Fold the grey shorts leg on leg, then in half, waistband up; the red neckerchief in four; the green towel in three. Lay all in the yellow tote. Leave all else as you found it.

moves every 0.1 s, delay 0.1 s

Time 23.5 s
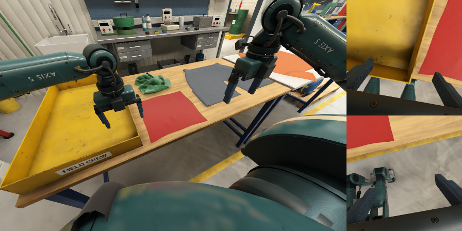C544 R557556334500600500590500544110e615534299 L455578326500600500590500543110e401521273 E473544

hold
E490499
E466497
E433494
E401491
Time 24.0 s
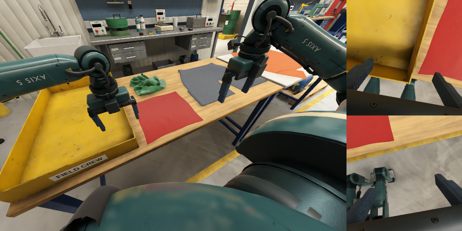C544 R550556338500600500587500550110e610534307 L448578322500600500587500550110e399522266 E469544

E378489
E371488
E380489
E405491
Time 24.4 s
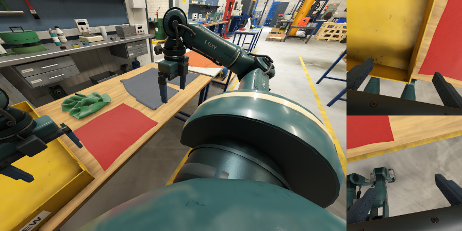C541 R493557349500600500552500585110e560535350 L411579287500600500553500585110e394522214 E441542

E441495
hold
hold
hold
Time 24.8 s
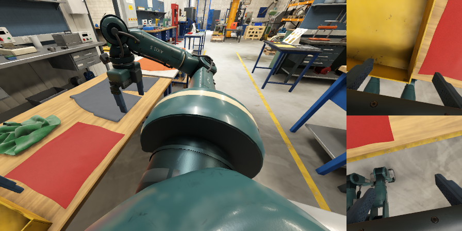C540 R463557343500600500529500596110e527535362 L399579262500600500529500596110e401523187 E426540

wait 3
E501500
E513500
E536502
E566504
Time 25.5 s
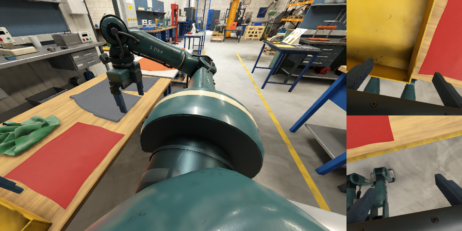C540 R464557344500600500530500595110e529535361 L400579264500600500531500595110e401523189 E427540

E597506
E624507
E645509
E660509
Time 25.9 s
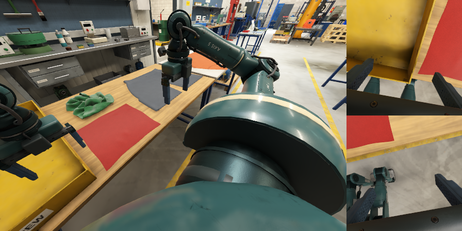C542 R513557348500600500566500575110e579535338 L422579301500600500566500575110e392522232 E451542

E666510
E664510
E653509
E636508
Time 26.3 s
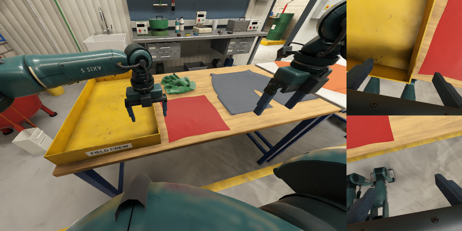C544 R578556319500600500597500524110e627534273 L476578333500600500597500523110e413522293 E486544

E611507
E581505
E548503
hold
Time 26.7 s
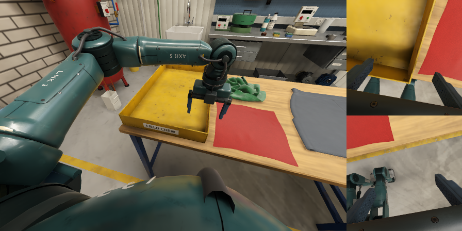C545 R611555268500600500596500472110e631534204 L530577331500600500596500472110e455521328 E515546

hold
hold
hold
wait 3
B501498498
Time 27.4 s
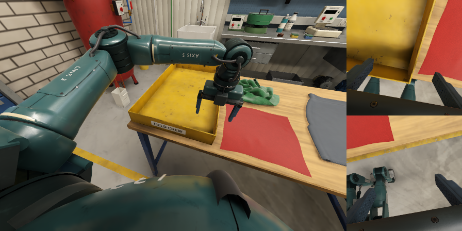C546 R614555259500600500594500465110e628534193 L538577328500600500593500464110e463521331 E520546

B502496495
B504492491
B505489486
B507485482
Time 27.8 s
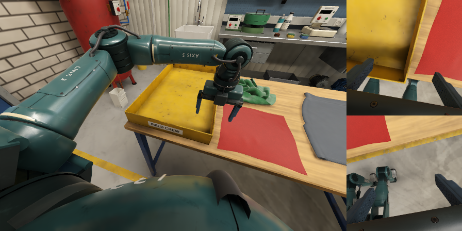C546 R614555259500600500594500465110e628534193 L538577328500600500593500464110e463521331 E520546

B508482479
B509479476
B510476473
B512474469
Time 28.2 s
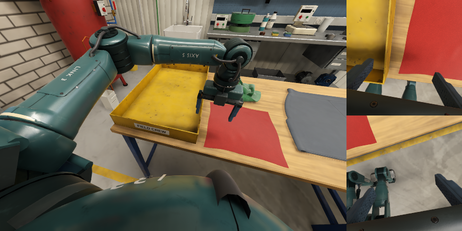C546 R614555259500600500594500465110e627534195 L538577328500600500593500464110e460521330 E520546

B513471466
B514469464
B514466461
B515465459
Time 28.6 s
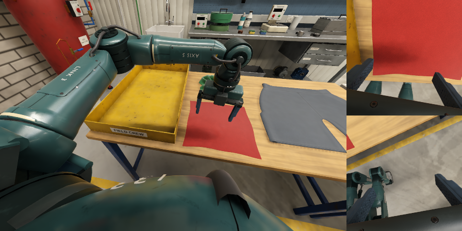C546 R614555259500600500594500465110e627534195 L538577328500600500593500464110e459521330 E520546

B516464457
B517462455
B517460455
B517459454
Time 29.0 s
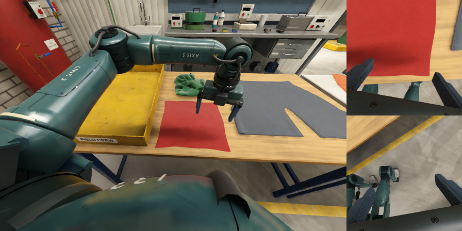C546 R614555259500600500594500465110e628533193 L538577328500600500593500464110e463521331 E520546

B517459453
B517459451
B517459451
B517459452
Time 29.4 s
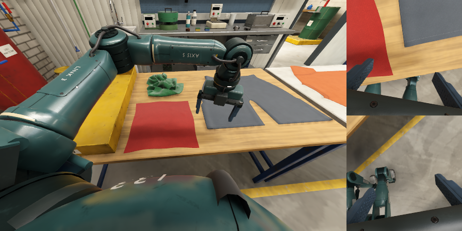C546 R614555259500600500594500465110e626533195 L538577328499600500593501464110e458521330 E520546

B517459453
B517461455
B517462456
B516463457
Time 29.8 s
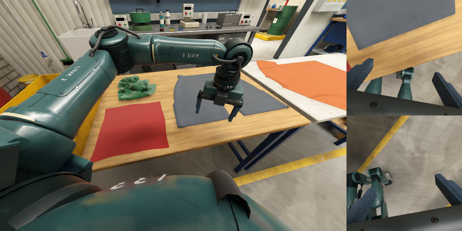C546 R614555259500600500594500465110e627533195 L538577328500600500593501464110e459521330 E520546

B515465459
B514467461
B513469464
B512472467
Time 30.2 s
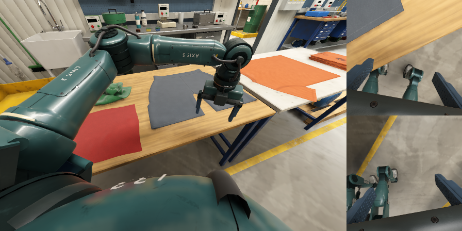C546 R614555259500600500594500465110e627533195 L537577328499600500593501464110e459521330 E520546

B512475470
B511477473
B509479476
B507482480
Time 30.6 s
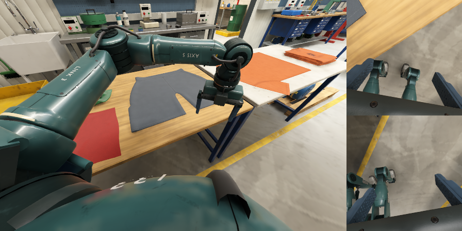C546 R614555259500600500594500465110e627533194 L538577328499600500593501464110e460521330 E520546

B506486484
B505490487
B504493491
B502496495
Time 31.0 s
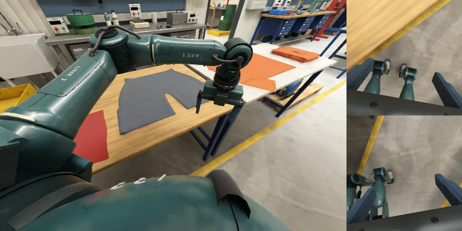C546 R614555259500600500594500465110e628534193 L538577328499600500593501464110e463521331 E520546

hold
hold
hold
hold
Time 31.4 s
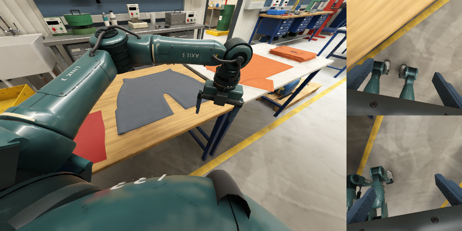C546 R614555259500600500594500465110e628534193 L538577328500600500593500464110e463521331 E520546

hold
B506499500
B516498500
B530496500
B542494500
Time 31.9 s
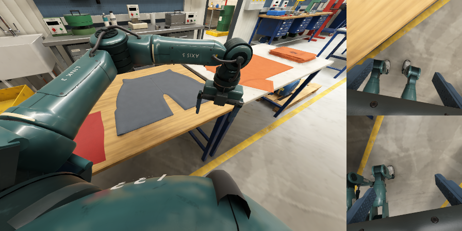C546 R614555259501600500594500465110e628534194 L538577328500600501593500464110e463521331 E520546

B552492500
B558491500
B563491500
B565491500
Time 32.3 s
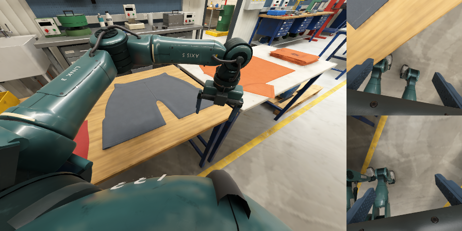C546 R614555259501600500594500465110e630534196 L538577328500600500593500464110e464521334 E520546

B564491499
B559492499
B553493500
B544494500
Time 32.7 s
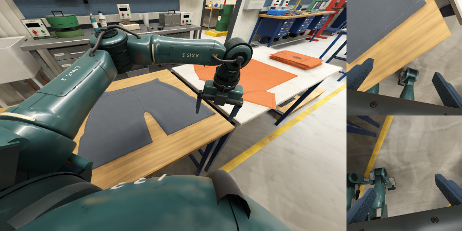C546 R614555259500600500594500465110e628534193 L537577328500600500593501464110e462521331 E520546

B534495500
B521497500
B509498500
hold
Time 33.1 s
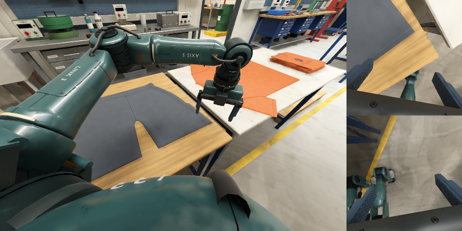C546 R614555259500600500594500465110e628534193 L537577328499600500593501464110e462521331 E520546

hold
hold
hold
hold
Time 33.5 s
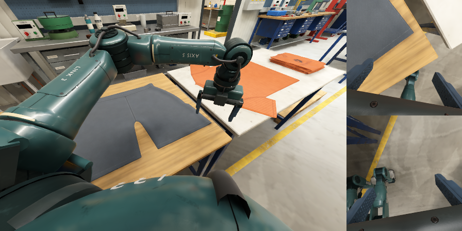C546 R614555259500600500594500465110e628534193 L538577328500600500593500464110e463521331 E520546

hold
R498501502e501502503 L498500502
R496501505500499500500e502502506 L496500504501499500500e498499500
R494500507500498500500e502500507 L495500505e498499500
R494499507501498500500e502500507 L495500505501499500500e494501500
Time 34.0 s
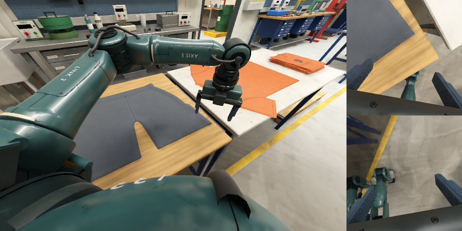C546 R613556260500600500594500465110e629535195 L537578329500600501594501465110e462521331 E520546

R495500506e502500507 L495500506501499500500e494501500
R495500506500498500500e501501507 L495500506501498500500
R489500512500496500493e503502517 L490499511502497499493
R478502525501493500500e506504534 L479500522504495499500e490499502
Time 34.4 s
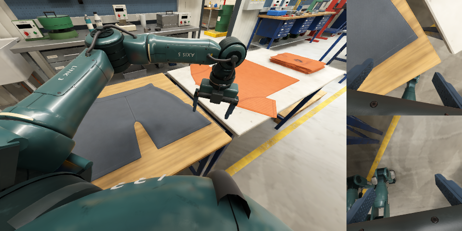C546 R611555263501600501594500467110e629534198 L535577331500600502594501466110e460521331 E520546

R469504535501491500494e506505547 L470500532505493499492e471498502
R467504538502491500500e503501549 L467500536505493499500e469500502
R467506537502490501496e500494544 L468498535506493499495e482500502
R468508536502490501500e497491541 L469500534506492500500e473500499
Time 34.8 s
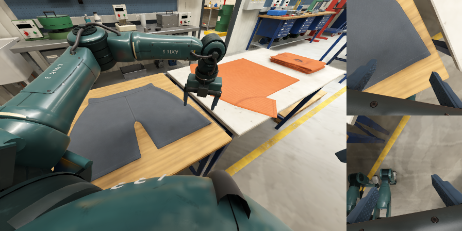C546 R600557276501600502598500479098e632535215 L524577343501600509597502475099e449520332 E520546

R469508536502490500495e494492542 L469499535506492499495
R469509535502490500500e493495539 L469499536506493499500
R470511534502490500495e490496539 L470499536506493499495
R471511534502490500500e489499537 L471500535506492499500
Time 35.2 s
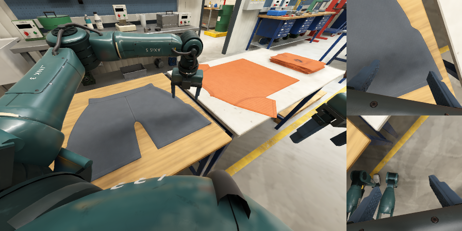C546 R586560291500600504600500494089e630532233 L511577358500598517599502486089e438520332 E520546

R471511534502490501496 L471500536506492499496
R471512532502490501500 L472500536506492499500
R472514532502490500495 L471499536506492500495
R472514531503490500500 L472499535506493500500
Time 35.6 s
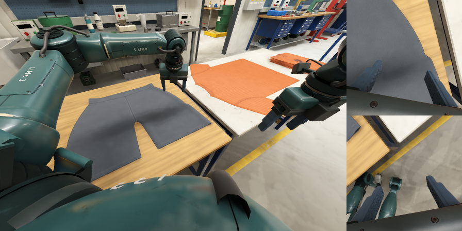C546 R576564304499600506600501507080e624533250 L500577371499597524600502496080e430521331 E520546

R473514531503490500495 L473500536506493499496
R473514530502490500500 L473500536506492499500
R474515529502491501496 L474502536506493500495
R474517529502491501500 L474505536506493501500
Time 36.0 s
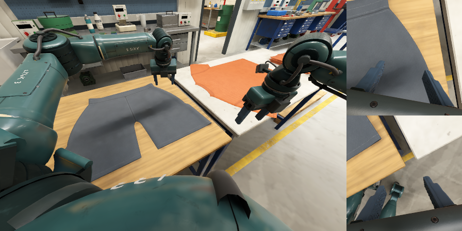C546 R563571319498600509597500523070e616535263 L487577389497594533600500509071e426523330 E520546

R476519528502492501495 L475510536506494501495
R476521527502493501500 L475515536507494501500
R476524526502493501496 L475519536507494502496
R476527526502492500500 L475523536506494502500
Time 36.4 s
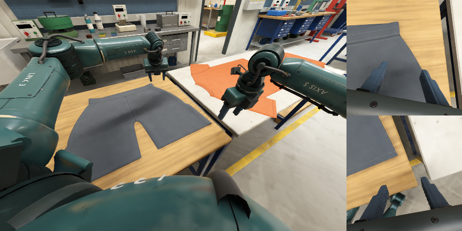C546 R552579331495599511594501535061e607539273 L476581404492591541598500518061e426526331 E520546

R479526524502492500497 L477523534506494501497
R482523520502494501500 L480521530506494501500
R485518516502495501500 L484517524505496501500
R489514512501496501500 L488513518504497501500
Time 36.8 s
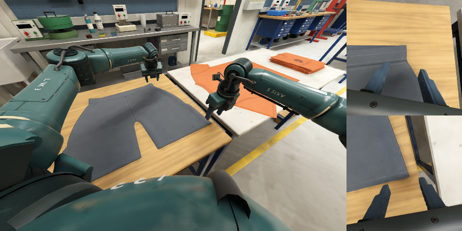C546 R543590341494599512590500545054e598543280 L467590419487587547596500527054e431532332 E520546

R493509508501497500500 L493508512
R497504504 L498504505501499500500
R499501501500500500497
R501500500500500500497
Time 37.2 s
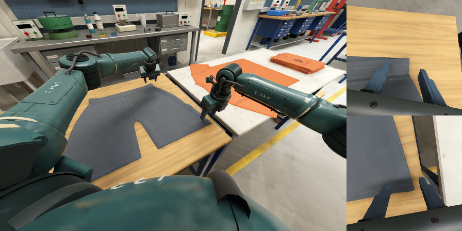C546 R540594345493599513587500549054e594545282 L463594424484585550596500530054e434535333 E520546

hold
hold
hold
R499503500 L499503502
R499507500 L498506503
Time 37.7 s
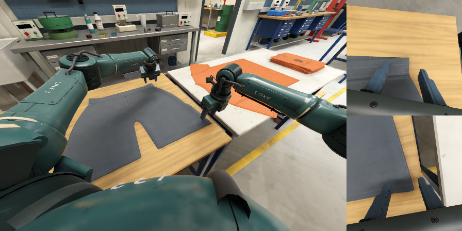C546 R540594345493599513587500549051e594545282 L463594424484585550595500530054e434535333 E520546

R499510500 L498508503
R499509500500501500500 L498508503
R499509500 L498507503
R499509500 L498507503
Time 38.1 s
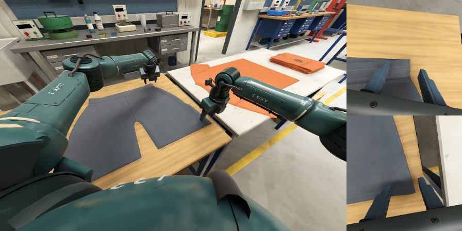C546 R540597345493599513587500548051e593547282 L463597425484585550595500530054e435537333 E520546

R500509500 L498508503
R500508500 L498508503
R500505500
hold
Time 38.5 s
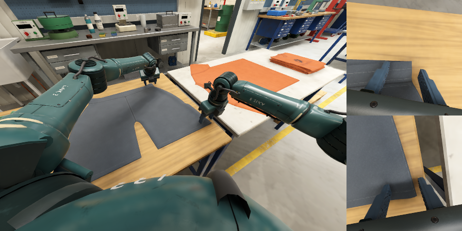C546 R540601345493599513588500548051e593549282 L462600426485585550595500530054e437539333 E520546

hold
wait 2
R500501500 L500501500
R500502500 L500503500
R500504500 L500504500
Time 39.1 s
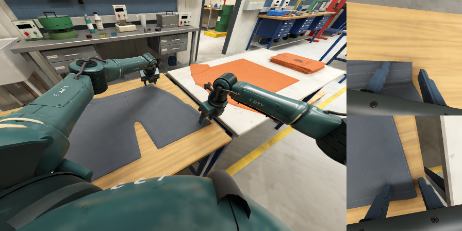C546 R540602345493599513588500548051e593549282 L462601427484585550595500530054e437539333 E520546

R500504500 L500504500
R500504500 L500504500
R500504500 L500504501
L500504501
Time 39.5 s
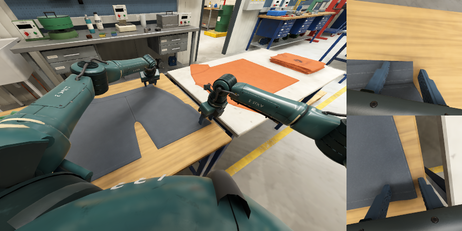C546 R540603346493599513588500548051e593549282 L462602427484585550595500530054e437540333 E520546

R500504500500500500500 L500504500
L500504500
L500505500
L500506500
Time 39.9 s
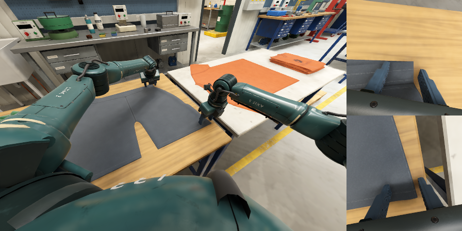C546 R540603346492599513588500548051e593550282 L461603427484585550595500530054e438541333 E520546

hold
L500505500
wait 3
R499504500500500500496 L500505500499500499493
R499504499 L499505500
R498504499500500499492 L499505500500500499493
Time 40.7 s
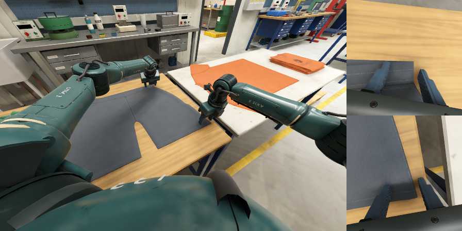C546 R539603346492599513588501548049e593550282 L461603427484585550595501530049e438541334 E520546

R499504499 L499505500
R499504500500500499493 L499505500499500499493
R499504499 L499505499499500499500
R499504499500500499495 L499505499500500499494
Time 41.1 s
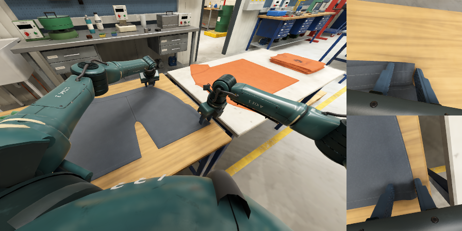C546 R539603345492599513588501548037e593550282 L461603427484585550595501530038e437541334 E520546

L498505499
R499504500500500500495 L499505500499500499495
R499505499 L498505500
R499504499499501499494 L499505500499500500494
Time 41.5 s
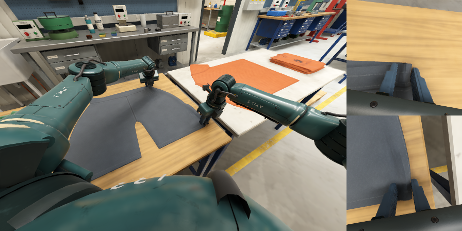C546 R538603345492599514588500548026e593550282 L460603426484585551595500530026e436540333 E520546

L498505499
R499504500500500499495 L499505500500500499495
R499504499 L498505500
R499505499500500500495 L498505500500500499494
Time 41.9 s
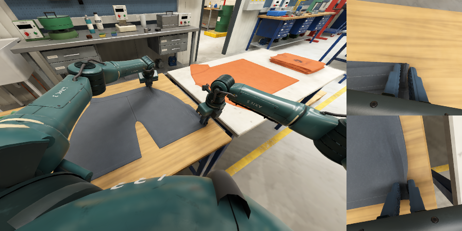C546 R537603344492599513588501548016e592550282 L459603426484585550595501530016e435540333 E520546

R498505499
R499504499499500499495 L498505500499500500497
R498504499 L497506499
R499504499
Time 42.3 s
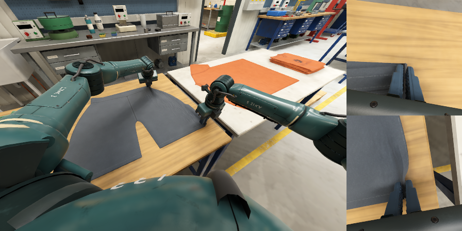C546 R536603344492599513588500548006e592550282 L458603426484585550595500530007e434540333 E520546

R499504498 L497505499
L496505499
R499505499
L497506500
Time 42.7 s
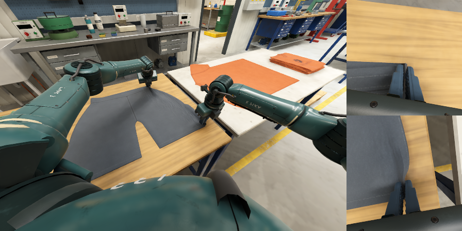C546 R536603344493599514588500548006e592550282 L458603426484585550595500530007e433540333 E520546

R499504499
hold
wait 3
R498499498 L497502500
R496493497 L496499499
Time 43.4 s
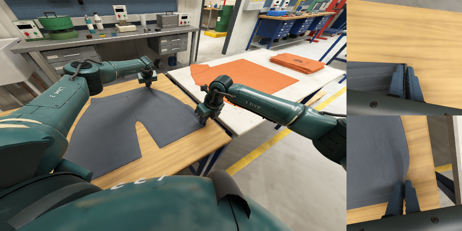C546 R536603344493599514588500548006e592550282 L458603426485585550595500530007e433540333 E520546

R494484497500500500500 L494494498500499499500
R492478496501499501500 L494489497
R490475495 L495486498500499499500
R490475494 L496485498500499499500
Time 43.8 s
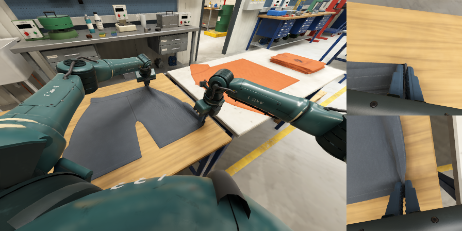C546 R533596342492599514588500548006e592547283 L456600424485585550595499531006e430538332 E520546

R489475494 L494486497
R490476494 L494487496500499499500
R490476494 L494487496500499499500
R489477494 L494488497500499499500
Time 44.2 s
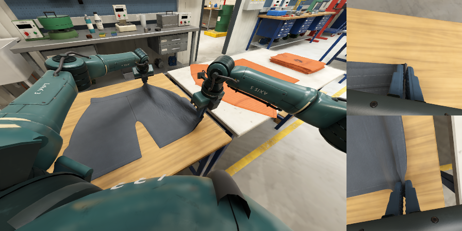C546 R529586340492599514587500548006e591542284 L454595423485585550595498532006e426535331 E520546

R488477494501500501500 L494488497501498499500
R488477494 L494488496501498498500
R488477494 L493488496
R487477493 L492487496500498498500
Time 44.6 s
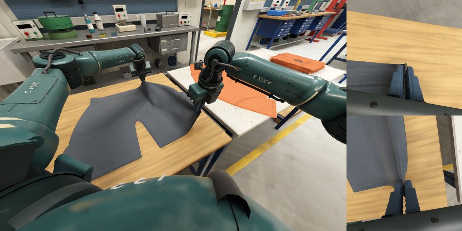C546 R523575337491598515588501548006e589537285 L451589422486585550594495534006e422533330 E520546

R487478493 L493488496501498498500
R487478493501500500500 L493489495501498499500
R486478493 L492489495500498499500
R486479492 L492489495500498498500
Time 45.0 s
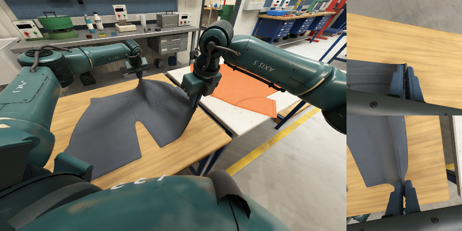C546 R518567334491598516588500548006e585531287 L448584420487585551593493536006e417531328 E520546

R487481493500500501500 L493490495
R489484494 L493492496501499499500
R492489496 L495494497501499499500
R494492497501500500500 L496496498
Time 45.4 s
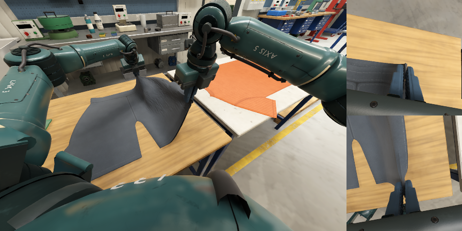C546 R512558331490598516587501548006e582527288 L445580418487585551592491538006e413529326 E520546

hold
R499498499
hold
R500500500
hold
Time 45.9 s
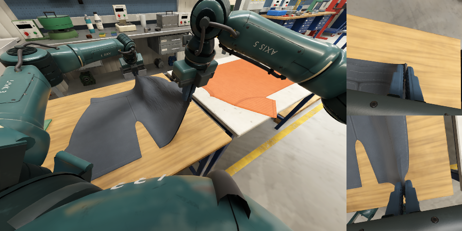C546 R511556330490598517587500549006e580526288 L444579417487585551592490539006e412529325 E520546

B497502500
B491507500
B483514500
B475521500
B468527500
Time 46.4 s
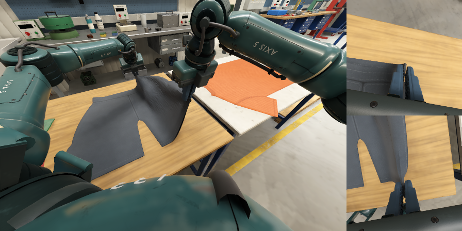C546 R511557330490598517587501549006e580526288 L444579417487585551592491539006e412529325 E520546

B464531500
B461533500
B460534500
B461533500
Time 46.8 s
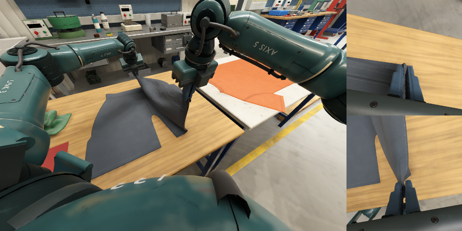C546 R511557330490598517587501549006e580526288 L444579417487585551592490539006e412529325 E520546

B466529500
B471524500
B479518500
B488510500
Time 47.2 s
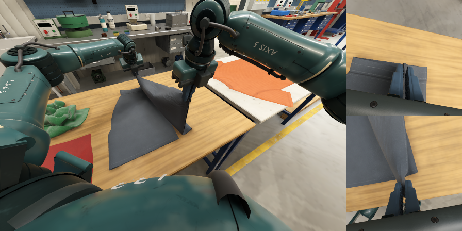C546 R511557330490598517587500549006e581526288 L444579418488585551592490539006e412529325 E520546

B496504500
hold
hold
hold
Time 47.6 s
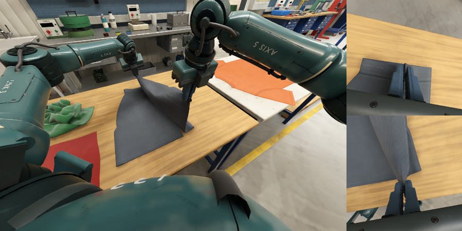C546 R511557330490598517587500549006e580526288 L444579417488585551592490539006e412529325 E520546

hold
hold
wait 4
L501500500
L502500501 B499501500
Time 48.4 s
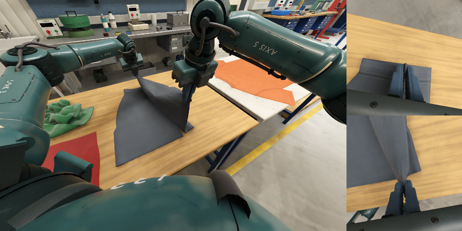C546 R511557330490598517587500549006e580526288 L444579417487585551592490539006e412529325 E520546

L503500502 B497502500
L505500503 B495504500
L507500504 B494505500
L508500505 B493506500
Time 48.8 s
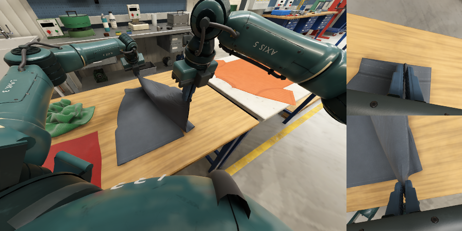C546 R511557330490598517587500549006e581526288 L446579418487585551592490539006e414529326 E520546

L509500505 B492507500
L510499505 B491508499
L510499506 B490509499
L513500508 B489509500
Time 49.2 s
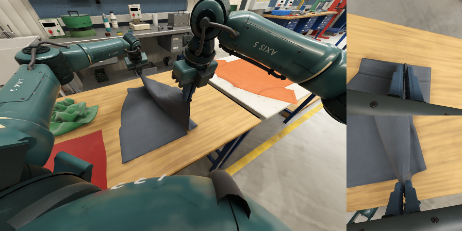C546 R511557330490598517587500549006e581526289 L450579421487585551592490539006e418529328 E520546

L513500508 B488510500
L514499508 B487510500
L514499508 B487511499
L514500508 B488511500
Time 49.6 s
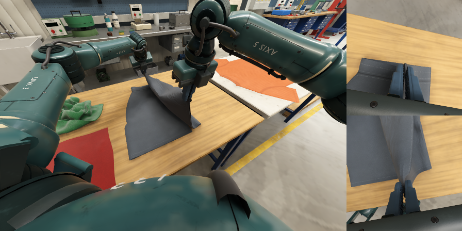C546 R511557330490598517587500549006e581526289 L456579424487585551592490539006e425529331 E520546

L514500508 B488511500
L513500508 B487510500
L513499507 B487510499
L513499507 B488510499
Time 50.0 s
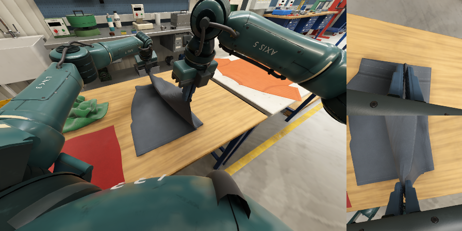C546 R511557330490598517587500549006e580526288 L461579427487585551592490539006e433530332 E520546

L512500507 B490509500
L511501507 B490508500
L510500506 B491508500
L509500505 B492507500
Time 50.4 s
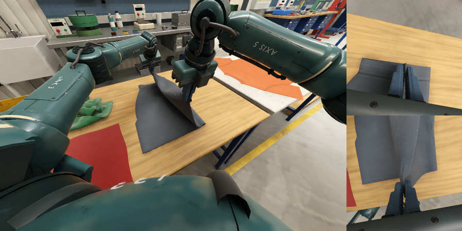C546 R511557330490598517587500549006e581526289 L467579430487585551592490539006e442531334 E520546

L507500504 B493506500
L506500504 B494504499
L504499502 B496503499
L503500502 B498502500
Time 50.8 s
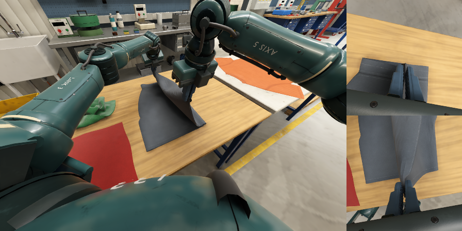C546 R511557330490598517587500549006e581526288 L470579432487585551592490539006e448532334 E520546

hold
hold
hold
hold
L500499500
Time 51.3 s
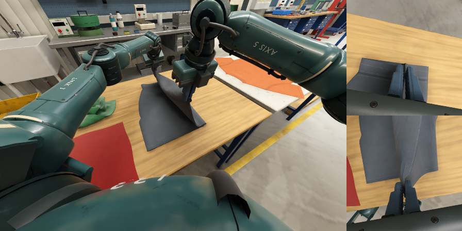C546 R511557330490598517587500549006e580526288 L470579432487585551592490539006e450532334 E520546

hold
hold
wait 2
R496503498 L499501499500499499500
R492507496501500499500 L497502498
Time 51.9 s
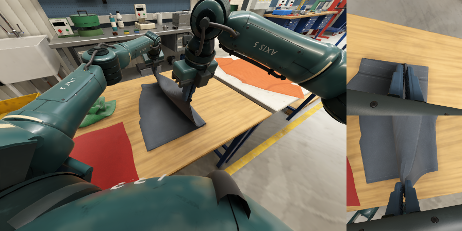C546 R511557330490598517587500548006e580526288 L470579432487585551592490539006e450532334 E520546

R487512494502500497500 L494503498501498498500
R485515493502500497500 L494504498501497497500
R483516492502500497500 L494505497501497496500
R484516492502500497500 L494506496501497496500
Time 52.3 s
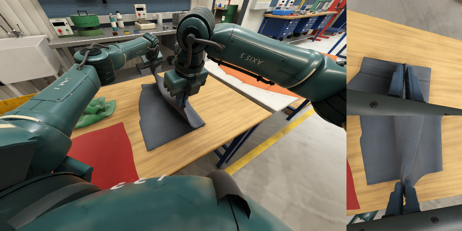C546 R506561328493598519587497549006e577527289 L468580431488585552590487541006e445532334 E520546

R483517492502500497500 L493506496501497496500
R484517493502500497500 L493507497501497496500
R485518493502500497500 L494507497501497496500
R486518493502500497500 L494507497501497497500
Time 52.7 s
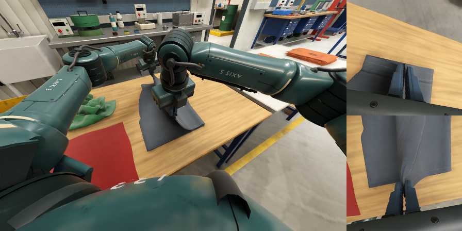C546 R499569325498597523587490548006e571528291 L465583430491585552587481545006e438533333 E520546

R486518493502500498500 L494508497501497497500
R486518493502500498500 L494509497501497496500
R486519494502500497500 L493509497501497496500
R486519494503500497500 L493508497501497497500
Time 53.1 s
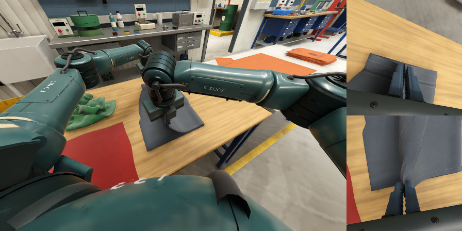C546 R493577322502597526587486548006e566531292 L463587428493584553584476549006e432534333 E520546

R487520494503500497500 L493508497501498498500
R488520494502500497500 L494510497501498498500
R488520494502500497500 L493511497501498497500
R488520495503500497500 L494512497502498497500
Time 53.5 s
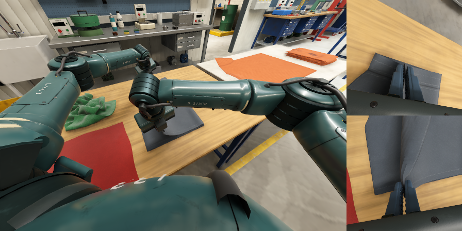C546 R487586320506595529586480547006e559533293 L460591427495584554581472551006e428536332 E520546

R489521495503500496500 L493511497502498497500
R490521495503500497500 L494512497501499497500
R491519495502500497500 L494511498500499498500
R492516496502500498500 L496509498501498498500
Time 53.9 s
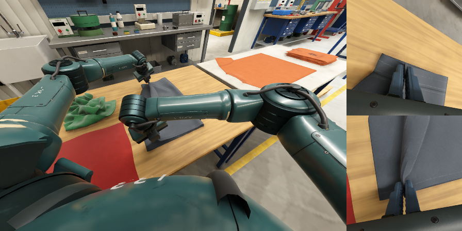C546 R483595318511594533585474546006e552536293 L457596426497583556579468552006e423538330 E520546

R494512497502499498500e491508499 L496507499
R496508498 L497506499
R498505499
hold
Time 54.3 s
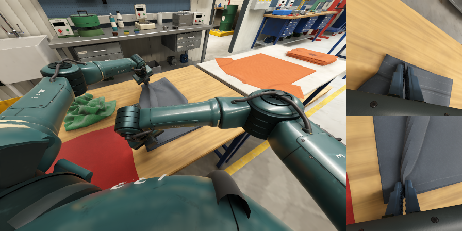C546 R480599317513593535584470546006e548539293 L456599425497582557578466553006e422539330 E520546

R500500500
hold
R500500500500500500508 L500500500500500499508
R500499500 L500499500
R500498500500500500521 L499498500500500500520
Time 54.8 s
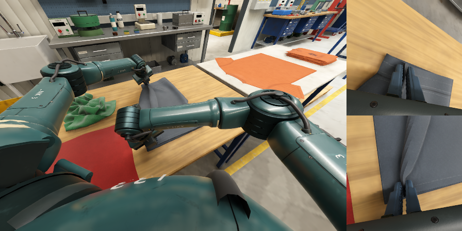C546 R480600317513593535584470546012e547539293 L456599425498582557577466553013e421540330 E520546

R500497500 L500497500
R500497500500501500519 L500497500500500500519
R500497500 L500497500
R500497500500500500519 L500496500500500500519
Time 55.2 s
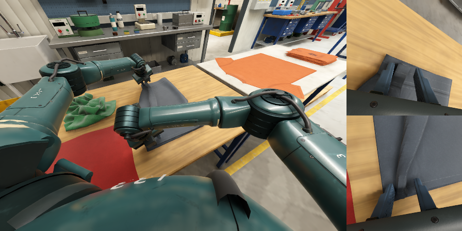C546 R480599317513593535584470546037e547539293 L456598425498582557578466553037e421539329 E520546

R500497500 L500496500
R500497500500500500519 L500497500500500500519
R500497500 L500497500
R500498500 L500497500
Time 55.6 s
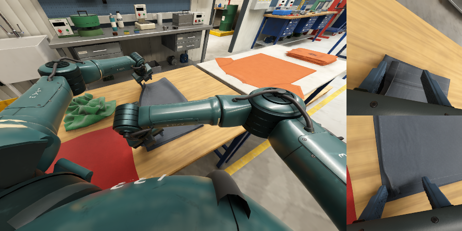C546 R480597317513593535584470546069e547538293 L456596425498582557578466553069e421539329 E520546

R500498500 L500497500500500499500
hold
hold
R501499500 L500499500
R501492500499500501500 L500492498500501501500
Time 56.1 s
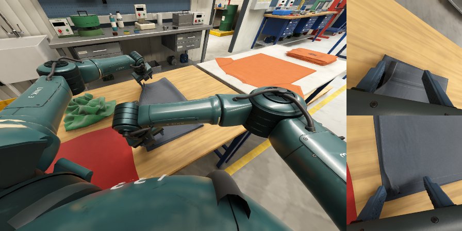C546 R480597317513593535584470546070e547538293 L456596425499582557577465553070e421538329 E520546

R501483499497500502500 L500484496499503502500
R501473497495501503500 L499475493499505503500
R503467497494501504500 L499470490498506503500
R505469496495502504500 L499471488497506503500
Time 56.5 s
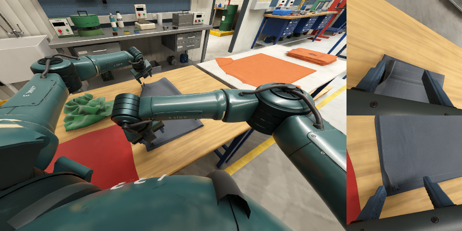C546 R481590316511594532585475546070e549535293 L456589424499583556580467550070e418535329 E520546

R507474496495503504500 L498476487496505503500
R511477497495506504500 L497480485496505503500
R516478498496507503500e517489499 L495482484495504503500
R521480499496507503500e521485498 L495482483494503503500
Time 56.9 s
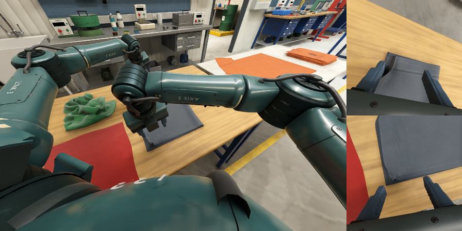C546 R484578315506597524589484544070e555531293 L455578418499585552585473545070e414530326 E520546

R526480499496508503500e526487497 L494483482494503503500
R531482500496508504500e531493496 L494485481495503503500
R535485501496507504500 L493487481495503503500
R540487502495508504500 L492489479494503503500
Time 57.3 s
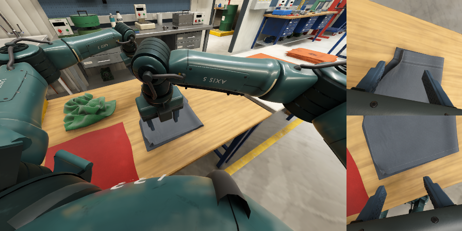C546 R494570314503598518593490534070e566526292 L452571411498589545588481543070e410527324 E520546

R541489502495508503500 L492491478494503502500
R540493502496507502500 L492494480495503502500
R535496502497505502500 L492496483496502502500
R528498501498504502500 L494499486497502502500
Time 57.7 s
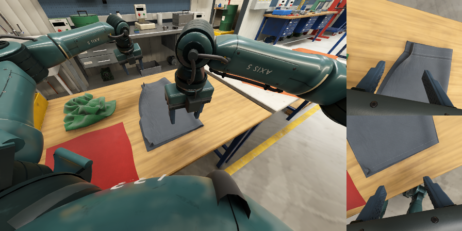C546 R511565315500599512597497524070e582526288 L449567402496592539591487540070e405525321 E520546

R521499501498503501500 L496500490497501501500
R511500501 L498500495
hold
R500500500500500500500
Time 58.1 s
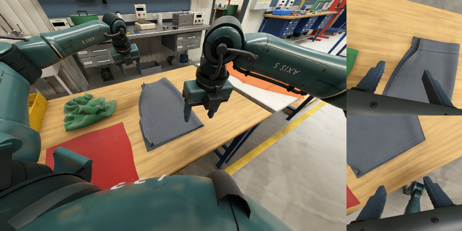C546 R520564315498600509598500520070e590528284 L447567398495593535592490539070e403525320 E520546

L500500500
E498500
E482503
E455507
E430510
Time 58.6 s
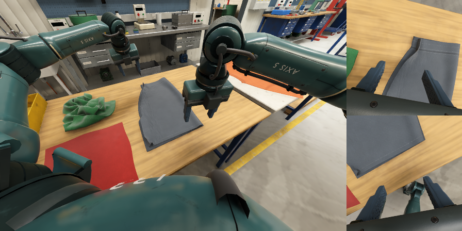C546 R519564316498600509598500522070e589528286 L444567397494594535591490540070e402525318 E519546

E423511
E440508
hold
hold
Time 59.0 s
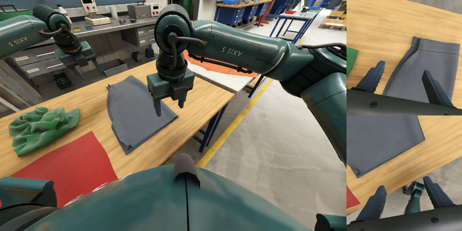C548 R497564319496600509589500546070e572527307 L404566378486594532578490562070e383524292 E505548

hold
hold
hold
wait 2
B501498503
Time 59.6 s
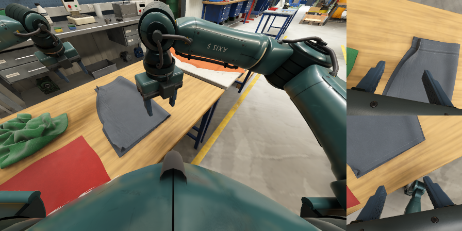C549 R490564318495600508585500553070e566527313 L393566370483594531572490568070e379524282 E500549

B503495509
B507491518
B510486526
B513481535
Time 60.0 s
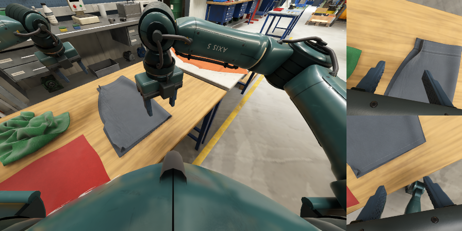C548 R490563318495600508585500553070e566527313 L393566370483593531572490568070e379524282 E500549

B516477543
B519474549
B521471555
B523469561
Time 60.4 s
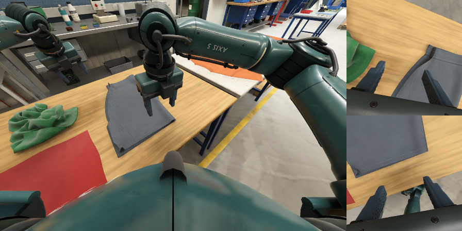C549 R490564318495600508585500553070e566527311 L393566370483593531572490568070e378524284 E500549

B525467565
B527465568
B528464570
B528463571
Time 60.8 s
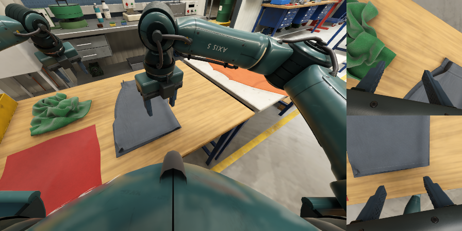C549 R490564318495600508585500553070e566527310 L393566370483593531572490568070e378524284 E500549

B528463571
B527464570
B526466568
B525467565
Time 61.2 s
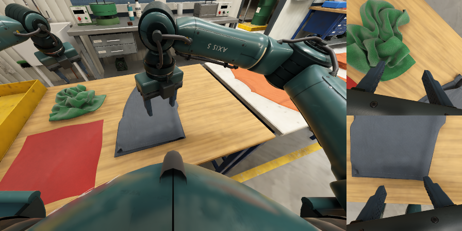C549 R490564318495600508585500553070e566527310 L393566370483593531573490568070e378524284 E500549

B524469561
B522471555
B519473550
B516477543
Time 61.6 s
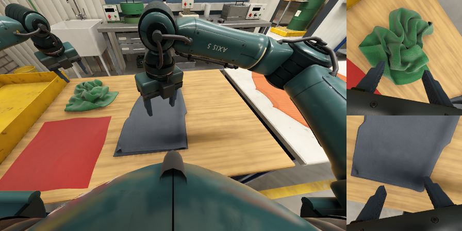C549 R490564318495600508585500553070e566527313 L393566370483593531572490568070e378524282 E500549

B513481536
B510486528
B507490520
B504494511
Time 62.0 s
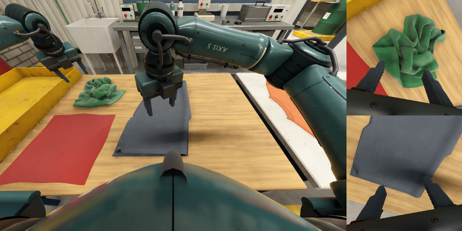C549 R490564318495600508585500553070e566527312 L393566370483594531572490568070e378524283 E500549

hold
hold
hold
hold
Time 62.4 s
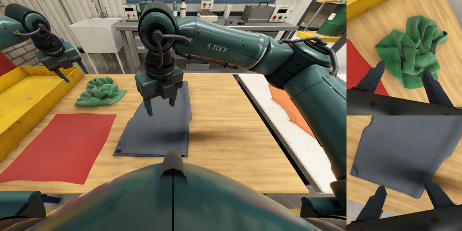C549 R490564318495600508585500553070e566527313 L393566370483594531572490568070e379524282 E500549

hold
R505501508501501501500 L509500503501503500500
R510502518502502502500 L519501506501506500500
R517504529503503503500 L530502511502509501500
R520505535504503504497 L537503514503512501497
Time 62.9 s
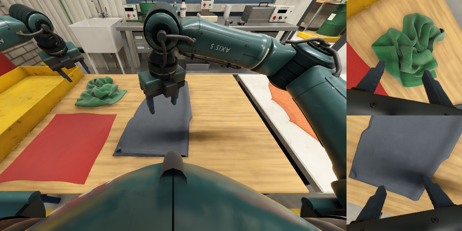C549 R492564322494599510586500551070e569527313 L396566372485593533575490565070e379524283 E500549

R522506539505504505500 L541504515504513501500
R521507540505504505500 L541505515504513501496
R520508540505504505500 L540506516503513501500
R519509541506505504497 L540507517503514501500
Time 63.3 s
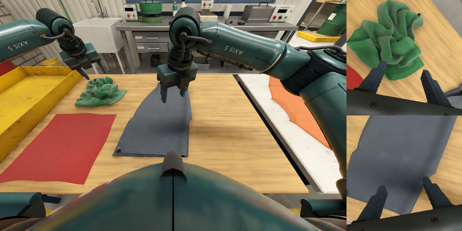C549 R501566337488598516588503547067e578531311 L413568377489591540586488550065e384524289 E500549

R517509540506505504500 L539507517503513501500
R516509539505504505500 L539507516504513501497
R515510539505504505500 L538508517504513501500
R514510540505504504497 L539509517504514501500
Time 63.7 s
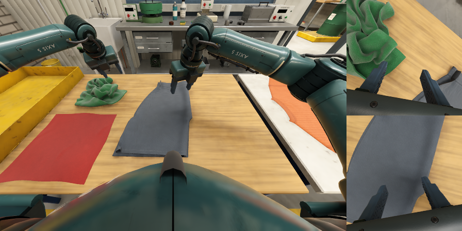C549 R508570354483596524591506542064e584534309 L429571384496589545594488532062e391526296 E500549

R511510539505504504500 L538509517503513501500e521502516
R510510539506504505500 L537509517503513501500
R509511539506504505500 L537509518504514500500
R508512539506504504500 L536511518504514500497
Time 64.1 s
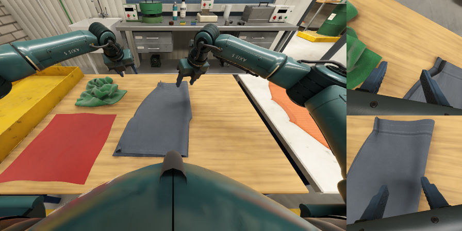C549 R514575371478592532593509537061e585538309 L446575391504587549599488512062e400527303 E500549

R507513540506505503500 L536513518503514499500
R507514539506505503500 L536513518503514499500
R506515539506505503500 L536515519503514499500
R505515538506504503500 L534515519503514499500
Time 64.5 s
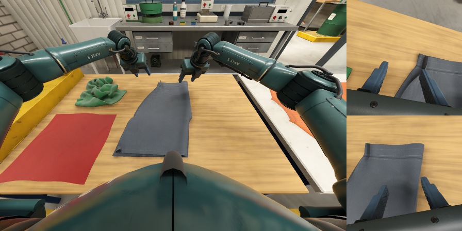C549 R517580388476588541594511531061e581541310 L462580399516585551599487491059e410532309 E500549

R504515534506504503500 L530515517503513499500
R503512529506504503500 L525513514503511500500
R501509522504503502500 L519510511502508500500
R501507516503502501500 L514506508502505500500
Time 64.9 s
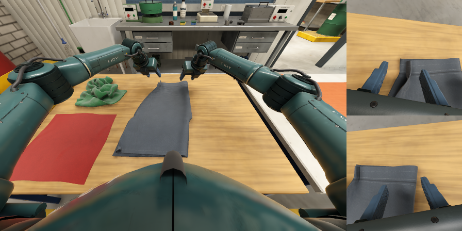C549 R520586402475583549595513527061e574545311 L475586406526583550595487472059e423537313 E500549

R500504508 L507504504
L502501501
L500500500500500500500
hold
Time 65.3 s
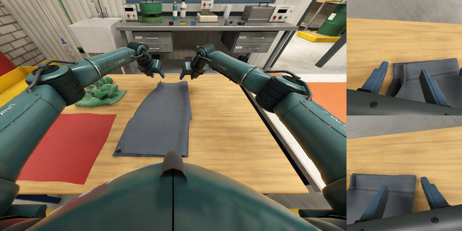C549 R520588406475582552596513526061e570545312 L478588408528582550594487467059e428539314 E500549

hold
R500502501 L500503501
R499506502 L501506501
R499510503 L502510502
R499512504 L502513503500501500500
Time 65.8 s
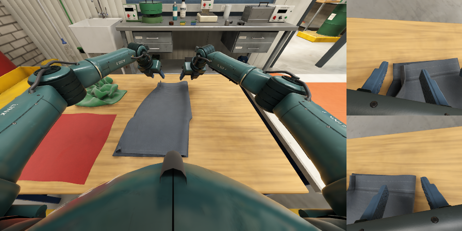C549 R520589407475582552596513526061e570546312 L479589408528582550594487467059e429540314 E500549

R499513504 L502514503
R499514504 L502514502
R500513504 L502512502500500499500
R499510503 L502511502
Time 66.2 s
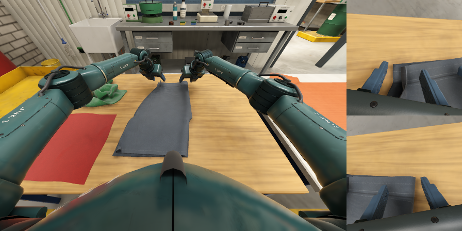C549 R520595408475582552596513526061e566548312 L479595409529582550593487466059e432543314 E500549

R499507502 L502509502
R499505502 L501505501
L500502500
hold
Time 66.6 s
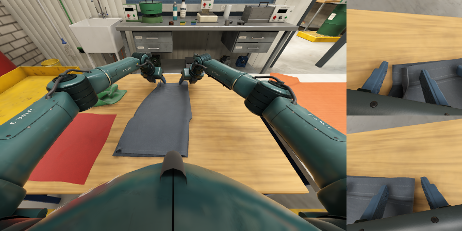C549 R519598410475582552596513526061e564549312 L480599410530582549593486466059e434545314 E500549

hold
hold
R501501500 L500501500
R500503500 L500502500
R500504500 L500504500
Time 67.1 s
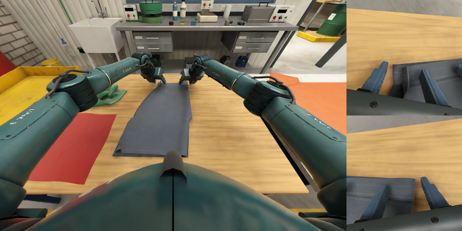C549 R519598410475582552596513526061e563549312 L480599410530582549593487466059e434545314 E500549

R500505500 L500504500
R500504500 L500504500
R500504500 L500504500
R500504500 L500504500
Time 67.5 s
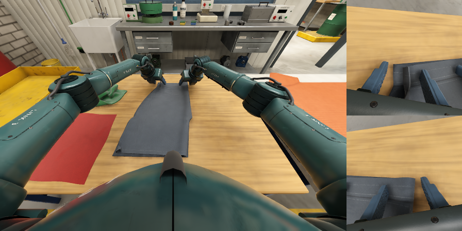C549 R519600410475582552596513526061e563550312 L480601410530582549593487466059e434546314 E500549

R500506500 L500504501
L501504501
L501504501
L500504501
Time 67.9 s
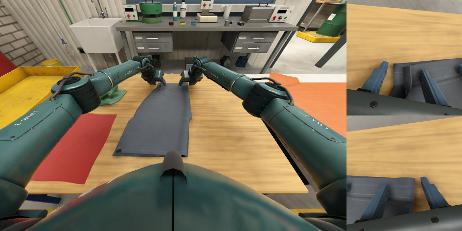C548 R519600410476582553596512526061e563550313 L480602410530582549593486466059e435547314 E500549

L500505501
hold
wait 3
R500506500499500501493 L500505500500500500495
R499506500 L501505500
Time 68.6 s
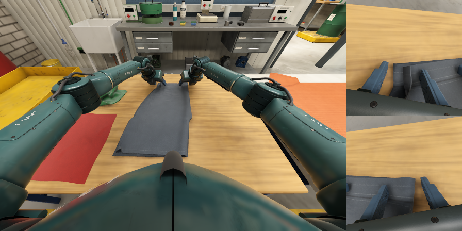C548 R519600410476581553596512526061e563550313 L480602410529582550593487467059e435547315 E500549

R498506500499500501488 L502505500499500499490
R494505499 L504504499
R493505498498499501493 L505504498499501499493
R493504498 L505504498
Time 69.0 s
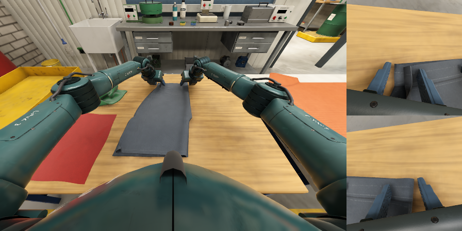C548 R520600410476581553596512525049e563550313 L480602410529582550594488467049e435547315 E500549

R495504499499500501490 L504504499499500499492
R495504499500500501490 L504504499
R498504499500500501495 L502504499499500500494
R498505499 L502504499
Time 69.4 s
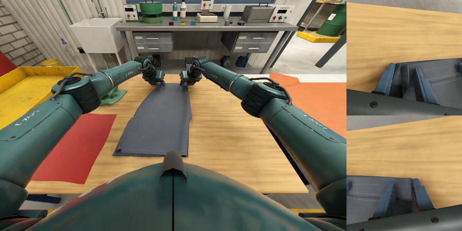C548 R518601410475582552596513525033e562550313 L482602410529581550593487467035e435547314 E500549

R498505500499500500493 L501504500500500501493
R498505499 L502505499
R500506500499500499494 L500505500499500500494
R499506500 L500505500
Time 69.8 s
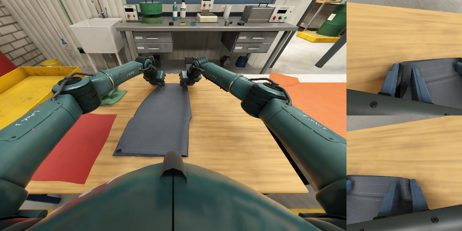C548 R517600409474581552596514526023e562551313 L483602409530581550593487466023e435547315 E500549

R500506500499500499493 L499506500499500501492
R499506500 L500506500
R500506500499500499495 L499506500499499501494
L500505500
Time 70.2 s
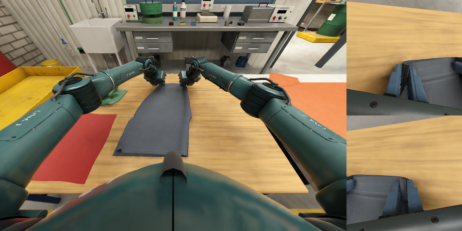C548 R515600409474581552596514526012e561551313 L484602409530581550593486466013e436547315 E500549

R500506500499500499495 L501505500499500501500
R499506499499501499495
R498506499 L501505499
hold
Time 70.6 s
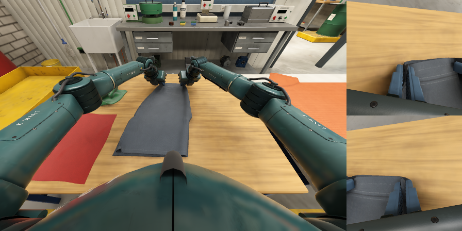C548 R515600409475581552596513526008e561550313 L484602409530581550593486467008e436547315 E500549

L500506500
hold
L500505500
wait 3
R499500497499499500500 L500499498
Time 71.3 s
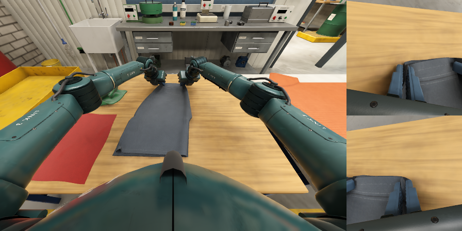C548 R515600409475581552596513525008e561550313 L484602409530582550593486467008e436547315 E500549

R499492495499498499500 L500491495499501501500
R500482492499498499500 L500481491
R500472488499498499500 L500472488500502501500
R500470485 L500469486500502501500
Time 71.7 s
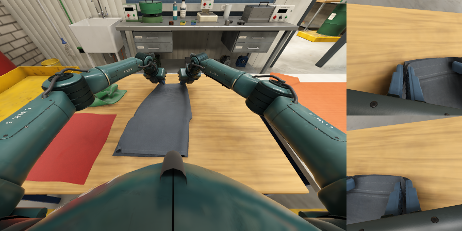C549 R515595406475582551595513527008e565549312 L484597406529582549593487466007e432544314 E500549

R499471484499498500500 L499470485499502501500
R499473484499498500500 L499472483499502501500
R499474483499497499500 L499474482499502501500
R500475482499497499500 L500476481499503501500
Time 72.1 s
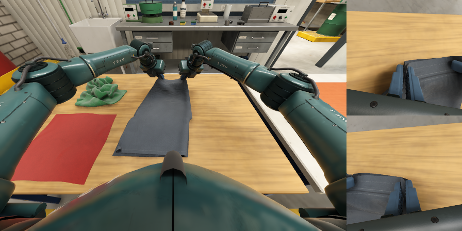C549 R514583399474583550595512529008e573544312 L484584399530583548592488463007e423537313 E500549

R499476480499496499500 L500476481499504501500
R499477478499495499500 L500476479499505501500
R499477476499494499500 L499477476499506501500
R500477475499494499500 L499477474500507501500
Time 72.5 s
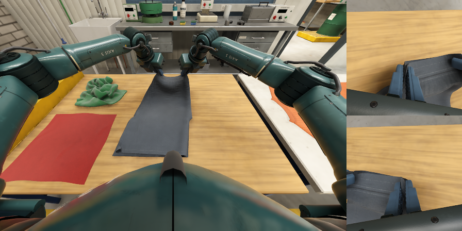C549 R514573390472584547593511535008e579539311 L484574390531584545590489458007e417531311 E500549

R499477474499494499500 L500477473500506501500
R499480473499494499500 L500480472499506501500
R500482472499494499500 L499483472499506501500
R500486471499494499500 L499486471499506501500
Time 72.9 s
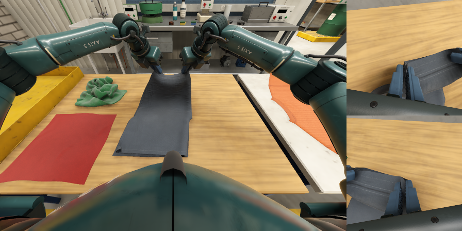C549 R513564379470585544590510543008e586535308 L483565379534584542586490450007e409527308 E500549

R499489470499494499500 L499489470499506501500
R499492470499493499500 L499492470499507501500
R499494470499493499500 L499495470499507501500
R499496469499493499500 L499496470499507502500
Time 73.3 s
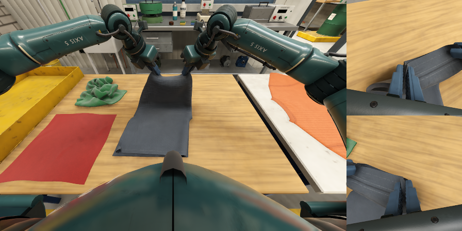C549 R513559366467585540585509551008e592533306 L483560366536585538581491442007e402524304 E500549

R499496468498493498500 L499496469498507502500
R500497467498493498500 L499497468498507502500
R500497467499493498500 L499498468499507502500
R500498469499494499500 L498499471499506502500
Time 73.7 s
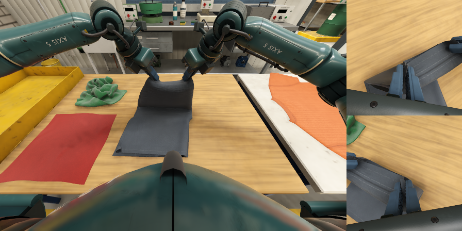C549 R512558355465587536581508558008e596532303 L483559355538586533576492436007e397524301 E500549

R500499475499495499500 L498499476499505501500e491496492
R500500481499496499500 L499500481499504501500
R500500486499497499500 L499500487499503501500
R501500492 L499500493
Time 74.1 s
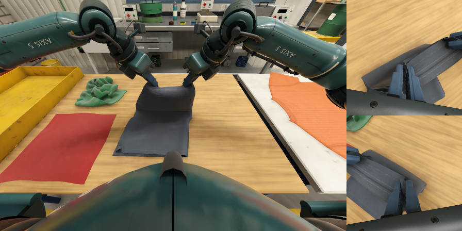C549 R512557343463587532576508564008e599532301 L482558344539587530571492430007e393522297 E500549

L499500498500501500500
hold
hold
R501501500 L499501500
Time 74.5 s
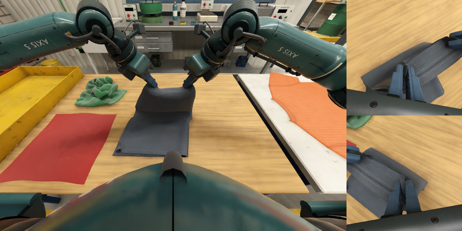C549 R512557341463587531575508566008e600532300 L482558342539587529570492429007e392522297 E500549

R500503496 L499503496
R499505491 L500505491
R499508485501501500500 L500509485501499500500
R498511480502502500500 L500512481502498500500
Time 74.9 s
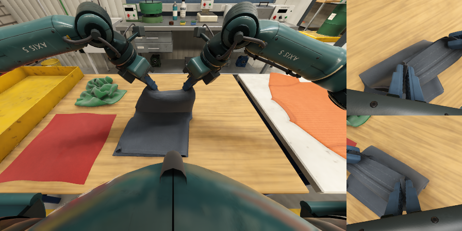C549 R512558338463587532575508565008e600533300 L482560339539587529570492429007e392523296 E500549

R498514478502502500500 L500514479
R498515479501501500500 L501514480501499499500
R498516481501501501500 L501516481502499499500
R499516482502502501500 L500517482502499500500
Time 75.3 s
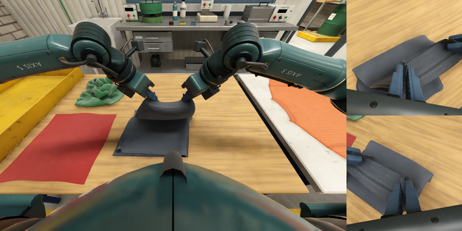C549 R511564330464586535577506564008e602535299 L482566331540586532572493431007e389525294 E500549

R500517483 L500517484501499500500
R499518484 L500518485501499499500
R499519486500500500500 L500520486
R499520486501501500500 L499521486
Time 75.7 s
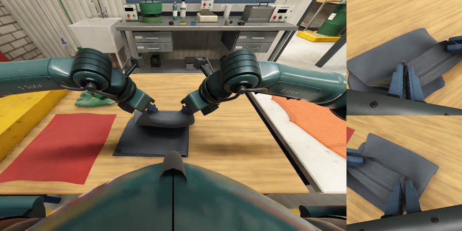C549 R510572323464585538578506562008e604539297 L482573324540585535573494431007e387528292 E500549

R500521487 L499522487501499500500e498507498
R500522488501501500500 L499522488
R500520490 L500520491
R500518492501500501500 L500518493500500500500
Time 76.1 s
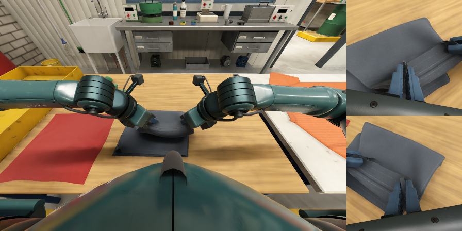C549 R510581318464585539579505561008e604543297 L482582318540584536573495432007e385532291 E500549

R500514495 L500515495501500500500
R500510496 L499511496
R500505498
R500502499
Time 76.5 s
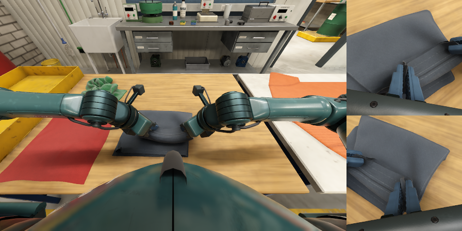C549 R510586316463584540579505561008e605547295 L482587316540584537573495432007e385536291 E500549

L500500500
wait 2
R500500502 L500500501 B499500500
R500500504 L500500503 B497500500
R500500505 L500500506 B495500500
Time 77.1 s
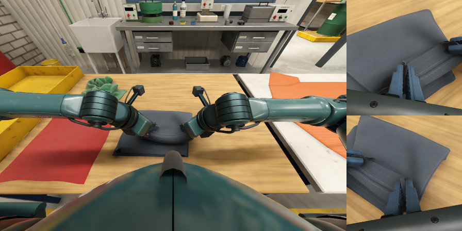C549 R510586316463584540579505561008e605548295 L482588317540584537573495432007e385536291 E500549

R500500507 L500500508 B492500500
R500500509 L500500509 B490500500
R500499511 L500499510500499500500 B489500500
R500499512 L500499512 B488500500
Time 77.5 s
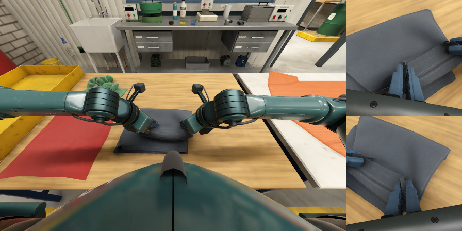C549 R510586319463584540579505561008e605548296 L482588320540584537573495432007e385536292 E500549

R500500514 L500500514 B486500500
R500500514 L500499514 B485500500
R500500516 L500499515 B484500500
R500500516 L500500516 B484500500
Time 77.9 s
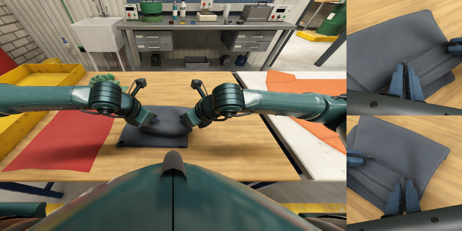C549 R510586324463584540579505562008e605547296 L482588325539584537574495433007e386536292 E500549

R500500516 L500500516 B484500500
R500500516 L500500516 B484500500
R500499515 L500499516 B485500500
R500499515 L500499515 B485500500
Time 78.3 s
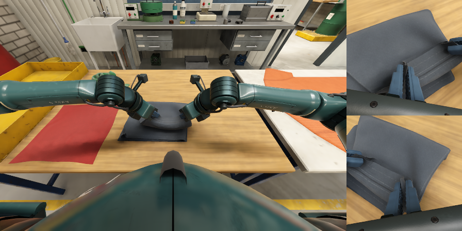C549 R510586332463584540579505562008e604547297 L482588333539584537574495433007e388536295 E500549

R500500514 L500500513 B486500500
R500501512500501500500 L500500512 B487500500
R500500511 L499500511 B489500500
R500500509 L500500509 B491500500
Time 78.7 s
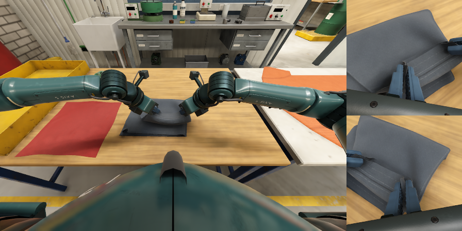C549 R510586338464584540579505561008e603547298 L482588338539584537574495433007e389536296 E500549

R500500507 L500500507 B493500500
R500500505 L500500505 B495500500
L499500503 B497500500
R500500501
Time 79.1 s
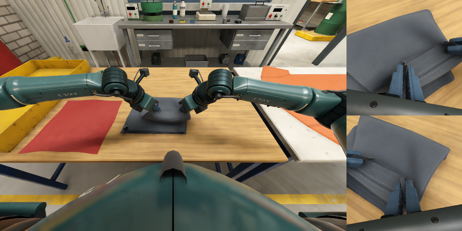C549 R510586340464584540579505561008e602547298 L482588341539584537574495433007e390536296 E500549

hold
L500500500
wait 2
R500499499502500500500 L500499499502500500500
R500499499504500500500 L500499499504500500500
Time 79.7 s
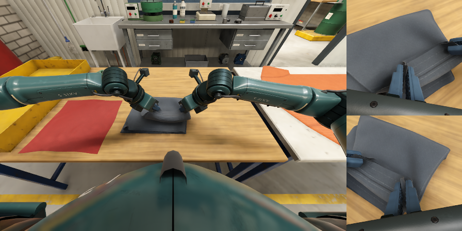C549 R510586340464584540579505561008e602547298 L482588341539584537574495433007e390536296 E500549

R500499498507500500500 L500499498507500500500
R500499498508500500500 L500499498509500500500
R501498497509500500500 L500498497509500500500
R501498497510500499500 L500497497509500499500
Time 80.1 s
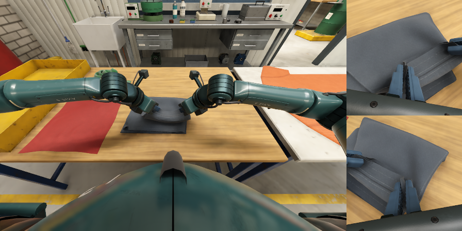C549 R510586340464580547579500561008e603547297 L482587341539580545574501433007e389537295 E500549

R500498497510500499500 L500497497509500500500
R499498497509500500500 L500498498510500500500
R500497497509500500500 L500498498510500500500
R500497497509500500500 L500498497509500500500
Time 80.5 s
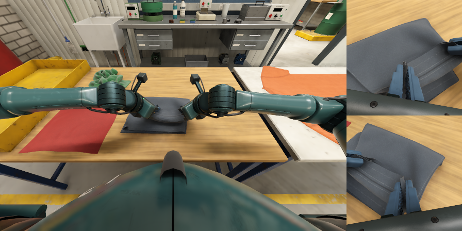C549 R510585339464573558579490560008e604549296 L482586339540573555574510433007e387539293 E500549

R500497497510500500500 L500497497509500500500
R501498497510500500500 L500497497510500499500
R501498496509500499500 L500498497510501500500
R500497496509500499500 L499498497509500500500
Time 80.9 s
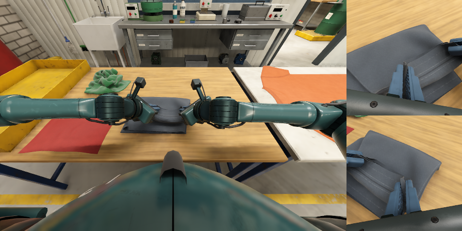C549 R510584337464564568579482559008e605552294 L482585338541564565574518435007e386542291 E500549

R499498497508500500500 L500498497508500500500
R499498497507500500500e500499501 L500497497507500500500
R497498497505500500500e498475510 L500498498505500500500
R500498499503500500500e495452514 L500499499504500500500
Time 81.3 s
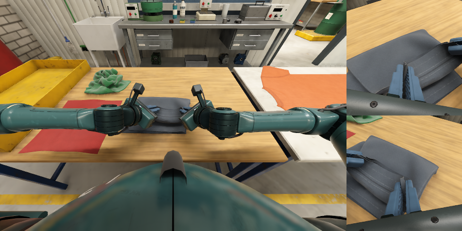C549 R510583336465557575579475556008e604553294 L482584337541557571574525437007e385545290 E500549

R502499500e495458510
Re499482503
R501501500
L500499500
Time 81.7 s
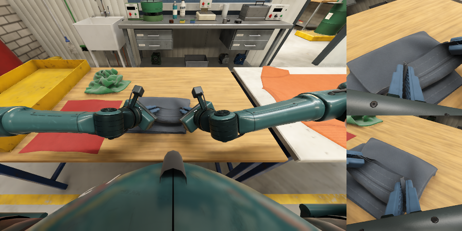C549 R510582336465553577579473555008e603539298 L482584337541553574574528439007e385546290 E500549

R501500500501500500510 L500499500500500499505
R501500499501500500505e498495501
R501500499500500499511e498492502 L499500499500500500515
R500498499e498492502 L498499499
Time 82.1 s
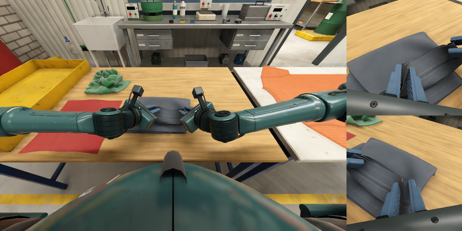C549 R510583336465553577579473555017e603539298 L482583337542553574574527438012e385546290 E500549

R501499498500500500521e498493501 L498499499500500500517
R501499498e499496500 L499499499
R501499499500500500517 L499499499500500500517
R501499500 L499499499
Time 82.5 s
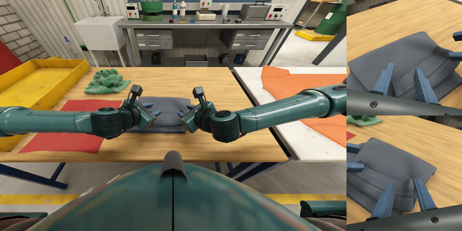C549 R511582335465553577579472555038e603536298 L482583336542553574574527438038e384546289 E500549

R501500499 L498500499
R501499499
hold
hold
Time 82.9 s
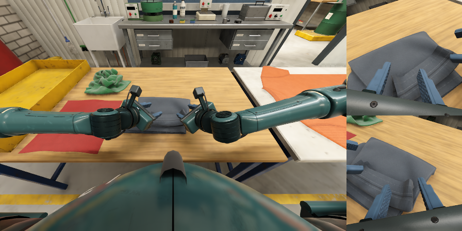C549 R511582335465553577579472555051e603536298 L481583336542553574574527438050e384546288 E500549

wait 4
R500501500
hold
hold
hold
R500500500497502501500 L500500500497499499500
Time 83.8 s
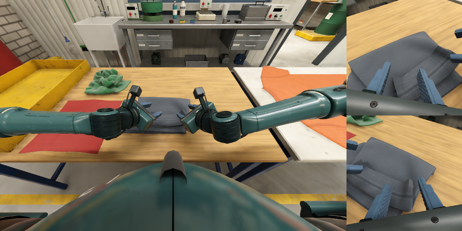C549 R511582335465553577579472555051e603536298 L481583336542553574574527438050e384546288 E500549

R500501501494504502500 L499500500494497498500
R500501502490506503500 L498500501489495497500
R501501503487507504500 L497501502486493496500
R500500503486507504500 L498500502485492496500
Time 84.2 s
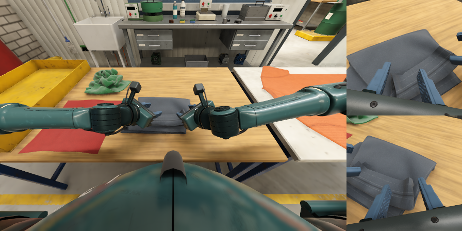C549 R511582335467558574582479553051e602535299 L481583336540558570577520439050e384544289 E500549

R500500503485508504500 L498500501485493496500
R500500502485508504500 L498499501485493496500
R500500501485508504503 L498500501484493496503
R500500502485508505500 L498500501484492496500
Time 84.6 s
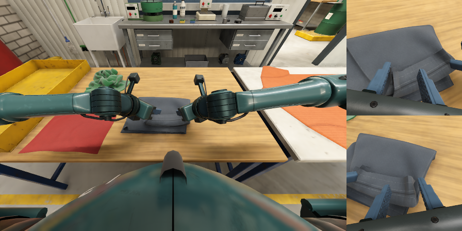C549 R511583336471571564589495546051e601532299 L480583337537571560584503446050e385541291 E500549

R500500502485508505500 L498500501485492496500
R500500502486508504500 L498499501485493496500
R499499501486508504500 L498499500485493496500e502492503
R499499501485508504500 L498500500485493496500
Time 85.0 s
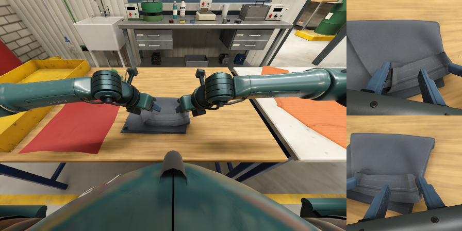C549 R511583337472582551593510534054e601531300 L479583337535581547589487457053e387539293 E500549

R500499501485507504500 L499499500485493496500
R500499502485507504500 L499498501484493496500
R499499502485508505500 L499498501484492496500
R499499501485508505500 L499499500485492496500
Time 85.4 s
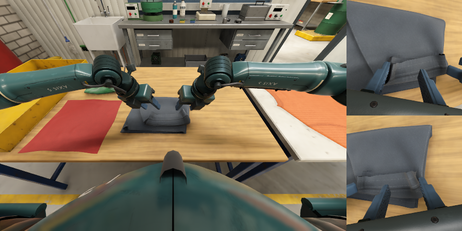C549 R511582337471590533595524518054e600530301 L478582337536589529592472473053e388536294 E500549

R499499501486508504500 L499499500485493496500
R499499501488507503500e497498502 L499499500487494497500
R499499501489506503500 L499499501489495497500
R500499501491504503500 L499499500491496498500
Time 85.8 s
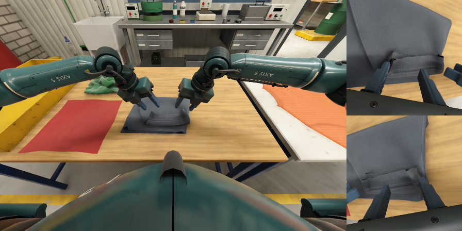C549 R511581338469593518595532502054e598531301 L478582337538591514592463489053e390536296 E500549

R500499501494503502500 L499499500494497498500
L500500500497498499500
hold
R500501500500500500500 L500500500
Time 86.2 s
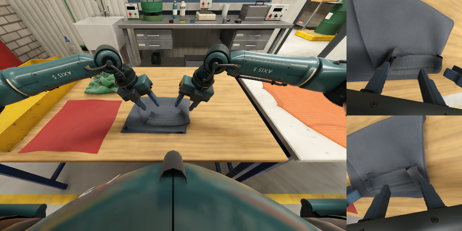C549 R510581338467594512594534496054e598531302 L477582337539591509592461496053e390537296 E500549

hold
L500500500
R501503500 L498503500
R502506500 L496507501
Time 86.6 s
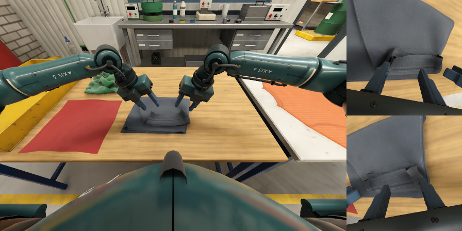C549 R510581338467594512594534496054e598531302 L477582337539592509592461496053e390537296 E500549

R502509500 L495511501
R502512501 L495513502
R502514501499500500500 L496514501
R502513501 L497515501
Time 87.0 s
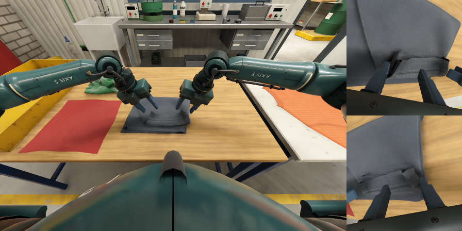C549 R511586338467594512594534496054e599533302 L475586338539592509592461496053e389539295 E500549

R500513500 L500515501
R499513500 L502514501
R497512500 L504512500
R497510500 L505510500
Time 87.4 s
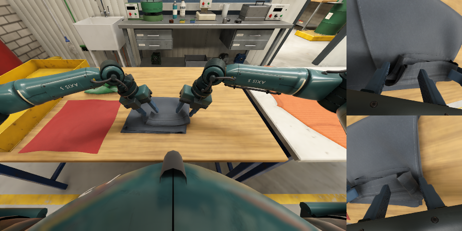C549 R511591338467594511594534496054e598536302 L476592338539592509592461496053e389541295 E500549

R497508499 L505508500
R498505500 L503506500
R498503500 L502503500
hold
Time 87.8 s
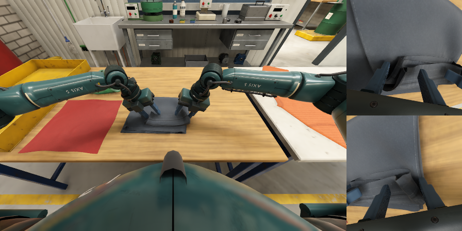C549 R510594338467594511594534496054e597538302 L477596338539592509592461496053e391543296 E500549

R500500500
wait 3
R500499500
hold
R500499500
hold
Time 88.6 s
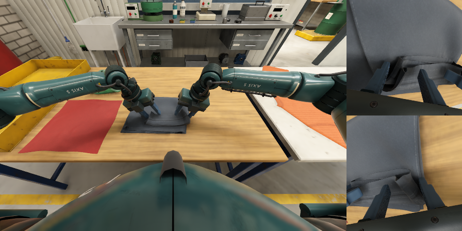C549 R510594338467594511594534496054e597538302 L477596338539592509592461496053e391543296 E500549

hold
R500500500500500501494 L501501500499500500494
R499501501500500501486 L501501500499500500486
R499501500500500500500 L502501500
R498501500500500499487 L502501500500500500489
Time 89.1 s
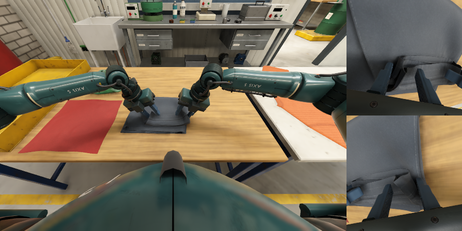C549 R510594338466593511594535496041e597538302 L478596338539592508592461496039e391543296 E500549

R498501500 L502501500
R499501500500500500492 L502501500500500500492
R499501500 L502502500
R499501500500500500490 L502502500500500500492
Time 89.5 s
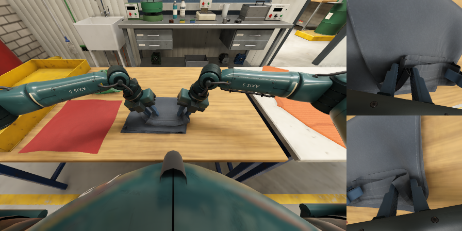C549 R509594338467594511594534496024e597538303 L479596338539592508592461496024e392544297 E500549

R498502500500500500490 L502501500
R498502500500500500492 L502501500500500500492
L502501500
R499501500 L502501500
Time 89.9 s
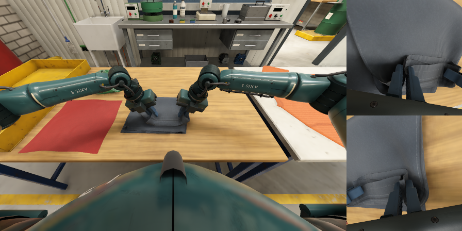C549 R509595338467594511594534496009e596538303 L479597338539592508592461496008e392544297 E500549

R499501500 L503501500
R498501500
L501501500
hold
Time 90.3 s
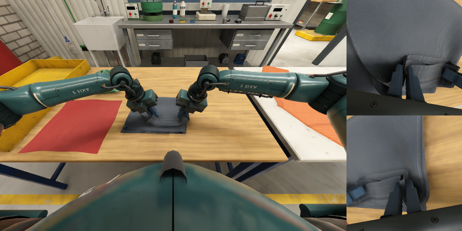C549 R508595338467594511594534496009e596539303 L480597338539592508592461496008e393544298 E500549

hold
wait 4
R500494501500500501500 L501494501
R501486502500500503500 L501486502500500499500
R501477504500500504500 L500476504501500497500
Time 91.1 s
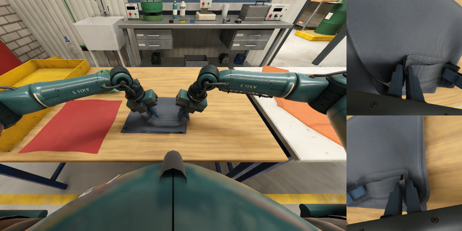C549 R508595338467594511594534496009e596538303 L480597338539592508592461496008e393544298 E500549

R501472507500500504500 L499471506501500496500e497486499
R501469509501500505500 L500468507500500496500e498485500
R501469509501500505500 L501468509500500496500
R501469510500500505500 L501469510500500496500
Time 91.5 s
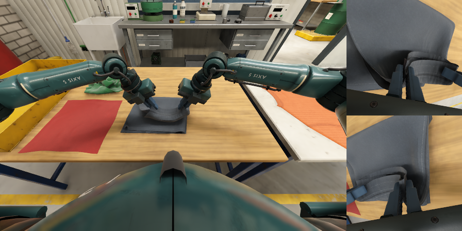C549 R509583341460591512591540496009e598535302 L480585341543590509590457496008e392539297 E500549

R500470512500500505500 L500470512500500496500
R501472515500501505500 L501471515500500496500
R501473518500501505500e498491501 L501472518500500496500
R500473520500500504500e496490502 L501472520500500496500
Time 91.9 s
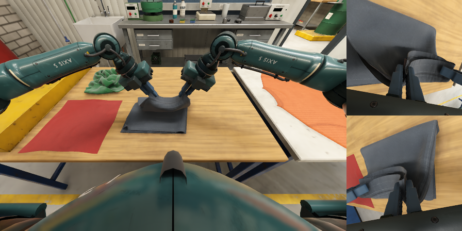C549 R509571346454588512588547496009e599532301 L481572346548587509587452496008e393535299 E500549

R500473521500500504500 L500473520500500496500
R500474519500500505500 L501473519500500496500
R501473516501500505500 L501472517500500496500
R501472512501500505500 L501471512500500496500
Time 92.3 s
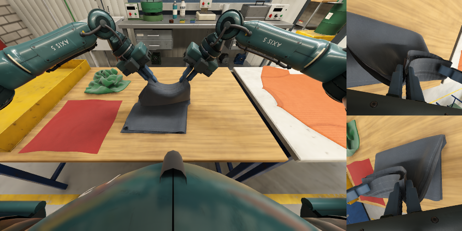C549 R509561353449585512585552496009e596529303 L481563353553585508585447496008e397532301 E500549

R500471508500500504500 L500471508500500497500
R500469505500500503500 L500469505500500497500
R500469504500500503500 L500469504500500497500
R500469503 L500469502500500497500
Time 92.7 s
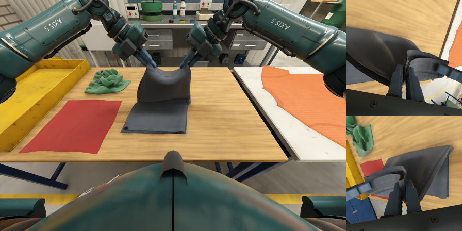C549 R509547358443581512582558496009e594526303 L481549358557582508582443496008e400528303 E500549

R500469503500500502500 L500469502500500498500
R500468503500500503500 L500468502500500498500
R500468502500500503500 L500467502500500497500
R500467501500500502500 L500467502500500497500
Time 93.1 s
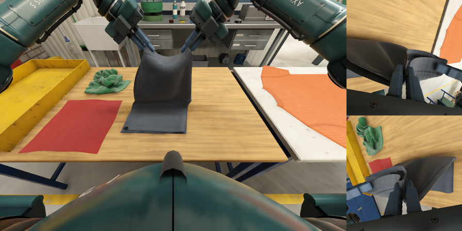C549 R509534359440579512579561496009e592521304 L481535360560580508580440497008e403523304 E500549

R500467501501501502500e494482499 L500466501500500497500
R500470501501501502500 L501470500500500498500
R500475501500500502500 L501475500500500498500
R500481501 L500481500
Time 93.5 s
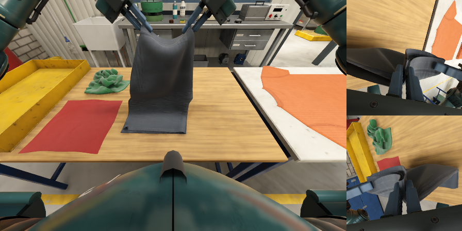C549 R509521360438577514577563497009e589514304 L481522360563577508578437497008e406517305 E500549

R500486501500500502500 L500486501500500499500
R500493499 L500492500
hold
hold
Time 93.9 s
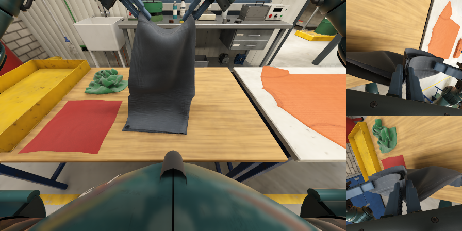C549 R509515360436576513576565497009e587512304 L481516360564576508577436497008e409514305 E500549

hold
R500497498 L499497498
R501494496 L498494496
R502489493 L497490493
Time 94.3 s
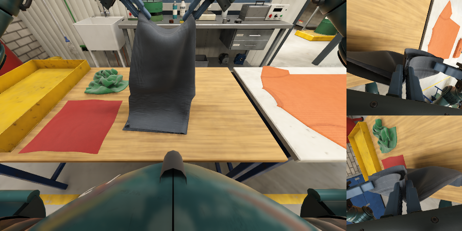C549 R509514359436576513576565497009e587512304 L481515360564576508577436497008e408514305 E500549

R503487491500500499500 L497488491
R503486490 L497486489e496491495
R503487490 L497486489499500499500e496491495
R503488491 L496488491
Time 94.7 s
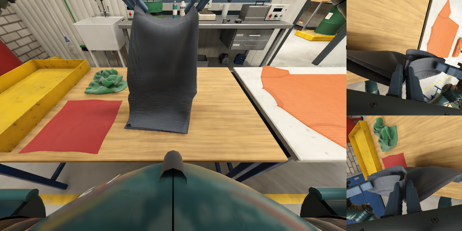C549 R510510356436576513576564497009e588509303 L480511357564576508577436497008e407511304 E500549

R502490493 L497490493
R501492495 L498492495500501500500
R502494496 L499494496
L499497498
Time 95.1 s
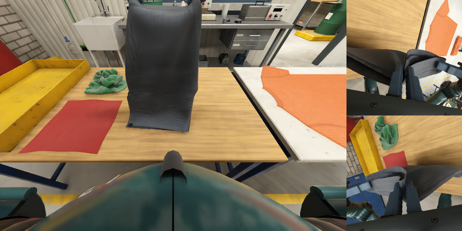C549 R511505353436576513576564497009e589507302 L479506354565576507576435497008e406509302 E500549

R501499499
hold
hold
R501499500 L499499500
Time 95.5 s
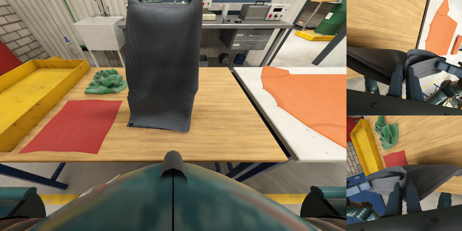C549 R511505352436576513576564497009e589507301 L479506353565576507576435496008e406509302 E500549

R501495500e500493499 L499495500e500495500
R500489500e500487499 L500489499e500489500
R500483500e500482500 L500483499e499483500
R501479500e500479500 L500479499e499479500
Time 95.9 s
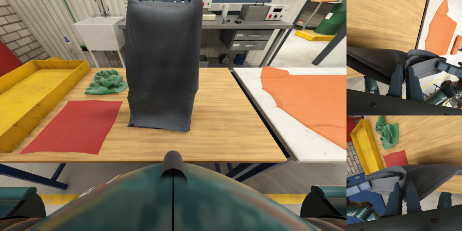C549 R511504352436576513576564497009e589506301 L479505353565576507576435497008e406509302 E500549

R501475500e498476500 L499474500e501475500
R501472500e497474500 L499472500e503474500
R500474499e498475500 L500474500e502475500
R500477500e499477500 L500477500e500478500
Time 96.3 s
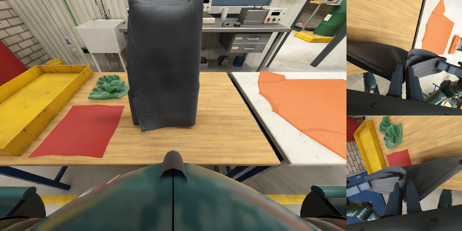C549 R511503352436576513576564497009e588506301 L479504353565576507576435497008e407508302 E500549

R500479500e500478500 L499478500e499478500
R501479500e500478500 L499479500e499479500
R501478500e500478500 L499478500e500478500
R501478500e499478500 L500478499e500478500
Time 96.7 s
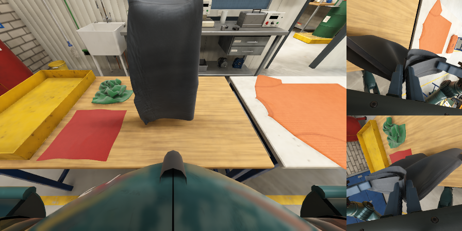C549 R511503352436576513576564497009e588506301 L479504353565576507576435497008e407508302 E500549

R500478500e499478500 L500478499e500478500
R500479499e499479500 L499478500e500479500
R500479499e500479500 L499479500e500480500
R501479500e500479500 L500479500e500480500
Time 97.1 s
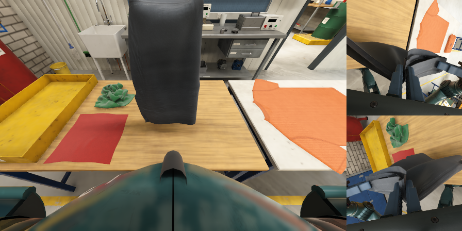C549 R511503352436576513576564497009e588504301 L479504353565576507576435497008e407507302 E500549

R501480500e500479500 L500480500e499479500
R501480500e500479500 L500479500e499479500
R500480500e500479500 L499480499e499480500
R500482500e501481500 L499483499e498482500
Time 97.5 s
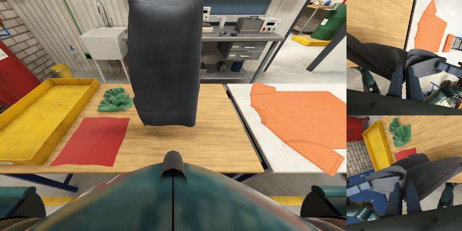C549 R511503352436576513576564497009e588504301 L479504353565576507576435497008e407507302 E500549

R501488500e502486500 L499488500e497486500
R501495500
L500499500
hold
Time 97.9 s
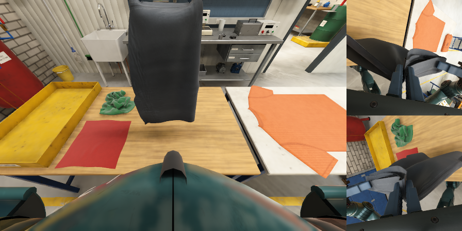C549 R511505352436576513576564497009e589507301 L479506353565576507576435496008e406509302 E500549

hold
hold
hold
hold
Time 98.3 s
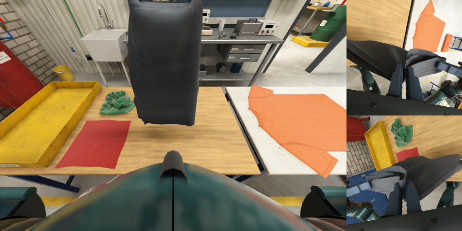C549 R511504352436576513576564497009e589506301 L479505353565576507576435497008e406509302 E500549

B500502500
B500504500
B500506500
B500508500
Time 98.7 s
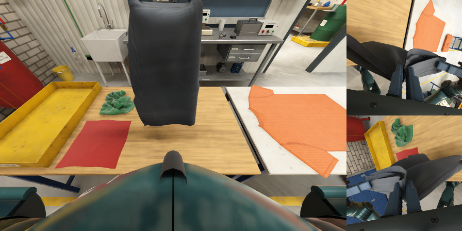C549 R511504352436576513576565497009e589506301 L479505353565576507576435497008e406509302 E500549

B500510500
B500511500
B500513500
B500515500
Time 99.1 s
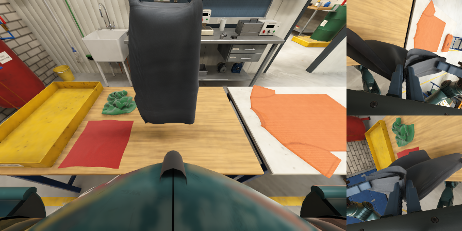C549 R511504352436576513576564497009e589506301 L479505353565576507576435497008e406509302 E500549

B500517500
B500519500
B500521500
B500523500
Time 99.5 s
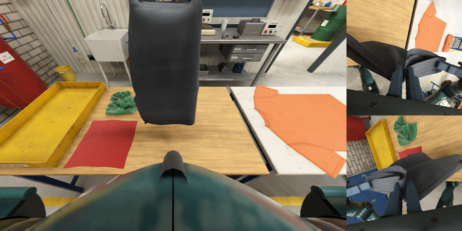C549 R511504352436576513576564497009e589506301 L479505353565576507576435497008e406509302 E500549

B500524500
B500525500
B500527500
B500529499
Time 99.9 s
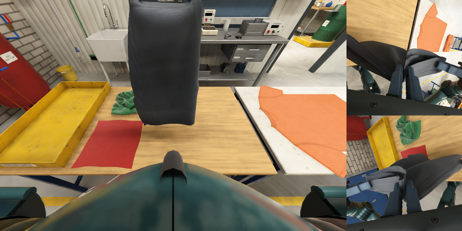C549 R511504352436576513576564497009e588506301 L479505353565576507576435497008e405509302 E500549

B500531499
B500532500
B500533500
B500534500
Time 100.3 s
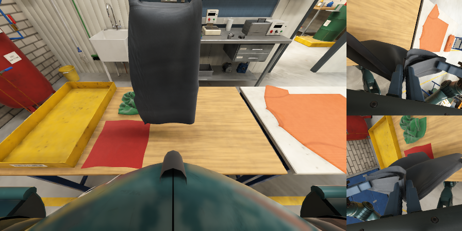C549 R511504352436576513576564497009e587506301 L479505353565576507576435497008e404509302 E500549

B500535500
B500536500
B500537500
B500538500
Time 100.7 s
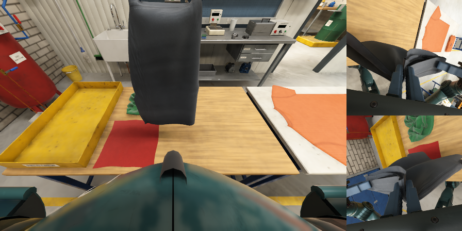C549 R511504352436576513576564497009e589506301 L479505353565576507576435497008e406509302 E500549

B500539500
B500540500
B500540500
B500541500
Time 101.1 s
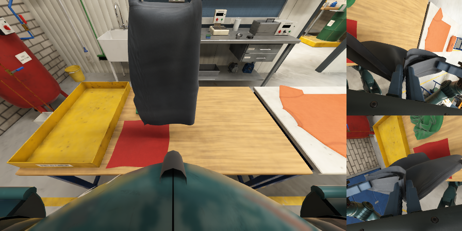C549 R511504352436576513576564497009e589506301 L479505353565576507576435497008e406509302 E500549

B500541499
B500541499
B500541500
B500542500
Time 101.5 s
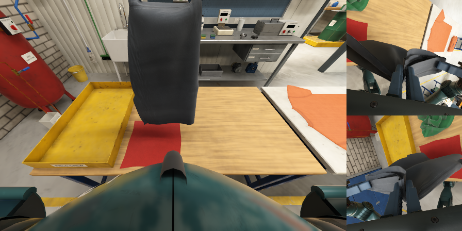C549 R511504352436576513576564497009e589506301 L479505353565576507576435497008e406509302 E500549

B500542500
B500542500
B500542500
B500542500
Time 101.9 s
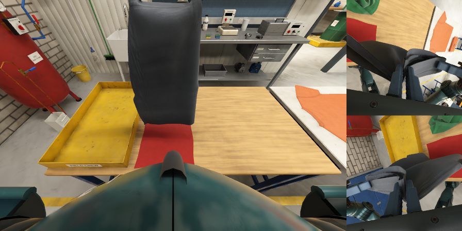C549 R511504352436576513576564497009e589506301 L479505353565576507576435497008e406509302 E500549

B500541500
B500541500
B500540500
B500540500
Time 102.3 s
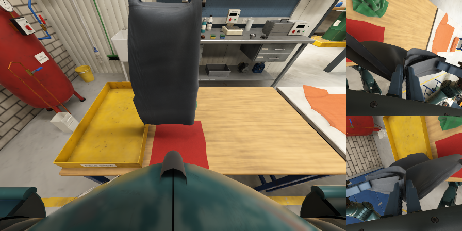C549 R511504352436576513576564497009e587506301 L479505353565576507576435497008e404509302 E500549

B500539500
B500538499
B500537499
B500537500
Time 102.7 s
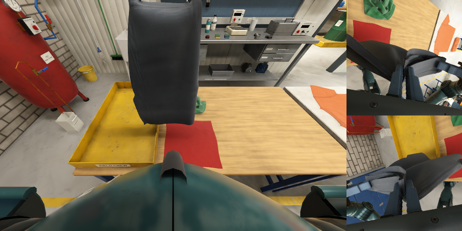C549 R511504352436576513576564497009e589506301 L479505353565576507576435497008e406509302 E500549

B500536500
B500535500
B500532500
B500531500
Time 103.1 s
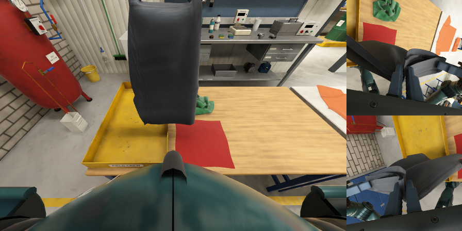C549 R511504352436576513576564497009e589506301 L479505353565576507576435497008e406509302 E500549

B500530500
B500529500
B500528500
B500526500
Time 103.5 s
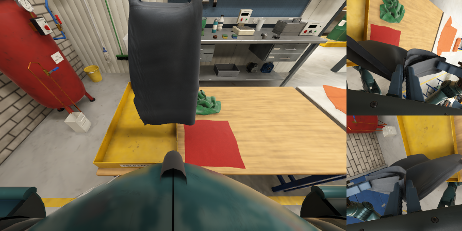C549 R511504352436576513576564497009e587506301 L479505353565576507576435497008e405509302 E500549

B500525500
B500523500
B500521500
B500519500
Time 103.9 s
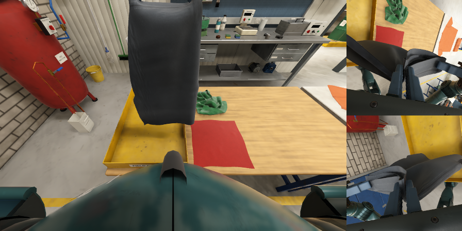C549 R511504352436576513576564497009e588506301 L479505353565576507576435497008e405509302 E500549

B500517500
B500516500
B500514500
B500512500
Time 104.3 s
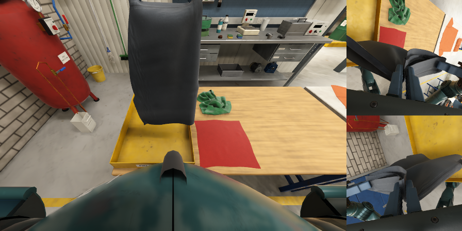C549 R511504352436576513576564497009e589506301 L479505353565576507576435497008e406509302 E500549

B500510500
B500508499
B500506499
B500504500
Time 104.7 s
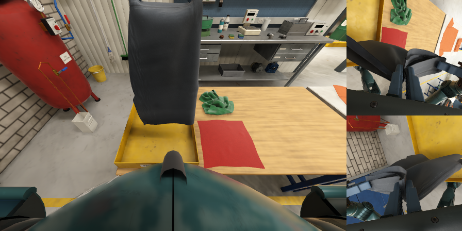C549 R511504352436576513576564497009e589506301 L479505353565576507576435497008e406509302 E500549

hold
hold
hold
hold
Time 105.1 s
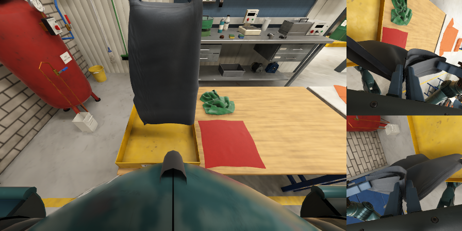C549 R511504352436576513576564497009e589506301 L479505353565576507576435497008e406509302 E500549

L500500500
hold
R500500500
hold
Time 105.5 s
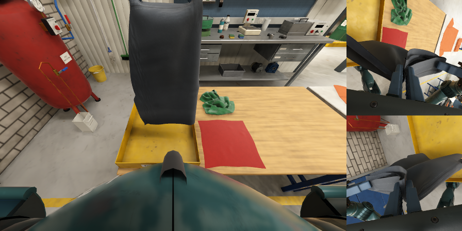C549 R511504352436576513576564497009e589506301 L479506353565576507576435497008e406509302 E500549

hold
hold
hold
hold
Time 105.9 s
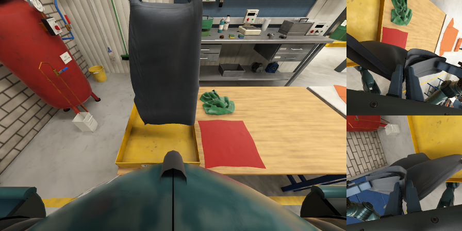C549 R511504352436576513576564497009e589506301 L479506353565576507576435497008e406509302 E500549

hold
hold
hold
hold
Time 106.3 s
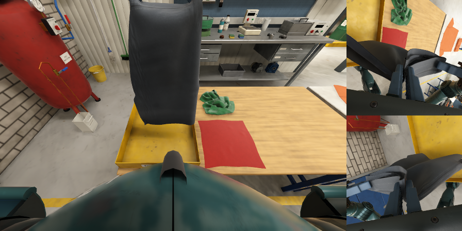C549 R511504352436576513576564497009e589506301 L479506353565576507576435497008e406509302 E500549

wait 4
R498501505501500500500 L497501505501499500500
R494503511502501500500 L493502511502498500500
R490506518502502500500 L490505517502497500500
R488508523503502500500 L488507521503496500500
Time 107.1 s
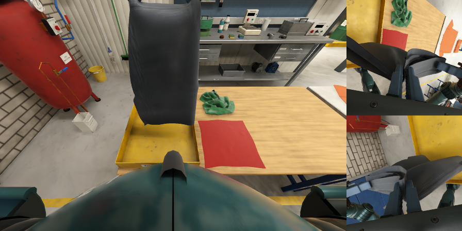C549 R510505355436576514576564497009e587507302 L478506355565576509576435497008e406509302 E500549

R488510524504502500500 L488509523504496500500
R489511522504502500500 L488511523504496500500
R490511520504503500500 L490512520504495500500
R491512519504503500500 L491513518504495500500
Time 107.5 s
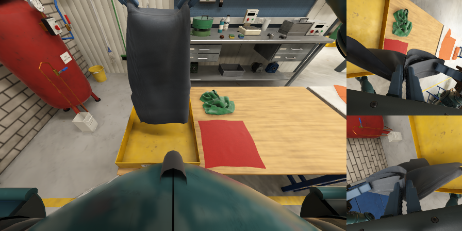C549 R505509364437575520576564498009e582508305 L473510365564575516576435498008e406511303 E500549

R493514517504502500500 L492513517504496500500
R494515516504502500500 L494514516504496500500
R496516515503503500500 L496516515503496500500
R497518513503503500500 L497518513503496500500
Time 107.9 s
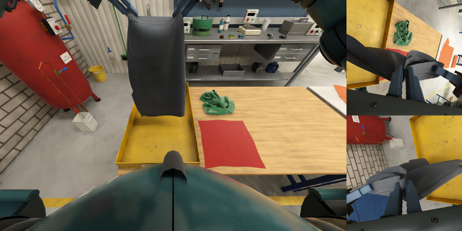C549 R502515372438574526576564499009e579510307 L470516372563574524576435499008e404514303 E500549

R497522511503502500500 L497522512503497500500
R497525511503502500500 L497524511503498500500
R498525510502502500500 L497525510502498500500
R499524508502502500500 L498523508502498500500
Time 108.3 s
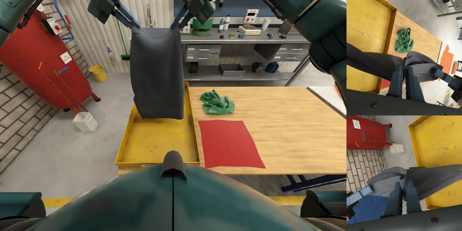C549 R501523377439573531577564499009e579515308 L469524377562573530576436499008e402520303 E500549

R500520503 L499519504
R500515497 L499515498
R501510488 L500511488
R501508480499499500500 L500508479499501500500
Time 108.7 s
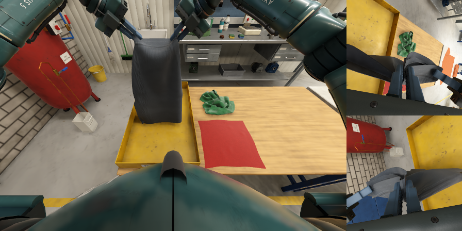C549 R500533379440572534577564499009e581520308 L468534379561572532577436499008e399524302 E500549

R501506472498498500500 L501506473498501500500
R501506470498498500500e519500492 L501506470498501500500e482502485
R502507471498498500500 L501508472498502500500
R502508474497498500500 L501509474498502500500
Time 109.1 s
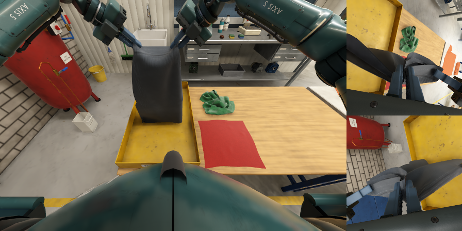C549 R500536369439573531577564500009e588521306 L468537369561573531577436500008e392527297 E500549

R502510476497498500500 L502510476497502500500
R502511477497498500500 L502511478497502500500
R502512478 L502512478497502500500
R502513478498498500500 L502513478498502500500
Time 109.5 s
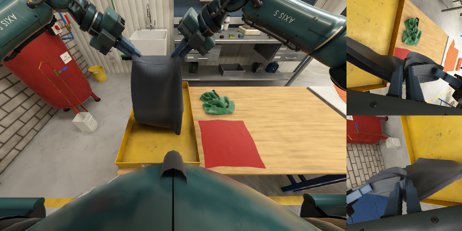C549 R501540358438574527576564499009e595523303 L469541359562574526577436500008e387529293 E500549

R503514478497498500500 L503513478498502500500
R503514479497498500500 L503514479497502500500
R503513481498498500500 L502513482497502500500
R503511485498498500500 L502511485498502500500
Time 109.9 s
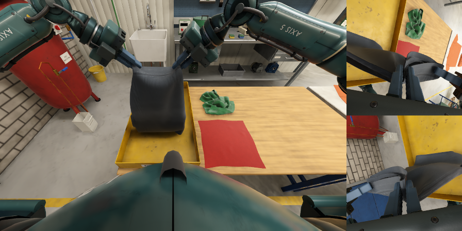C549 R502546349437574523576564499009e599526300 L470547349563575522577436500008e383531289 E500549

R502508488 L502509488
R501506492499499500500 L501506492499501500500
R501503496 L500503496
hold
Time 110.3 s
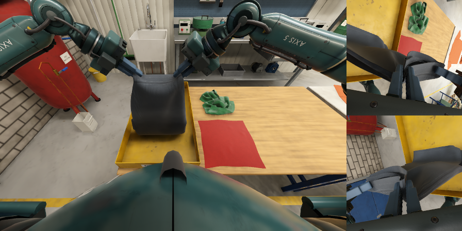C549 R503550344437575521576564500009e602528299 L471551344563575520577436499008e381533287 E500549

hold
hold
R501503496499500500500 L501502496
R502506491 L502506492499501500500
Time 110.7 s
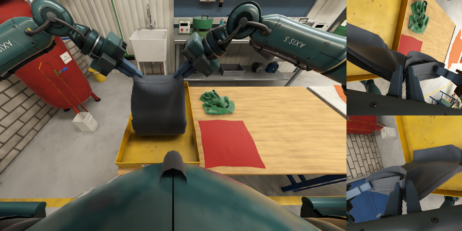C549 R503550344437575520576564500009e602528298 L471551344563575519577436499008e381533287 E500549

R503510486498499500500 L503510487498501500500
R504512483498498500500 L504513484498501500500
R504515481498498500500e510503492 L504515482498501500500e494503491
R505515482498499500500 L504515482498502500500e494501492
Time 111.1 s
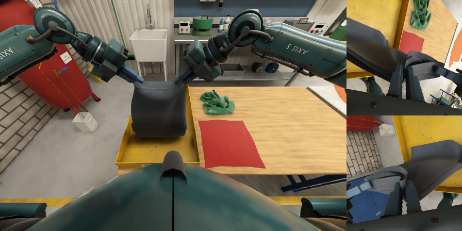C549 R504554340437575518576564499009e605530297 L472555340563575517577436500008e380535285 E500549

R505514482498498500500 L504514482498502500500
R505515482497498500500 L505515482498502500500
R504515482 L505516482498501500500
R504516483498499500500 L504516483498501500500
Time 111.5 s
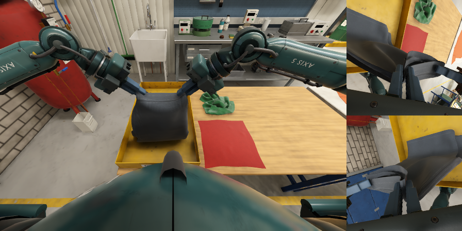C549 R506561331436576514576565499009e609532293 L474562331564576513577436499008e378536282 E500549

R505516482498498500500 L504515483498502500500
R505515483498498500500 L504515483498502500500
R505515483498498500500 L504516483498501500500
R505516483 L505517483498501500500
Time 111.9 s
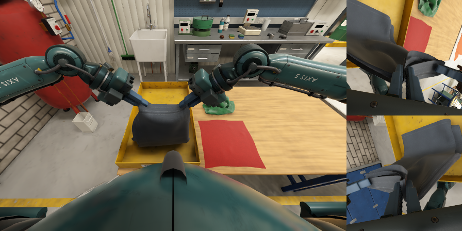C549 R508568324436576511576565499009e612535290 L475568324564576510576436499008e376538280 E500549

R505516483498499500500 L505516484498502500500
R505516484498499500500 L504516485
R504515486498498500500 L504515486499501500500
R503511488 L503512488498501500500
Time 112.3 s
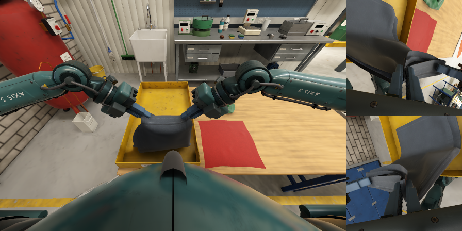C549 R509574317436576508576565499009e615538286 L477575318564576507576436499008e376541279 E500549

R503509490499499500500 L503509491
R502506494 L502507494
R501504497
R501501499499500499500
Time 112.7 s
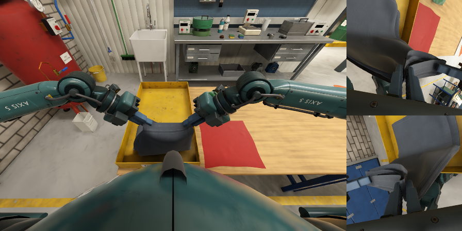C549 R511579313435576506576565499009e617540284 L479580313564576505576435500008e375542278 E500549

hold
R500499500
hold
L500500499
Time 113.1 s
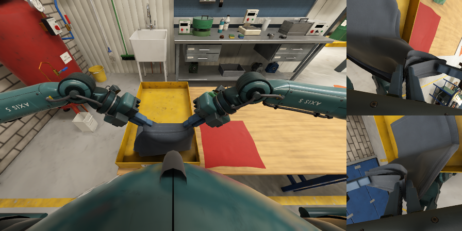C549 R511579312436577505577564499009e617540284 L479580313564576505576435500008e375542278 E500549

hold
hold
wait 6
R500499501 L499499501
R499495504 L499494504
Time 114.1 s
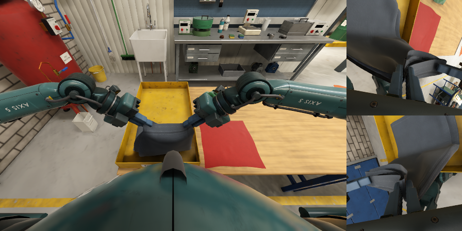C549 R511579312436577505577564499009e617540284 L479580312564576505576435500008e375542278 E500549

R498489508501500500500 L498489508501500500500
R497483513502501500500 L497482513501499500500
R496478518502502500500 L495478517502499500500
R495476520502502500500 L495475520502499500500
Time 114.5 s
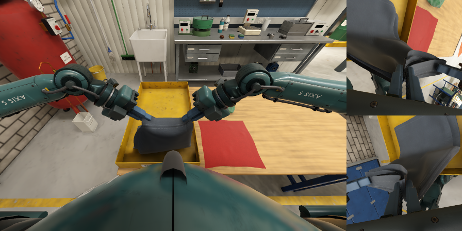C549 R510574316436576507577564499009e616538286 L478575317564576507576436500008e376541279 E500549

R495476521502502500500e492487509 L495476520502498500500e502496505
R496477521502501500500e492487508 L496476520502498500500e504489507
R496477521502501501500 L495478520502499500500
R496478521502502501500 L495478521502499500500
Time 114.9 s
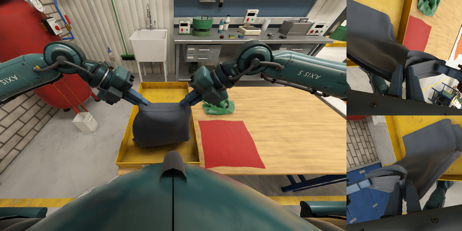C549 R508564325436576511577564500009e612533290 L476565325564576510577436499008e377538281 E500549

R495478522503502500500 L496478521502498500500
R495478522503502500500 L496477521502498500500
R496479522502502500500 L495478522503498500500
R496479523503503500500 L495478523503498500500
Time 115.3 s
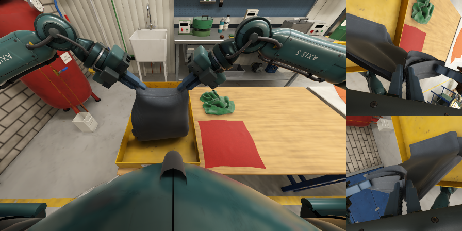C549 R506556333436575515576565500009e608530294 L474557333564576513577436499008e380534285 E500549

R495478523503503500500 L495478523503497500500
R495478523503503500500 L495478523503497500500
R496478524503502500500 L495477524503497499500
R496478525504502500500 L495478524503497500500
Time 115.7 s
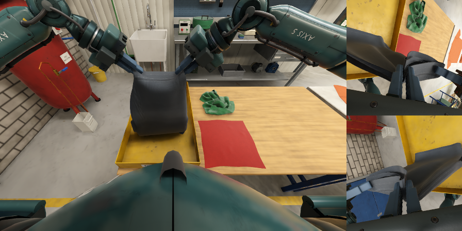C549 R504546343437575520576565499009e603526298 L472547343563575519577436499008e383531288 E500549

R495479525504503500500 L496479524504497500500
R496481526504503500500e486487507 L496480525504497500500e509489508
R496482526503503500500 L496482525503497500500e511489510
R496484526503503500500 L496484526503497500500e511492510
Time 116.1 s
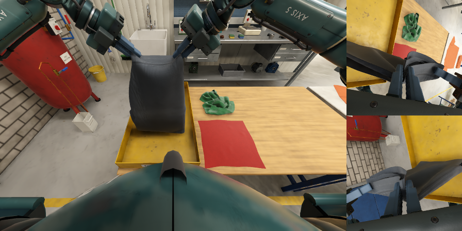C549 R502538354438574526576564500009e597522301 L470539354562574525577436499008e386528292 E500549

R497486527503503500500 L496486527504497500500e511492509
R498489528504504500500 L497488528504497500500
R498490528505504500500 L498490528504497500500
R498491529505504500500 L498490528505496500500
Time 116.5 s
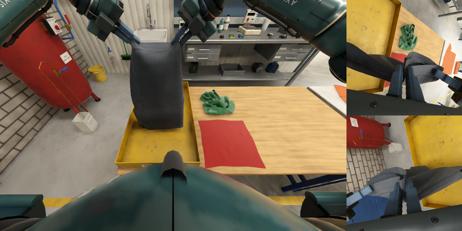C549 R501531367439572533576564499009e590518304 L469532367561573532577436499008e391524296 E500549

R498492530505504500500 L498491530506495500500
R498492531505505500500 L498492531505495500500
R499493532506505500500 L498492532505496500500
R499494532506504500500 L498493531505496499500
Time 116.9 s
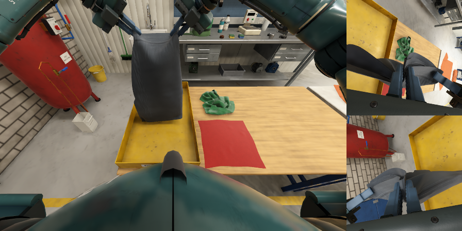C549 R500528378441570541577564500009e583517307 L468529378559570540577436499008e397522301 E500549

R500495532505504500500 L499494531505495499500
R500496529504504501500 L499496529505496500500
R500497524504504500500 L499497525504497501500
R500498518503503500500 L500497518503497500500
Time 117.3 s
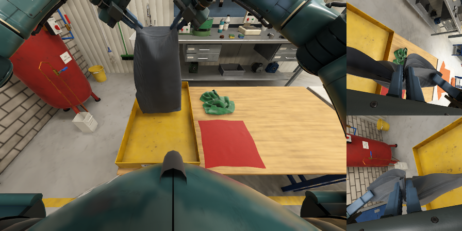C549 R500526392444566549576565500009e575516310 L468527393557567548577436499008e405521305 E500549

R500498513503502500500 L500498512503497500500
R501499507 L499499507
hold
hold
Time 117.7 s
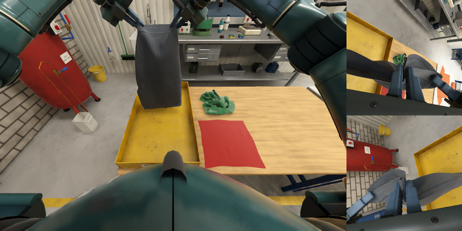C549 R500525397445565553576564500009e571516311 L468526398555566552577436499008e409520307 E500549

hold
hold
hold
hold
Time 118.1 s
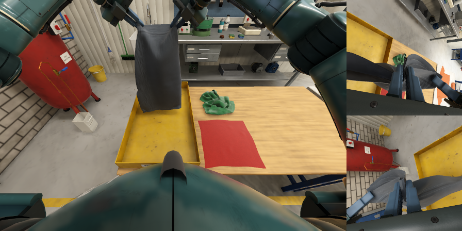C549 R500525397445565553576564500009e571516311 L468526398555565552577436499008e409520307 E500549

R500504493499500500500 L500504493499501499500
R500509486497499500500 L499509485497502499500
R500514477496497500500 L499514476496503500500
R500517470495496500500 L500517470495504500500
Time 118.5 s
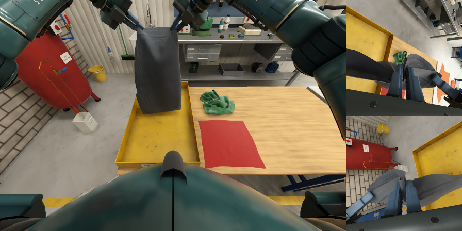C549 R500528394445566550576564499009e574517310 L468529394557566549576435499008e406522306 E500549

R501517465494496500500 L500518466495504500500
R501514464494496500500 L500515465494505500500
R501512463494495500500e521502493 L500512463494505500500
R501511463494495500500 L501511463494505500500
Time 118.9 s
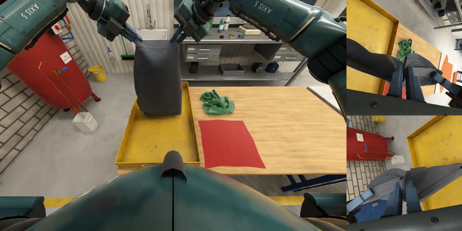C549 R500535379442570542576564499009e583520308 L468536379559570540576436499008e397526301 E500549

R501511463494495500500 L502511463494505500500
R502512464494495500500 L502512464495505500500
R503515466495496500500 L503516465494504500500e484505485
R504518467495496500500 L503519467494504500500e487505488
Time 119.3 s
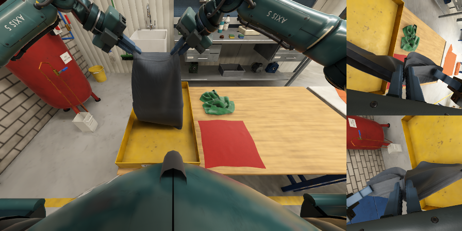C549 R501540364439573532576564499009e592522304 L468541364562572531576435499008e389529295 E500549

R505521468494495500500 L504521468494505500500e489506489
R505522469494495500500 L505522470495505500500
R506525470495496500500 L506525471495504500500
R506523472496497500500 L506524473496503500500
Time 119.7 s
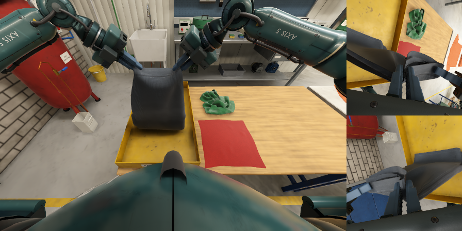C549 R502549350437575522576564499009e599526301 L470550350563575521576435500008e384531290 E500549

R507526473496497500500e515509490 L507526473496503500500
R507526474496497500500 L507526475496503500500
R507526474496497500500 L507527474496504500500
R507526474496497500500 L507527475496503500500
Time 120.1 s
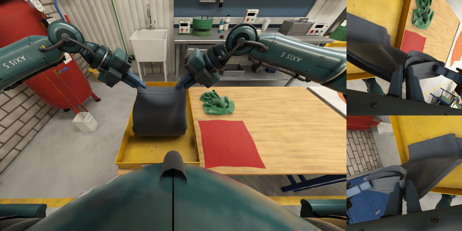C549 R505561339436576516576565499009e605531296 L473562339564576514576435500008e381535286 E500549

R507526474497497500500 L507526474497502500500
R507526474497497500500 L506526474498502500500
R507525474497498500500 L506526474498502500500
R507525474498498500500 L506525475497502500500
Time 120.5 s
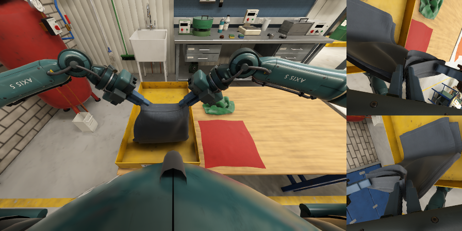C549 R508572328436576510576565499009e611537292 L476573328564576509576435499008e378540283 E500549

R506522477498498500500 L506522478497502500500
R506519480 L505519481498502500500
R504514485498499500500 L503515485
R503510490 L502510489499501500500
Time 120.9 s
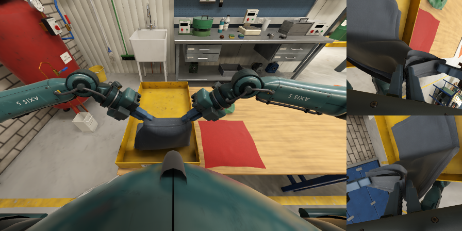C549 R510580320435576507576565499009e615541287 L478581320565576505576435500008e377543280 E500549

R502505495 L501505495
hold
hold
hold
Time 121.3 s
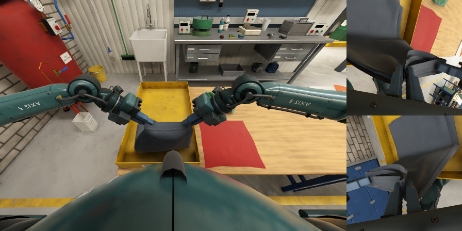C549 R511583317435576506576565499009e616542285 L479584317565576504576435500008e377544279 E500549

hold
hold
hold
hold
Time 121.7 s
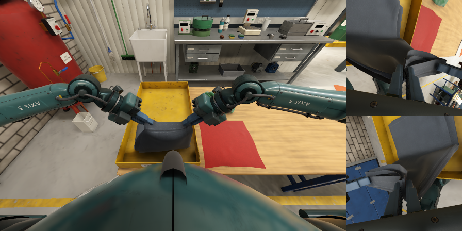C549 R511583317435576506576565499009e616542285 L479584317565576504576435500008e377544279 E500549

hold
hold
hold
R501504494e500496499 L501505495
R502510489499499499500e503498497 L502510489
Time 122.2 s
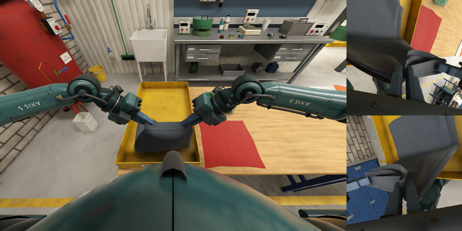C549 R511583317435576506576565499009e616542285 L479584317565576504576435500008e377544279 E500549

R504515486e504505494 L503516486499501500500
R505519486499499500500e504510492 L504520486
R504523490499499500500e503509494 L504523491
R503523497 L503523498
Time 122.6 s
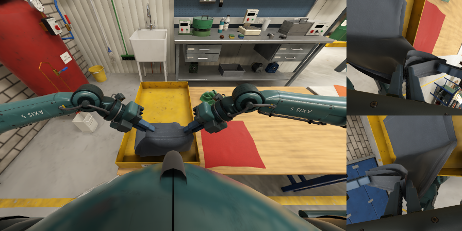C549 R512589312436577504577564499009e618543283 L480590312565576503576435499008e376546278 E500549

R503524506 L502524506
R503524512 L502524512499500501500
R503524516 L502524517
R502522519 L502522519500500500500
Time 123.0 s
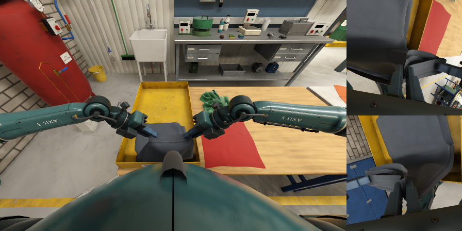C549 R513599313436577503577564499009e617547282 L481600313565576502576435500008e378550280 E500549

R502519520 L501519519
R501517520501501500500 L500517520501499500500e508506508
R501515522 L500515522502499500500e508503509
R501514523502501500500 L500513524502499500500
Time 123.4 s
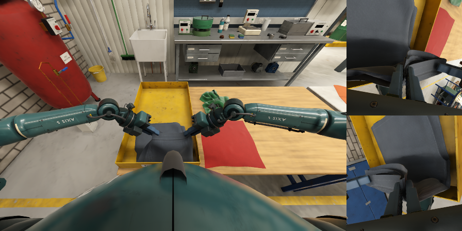C549 R514608321436577504577564499009e615551285 L482609321564576503576435500008e382554283 E500549

R501513524 L500513525
R501513525501501500500 L500512525501499500500
R501512526501502500500 L500512526502498500500
R500513526502502499500 L500512526
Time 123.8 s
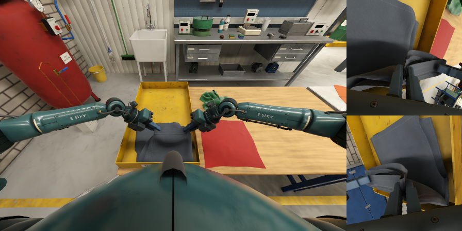C549 R514613331436576506577564500009e611554288 L482614332565576505576435499008e386557287 E500549

R500513526 L500513525
R501513525501501500500 L500513525501499500500
R501513524 L500513524
R501514524501501500500 L501513524501499500500
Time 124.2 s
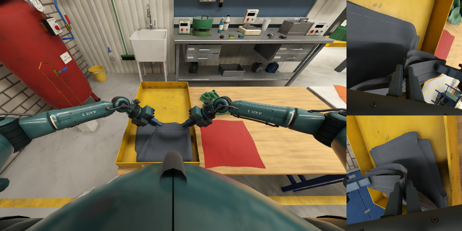C549 R514619342436577508577564499009e606558291 L482620342564576507576435499008e391560291 E500549

R501513524e486505509 L500513524
R500513523 L500512524501499500500
R500512521 L500511521
R500510518501501500500 L500510518
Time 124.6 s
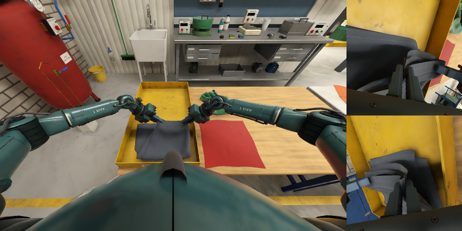C549 R515625352436576509577564499009e599561295 L483626353565576508576435499008e398564295 E500549

R501508514 L499508514
R501505510 L500505510
R500502505
hold
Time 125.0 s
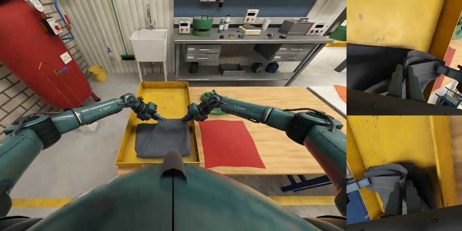C549 R515628358436576510576564499009e595564297 L483629359564576509576435500008e403566297 E500549

L499500500501499501500
hold
L500499500500500500500
L500499500
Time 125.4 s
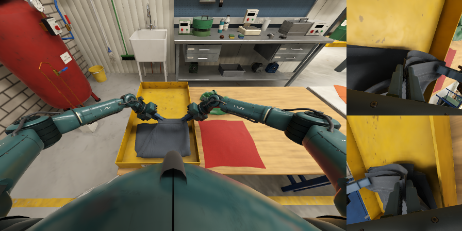C549 R515628359436576510577564499009e595564297 L483629359564576510577436500008e403566297 E500549

hold
hold
R501500500500500500504 L500500501500500500505
R501499500500500500516 L500499501500500500517
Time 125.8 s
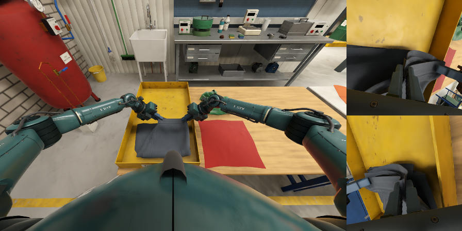C549 R515628359436576510577564499009e595564297 L483629359564576509577436500008e403566297 E500549

R501499500
R501499501500500500516 L499499500501500500519
R501499501 L498499500
R501499500501500500517 L499499500500500500517
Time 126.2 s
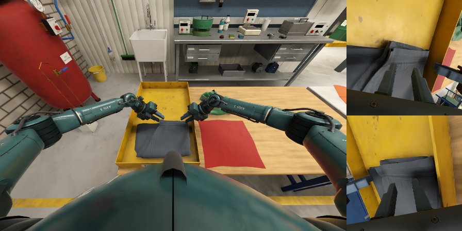C549 R515628359436576510577564499033e595564297 L482629359564576510577436499033e403566297 E500549

R501499500 L500499501
R501499500 L500499501
hold
hold
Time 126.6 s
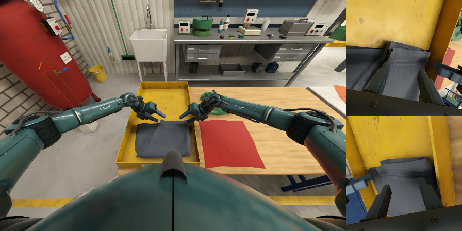C549 R516627359436576511577564500050e595563297 L482628360564576510577436499050e403566297 E500549

hold
R505494500500500499500 L494494500
R510486501500500498500 L488487500500500501500
R516478501500499498500 L482478499500500503500
R521474499499499497500 L479474498500500504500
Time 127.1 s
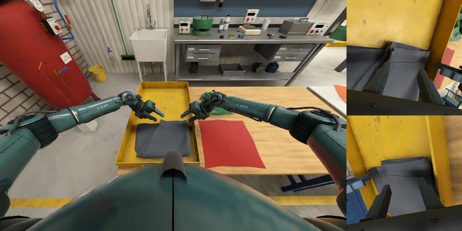C549 R518624359437577511578563500050e597561296 L480626360564576510577436499050e401564297 E500549

R523472499499500495500 L480472498500500505500
R523473497500500493500 L483473496500500506500
R522475493500500491500 L485474492499500508500
R522475489499500490500 L486475488499501510500
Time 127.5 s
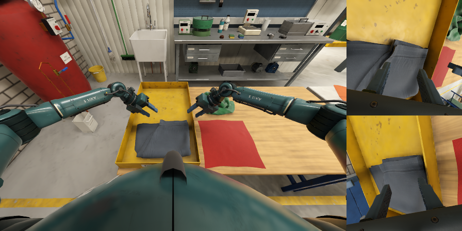C549 R526615359442580510581559499050e604554295 L472616359559580510581441499050e394557295 E500549

R522475484500500490500 L486475484500501511500e487475496
R522477480500500490500 L487476479500500510500
R522478475500499490500 L489476475500500510500
R521478473499499490500e516479486 L490477473499500510500
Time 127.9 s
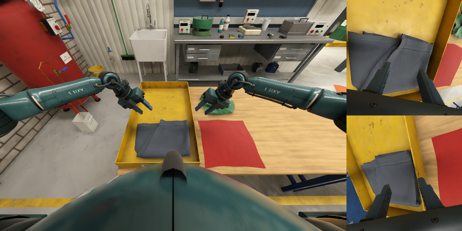C549 R536603352455589510589545499050e611545291 L465604352545589510589454499050e388547293 E500549

R518482474499500491500 L492481474499500509500
R514485476500500493500 L494484476500500508500
R511489480500500494500 L497488480500500506500
R508492486499500496500 L498491486499500504500
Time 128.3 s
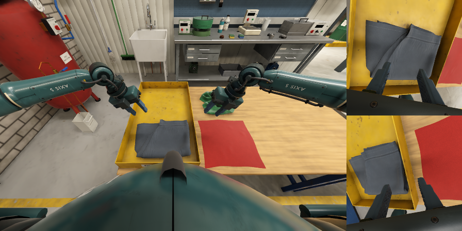C549 R544595341467594510594533499050e617538284 L462595341533594510594467499050e384540290 E500549

R504497492499500498500 L499496492
hold
hold
hold
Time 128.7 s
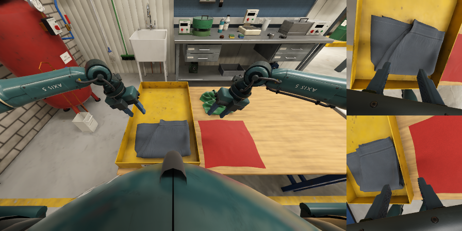C549 R546593337471595510596530499050e619536282 L461593338530595510595470500050e383539289 E500549

hold
hold
R499500500
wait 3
B500499499
B501496497
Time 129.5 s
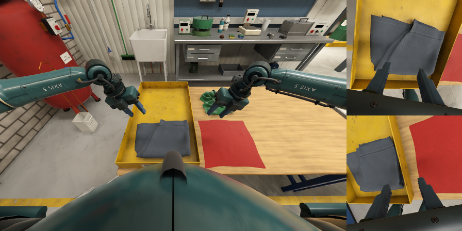C549 R546593337471595510595530499050e619536282 L461593338530595510595470500050e383539289 E500549

B502492495
B503487492
B504483489
B505479486
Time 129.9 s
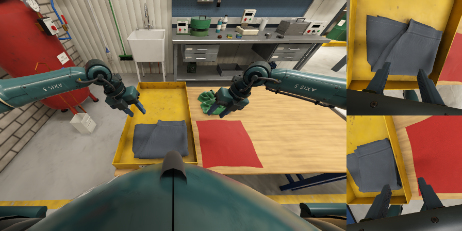C549 R546593337471595510596530499050e619536282 L461593338530595510595470499050e384539289 E500549

B506476483
B506472481
B506469480
B507467478
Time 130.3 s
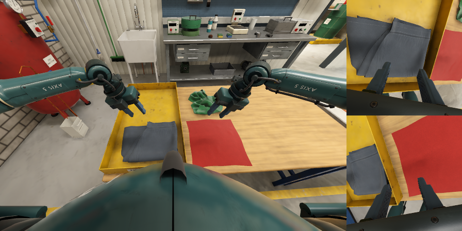C549 R546593337471595510596530499050e619536282 L461593338530595509595470500050e383539289 E500549

B508465476
B508463475
B508462475
B509461474
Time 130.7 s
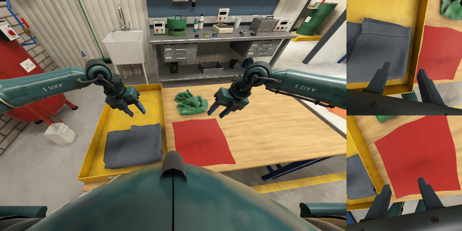C549 R546593337471595510595530499050e619536282 L461593338530595509595470500050e383539289 E500549

R500500500 B509461473
B508461473
B508461474
B508463476
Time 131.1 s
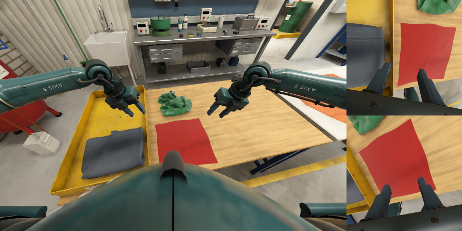C549 R546593337471595510595530499050e619536282 L461593338530595509595470500050e383539289 E500549

B508466477
B507468478
B506470480
B506473482
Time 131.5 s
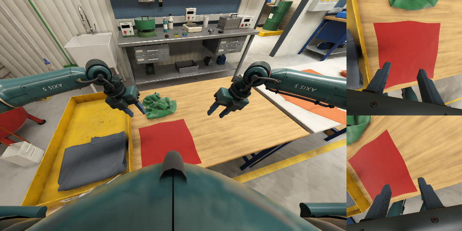C549 R546593337470595510595530499050e619536282 L461593338530595509595470500050e383539289 E500549

B506476484
B505481487
B503485490
B502489493
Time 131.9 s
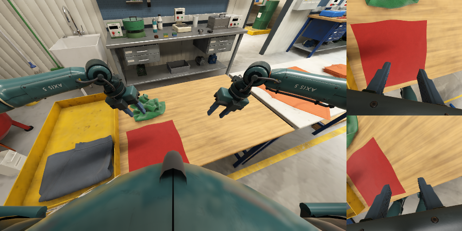C549 R546593337470595510595530499050e618536282 L461593338530595509595470500050e383539289 E500549

B501493496
hold
hold
hold
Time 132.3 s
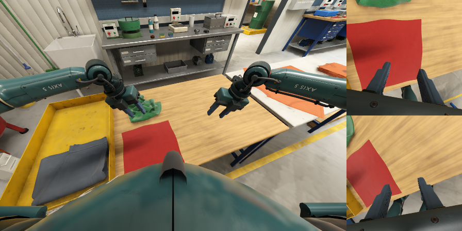C549 R546593337470595510595530499050e618536282 L461593338530595509595470500050e383539289 E500549

R500502500 L500502500
R501507500e500506500 L501506500e500506500
R500513500e500514500 L500513500e500513500
R500519500e500520500 L500519500e500519500
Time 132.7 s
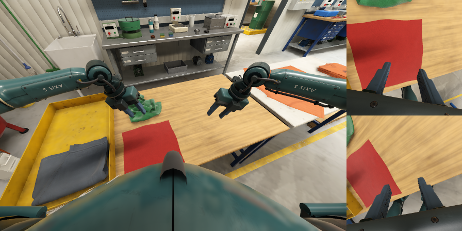C549 R546593337471595510595530499050e619536282 L461593338530595510595470499050e383539289 E500549

R500524500e500522500 L500524500e500522500
R500526500e500523500 L500526500e500524500
R500524500e500523500 L500524500e500523500
R500523500e500523500 L500523500e500523500
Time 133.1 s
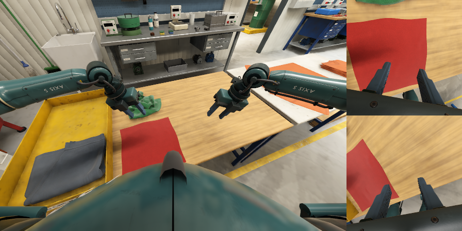C549 R546594337471595510595530499050e619537282 L461594337530595509595470499050e383539289 E500549

R500522500e500523500 L500523500e500523500
R500523500e500523500 L500523500e500523500
R500522500e500522500 L500522500e500523500
R500523500e500523500 L500523500e500523500
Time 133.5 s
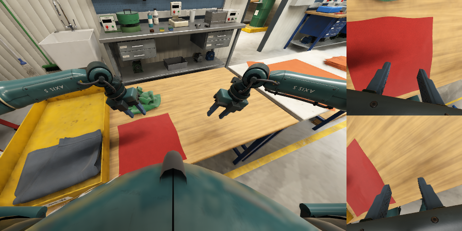C549 R546594337471595510595530499050e619537282 L461594338530595510595470499050e383539289 E500549

R500523500e500523500 L500523500e500523500
R500523500e500523500 L500522500e500522500
R500522500e500522500 L500522500e500522500
R500520500e500521500 L500521500e500522500
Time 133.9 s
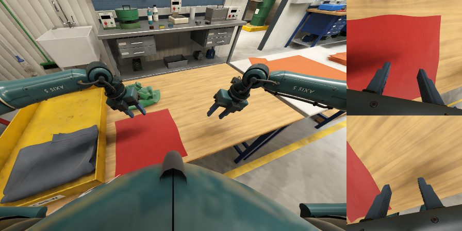C549 R546594337471595510595530499050e619538282 L461594338530595510595470499050e383541289 E500549

R500519500e500521500 L500519500e500521500
R500517500e500520500 L500516500e500520500
R500511500e500514500 L500510500e500514500
L500505500
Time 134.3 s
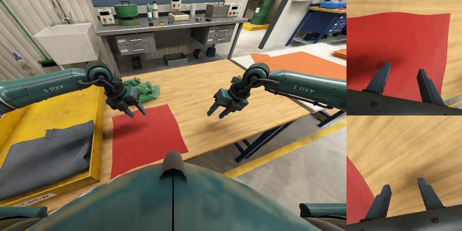C549 R546594337471595510596530499050e619537282 L461593338530595510595470499050e383539289 E500549

hold
hold
hold
hold
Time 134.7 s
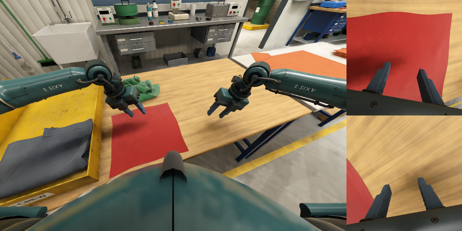C549 R546593337471595510595530499050e619537282 L461593338530595510595470500050e383539289 E500549

hold
B498505500
B495512500
B494516500
B495514500
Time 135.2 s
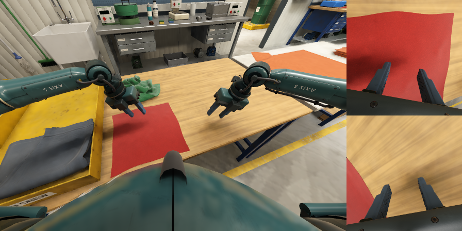C549 R546593337470595510595530499050e618537282 L461593338530595509595470500050e383539289 E500549

hold
hold
hold
hold
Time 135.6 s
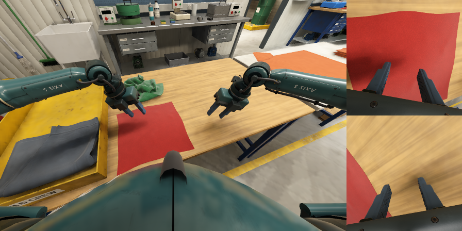C549 R546593337471595510596530499050e619537282 L461593338530595510595470499050e383539289 E500549

hold
hold
R499500499
R492500495500499499500 L500500500500499501500
R483500491500498498497 L499500500500498501497
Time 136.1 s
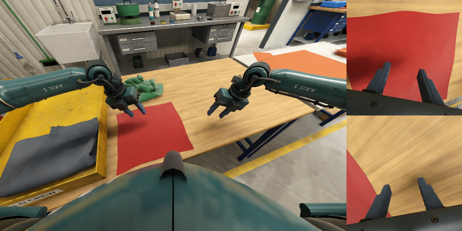C549 R546593337471595510595530499050e619537282 L461593338530595510595470500050e383539289 E500549

R473500485500496497500 L498500501500497502500
R465500480499495497500 L497500501500496503500
R462500479499495497500 L497500502500495503500
R462500479499495496497 L496500502500495503497
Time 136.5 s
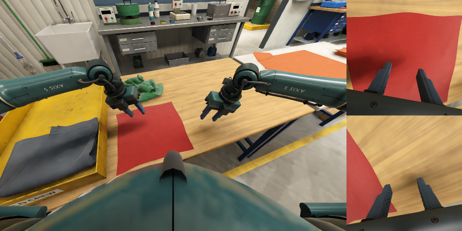C549 R535593331474596508596526504047e614536288 L460593338526596511596473504047e384539290 E500549

R461500478499495496500 L494500503500495503500
R462500479500495496500e469495525 L493500503500495503500
R462500479500495496500e468494524 L493500503500495503500
R462499479499495497497 L493500503499495503497
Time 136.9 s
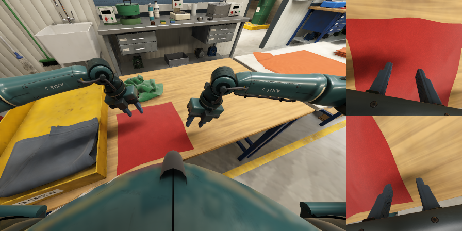C549 R519593322479598505597520511044e602535299 L458593339521597513597477511044e384538290 E500549

R463500479499495497500 L491500504499495503500
R463500479499495496500 L491500505500495503500
R463500479499495496500 L490500504500495503500
R462500480500495497497 L489500504500496503497
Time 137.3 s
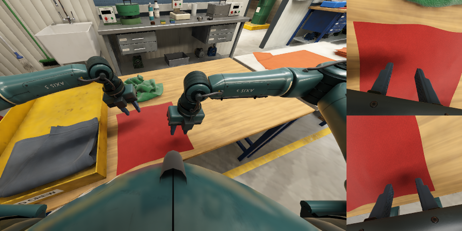C549 R503593314484599503597515518041e586534308 L455593341516598513597482518041e384537290 E500549

R463500480500495497500 L489500505500496503500
R463500480499495496500 L489500505500495503500
R463500480499495496500 L489500505500495503500
R463500480500495497500 L488500505500495503500
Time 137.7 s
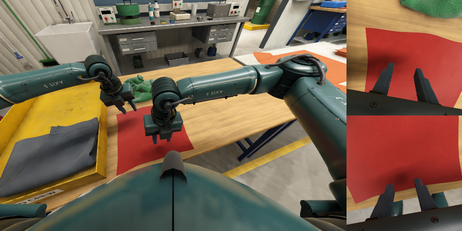C549 R489593306489599502597510524038e567533314 L451593342512598514596485523038e384537290 E500549

R463500480500496497500 L487501505500496504500
R463502480500497497497 L485502506500497504497
R464506481500498497500 L483507506500499505500
R465511481499499497500 L480512507500499505500
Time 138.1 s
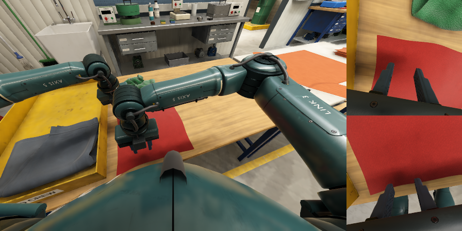C549 R471593297495600501595504530038e546533314 L445593345505599515595491530035e384536290 E500549

R469513484499500498500 L479514507500500505500
R473512486500500499500 L481513506500500504500
R480509489500500499500 L485510505500500504500
R486507492500500499500 L489507504
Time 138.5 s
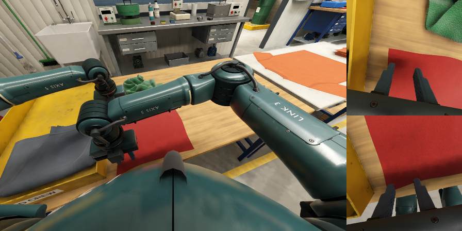C549 R459598291499600500595501531035e530536310 L437598348499599515595497530035e383538289 E500549

R492504497 L494504502
R497501499
hold
hold
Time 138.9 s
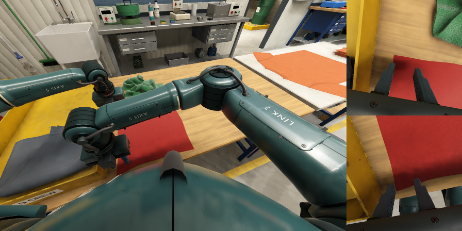C549 R453600288500600500595500531035e525537308 L433601349496599515595499531035e383538288 E500549

hold
hold
R500503500 L501503500
R501506499 L501506501
R501507498 L500507501499500501500
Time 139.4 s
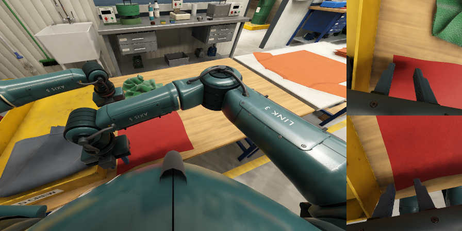C549 R453601288500600500595500531035e525537308 L434601349496599515595499531035e383538288 E500549

R501507498 L500507501
R501507499 L500507501
R500507499 L501507501
R500507498 L501506501
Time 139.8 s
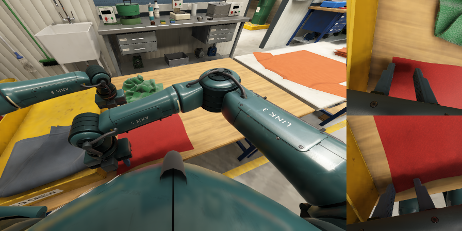C549 R454604287500600500595500531035e525538308 L433604349495599514595501531035e383540289 E500549

R500507498 L501506500
L500504500
hold
R500500500
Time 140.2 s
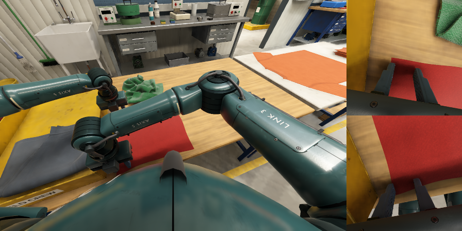C549 R454606287500600500595500531035e525540308 L434606349495599514595500531035e384541289 E500549

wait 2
R500501500 L500502500
R500502500 L500503500
R500503500 L500504500
R500503500 L500504500
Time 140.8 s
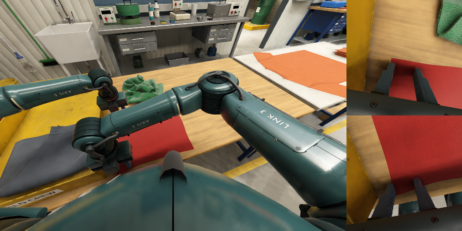C549 R454606287500600500595500531035e525540308 L434607349495599514595500531035e384541289 E500549

R500503500 L500504500
R500503500 L500504500
R500503500 L500504500
R500504500
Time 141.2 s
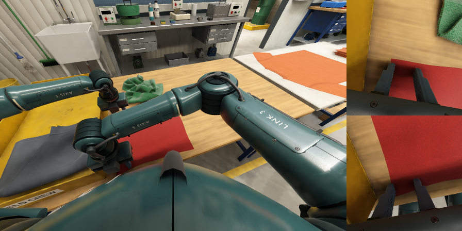C548 R454607287500600500595500531035e525540308 L434608350495599514595501531035e384541290 E500549

R500503500 L500505500
hold
L500504500
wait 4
R500502500500500500500 L500503500
hold
R501503500500500499500 L500504500
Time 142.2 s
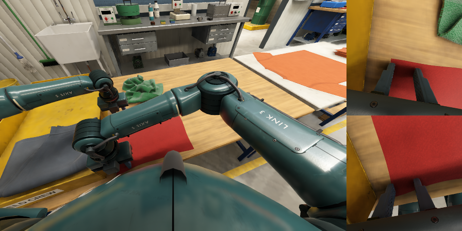C548 R454607287500600501595499531035e524540308 L434608350495599514595501531035e384541290 E500549

hold
R501503500500501500495 L500503500500500500495
R502503501 L501504500
R502503501499500499490 L501504501500500500495
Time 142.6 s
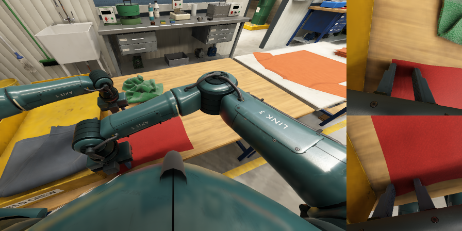C548 R454607287500600501595499530031e524540308 L434608350495599514595501531031e384541290 E500549

R502503501 L502504501
R502503501500500500496 L501504501500500500496
R503503501 L502504501
R503503501500500500495 L501503500500500500495
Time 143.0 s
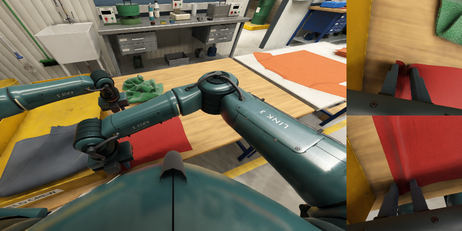C548 R454607287500600501595499531022e525540308 L434608350495599514595501531022e384542290 E500549

R503503501 L501504500
R503503501500500499495 L501504501500500500495
L502504501
R502503501499500499496 L502504501500500500496
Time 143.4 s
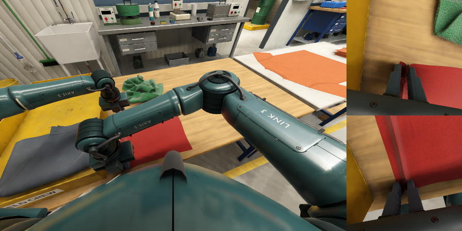C548 R455607287501600501595499531013e526540308 L435608350495599514595501531013e385542291 E500549

R503503501
R503503501500500500497 L501504501499500500497
R503503501 L502504501
L501503501500500500500
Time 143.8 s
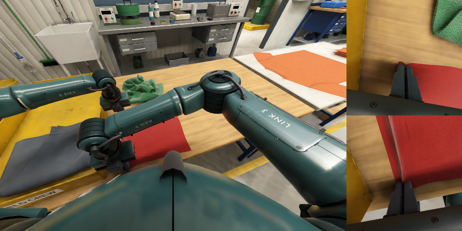C548 R456607288500600501595499531003e526540308 L436608350495599514595501531002e385542291 E500549

R503503501 L501504501
L501504501
hold
hold
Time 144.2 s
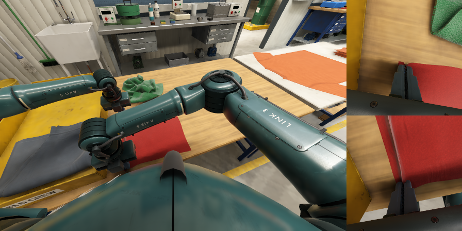C548 R456607288500600501595499531003e527540309 L436608351495599514595501531002e386542292 E500549

R502504500
L500503500
hold
R501503500
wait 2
R503498501 L502498501
R505492502499500500500 L504493502
R507484502 L506484503
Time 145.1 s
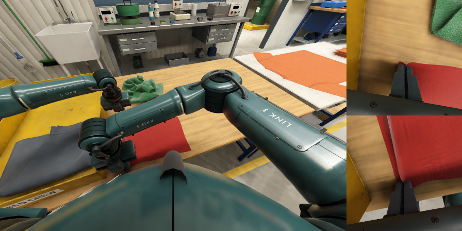C549 R457607288501600501595499531002e527539309 L437608350495599514595501531002e386542292 E500549

R509479503499500501500 L508479503500500501500
R511479504499500501500 L510478504
R512480504499500501500 L512480504500500501500
R512482504499500501500 L512483504
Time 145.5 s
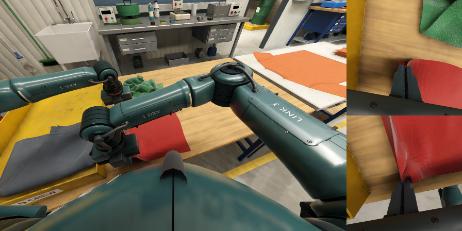C549 R460600289500600500595500531002e532536311 L440601351494599514595502531002e388539294 E500549

R513485504499501502500 L513484505500500502500
R514487505499500503500 L514486505500500503500
R514488506498500504500 L515488505499500504500
R515489506498500504500 L516489505499500504500
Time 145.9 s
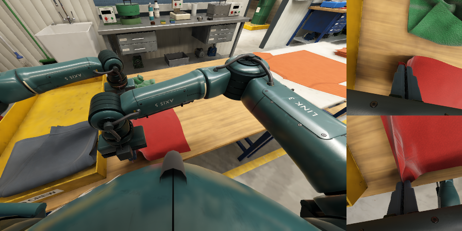C549 R466592291496600498595504531002e540533313 L446593353491599514595504531002e393536298 E500549

R517489506498500505500 L517490506499500504500
R519490506498500505500 L518490507499500504500
R520491507498500504500 L519491507499500505500
R520493507498500504500 L521492507499500505500
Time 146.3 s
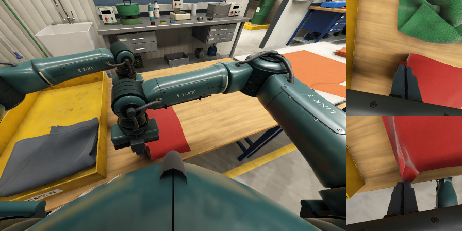C549 R473587293489599496595512530002e552532314 L453588356485598512595510531002e401533304 E500549

R521493507499500504500 L521493507500500504500
R520495507499500504500 L520495507500500504500
R518497506499500503500 L517497506500500503500
R514499505499500503500 L513498505499500502500
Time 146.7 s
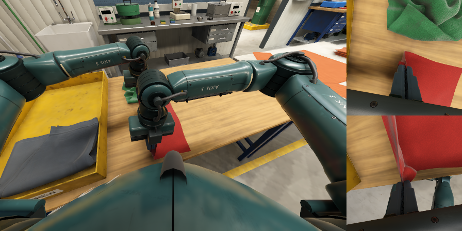C549 R481585296484598494594517530002e565533314 L460586358480597512594516531002e411531309 E500549

R509499504499500502500 L509499503499500502500
L505500502
R501500500
hold
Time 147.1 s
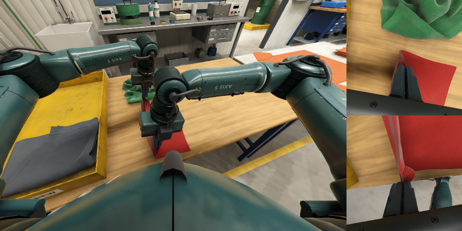C549 R486584298480598493593521530002e571534313 L466585360476597510593520530002e417531311 E500549

hold
hold
hold
R503501501500500501500 L504501501500500501500
R507503502499500503500 L508503502500500502500
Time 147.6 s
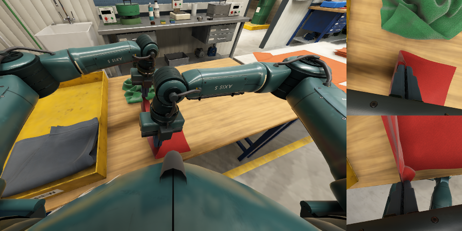C549 R486584298480598493593521530002e572534313 L466585360476597511593520530002e417531311 E500549

R511505503499500504500 L513505503500500503500
R514506503499500505500 L516506504500500503500
R514507503499500505500 L517507504499501504500
R514508503498500505500 L516508504499501504500
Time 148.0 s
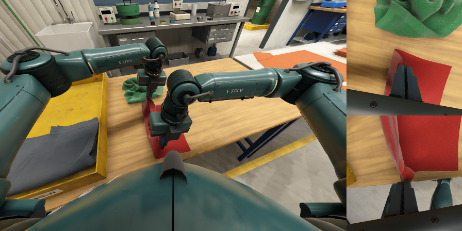C549 R491586299474596491592527529002e579537311 L472587362472595510592524530002e424531313 E500549

R513509503498500505500 L515509504500500504500
R513510503498500505500 L515510504500500504500
R512510504499500505500 L514510504500501504500
R512510504499500505500 L513510504500501503500
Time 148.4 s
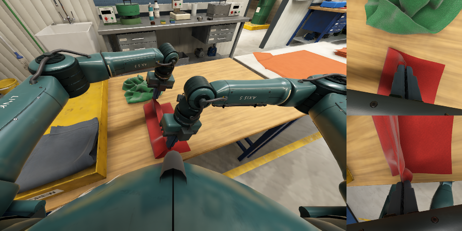C549 R497590300467594489589535529002e589542306 L478591363466594510591530530002e434533315 E500549

R511511503499500505500 L512511504500500503500
R511512503498500504500 L512512504499500503500
R511513504498500503500 L511513504499500502500
R510513504499501503500 L510514504500500502500
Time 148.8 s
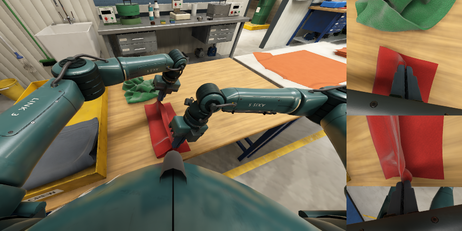C549 R501595302461591487587541528002e597546301 L483596365462592509590534529002e443536315 E500549

R510514503499501503500 L510515504500500502500
R510515503499500503500 L510515504499500502500
R509515504499500503500 L508514504499500502500
R507513503500500503500 L506513503
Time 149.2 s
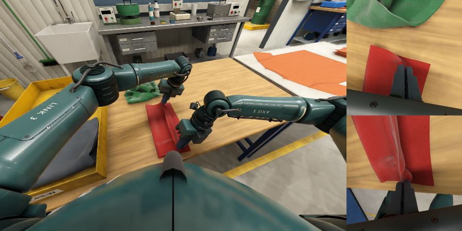C549 R506601303457589486585546527002e603550297 L487602367459591508588537529002e452539314 E500549

R505509502500500502500 L504510502500500501500
R503507501 L503506502500500501500
L502503501
hold
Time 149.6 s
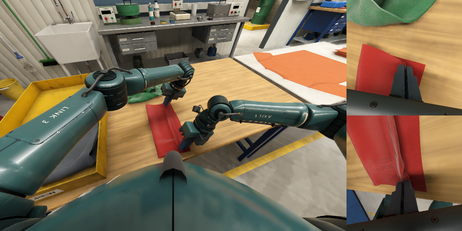C549 R508605304454588486584548527002e606552293 L489606367458590507588539529002e458542313 E500549

hold
R500498500500500500507 L500499500500500500507
R500497500500500500514 L501498500500500500514
R501497500 L501497500
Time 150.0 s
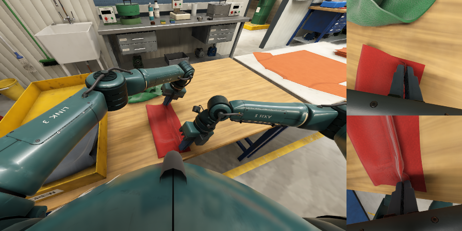C549 R508604304454588486584548527007e606552293 L489606367458590507588539529009e458542313 E500549

R501497501499500500513 L501497500500500500510
R501497501 L501497500
R500497501500499500508 L501497500500500500508
R500496500
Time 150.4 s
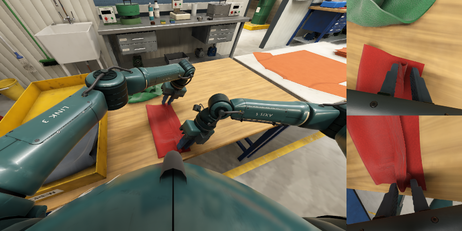C549 R508603304454588485584548527028e606552293 L489604367458590507588539529028e458541313 E500549

R501496500500500500508 L501497500500500500508
R501497500 L501497501
R501497500 L501497501
R500498500
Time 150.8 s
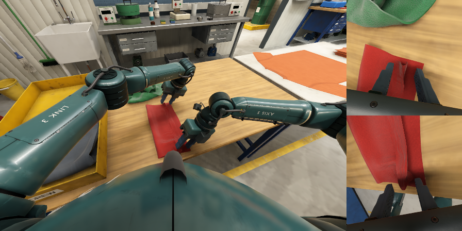C549 R508602304454588485583548527040e606551293 L490603368458590507588539529040e459541313 E500549

hold
hold
R501494501501500498500 L501493500500501499500
R503488501502500496500 L502486500501501496500
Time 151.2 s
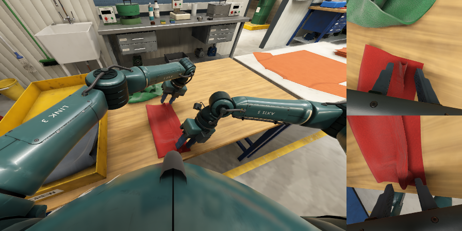C549 R508601304455588485584548527040e606551293 L490603368458590507588539528040e459541313 E500549

R505482501502500494500 L502479500502500494500
R507479502503500493500 L502477500502500492500
R509480504503500493500e496479506 L500478500502500491500
R511482507502500493500e499480504 L495481498502499490500
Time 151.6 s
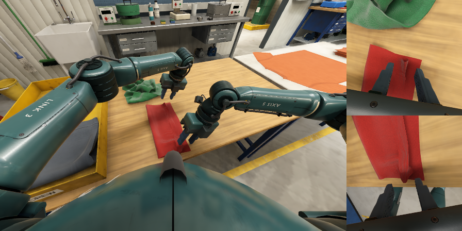C549 R510594305461591488587540528040e605546296 L491595368465593510591531529040e453536314 E500549

R513484511502500493500e500486502 L489483497502499490500
R515485513502500493500e500488501 L484484496501500490500
R518487516502500494500e501488499 L478485494501500490500
R519489519502500494500 L474487493501500490500
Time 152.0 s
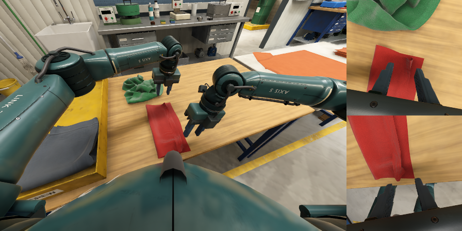C549 R517586309472596491591529529040e605539297 L486587366481597512594515530040e438532315 E500549

R518491519502500495500 L472491493501500491500
R516495517501500495500 L474495493501500493500
R514497514501500496500 L480497494501499495500
R510499510501500497500 L485498496500499497500
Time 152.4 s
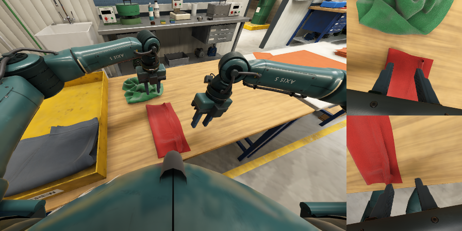C549 R524583317479598493593522530040e606535296 L475583363493599514595503530040e419532312 E500549

R505500506 L491499498500500498500
R502500502
hold
hold
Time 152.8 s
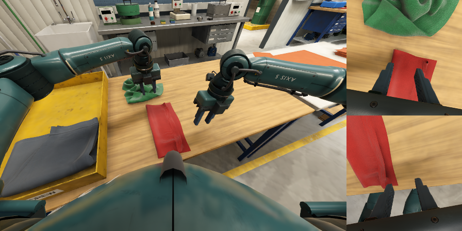C549 R526583319481598494593520530040e607535295 L471583363495599514595500530040e414532310 E500549

R493500497500500499500
R485501494501500498500 L499501499500500500503
R477503490501499496500 L499503499
R471504487501500495503 L498504499499500499500
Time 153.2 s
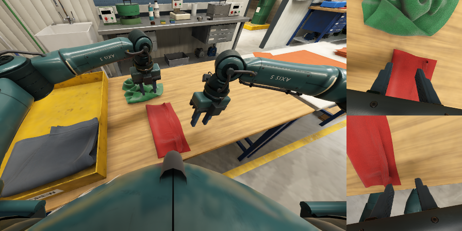C549 R522583317483598495594518530040e604535297 L471583362495599514595500530043e413532310 E500549

R469505486502500495500 L498506499
R469507486502500496503 L497507499
R470508487502500496500e464497517 L498509498500500499500
R471509487501500495500e462497516 L497509498500500499503
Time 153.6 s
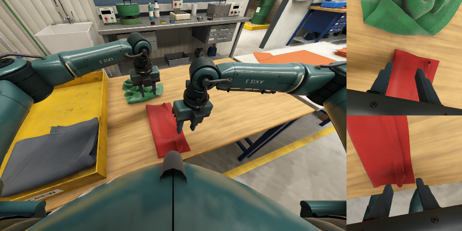C549 R509586312490599497595510531043e591534306 L471586362496599514595499530043e412534310 E500549

R471510487501500495500e462499514 L496510498
R471511487502500495500e462501512 L497511498499499499500
R473513488502500496500e464503509 L497514498
R474514489501500497500e464504507 L497515498
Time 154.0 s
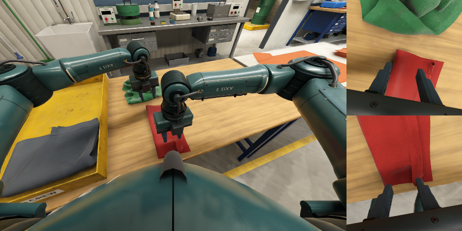C549 R497591307498600500595502531043e575534312 L469591361498599513595498531046e411536309 E500549

R477515490501500497500 L497516498
R481514491501500498500 L497515498500500499500
R486511493501500498500 L497513499
R490508496 L498509499
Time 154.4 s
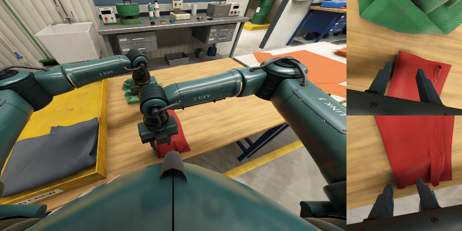C549 R488596303502600501595498531043e562535314 L468597360499599512595498531046e409539308 E500549

R495505498
L500502500
R500500500
hold
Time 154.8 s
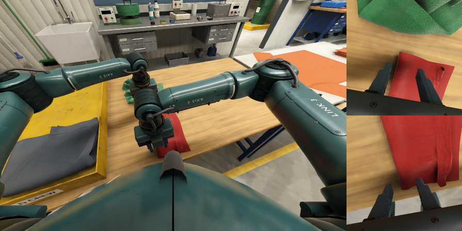C549 R486598302503600501595497531043e558536314 L467598360499599512595497531046e409540308 E500549

hold
R499503500 L500503499
R499507500 L499507499
R499509499 L498509500
R498508498 L498508500
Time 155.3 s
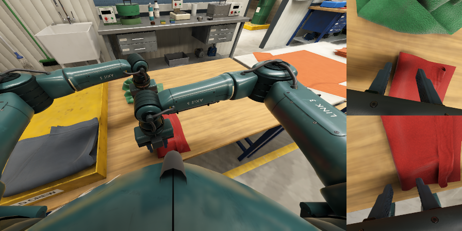C549 R485599302503600501595497531043e558537314 L467600360499599512595497531046e408541308 E500549

R498508499 L498508500500501499500
R498508499 L498509500
R499509499 L498509500
R499508499499500500500 L499508499
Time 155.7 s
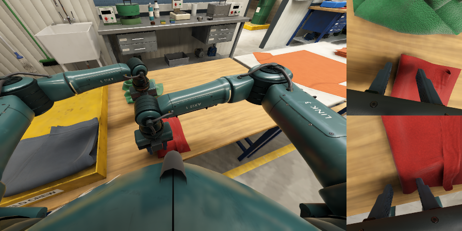C549 R485603301503600501595497531043e557539314 L467604360500599512595497530046e408543307 E500549

R499505499 L499505499
L500502500
hold
hold
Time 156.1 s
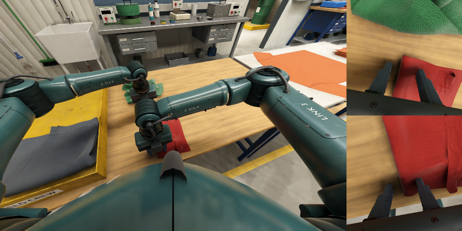C549 R484605301503600500595497531043e556540314 L466606360500599512595497530046e408544307 E500549

hold
L500501500
R500501500 L500502500
R500502500 L500503500
R500503500 L500503500
R500503500 L500503500
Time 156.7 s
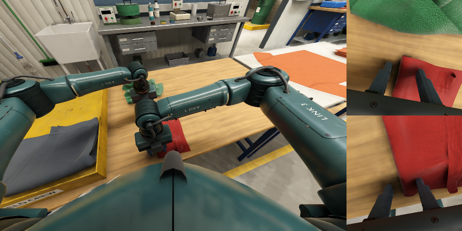C549 R484606301503600500595497531043e556541314 L466607360500599512595497530046e408544307 E500549

L500503500
R500502500 L500503500
R500502500 L500502500
R500502500 L500502500
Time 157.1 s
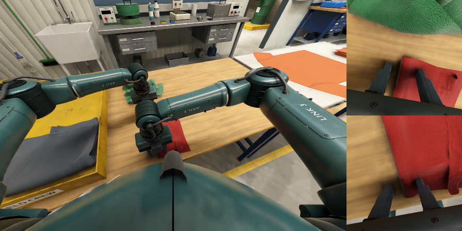C549 R484607301503600500595497531043e556541314 L466608360500599512595497530046e408545307 E500549

R500502500500500500496 L500503500500500500494
R501502500 L501502500
R502502501500500500490 L503502501500500500491
R503502501 L504502501
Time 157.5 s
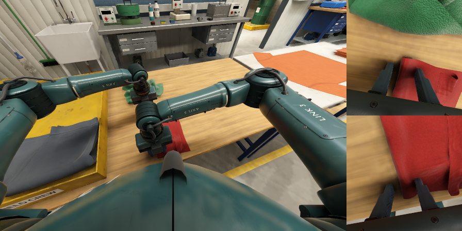C548 R485607301503600501595497531040e556542314 L466608360499599512595497530040e408545307 E500549

R503502501500500500495 L503502501500500500494
R503502501 L503502501
R503502501500500500494 L503502501500500500492
R504502501 L503502501
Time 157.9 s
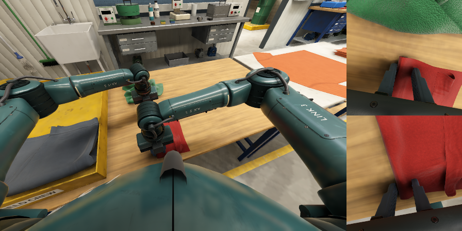C548 R485607301503600501595497531028e557541314 L467608360499599512595497530028e409545308 E500549

R503502501500500500492 L502503501500500500494
R503502501 L503503501
R504502502500500500494 L503503501500500500494
R504502502 L503502501
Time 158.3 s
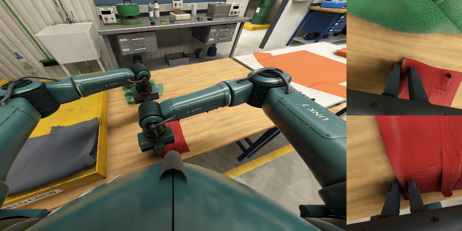C548 R486607302503600501595497531016e558541314 L469608361499599512595497530016e410545308 E500549

R504502501500500500496 L503503501499500500494
R504502501 L503503501
R503502501499500500495 L503504500
R503502502 L503503500500500500500
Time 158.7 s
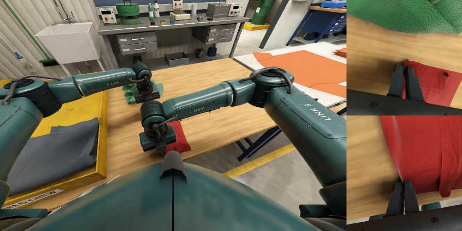C548 R488607302502600501595497531005e560541314 L469608361499599512595497530007e411545309 E500549

R503502502 L503503500
R503502501
hold
hold
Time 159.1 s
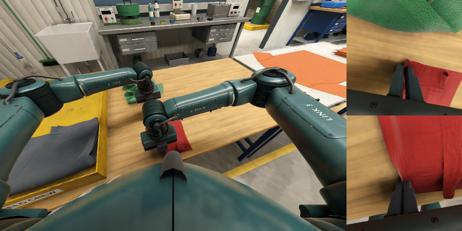C548 R488607302502600500595498531002e561541314 L470608361500599512595497531006e412545309 E500549

hold
hold
hold
L500503500
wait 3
R503495501 L502497500
R505488502 L505490501500500501500
R508480503 L508481502
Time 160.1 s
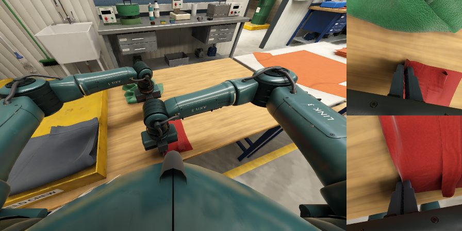C549 R489606302503600500595497531002e561541314 L471607361499599512595497530004e412544309 E500549

R510475504500500501500 L510475503500500502495
R512473505 L511473504500500502500
R513474504500500501500 L513473504501500502500
R513474505 L514474504
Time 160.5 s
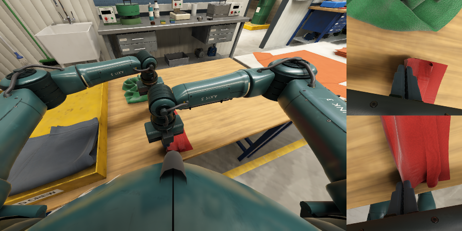C549 R494595304501600500595499531002e566535314 L475597363497599512595499531002e416540311 E500549

R515475505 L514475505501500501500
R516476506 L515476506
R517477506 L517476506501500501500
R518477507 L518477506
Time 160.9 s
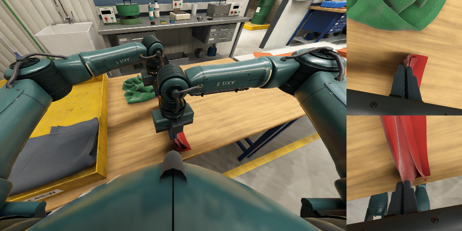C549 R500585306501600501595499531002e574530312 L481586365496599514595500531002e422535313 E500549

R519478507 L519478507501500500500
R520478507 L520478507502500500500
R520480507 L520480507
R519482507 L519482507
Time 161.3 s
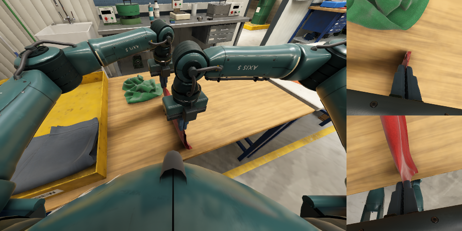C549 R508575309501600500595499531002e582525309 L490576368495599516595500531002e431529314 E500549

R517485506 L517485506501500500500
R513489505 L513489504
R509493504 L509492503
R505497502
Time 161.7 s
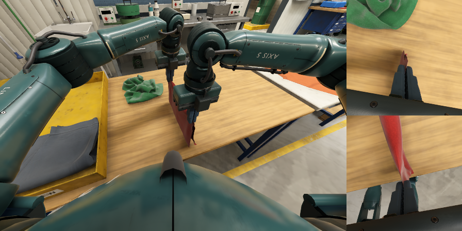C549 R515569311501600500595499531002e589523306 L496571370495598517595500531002e440526315 E500549

L501499501
hold
R499500500
hold
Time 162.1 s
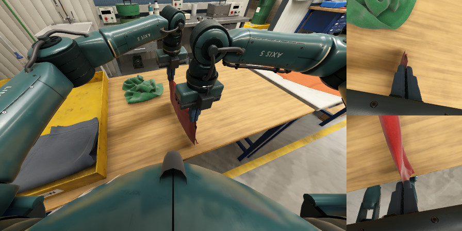C549 R516569311501600500595499531002e590523306 L497570370495598517595500531002e441525315 E500549

hold
R500500500 L500500500
L500501500
R499505501 L499505501
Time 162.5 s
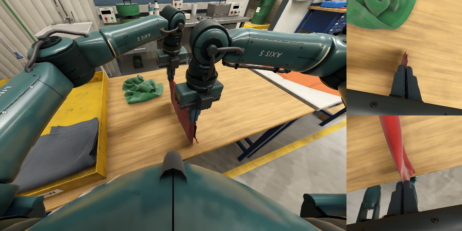C549 R516569311501600500595499531002e590523306 L497570370495598517595500531002e441525315 E500549

R497511501500500501500 L497510501
R494517501 L494516501
R491519500 L490519500
R486517498500500498500 L486517498501500498500
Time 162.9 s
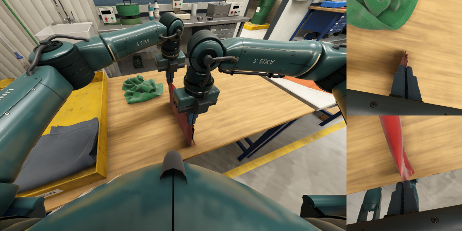C549 R514574312500600500595500531002e589525306 L495575371495598517595500531002e440527315 E500549

R483513495501500496500 L482513496501500495500
R479511493502500494500 L479511494501500494500
R478510493502500494500e466494509 L479510493501500494500
R480512494503500493500e464495508 L480512494501500492500
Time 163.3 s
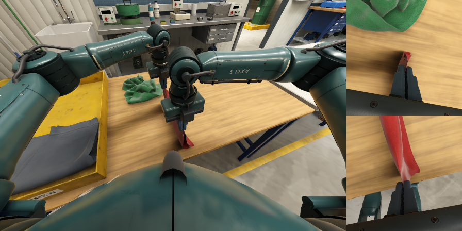C549 R507579310505600501595494531002e580526310 L488580369500598518595494531002e428531314 E500549

R483513495504500491500 L482513495501500491500
R484515495504500490500 L483515495502500490500
R484517495503500490500 L484517495503500489500
R485518495503500490500 L485517496503500489500
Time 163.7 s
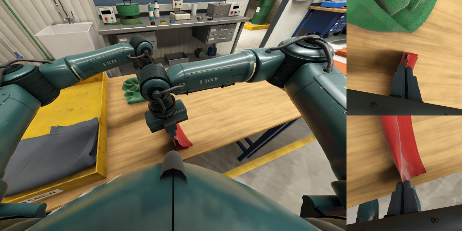C549 R499585308520598507593479530002e564525313 L480586366514597521593480530002e414537310 E500549

R487518496504500490500 L487518496503500489500
R489518496504500490500 L488519497503500489500
R489519496504500489500 L489519497503501489500
R489520497504500489500 L490519497503501488500
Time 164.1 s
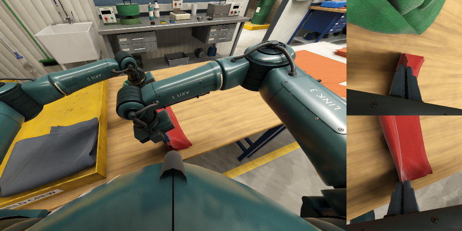C549 R493593306535593511589464528002e548527314 L474594365530592525589464529002e402544304 E500549

R490520497503500489500 L490520497503500488500
R493518497503500490500 L492519498502500490500
R494516498503499492500 L494516499502500492500
R496513499502499494500 L496513499502500494500
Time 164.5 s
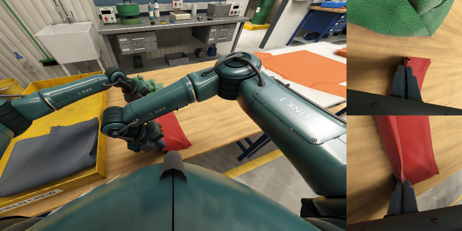C549 R489601305549586516582449526002e534531311 L471602364544585527582449527002e394551296 E500549

R497509499501500496500 L497510499502500495500
R498505499501500498500 L498505500
L499502500
hold
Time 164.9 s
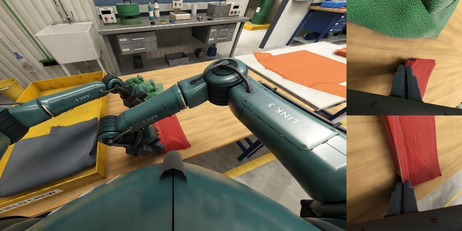C549 R488604304553583518579444525002e528534309 L469605363549582529579444526002e391554293 E500549

hold
R499498500 L498498500499501501500
R497496499499500502500 L496495499
R494495498498501503500 L494494498499500503500
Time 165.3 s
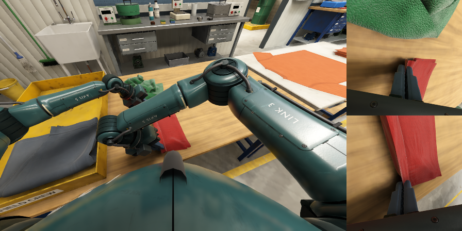C549 R488604304553583518579444526002e528534309 L469605363549583529579445526002e391554293 E500549

R491496497498501504500 L492495497498500504500
R489498497499500503500 L490497497498500504500
R489500496499500503500 L488500497
R489501496499500502500 L489502497499500502500
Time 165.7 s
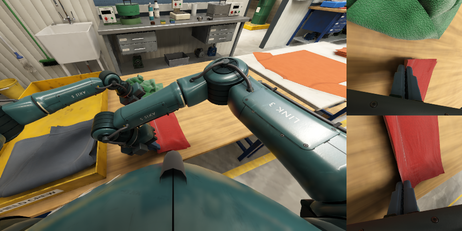C549 R484603303549586515582449526002e528533309 L465603362544586527582449527002e390552293 E500549

R490501497499500502500 L490502497499500502500
R492501498 L492502498
R495501498500500501500 L494501498500500501500
R497501499500500501500
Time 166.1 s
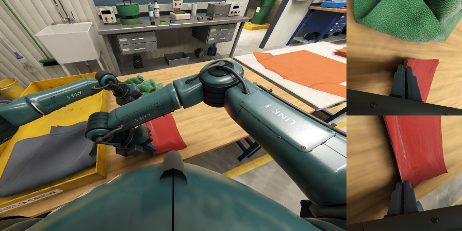C549 R480603302547587514583451527002e525534308 L462604361543587526583451527002e388552291 E500549

hold
hold
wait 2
R501500500
hold
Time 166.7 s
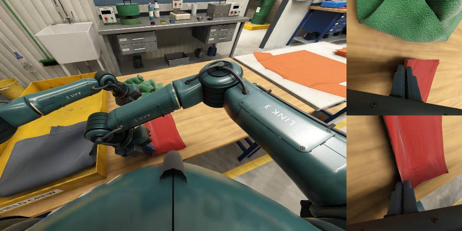C549 R480603302546588514584452527002e525534308 L461604361542587526583452527002e388551291 E500549

hold
hold
R500499500500500500510 L499499500500500500510
R499498500500500501516 L498498500500500500516
R499497499 L498497499
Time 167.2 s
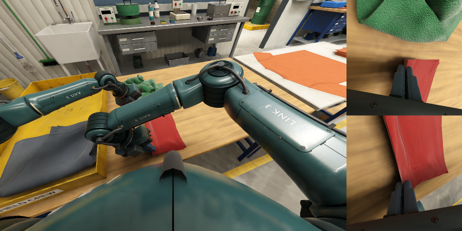C549 R480603302546588514584452527006e525534308 L461604361542587526583452527004e388551291 E500549

R499497499500500501512 L498497499500500500514
R499497500 L499497499
R499497500500500500509 L499497500500500501509
R499497500 L498497500
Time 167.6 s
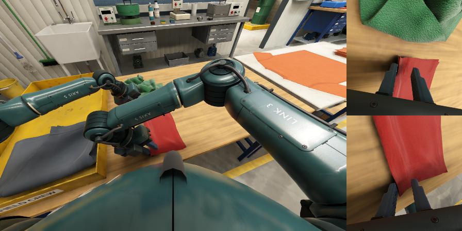C549 R479602302545588514584453527027e526534308 L460603361542587526583452527027e387551290 E500549

R498497499500499501500 L498497500
R499498500
L500499500
hold
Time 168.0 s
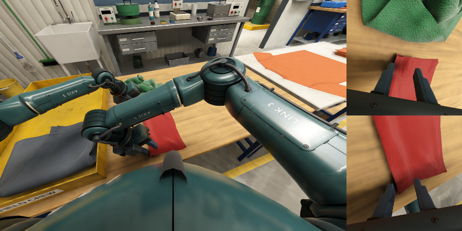C549 R479601302544589515584454528036e526533308 L459602361541587526584452527036e387550290 E500549

hold
R498494499499501502500 L497494499500500501500
R497486499497501506500 L493486497499500503500
R496479499496500509500 L489479496498500505500
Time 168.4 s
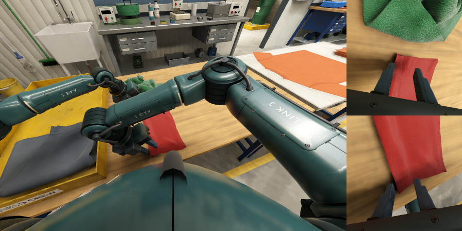C549 R478599301542590514585456527036e526533308 L459600360540588526584453527036e386550290 E500549

R496476499496500511500 L487476495498500506500
R497479499496500511500 L487479495498500506500
R500485500497500511500 L489484495498500505500
R504489502497500509500 L491488495498501504500
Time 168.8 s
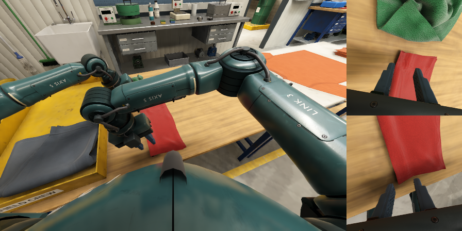C549 R477590301527596508591472530036e534529311 L453591358533591523588461528036e385545290 E500549

R508490504497501508500 L492490495498501503500
R511490506497501508500 L492490494498500503500
R516492508497500508500 L492491493498500503500
R520493510497500508500 L493491492499500503500
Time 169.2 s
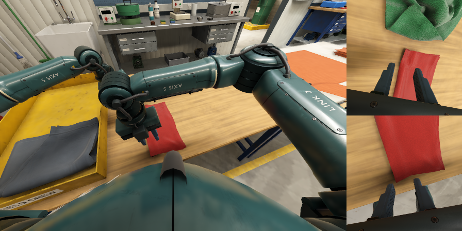C549 R481586303515599505594485530036e545528313 L450586356529594521590466529036e384542289 E500549

R524493512497500508500 L493491492499500503500
R528493514497500508500 L494492492499500504500
R531494515497500508500 L495494491498500504500
R535495517497500508500 L496495490498500503500
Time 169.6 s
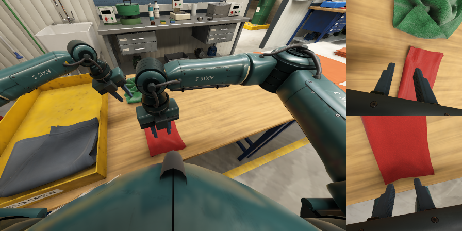C549 R492583308503600500595497530036e563529314 L447583353524595520591471529036e382540288 E500549

R538495519497500508500 L497495489498500503500
R542496520498500508500 L498496489498500503500
R544497521498500508500 L499497490499500503500
R542498520498500507500 L500498490499500503500
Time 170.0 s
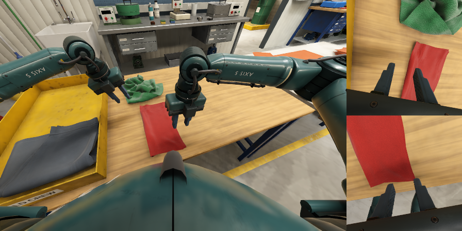C549 R506581315492600497595509531036e585533309 L446581349520596517592475530036e382538287 E500549

R537499518498500506500 L501499492499501503500
R529499514498500504500 L501500494
R521500511498500503500 L500500495499500501500
R511500506
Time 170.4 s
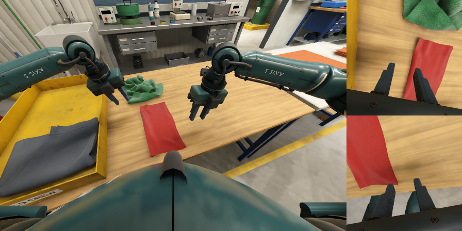C549 R523580323482598493593519530036e601536299 L446580345516597516593479530036e381538287 E500549

R504500502
hold
hold
R497501501500504499500 L503501499499497500500
R493501503498508499504 L505501497498493499504
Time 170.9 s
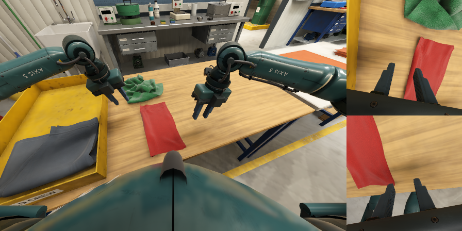C549 R525580324481598493593520530036e604536298 L446580345516597516593480530036e381537287 E500549

R489502506497512499500 L508502496496488498500
R487503507496515499503 L510503495495485497503e503498504
R487503507496516499500 L511504494495484497500
R487504507496516498500 L511503494496484497500
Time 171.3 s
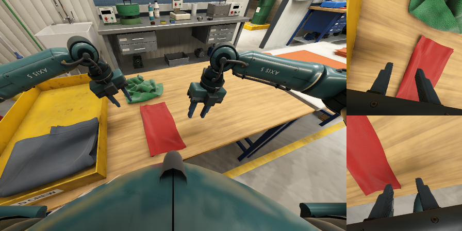C549 R522581325481598493597520517043e600536301 L448581343516598514588480542043e382537288 E500549

R487504507496517498500 L511504495495483497500
R487505507496517499505 L511505495495483497505
R487505507496516499500e487499507 L511505495495484498500
R487505507495517499500e487497507 L510505494495484498500
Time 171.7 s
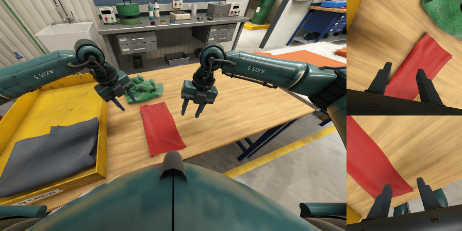C549 R516583329481598491598517489048e594537304 L453583341517598511572480566048e384538290 E500549

R488505506496517498500e488500506 L510506495496484497500
R489506506496517498505e490501505 L510506495495484497504
R489505506496516499500e489502505 L510505495495484497500
R489506506495516500500 L509506495495483497500
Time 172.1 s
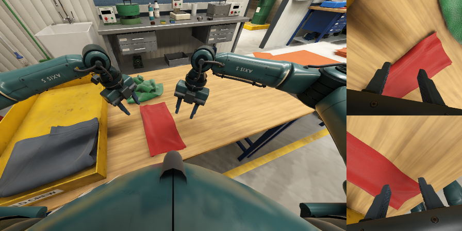C549 R511585331481598489593514467052e589537307 L457585339518598509556482581051e386539292 E500549

R489506505495516501500 L509506496496484495500
R488507505495516502500 L510507496496484494500
R488507505495516502500 L509508496496484493500
R489508505494516502500 L509508496497485493500
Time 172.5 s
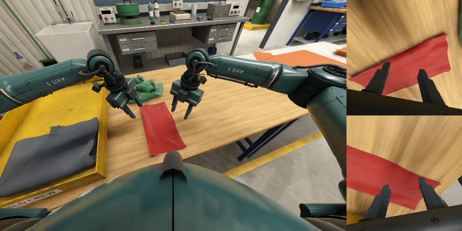C549 R506587334478597487582511445053e585538308 L461588337522597507534486593052e386541292 E500549

R490508505494516503500 L509509496497485494500
R490508506495516503500 L509509496496485494500
R490509505495516503500 L509510496496485493500
R490509505494516502500 L509509497496484493500
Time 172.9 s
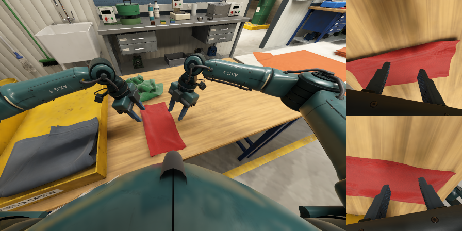C549 R502591336471595485566508426053e584542309 L465591335530595508511489599052e385544291 E500549

R490510505494516502500 L509510497496484493500
R491510505495515503500 L508511498497485494500
R492509504496514503500 L506510497497487495500
R494508503496512502500 L505508498497489495500
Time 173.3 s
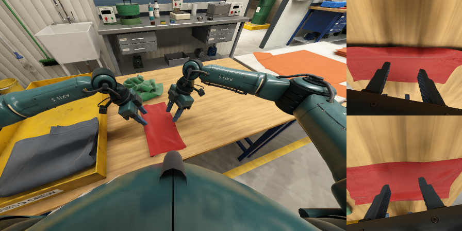C549 R497595338463592485545503411053e582545309 L469596333538592510484495599052e384548289 E500549

R495506503497509501500 L504506499498491496500
R497504502498506501500 L503505499499494497500
R498502501499503501500 L502503499499497499500
R500501500
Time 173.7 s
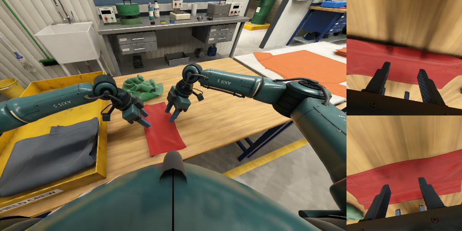C549 R495598340459590486531500405053e582547309 L471599332542590513471500596052e384550287 E500549

L500500500500500500500
hold
L500500500
R500503499 L500502500
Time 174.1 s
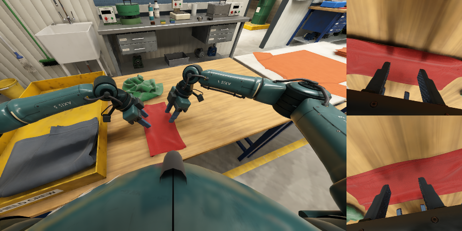C549 R495598340459590486531500405053e582548309 L471599332542590513470500595052e384550287 E500549

R501506499 L500505500
R501507498 L499507500
R501507499 L499507500
R501507499 L499507500501500500500
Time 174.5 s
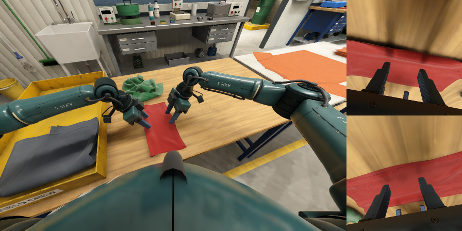C549 R495600339459590486531500405053e582549308 L471600332542590513470500595052e384551287 E500549

R502507499 L499507500
R502507498 L499507499
R501507498500501500500 L499506500
R501504499
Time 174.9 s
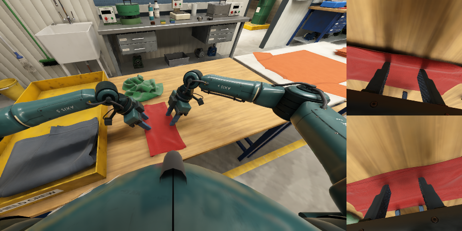C549 R495603339459590486531500405053e583550308 L471603332542590514470500595052e383552286 E500549

L500501500
hold
hold
R500501500 L500501500
R500503500 L500502500
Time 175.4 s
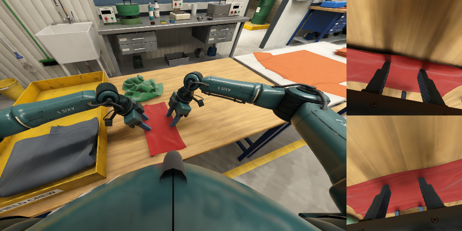C549 R496604338459590487530500405053e583550307 L471605332542590514470500595052e383552286 E500549

R500504500 L500504500
R500504500 L500504500
R500504500 L500504500
R500504500 L500504500
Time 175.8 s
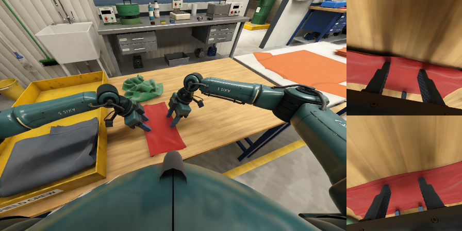C549 R496605338459590487530500405053e583551307 L471606332542590514470500595052e383553286 E500549

R500505500 L500505500
L500505500
L500505500
hold
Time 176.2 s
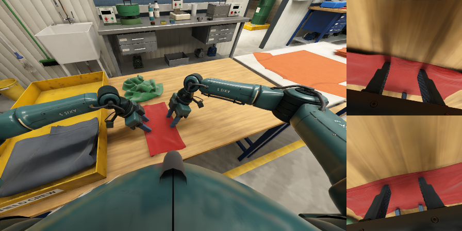C548 R496606339458590487530500405053e583551308 L471607332542590514470499595052e383553286 E500549

hold
R500504500
hold
L500504500
hold
hold
R500504500500500499493 L500504500500500501495
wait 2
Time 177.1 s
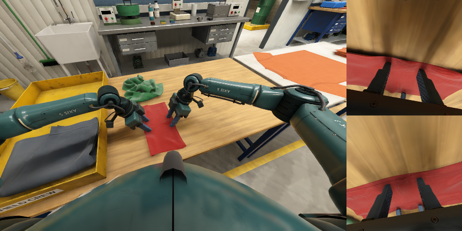C548 R496606339459590487530500405046e583551308 L471607332542590514470499595047e383553286 E500549

R500505499
R500505499499500500496 L499504501500500500494
R500504499
hold
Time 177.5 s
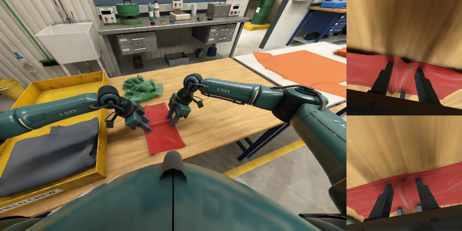C548 R495606339458590487530500405042e583551308 L471607332542590514470499595041e383553286 E500549

hold
R500505500500499499495 L499505501500499501496
hold
L499504500
hold
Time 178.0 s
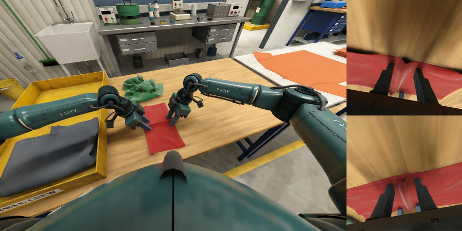C548 R495606339459590487530500405038e583551308 L471607332542590514470499595037e384553286 E500549

R501504499499500500494 L499505500499500500495
hold
hold
R500505500500500499500 L499504500500500501500
R500505500500500499495 L499504500500500501495
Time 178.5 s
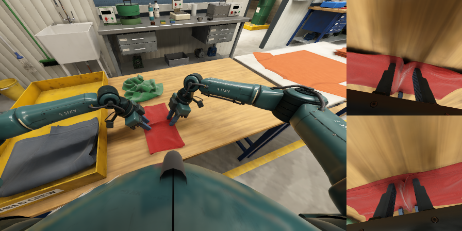C548 R496606339458590487530500405032e583552308 L471607332542590514470500595033e383553286 E500549

hold
hold
hold
R501505499499500499495 L500505500500500500495
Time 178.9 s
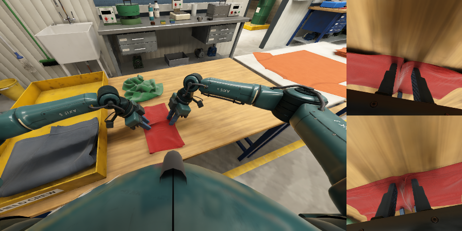C548 R495606339458590487530500405028e583551308 L471607332542590514470499595028e383553286 E500549

hold
L499504500499500501500
R500504499
R500504499500500500495 L500504501499500501495
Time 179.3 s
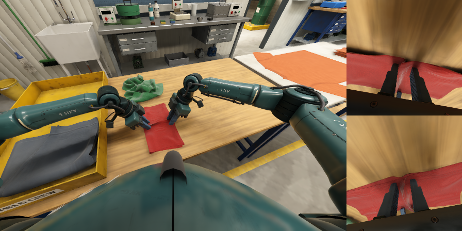C548 R495606339459590487530500405023e583551308 L471607332542590514470499595023e383553286 E500549

hold
R501505500 L499505500500500500500
L499504500
R501505500499500499494 L499504500500500500495
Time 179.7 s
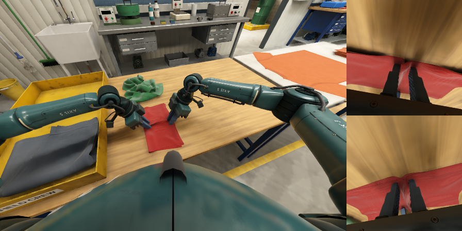C548 R495606339458590487530501405019e583552308 L471607332542590514470499595018e384553286 E500549

hold
hold
L500505500
R500504499500500499496 L499505500499500501495
hold
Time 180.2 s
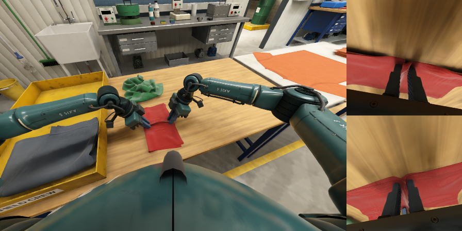C548 R495606339458590487530500405014e583552308 L471607332542590514470499595014e383553286 E500549

R500505499
L499504500
R501505499499500500497 L499504500500500501497
hold
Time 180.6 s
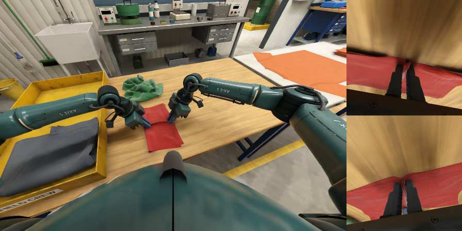C548 R495606339459590487530500405010e583551308 L471607332542590514470499595010e383553286 E500549

L499505500
hold
L499504500499499500500
hold
L499505500
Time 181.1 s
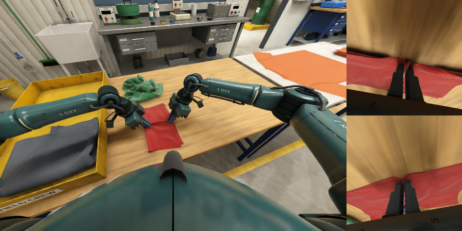C548 R495606339458590487530500405006e583552308 L471607332542590514470499595006e384553286 E500549

hold
hold
hold
L499504500
hold
L499505500
hold
hold
L499504500
hold
L499505500
hold
hold
L499504500
hold
L499505500
hold
hold
hold
L499504500
hold
hold
L499505500
hold
hold
hold
hold
L499504500
hold
hold
L499505500
hold
hold
hold
L499504500
hold
L499505500
hold
hold
hold
L499504500
hold
L499505500
hold
hold
hold
L499504500
hold
hold
L499505500
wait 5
R500498499 L499498500
R500490499 L499490500
R500479500500500499495 L500479500
R500470501 L500470499
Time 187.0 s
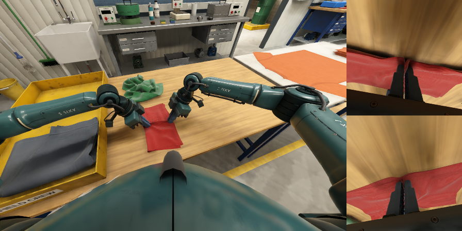C549 R496605338458590487530500405004e583551307 L471606332542590514469500595005e383553286 E500549

R500468501 L500467499500501501495
R500468501 L500467500
R500468501 L501468500499500500500
R500468501 L501468500
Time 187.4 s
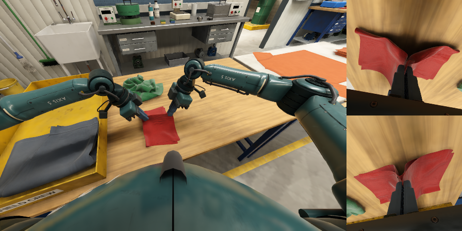C549 R495591339459590487530500405002e583544308 L471592332541590513470499595003e383548287 E500549

R499468502501499500500 L500468500500500500500
R499468502 L500468501502500501500
R499468503502500500500 L499468502503500501500
R499468504503500501500 L499468503e502483504
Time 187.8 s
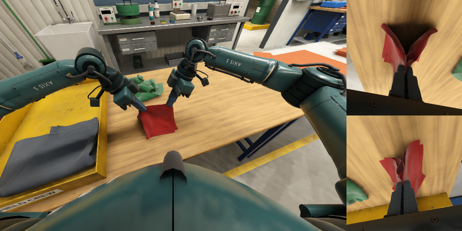C549 R495577339459590487531501405002e583538309 L471578332541590514470499595003e384543289 E500549

R498468505503500501500 L499468504502500501500
R499469505502500501500 L499469504503501501500
R498469506502500501500 L498469505503500501500
R498469506503500501500 L498469506502500501500
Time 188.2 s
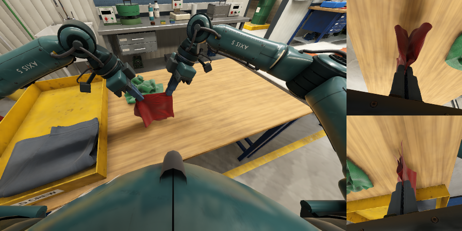C549 R495564341458590491531504405002e582532310 L470565334539590517470495595003e385537291 E500549

R498472506503500501500 L499472505502500501500
R499477505 L499477504502500500500
R499483504501500500500 L499482503502500500500
R499488503502500500500 L499487503
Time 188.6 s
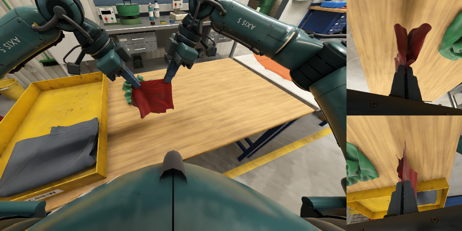C549 R494552343457590494531508405002e579526310 L470553336538590520470491595003e387532293 E500549

R500493502
L500498501
hold
hold
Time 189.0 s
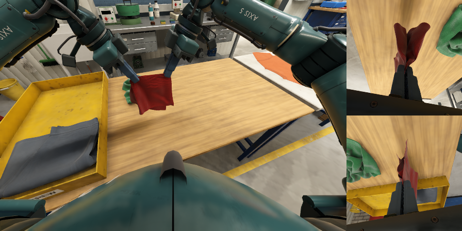C549 R494548344457590495531510405002e579524310 L469550337538590521470490595003e387530293 E500549

hold
hold
hold
hold
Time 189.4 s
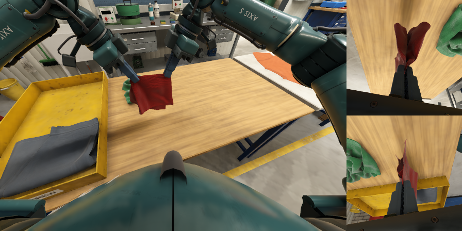C549 R494549344457590495531510405002e579524310 L469550337538590521470490595003e387530293 E500549

hold
R499501502 L499500501
R496502510500499500500 L497502508500499500500
R493504520500498500500 L495504516500497500500
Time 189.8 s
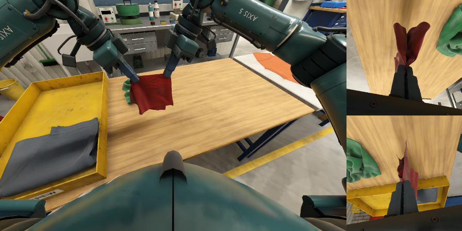C549 R494549345457590495531510405002e578524310 L469550337538590521470490595003e387530293 E500549

R489507530500496500500 L493507523500496500500
R487510535500495501500 L492509527501494500500
R488512533500494501500 L492511525501493500500
R491513529501494500500 L493513521501494500500
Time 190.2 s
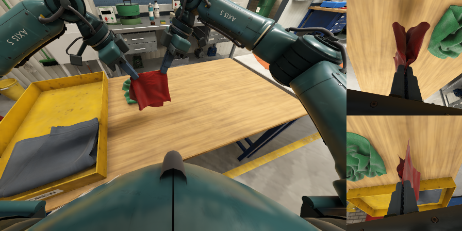C549 R490551356457590492536509407002e568525313 L467552346537590523464491593003e388531294 E500549

R493514523501494500500 L495514516500494500500
R494516518501494500500 L496515513500494500500
R496517513501494500500 L497516509501493500500
R497517508501494500500 L498516505501494500500
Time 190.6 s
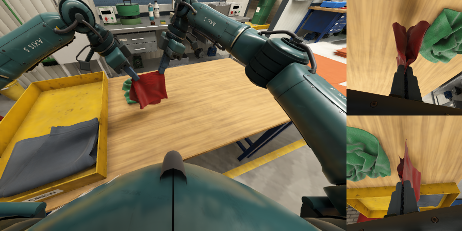C549 R486558366457590488545509411002e554526314 L464559354535590527455490589003e389534295 E500549

R499518503500495500500 L500517502500495500500
R502519499500497500500 L502519499500496500500
R506521492 L505522492
R509521485 L509521485
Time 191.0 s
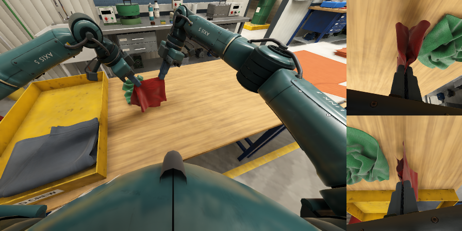C549 R487566367458590485550509414002e550529314 L465567354533590530449490586003e389537295 E500549

R511517480501499501500 L511517481501500501500
R513512479502499502500 L512512479e498500498
R514509478502500502500 L513510478502500501500
R514508477502500502500e537507493 L514508477502500502500
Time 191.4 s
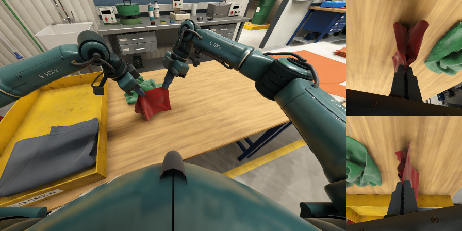C549 R491572359457589488551513415002e565535314 L469573346532589531449488585003e387539293 E500549

R514509477502500502500 L514509478503500502500
R513511478503500502500 L513512479503500502500
R511514481504500502500 L512515481504500503500
R511515482505499503500 L511516482505500503500
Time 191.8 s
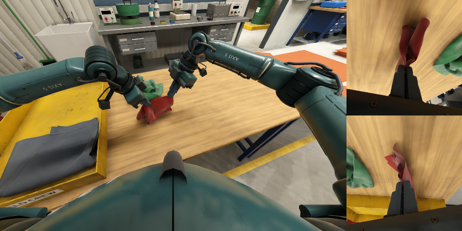C549 R497577350454589492550518415002e580539310 L475578337529589536450482585003e388540294 E500549

R511518482505499503500 L510518483505500503500
R510518483505500503500 L510519484505500504500
R510519484505500503500 L509520484506500504500
R510519484505500504500 L510520485506500504500
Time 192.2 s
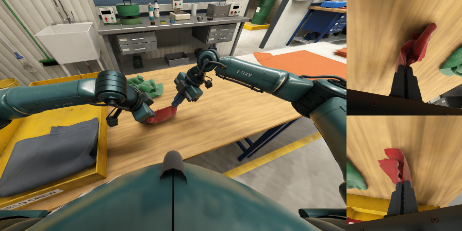C549 R501584343451587499549527417002e591544305 L479585329525587543451473583003e391543296 E500549

R509520484506500504500 L509520485506499504500
R509520486506500504500 L509520486507500504500
R509520486506500504500 L508521486507500504500
R508520486507500505500 L508521487507500504500
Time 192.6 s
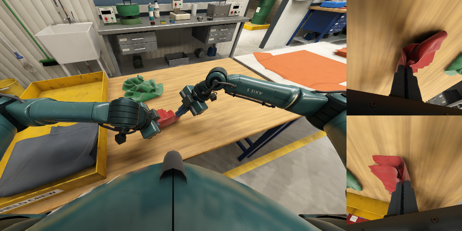C549 R505593336446584506547536420002e600549298 L483594323520583551453463580003e396549299 E500549

R507519488506500504500 L507518489506500504500
R506516490505500503500 L506516490505500504500
R504512493504500502500 L504512493504500503500
R503509495503500502500 L503509495
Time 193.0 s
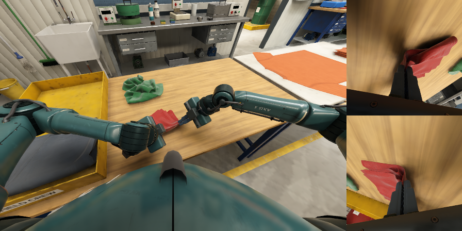C549 R508601331441580513545546423002e607554292 L486601318516580558455454576003e403556302 E500549

L501505497501500501500
L500502499
R500500500
hold
R500500500500500500510 L500500500500500500510
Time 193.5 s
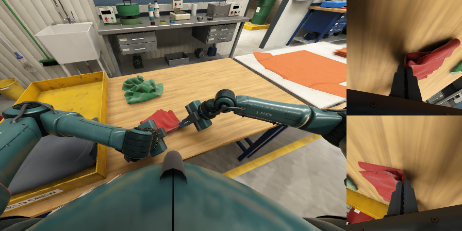C549 R508602330440579515544548424002e609555289 L486603317515579559455452575003e405558302 E500549

R501499500500500500508 L500499500500500500507
R501498500500500500512 L500498499500500500512
R502497499 L500497498
R502497499500499500516 L501498498500500499519
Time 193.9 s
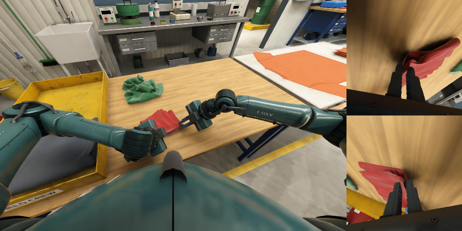C549 R509602330440579515544548424014e609555289 L486603317515579559455452575011e405558302 E500549

R502497499 L501498498
R501498499501500499511 L500498498500500500511
R501498499 L500497498
R502498499500500500500 L501497498
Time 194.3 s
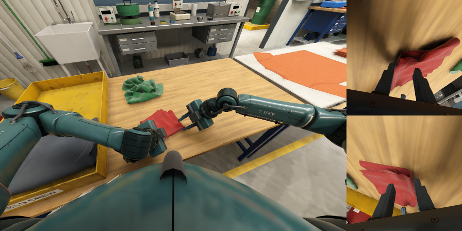C549 R509601330441579515545548425039e610554289 L486602316515579559455452575038e405557302 E500549

hold
hold
hold
R502490499498502499500 L498491499498502498500
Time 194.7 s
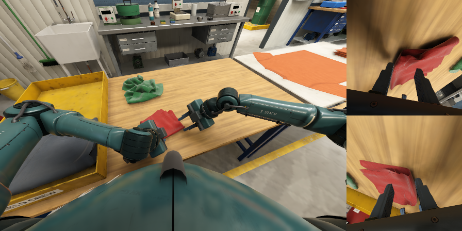C549 R510600330441579515545548425040e610554289 L487601316515579559455452575040e406557303 E500549

R505480499495504497500 L496481499495504497500
R507472498492506495500 L494473499492506495500e477476492
R507472497490508495500 L494472499490508495503
R505480497491511497500 L495480500491511497500
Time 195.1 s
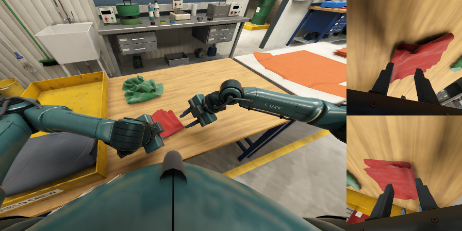C549 R512593329444582512543541419040e610550290 L485594315521582553457459581040e400552301 E500549

R502491498493514499503 L496491501494514499500
R500497499495516501500e501495500 L497497503496516501500
R499498499496517501500 L497498504496517501500
R498498499496517501500 L496498504496517501500
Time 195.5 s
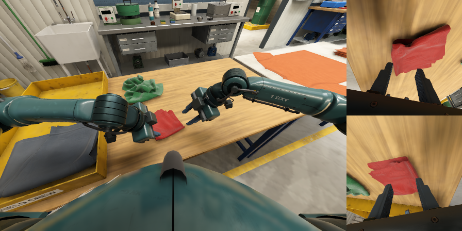C549 R513587328448585513529532410043e610546291 L483589316531586541470468590043e391545296 E500549

R497498498496516501504 L496498505496516501504
R496498498496516501500 L496499505496516501500
R495499498496516501500 L496499506496516501500
R494499497496516501500 L495498507496517501500
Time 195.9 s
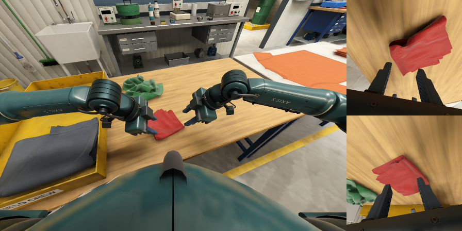C549 R512586328451585521506527404047e610546292 L482588318537589527494473596047e387543292 E500549

R493499497495516502503 L495498507496517501503e498493499
R492499497495517502500 L495499508496517501500
R491499497496517501500 L495499508496516501500
R490499496496516501500 L495499509496516501500
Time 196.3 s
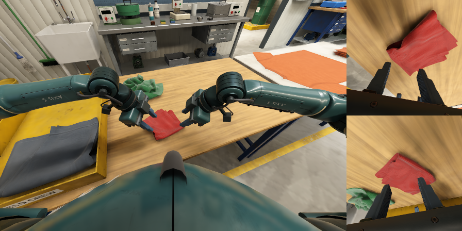C549 R509586326455585527479519404050e606546294 L480587321541591510521480596050e386541292 E500549

R489499496496516501503 L494499510496517501504
R488500495496516501500 L494499511496517501500
R486500495495516501500e479498514 L494499511496517501500
R485500494495516501500e477499514 L494500512496516502500
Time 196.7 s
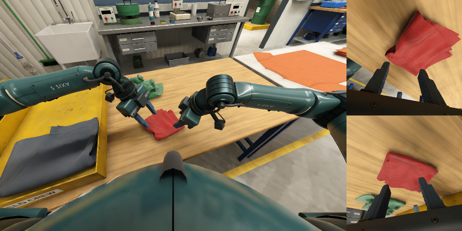C549 R504585325461586533456514411053e600548299 L477587325540591494543486589054e388541294 E500549

R484499495496517501504 L494500513496516502503
R482500494496517501500 L493499514497517501500
R480500493496516501500 L493499514497517501500
R479501492495516501500 L492500515496516501500
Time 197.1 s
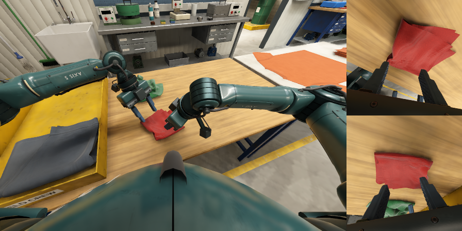C549 R497586322468588536436508424057e589548305 L474587331535591480564492577057e394541299 E500549

R479501493495516501500 L493500516496516502503
R479500494496515501500 L493500515497514501500
R481500494497512501503 L494500513497512501500
R485500495498509501500 L495500510498509501500
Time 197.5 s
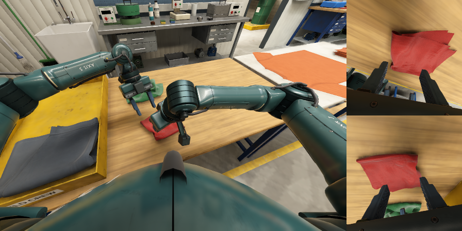C549 R488586320475589537420502440057e575550310 L471587337527590467580498560060e402541304 E500549

R489500496499506501500 L498500507499507501500
R494500497499503500500 L499500504
hold
hold
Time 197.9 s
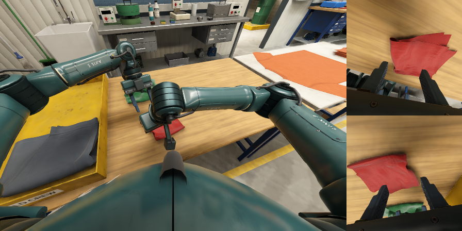C549 R483586318478590537414500448060e568550312 L470587340523590462586500551060e406541307 E500549

hold
R497504500501500499500 L498503498501500499503
R494508499501500498505 L496507495501500498506
R492513497502500498500 L493513493501500497500
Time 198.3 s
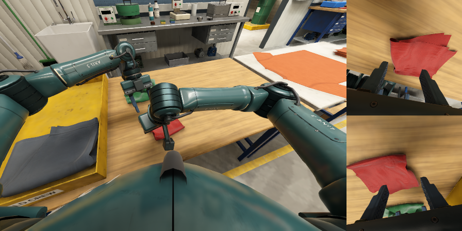C549 R482587318479590538414501448061e567550312 L470588340523590463586499552064e405541306 E500549

R491516497502500497504 L493516492502500497503
R492518497502500496500 L494518493503500496500
R493518498503500496500 L496519495503500496500
R497518499503501497500 L498519497502500497500
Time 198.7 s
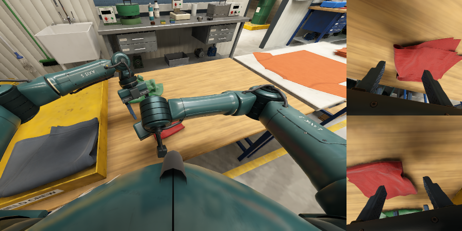C549 R479594317483590540414507449069e562552312 L467595337528590466585493551069e400545302 E500549

R499518500502500498500 L499519499502500498500
R500517500501500498500 L500517500501500498500
R500515500 L501515500
R500511500500500499500 L500511500501500499500
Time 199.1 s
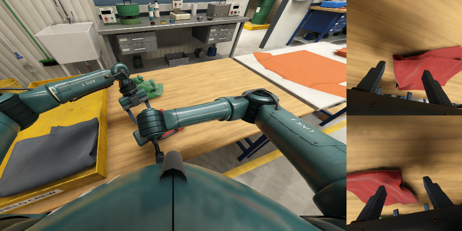C549 R478601317486589543414511449069e559555311 L467602336531589468585489551069e397549300 E500549

R501508501 L500508500
R500504500 L500504500
hold
hold
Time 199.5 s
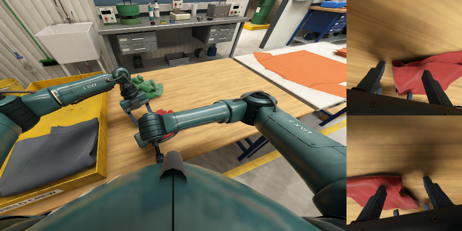C549 R479604317487589543415512449069e559557311 L467605336532590469585488551069e397550300 E500549

L500500500
hold
R500500500
R500501500 L500501500
hold
R500501500 L500501500
R500501500 L500501500
R500502500
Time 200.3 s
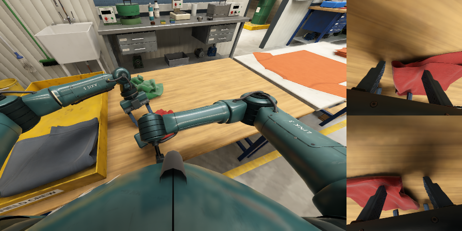C549 R479604317487589543415512449069e559557311 L467605336532590469585488551069e397551300 E500549

L500501500
R500501500 L500501500
R500501500 L500501500
R500502500 L500501500
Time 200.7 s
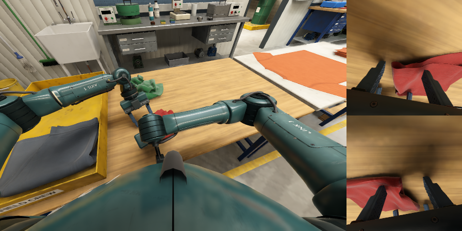C549 R479605317487589543415512449069e559557311 L467606336532590469585488551069e397551300 E500549

L500501500
hold
hold
R501500501500500500495 L501500501500500500495
R503500502500500500489 L503500502500500500489
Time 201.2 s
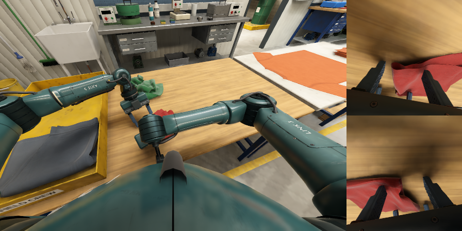C549 R479605317487589543415512449069e559558311 L467606336532590469585488551069e397551300 E500549

R503500502 L503501502
R503501502500500500494 L503501501500500500494
R503501502 L503501501
R503501502500500500494 L503501502500500500493
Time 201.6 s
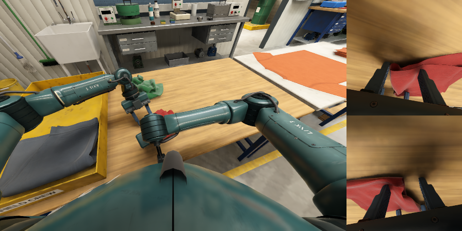C549 R480605318487589543415512449052e560557311 L468606337532590469585488551052e398551300 E500549

R503500501 L503501502
R503500501500500500494 L503500502500500500494
R503501502 L503500502
R503501502500500500494 L503500502500500500494
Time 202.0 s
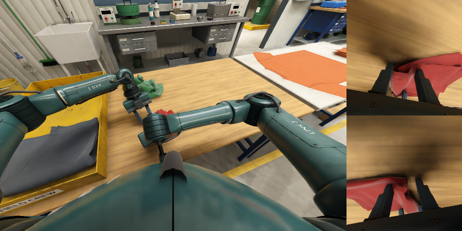C549 R481606318487589543415512449040e562557311 L469607338532589469585488551039e400551301 E500549

R503501502 L503501502
R503501502 L503501502
hold
hold
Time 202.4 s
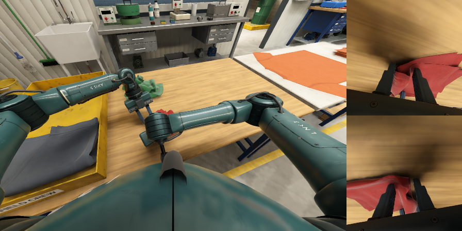C549 R482606319487589543415512449034e563557310 L471607338532589468585488551033e401551302 E500549

hold
L499499499501500497500
L497498498503500494500
L496498498506500491500
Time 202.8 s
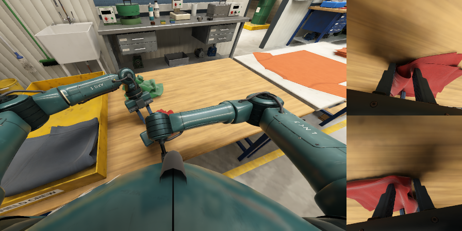C549 R482606319487589543415511449034e563557310 L471607338532589469585487551033e401552301 E500549

L497497499507500489500
L498497499507500488500
L499496500508500487500
L501497500508500487500
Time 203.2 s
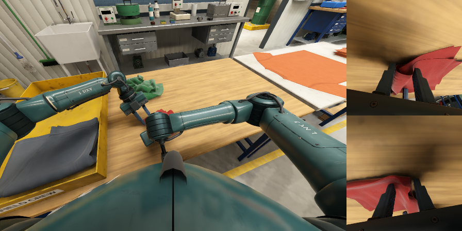C549 R482606319487589543415511449034e563557310 L469606338546586477582469549033e393554295 E500549

L502497501508500487500
L502498502507500488500
L501498502506500489500
L503499502504500493500
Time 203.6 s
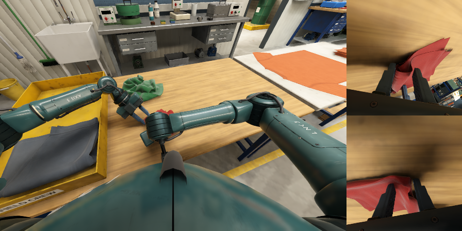C549 R482606319487589543415511449034e563557310 L470604338562578486574449544033e387557289 E500549

L505500503
L506500503499500502500
L505501503497500504500
L504501502495500508500
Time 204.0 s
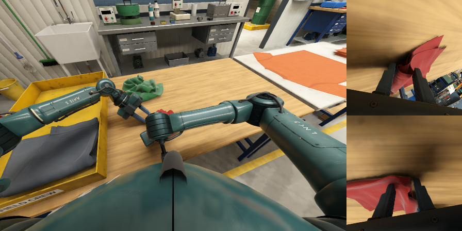C549 R482606319487589543415511449034e563557310 L471604339565575488571444543033e387558288 E500549

L502502502493500511500
L502502501492500513500
L501503501492500513500
L501504500493500513500
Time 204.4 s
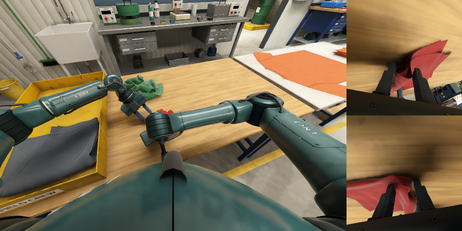C549 R482606319487589543415511449034e563557310 L473605340554582481578459547033e393556294 E500549

L501503500493500512500
L500503500493500511500
L500503500494500510500
L500502500496500507500
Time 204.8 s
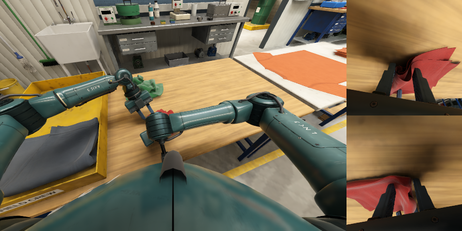C549 R482606319487589543415511449034e563557310 L473606340541587474583476550033e400553301 E500549

L500501500497500505500
hold
hold
hold
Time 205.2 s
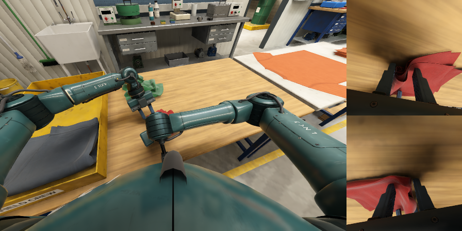C549 R482606319487589543415511449034e563557310 L473607340532589468585488551033e403552303 E500549

hold
R500502500 L500502500
L500503500
L500504500
R500503500 L500504501
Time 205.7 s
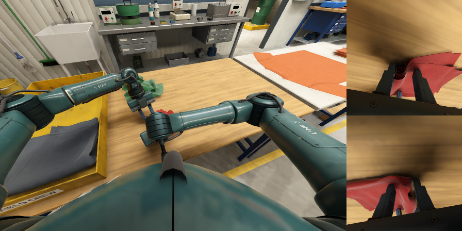C549 R482606319487589543415511449034e563557310 L473607340532589468585488551033e403552303 E500549

hold
hold
L500503500500500500500
R501503500500500499496 L500503501500500500496
R501503501 L501503501
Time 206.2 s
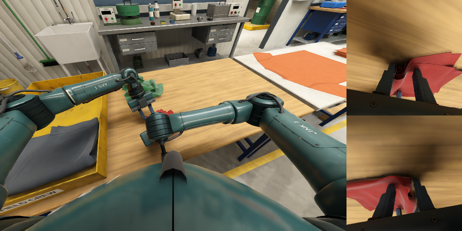C548 R482606319486589543415511449034e563558311 L473607340532589468585488551033e404552303 E500549

R502503502500500499493 L501503501501500500490
R503503502 L503502502
R504503503500500499493 L504502502500500500495
R504503503 L504502502
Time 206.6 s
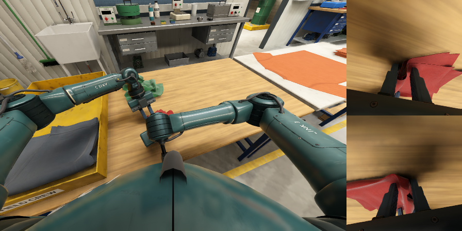C548 R482606319486589543415511449025e564558311 L473607340531589468585488551023e404552304 E500549

R503503502500500500495 L502502501500500500495
L502503501
R503503502500501499495 L502503501500500500495
R503503502 L502503501
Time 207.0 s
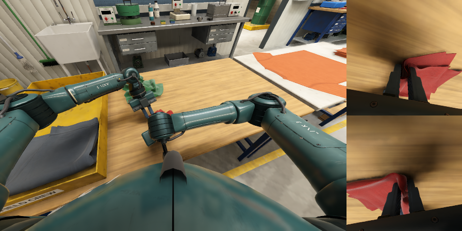C548 R483606320486589543415511449014e565557310 L474607341532589468585488551014e405552304 E500549

R502503501500500500497 L501503502500500500496
R503503501 L502503502
R502504501499500500500
R502504501 L501503502
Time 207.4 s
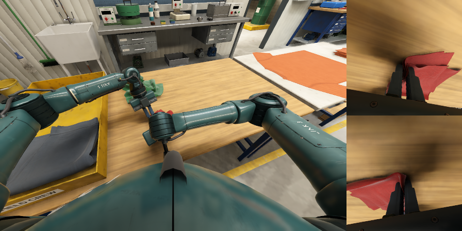C548 R484606320487589544414512450004e566557310 L475607341532589468585488551009e406552305 E500549

R502503501 L501503502
hold
hold
R501504500
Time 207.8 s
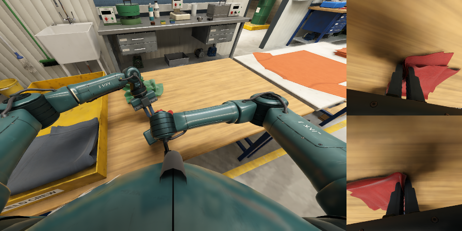C548 R485606321487589544414512450004e566557310 L475607341532589468585488551009e406552305 E500549

hold
R501503500
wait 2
R503497501 L502497502
R506490503 L504489503
R509481506 L507480504500500501500
R511474507499499501495 L509473505
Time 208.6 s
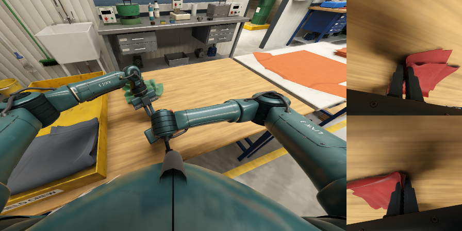C549 R486604321487589543414512450003e567556310 L476605342532589468585488551006e407551305 E500549

R512471507 L510470506499501501500
R512470507499500500500 L509470506499500501500
R511470507499499500500 L509470505499499501500
R511469507499498501500 L508468505499498501500
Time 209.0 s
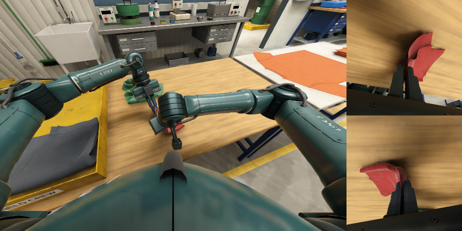C549 R491593324486590542415511449003e573550311 L480593344530589467585490551005e411546308 E500549

R511468507499497502500 L509467505499497502500
R511468507499496502500 L510468505499497502500
R510468506499496501500 L509468505499497501500
R510469506499496501500 L508469504499496501500
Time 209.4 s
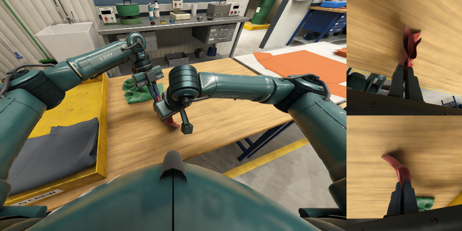C549 R496579327482590540417508445003e580543310 L484580346529590467584493554005e416539311 E500549

R508473507499496501500 L505472503499495501500
R508476507499494501500 L503476502499494501500
R507479507500490501500 L502479502500490501500
R506480508501487501500 L501480501500487500500
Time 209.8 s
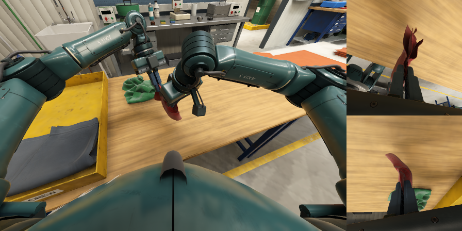C549 R500567329478590537421506439003e584538309 L486568348530590468580495560005e419533312 E500549

R505481508501485500500 L501481501501485500500
R505481509501485499500 L501481501501485499500
R505482509501485500500 L500482501501485499500
R505483510501485500500 L500483501500485499500
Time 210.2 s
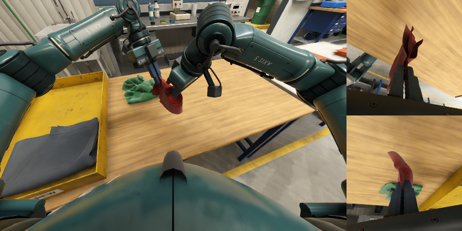C549 R502558333471590533435507424003e588535307 L487559348536590476565494575005e415530311 E500549

R504483510501485500500 L500484502500485500500
R504484511501485499500 L500484501500485500500
R503485511501485499500 L498485501501485500500
R503487511501485500500 L498486501501485499500
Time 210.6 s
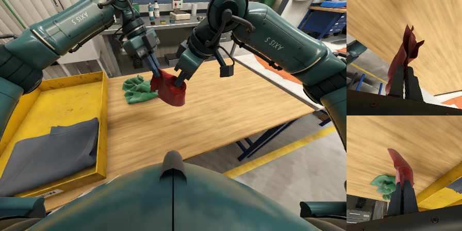C549 R504551337465590526453508412003e590533306 L487552349541590485547493588005e412526309 E500549

R502487512501485500500 L497488500501485499500
R502489513501485500500 L497489500500485500500
R501491513501485499500 L496490500500485500500e490490493
R501493513501485499500 L495492500501485500500
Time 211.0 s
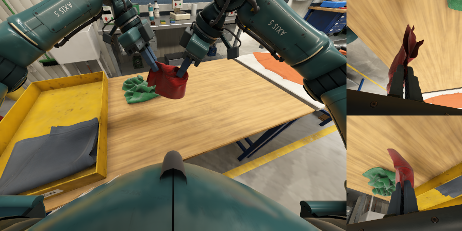C549 R505546341461590520471508405003e589532307 L486547349544590495529492595005e407524307 E500549

R500495512501487500500 L495495499501487500500
R500496511501489500500 L495497499500489499500
R500498508501492500500 L496498500500492499500
R500499506500494500500 L497498500500494500500
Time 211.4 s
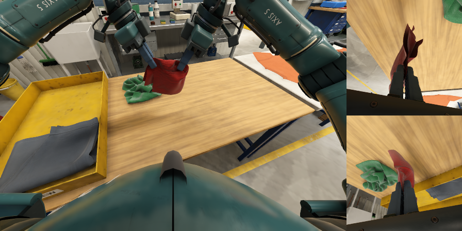C549 R506543347458590512493510401003e586531308 L484544349544590505507491599005e403521304 E500549

hold
R500500501500499500500
hold
hold
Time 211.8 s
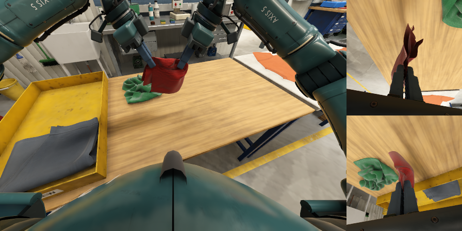C549 R506543348457590509499510400003e585531309 L483543349544590508502491600005e402520303 E500549

hold
hold
hold
hold
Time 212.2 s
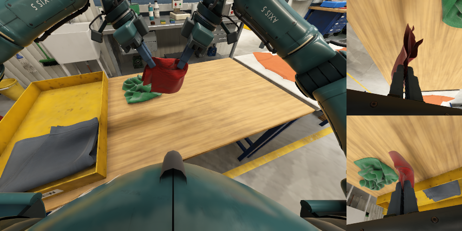C549 R505543348457590509499510400003e585531309 L483543349544590508502491600005e402520303 E500549

hold
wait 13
R500503489 L499504489
R500507478 L499508477
R500511467499500500500 L500511467499499500500
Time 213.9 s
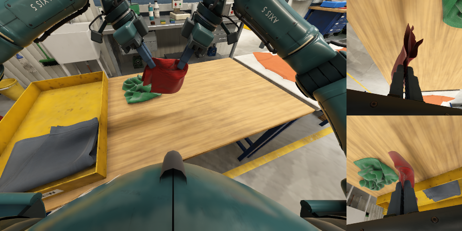C549 R505543347457590509499510400003e586531308 L483544347544590508502491600005e401521303 E500549

R501514461497499500500 L500514462498499500500
R501516462497499500500 L500517463497500500500
R500518466497500500500 L500519466
R500518472497500500500 L501519472498500500500
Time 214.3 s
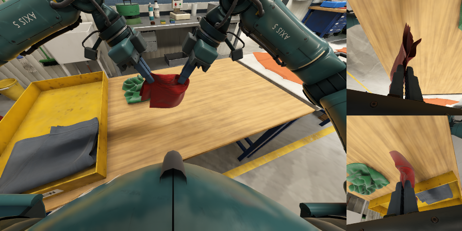C549 R505549332457590507499508400003e592535306 L483550332543590506501493600005e394524298 E500549

R500519476 L500519477497500500500
R500519481498500500500 L500519481497500500500
R500519485497500500500 L500519485498500500500
R500519488497499500500 L500520489498500500500
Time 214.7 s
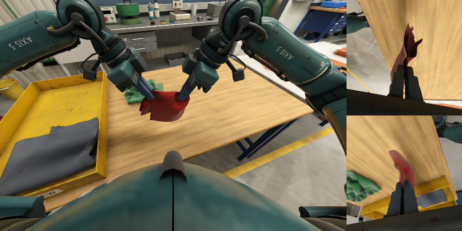C549 R505557322457590505499505400003e595540303 L483558322544590503501496600005e390527296 E500549

R500520492498499500500 L500520493497500500500
R500520496498500500500 L500520496497500500500e499506499
R500521500498500500500 L500521500498500500500e499505499
R500523508498500500500e502509497 L500523508498500500500
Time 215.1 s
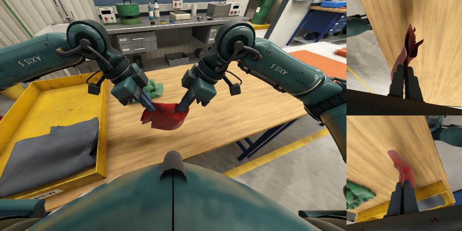C549 R505565318457590502499501400003e597545302 L483566318544590500501499600005e389531295 E500549

R500523515498500500500 L500523516498500500500
R500522521498500500500 L500522521498500500500
R500520523498500500500 L500520523498500500500
R500517525497500500500 L500516525497500500500
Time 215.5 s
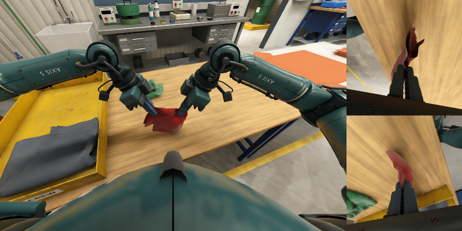C549 R505574322457590499499498400003e597549301 L483575323543590498501502600005e390535296 E500549

R500513526497500500500 L500514526497500500500
R500511527496500500500 L500511527496500500500
R500511526496500500500 L500511526496500500500
R500513526495500500500 L500512526495500500500
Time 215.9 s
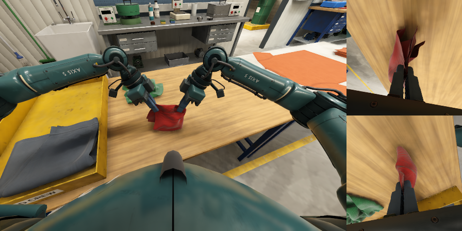C549 R505581335457590494499493400003e593551303 L483582335543590493501508600005e395538300 E500549

R500514525494500500500 L500514524494499500500
R500515524493501500500 L500515524493499500500
R500516522492501500500 L500516523492500500500
R500517522492500500500 L500516522492500500500
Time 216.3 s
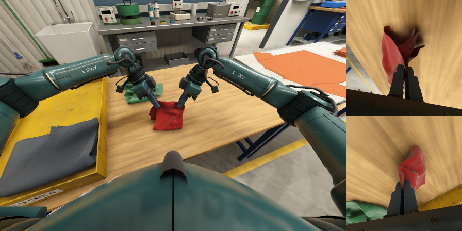C549 R506587345456589486499484401003e586553306 L483588345543589485501517599005e402541304 E500549

R500518522493500500500 L500517522493500500500
R500518521493500500500 L500518521493500500500
R501518520492500499500 L500518520492500500500
R500517519493500499500 L500517518492500500500
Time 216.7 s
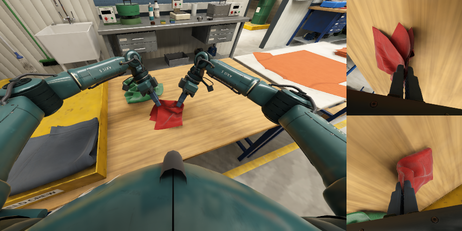C549 R506594354456586475499472404003e576554309 L483595354543586474501528596005e413545309 E500549

R500515516494500500500 L500514516494499500500
R501512511495500500500 L500511512496499500500
R501508508497501500500 L500508508497500500500
R500504504
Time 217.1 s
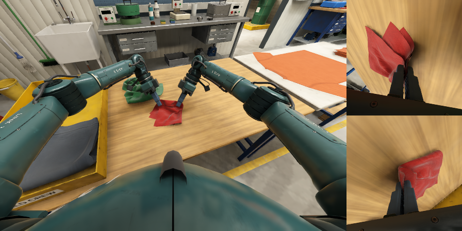C549 R506600361456583466500463407003e563553312 L483602361544583466501538593005e426548313 E500549

hold
L499500501
hold
hold
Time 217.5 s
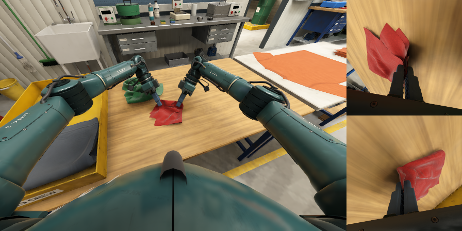C549 R506601362456583466499462408003e561553312 L483603362543583464501539592005e429548313 E500549

R500499501499500500510 L500499500500500500506
R501498501499500500520 L500498501500500500517
R501497502 L499497502
R502497502500499500520 L499497501500500500519
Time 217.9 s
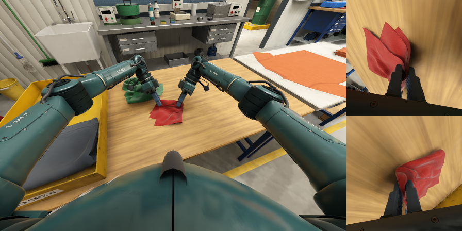C549 R506601362456583466499461408009e560552312 L483602362543583465501539592010e429548313 E500549

R501497501 L500497501
R501497501500500499514 L500497502500500500514
R501497501 L500496502
R501497502 L499497501
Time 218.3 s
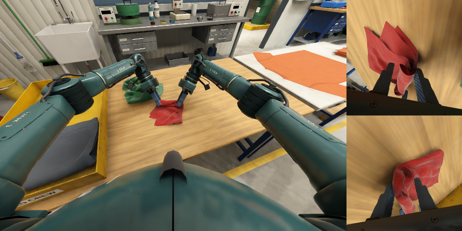C549 R507600362457583465499461408042e560551312 L483601363543583464501539592042e430547313 E500549

L499498501
hold
hold
hold
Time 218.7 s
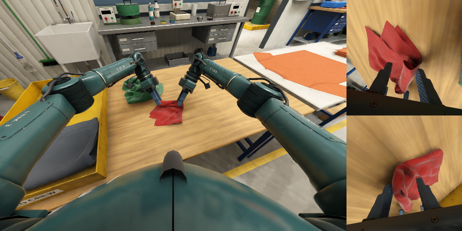C549 R507599363457583465499461408045e559551312 L482600363543583464501539592045e430546314 E500549

R503491501502500501500 L498491501503500501500
R507481502505500501500 L495482502505500501500
R510472503509500500500 L491473503509499500500
R509471502511500500500 L488471502510499500500
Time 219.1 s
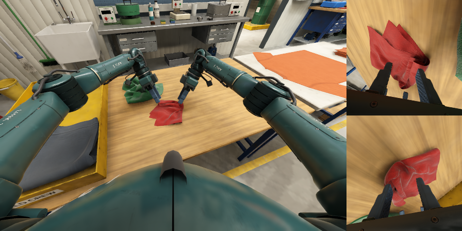C549 R509594364456585469499466406045e563550312 L481595364542585469501534594045e427544313 E500549

R506480499510500499500 L485476499510500500500
R502491495508500498500 L483485495509501501500
R496498490507500497500 L479491492508500501500
R492500485507499496500 L476493489507500501500
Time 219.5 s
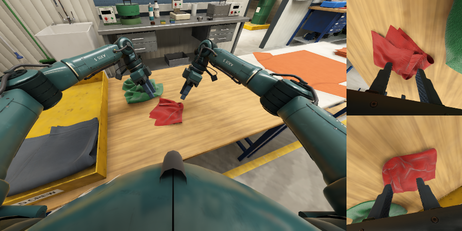C549 R511587363458589481499478402045e574548311 L476587363542589480501521598045e413540310 E500549

R488500481507499496500 L474494484506500501500
R485500477506499496500 L472495481506500501500
R480500471506500496500 L468496478506500502500
R476500468506500496500 L466497475506501502500
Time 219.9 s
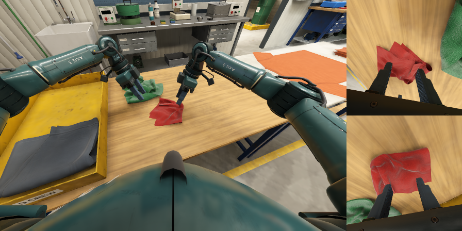C549 R505587354464593491499489401045e579548309 L463584356541591491500510600045e398538302 E500549

R475500468506499497500 L468498475506501501500
R476499471505499497500 L472499477505500501500
R481500477503500498500 L477500481503500501500e477496474
R485500483502500499500 L483500486502500501500
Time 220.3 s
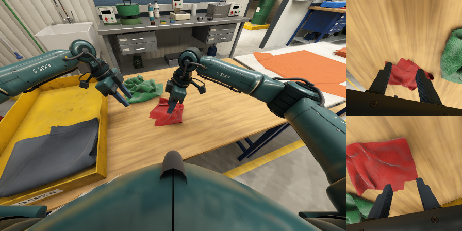C549 R496587343469595498499497400045e579548310 L451583347539592498500502600045e384538289 E500549

R492500491 L492500493
hold
L500501500
hold
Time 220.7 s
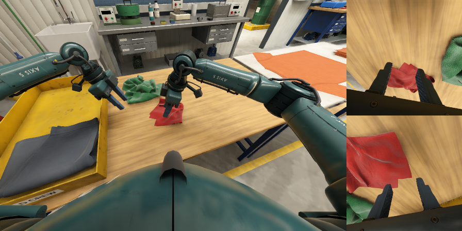C549 R492587338470595500499499400045e577548310 L447583344538592500500500600045e379537285 E500549

R500500500
hold
R500500499501502500500 L501500501500499500500
R500500498501505501500 L501500502500496501500
R500501497501509502497 L503500503499492503497
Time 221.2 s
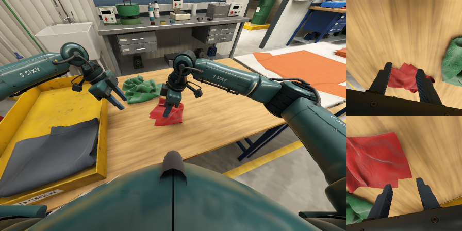C549 R492587338470595500498500400045e577548310 L447584344538592500500500600045e380537285 E500549

R500501496501514503500 L505500504498489504500
R500502495502517504500 L506501505498488505497
R499502495502517504500 L506502505498487505500
R499502496502517504496 L506502504498487506500
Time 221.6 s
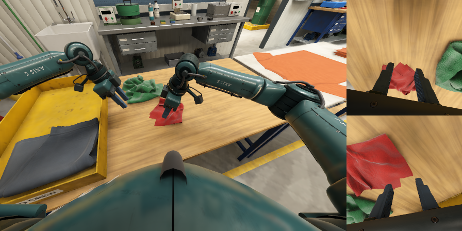C549 R492588336466594509479502402042e580550309 L449584345533594503486502599039e381536287 E500549

R499502496502517504500 L506502504498486506500
R499502497502517504500 L507502504498486505496
R498502497502517504500 L507502504498487505500
R498503498502518504496 L507503504498487505497
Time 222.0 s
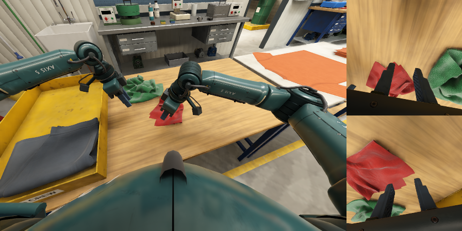C549 R491588335465591520456503410038e583552307 L451585347524597506466503594035e385535291 E500549

R498503498502518504500 L508503503498487505500
R497503499502517504500 L507503503498487505500
R497503499502517504500 L507503503498487505500
R498504500502517504496 L508503503498487505496
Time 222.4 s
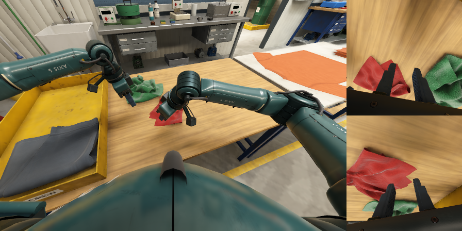C549 R490590334466588533434502425034e582555307 L454586348516598507448502586032e389534295 E500549

R498504500502517503500 L508504503498487505500
R497504501502517502500 L508504502497487505500
R496504501502518501500 L509505501496487504500e515495511
R497504501502518501500 L510506501495487503500
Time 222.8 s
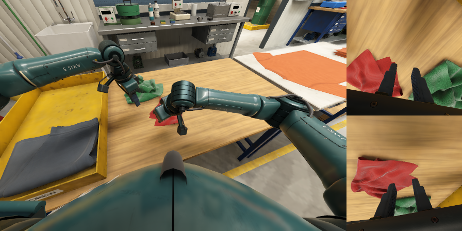C549 R489591334470586542419501441030e579558307 L457587350508599507434500575028e395533300 E500549

R497505502502517501500 L510507501495487503500
R497505503502517500500 L511508500495488502500
R496506503502518500500 L511509499496488502500
R495506502502518500500e478500503 L511510499496488503500
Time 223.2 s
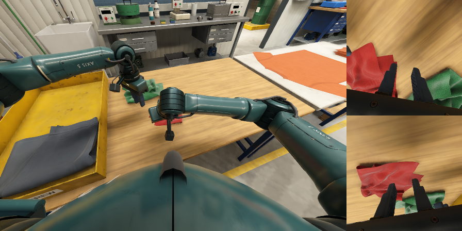C549 R488592335483584552406501467030e571560308 L462589350502600500420502560028e401532304 E500549

R495507503502518500500e478493505 L512511499495488503500
R495507504502518500500e478491505 L513512499495487503500
R494507504502518500500e477490505 L513513498495487503500
R494506503502516500500e478487505 L512512498496488503500
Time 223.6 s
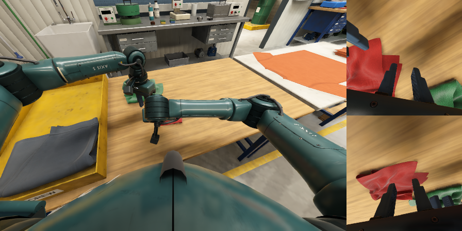C549 R486596336497582557400501493030e562559310 L467594349498600493410501544028e408534308 E500549

R495506504502514500500e481487504 L511510498497490502500
R496505503501512501500e484491502 L509508498497492501500
R497504502501509501500e487493501 L506506499498494501500
R498502501501505500500e492494501 L504504499499496501500
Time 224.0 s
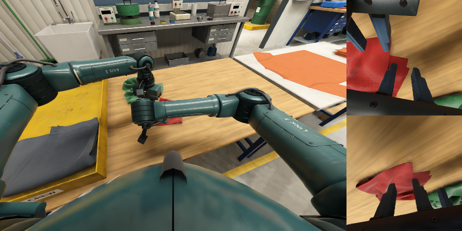C549 R483598338509580559401501515030e553555312 L472599348497599487404500530028e414536310 E500549

hold
hold
hold
R500503501 L500503500
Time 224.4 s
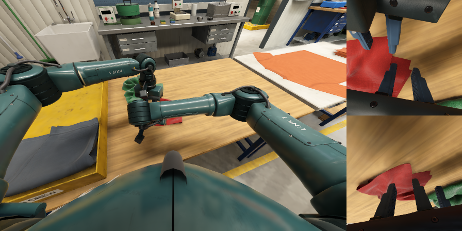C549 R483599338512580559402500519030e551553312 L473600348496599486403500526028e415537311 E500549

R500506501e499496501 L500507500
R500508501e499493502 L500509499499500500500
R499508501e498495501 L500508499
R500508501e499499500 L500507499
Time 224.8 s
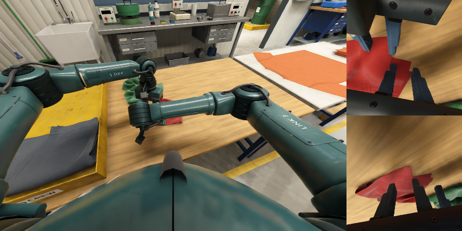C549 R483601339512580559402500519030e551551312 L473602348496599486403500526028e415538311 E500549

R500508500 L500507499
R500508500499501501500 L500508499
R500507501 L500508499
R500504501500500500500 L500505499
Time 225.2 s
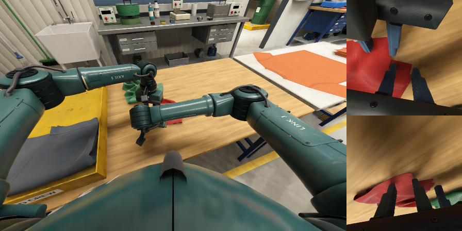C549 R483604339512580559402500520030e551552312 L473606347496599486403500526028e415539311 E500549

hold
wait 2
R500500500 L500500500
R500502500 L500501500
R500503500 L500503500
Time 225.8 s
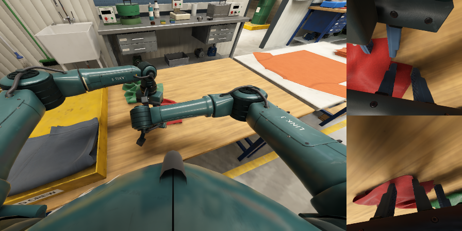C549 R483605339512580559402500520030e551553312 L473607347496599486403500526028e415540311 E500549

R500504500 L500504500
R500504500 L500503500
L500503501
L500504501
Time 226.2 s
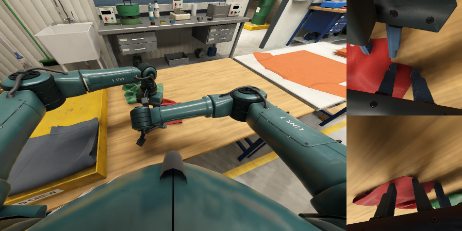C548 R483606339512580559402500520030e551553312 L473608347496599486403500526028e415541311 E500549

L500504500
R500503500499500500494 L500504500500500500495
R501503500 L501504500
R502503500499500501490 L502504500499500500490
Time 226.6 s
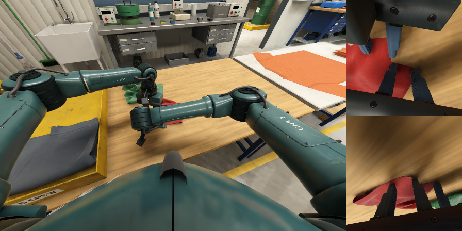C548 R483606339512580559402500520025e550553312 L473608348496599486403500526024e416541311 E500549

R503504500 L501503499499500500496
R502503500500500500496 L501503499500500501497
R503503500
R502504500499500500495 L501503499499500500495
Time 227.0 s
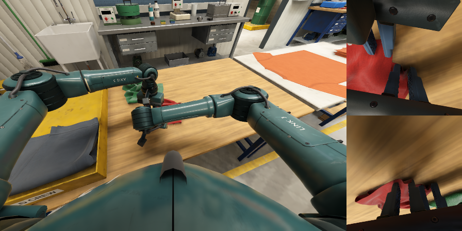C548 R484605339512579560402500520016e551553312 L474608347496599486404500526015e416541311 E500549

R502503499 L501503499499500500500
R503503499499500500494 L502504499500500500494
R505503499499500500494 L504503499500500500495
R504504499 L503503499
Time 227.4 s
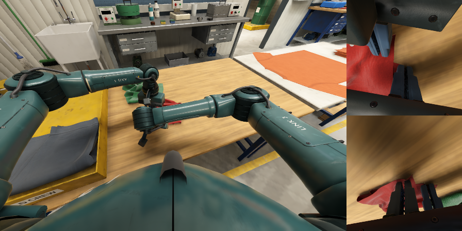C548 R485605339512580559402500520003e552553312 L475608347497599486404500526003e417541311 E500549

hold
R502503500 L501504499
hold
hold
R501504501
L500503500
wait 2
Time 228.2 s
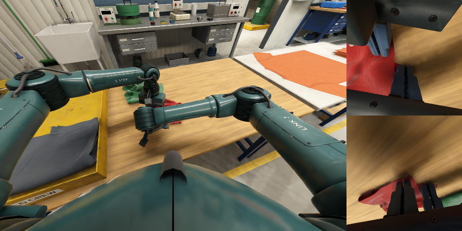C548 R485606339511580559402500520003e553553312 L475608347496599486403500526003e417541312 E500549

R501502500 L500501499
R501499500500500499500 L500498499
R501494500 L499494500
R501490500 L499489500
R501488500 L499488499
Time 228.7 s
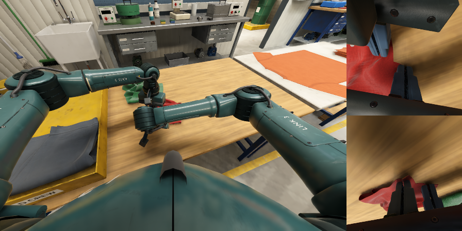C549 R485605338512580559402500520002e553553312 L475607346496599485404500526003e417541311 E500549

R501488500 L498488499499500501495
R501488500 L496488499
R502489499e502486503 L496489499
R502490499e500484503 L496490499
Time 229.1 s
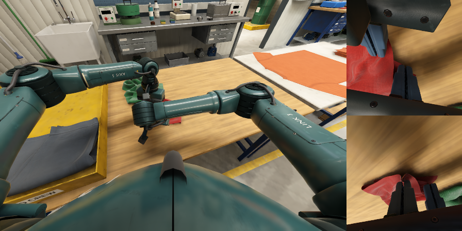C549 R486599338512580559402500520002e554550313 L475602346496599485404500526002e416538311 E500549

R502492499e500487502 L496491499
R501494499e500492501 L497494499
R501496500 L498496499
R500498500
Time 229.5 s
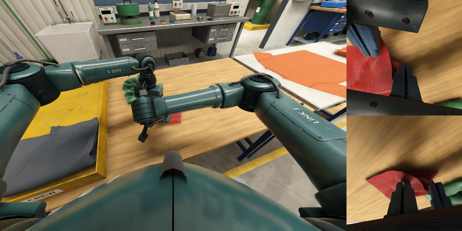C549 R487596338512580559402500520002e554545314 L473598346496599485403500526002e415536311 E500549

hold
R500500500
hold
hold
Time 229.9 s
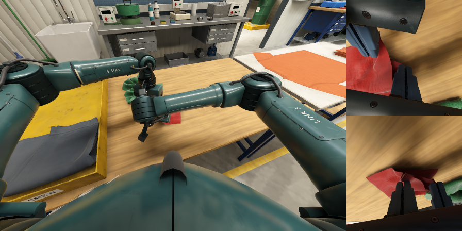C549 R487595338512580559402500520002e554544314 L473598346496599485403500526002e414536310 E500549

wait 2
R502499499499498500500 L497499501501502499500
R504498499499494500500 L495497501502505499500
R507496499498489499500 L493494503502508499500
R509494499497486499500 L492493504503510498500
R510492499497485500500 L490491504503512498500
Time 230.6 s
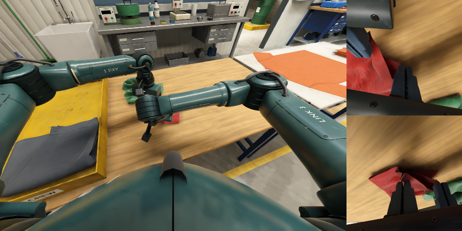C549 R488594338508581558401501511002e558543314 L471596346496599487405500532002e412535310 E500549

R509492499497486500500 L490490503503512498500
R509491499497486499500 L491489504503511498500
R510490499497485499500 L492489504503511498500
R510489500497485499500 L493488503503512498500
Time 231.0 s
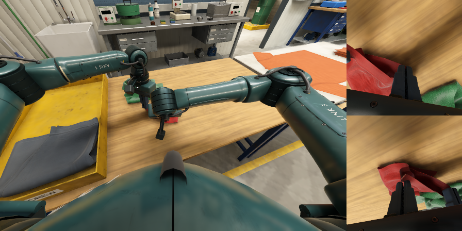C549 R492591337496583555401502490002e569540313 L467592348497600492412502548002e408533308 E500549

R510488500496485499500 L493487503503512498500
R510487501496485499500 L493486503503512498500
R510487501497485500500 L494486503503511498500
R510487501497485500500 L496485502503511498500
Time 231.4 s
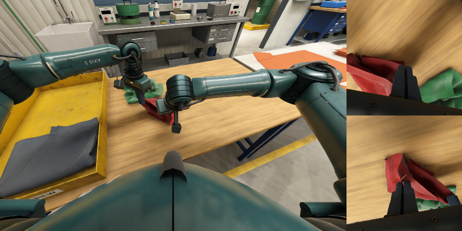C549 R497586337486586549405503468002e580536311 L464587350499600497422502562002e404531306 E500549

R511486502497486499500 L496484502503512498500
R511485502497486499500 L496484502503512498500
R511485502497485499500 L497484501502511498500
R511484502497485499500 L499483501502511498500
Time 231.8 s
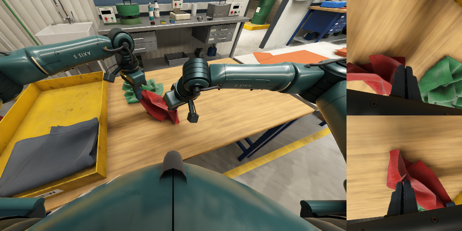C549 R501580337477588541414502448002e589533307 L462580351502600501434501575002e401529304 E500549

R512484502497485498500 L500482501502511498500
R512483503497486497500 L501483500502511499500
R512482504498487496500 L501482500501510499500
R512480504498486495500e505486496 L501479500500510498500
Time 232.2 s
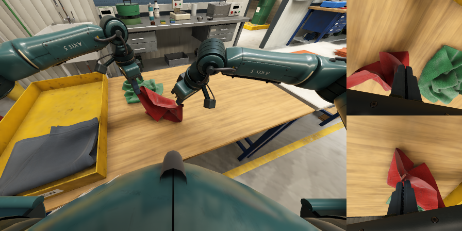C549 R506573338472591531428501431002e594530304 L462573351505600503447500585002e400527303 E500549

R513480505498486495500 L500478500500510498500
R513478506498486495500 L501477500501510498500
R513477506498486495500 L501476500501510499500
R513475506498487495500 L501475499500510499500
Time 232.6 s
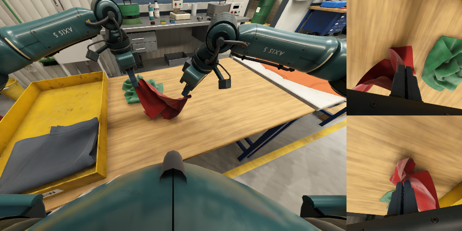C549 R511564340473594522443503418002e596525302 L462564351508600503460501592002e400523303 E500549

R513474507498487496500 L501474499500510498500
R513473508498486496500 L501473500501510498500
R513472508498486495500 L501472500501510499500e504486499
R513471508499486495500 L501472500500510499500e506485500
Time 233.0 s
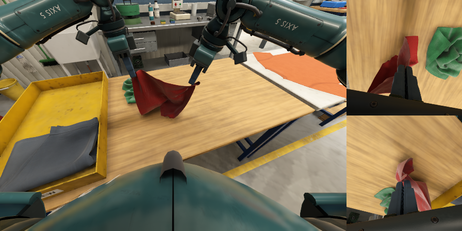C549 R517553343475596514461503408002e595521302 L463552351511599502474501597002e402519303 E500549

R514470509499486495500 L502471500500510498500
R514469510498486495500 L503469500501510498500
R513469510498487496500 L502469500501510499500e508478497
R512472509498488496500 L502472499500509499500e508474494
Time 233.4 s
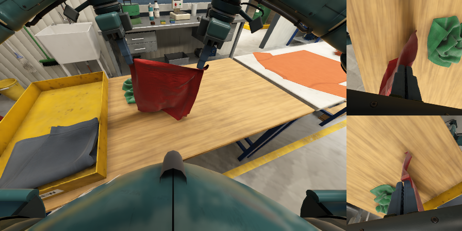C549 R523540346480598506481502402002e591515303 L463540351514599501488501599002e405514303 E500549

R511476508499490496500e488482499 L502476500501507499500e507477494
R508482506499493497500e491482497 L502482500501505499500e506486497
R505487504499495498500e494486497 L501487500500504499500
R503493502500497499500 L500493500
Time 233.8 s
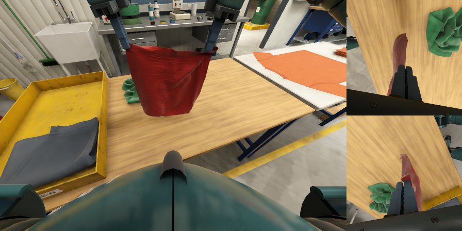C549 R527529350484599501496500400002e586507303 L464530351515599500499500600002e408504301 E500549

hold
hold
hold
hold
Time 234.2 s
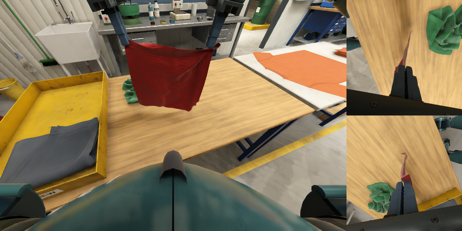C549 R528528350485599500499500400002e585506303 L464528351515599500501500600002e408504301 E500549

hold
hold
hold
hold
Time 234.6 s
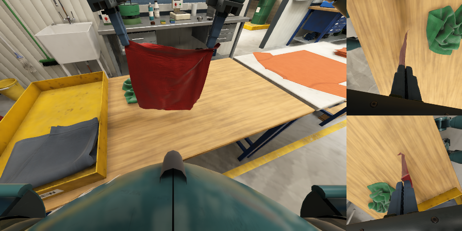C549 R528528350485599501499500400002e585506303 L464528351515599500501500600002e408504301 E500549

hold
hold
hold
hold
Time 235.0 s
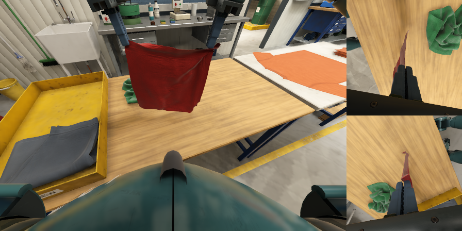C549 R528528350485599501498500400002e585506303 L464528351515599500501500600002e408504301 E500549

hold
hold
hold
hold
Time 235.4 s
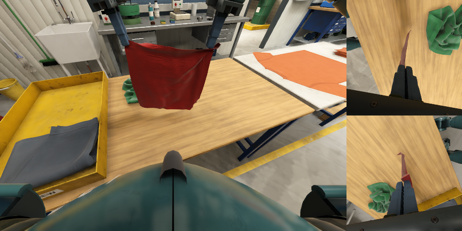C549 R528528350485599501498500400002e585506303 L464528351515599500501500600002e408504301 E500549

hold
hold
hold
hold
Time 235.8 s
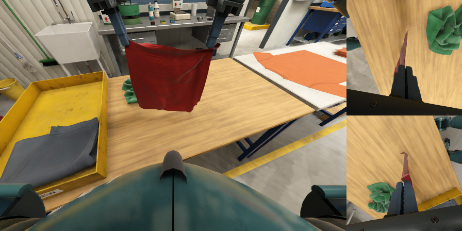C549 R528528350485599501498500400002e585506303 L464528351515599500501500600002e408504301 E500549

hold
hold
hold
hold
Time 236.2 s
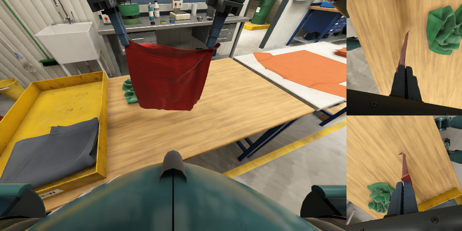C549 R528528350485599501498500400002e585506303 L464528351515599500501500600002e408504301 E500549

hold
hold
hold
hold
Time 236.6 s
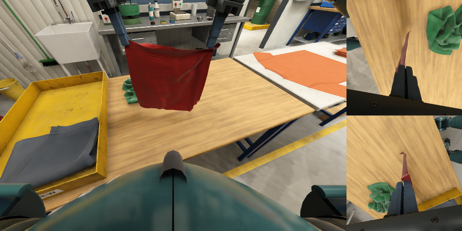C549 R528528350485599501498500400002e585506303 L464528351515599500501500600002e408504301 E500549

hold
hold
hold
hold
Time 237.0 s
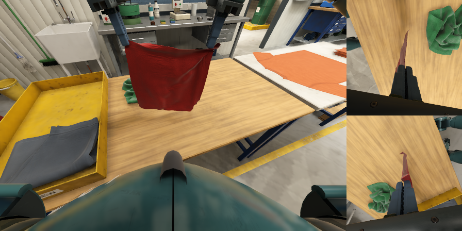C549 R528528350485599501498500400002e585506303 L464528351515599500501500600002e408504301 E500549

hold
R503501505502500500500 L504500506503501500500
R507501511505500499500 L507501512506501500500
R512501517508501499500 L511501519508501499500
R514501521511502499500 L514501525511501499500
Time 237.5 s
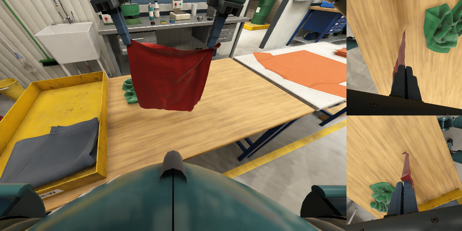C549 R529528352485599504499504400002e586506302 L466528353515599503502496600002e409503301 E500549

R515501523512502499500 L515501527512501499500
R515501524512501499500 L515501527512501499500
R515501524512501499500 L515501527512501499500
R515501523512501499500 L516501527513502499500
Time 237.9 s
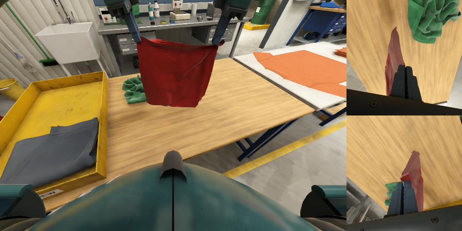C549 R535528360487597518496518402002e590507301 L471529362517597516503483598002e414504304 E500549

R516500523512502499500 L515500527513502499500
R515500523512502499500 L515500527512501499500
R515501523512501499500 L515500527512501499500
R515501523512501499500 L516500527513501499500
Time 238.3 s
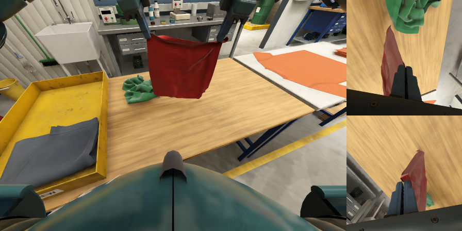C549 R542529371489592537495537407002e594508299 L478529375519592535505464593002e419505306 E500549

R515500523512502500500 L515500527513501499500
R515499522512502499500 L515500526512501499500
R516499523512501499500 L515500527512502499500
R515500523512501499500 L515500526512502499500
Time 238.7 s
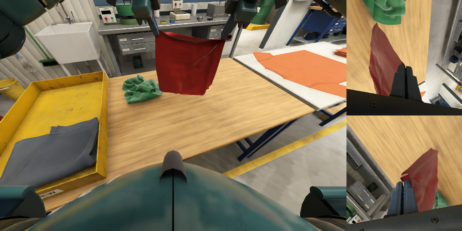C549 R548529380491586551493550414002e597511298 L484529385521585548506450586002e423506308 E500549

R515500523512502499500 L515499526513501499500
R515499522512502499500 L515499526513501499500
R516499522512501499500 L515499526512501499500
R515500522512501499500 L515499527512501499500
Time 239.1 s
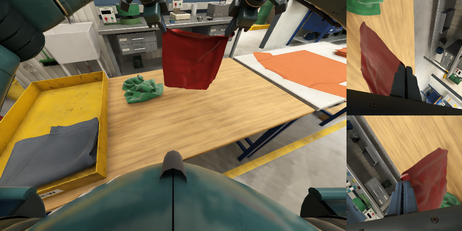C549 R554529389494576565493565424002e600514297 L491529396524575562507435576002e429508310 E500549

R515500522512501499500 L515499526512501499500
R515499522512502499500 L515500525512502500500
R515499522512502499500 L515499525512502500500
R515498521512501500500 L515499526513501499500
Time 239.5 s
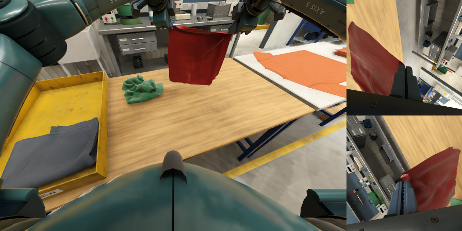C549 R562528400497562578493578438002e602517296 L498529408526562574508422562002e436512312 E500549

R514499519511501500500 L513499523511501499500
R512499516509501499500 L511499519509501499500
R508499512507501499500e501501499 L509499514507501499500
R506499508505501500500 L506499510506500500500
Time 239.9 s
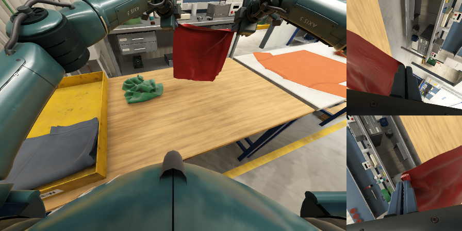C549 R568528408499549587493587451002e603521297 L504528418529549582508413549002e445515313 E500549

R504499504
hold
hold
hold
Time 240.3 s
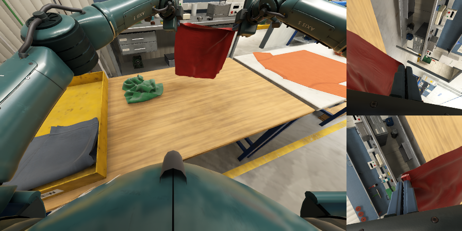C549 R570528410499545589492589455002e603521296 L506528421529545585508411544002e448517313 E500549

L500500500
hold
hold
hold
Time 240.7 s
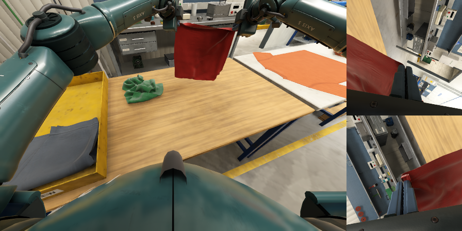C549 R570528410499545589492589455002e604521296 L506528421529545585508411544002e448516313 E500549

hold
hold
hold
hold
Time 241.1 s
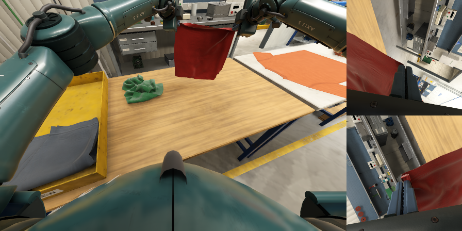C549 R570528410499545589492589455002e604521296 L506528421529545585508411545002e448517313 E500549

hold
hold
hold
hold
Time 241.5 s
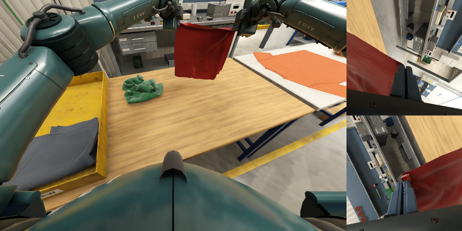C549 R570528410499545589492589455002e604521296 L506528421529545585508411545002e448517313 E500549

hold
hold
R500505499499500500500 L500505499499500500500
R499511497497500500500 L499512497497500500500
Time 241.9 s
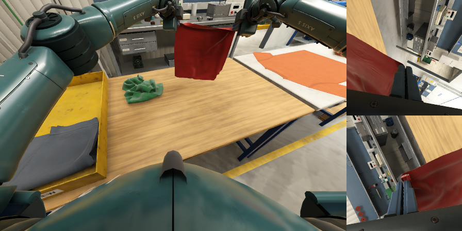C549 R570528410499545589492589455002e604521296 L506528421529545585508411545002e448517313 E500549

R499519494495500500500 L498519495495500500500
R499523491495500501500 L498523493494500500500
R500524489494500501500 L499523490494500501500
R500522488494500501500 L498522488494500501500
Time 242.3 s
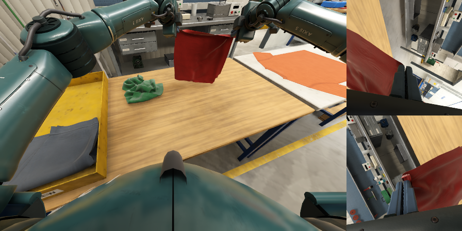C549 R569535408499550587492586450002e605522296 L505535418529550582508414550002e446518314 E500549

R498520486494500500500 L497520487494500501500
R498519484495500500500 L496520486494500501500
R498518483495500501500 L497518484495501501500
R498517482495500501500 L497517482495500501500
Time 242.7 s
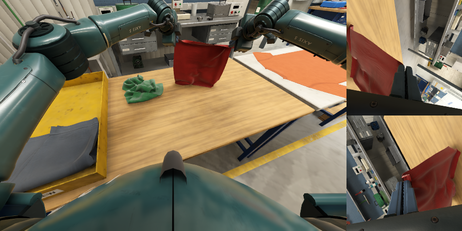C549 R568542403499556583491582444002e608525294 L504543414528556578509418556002e440520314 E500549

R497517480495500501500 L497516480495500501500
R497516479495500501500 L497516479495500501500
R497515478495500501500 L496515478495500501500
R496515478494500501500 L496515478495500501500e485497497
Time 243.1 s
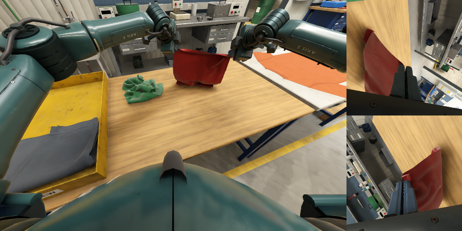C549 R567550395498562579490578438002e611526290 L503550406527562574510422562002e433521314 E500549

R496515477494500501500 L497515477495500500500
R496514477495500500500 L497515477494500500500
R497514477495500500500 L496515477494500501500
R497515477495500501500e507501492 L497515477495500501500
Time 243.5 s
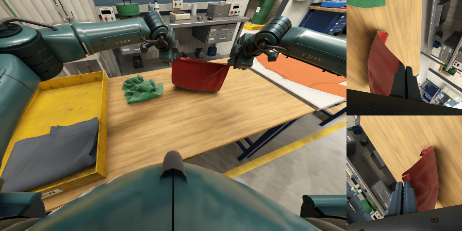C549 R565557384497568573489572432002e615528287 L501557395527568568511428568002e426520312 E500549

R497515477495500501500e507499491 L497515477495500501500
R496515476495500501500 L497515477495500501500
R496515477494500501500 L496516477494500501500
R496515478494500501500 L497515478495500501500
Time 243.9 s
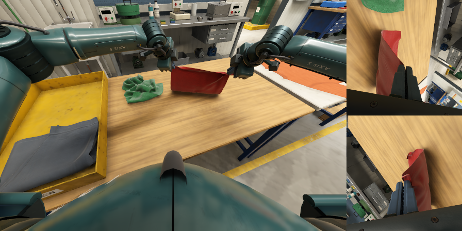C549 R564563375496573568488567427002e618528283 L500563385526573563512433573002e421520311 E500549

R497516479495500501500 L497516479495500501500
R497516479495500500500 L497516480495500501500
R497516480495500500500 L497516480495500501500
R497516479495500501500 L497517479495500501500
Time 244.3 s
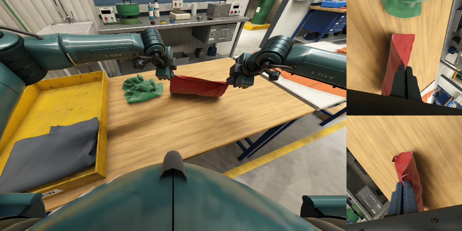C549 R562568366495577563487562423002e620529280 L498569377525577558512438577002e418522311 E500549

R497516479495500501500 L497516479495500501500
R497516479495500501500 L497516479495500501500
R496516479495500501500 L497516479495500501500
R496516479495500501500 L496516479495500501500
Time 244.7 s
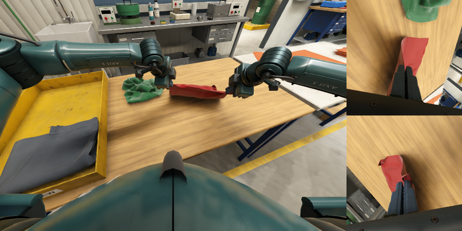C549 R561576357494582557487556418002e622531277 L497576367524582552513444582002e415523310 E500549

R497515479495500500500 L496516480495500501500e494501498
R497515479495500500500 L497516480495500500500
R497515479495500501500 L497515479495500500500
R497515479495500501500 L497515478495500501500
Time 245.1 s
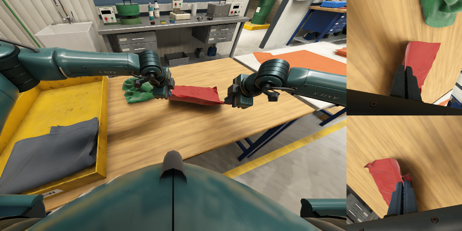C549 R559583348494586551486550414002e623533275 L495584358523586546513450586002e412525309 E500549

R497515479496500501500 L497515479495500501500
R497514479496500501500 L497515479495500501500
R497514478496500500500 L496514479496500501500
R497513478497500500500 L497513478
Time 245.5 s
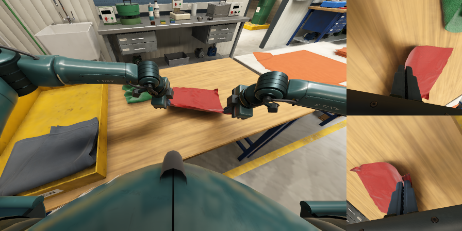C549 R558589339492589546485544411002e625535272 L494590349522589540514456589002e410527309 E500549

R496513478498500500500 L497513478498500500500
R496513478498500501500e503500494 L496513479497500500500
R497511480498500500500 L496512481
R498509484498500500500 L498510484498500501500
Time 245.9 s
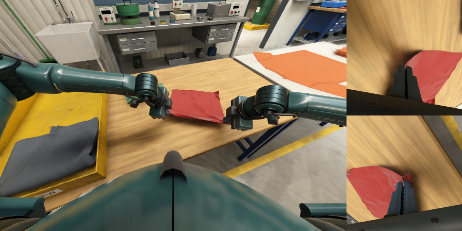C549 R556595329492590542485541410002e626536270 L492596340522590537514459590002e408530308 E500549

R499507488 L498507488
R499505491 L499505491
L499503495
hold
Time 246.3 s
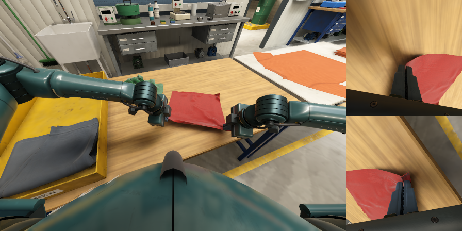C549 R555598324492591541485539409002e627537268 L491599334521591536515461591002e407532307 E500549

R500500500
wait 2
R500502498 L500501499
R500503497 L499503497
R500505496 L499505495
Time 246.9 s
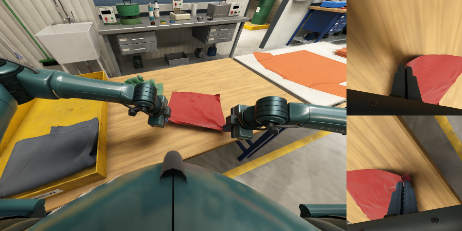C549 R555599323492591541485539409002e627537268 L491599334521591536514461591002e407532307 E500549

R499506495 L499506495
R499508496 L499507497
R500508499 L500507499501500500500
R501507502501500500500 L500507502502500500500
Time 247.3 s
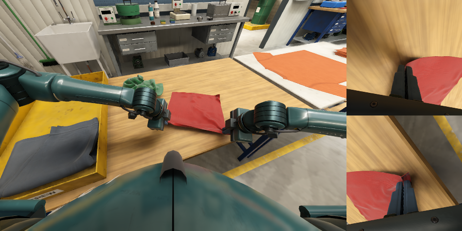C549 R555601321492591541485539409002e627538268 L491602332521591536515461591002e407533307 E500549

R501507503502499500500 L501507503503501500500
R501506504502500500500 L501506505
R501505505502500500500 L501505505502500500500
R501503505502500500500 L500504505e501498501
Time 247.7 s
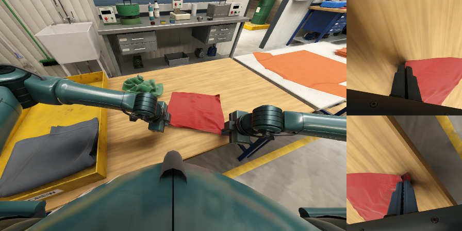C549 R555604323492590543486541410002e627540268 L491605333522590538515458590002e407535307 E500549

R500502504 L500503504e502499501
R500501503 L500501503501500499500
hold
hold
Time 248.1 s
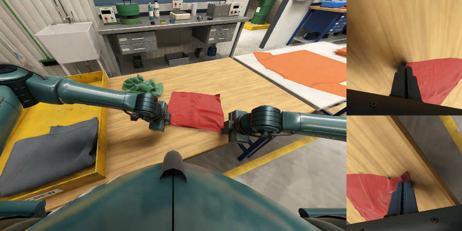C549 R556605324492589544485543411002e626540268 L492605335522589540515457589002e407535308 E500549

hold
R500500500500500500533 L500500500500500500533
hold
hold
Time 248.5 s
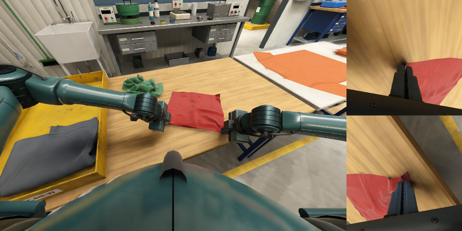C549 R556605324492589544485543411002e626540268 L491605335522589540515456589007e407535307 E500549

R500501499
hold
hold
hold
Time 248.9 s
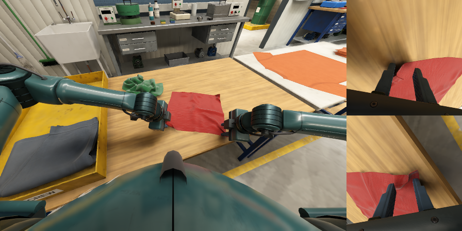C549 R556604325492589545486544411033e627540268 L492605336523588541515455588034e407535308 E500549

hold
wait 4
R505504495498500500500 L494500496497500501500
R510501492496500500504 L489496494495499501503
R515495494495501500500 L487490497494499502500
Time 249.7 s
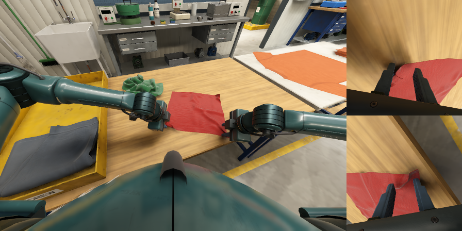C549 R557603324492590544486542411034e627539268 L490604335522590539515458589036e407535307 E500549

R517489498494501500508 L488484501493500502506
R516484504493500501500 L490481507492500501500
R513481508493500501513 L492480511492500501505
R511479512493500501500e499489504 L493480515493500501500
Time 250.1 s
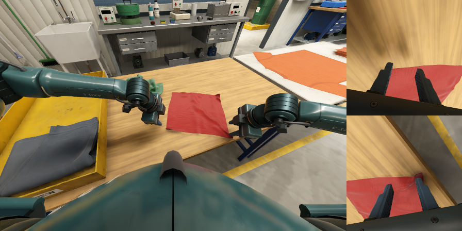C549 R562599323491593537485535408042e629537262 L486599335520593531515466593043e403530305 E500549

R509480514492500501504 L493481516493500501504
R508483515492500501500 L494482517492500501500
R507486516492500501500 L496485518491500501503
R506488517492500501500 L499487519492500501500
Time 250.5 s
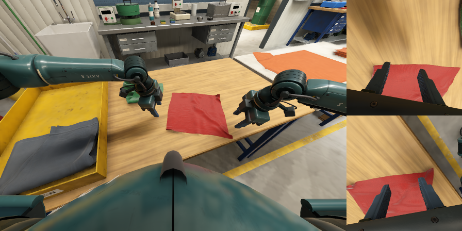C549 R567591329489596524484523404052e628534264 L483590343518597519515478596055e403526305 E500549

R505488519491500501505 L500489519492500502500
R504489522491500501500 L503489521491500502500
R503491523491500501500 L505491522491500501504
R502493522492500501500 L506493521492500501500
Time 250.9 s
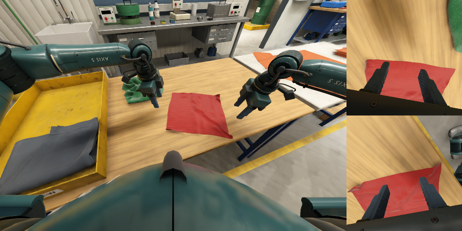C549 R569586338487599512484509402057e625532272 L483586352515599506516492598059e410525308 E500549

R501495519494500501503 L505495518494500501500
R500497515496500501500 L505497514496500501500
R500498511497500501500 L503498510497500500500
L502499505
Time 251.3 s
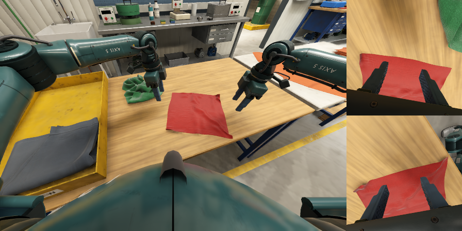C549 R569584345485599503484500401060e620531281 L485584359514599497516500599059e419526312 E500549

hold
hold
hold
R498503503500500499500 L502503501500500501500
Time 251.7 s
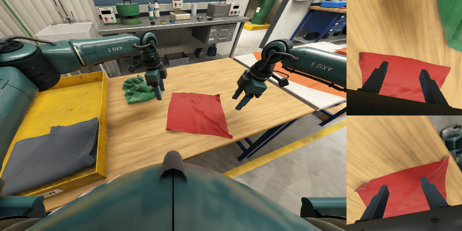C549 R569584346485599502484500401060e619531282 L486584359514599497516501599059e421526312 E500549

R495506505500500499497 L506506501500500501497
R493510507499499499500 L510511502500499501500
R492513508500499499496 L512514502
R491515508500499498500 L512516502501499501500
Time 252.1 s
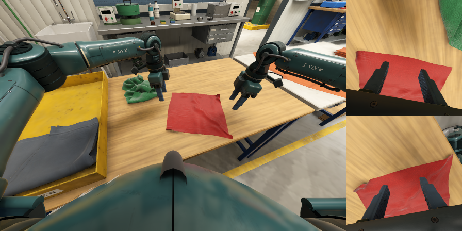C549 R567587348486599501485499401055e617532284 L489587360513599497515501599056e423527313 E500549

R492515507 L510516502501499502497e513502503
R493515506500499498500 L509516502
R494515505500499498496 L509516501501499501497
R495515504e495502506 L507517501501499501500
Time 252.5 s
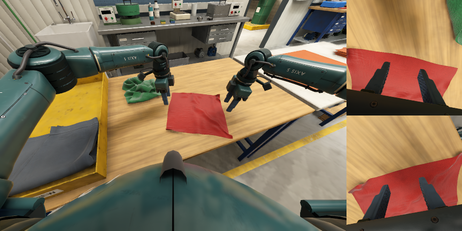C549 R564593351489599501486499401051e613534289 L493593361511599498514501599050e429529314 E500549

R495516503500499499500e495501505 L505517500500499501500
R497517502 L504518500500499501500
R497517501 L503518500
R498515500 L503516500
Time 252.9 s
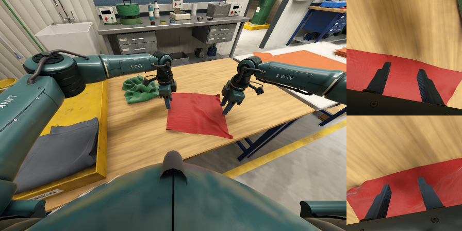C549 R562600352491600501487499401051e611535291 L495601361510600498513500599050e432533315 E500549

R498513500 L502513500
R499510499 L501510500
R499508500 L500508500
hold
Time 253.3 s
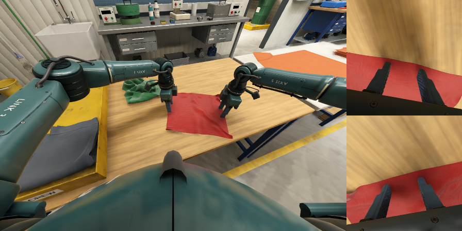C549 R562605352491600501487499401051e610537292 L496606360510600498513500599050e433536315 E500549

R500501500
hold
L500500500
hold
R500501500 L500501500
R500502500 L500502500
R500503500 L500503500
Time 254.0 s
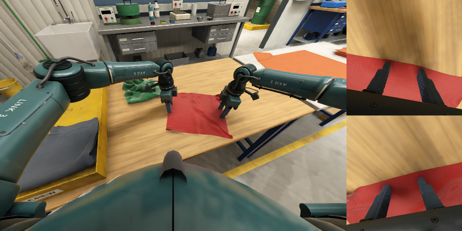C549 R561606352490600501487500401051e610538292 L496607360510600498513500599050e433536315 E500549

R500503500 L500504500
R500503500 L500504500
R500504500500500500492 L500503500500500500494
L500504500
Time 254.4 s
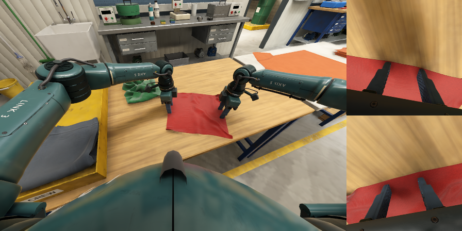C549 R562607352491600501487500401050e610538292 L496608361510600499513500599050e434537315 E500549

hold
R500503499
R500503499499500500495 L500504500500500500493
hold
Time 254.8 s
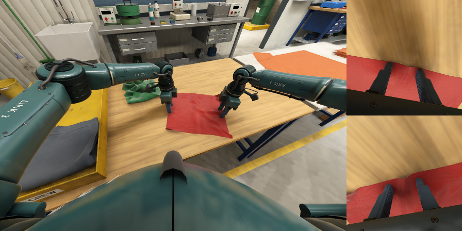C548 R562607353491600501487500401043e610538292 L496608361510600499513500599044e434537315 E500549

L500503500
R500504500
R500504500500500500494 L500503500500500500494
hold
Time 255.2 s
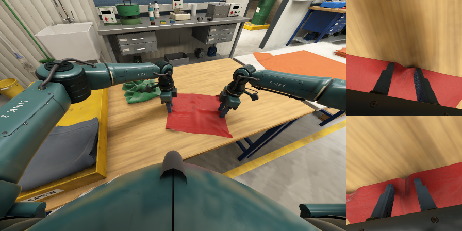C548 R561607353491600501487500401034e610538292 L496608361510600499513500599033e434537315 E500549

R500503499
hold
R500503499499500500494 L500504500500500500495
hold
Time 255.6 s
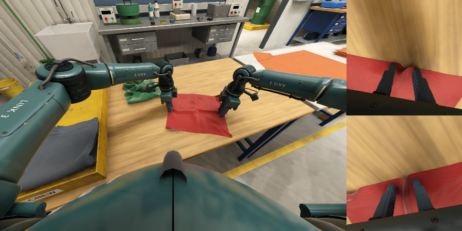C548 R561607353491600502487500401028e610538292 L496608361510600499513500599028e434537315 E500549

L500503500
R500504500
R500504500499500500494 L500503501500500500494
hold
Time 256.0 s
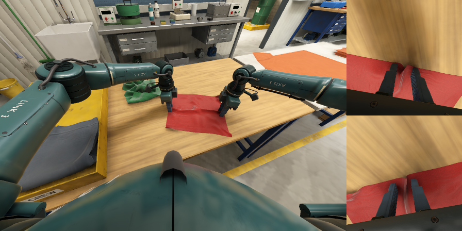C548 R561607353491600501487500401022e610538292 L496608361510600499513500599023e434537315 E500549

hold
L500504500
R500503499500500500494 L500504500500500500494
hold
R501504499
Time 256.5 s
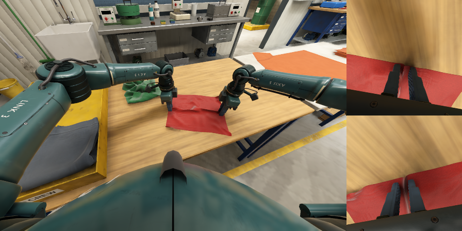C548 R561607353491600501487500401015e610538292 L496608361510600499513500599015e434537315 E500549

L499503500
R501504499499500501493 L499503500499500500492
R500503499499500500493 L500503501499500500493
L500504500500500500495
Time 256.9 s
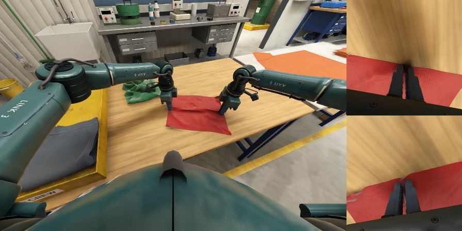C548 R561607352490600501487500401006e610538292 L496608361510600498513500599005e434537315 E500549

R500504500500500500495
hold
R501503500 L500503500
hold
R501504500 L500504500
hold
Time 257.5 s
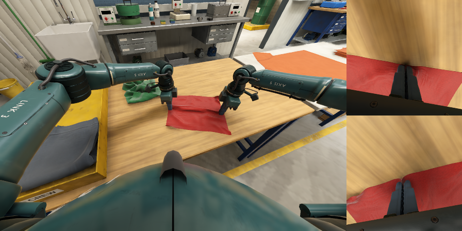C548 R561607352491600501487500401002e610538292 L496608361510600499513500599002e434537315 E500549

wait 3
R500503500
hold
R501504500
hold
L500503500
hold
hold
R501499500 L500498500
R501493500 L500492500
R500484500 L500483500
R499477499 L500477499
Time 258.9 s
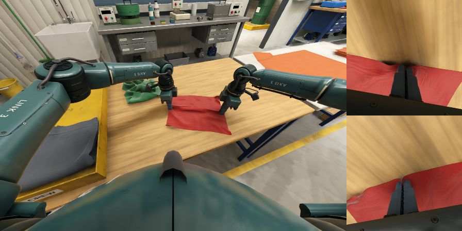C549 R562606352491600501487500401002e610538292 L496607360510600499513500599002e433536315 E500549

R500475500 L500475499
R500475500 L500474499
R500475500 L500474500
R500474500 L500473500499501500500
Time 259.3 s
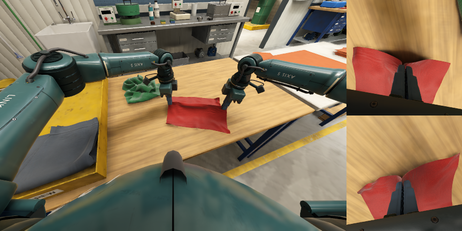C549 R562596352491600501487500401002e611534291 L496597360510600499513500599002e432531315 E500549

R500472500 L501471500
R500469500 L501469500
R500469500 L500470499
R500469500 L500469500
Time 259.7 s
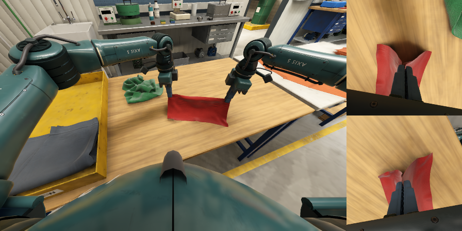C549 R562585352491600501487500401002e611530291 L496586360510599498513501599002e432525314 E500549

R500472500 L499472500
R500475501 L500475500
R500481500 L500481500
R500486500500499500500e499490499 L500486500500499500500
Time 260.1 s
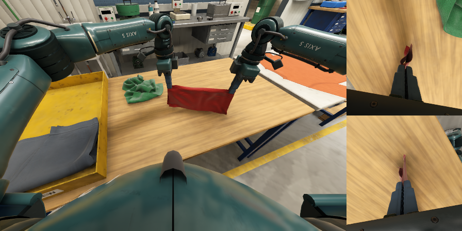C549 R562571352490600501487500401002e611526291 L496573360510599498513501599002e432520314 E500549

R499492502502497501500e500494499 L498492500502497501500
R498495503504495501500 L497495501505495501500
R496497504506493501500 L495498501506494501500
R493497506506493501500 L494498501506493500500
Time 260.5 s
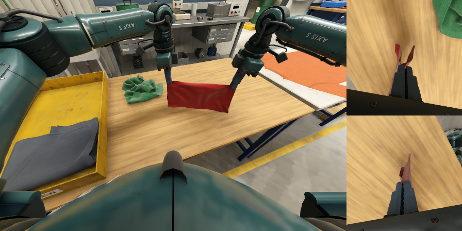C549 R561567352490599503491503400002e611523290 L495568361509600502509497600002e431517313 E500549

R491498508506493501500 L492498501506493500500
R489498509506493501500 L490498501506493501500
R486498510507493501500 L487498500506493501500
R484498511507493501500 L486498500506493501500
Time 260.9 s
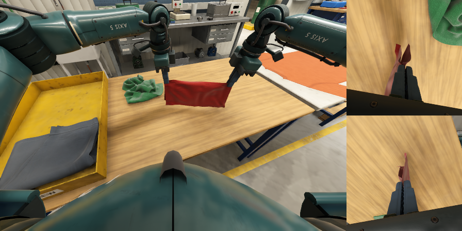C549 R558566356488599511501511401002e610523291 L492567361508599511499489599002e426515311 E500549

R482499513506493501500 L484498499506493501500
R481499514506494501500 L483498499506493501500
R479498516506494501500 L481498499506493501500e483492492
R477497517507493501500 L480498499506493501500
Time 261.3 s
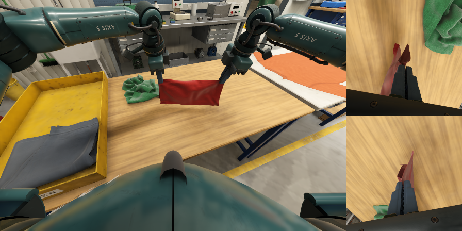C549 R550565361485597519511520403002e607524294 L485566361505598521489479597002e419513309 E500549

R475498518507493501500 L478498499506493501500
R475499518506493501500 L477499498506493501500
R473499519506493501500 L476499498506493501500
R471499520507493501500 L475499498506493501500
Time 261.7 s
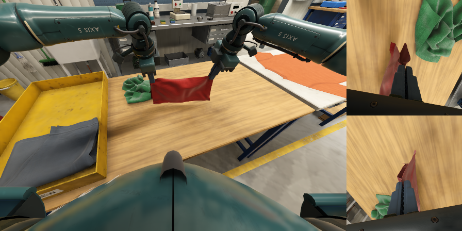C549 R540564368482595526520529407002e600524299 L476566360501595530480470593002e411510305 E500549

R470499521507493501500 L473499498506493501500
R470499522506493501500 L473499497506493501500
R473499520506494501500 L475500497505494501500
R477499517505495501500 L479500498504495501500
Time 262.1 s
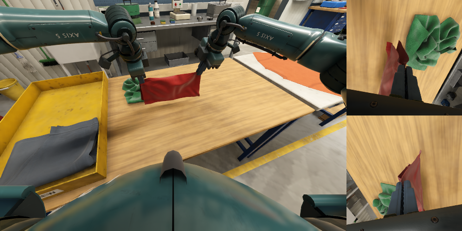C549 R528564378477592532529538412002e591525305 L465565359497592539471462588002e402510300 E500549

R482500513504497501500 L484500499503496501500
R486500509503498500500 L488499499502497501500
R493500505 L494500499
L498500500
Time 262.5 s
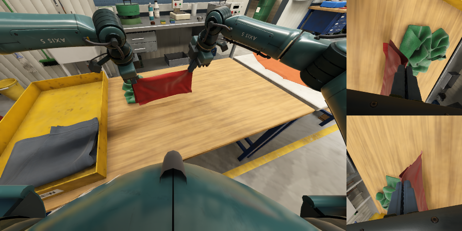C549 R520564383475590536534543416002e584525309 L458565359493590543466458584002e397511297 E500549

L500500500
R500500500
hold
hold
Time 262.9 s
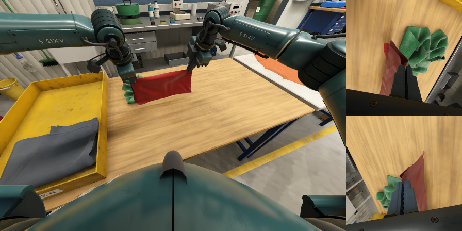C549 R519564384475590536534543416002e583525309 L457565359493590543466457584002e397511297 E500549

hold
hold
hold
R500505500501499501500 L500505500502500500500
R500510499 L500510500503499501500
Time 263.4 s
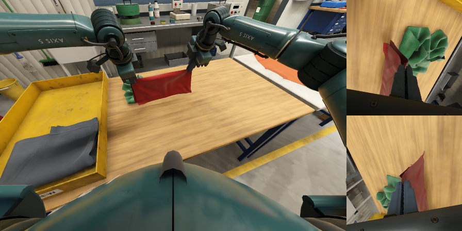C549 R519564384475590536534543416002e583525309 L457565359493590543466457584002e397511297 E500549

R501515499503499502500 L500515499504499501500e500502501
R501516497504500502500 L501517498504500502500
R503515494503500502500 L503516494504500501500
R504512490502500501500 L504512491502500501500
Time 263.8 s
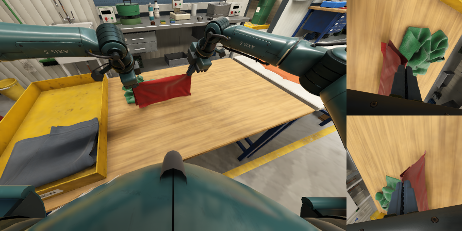C549 R519570383473588539534547418002e586529308 L458571358491588548467452581002e397512297 E500549

R506510485502500501500 L506509486502500501500
R507508481502500501500e521500489 L508508482502500501500
R509507480502500501500 L508507479502500501500
R509506480 L508507480502500501500
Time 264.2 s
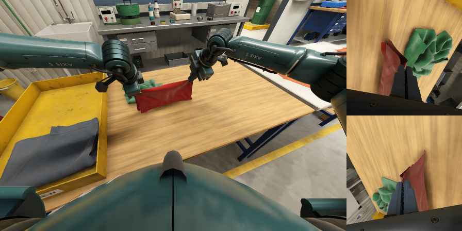C549 R521574379472586542533550420002e594530304 L460575354491586550467450580002e397513298 E500549

R508508480501500501500 L508509481
R507508482502500501500 L508509482501500501500
R507509483502500501500 L507509483502500501500
R507509483502500501500 L507510483502500501500
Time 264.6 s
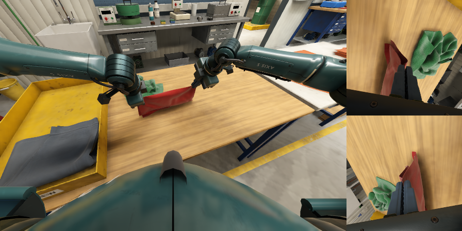C549 R525577370470585544532552421002e601532299 L463578345490584553468447579002e398514299 E500549

R507510483502500501500 L507510484502500501500
R507510483502500501500 L507509484502500501500e511500506
R507510484502499501500 L507510483502499501500
R507510484502499501500 L507510484503500501500
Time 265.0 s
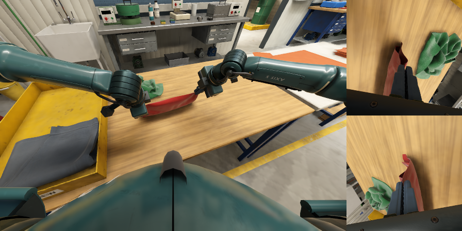C549 R528581362469582547531556423002e608534295 L466583337489582555469444577002e401514301 E500549

R507510484502500501500 L506511484503500501500
R507510484502500501500 L506511484502500501500
R507511484502500501500 L507511484502500502500
R506512484502500501500 L507512485502500502500
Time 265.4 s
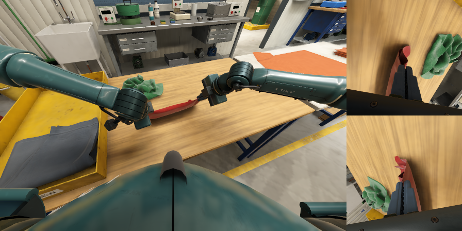C549 R531585355468580550531559425002e613536289 L469587330487580559469441574002e406516304 E500549

R506512484502500501500 L506512485502500501500
R506512484502500501500 L506512485502500501500
R507512485502500501500 L507512484502500501500
R507512485502500501500e508503488 L507512484502500501500
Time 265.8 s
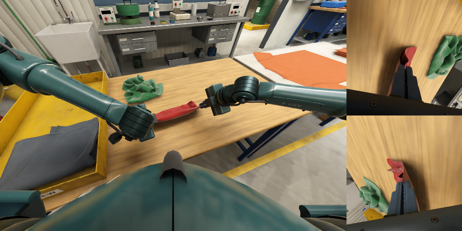C549 R533590349467578552530562427002e617539284 L472592324486578561470438573002e412520308 E500549

R507512485502500501500 L506512485502500501500
R506511484502500501500 L506512485502500501500
R506512484502500500500 L507512485502500501500
R506512485502500500500 L507512484502500501500
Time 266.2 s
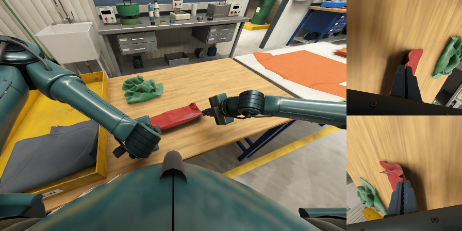C549 R536596342466576555529564429002e621541278 L475597317485576563471435571002e420525312 E500549

R506512485502500501500 L506512485502500501500e522513506
R507511484502500501500 L506512485502500501500e524512505
R506510486502500501500 L506510486502500501500e524505505
R505508489 L505508489e526498502
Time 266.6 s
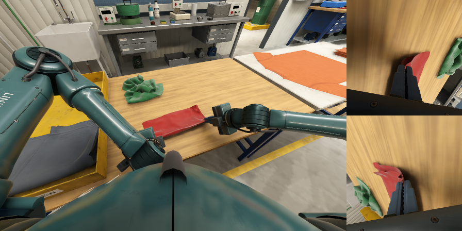C549 R539601335465574557529567431002e624544272 L477602310484574565472433569002e430530314 E500549

R504507492 L503506492501500500500e519498501
R502505494501500500500 L502505494501499500500
hold
L501501499
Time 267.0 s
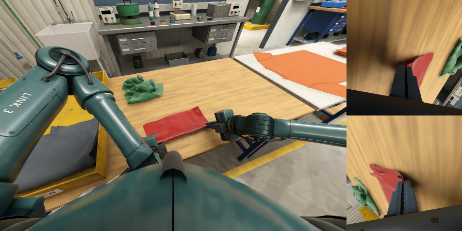C549 R540603332465573558528568432002e626545269 L479605307484573567472432567002e438531315 E500549

hold
R501500500
R501500500500500500520 L500500500500501500520
R500498500 L500498500e501494500
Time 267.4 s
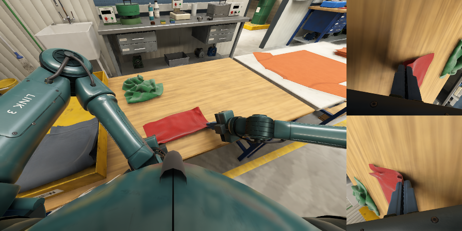C549 R541604331465573559528568432004e626545268 L479605306484573567472432567002e439531315 E500549

R500496500 L500496500500500500500e503490500
R500497500 L500497500e504494499
Le501497500
hold
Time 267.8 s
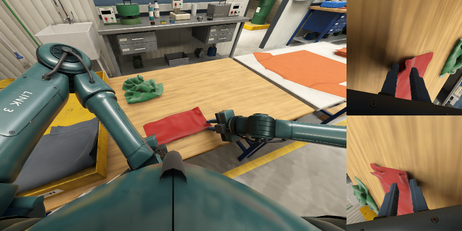C549 R541603331465573559528568432022e626545268 L479604306484573567472432567022e439529315 E500549

hold
hold
R502499500498500500500 L499499500497499500500
R505498501497500499500 L498498499494498500500
R508497502495501498500 L497496498490497500500
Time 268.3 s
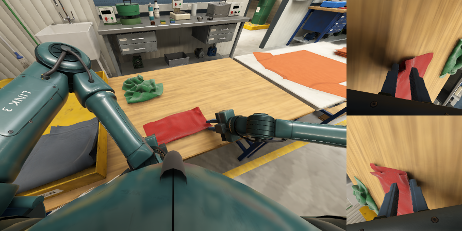C549 R541602331465574558528567432022e626544268 L479604306483574566472433568022e439528315 E500549

R510496503494501497500 L496494498486496500500
R509494503493500497500 L495492498485496500500
R508493502492500497506 L494490498485496500506
R507491503491500496500 L494489500486495498500
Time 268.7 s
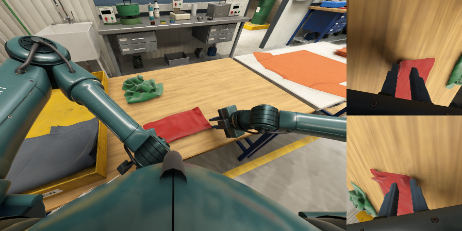C549 R544601332468578553529562427022e626541268 L477602306480583553469444576022e430525314 E500549

R505490504491500495509 L493488503487493497508
R504488507490500495500 L492485507487492496500
R504487507490500496505 L491484510487493495506
R503487506490500496500e492488515 L492485511487493495500
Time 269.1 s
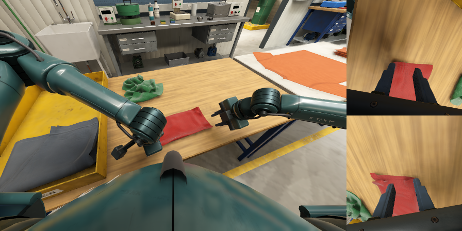C549 R547596334473588540533547418034e625538272 L474596307479593531459463583034e417521310 E500549

R501487504490501496506e492488516 L492485512488492496505
R500488503491505499500 L494487513492491496500
R500490501492510502506 L496488514496489496506
R500489500493512503500 L496489514498487496500
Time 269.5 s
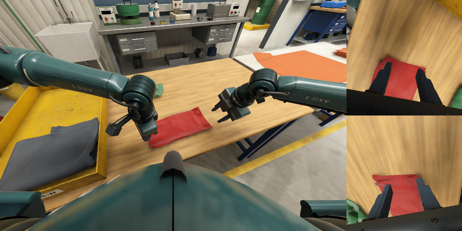C549 R548591336477593528532534412045e622534278 L471590312483598513448480583045e407520306 E500549

R500490500493513503505 L496489515499487496506
R499490501493513503500 L496490515499487496500
R499490501493513504506 L496490515499487496505
R499490500493513504500 L496491516499487496500
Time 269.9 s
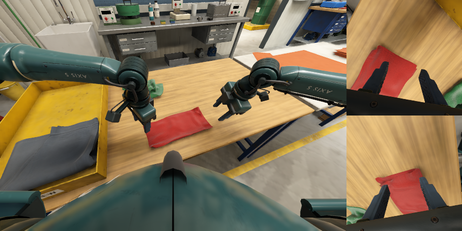C549 R548587336478595522514525404056e621533279 L469586318487599507432486572057e403520304 E500549

R498490499493513504506 L497491516499487496506
R498491500493513503500 L497491516499487496500
R498492500493513503506 L497492516499488496506
R498492499493513504500 L497493517499488496500
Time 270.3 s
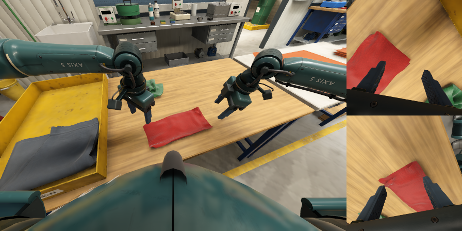C549 R547583336476596517493516401068e620531281 L468582325492600503419491557068e400520302 E500549

R497492499493513504504 L498494517499488496504
R497493499494512503500 L498495515499489497500e500497499
R497495499495510502500e498495502 L498496513499490497500
R498496499496507502500 L499497510499493498500
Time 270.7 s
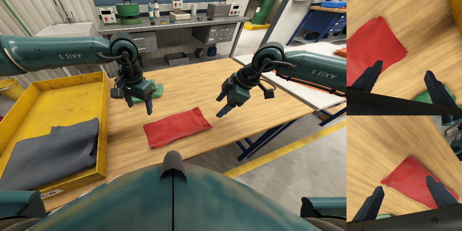C549 R546579335473596512474505404079e619530282 L467579332497600501409497542078e400519301 E500549

R498497499497505501500 L500498508500495498500
R499499499498503501500 L500500504500497499500
R500500500
hold
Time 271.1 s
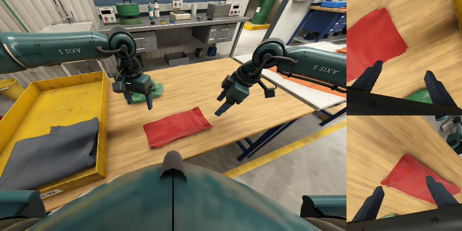C549 R545578335472596510467500406079e618529282 L467578335500600500406500535078e400519301 E500549

hold
R492500495501503500503 L507500503500498500503
R484500490501507500500 L516500507500495500500
R475501485501511501500 L524501510499491500500
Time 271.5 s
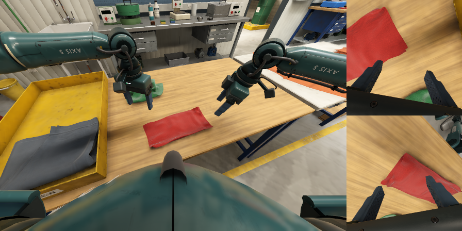C549 R544578334472595511464500407081e618529282 L468578336500600500406500533080e401519302 E500549

R469501482501514501500 L529501512499489500500
R467502482501515501500 L530502512499488500500
R468502484501515502503 L530503511499487500503
R471503486501515502500 L527505510499488500500
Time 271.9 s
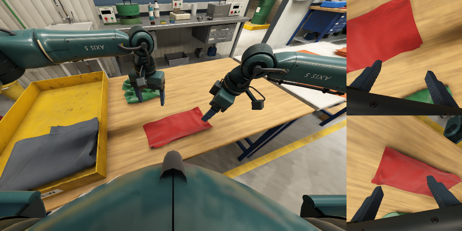C549 R533578328474595517450501413082e614528287 L477578340500600498402500521081e412519308 E500549

R473504487501516501500e480494519 L525505509500488500500
R475505488501516501500e478494519 L523506508500487499500
R477505490501516502503e477497518 L521506508499487499503
R480506492501516502500e480497516 L519508507499488500500
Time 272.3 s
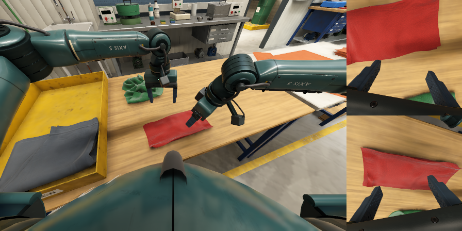C549 R520580322477594526430502429085e606526295 L490581344500600497400500500084e423520312 E500549

R483506494501515502500e478500515 L516508506499488500500
R486507495501515501500e479502514 L513509504499488500500
R489508496500516501500e482501512 L511509504499488500500
R493509498501516501500e483503510 L508510502499488500500
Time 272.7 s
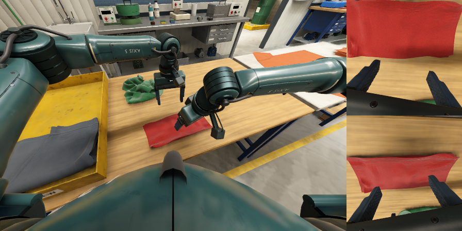C549 R512583320481593532416501446088e597526302 L497584347501600495402500482087e431522314 E500549

R495509500501515501503e487504508 L506511501500488500503
R497514501500510501500 L504515499500492500500
R498517503500505500500 L502518497
R498520505 L502520495500499500500
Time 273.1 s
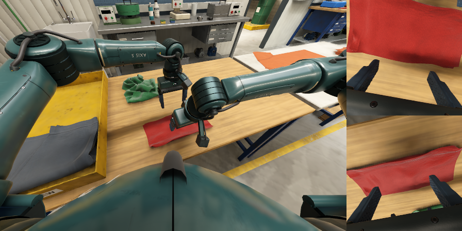C549 R510585319486592536407501464091e592527305 L500587347501600495405500468090e433524314 E500549

R497521506 L502521494
R498519506 L502518495
R499513504 L501513496e501504501
R500506502 L501507497
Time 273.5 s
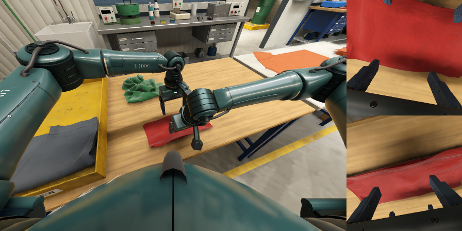C549 R509595322488592536406501466091e590532306 L501597345501600495406500466090e434528315 E500549

hold
R500501500 L500501500
hold
hold
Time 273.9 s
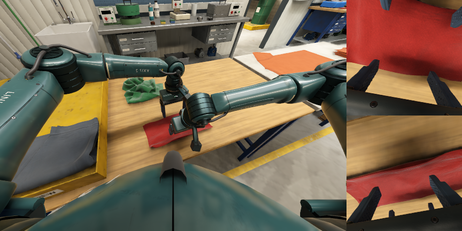C549 R509597322487592536406501466091e590533307 L501600344502600495406500466090e434529315 E500549

hold
R500503500 L500503500
R500507499500500501500 L499507499
R501509499 L499509498
R501509499 L499509499
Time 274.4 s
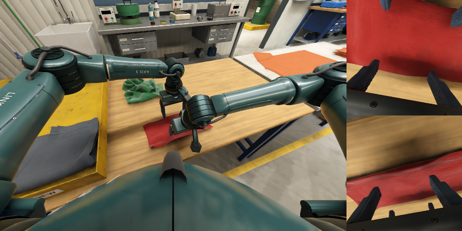C549 R509599322487592536406500466091e590534307 L501601344502600495406500466090e434530315 E500549

R501509499 L500509499
R500509500 L500509499
R500508500 L500509499500500499500
R500508499 L499508499
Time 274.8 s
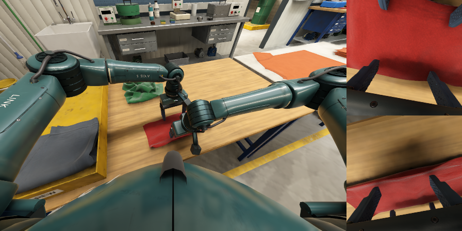C549 R509603322487592537406500466091e590537306 L501605343502600495406500466090e434532315 E500549

L499505499
R501502500
R500500500500500501497 L500500500
R500500500500500501496
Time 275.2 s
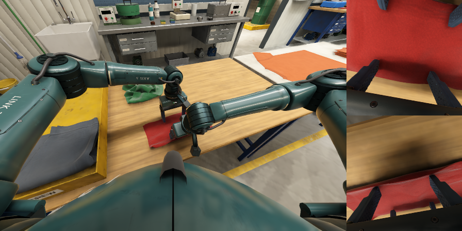C549 R509605322487592537406500466091e590538306 L500607343503600495406501466090e433533315 E500549

hold
R500500500500500499503
hold
hold
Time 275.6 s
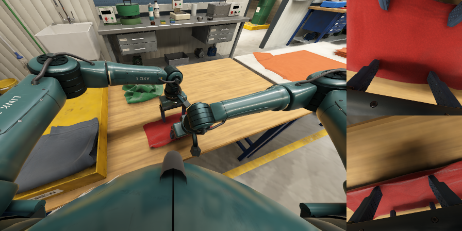C549 R509605322486592536406500466090e590539306 L500607343503600495406501466090e433533315 E500549

hold
R500501500 L500501500
R500502500 L500502500
R500504500 L500504500
R500504500 L500504500
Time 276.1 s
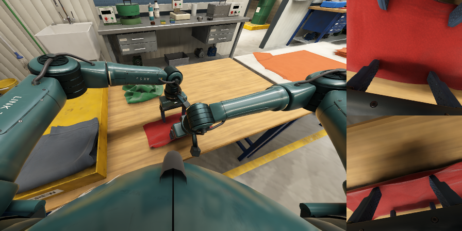C549 R509605322487592537406500466090e590539306 L500607343503600495406501466090e433533315 E500549

R500504500 L500504500
R500504500 L500504500
R500505500500500501492 L500505500500500500490
L500504500499500500490
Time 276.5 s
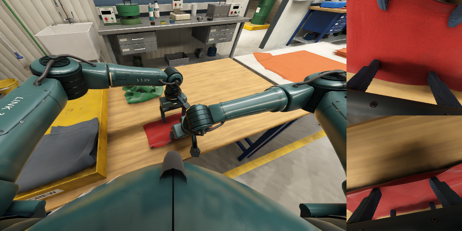C548 R509606322487592537406500466090e590539307 L500608343502600495406500466090e433534315 E500549

L501504500499500500496
L501504500500500499503
R500504499499500501494 L500505500500500499493
hold
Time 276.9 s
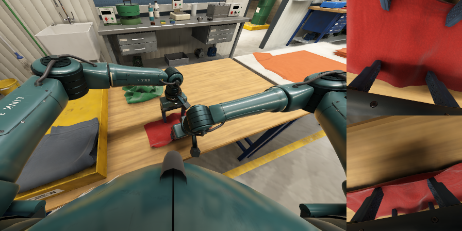C548 R509606322487592538406501466078e590540307 L500608343502600495406500466084e434534315 E500549

L500504500
hold
R499504499498500501493 L500504499500500499493
hold
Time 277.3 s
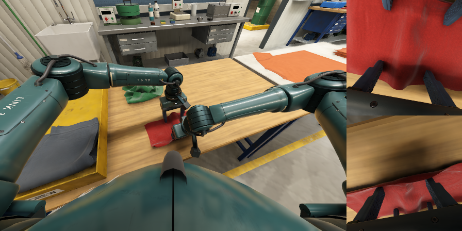C548 R509606322487592538406501466072e590540307 L500608343502600495406500466072e434534315 E500549

hold
hold
R499504499499500501493 L501504500499500499493
hold
hold
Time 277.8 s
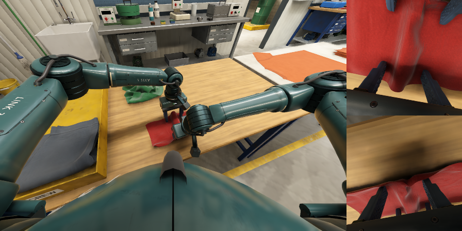C548 R509606322487592538406501466063e590540307 L500608343502600495406500466062e434534315 E500549

hold
R500504499499500501493 L500504499500500500494
hold
hold
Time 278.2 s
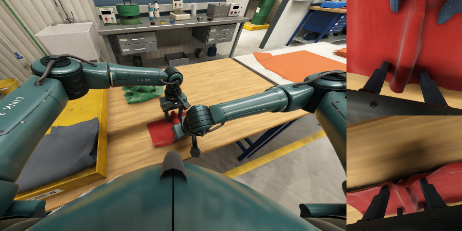C548 R509606322487592538406501466056e590540307 L500608343502600495406500466057e434534315 E500549

hold
R500504499498500501493 L500504500499500499493
hold
hold
hold
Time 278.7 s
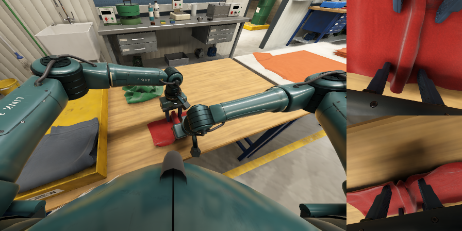C548 R509606322486592537406500466050e590540306 L500608343502600494406500466050e434534315 E500549

R499504500499500500493 L500505500500500500493
hold
L500504499
R500504499499500501500
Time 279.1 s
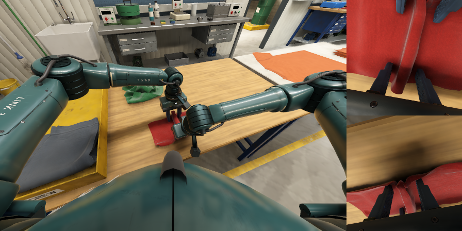C548 R509606322487592537406501466043e590540307 L500608343502600494406500466043e434534315 E500549

R500504499499500501493 L500504500500500499493
hold
L500505500
hold
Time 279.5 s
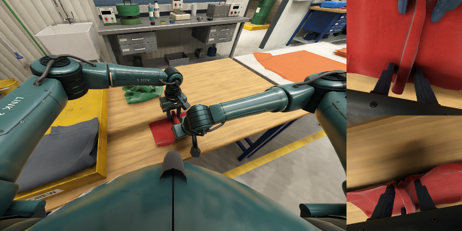C548 R509606322487592537406500466036e590540307 L500608343502600495406500466036e433534315 E500549

R500505500499500501494 L500504500499500500493
hold
hold
R500504499499500500500
R500504499499500500492 L500505499500500499493
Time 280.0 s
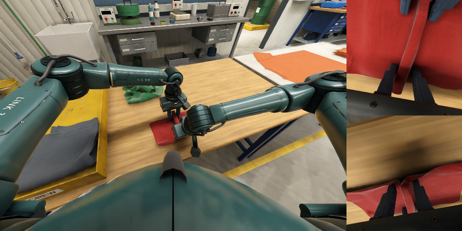C548 R509606322486592538406500466031e590540306 L500608343502600494406500466030e434534315 E500549

hold
hold
L500504500
R500505499499500500494 L500504500499500500494
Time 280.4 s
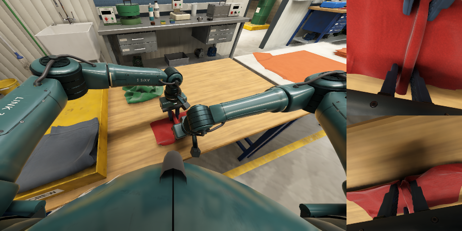C548 R509606322486592538406500466023e590540306 L500608343502600495406500466023e433534315 E500549

hold
hold
R500504499
R500504499499500501491 L501505499500500500491
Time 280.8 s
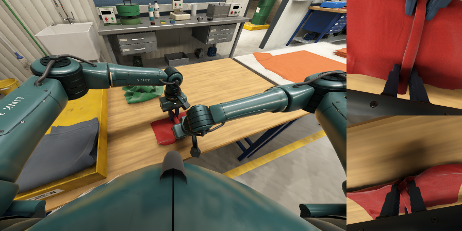C548 R509606322487592538406500466018e590540306 L500608343502600494406500466018e433534315 E500549

R500504500499500501491 L501504499500500500491
R500504500499500500494 L500504499500501500494
R500505500499500500494 L500504499499501499494
R500505500499500500495 L500505500499500499494
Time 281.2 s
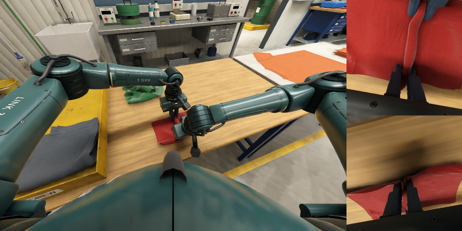C548 R509606322486592538406500466011e590540306 L500608343502600495406500466012e434534315 E500549

R500504499499500500495
R500504499499500500495 L500504500
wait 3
R501505500
L500505499
hold
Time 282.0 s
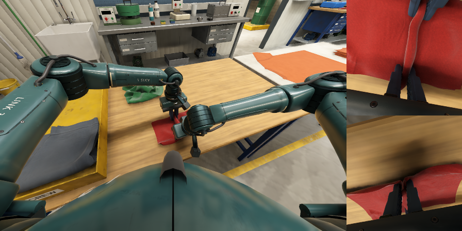C548 R509606322486592537406500465010e590540306 L500608343502600495406500466011e433534315 E500549

R500504500
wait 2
R501502500 L500502500499500500500
R501498500499500499500 L500499500
R500493500 L500494499
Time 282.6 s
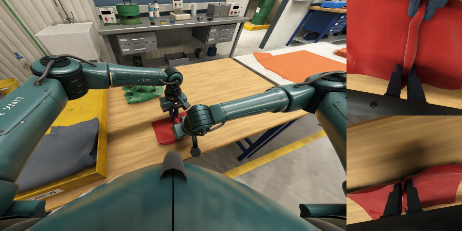C549 R509606322486592537406500465010e590540306 L500608343502600494406500466011e433534315 E500549

R500489499499501500500 L499488499
R500487499 L499486500
R500486500500500500500 L500486501
R500487500 L500487500
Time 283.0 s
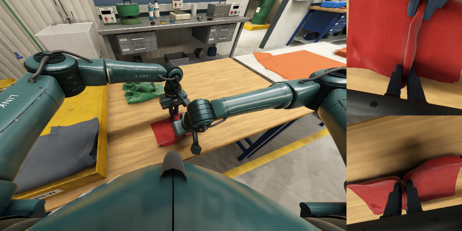C549 R509601322487592536406500466010e590538306 L500604343502600494406500466011e433532315 E500549

R500487500 L500487500
R500487500 L500487500
R500487500 L500487500
R500487500 L500487499
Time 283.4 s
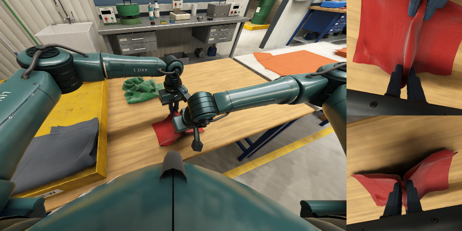C549 R509596322487592536406500466010e591534306 L500598343502600494406500466011e432529315 E500549

R500487501 L500487500
R500488501 L500488500
R500490500 L500490500
R500493500 L500493500
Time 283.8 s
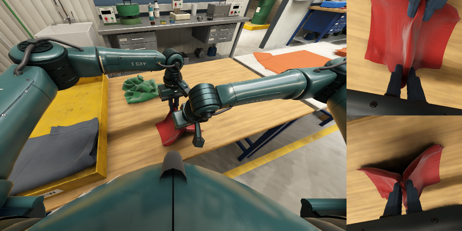C549 R509590322487592536406500466010e591532306 L500593343502600494406500466011e432527314 E500549

R500495500 L500495500
L500497500
R500499500
hold
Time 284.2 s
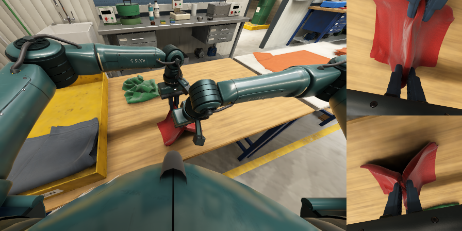C549 R509588322487592536406500466010e591530306 L500591343502600494406500466011e432525314 E500549

hold
R500498500 L500498500
R500495500e499494500 L500496500
R500492500e501490499 L500492500
R500490500e500492499 L500490500
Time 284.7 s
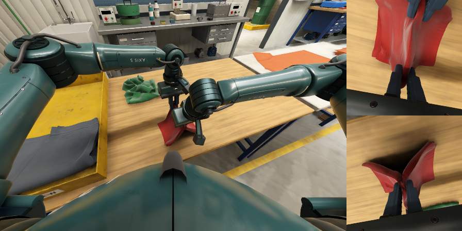C549 R509588322487592536406500466010e591530306 L500590343502600494406500466011e432525314 E500549

R500489500 L500489500
R500488500 L500487501500501501500
R501491500 L500490500
R500492500 L500492500
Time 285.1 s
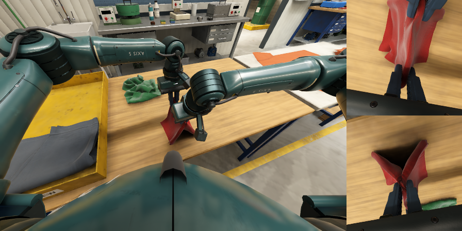C549 R509582322487592536406500466010e591526305 L500584343502600494406500466011e432522314 E500549

R500493500 L500494500
R500495500 L500495500
hold
hold
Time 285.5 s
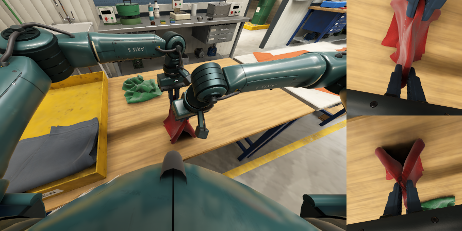C549 R509580322487592536406500466010e592525305 L500582343501600494406499466011e432521314 E500549

hold
R504501502 L504501502
R509502503 L509502503
R514504505 L514504505
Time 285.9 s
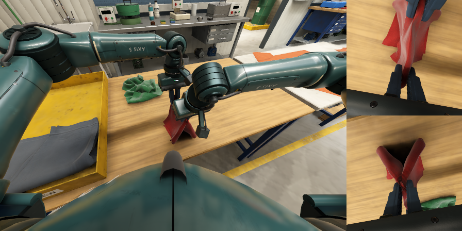C549 R510580322487592536406500466010e592525305 L502582343501600494406499466011e433521314 E500549

R517505506501500500500 L517505507500499499500
R518507507 L518507508
R518508507 L518508507501500499500
R517509507 L517509506
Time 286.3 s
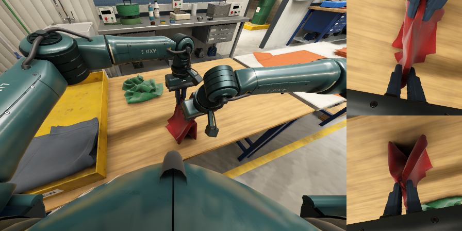C549 R517582325487592537406500466010e599527301 L509584346502600494406500466011e440523315 E500549

R516510506 L516511506
R515513506 L515513506
R515514505 L515514506
R515514506 L515514506
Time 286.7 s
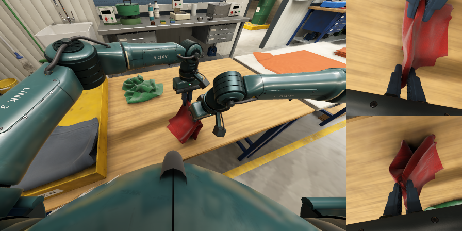C549 R524587327487592537406500466010e605530297 L515589348503600494406500466011e448526315 E500549

R514515505e511505491 L514515506
R514515505e508503492 L514515506
R514514505 L514515505
R513515505 L513515505
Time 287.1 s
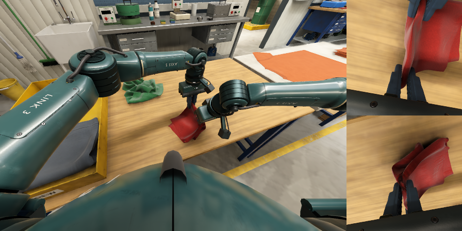C549 R530594330487592537406500466010e610533293 L522596351503600494406500466011e456531314 E500549

R513516505 L513516505
R512513504 L511513505
R510511503 L509511503
R507509503 L507509503
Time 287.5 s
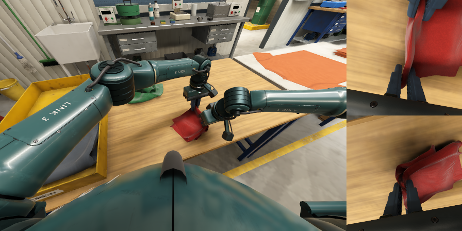C549 R536600331487592537406500466010e613536289 L527602353502600494406500466011e465536312 E500549

R505507502 L506507502
hold
hold
hold
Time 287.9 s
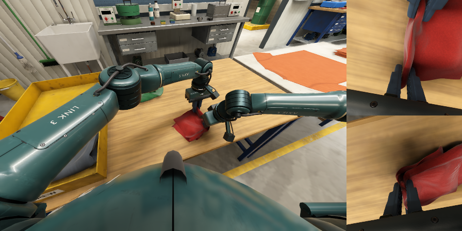C549 R537602332487592537406500466010e614537288 L529605353503600495406501466011e469538310 E500549

hold
R500500500500500500530 L500500501500500500529
hold
hold
hold
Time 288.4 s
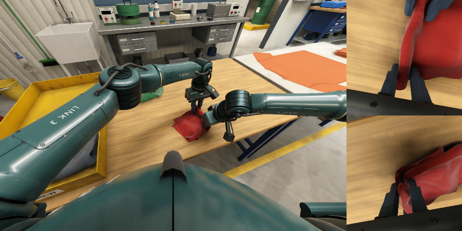C549 R537602332487592537406500466025e614537288 L528605353503600495406501466027e469538310 E500549

hold
hold
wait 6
R500493500 L500493500
R500485500 L500485500
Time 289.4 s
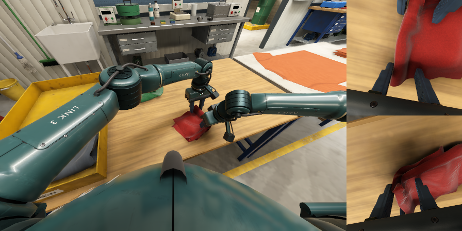C549 R537602332487592537406500466040e614537288 L529605353503600495406501466040e469538310 E500549

R500477500 L500477500
R500473501 L500473499499500501500
R500475501 L499474499
R499479500500500500497 L499478499500500500497
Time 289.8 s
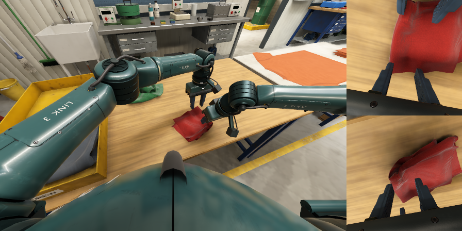C549 R537594332487592537406500466040e615534287 L528596353502600494406500466040e468533310 E500549

R498483500 L495481500
R497484500 L490483501
R496487499e497490502 L484485501
R494488498500500500497 L480485501499500500497
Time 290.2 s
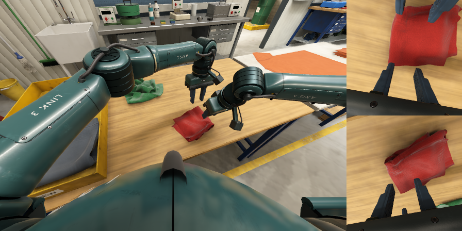C549 R537586332487592537406500466037e615530287 L526587353502600494406500466037e465528311 E500549

R493489498 L475486501
R492489498 L472487501
R490491498 L467490501
R489493498500500500497 L465492501500500500497
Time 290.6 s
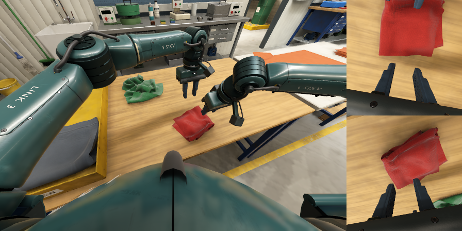C549 R534580331487592537406500466034e613526289 L516581354502600494406500466034e454524314 E500549

R490496498 L466494501
R491497498 L469496501
R493499498 L476498501
R495499499 L482499501
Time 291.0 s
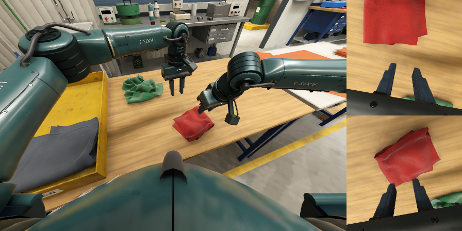C549 R530578330487592537406500466031e610525292 L502578355502600494406500466031e440522314 E500549

R497500499 L491500500
R499500500 L497500500
hold
hold
R499500500499500500500 L494501497500499500500
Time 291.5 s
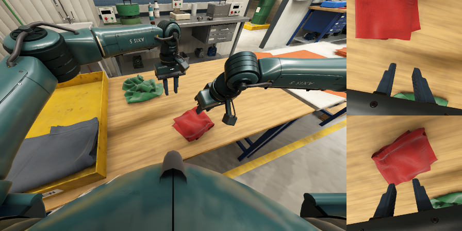C549 R528578330487592537406500466031e609525293 L497578355502600494406500466031e435521314 E500549

R498501501498500499500 L488501493500497500500
R496502502497499499500 L481501490500496500500
R495503503496499499500 L477501487499495500500
R494504503496499499500 L475502486499495500500
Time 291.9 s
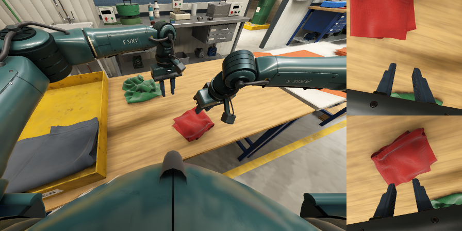C549 R527578330488593534406500466031e607525294 L493578352502600494407500463031e429521313 E500549

R493505504496499498500 L476502485499495500500
R492506504496499498500 L478502485499495500500e474495491
R492506504496499498500 L480502485499494499500
R491507505496499498500 L481502486499494499500
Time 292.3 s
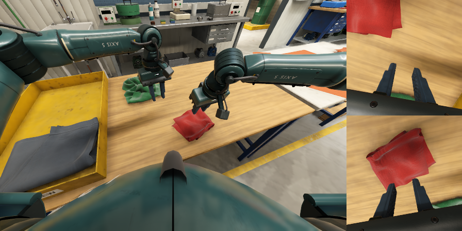C549 R525580332489595529407500464031e603525298 L484579347503600493410500457031e417520310 E500549

R490508506496499498500 L481503486499495500500
R489508506496499499500 L484502486499495500500
R489508505496499499500 L486502486499495500500
R488508506495499498500 L487502486499494500500
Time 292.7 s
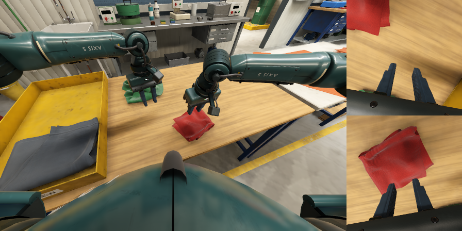C549 R520583334491597522407500463031e598526302 L475580340505600493414500449031e408520306 E500549

R487509506494499497500 L489503486499495500500
R484510508492499496500 L490503485499495500500
R481512509491499496500 L490503484500495500500
R479513510491498496500 L491503483500494500500
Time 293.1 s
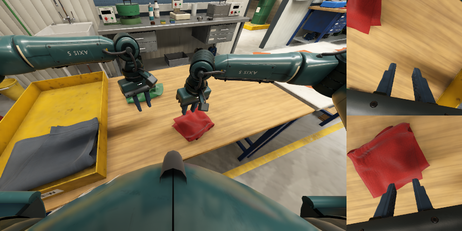C549 R515587337495599513408500462031e589528307 L470581334505600492419500442031e401520303 E500549

R479514510491498496500 L493503482500495500500
R481515509491498496500 L495503484499495500500
R483516507491498496500 L496503487499495500500
R489517505492499496500 L497503492500495500500
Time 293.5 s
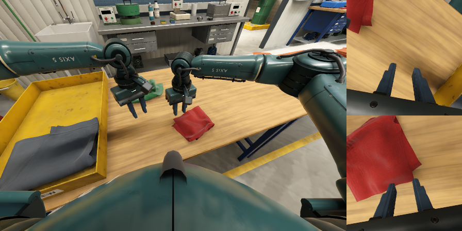C549 R506593341501600499409500459031e574531312 L467582327506600493423500436031e396520299 E500549

R495519502494499497500 L498503496500496500500
R499519500 L500503499
R500518500499500500500 L501503500
R500514500 L500503500
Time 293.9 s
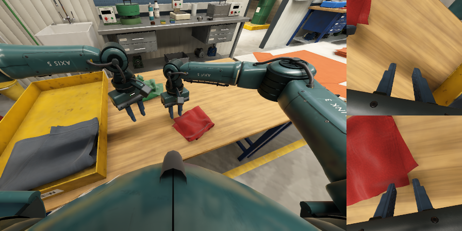C549 R503600342505599489409500458031e566536314 L466583325507600493427500432031e394521298 E500549

R500510500
R500505501 L500501500
hold
R500500500
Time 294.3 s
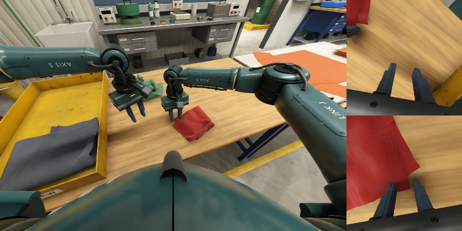C549 R503605343505599489409500458031e566539314 L466584325507600493427500432031e394521298 E500549

hold
R500500500
R500501500
R500503500
R500503500
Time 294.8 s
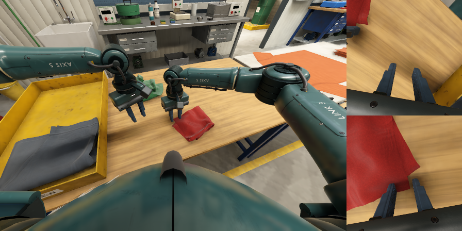C549 R503606343505599489409500458031e566539314 L466584325507600493427500432031e394521298 E500549

R500503500
R500503500
R500503500500500500496
R500504500
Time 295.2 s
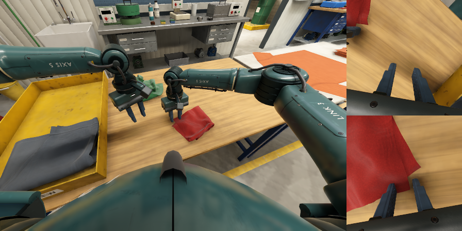C549 R503607343505599489409500458031e566539314 L466584325507600493427500432031e394521298 E500549

R501504500500500500495
R501503500
R501503500499500500495
R502503500
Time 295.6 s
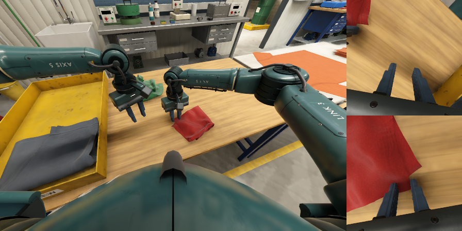C548 R503607343505599490409500458024e566539314 L466584325507600493427500432031e394521298 E500549

R502503500499500500497
hold
R502502500500500500497
R502503500
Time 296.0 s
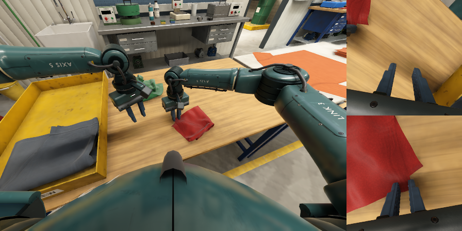C549 R504607343505599489409500458016e566539314 L466584325507600493427500432031e394521298 E500549

R502503500500500500493
R504503501499500500493
R505503502
R505503501499500500495
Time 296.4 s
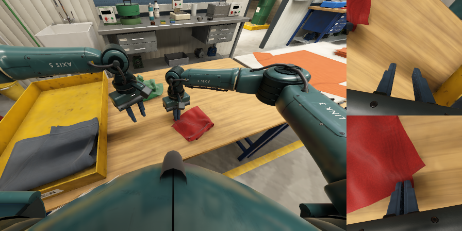C549 R505607344505599490409500458003e567539313 L466584325507600493427500432031e394521298 E500549

hold
hold
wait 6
R501500499501500500500
R501497499503500500500
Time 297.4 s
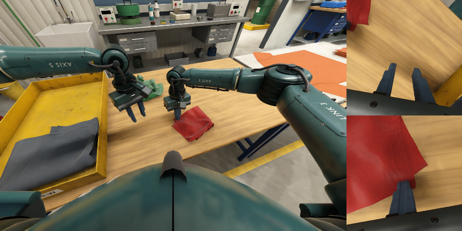C549 R505607344505599490409500458000e567539313 L466584325507600493427500432031e394521298 E500549

R501494499505500500500
R500493500507500500530
R499496503505500500500
R500499504502500500500
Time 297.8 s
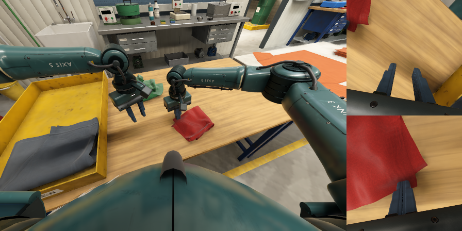C549 R506604344505600498409503458004e570537313 L466584325507600493427500432031e394521298 E500549

R500502504
R500504501
R500505500
R500504500
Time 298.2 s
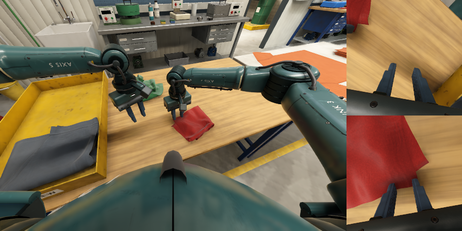C549 R506605345505600498409504458030e569537313 L466584325507600493427500432031e394521298 E500549

hold
R499501500
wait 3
R500501500
R500502500
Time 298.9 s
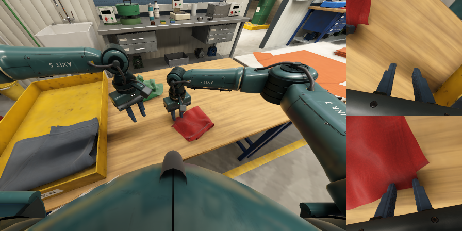C549 R506606345505600498409504458030e569538313 L466584325507600493427500432031e394521298 E500549

R500503500
R500504500
hold
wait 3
R501503500500500499496
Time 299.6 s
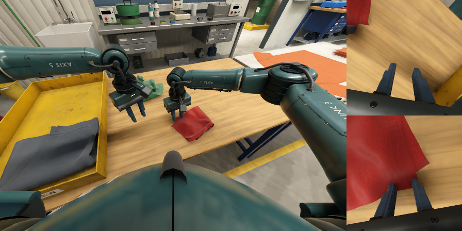C548 R505607345504600498409503458030e569538313 L466584325507600493427500432031e394521298 E500549

hold
hold
hold
R502504500500500500496
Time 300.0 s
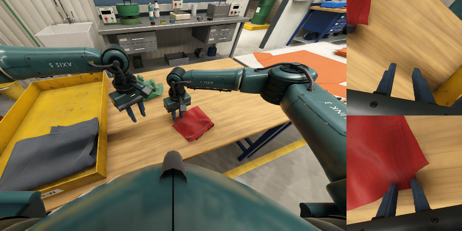C548 R506607345505600498409503458026e569538313 L466584325507600493427500432031e394521298 E500549

hold
R503503501500500499496
hold
hold
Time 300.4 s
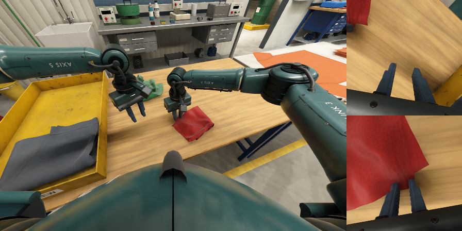C549 R506607345504600498410503458019e570538313 L466584325507600493427500432031e394521298 E500549

R502504500
R502504500500500499496
hold
R503503501500500499496
R504504501
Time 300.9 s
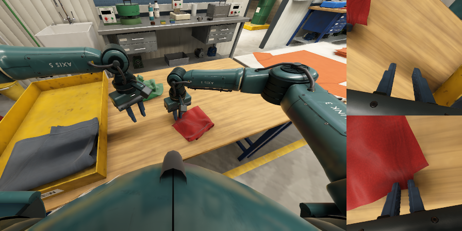C548 R506607345504600498410503457015e570538313 L466584325507600493427500432031e394521298 E500549

hold
hold
R503503501500500499494
R504503501500500499494
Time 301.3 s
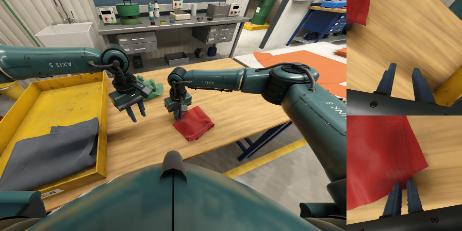C548 R506607346504600499410503457011e570538313 L466584325507600493427500432031e394521298 E500549

R504504501
R503504501
hold
hold
R502503500
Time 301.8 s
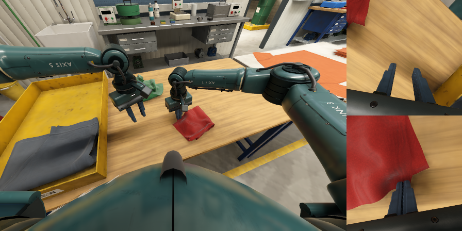C549 R507607346504600499410503457001e570538313 L466584325507600493427500432031e394521298 E500549

hold
R502504500
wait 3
R502500500
R502497500
R501494500
R500491500
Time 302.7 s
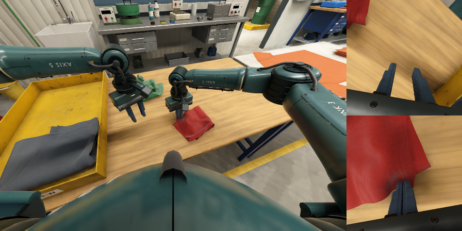C549 R508606346505600499410504457000e571538313 L466584325507600493427500432031e394521298 E500549

R501491500
R502492500
R502492500
R502492500
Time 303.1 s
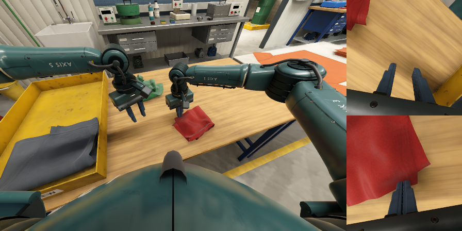C549 R508602346505600499410504457000e571536313 L466584325507600493427500432031e394521298 E500549

R502495500
hold
hold
hold
R499502500499501501520
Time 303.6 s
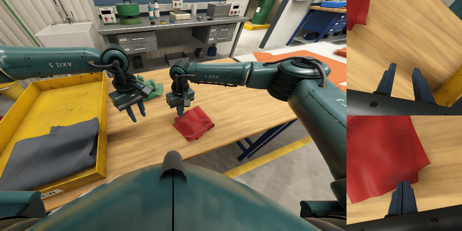C549 R509601346505600499410504457000e572535313 L466584325507600493427500432031e394521298 E500549

R499503500498501502538
R499505499497500502500
R499506499497500501500
R499507500
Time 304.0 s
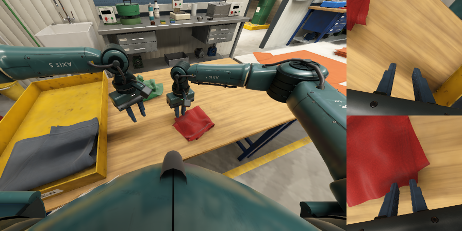C549 R508602345503600495409501458025e572536313 L466584325507600493427500432031e394521298 E500549

R500507500
R500506500
R500505500
R500504500
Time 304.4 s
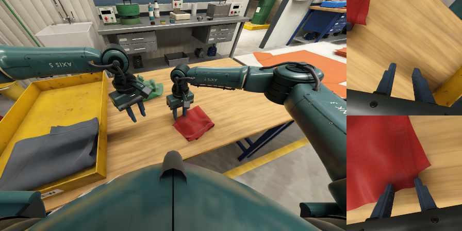C549 R508605345503600495409500458038e572538313 L466584325507600493427500432031e394521298 E500549

hold
R500501500
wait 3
R500501500
R500503500
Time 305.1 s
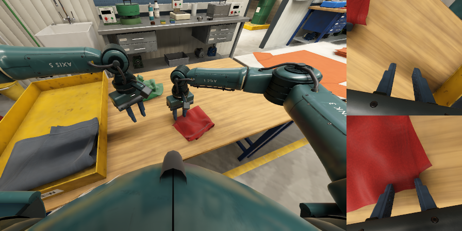C549 R508606345503600495409500458038e571538313 L466584325507600493427500432031e394521298 E500549

R500504500
R500504500
R500504500
hold
hold
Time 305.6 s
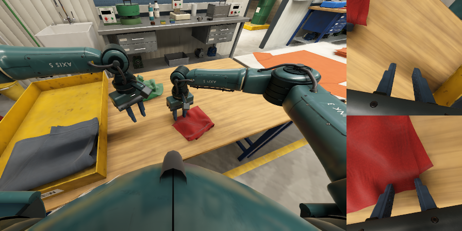C548 R508607346503600495409501458038e571539313 L466584325507600493427500432031e394521298 E500549

R500504500500500501494
hold
R500503499
hold
R500503500499500501496
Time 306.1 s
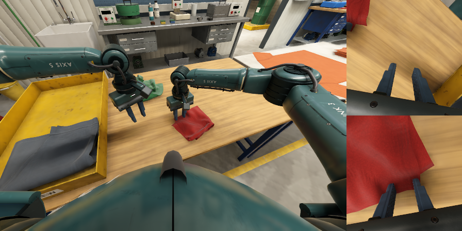C548 R508607346503600495409501458033e571539313 L466584325507600493427500432031e394521298 E500549

hold
R500504499500500501495
hold
R500503499
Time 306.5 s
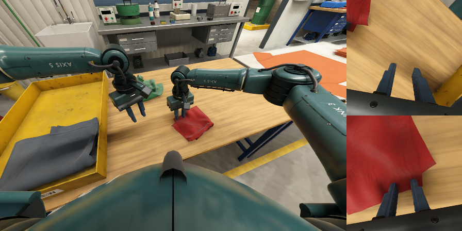C549 R508607346503600495409500458024e572539313 L466584325507600493427500432031e394521298 E500549

hold
R500504500499500500495
hold
R500503499
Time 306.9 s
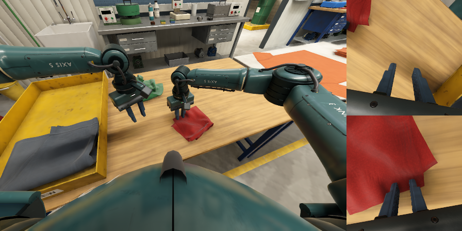C549 R509607346503600495409501458019e572539313 L466584325507600493427500432031e394521298 E500549

hold
R500503499500500501496
hold
R500504500500500501492
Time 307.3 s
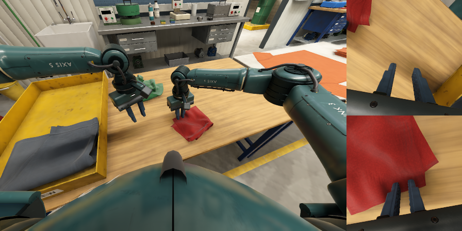C549 R509607346503600495409501458016e572539313 L466584325507600493427500432031e394521298 E500549

R501504500499500501492
R501503500
R501504500500500500495
R500504500500500500500
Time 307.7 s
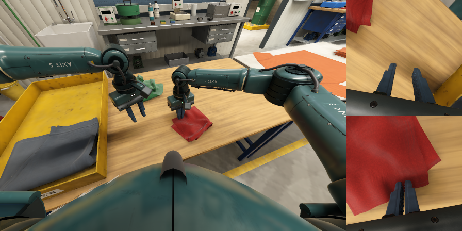C549 R509607346502600494409500458005e572539313 L466584325507600493427500432031e394521298 E500549

hold
R500503499
hold
hold
R500504499
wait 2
R500501499
R500499499
R500496500
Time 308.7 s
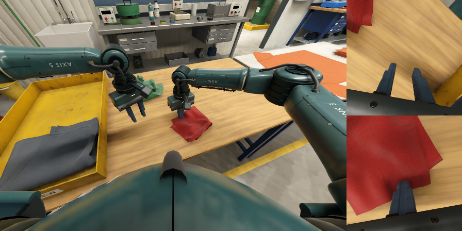C549 R509606346503600495409500458000e572539312 L466584325507600493427500432031e394521298 E500549

R500493500500500500510
R499493500499499499507
R498495499497499498509
R496498498495498497500
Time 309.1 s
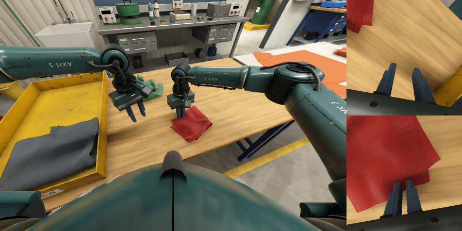C549 R509604346504600493410500457008e572538313 L466584325507600493427500432031e394521298 E500549

R494499497493497497507
R491499496492497496500
R490499496493496496507
R490499496493496496500
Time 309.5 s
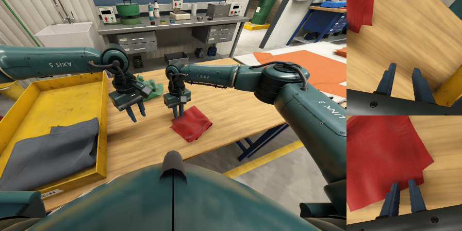C549 R507603345508598485411500454018e565538314 L466584325507600493427500432031e394521298 E500549

R493500496493497496503
R496501497495498497500
R498502498497498498500
R500504500
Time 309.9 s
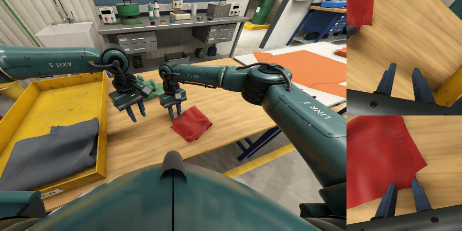C549 R503603343514596476413500450028e557539314 L466584325507600493427500432031e394521298 E500549

R500507500
R501507500
R500505500
hold
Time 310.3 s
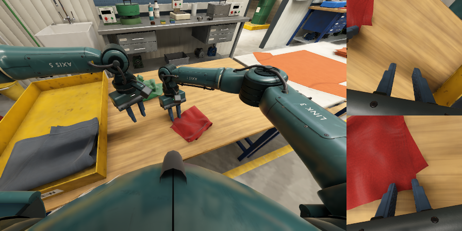C549 R503606343515596475414500449028e555540314 L466584325507600493427500432031e394521298 E500549

hold
hold
hold
hold
R500501500
R500502500
hold
R500503500
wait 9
R500503500500500499500
hold
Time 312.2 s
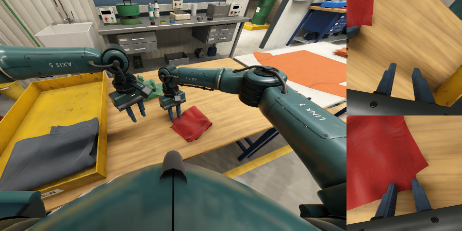C548 R503606343515596475414501449028e555541314 L466584325507600493427500432031e394521298 E500549

hold
R500504500500500500496
R501504500
R501503500
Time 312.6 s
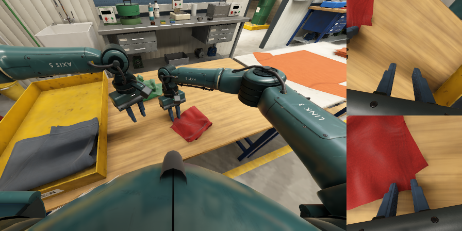C548 R503606343516596475414501449024e555541314 L466584325507600493427500432031e394521298 E500549

hold
R501504500500500500496
hold
R501503500
hold
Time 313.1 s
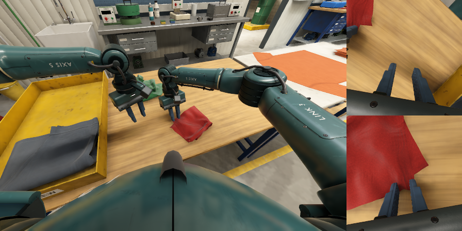C548 R503606343516596475414501449021e555541314 L466584325507600493427500432031e394521298 E500549

R501504500500500499496
hold
R501503500
hold
R502504500500500500497
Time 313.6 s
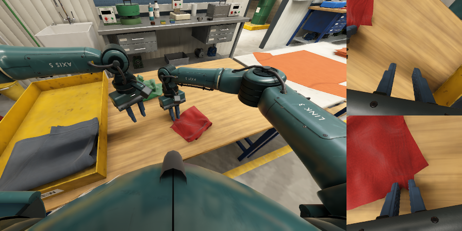C548 R503606343516596475414501449017e555541314 L466584325507600493427500432031e394521298 E500549

hold
hold
R501503500
R501503500500500500496
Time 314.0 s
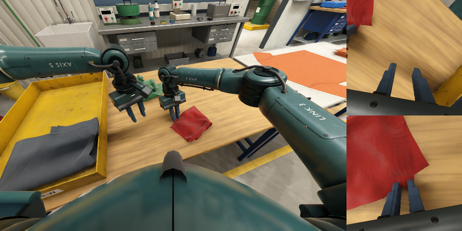C548 R503606343516596475414501449014e555541314 L466584325507600493427500432031e394521298 E500549

hold
R501504500
hold
R502504500499501499495
R502503501499501499495
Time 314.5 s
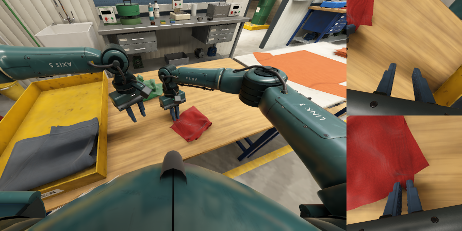C548 R503606343516596476414501449011e555541314 L466584325507600493427500432031e394521298 E500549

R501504500500500500500
R501504500500500500495
hold
R501503500
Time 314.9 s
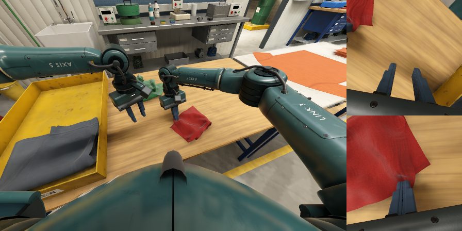C548 R504606344516596475414501450000e555541314 L466584325507600493427500432031e394521298 E500549

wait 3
R501504500
hold
hold
R501502500
R501499500
R501496500
R500493500501499500521
R501492501503499501500
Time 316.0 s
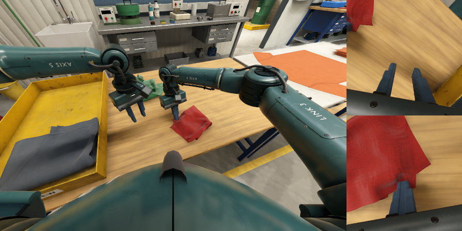C549 R504606343516595475413501450000e556540314 L466584325507600493427500432031e394521298 E500549

R502494502504500502536
R504496502504500502500
R505497503504500502526
R505497503504500502500
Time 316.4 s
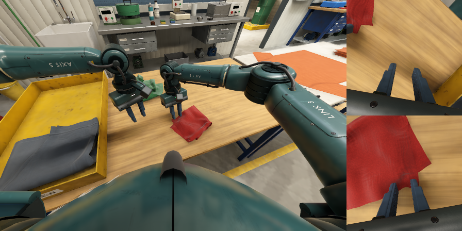C549 R505603344514597480414502449029e559538314 L466584325507600493427500432031e394521298 E500549

R504498502503500502500
hold
hold
hold
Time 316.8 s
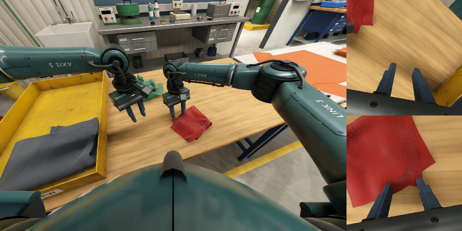C549 R507602345512598484414502449046e563537314 L466584325507600493427500432031e394521298 E500549

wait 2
R499501498501501500497
R497502496502503501496
R497503496502504501500
R498503496502503501500
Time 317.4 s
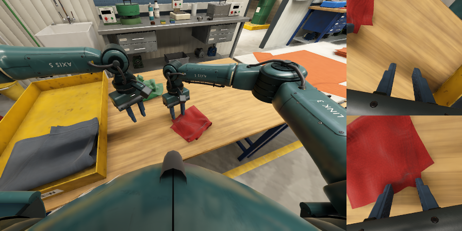C549 R506602344511598485413502451042e564537314 L466584325507600493427500432031e394521298 E500549

R499504498502503501500
R499504499
R500505500501502500500
R500504500
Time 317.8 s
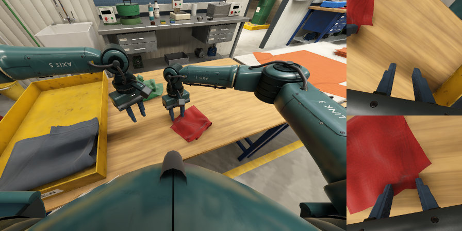C549 R505604343509599487411502455042e565538314 L466584325507600493427500432031e394521298 E500549

R500503500500500500500
hold
hold
hold
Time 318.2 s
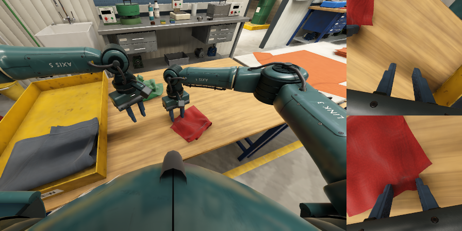C549 R505605343509599487411503455042e565538314 L466584325507600493427500432031e394521298 E500549

R500501500
R500502500
R500504500
R500504500
R500505500
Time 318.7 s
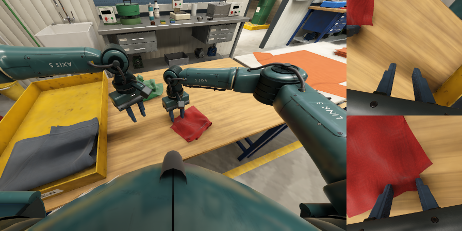C549 R505606343509599487411503455042e565539314 L466584325507600493427500432031e394521298 E500549

R500505500500500500497
hold
hold
hold
hold
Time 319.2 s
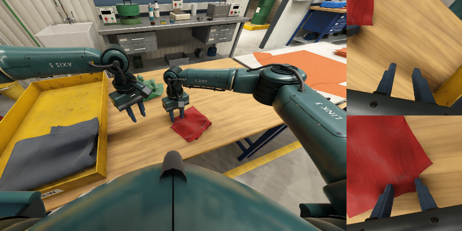C548 R505606343509599488411503455039e565539314 L466584325507600493427500432031e394521298 E500549

R501504500
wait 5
R501504500500500500496
hold
hold
R500505500
R500504500500500500494
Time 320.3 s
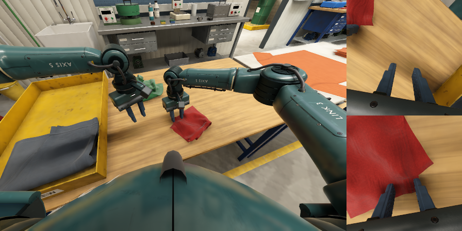C548 R505606343509599488411503455036e565539314 L466584325507600493427500432031e394521298 E500549

hold
hold
R501505499
R501505499499500500495
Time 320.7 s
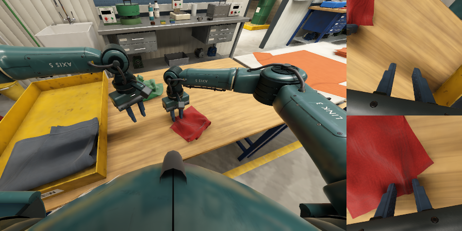C548 R505606343509599488411503455030e565539314 L466584325507600493427500432031e394521298 E500549

R501504499
R500504499
hold
R500505499500500500495
hold
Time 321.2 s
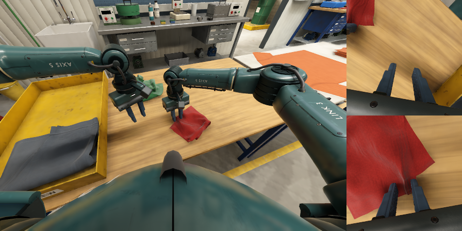C548 R505606343509599488411503455025e565539314 L466584325507600493427500432031e394521298 E500549

R500504499499500500500
hold
R500504499499500500494
hold
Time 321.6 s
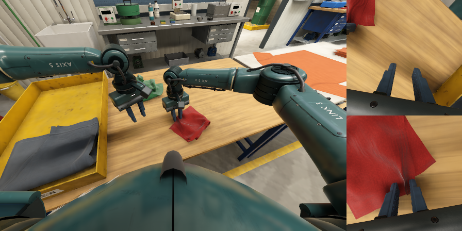C548 R505606343509599488411503455021e565539314 L466584325507600493427500432031e394521298 E500549

R500505499
hold
R500504499499500500493
R500504499499500500493
hold
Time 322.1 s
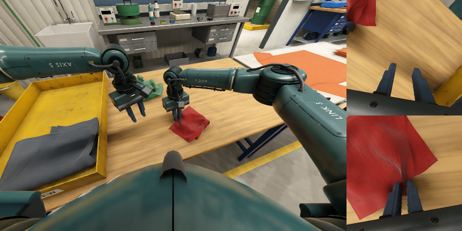C548 R505606343509599488411503455011e565539314 L466584325507600493427500432031e394521298 E500549

R500505499
hold
hold
R500504499
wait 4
R500505499
hold
hold
R500504499
hold
hold
hold
R500505499
hold
R500504499
hold
hold
R500505499
hold
R500504499
hold
hold
R500505499
hold
R500504499
hold
hold
R500505499
hold
R500504499
hold
hold
R500505499
hold
R500504499
hold
hold
R500505499
hold
R500504499
hold
hold
R500505499
hold
R500504499
hold
hold
R500505499
hold
R500504499
hold
R500505499
hold
hold
R500503499
R500501499
R500498499
R500495499500500501495
R500493500
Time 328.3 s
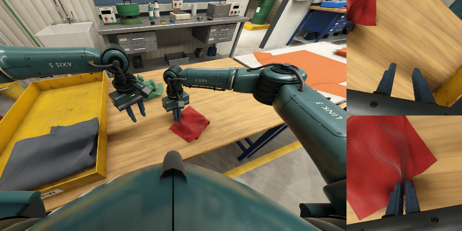C549 R505606343509599487411503455006e565539314 L466584325507600493427500432031e394521298 E500549

R501492500500500500500
R501492500
R501492500
R501493499
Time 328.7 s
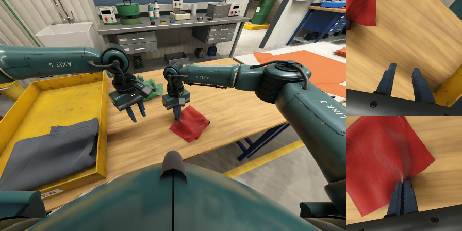C549 R505603343509599488411503455002e565537314 L466584325507600493427500432031e394521298 E500549

R501495499
R501496500
R501497500
hold
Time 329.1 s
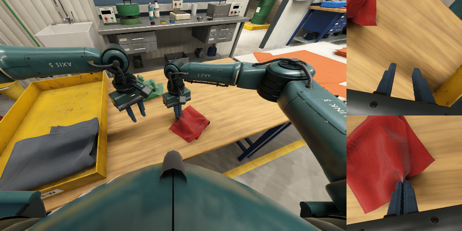C549 R506600343509599488411503455002e566536314 L466584325507600493427500432031e394521298 E500549

hold
hold
R503496500500502501500 L500500500500498501500
R507492499499505503500 L501500500501495501503
R512487498498507504500 L502501501502492502500
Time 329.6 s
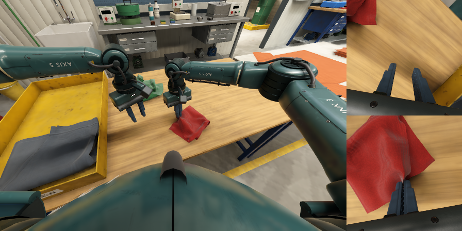C549 R507600343509599487410502456002e567536313 L466584325506600493428499431031e394521298 E500549

R515485496498509505500 L503501501502490503503
R516484496498510506500 L504501501502490503500
R515485497498510506500 L504501501502489503500
R513487497498510506500 L505502501502489503500
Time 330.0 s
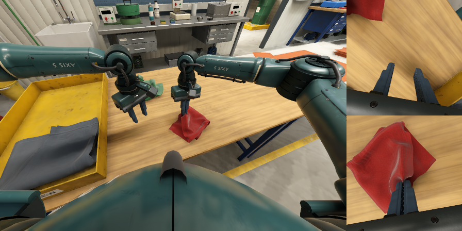C549 R513593341498599484405493469002e577534311 L467585325503600497439499421037e396520299 E500549

R512490497498510506500 L506503502502490502503
R511493497498509505500 L508503502502493502500
R510496497498508504500 L509503501501495501500
R510498497498508503500 L510504501
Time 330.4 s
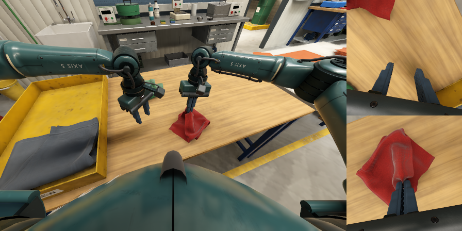C549 R518589340488598483403485483002e587534308 L470586326500600500449500414040e399519301 E500549

R510498497498508503500 L511506501
R509497498499508503500 L513507501
R509498498499508503500 L515508501
R508498498499508503500 L517509501
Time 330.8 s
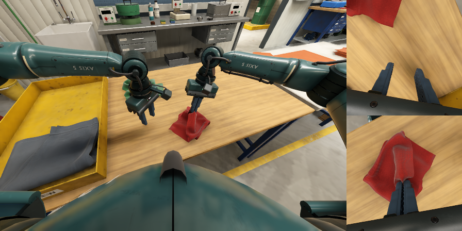C549 R522588339481597483402480495002e593534305 L475588326500600500451500413040e404520304 E500549

R508498497499507503500 L519510501
R507498497499507503500 L520511502e521502510
R507499498499508503500 L521512502
R506499498499508503500 L522513501
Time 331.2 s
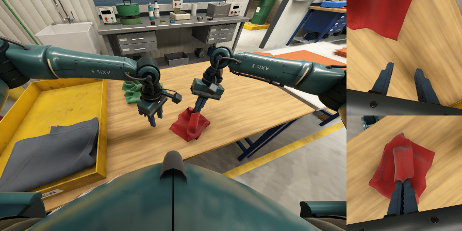C549 R525587337475596484403476506002e599535301 L483593327500600500451500413040e411522308 E500549

R505499498499508503500 L522514501
R503499498499507503500 L521513502
R503499499499506502500 L519511501
R502500499499504501500 L515508501
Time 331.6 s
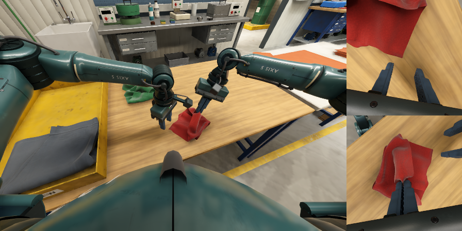C549 R527587337470594486405472516002e603536298 L492598327500600500451500413040e420524312 E500549

R501500499499503501500 L511506501
L505504500
hold
L500500500
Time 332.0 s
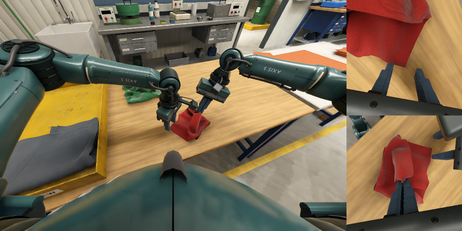C549 R528587336468594486407471520002e604536297 L496601327500600500451500413040e425526313 E500549

hold
hold
L502501502499502499500
L504502504499504498497
L506504505498506497500
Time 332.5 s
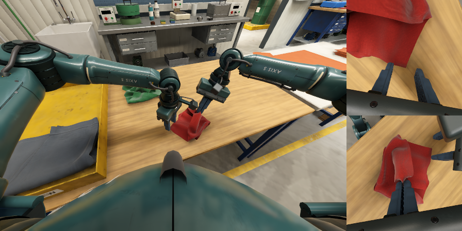C549 R528587336468594486406471520002e604536297 L497601328501600499449500414040e425527313 E500549

L507505506497508496500
L506507504497508495500
L504508502498507496500
L502509501499504498500
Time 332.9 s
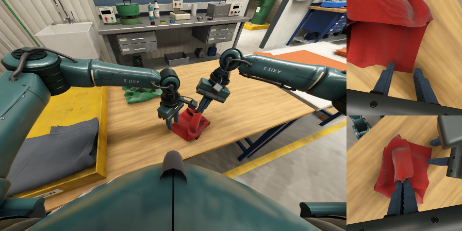C549 R528587336468594486406471520002e604536297 L499603329506600495441500419037e425530314 E500549

L501508501
L500506500
L500505500
hold
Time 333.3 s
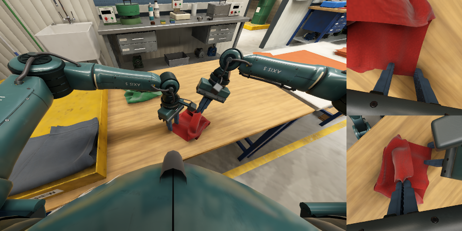C549 R528587336468594486406471520002e604536297 L500606330507600494438500421037e425532314 E500549

hold
hold
L499501500
L499502500
L500503500
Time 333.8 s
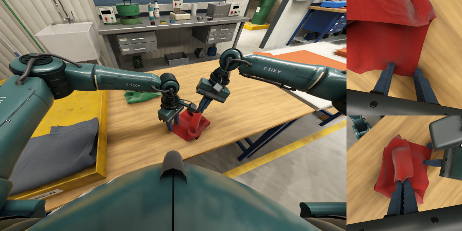C549 R528587336468594486406471520002e604536297 L500607330507600494438500421037e426533314 E500549

L500504500
L500504500
L500503500
L500504500
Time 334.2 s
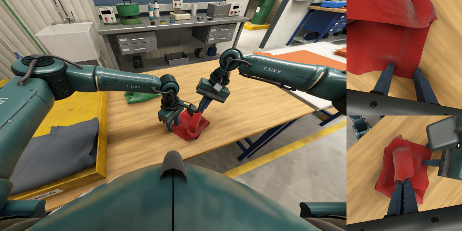C549 R528587336468594486406471520002e604536297 L500608330507600494438500421037e426534314 E500549

hold
hold
L500503500
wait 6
L500503500500500500494
hold
hold
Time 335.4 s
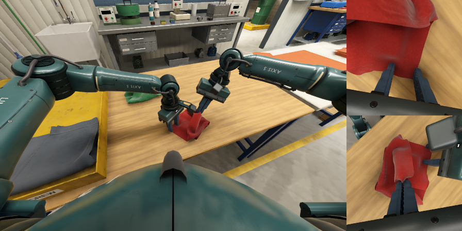C549 R528587336468594486406471520002e604536297 L500608330507600494438500421031e426534314 E500549

hold
L500503500499500500496
hold
hold
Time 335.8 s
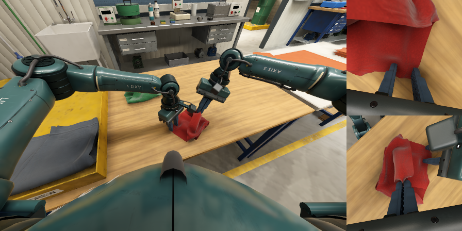C549 R528587337468594486406471520002e604536297 L500608330507600494438500421028e426534314 E500549

hold
L499503500500500500495
hold
hold
hold
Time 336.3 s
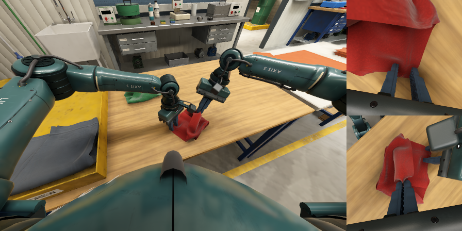C549 R528587336468594486406471520002e604536297 L500608330508600494438500421023e426534314 E500549

L499504499500500500495
hold
hold
L500503500
L500503500499500500495
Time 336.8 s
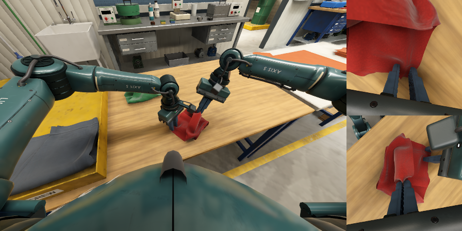C549 R528587337468594486406471520002e604536297 L500608330508600495438501421018e425534314 E500549

hold
hold
L499504499
L499504499500500500493
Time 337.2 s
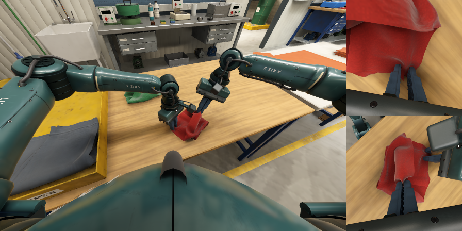C549 R528587336468594486406471520002e604536297 L500608330508600494438500421013e426534314 E500549

L499503499500500500493
hold
hold
L500504500
hold
hold
L499503499
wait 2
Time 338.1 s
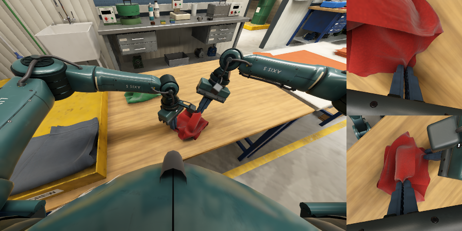C549 R528587336468594486406471520002e604536297 L500608330508600494438501421005e425534314 E500549

hold
hold
hold
L499504500
hold
hold
hold
hold
L499503500
hold
hold
hold
hold
L500504499
hold
hold
L499503500
hold
hold
hold
hold
L500504499
hold
hold
L499503500
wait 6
L500504499
hold
hold
L499503500
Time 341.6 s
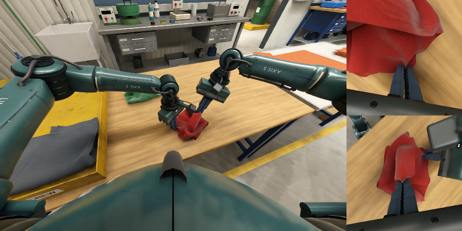C549 R528587336468594486406471520002e604536297 L500608330508600494438501421005e425534314 E500549

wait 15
L500502499
L500500499
L499499500
L499498500500500501495
L500498500
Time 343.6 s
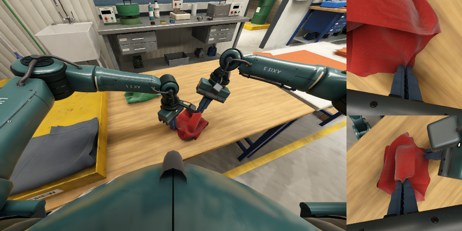C549 R528587336468594486406471520002e604536297 L500608330508600494438500421003e425534314 E500549

L501499500500500500500
hold
hold
hold
R500499500 L500494500
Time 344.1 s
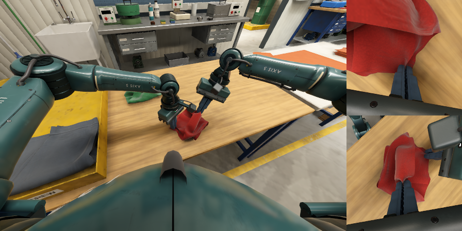C549 R528586336468594486406471520002e604536297 L500607330508600494438500421002e425533314 E500549

R500497500 L500488500
R500495500 L500480500
R500493500500501500500 L500476499
R501492500500505499500 L499474500500497499500
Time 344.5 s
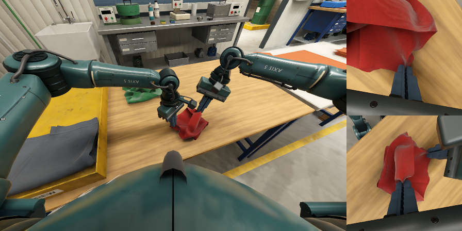C549 R528585336468594486407471520002e604535297 L500601330508600494438500421002e425531313 E500549

R502491501499509497500 L498476500499494499500
R502491503498511496500 L496477501499493500500
R503490505498511496500 L494478501500493500500
R504490506498512496500 L492480501500493499500
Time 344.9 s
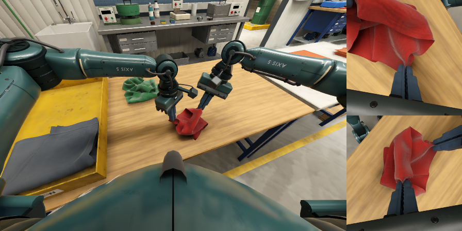C549 R528581337470595489409475533002e604533297 L499591330509599494445500416002e423526313 E500549

R505489506498512496500 L490480502499493499500
R505489507498512496500 L489480503499493500500
R506488508498512496500 L489481503500493500500
R506487508498512496500 L489481503500493500500
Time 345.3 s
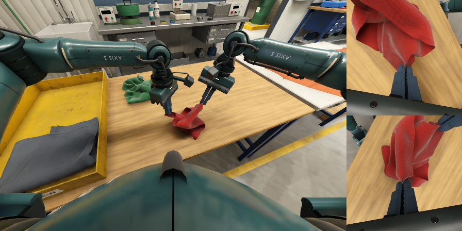C549 R531576340474596491415481549002e604530298 L494583331510599495454500411002e418522311 E500549

R506486508498512496500 L490481504499493500500
R506486508498512496500 L491480505499493500500
R506486509498512497500 L492479506500492500500
R505486509500511498500 L494479506501492499500
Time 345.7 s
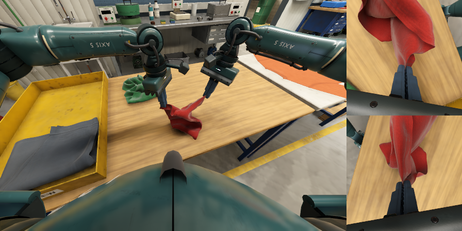C549 R533570343478597493424488564002e602526298 L490574333511599495464500407002e414518309 E500549

R505484509501511499500 L495478508503493499500
R504483510502511500500 L496478509504493499500
R504483511503510500500e500489498 L496478510504493499500
R504482511503510500500e500487497 L496478511504493499500
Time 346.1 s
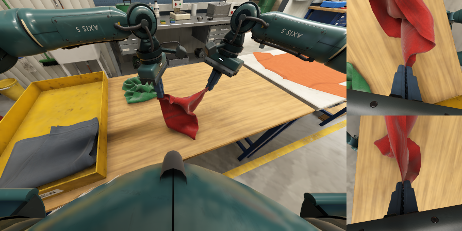C549 R535564347478597498435487575002e602523298 L488565336513599501474504404002e412513307 E500549

R503481511503510501500 L495477511505493499500
R504480513503511501500 L495477512505493500500
R504479513503511501500 L495477513505493500500
R504478514503510501500 L496477514505493499500
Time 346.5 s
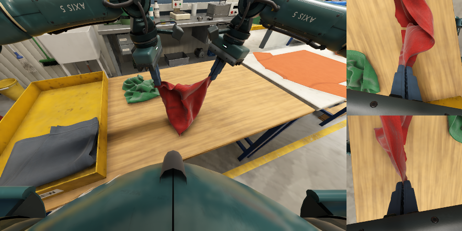C549 R537555353477597506448483584002e602518297 L486555342513599509484511402002e411509305 E500549

R503477514504510500500 L495477515505493499500
R503477515504511500500 L494476516505493499500
R504476515503511501500 L494476516504493499500
R504475516503510501500 L495476517505493499500
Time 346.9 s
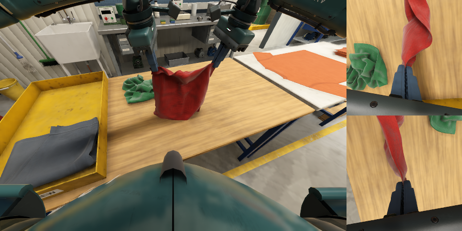C549 R538547358478597513460479589002e600513297 L484546347513598516493517402002e412504303 E500549

R504474516503510501500 L495476518505493499500
R504474516503510500500 L494476518505493499500
R504474516504510500500 L494476518505493499500e506487496
R503476515503509501500 L495478517504493499500
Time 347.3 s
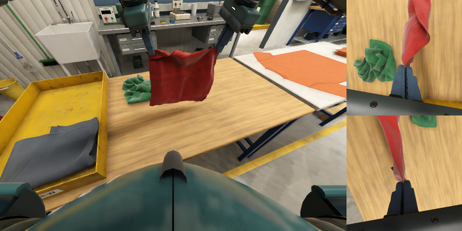C549 R540534365480596521475474593002e596509298 L482535356512596525505525403002e413501302 E500549

R503480513503508501500 L495482514503494499500
R503485510502506500500 L496487511503496500500
R502489507502505500500 L498490508503497500500
R501494504 L499495504
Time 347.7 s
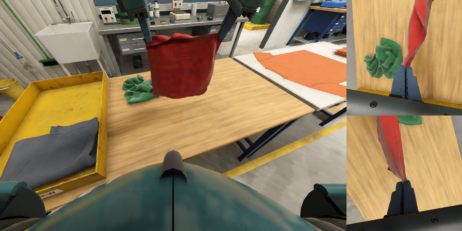C549 R542526370481595527486471594002e592504299 L480528361511595530512529405002e416497301 E500549

hold
hold
L500500500
hold
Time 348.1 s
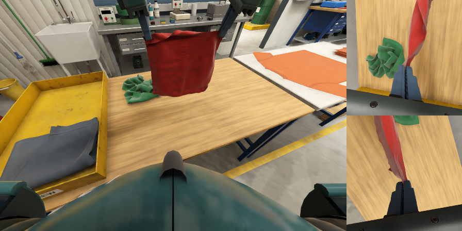C549 R542525371482594528487470594002e591504299 L480527362511594531513530406002e417496301 E500549

hold
hold
hold
hold
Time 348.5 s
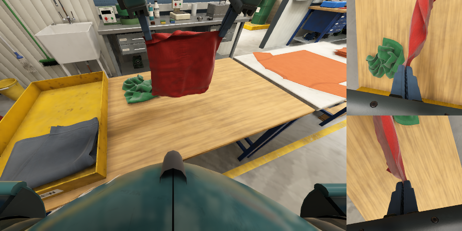C549 R542525371481594528487470594002e591504299 L480527362511594531513530405002e417496301 E500549

hold
hold
hold
hold
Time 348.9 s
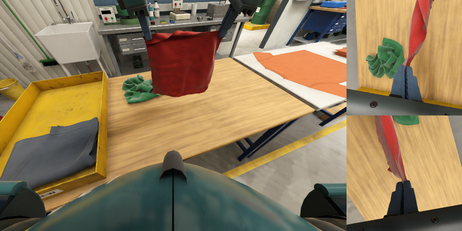C549 R542525371481594528487470594002e591504299 L480527362511594531513530405002e417496301 E500549

hold
hold
hold
hold
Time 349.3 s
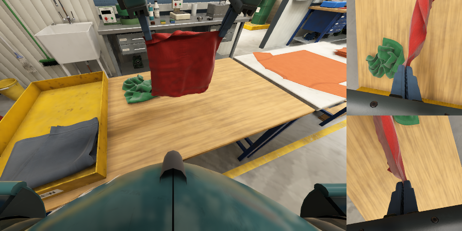C549 R542525371481594528487470594002e591504299 L480527362511594531513530405002e417496301 E500549

hold
hold
hold
hold
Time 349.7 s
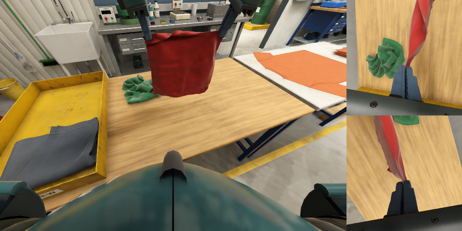C549 R542525371481594528487470594002e591504299 L480527362511594531513530405002e417496301 E500549

hold
R500501496499500500500 L500500497499500500500
R501501491498500500500 L501501493498501500500
R502501486498501500500 L501502488498501500500
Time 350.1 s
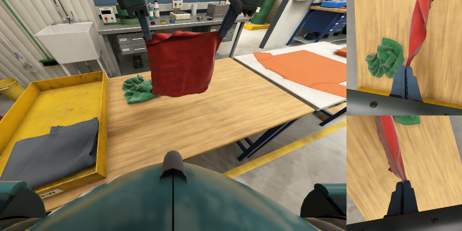C549 R542526370482595527487471595002e591504299 L480527361511595530513529405002e417496301 E500549

R503502483497501500500 L502502485497501500500
R503503481497501500500 L502502483497501500500
R503503481497501500500 L502503483497501500500
R503502481496501499500 L502503483497501499500
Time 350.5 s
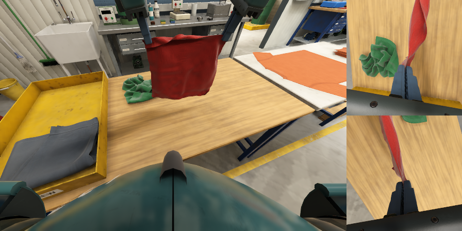C549 R543527363482595524488474596002e595504296 L480528356511596527512526404002e415496300 E500549

R503502481496501499500 L502502483497501499500
R503502481497501500500 L502502483496501500500
R503503481497501500500 L502502484496501500500
R503503481496501500500 L502503484497501500500
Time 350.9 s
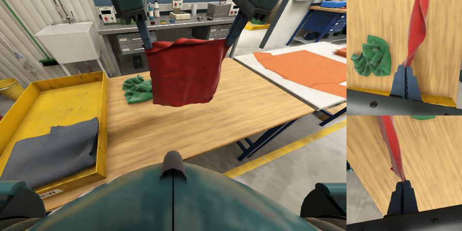C549 R544528355483596520489478597002e600505293 L481529348512597523511521403002e412496299 E500549

R503503481496501500500 L501503483497501500500
R503502481497501500500 L502502483497501500500
R503502481497501500500 L502502483497501499500
R503502481497501499500 L502503483497501499500
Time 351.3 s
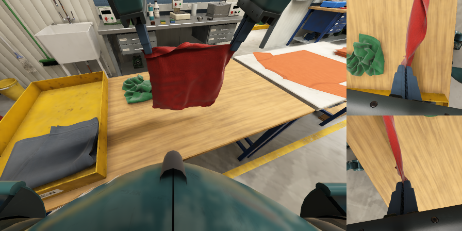C549 R545529346483597515491483598002e604505291 L482530340513598518509517402002e411496298 E500549

R503503481496501499500 L502503483496501500500
R503503481496501500500 L502503484496501500500
R504502482497501500500 L502503484497501500500
R503502481497501500500 L501503483497501500500
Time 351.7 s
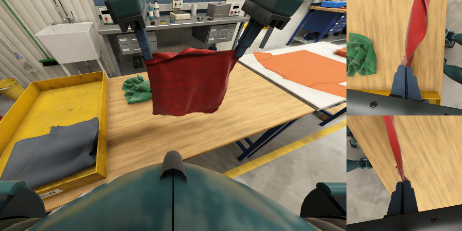C549 R546530338484598511492488599002e607506288 L483531333514598513508512401002e409497297 E500549

R503502481497501500500e507498492 L501502483497501500500
R503502481496501500500 L502502483496501500500
R503503481496501499500 L502502483496501500500
R503503482497501499500 L502503484497501500500
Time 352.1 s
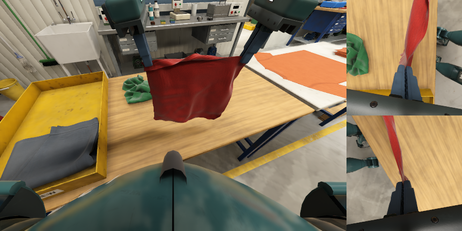C549 R547531331484598507494492599002e610506284 L483532327514599509506508401002e408497297 E500549

R503502482497501500500 L501503484497501499500
R504502481497501500500 L501502483497501499500
R504502481496501500500 L502502483497501500500
R503502483 L502502486497501500500
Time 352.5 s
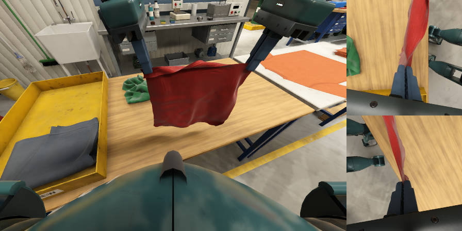C549 R549532322485599503495496600002e613507281 L484533319515599504505503400002e406497296 E500549

R502502486497501499500 L501502488497501500500
R502501490 L500502491
R501501493 L500501493499500500500
R501501496499500500500
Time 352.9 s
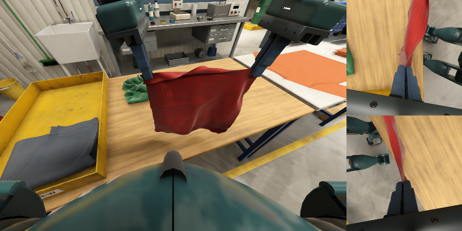C549 R549533317485599500496500600002e615508279 L485534314515599501504500400002e406497296 E500549

L500500499
hold
hold
hold
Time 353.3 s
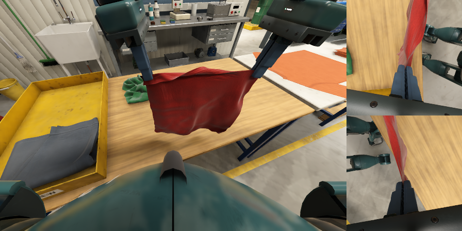C549 R550533316485599499496501600002e616508279 L485534314515599500504500400002e405497296 E500549

hold
hold
R501504500 L499504500
R501509501 L499510501
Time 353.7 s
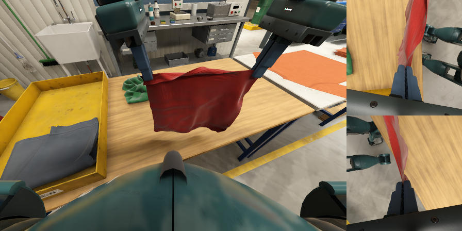C549 R550533316485599499496501600002e616508279 L485534314515599500504500400002e405497296 E500549

R501515503 L499516503
R501519504 L499519505
R501519505 L498519506
R501516507501500500500 L498516507
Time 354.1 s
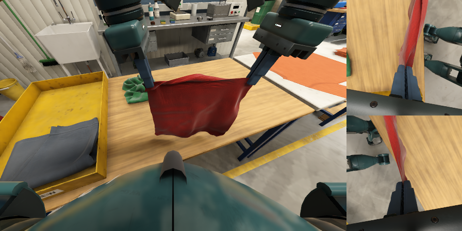C549 R550540317485599499496501600002e617511279 L485541315515599500504500400002e405500297 E500549

R501513509 L498513509500500501500
R501512512 L498512512
R501511515 L498511515
R501510517 L498510516
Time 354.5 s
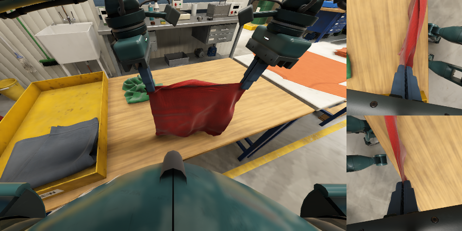C549 R550545322485599500496500600002e617513280 L484547319515599500504499400002e404503298 E500549

R500509518 L498509518
R500509520 L498509520
R500508522 L498509522
R500508523e492499509 L498508523
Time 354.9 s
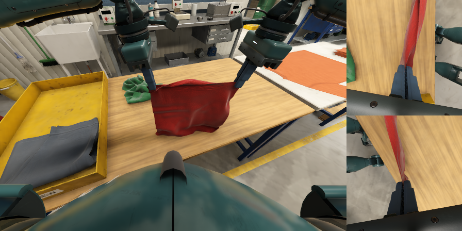C549 R549549329485599499496500600002e614514284 L484550327515599500504499400002e406505300 E500549

R500508523 L498507523
R500508523 L498508523
R500508522 L498508523
R500509522 L499508522
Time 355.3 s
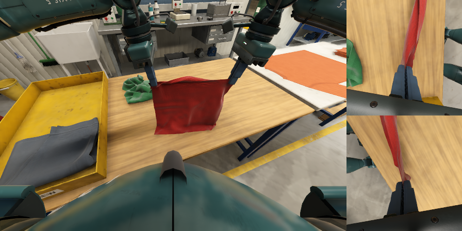C549 R549552339485599499496500600002e611515288 L484554337515599500504499400002e408508303 E500549

R500509521 L499509520
R500510520 L498510520501500500500
R500510519501500500500 L498510519
R500511519502500500500 L498510519502500500500
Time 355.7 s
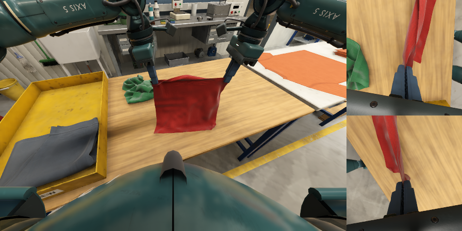C549 R549556347485599499496500600002e607516292 L483557345515599500503500400002e411510305 E500549

R500511519 L498511519
R500510519502501500500 L498511519502500501500
R500511519502500500500 L498511519502500501500
R500511519502500500500 L499511519
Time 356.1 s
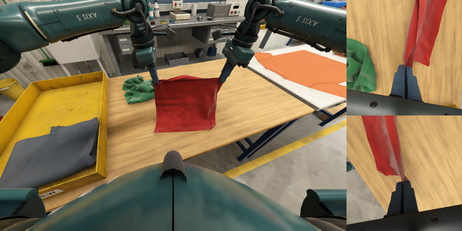C549 R548561355484599502496498600002e604518296 L483562353515599502503502400002e414513307 E500549

R500511518502500499500 L498511518502500500500
R500512518502501499500 L498511519502500500500
R500512518502500500500 L498511519502500500500
R501512519502500500500 L499512519502500501500
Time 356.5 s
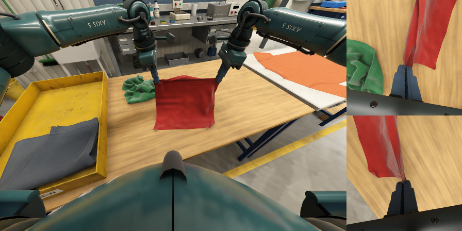C549 R548565362485599504496495600002e600520299 L483566360515599505503504400002e417516309 E500549

R501512518502500500500 L499512518502500501500
R500511518502501500500 L498512518502500500500
R500512518502501500500 L498512518502499500500
R500512518502500499500 L498512518502499500500
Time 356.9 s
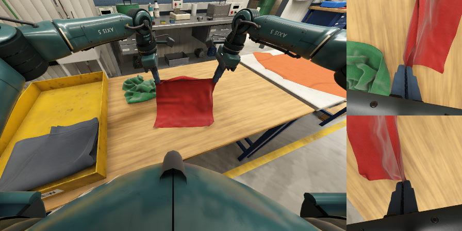C549 R548570370484599507496493600002e596522302 L482572367515599507503506400002e420519311 E500549

R501511516502500500500 L499511516502500501500
R500509513502500500500 L498510513502500501500
R501507510 L499507510
R501505508 L498504508501500500500
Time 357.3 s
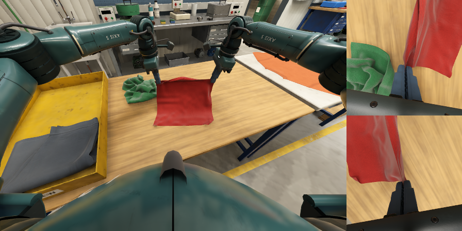C549 R547574376484598509496491599002e592525305 L482576373514599509503509400002e424522312 E500549

L499502505
R501501502
hold
L499500500
hold
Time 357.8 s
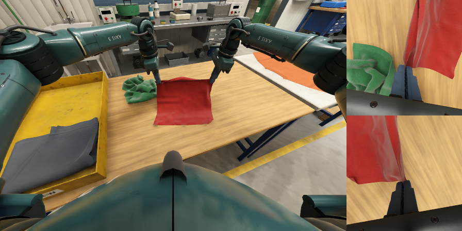C549 R547575377484598509496490599002e590526306 L482577375515598510503509400002e425523313 E500549

R501503502 L499503502
R500507504501501500500 L499507505
R499512506 L498512507501500501500
R499515507 L498516507502500501500
R498514506501500500500 L498515506502499500500
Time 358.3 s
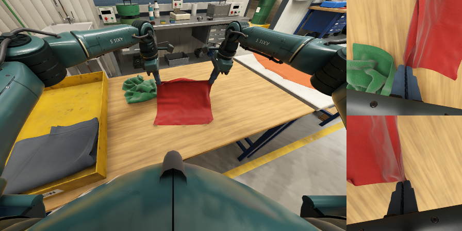C549 R547578379484598510496489599002e589527306 L482579376514598510503510401002e426524313 E500549

R499511503502500499500 L499511504502499500500
R500506499503501499500 L499505500503499500500
R500501495505501500500 L499501495505500500500
R500499490505500501500 L499499490506500501500e483491494
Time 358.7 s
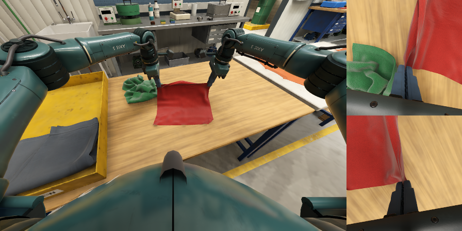C549 R547583380485598512496488599002e589529307 L482584378514598513504512401002e425526313 E500549

R500498485505500501500 L499498485506500501500
R500498482506500500500e522495487 L500499482505500500500
R500498481506500500500e521493486 L500499482505500500500
R500499482505500501500 L499500483505500500500
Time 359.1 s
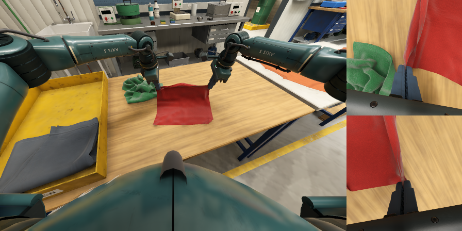C549 R546582376484597519497480598002e598528302 L481584373514597521504521402002e418523311 E500549

R500501484504500501500 L499501484505500501500
R500502485504500500500 L499502485505500501500
R500503485505500500500 L500503485505500500500
R500504485505500500500 L499504486504500500500
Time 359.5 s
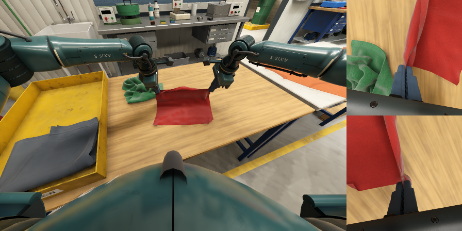C549 R546582368484595527497472596002e605527296 L481584366513595528504528404002e412521308 E500549

R500505486505500500500 L500505486504500501500
R500506486505500500500 L499506487505500501500
R500507486505500500500 L499507487505500500500
R500507487504500500500 L500508487505500500500
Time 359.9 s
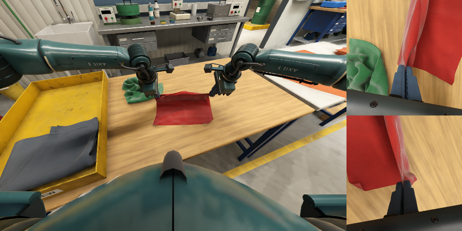C549 R546584362484592535497464593002e610527292 L481586359513592536504536407002e408520306 E500549

R500507488504500500500 L500508488505500501500
R501508489505500500500 L501509488505500501500e490527499
R500509489506499501500 L500509489505500500500
R500510490505499501500e506504493 L498510491505500500500e489553496
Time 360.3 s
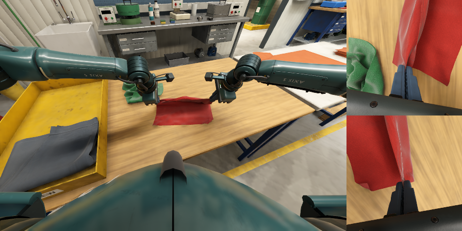C549 R546588356484590542497458591002e614529288 L481589354513590543503543410002e405525306 E500549

R500510490505500500500e506505493 L500510491506500501500e491554494
R500511491505500500500e506507493 L499513491506499501500e495546493
R500512491506500500500e506508493 L499513492506500500500e497535492
R501512493505500500500 L499512493505500500500e499530492
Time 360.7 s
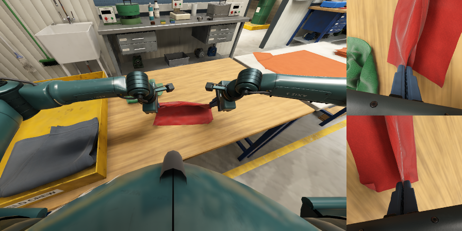C549 R546592352483586548497451587002e617532285 L481594350513586550503550413002e402545304 E500549

R501512494504500500500 L500511494504500501500e500526493
R501509495504500500500 L500509495503500501500e500520494
R501506496 L500507497503500500500e500513495
R500503498502501500500 L499504498
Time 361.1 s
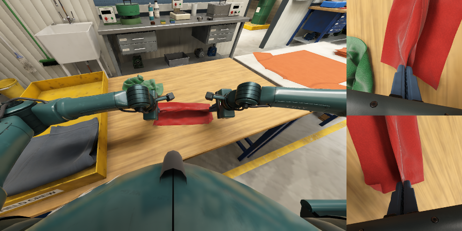C549 R546597350483582554497445583002e618535283 L481598347513583555503555417002e401556300 E500549

hold
R500501500500500500500 L500501500
hold
hold
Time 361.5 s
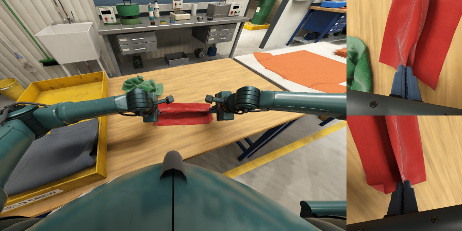C549 R546598349484581556497443582002e619536282 L481599347513582556503556418002e401558300 E500549

hold
hold
hold
R500497502499500500500 L500496502499500500500
R500493504498500500500 L500493504498500500500e503503501
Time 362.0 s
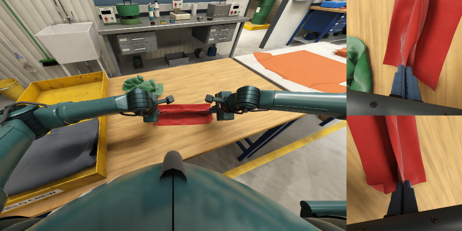C549 R546598349483582555497444582002e618535282 L481599347513582556503556417002e401558300 E500549

R500489507496500500500 L500489507496500500500e505504502
R500487509494500500500 L500487509494500500500e506500504
R499487510494500500500 L500485511494500500500
R499488511494500500500 L501486511494500500500
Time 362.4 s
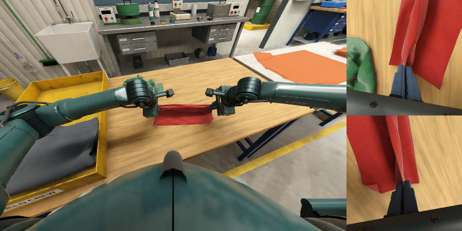C549 R546594352483585551497448586002e617533284 L481595349513585552503552414002e403558301 E500549

R500489512494500499500 L501488511495500499500
R500490513494499499500 L501489511495500499500
R500492513495499500500 L500491512494500500500
R500494513495500500500 L500492513494500500500
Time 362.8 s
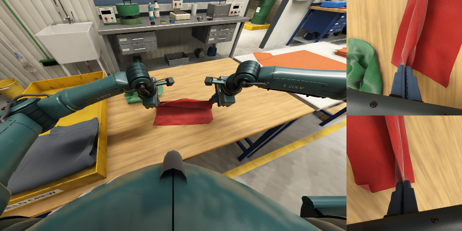C549 R546589357484589543496456590002e614530288 L482590354513589544503544410002e405555303 E500549

R500494514495500500500 L501492514495500500500
R499495516495500500500 L500493515496500499500
R500496517495500500500 L500493515495500499500
R500496517495500499500 L500494515495500500500
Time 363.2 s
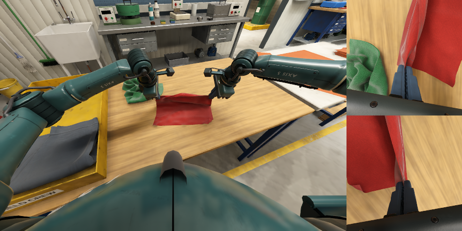C549 R546587363483592536496463593002e610529292 L482587360513592537503537407002e409552306 E500549

R500496517495500499500 L500494516495500500500
R500497517495501500500 L500495516496500500500
R500499517496501500500 L500497516495500500500
R500499517496500499500 L500498516495500500500
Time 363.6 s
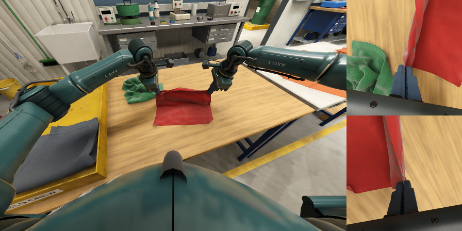C549 R546585370484595528497471596002e604528297 L482584367514594530503530405002e414549309 E500549

R500501519495500499500 L500499516495500499500
R500503520495500500500 L500501517496499499500
R500505520495500500500 L500502517496499500500
R501505520496500500500 L500501516496500500500
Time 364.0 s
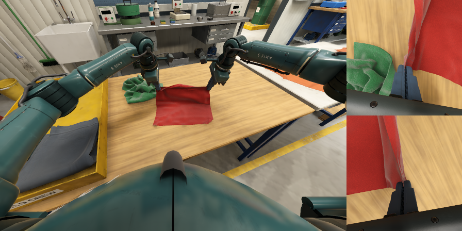C549 R546585378484596521496478597002e596529303 L482584374514596523504523403002e420547311 E500549

R500504515496500499500 L499501512496500500500
R500503508 L499501507497500500500
R500501500501500500500 L500500499500500500500
R500499492504500500500 L500499492504500500500
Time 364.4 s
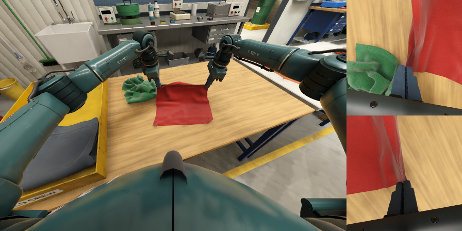C549 R546587384484598516496484599002e587531307 L482585379514598517504517402002e426545313 E500549

R500497485505500500500e522491488 L500500486505500500500
R500497480505500501500e525491486 L500500482505500500500
R501498478505500501500e525494485 L499500481505500501500
R500498478505500501500e524498484 L499499481505500501500
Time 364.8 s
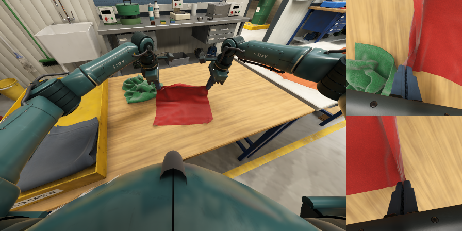C549 R546586378484596522496477597002e595528303 L482584374514596524504523403002e420547311 E500549

R500499480505500500500 L500501482505500500500
R500501482505500500500 L500502484505500500500
R500503483505500500500 L500503484505500500500
R500504483505500501500 L500505484505500501500
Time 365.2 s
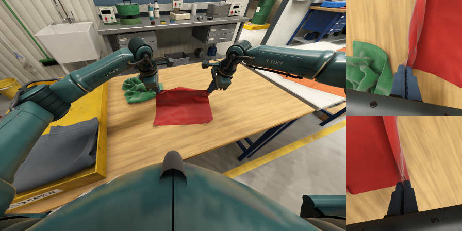C549 R546586370484594530496469595002e604527297 L482584366514594531504531405002e413549309 E500549

R500505483505500501500 L500507484506500501500
R500506484505500500500 L500507485506500500500e488503493
R500506484506500500500 L500508485505500500500
R500506485506500500500 L500508486505500500500
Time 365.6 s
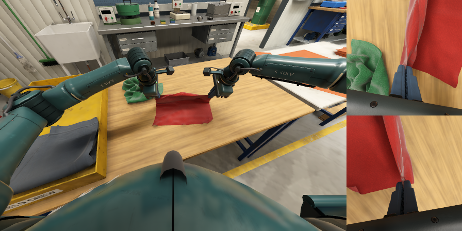C549 R546588363483591537497462592002e610528292 L482587360513591539504539408002e408552306 E500549

R501508486505500501500 L500509487505500500500
R500508487505500501500 L500509488506500501500
R500509487506500500500 L500511489506500501500
R501509487506500500500 L500512489506500500500
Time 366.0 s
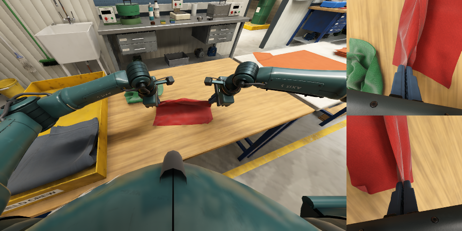C549 R546591357483588545497454589002e614530288 L482591354513588546503546411002e405555303 E500549

R500511488505500500500 L500513489505500500500
R500511489505500500500 L500513490506500501500
R500511490505500500500 L500513492505500501500
R501510492505500500500 L500512493504500500500
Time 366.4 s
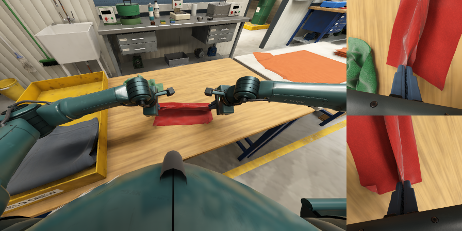C549 R546595352483584551497448585002e617533284 L482595350513584553503553415002e403559300 E500549

R500508494503500500500 L500509495503500500500
R500505496502500500500 L500506497503500500500e500509496
R500503498 L500503498
hold
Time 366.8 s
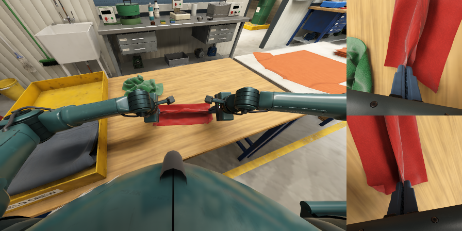C549 R546599349483581556497442582002e618536282 L482600347513580558503558419002e402562298 E500549

hold
hold
R500502499 L500502499
R501504498e500498500 L500504498499500500500
R501505497 L500506497
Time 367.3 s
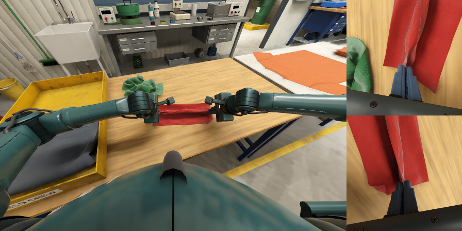C549 R546599349483581557497442581002e619536282 L482600347513580558503558419002e402563298 E500549

R500504497 L500506497
R500505497499500500500 L500506497
R500504497 L500505497499500500500
R500505497 L500505497
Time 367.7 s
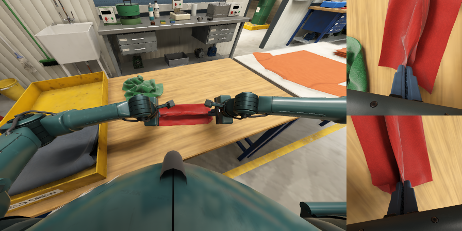C549 R546602348483581556497442582002e619537282 L482603345513581558503558418002e402564297 E500549

R500505497499500500500 L500505498499500500500
hold
L500501499
hold
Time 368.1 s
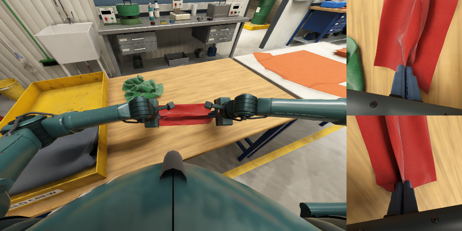C549 R546604347483582555497443582002e619537282 L482605344513582556503557418002e402565297 E500549

hold
R500498500500500500522 L500499500500500500522
R500497500 L500497500
hold
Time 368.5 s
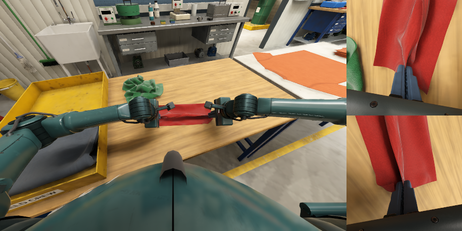C549 R546603347483582555497444582002e619537282 L482605344513582556503556418006e402565297 E500549

hold
hold
hold
hold
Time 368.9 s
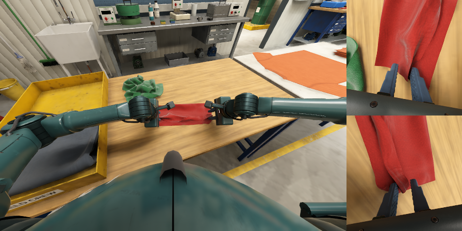C549 R546603347483582555497444582024e619537282 L482604344513582556503557418024e402565297 E500549

R504497498498500500500 L497497498497500500500
R507493495495500500500 L494492496494500500503
R510487496491500500503 L491487495491500499500
R511484498487500499507 L489484495488500499504
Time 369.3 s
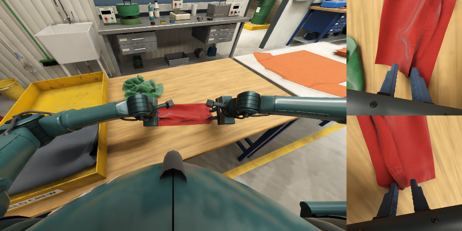C549 R547602346483583553497445584024e620536281 L481603344513583554503554416024e401564297 E500549

R512482502486500499500 L488482498486500499500
R511481504485500499504 L488481501485500500504
R510483504486499499500 L490483503485501500500
R508485503487497498500 L493484505487503500500
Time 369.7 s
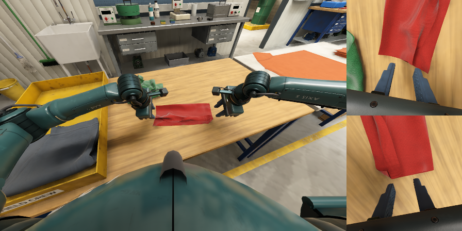C549 R552594346484592535497464593035e619531281 L476596342513592536503536407035e399558298 E500549

R506489501491493496500e494491507 L496487506491507501500
R505490500496489495503e495491505 L497489506494511503503
R506490499498487494500 L497489506496514503500
R506491499498487493500 L498489506497514503500
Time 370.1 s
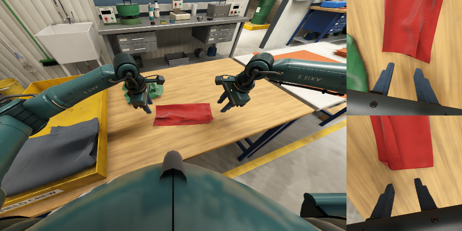C549 R555589346486597521486477596038e617527284 L473590345514597520494521403038e400554301 E500549

R506492499498486493500 L497490506497514503500
R505492498498486494503 L497491506496514504503
R505492498498487494500 L498491506496514504500
R505493497498487494500 L498492505496514503500
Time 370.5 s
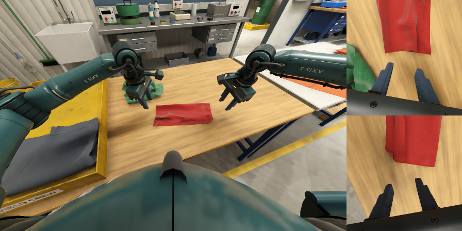C549 R557585346491598515465483592041e616524285 L472585347512598512472515405041e403550303 E500549

R505494496497487494500 L497493505496513503500
R505494495497487493500 L497494505497513503503
R505495494498486493500 L497495505497514504500
R505497493498486494503 L497496505496514503500
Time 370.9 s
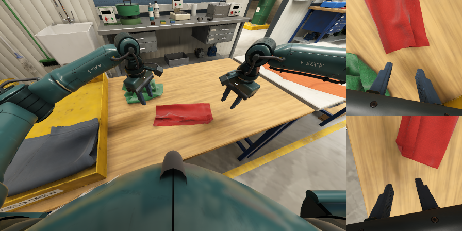C549 R560582344498599510446490584041e614523286 L471582350509599505453508412044e406547306 E500549

R505498493498488495500 L498497504497512503500
R504499493498491495500 L498498503498510503500e505490504
R502499494499493496500 L499499502498508502500e504487504
R502499496499494498500e500497499 L499499502498505501500
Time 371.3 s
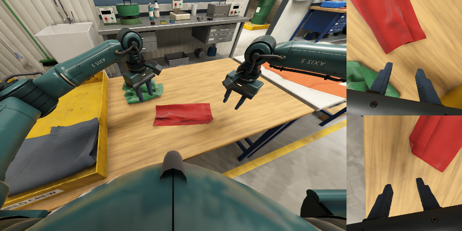C549 R561581341504600508433497574044e614522286 L470581351505600499439503421044e409544308 E500549

Re500496499
L499500501500501500500
L500500500
L500500500
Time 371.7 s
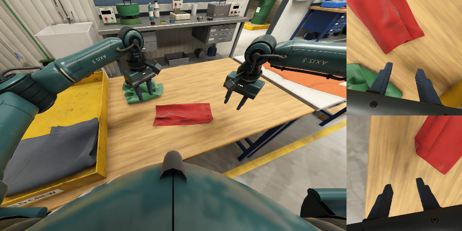C549 R562580340506600507428500569044e614520286 L470581352504600497434500425044e410541308 E500549

hold
R499500501500497499500 L500500501500503500500
R498500503500493499500 L499500503501508500500
R498501506500488500500 L499500504501513500500
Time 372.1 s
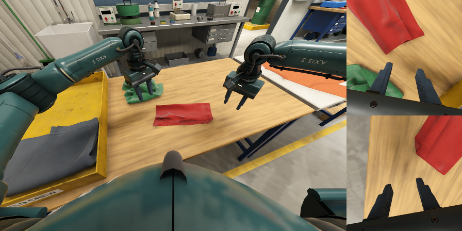C549 R562580340507600507426500567044e614520286 L470581352504600497431500427044e410541308 E500549

R498501508501485501497 L499500505502516501500
R497501509501483500500 L500501506502518501500
R497500508500483500500 L501501506502518500500
R497501508500483500500 L501501506501518500500
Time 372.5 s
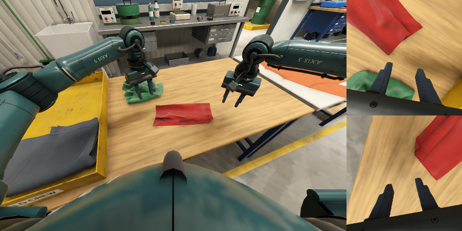C549 R561581344505599509413500549041e613521287 L469581354502600498416501446044e411540309 E500549

R497501508500483500500 L500500505502518500497
R497501508500483500500 L500501505502518500500
R497501508501484500497 L500501505502518500500
R497502508501484500500 L501501505502518501500
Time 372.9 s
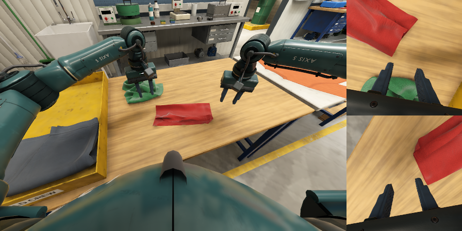C549 R559581347502600509404500526041e612522289 L470581357502600500405502470041e412540309 E500549

R497501509500483500500 L501501505502518501500
R496501508500483500500 L501502505501518500500
R496502508500483500497 L501502504501518500500
R497502508500483500500e495498504 L502501503502518500500
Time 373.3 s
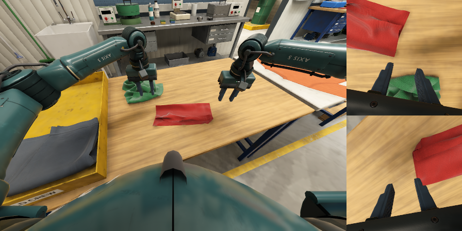C549 R558582350500599510400500502035e610523291 L470582359502600501400502496041e413540310 E500549

R497502508501484500500 L502501504502518500497
R496501508501484500500 L502502503502518500500
R497502508500483500497 L502502503502518500500
R497502508500483500500 L503503502501518501500
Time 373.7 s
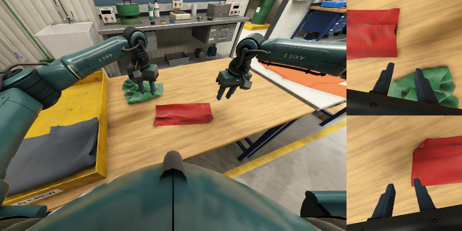C549 R557582354498599510403500477032e608522293 L471582360502600504403501523038e413539310 E500549

R496502508500483500500 L503502502501518501500
R496502508500483500500 L503502502501518500500
R496502508500483500500 L503502501501517499500
R495503508500482501500 L504503501500517498500
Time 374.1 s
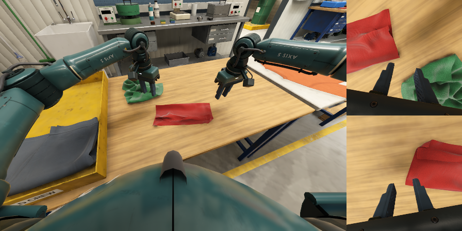C549 R555583357496600509411500454032e606524295 L472583361503600504412500548038e414539310 E500549

R495503508500482501500 L505503501500517498500
R495503509500482501500 L505503501500516499500
R494503509499482500500 L506503501500516499500
R493504509499481500500 L506504501500516499500
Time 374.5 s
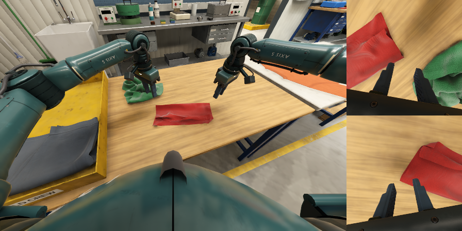C549 R553584361492599506427499432032e603525297 L474584361506600503427502568038e415540311 E500549

R493504509500482500500 L506505501500516499500
R494504509500482501500 L506505501500517499500
R494505508499482501500 L506505502500517499500
R494506508499482500500 L506506502500516499500
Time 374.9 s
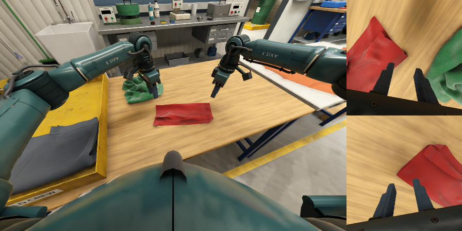C549 R550586365490599503448497415032e599527301 L477586362508600501446503584038e417541311 E500549

R494506508500481500500 L506507501500516499500
R495506507500482501500 L505508501500517499500
R495507505500482501500 L504508501500517499500
R496508504500482500500 L504509500499517499500
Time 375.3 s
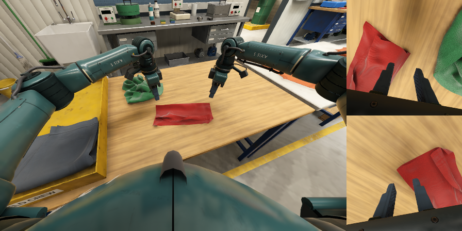C549 R548588368489599499472496404032e594530304 L479589362509600499468504595038e419542312 E500549

R497508503499482500500 L503509500499516499500
R498509503499483500500 L502510500500515498500
R499510502500484501500 L501511500500514498500
R500513500500490500500 L500514500500509499500
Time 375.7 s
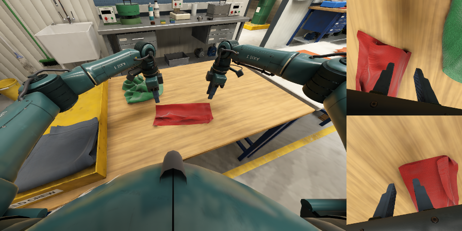C549 R547592369490599496495495400032e590532306 L480593362510599496488505599038e421544312 E500549

R500516500500497500500 L501516500
R500515500 L500514500
R500511500 L500510500
R500506500 L500506500
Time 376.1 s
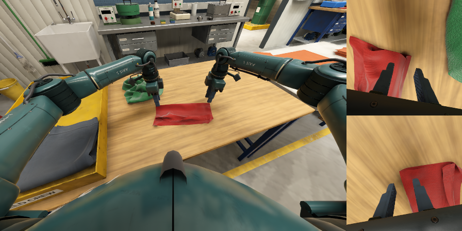C549 R547598369490599495504495400032e589535307 L480599362511599495496505600038e421546312 E500549

hold
hold
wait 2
R500503500 L499503500
R501506499 L499506501
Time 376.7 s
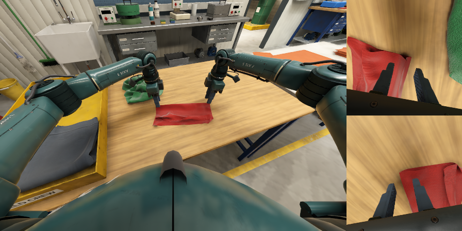C549 R546599369490599495503495400032e589536307 L480600362511599495496505600038e421547312 E500549

R501507499e500499500 L499508501500500501500
R500507499 L500507501
R500507500 L501507501
R500508500 L500508500
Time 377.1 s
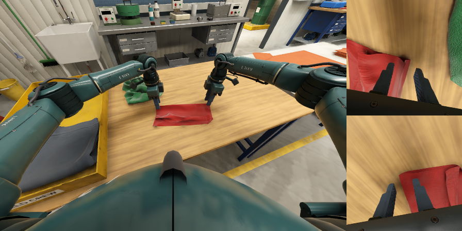C549 R547603369490599495504495400032e589537307 L480604363510599495496505600038e422549312 E500549

R500507500 L500508500
R500506499 L500507500
R501504499 L500504501501500500500
hold
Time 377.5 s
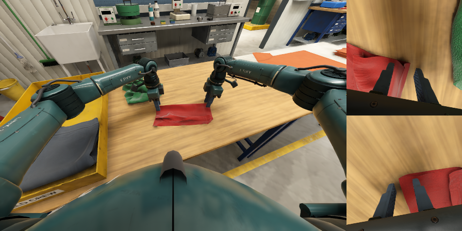C549 R547606369490599495503495400032e589539307 L480607363510599495496505600038e422550311 E500549

L500500500
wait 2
R500501500 L500501500
R500502500 L500502500
R500503500 L500503500
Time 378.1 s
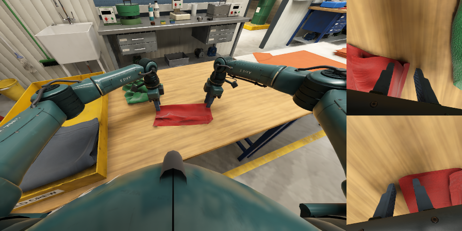C549 R547606369490599495503495400032e589539307 L480608363510599496496504600038e422550311 E500549

R500503500
L500502500
R499502500500499500496 L500503500500500500496
R499503499 L500503499
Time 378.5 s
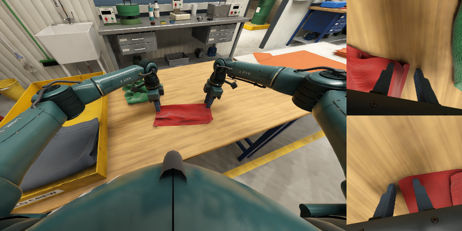C549 R547607369490599495503495400032e589539307 L480609363510599496496504600038e422551311 E500549

R500503499500500500496 L500502498500500500491
R500504498 L500503498
R500503498499500500496 L500503498499500500495
R500503498
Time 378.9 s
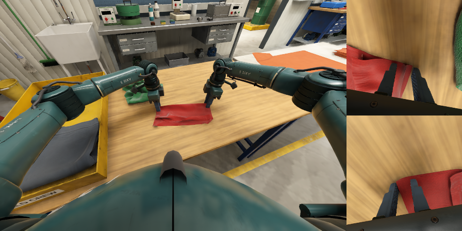C548 R547607369490599495504496400024e589539307 L480609362510599496496504600029e422551311 E500549

R500503498500500500497 L500503498500500500494
L500503497
R501503498500500500496 L499503498500500500495
R500503498 L499503498
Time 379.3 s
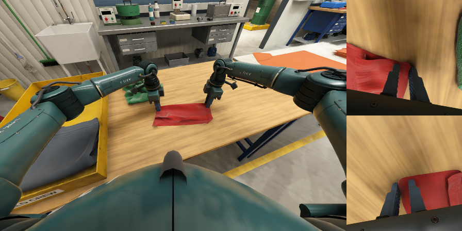C548 R547607368490599495504495400017e589539307 L480609361510599496496504600019e421551311 E500549

R500503498500500500493 L499503498500500501493
R500503495500500500493 L500503496500500501493
R501503494 L500504494499500500495
R501503495499500500500 L499505495499500500495
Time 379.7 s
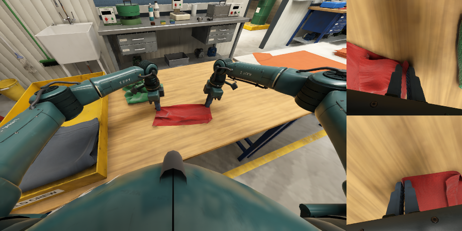C548 R547607367490599495504496400005e590539306 L481609361510599496496504600010e421551311 E500549

L498505497
hold
L499504498
L499504499
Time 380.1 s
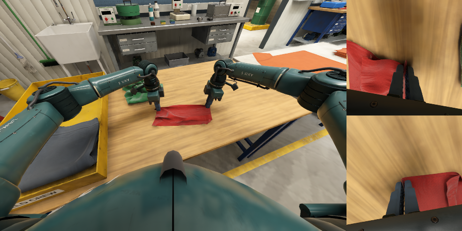C548 R547607366490599495504495400004e591539306 L481608359510599496496504600006e420551311 E500549

hold
hold
R501500500 L499501499
R501498500 L499498499
R500498500500500500495
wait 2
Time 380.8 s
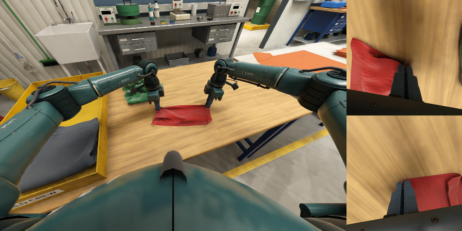C549 R547607366490599494504495400002e591539306 L480607359510599496496505600003e420551310 E500549

hold
hold
R501495499 L499496501
R501490497501500500500 L499491501501500500500
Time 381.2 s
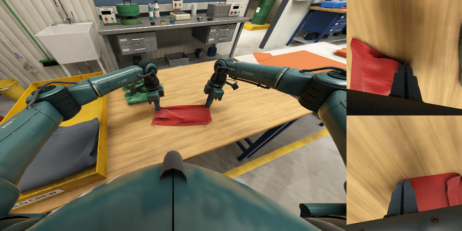C549 R547607366490599495504495400002e591539306 L480607359510599496496505600003e420551310 E500549

R501484496502500500500 L500485501502500500500
R501480496 L500481501502500500500
R500478495502500500500 L500478502502500500500
R500478495502500500500 L499478501502500500500
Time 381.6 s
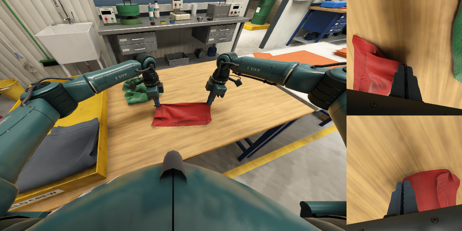C549 R547599364490599497504497400002e594536304 L480601360510599498496502600003e419548311 E500549

R501479496 L500478500502500500500
R500478497501500500500 L500479500
R500478496 L500479500
R501478497 L500478499
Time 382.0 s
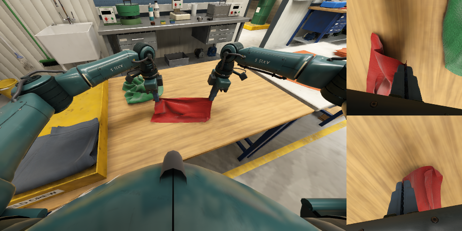C549 R547590362490599499504500400002e597531302 L480591360510599500496500600003e418544311 E500549

R501478497 L500478499
R500478497 L500478499
R500477497 L500478498
R501478497 L500478497
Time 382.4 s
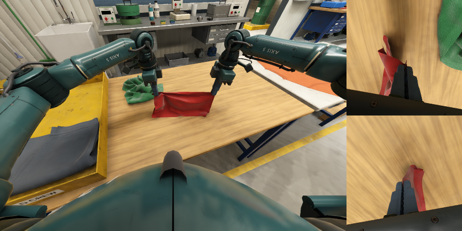C549 R547580361490599499504500400002e598527301 L480582359510599500496500600003e418539311 E500549

R501478497 L500478497
R500478497 L500477497
R500478498 L500478496
R501478498 L500478496
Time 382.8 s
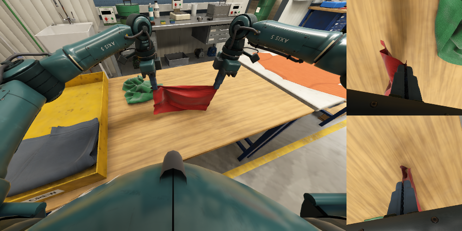C549 R547572359490599500504500400002e599523300 L480574358510599500496500600003e418535312 E500549

R501480499 L500480496
R500483499 L500483496
R500487500 L500487497
R500492500 L500491498
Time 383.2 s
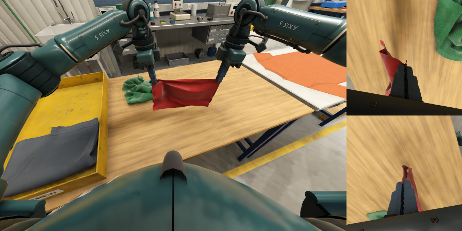C549 R547563359490599499504500400002e598520300 L480564356510599500496500600003e418531312 E500549

R500496500 L500495499
hold
hold
hold
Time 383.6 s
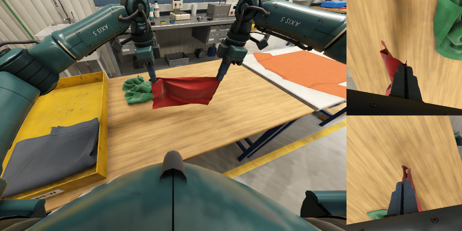C549 R547561359490599499504500400002e598519300 L480562356510599500496500600003e418529312 E500549

hold
hold
hold
hold
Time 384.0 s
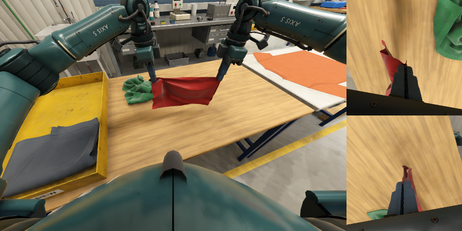C549 R547561359490599499504500400002e598519300 L480562356510599500496500600003e418529312 E500549

hold
R500500496 L499501496
R500500492 L499501492
R500500487 L499501487
R500501483 L500501484e490494496
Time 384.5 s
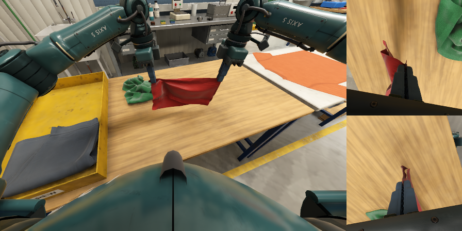C549 R547561357490599499504500400002e599519299 L480563355510599500496500600003e417530311 E500549

R499501481e510498491 L499501482e488493496
R500501481 L499500481
R500501481 L499501481
R500501482 L500501482
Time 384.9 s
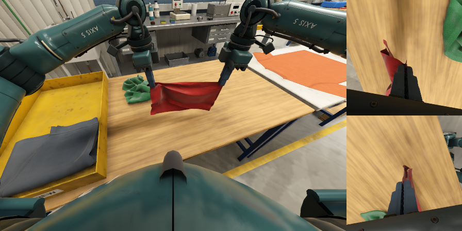C549 R547561349490599500504500400002e604518296 L480562346510599501496500600003e412528310 E500549

R499500482 L499502482
R499500481 L499501481
R499501481 L499501481
R500501482 L500501482
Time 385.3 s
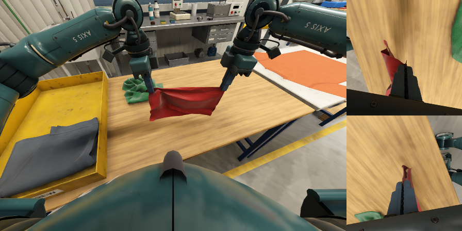C549 R547561342490599500504500400002e608518292 L479563339510599500496500600003e409529308 E500549

R500501482 L500501482
R499501481 L499501482500500501500
R499501481 L499501482
R500501482 L499501481
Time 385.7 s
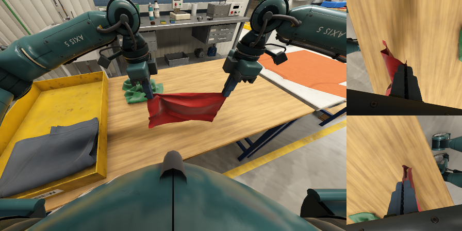C549 R546562333490599500504500400002e611519289 L479563331510600501496500600003e406529307 E500549

R500501482 L499501482
R499501482 L499502482
R499501482e505497493 L500502482
R499501482 L500501482
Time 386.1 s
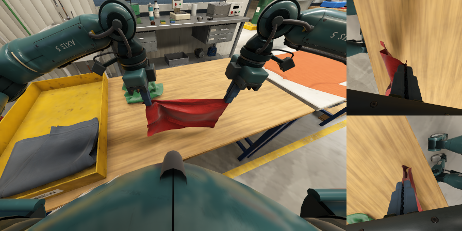C549 R546562326490599500504500400002e614519286 L479564324510600501496500600003e404529305 E500549

R500501483 L499501484
R500501486 L499501486
R500501490500500499500 L500501489
R500500493 L500500492
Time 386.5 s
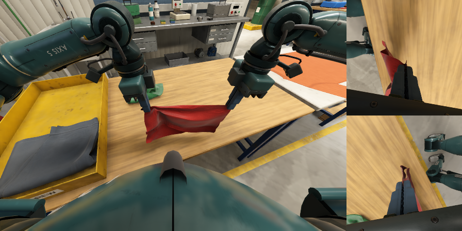C549 R546563319490599500504500400002e616519283 L479564316510600501496500600003e402530304 E500549

R500500496
hold
hold
hold
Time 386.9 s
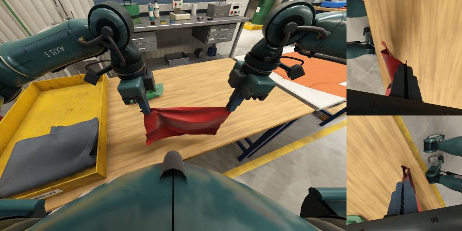C549 R545563317491600500504500400002e616519283 L479564315510600501496500600003e402530304 E500549

hold
R500504501 L500504501
R500509502 L500509502
R500513504500500501500 L500513503500501500500
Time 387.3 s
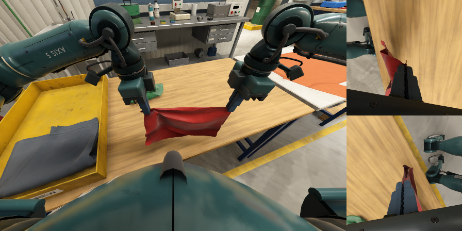C549 R546564318491600500504500400002e616519283 L479565315510600501496500600003e402530304 E500549

R499515505 L500515505
R500514508499500501500 L500514508
R500512510 L500512511499500499500
R499509513499500500500 L500509513498500499500
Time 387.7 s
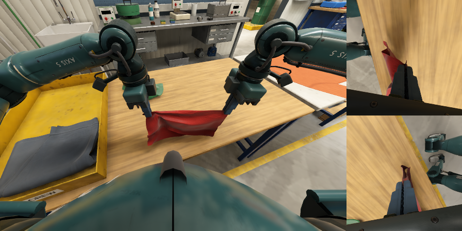C549 R545570320489599499504499400002e616522284 L479571318510600500497500600003e401533304 E500549

R499509515499500499500 L499508515
R499508518498500500500 L499508517499500500500
R499508519 L499508519499500500500
R499507518499500500500 L499507519498500500500
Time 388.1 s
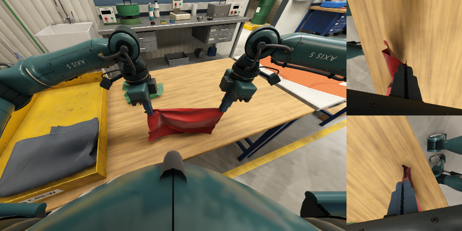C549 R545574327489599496504497400002e614523287 L478575324510599498497503600003e402535305 E500549

R499507518499500499500 L499507518
R499508517498500500500e490500510 L499508517498500500500
R500509516498500500500 L499508517498500500500
R500509516498500500500 L500508516498500500500
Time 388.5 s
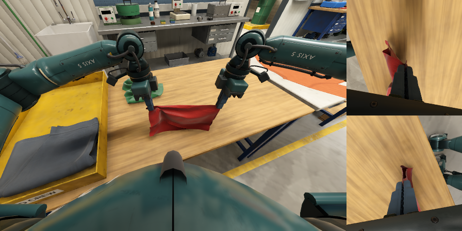C549 R545577334490599494503494400002e610524291 L478578332510599494497506600003e404537306 E500549

R499509515497500500500 L500509515498500500500
R499509516497500500500 L499510515497500500500
R499509515498500500500 L499509515497500500500
R500509515498500499500 L499509515497500499500
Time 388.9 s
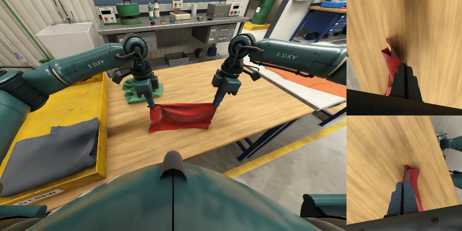C549 R545581341490599490503490401002e606526295 L478582338510599490497510599003e407539307 E500549

R500509515497500499500 L499509515498500499500
R499510515497500500500 L499509515498500500500
R499510515497500500500 L499509515497500500500
R499510514498500500500 L500510514497500500500
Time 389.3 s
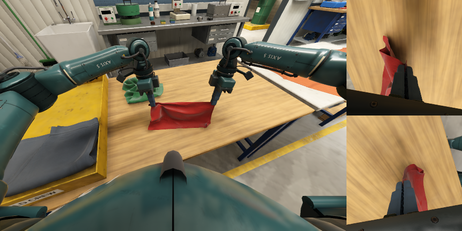C549 R544585347490598485504486401002e601528299 L478586345511599486497514599003e411540309 E500549

R499511514497500500500 L500511514497500500500
R500511514497500500500 L499511514497500500500
R500511514497499500500 L499511514497500500500
R499511514497499499500 L499511514498500500500
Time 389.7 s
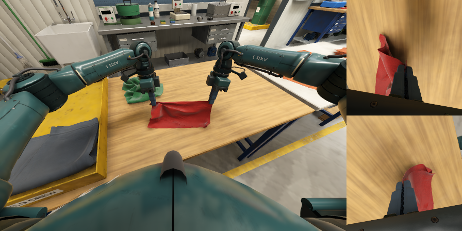C549 R544589353490598481504481402002e595531303 L477591351511598481497519598003e415542310 E500549

R499511514497500499500 L499511514498500500500
R499512514497500500500 L499511514497500500500
R500512513497500500500 L500511514497500500500
R500512513 L500512513497500500500
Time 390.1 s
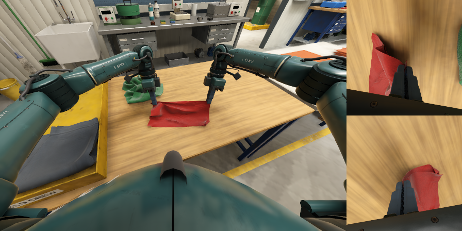C549 R544594359490597476504476403002e588534307 L477596357511597477497523597003e421544312 E500549

R500512513498500499500 L499512512498500500500
R499513513498500500500 L499513513498500500500
R499513512498500500500 L499513513498500500500
R500512510498500500500 L500512511
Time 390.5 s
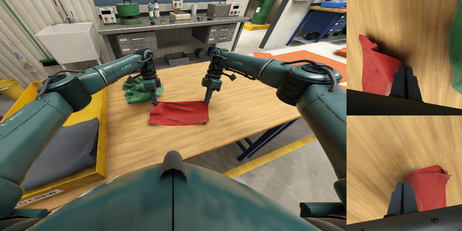C549 R544600365490596473504473404002e579537311 L477601362511596473497527596003e429545314 E500549

R500510509 L500510509499500500500
R500508507499500499500 L500508506
R500506504 L500505504499500500500
R499503502
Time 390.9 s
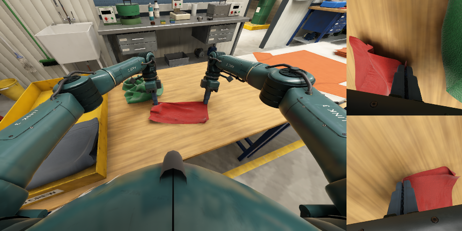C549 R544603368491595471504471404002e570541313 L477605365511595472497529596003e437546314 E500549

L500500501
hold
hold
L500500500
R500499500500500500522 L500500500500500500521
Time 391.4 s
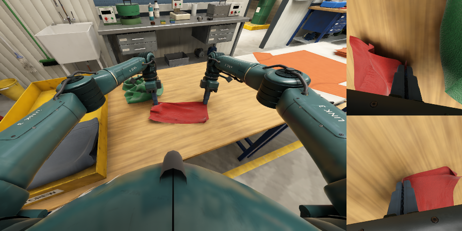C549 R543604368491595471504471404002e568541313 L477605366511595471497529596003e439546314 E500549

R500498500 L500499500
hold
R500499500
L500499500
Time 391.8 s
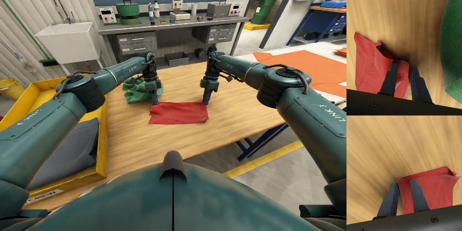C549 R543604368491595471504471404024e568541313 L477605366511595471497529596024e439546314 E500549

hold
hold
hold
R503496501502500501500 L498496500502499500500
R505491501504500501500 L495492500505499500500
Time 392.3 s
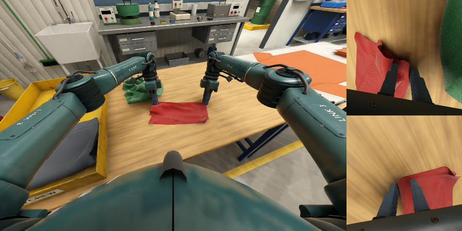C549 R543603368491595471504471404024e568541313 L477605366511595471497529596024e439546314 E500549

R508485500507500500500 L492486500508499500500
R509482499509500500507 L490482499509500500507
R510479497510501501500 L490479497510500501500
R509478495510501501511 L491478495510500501508
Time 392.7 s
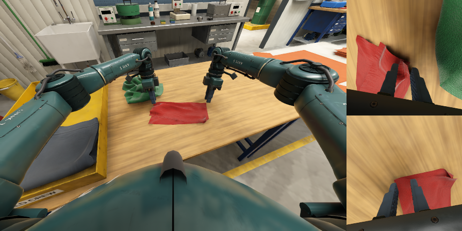C549 R546599369491597478504478403024e580537310 L475600366511597479496521598024e427544313 E500549

R509480494509501501500 L492480492509499500500
R508484494508502500500 L492484491507497500500
R508488494505506500500e518490491 L493487492504492501500
R508489494502510499503e513489492 L494489491501488502503
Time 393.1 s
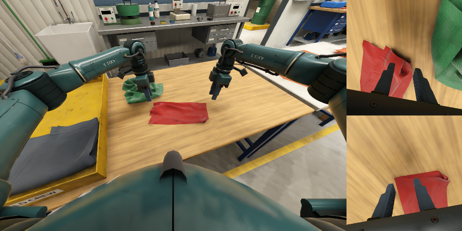C549 R550590366490599494502494400035e593531305 L470591363511599495494506600035e414541310 E500549

R508491494500513499500 L494490490500486503500
R508491494500513499500 L494491490499486503500
R509493494500513499500 L495492490499486502500
R508493495500513499503 L495492489500485502503
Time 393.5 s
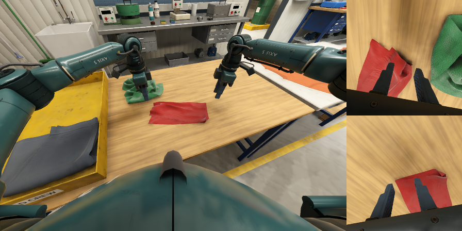C549 R554585364491600497485496401038e598527301 L468586359508600498475504597038e410538308 E500549

R507494495500512499500 L495492488500485502500
R507494494500512498500 L495493488500485502500
R508494494501512498500 L497494488499486502500
R508495495501513499500 L497495487499486502500
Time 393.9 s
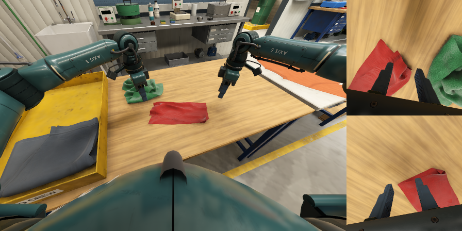C549 R557583361492600500467497406041e602526299 L466583354505600500454503589041e405537307 E500549

R507496496500513499500 L497495486500486502500
R506497496500512499504 L497496487500486502504e494494497
R505498496500511499500 L498498488500487502500
R505499497501509499500 L499499489500489502500
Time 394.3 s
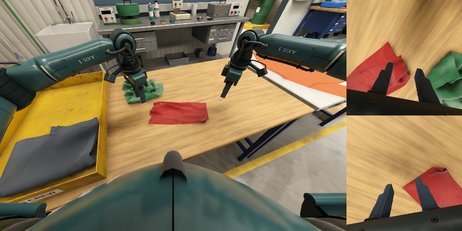C549 R560581359494600502450499413041e605524296 L464581349502600500437501578042e402535305 E500549

R504499498501507499500 L500499492500492501500
R503500499500505500500 L499500495499495501500
L500500497499497501500
hold
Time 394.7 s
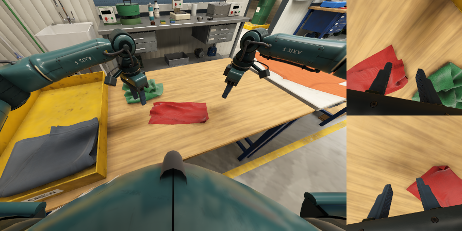C549 R561580358495600503441500419045e607524295 L464581345500600501427500569045e401535304 E500549

hold
hold
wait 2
L501502502500503499500
L503504505501507499497
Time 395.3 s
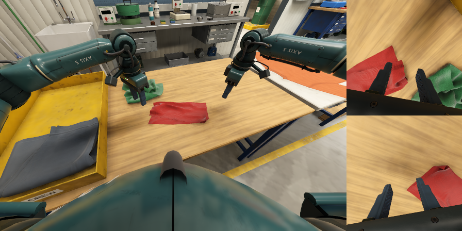C549 R562581358495600503440499420045e607524295 L464581345500600500427500568045e401534304 E500549

L506506508501511499500
L508508509501513498500
L508510509501514498500
L507511509501515498500
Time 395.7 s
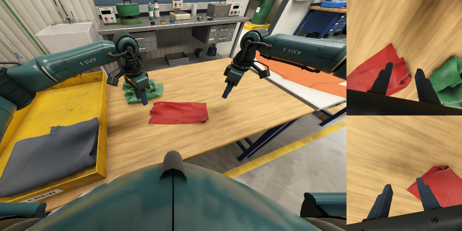C549 R562581358495600503440499420045e607524295 L466583348502600501437501578042e403536305 E500549

L507511508501515498500
L506512508501515498497
L506512507501515498500
L505512506501514498500
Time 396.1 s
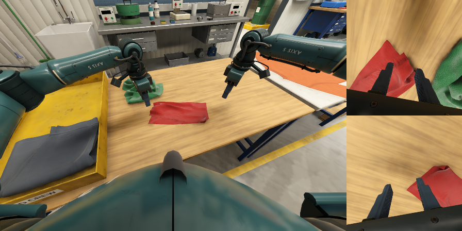C549 R562581358495600503440499420045e607524295 L469588351505600501456501590039e406538307 E500549

L504513505501514498500
L504513504501515498500
L504513503501515498500
L503514503501514498497
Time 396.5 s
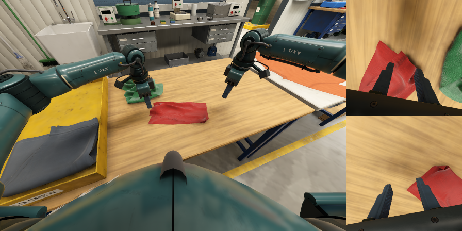C549 R562581358495600503440499420045e607524295 L471593353508600501476501597039e407541307 E500549

L501515502501512499500
L501514501501510499500
L500515500501506499500
L500516500
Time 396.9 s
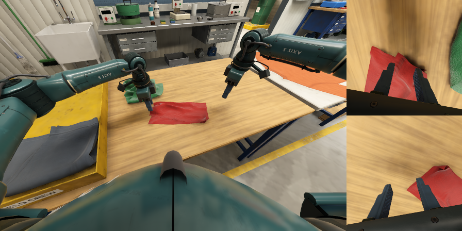C549 R562581358495600503440499420045e607524295 L472598354510600500493501600036e408544307 E500549

L500515500
L500513500
L500511500
L500507500
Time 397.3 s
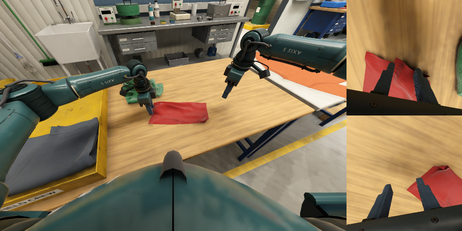C549 R562581358495600503440499420045e607524295 L472605354511599500496500600036e408547307 E500549

L500503500
hold
hold
L500500500500500500495
hold
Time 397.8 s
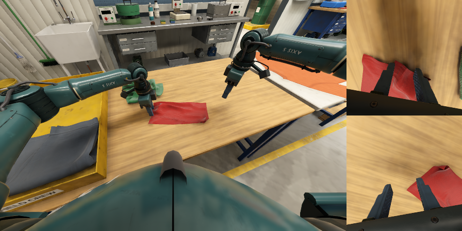C549 R562581358495600503440499420045e607524295 L472607354511599500496500600036e408548306 E500549

hold
hold
L500500500500500500495
hold
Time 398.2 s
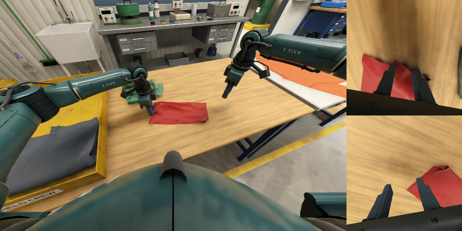C549 R562581358495600503440499420045e607524295 L472607354511599500496500600031e408548306 E500549

L500500500500500500495
hold
L500500500500500500495
hold
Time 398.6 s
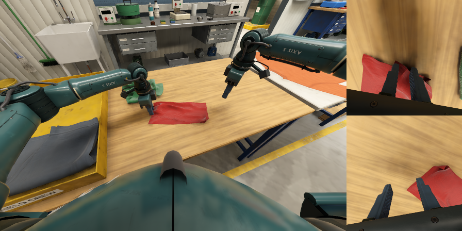C549 R562581358495600503440499420045e607524295 L472607354511599500496500600021e408548306 E500549

hold
hold
L500500500500500500492
L500500500500500500492
hold
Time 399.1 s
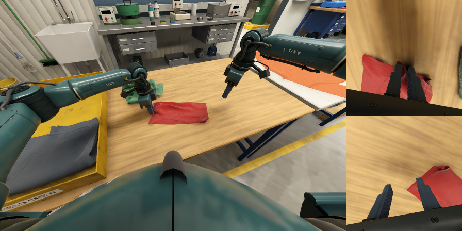C549 R562581358495600503440499420045e607524295 L472607354511599500496500600007e408548306 E500549

L500500500500500500495
hold
hold
hold
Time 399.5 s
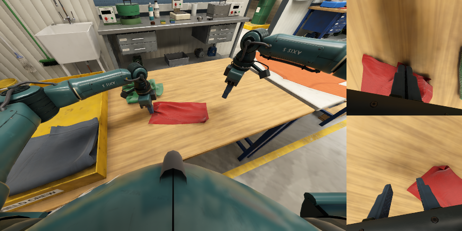C549 R562581358495600503440499420045e607524295 L472607354511599500496500600002e408548306 E500549

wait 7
L500498499
L500496498
L500494497
L500493495500500501500
L500493494
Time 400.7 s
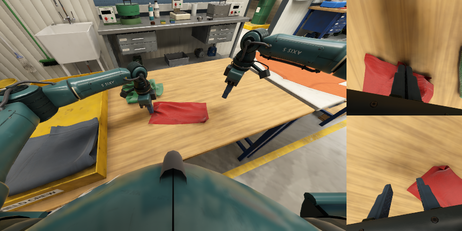C549 R562581358495600503440499420045e607524295 L472606353511599500496500600002e407547306 E500549

L500496494501500501500
L501498494503500500500
L501500494506500500500
L501500494506500500500
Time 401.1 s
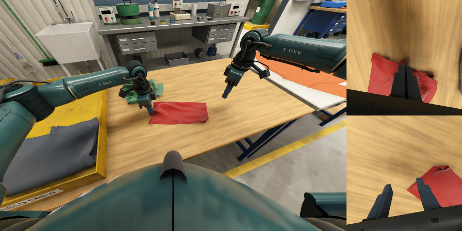C549 R562581358495600503440499420045e607524295 L472604351510600503496498600002e406546306 E500549

L500500493506500500500
L501500493506500501500
L501500492506500501500
L501499492507500500500
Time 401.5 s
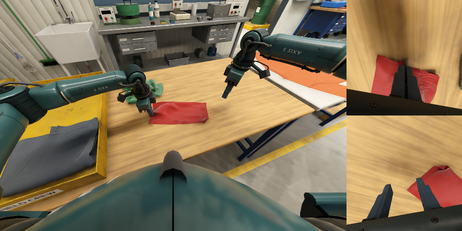C549 R562581358495600503440499420045e607524295 L472604348509599512496488599002e402547304 E500549

L500500492507500500500
L500500493505500500500
L501500493504500500500
L501499495503500500500
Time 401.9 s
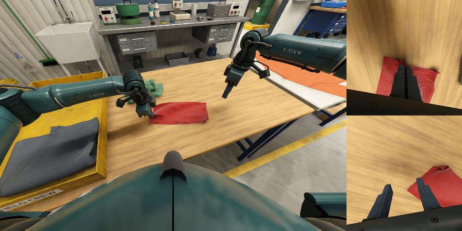C549 R562581358495600503440499420045e607524295 L473604345509597521496479598002e399547302 E500549

L500500496503500501500
L500500498
hold
hold
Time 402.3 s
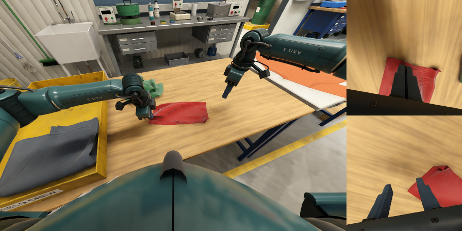C549 R562581358495600503440499420045e607524295 L473604343509596525496475597002e398547301 E500549

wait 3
L500501500502500500500
L501502499504500500500
L500503498505500500500
L500503498505501500500
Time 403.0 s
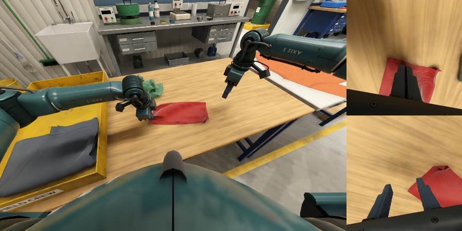C549 R562581358495600503440499420045e607524295 L473604343509595528496472596002e398547301 E500549

L500503498505501500500
L500503499505500500500
L500503499505500500500
L500503499505500500500
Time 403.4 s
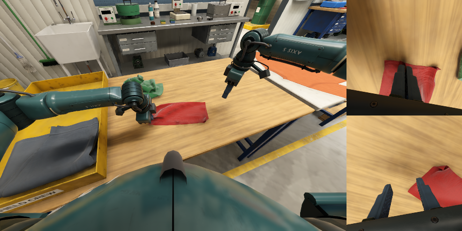C549 R562581358495600503440499420045e607524295 L473605342509593535497465594002e397548300 E500549

hold
hold
hold
L500499500500500500524
L500497500
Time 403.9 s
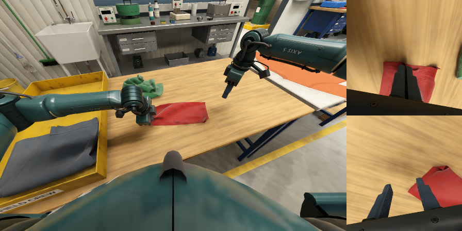C549 R562581358495600503440499420045e607524295 L473606342509592538497462592002e396549299 E500549

hold
hold
hold
hold
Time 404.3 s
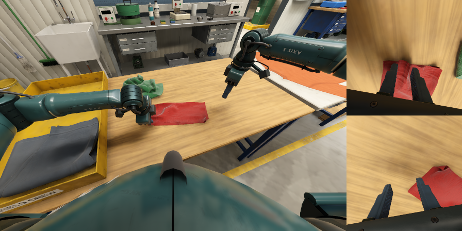C549 R562581358495600503440499420045e607524295 L473605342509592539497462592026e396549299 E500549

hold
L498496498
L496492496e497492499
L494487496498499501503
L492484497495499501506
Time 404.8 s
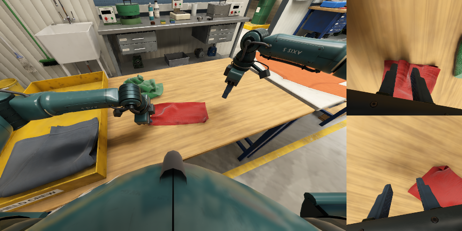C549 R562581358495600503440499420045e607524295 L472603341509592538497462592026e395547299 E500549

L491482501490499502500
L491482504486499502504
R500500500 L494483504486498502500
L495486502488496501500
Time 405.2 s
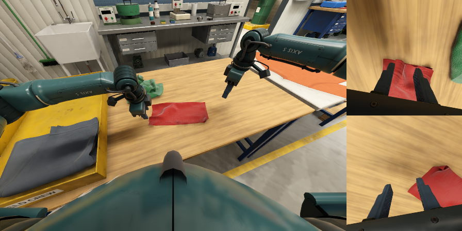C549 R562580358495600503440499420045e607524295 L468595341506597524496476597036e395542300 E500549

L497487500491492500500
L499488500494488500503
L500489499496486500500
L500490499497485500500
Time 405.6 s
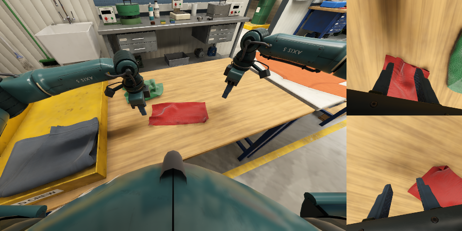C549 R562580358495600503440499420045e607524295 L467590342503599513485487598039e398539302 E500549

L500491499497485500500
L500491500496485500504
L500492500496486500500
L500492499497486500500
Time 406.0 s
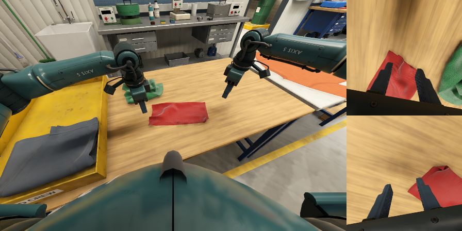C549 R562580358495600503440499420045e607524295 L467586341500600508462493592043e400537303 E500549

L501494498497485500500
L501495499497485500500
L501496500497487500500
L501497500497489499503
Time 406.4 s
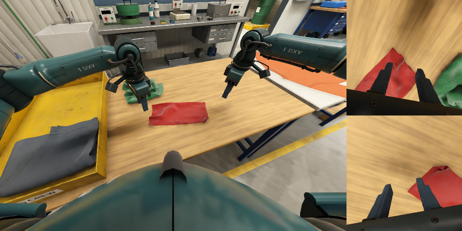C549 R562580358495600503440499420045e607524295 L467583341499600503443497582043e401536304 E500549

L501499500498492499500
L500500499499495500500
L500500499499497500500
hold
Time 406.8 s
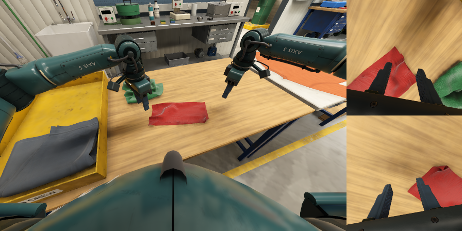C549 R562580358495600503440499420045e607524295 L468583341500600501435499576046e402536305 E500549

hold
R490500495501503500500 L507500506500498500500
R479500489501506500500 L515500513500495501500
R467500484502509501500 L523500520499492501500
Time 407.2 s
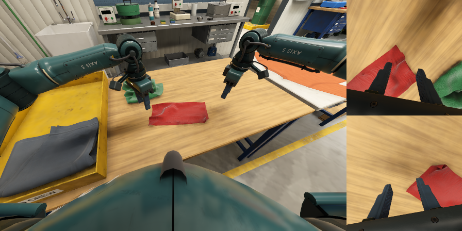C549 R559580357495600504438500421045e607524295 L470583342500600500432500574046e403536305 E500549

R460500481502511501500e493495505 L528500524499489500500
R457500480503512502500e490493507 L530501524499488500500
R459501481503513502500e488493508 L528501523500488500500
R461502482502513502500 L527501521500488500500
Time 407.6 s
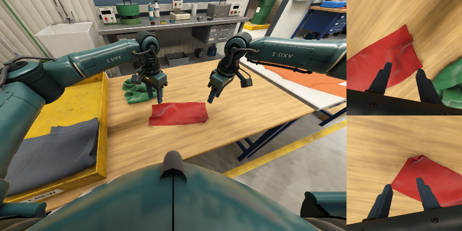C549 R542581349494599509426502432045e604522296 L481583352499600498422501562046e417536311 E500549

R463501484502513501500 L526502520499488500500
R465501485503513501500 L525502518499488501500
R468502487503512502500 L522502516499488501500
R471503488502512502500 L521502514500488500500
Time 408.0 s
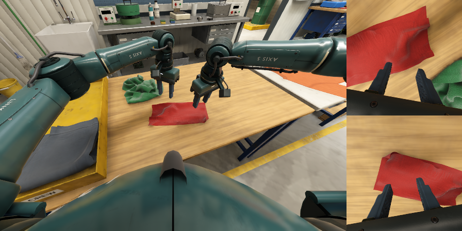C549 R527582343495599514415503448045e597520301 L492584360498600496412500547046e433535315 E500549

R473503489502513502500 L519503513500488500500
R476504491503513502500 L517503512499488500500
R478504492503513502500 L516503511499488500500
R481504494502512501500 L514504509500488500500
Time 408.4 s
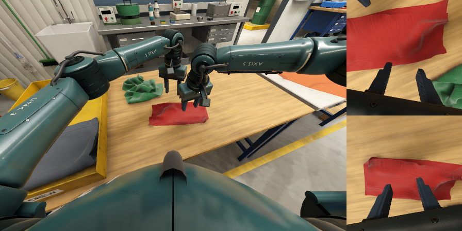C549 R516583339495598519407503465045e590519305 L500585365499600494405501531046e446535315 E500549

R483504495502512501500 L512505507500488501500
R486505496503513502500 L510505506499488501500
R489506496503513502500e487497504 L509505505499488500500
R493506498503512501500 L506505504499488500500
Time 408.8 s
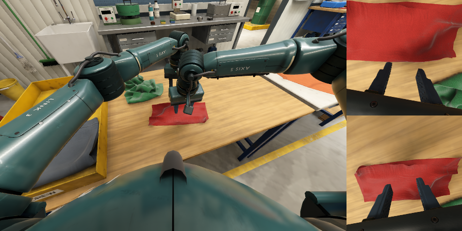C549 R509585337497597524402501483045e583519308 L505587368499600493401500513046e457535314 E500549

R495507499503511501500 L504506502499489500500
R498511500502509501500 L502510500500492501500
R499515502501506501500 L501515498500495500500
R499519503 L500520497
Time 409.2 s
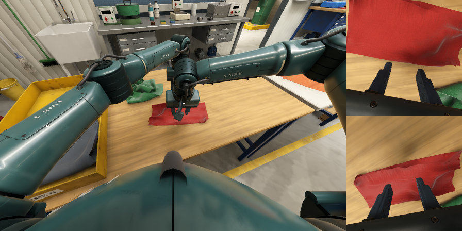C549 R507589337500596527400500497045e580519309 L507591368500600492400500499046e462536313 E500549

R500521504 L500522497
R500519504 L500519496
R501514503 L500514497
R500508501 L500507498
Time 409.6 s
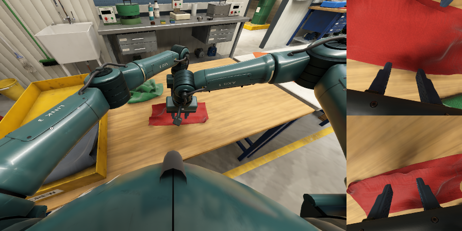C549 R507597338500596527400500499045e579524310 L507599367500600492400500498046e459540313 E500549

hold
hold
L500500500
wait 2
R500503501500499500500 L500503499
R500506501 L500506499
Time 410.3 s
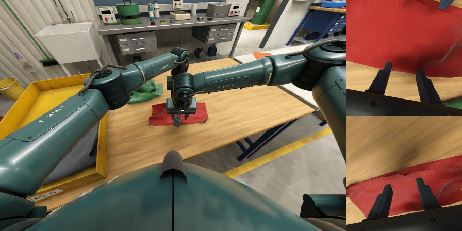C549 R507598338500596528400500498045e579525310 L507600367500600492400500498046e458541313 E500549

R500508501500499499500 L501508498500500501500
R500508501500498499500 L501508498
R500509501 L501508497
R500509501500498500500 L500508498
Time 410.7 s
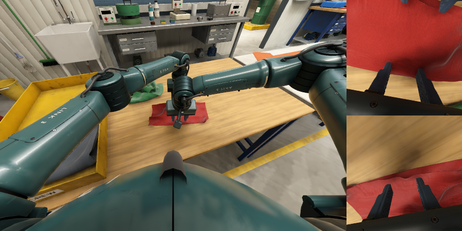C549 R507601339500596527400501496045e578527311 L507603366500600492400500498046e459543313 E500549

R500508501 L500508498
R500507501500499499500 L500507498500499500500
R500505500500499499500 L501505498
hold
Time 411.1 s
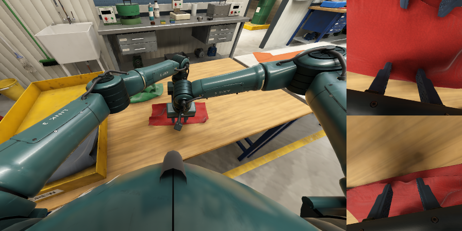C549 R507605339500596527400502494045e577529311 L507606365500600492400499498046e458545313 E500549

L500500500
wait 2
R500501500 L500501500
R500502500 L500503500
R500504500 L500504500
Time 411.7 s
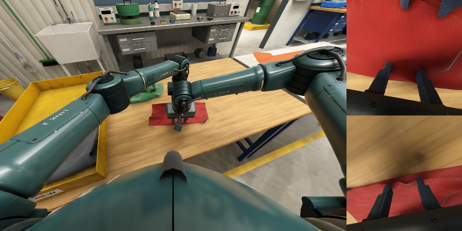C549 R507605339500596527400502494045e577529311 L507607365500600492400500498046e458545313 E500549

R500504500 L500504500
R500504500 L500504500
R500504501 L500504500
R500505500
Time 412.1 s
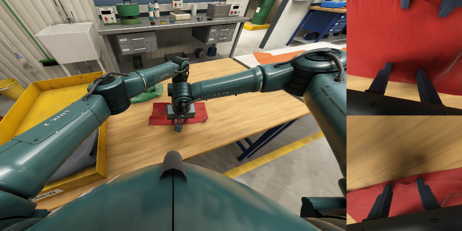C548 R507606339500596528400502494045e577530311 L507608365500600492400500498046e458546313 E500549

hold
R500504500 L500503500
hold
hold
L500504500
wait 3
R500503500 L500503500
R500503500500500500494 L500503500499500500493
hold
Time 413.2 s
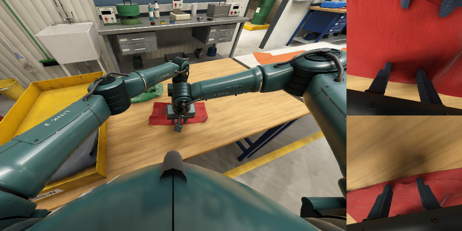C548 R507606339500596528400502494045e577530311 L507608365500600492400499498046e458546313 E500549

hold
hold
R501504500499500500494 L500502500500500500494
L500503500
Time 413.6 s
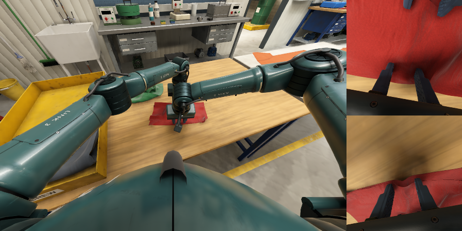C548 R507606339500596528400502494035e577530311 L507608365500600492400499497035e459546313 E500549

R500503500
hold
R500504500500500500495 L500503500499500500494
hold
hold
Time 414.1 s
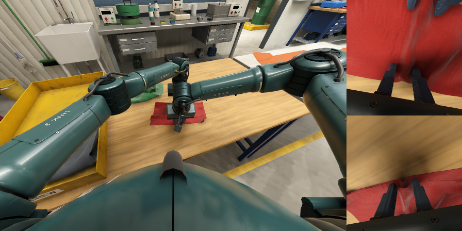C548 R507606340500596528400502494029e577530312 L507608365500600492400499497028e459546313 E500549

R501503500
R501503500499500500493 L500503500500500500495
hold
R500504500
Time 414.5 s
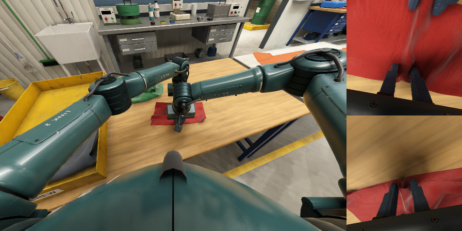C548 R507606339500596528400502494022e577530311 L507608365500600492400499497023e459546313 E500549

hold
R500503500500500500495 L500502500500501500493
L500503500
hold
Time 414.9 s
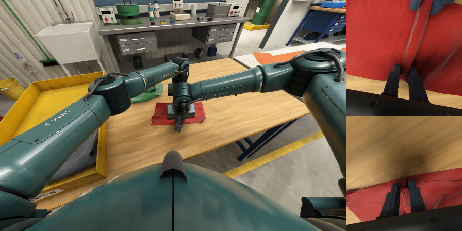C548 R507606340500596528400502494017e577530311 L507608365500600492400499498017e458546313 E500549

hold
R500504500499500501491 L500503500499500500492
R500504500499500501491 L500503500499500500492
R500504500500500500494 L500503500500500500495
R500503500500500500494 L500503500500500500495
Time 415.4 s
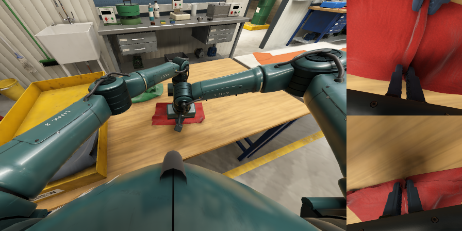C548 R507606340500596528400501494011e577530311 L507608365499600492400499498009e459546313 E500549

R499503500499500500495
R500504499499500500495
R500504499500500500495
hold
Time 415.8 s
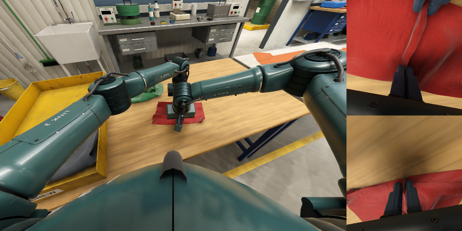C548 R507606340500596528400502494009e577530311 L507608365499600492400499498004e459546313 E500549

R500503499 L500503500500500500490
hold
R500504499
hold
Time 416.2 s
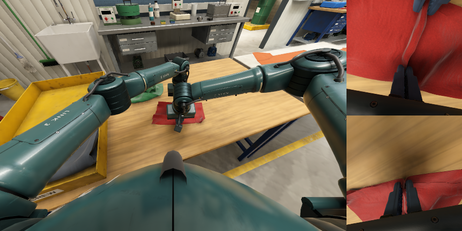C548 R507606340500596528400502494009e577530311 L507608365499600492400499498003e458546313 E500549

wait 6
R500502499
R500500499499500500510
R500500499499500500504
hold
hold
hold
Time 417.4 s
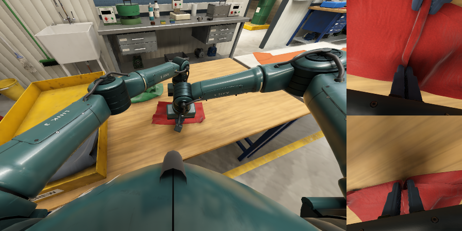C548 R507606339500596528400502494014e577530311 L507608365499600492400499498003e458546313 E500549

R500500501
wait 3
R500500499
R500500497
R500500496
R501501495500500501500
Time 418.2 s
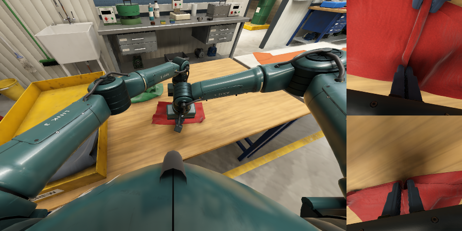C548 R507606339500596528400502494014e577530311 L507608365499600492400499498003e458546313 E500549

R501501495498500501500
R500501497496500500500
R499501498495500500500
R500501498495500501500
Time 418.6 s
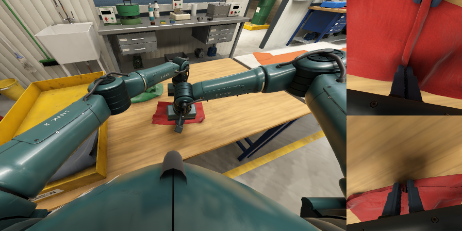C548 R507606337500597524400501494013e578530311 L507608365499600493400499498003e458546313 E500549

R501501498496500501500
R500501499496500500500
R500502499
R500501499498500500500
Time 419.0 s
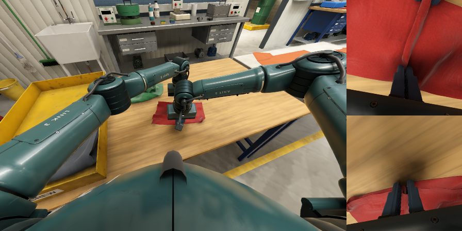C548 R507606336499598519400500494013e578531311 L507608365499600493400499498003e458546313 E500549

R500501499
hold
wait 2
R500500501500500500493
R500500501500500500493
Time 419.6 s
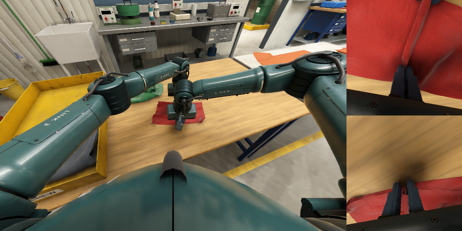C548 R507607336499599517400500494013e578531311 L507608365499600492400499498003e458546313 E500549

R500500501500500500494
R500501500499500500495
hold
R500501500500500500500
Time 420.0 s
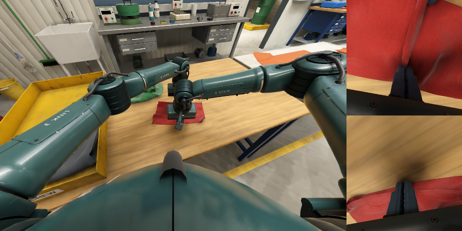C548 R507607336499599517400500494003e578531311 L507608365499600493400499498003e458546313 E500549

hold
hold
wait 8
R500499500 L500500500
R500497500 L500498500
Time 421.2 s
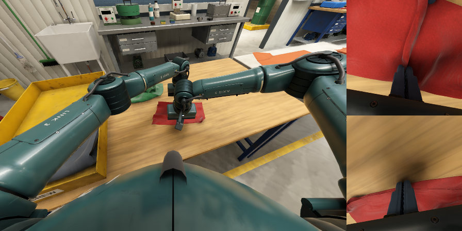C548 R507607336499599517400500494002e578531311 L507608365499600492400499498003e458546313 E500549

R500495501 L500495500
R500493500 L500491500
R500492500 L500490500
R500491500 L500490500
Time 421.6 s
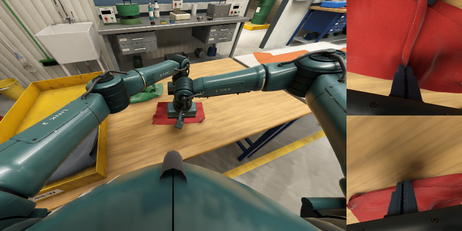C549 R507605336499599517400500494002e579530311 L507606365499600492400499498003e458545313 E500549

R500490500 L500490500
R500490500 L500490500
R500492501 L500491500
R500493501 L500493500
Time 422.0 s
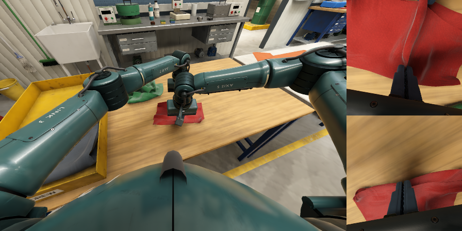C549 R507600336499599517400500494002e579528310 L507602365499600492400499498003e457543313 E500549

R500494500 L500495500
R500495500 L500496500
hold
hold
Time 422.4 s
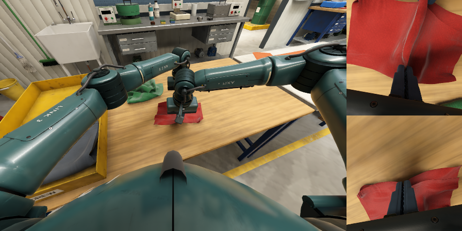C549 R507598336499599517400500494002e579527310 L507599365499600492400499498003e457541313 E500549

L500500500
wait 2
R500497500 L500497500
R500493500 L500493500
R500487500 L500487500
R500482500 L500482500
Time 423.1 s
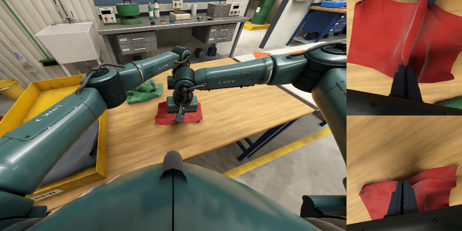C549 R507597336499599517400500494002e580526310 L507598365499600492400499498003e457540314 E500549

R500479500 L500479500
R500479500 L500479499
R500480500 L500480499
R500479500 L500479500
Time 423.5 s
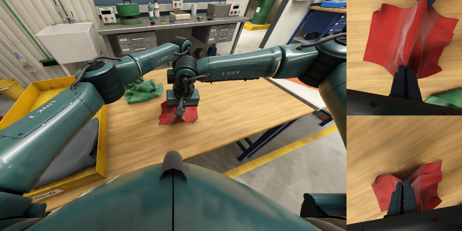C549 R507588336499599517400500494002e580522309 L507590365499600492400499498003e456536314 E500549

R500479500 L500479500499500500500
R500479500e500487497 L500479500
R500479500500499500500e499487497 L500479500500499500500
R499479500500498500500e500488497 L499479499500498500500
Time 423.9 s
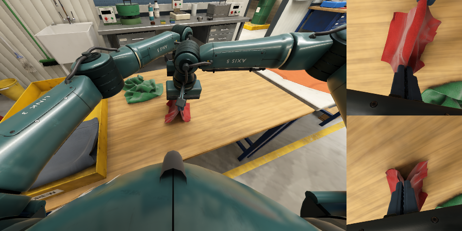C549 R507579336499599517400500494002e581518308 L507581365499600492400499498003e457532314 E500549

R499478499500497500500 L498478498500497500500
R499477498500497500500 L497477499500497500500
R499478497500497500500 L496477498500497500500
R500479497500496500500 L496478497500497500500
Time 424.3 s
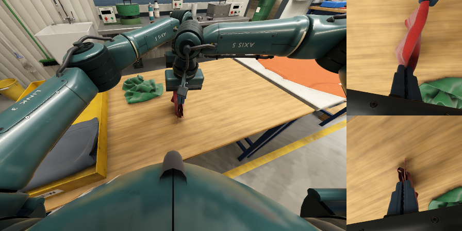C549 R507570335498599517400500490002e581513307 L506571364500600492400499494003e457527313 E500549

R499480498500496500500 L494480496500497500500
R500482498500497500500 L494483497500497500500
R499485499500495500500 L494486497500495499500
R500488500500492499500 L495488497500492499500
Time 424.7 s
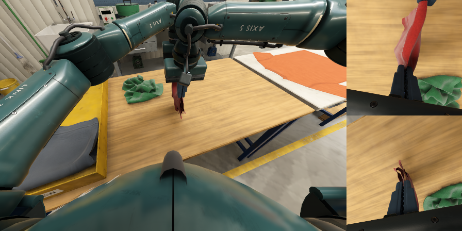C549 R507561334497599517401500485002e581509306 L504563363500600492401499489003e454523313 E500549

R501490501501490499500 L494489497500489499500
R501491501501488499500 L494491496500488499500
R503492501501488498500 L494492496501488499500
R503492501501488498500 L494492496501488498500
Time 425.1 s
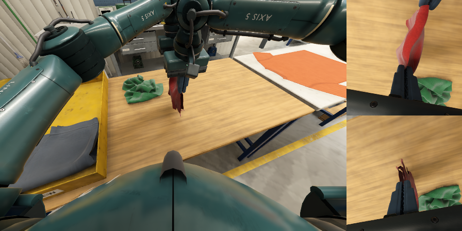C549 R507557334496598517404501471002e582508305 L502558362503600493403501475003e448521314 E500549

R503492501501488499500 L493492496500488498500
R503493501501488499500 L492493496500488499500
R504494502501488499500 L492494495500488499500
R504494502501488498500 L492494495501488498500
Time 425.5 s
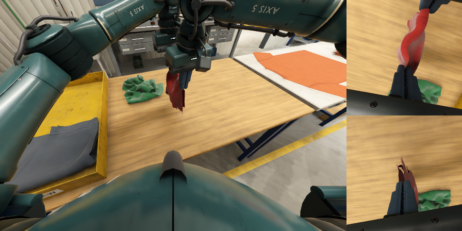C549 R508554335495598517411504455002e583508304 L499555360506600495409503458003e442520314 E500549

R505494502501488498500 L491494495501488498500e481494498
R505494501501488499500 L492494495500489499500e485491497
R505494501501489499500 L492494495500489499500
R504495501500489499500 L493495495500488499500
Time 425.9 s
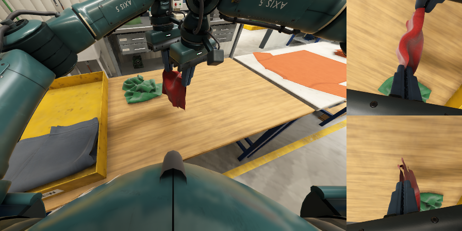C549 R510551335494598518420506440002e585508304 L495552358509600497418506443003e435518313 E500549

R503495502500488498500 L492495496501488498500
R504495502501488498500 L493494496501488498500
R503494501502488499500 L494494495501488499500
R503494501502488499500 L495494495501488499500
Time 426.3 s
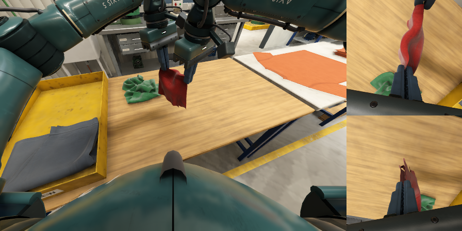C549 R512549336494598517430508429002e586508303 L492550356511599500428508432003e428517312 E500549

R503494502502488498500 L495494496502489499500
R502494503503489498500 L495494496503489498500
R501494503504489499500 L496494496503489498500
R501494503504489499500 L496494496503488499500
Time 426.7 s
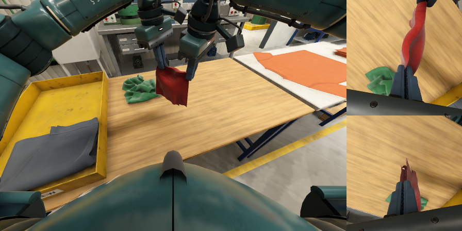C549 R513546337493598520446513417002e587508303 L490548354513599506442512419003e423516311 E500549

R502494504504488499500 L496494495504488499500
R502494505504489499500 L496494495504489499500
R501494505504489499500 L496494495504489499500
R500494505504489498500 L496494495504489499500
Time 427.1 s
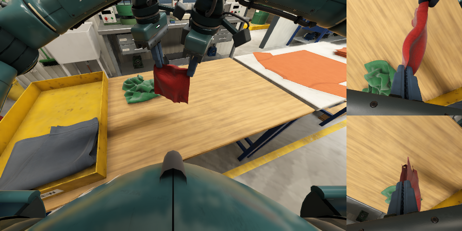C549 R514543338491597524460518410002e589508302 L488545352514598513457518412003e419515310 E500549

R500494506504488498500 L496495495504488498500
R500495506504489499500 L497495495503489498500
R500495507504489499500e503498498 L497494495503489499500
R500495506504489499500 L497494494504489499500
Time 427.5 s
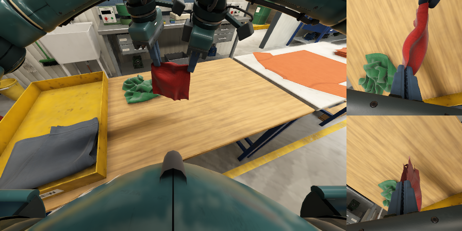C549 R514541341489595528476524406002e589508302 L487543350513597521473524407003e415513308 E500549

R500494506504489499500 L497495493504489499500
R500495507504489499500 L497495494504488498500
R500496507504490498500 L498496495503489499500
R499496505503491498500 L499496495503491499500
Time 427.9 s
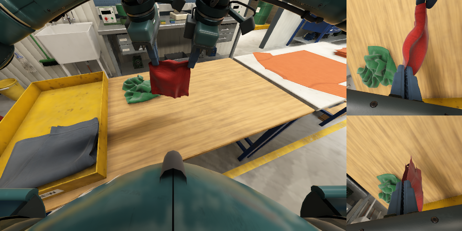C549 R514539343485594531492530405002e590508301 L485540347511595529489530405003e413512306 E500549

R499496503502493499500 L499497496502493499500
R499498503502495500500 L499497497501495499500
R500499502501497500500 L499499499501497500500
hold
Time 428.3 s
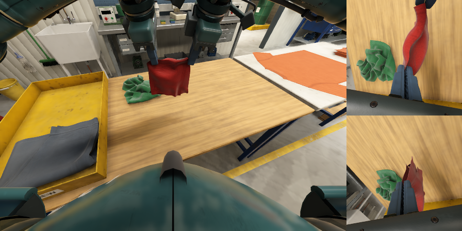C549 R514538345484593533503534406002e590508301 L485539346509594533500533406003e412510305 E500549

L500500500
hold
hold
hold
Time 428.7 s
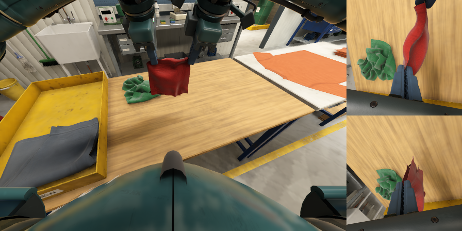C549 R514537345484593533504534406002e590508301 L485539346508594534501534406003e412510305 E500549

B500501501
B501505504
B503510508
B504515512
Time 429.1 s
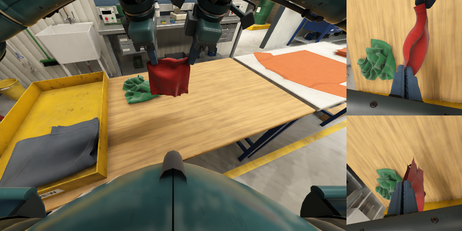C549 R514537345483593533504534406002e589508301 L485539346508594534500534406003e411510305 E500549

B505520516
B505524519
B506528522
B507531525
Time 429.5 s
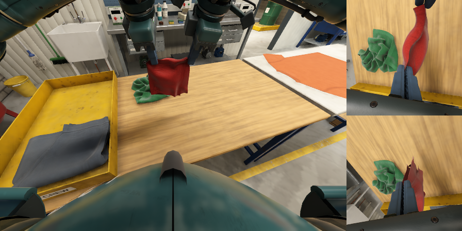C549 R514537345483593533504534406002e590508301 L485539346508594534500534406003e412510305 E500549

B508533527
B508536529
B508537530
B508539531
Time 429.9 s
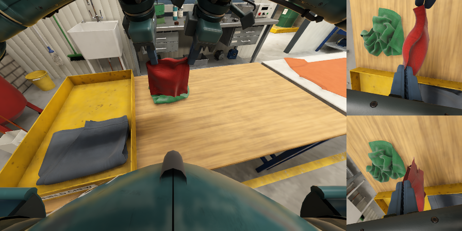C549 R514537345484593533504534406002e590508301 L485539346508594534500534406003e412510305 E500549

B508538531
B508537530
B508536529
B508535528
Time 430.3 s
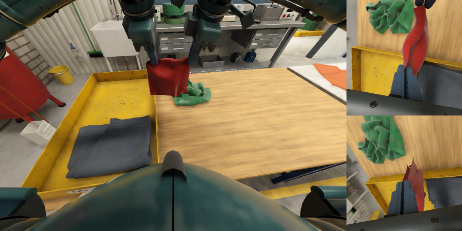C549 R514537345484593533504534406002e590508301 L485539346508594534500534406003e412510305 E500549

B507532526
B506529524
B506526521
B505522517
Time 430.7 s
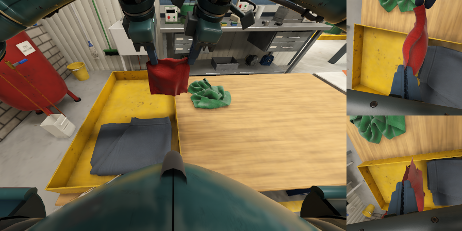C549 R514537345484593533504534406002e590508301 L485539346508594534500534406003e412510305 E500549

B504517513
B503512510
B502507506
hold
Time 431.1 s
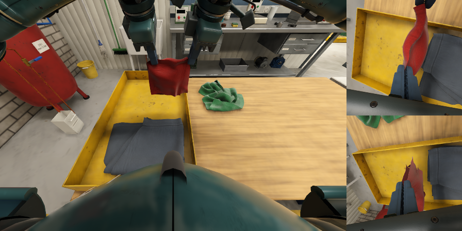C549 R514537345484593533504534406002e590508302 L485539346508594534500534406003e412510305 E500549

hold
R501500500
hold
hold
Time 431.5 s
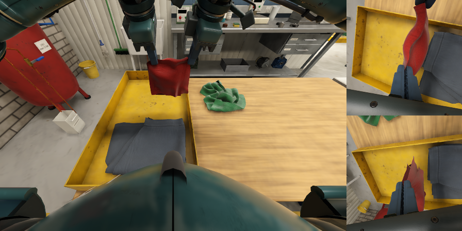C549 R514537345483593533504534406002e590508301 L485539346508594534500534406003e412510305 E500549

hold
hold
hold
hold
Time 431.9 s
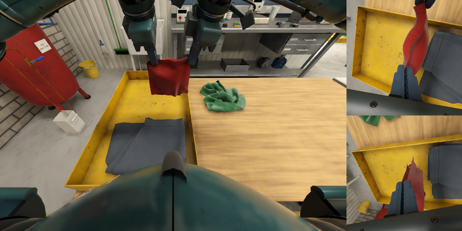C549 R514537345484593533504534406002e590508301 L485539346508594534500534406003e412510305 E500549

hold
hold
hold
R498501505501500500500 L498501505501500500500
R496502510503500500500 L496502510503500500500
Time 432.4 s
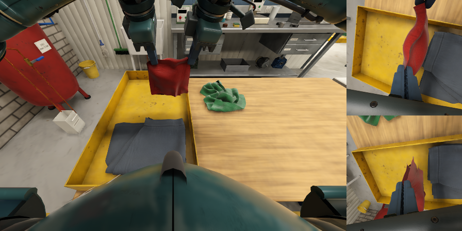C549 R514537345484593533504534406002e590508301 L485539346508594534500534406003e412510305 E500549

R494503516505500500500 L494503516505500500500
R492503520506500500500 L492503521506500500500
R492504523506500500500 L491504523506500500500
R492504524507500500500 L492504524506500500500
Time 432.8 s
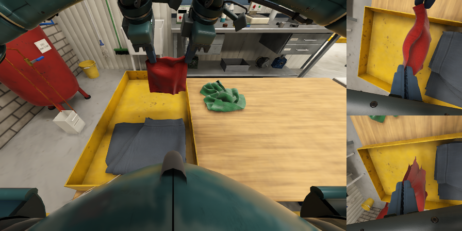C549 R512538351484591538504539408002e587509303 L483540352508592539500539408003e411511305 E500549

R492504523507500500500 L492504523507499500500
R492504523507500500500 L492504523507499500500
R492504523507500500500 L492504523507500500500
R493504523506500500500 L493504523506500500500
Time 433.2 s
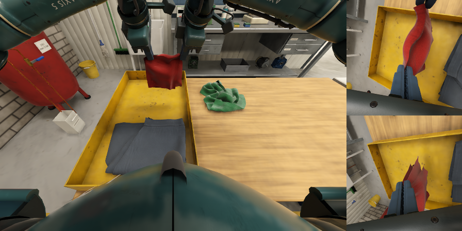C549 R508540361484587547504548412002e583510305 L479542362508588548501548412003e409514305 E500549

R493504523506499500500 L493504523506500500500
R493504523507500500500 L493504523507500500500
R493504523507500500500 L493504523507500500500
R493504523507500500500 L493504523507500500500
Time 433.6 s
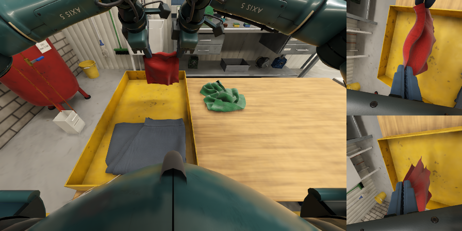C549 R506542370484583553504554416002e579512307 L477543370508584554500554416003e408516306 E500549

R494504522507500500500 L493504523507500500500
R494505522507500500500 L493504523506499500500
R494505523506500500500 L494504523506499500500
R494504523506500500500 L495504523507500500500
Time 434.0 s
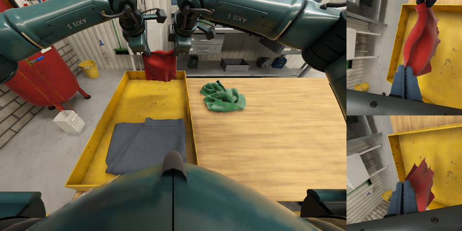C549 R503544381484577562504563423002e575514309 L473545381508577563500563422003e408519306 E500549

R494504524507500500500 L495504523507500500500
R494504524506500501500 L494504524506500500500
R495504526506500501500 L494504526506500500500e505502503
R494504527506500500500 L494504527506500500500
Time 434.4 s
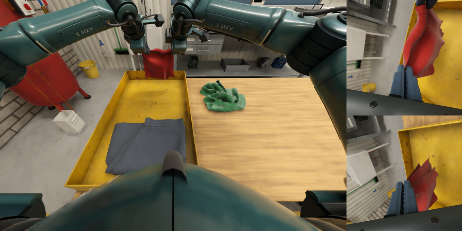C549 R500546390484572568505569428002e570517311 L472547390508572569501569428003e409522307 E500549

R494504527506500500500 L494503527506500499500
R494503526506500500500 L494504527505500499500
R495504526506500500500 L495504527506500500500
R495505526506500500500 L495504526506500500500
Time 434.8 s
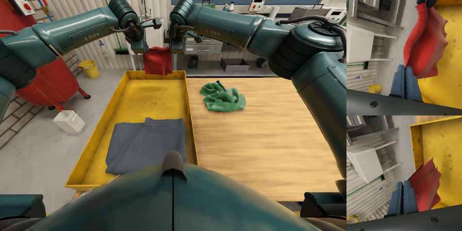C549 R498547403484565574504575434002e563520313 L469549403508566575501575434003e412524309 E500549

R495505525506500500500 L495505524506500500500
R496505523506500500500 L495505523506500500500
R497506521506500500500 L496505521506500500500
R498506518506500500500 L498507518506500500500
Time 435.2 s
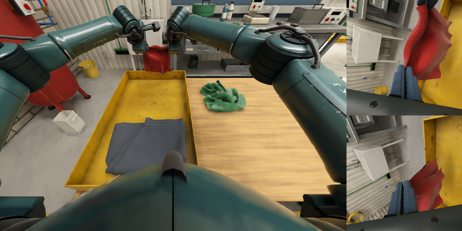C549 R496549413484559579505580441002e554523314 L467551414509559580501580440003e416527311 E500549

R498508514505500500500 L498508514505500500500
R498509511504500500500 L499510511504500500500
R499514509 L500514509
R500519507501500500500 L500518507501499500500
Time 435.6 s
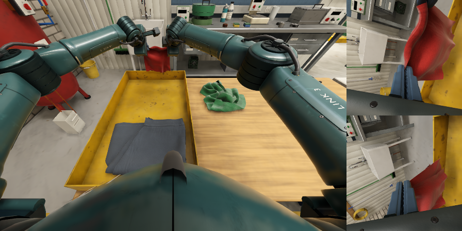C549 R495553420484554583505584447002e548527314 L466554420509554584501584446003e419530312 E500549

R501520505 L500520505
R500519503 L500518503
R500514501 L500514502
R500511501 L500511501
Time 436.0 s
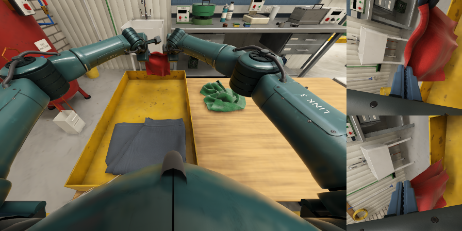C549 R495561422484553583505585447002e546532314 L466562422508553585501585447003e421534313 E500549

L500506500
hold
hold
hold
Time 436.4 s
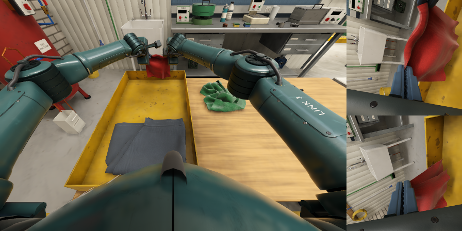C549 R495564422484553583505585447002e545533314 L466565423508553585501585447003e421536313 E500549

R500500500
hold
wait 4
R500504501 L500503502
R500508503 L500508504
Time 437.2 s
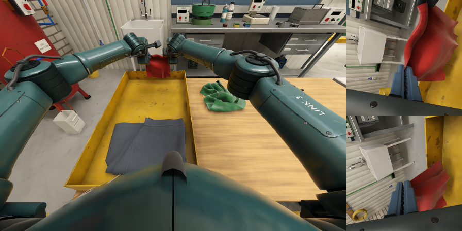C549 R495564422484553583505585447002e545533314 L466565423508553585501585447003e421536313 E500549

R500513504 L501513504
R500515504 L501514504501501500500
R500514502 L501512502
R500510499 L500510499500500500500e499501499
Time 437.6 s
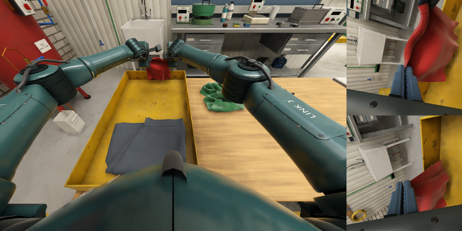C549 R495568424484553583505585447002e542536313 L467570424509553585501585447003e423538313 E500549

R500507494499500500500 L500507494499500500500
R500505489498500500500 L500505489498500500500
R500505484498500500500 L500505485497500500500
R500504482498499500500 L499504483
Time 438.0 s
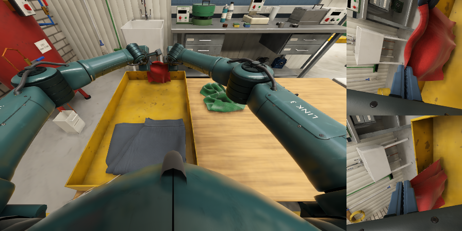C549 R495573421484554583505584446002e545537313 L467574421509554584501584446003e421539312 E500549

R501505481497499500500 L500504481498500500500
R501505482497500500500 L500505482497500500500
R500506483497500500500 L500506484497500500500
R499506485498500500500 L500507485497500500500
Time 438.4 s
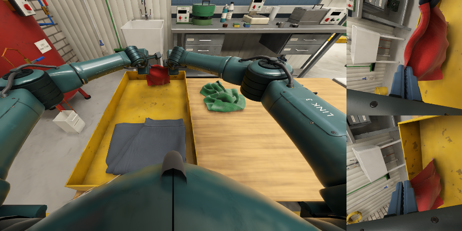C549 R495575413484557581505582443002e555536314 L466576413509557582501582443003e415540310 E500549

R500507485498500500500 L500508485
R500508485497500500500 L501508486498500500500
R500509486497500500500 L500509486497500500500e492499497
R500509487497500500500e508499499 L500509487497500500500
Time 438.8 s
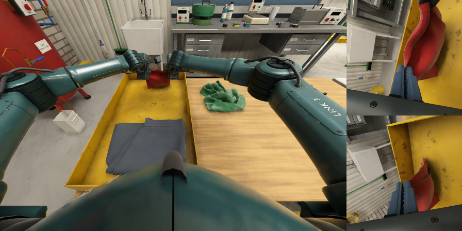C549 R495577407484559579505580441002e560536314 L466579408509559580501580441003e411541309 E500549

R500508487497500500500 L499509487497500500500
R500508487 L500508487497500500500
R500512486497500500500 L500511487497500500500
R501511488497500500500 L500511487498500500500
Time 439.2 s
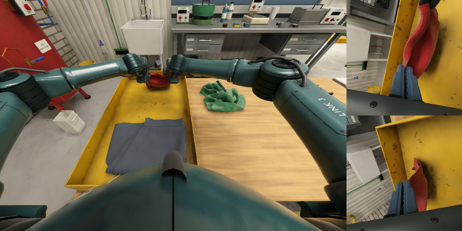C549 R495581401484562576505578437002e563535314 L466582402509563577501577437003e408540308 E500549

R499510488497500500500 L500511487498500500500
R499511487497500500500 L500511488497500500500
R500511488497500500500 L500511489497500500500
R501511489498500500500 L500512489497500500500
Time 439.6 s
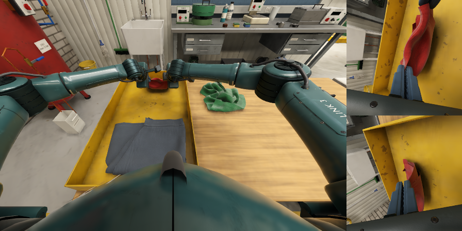C549 R495586396484566574504575434002e565537314 L466587396509566575501575434003e405542306 E500549

R500512489498500500500 L500512489497500500500
R500513489497500500500 L500512489
R500513489 L501512490498500500500
R500512490498500500500 L500513491498500500500
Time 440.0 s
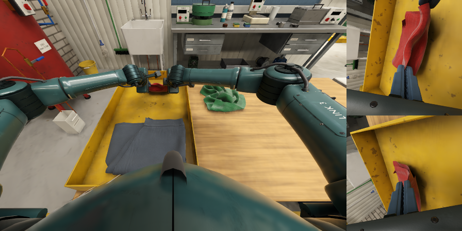C549 R495591391484568571504573431002e567539313 L466592391509568573501573432003e404544305 E500549

R500513490498500500500 L500514491498500500500
R500513491498500500500 L499513491498500500500
R500512492 L500511492
R500510494499500500500 L500510494499500500500
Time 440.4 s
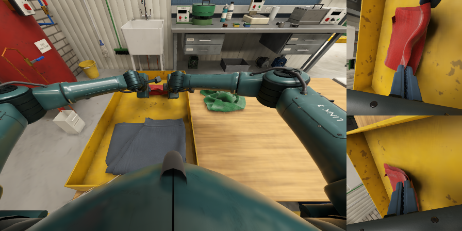C549 R495596388484570570504571430002e568541313 L466597388509570571501571430003e403546304 E500549

R500508496 L500509495499500500500
R500506497499500500500 L500506497e500500500
Le500496501
hold
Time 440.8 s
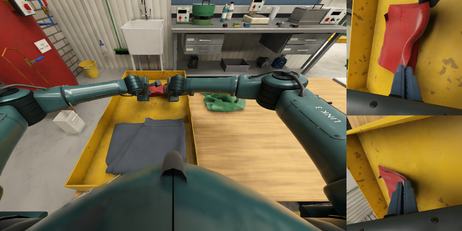C549 R495600385484571569504570429002e568543313 L466601386509571570501570429003e402548303 E500549

hold
hold
R500501500 L500501500
R500503499 L501503499
R500504499 L501504499
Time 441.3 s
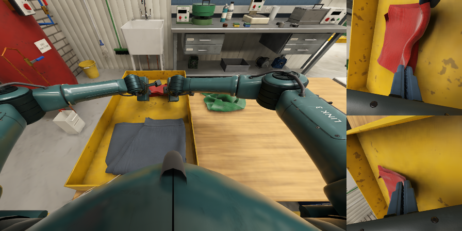C549 R495599385484571569504570429002e568543313 L466601386509571570501570429003e402546304 E500549

R500503499501500500500 L500504499
R500503500 L500504500501500500500
R500503499 L500504500
R500503500501500500500 L500503499
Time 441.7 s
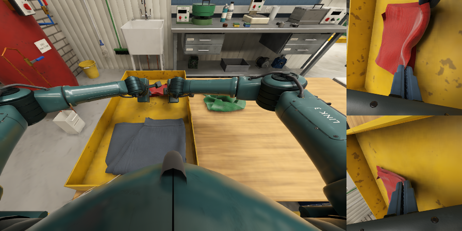C549 R495601385484570569504571429002e568544313 L466602386509571570501571429003e402548303 E500549

R500503499 L500503499
hold
R500501500
hold
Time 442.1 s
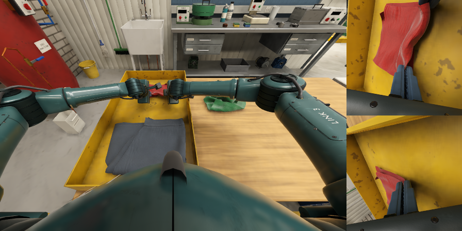C549 R495602385484569570504571430002e568544313 L466603385509570571501571430003e402548303 E500549

hold
R499499500500500500522 L500499500500500500521
R499498500 L500498500
R500497500
hold
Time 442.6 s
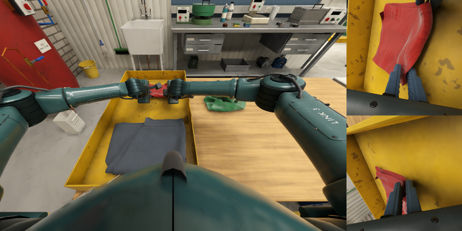C549 R495602385484569570504571430013e568544313 L466603385509570571500571429019e402548303 E500549

hold
hold
hold
R502497496 L498496496
R504492492499500499500 L496491492499500500503
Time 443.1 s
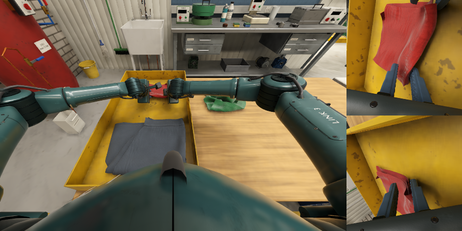C549 R495601385484570570504571430024e568544313 L466603385509570571500571429024e402548303 E500549

R506485488497500499500 L494485488498500500500
R507481487496500500506 L493480487497499501505
R506477488495500500500e511480499 L494477487495499500500
R505474489494500500504 L495474488494500500504
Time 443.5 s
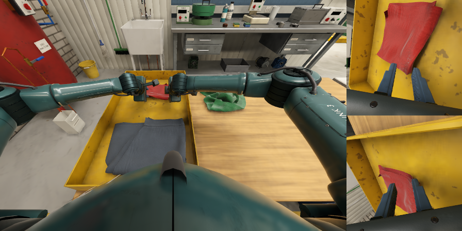C549 R497596380484572568505569428029e573540312 L464597381508572569501569428029e398545301 E500549

R504474490494500500500 L495474489493500500500e493480497
R505475490494500500503 L496475490494501500503
R507478491494500500500 L495479491494503502500
R507482491494500500500 L493482490494506504500
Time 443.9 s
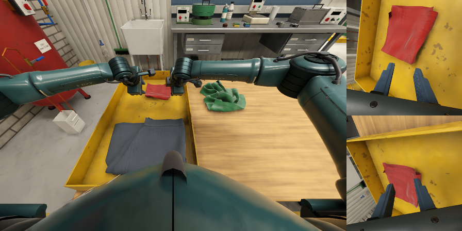C549 R500584375484578561505562422036e576532312 L462585376508578562500562421036e395538300 E500549

R510484491494501500500 L492483490495510506500
R512485491494501500500 L492484490496512508500
R513486491495501500500 L490485491496512508500
R515486491495501500504 L489485491495512508503
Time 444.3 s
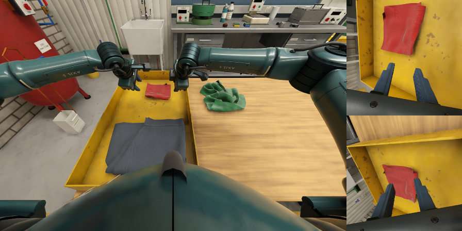C549 R504577371484583554504555417036e580527310 L458578372509583555482555419036e392533298 E500549

R517486491495501500500 L488486490495512508500
R519486491495501500500 L487486490496512508500
R521488491494501500500 L486487490496512508500
R521489491494501500500 L485488491496512508503
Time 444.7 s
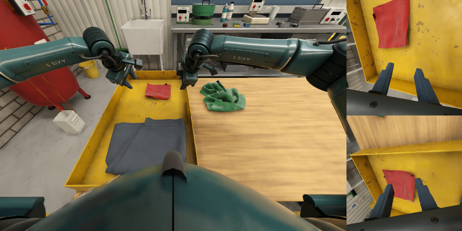C549 R511571367485586548502549413040e586524307 L453572367508588548462547420039e390529295 E500549

R523490491495501500500 L483490491496512508500
R525492491495501500504 L483490491496512508500
R527493492495501500500 L482491491495512509500
R528494492495501500500 L481493492495512509500
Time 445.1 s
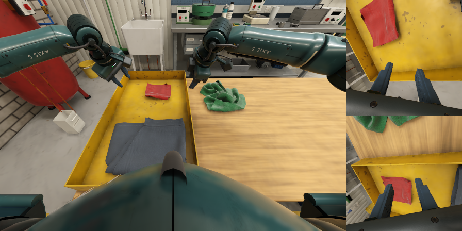C549 R521567363485590541501542409044e594523304 L445568364505591541443537426042e387526292 E500549

R526496492495501500500 L482496493496511507500
R522498494496501500500 L484497494497509506503
R517499496497501499500 L488498496498507504500e496496495
R513500497498500499500 L492499497498505503500e497496496
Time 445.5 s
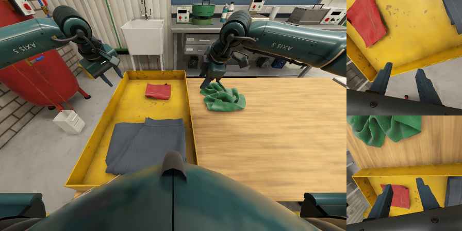C549 R531566360485592536500536407044e601523299 L439566361502593536430527433045e384525290 E500549

R507500498498500500500 L495500498
hold
hold
hold
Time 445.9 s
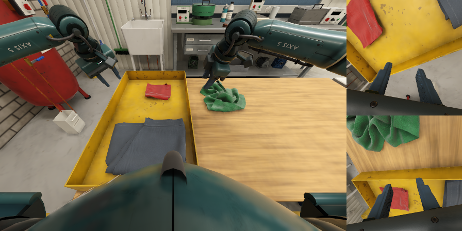C549 R534566359485593534499534406044e603523297 L436566360501594534427524436045e383524288 E500549

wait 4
B500497500
B500493500
B500489500
B500484500
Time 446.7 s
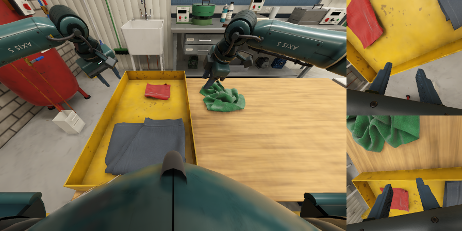C549 R534566359486593534500534406044e603523297 L437566360501594534427524436045e384524289 E500549

B500479499
B500476499
B500472500
B500469500
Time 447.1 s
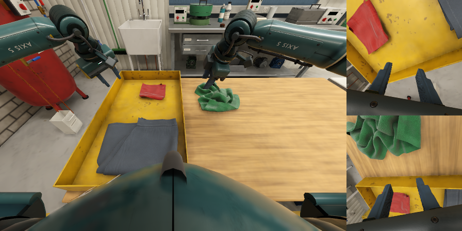C549 R534566359485593534499534406044e603523297 L437566360501594534427524436045e384524289 E500549

B500467500
B499464499
B499462499
L501499500 B500461499
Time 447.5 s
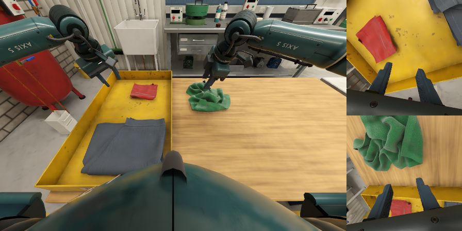C549 R534566359486593534500534406044e603523297 L437566360501594534427524436045e384524288 E500549

B500462500
B500462500
B500463499
B500464499
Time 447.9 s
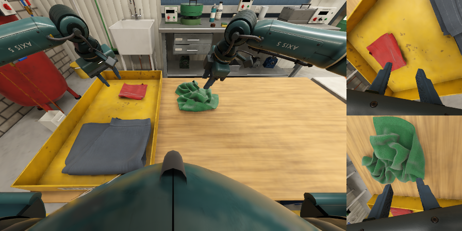C549 R534566359485593534499534406044e603523297 L437566360501594534427524436045e384524289 E500549

B500466500
B500468500
B500472499
B500475499
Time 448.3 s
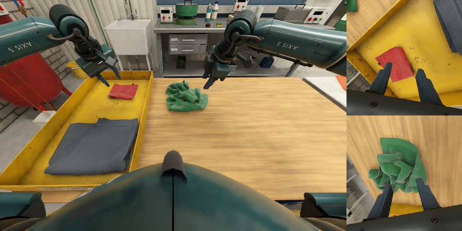C549 R534566359485593534499534406044e603523297 L437566360501594535427524436045e384524289 E500549

B500479500
B500483500
B500488500
B500493500
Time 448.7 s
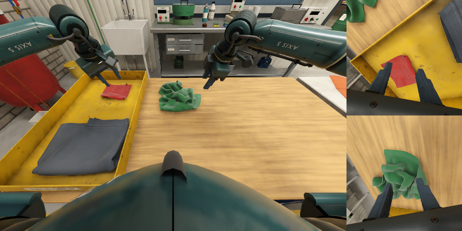C549 R534566359485593534499534406044e603523297 L437566360500594535427524436045e383524289 E500549

hold
hold
L500500500
R500500502500497498500 L504500501500502499500
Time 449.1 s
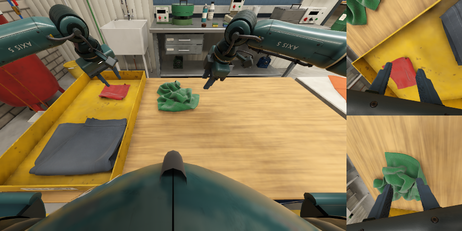C549 R534566359485593534499534406044e603523297 L437566360501594535427524436045e384524289 E500549

R500501504500494496500 L508500502499505497500
R500502506500491494500 L513501504499508495500
R500503507500489493500 L516501505499510494500
R501504508500487492500 L518502505499511494500
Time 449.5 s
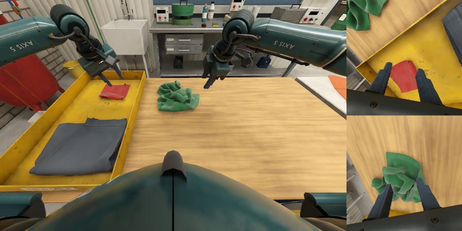C549 R534566361488594532509534406044e601523299 L440566361506594533424526441045e384524289 E500549

R501506509499487491500 L519502504499511494500
R501507509499487491500 L519503504498511494500
R501508510500487492500 L518503505498512493500
R501509510500487492500 L518504505499512493500
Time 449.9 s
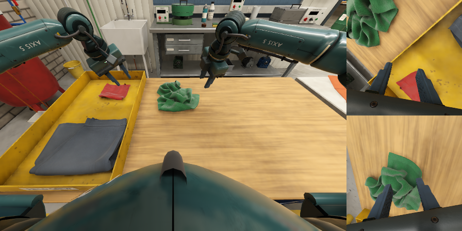C549 R534568364494595529530530409044e597522302 L448567363520594529418532453045e387526292 E500549

R501509510500487492500 L519505504499511493500
R501509509500487492500 L518504504499511494500
R501510509500488492500 L518505504499511494500
R501511510500488491500 L519506504499511494500
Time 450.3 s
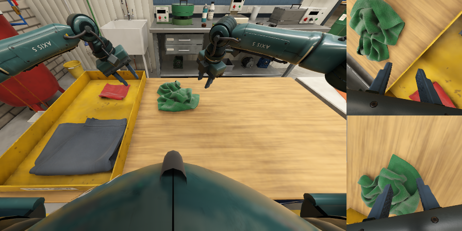C549 R535572369499596528550525417044e593523304 L455569365533592522414539466045e390529295 E500549

R501512511500487491500 L519506504499511493500
R501512511500487492500 L518506504499511493500
R501512511500487492500 L518507504498511494500
R502512511500487492500 L519507504499511494500
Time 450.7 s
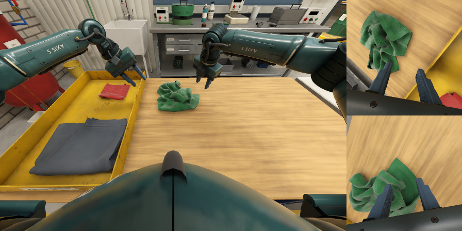C549 R536577373506596528567517428044e588524307 L463571366545588514414547480045e394533299 E500549

R501513511500486493500 L519508504500512494496
R501514511500486495500 L518510504501512494500
R500516511500485496496 L518513504502512495497
R501518512500485496500 L518518504503512495500
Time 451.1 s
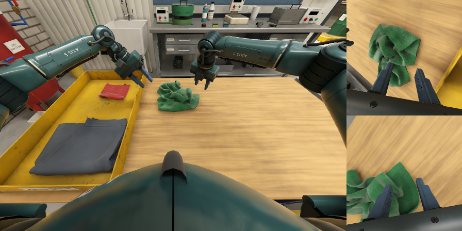C549 R536582378510595529582509443044e584526309 L471575368554584505416554494041e400537303 E500549

R500519512500485497495 L518520504503513495497
R500521512500486497500 L518523504503513495500
R500522512500486497500 L518524504503513495500
R500520510500487497500 L516522503502511496500
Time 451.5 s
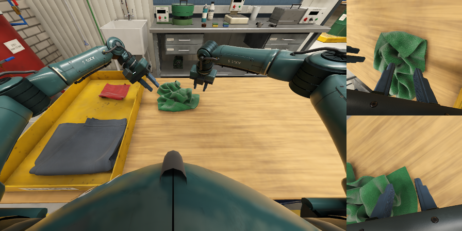C549 R536589382508595531592505460039e581531310 L478582369560580498420559510035e407543307 E500549

R500517509500489498497 L514519502502509497497
R500513507500492498500 L510515502502507497500
R500509505500494499500 L507511502501505498500
R500505502 L503506501
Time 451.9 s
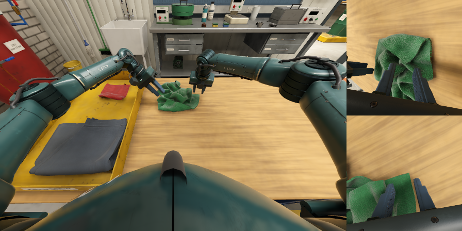C549 R536598387507595532598501478036e579535311 L485591370564577490427564525032e415548309 E500549

R500502500500499500500 L502502500
R500500500
hold
hold
L499500500502503500500
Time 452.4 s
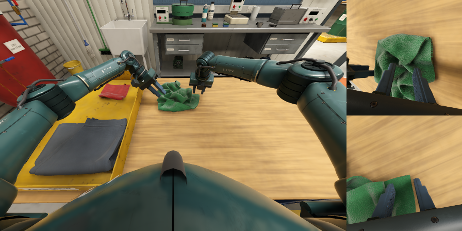C549 R536600387506595532598500481036e578536311 L486593371564576489428564526032e417549310 E500549

L499500500504507500500
L500500499505511500500
R500500501 L500500498506514501500
L500500498507516501500
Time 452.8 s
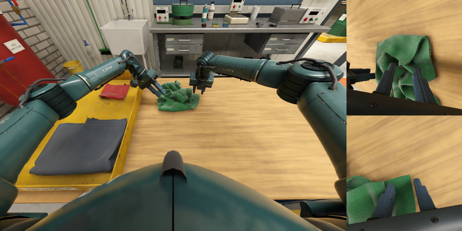C549 R536600387506595532598500481036e578536311 L486593370563577487431563535032e418549310 E500549

R500500501 L500501499508516501500
L500501499507515501500
R500501501 L499501498507515502500
L499500498508515502500
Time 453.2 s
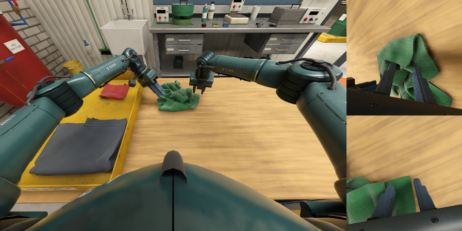C549 R536600388506595532598500481036e578536311 L486593370558579481441557557032e423548312 E500549

L499501498508516501500
R500501501 L500501499507516501500
L500501499507515501500
R500501501 L499501499507515501500
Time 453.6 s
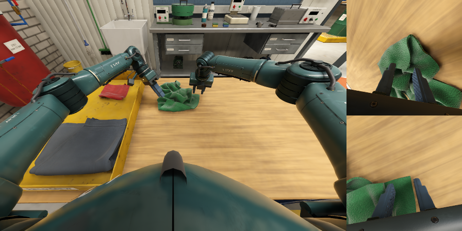C549 R536600388506595532598500481036e578536311 L485594369552582477455549575032e427546313 E500549

L499501498507515501503
R500501501 L500501498508516502500
R500502501 L499501499508516502500
L499501499507516501500
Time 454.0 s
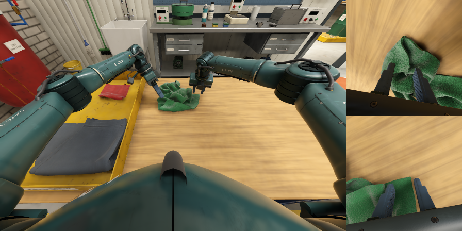C549 R536600388506595532598500481036e577536311 L485594369546585475470541586035e429545314 E500549

R500502500 L499501499507515501500
L499501498507515501500
R500502501 L499501498507515501500
L499502499507515501500
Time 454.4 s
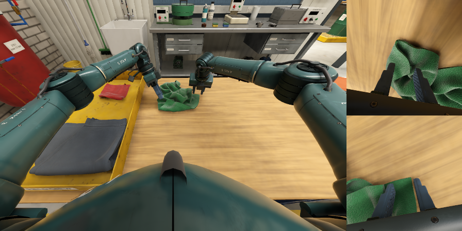C549 R536601389506595532598500481036e577537311 L485594368538589475494530595035e431544314 E500549

R499502500 L499502499507516501500
R499502500 L500503499507516502500
R499503501 L500504499508515502500
R499504501 L500508499508515501500
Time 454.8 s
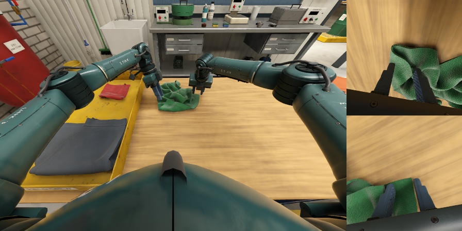C549 R536602389506595532598500481036e576537311 L484595368530592476516520597035e432543314 E500549

R498505501 L498512499507514501500
R497504501 L499514500504510501500
R497503501 L500513501502506500500
R497502501 L501512502
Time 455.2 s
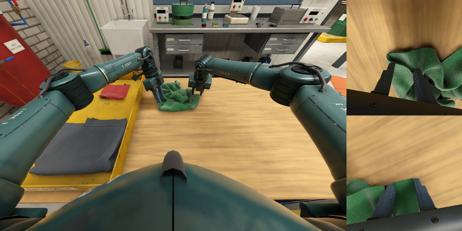C549 R536603389506595532598500481036e575538312 L484599367525595480533511594035e431544314 E500549

R497502501 L501510502
L503506503
L505503505
L508502506
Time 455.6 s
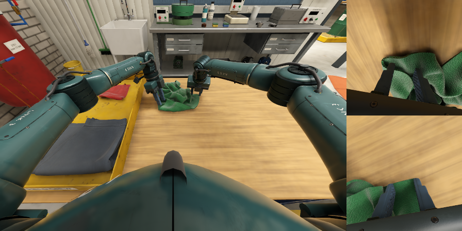C549 R534604390506595532598500481036e574539312 L484604368525595480537510592035e434546314 E500549

L510501505
L511501503
L512502500
L512502498
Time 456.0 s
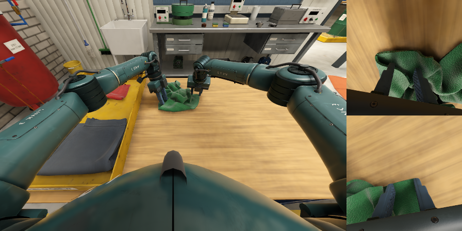C549 R534604390506595532598500481036e574539312 L488604370525595480536510593035e441546315 E500549

L510502498
L507501498
L504501498
hold
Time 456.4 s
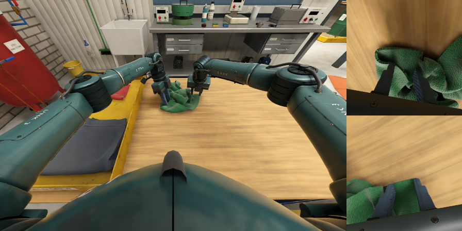C549 R534604390506595532598500481036e574539312 L493605369525595480537510593035e444546314 E500549

hold
hold
L501498500501501502500
L501496500501502503500
L502495500501503505500
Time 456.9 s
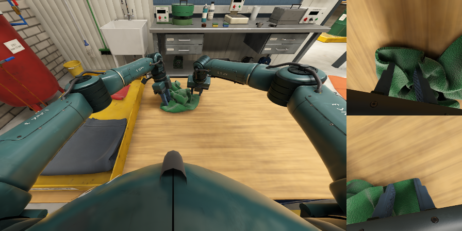C549 R534604390506595532598500481036e574539312 L493605369524595480537510592035e444546314 E500549

L503496500501504506500
L505497499501504507500
L505498499501505507500
L506500499501505507500
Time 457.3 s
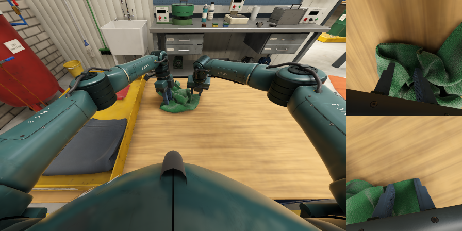C549 R534604390506595532598500481036e574539312 L494603369515597480541512591035e449543314 E500549

L506500498501504507500
L506500498501504506500
L505500499501504505500
L504502498500503504500
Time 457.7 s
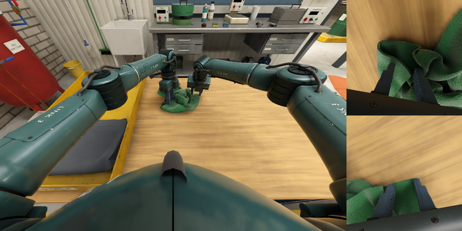C549 R534604390506595532598500481036e574539312 L496603368505598481545515588035e457542313 E500549

L502504498500502503500
L501505499
L501504500
hold
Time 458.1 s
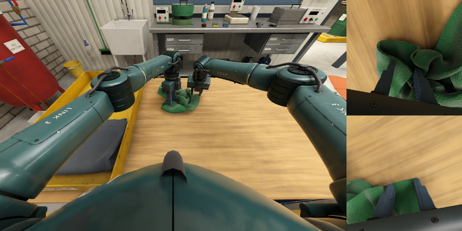C549 R534604390506595532598500481036e574539312 L498604368499598482547517586035e463542312 E500549

hold
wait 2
R500502500
R500504500
R500504500
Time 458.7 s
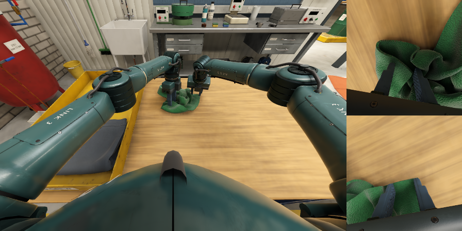C549 R534604390506595532598500481036e574539312 L498605368499598482547517586035e463542312 E500549

R500504500
R500504500
R500505500
R500505500 L500501500
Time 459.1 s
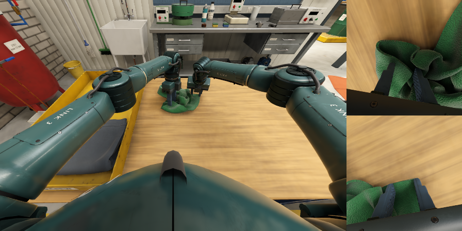C548 R534606390506595532598500481036e574540312 L498605368499598482547516587035e463542312 E500549

hold
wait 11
R500505500500500500495
R499505500
R499505500499500500490
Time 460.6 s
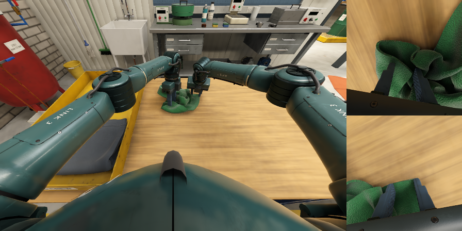C548 R534606390506594532598501481031e574540312 L498605368499598482547516587035e463542312 E500549

R499505500499500499497
Re500512498
Re501521497
R500504499e502522496
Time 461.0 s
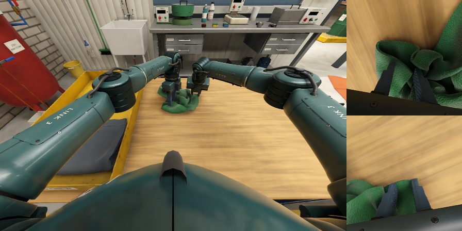C548 R534606390506594532598500481028e573541312 L498605368499598482547516587035e463542312 E500549

Re500521496
Re498519497
Re497520496
Re495522496
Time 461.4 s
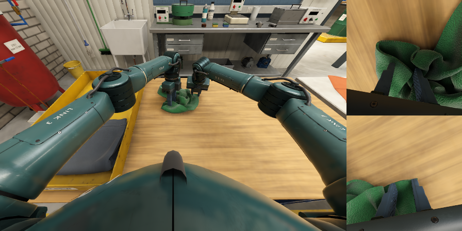C548 R534606390506595532598500481028e573549311 L498605368499598482547516587035e463542312 E500549

R500504500500500500500e494523495
Re492522495
Re490521495
Re489521494
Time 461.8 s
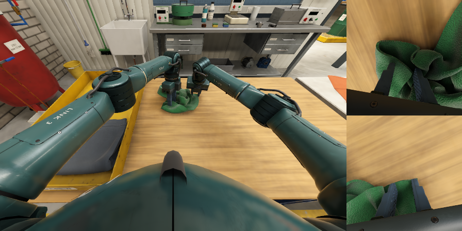C548 R534606390506594532598500481028e571558309 L498605368499598482547516587035e463542312 E500549

R500504500500500500495e488519495
hold
R500504500e492509498
R500504500e490511497
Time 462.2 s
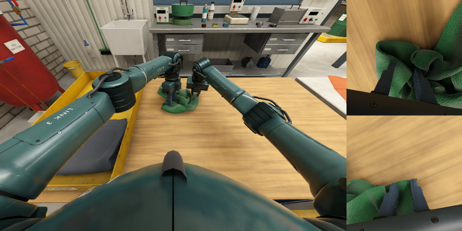C548 R533606390506594532598501481023e567565307 L498605368499598482547516587035e463542312 E500549

Re485515495
Re483515494
Re484513495
hold
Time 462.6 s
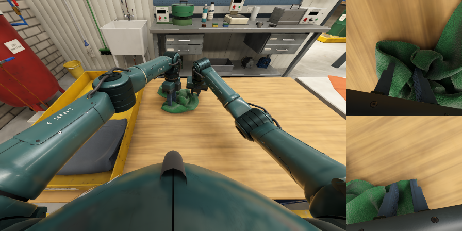C548 R533606390506594532598501481023e562570306 L498605368499598482547516587035e463543312 E500549

hold
hold
L500501501501500500500
L500502501502500500500
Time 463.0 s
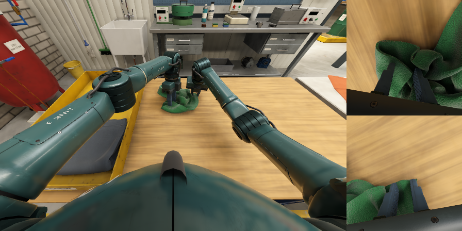C548 R533606390506594532598501481023e560571305 L498605368499598482547516587035e463542312 E500549

L500502500502500499500
L500502499
L500503500501500499500
L500503500502500499500
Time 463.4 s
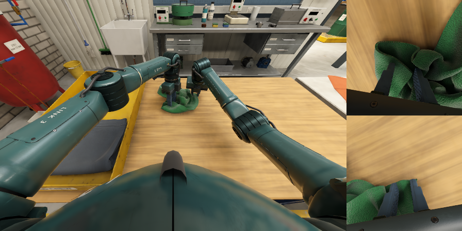C548 R533606390506594532598501481023e560571305 L498605367500599484548514587035e458543313 E500549

L500503501502500499500
L500502500502500499500
L500502500
hold
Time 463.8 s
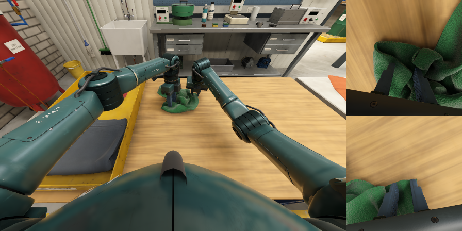C548 R533606390506594532598501481023e560571305 L498606368501599487548510587035e453543314 E500549

hold
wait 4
L500501501
hold
hold
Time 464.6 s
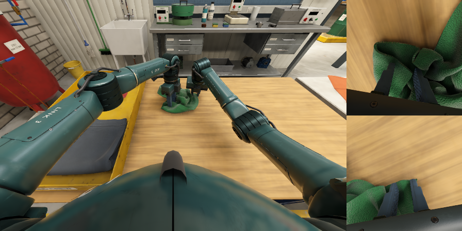C548 R533606390506594532598501481023e560571305 L498606368502599488548510587035e453543314 E500549

L500502501500500500496
hold
L500501501
hold
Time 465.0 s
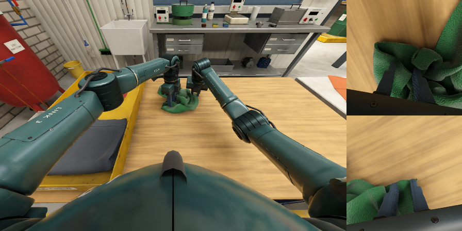C548 R533606390506594532598501481023e560571305 L498606368502599488548510587031e453543314 E500549

hold
L500501500500500500496
hold
L500501501
hold
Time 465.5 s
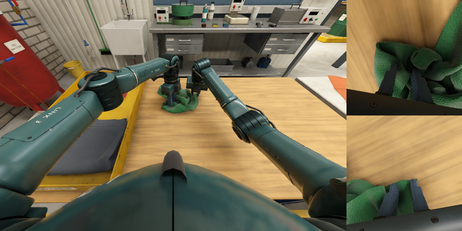C548 R533606390506594532598501481023e560571305 L498606368502599488548510587027e453543314 E500549

hold
hold
L501501500500500500496
hold
L500501501
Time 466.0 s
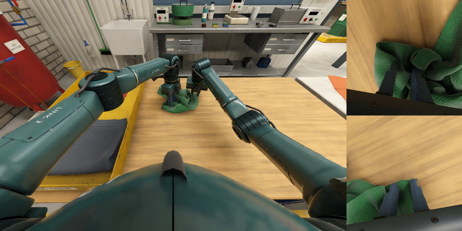C548 R533606390506594532598501481023e560571305 L498606368502599488548510587023e454543314 E500549

hold
L500501501499500500496
hold
hold
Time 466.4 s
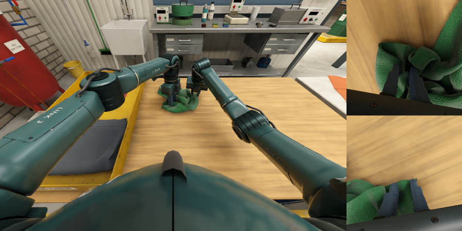C548 R533606390506594532598501481023e560571305 L498606368502599487548510587019e454543314 E500549

hold
L500501500500500500496
L501501501
hold
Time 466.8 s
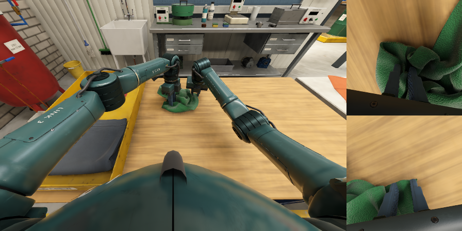C548 R533606390506594532598501481023e560571305 L498606368502599487548510587016e455543314 E500549

hold
hold
L500501500500500500496
hold
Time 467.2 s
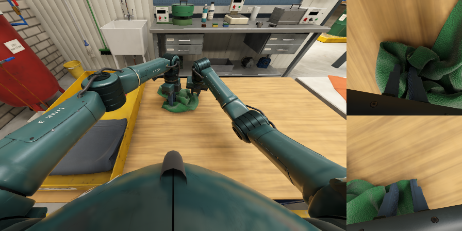C548 R533606390506594532598501481023e560571305 L498606368502599487548510587012e455543314 E500549

L500501501
hold
L500501501500500500494
L500501501500500500494
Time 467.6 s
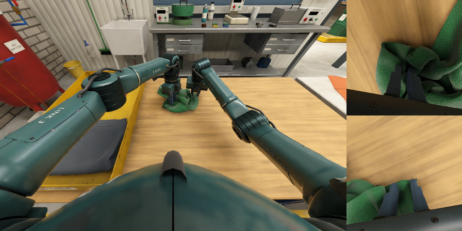C548 R533606390506594532598501481023e560571305 L498606368502599487548510587012e455543314 E500549

L501501502
hold
hold
hold
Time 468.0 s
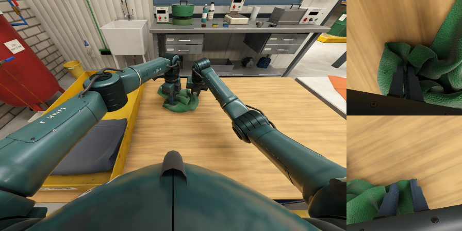C548 R533606390506594533598501481023e560571305 L499606369502599487548510587006e457543314 E500549

L500499500
L499497500500500499500
L499495500500499497500
L499493500500498495490
L498492499500498493500
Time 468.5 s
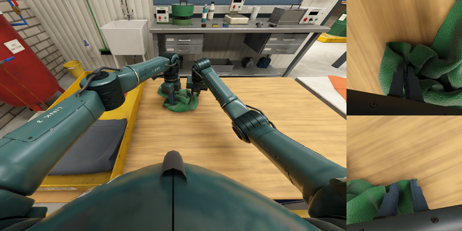C548 R533606390506594532598501481023e560571305 L498605369504599488548509587006e454543314 E500549

L497492499500498493500
L497494498499497494500
L497494498499497494500
L496494498499498493500
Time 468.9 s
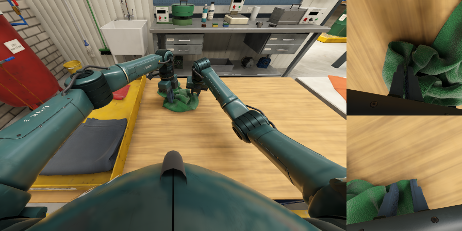C548 R533606390506594532598501481023e560571305 L497602368512599488546505589005e445543315 E500549

L495494498500498493500
L495496498500498494500
L495497498500498495500
L496498499499498496500
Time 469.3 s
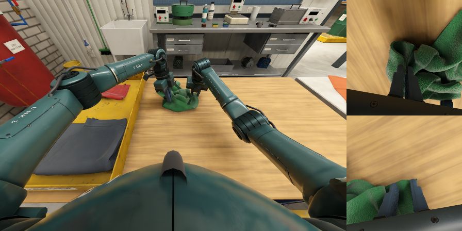C548 R533606390506594532598501481023e560571305 L495599367523597488543501590005e436543315 E500549

L497498499
L499500500500499499500
hold
hold
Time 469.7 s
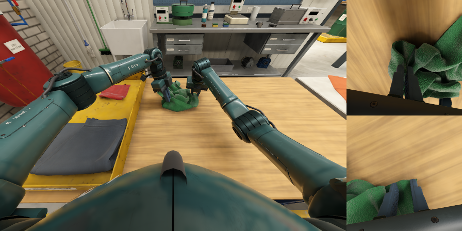C548 R533606390506594532598501481023e560571305 L494598366527596488541500591005e433544314 E500549

hold
L500500500
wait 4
R501505500
hold
hold
R500504500499500499495
hold
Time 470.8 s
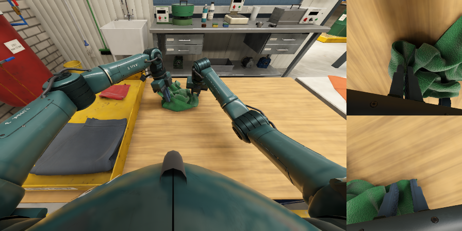C548 R533606390506594533598501481023e560571305 L494598366527596488541500591005e433544314 E500549

R500505500499500500490
R500504500500500500496
R500504500500500500497
hold
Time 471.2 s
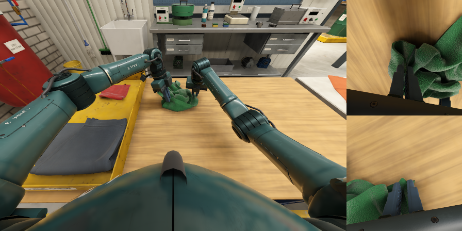C548 R533606390506594532598500481012e560571305 L494598366527596488541500591005e433544314 E500549

R500505500499500500494
R499504500499500500495
hold
hold
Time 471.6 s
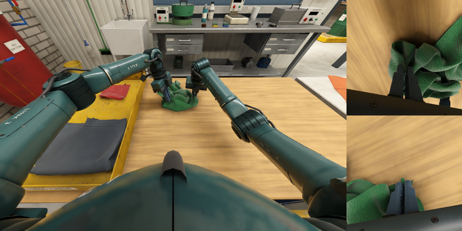C548 R532606390506594532598500481004e559571305 L494598366527596488541500591005e433544314 E500549

hold
R500505500499501500490
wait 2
R502499499 L499495501501499498500
R503493498500501501500 L497489501503498496500
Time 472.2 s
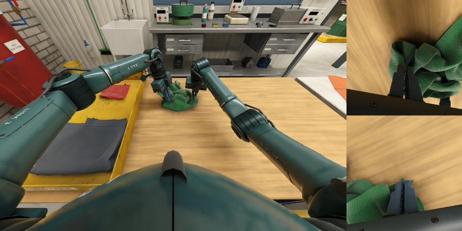C548 R532606390506595532598500481004e559570306 L494598366527596488541500591005e433544314 E500549

R505485498500505504500e513494502 L496483500504497496500
R507477497501508508500e519493502 L495481500505496496500
R509475496501510510500e521493501 L495481500505496496500
R509476496500511511500e521494499 L495483501505497497500
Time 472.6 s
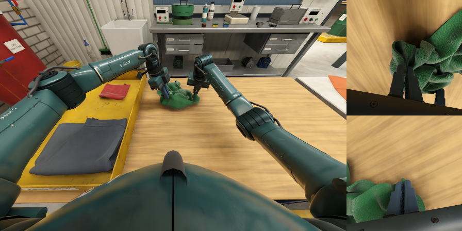C549 R534600389503595532597506475004e564569306 L493592366532594494537493593005e425542313 E500549

R509476496500511511500e521493500 L496483501505497497500
R509477495500510511500e521493499 L496483501506497497500e484492496
R508477495501510511500e520494498 L496483502506497496500e483491495
R506477495501511510500 L496483502506496497500e485492495
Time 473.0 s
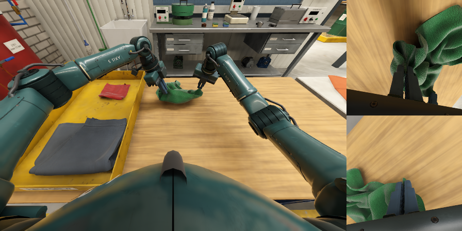C549 R537591387494594533590519462004e573566305 L491586367536593502533485593005e418540312 E500549

R506479495500511510500 L496484503506496497500
R505479494500511511500 L496482503507496497500
R506479494501510511500 L496483504507497497500
R505480494501510510500 L497483504507497497500
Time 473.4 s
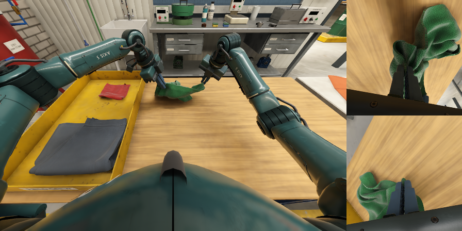C549 R540582385485592536579533449004e578565304 L489578368540591512527476593005e412537310 E500549

R505480495500511510500 L497482504507496497500
R504480495500511511500 L497482504506496497500
R504479495501511511500 L497482505506497497500
R504479495501510510500 L498482505507497497500
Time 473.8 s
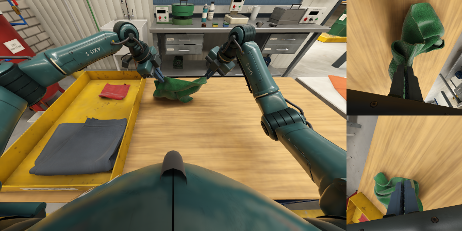C549 R542572382476588541562546437004e581566303 L488570369543587524520464591005e408535308 E500549

R503478496500510510500 L497481505507496498500
R502477497500511511500e508495499 L498480505507496498500
R502477497501511511500 L498479506507496499500
R503477497501510510500 L497479507507495499500
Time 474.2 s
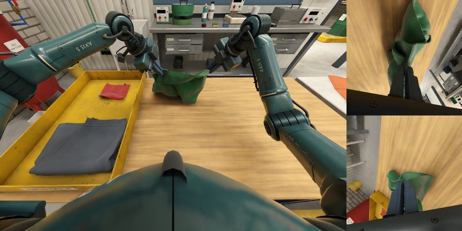C549 R544562380470584546544555429004e583565302 L487562372545582535515455588005e405532306 E500549

R502477497501510510500 L497478507508495499500
R502476497501511511500 L498478507508495499500
R502476497500511511500 L498477508508495499500
R502476498500510511500 L498476508507495500500
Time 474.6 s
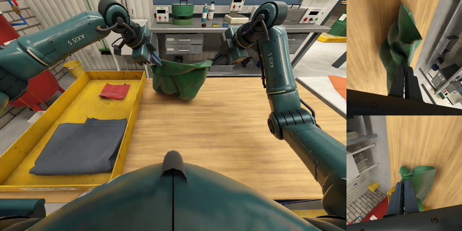C549 R545553379465578552524561425004e584565302 L486553375543577546508445583004e404529305 E500549

R501478499501509509500 L498479508506496500500
R501481499501508508500e505493501 L499481507506496499500
R500485499501506506500e506493500 L499486505505497499500
R500490499500504504500 L500490503503498500500
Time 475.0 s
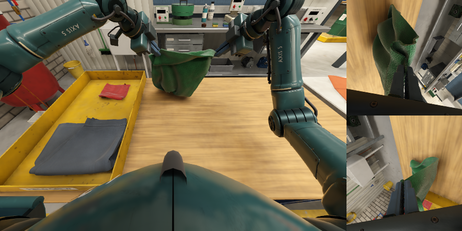C549 R545543378462572558505564423004e585562303 L485544378540572556502438578004e404525305 E500549

R500495499 L500494502502499500500
R500499500500501501500
hold
hold
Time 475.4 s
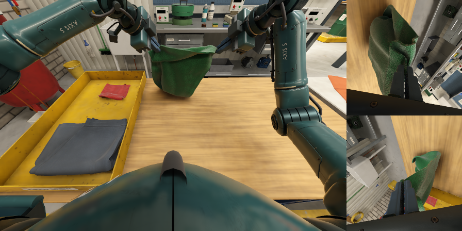C549 R545541378461571559500564423004e586562303 L485541379540570559501435576004e404524305 E500549

hold
R500500500
hold
hold
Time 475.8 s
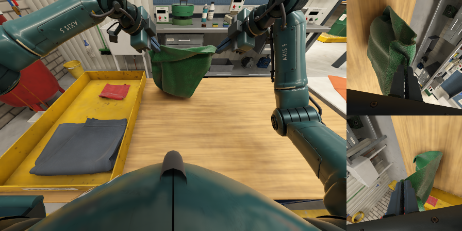C549 R545541378461570560500564424004e586562303 L485541379540570559501435576004e404524305 E500549

hold
hold
hold
hold
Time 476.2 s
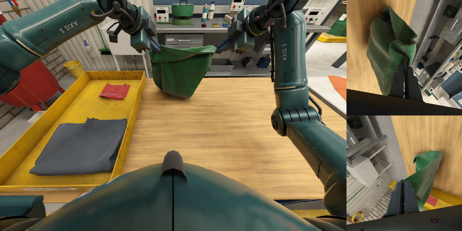C549 R545541378461571559500564423004e586562303 L485541379540570559501435576004e404524305 E500549

hold
hold
hold
hold
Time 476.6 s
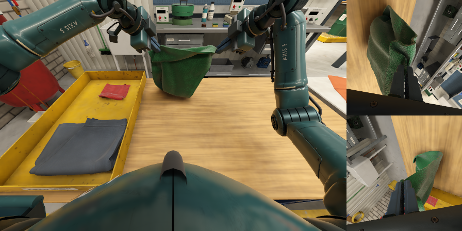C549 R545541378461571559500564423004e586562303 L485541379540570559501435576004e404524305 E500549

R500493502501500500500 L500496502501500500500
R500485504503500500500 L500492504502500500500
R499476507505501500500 L501488507503500500500
R499472510506501500500 L501486509504500500500
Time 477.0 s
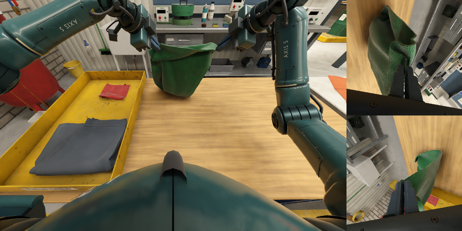C549 R545538379461569561500566425004e586560304 L485540380540570560501435576004e405524305 E500549

R499469512507500500500 L501484511504500500500
R500469513508500500500e494482508 L501484512504500500500
R500469513507501501500e492482508 L502484513505499500500
R499469514507501501500e493481507 L501485513505499500500
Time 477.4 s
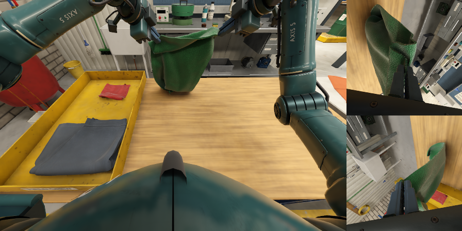C549 R545525384462564567500572431004e584552307 L486533384540567563501431572004e408522306 E500549

R499470514508500500500e494481506 L501485513504500500500
R500471515508500500500e494482505 L501484514504500500500
R500471515507500501500e493481505 L502484516505500500500
R499471516507501500500 L502485516505500500500
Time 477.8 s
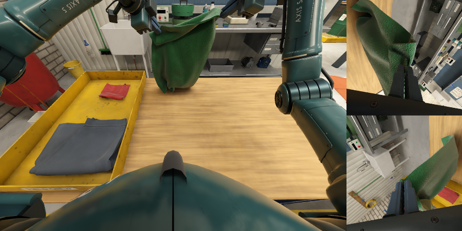C549 R545513390462557573500579439004e581544309 L486527390539563567501427568004e411519308 E500549

R499472517507501500500 L501485517505500500500
R499473518507500500500 L501485517505500500500
R499473519507500500500 L502485519505500500500
R499473520506500500500 L502486520505500499500
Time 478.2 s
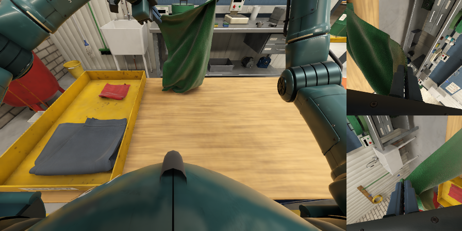C549 R544502396462551578499584445004e578534311 L487521396539559571501423564004e416517309 E500549

R499474521506500500500 L502486521505500499500
R499475521507500500500 L501486521505499500500
R499478519506501500500 L502487520505499500500
R500481517505501501500 L502489517504500500500
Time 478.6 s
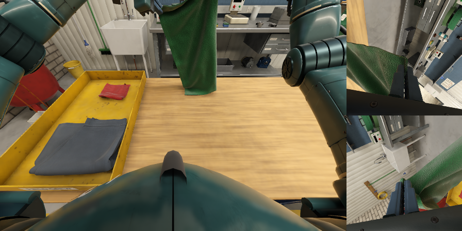C549 R544491405462544581500588452004e573523312 L488515405540554574501419559004e423515311 E500549

R500486513504500500500 L501492513503500500500
R500490509503500500500 L500494509
R500494505 L500497505
L500499501501500500500
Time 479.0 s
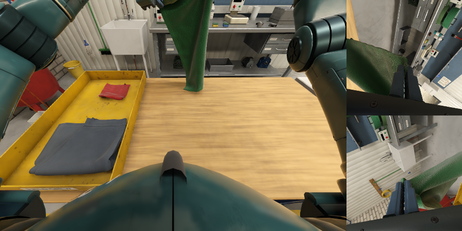C549 R544484411462539584500591458004e569514311 L488511412540550577501416555004e430513312 E500549

hold
R500500500501500500500
hold
hold
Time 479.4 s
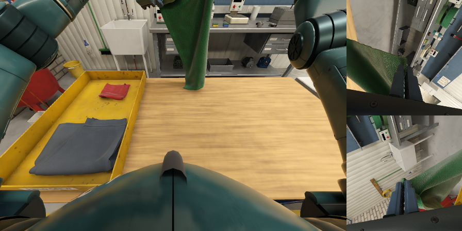C549 R544483412462538585500591459004e568514310 L488511412540550577501416554004e430513312 E500549

hold
hold
hold
hold
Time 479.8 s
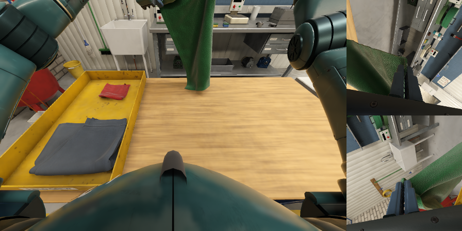C549 R544483412462538585500591459004e569514310 L488511412540550577501416554004e430513312 E500549

hold
hold
hold
hold
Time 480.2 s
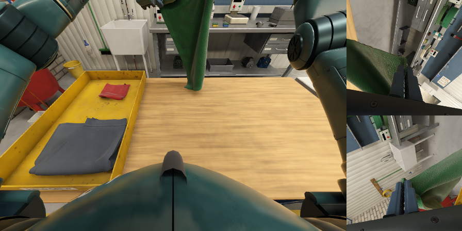C549 R544483412462538585500591459004e569514310 L488511412540550577501416554004e430513312 E500549

hold
hold
hold
hold
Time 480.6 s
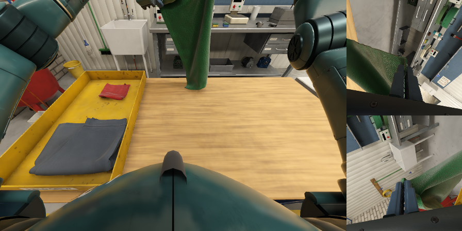C549 R544483412462538585500591459004e569514310 L488511412540550577501416554004e430513312 E500549

hold
hold
hold
hold
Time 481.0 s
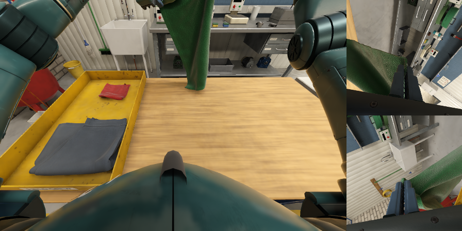C549 R544483412462538585500591459004e569514310 L488511412540550577501416554004e430513312 E500549

hold
hold
hold
hold
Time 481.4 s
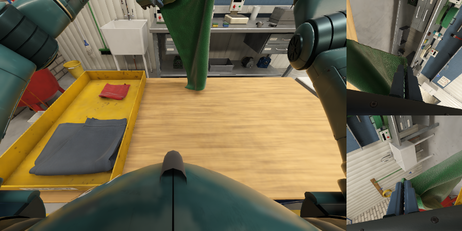C549 R544483412462538585500591459004e569514310 L488511412540550577501416554004e430513312 E500549

hold
hold
hold
hold
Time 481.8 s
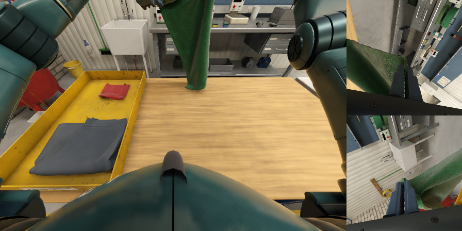C549 R544483412462538585500591459004e569514310 L488511412540550577501416554004e430513312 E500549

hold
hold
hold
hold
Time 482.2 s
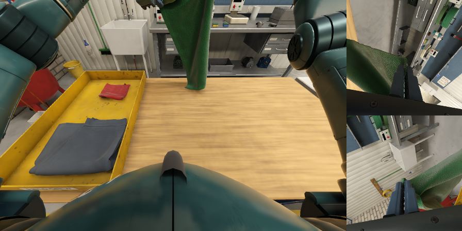C549 R544483412462538585500591459004e569514310 L488511412540550577501416554004e430513312 E500549

hold
hold
hold
hold
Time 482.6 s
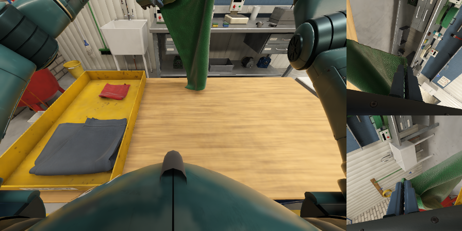C549 R544483412462538585500591459004e569514310 L488511412540550577501416554004e430513312 E500549

hold
hold
hold
hold
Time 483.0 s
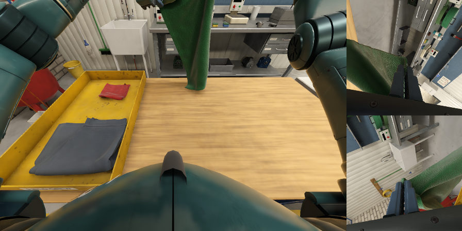C549 R544483412462538585500591459004e569514310 L488511412540550577501416554004e430513312 E500549

hold
hold
hold
hold
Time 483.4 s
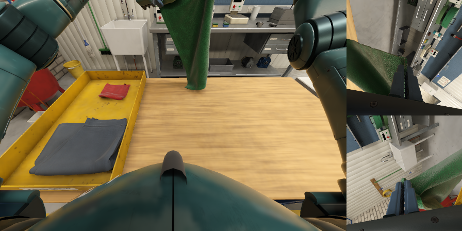C549 R544483412462538585500591459004e569514310 L488511412540550577501416554004e430513312 E500549

hold
hold
hold
hold
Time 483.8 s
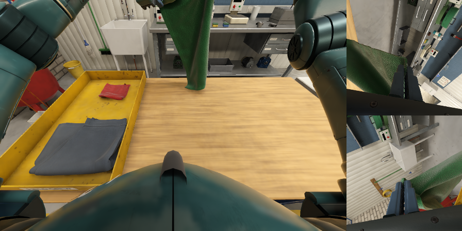C549 R544483412462538585500591459004e569514310 L488511412540550577501416554004e430513312 E500549

hold
hold
hold
hold
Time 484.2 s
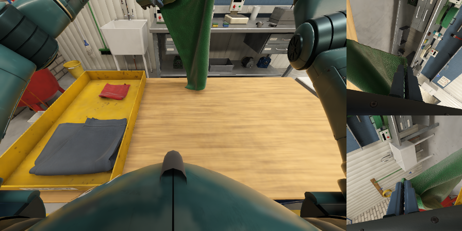C549 R544483412462538585500591459004e569514310 L488511412540550577501416554004e430513312 E500549

hold
hold
hold
hold
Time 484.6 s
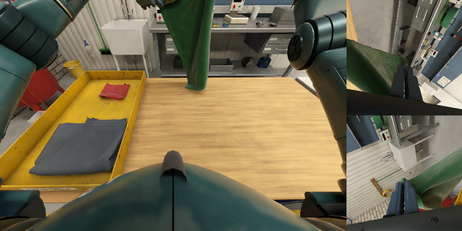C549 R544483412462538585500591459004e569514310 L488511412540550577501416554004e430513312 E500549

hold
hold
hold
hold
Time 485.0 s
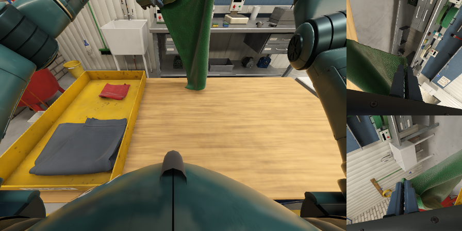C549 R544483412462538585500591459004e569514310 L488511412540550577501416554004e430513312 E500549

hold
hold
hold
hold
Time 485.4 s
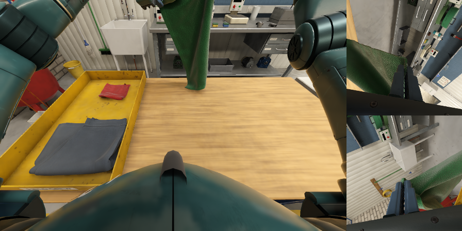C549 R544483412462538585500591459004e569514310 L488511412540550577501416554004e430513312 E500549

hold
hold
hold
hold
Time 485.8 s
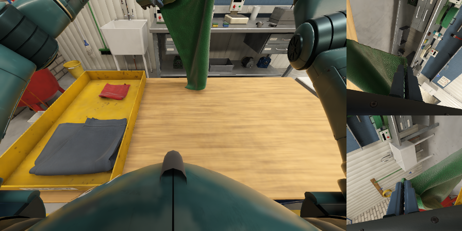C549 R544483412462538585500591459004e569514310 L488511412540550577501416554004e430513312 E500549

hold
hold
hold
hold
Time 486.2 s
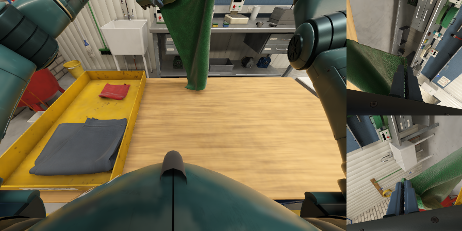C549 R544483412462538585500591459004e569514310 L488511412540550577501416554004e430513312 E500549

hold
hold
hold
hold
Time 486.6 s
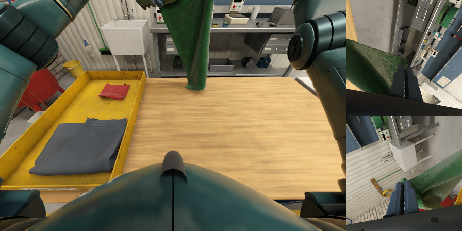C549 R544483412462538585500591459004e569514310 L488511412540550577501416554004e430513312 E500549

hold
hold
hold
hold
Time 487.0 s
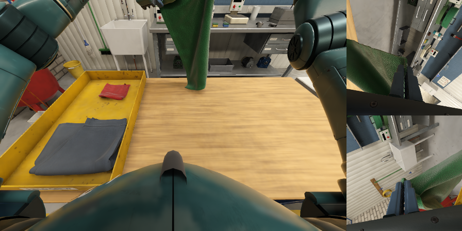C549 R544483412462538585500591459004e569514310 L488511412540550577501416554004e430513312 E500549

hold
hold
R500499499 L499494501501500500500
R501498499 L498488500502500500500
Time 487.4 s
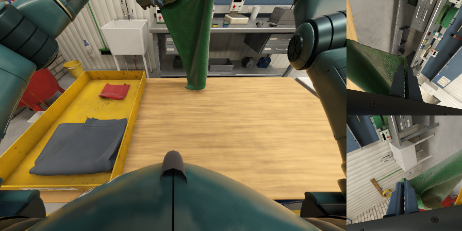C549 R544483412462538585500591459004e569514310 L488511412540550577501416554004e430513312 E500549

R502498500 L497481500503500500500
R502497500 L495477500504500500500
R502496499 L495475500504500500500
R502496499 L495475499504500500500
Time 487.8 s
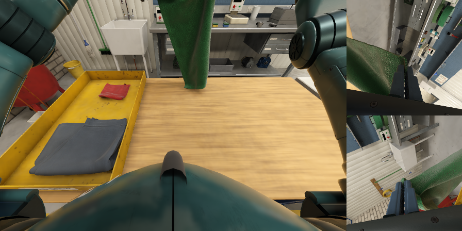C549 R544482412462538585500591459004e569513310 L487504412540547579501414551004e431510311 E500549

R503497499 L496474499504500500500
R503497500 L495474500504500500500
R503497500 L495474500504500500500
R502496499 L495475500504500500500
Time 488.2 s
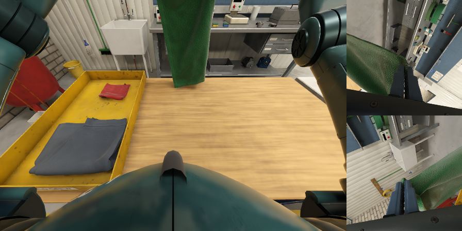C549 R545481411462538585500591459004e569512310 L485493412540543581501411546004e433506309 E500549

R502497499 L496478500504500500500
R502497500 L497481499503500500500
L497485500502500500500
R501499500 L497489500502500500500
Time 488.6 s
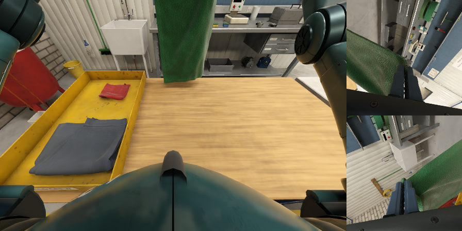C549 R546480411462538585500591459004e569510309 L483483412540539583501409542004e436501308 E500549

hold
hold
hold
hold
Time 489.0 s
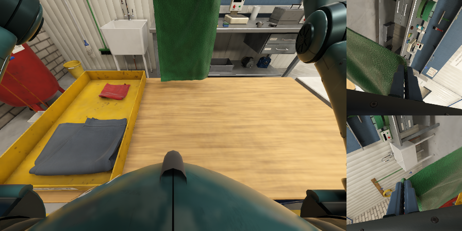C549 R547480411462538585500591459004e569510309 L483481412540538584501409541004e437500307 E500549

hold
hold
hold
hold
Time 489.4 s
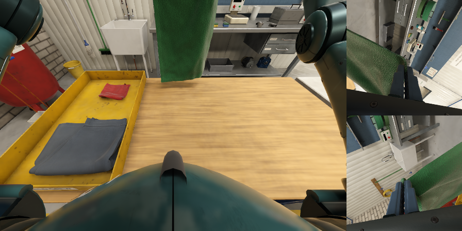C549 R547480411462538585500591459004e569510309 L483481412540538584501409541004e437500307 E500549

hold
hold
hold
hold
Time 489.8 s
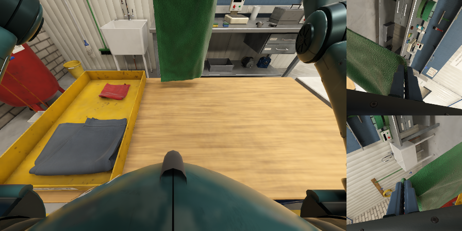C549 R547480411462538585500591459004e569510309 L483481412540538584501409541004e437500307 E500549

hold
hold
hold
hold
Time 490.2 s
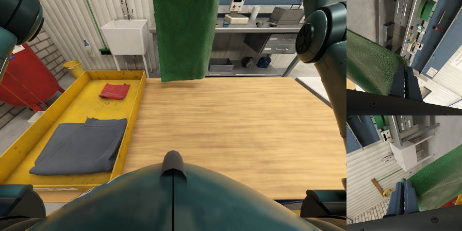C549 R547480411462538585500591459004e569510309 L483481412540538584501409541004e437500307 E500549

hold
hold
hold
hold
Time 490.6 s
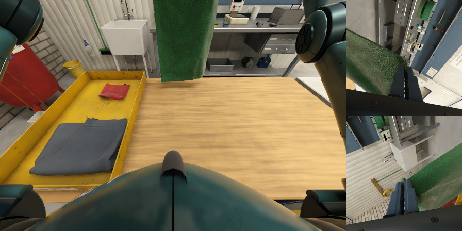C549 R547480411462538585500591459004e569510309 L483481412540538584501409541004e437500307 E500549

hold
hold
hold
hold
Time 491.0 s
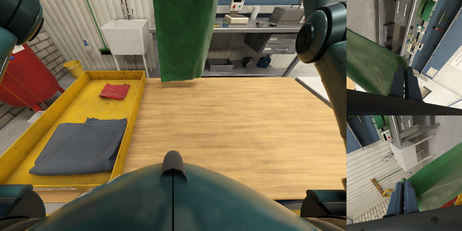C549 R547480411462538585500591459004e569510309 L483481412540538584501409541004e437500307 E500549

hold
hold
R500499500
hold
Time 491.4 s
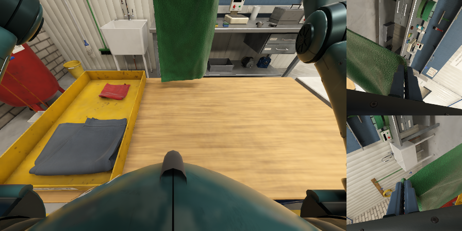C549 R547480411462538585500591459004e569510309 L483481412540538584501409541004e437500307 E500549

hold
hold
hold
hold
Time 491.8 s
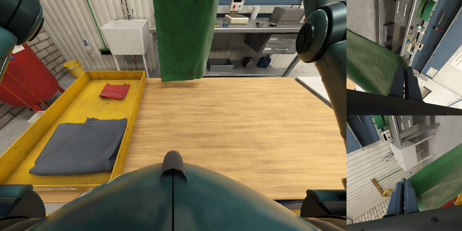C549 R547480411462538585500591459004e569510309 L483481412540538584501409541004e437500307 E500549

hold
hold
hold
hold
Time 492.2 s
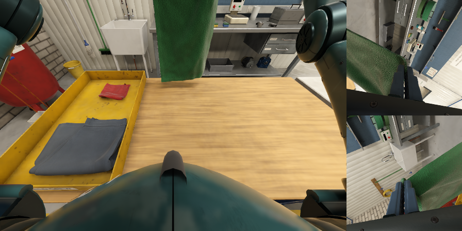C549 R547480411462538585500591459004e569510309 L483481412540538584501409541004e437500307 E500549

hold
hold
hold
hold
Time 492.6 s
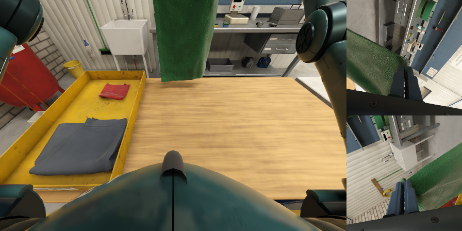C549 R547480411462538585500591459004e569510309 L483481412540538584501409541004e437500307 E500549

hold
hold
hold
hold
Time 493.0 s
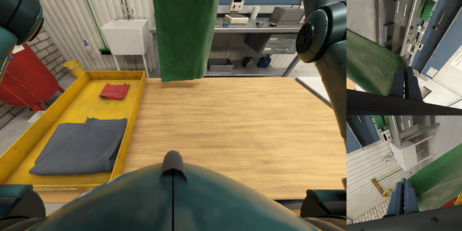C549 R547480411462538585500591459004e569510309 L483481412540538584501409541004e437500307 E500549

hold
hold
hold
hold
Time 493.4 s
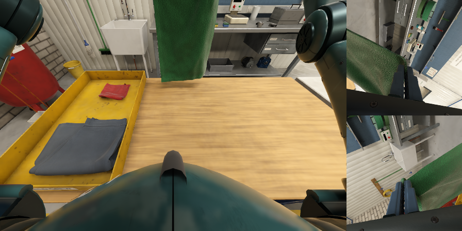C549 R547480411462538585500591459004e569510309 L483481412540538584501409541004e437500307 E500549

hold
hold
hold
hold
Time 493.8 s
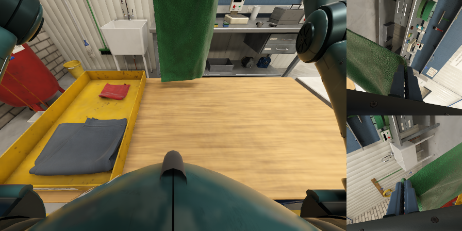C549 R547480411462538585500591459004e569510309 L483481412540538584501409541004e437500307 E500549

hold
R500502500500499501500
R500505500 L500501500
R501509500 L500502500499500500500
R502511500499500500500 L499504501
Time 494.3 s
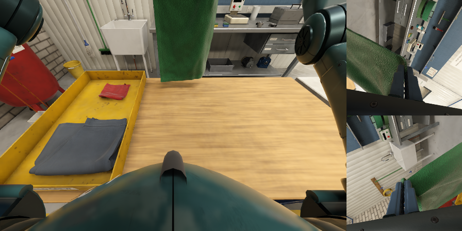C549 R547481411461538584499591459004e569511309 L483481412540538583501409541004e437500307 E500549

R502512500 L500503500499500500500
R502511500499500500500 L499504500
R501510500499500500500 L499503500499500499500
R501508500499500500500e499508502 L499503500
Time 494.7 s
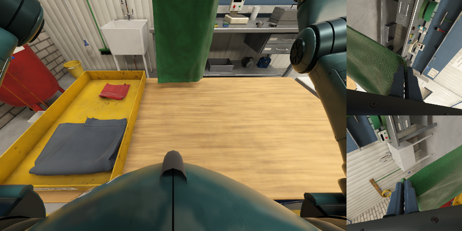C549 R547486411461539584499590457004e571516310 L483483412540539583501410543004e436501308 E500549

R501507500 L499502500
R501505500 L499502500500499500500
hold
R500500500
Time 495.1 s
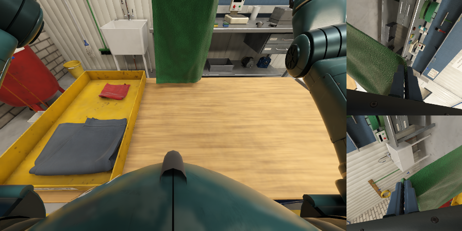C549 R548489411461540583499590457004e571519311 L482484412540540583500410544004e436501308 E500549

hold
R500500500
hold
hold
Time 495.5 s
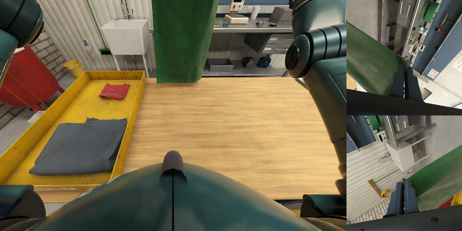C549 R548489411461540583499590457004e571519311 L482484412540540583500410544004e435501308 E500549

hold
hold
hold
hold
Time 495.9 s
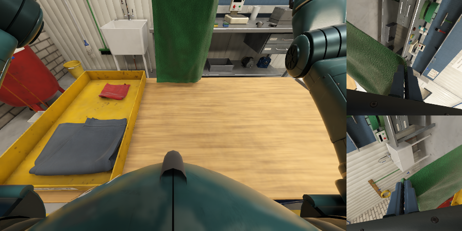C549 R548489411461540583499590457004e571519311 L482484412540540583500410544004e435501308 E500549

hold
hold
hold
hold
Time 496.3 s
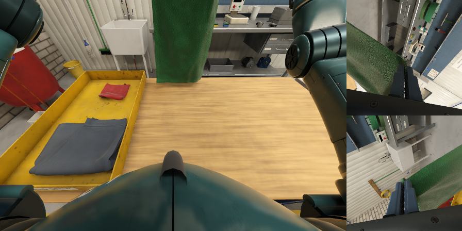C549 R548489411461540583499590457004e571519311 L482484412540540583500410544004e435501308 E500549

hold
hold
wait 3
Re504498500
Re510495498
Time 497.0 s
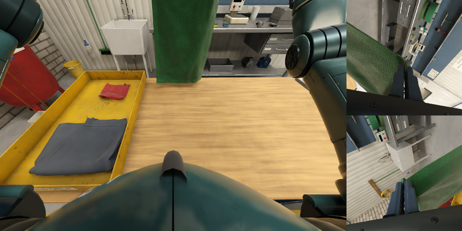C549 R548489411461540583499590457004e571519311 L482484412540540583500410544004e435501308 E500549

Re514493496
Re515491495
R500500500e514490495
Re512490495 L500499500
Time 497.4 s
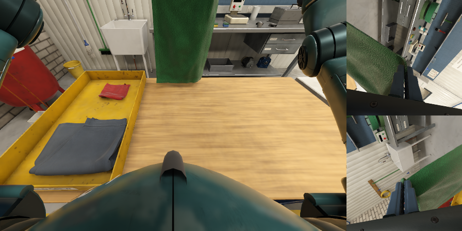C549 R548488411462540583500590457004e576516309 L482484412540540583500410544004e435501308 E500549

Re511490495
Re510489494
Re510488493
Re509488493
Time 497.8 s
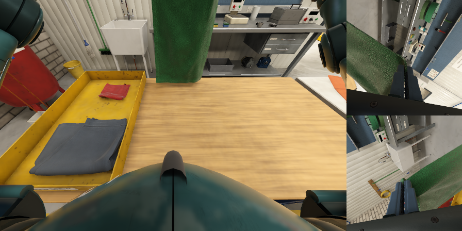C549 R547488411462540583500590457004e581512307 L482484412540540583500410544004e436501308 E500549

R500500499e507488495
Re506488494
R500501500e504487495
R500500500500500500500e503487493
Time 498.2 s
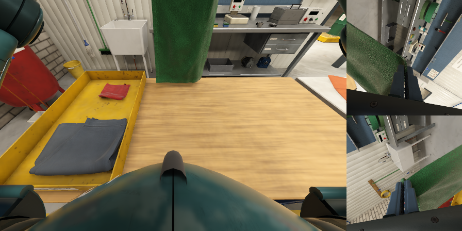C549 R548488411462540583499590457004e584507304 L482484412540540583500410544004e436501308 E500549

Re502487494
Re501487494
R501500500e501487494
Re500489495
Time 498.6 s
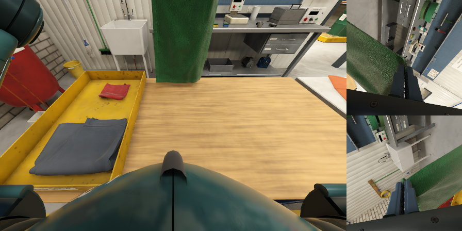C549 R547488411462540583500590457004e585502301 L482483412540540583500410544004e436501308 E500549

hold
hold
hold
hold
hold
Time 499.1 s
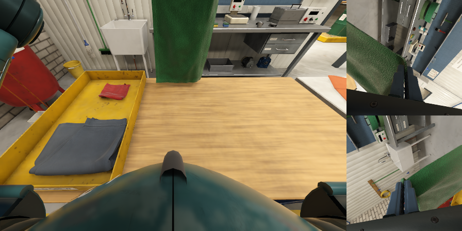C549 R548488411462540583500590457004e585499300 L482484412540540583500410544004e436501308 E500549

hold
hold
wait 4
R500505494499500500500 L500504495499500501500
R499510488498500500500 L501509489498500501500
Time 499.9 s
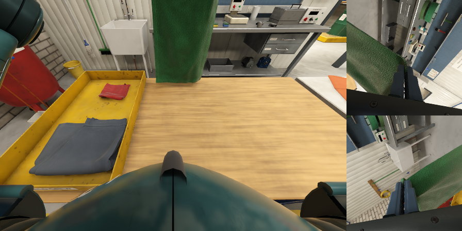C549 R548489411461540583500590457004e585499300 L482484412540540583500410544004e436501308 E500549

R500514481497500500500 L501514482497500500500
R499517475496500500500 L501517475496501500500
R499517471495500501500 L500518471495501500500
R499515469494500501500 L500516470495500500500
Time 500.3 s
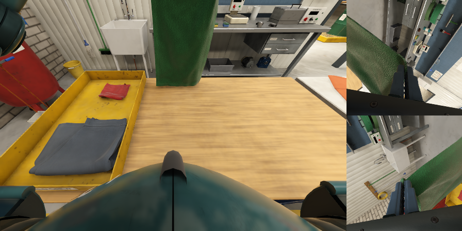C549 R547495402462544581499588452004e594499294 L483490403540544580501412548004e425505308 E500549

R500515469494500500500 L500515470494500500500
R500516469494500500500 L500516469494500500500
R500518470493499500500 L500517470493500500500
R500518471492499500500e515499485 L501519471493501500500
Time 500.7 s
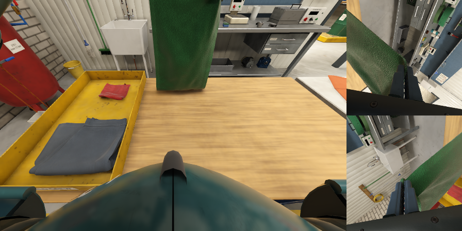C549 R547502390462550578499584445004e603499287 L482497390540550577500416554004e414507305 E500549

R500519472492500500500 L501520472492501500500
R500520472492500500500 L500520472492500500500
R500521472493500500500 L500521473493500501500
R500521473493500500500 L500522474493500501500
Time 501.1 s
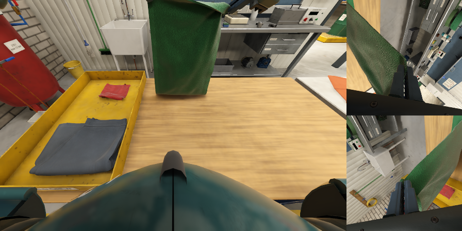C549 R547509379462557573499578438004e610500280 L482504380540557572500422562004e407510303 E500549

R500522474492500500500 L500522474492500500500
R500522474492499500500 L500523474492500500500
R500522475492499500500 L500523475492500500500
R500523475492500500500 L500524474492500500500
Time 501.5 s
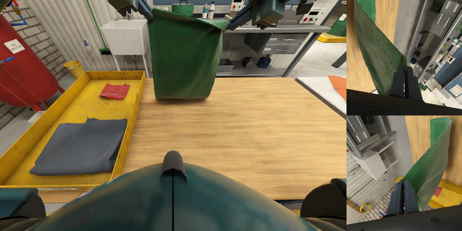C549 R547518368461564566499572430004e615502276 L482513369539564566501428569004e402512301 E500549

R500523476492500500500e507503490 L500524475492500500500
R500524476492500500500 L500525475492501500500
R500523476492500500500 L500524476492501500500
R500524476493500500500 L500524476493500500500
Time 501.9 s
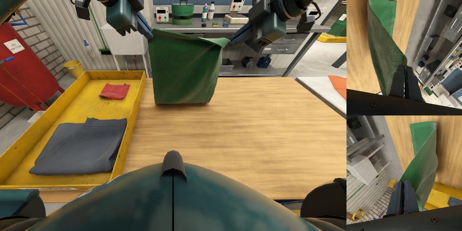C549 R547529356461572558498562422004e618504271 L482525357540572557501437578004e397515299 E500549

R500524477493500500500 L500525476493500500500
R500524477492500500500 L500526476492500500500
R500523478492499500500 L500525477492500500500e493503495
R500524478493500500500 L500526477493500501500e493503495
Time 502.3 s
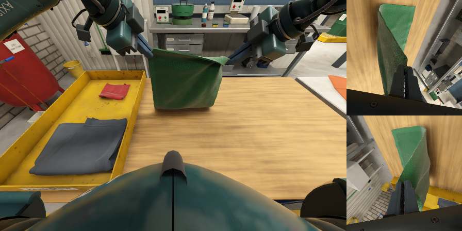C549 R547538348461577551498555417004e622508268 L482534348540576551501444583004e394519297 E500549

R500524478493500500500 L500525478493500501500e494507497
R500524479493500500500 L500526478493500500500
R500521482493500500500 L500523481494500500500
R500518485494500500500 L500520483494500500500
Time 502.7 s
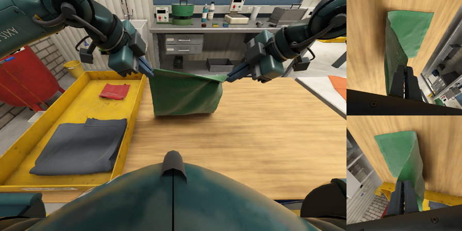C549 R547549339461581544499547412004e624512265 L482545338539581543501453588004e391522296 E500549

R500513488496500500500 L500514488495500500500
R500510492497500500500 L500510491
R500505496 L500505495498500500500
hold
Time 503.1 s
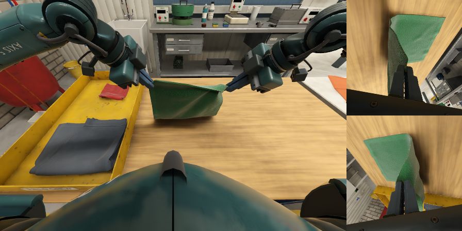C549 R546555333461584538498541409004e625514264 L482552332539584538501459591004e390524295 E500549

R500500500499500500500
hold
hold
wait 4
R500504496498500499500 L500505496498500500500
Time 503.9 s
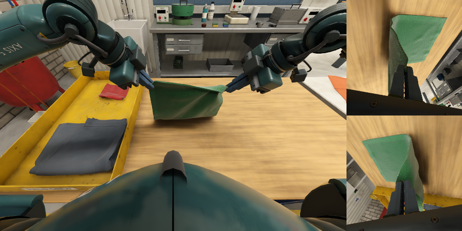C549 R546555333461584538498540408004e625514264 L482552332539584537501459591004e390525295 E500549

R500508491497500499500 L501510491497500500500
R499514485495500499500 L501515486495500501500
R499518482493500499500e502501497 L500519482493500502500
R500520481492500499500 L500522480492500502500
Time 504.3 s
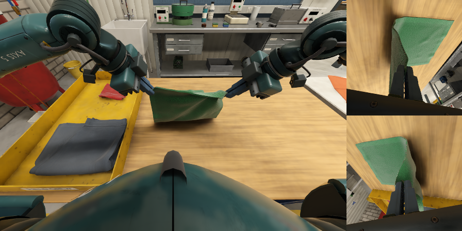C549 R546560329462586533499536407004e626515264 L482557328538586533501464593004e389526295 E500549

R500519481492500498500 L500521480492500501500
R500520480492500498500 L500521480492499501500
R500520481493500498500 L500521481492499501500
R500520481492500499500 L500522480492500502500
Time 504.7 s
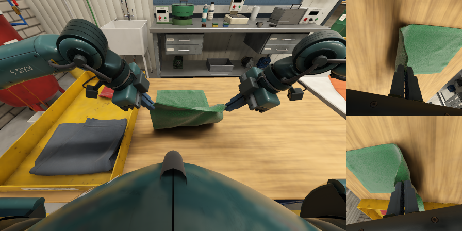C549 R546567322464590525499527404004e626516263 L482564320537590524501473596004e389529295 E500549

R500520482492500499500 L500522481493500502500
R500520482493500499500 L501522481493500501500e499507500
R500520482493500499500 L501522481492500500500e498507499
R500520483493500500500 L500521481493500500500
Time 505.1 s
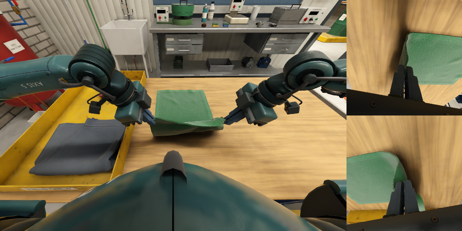C549 R546576313466593514500515401004e627518263 L482575311535593514501485599004e389532295 E500549

R500520483493500500500 L500522482493500500500
R500520484493500500500 L500522482493500500500
R500520484492500500500 L500522482493500500500
R500520483492500500500 L500522482493500500500
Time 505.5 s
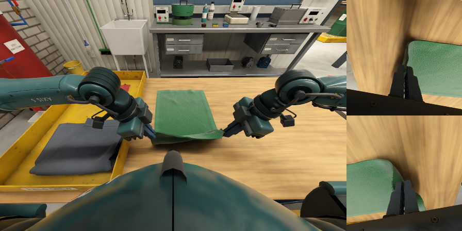C549 R546585306466594505500505400004e627521264 L482584303535594504501495600004e388537294 E500549

R500519482493500500500 L500522482493500500500
R500519482493500500500 L500522482493500500500
R500519483494500500500e503513499 L499522481493500500500
R500518483494500500500e501515500 L499521482494500500500
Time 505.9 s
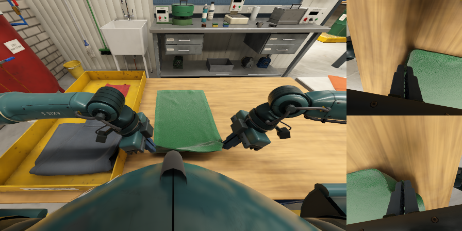C549 R546594299466594495500495400004e628524264 L482594295534594495502505600004e388542294 E500549

R500518483494500500500 L500520482494500500500
R500516484494500500500 L500518484495500500500
R500513486495500500500 L500516486495500500500
R500510490496500500500 L500512490496500500500
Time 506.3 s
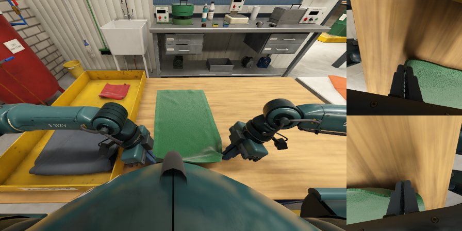C549 R546601292466593488500487401004e628528264 L482601288534593487502513599004e388547292 E500549

R500507493 L500508493
L500505496499500500500
hold
R500500500
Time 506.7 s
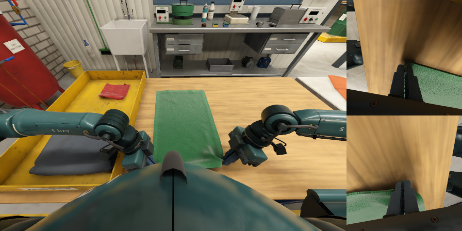C549 R546603289465593486500484401004e628529264 L482604285535593485502515599004e388550292 E500549

hold
hold
R500500500500500500518 L500500500500500500518
hold
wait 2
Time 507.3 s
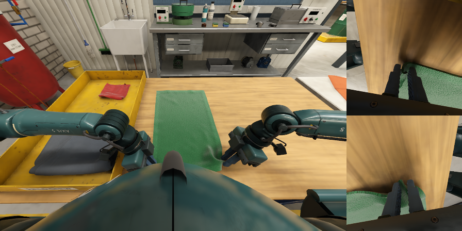C549 R546603289465593486499485401013e628529264 L482605285535593485501515599015e388550292 E500549

hold
hold
R500498500 L500499500
R500493500 L500495500e500492502
R500487501500500500515 L500489501500500500514e500491502
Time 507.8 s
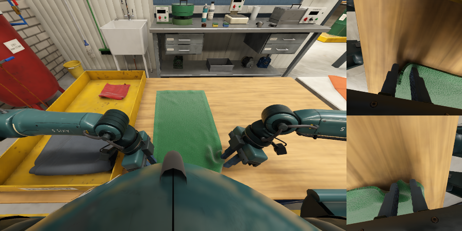C549 R546603289466593486500485401022e628529264 L482604285535593485501516599022e388550292 E500549

R500482502500500499500e501498497 L500485503501500501500e500491503
R501480505502500498516 L499483506502500502512
R502481511503499497500 L498481513503500504500
R502483517505499495504 L497482520504499505504
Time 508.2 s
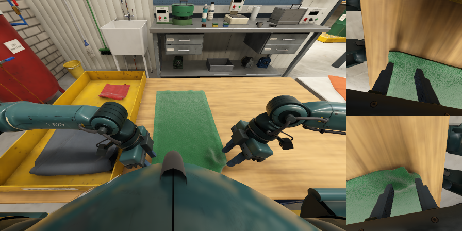C549 R546595291467594487499486401040e629528263 L482598287533594487501514599040e388546293 E500549

R502487522505499495500 L496485526505499505500
R502490524505499495500 L496489529505499505500
R502495523504499495500 L497493529504500505500
R502498523504499495500 L497497527503500505500
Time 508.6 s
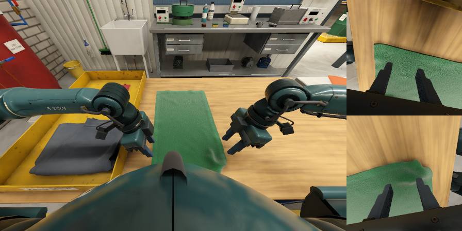C549 R547590300474596493500493400044e627525267 L480592298526596494499507600044e391541296 E500549

R501500524503499495500 L497500527503500505500
R500501525502500495500e488492519 L498501527503500505500
R499503525502500496500e486490519 L499501527502500505500
R499503525502500496500e488492517 L499501526502500504500
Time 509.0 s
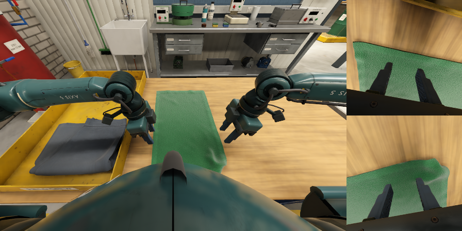C549 R547590310482598497500497400044e622522275 L479592310518598497499503600044e394539299 E500549

R498503523502500496500 L499502524502500504500
R498504520502500496500 L499502521502500504500
R499503516 L499502516
R499502511501500498500 L500501511501500501500
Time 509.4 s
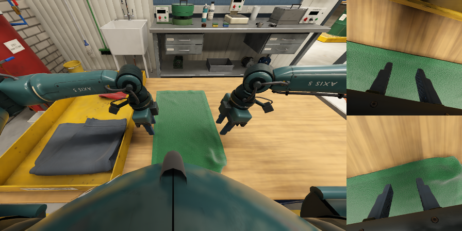C549 R547591319487599499501499400044e617519282 L479593319513599500499501600044e398538302 E500549

L500501505500500501500e503497502
R500501501 Le501496501
L500500500
L500500500
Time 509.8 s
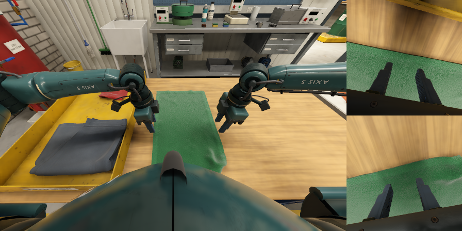C549 R547592322489599500501500400044e615519284 L479593321512599500499500600044e400537303 E500549

hold
hold
R500502498 L501502497
R500505495 L503505494
R499509492 L504509491
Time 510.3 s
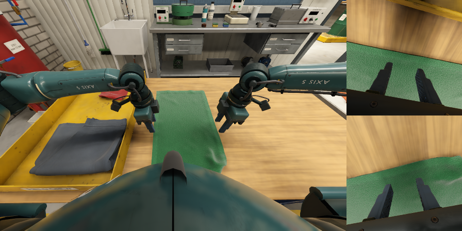C549 R547592321488599500500500400044e616519284 L479593321512599500499500600044e400537303 E500549

R499511492500499500500 L504512490500500501500
R500513492 L504513491
R500513493500499499500 L504514492
R500514495 L502514495501500501500
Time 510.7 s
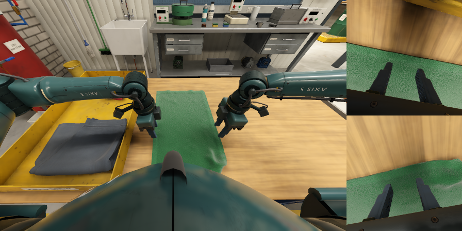C549 R546596318488599500501500400044e616521284 L480597318511599500499500600044e401539304 E500549

R499514497 L501514496
R500513498 L500513498
R500511499 L500511500
R500508500 L500509501
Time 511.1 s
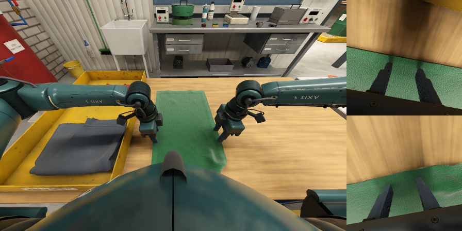C549 R546602316489599500502500400044e616524285 L481604315510599501499499600044e402542304 E500549

R500506500 L500506500
R500503500 L500503500
R500501500 L500501500500499500500
hold
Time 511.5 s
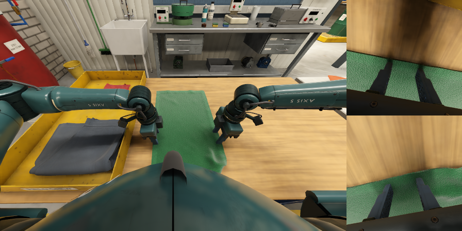C549 R546605316489599500502500400044e615525285 L481607316510599501499499600044e402544304 E500549

hold
hold
R500501500
R500502500 L500502500
R500503500 L500503500
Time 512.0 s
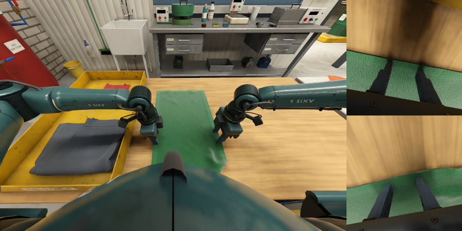C549 R546605316489599500502500400044e615525285 L481607316510599501498500600044e402544304 E500549

R500503500 L500503500
R500503500 L500503500
R500503500 L500504500
R500503500
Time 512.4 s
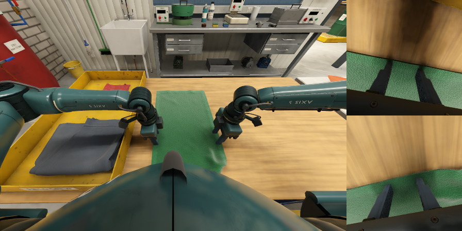C549 R546607316489599500502500400044e615525286 L481608316510599501498499600044e402544304 E500549

R500504500 L500503500
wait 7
R500502500
R500503501500500500494 L500503501500500500494
hold
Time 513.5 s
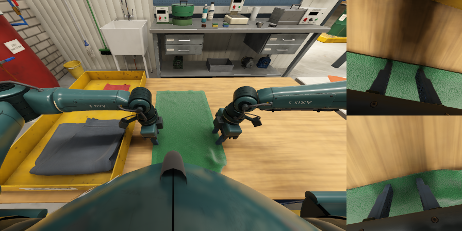C548 R546607317489599500502500400044e615526286 L481608316510599501498499600044e402545304 E500549

R500503501499500500493 L500503501500500500492
R500503501 L499503502
R500503502500500500495 L499503502499500500495
L500503502
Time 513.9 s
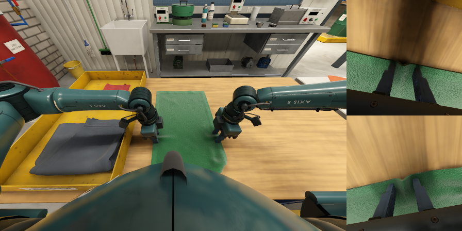C548 R546607317489599500502500400032e615526286 L481608316510599501498499600032e402545304 E500549

R500503502500500500494 L500503502500500500494
hold
R500503502499500500494 L500503502500500500494
R500503503
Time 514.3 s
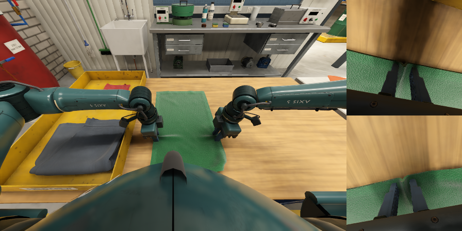C548 R546607318489599500502500400022e615526287 L481608317510599501498499600022e402545304 E500549

R500503502500500500495 L500503502500501500495
R500503502 L499503503
R500503502500500500494 L499503503500500500494
R500503504500500500494 L500503504500499500494
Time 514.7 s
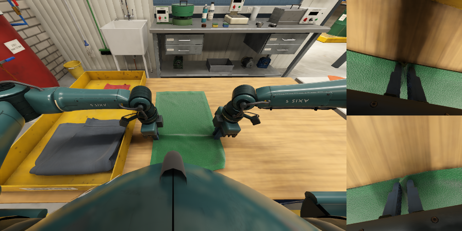C548 R546607319490599500501500400012e615526287 L481608318510599501499499600012e402545304 E500549

L500503504
hold
R501503502
R501503502500500500490
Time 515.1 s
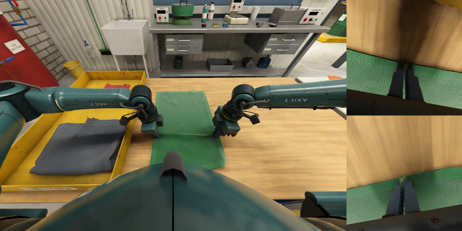C548 R546607319490599500501500400005e614526287 L481608319510599501498499600006e402545304 E500549

hold
hold
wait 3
R500501501 L500501501
R500499501 L500499501
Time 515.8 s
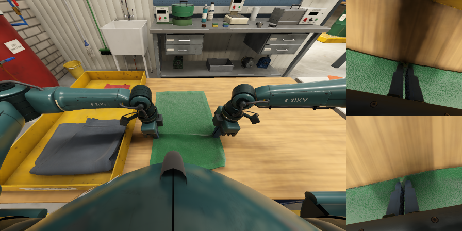C548 R546607320489599500501500400004e614526287 L481608319510599501498499600006e402545304 E500549

R500499500 L500499501500500500490
R500499500 L500499500
R500495501 L500496500
R500490501 L500490501500501499500
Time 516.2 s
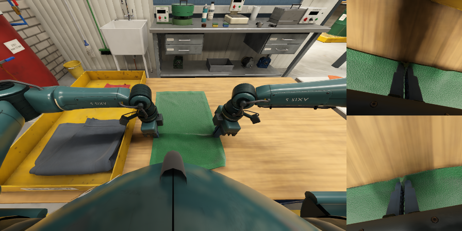C549 R546606319490599500501500400004e614525287 L481607319510599501498499600004e402544304 E500549

R500480502502500501500 L500480502501501499500
R500471502 L499472502502501499500
R500467504503500502500 L500467503503500498500
R500468505504500502500 L500467504503500498500
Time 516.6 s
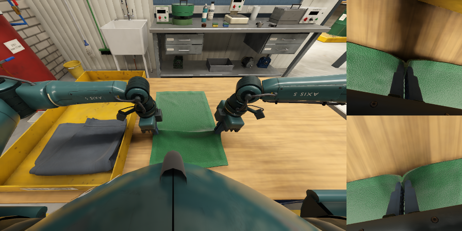C549 R546598320489599502501502400004e616523285 L481600319511599503499498600004e401541304 E500549

R500467506505499502500 L500467506504501498500
R500467507505499502500e505489490 L500467507505501498500
R500467508505500502500e503488491 L499467508505500498500
R499468509505500503500e502489492 L499467509505500498500
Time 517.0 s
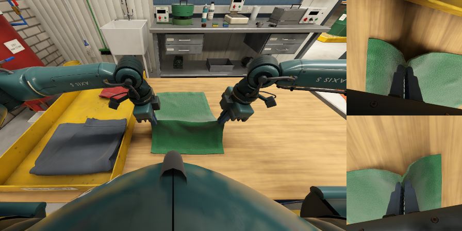C549 R546584322485599508502509400004e618519280 L481585322515599508500492600004e399534303 E500549

R499467509505500503500 L499467509505501498500
R500467510505500502500 L499468509505501498500
R500468510505500502500 L499468509505500497500
R499468510505500502500 L499467510506500498500
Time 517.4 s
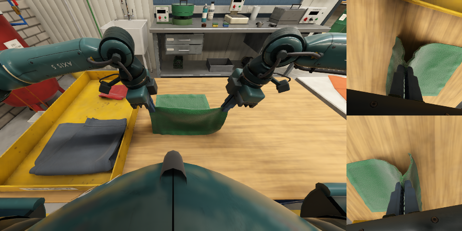C549 R546570326482597515502516401004e619514277 L481571325518597515500485599004e398528302 E500549

R499468510506500502500 L499467511507501498500
R499468510507500502500 L499468511507501499500e500483497
R499468512507500502500 L498468511507500499500
R498468512507500501500 L498468512507501499500
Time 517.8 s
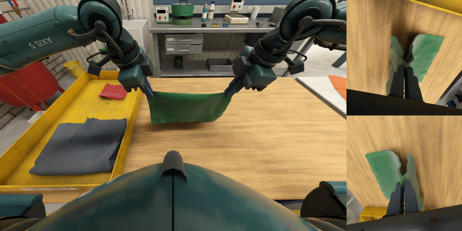C549 R546556330479595523501524403004e619511275 L480557330521595523500476597004e398522301 E500549

R498468512507500501500e496488498 L498469512507501499500
R498467512508500501500e496488498 L498468512507501498500
R498468512507500502500e496489499 L498467511507501498500
R497468511507500502500 L498467511507500499500
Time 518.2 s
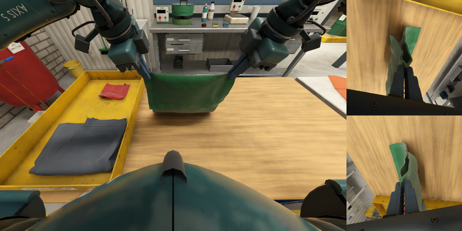C549 R545544335478592531501532405004e618507275 L480545334522592531501468595004e398516299 E500549

R496467509507500501500 L498467510507500499500
R497467508508500501500 L497467508507501499500
R497467507507500501500 L497467507507501499500
R497467506507500500500 L497467506507500500500
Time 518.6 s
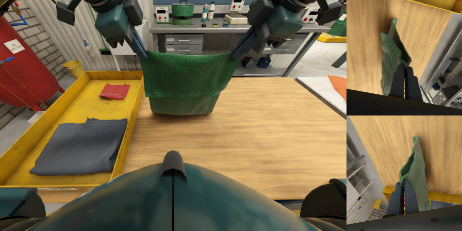C549 R544529339476588542500543410004e616503275 L478530339525588541501458591004e398511298 E500549

R497467505507500500500 L497467506507500500500
R496467505507500500500e492486498 L496466505508500500500
R496466505507500500500 L495466505508500500500
R496466504507501500500 L496467504507500500500
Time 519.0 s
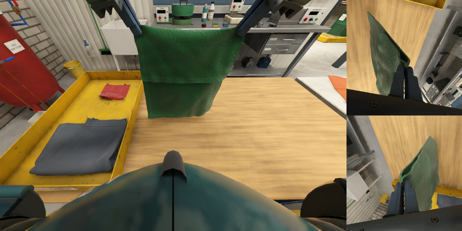C549 R542514341476583550500551414004e613498275 L477516342525583549501449586004e400506297 E500549

R496470504506501500500 L497470504506500500500
R496474503505500500500 L497474503505500500500
R497481502504500500500 L497481502504501500500
R498486501504500500500 L498486501503501500500
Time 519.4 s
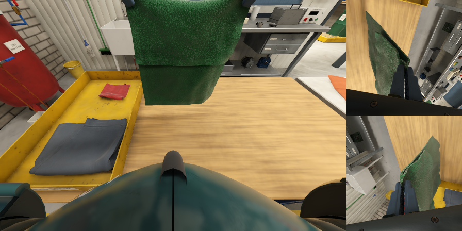C549 R541501343476579556500558419004e609493275 L475503344525579556501442581004e401501295 E500549

R499493500 L499493500502500500500
R500498500 L500498500
hold
hold
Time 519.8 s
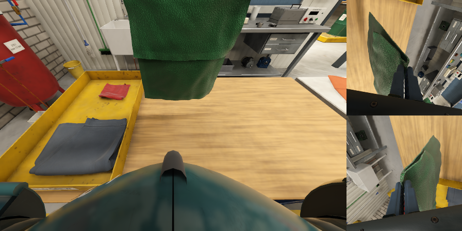C549 R540498343476577559500561421004e608492275 L475499344526577558501440580004e402500295 E500549

hold
hold
hold
hold
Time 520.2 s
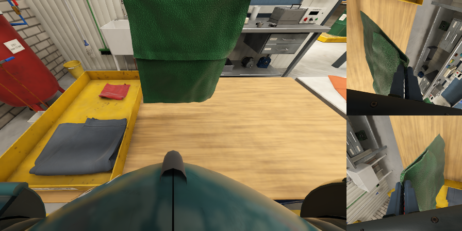C549 R540498343476577559500561421004e609492275 L475499344525577558501440580004e402500295 E500549

hold
hold
hold
hold
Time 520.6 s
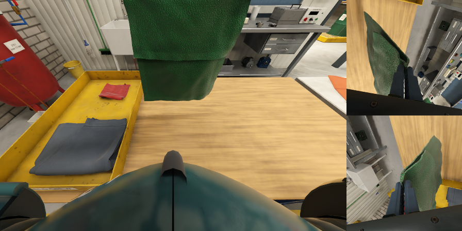C549 R540498343476577559500561421004e609492275 L475499344525577558501440580004e402500295 E500549

hold
hold
hold
hold
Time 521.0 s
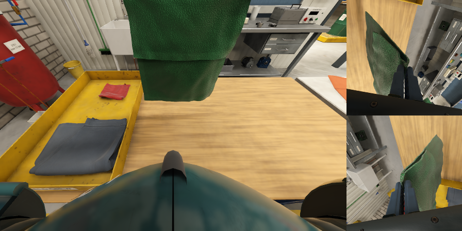C549 R540498343476577559500561420004e609492275 L475499344525577558501440580004e402500295 E500549

hold
hold
hold
hold
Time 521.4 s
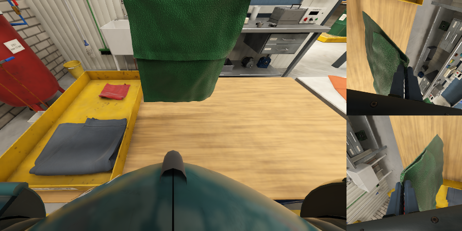C549 R540498343476577559500561421004e609492275 L475499344525577558501440580004e402500295 E500549

hold
hold
hold
hold
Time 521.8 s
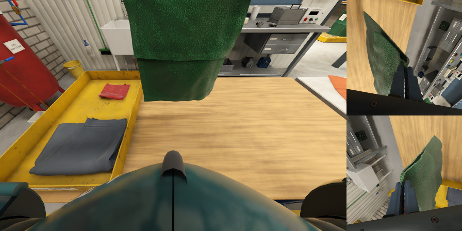C549 R540498343476577559500561421004e609492275 L475499344525577558501440580004e402500295 E500549

hold
hold
hold
hold
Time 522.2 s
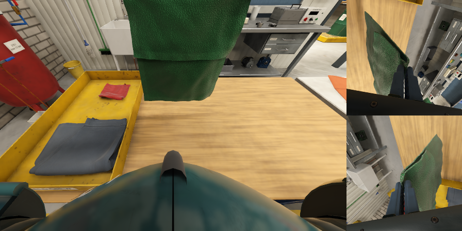C549 R540498343476577559500561421004e609492275 L475499344525577558501440580004e402500295 E500549

hold
hold
hold
hold
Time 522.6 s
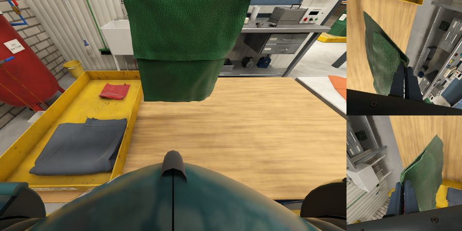C549 R540498343476577559500561421004e609492275 L475499344525577558501440580004e402500295 E500549

hold
hold
hold
hold
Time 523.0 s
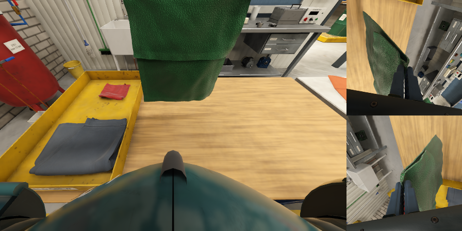C549 R540498343476577559500561421004e609492275 L475499344525577558501440580004e402500295 E500549

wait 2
B500503500
B500508500
B500513500
R499499500500500500500 B501518500
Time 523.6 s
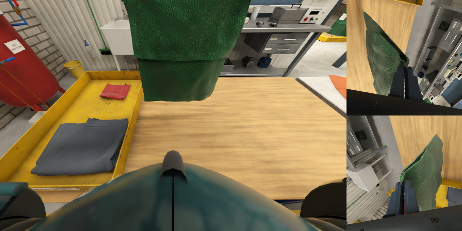C549 R540498343476577559500561421004e608492275 L475499344525577558501440580004e401500295 E500549

B501522500
B501526500
B500529501
B501532501
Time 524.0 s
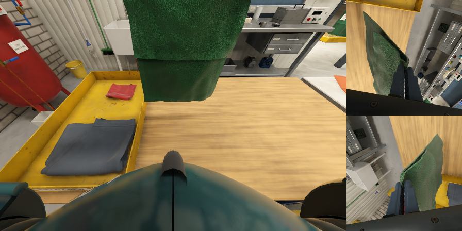C549 R540498343476577559500560420004e608492275 L475499344525577558501440580004e402500295 E500549

R499500500 B501534500
B501537500
B501538500
B501538501
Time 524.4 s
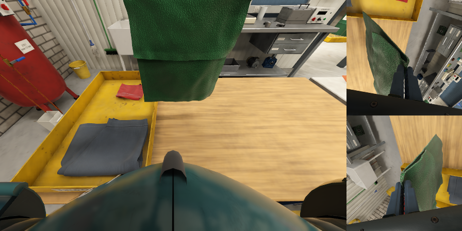C549 R540498343476577559500560420004e608492275 L475499344525577558501440580004e402500295 E500549

B501538501
B501538500
B501537500
B501535500
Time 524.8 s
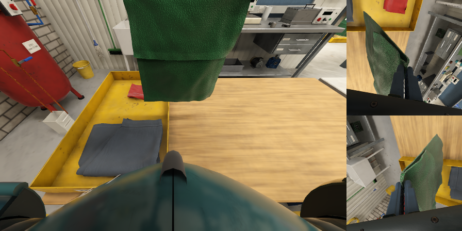C549 R540498343476577559500560420004e610492275 L475499344525577558501440580004e404500295 E500549

B501532501
B500529500
B500525500
B501521500
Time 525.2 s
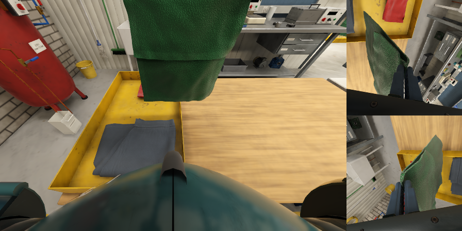C549 R540498343476577559500560420004e610492275 L475499344526577558501440580004e403500295 E500549

B501517501
B500513500
B500509500
hold
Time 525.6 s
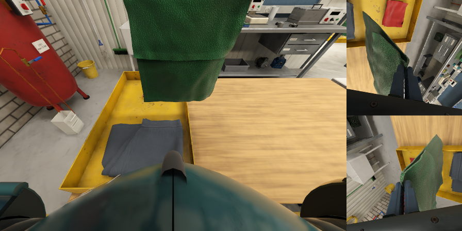C549 R540498343476577559500560420004e609492275 L475499344526577558501440580004e402500295 E500549

hold
hold
hold
hold
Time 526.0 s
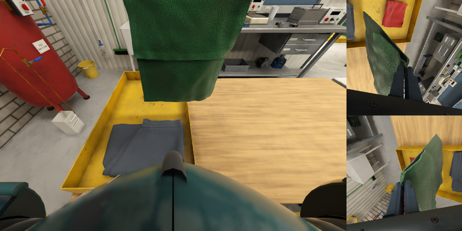C549 R540498343476577559500560420004e608492275 L475499344525577558501440580004e402500295 E500549

hold
hold
R496500497 L496499497
R491500494500501499500 L491499495
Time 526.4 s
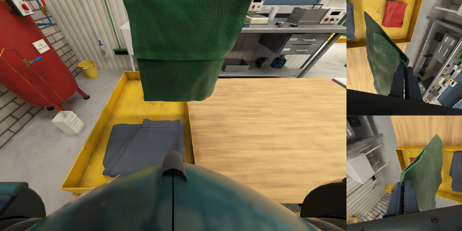C549 R540498343476577559500560420004e608492275 L475499344525577558501440580004e402500295 E500549

R484500491 L485498492500499501500
R481500489499501499500 L481498490499499502500
R480500488499501499500 L480498488
R479500488499501499500 L479498489499499501500
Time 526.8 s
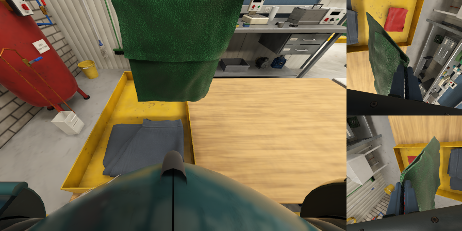C549 R534498339478578558499560420004e606489275 L468498340524578558502440580004e398500292 E500549

R479500488499502499500 L479499489499499501500
R479500488499502499500 L480500489499499502500
R479501488499501499500 L479501488
R479502488 L479501488498500501500
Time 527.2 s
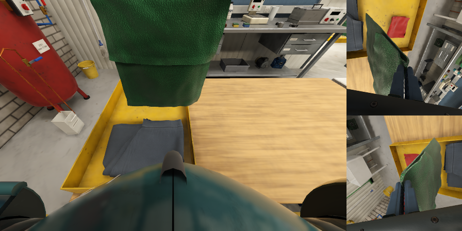C549 R525498334481580557498558419004e600485277 L459498335521579557502441581004e392502288 E500549

R477503488498500500500e485489501 L477502488497500500500
R476504487497500500500 L476503487497500500500e483504482
R476505487497500500500 L476505487497500500500e481503478
R479507488497500500500 L478507489497500500500e485504482
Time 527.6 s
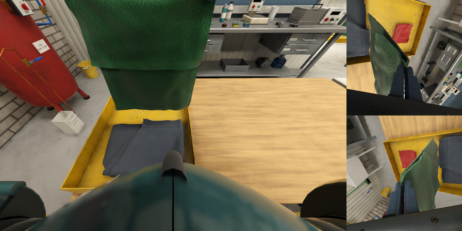C549 R515500329481582555499556417004e594480278 L450499330521582554502445583004e386504283 E500549

R484509492496500500500 L484508492497500500500
R489511495496500500500 L489510494496500500500
R493516496495500501500 L493515496495500501500
R495520496495500501500 L495519497494500501500
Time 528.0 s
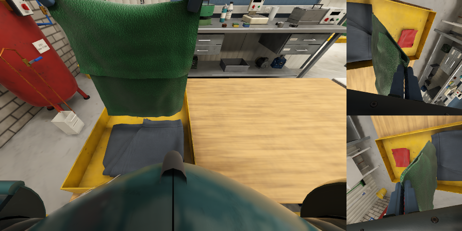C549 R508504326481584551499551414004e589479280 L443503327521584550502449586004e380506277 E500549

R497522498495500500500 L497521498495500500500
R498520499495500500500 L498520499496500500500
R499516498496500500500 L499517499496500500500
R500512499497500500500 L500513499497500500500
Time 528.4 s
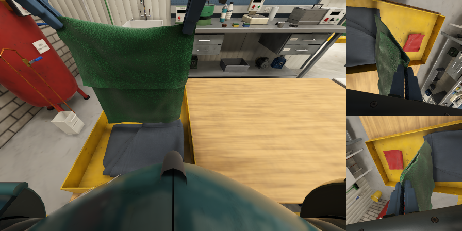C549 R507513325481587544498545411004e589481283 L442512326521587544502455589004e378510276 E500549

R501507500 L500507500
hold
hold
hold
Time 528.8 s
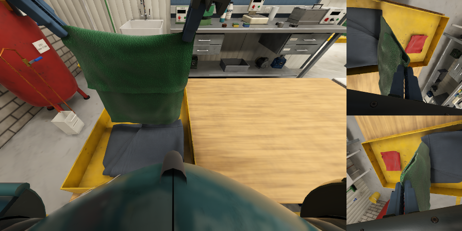C549 R507515325481588543498544410004e589482284 L442514326521588542502456590004e377512276 E500549

hold
hold
hold
hold
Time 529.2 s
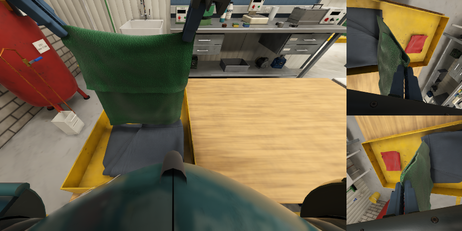C549 R507515325481588543498544410004e589482284 L442514326521588542502456590004e377512276 E500549

hold
hold
hold
hold
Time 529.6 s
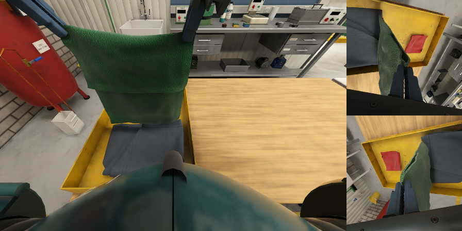C549 R507515325481588543498544410004e589482284 L442514326521588542502456590004e378512276 E500549

hold
hold
hold
hold
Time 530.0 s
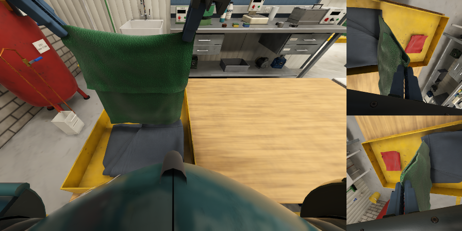C549 R507515325481588543498544410004e589482284 L442514326521588542502456590004e378512276 E500549

hold
hold
hold
hold
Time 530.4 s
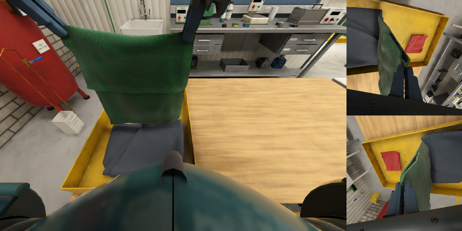C549 R507515325481588543498544410004e589482284 L442514326521588542502456590004e378512276 E500549

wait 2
R499503503499500500500 L499504503499500500500
R499507507498501499500 L498508507498499500500
R498512513497501499500 L497513513497499501500
R498514516496501499500 L497515516496499502500
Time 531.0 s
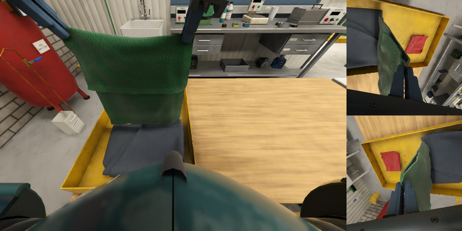C549 R507516326482589542498543410004e588483285 L441516327520589541501457590004e377513276 E500549

R498515518496500499500 L497516518496500501500
R497514519497500499500 L497516519497500501500
R496513519497500500500e492505509 L496514520497500500500
R496513519497500500500 L497513520497500500500
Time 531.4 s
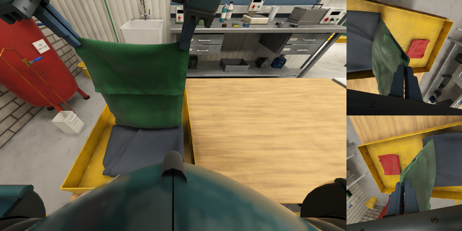C549 R506522333483591537498538407004e585486290 L440523335519591537502462593004e379515279 E500549

R497513520497500500500 L497513520497500500500
R497513520497500500500 L497513519497500500500
R498513519497500500500 L497513520497500500500
R498514519 L498514520498500500500e505501507
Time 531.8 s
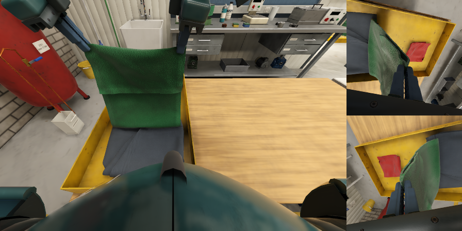C549 R504528342483593533498533406004e582489294 L439528343519593533502466594004e381517283 E500549

R499514519498500501500 L499515519498499500500
R499514519 L499515518
R500515519499500500500 L499515519498500500500
R500515519498500500500 L499516519
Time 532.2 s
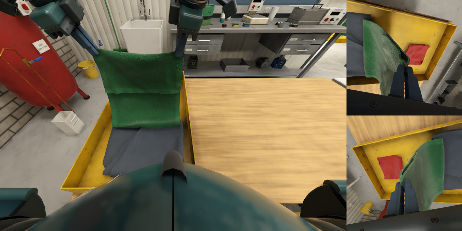C549 R504533349483594531498531405004e579493298 L438534350518594530501469595004e383518286 E500549

R500515518 L500516519499500500500
R500516518498500500500 L500516519499500500500
R500516518 L501516518498500500500
R500516519 L500516518
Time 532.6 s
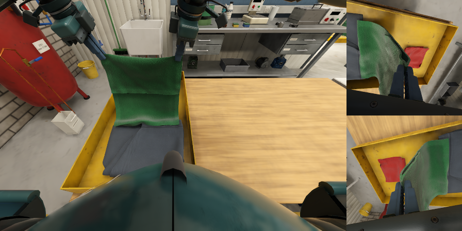C549 R504540358483594528498528404004e576498302 L438541359518594528502471596004e386520290 E500549

R500516518 L500516518
R500516518 L500516518
R500516518 L501516518
R501516518 L501517518
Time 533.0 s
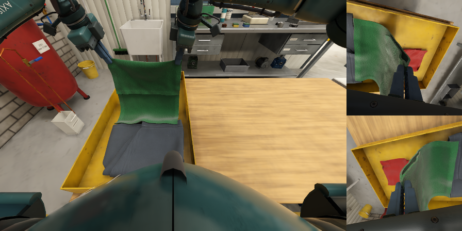C549 R504547366483595528498528404004e573502305 L438548367518595527502473596004e389522294 E500549

R501517518 L500517519
R501517518 L500517518
R500517518 L500517518
R501517517 L501517517501500500500
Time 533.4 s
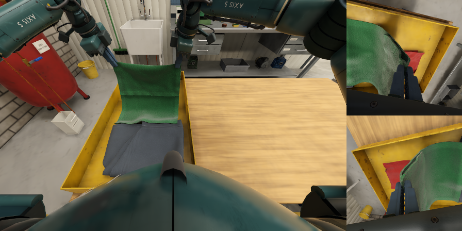C549 R504553373483595528498528404004e570507308 L439555374518595527502473596004e393525298 E500549

R501515515501501500500 L501515516
R501512513 L501512513501500500500
R501509510501500500500 L500509510501500500500
R500507507 L500507507501500500500
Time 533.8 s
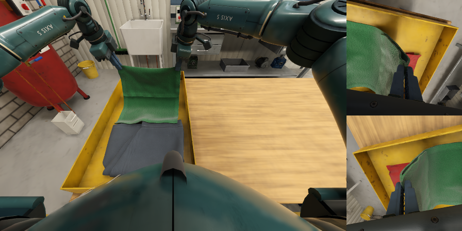C549 R505561380483594529498529404004e566512310 L439562382518594528502472596004e397527301 E500549

R500503504 L500503504
R500501501
hold
hold
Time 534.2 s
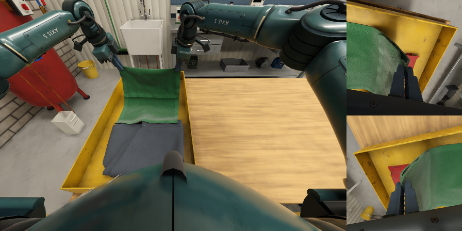C549 R505563382483594529498529404004e565513311 L439564384518594529502471596004e398528301 E500549

hold
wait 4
R500501496501500500500 L500501496501500500500
R500502492502500499500e508492496 L500502491502500501500
R500503487503500499500 L499504486503500501500
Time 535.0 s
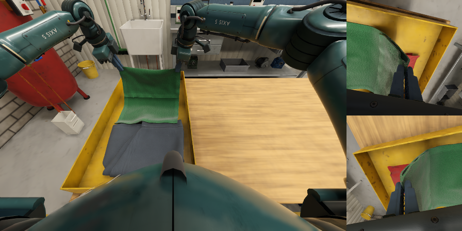C549 R505563381483594530498530405004e566513311 L439564382518594530502470595004e397528301 E500549

R499504483504500499500 L499505484503499501500
R500506482504500499500 L499506482503499501500
R499506482503500499500 L500507482504500501500
R499507481503500500500 L499507482504500500500
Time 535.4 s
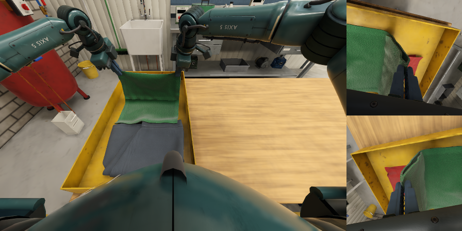C549 R505565375484592535498535406004e571509309 L439566376517593534501465594004e390530296 E500549

R499508482504500500500 L499508483504500500500
R499508482504500500500 L499508483504500500500
R499508483504500500500 L499509483503500500500
R499509483504500500500 L498509483503500500500e487500484
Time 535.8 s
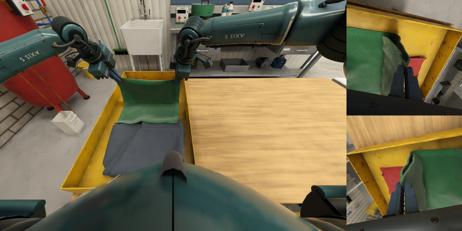C549 R504568367485590541498541409004e576507307 L438570368516590540502459591004e383532289 E500549

R499509484503500500500 L499510484504500500500
R499509484503500500500 L499510484504500500500
R499510484504500500500 L499511484503500500500
R499511484504500500500 L498511485504500500500
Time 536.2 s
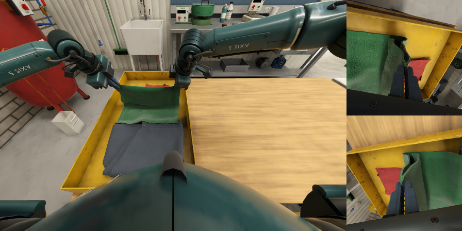C549 R504572360485588545498546411004e578506305 L438574361516588545501454589004e378533283 E500549

R499511485504500500500 L498512485504500500500
R499511485503500500500 L499513486504500500500
R499511485503500500500 L499513486503500500500
R499512486503500500500 L499513486503500500500
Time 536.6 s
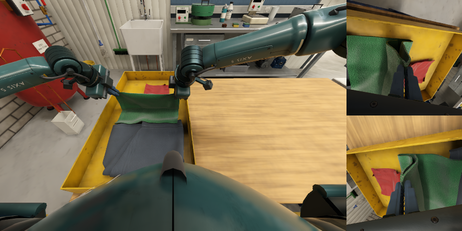C549 R503577354485585550498550414004e579506305 L437579355517585550501449586004e374535277 E500549

R499513486503500500500 L499513486503500500500
R499513486503500499500e497499501 L499514487503500500500
R499513487503500499500 L499514487503500500500
R499513487503500500500 L499515487503500500500
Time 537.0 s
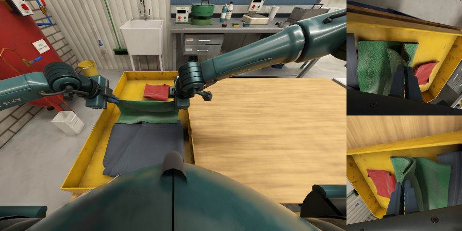C549 R503582348485583554499554416004e579507305 L437585349517583553501446584004e371537271 E500549

R500513487503500500500 L499515487503500500500
R500513487503500500500 L499515487503500500500
R499513486503500500500 L499515487503500500500
R499513486503500500500 L499515487503500500500
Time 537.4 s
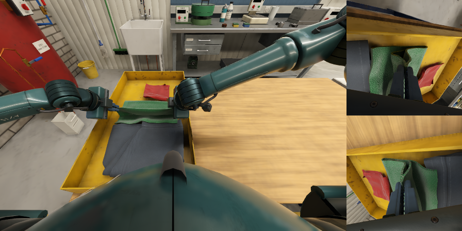C549 R502588342485581557499558418004e577509307 L436591343517581557501442582004e369539266 E500549

R500513487503500500500 L499514487503500500500
R500511488502500500500 L500512489
R499509490502500500500 L499511491502500500500
R500507493 L499509493
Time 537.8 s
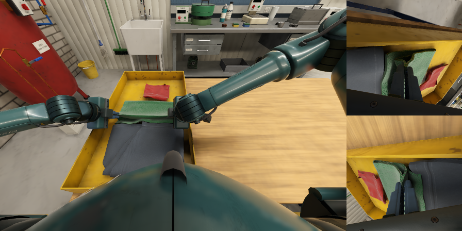C549 R502593337485579560499560420004e576513309 L436596338517579559501440580004e368540262 E500549

R500506495 L500506494501500500500
R500503497
Re497497500
R500499500501500500500
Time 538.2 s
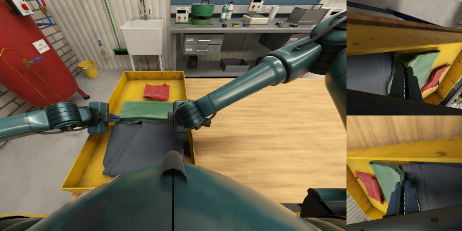C549 R502595335485578561499561421004e575514309 L436599336517578560501439579004e367541260 E500549

hold
R500500500
hold
R500500500500500500516 L500500500500500500516
hold
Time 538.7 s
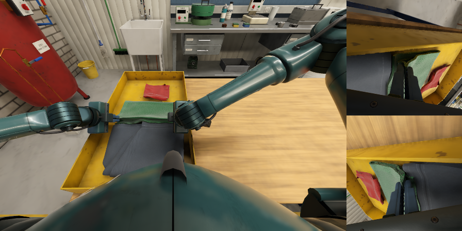C549 R502595335485578561499562421004e574514309 L436599336517578560501439579004e367541260 E500549

hold
hold
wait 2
R500499500 L499499499
R501495496 L498495496
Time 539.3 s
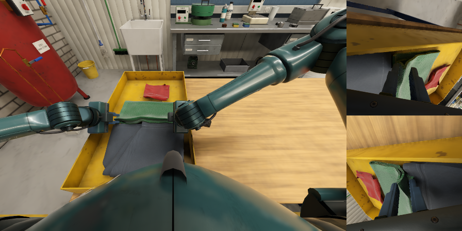C549 R502595335485578561499562421020e574514309 L436599336517578560501439579020e367541260 E500549

R502489491500500500512 L497489492500500500512
R504482486499500500500 L497482486
R505478482497500500521 L496477482498500500519
R505475479494500500500 L497473479494500500500
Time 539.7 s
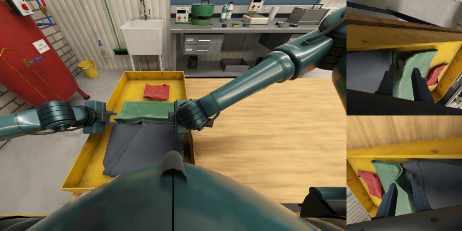C549 R502592333485578561499562421027e576511308 L435596334517578560501439579029e366539256 E500549

R505474478492500499513 L498472478491500500513
R506474479490500499500 L499473479490501500500
R507475481490501500511e515481485 L498473481490500500511
R508477486491500500500e517484485 L498474486491500500500
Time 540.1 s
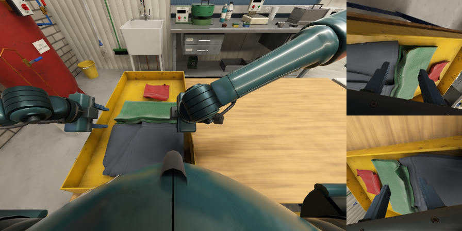C549 R505580323485584552499552415053e581503303 L434583324517584551502448585054e365535250 E500549

R510479492493500500507 L499477491493500500507
R513480497495500500500 L499478494495500500500
R515481499497500500507 L498478496497500500507
R517481499498500500500 L496479497498500500500
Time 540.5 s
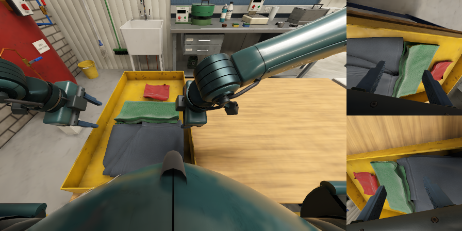C549 R509570318485589543498543410069e589498297 L433572319517589542501457590069e365533251 E500549

R520481499498500500507 L495480498498500500506
R523482499498500500500 L495480498
R525483499498500500506 L494481498498501500507
R527483500 L493482498
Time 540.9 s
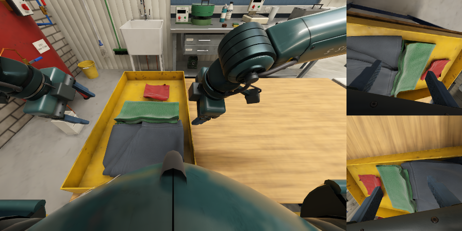C549 R518562318485591540498540408083e599497289 L431563318517590540502459591083e365532251 E500549

R529483500499501500507e527504475 L492482499498500500507
R531484500498501500500e526506474 L492483499
R533486500498500499507e526510474 L492484500498500500506
R535487501498500499500 L491485500
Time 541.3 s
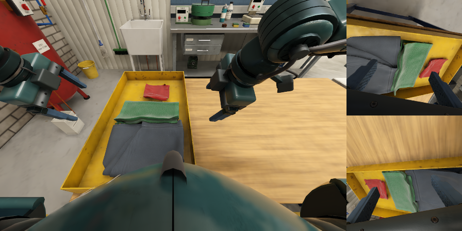C549 R528556317485591538498538408096e611500279 L428557318517591537502462592097e365531251 E500549

R536488502498500500505 L491486500498500500505
R533490502 L491489499
R530492502499500500500 L492492500498500500500
R523494502 L493494500
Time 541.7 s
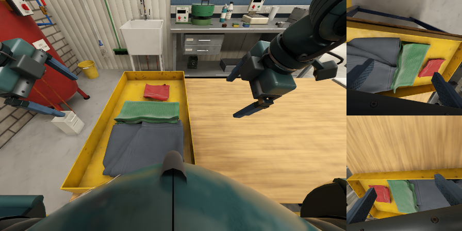C549 R545550317484592535498535406108e621507268 L424550318517592535502464593108e365530251 E500549

R517496502 L496496500
R509498501 L498498500
hold
hold
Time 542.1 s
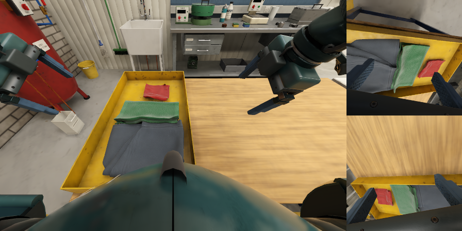C549 R552548318484593534498535406108e625511263 L422548318517593534502465594108e365530251 E500549

hold
L500500500
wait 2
R493501503499497499500 L502501504500503501500
R486501506499493498497 L505502507499507502500
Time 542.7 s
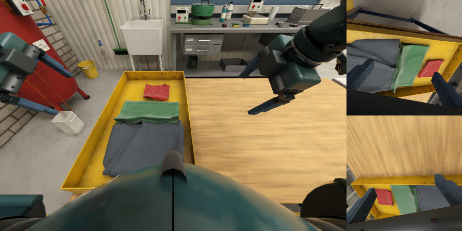C549 R552548318485593534499535406108e625511263 L422548318517593534502465594108e365530251 E500549

R479502511499488497500e485485520 L507504512499512504500e505495515
R474503513498485496497 L509505514499515504495
R471503513498484496500 L510506515499516504500
R471505513499483496497 L510508514498517504495
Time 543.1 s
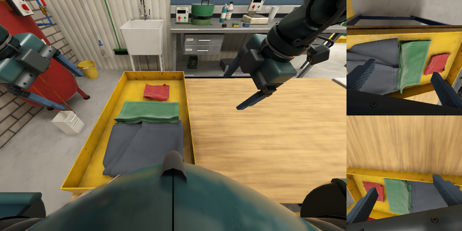C549 R543549323484594529517531407102e619506271 L425550323518594529521467592103e366529257 E500549

R472506513499483496500 L510509514498517505500
R474507512499483496497 L510510513499517505497
R474508511498484496500 L510511512499516504500
R475509511498484496497e476496522 L510511512499516504497
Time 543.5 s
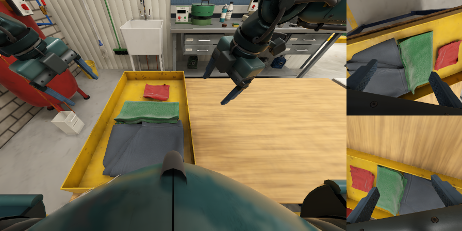C549 R531552328484596523542528414096e609502283 L430554328518596522546472585096e369528266 E500549

R475510511499483496500e475497521 L509512512498516504500
R477510511499483496497e476500520 L509512511498516505497
R478511509499484496500e476503519 L509513510499516505500
R478512509499484496497e476504518 L509514509499517504497
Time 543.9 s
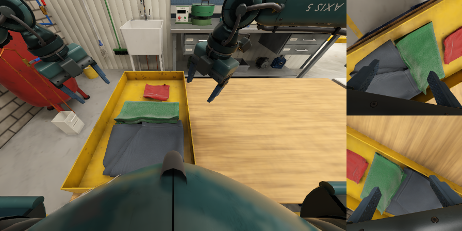C549 R521556333485598516564522426090e599502293 L434559333516598516566478572090e373529274 E500549

R479512509498484496500e476505517 L508514509499517504500
R479512508498483496497 L508514509499516504497
R480513508499483496500 L508516508498516505500
R481514507499484496497 L508516507498516505497
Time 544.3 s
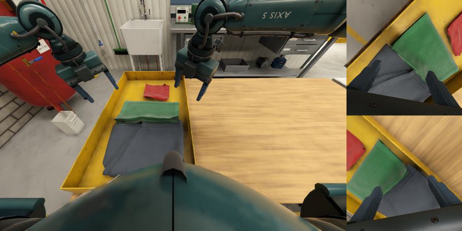C549 R513560336488599511579516441084e588503300 L437564337513599511581483556084e377530281 E500549

R482514507499484496500 L508515506499517504500
R482514507499484496500 L508516505499516504500
R482515506499485497500 L507517505499515504500
R483516506499486497500 L508517505499514504500
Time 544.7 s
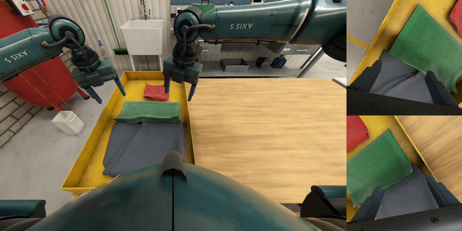C549 R504567339493600506593509464081e578507306 L441572339508600505594491532081e381532287 E500549

R483519506499487497500 L509519505499513503500
R482522506499488497500 L509522505499511503500
R483525505499489497500 L508524504499511503500
R485527504499489497500 L508525503499511503500e509505509
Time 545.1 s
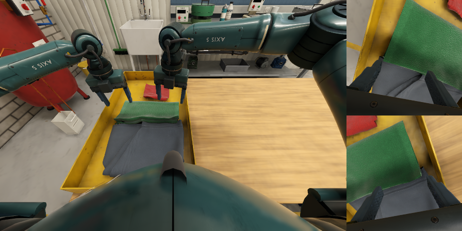C549 R496576342496600502598504482081e568512310 L444581341504600502599496514081e385535291 E500549

R489527503499489497500 L506525502499511503500
R492527501499490498500 L505525501499510503500
R496527497500494499500 L503526497500506501500
R498526492 L501525493
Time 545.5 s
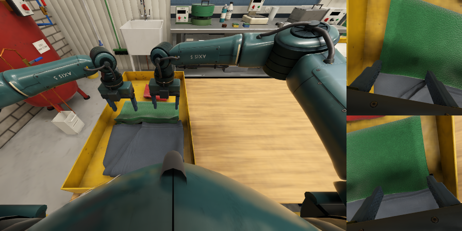C549 R492588343500600500600500497081e560519313 L447592342500600500600500499081e389538294 E500549

R499521488500499500500 L500521491500501500500
R500517487 L500517491
R500512489e500500500 L500512492
R500508491500501500497 L499508494500499500497
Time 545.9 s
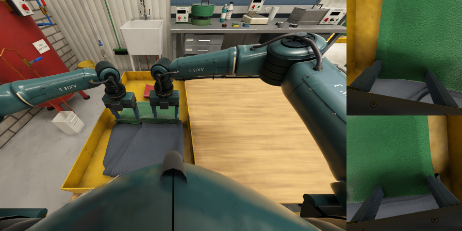C549 R491596339500600500600500498081e560524313 L447600339500600500600500497081e387542293 E500549

R500503495500500500508 L500504496500499500508
R501501499500500500500 L501501498500500500500
hold
hold
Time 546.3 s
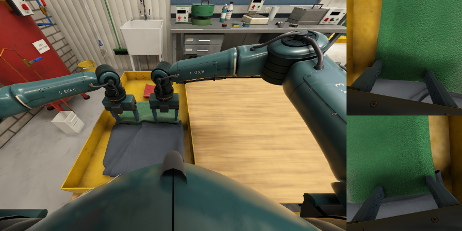C549 R491598337500600501600500498079e560523313 L447602337500600500600500498079e387543292 E500549

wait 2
R500501500
R500502500 L500501501
R500503500 L500503501
R500503500 L500504500
R500503500 L500503499
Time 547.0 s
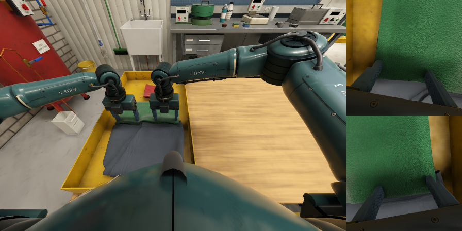C549 R492598337500600500600500498079e560523313 L447602337500600500600500498079e387543292 E500549

R500503500 L500503500
R500503500 L500503500
R500503500 L500503500
R500503500
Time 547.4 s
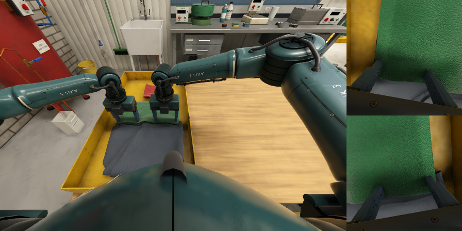C549 R492600337500600500600500498079e560524314 L447603337500600500600500498079e387543292 E500549

R500503500
R500503500 L499502500
R500503500
L500502500
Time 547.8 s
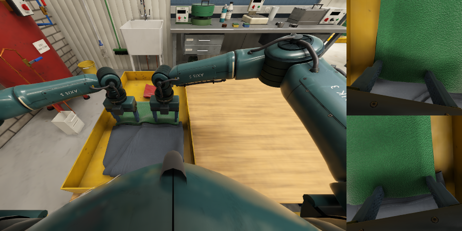C549 R492601337500600500600500498079e560525314 L447604337500600500600500498079e387543292 E500549

R500502500
R500502500 L500502500
R500502500
L500502500
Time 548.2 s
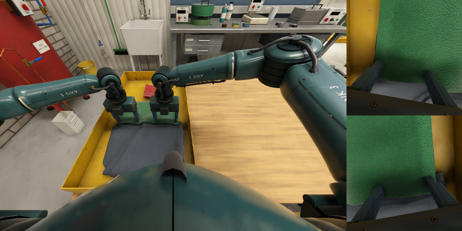C549 R491601337500600500600500498079e560525314 L447604337500600500600500498079e387544292 E500549

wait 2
R500493500 L500494501
R500484501 L500486501
R500473501 L500475500
R501465500500501500506 L499467499500499500506
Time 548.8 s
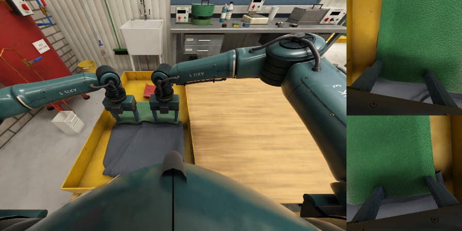C549 R492599337500600500600500498079e560523313 L447602337500600500600500498079e387543292 E500549

R505461498501503500500 L497462498501497500500
R509462496501505499510 L494461497502494501507
R514463494502506499500 L491461495502493501500
R519465493502507500505 L488463494502493500505
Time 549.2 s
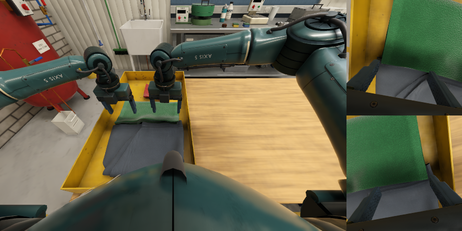C549 R493583336501600502600500494091e563515312 L446586336500600502600500503091e385537291 E500549

R522469492502507500500 L486467493502493500500
R524473493502507499503e522480488 L485470493502493500503
R524477494502507499500 L485474494502494500500
R526480494502507499500 L484477494502494501503
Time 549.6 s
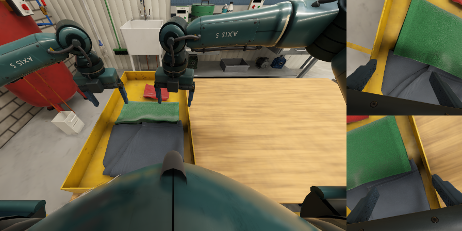C549 R502569333501600505599500484099e573506307 L440572334499600505599500513099e381532287 E500549

R529481494502506499500 L483479494502493501500
R531482494502506499505 L482480495502493501500
R533484494502507499500 L481481495503494501500
R536485494502507499503 L480483494503494501505
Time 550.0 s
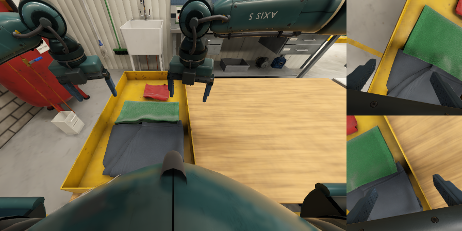C549 R514561330503600508597499474104e584502301 L433562332498600508597500523102e378529282 E500549

R539487494502506499500e532494479 L479485494502494501500
R540489494502506499500 L478487495502493501500
R537492495502506499500 L479491496502494500500
R532496496502505499503 L482494496502495500504
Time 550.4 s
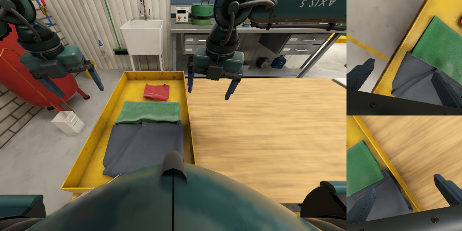C549 R530555327505599511594500465107e597500293 L424556329495599512595501532107e374527276 E500549

R525498497501504499500 L486496497501496501500
R519499498 L490498498
R510499499501501499500 L495499499500499500500
R503500500
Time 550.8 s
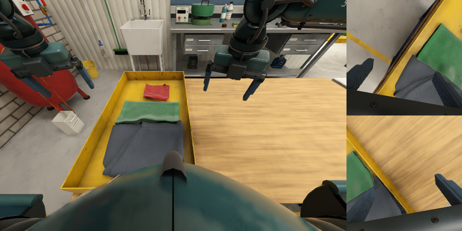C549 R541554326506599513592500460110e606502286 L418554328494599513593500537110e372528271 E500549

R500500500500500500500
hold
hold
hold
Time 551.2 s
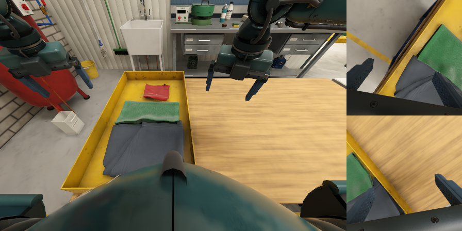C549 R542554325506599514591500459110e607502286 L417554328494599513593500537110e371528271 E500549

hold
hold
hold
hold
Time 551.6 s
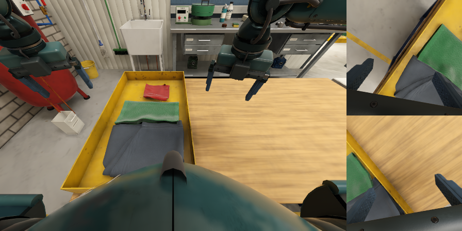C549 R542554325506599514591500459110e607502286 L417554328494599513593500537110e371528271 E500549

hold
hold
hold
hold
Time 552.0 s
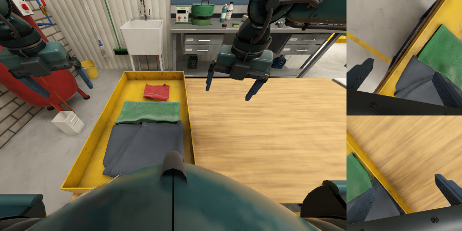C549 R542554325506599514591500459110e607502286 L417554328494599513593500537110e372528271 E500549

done
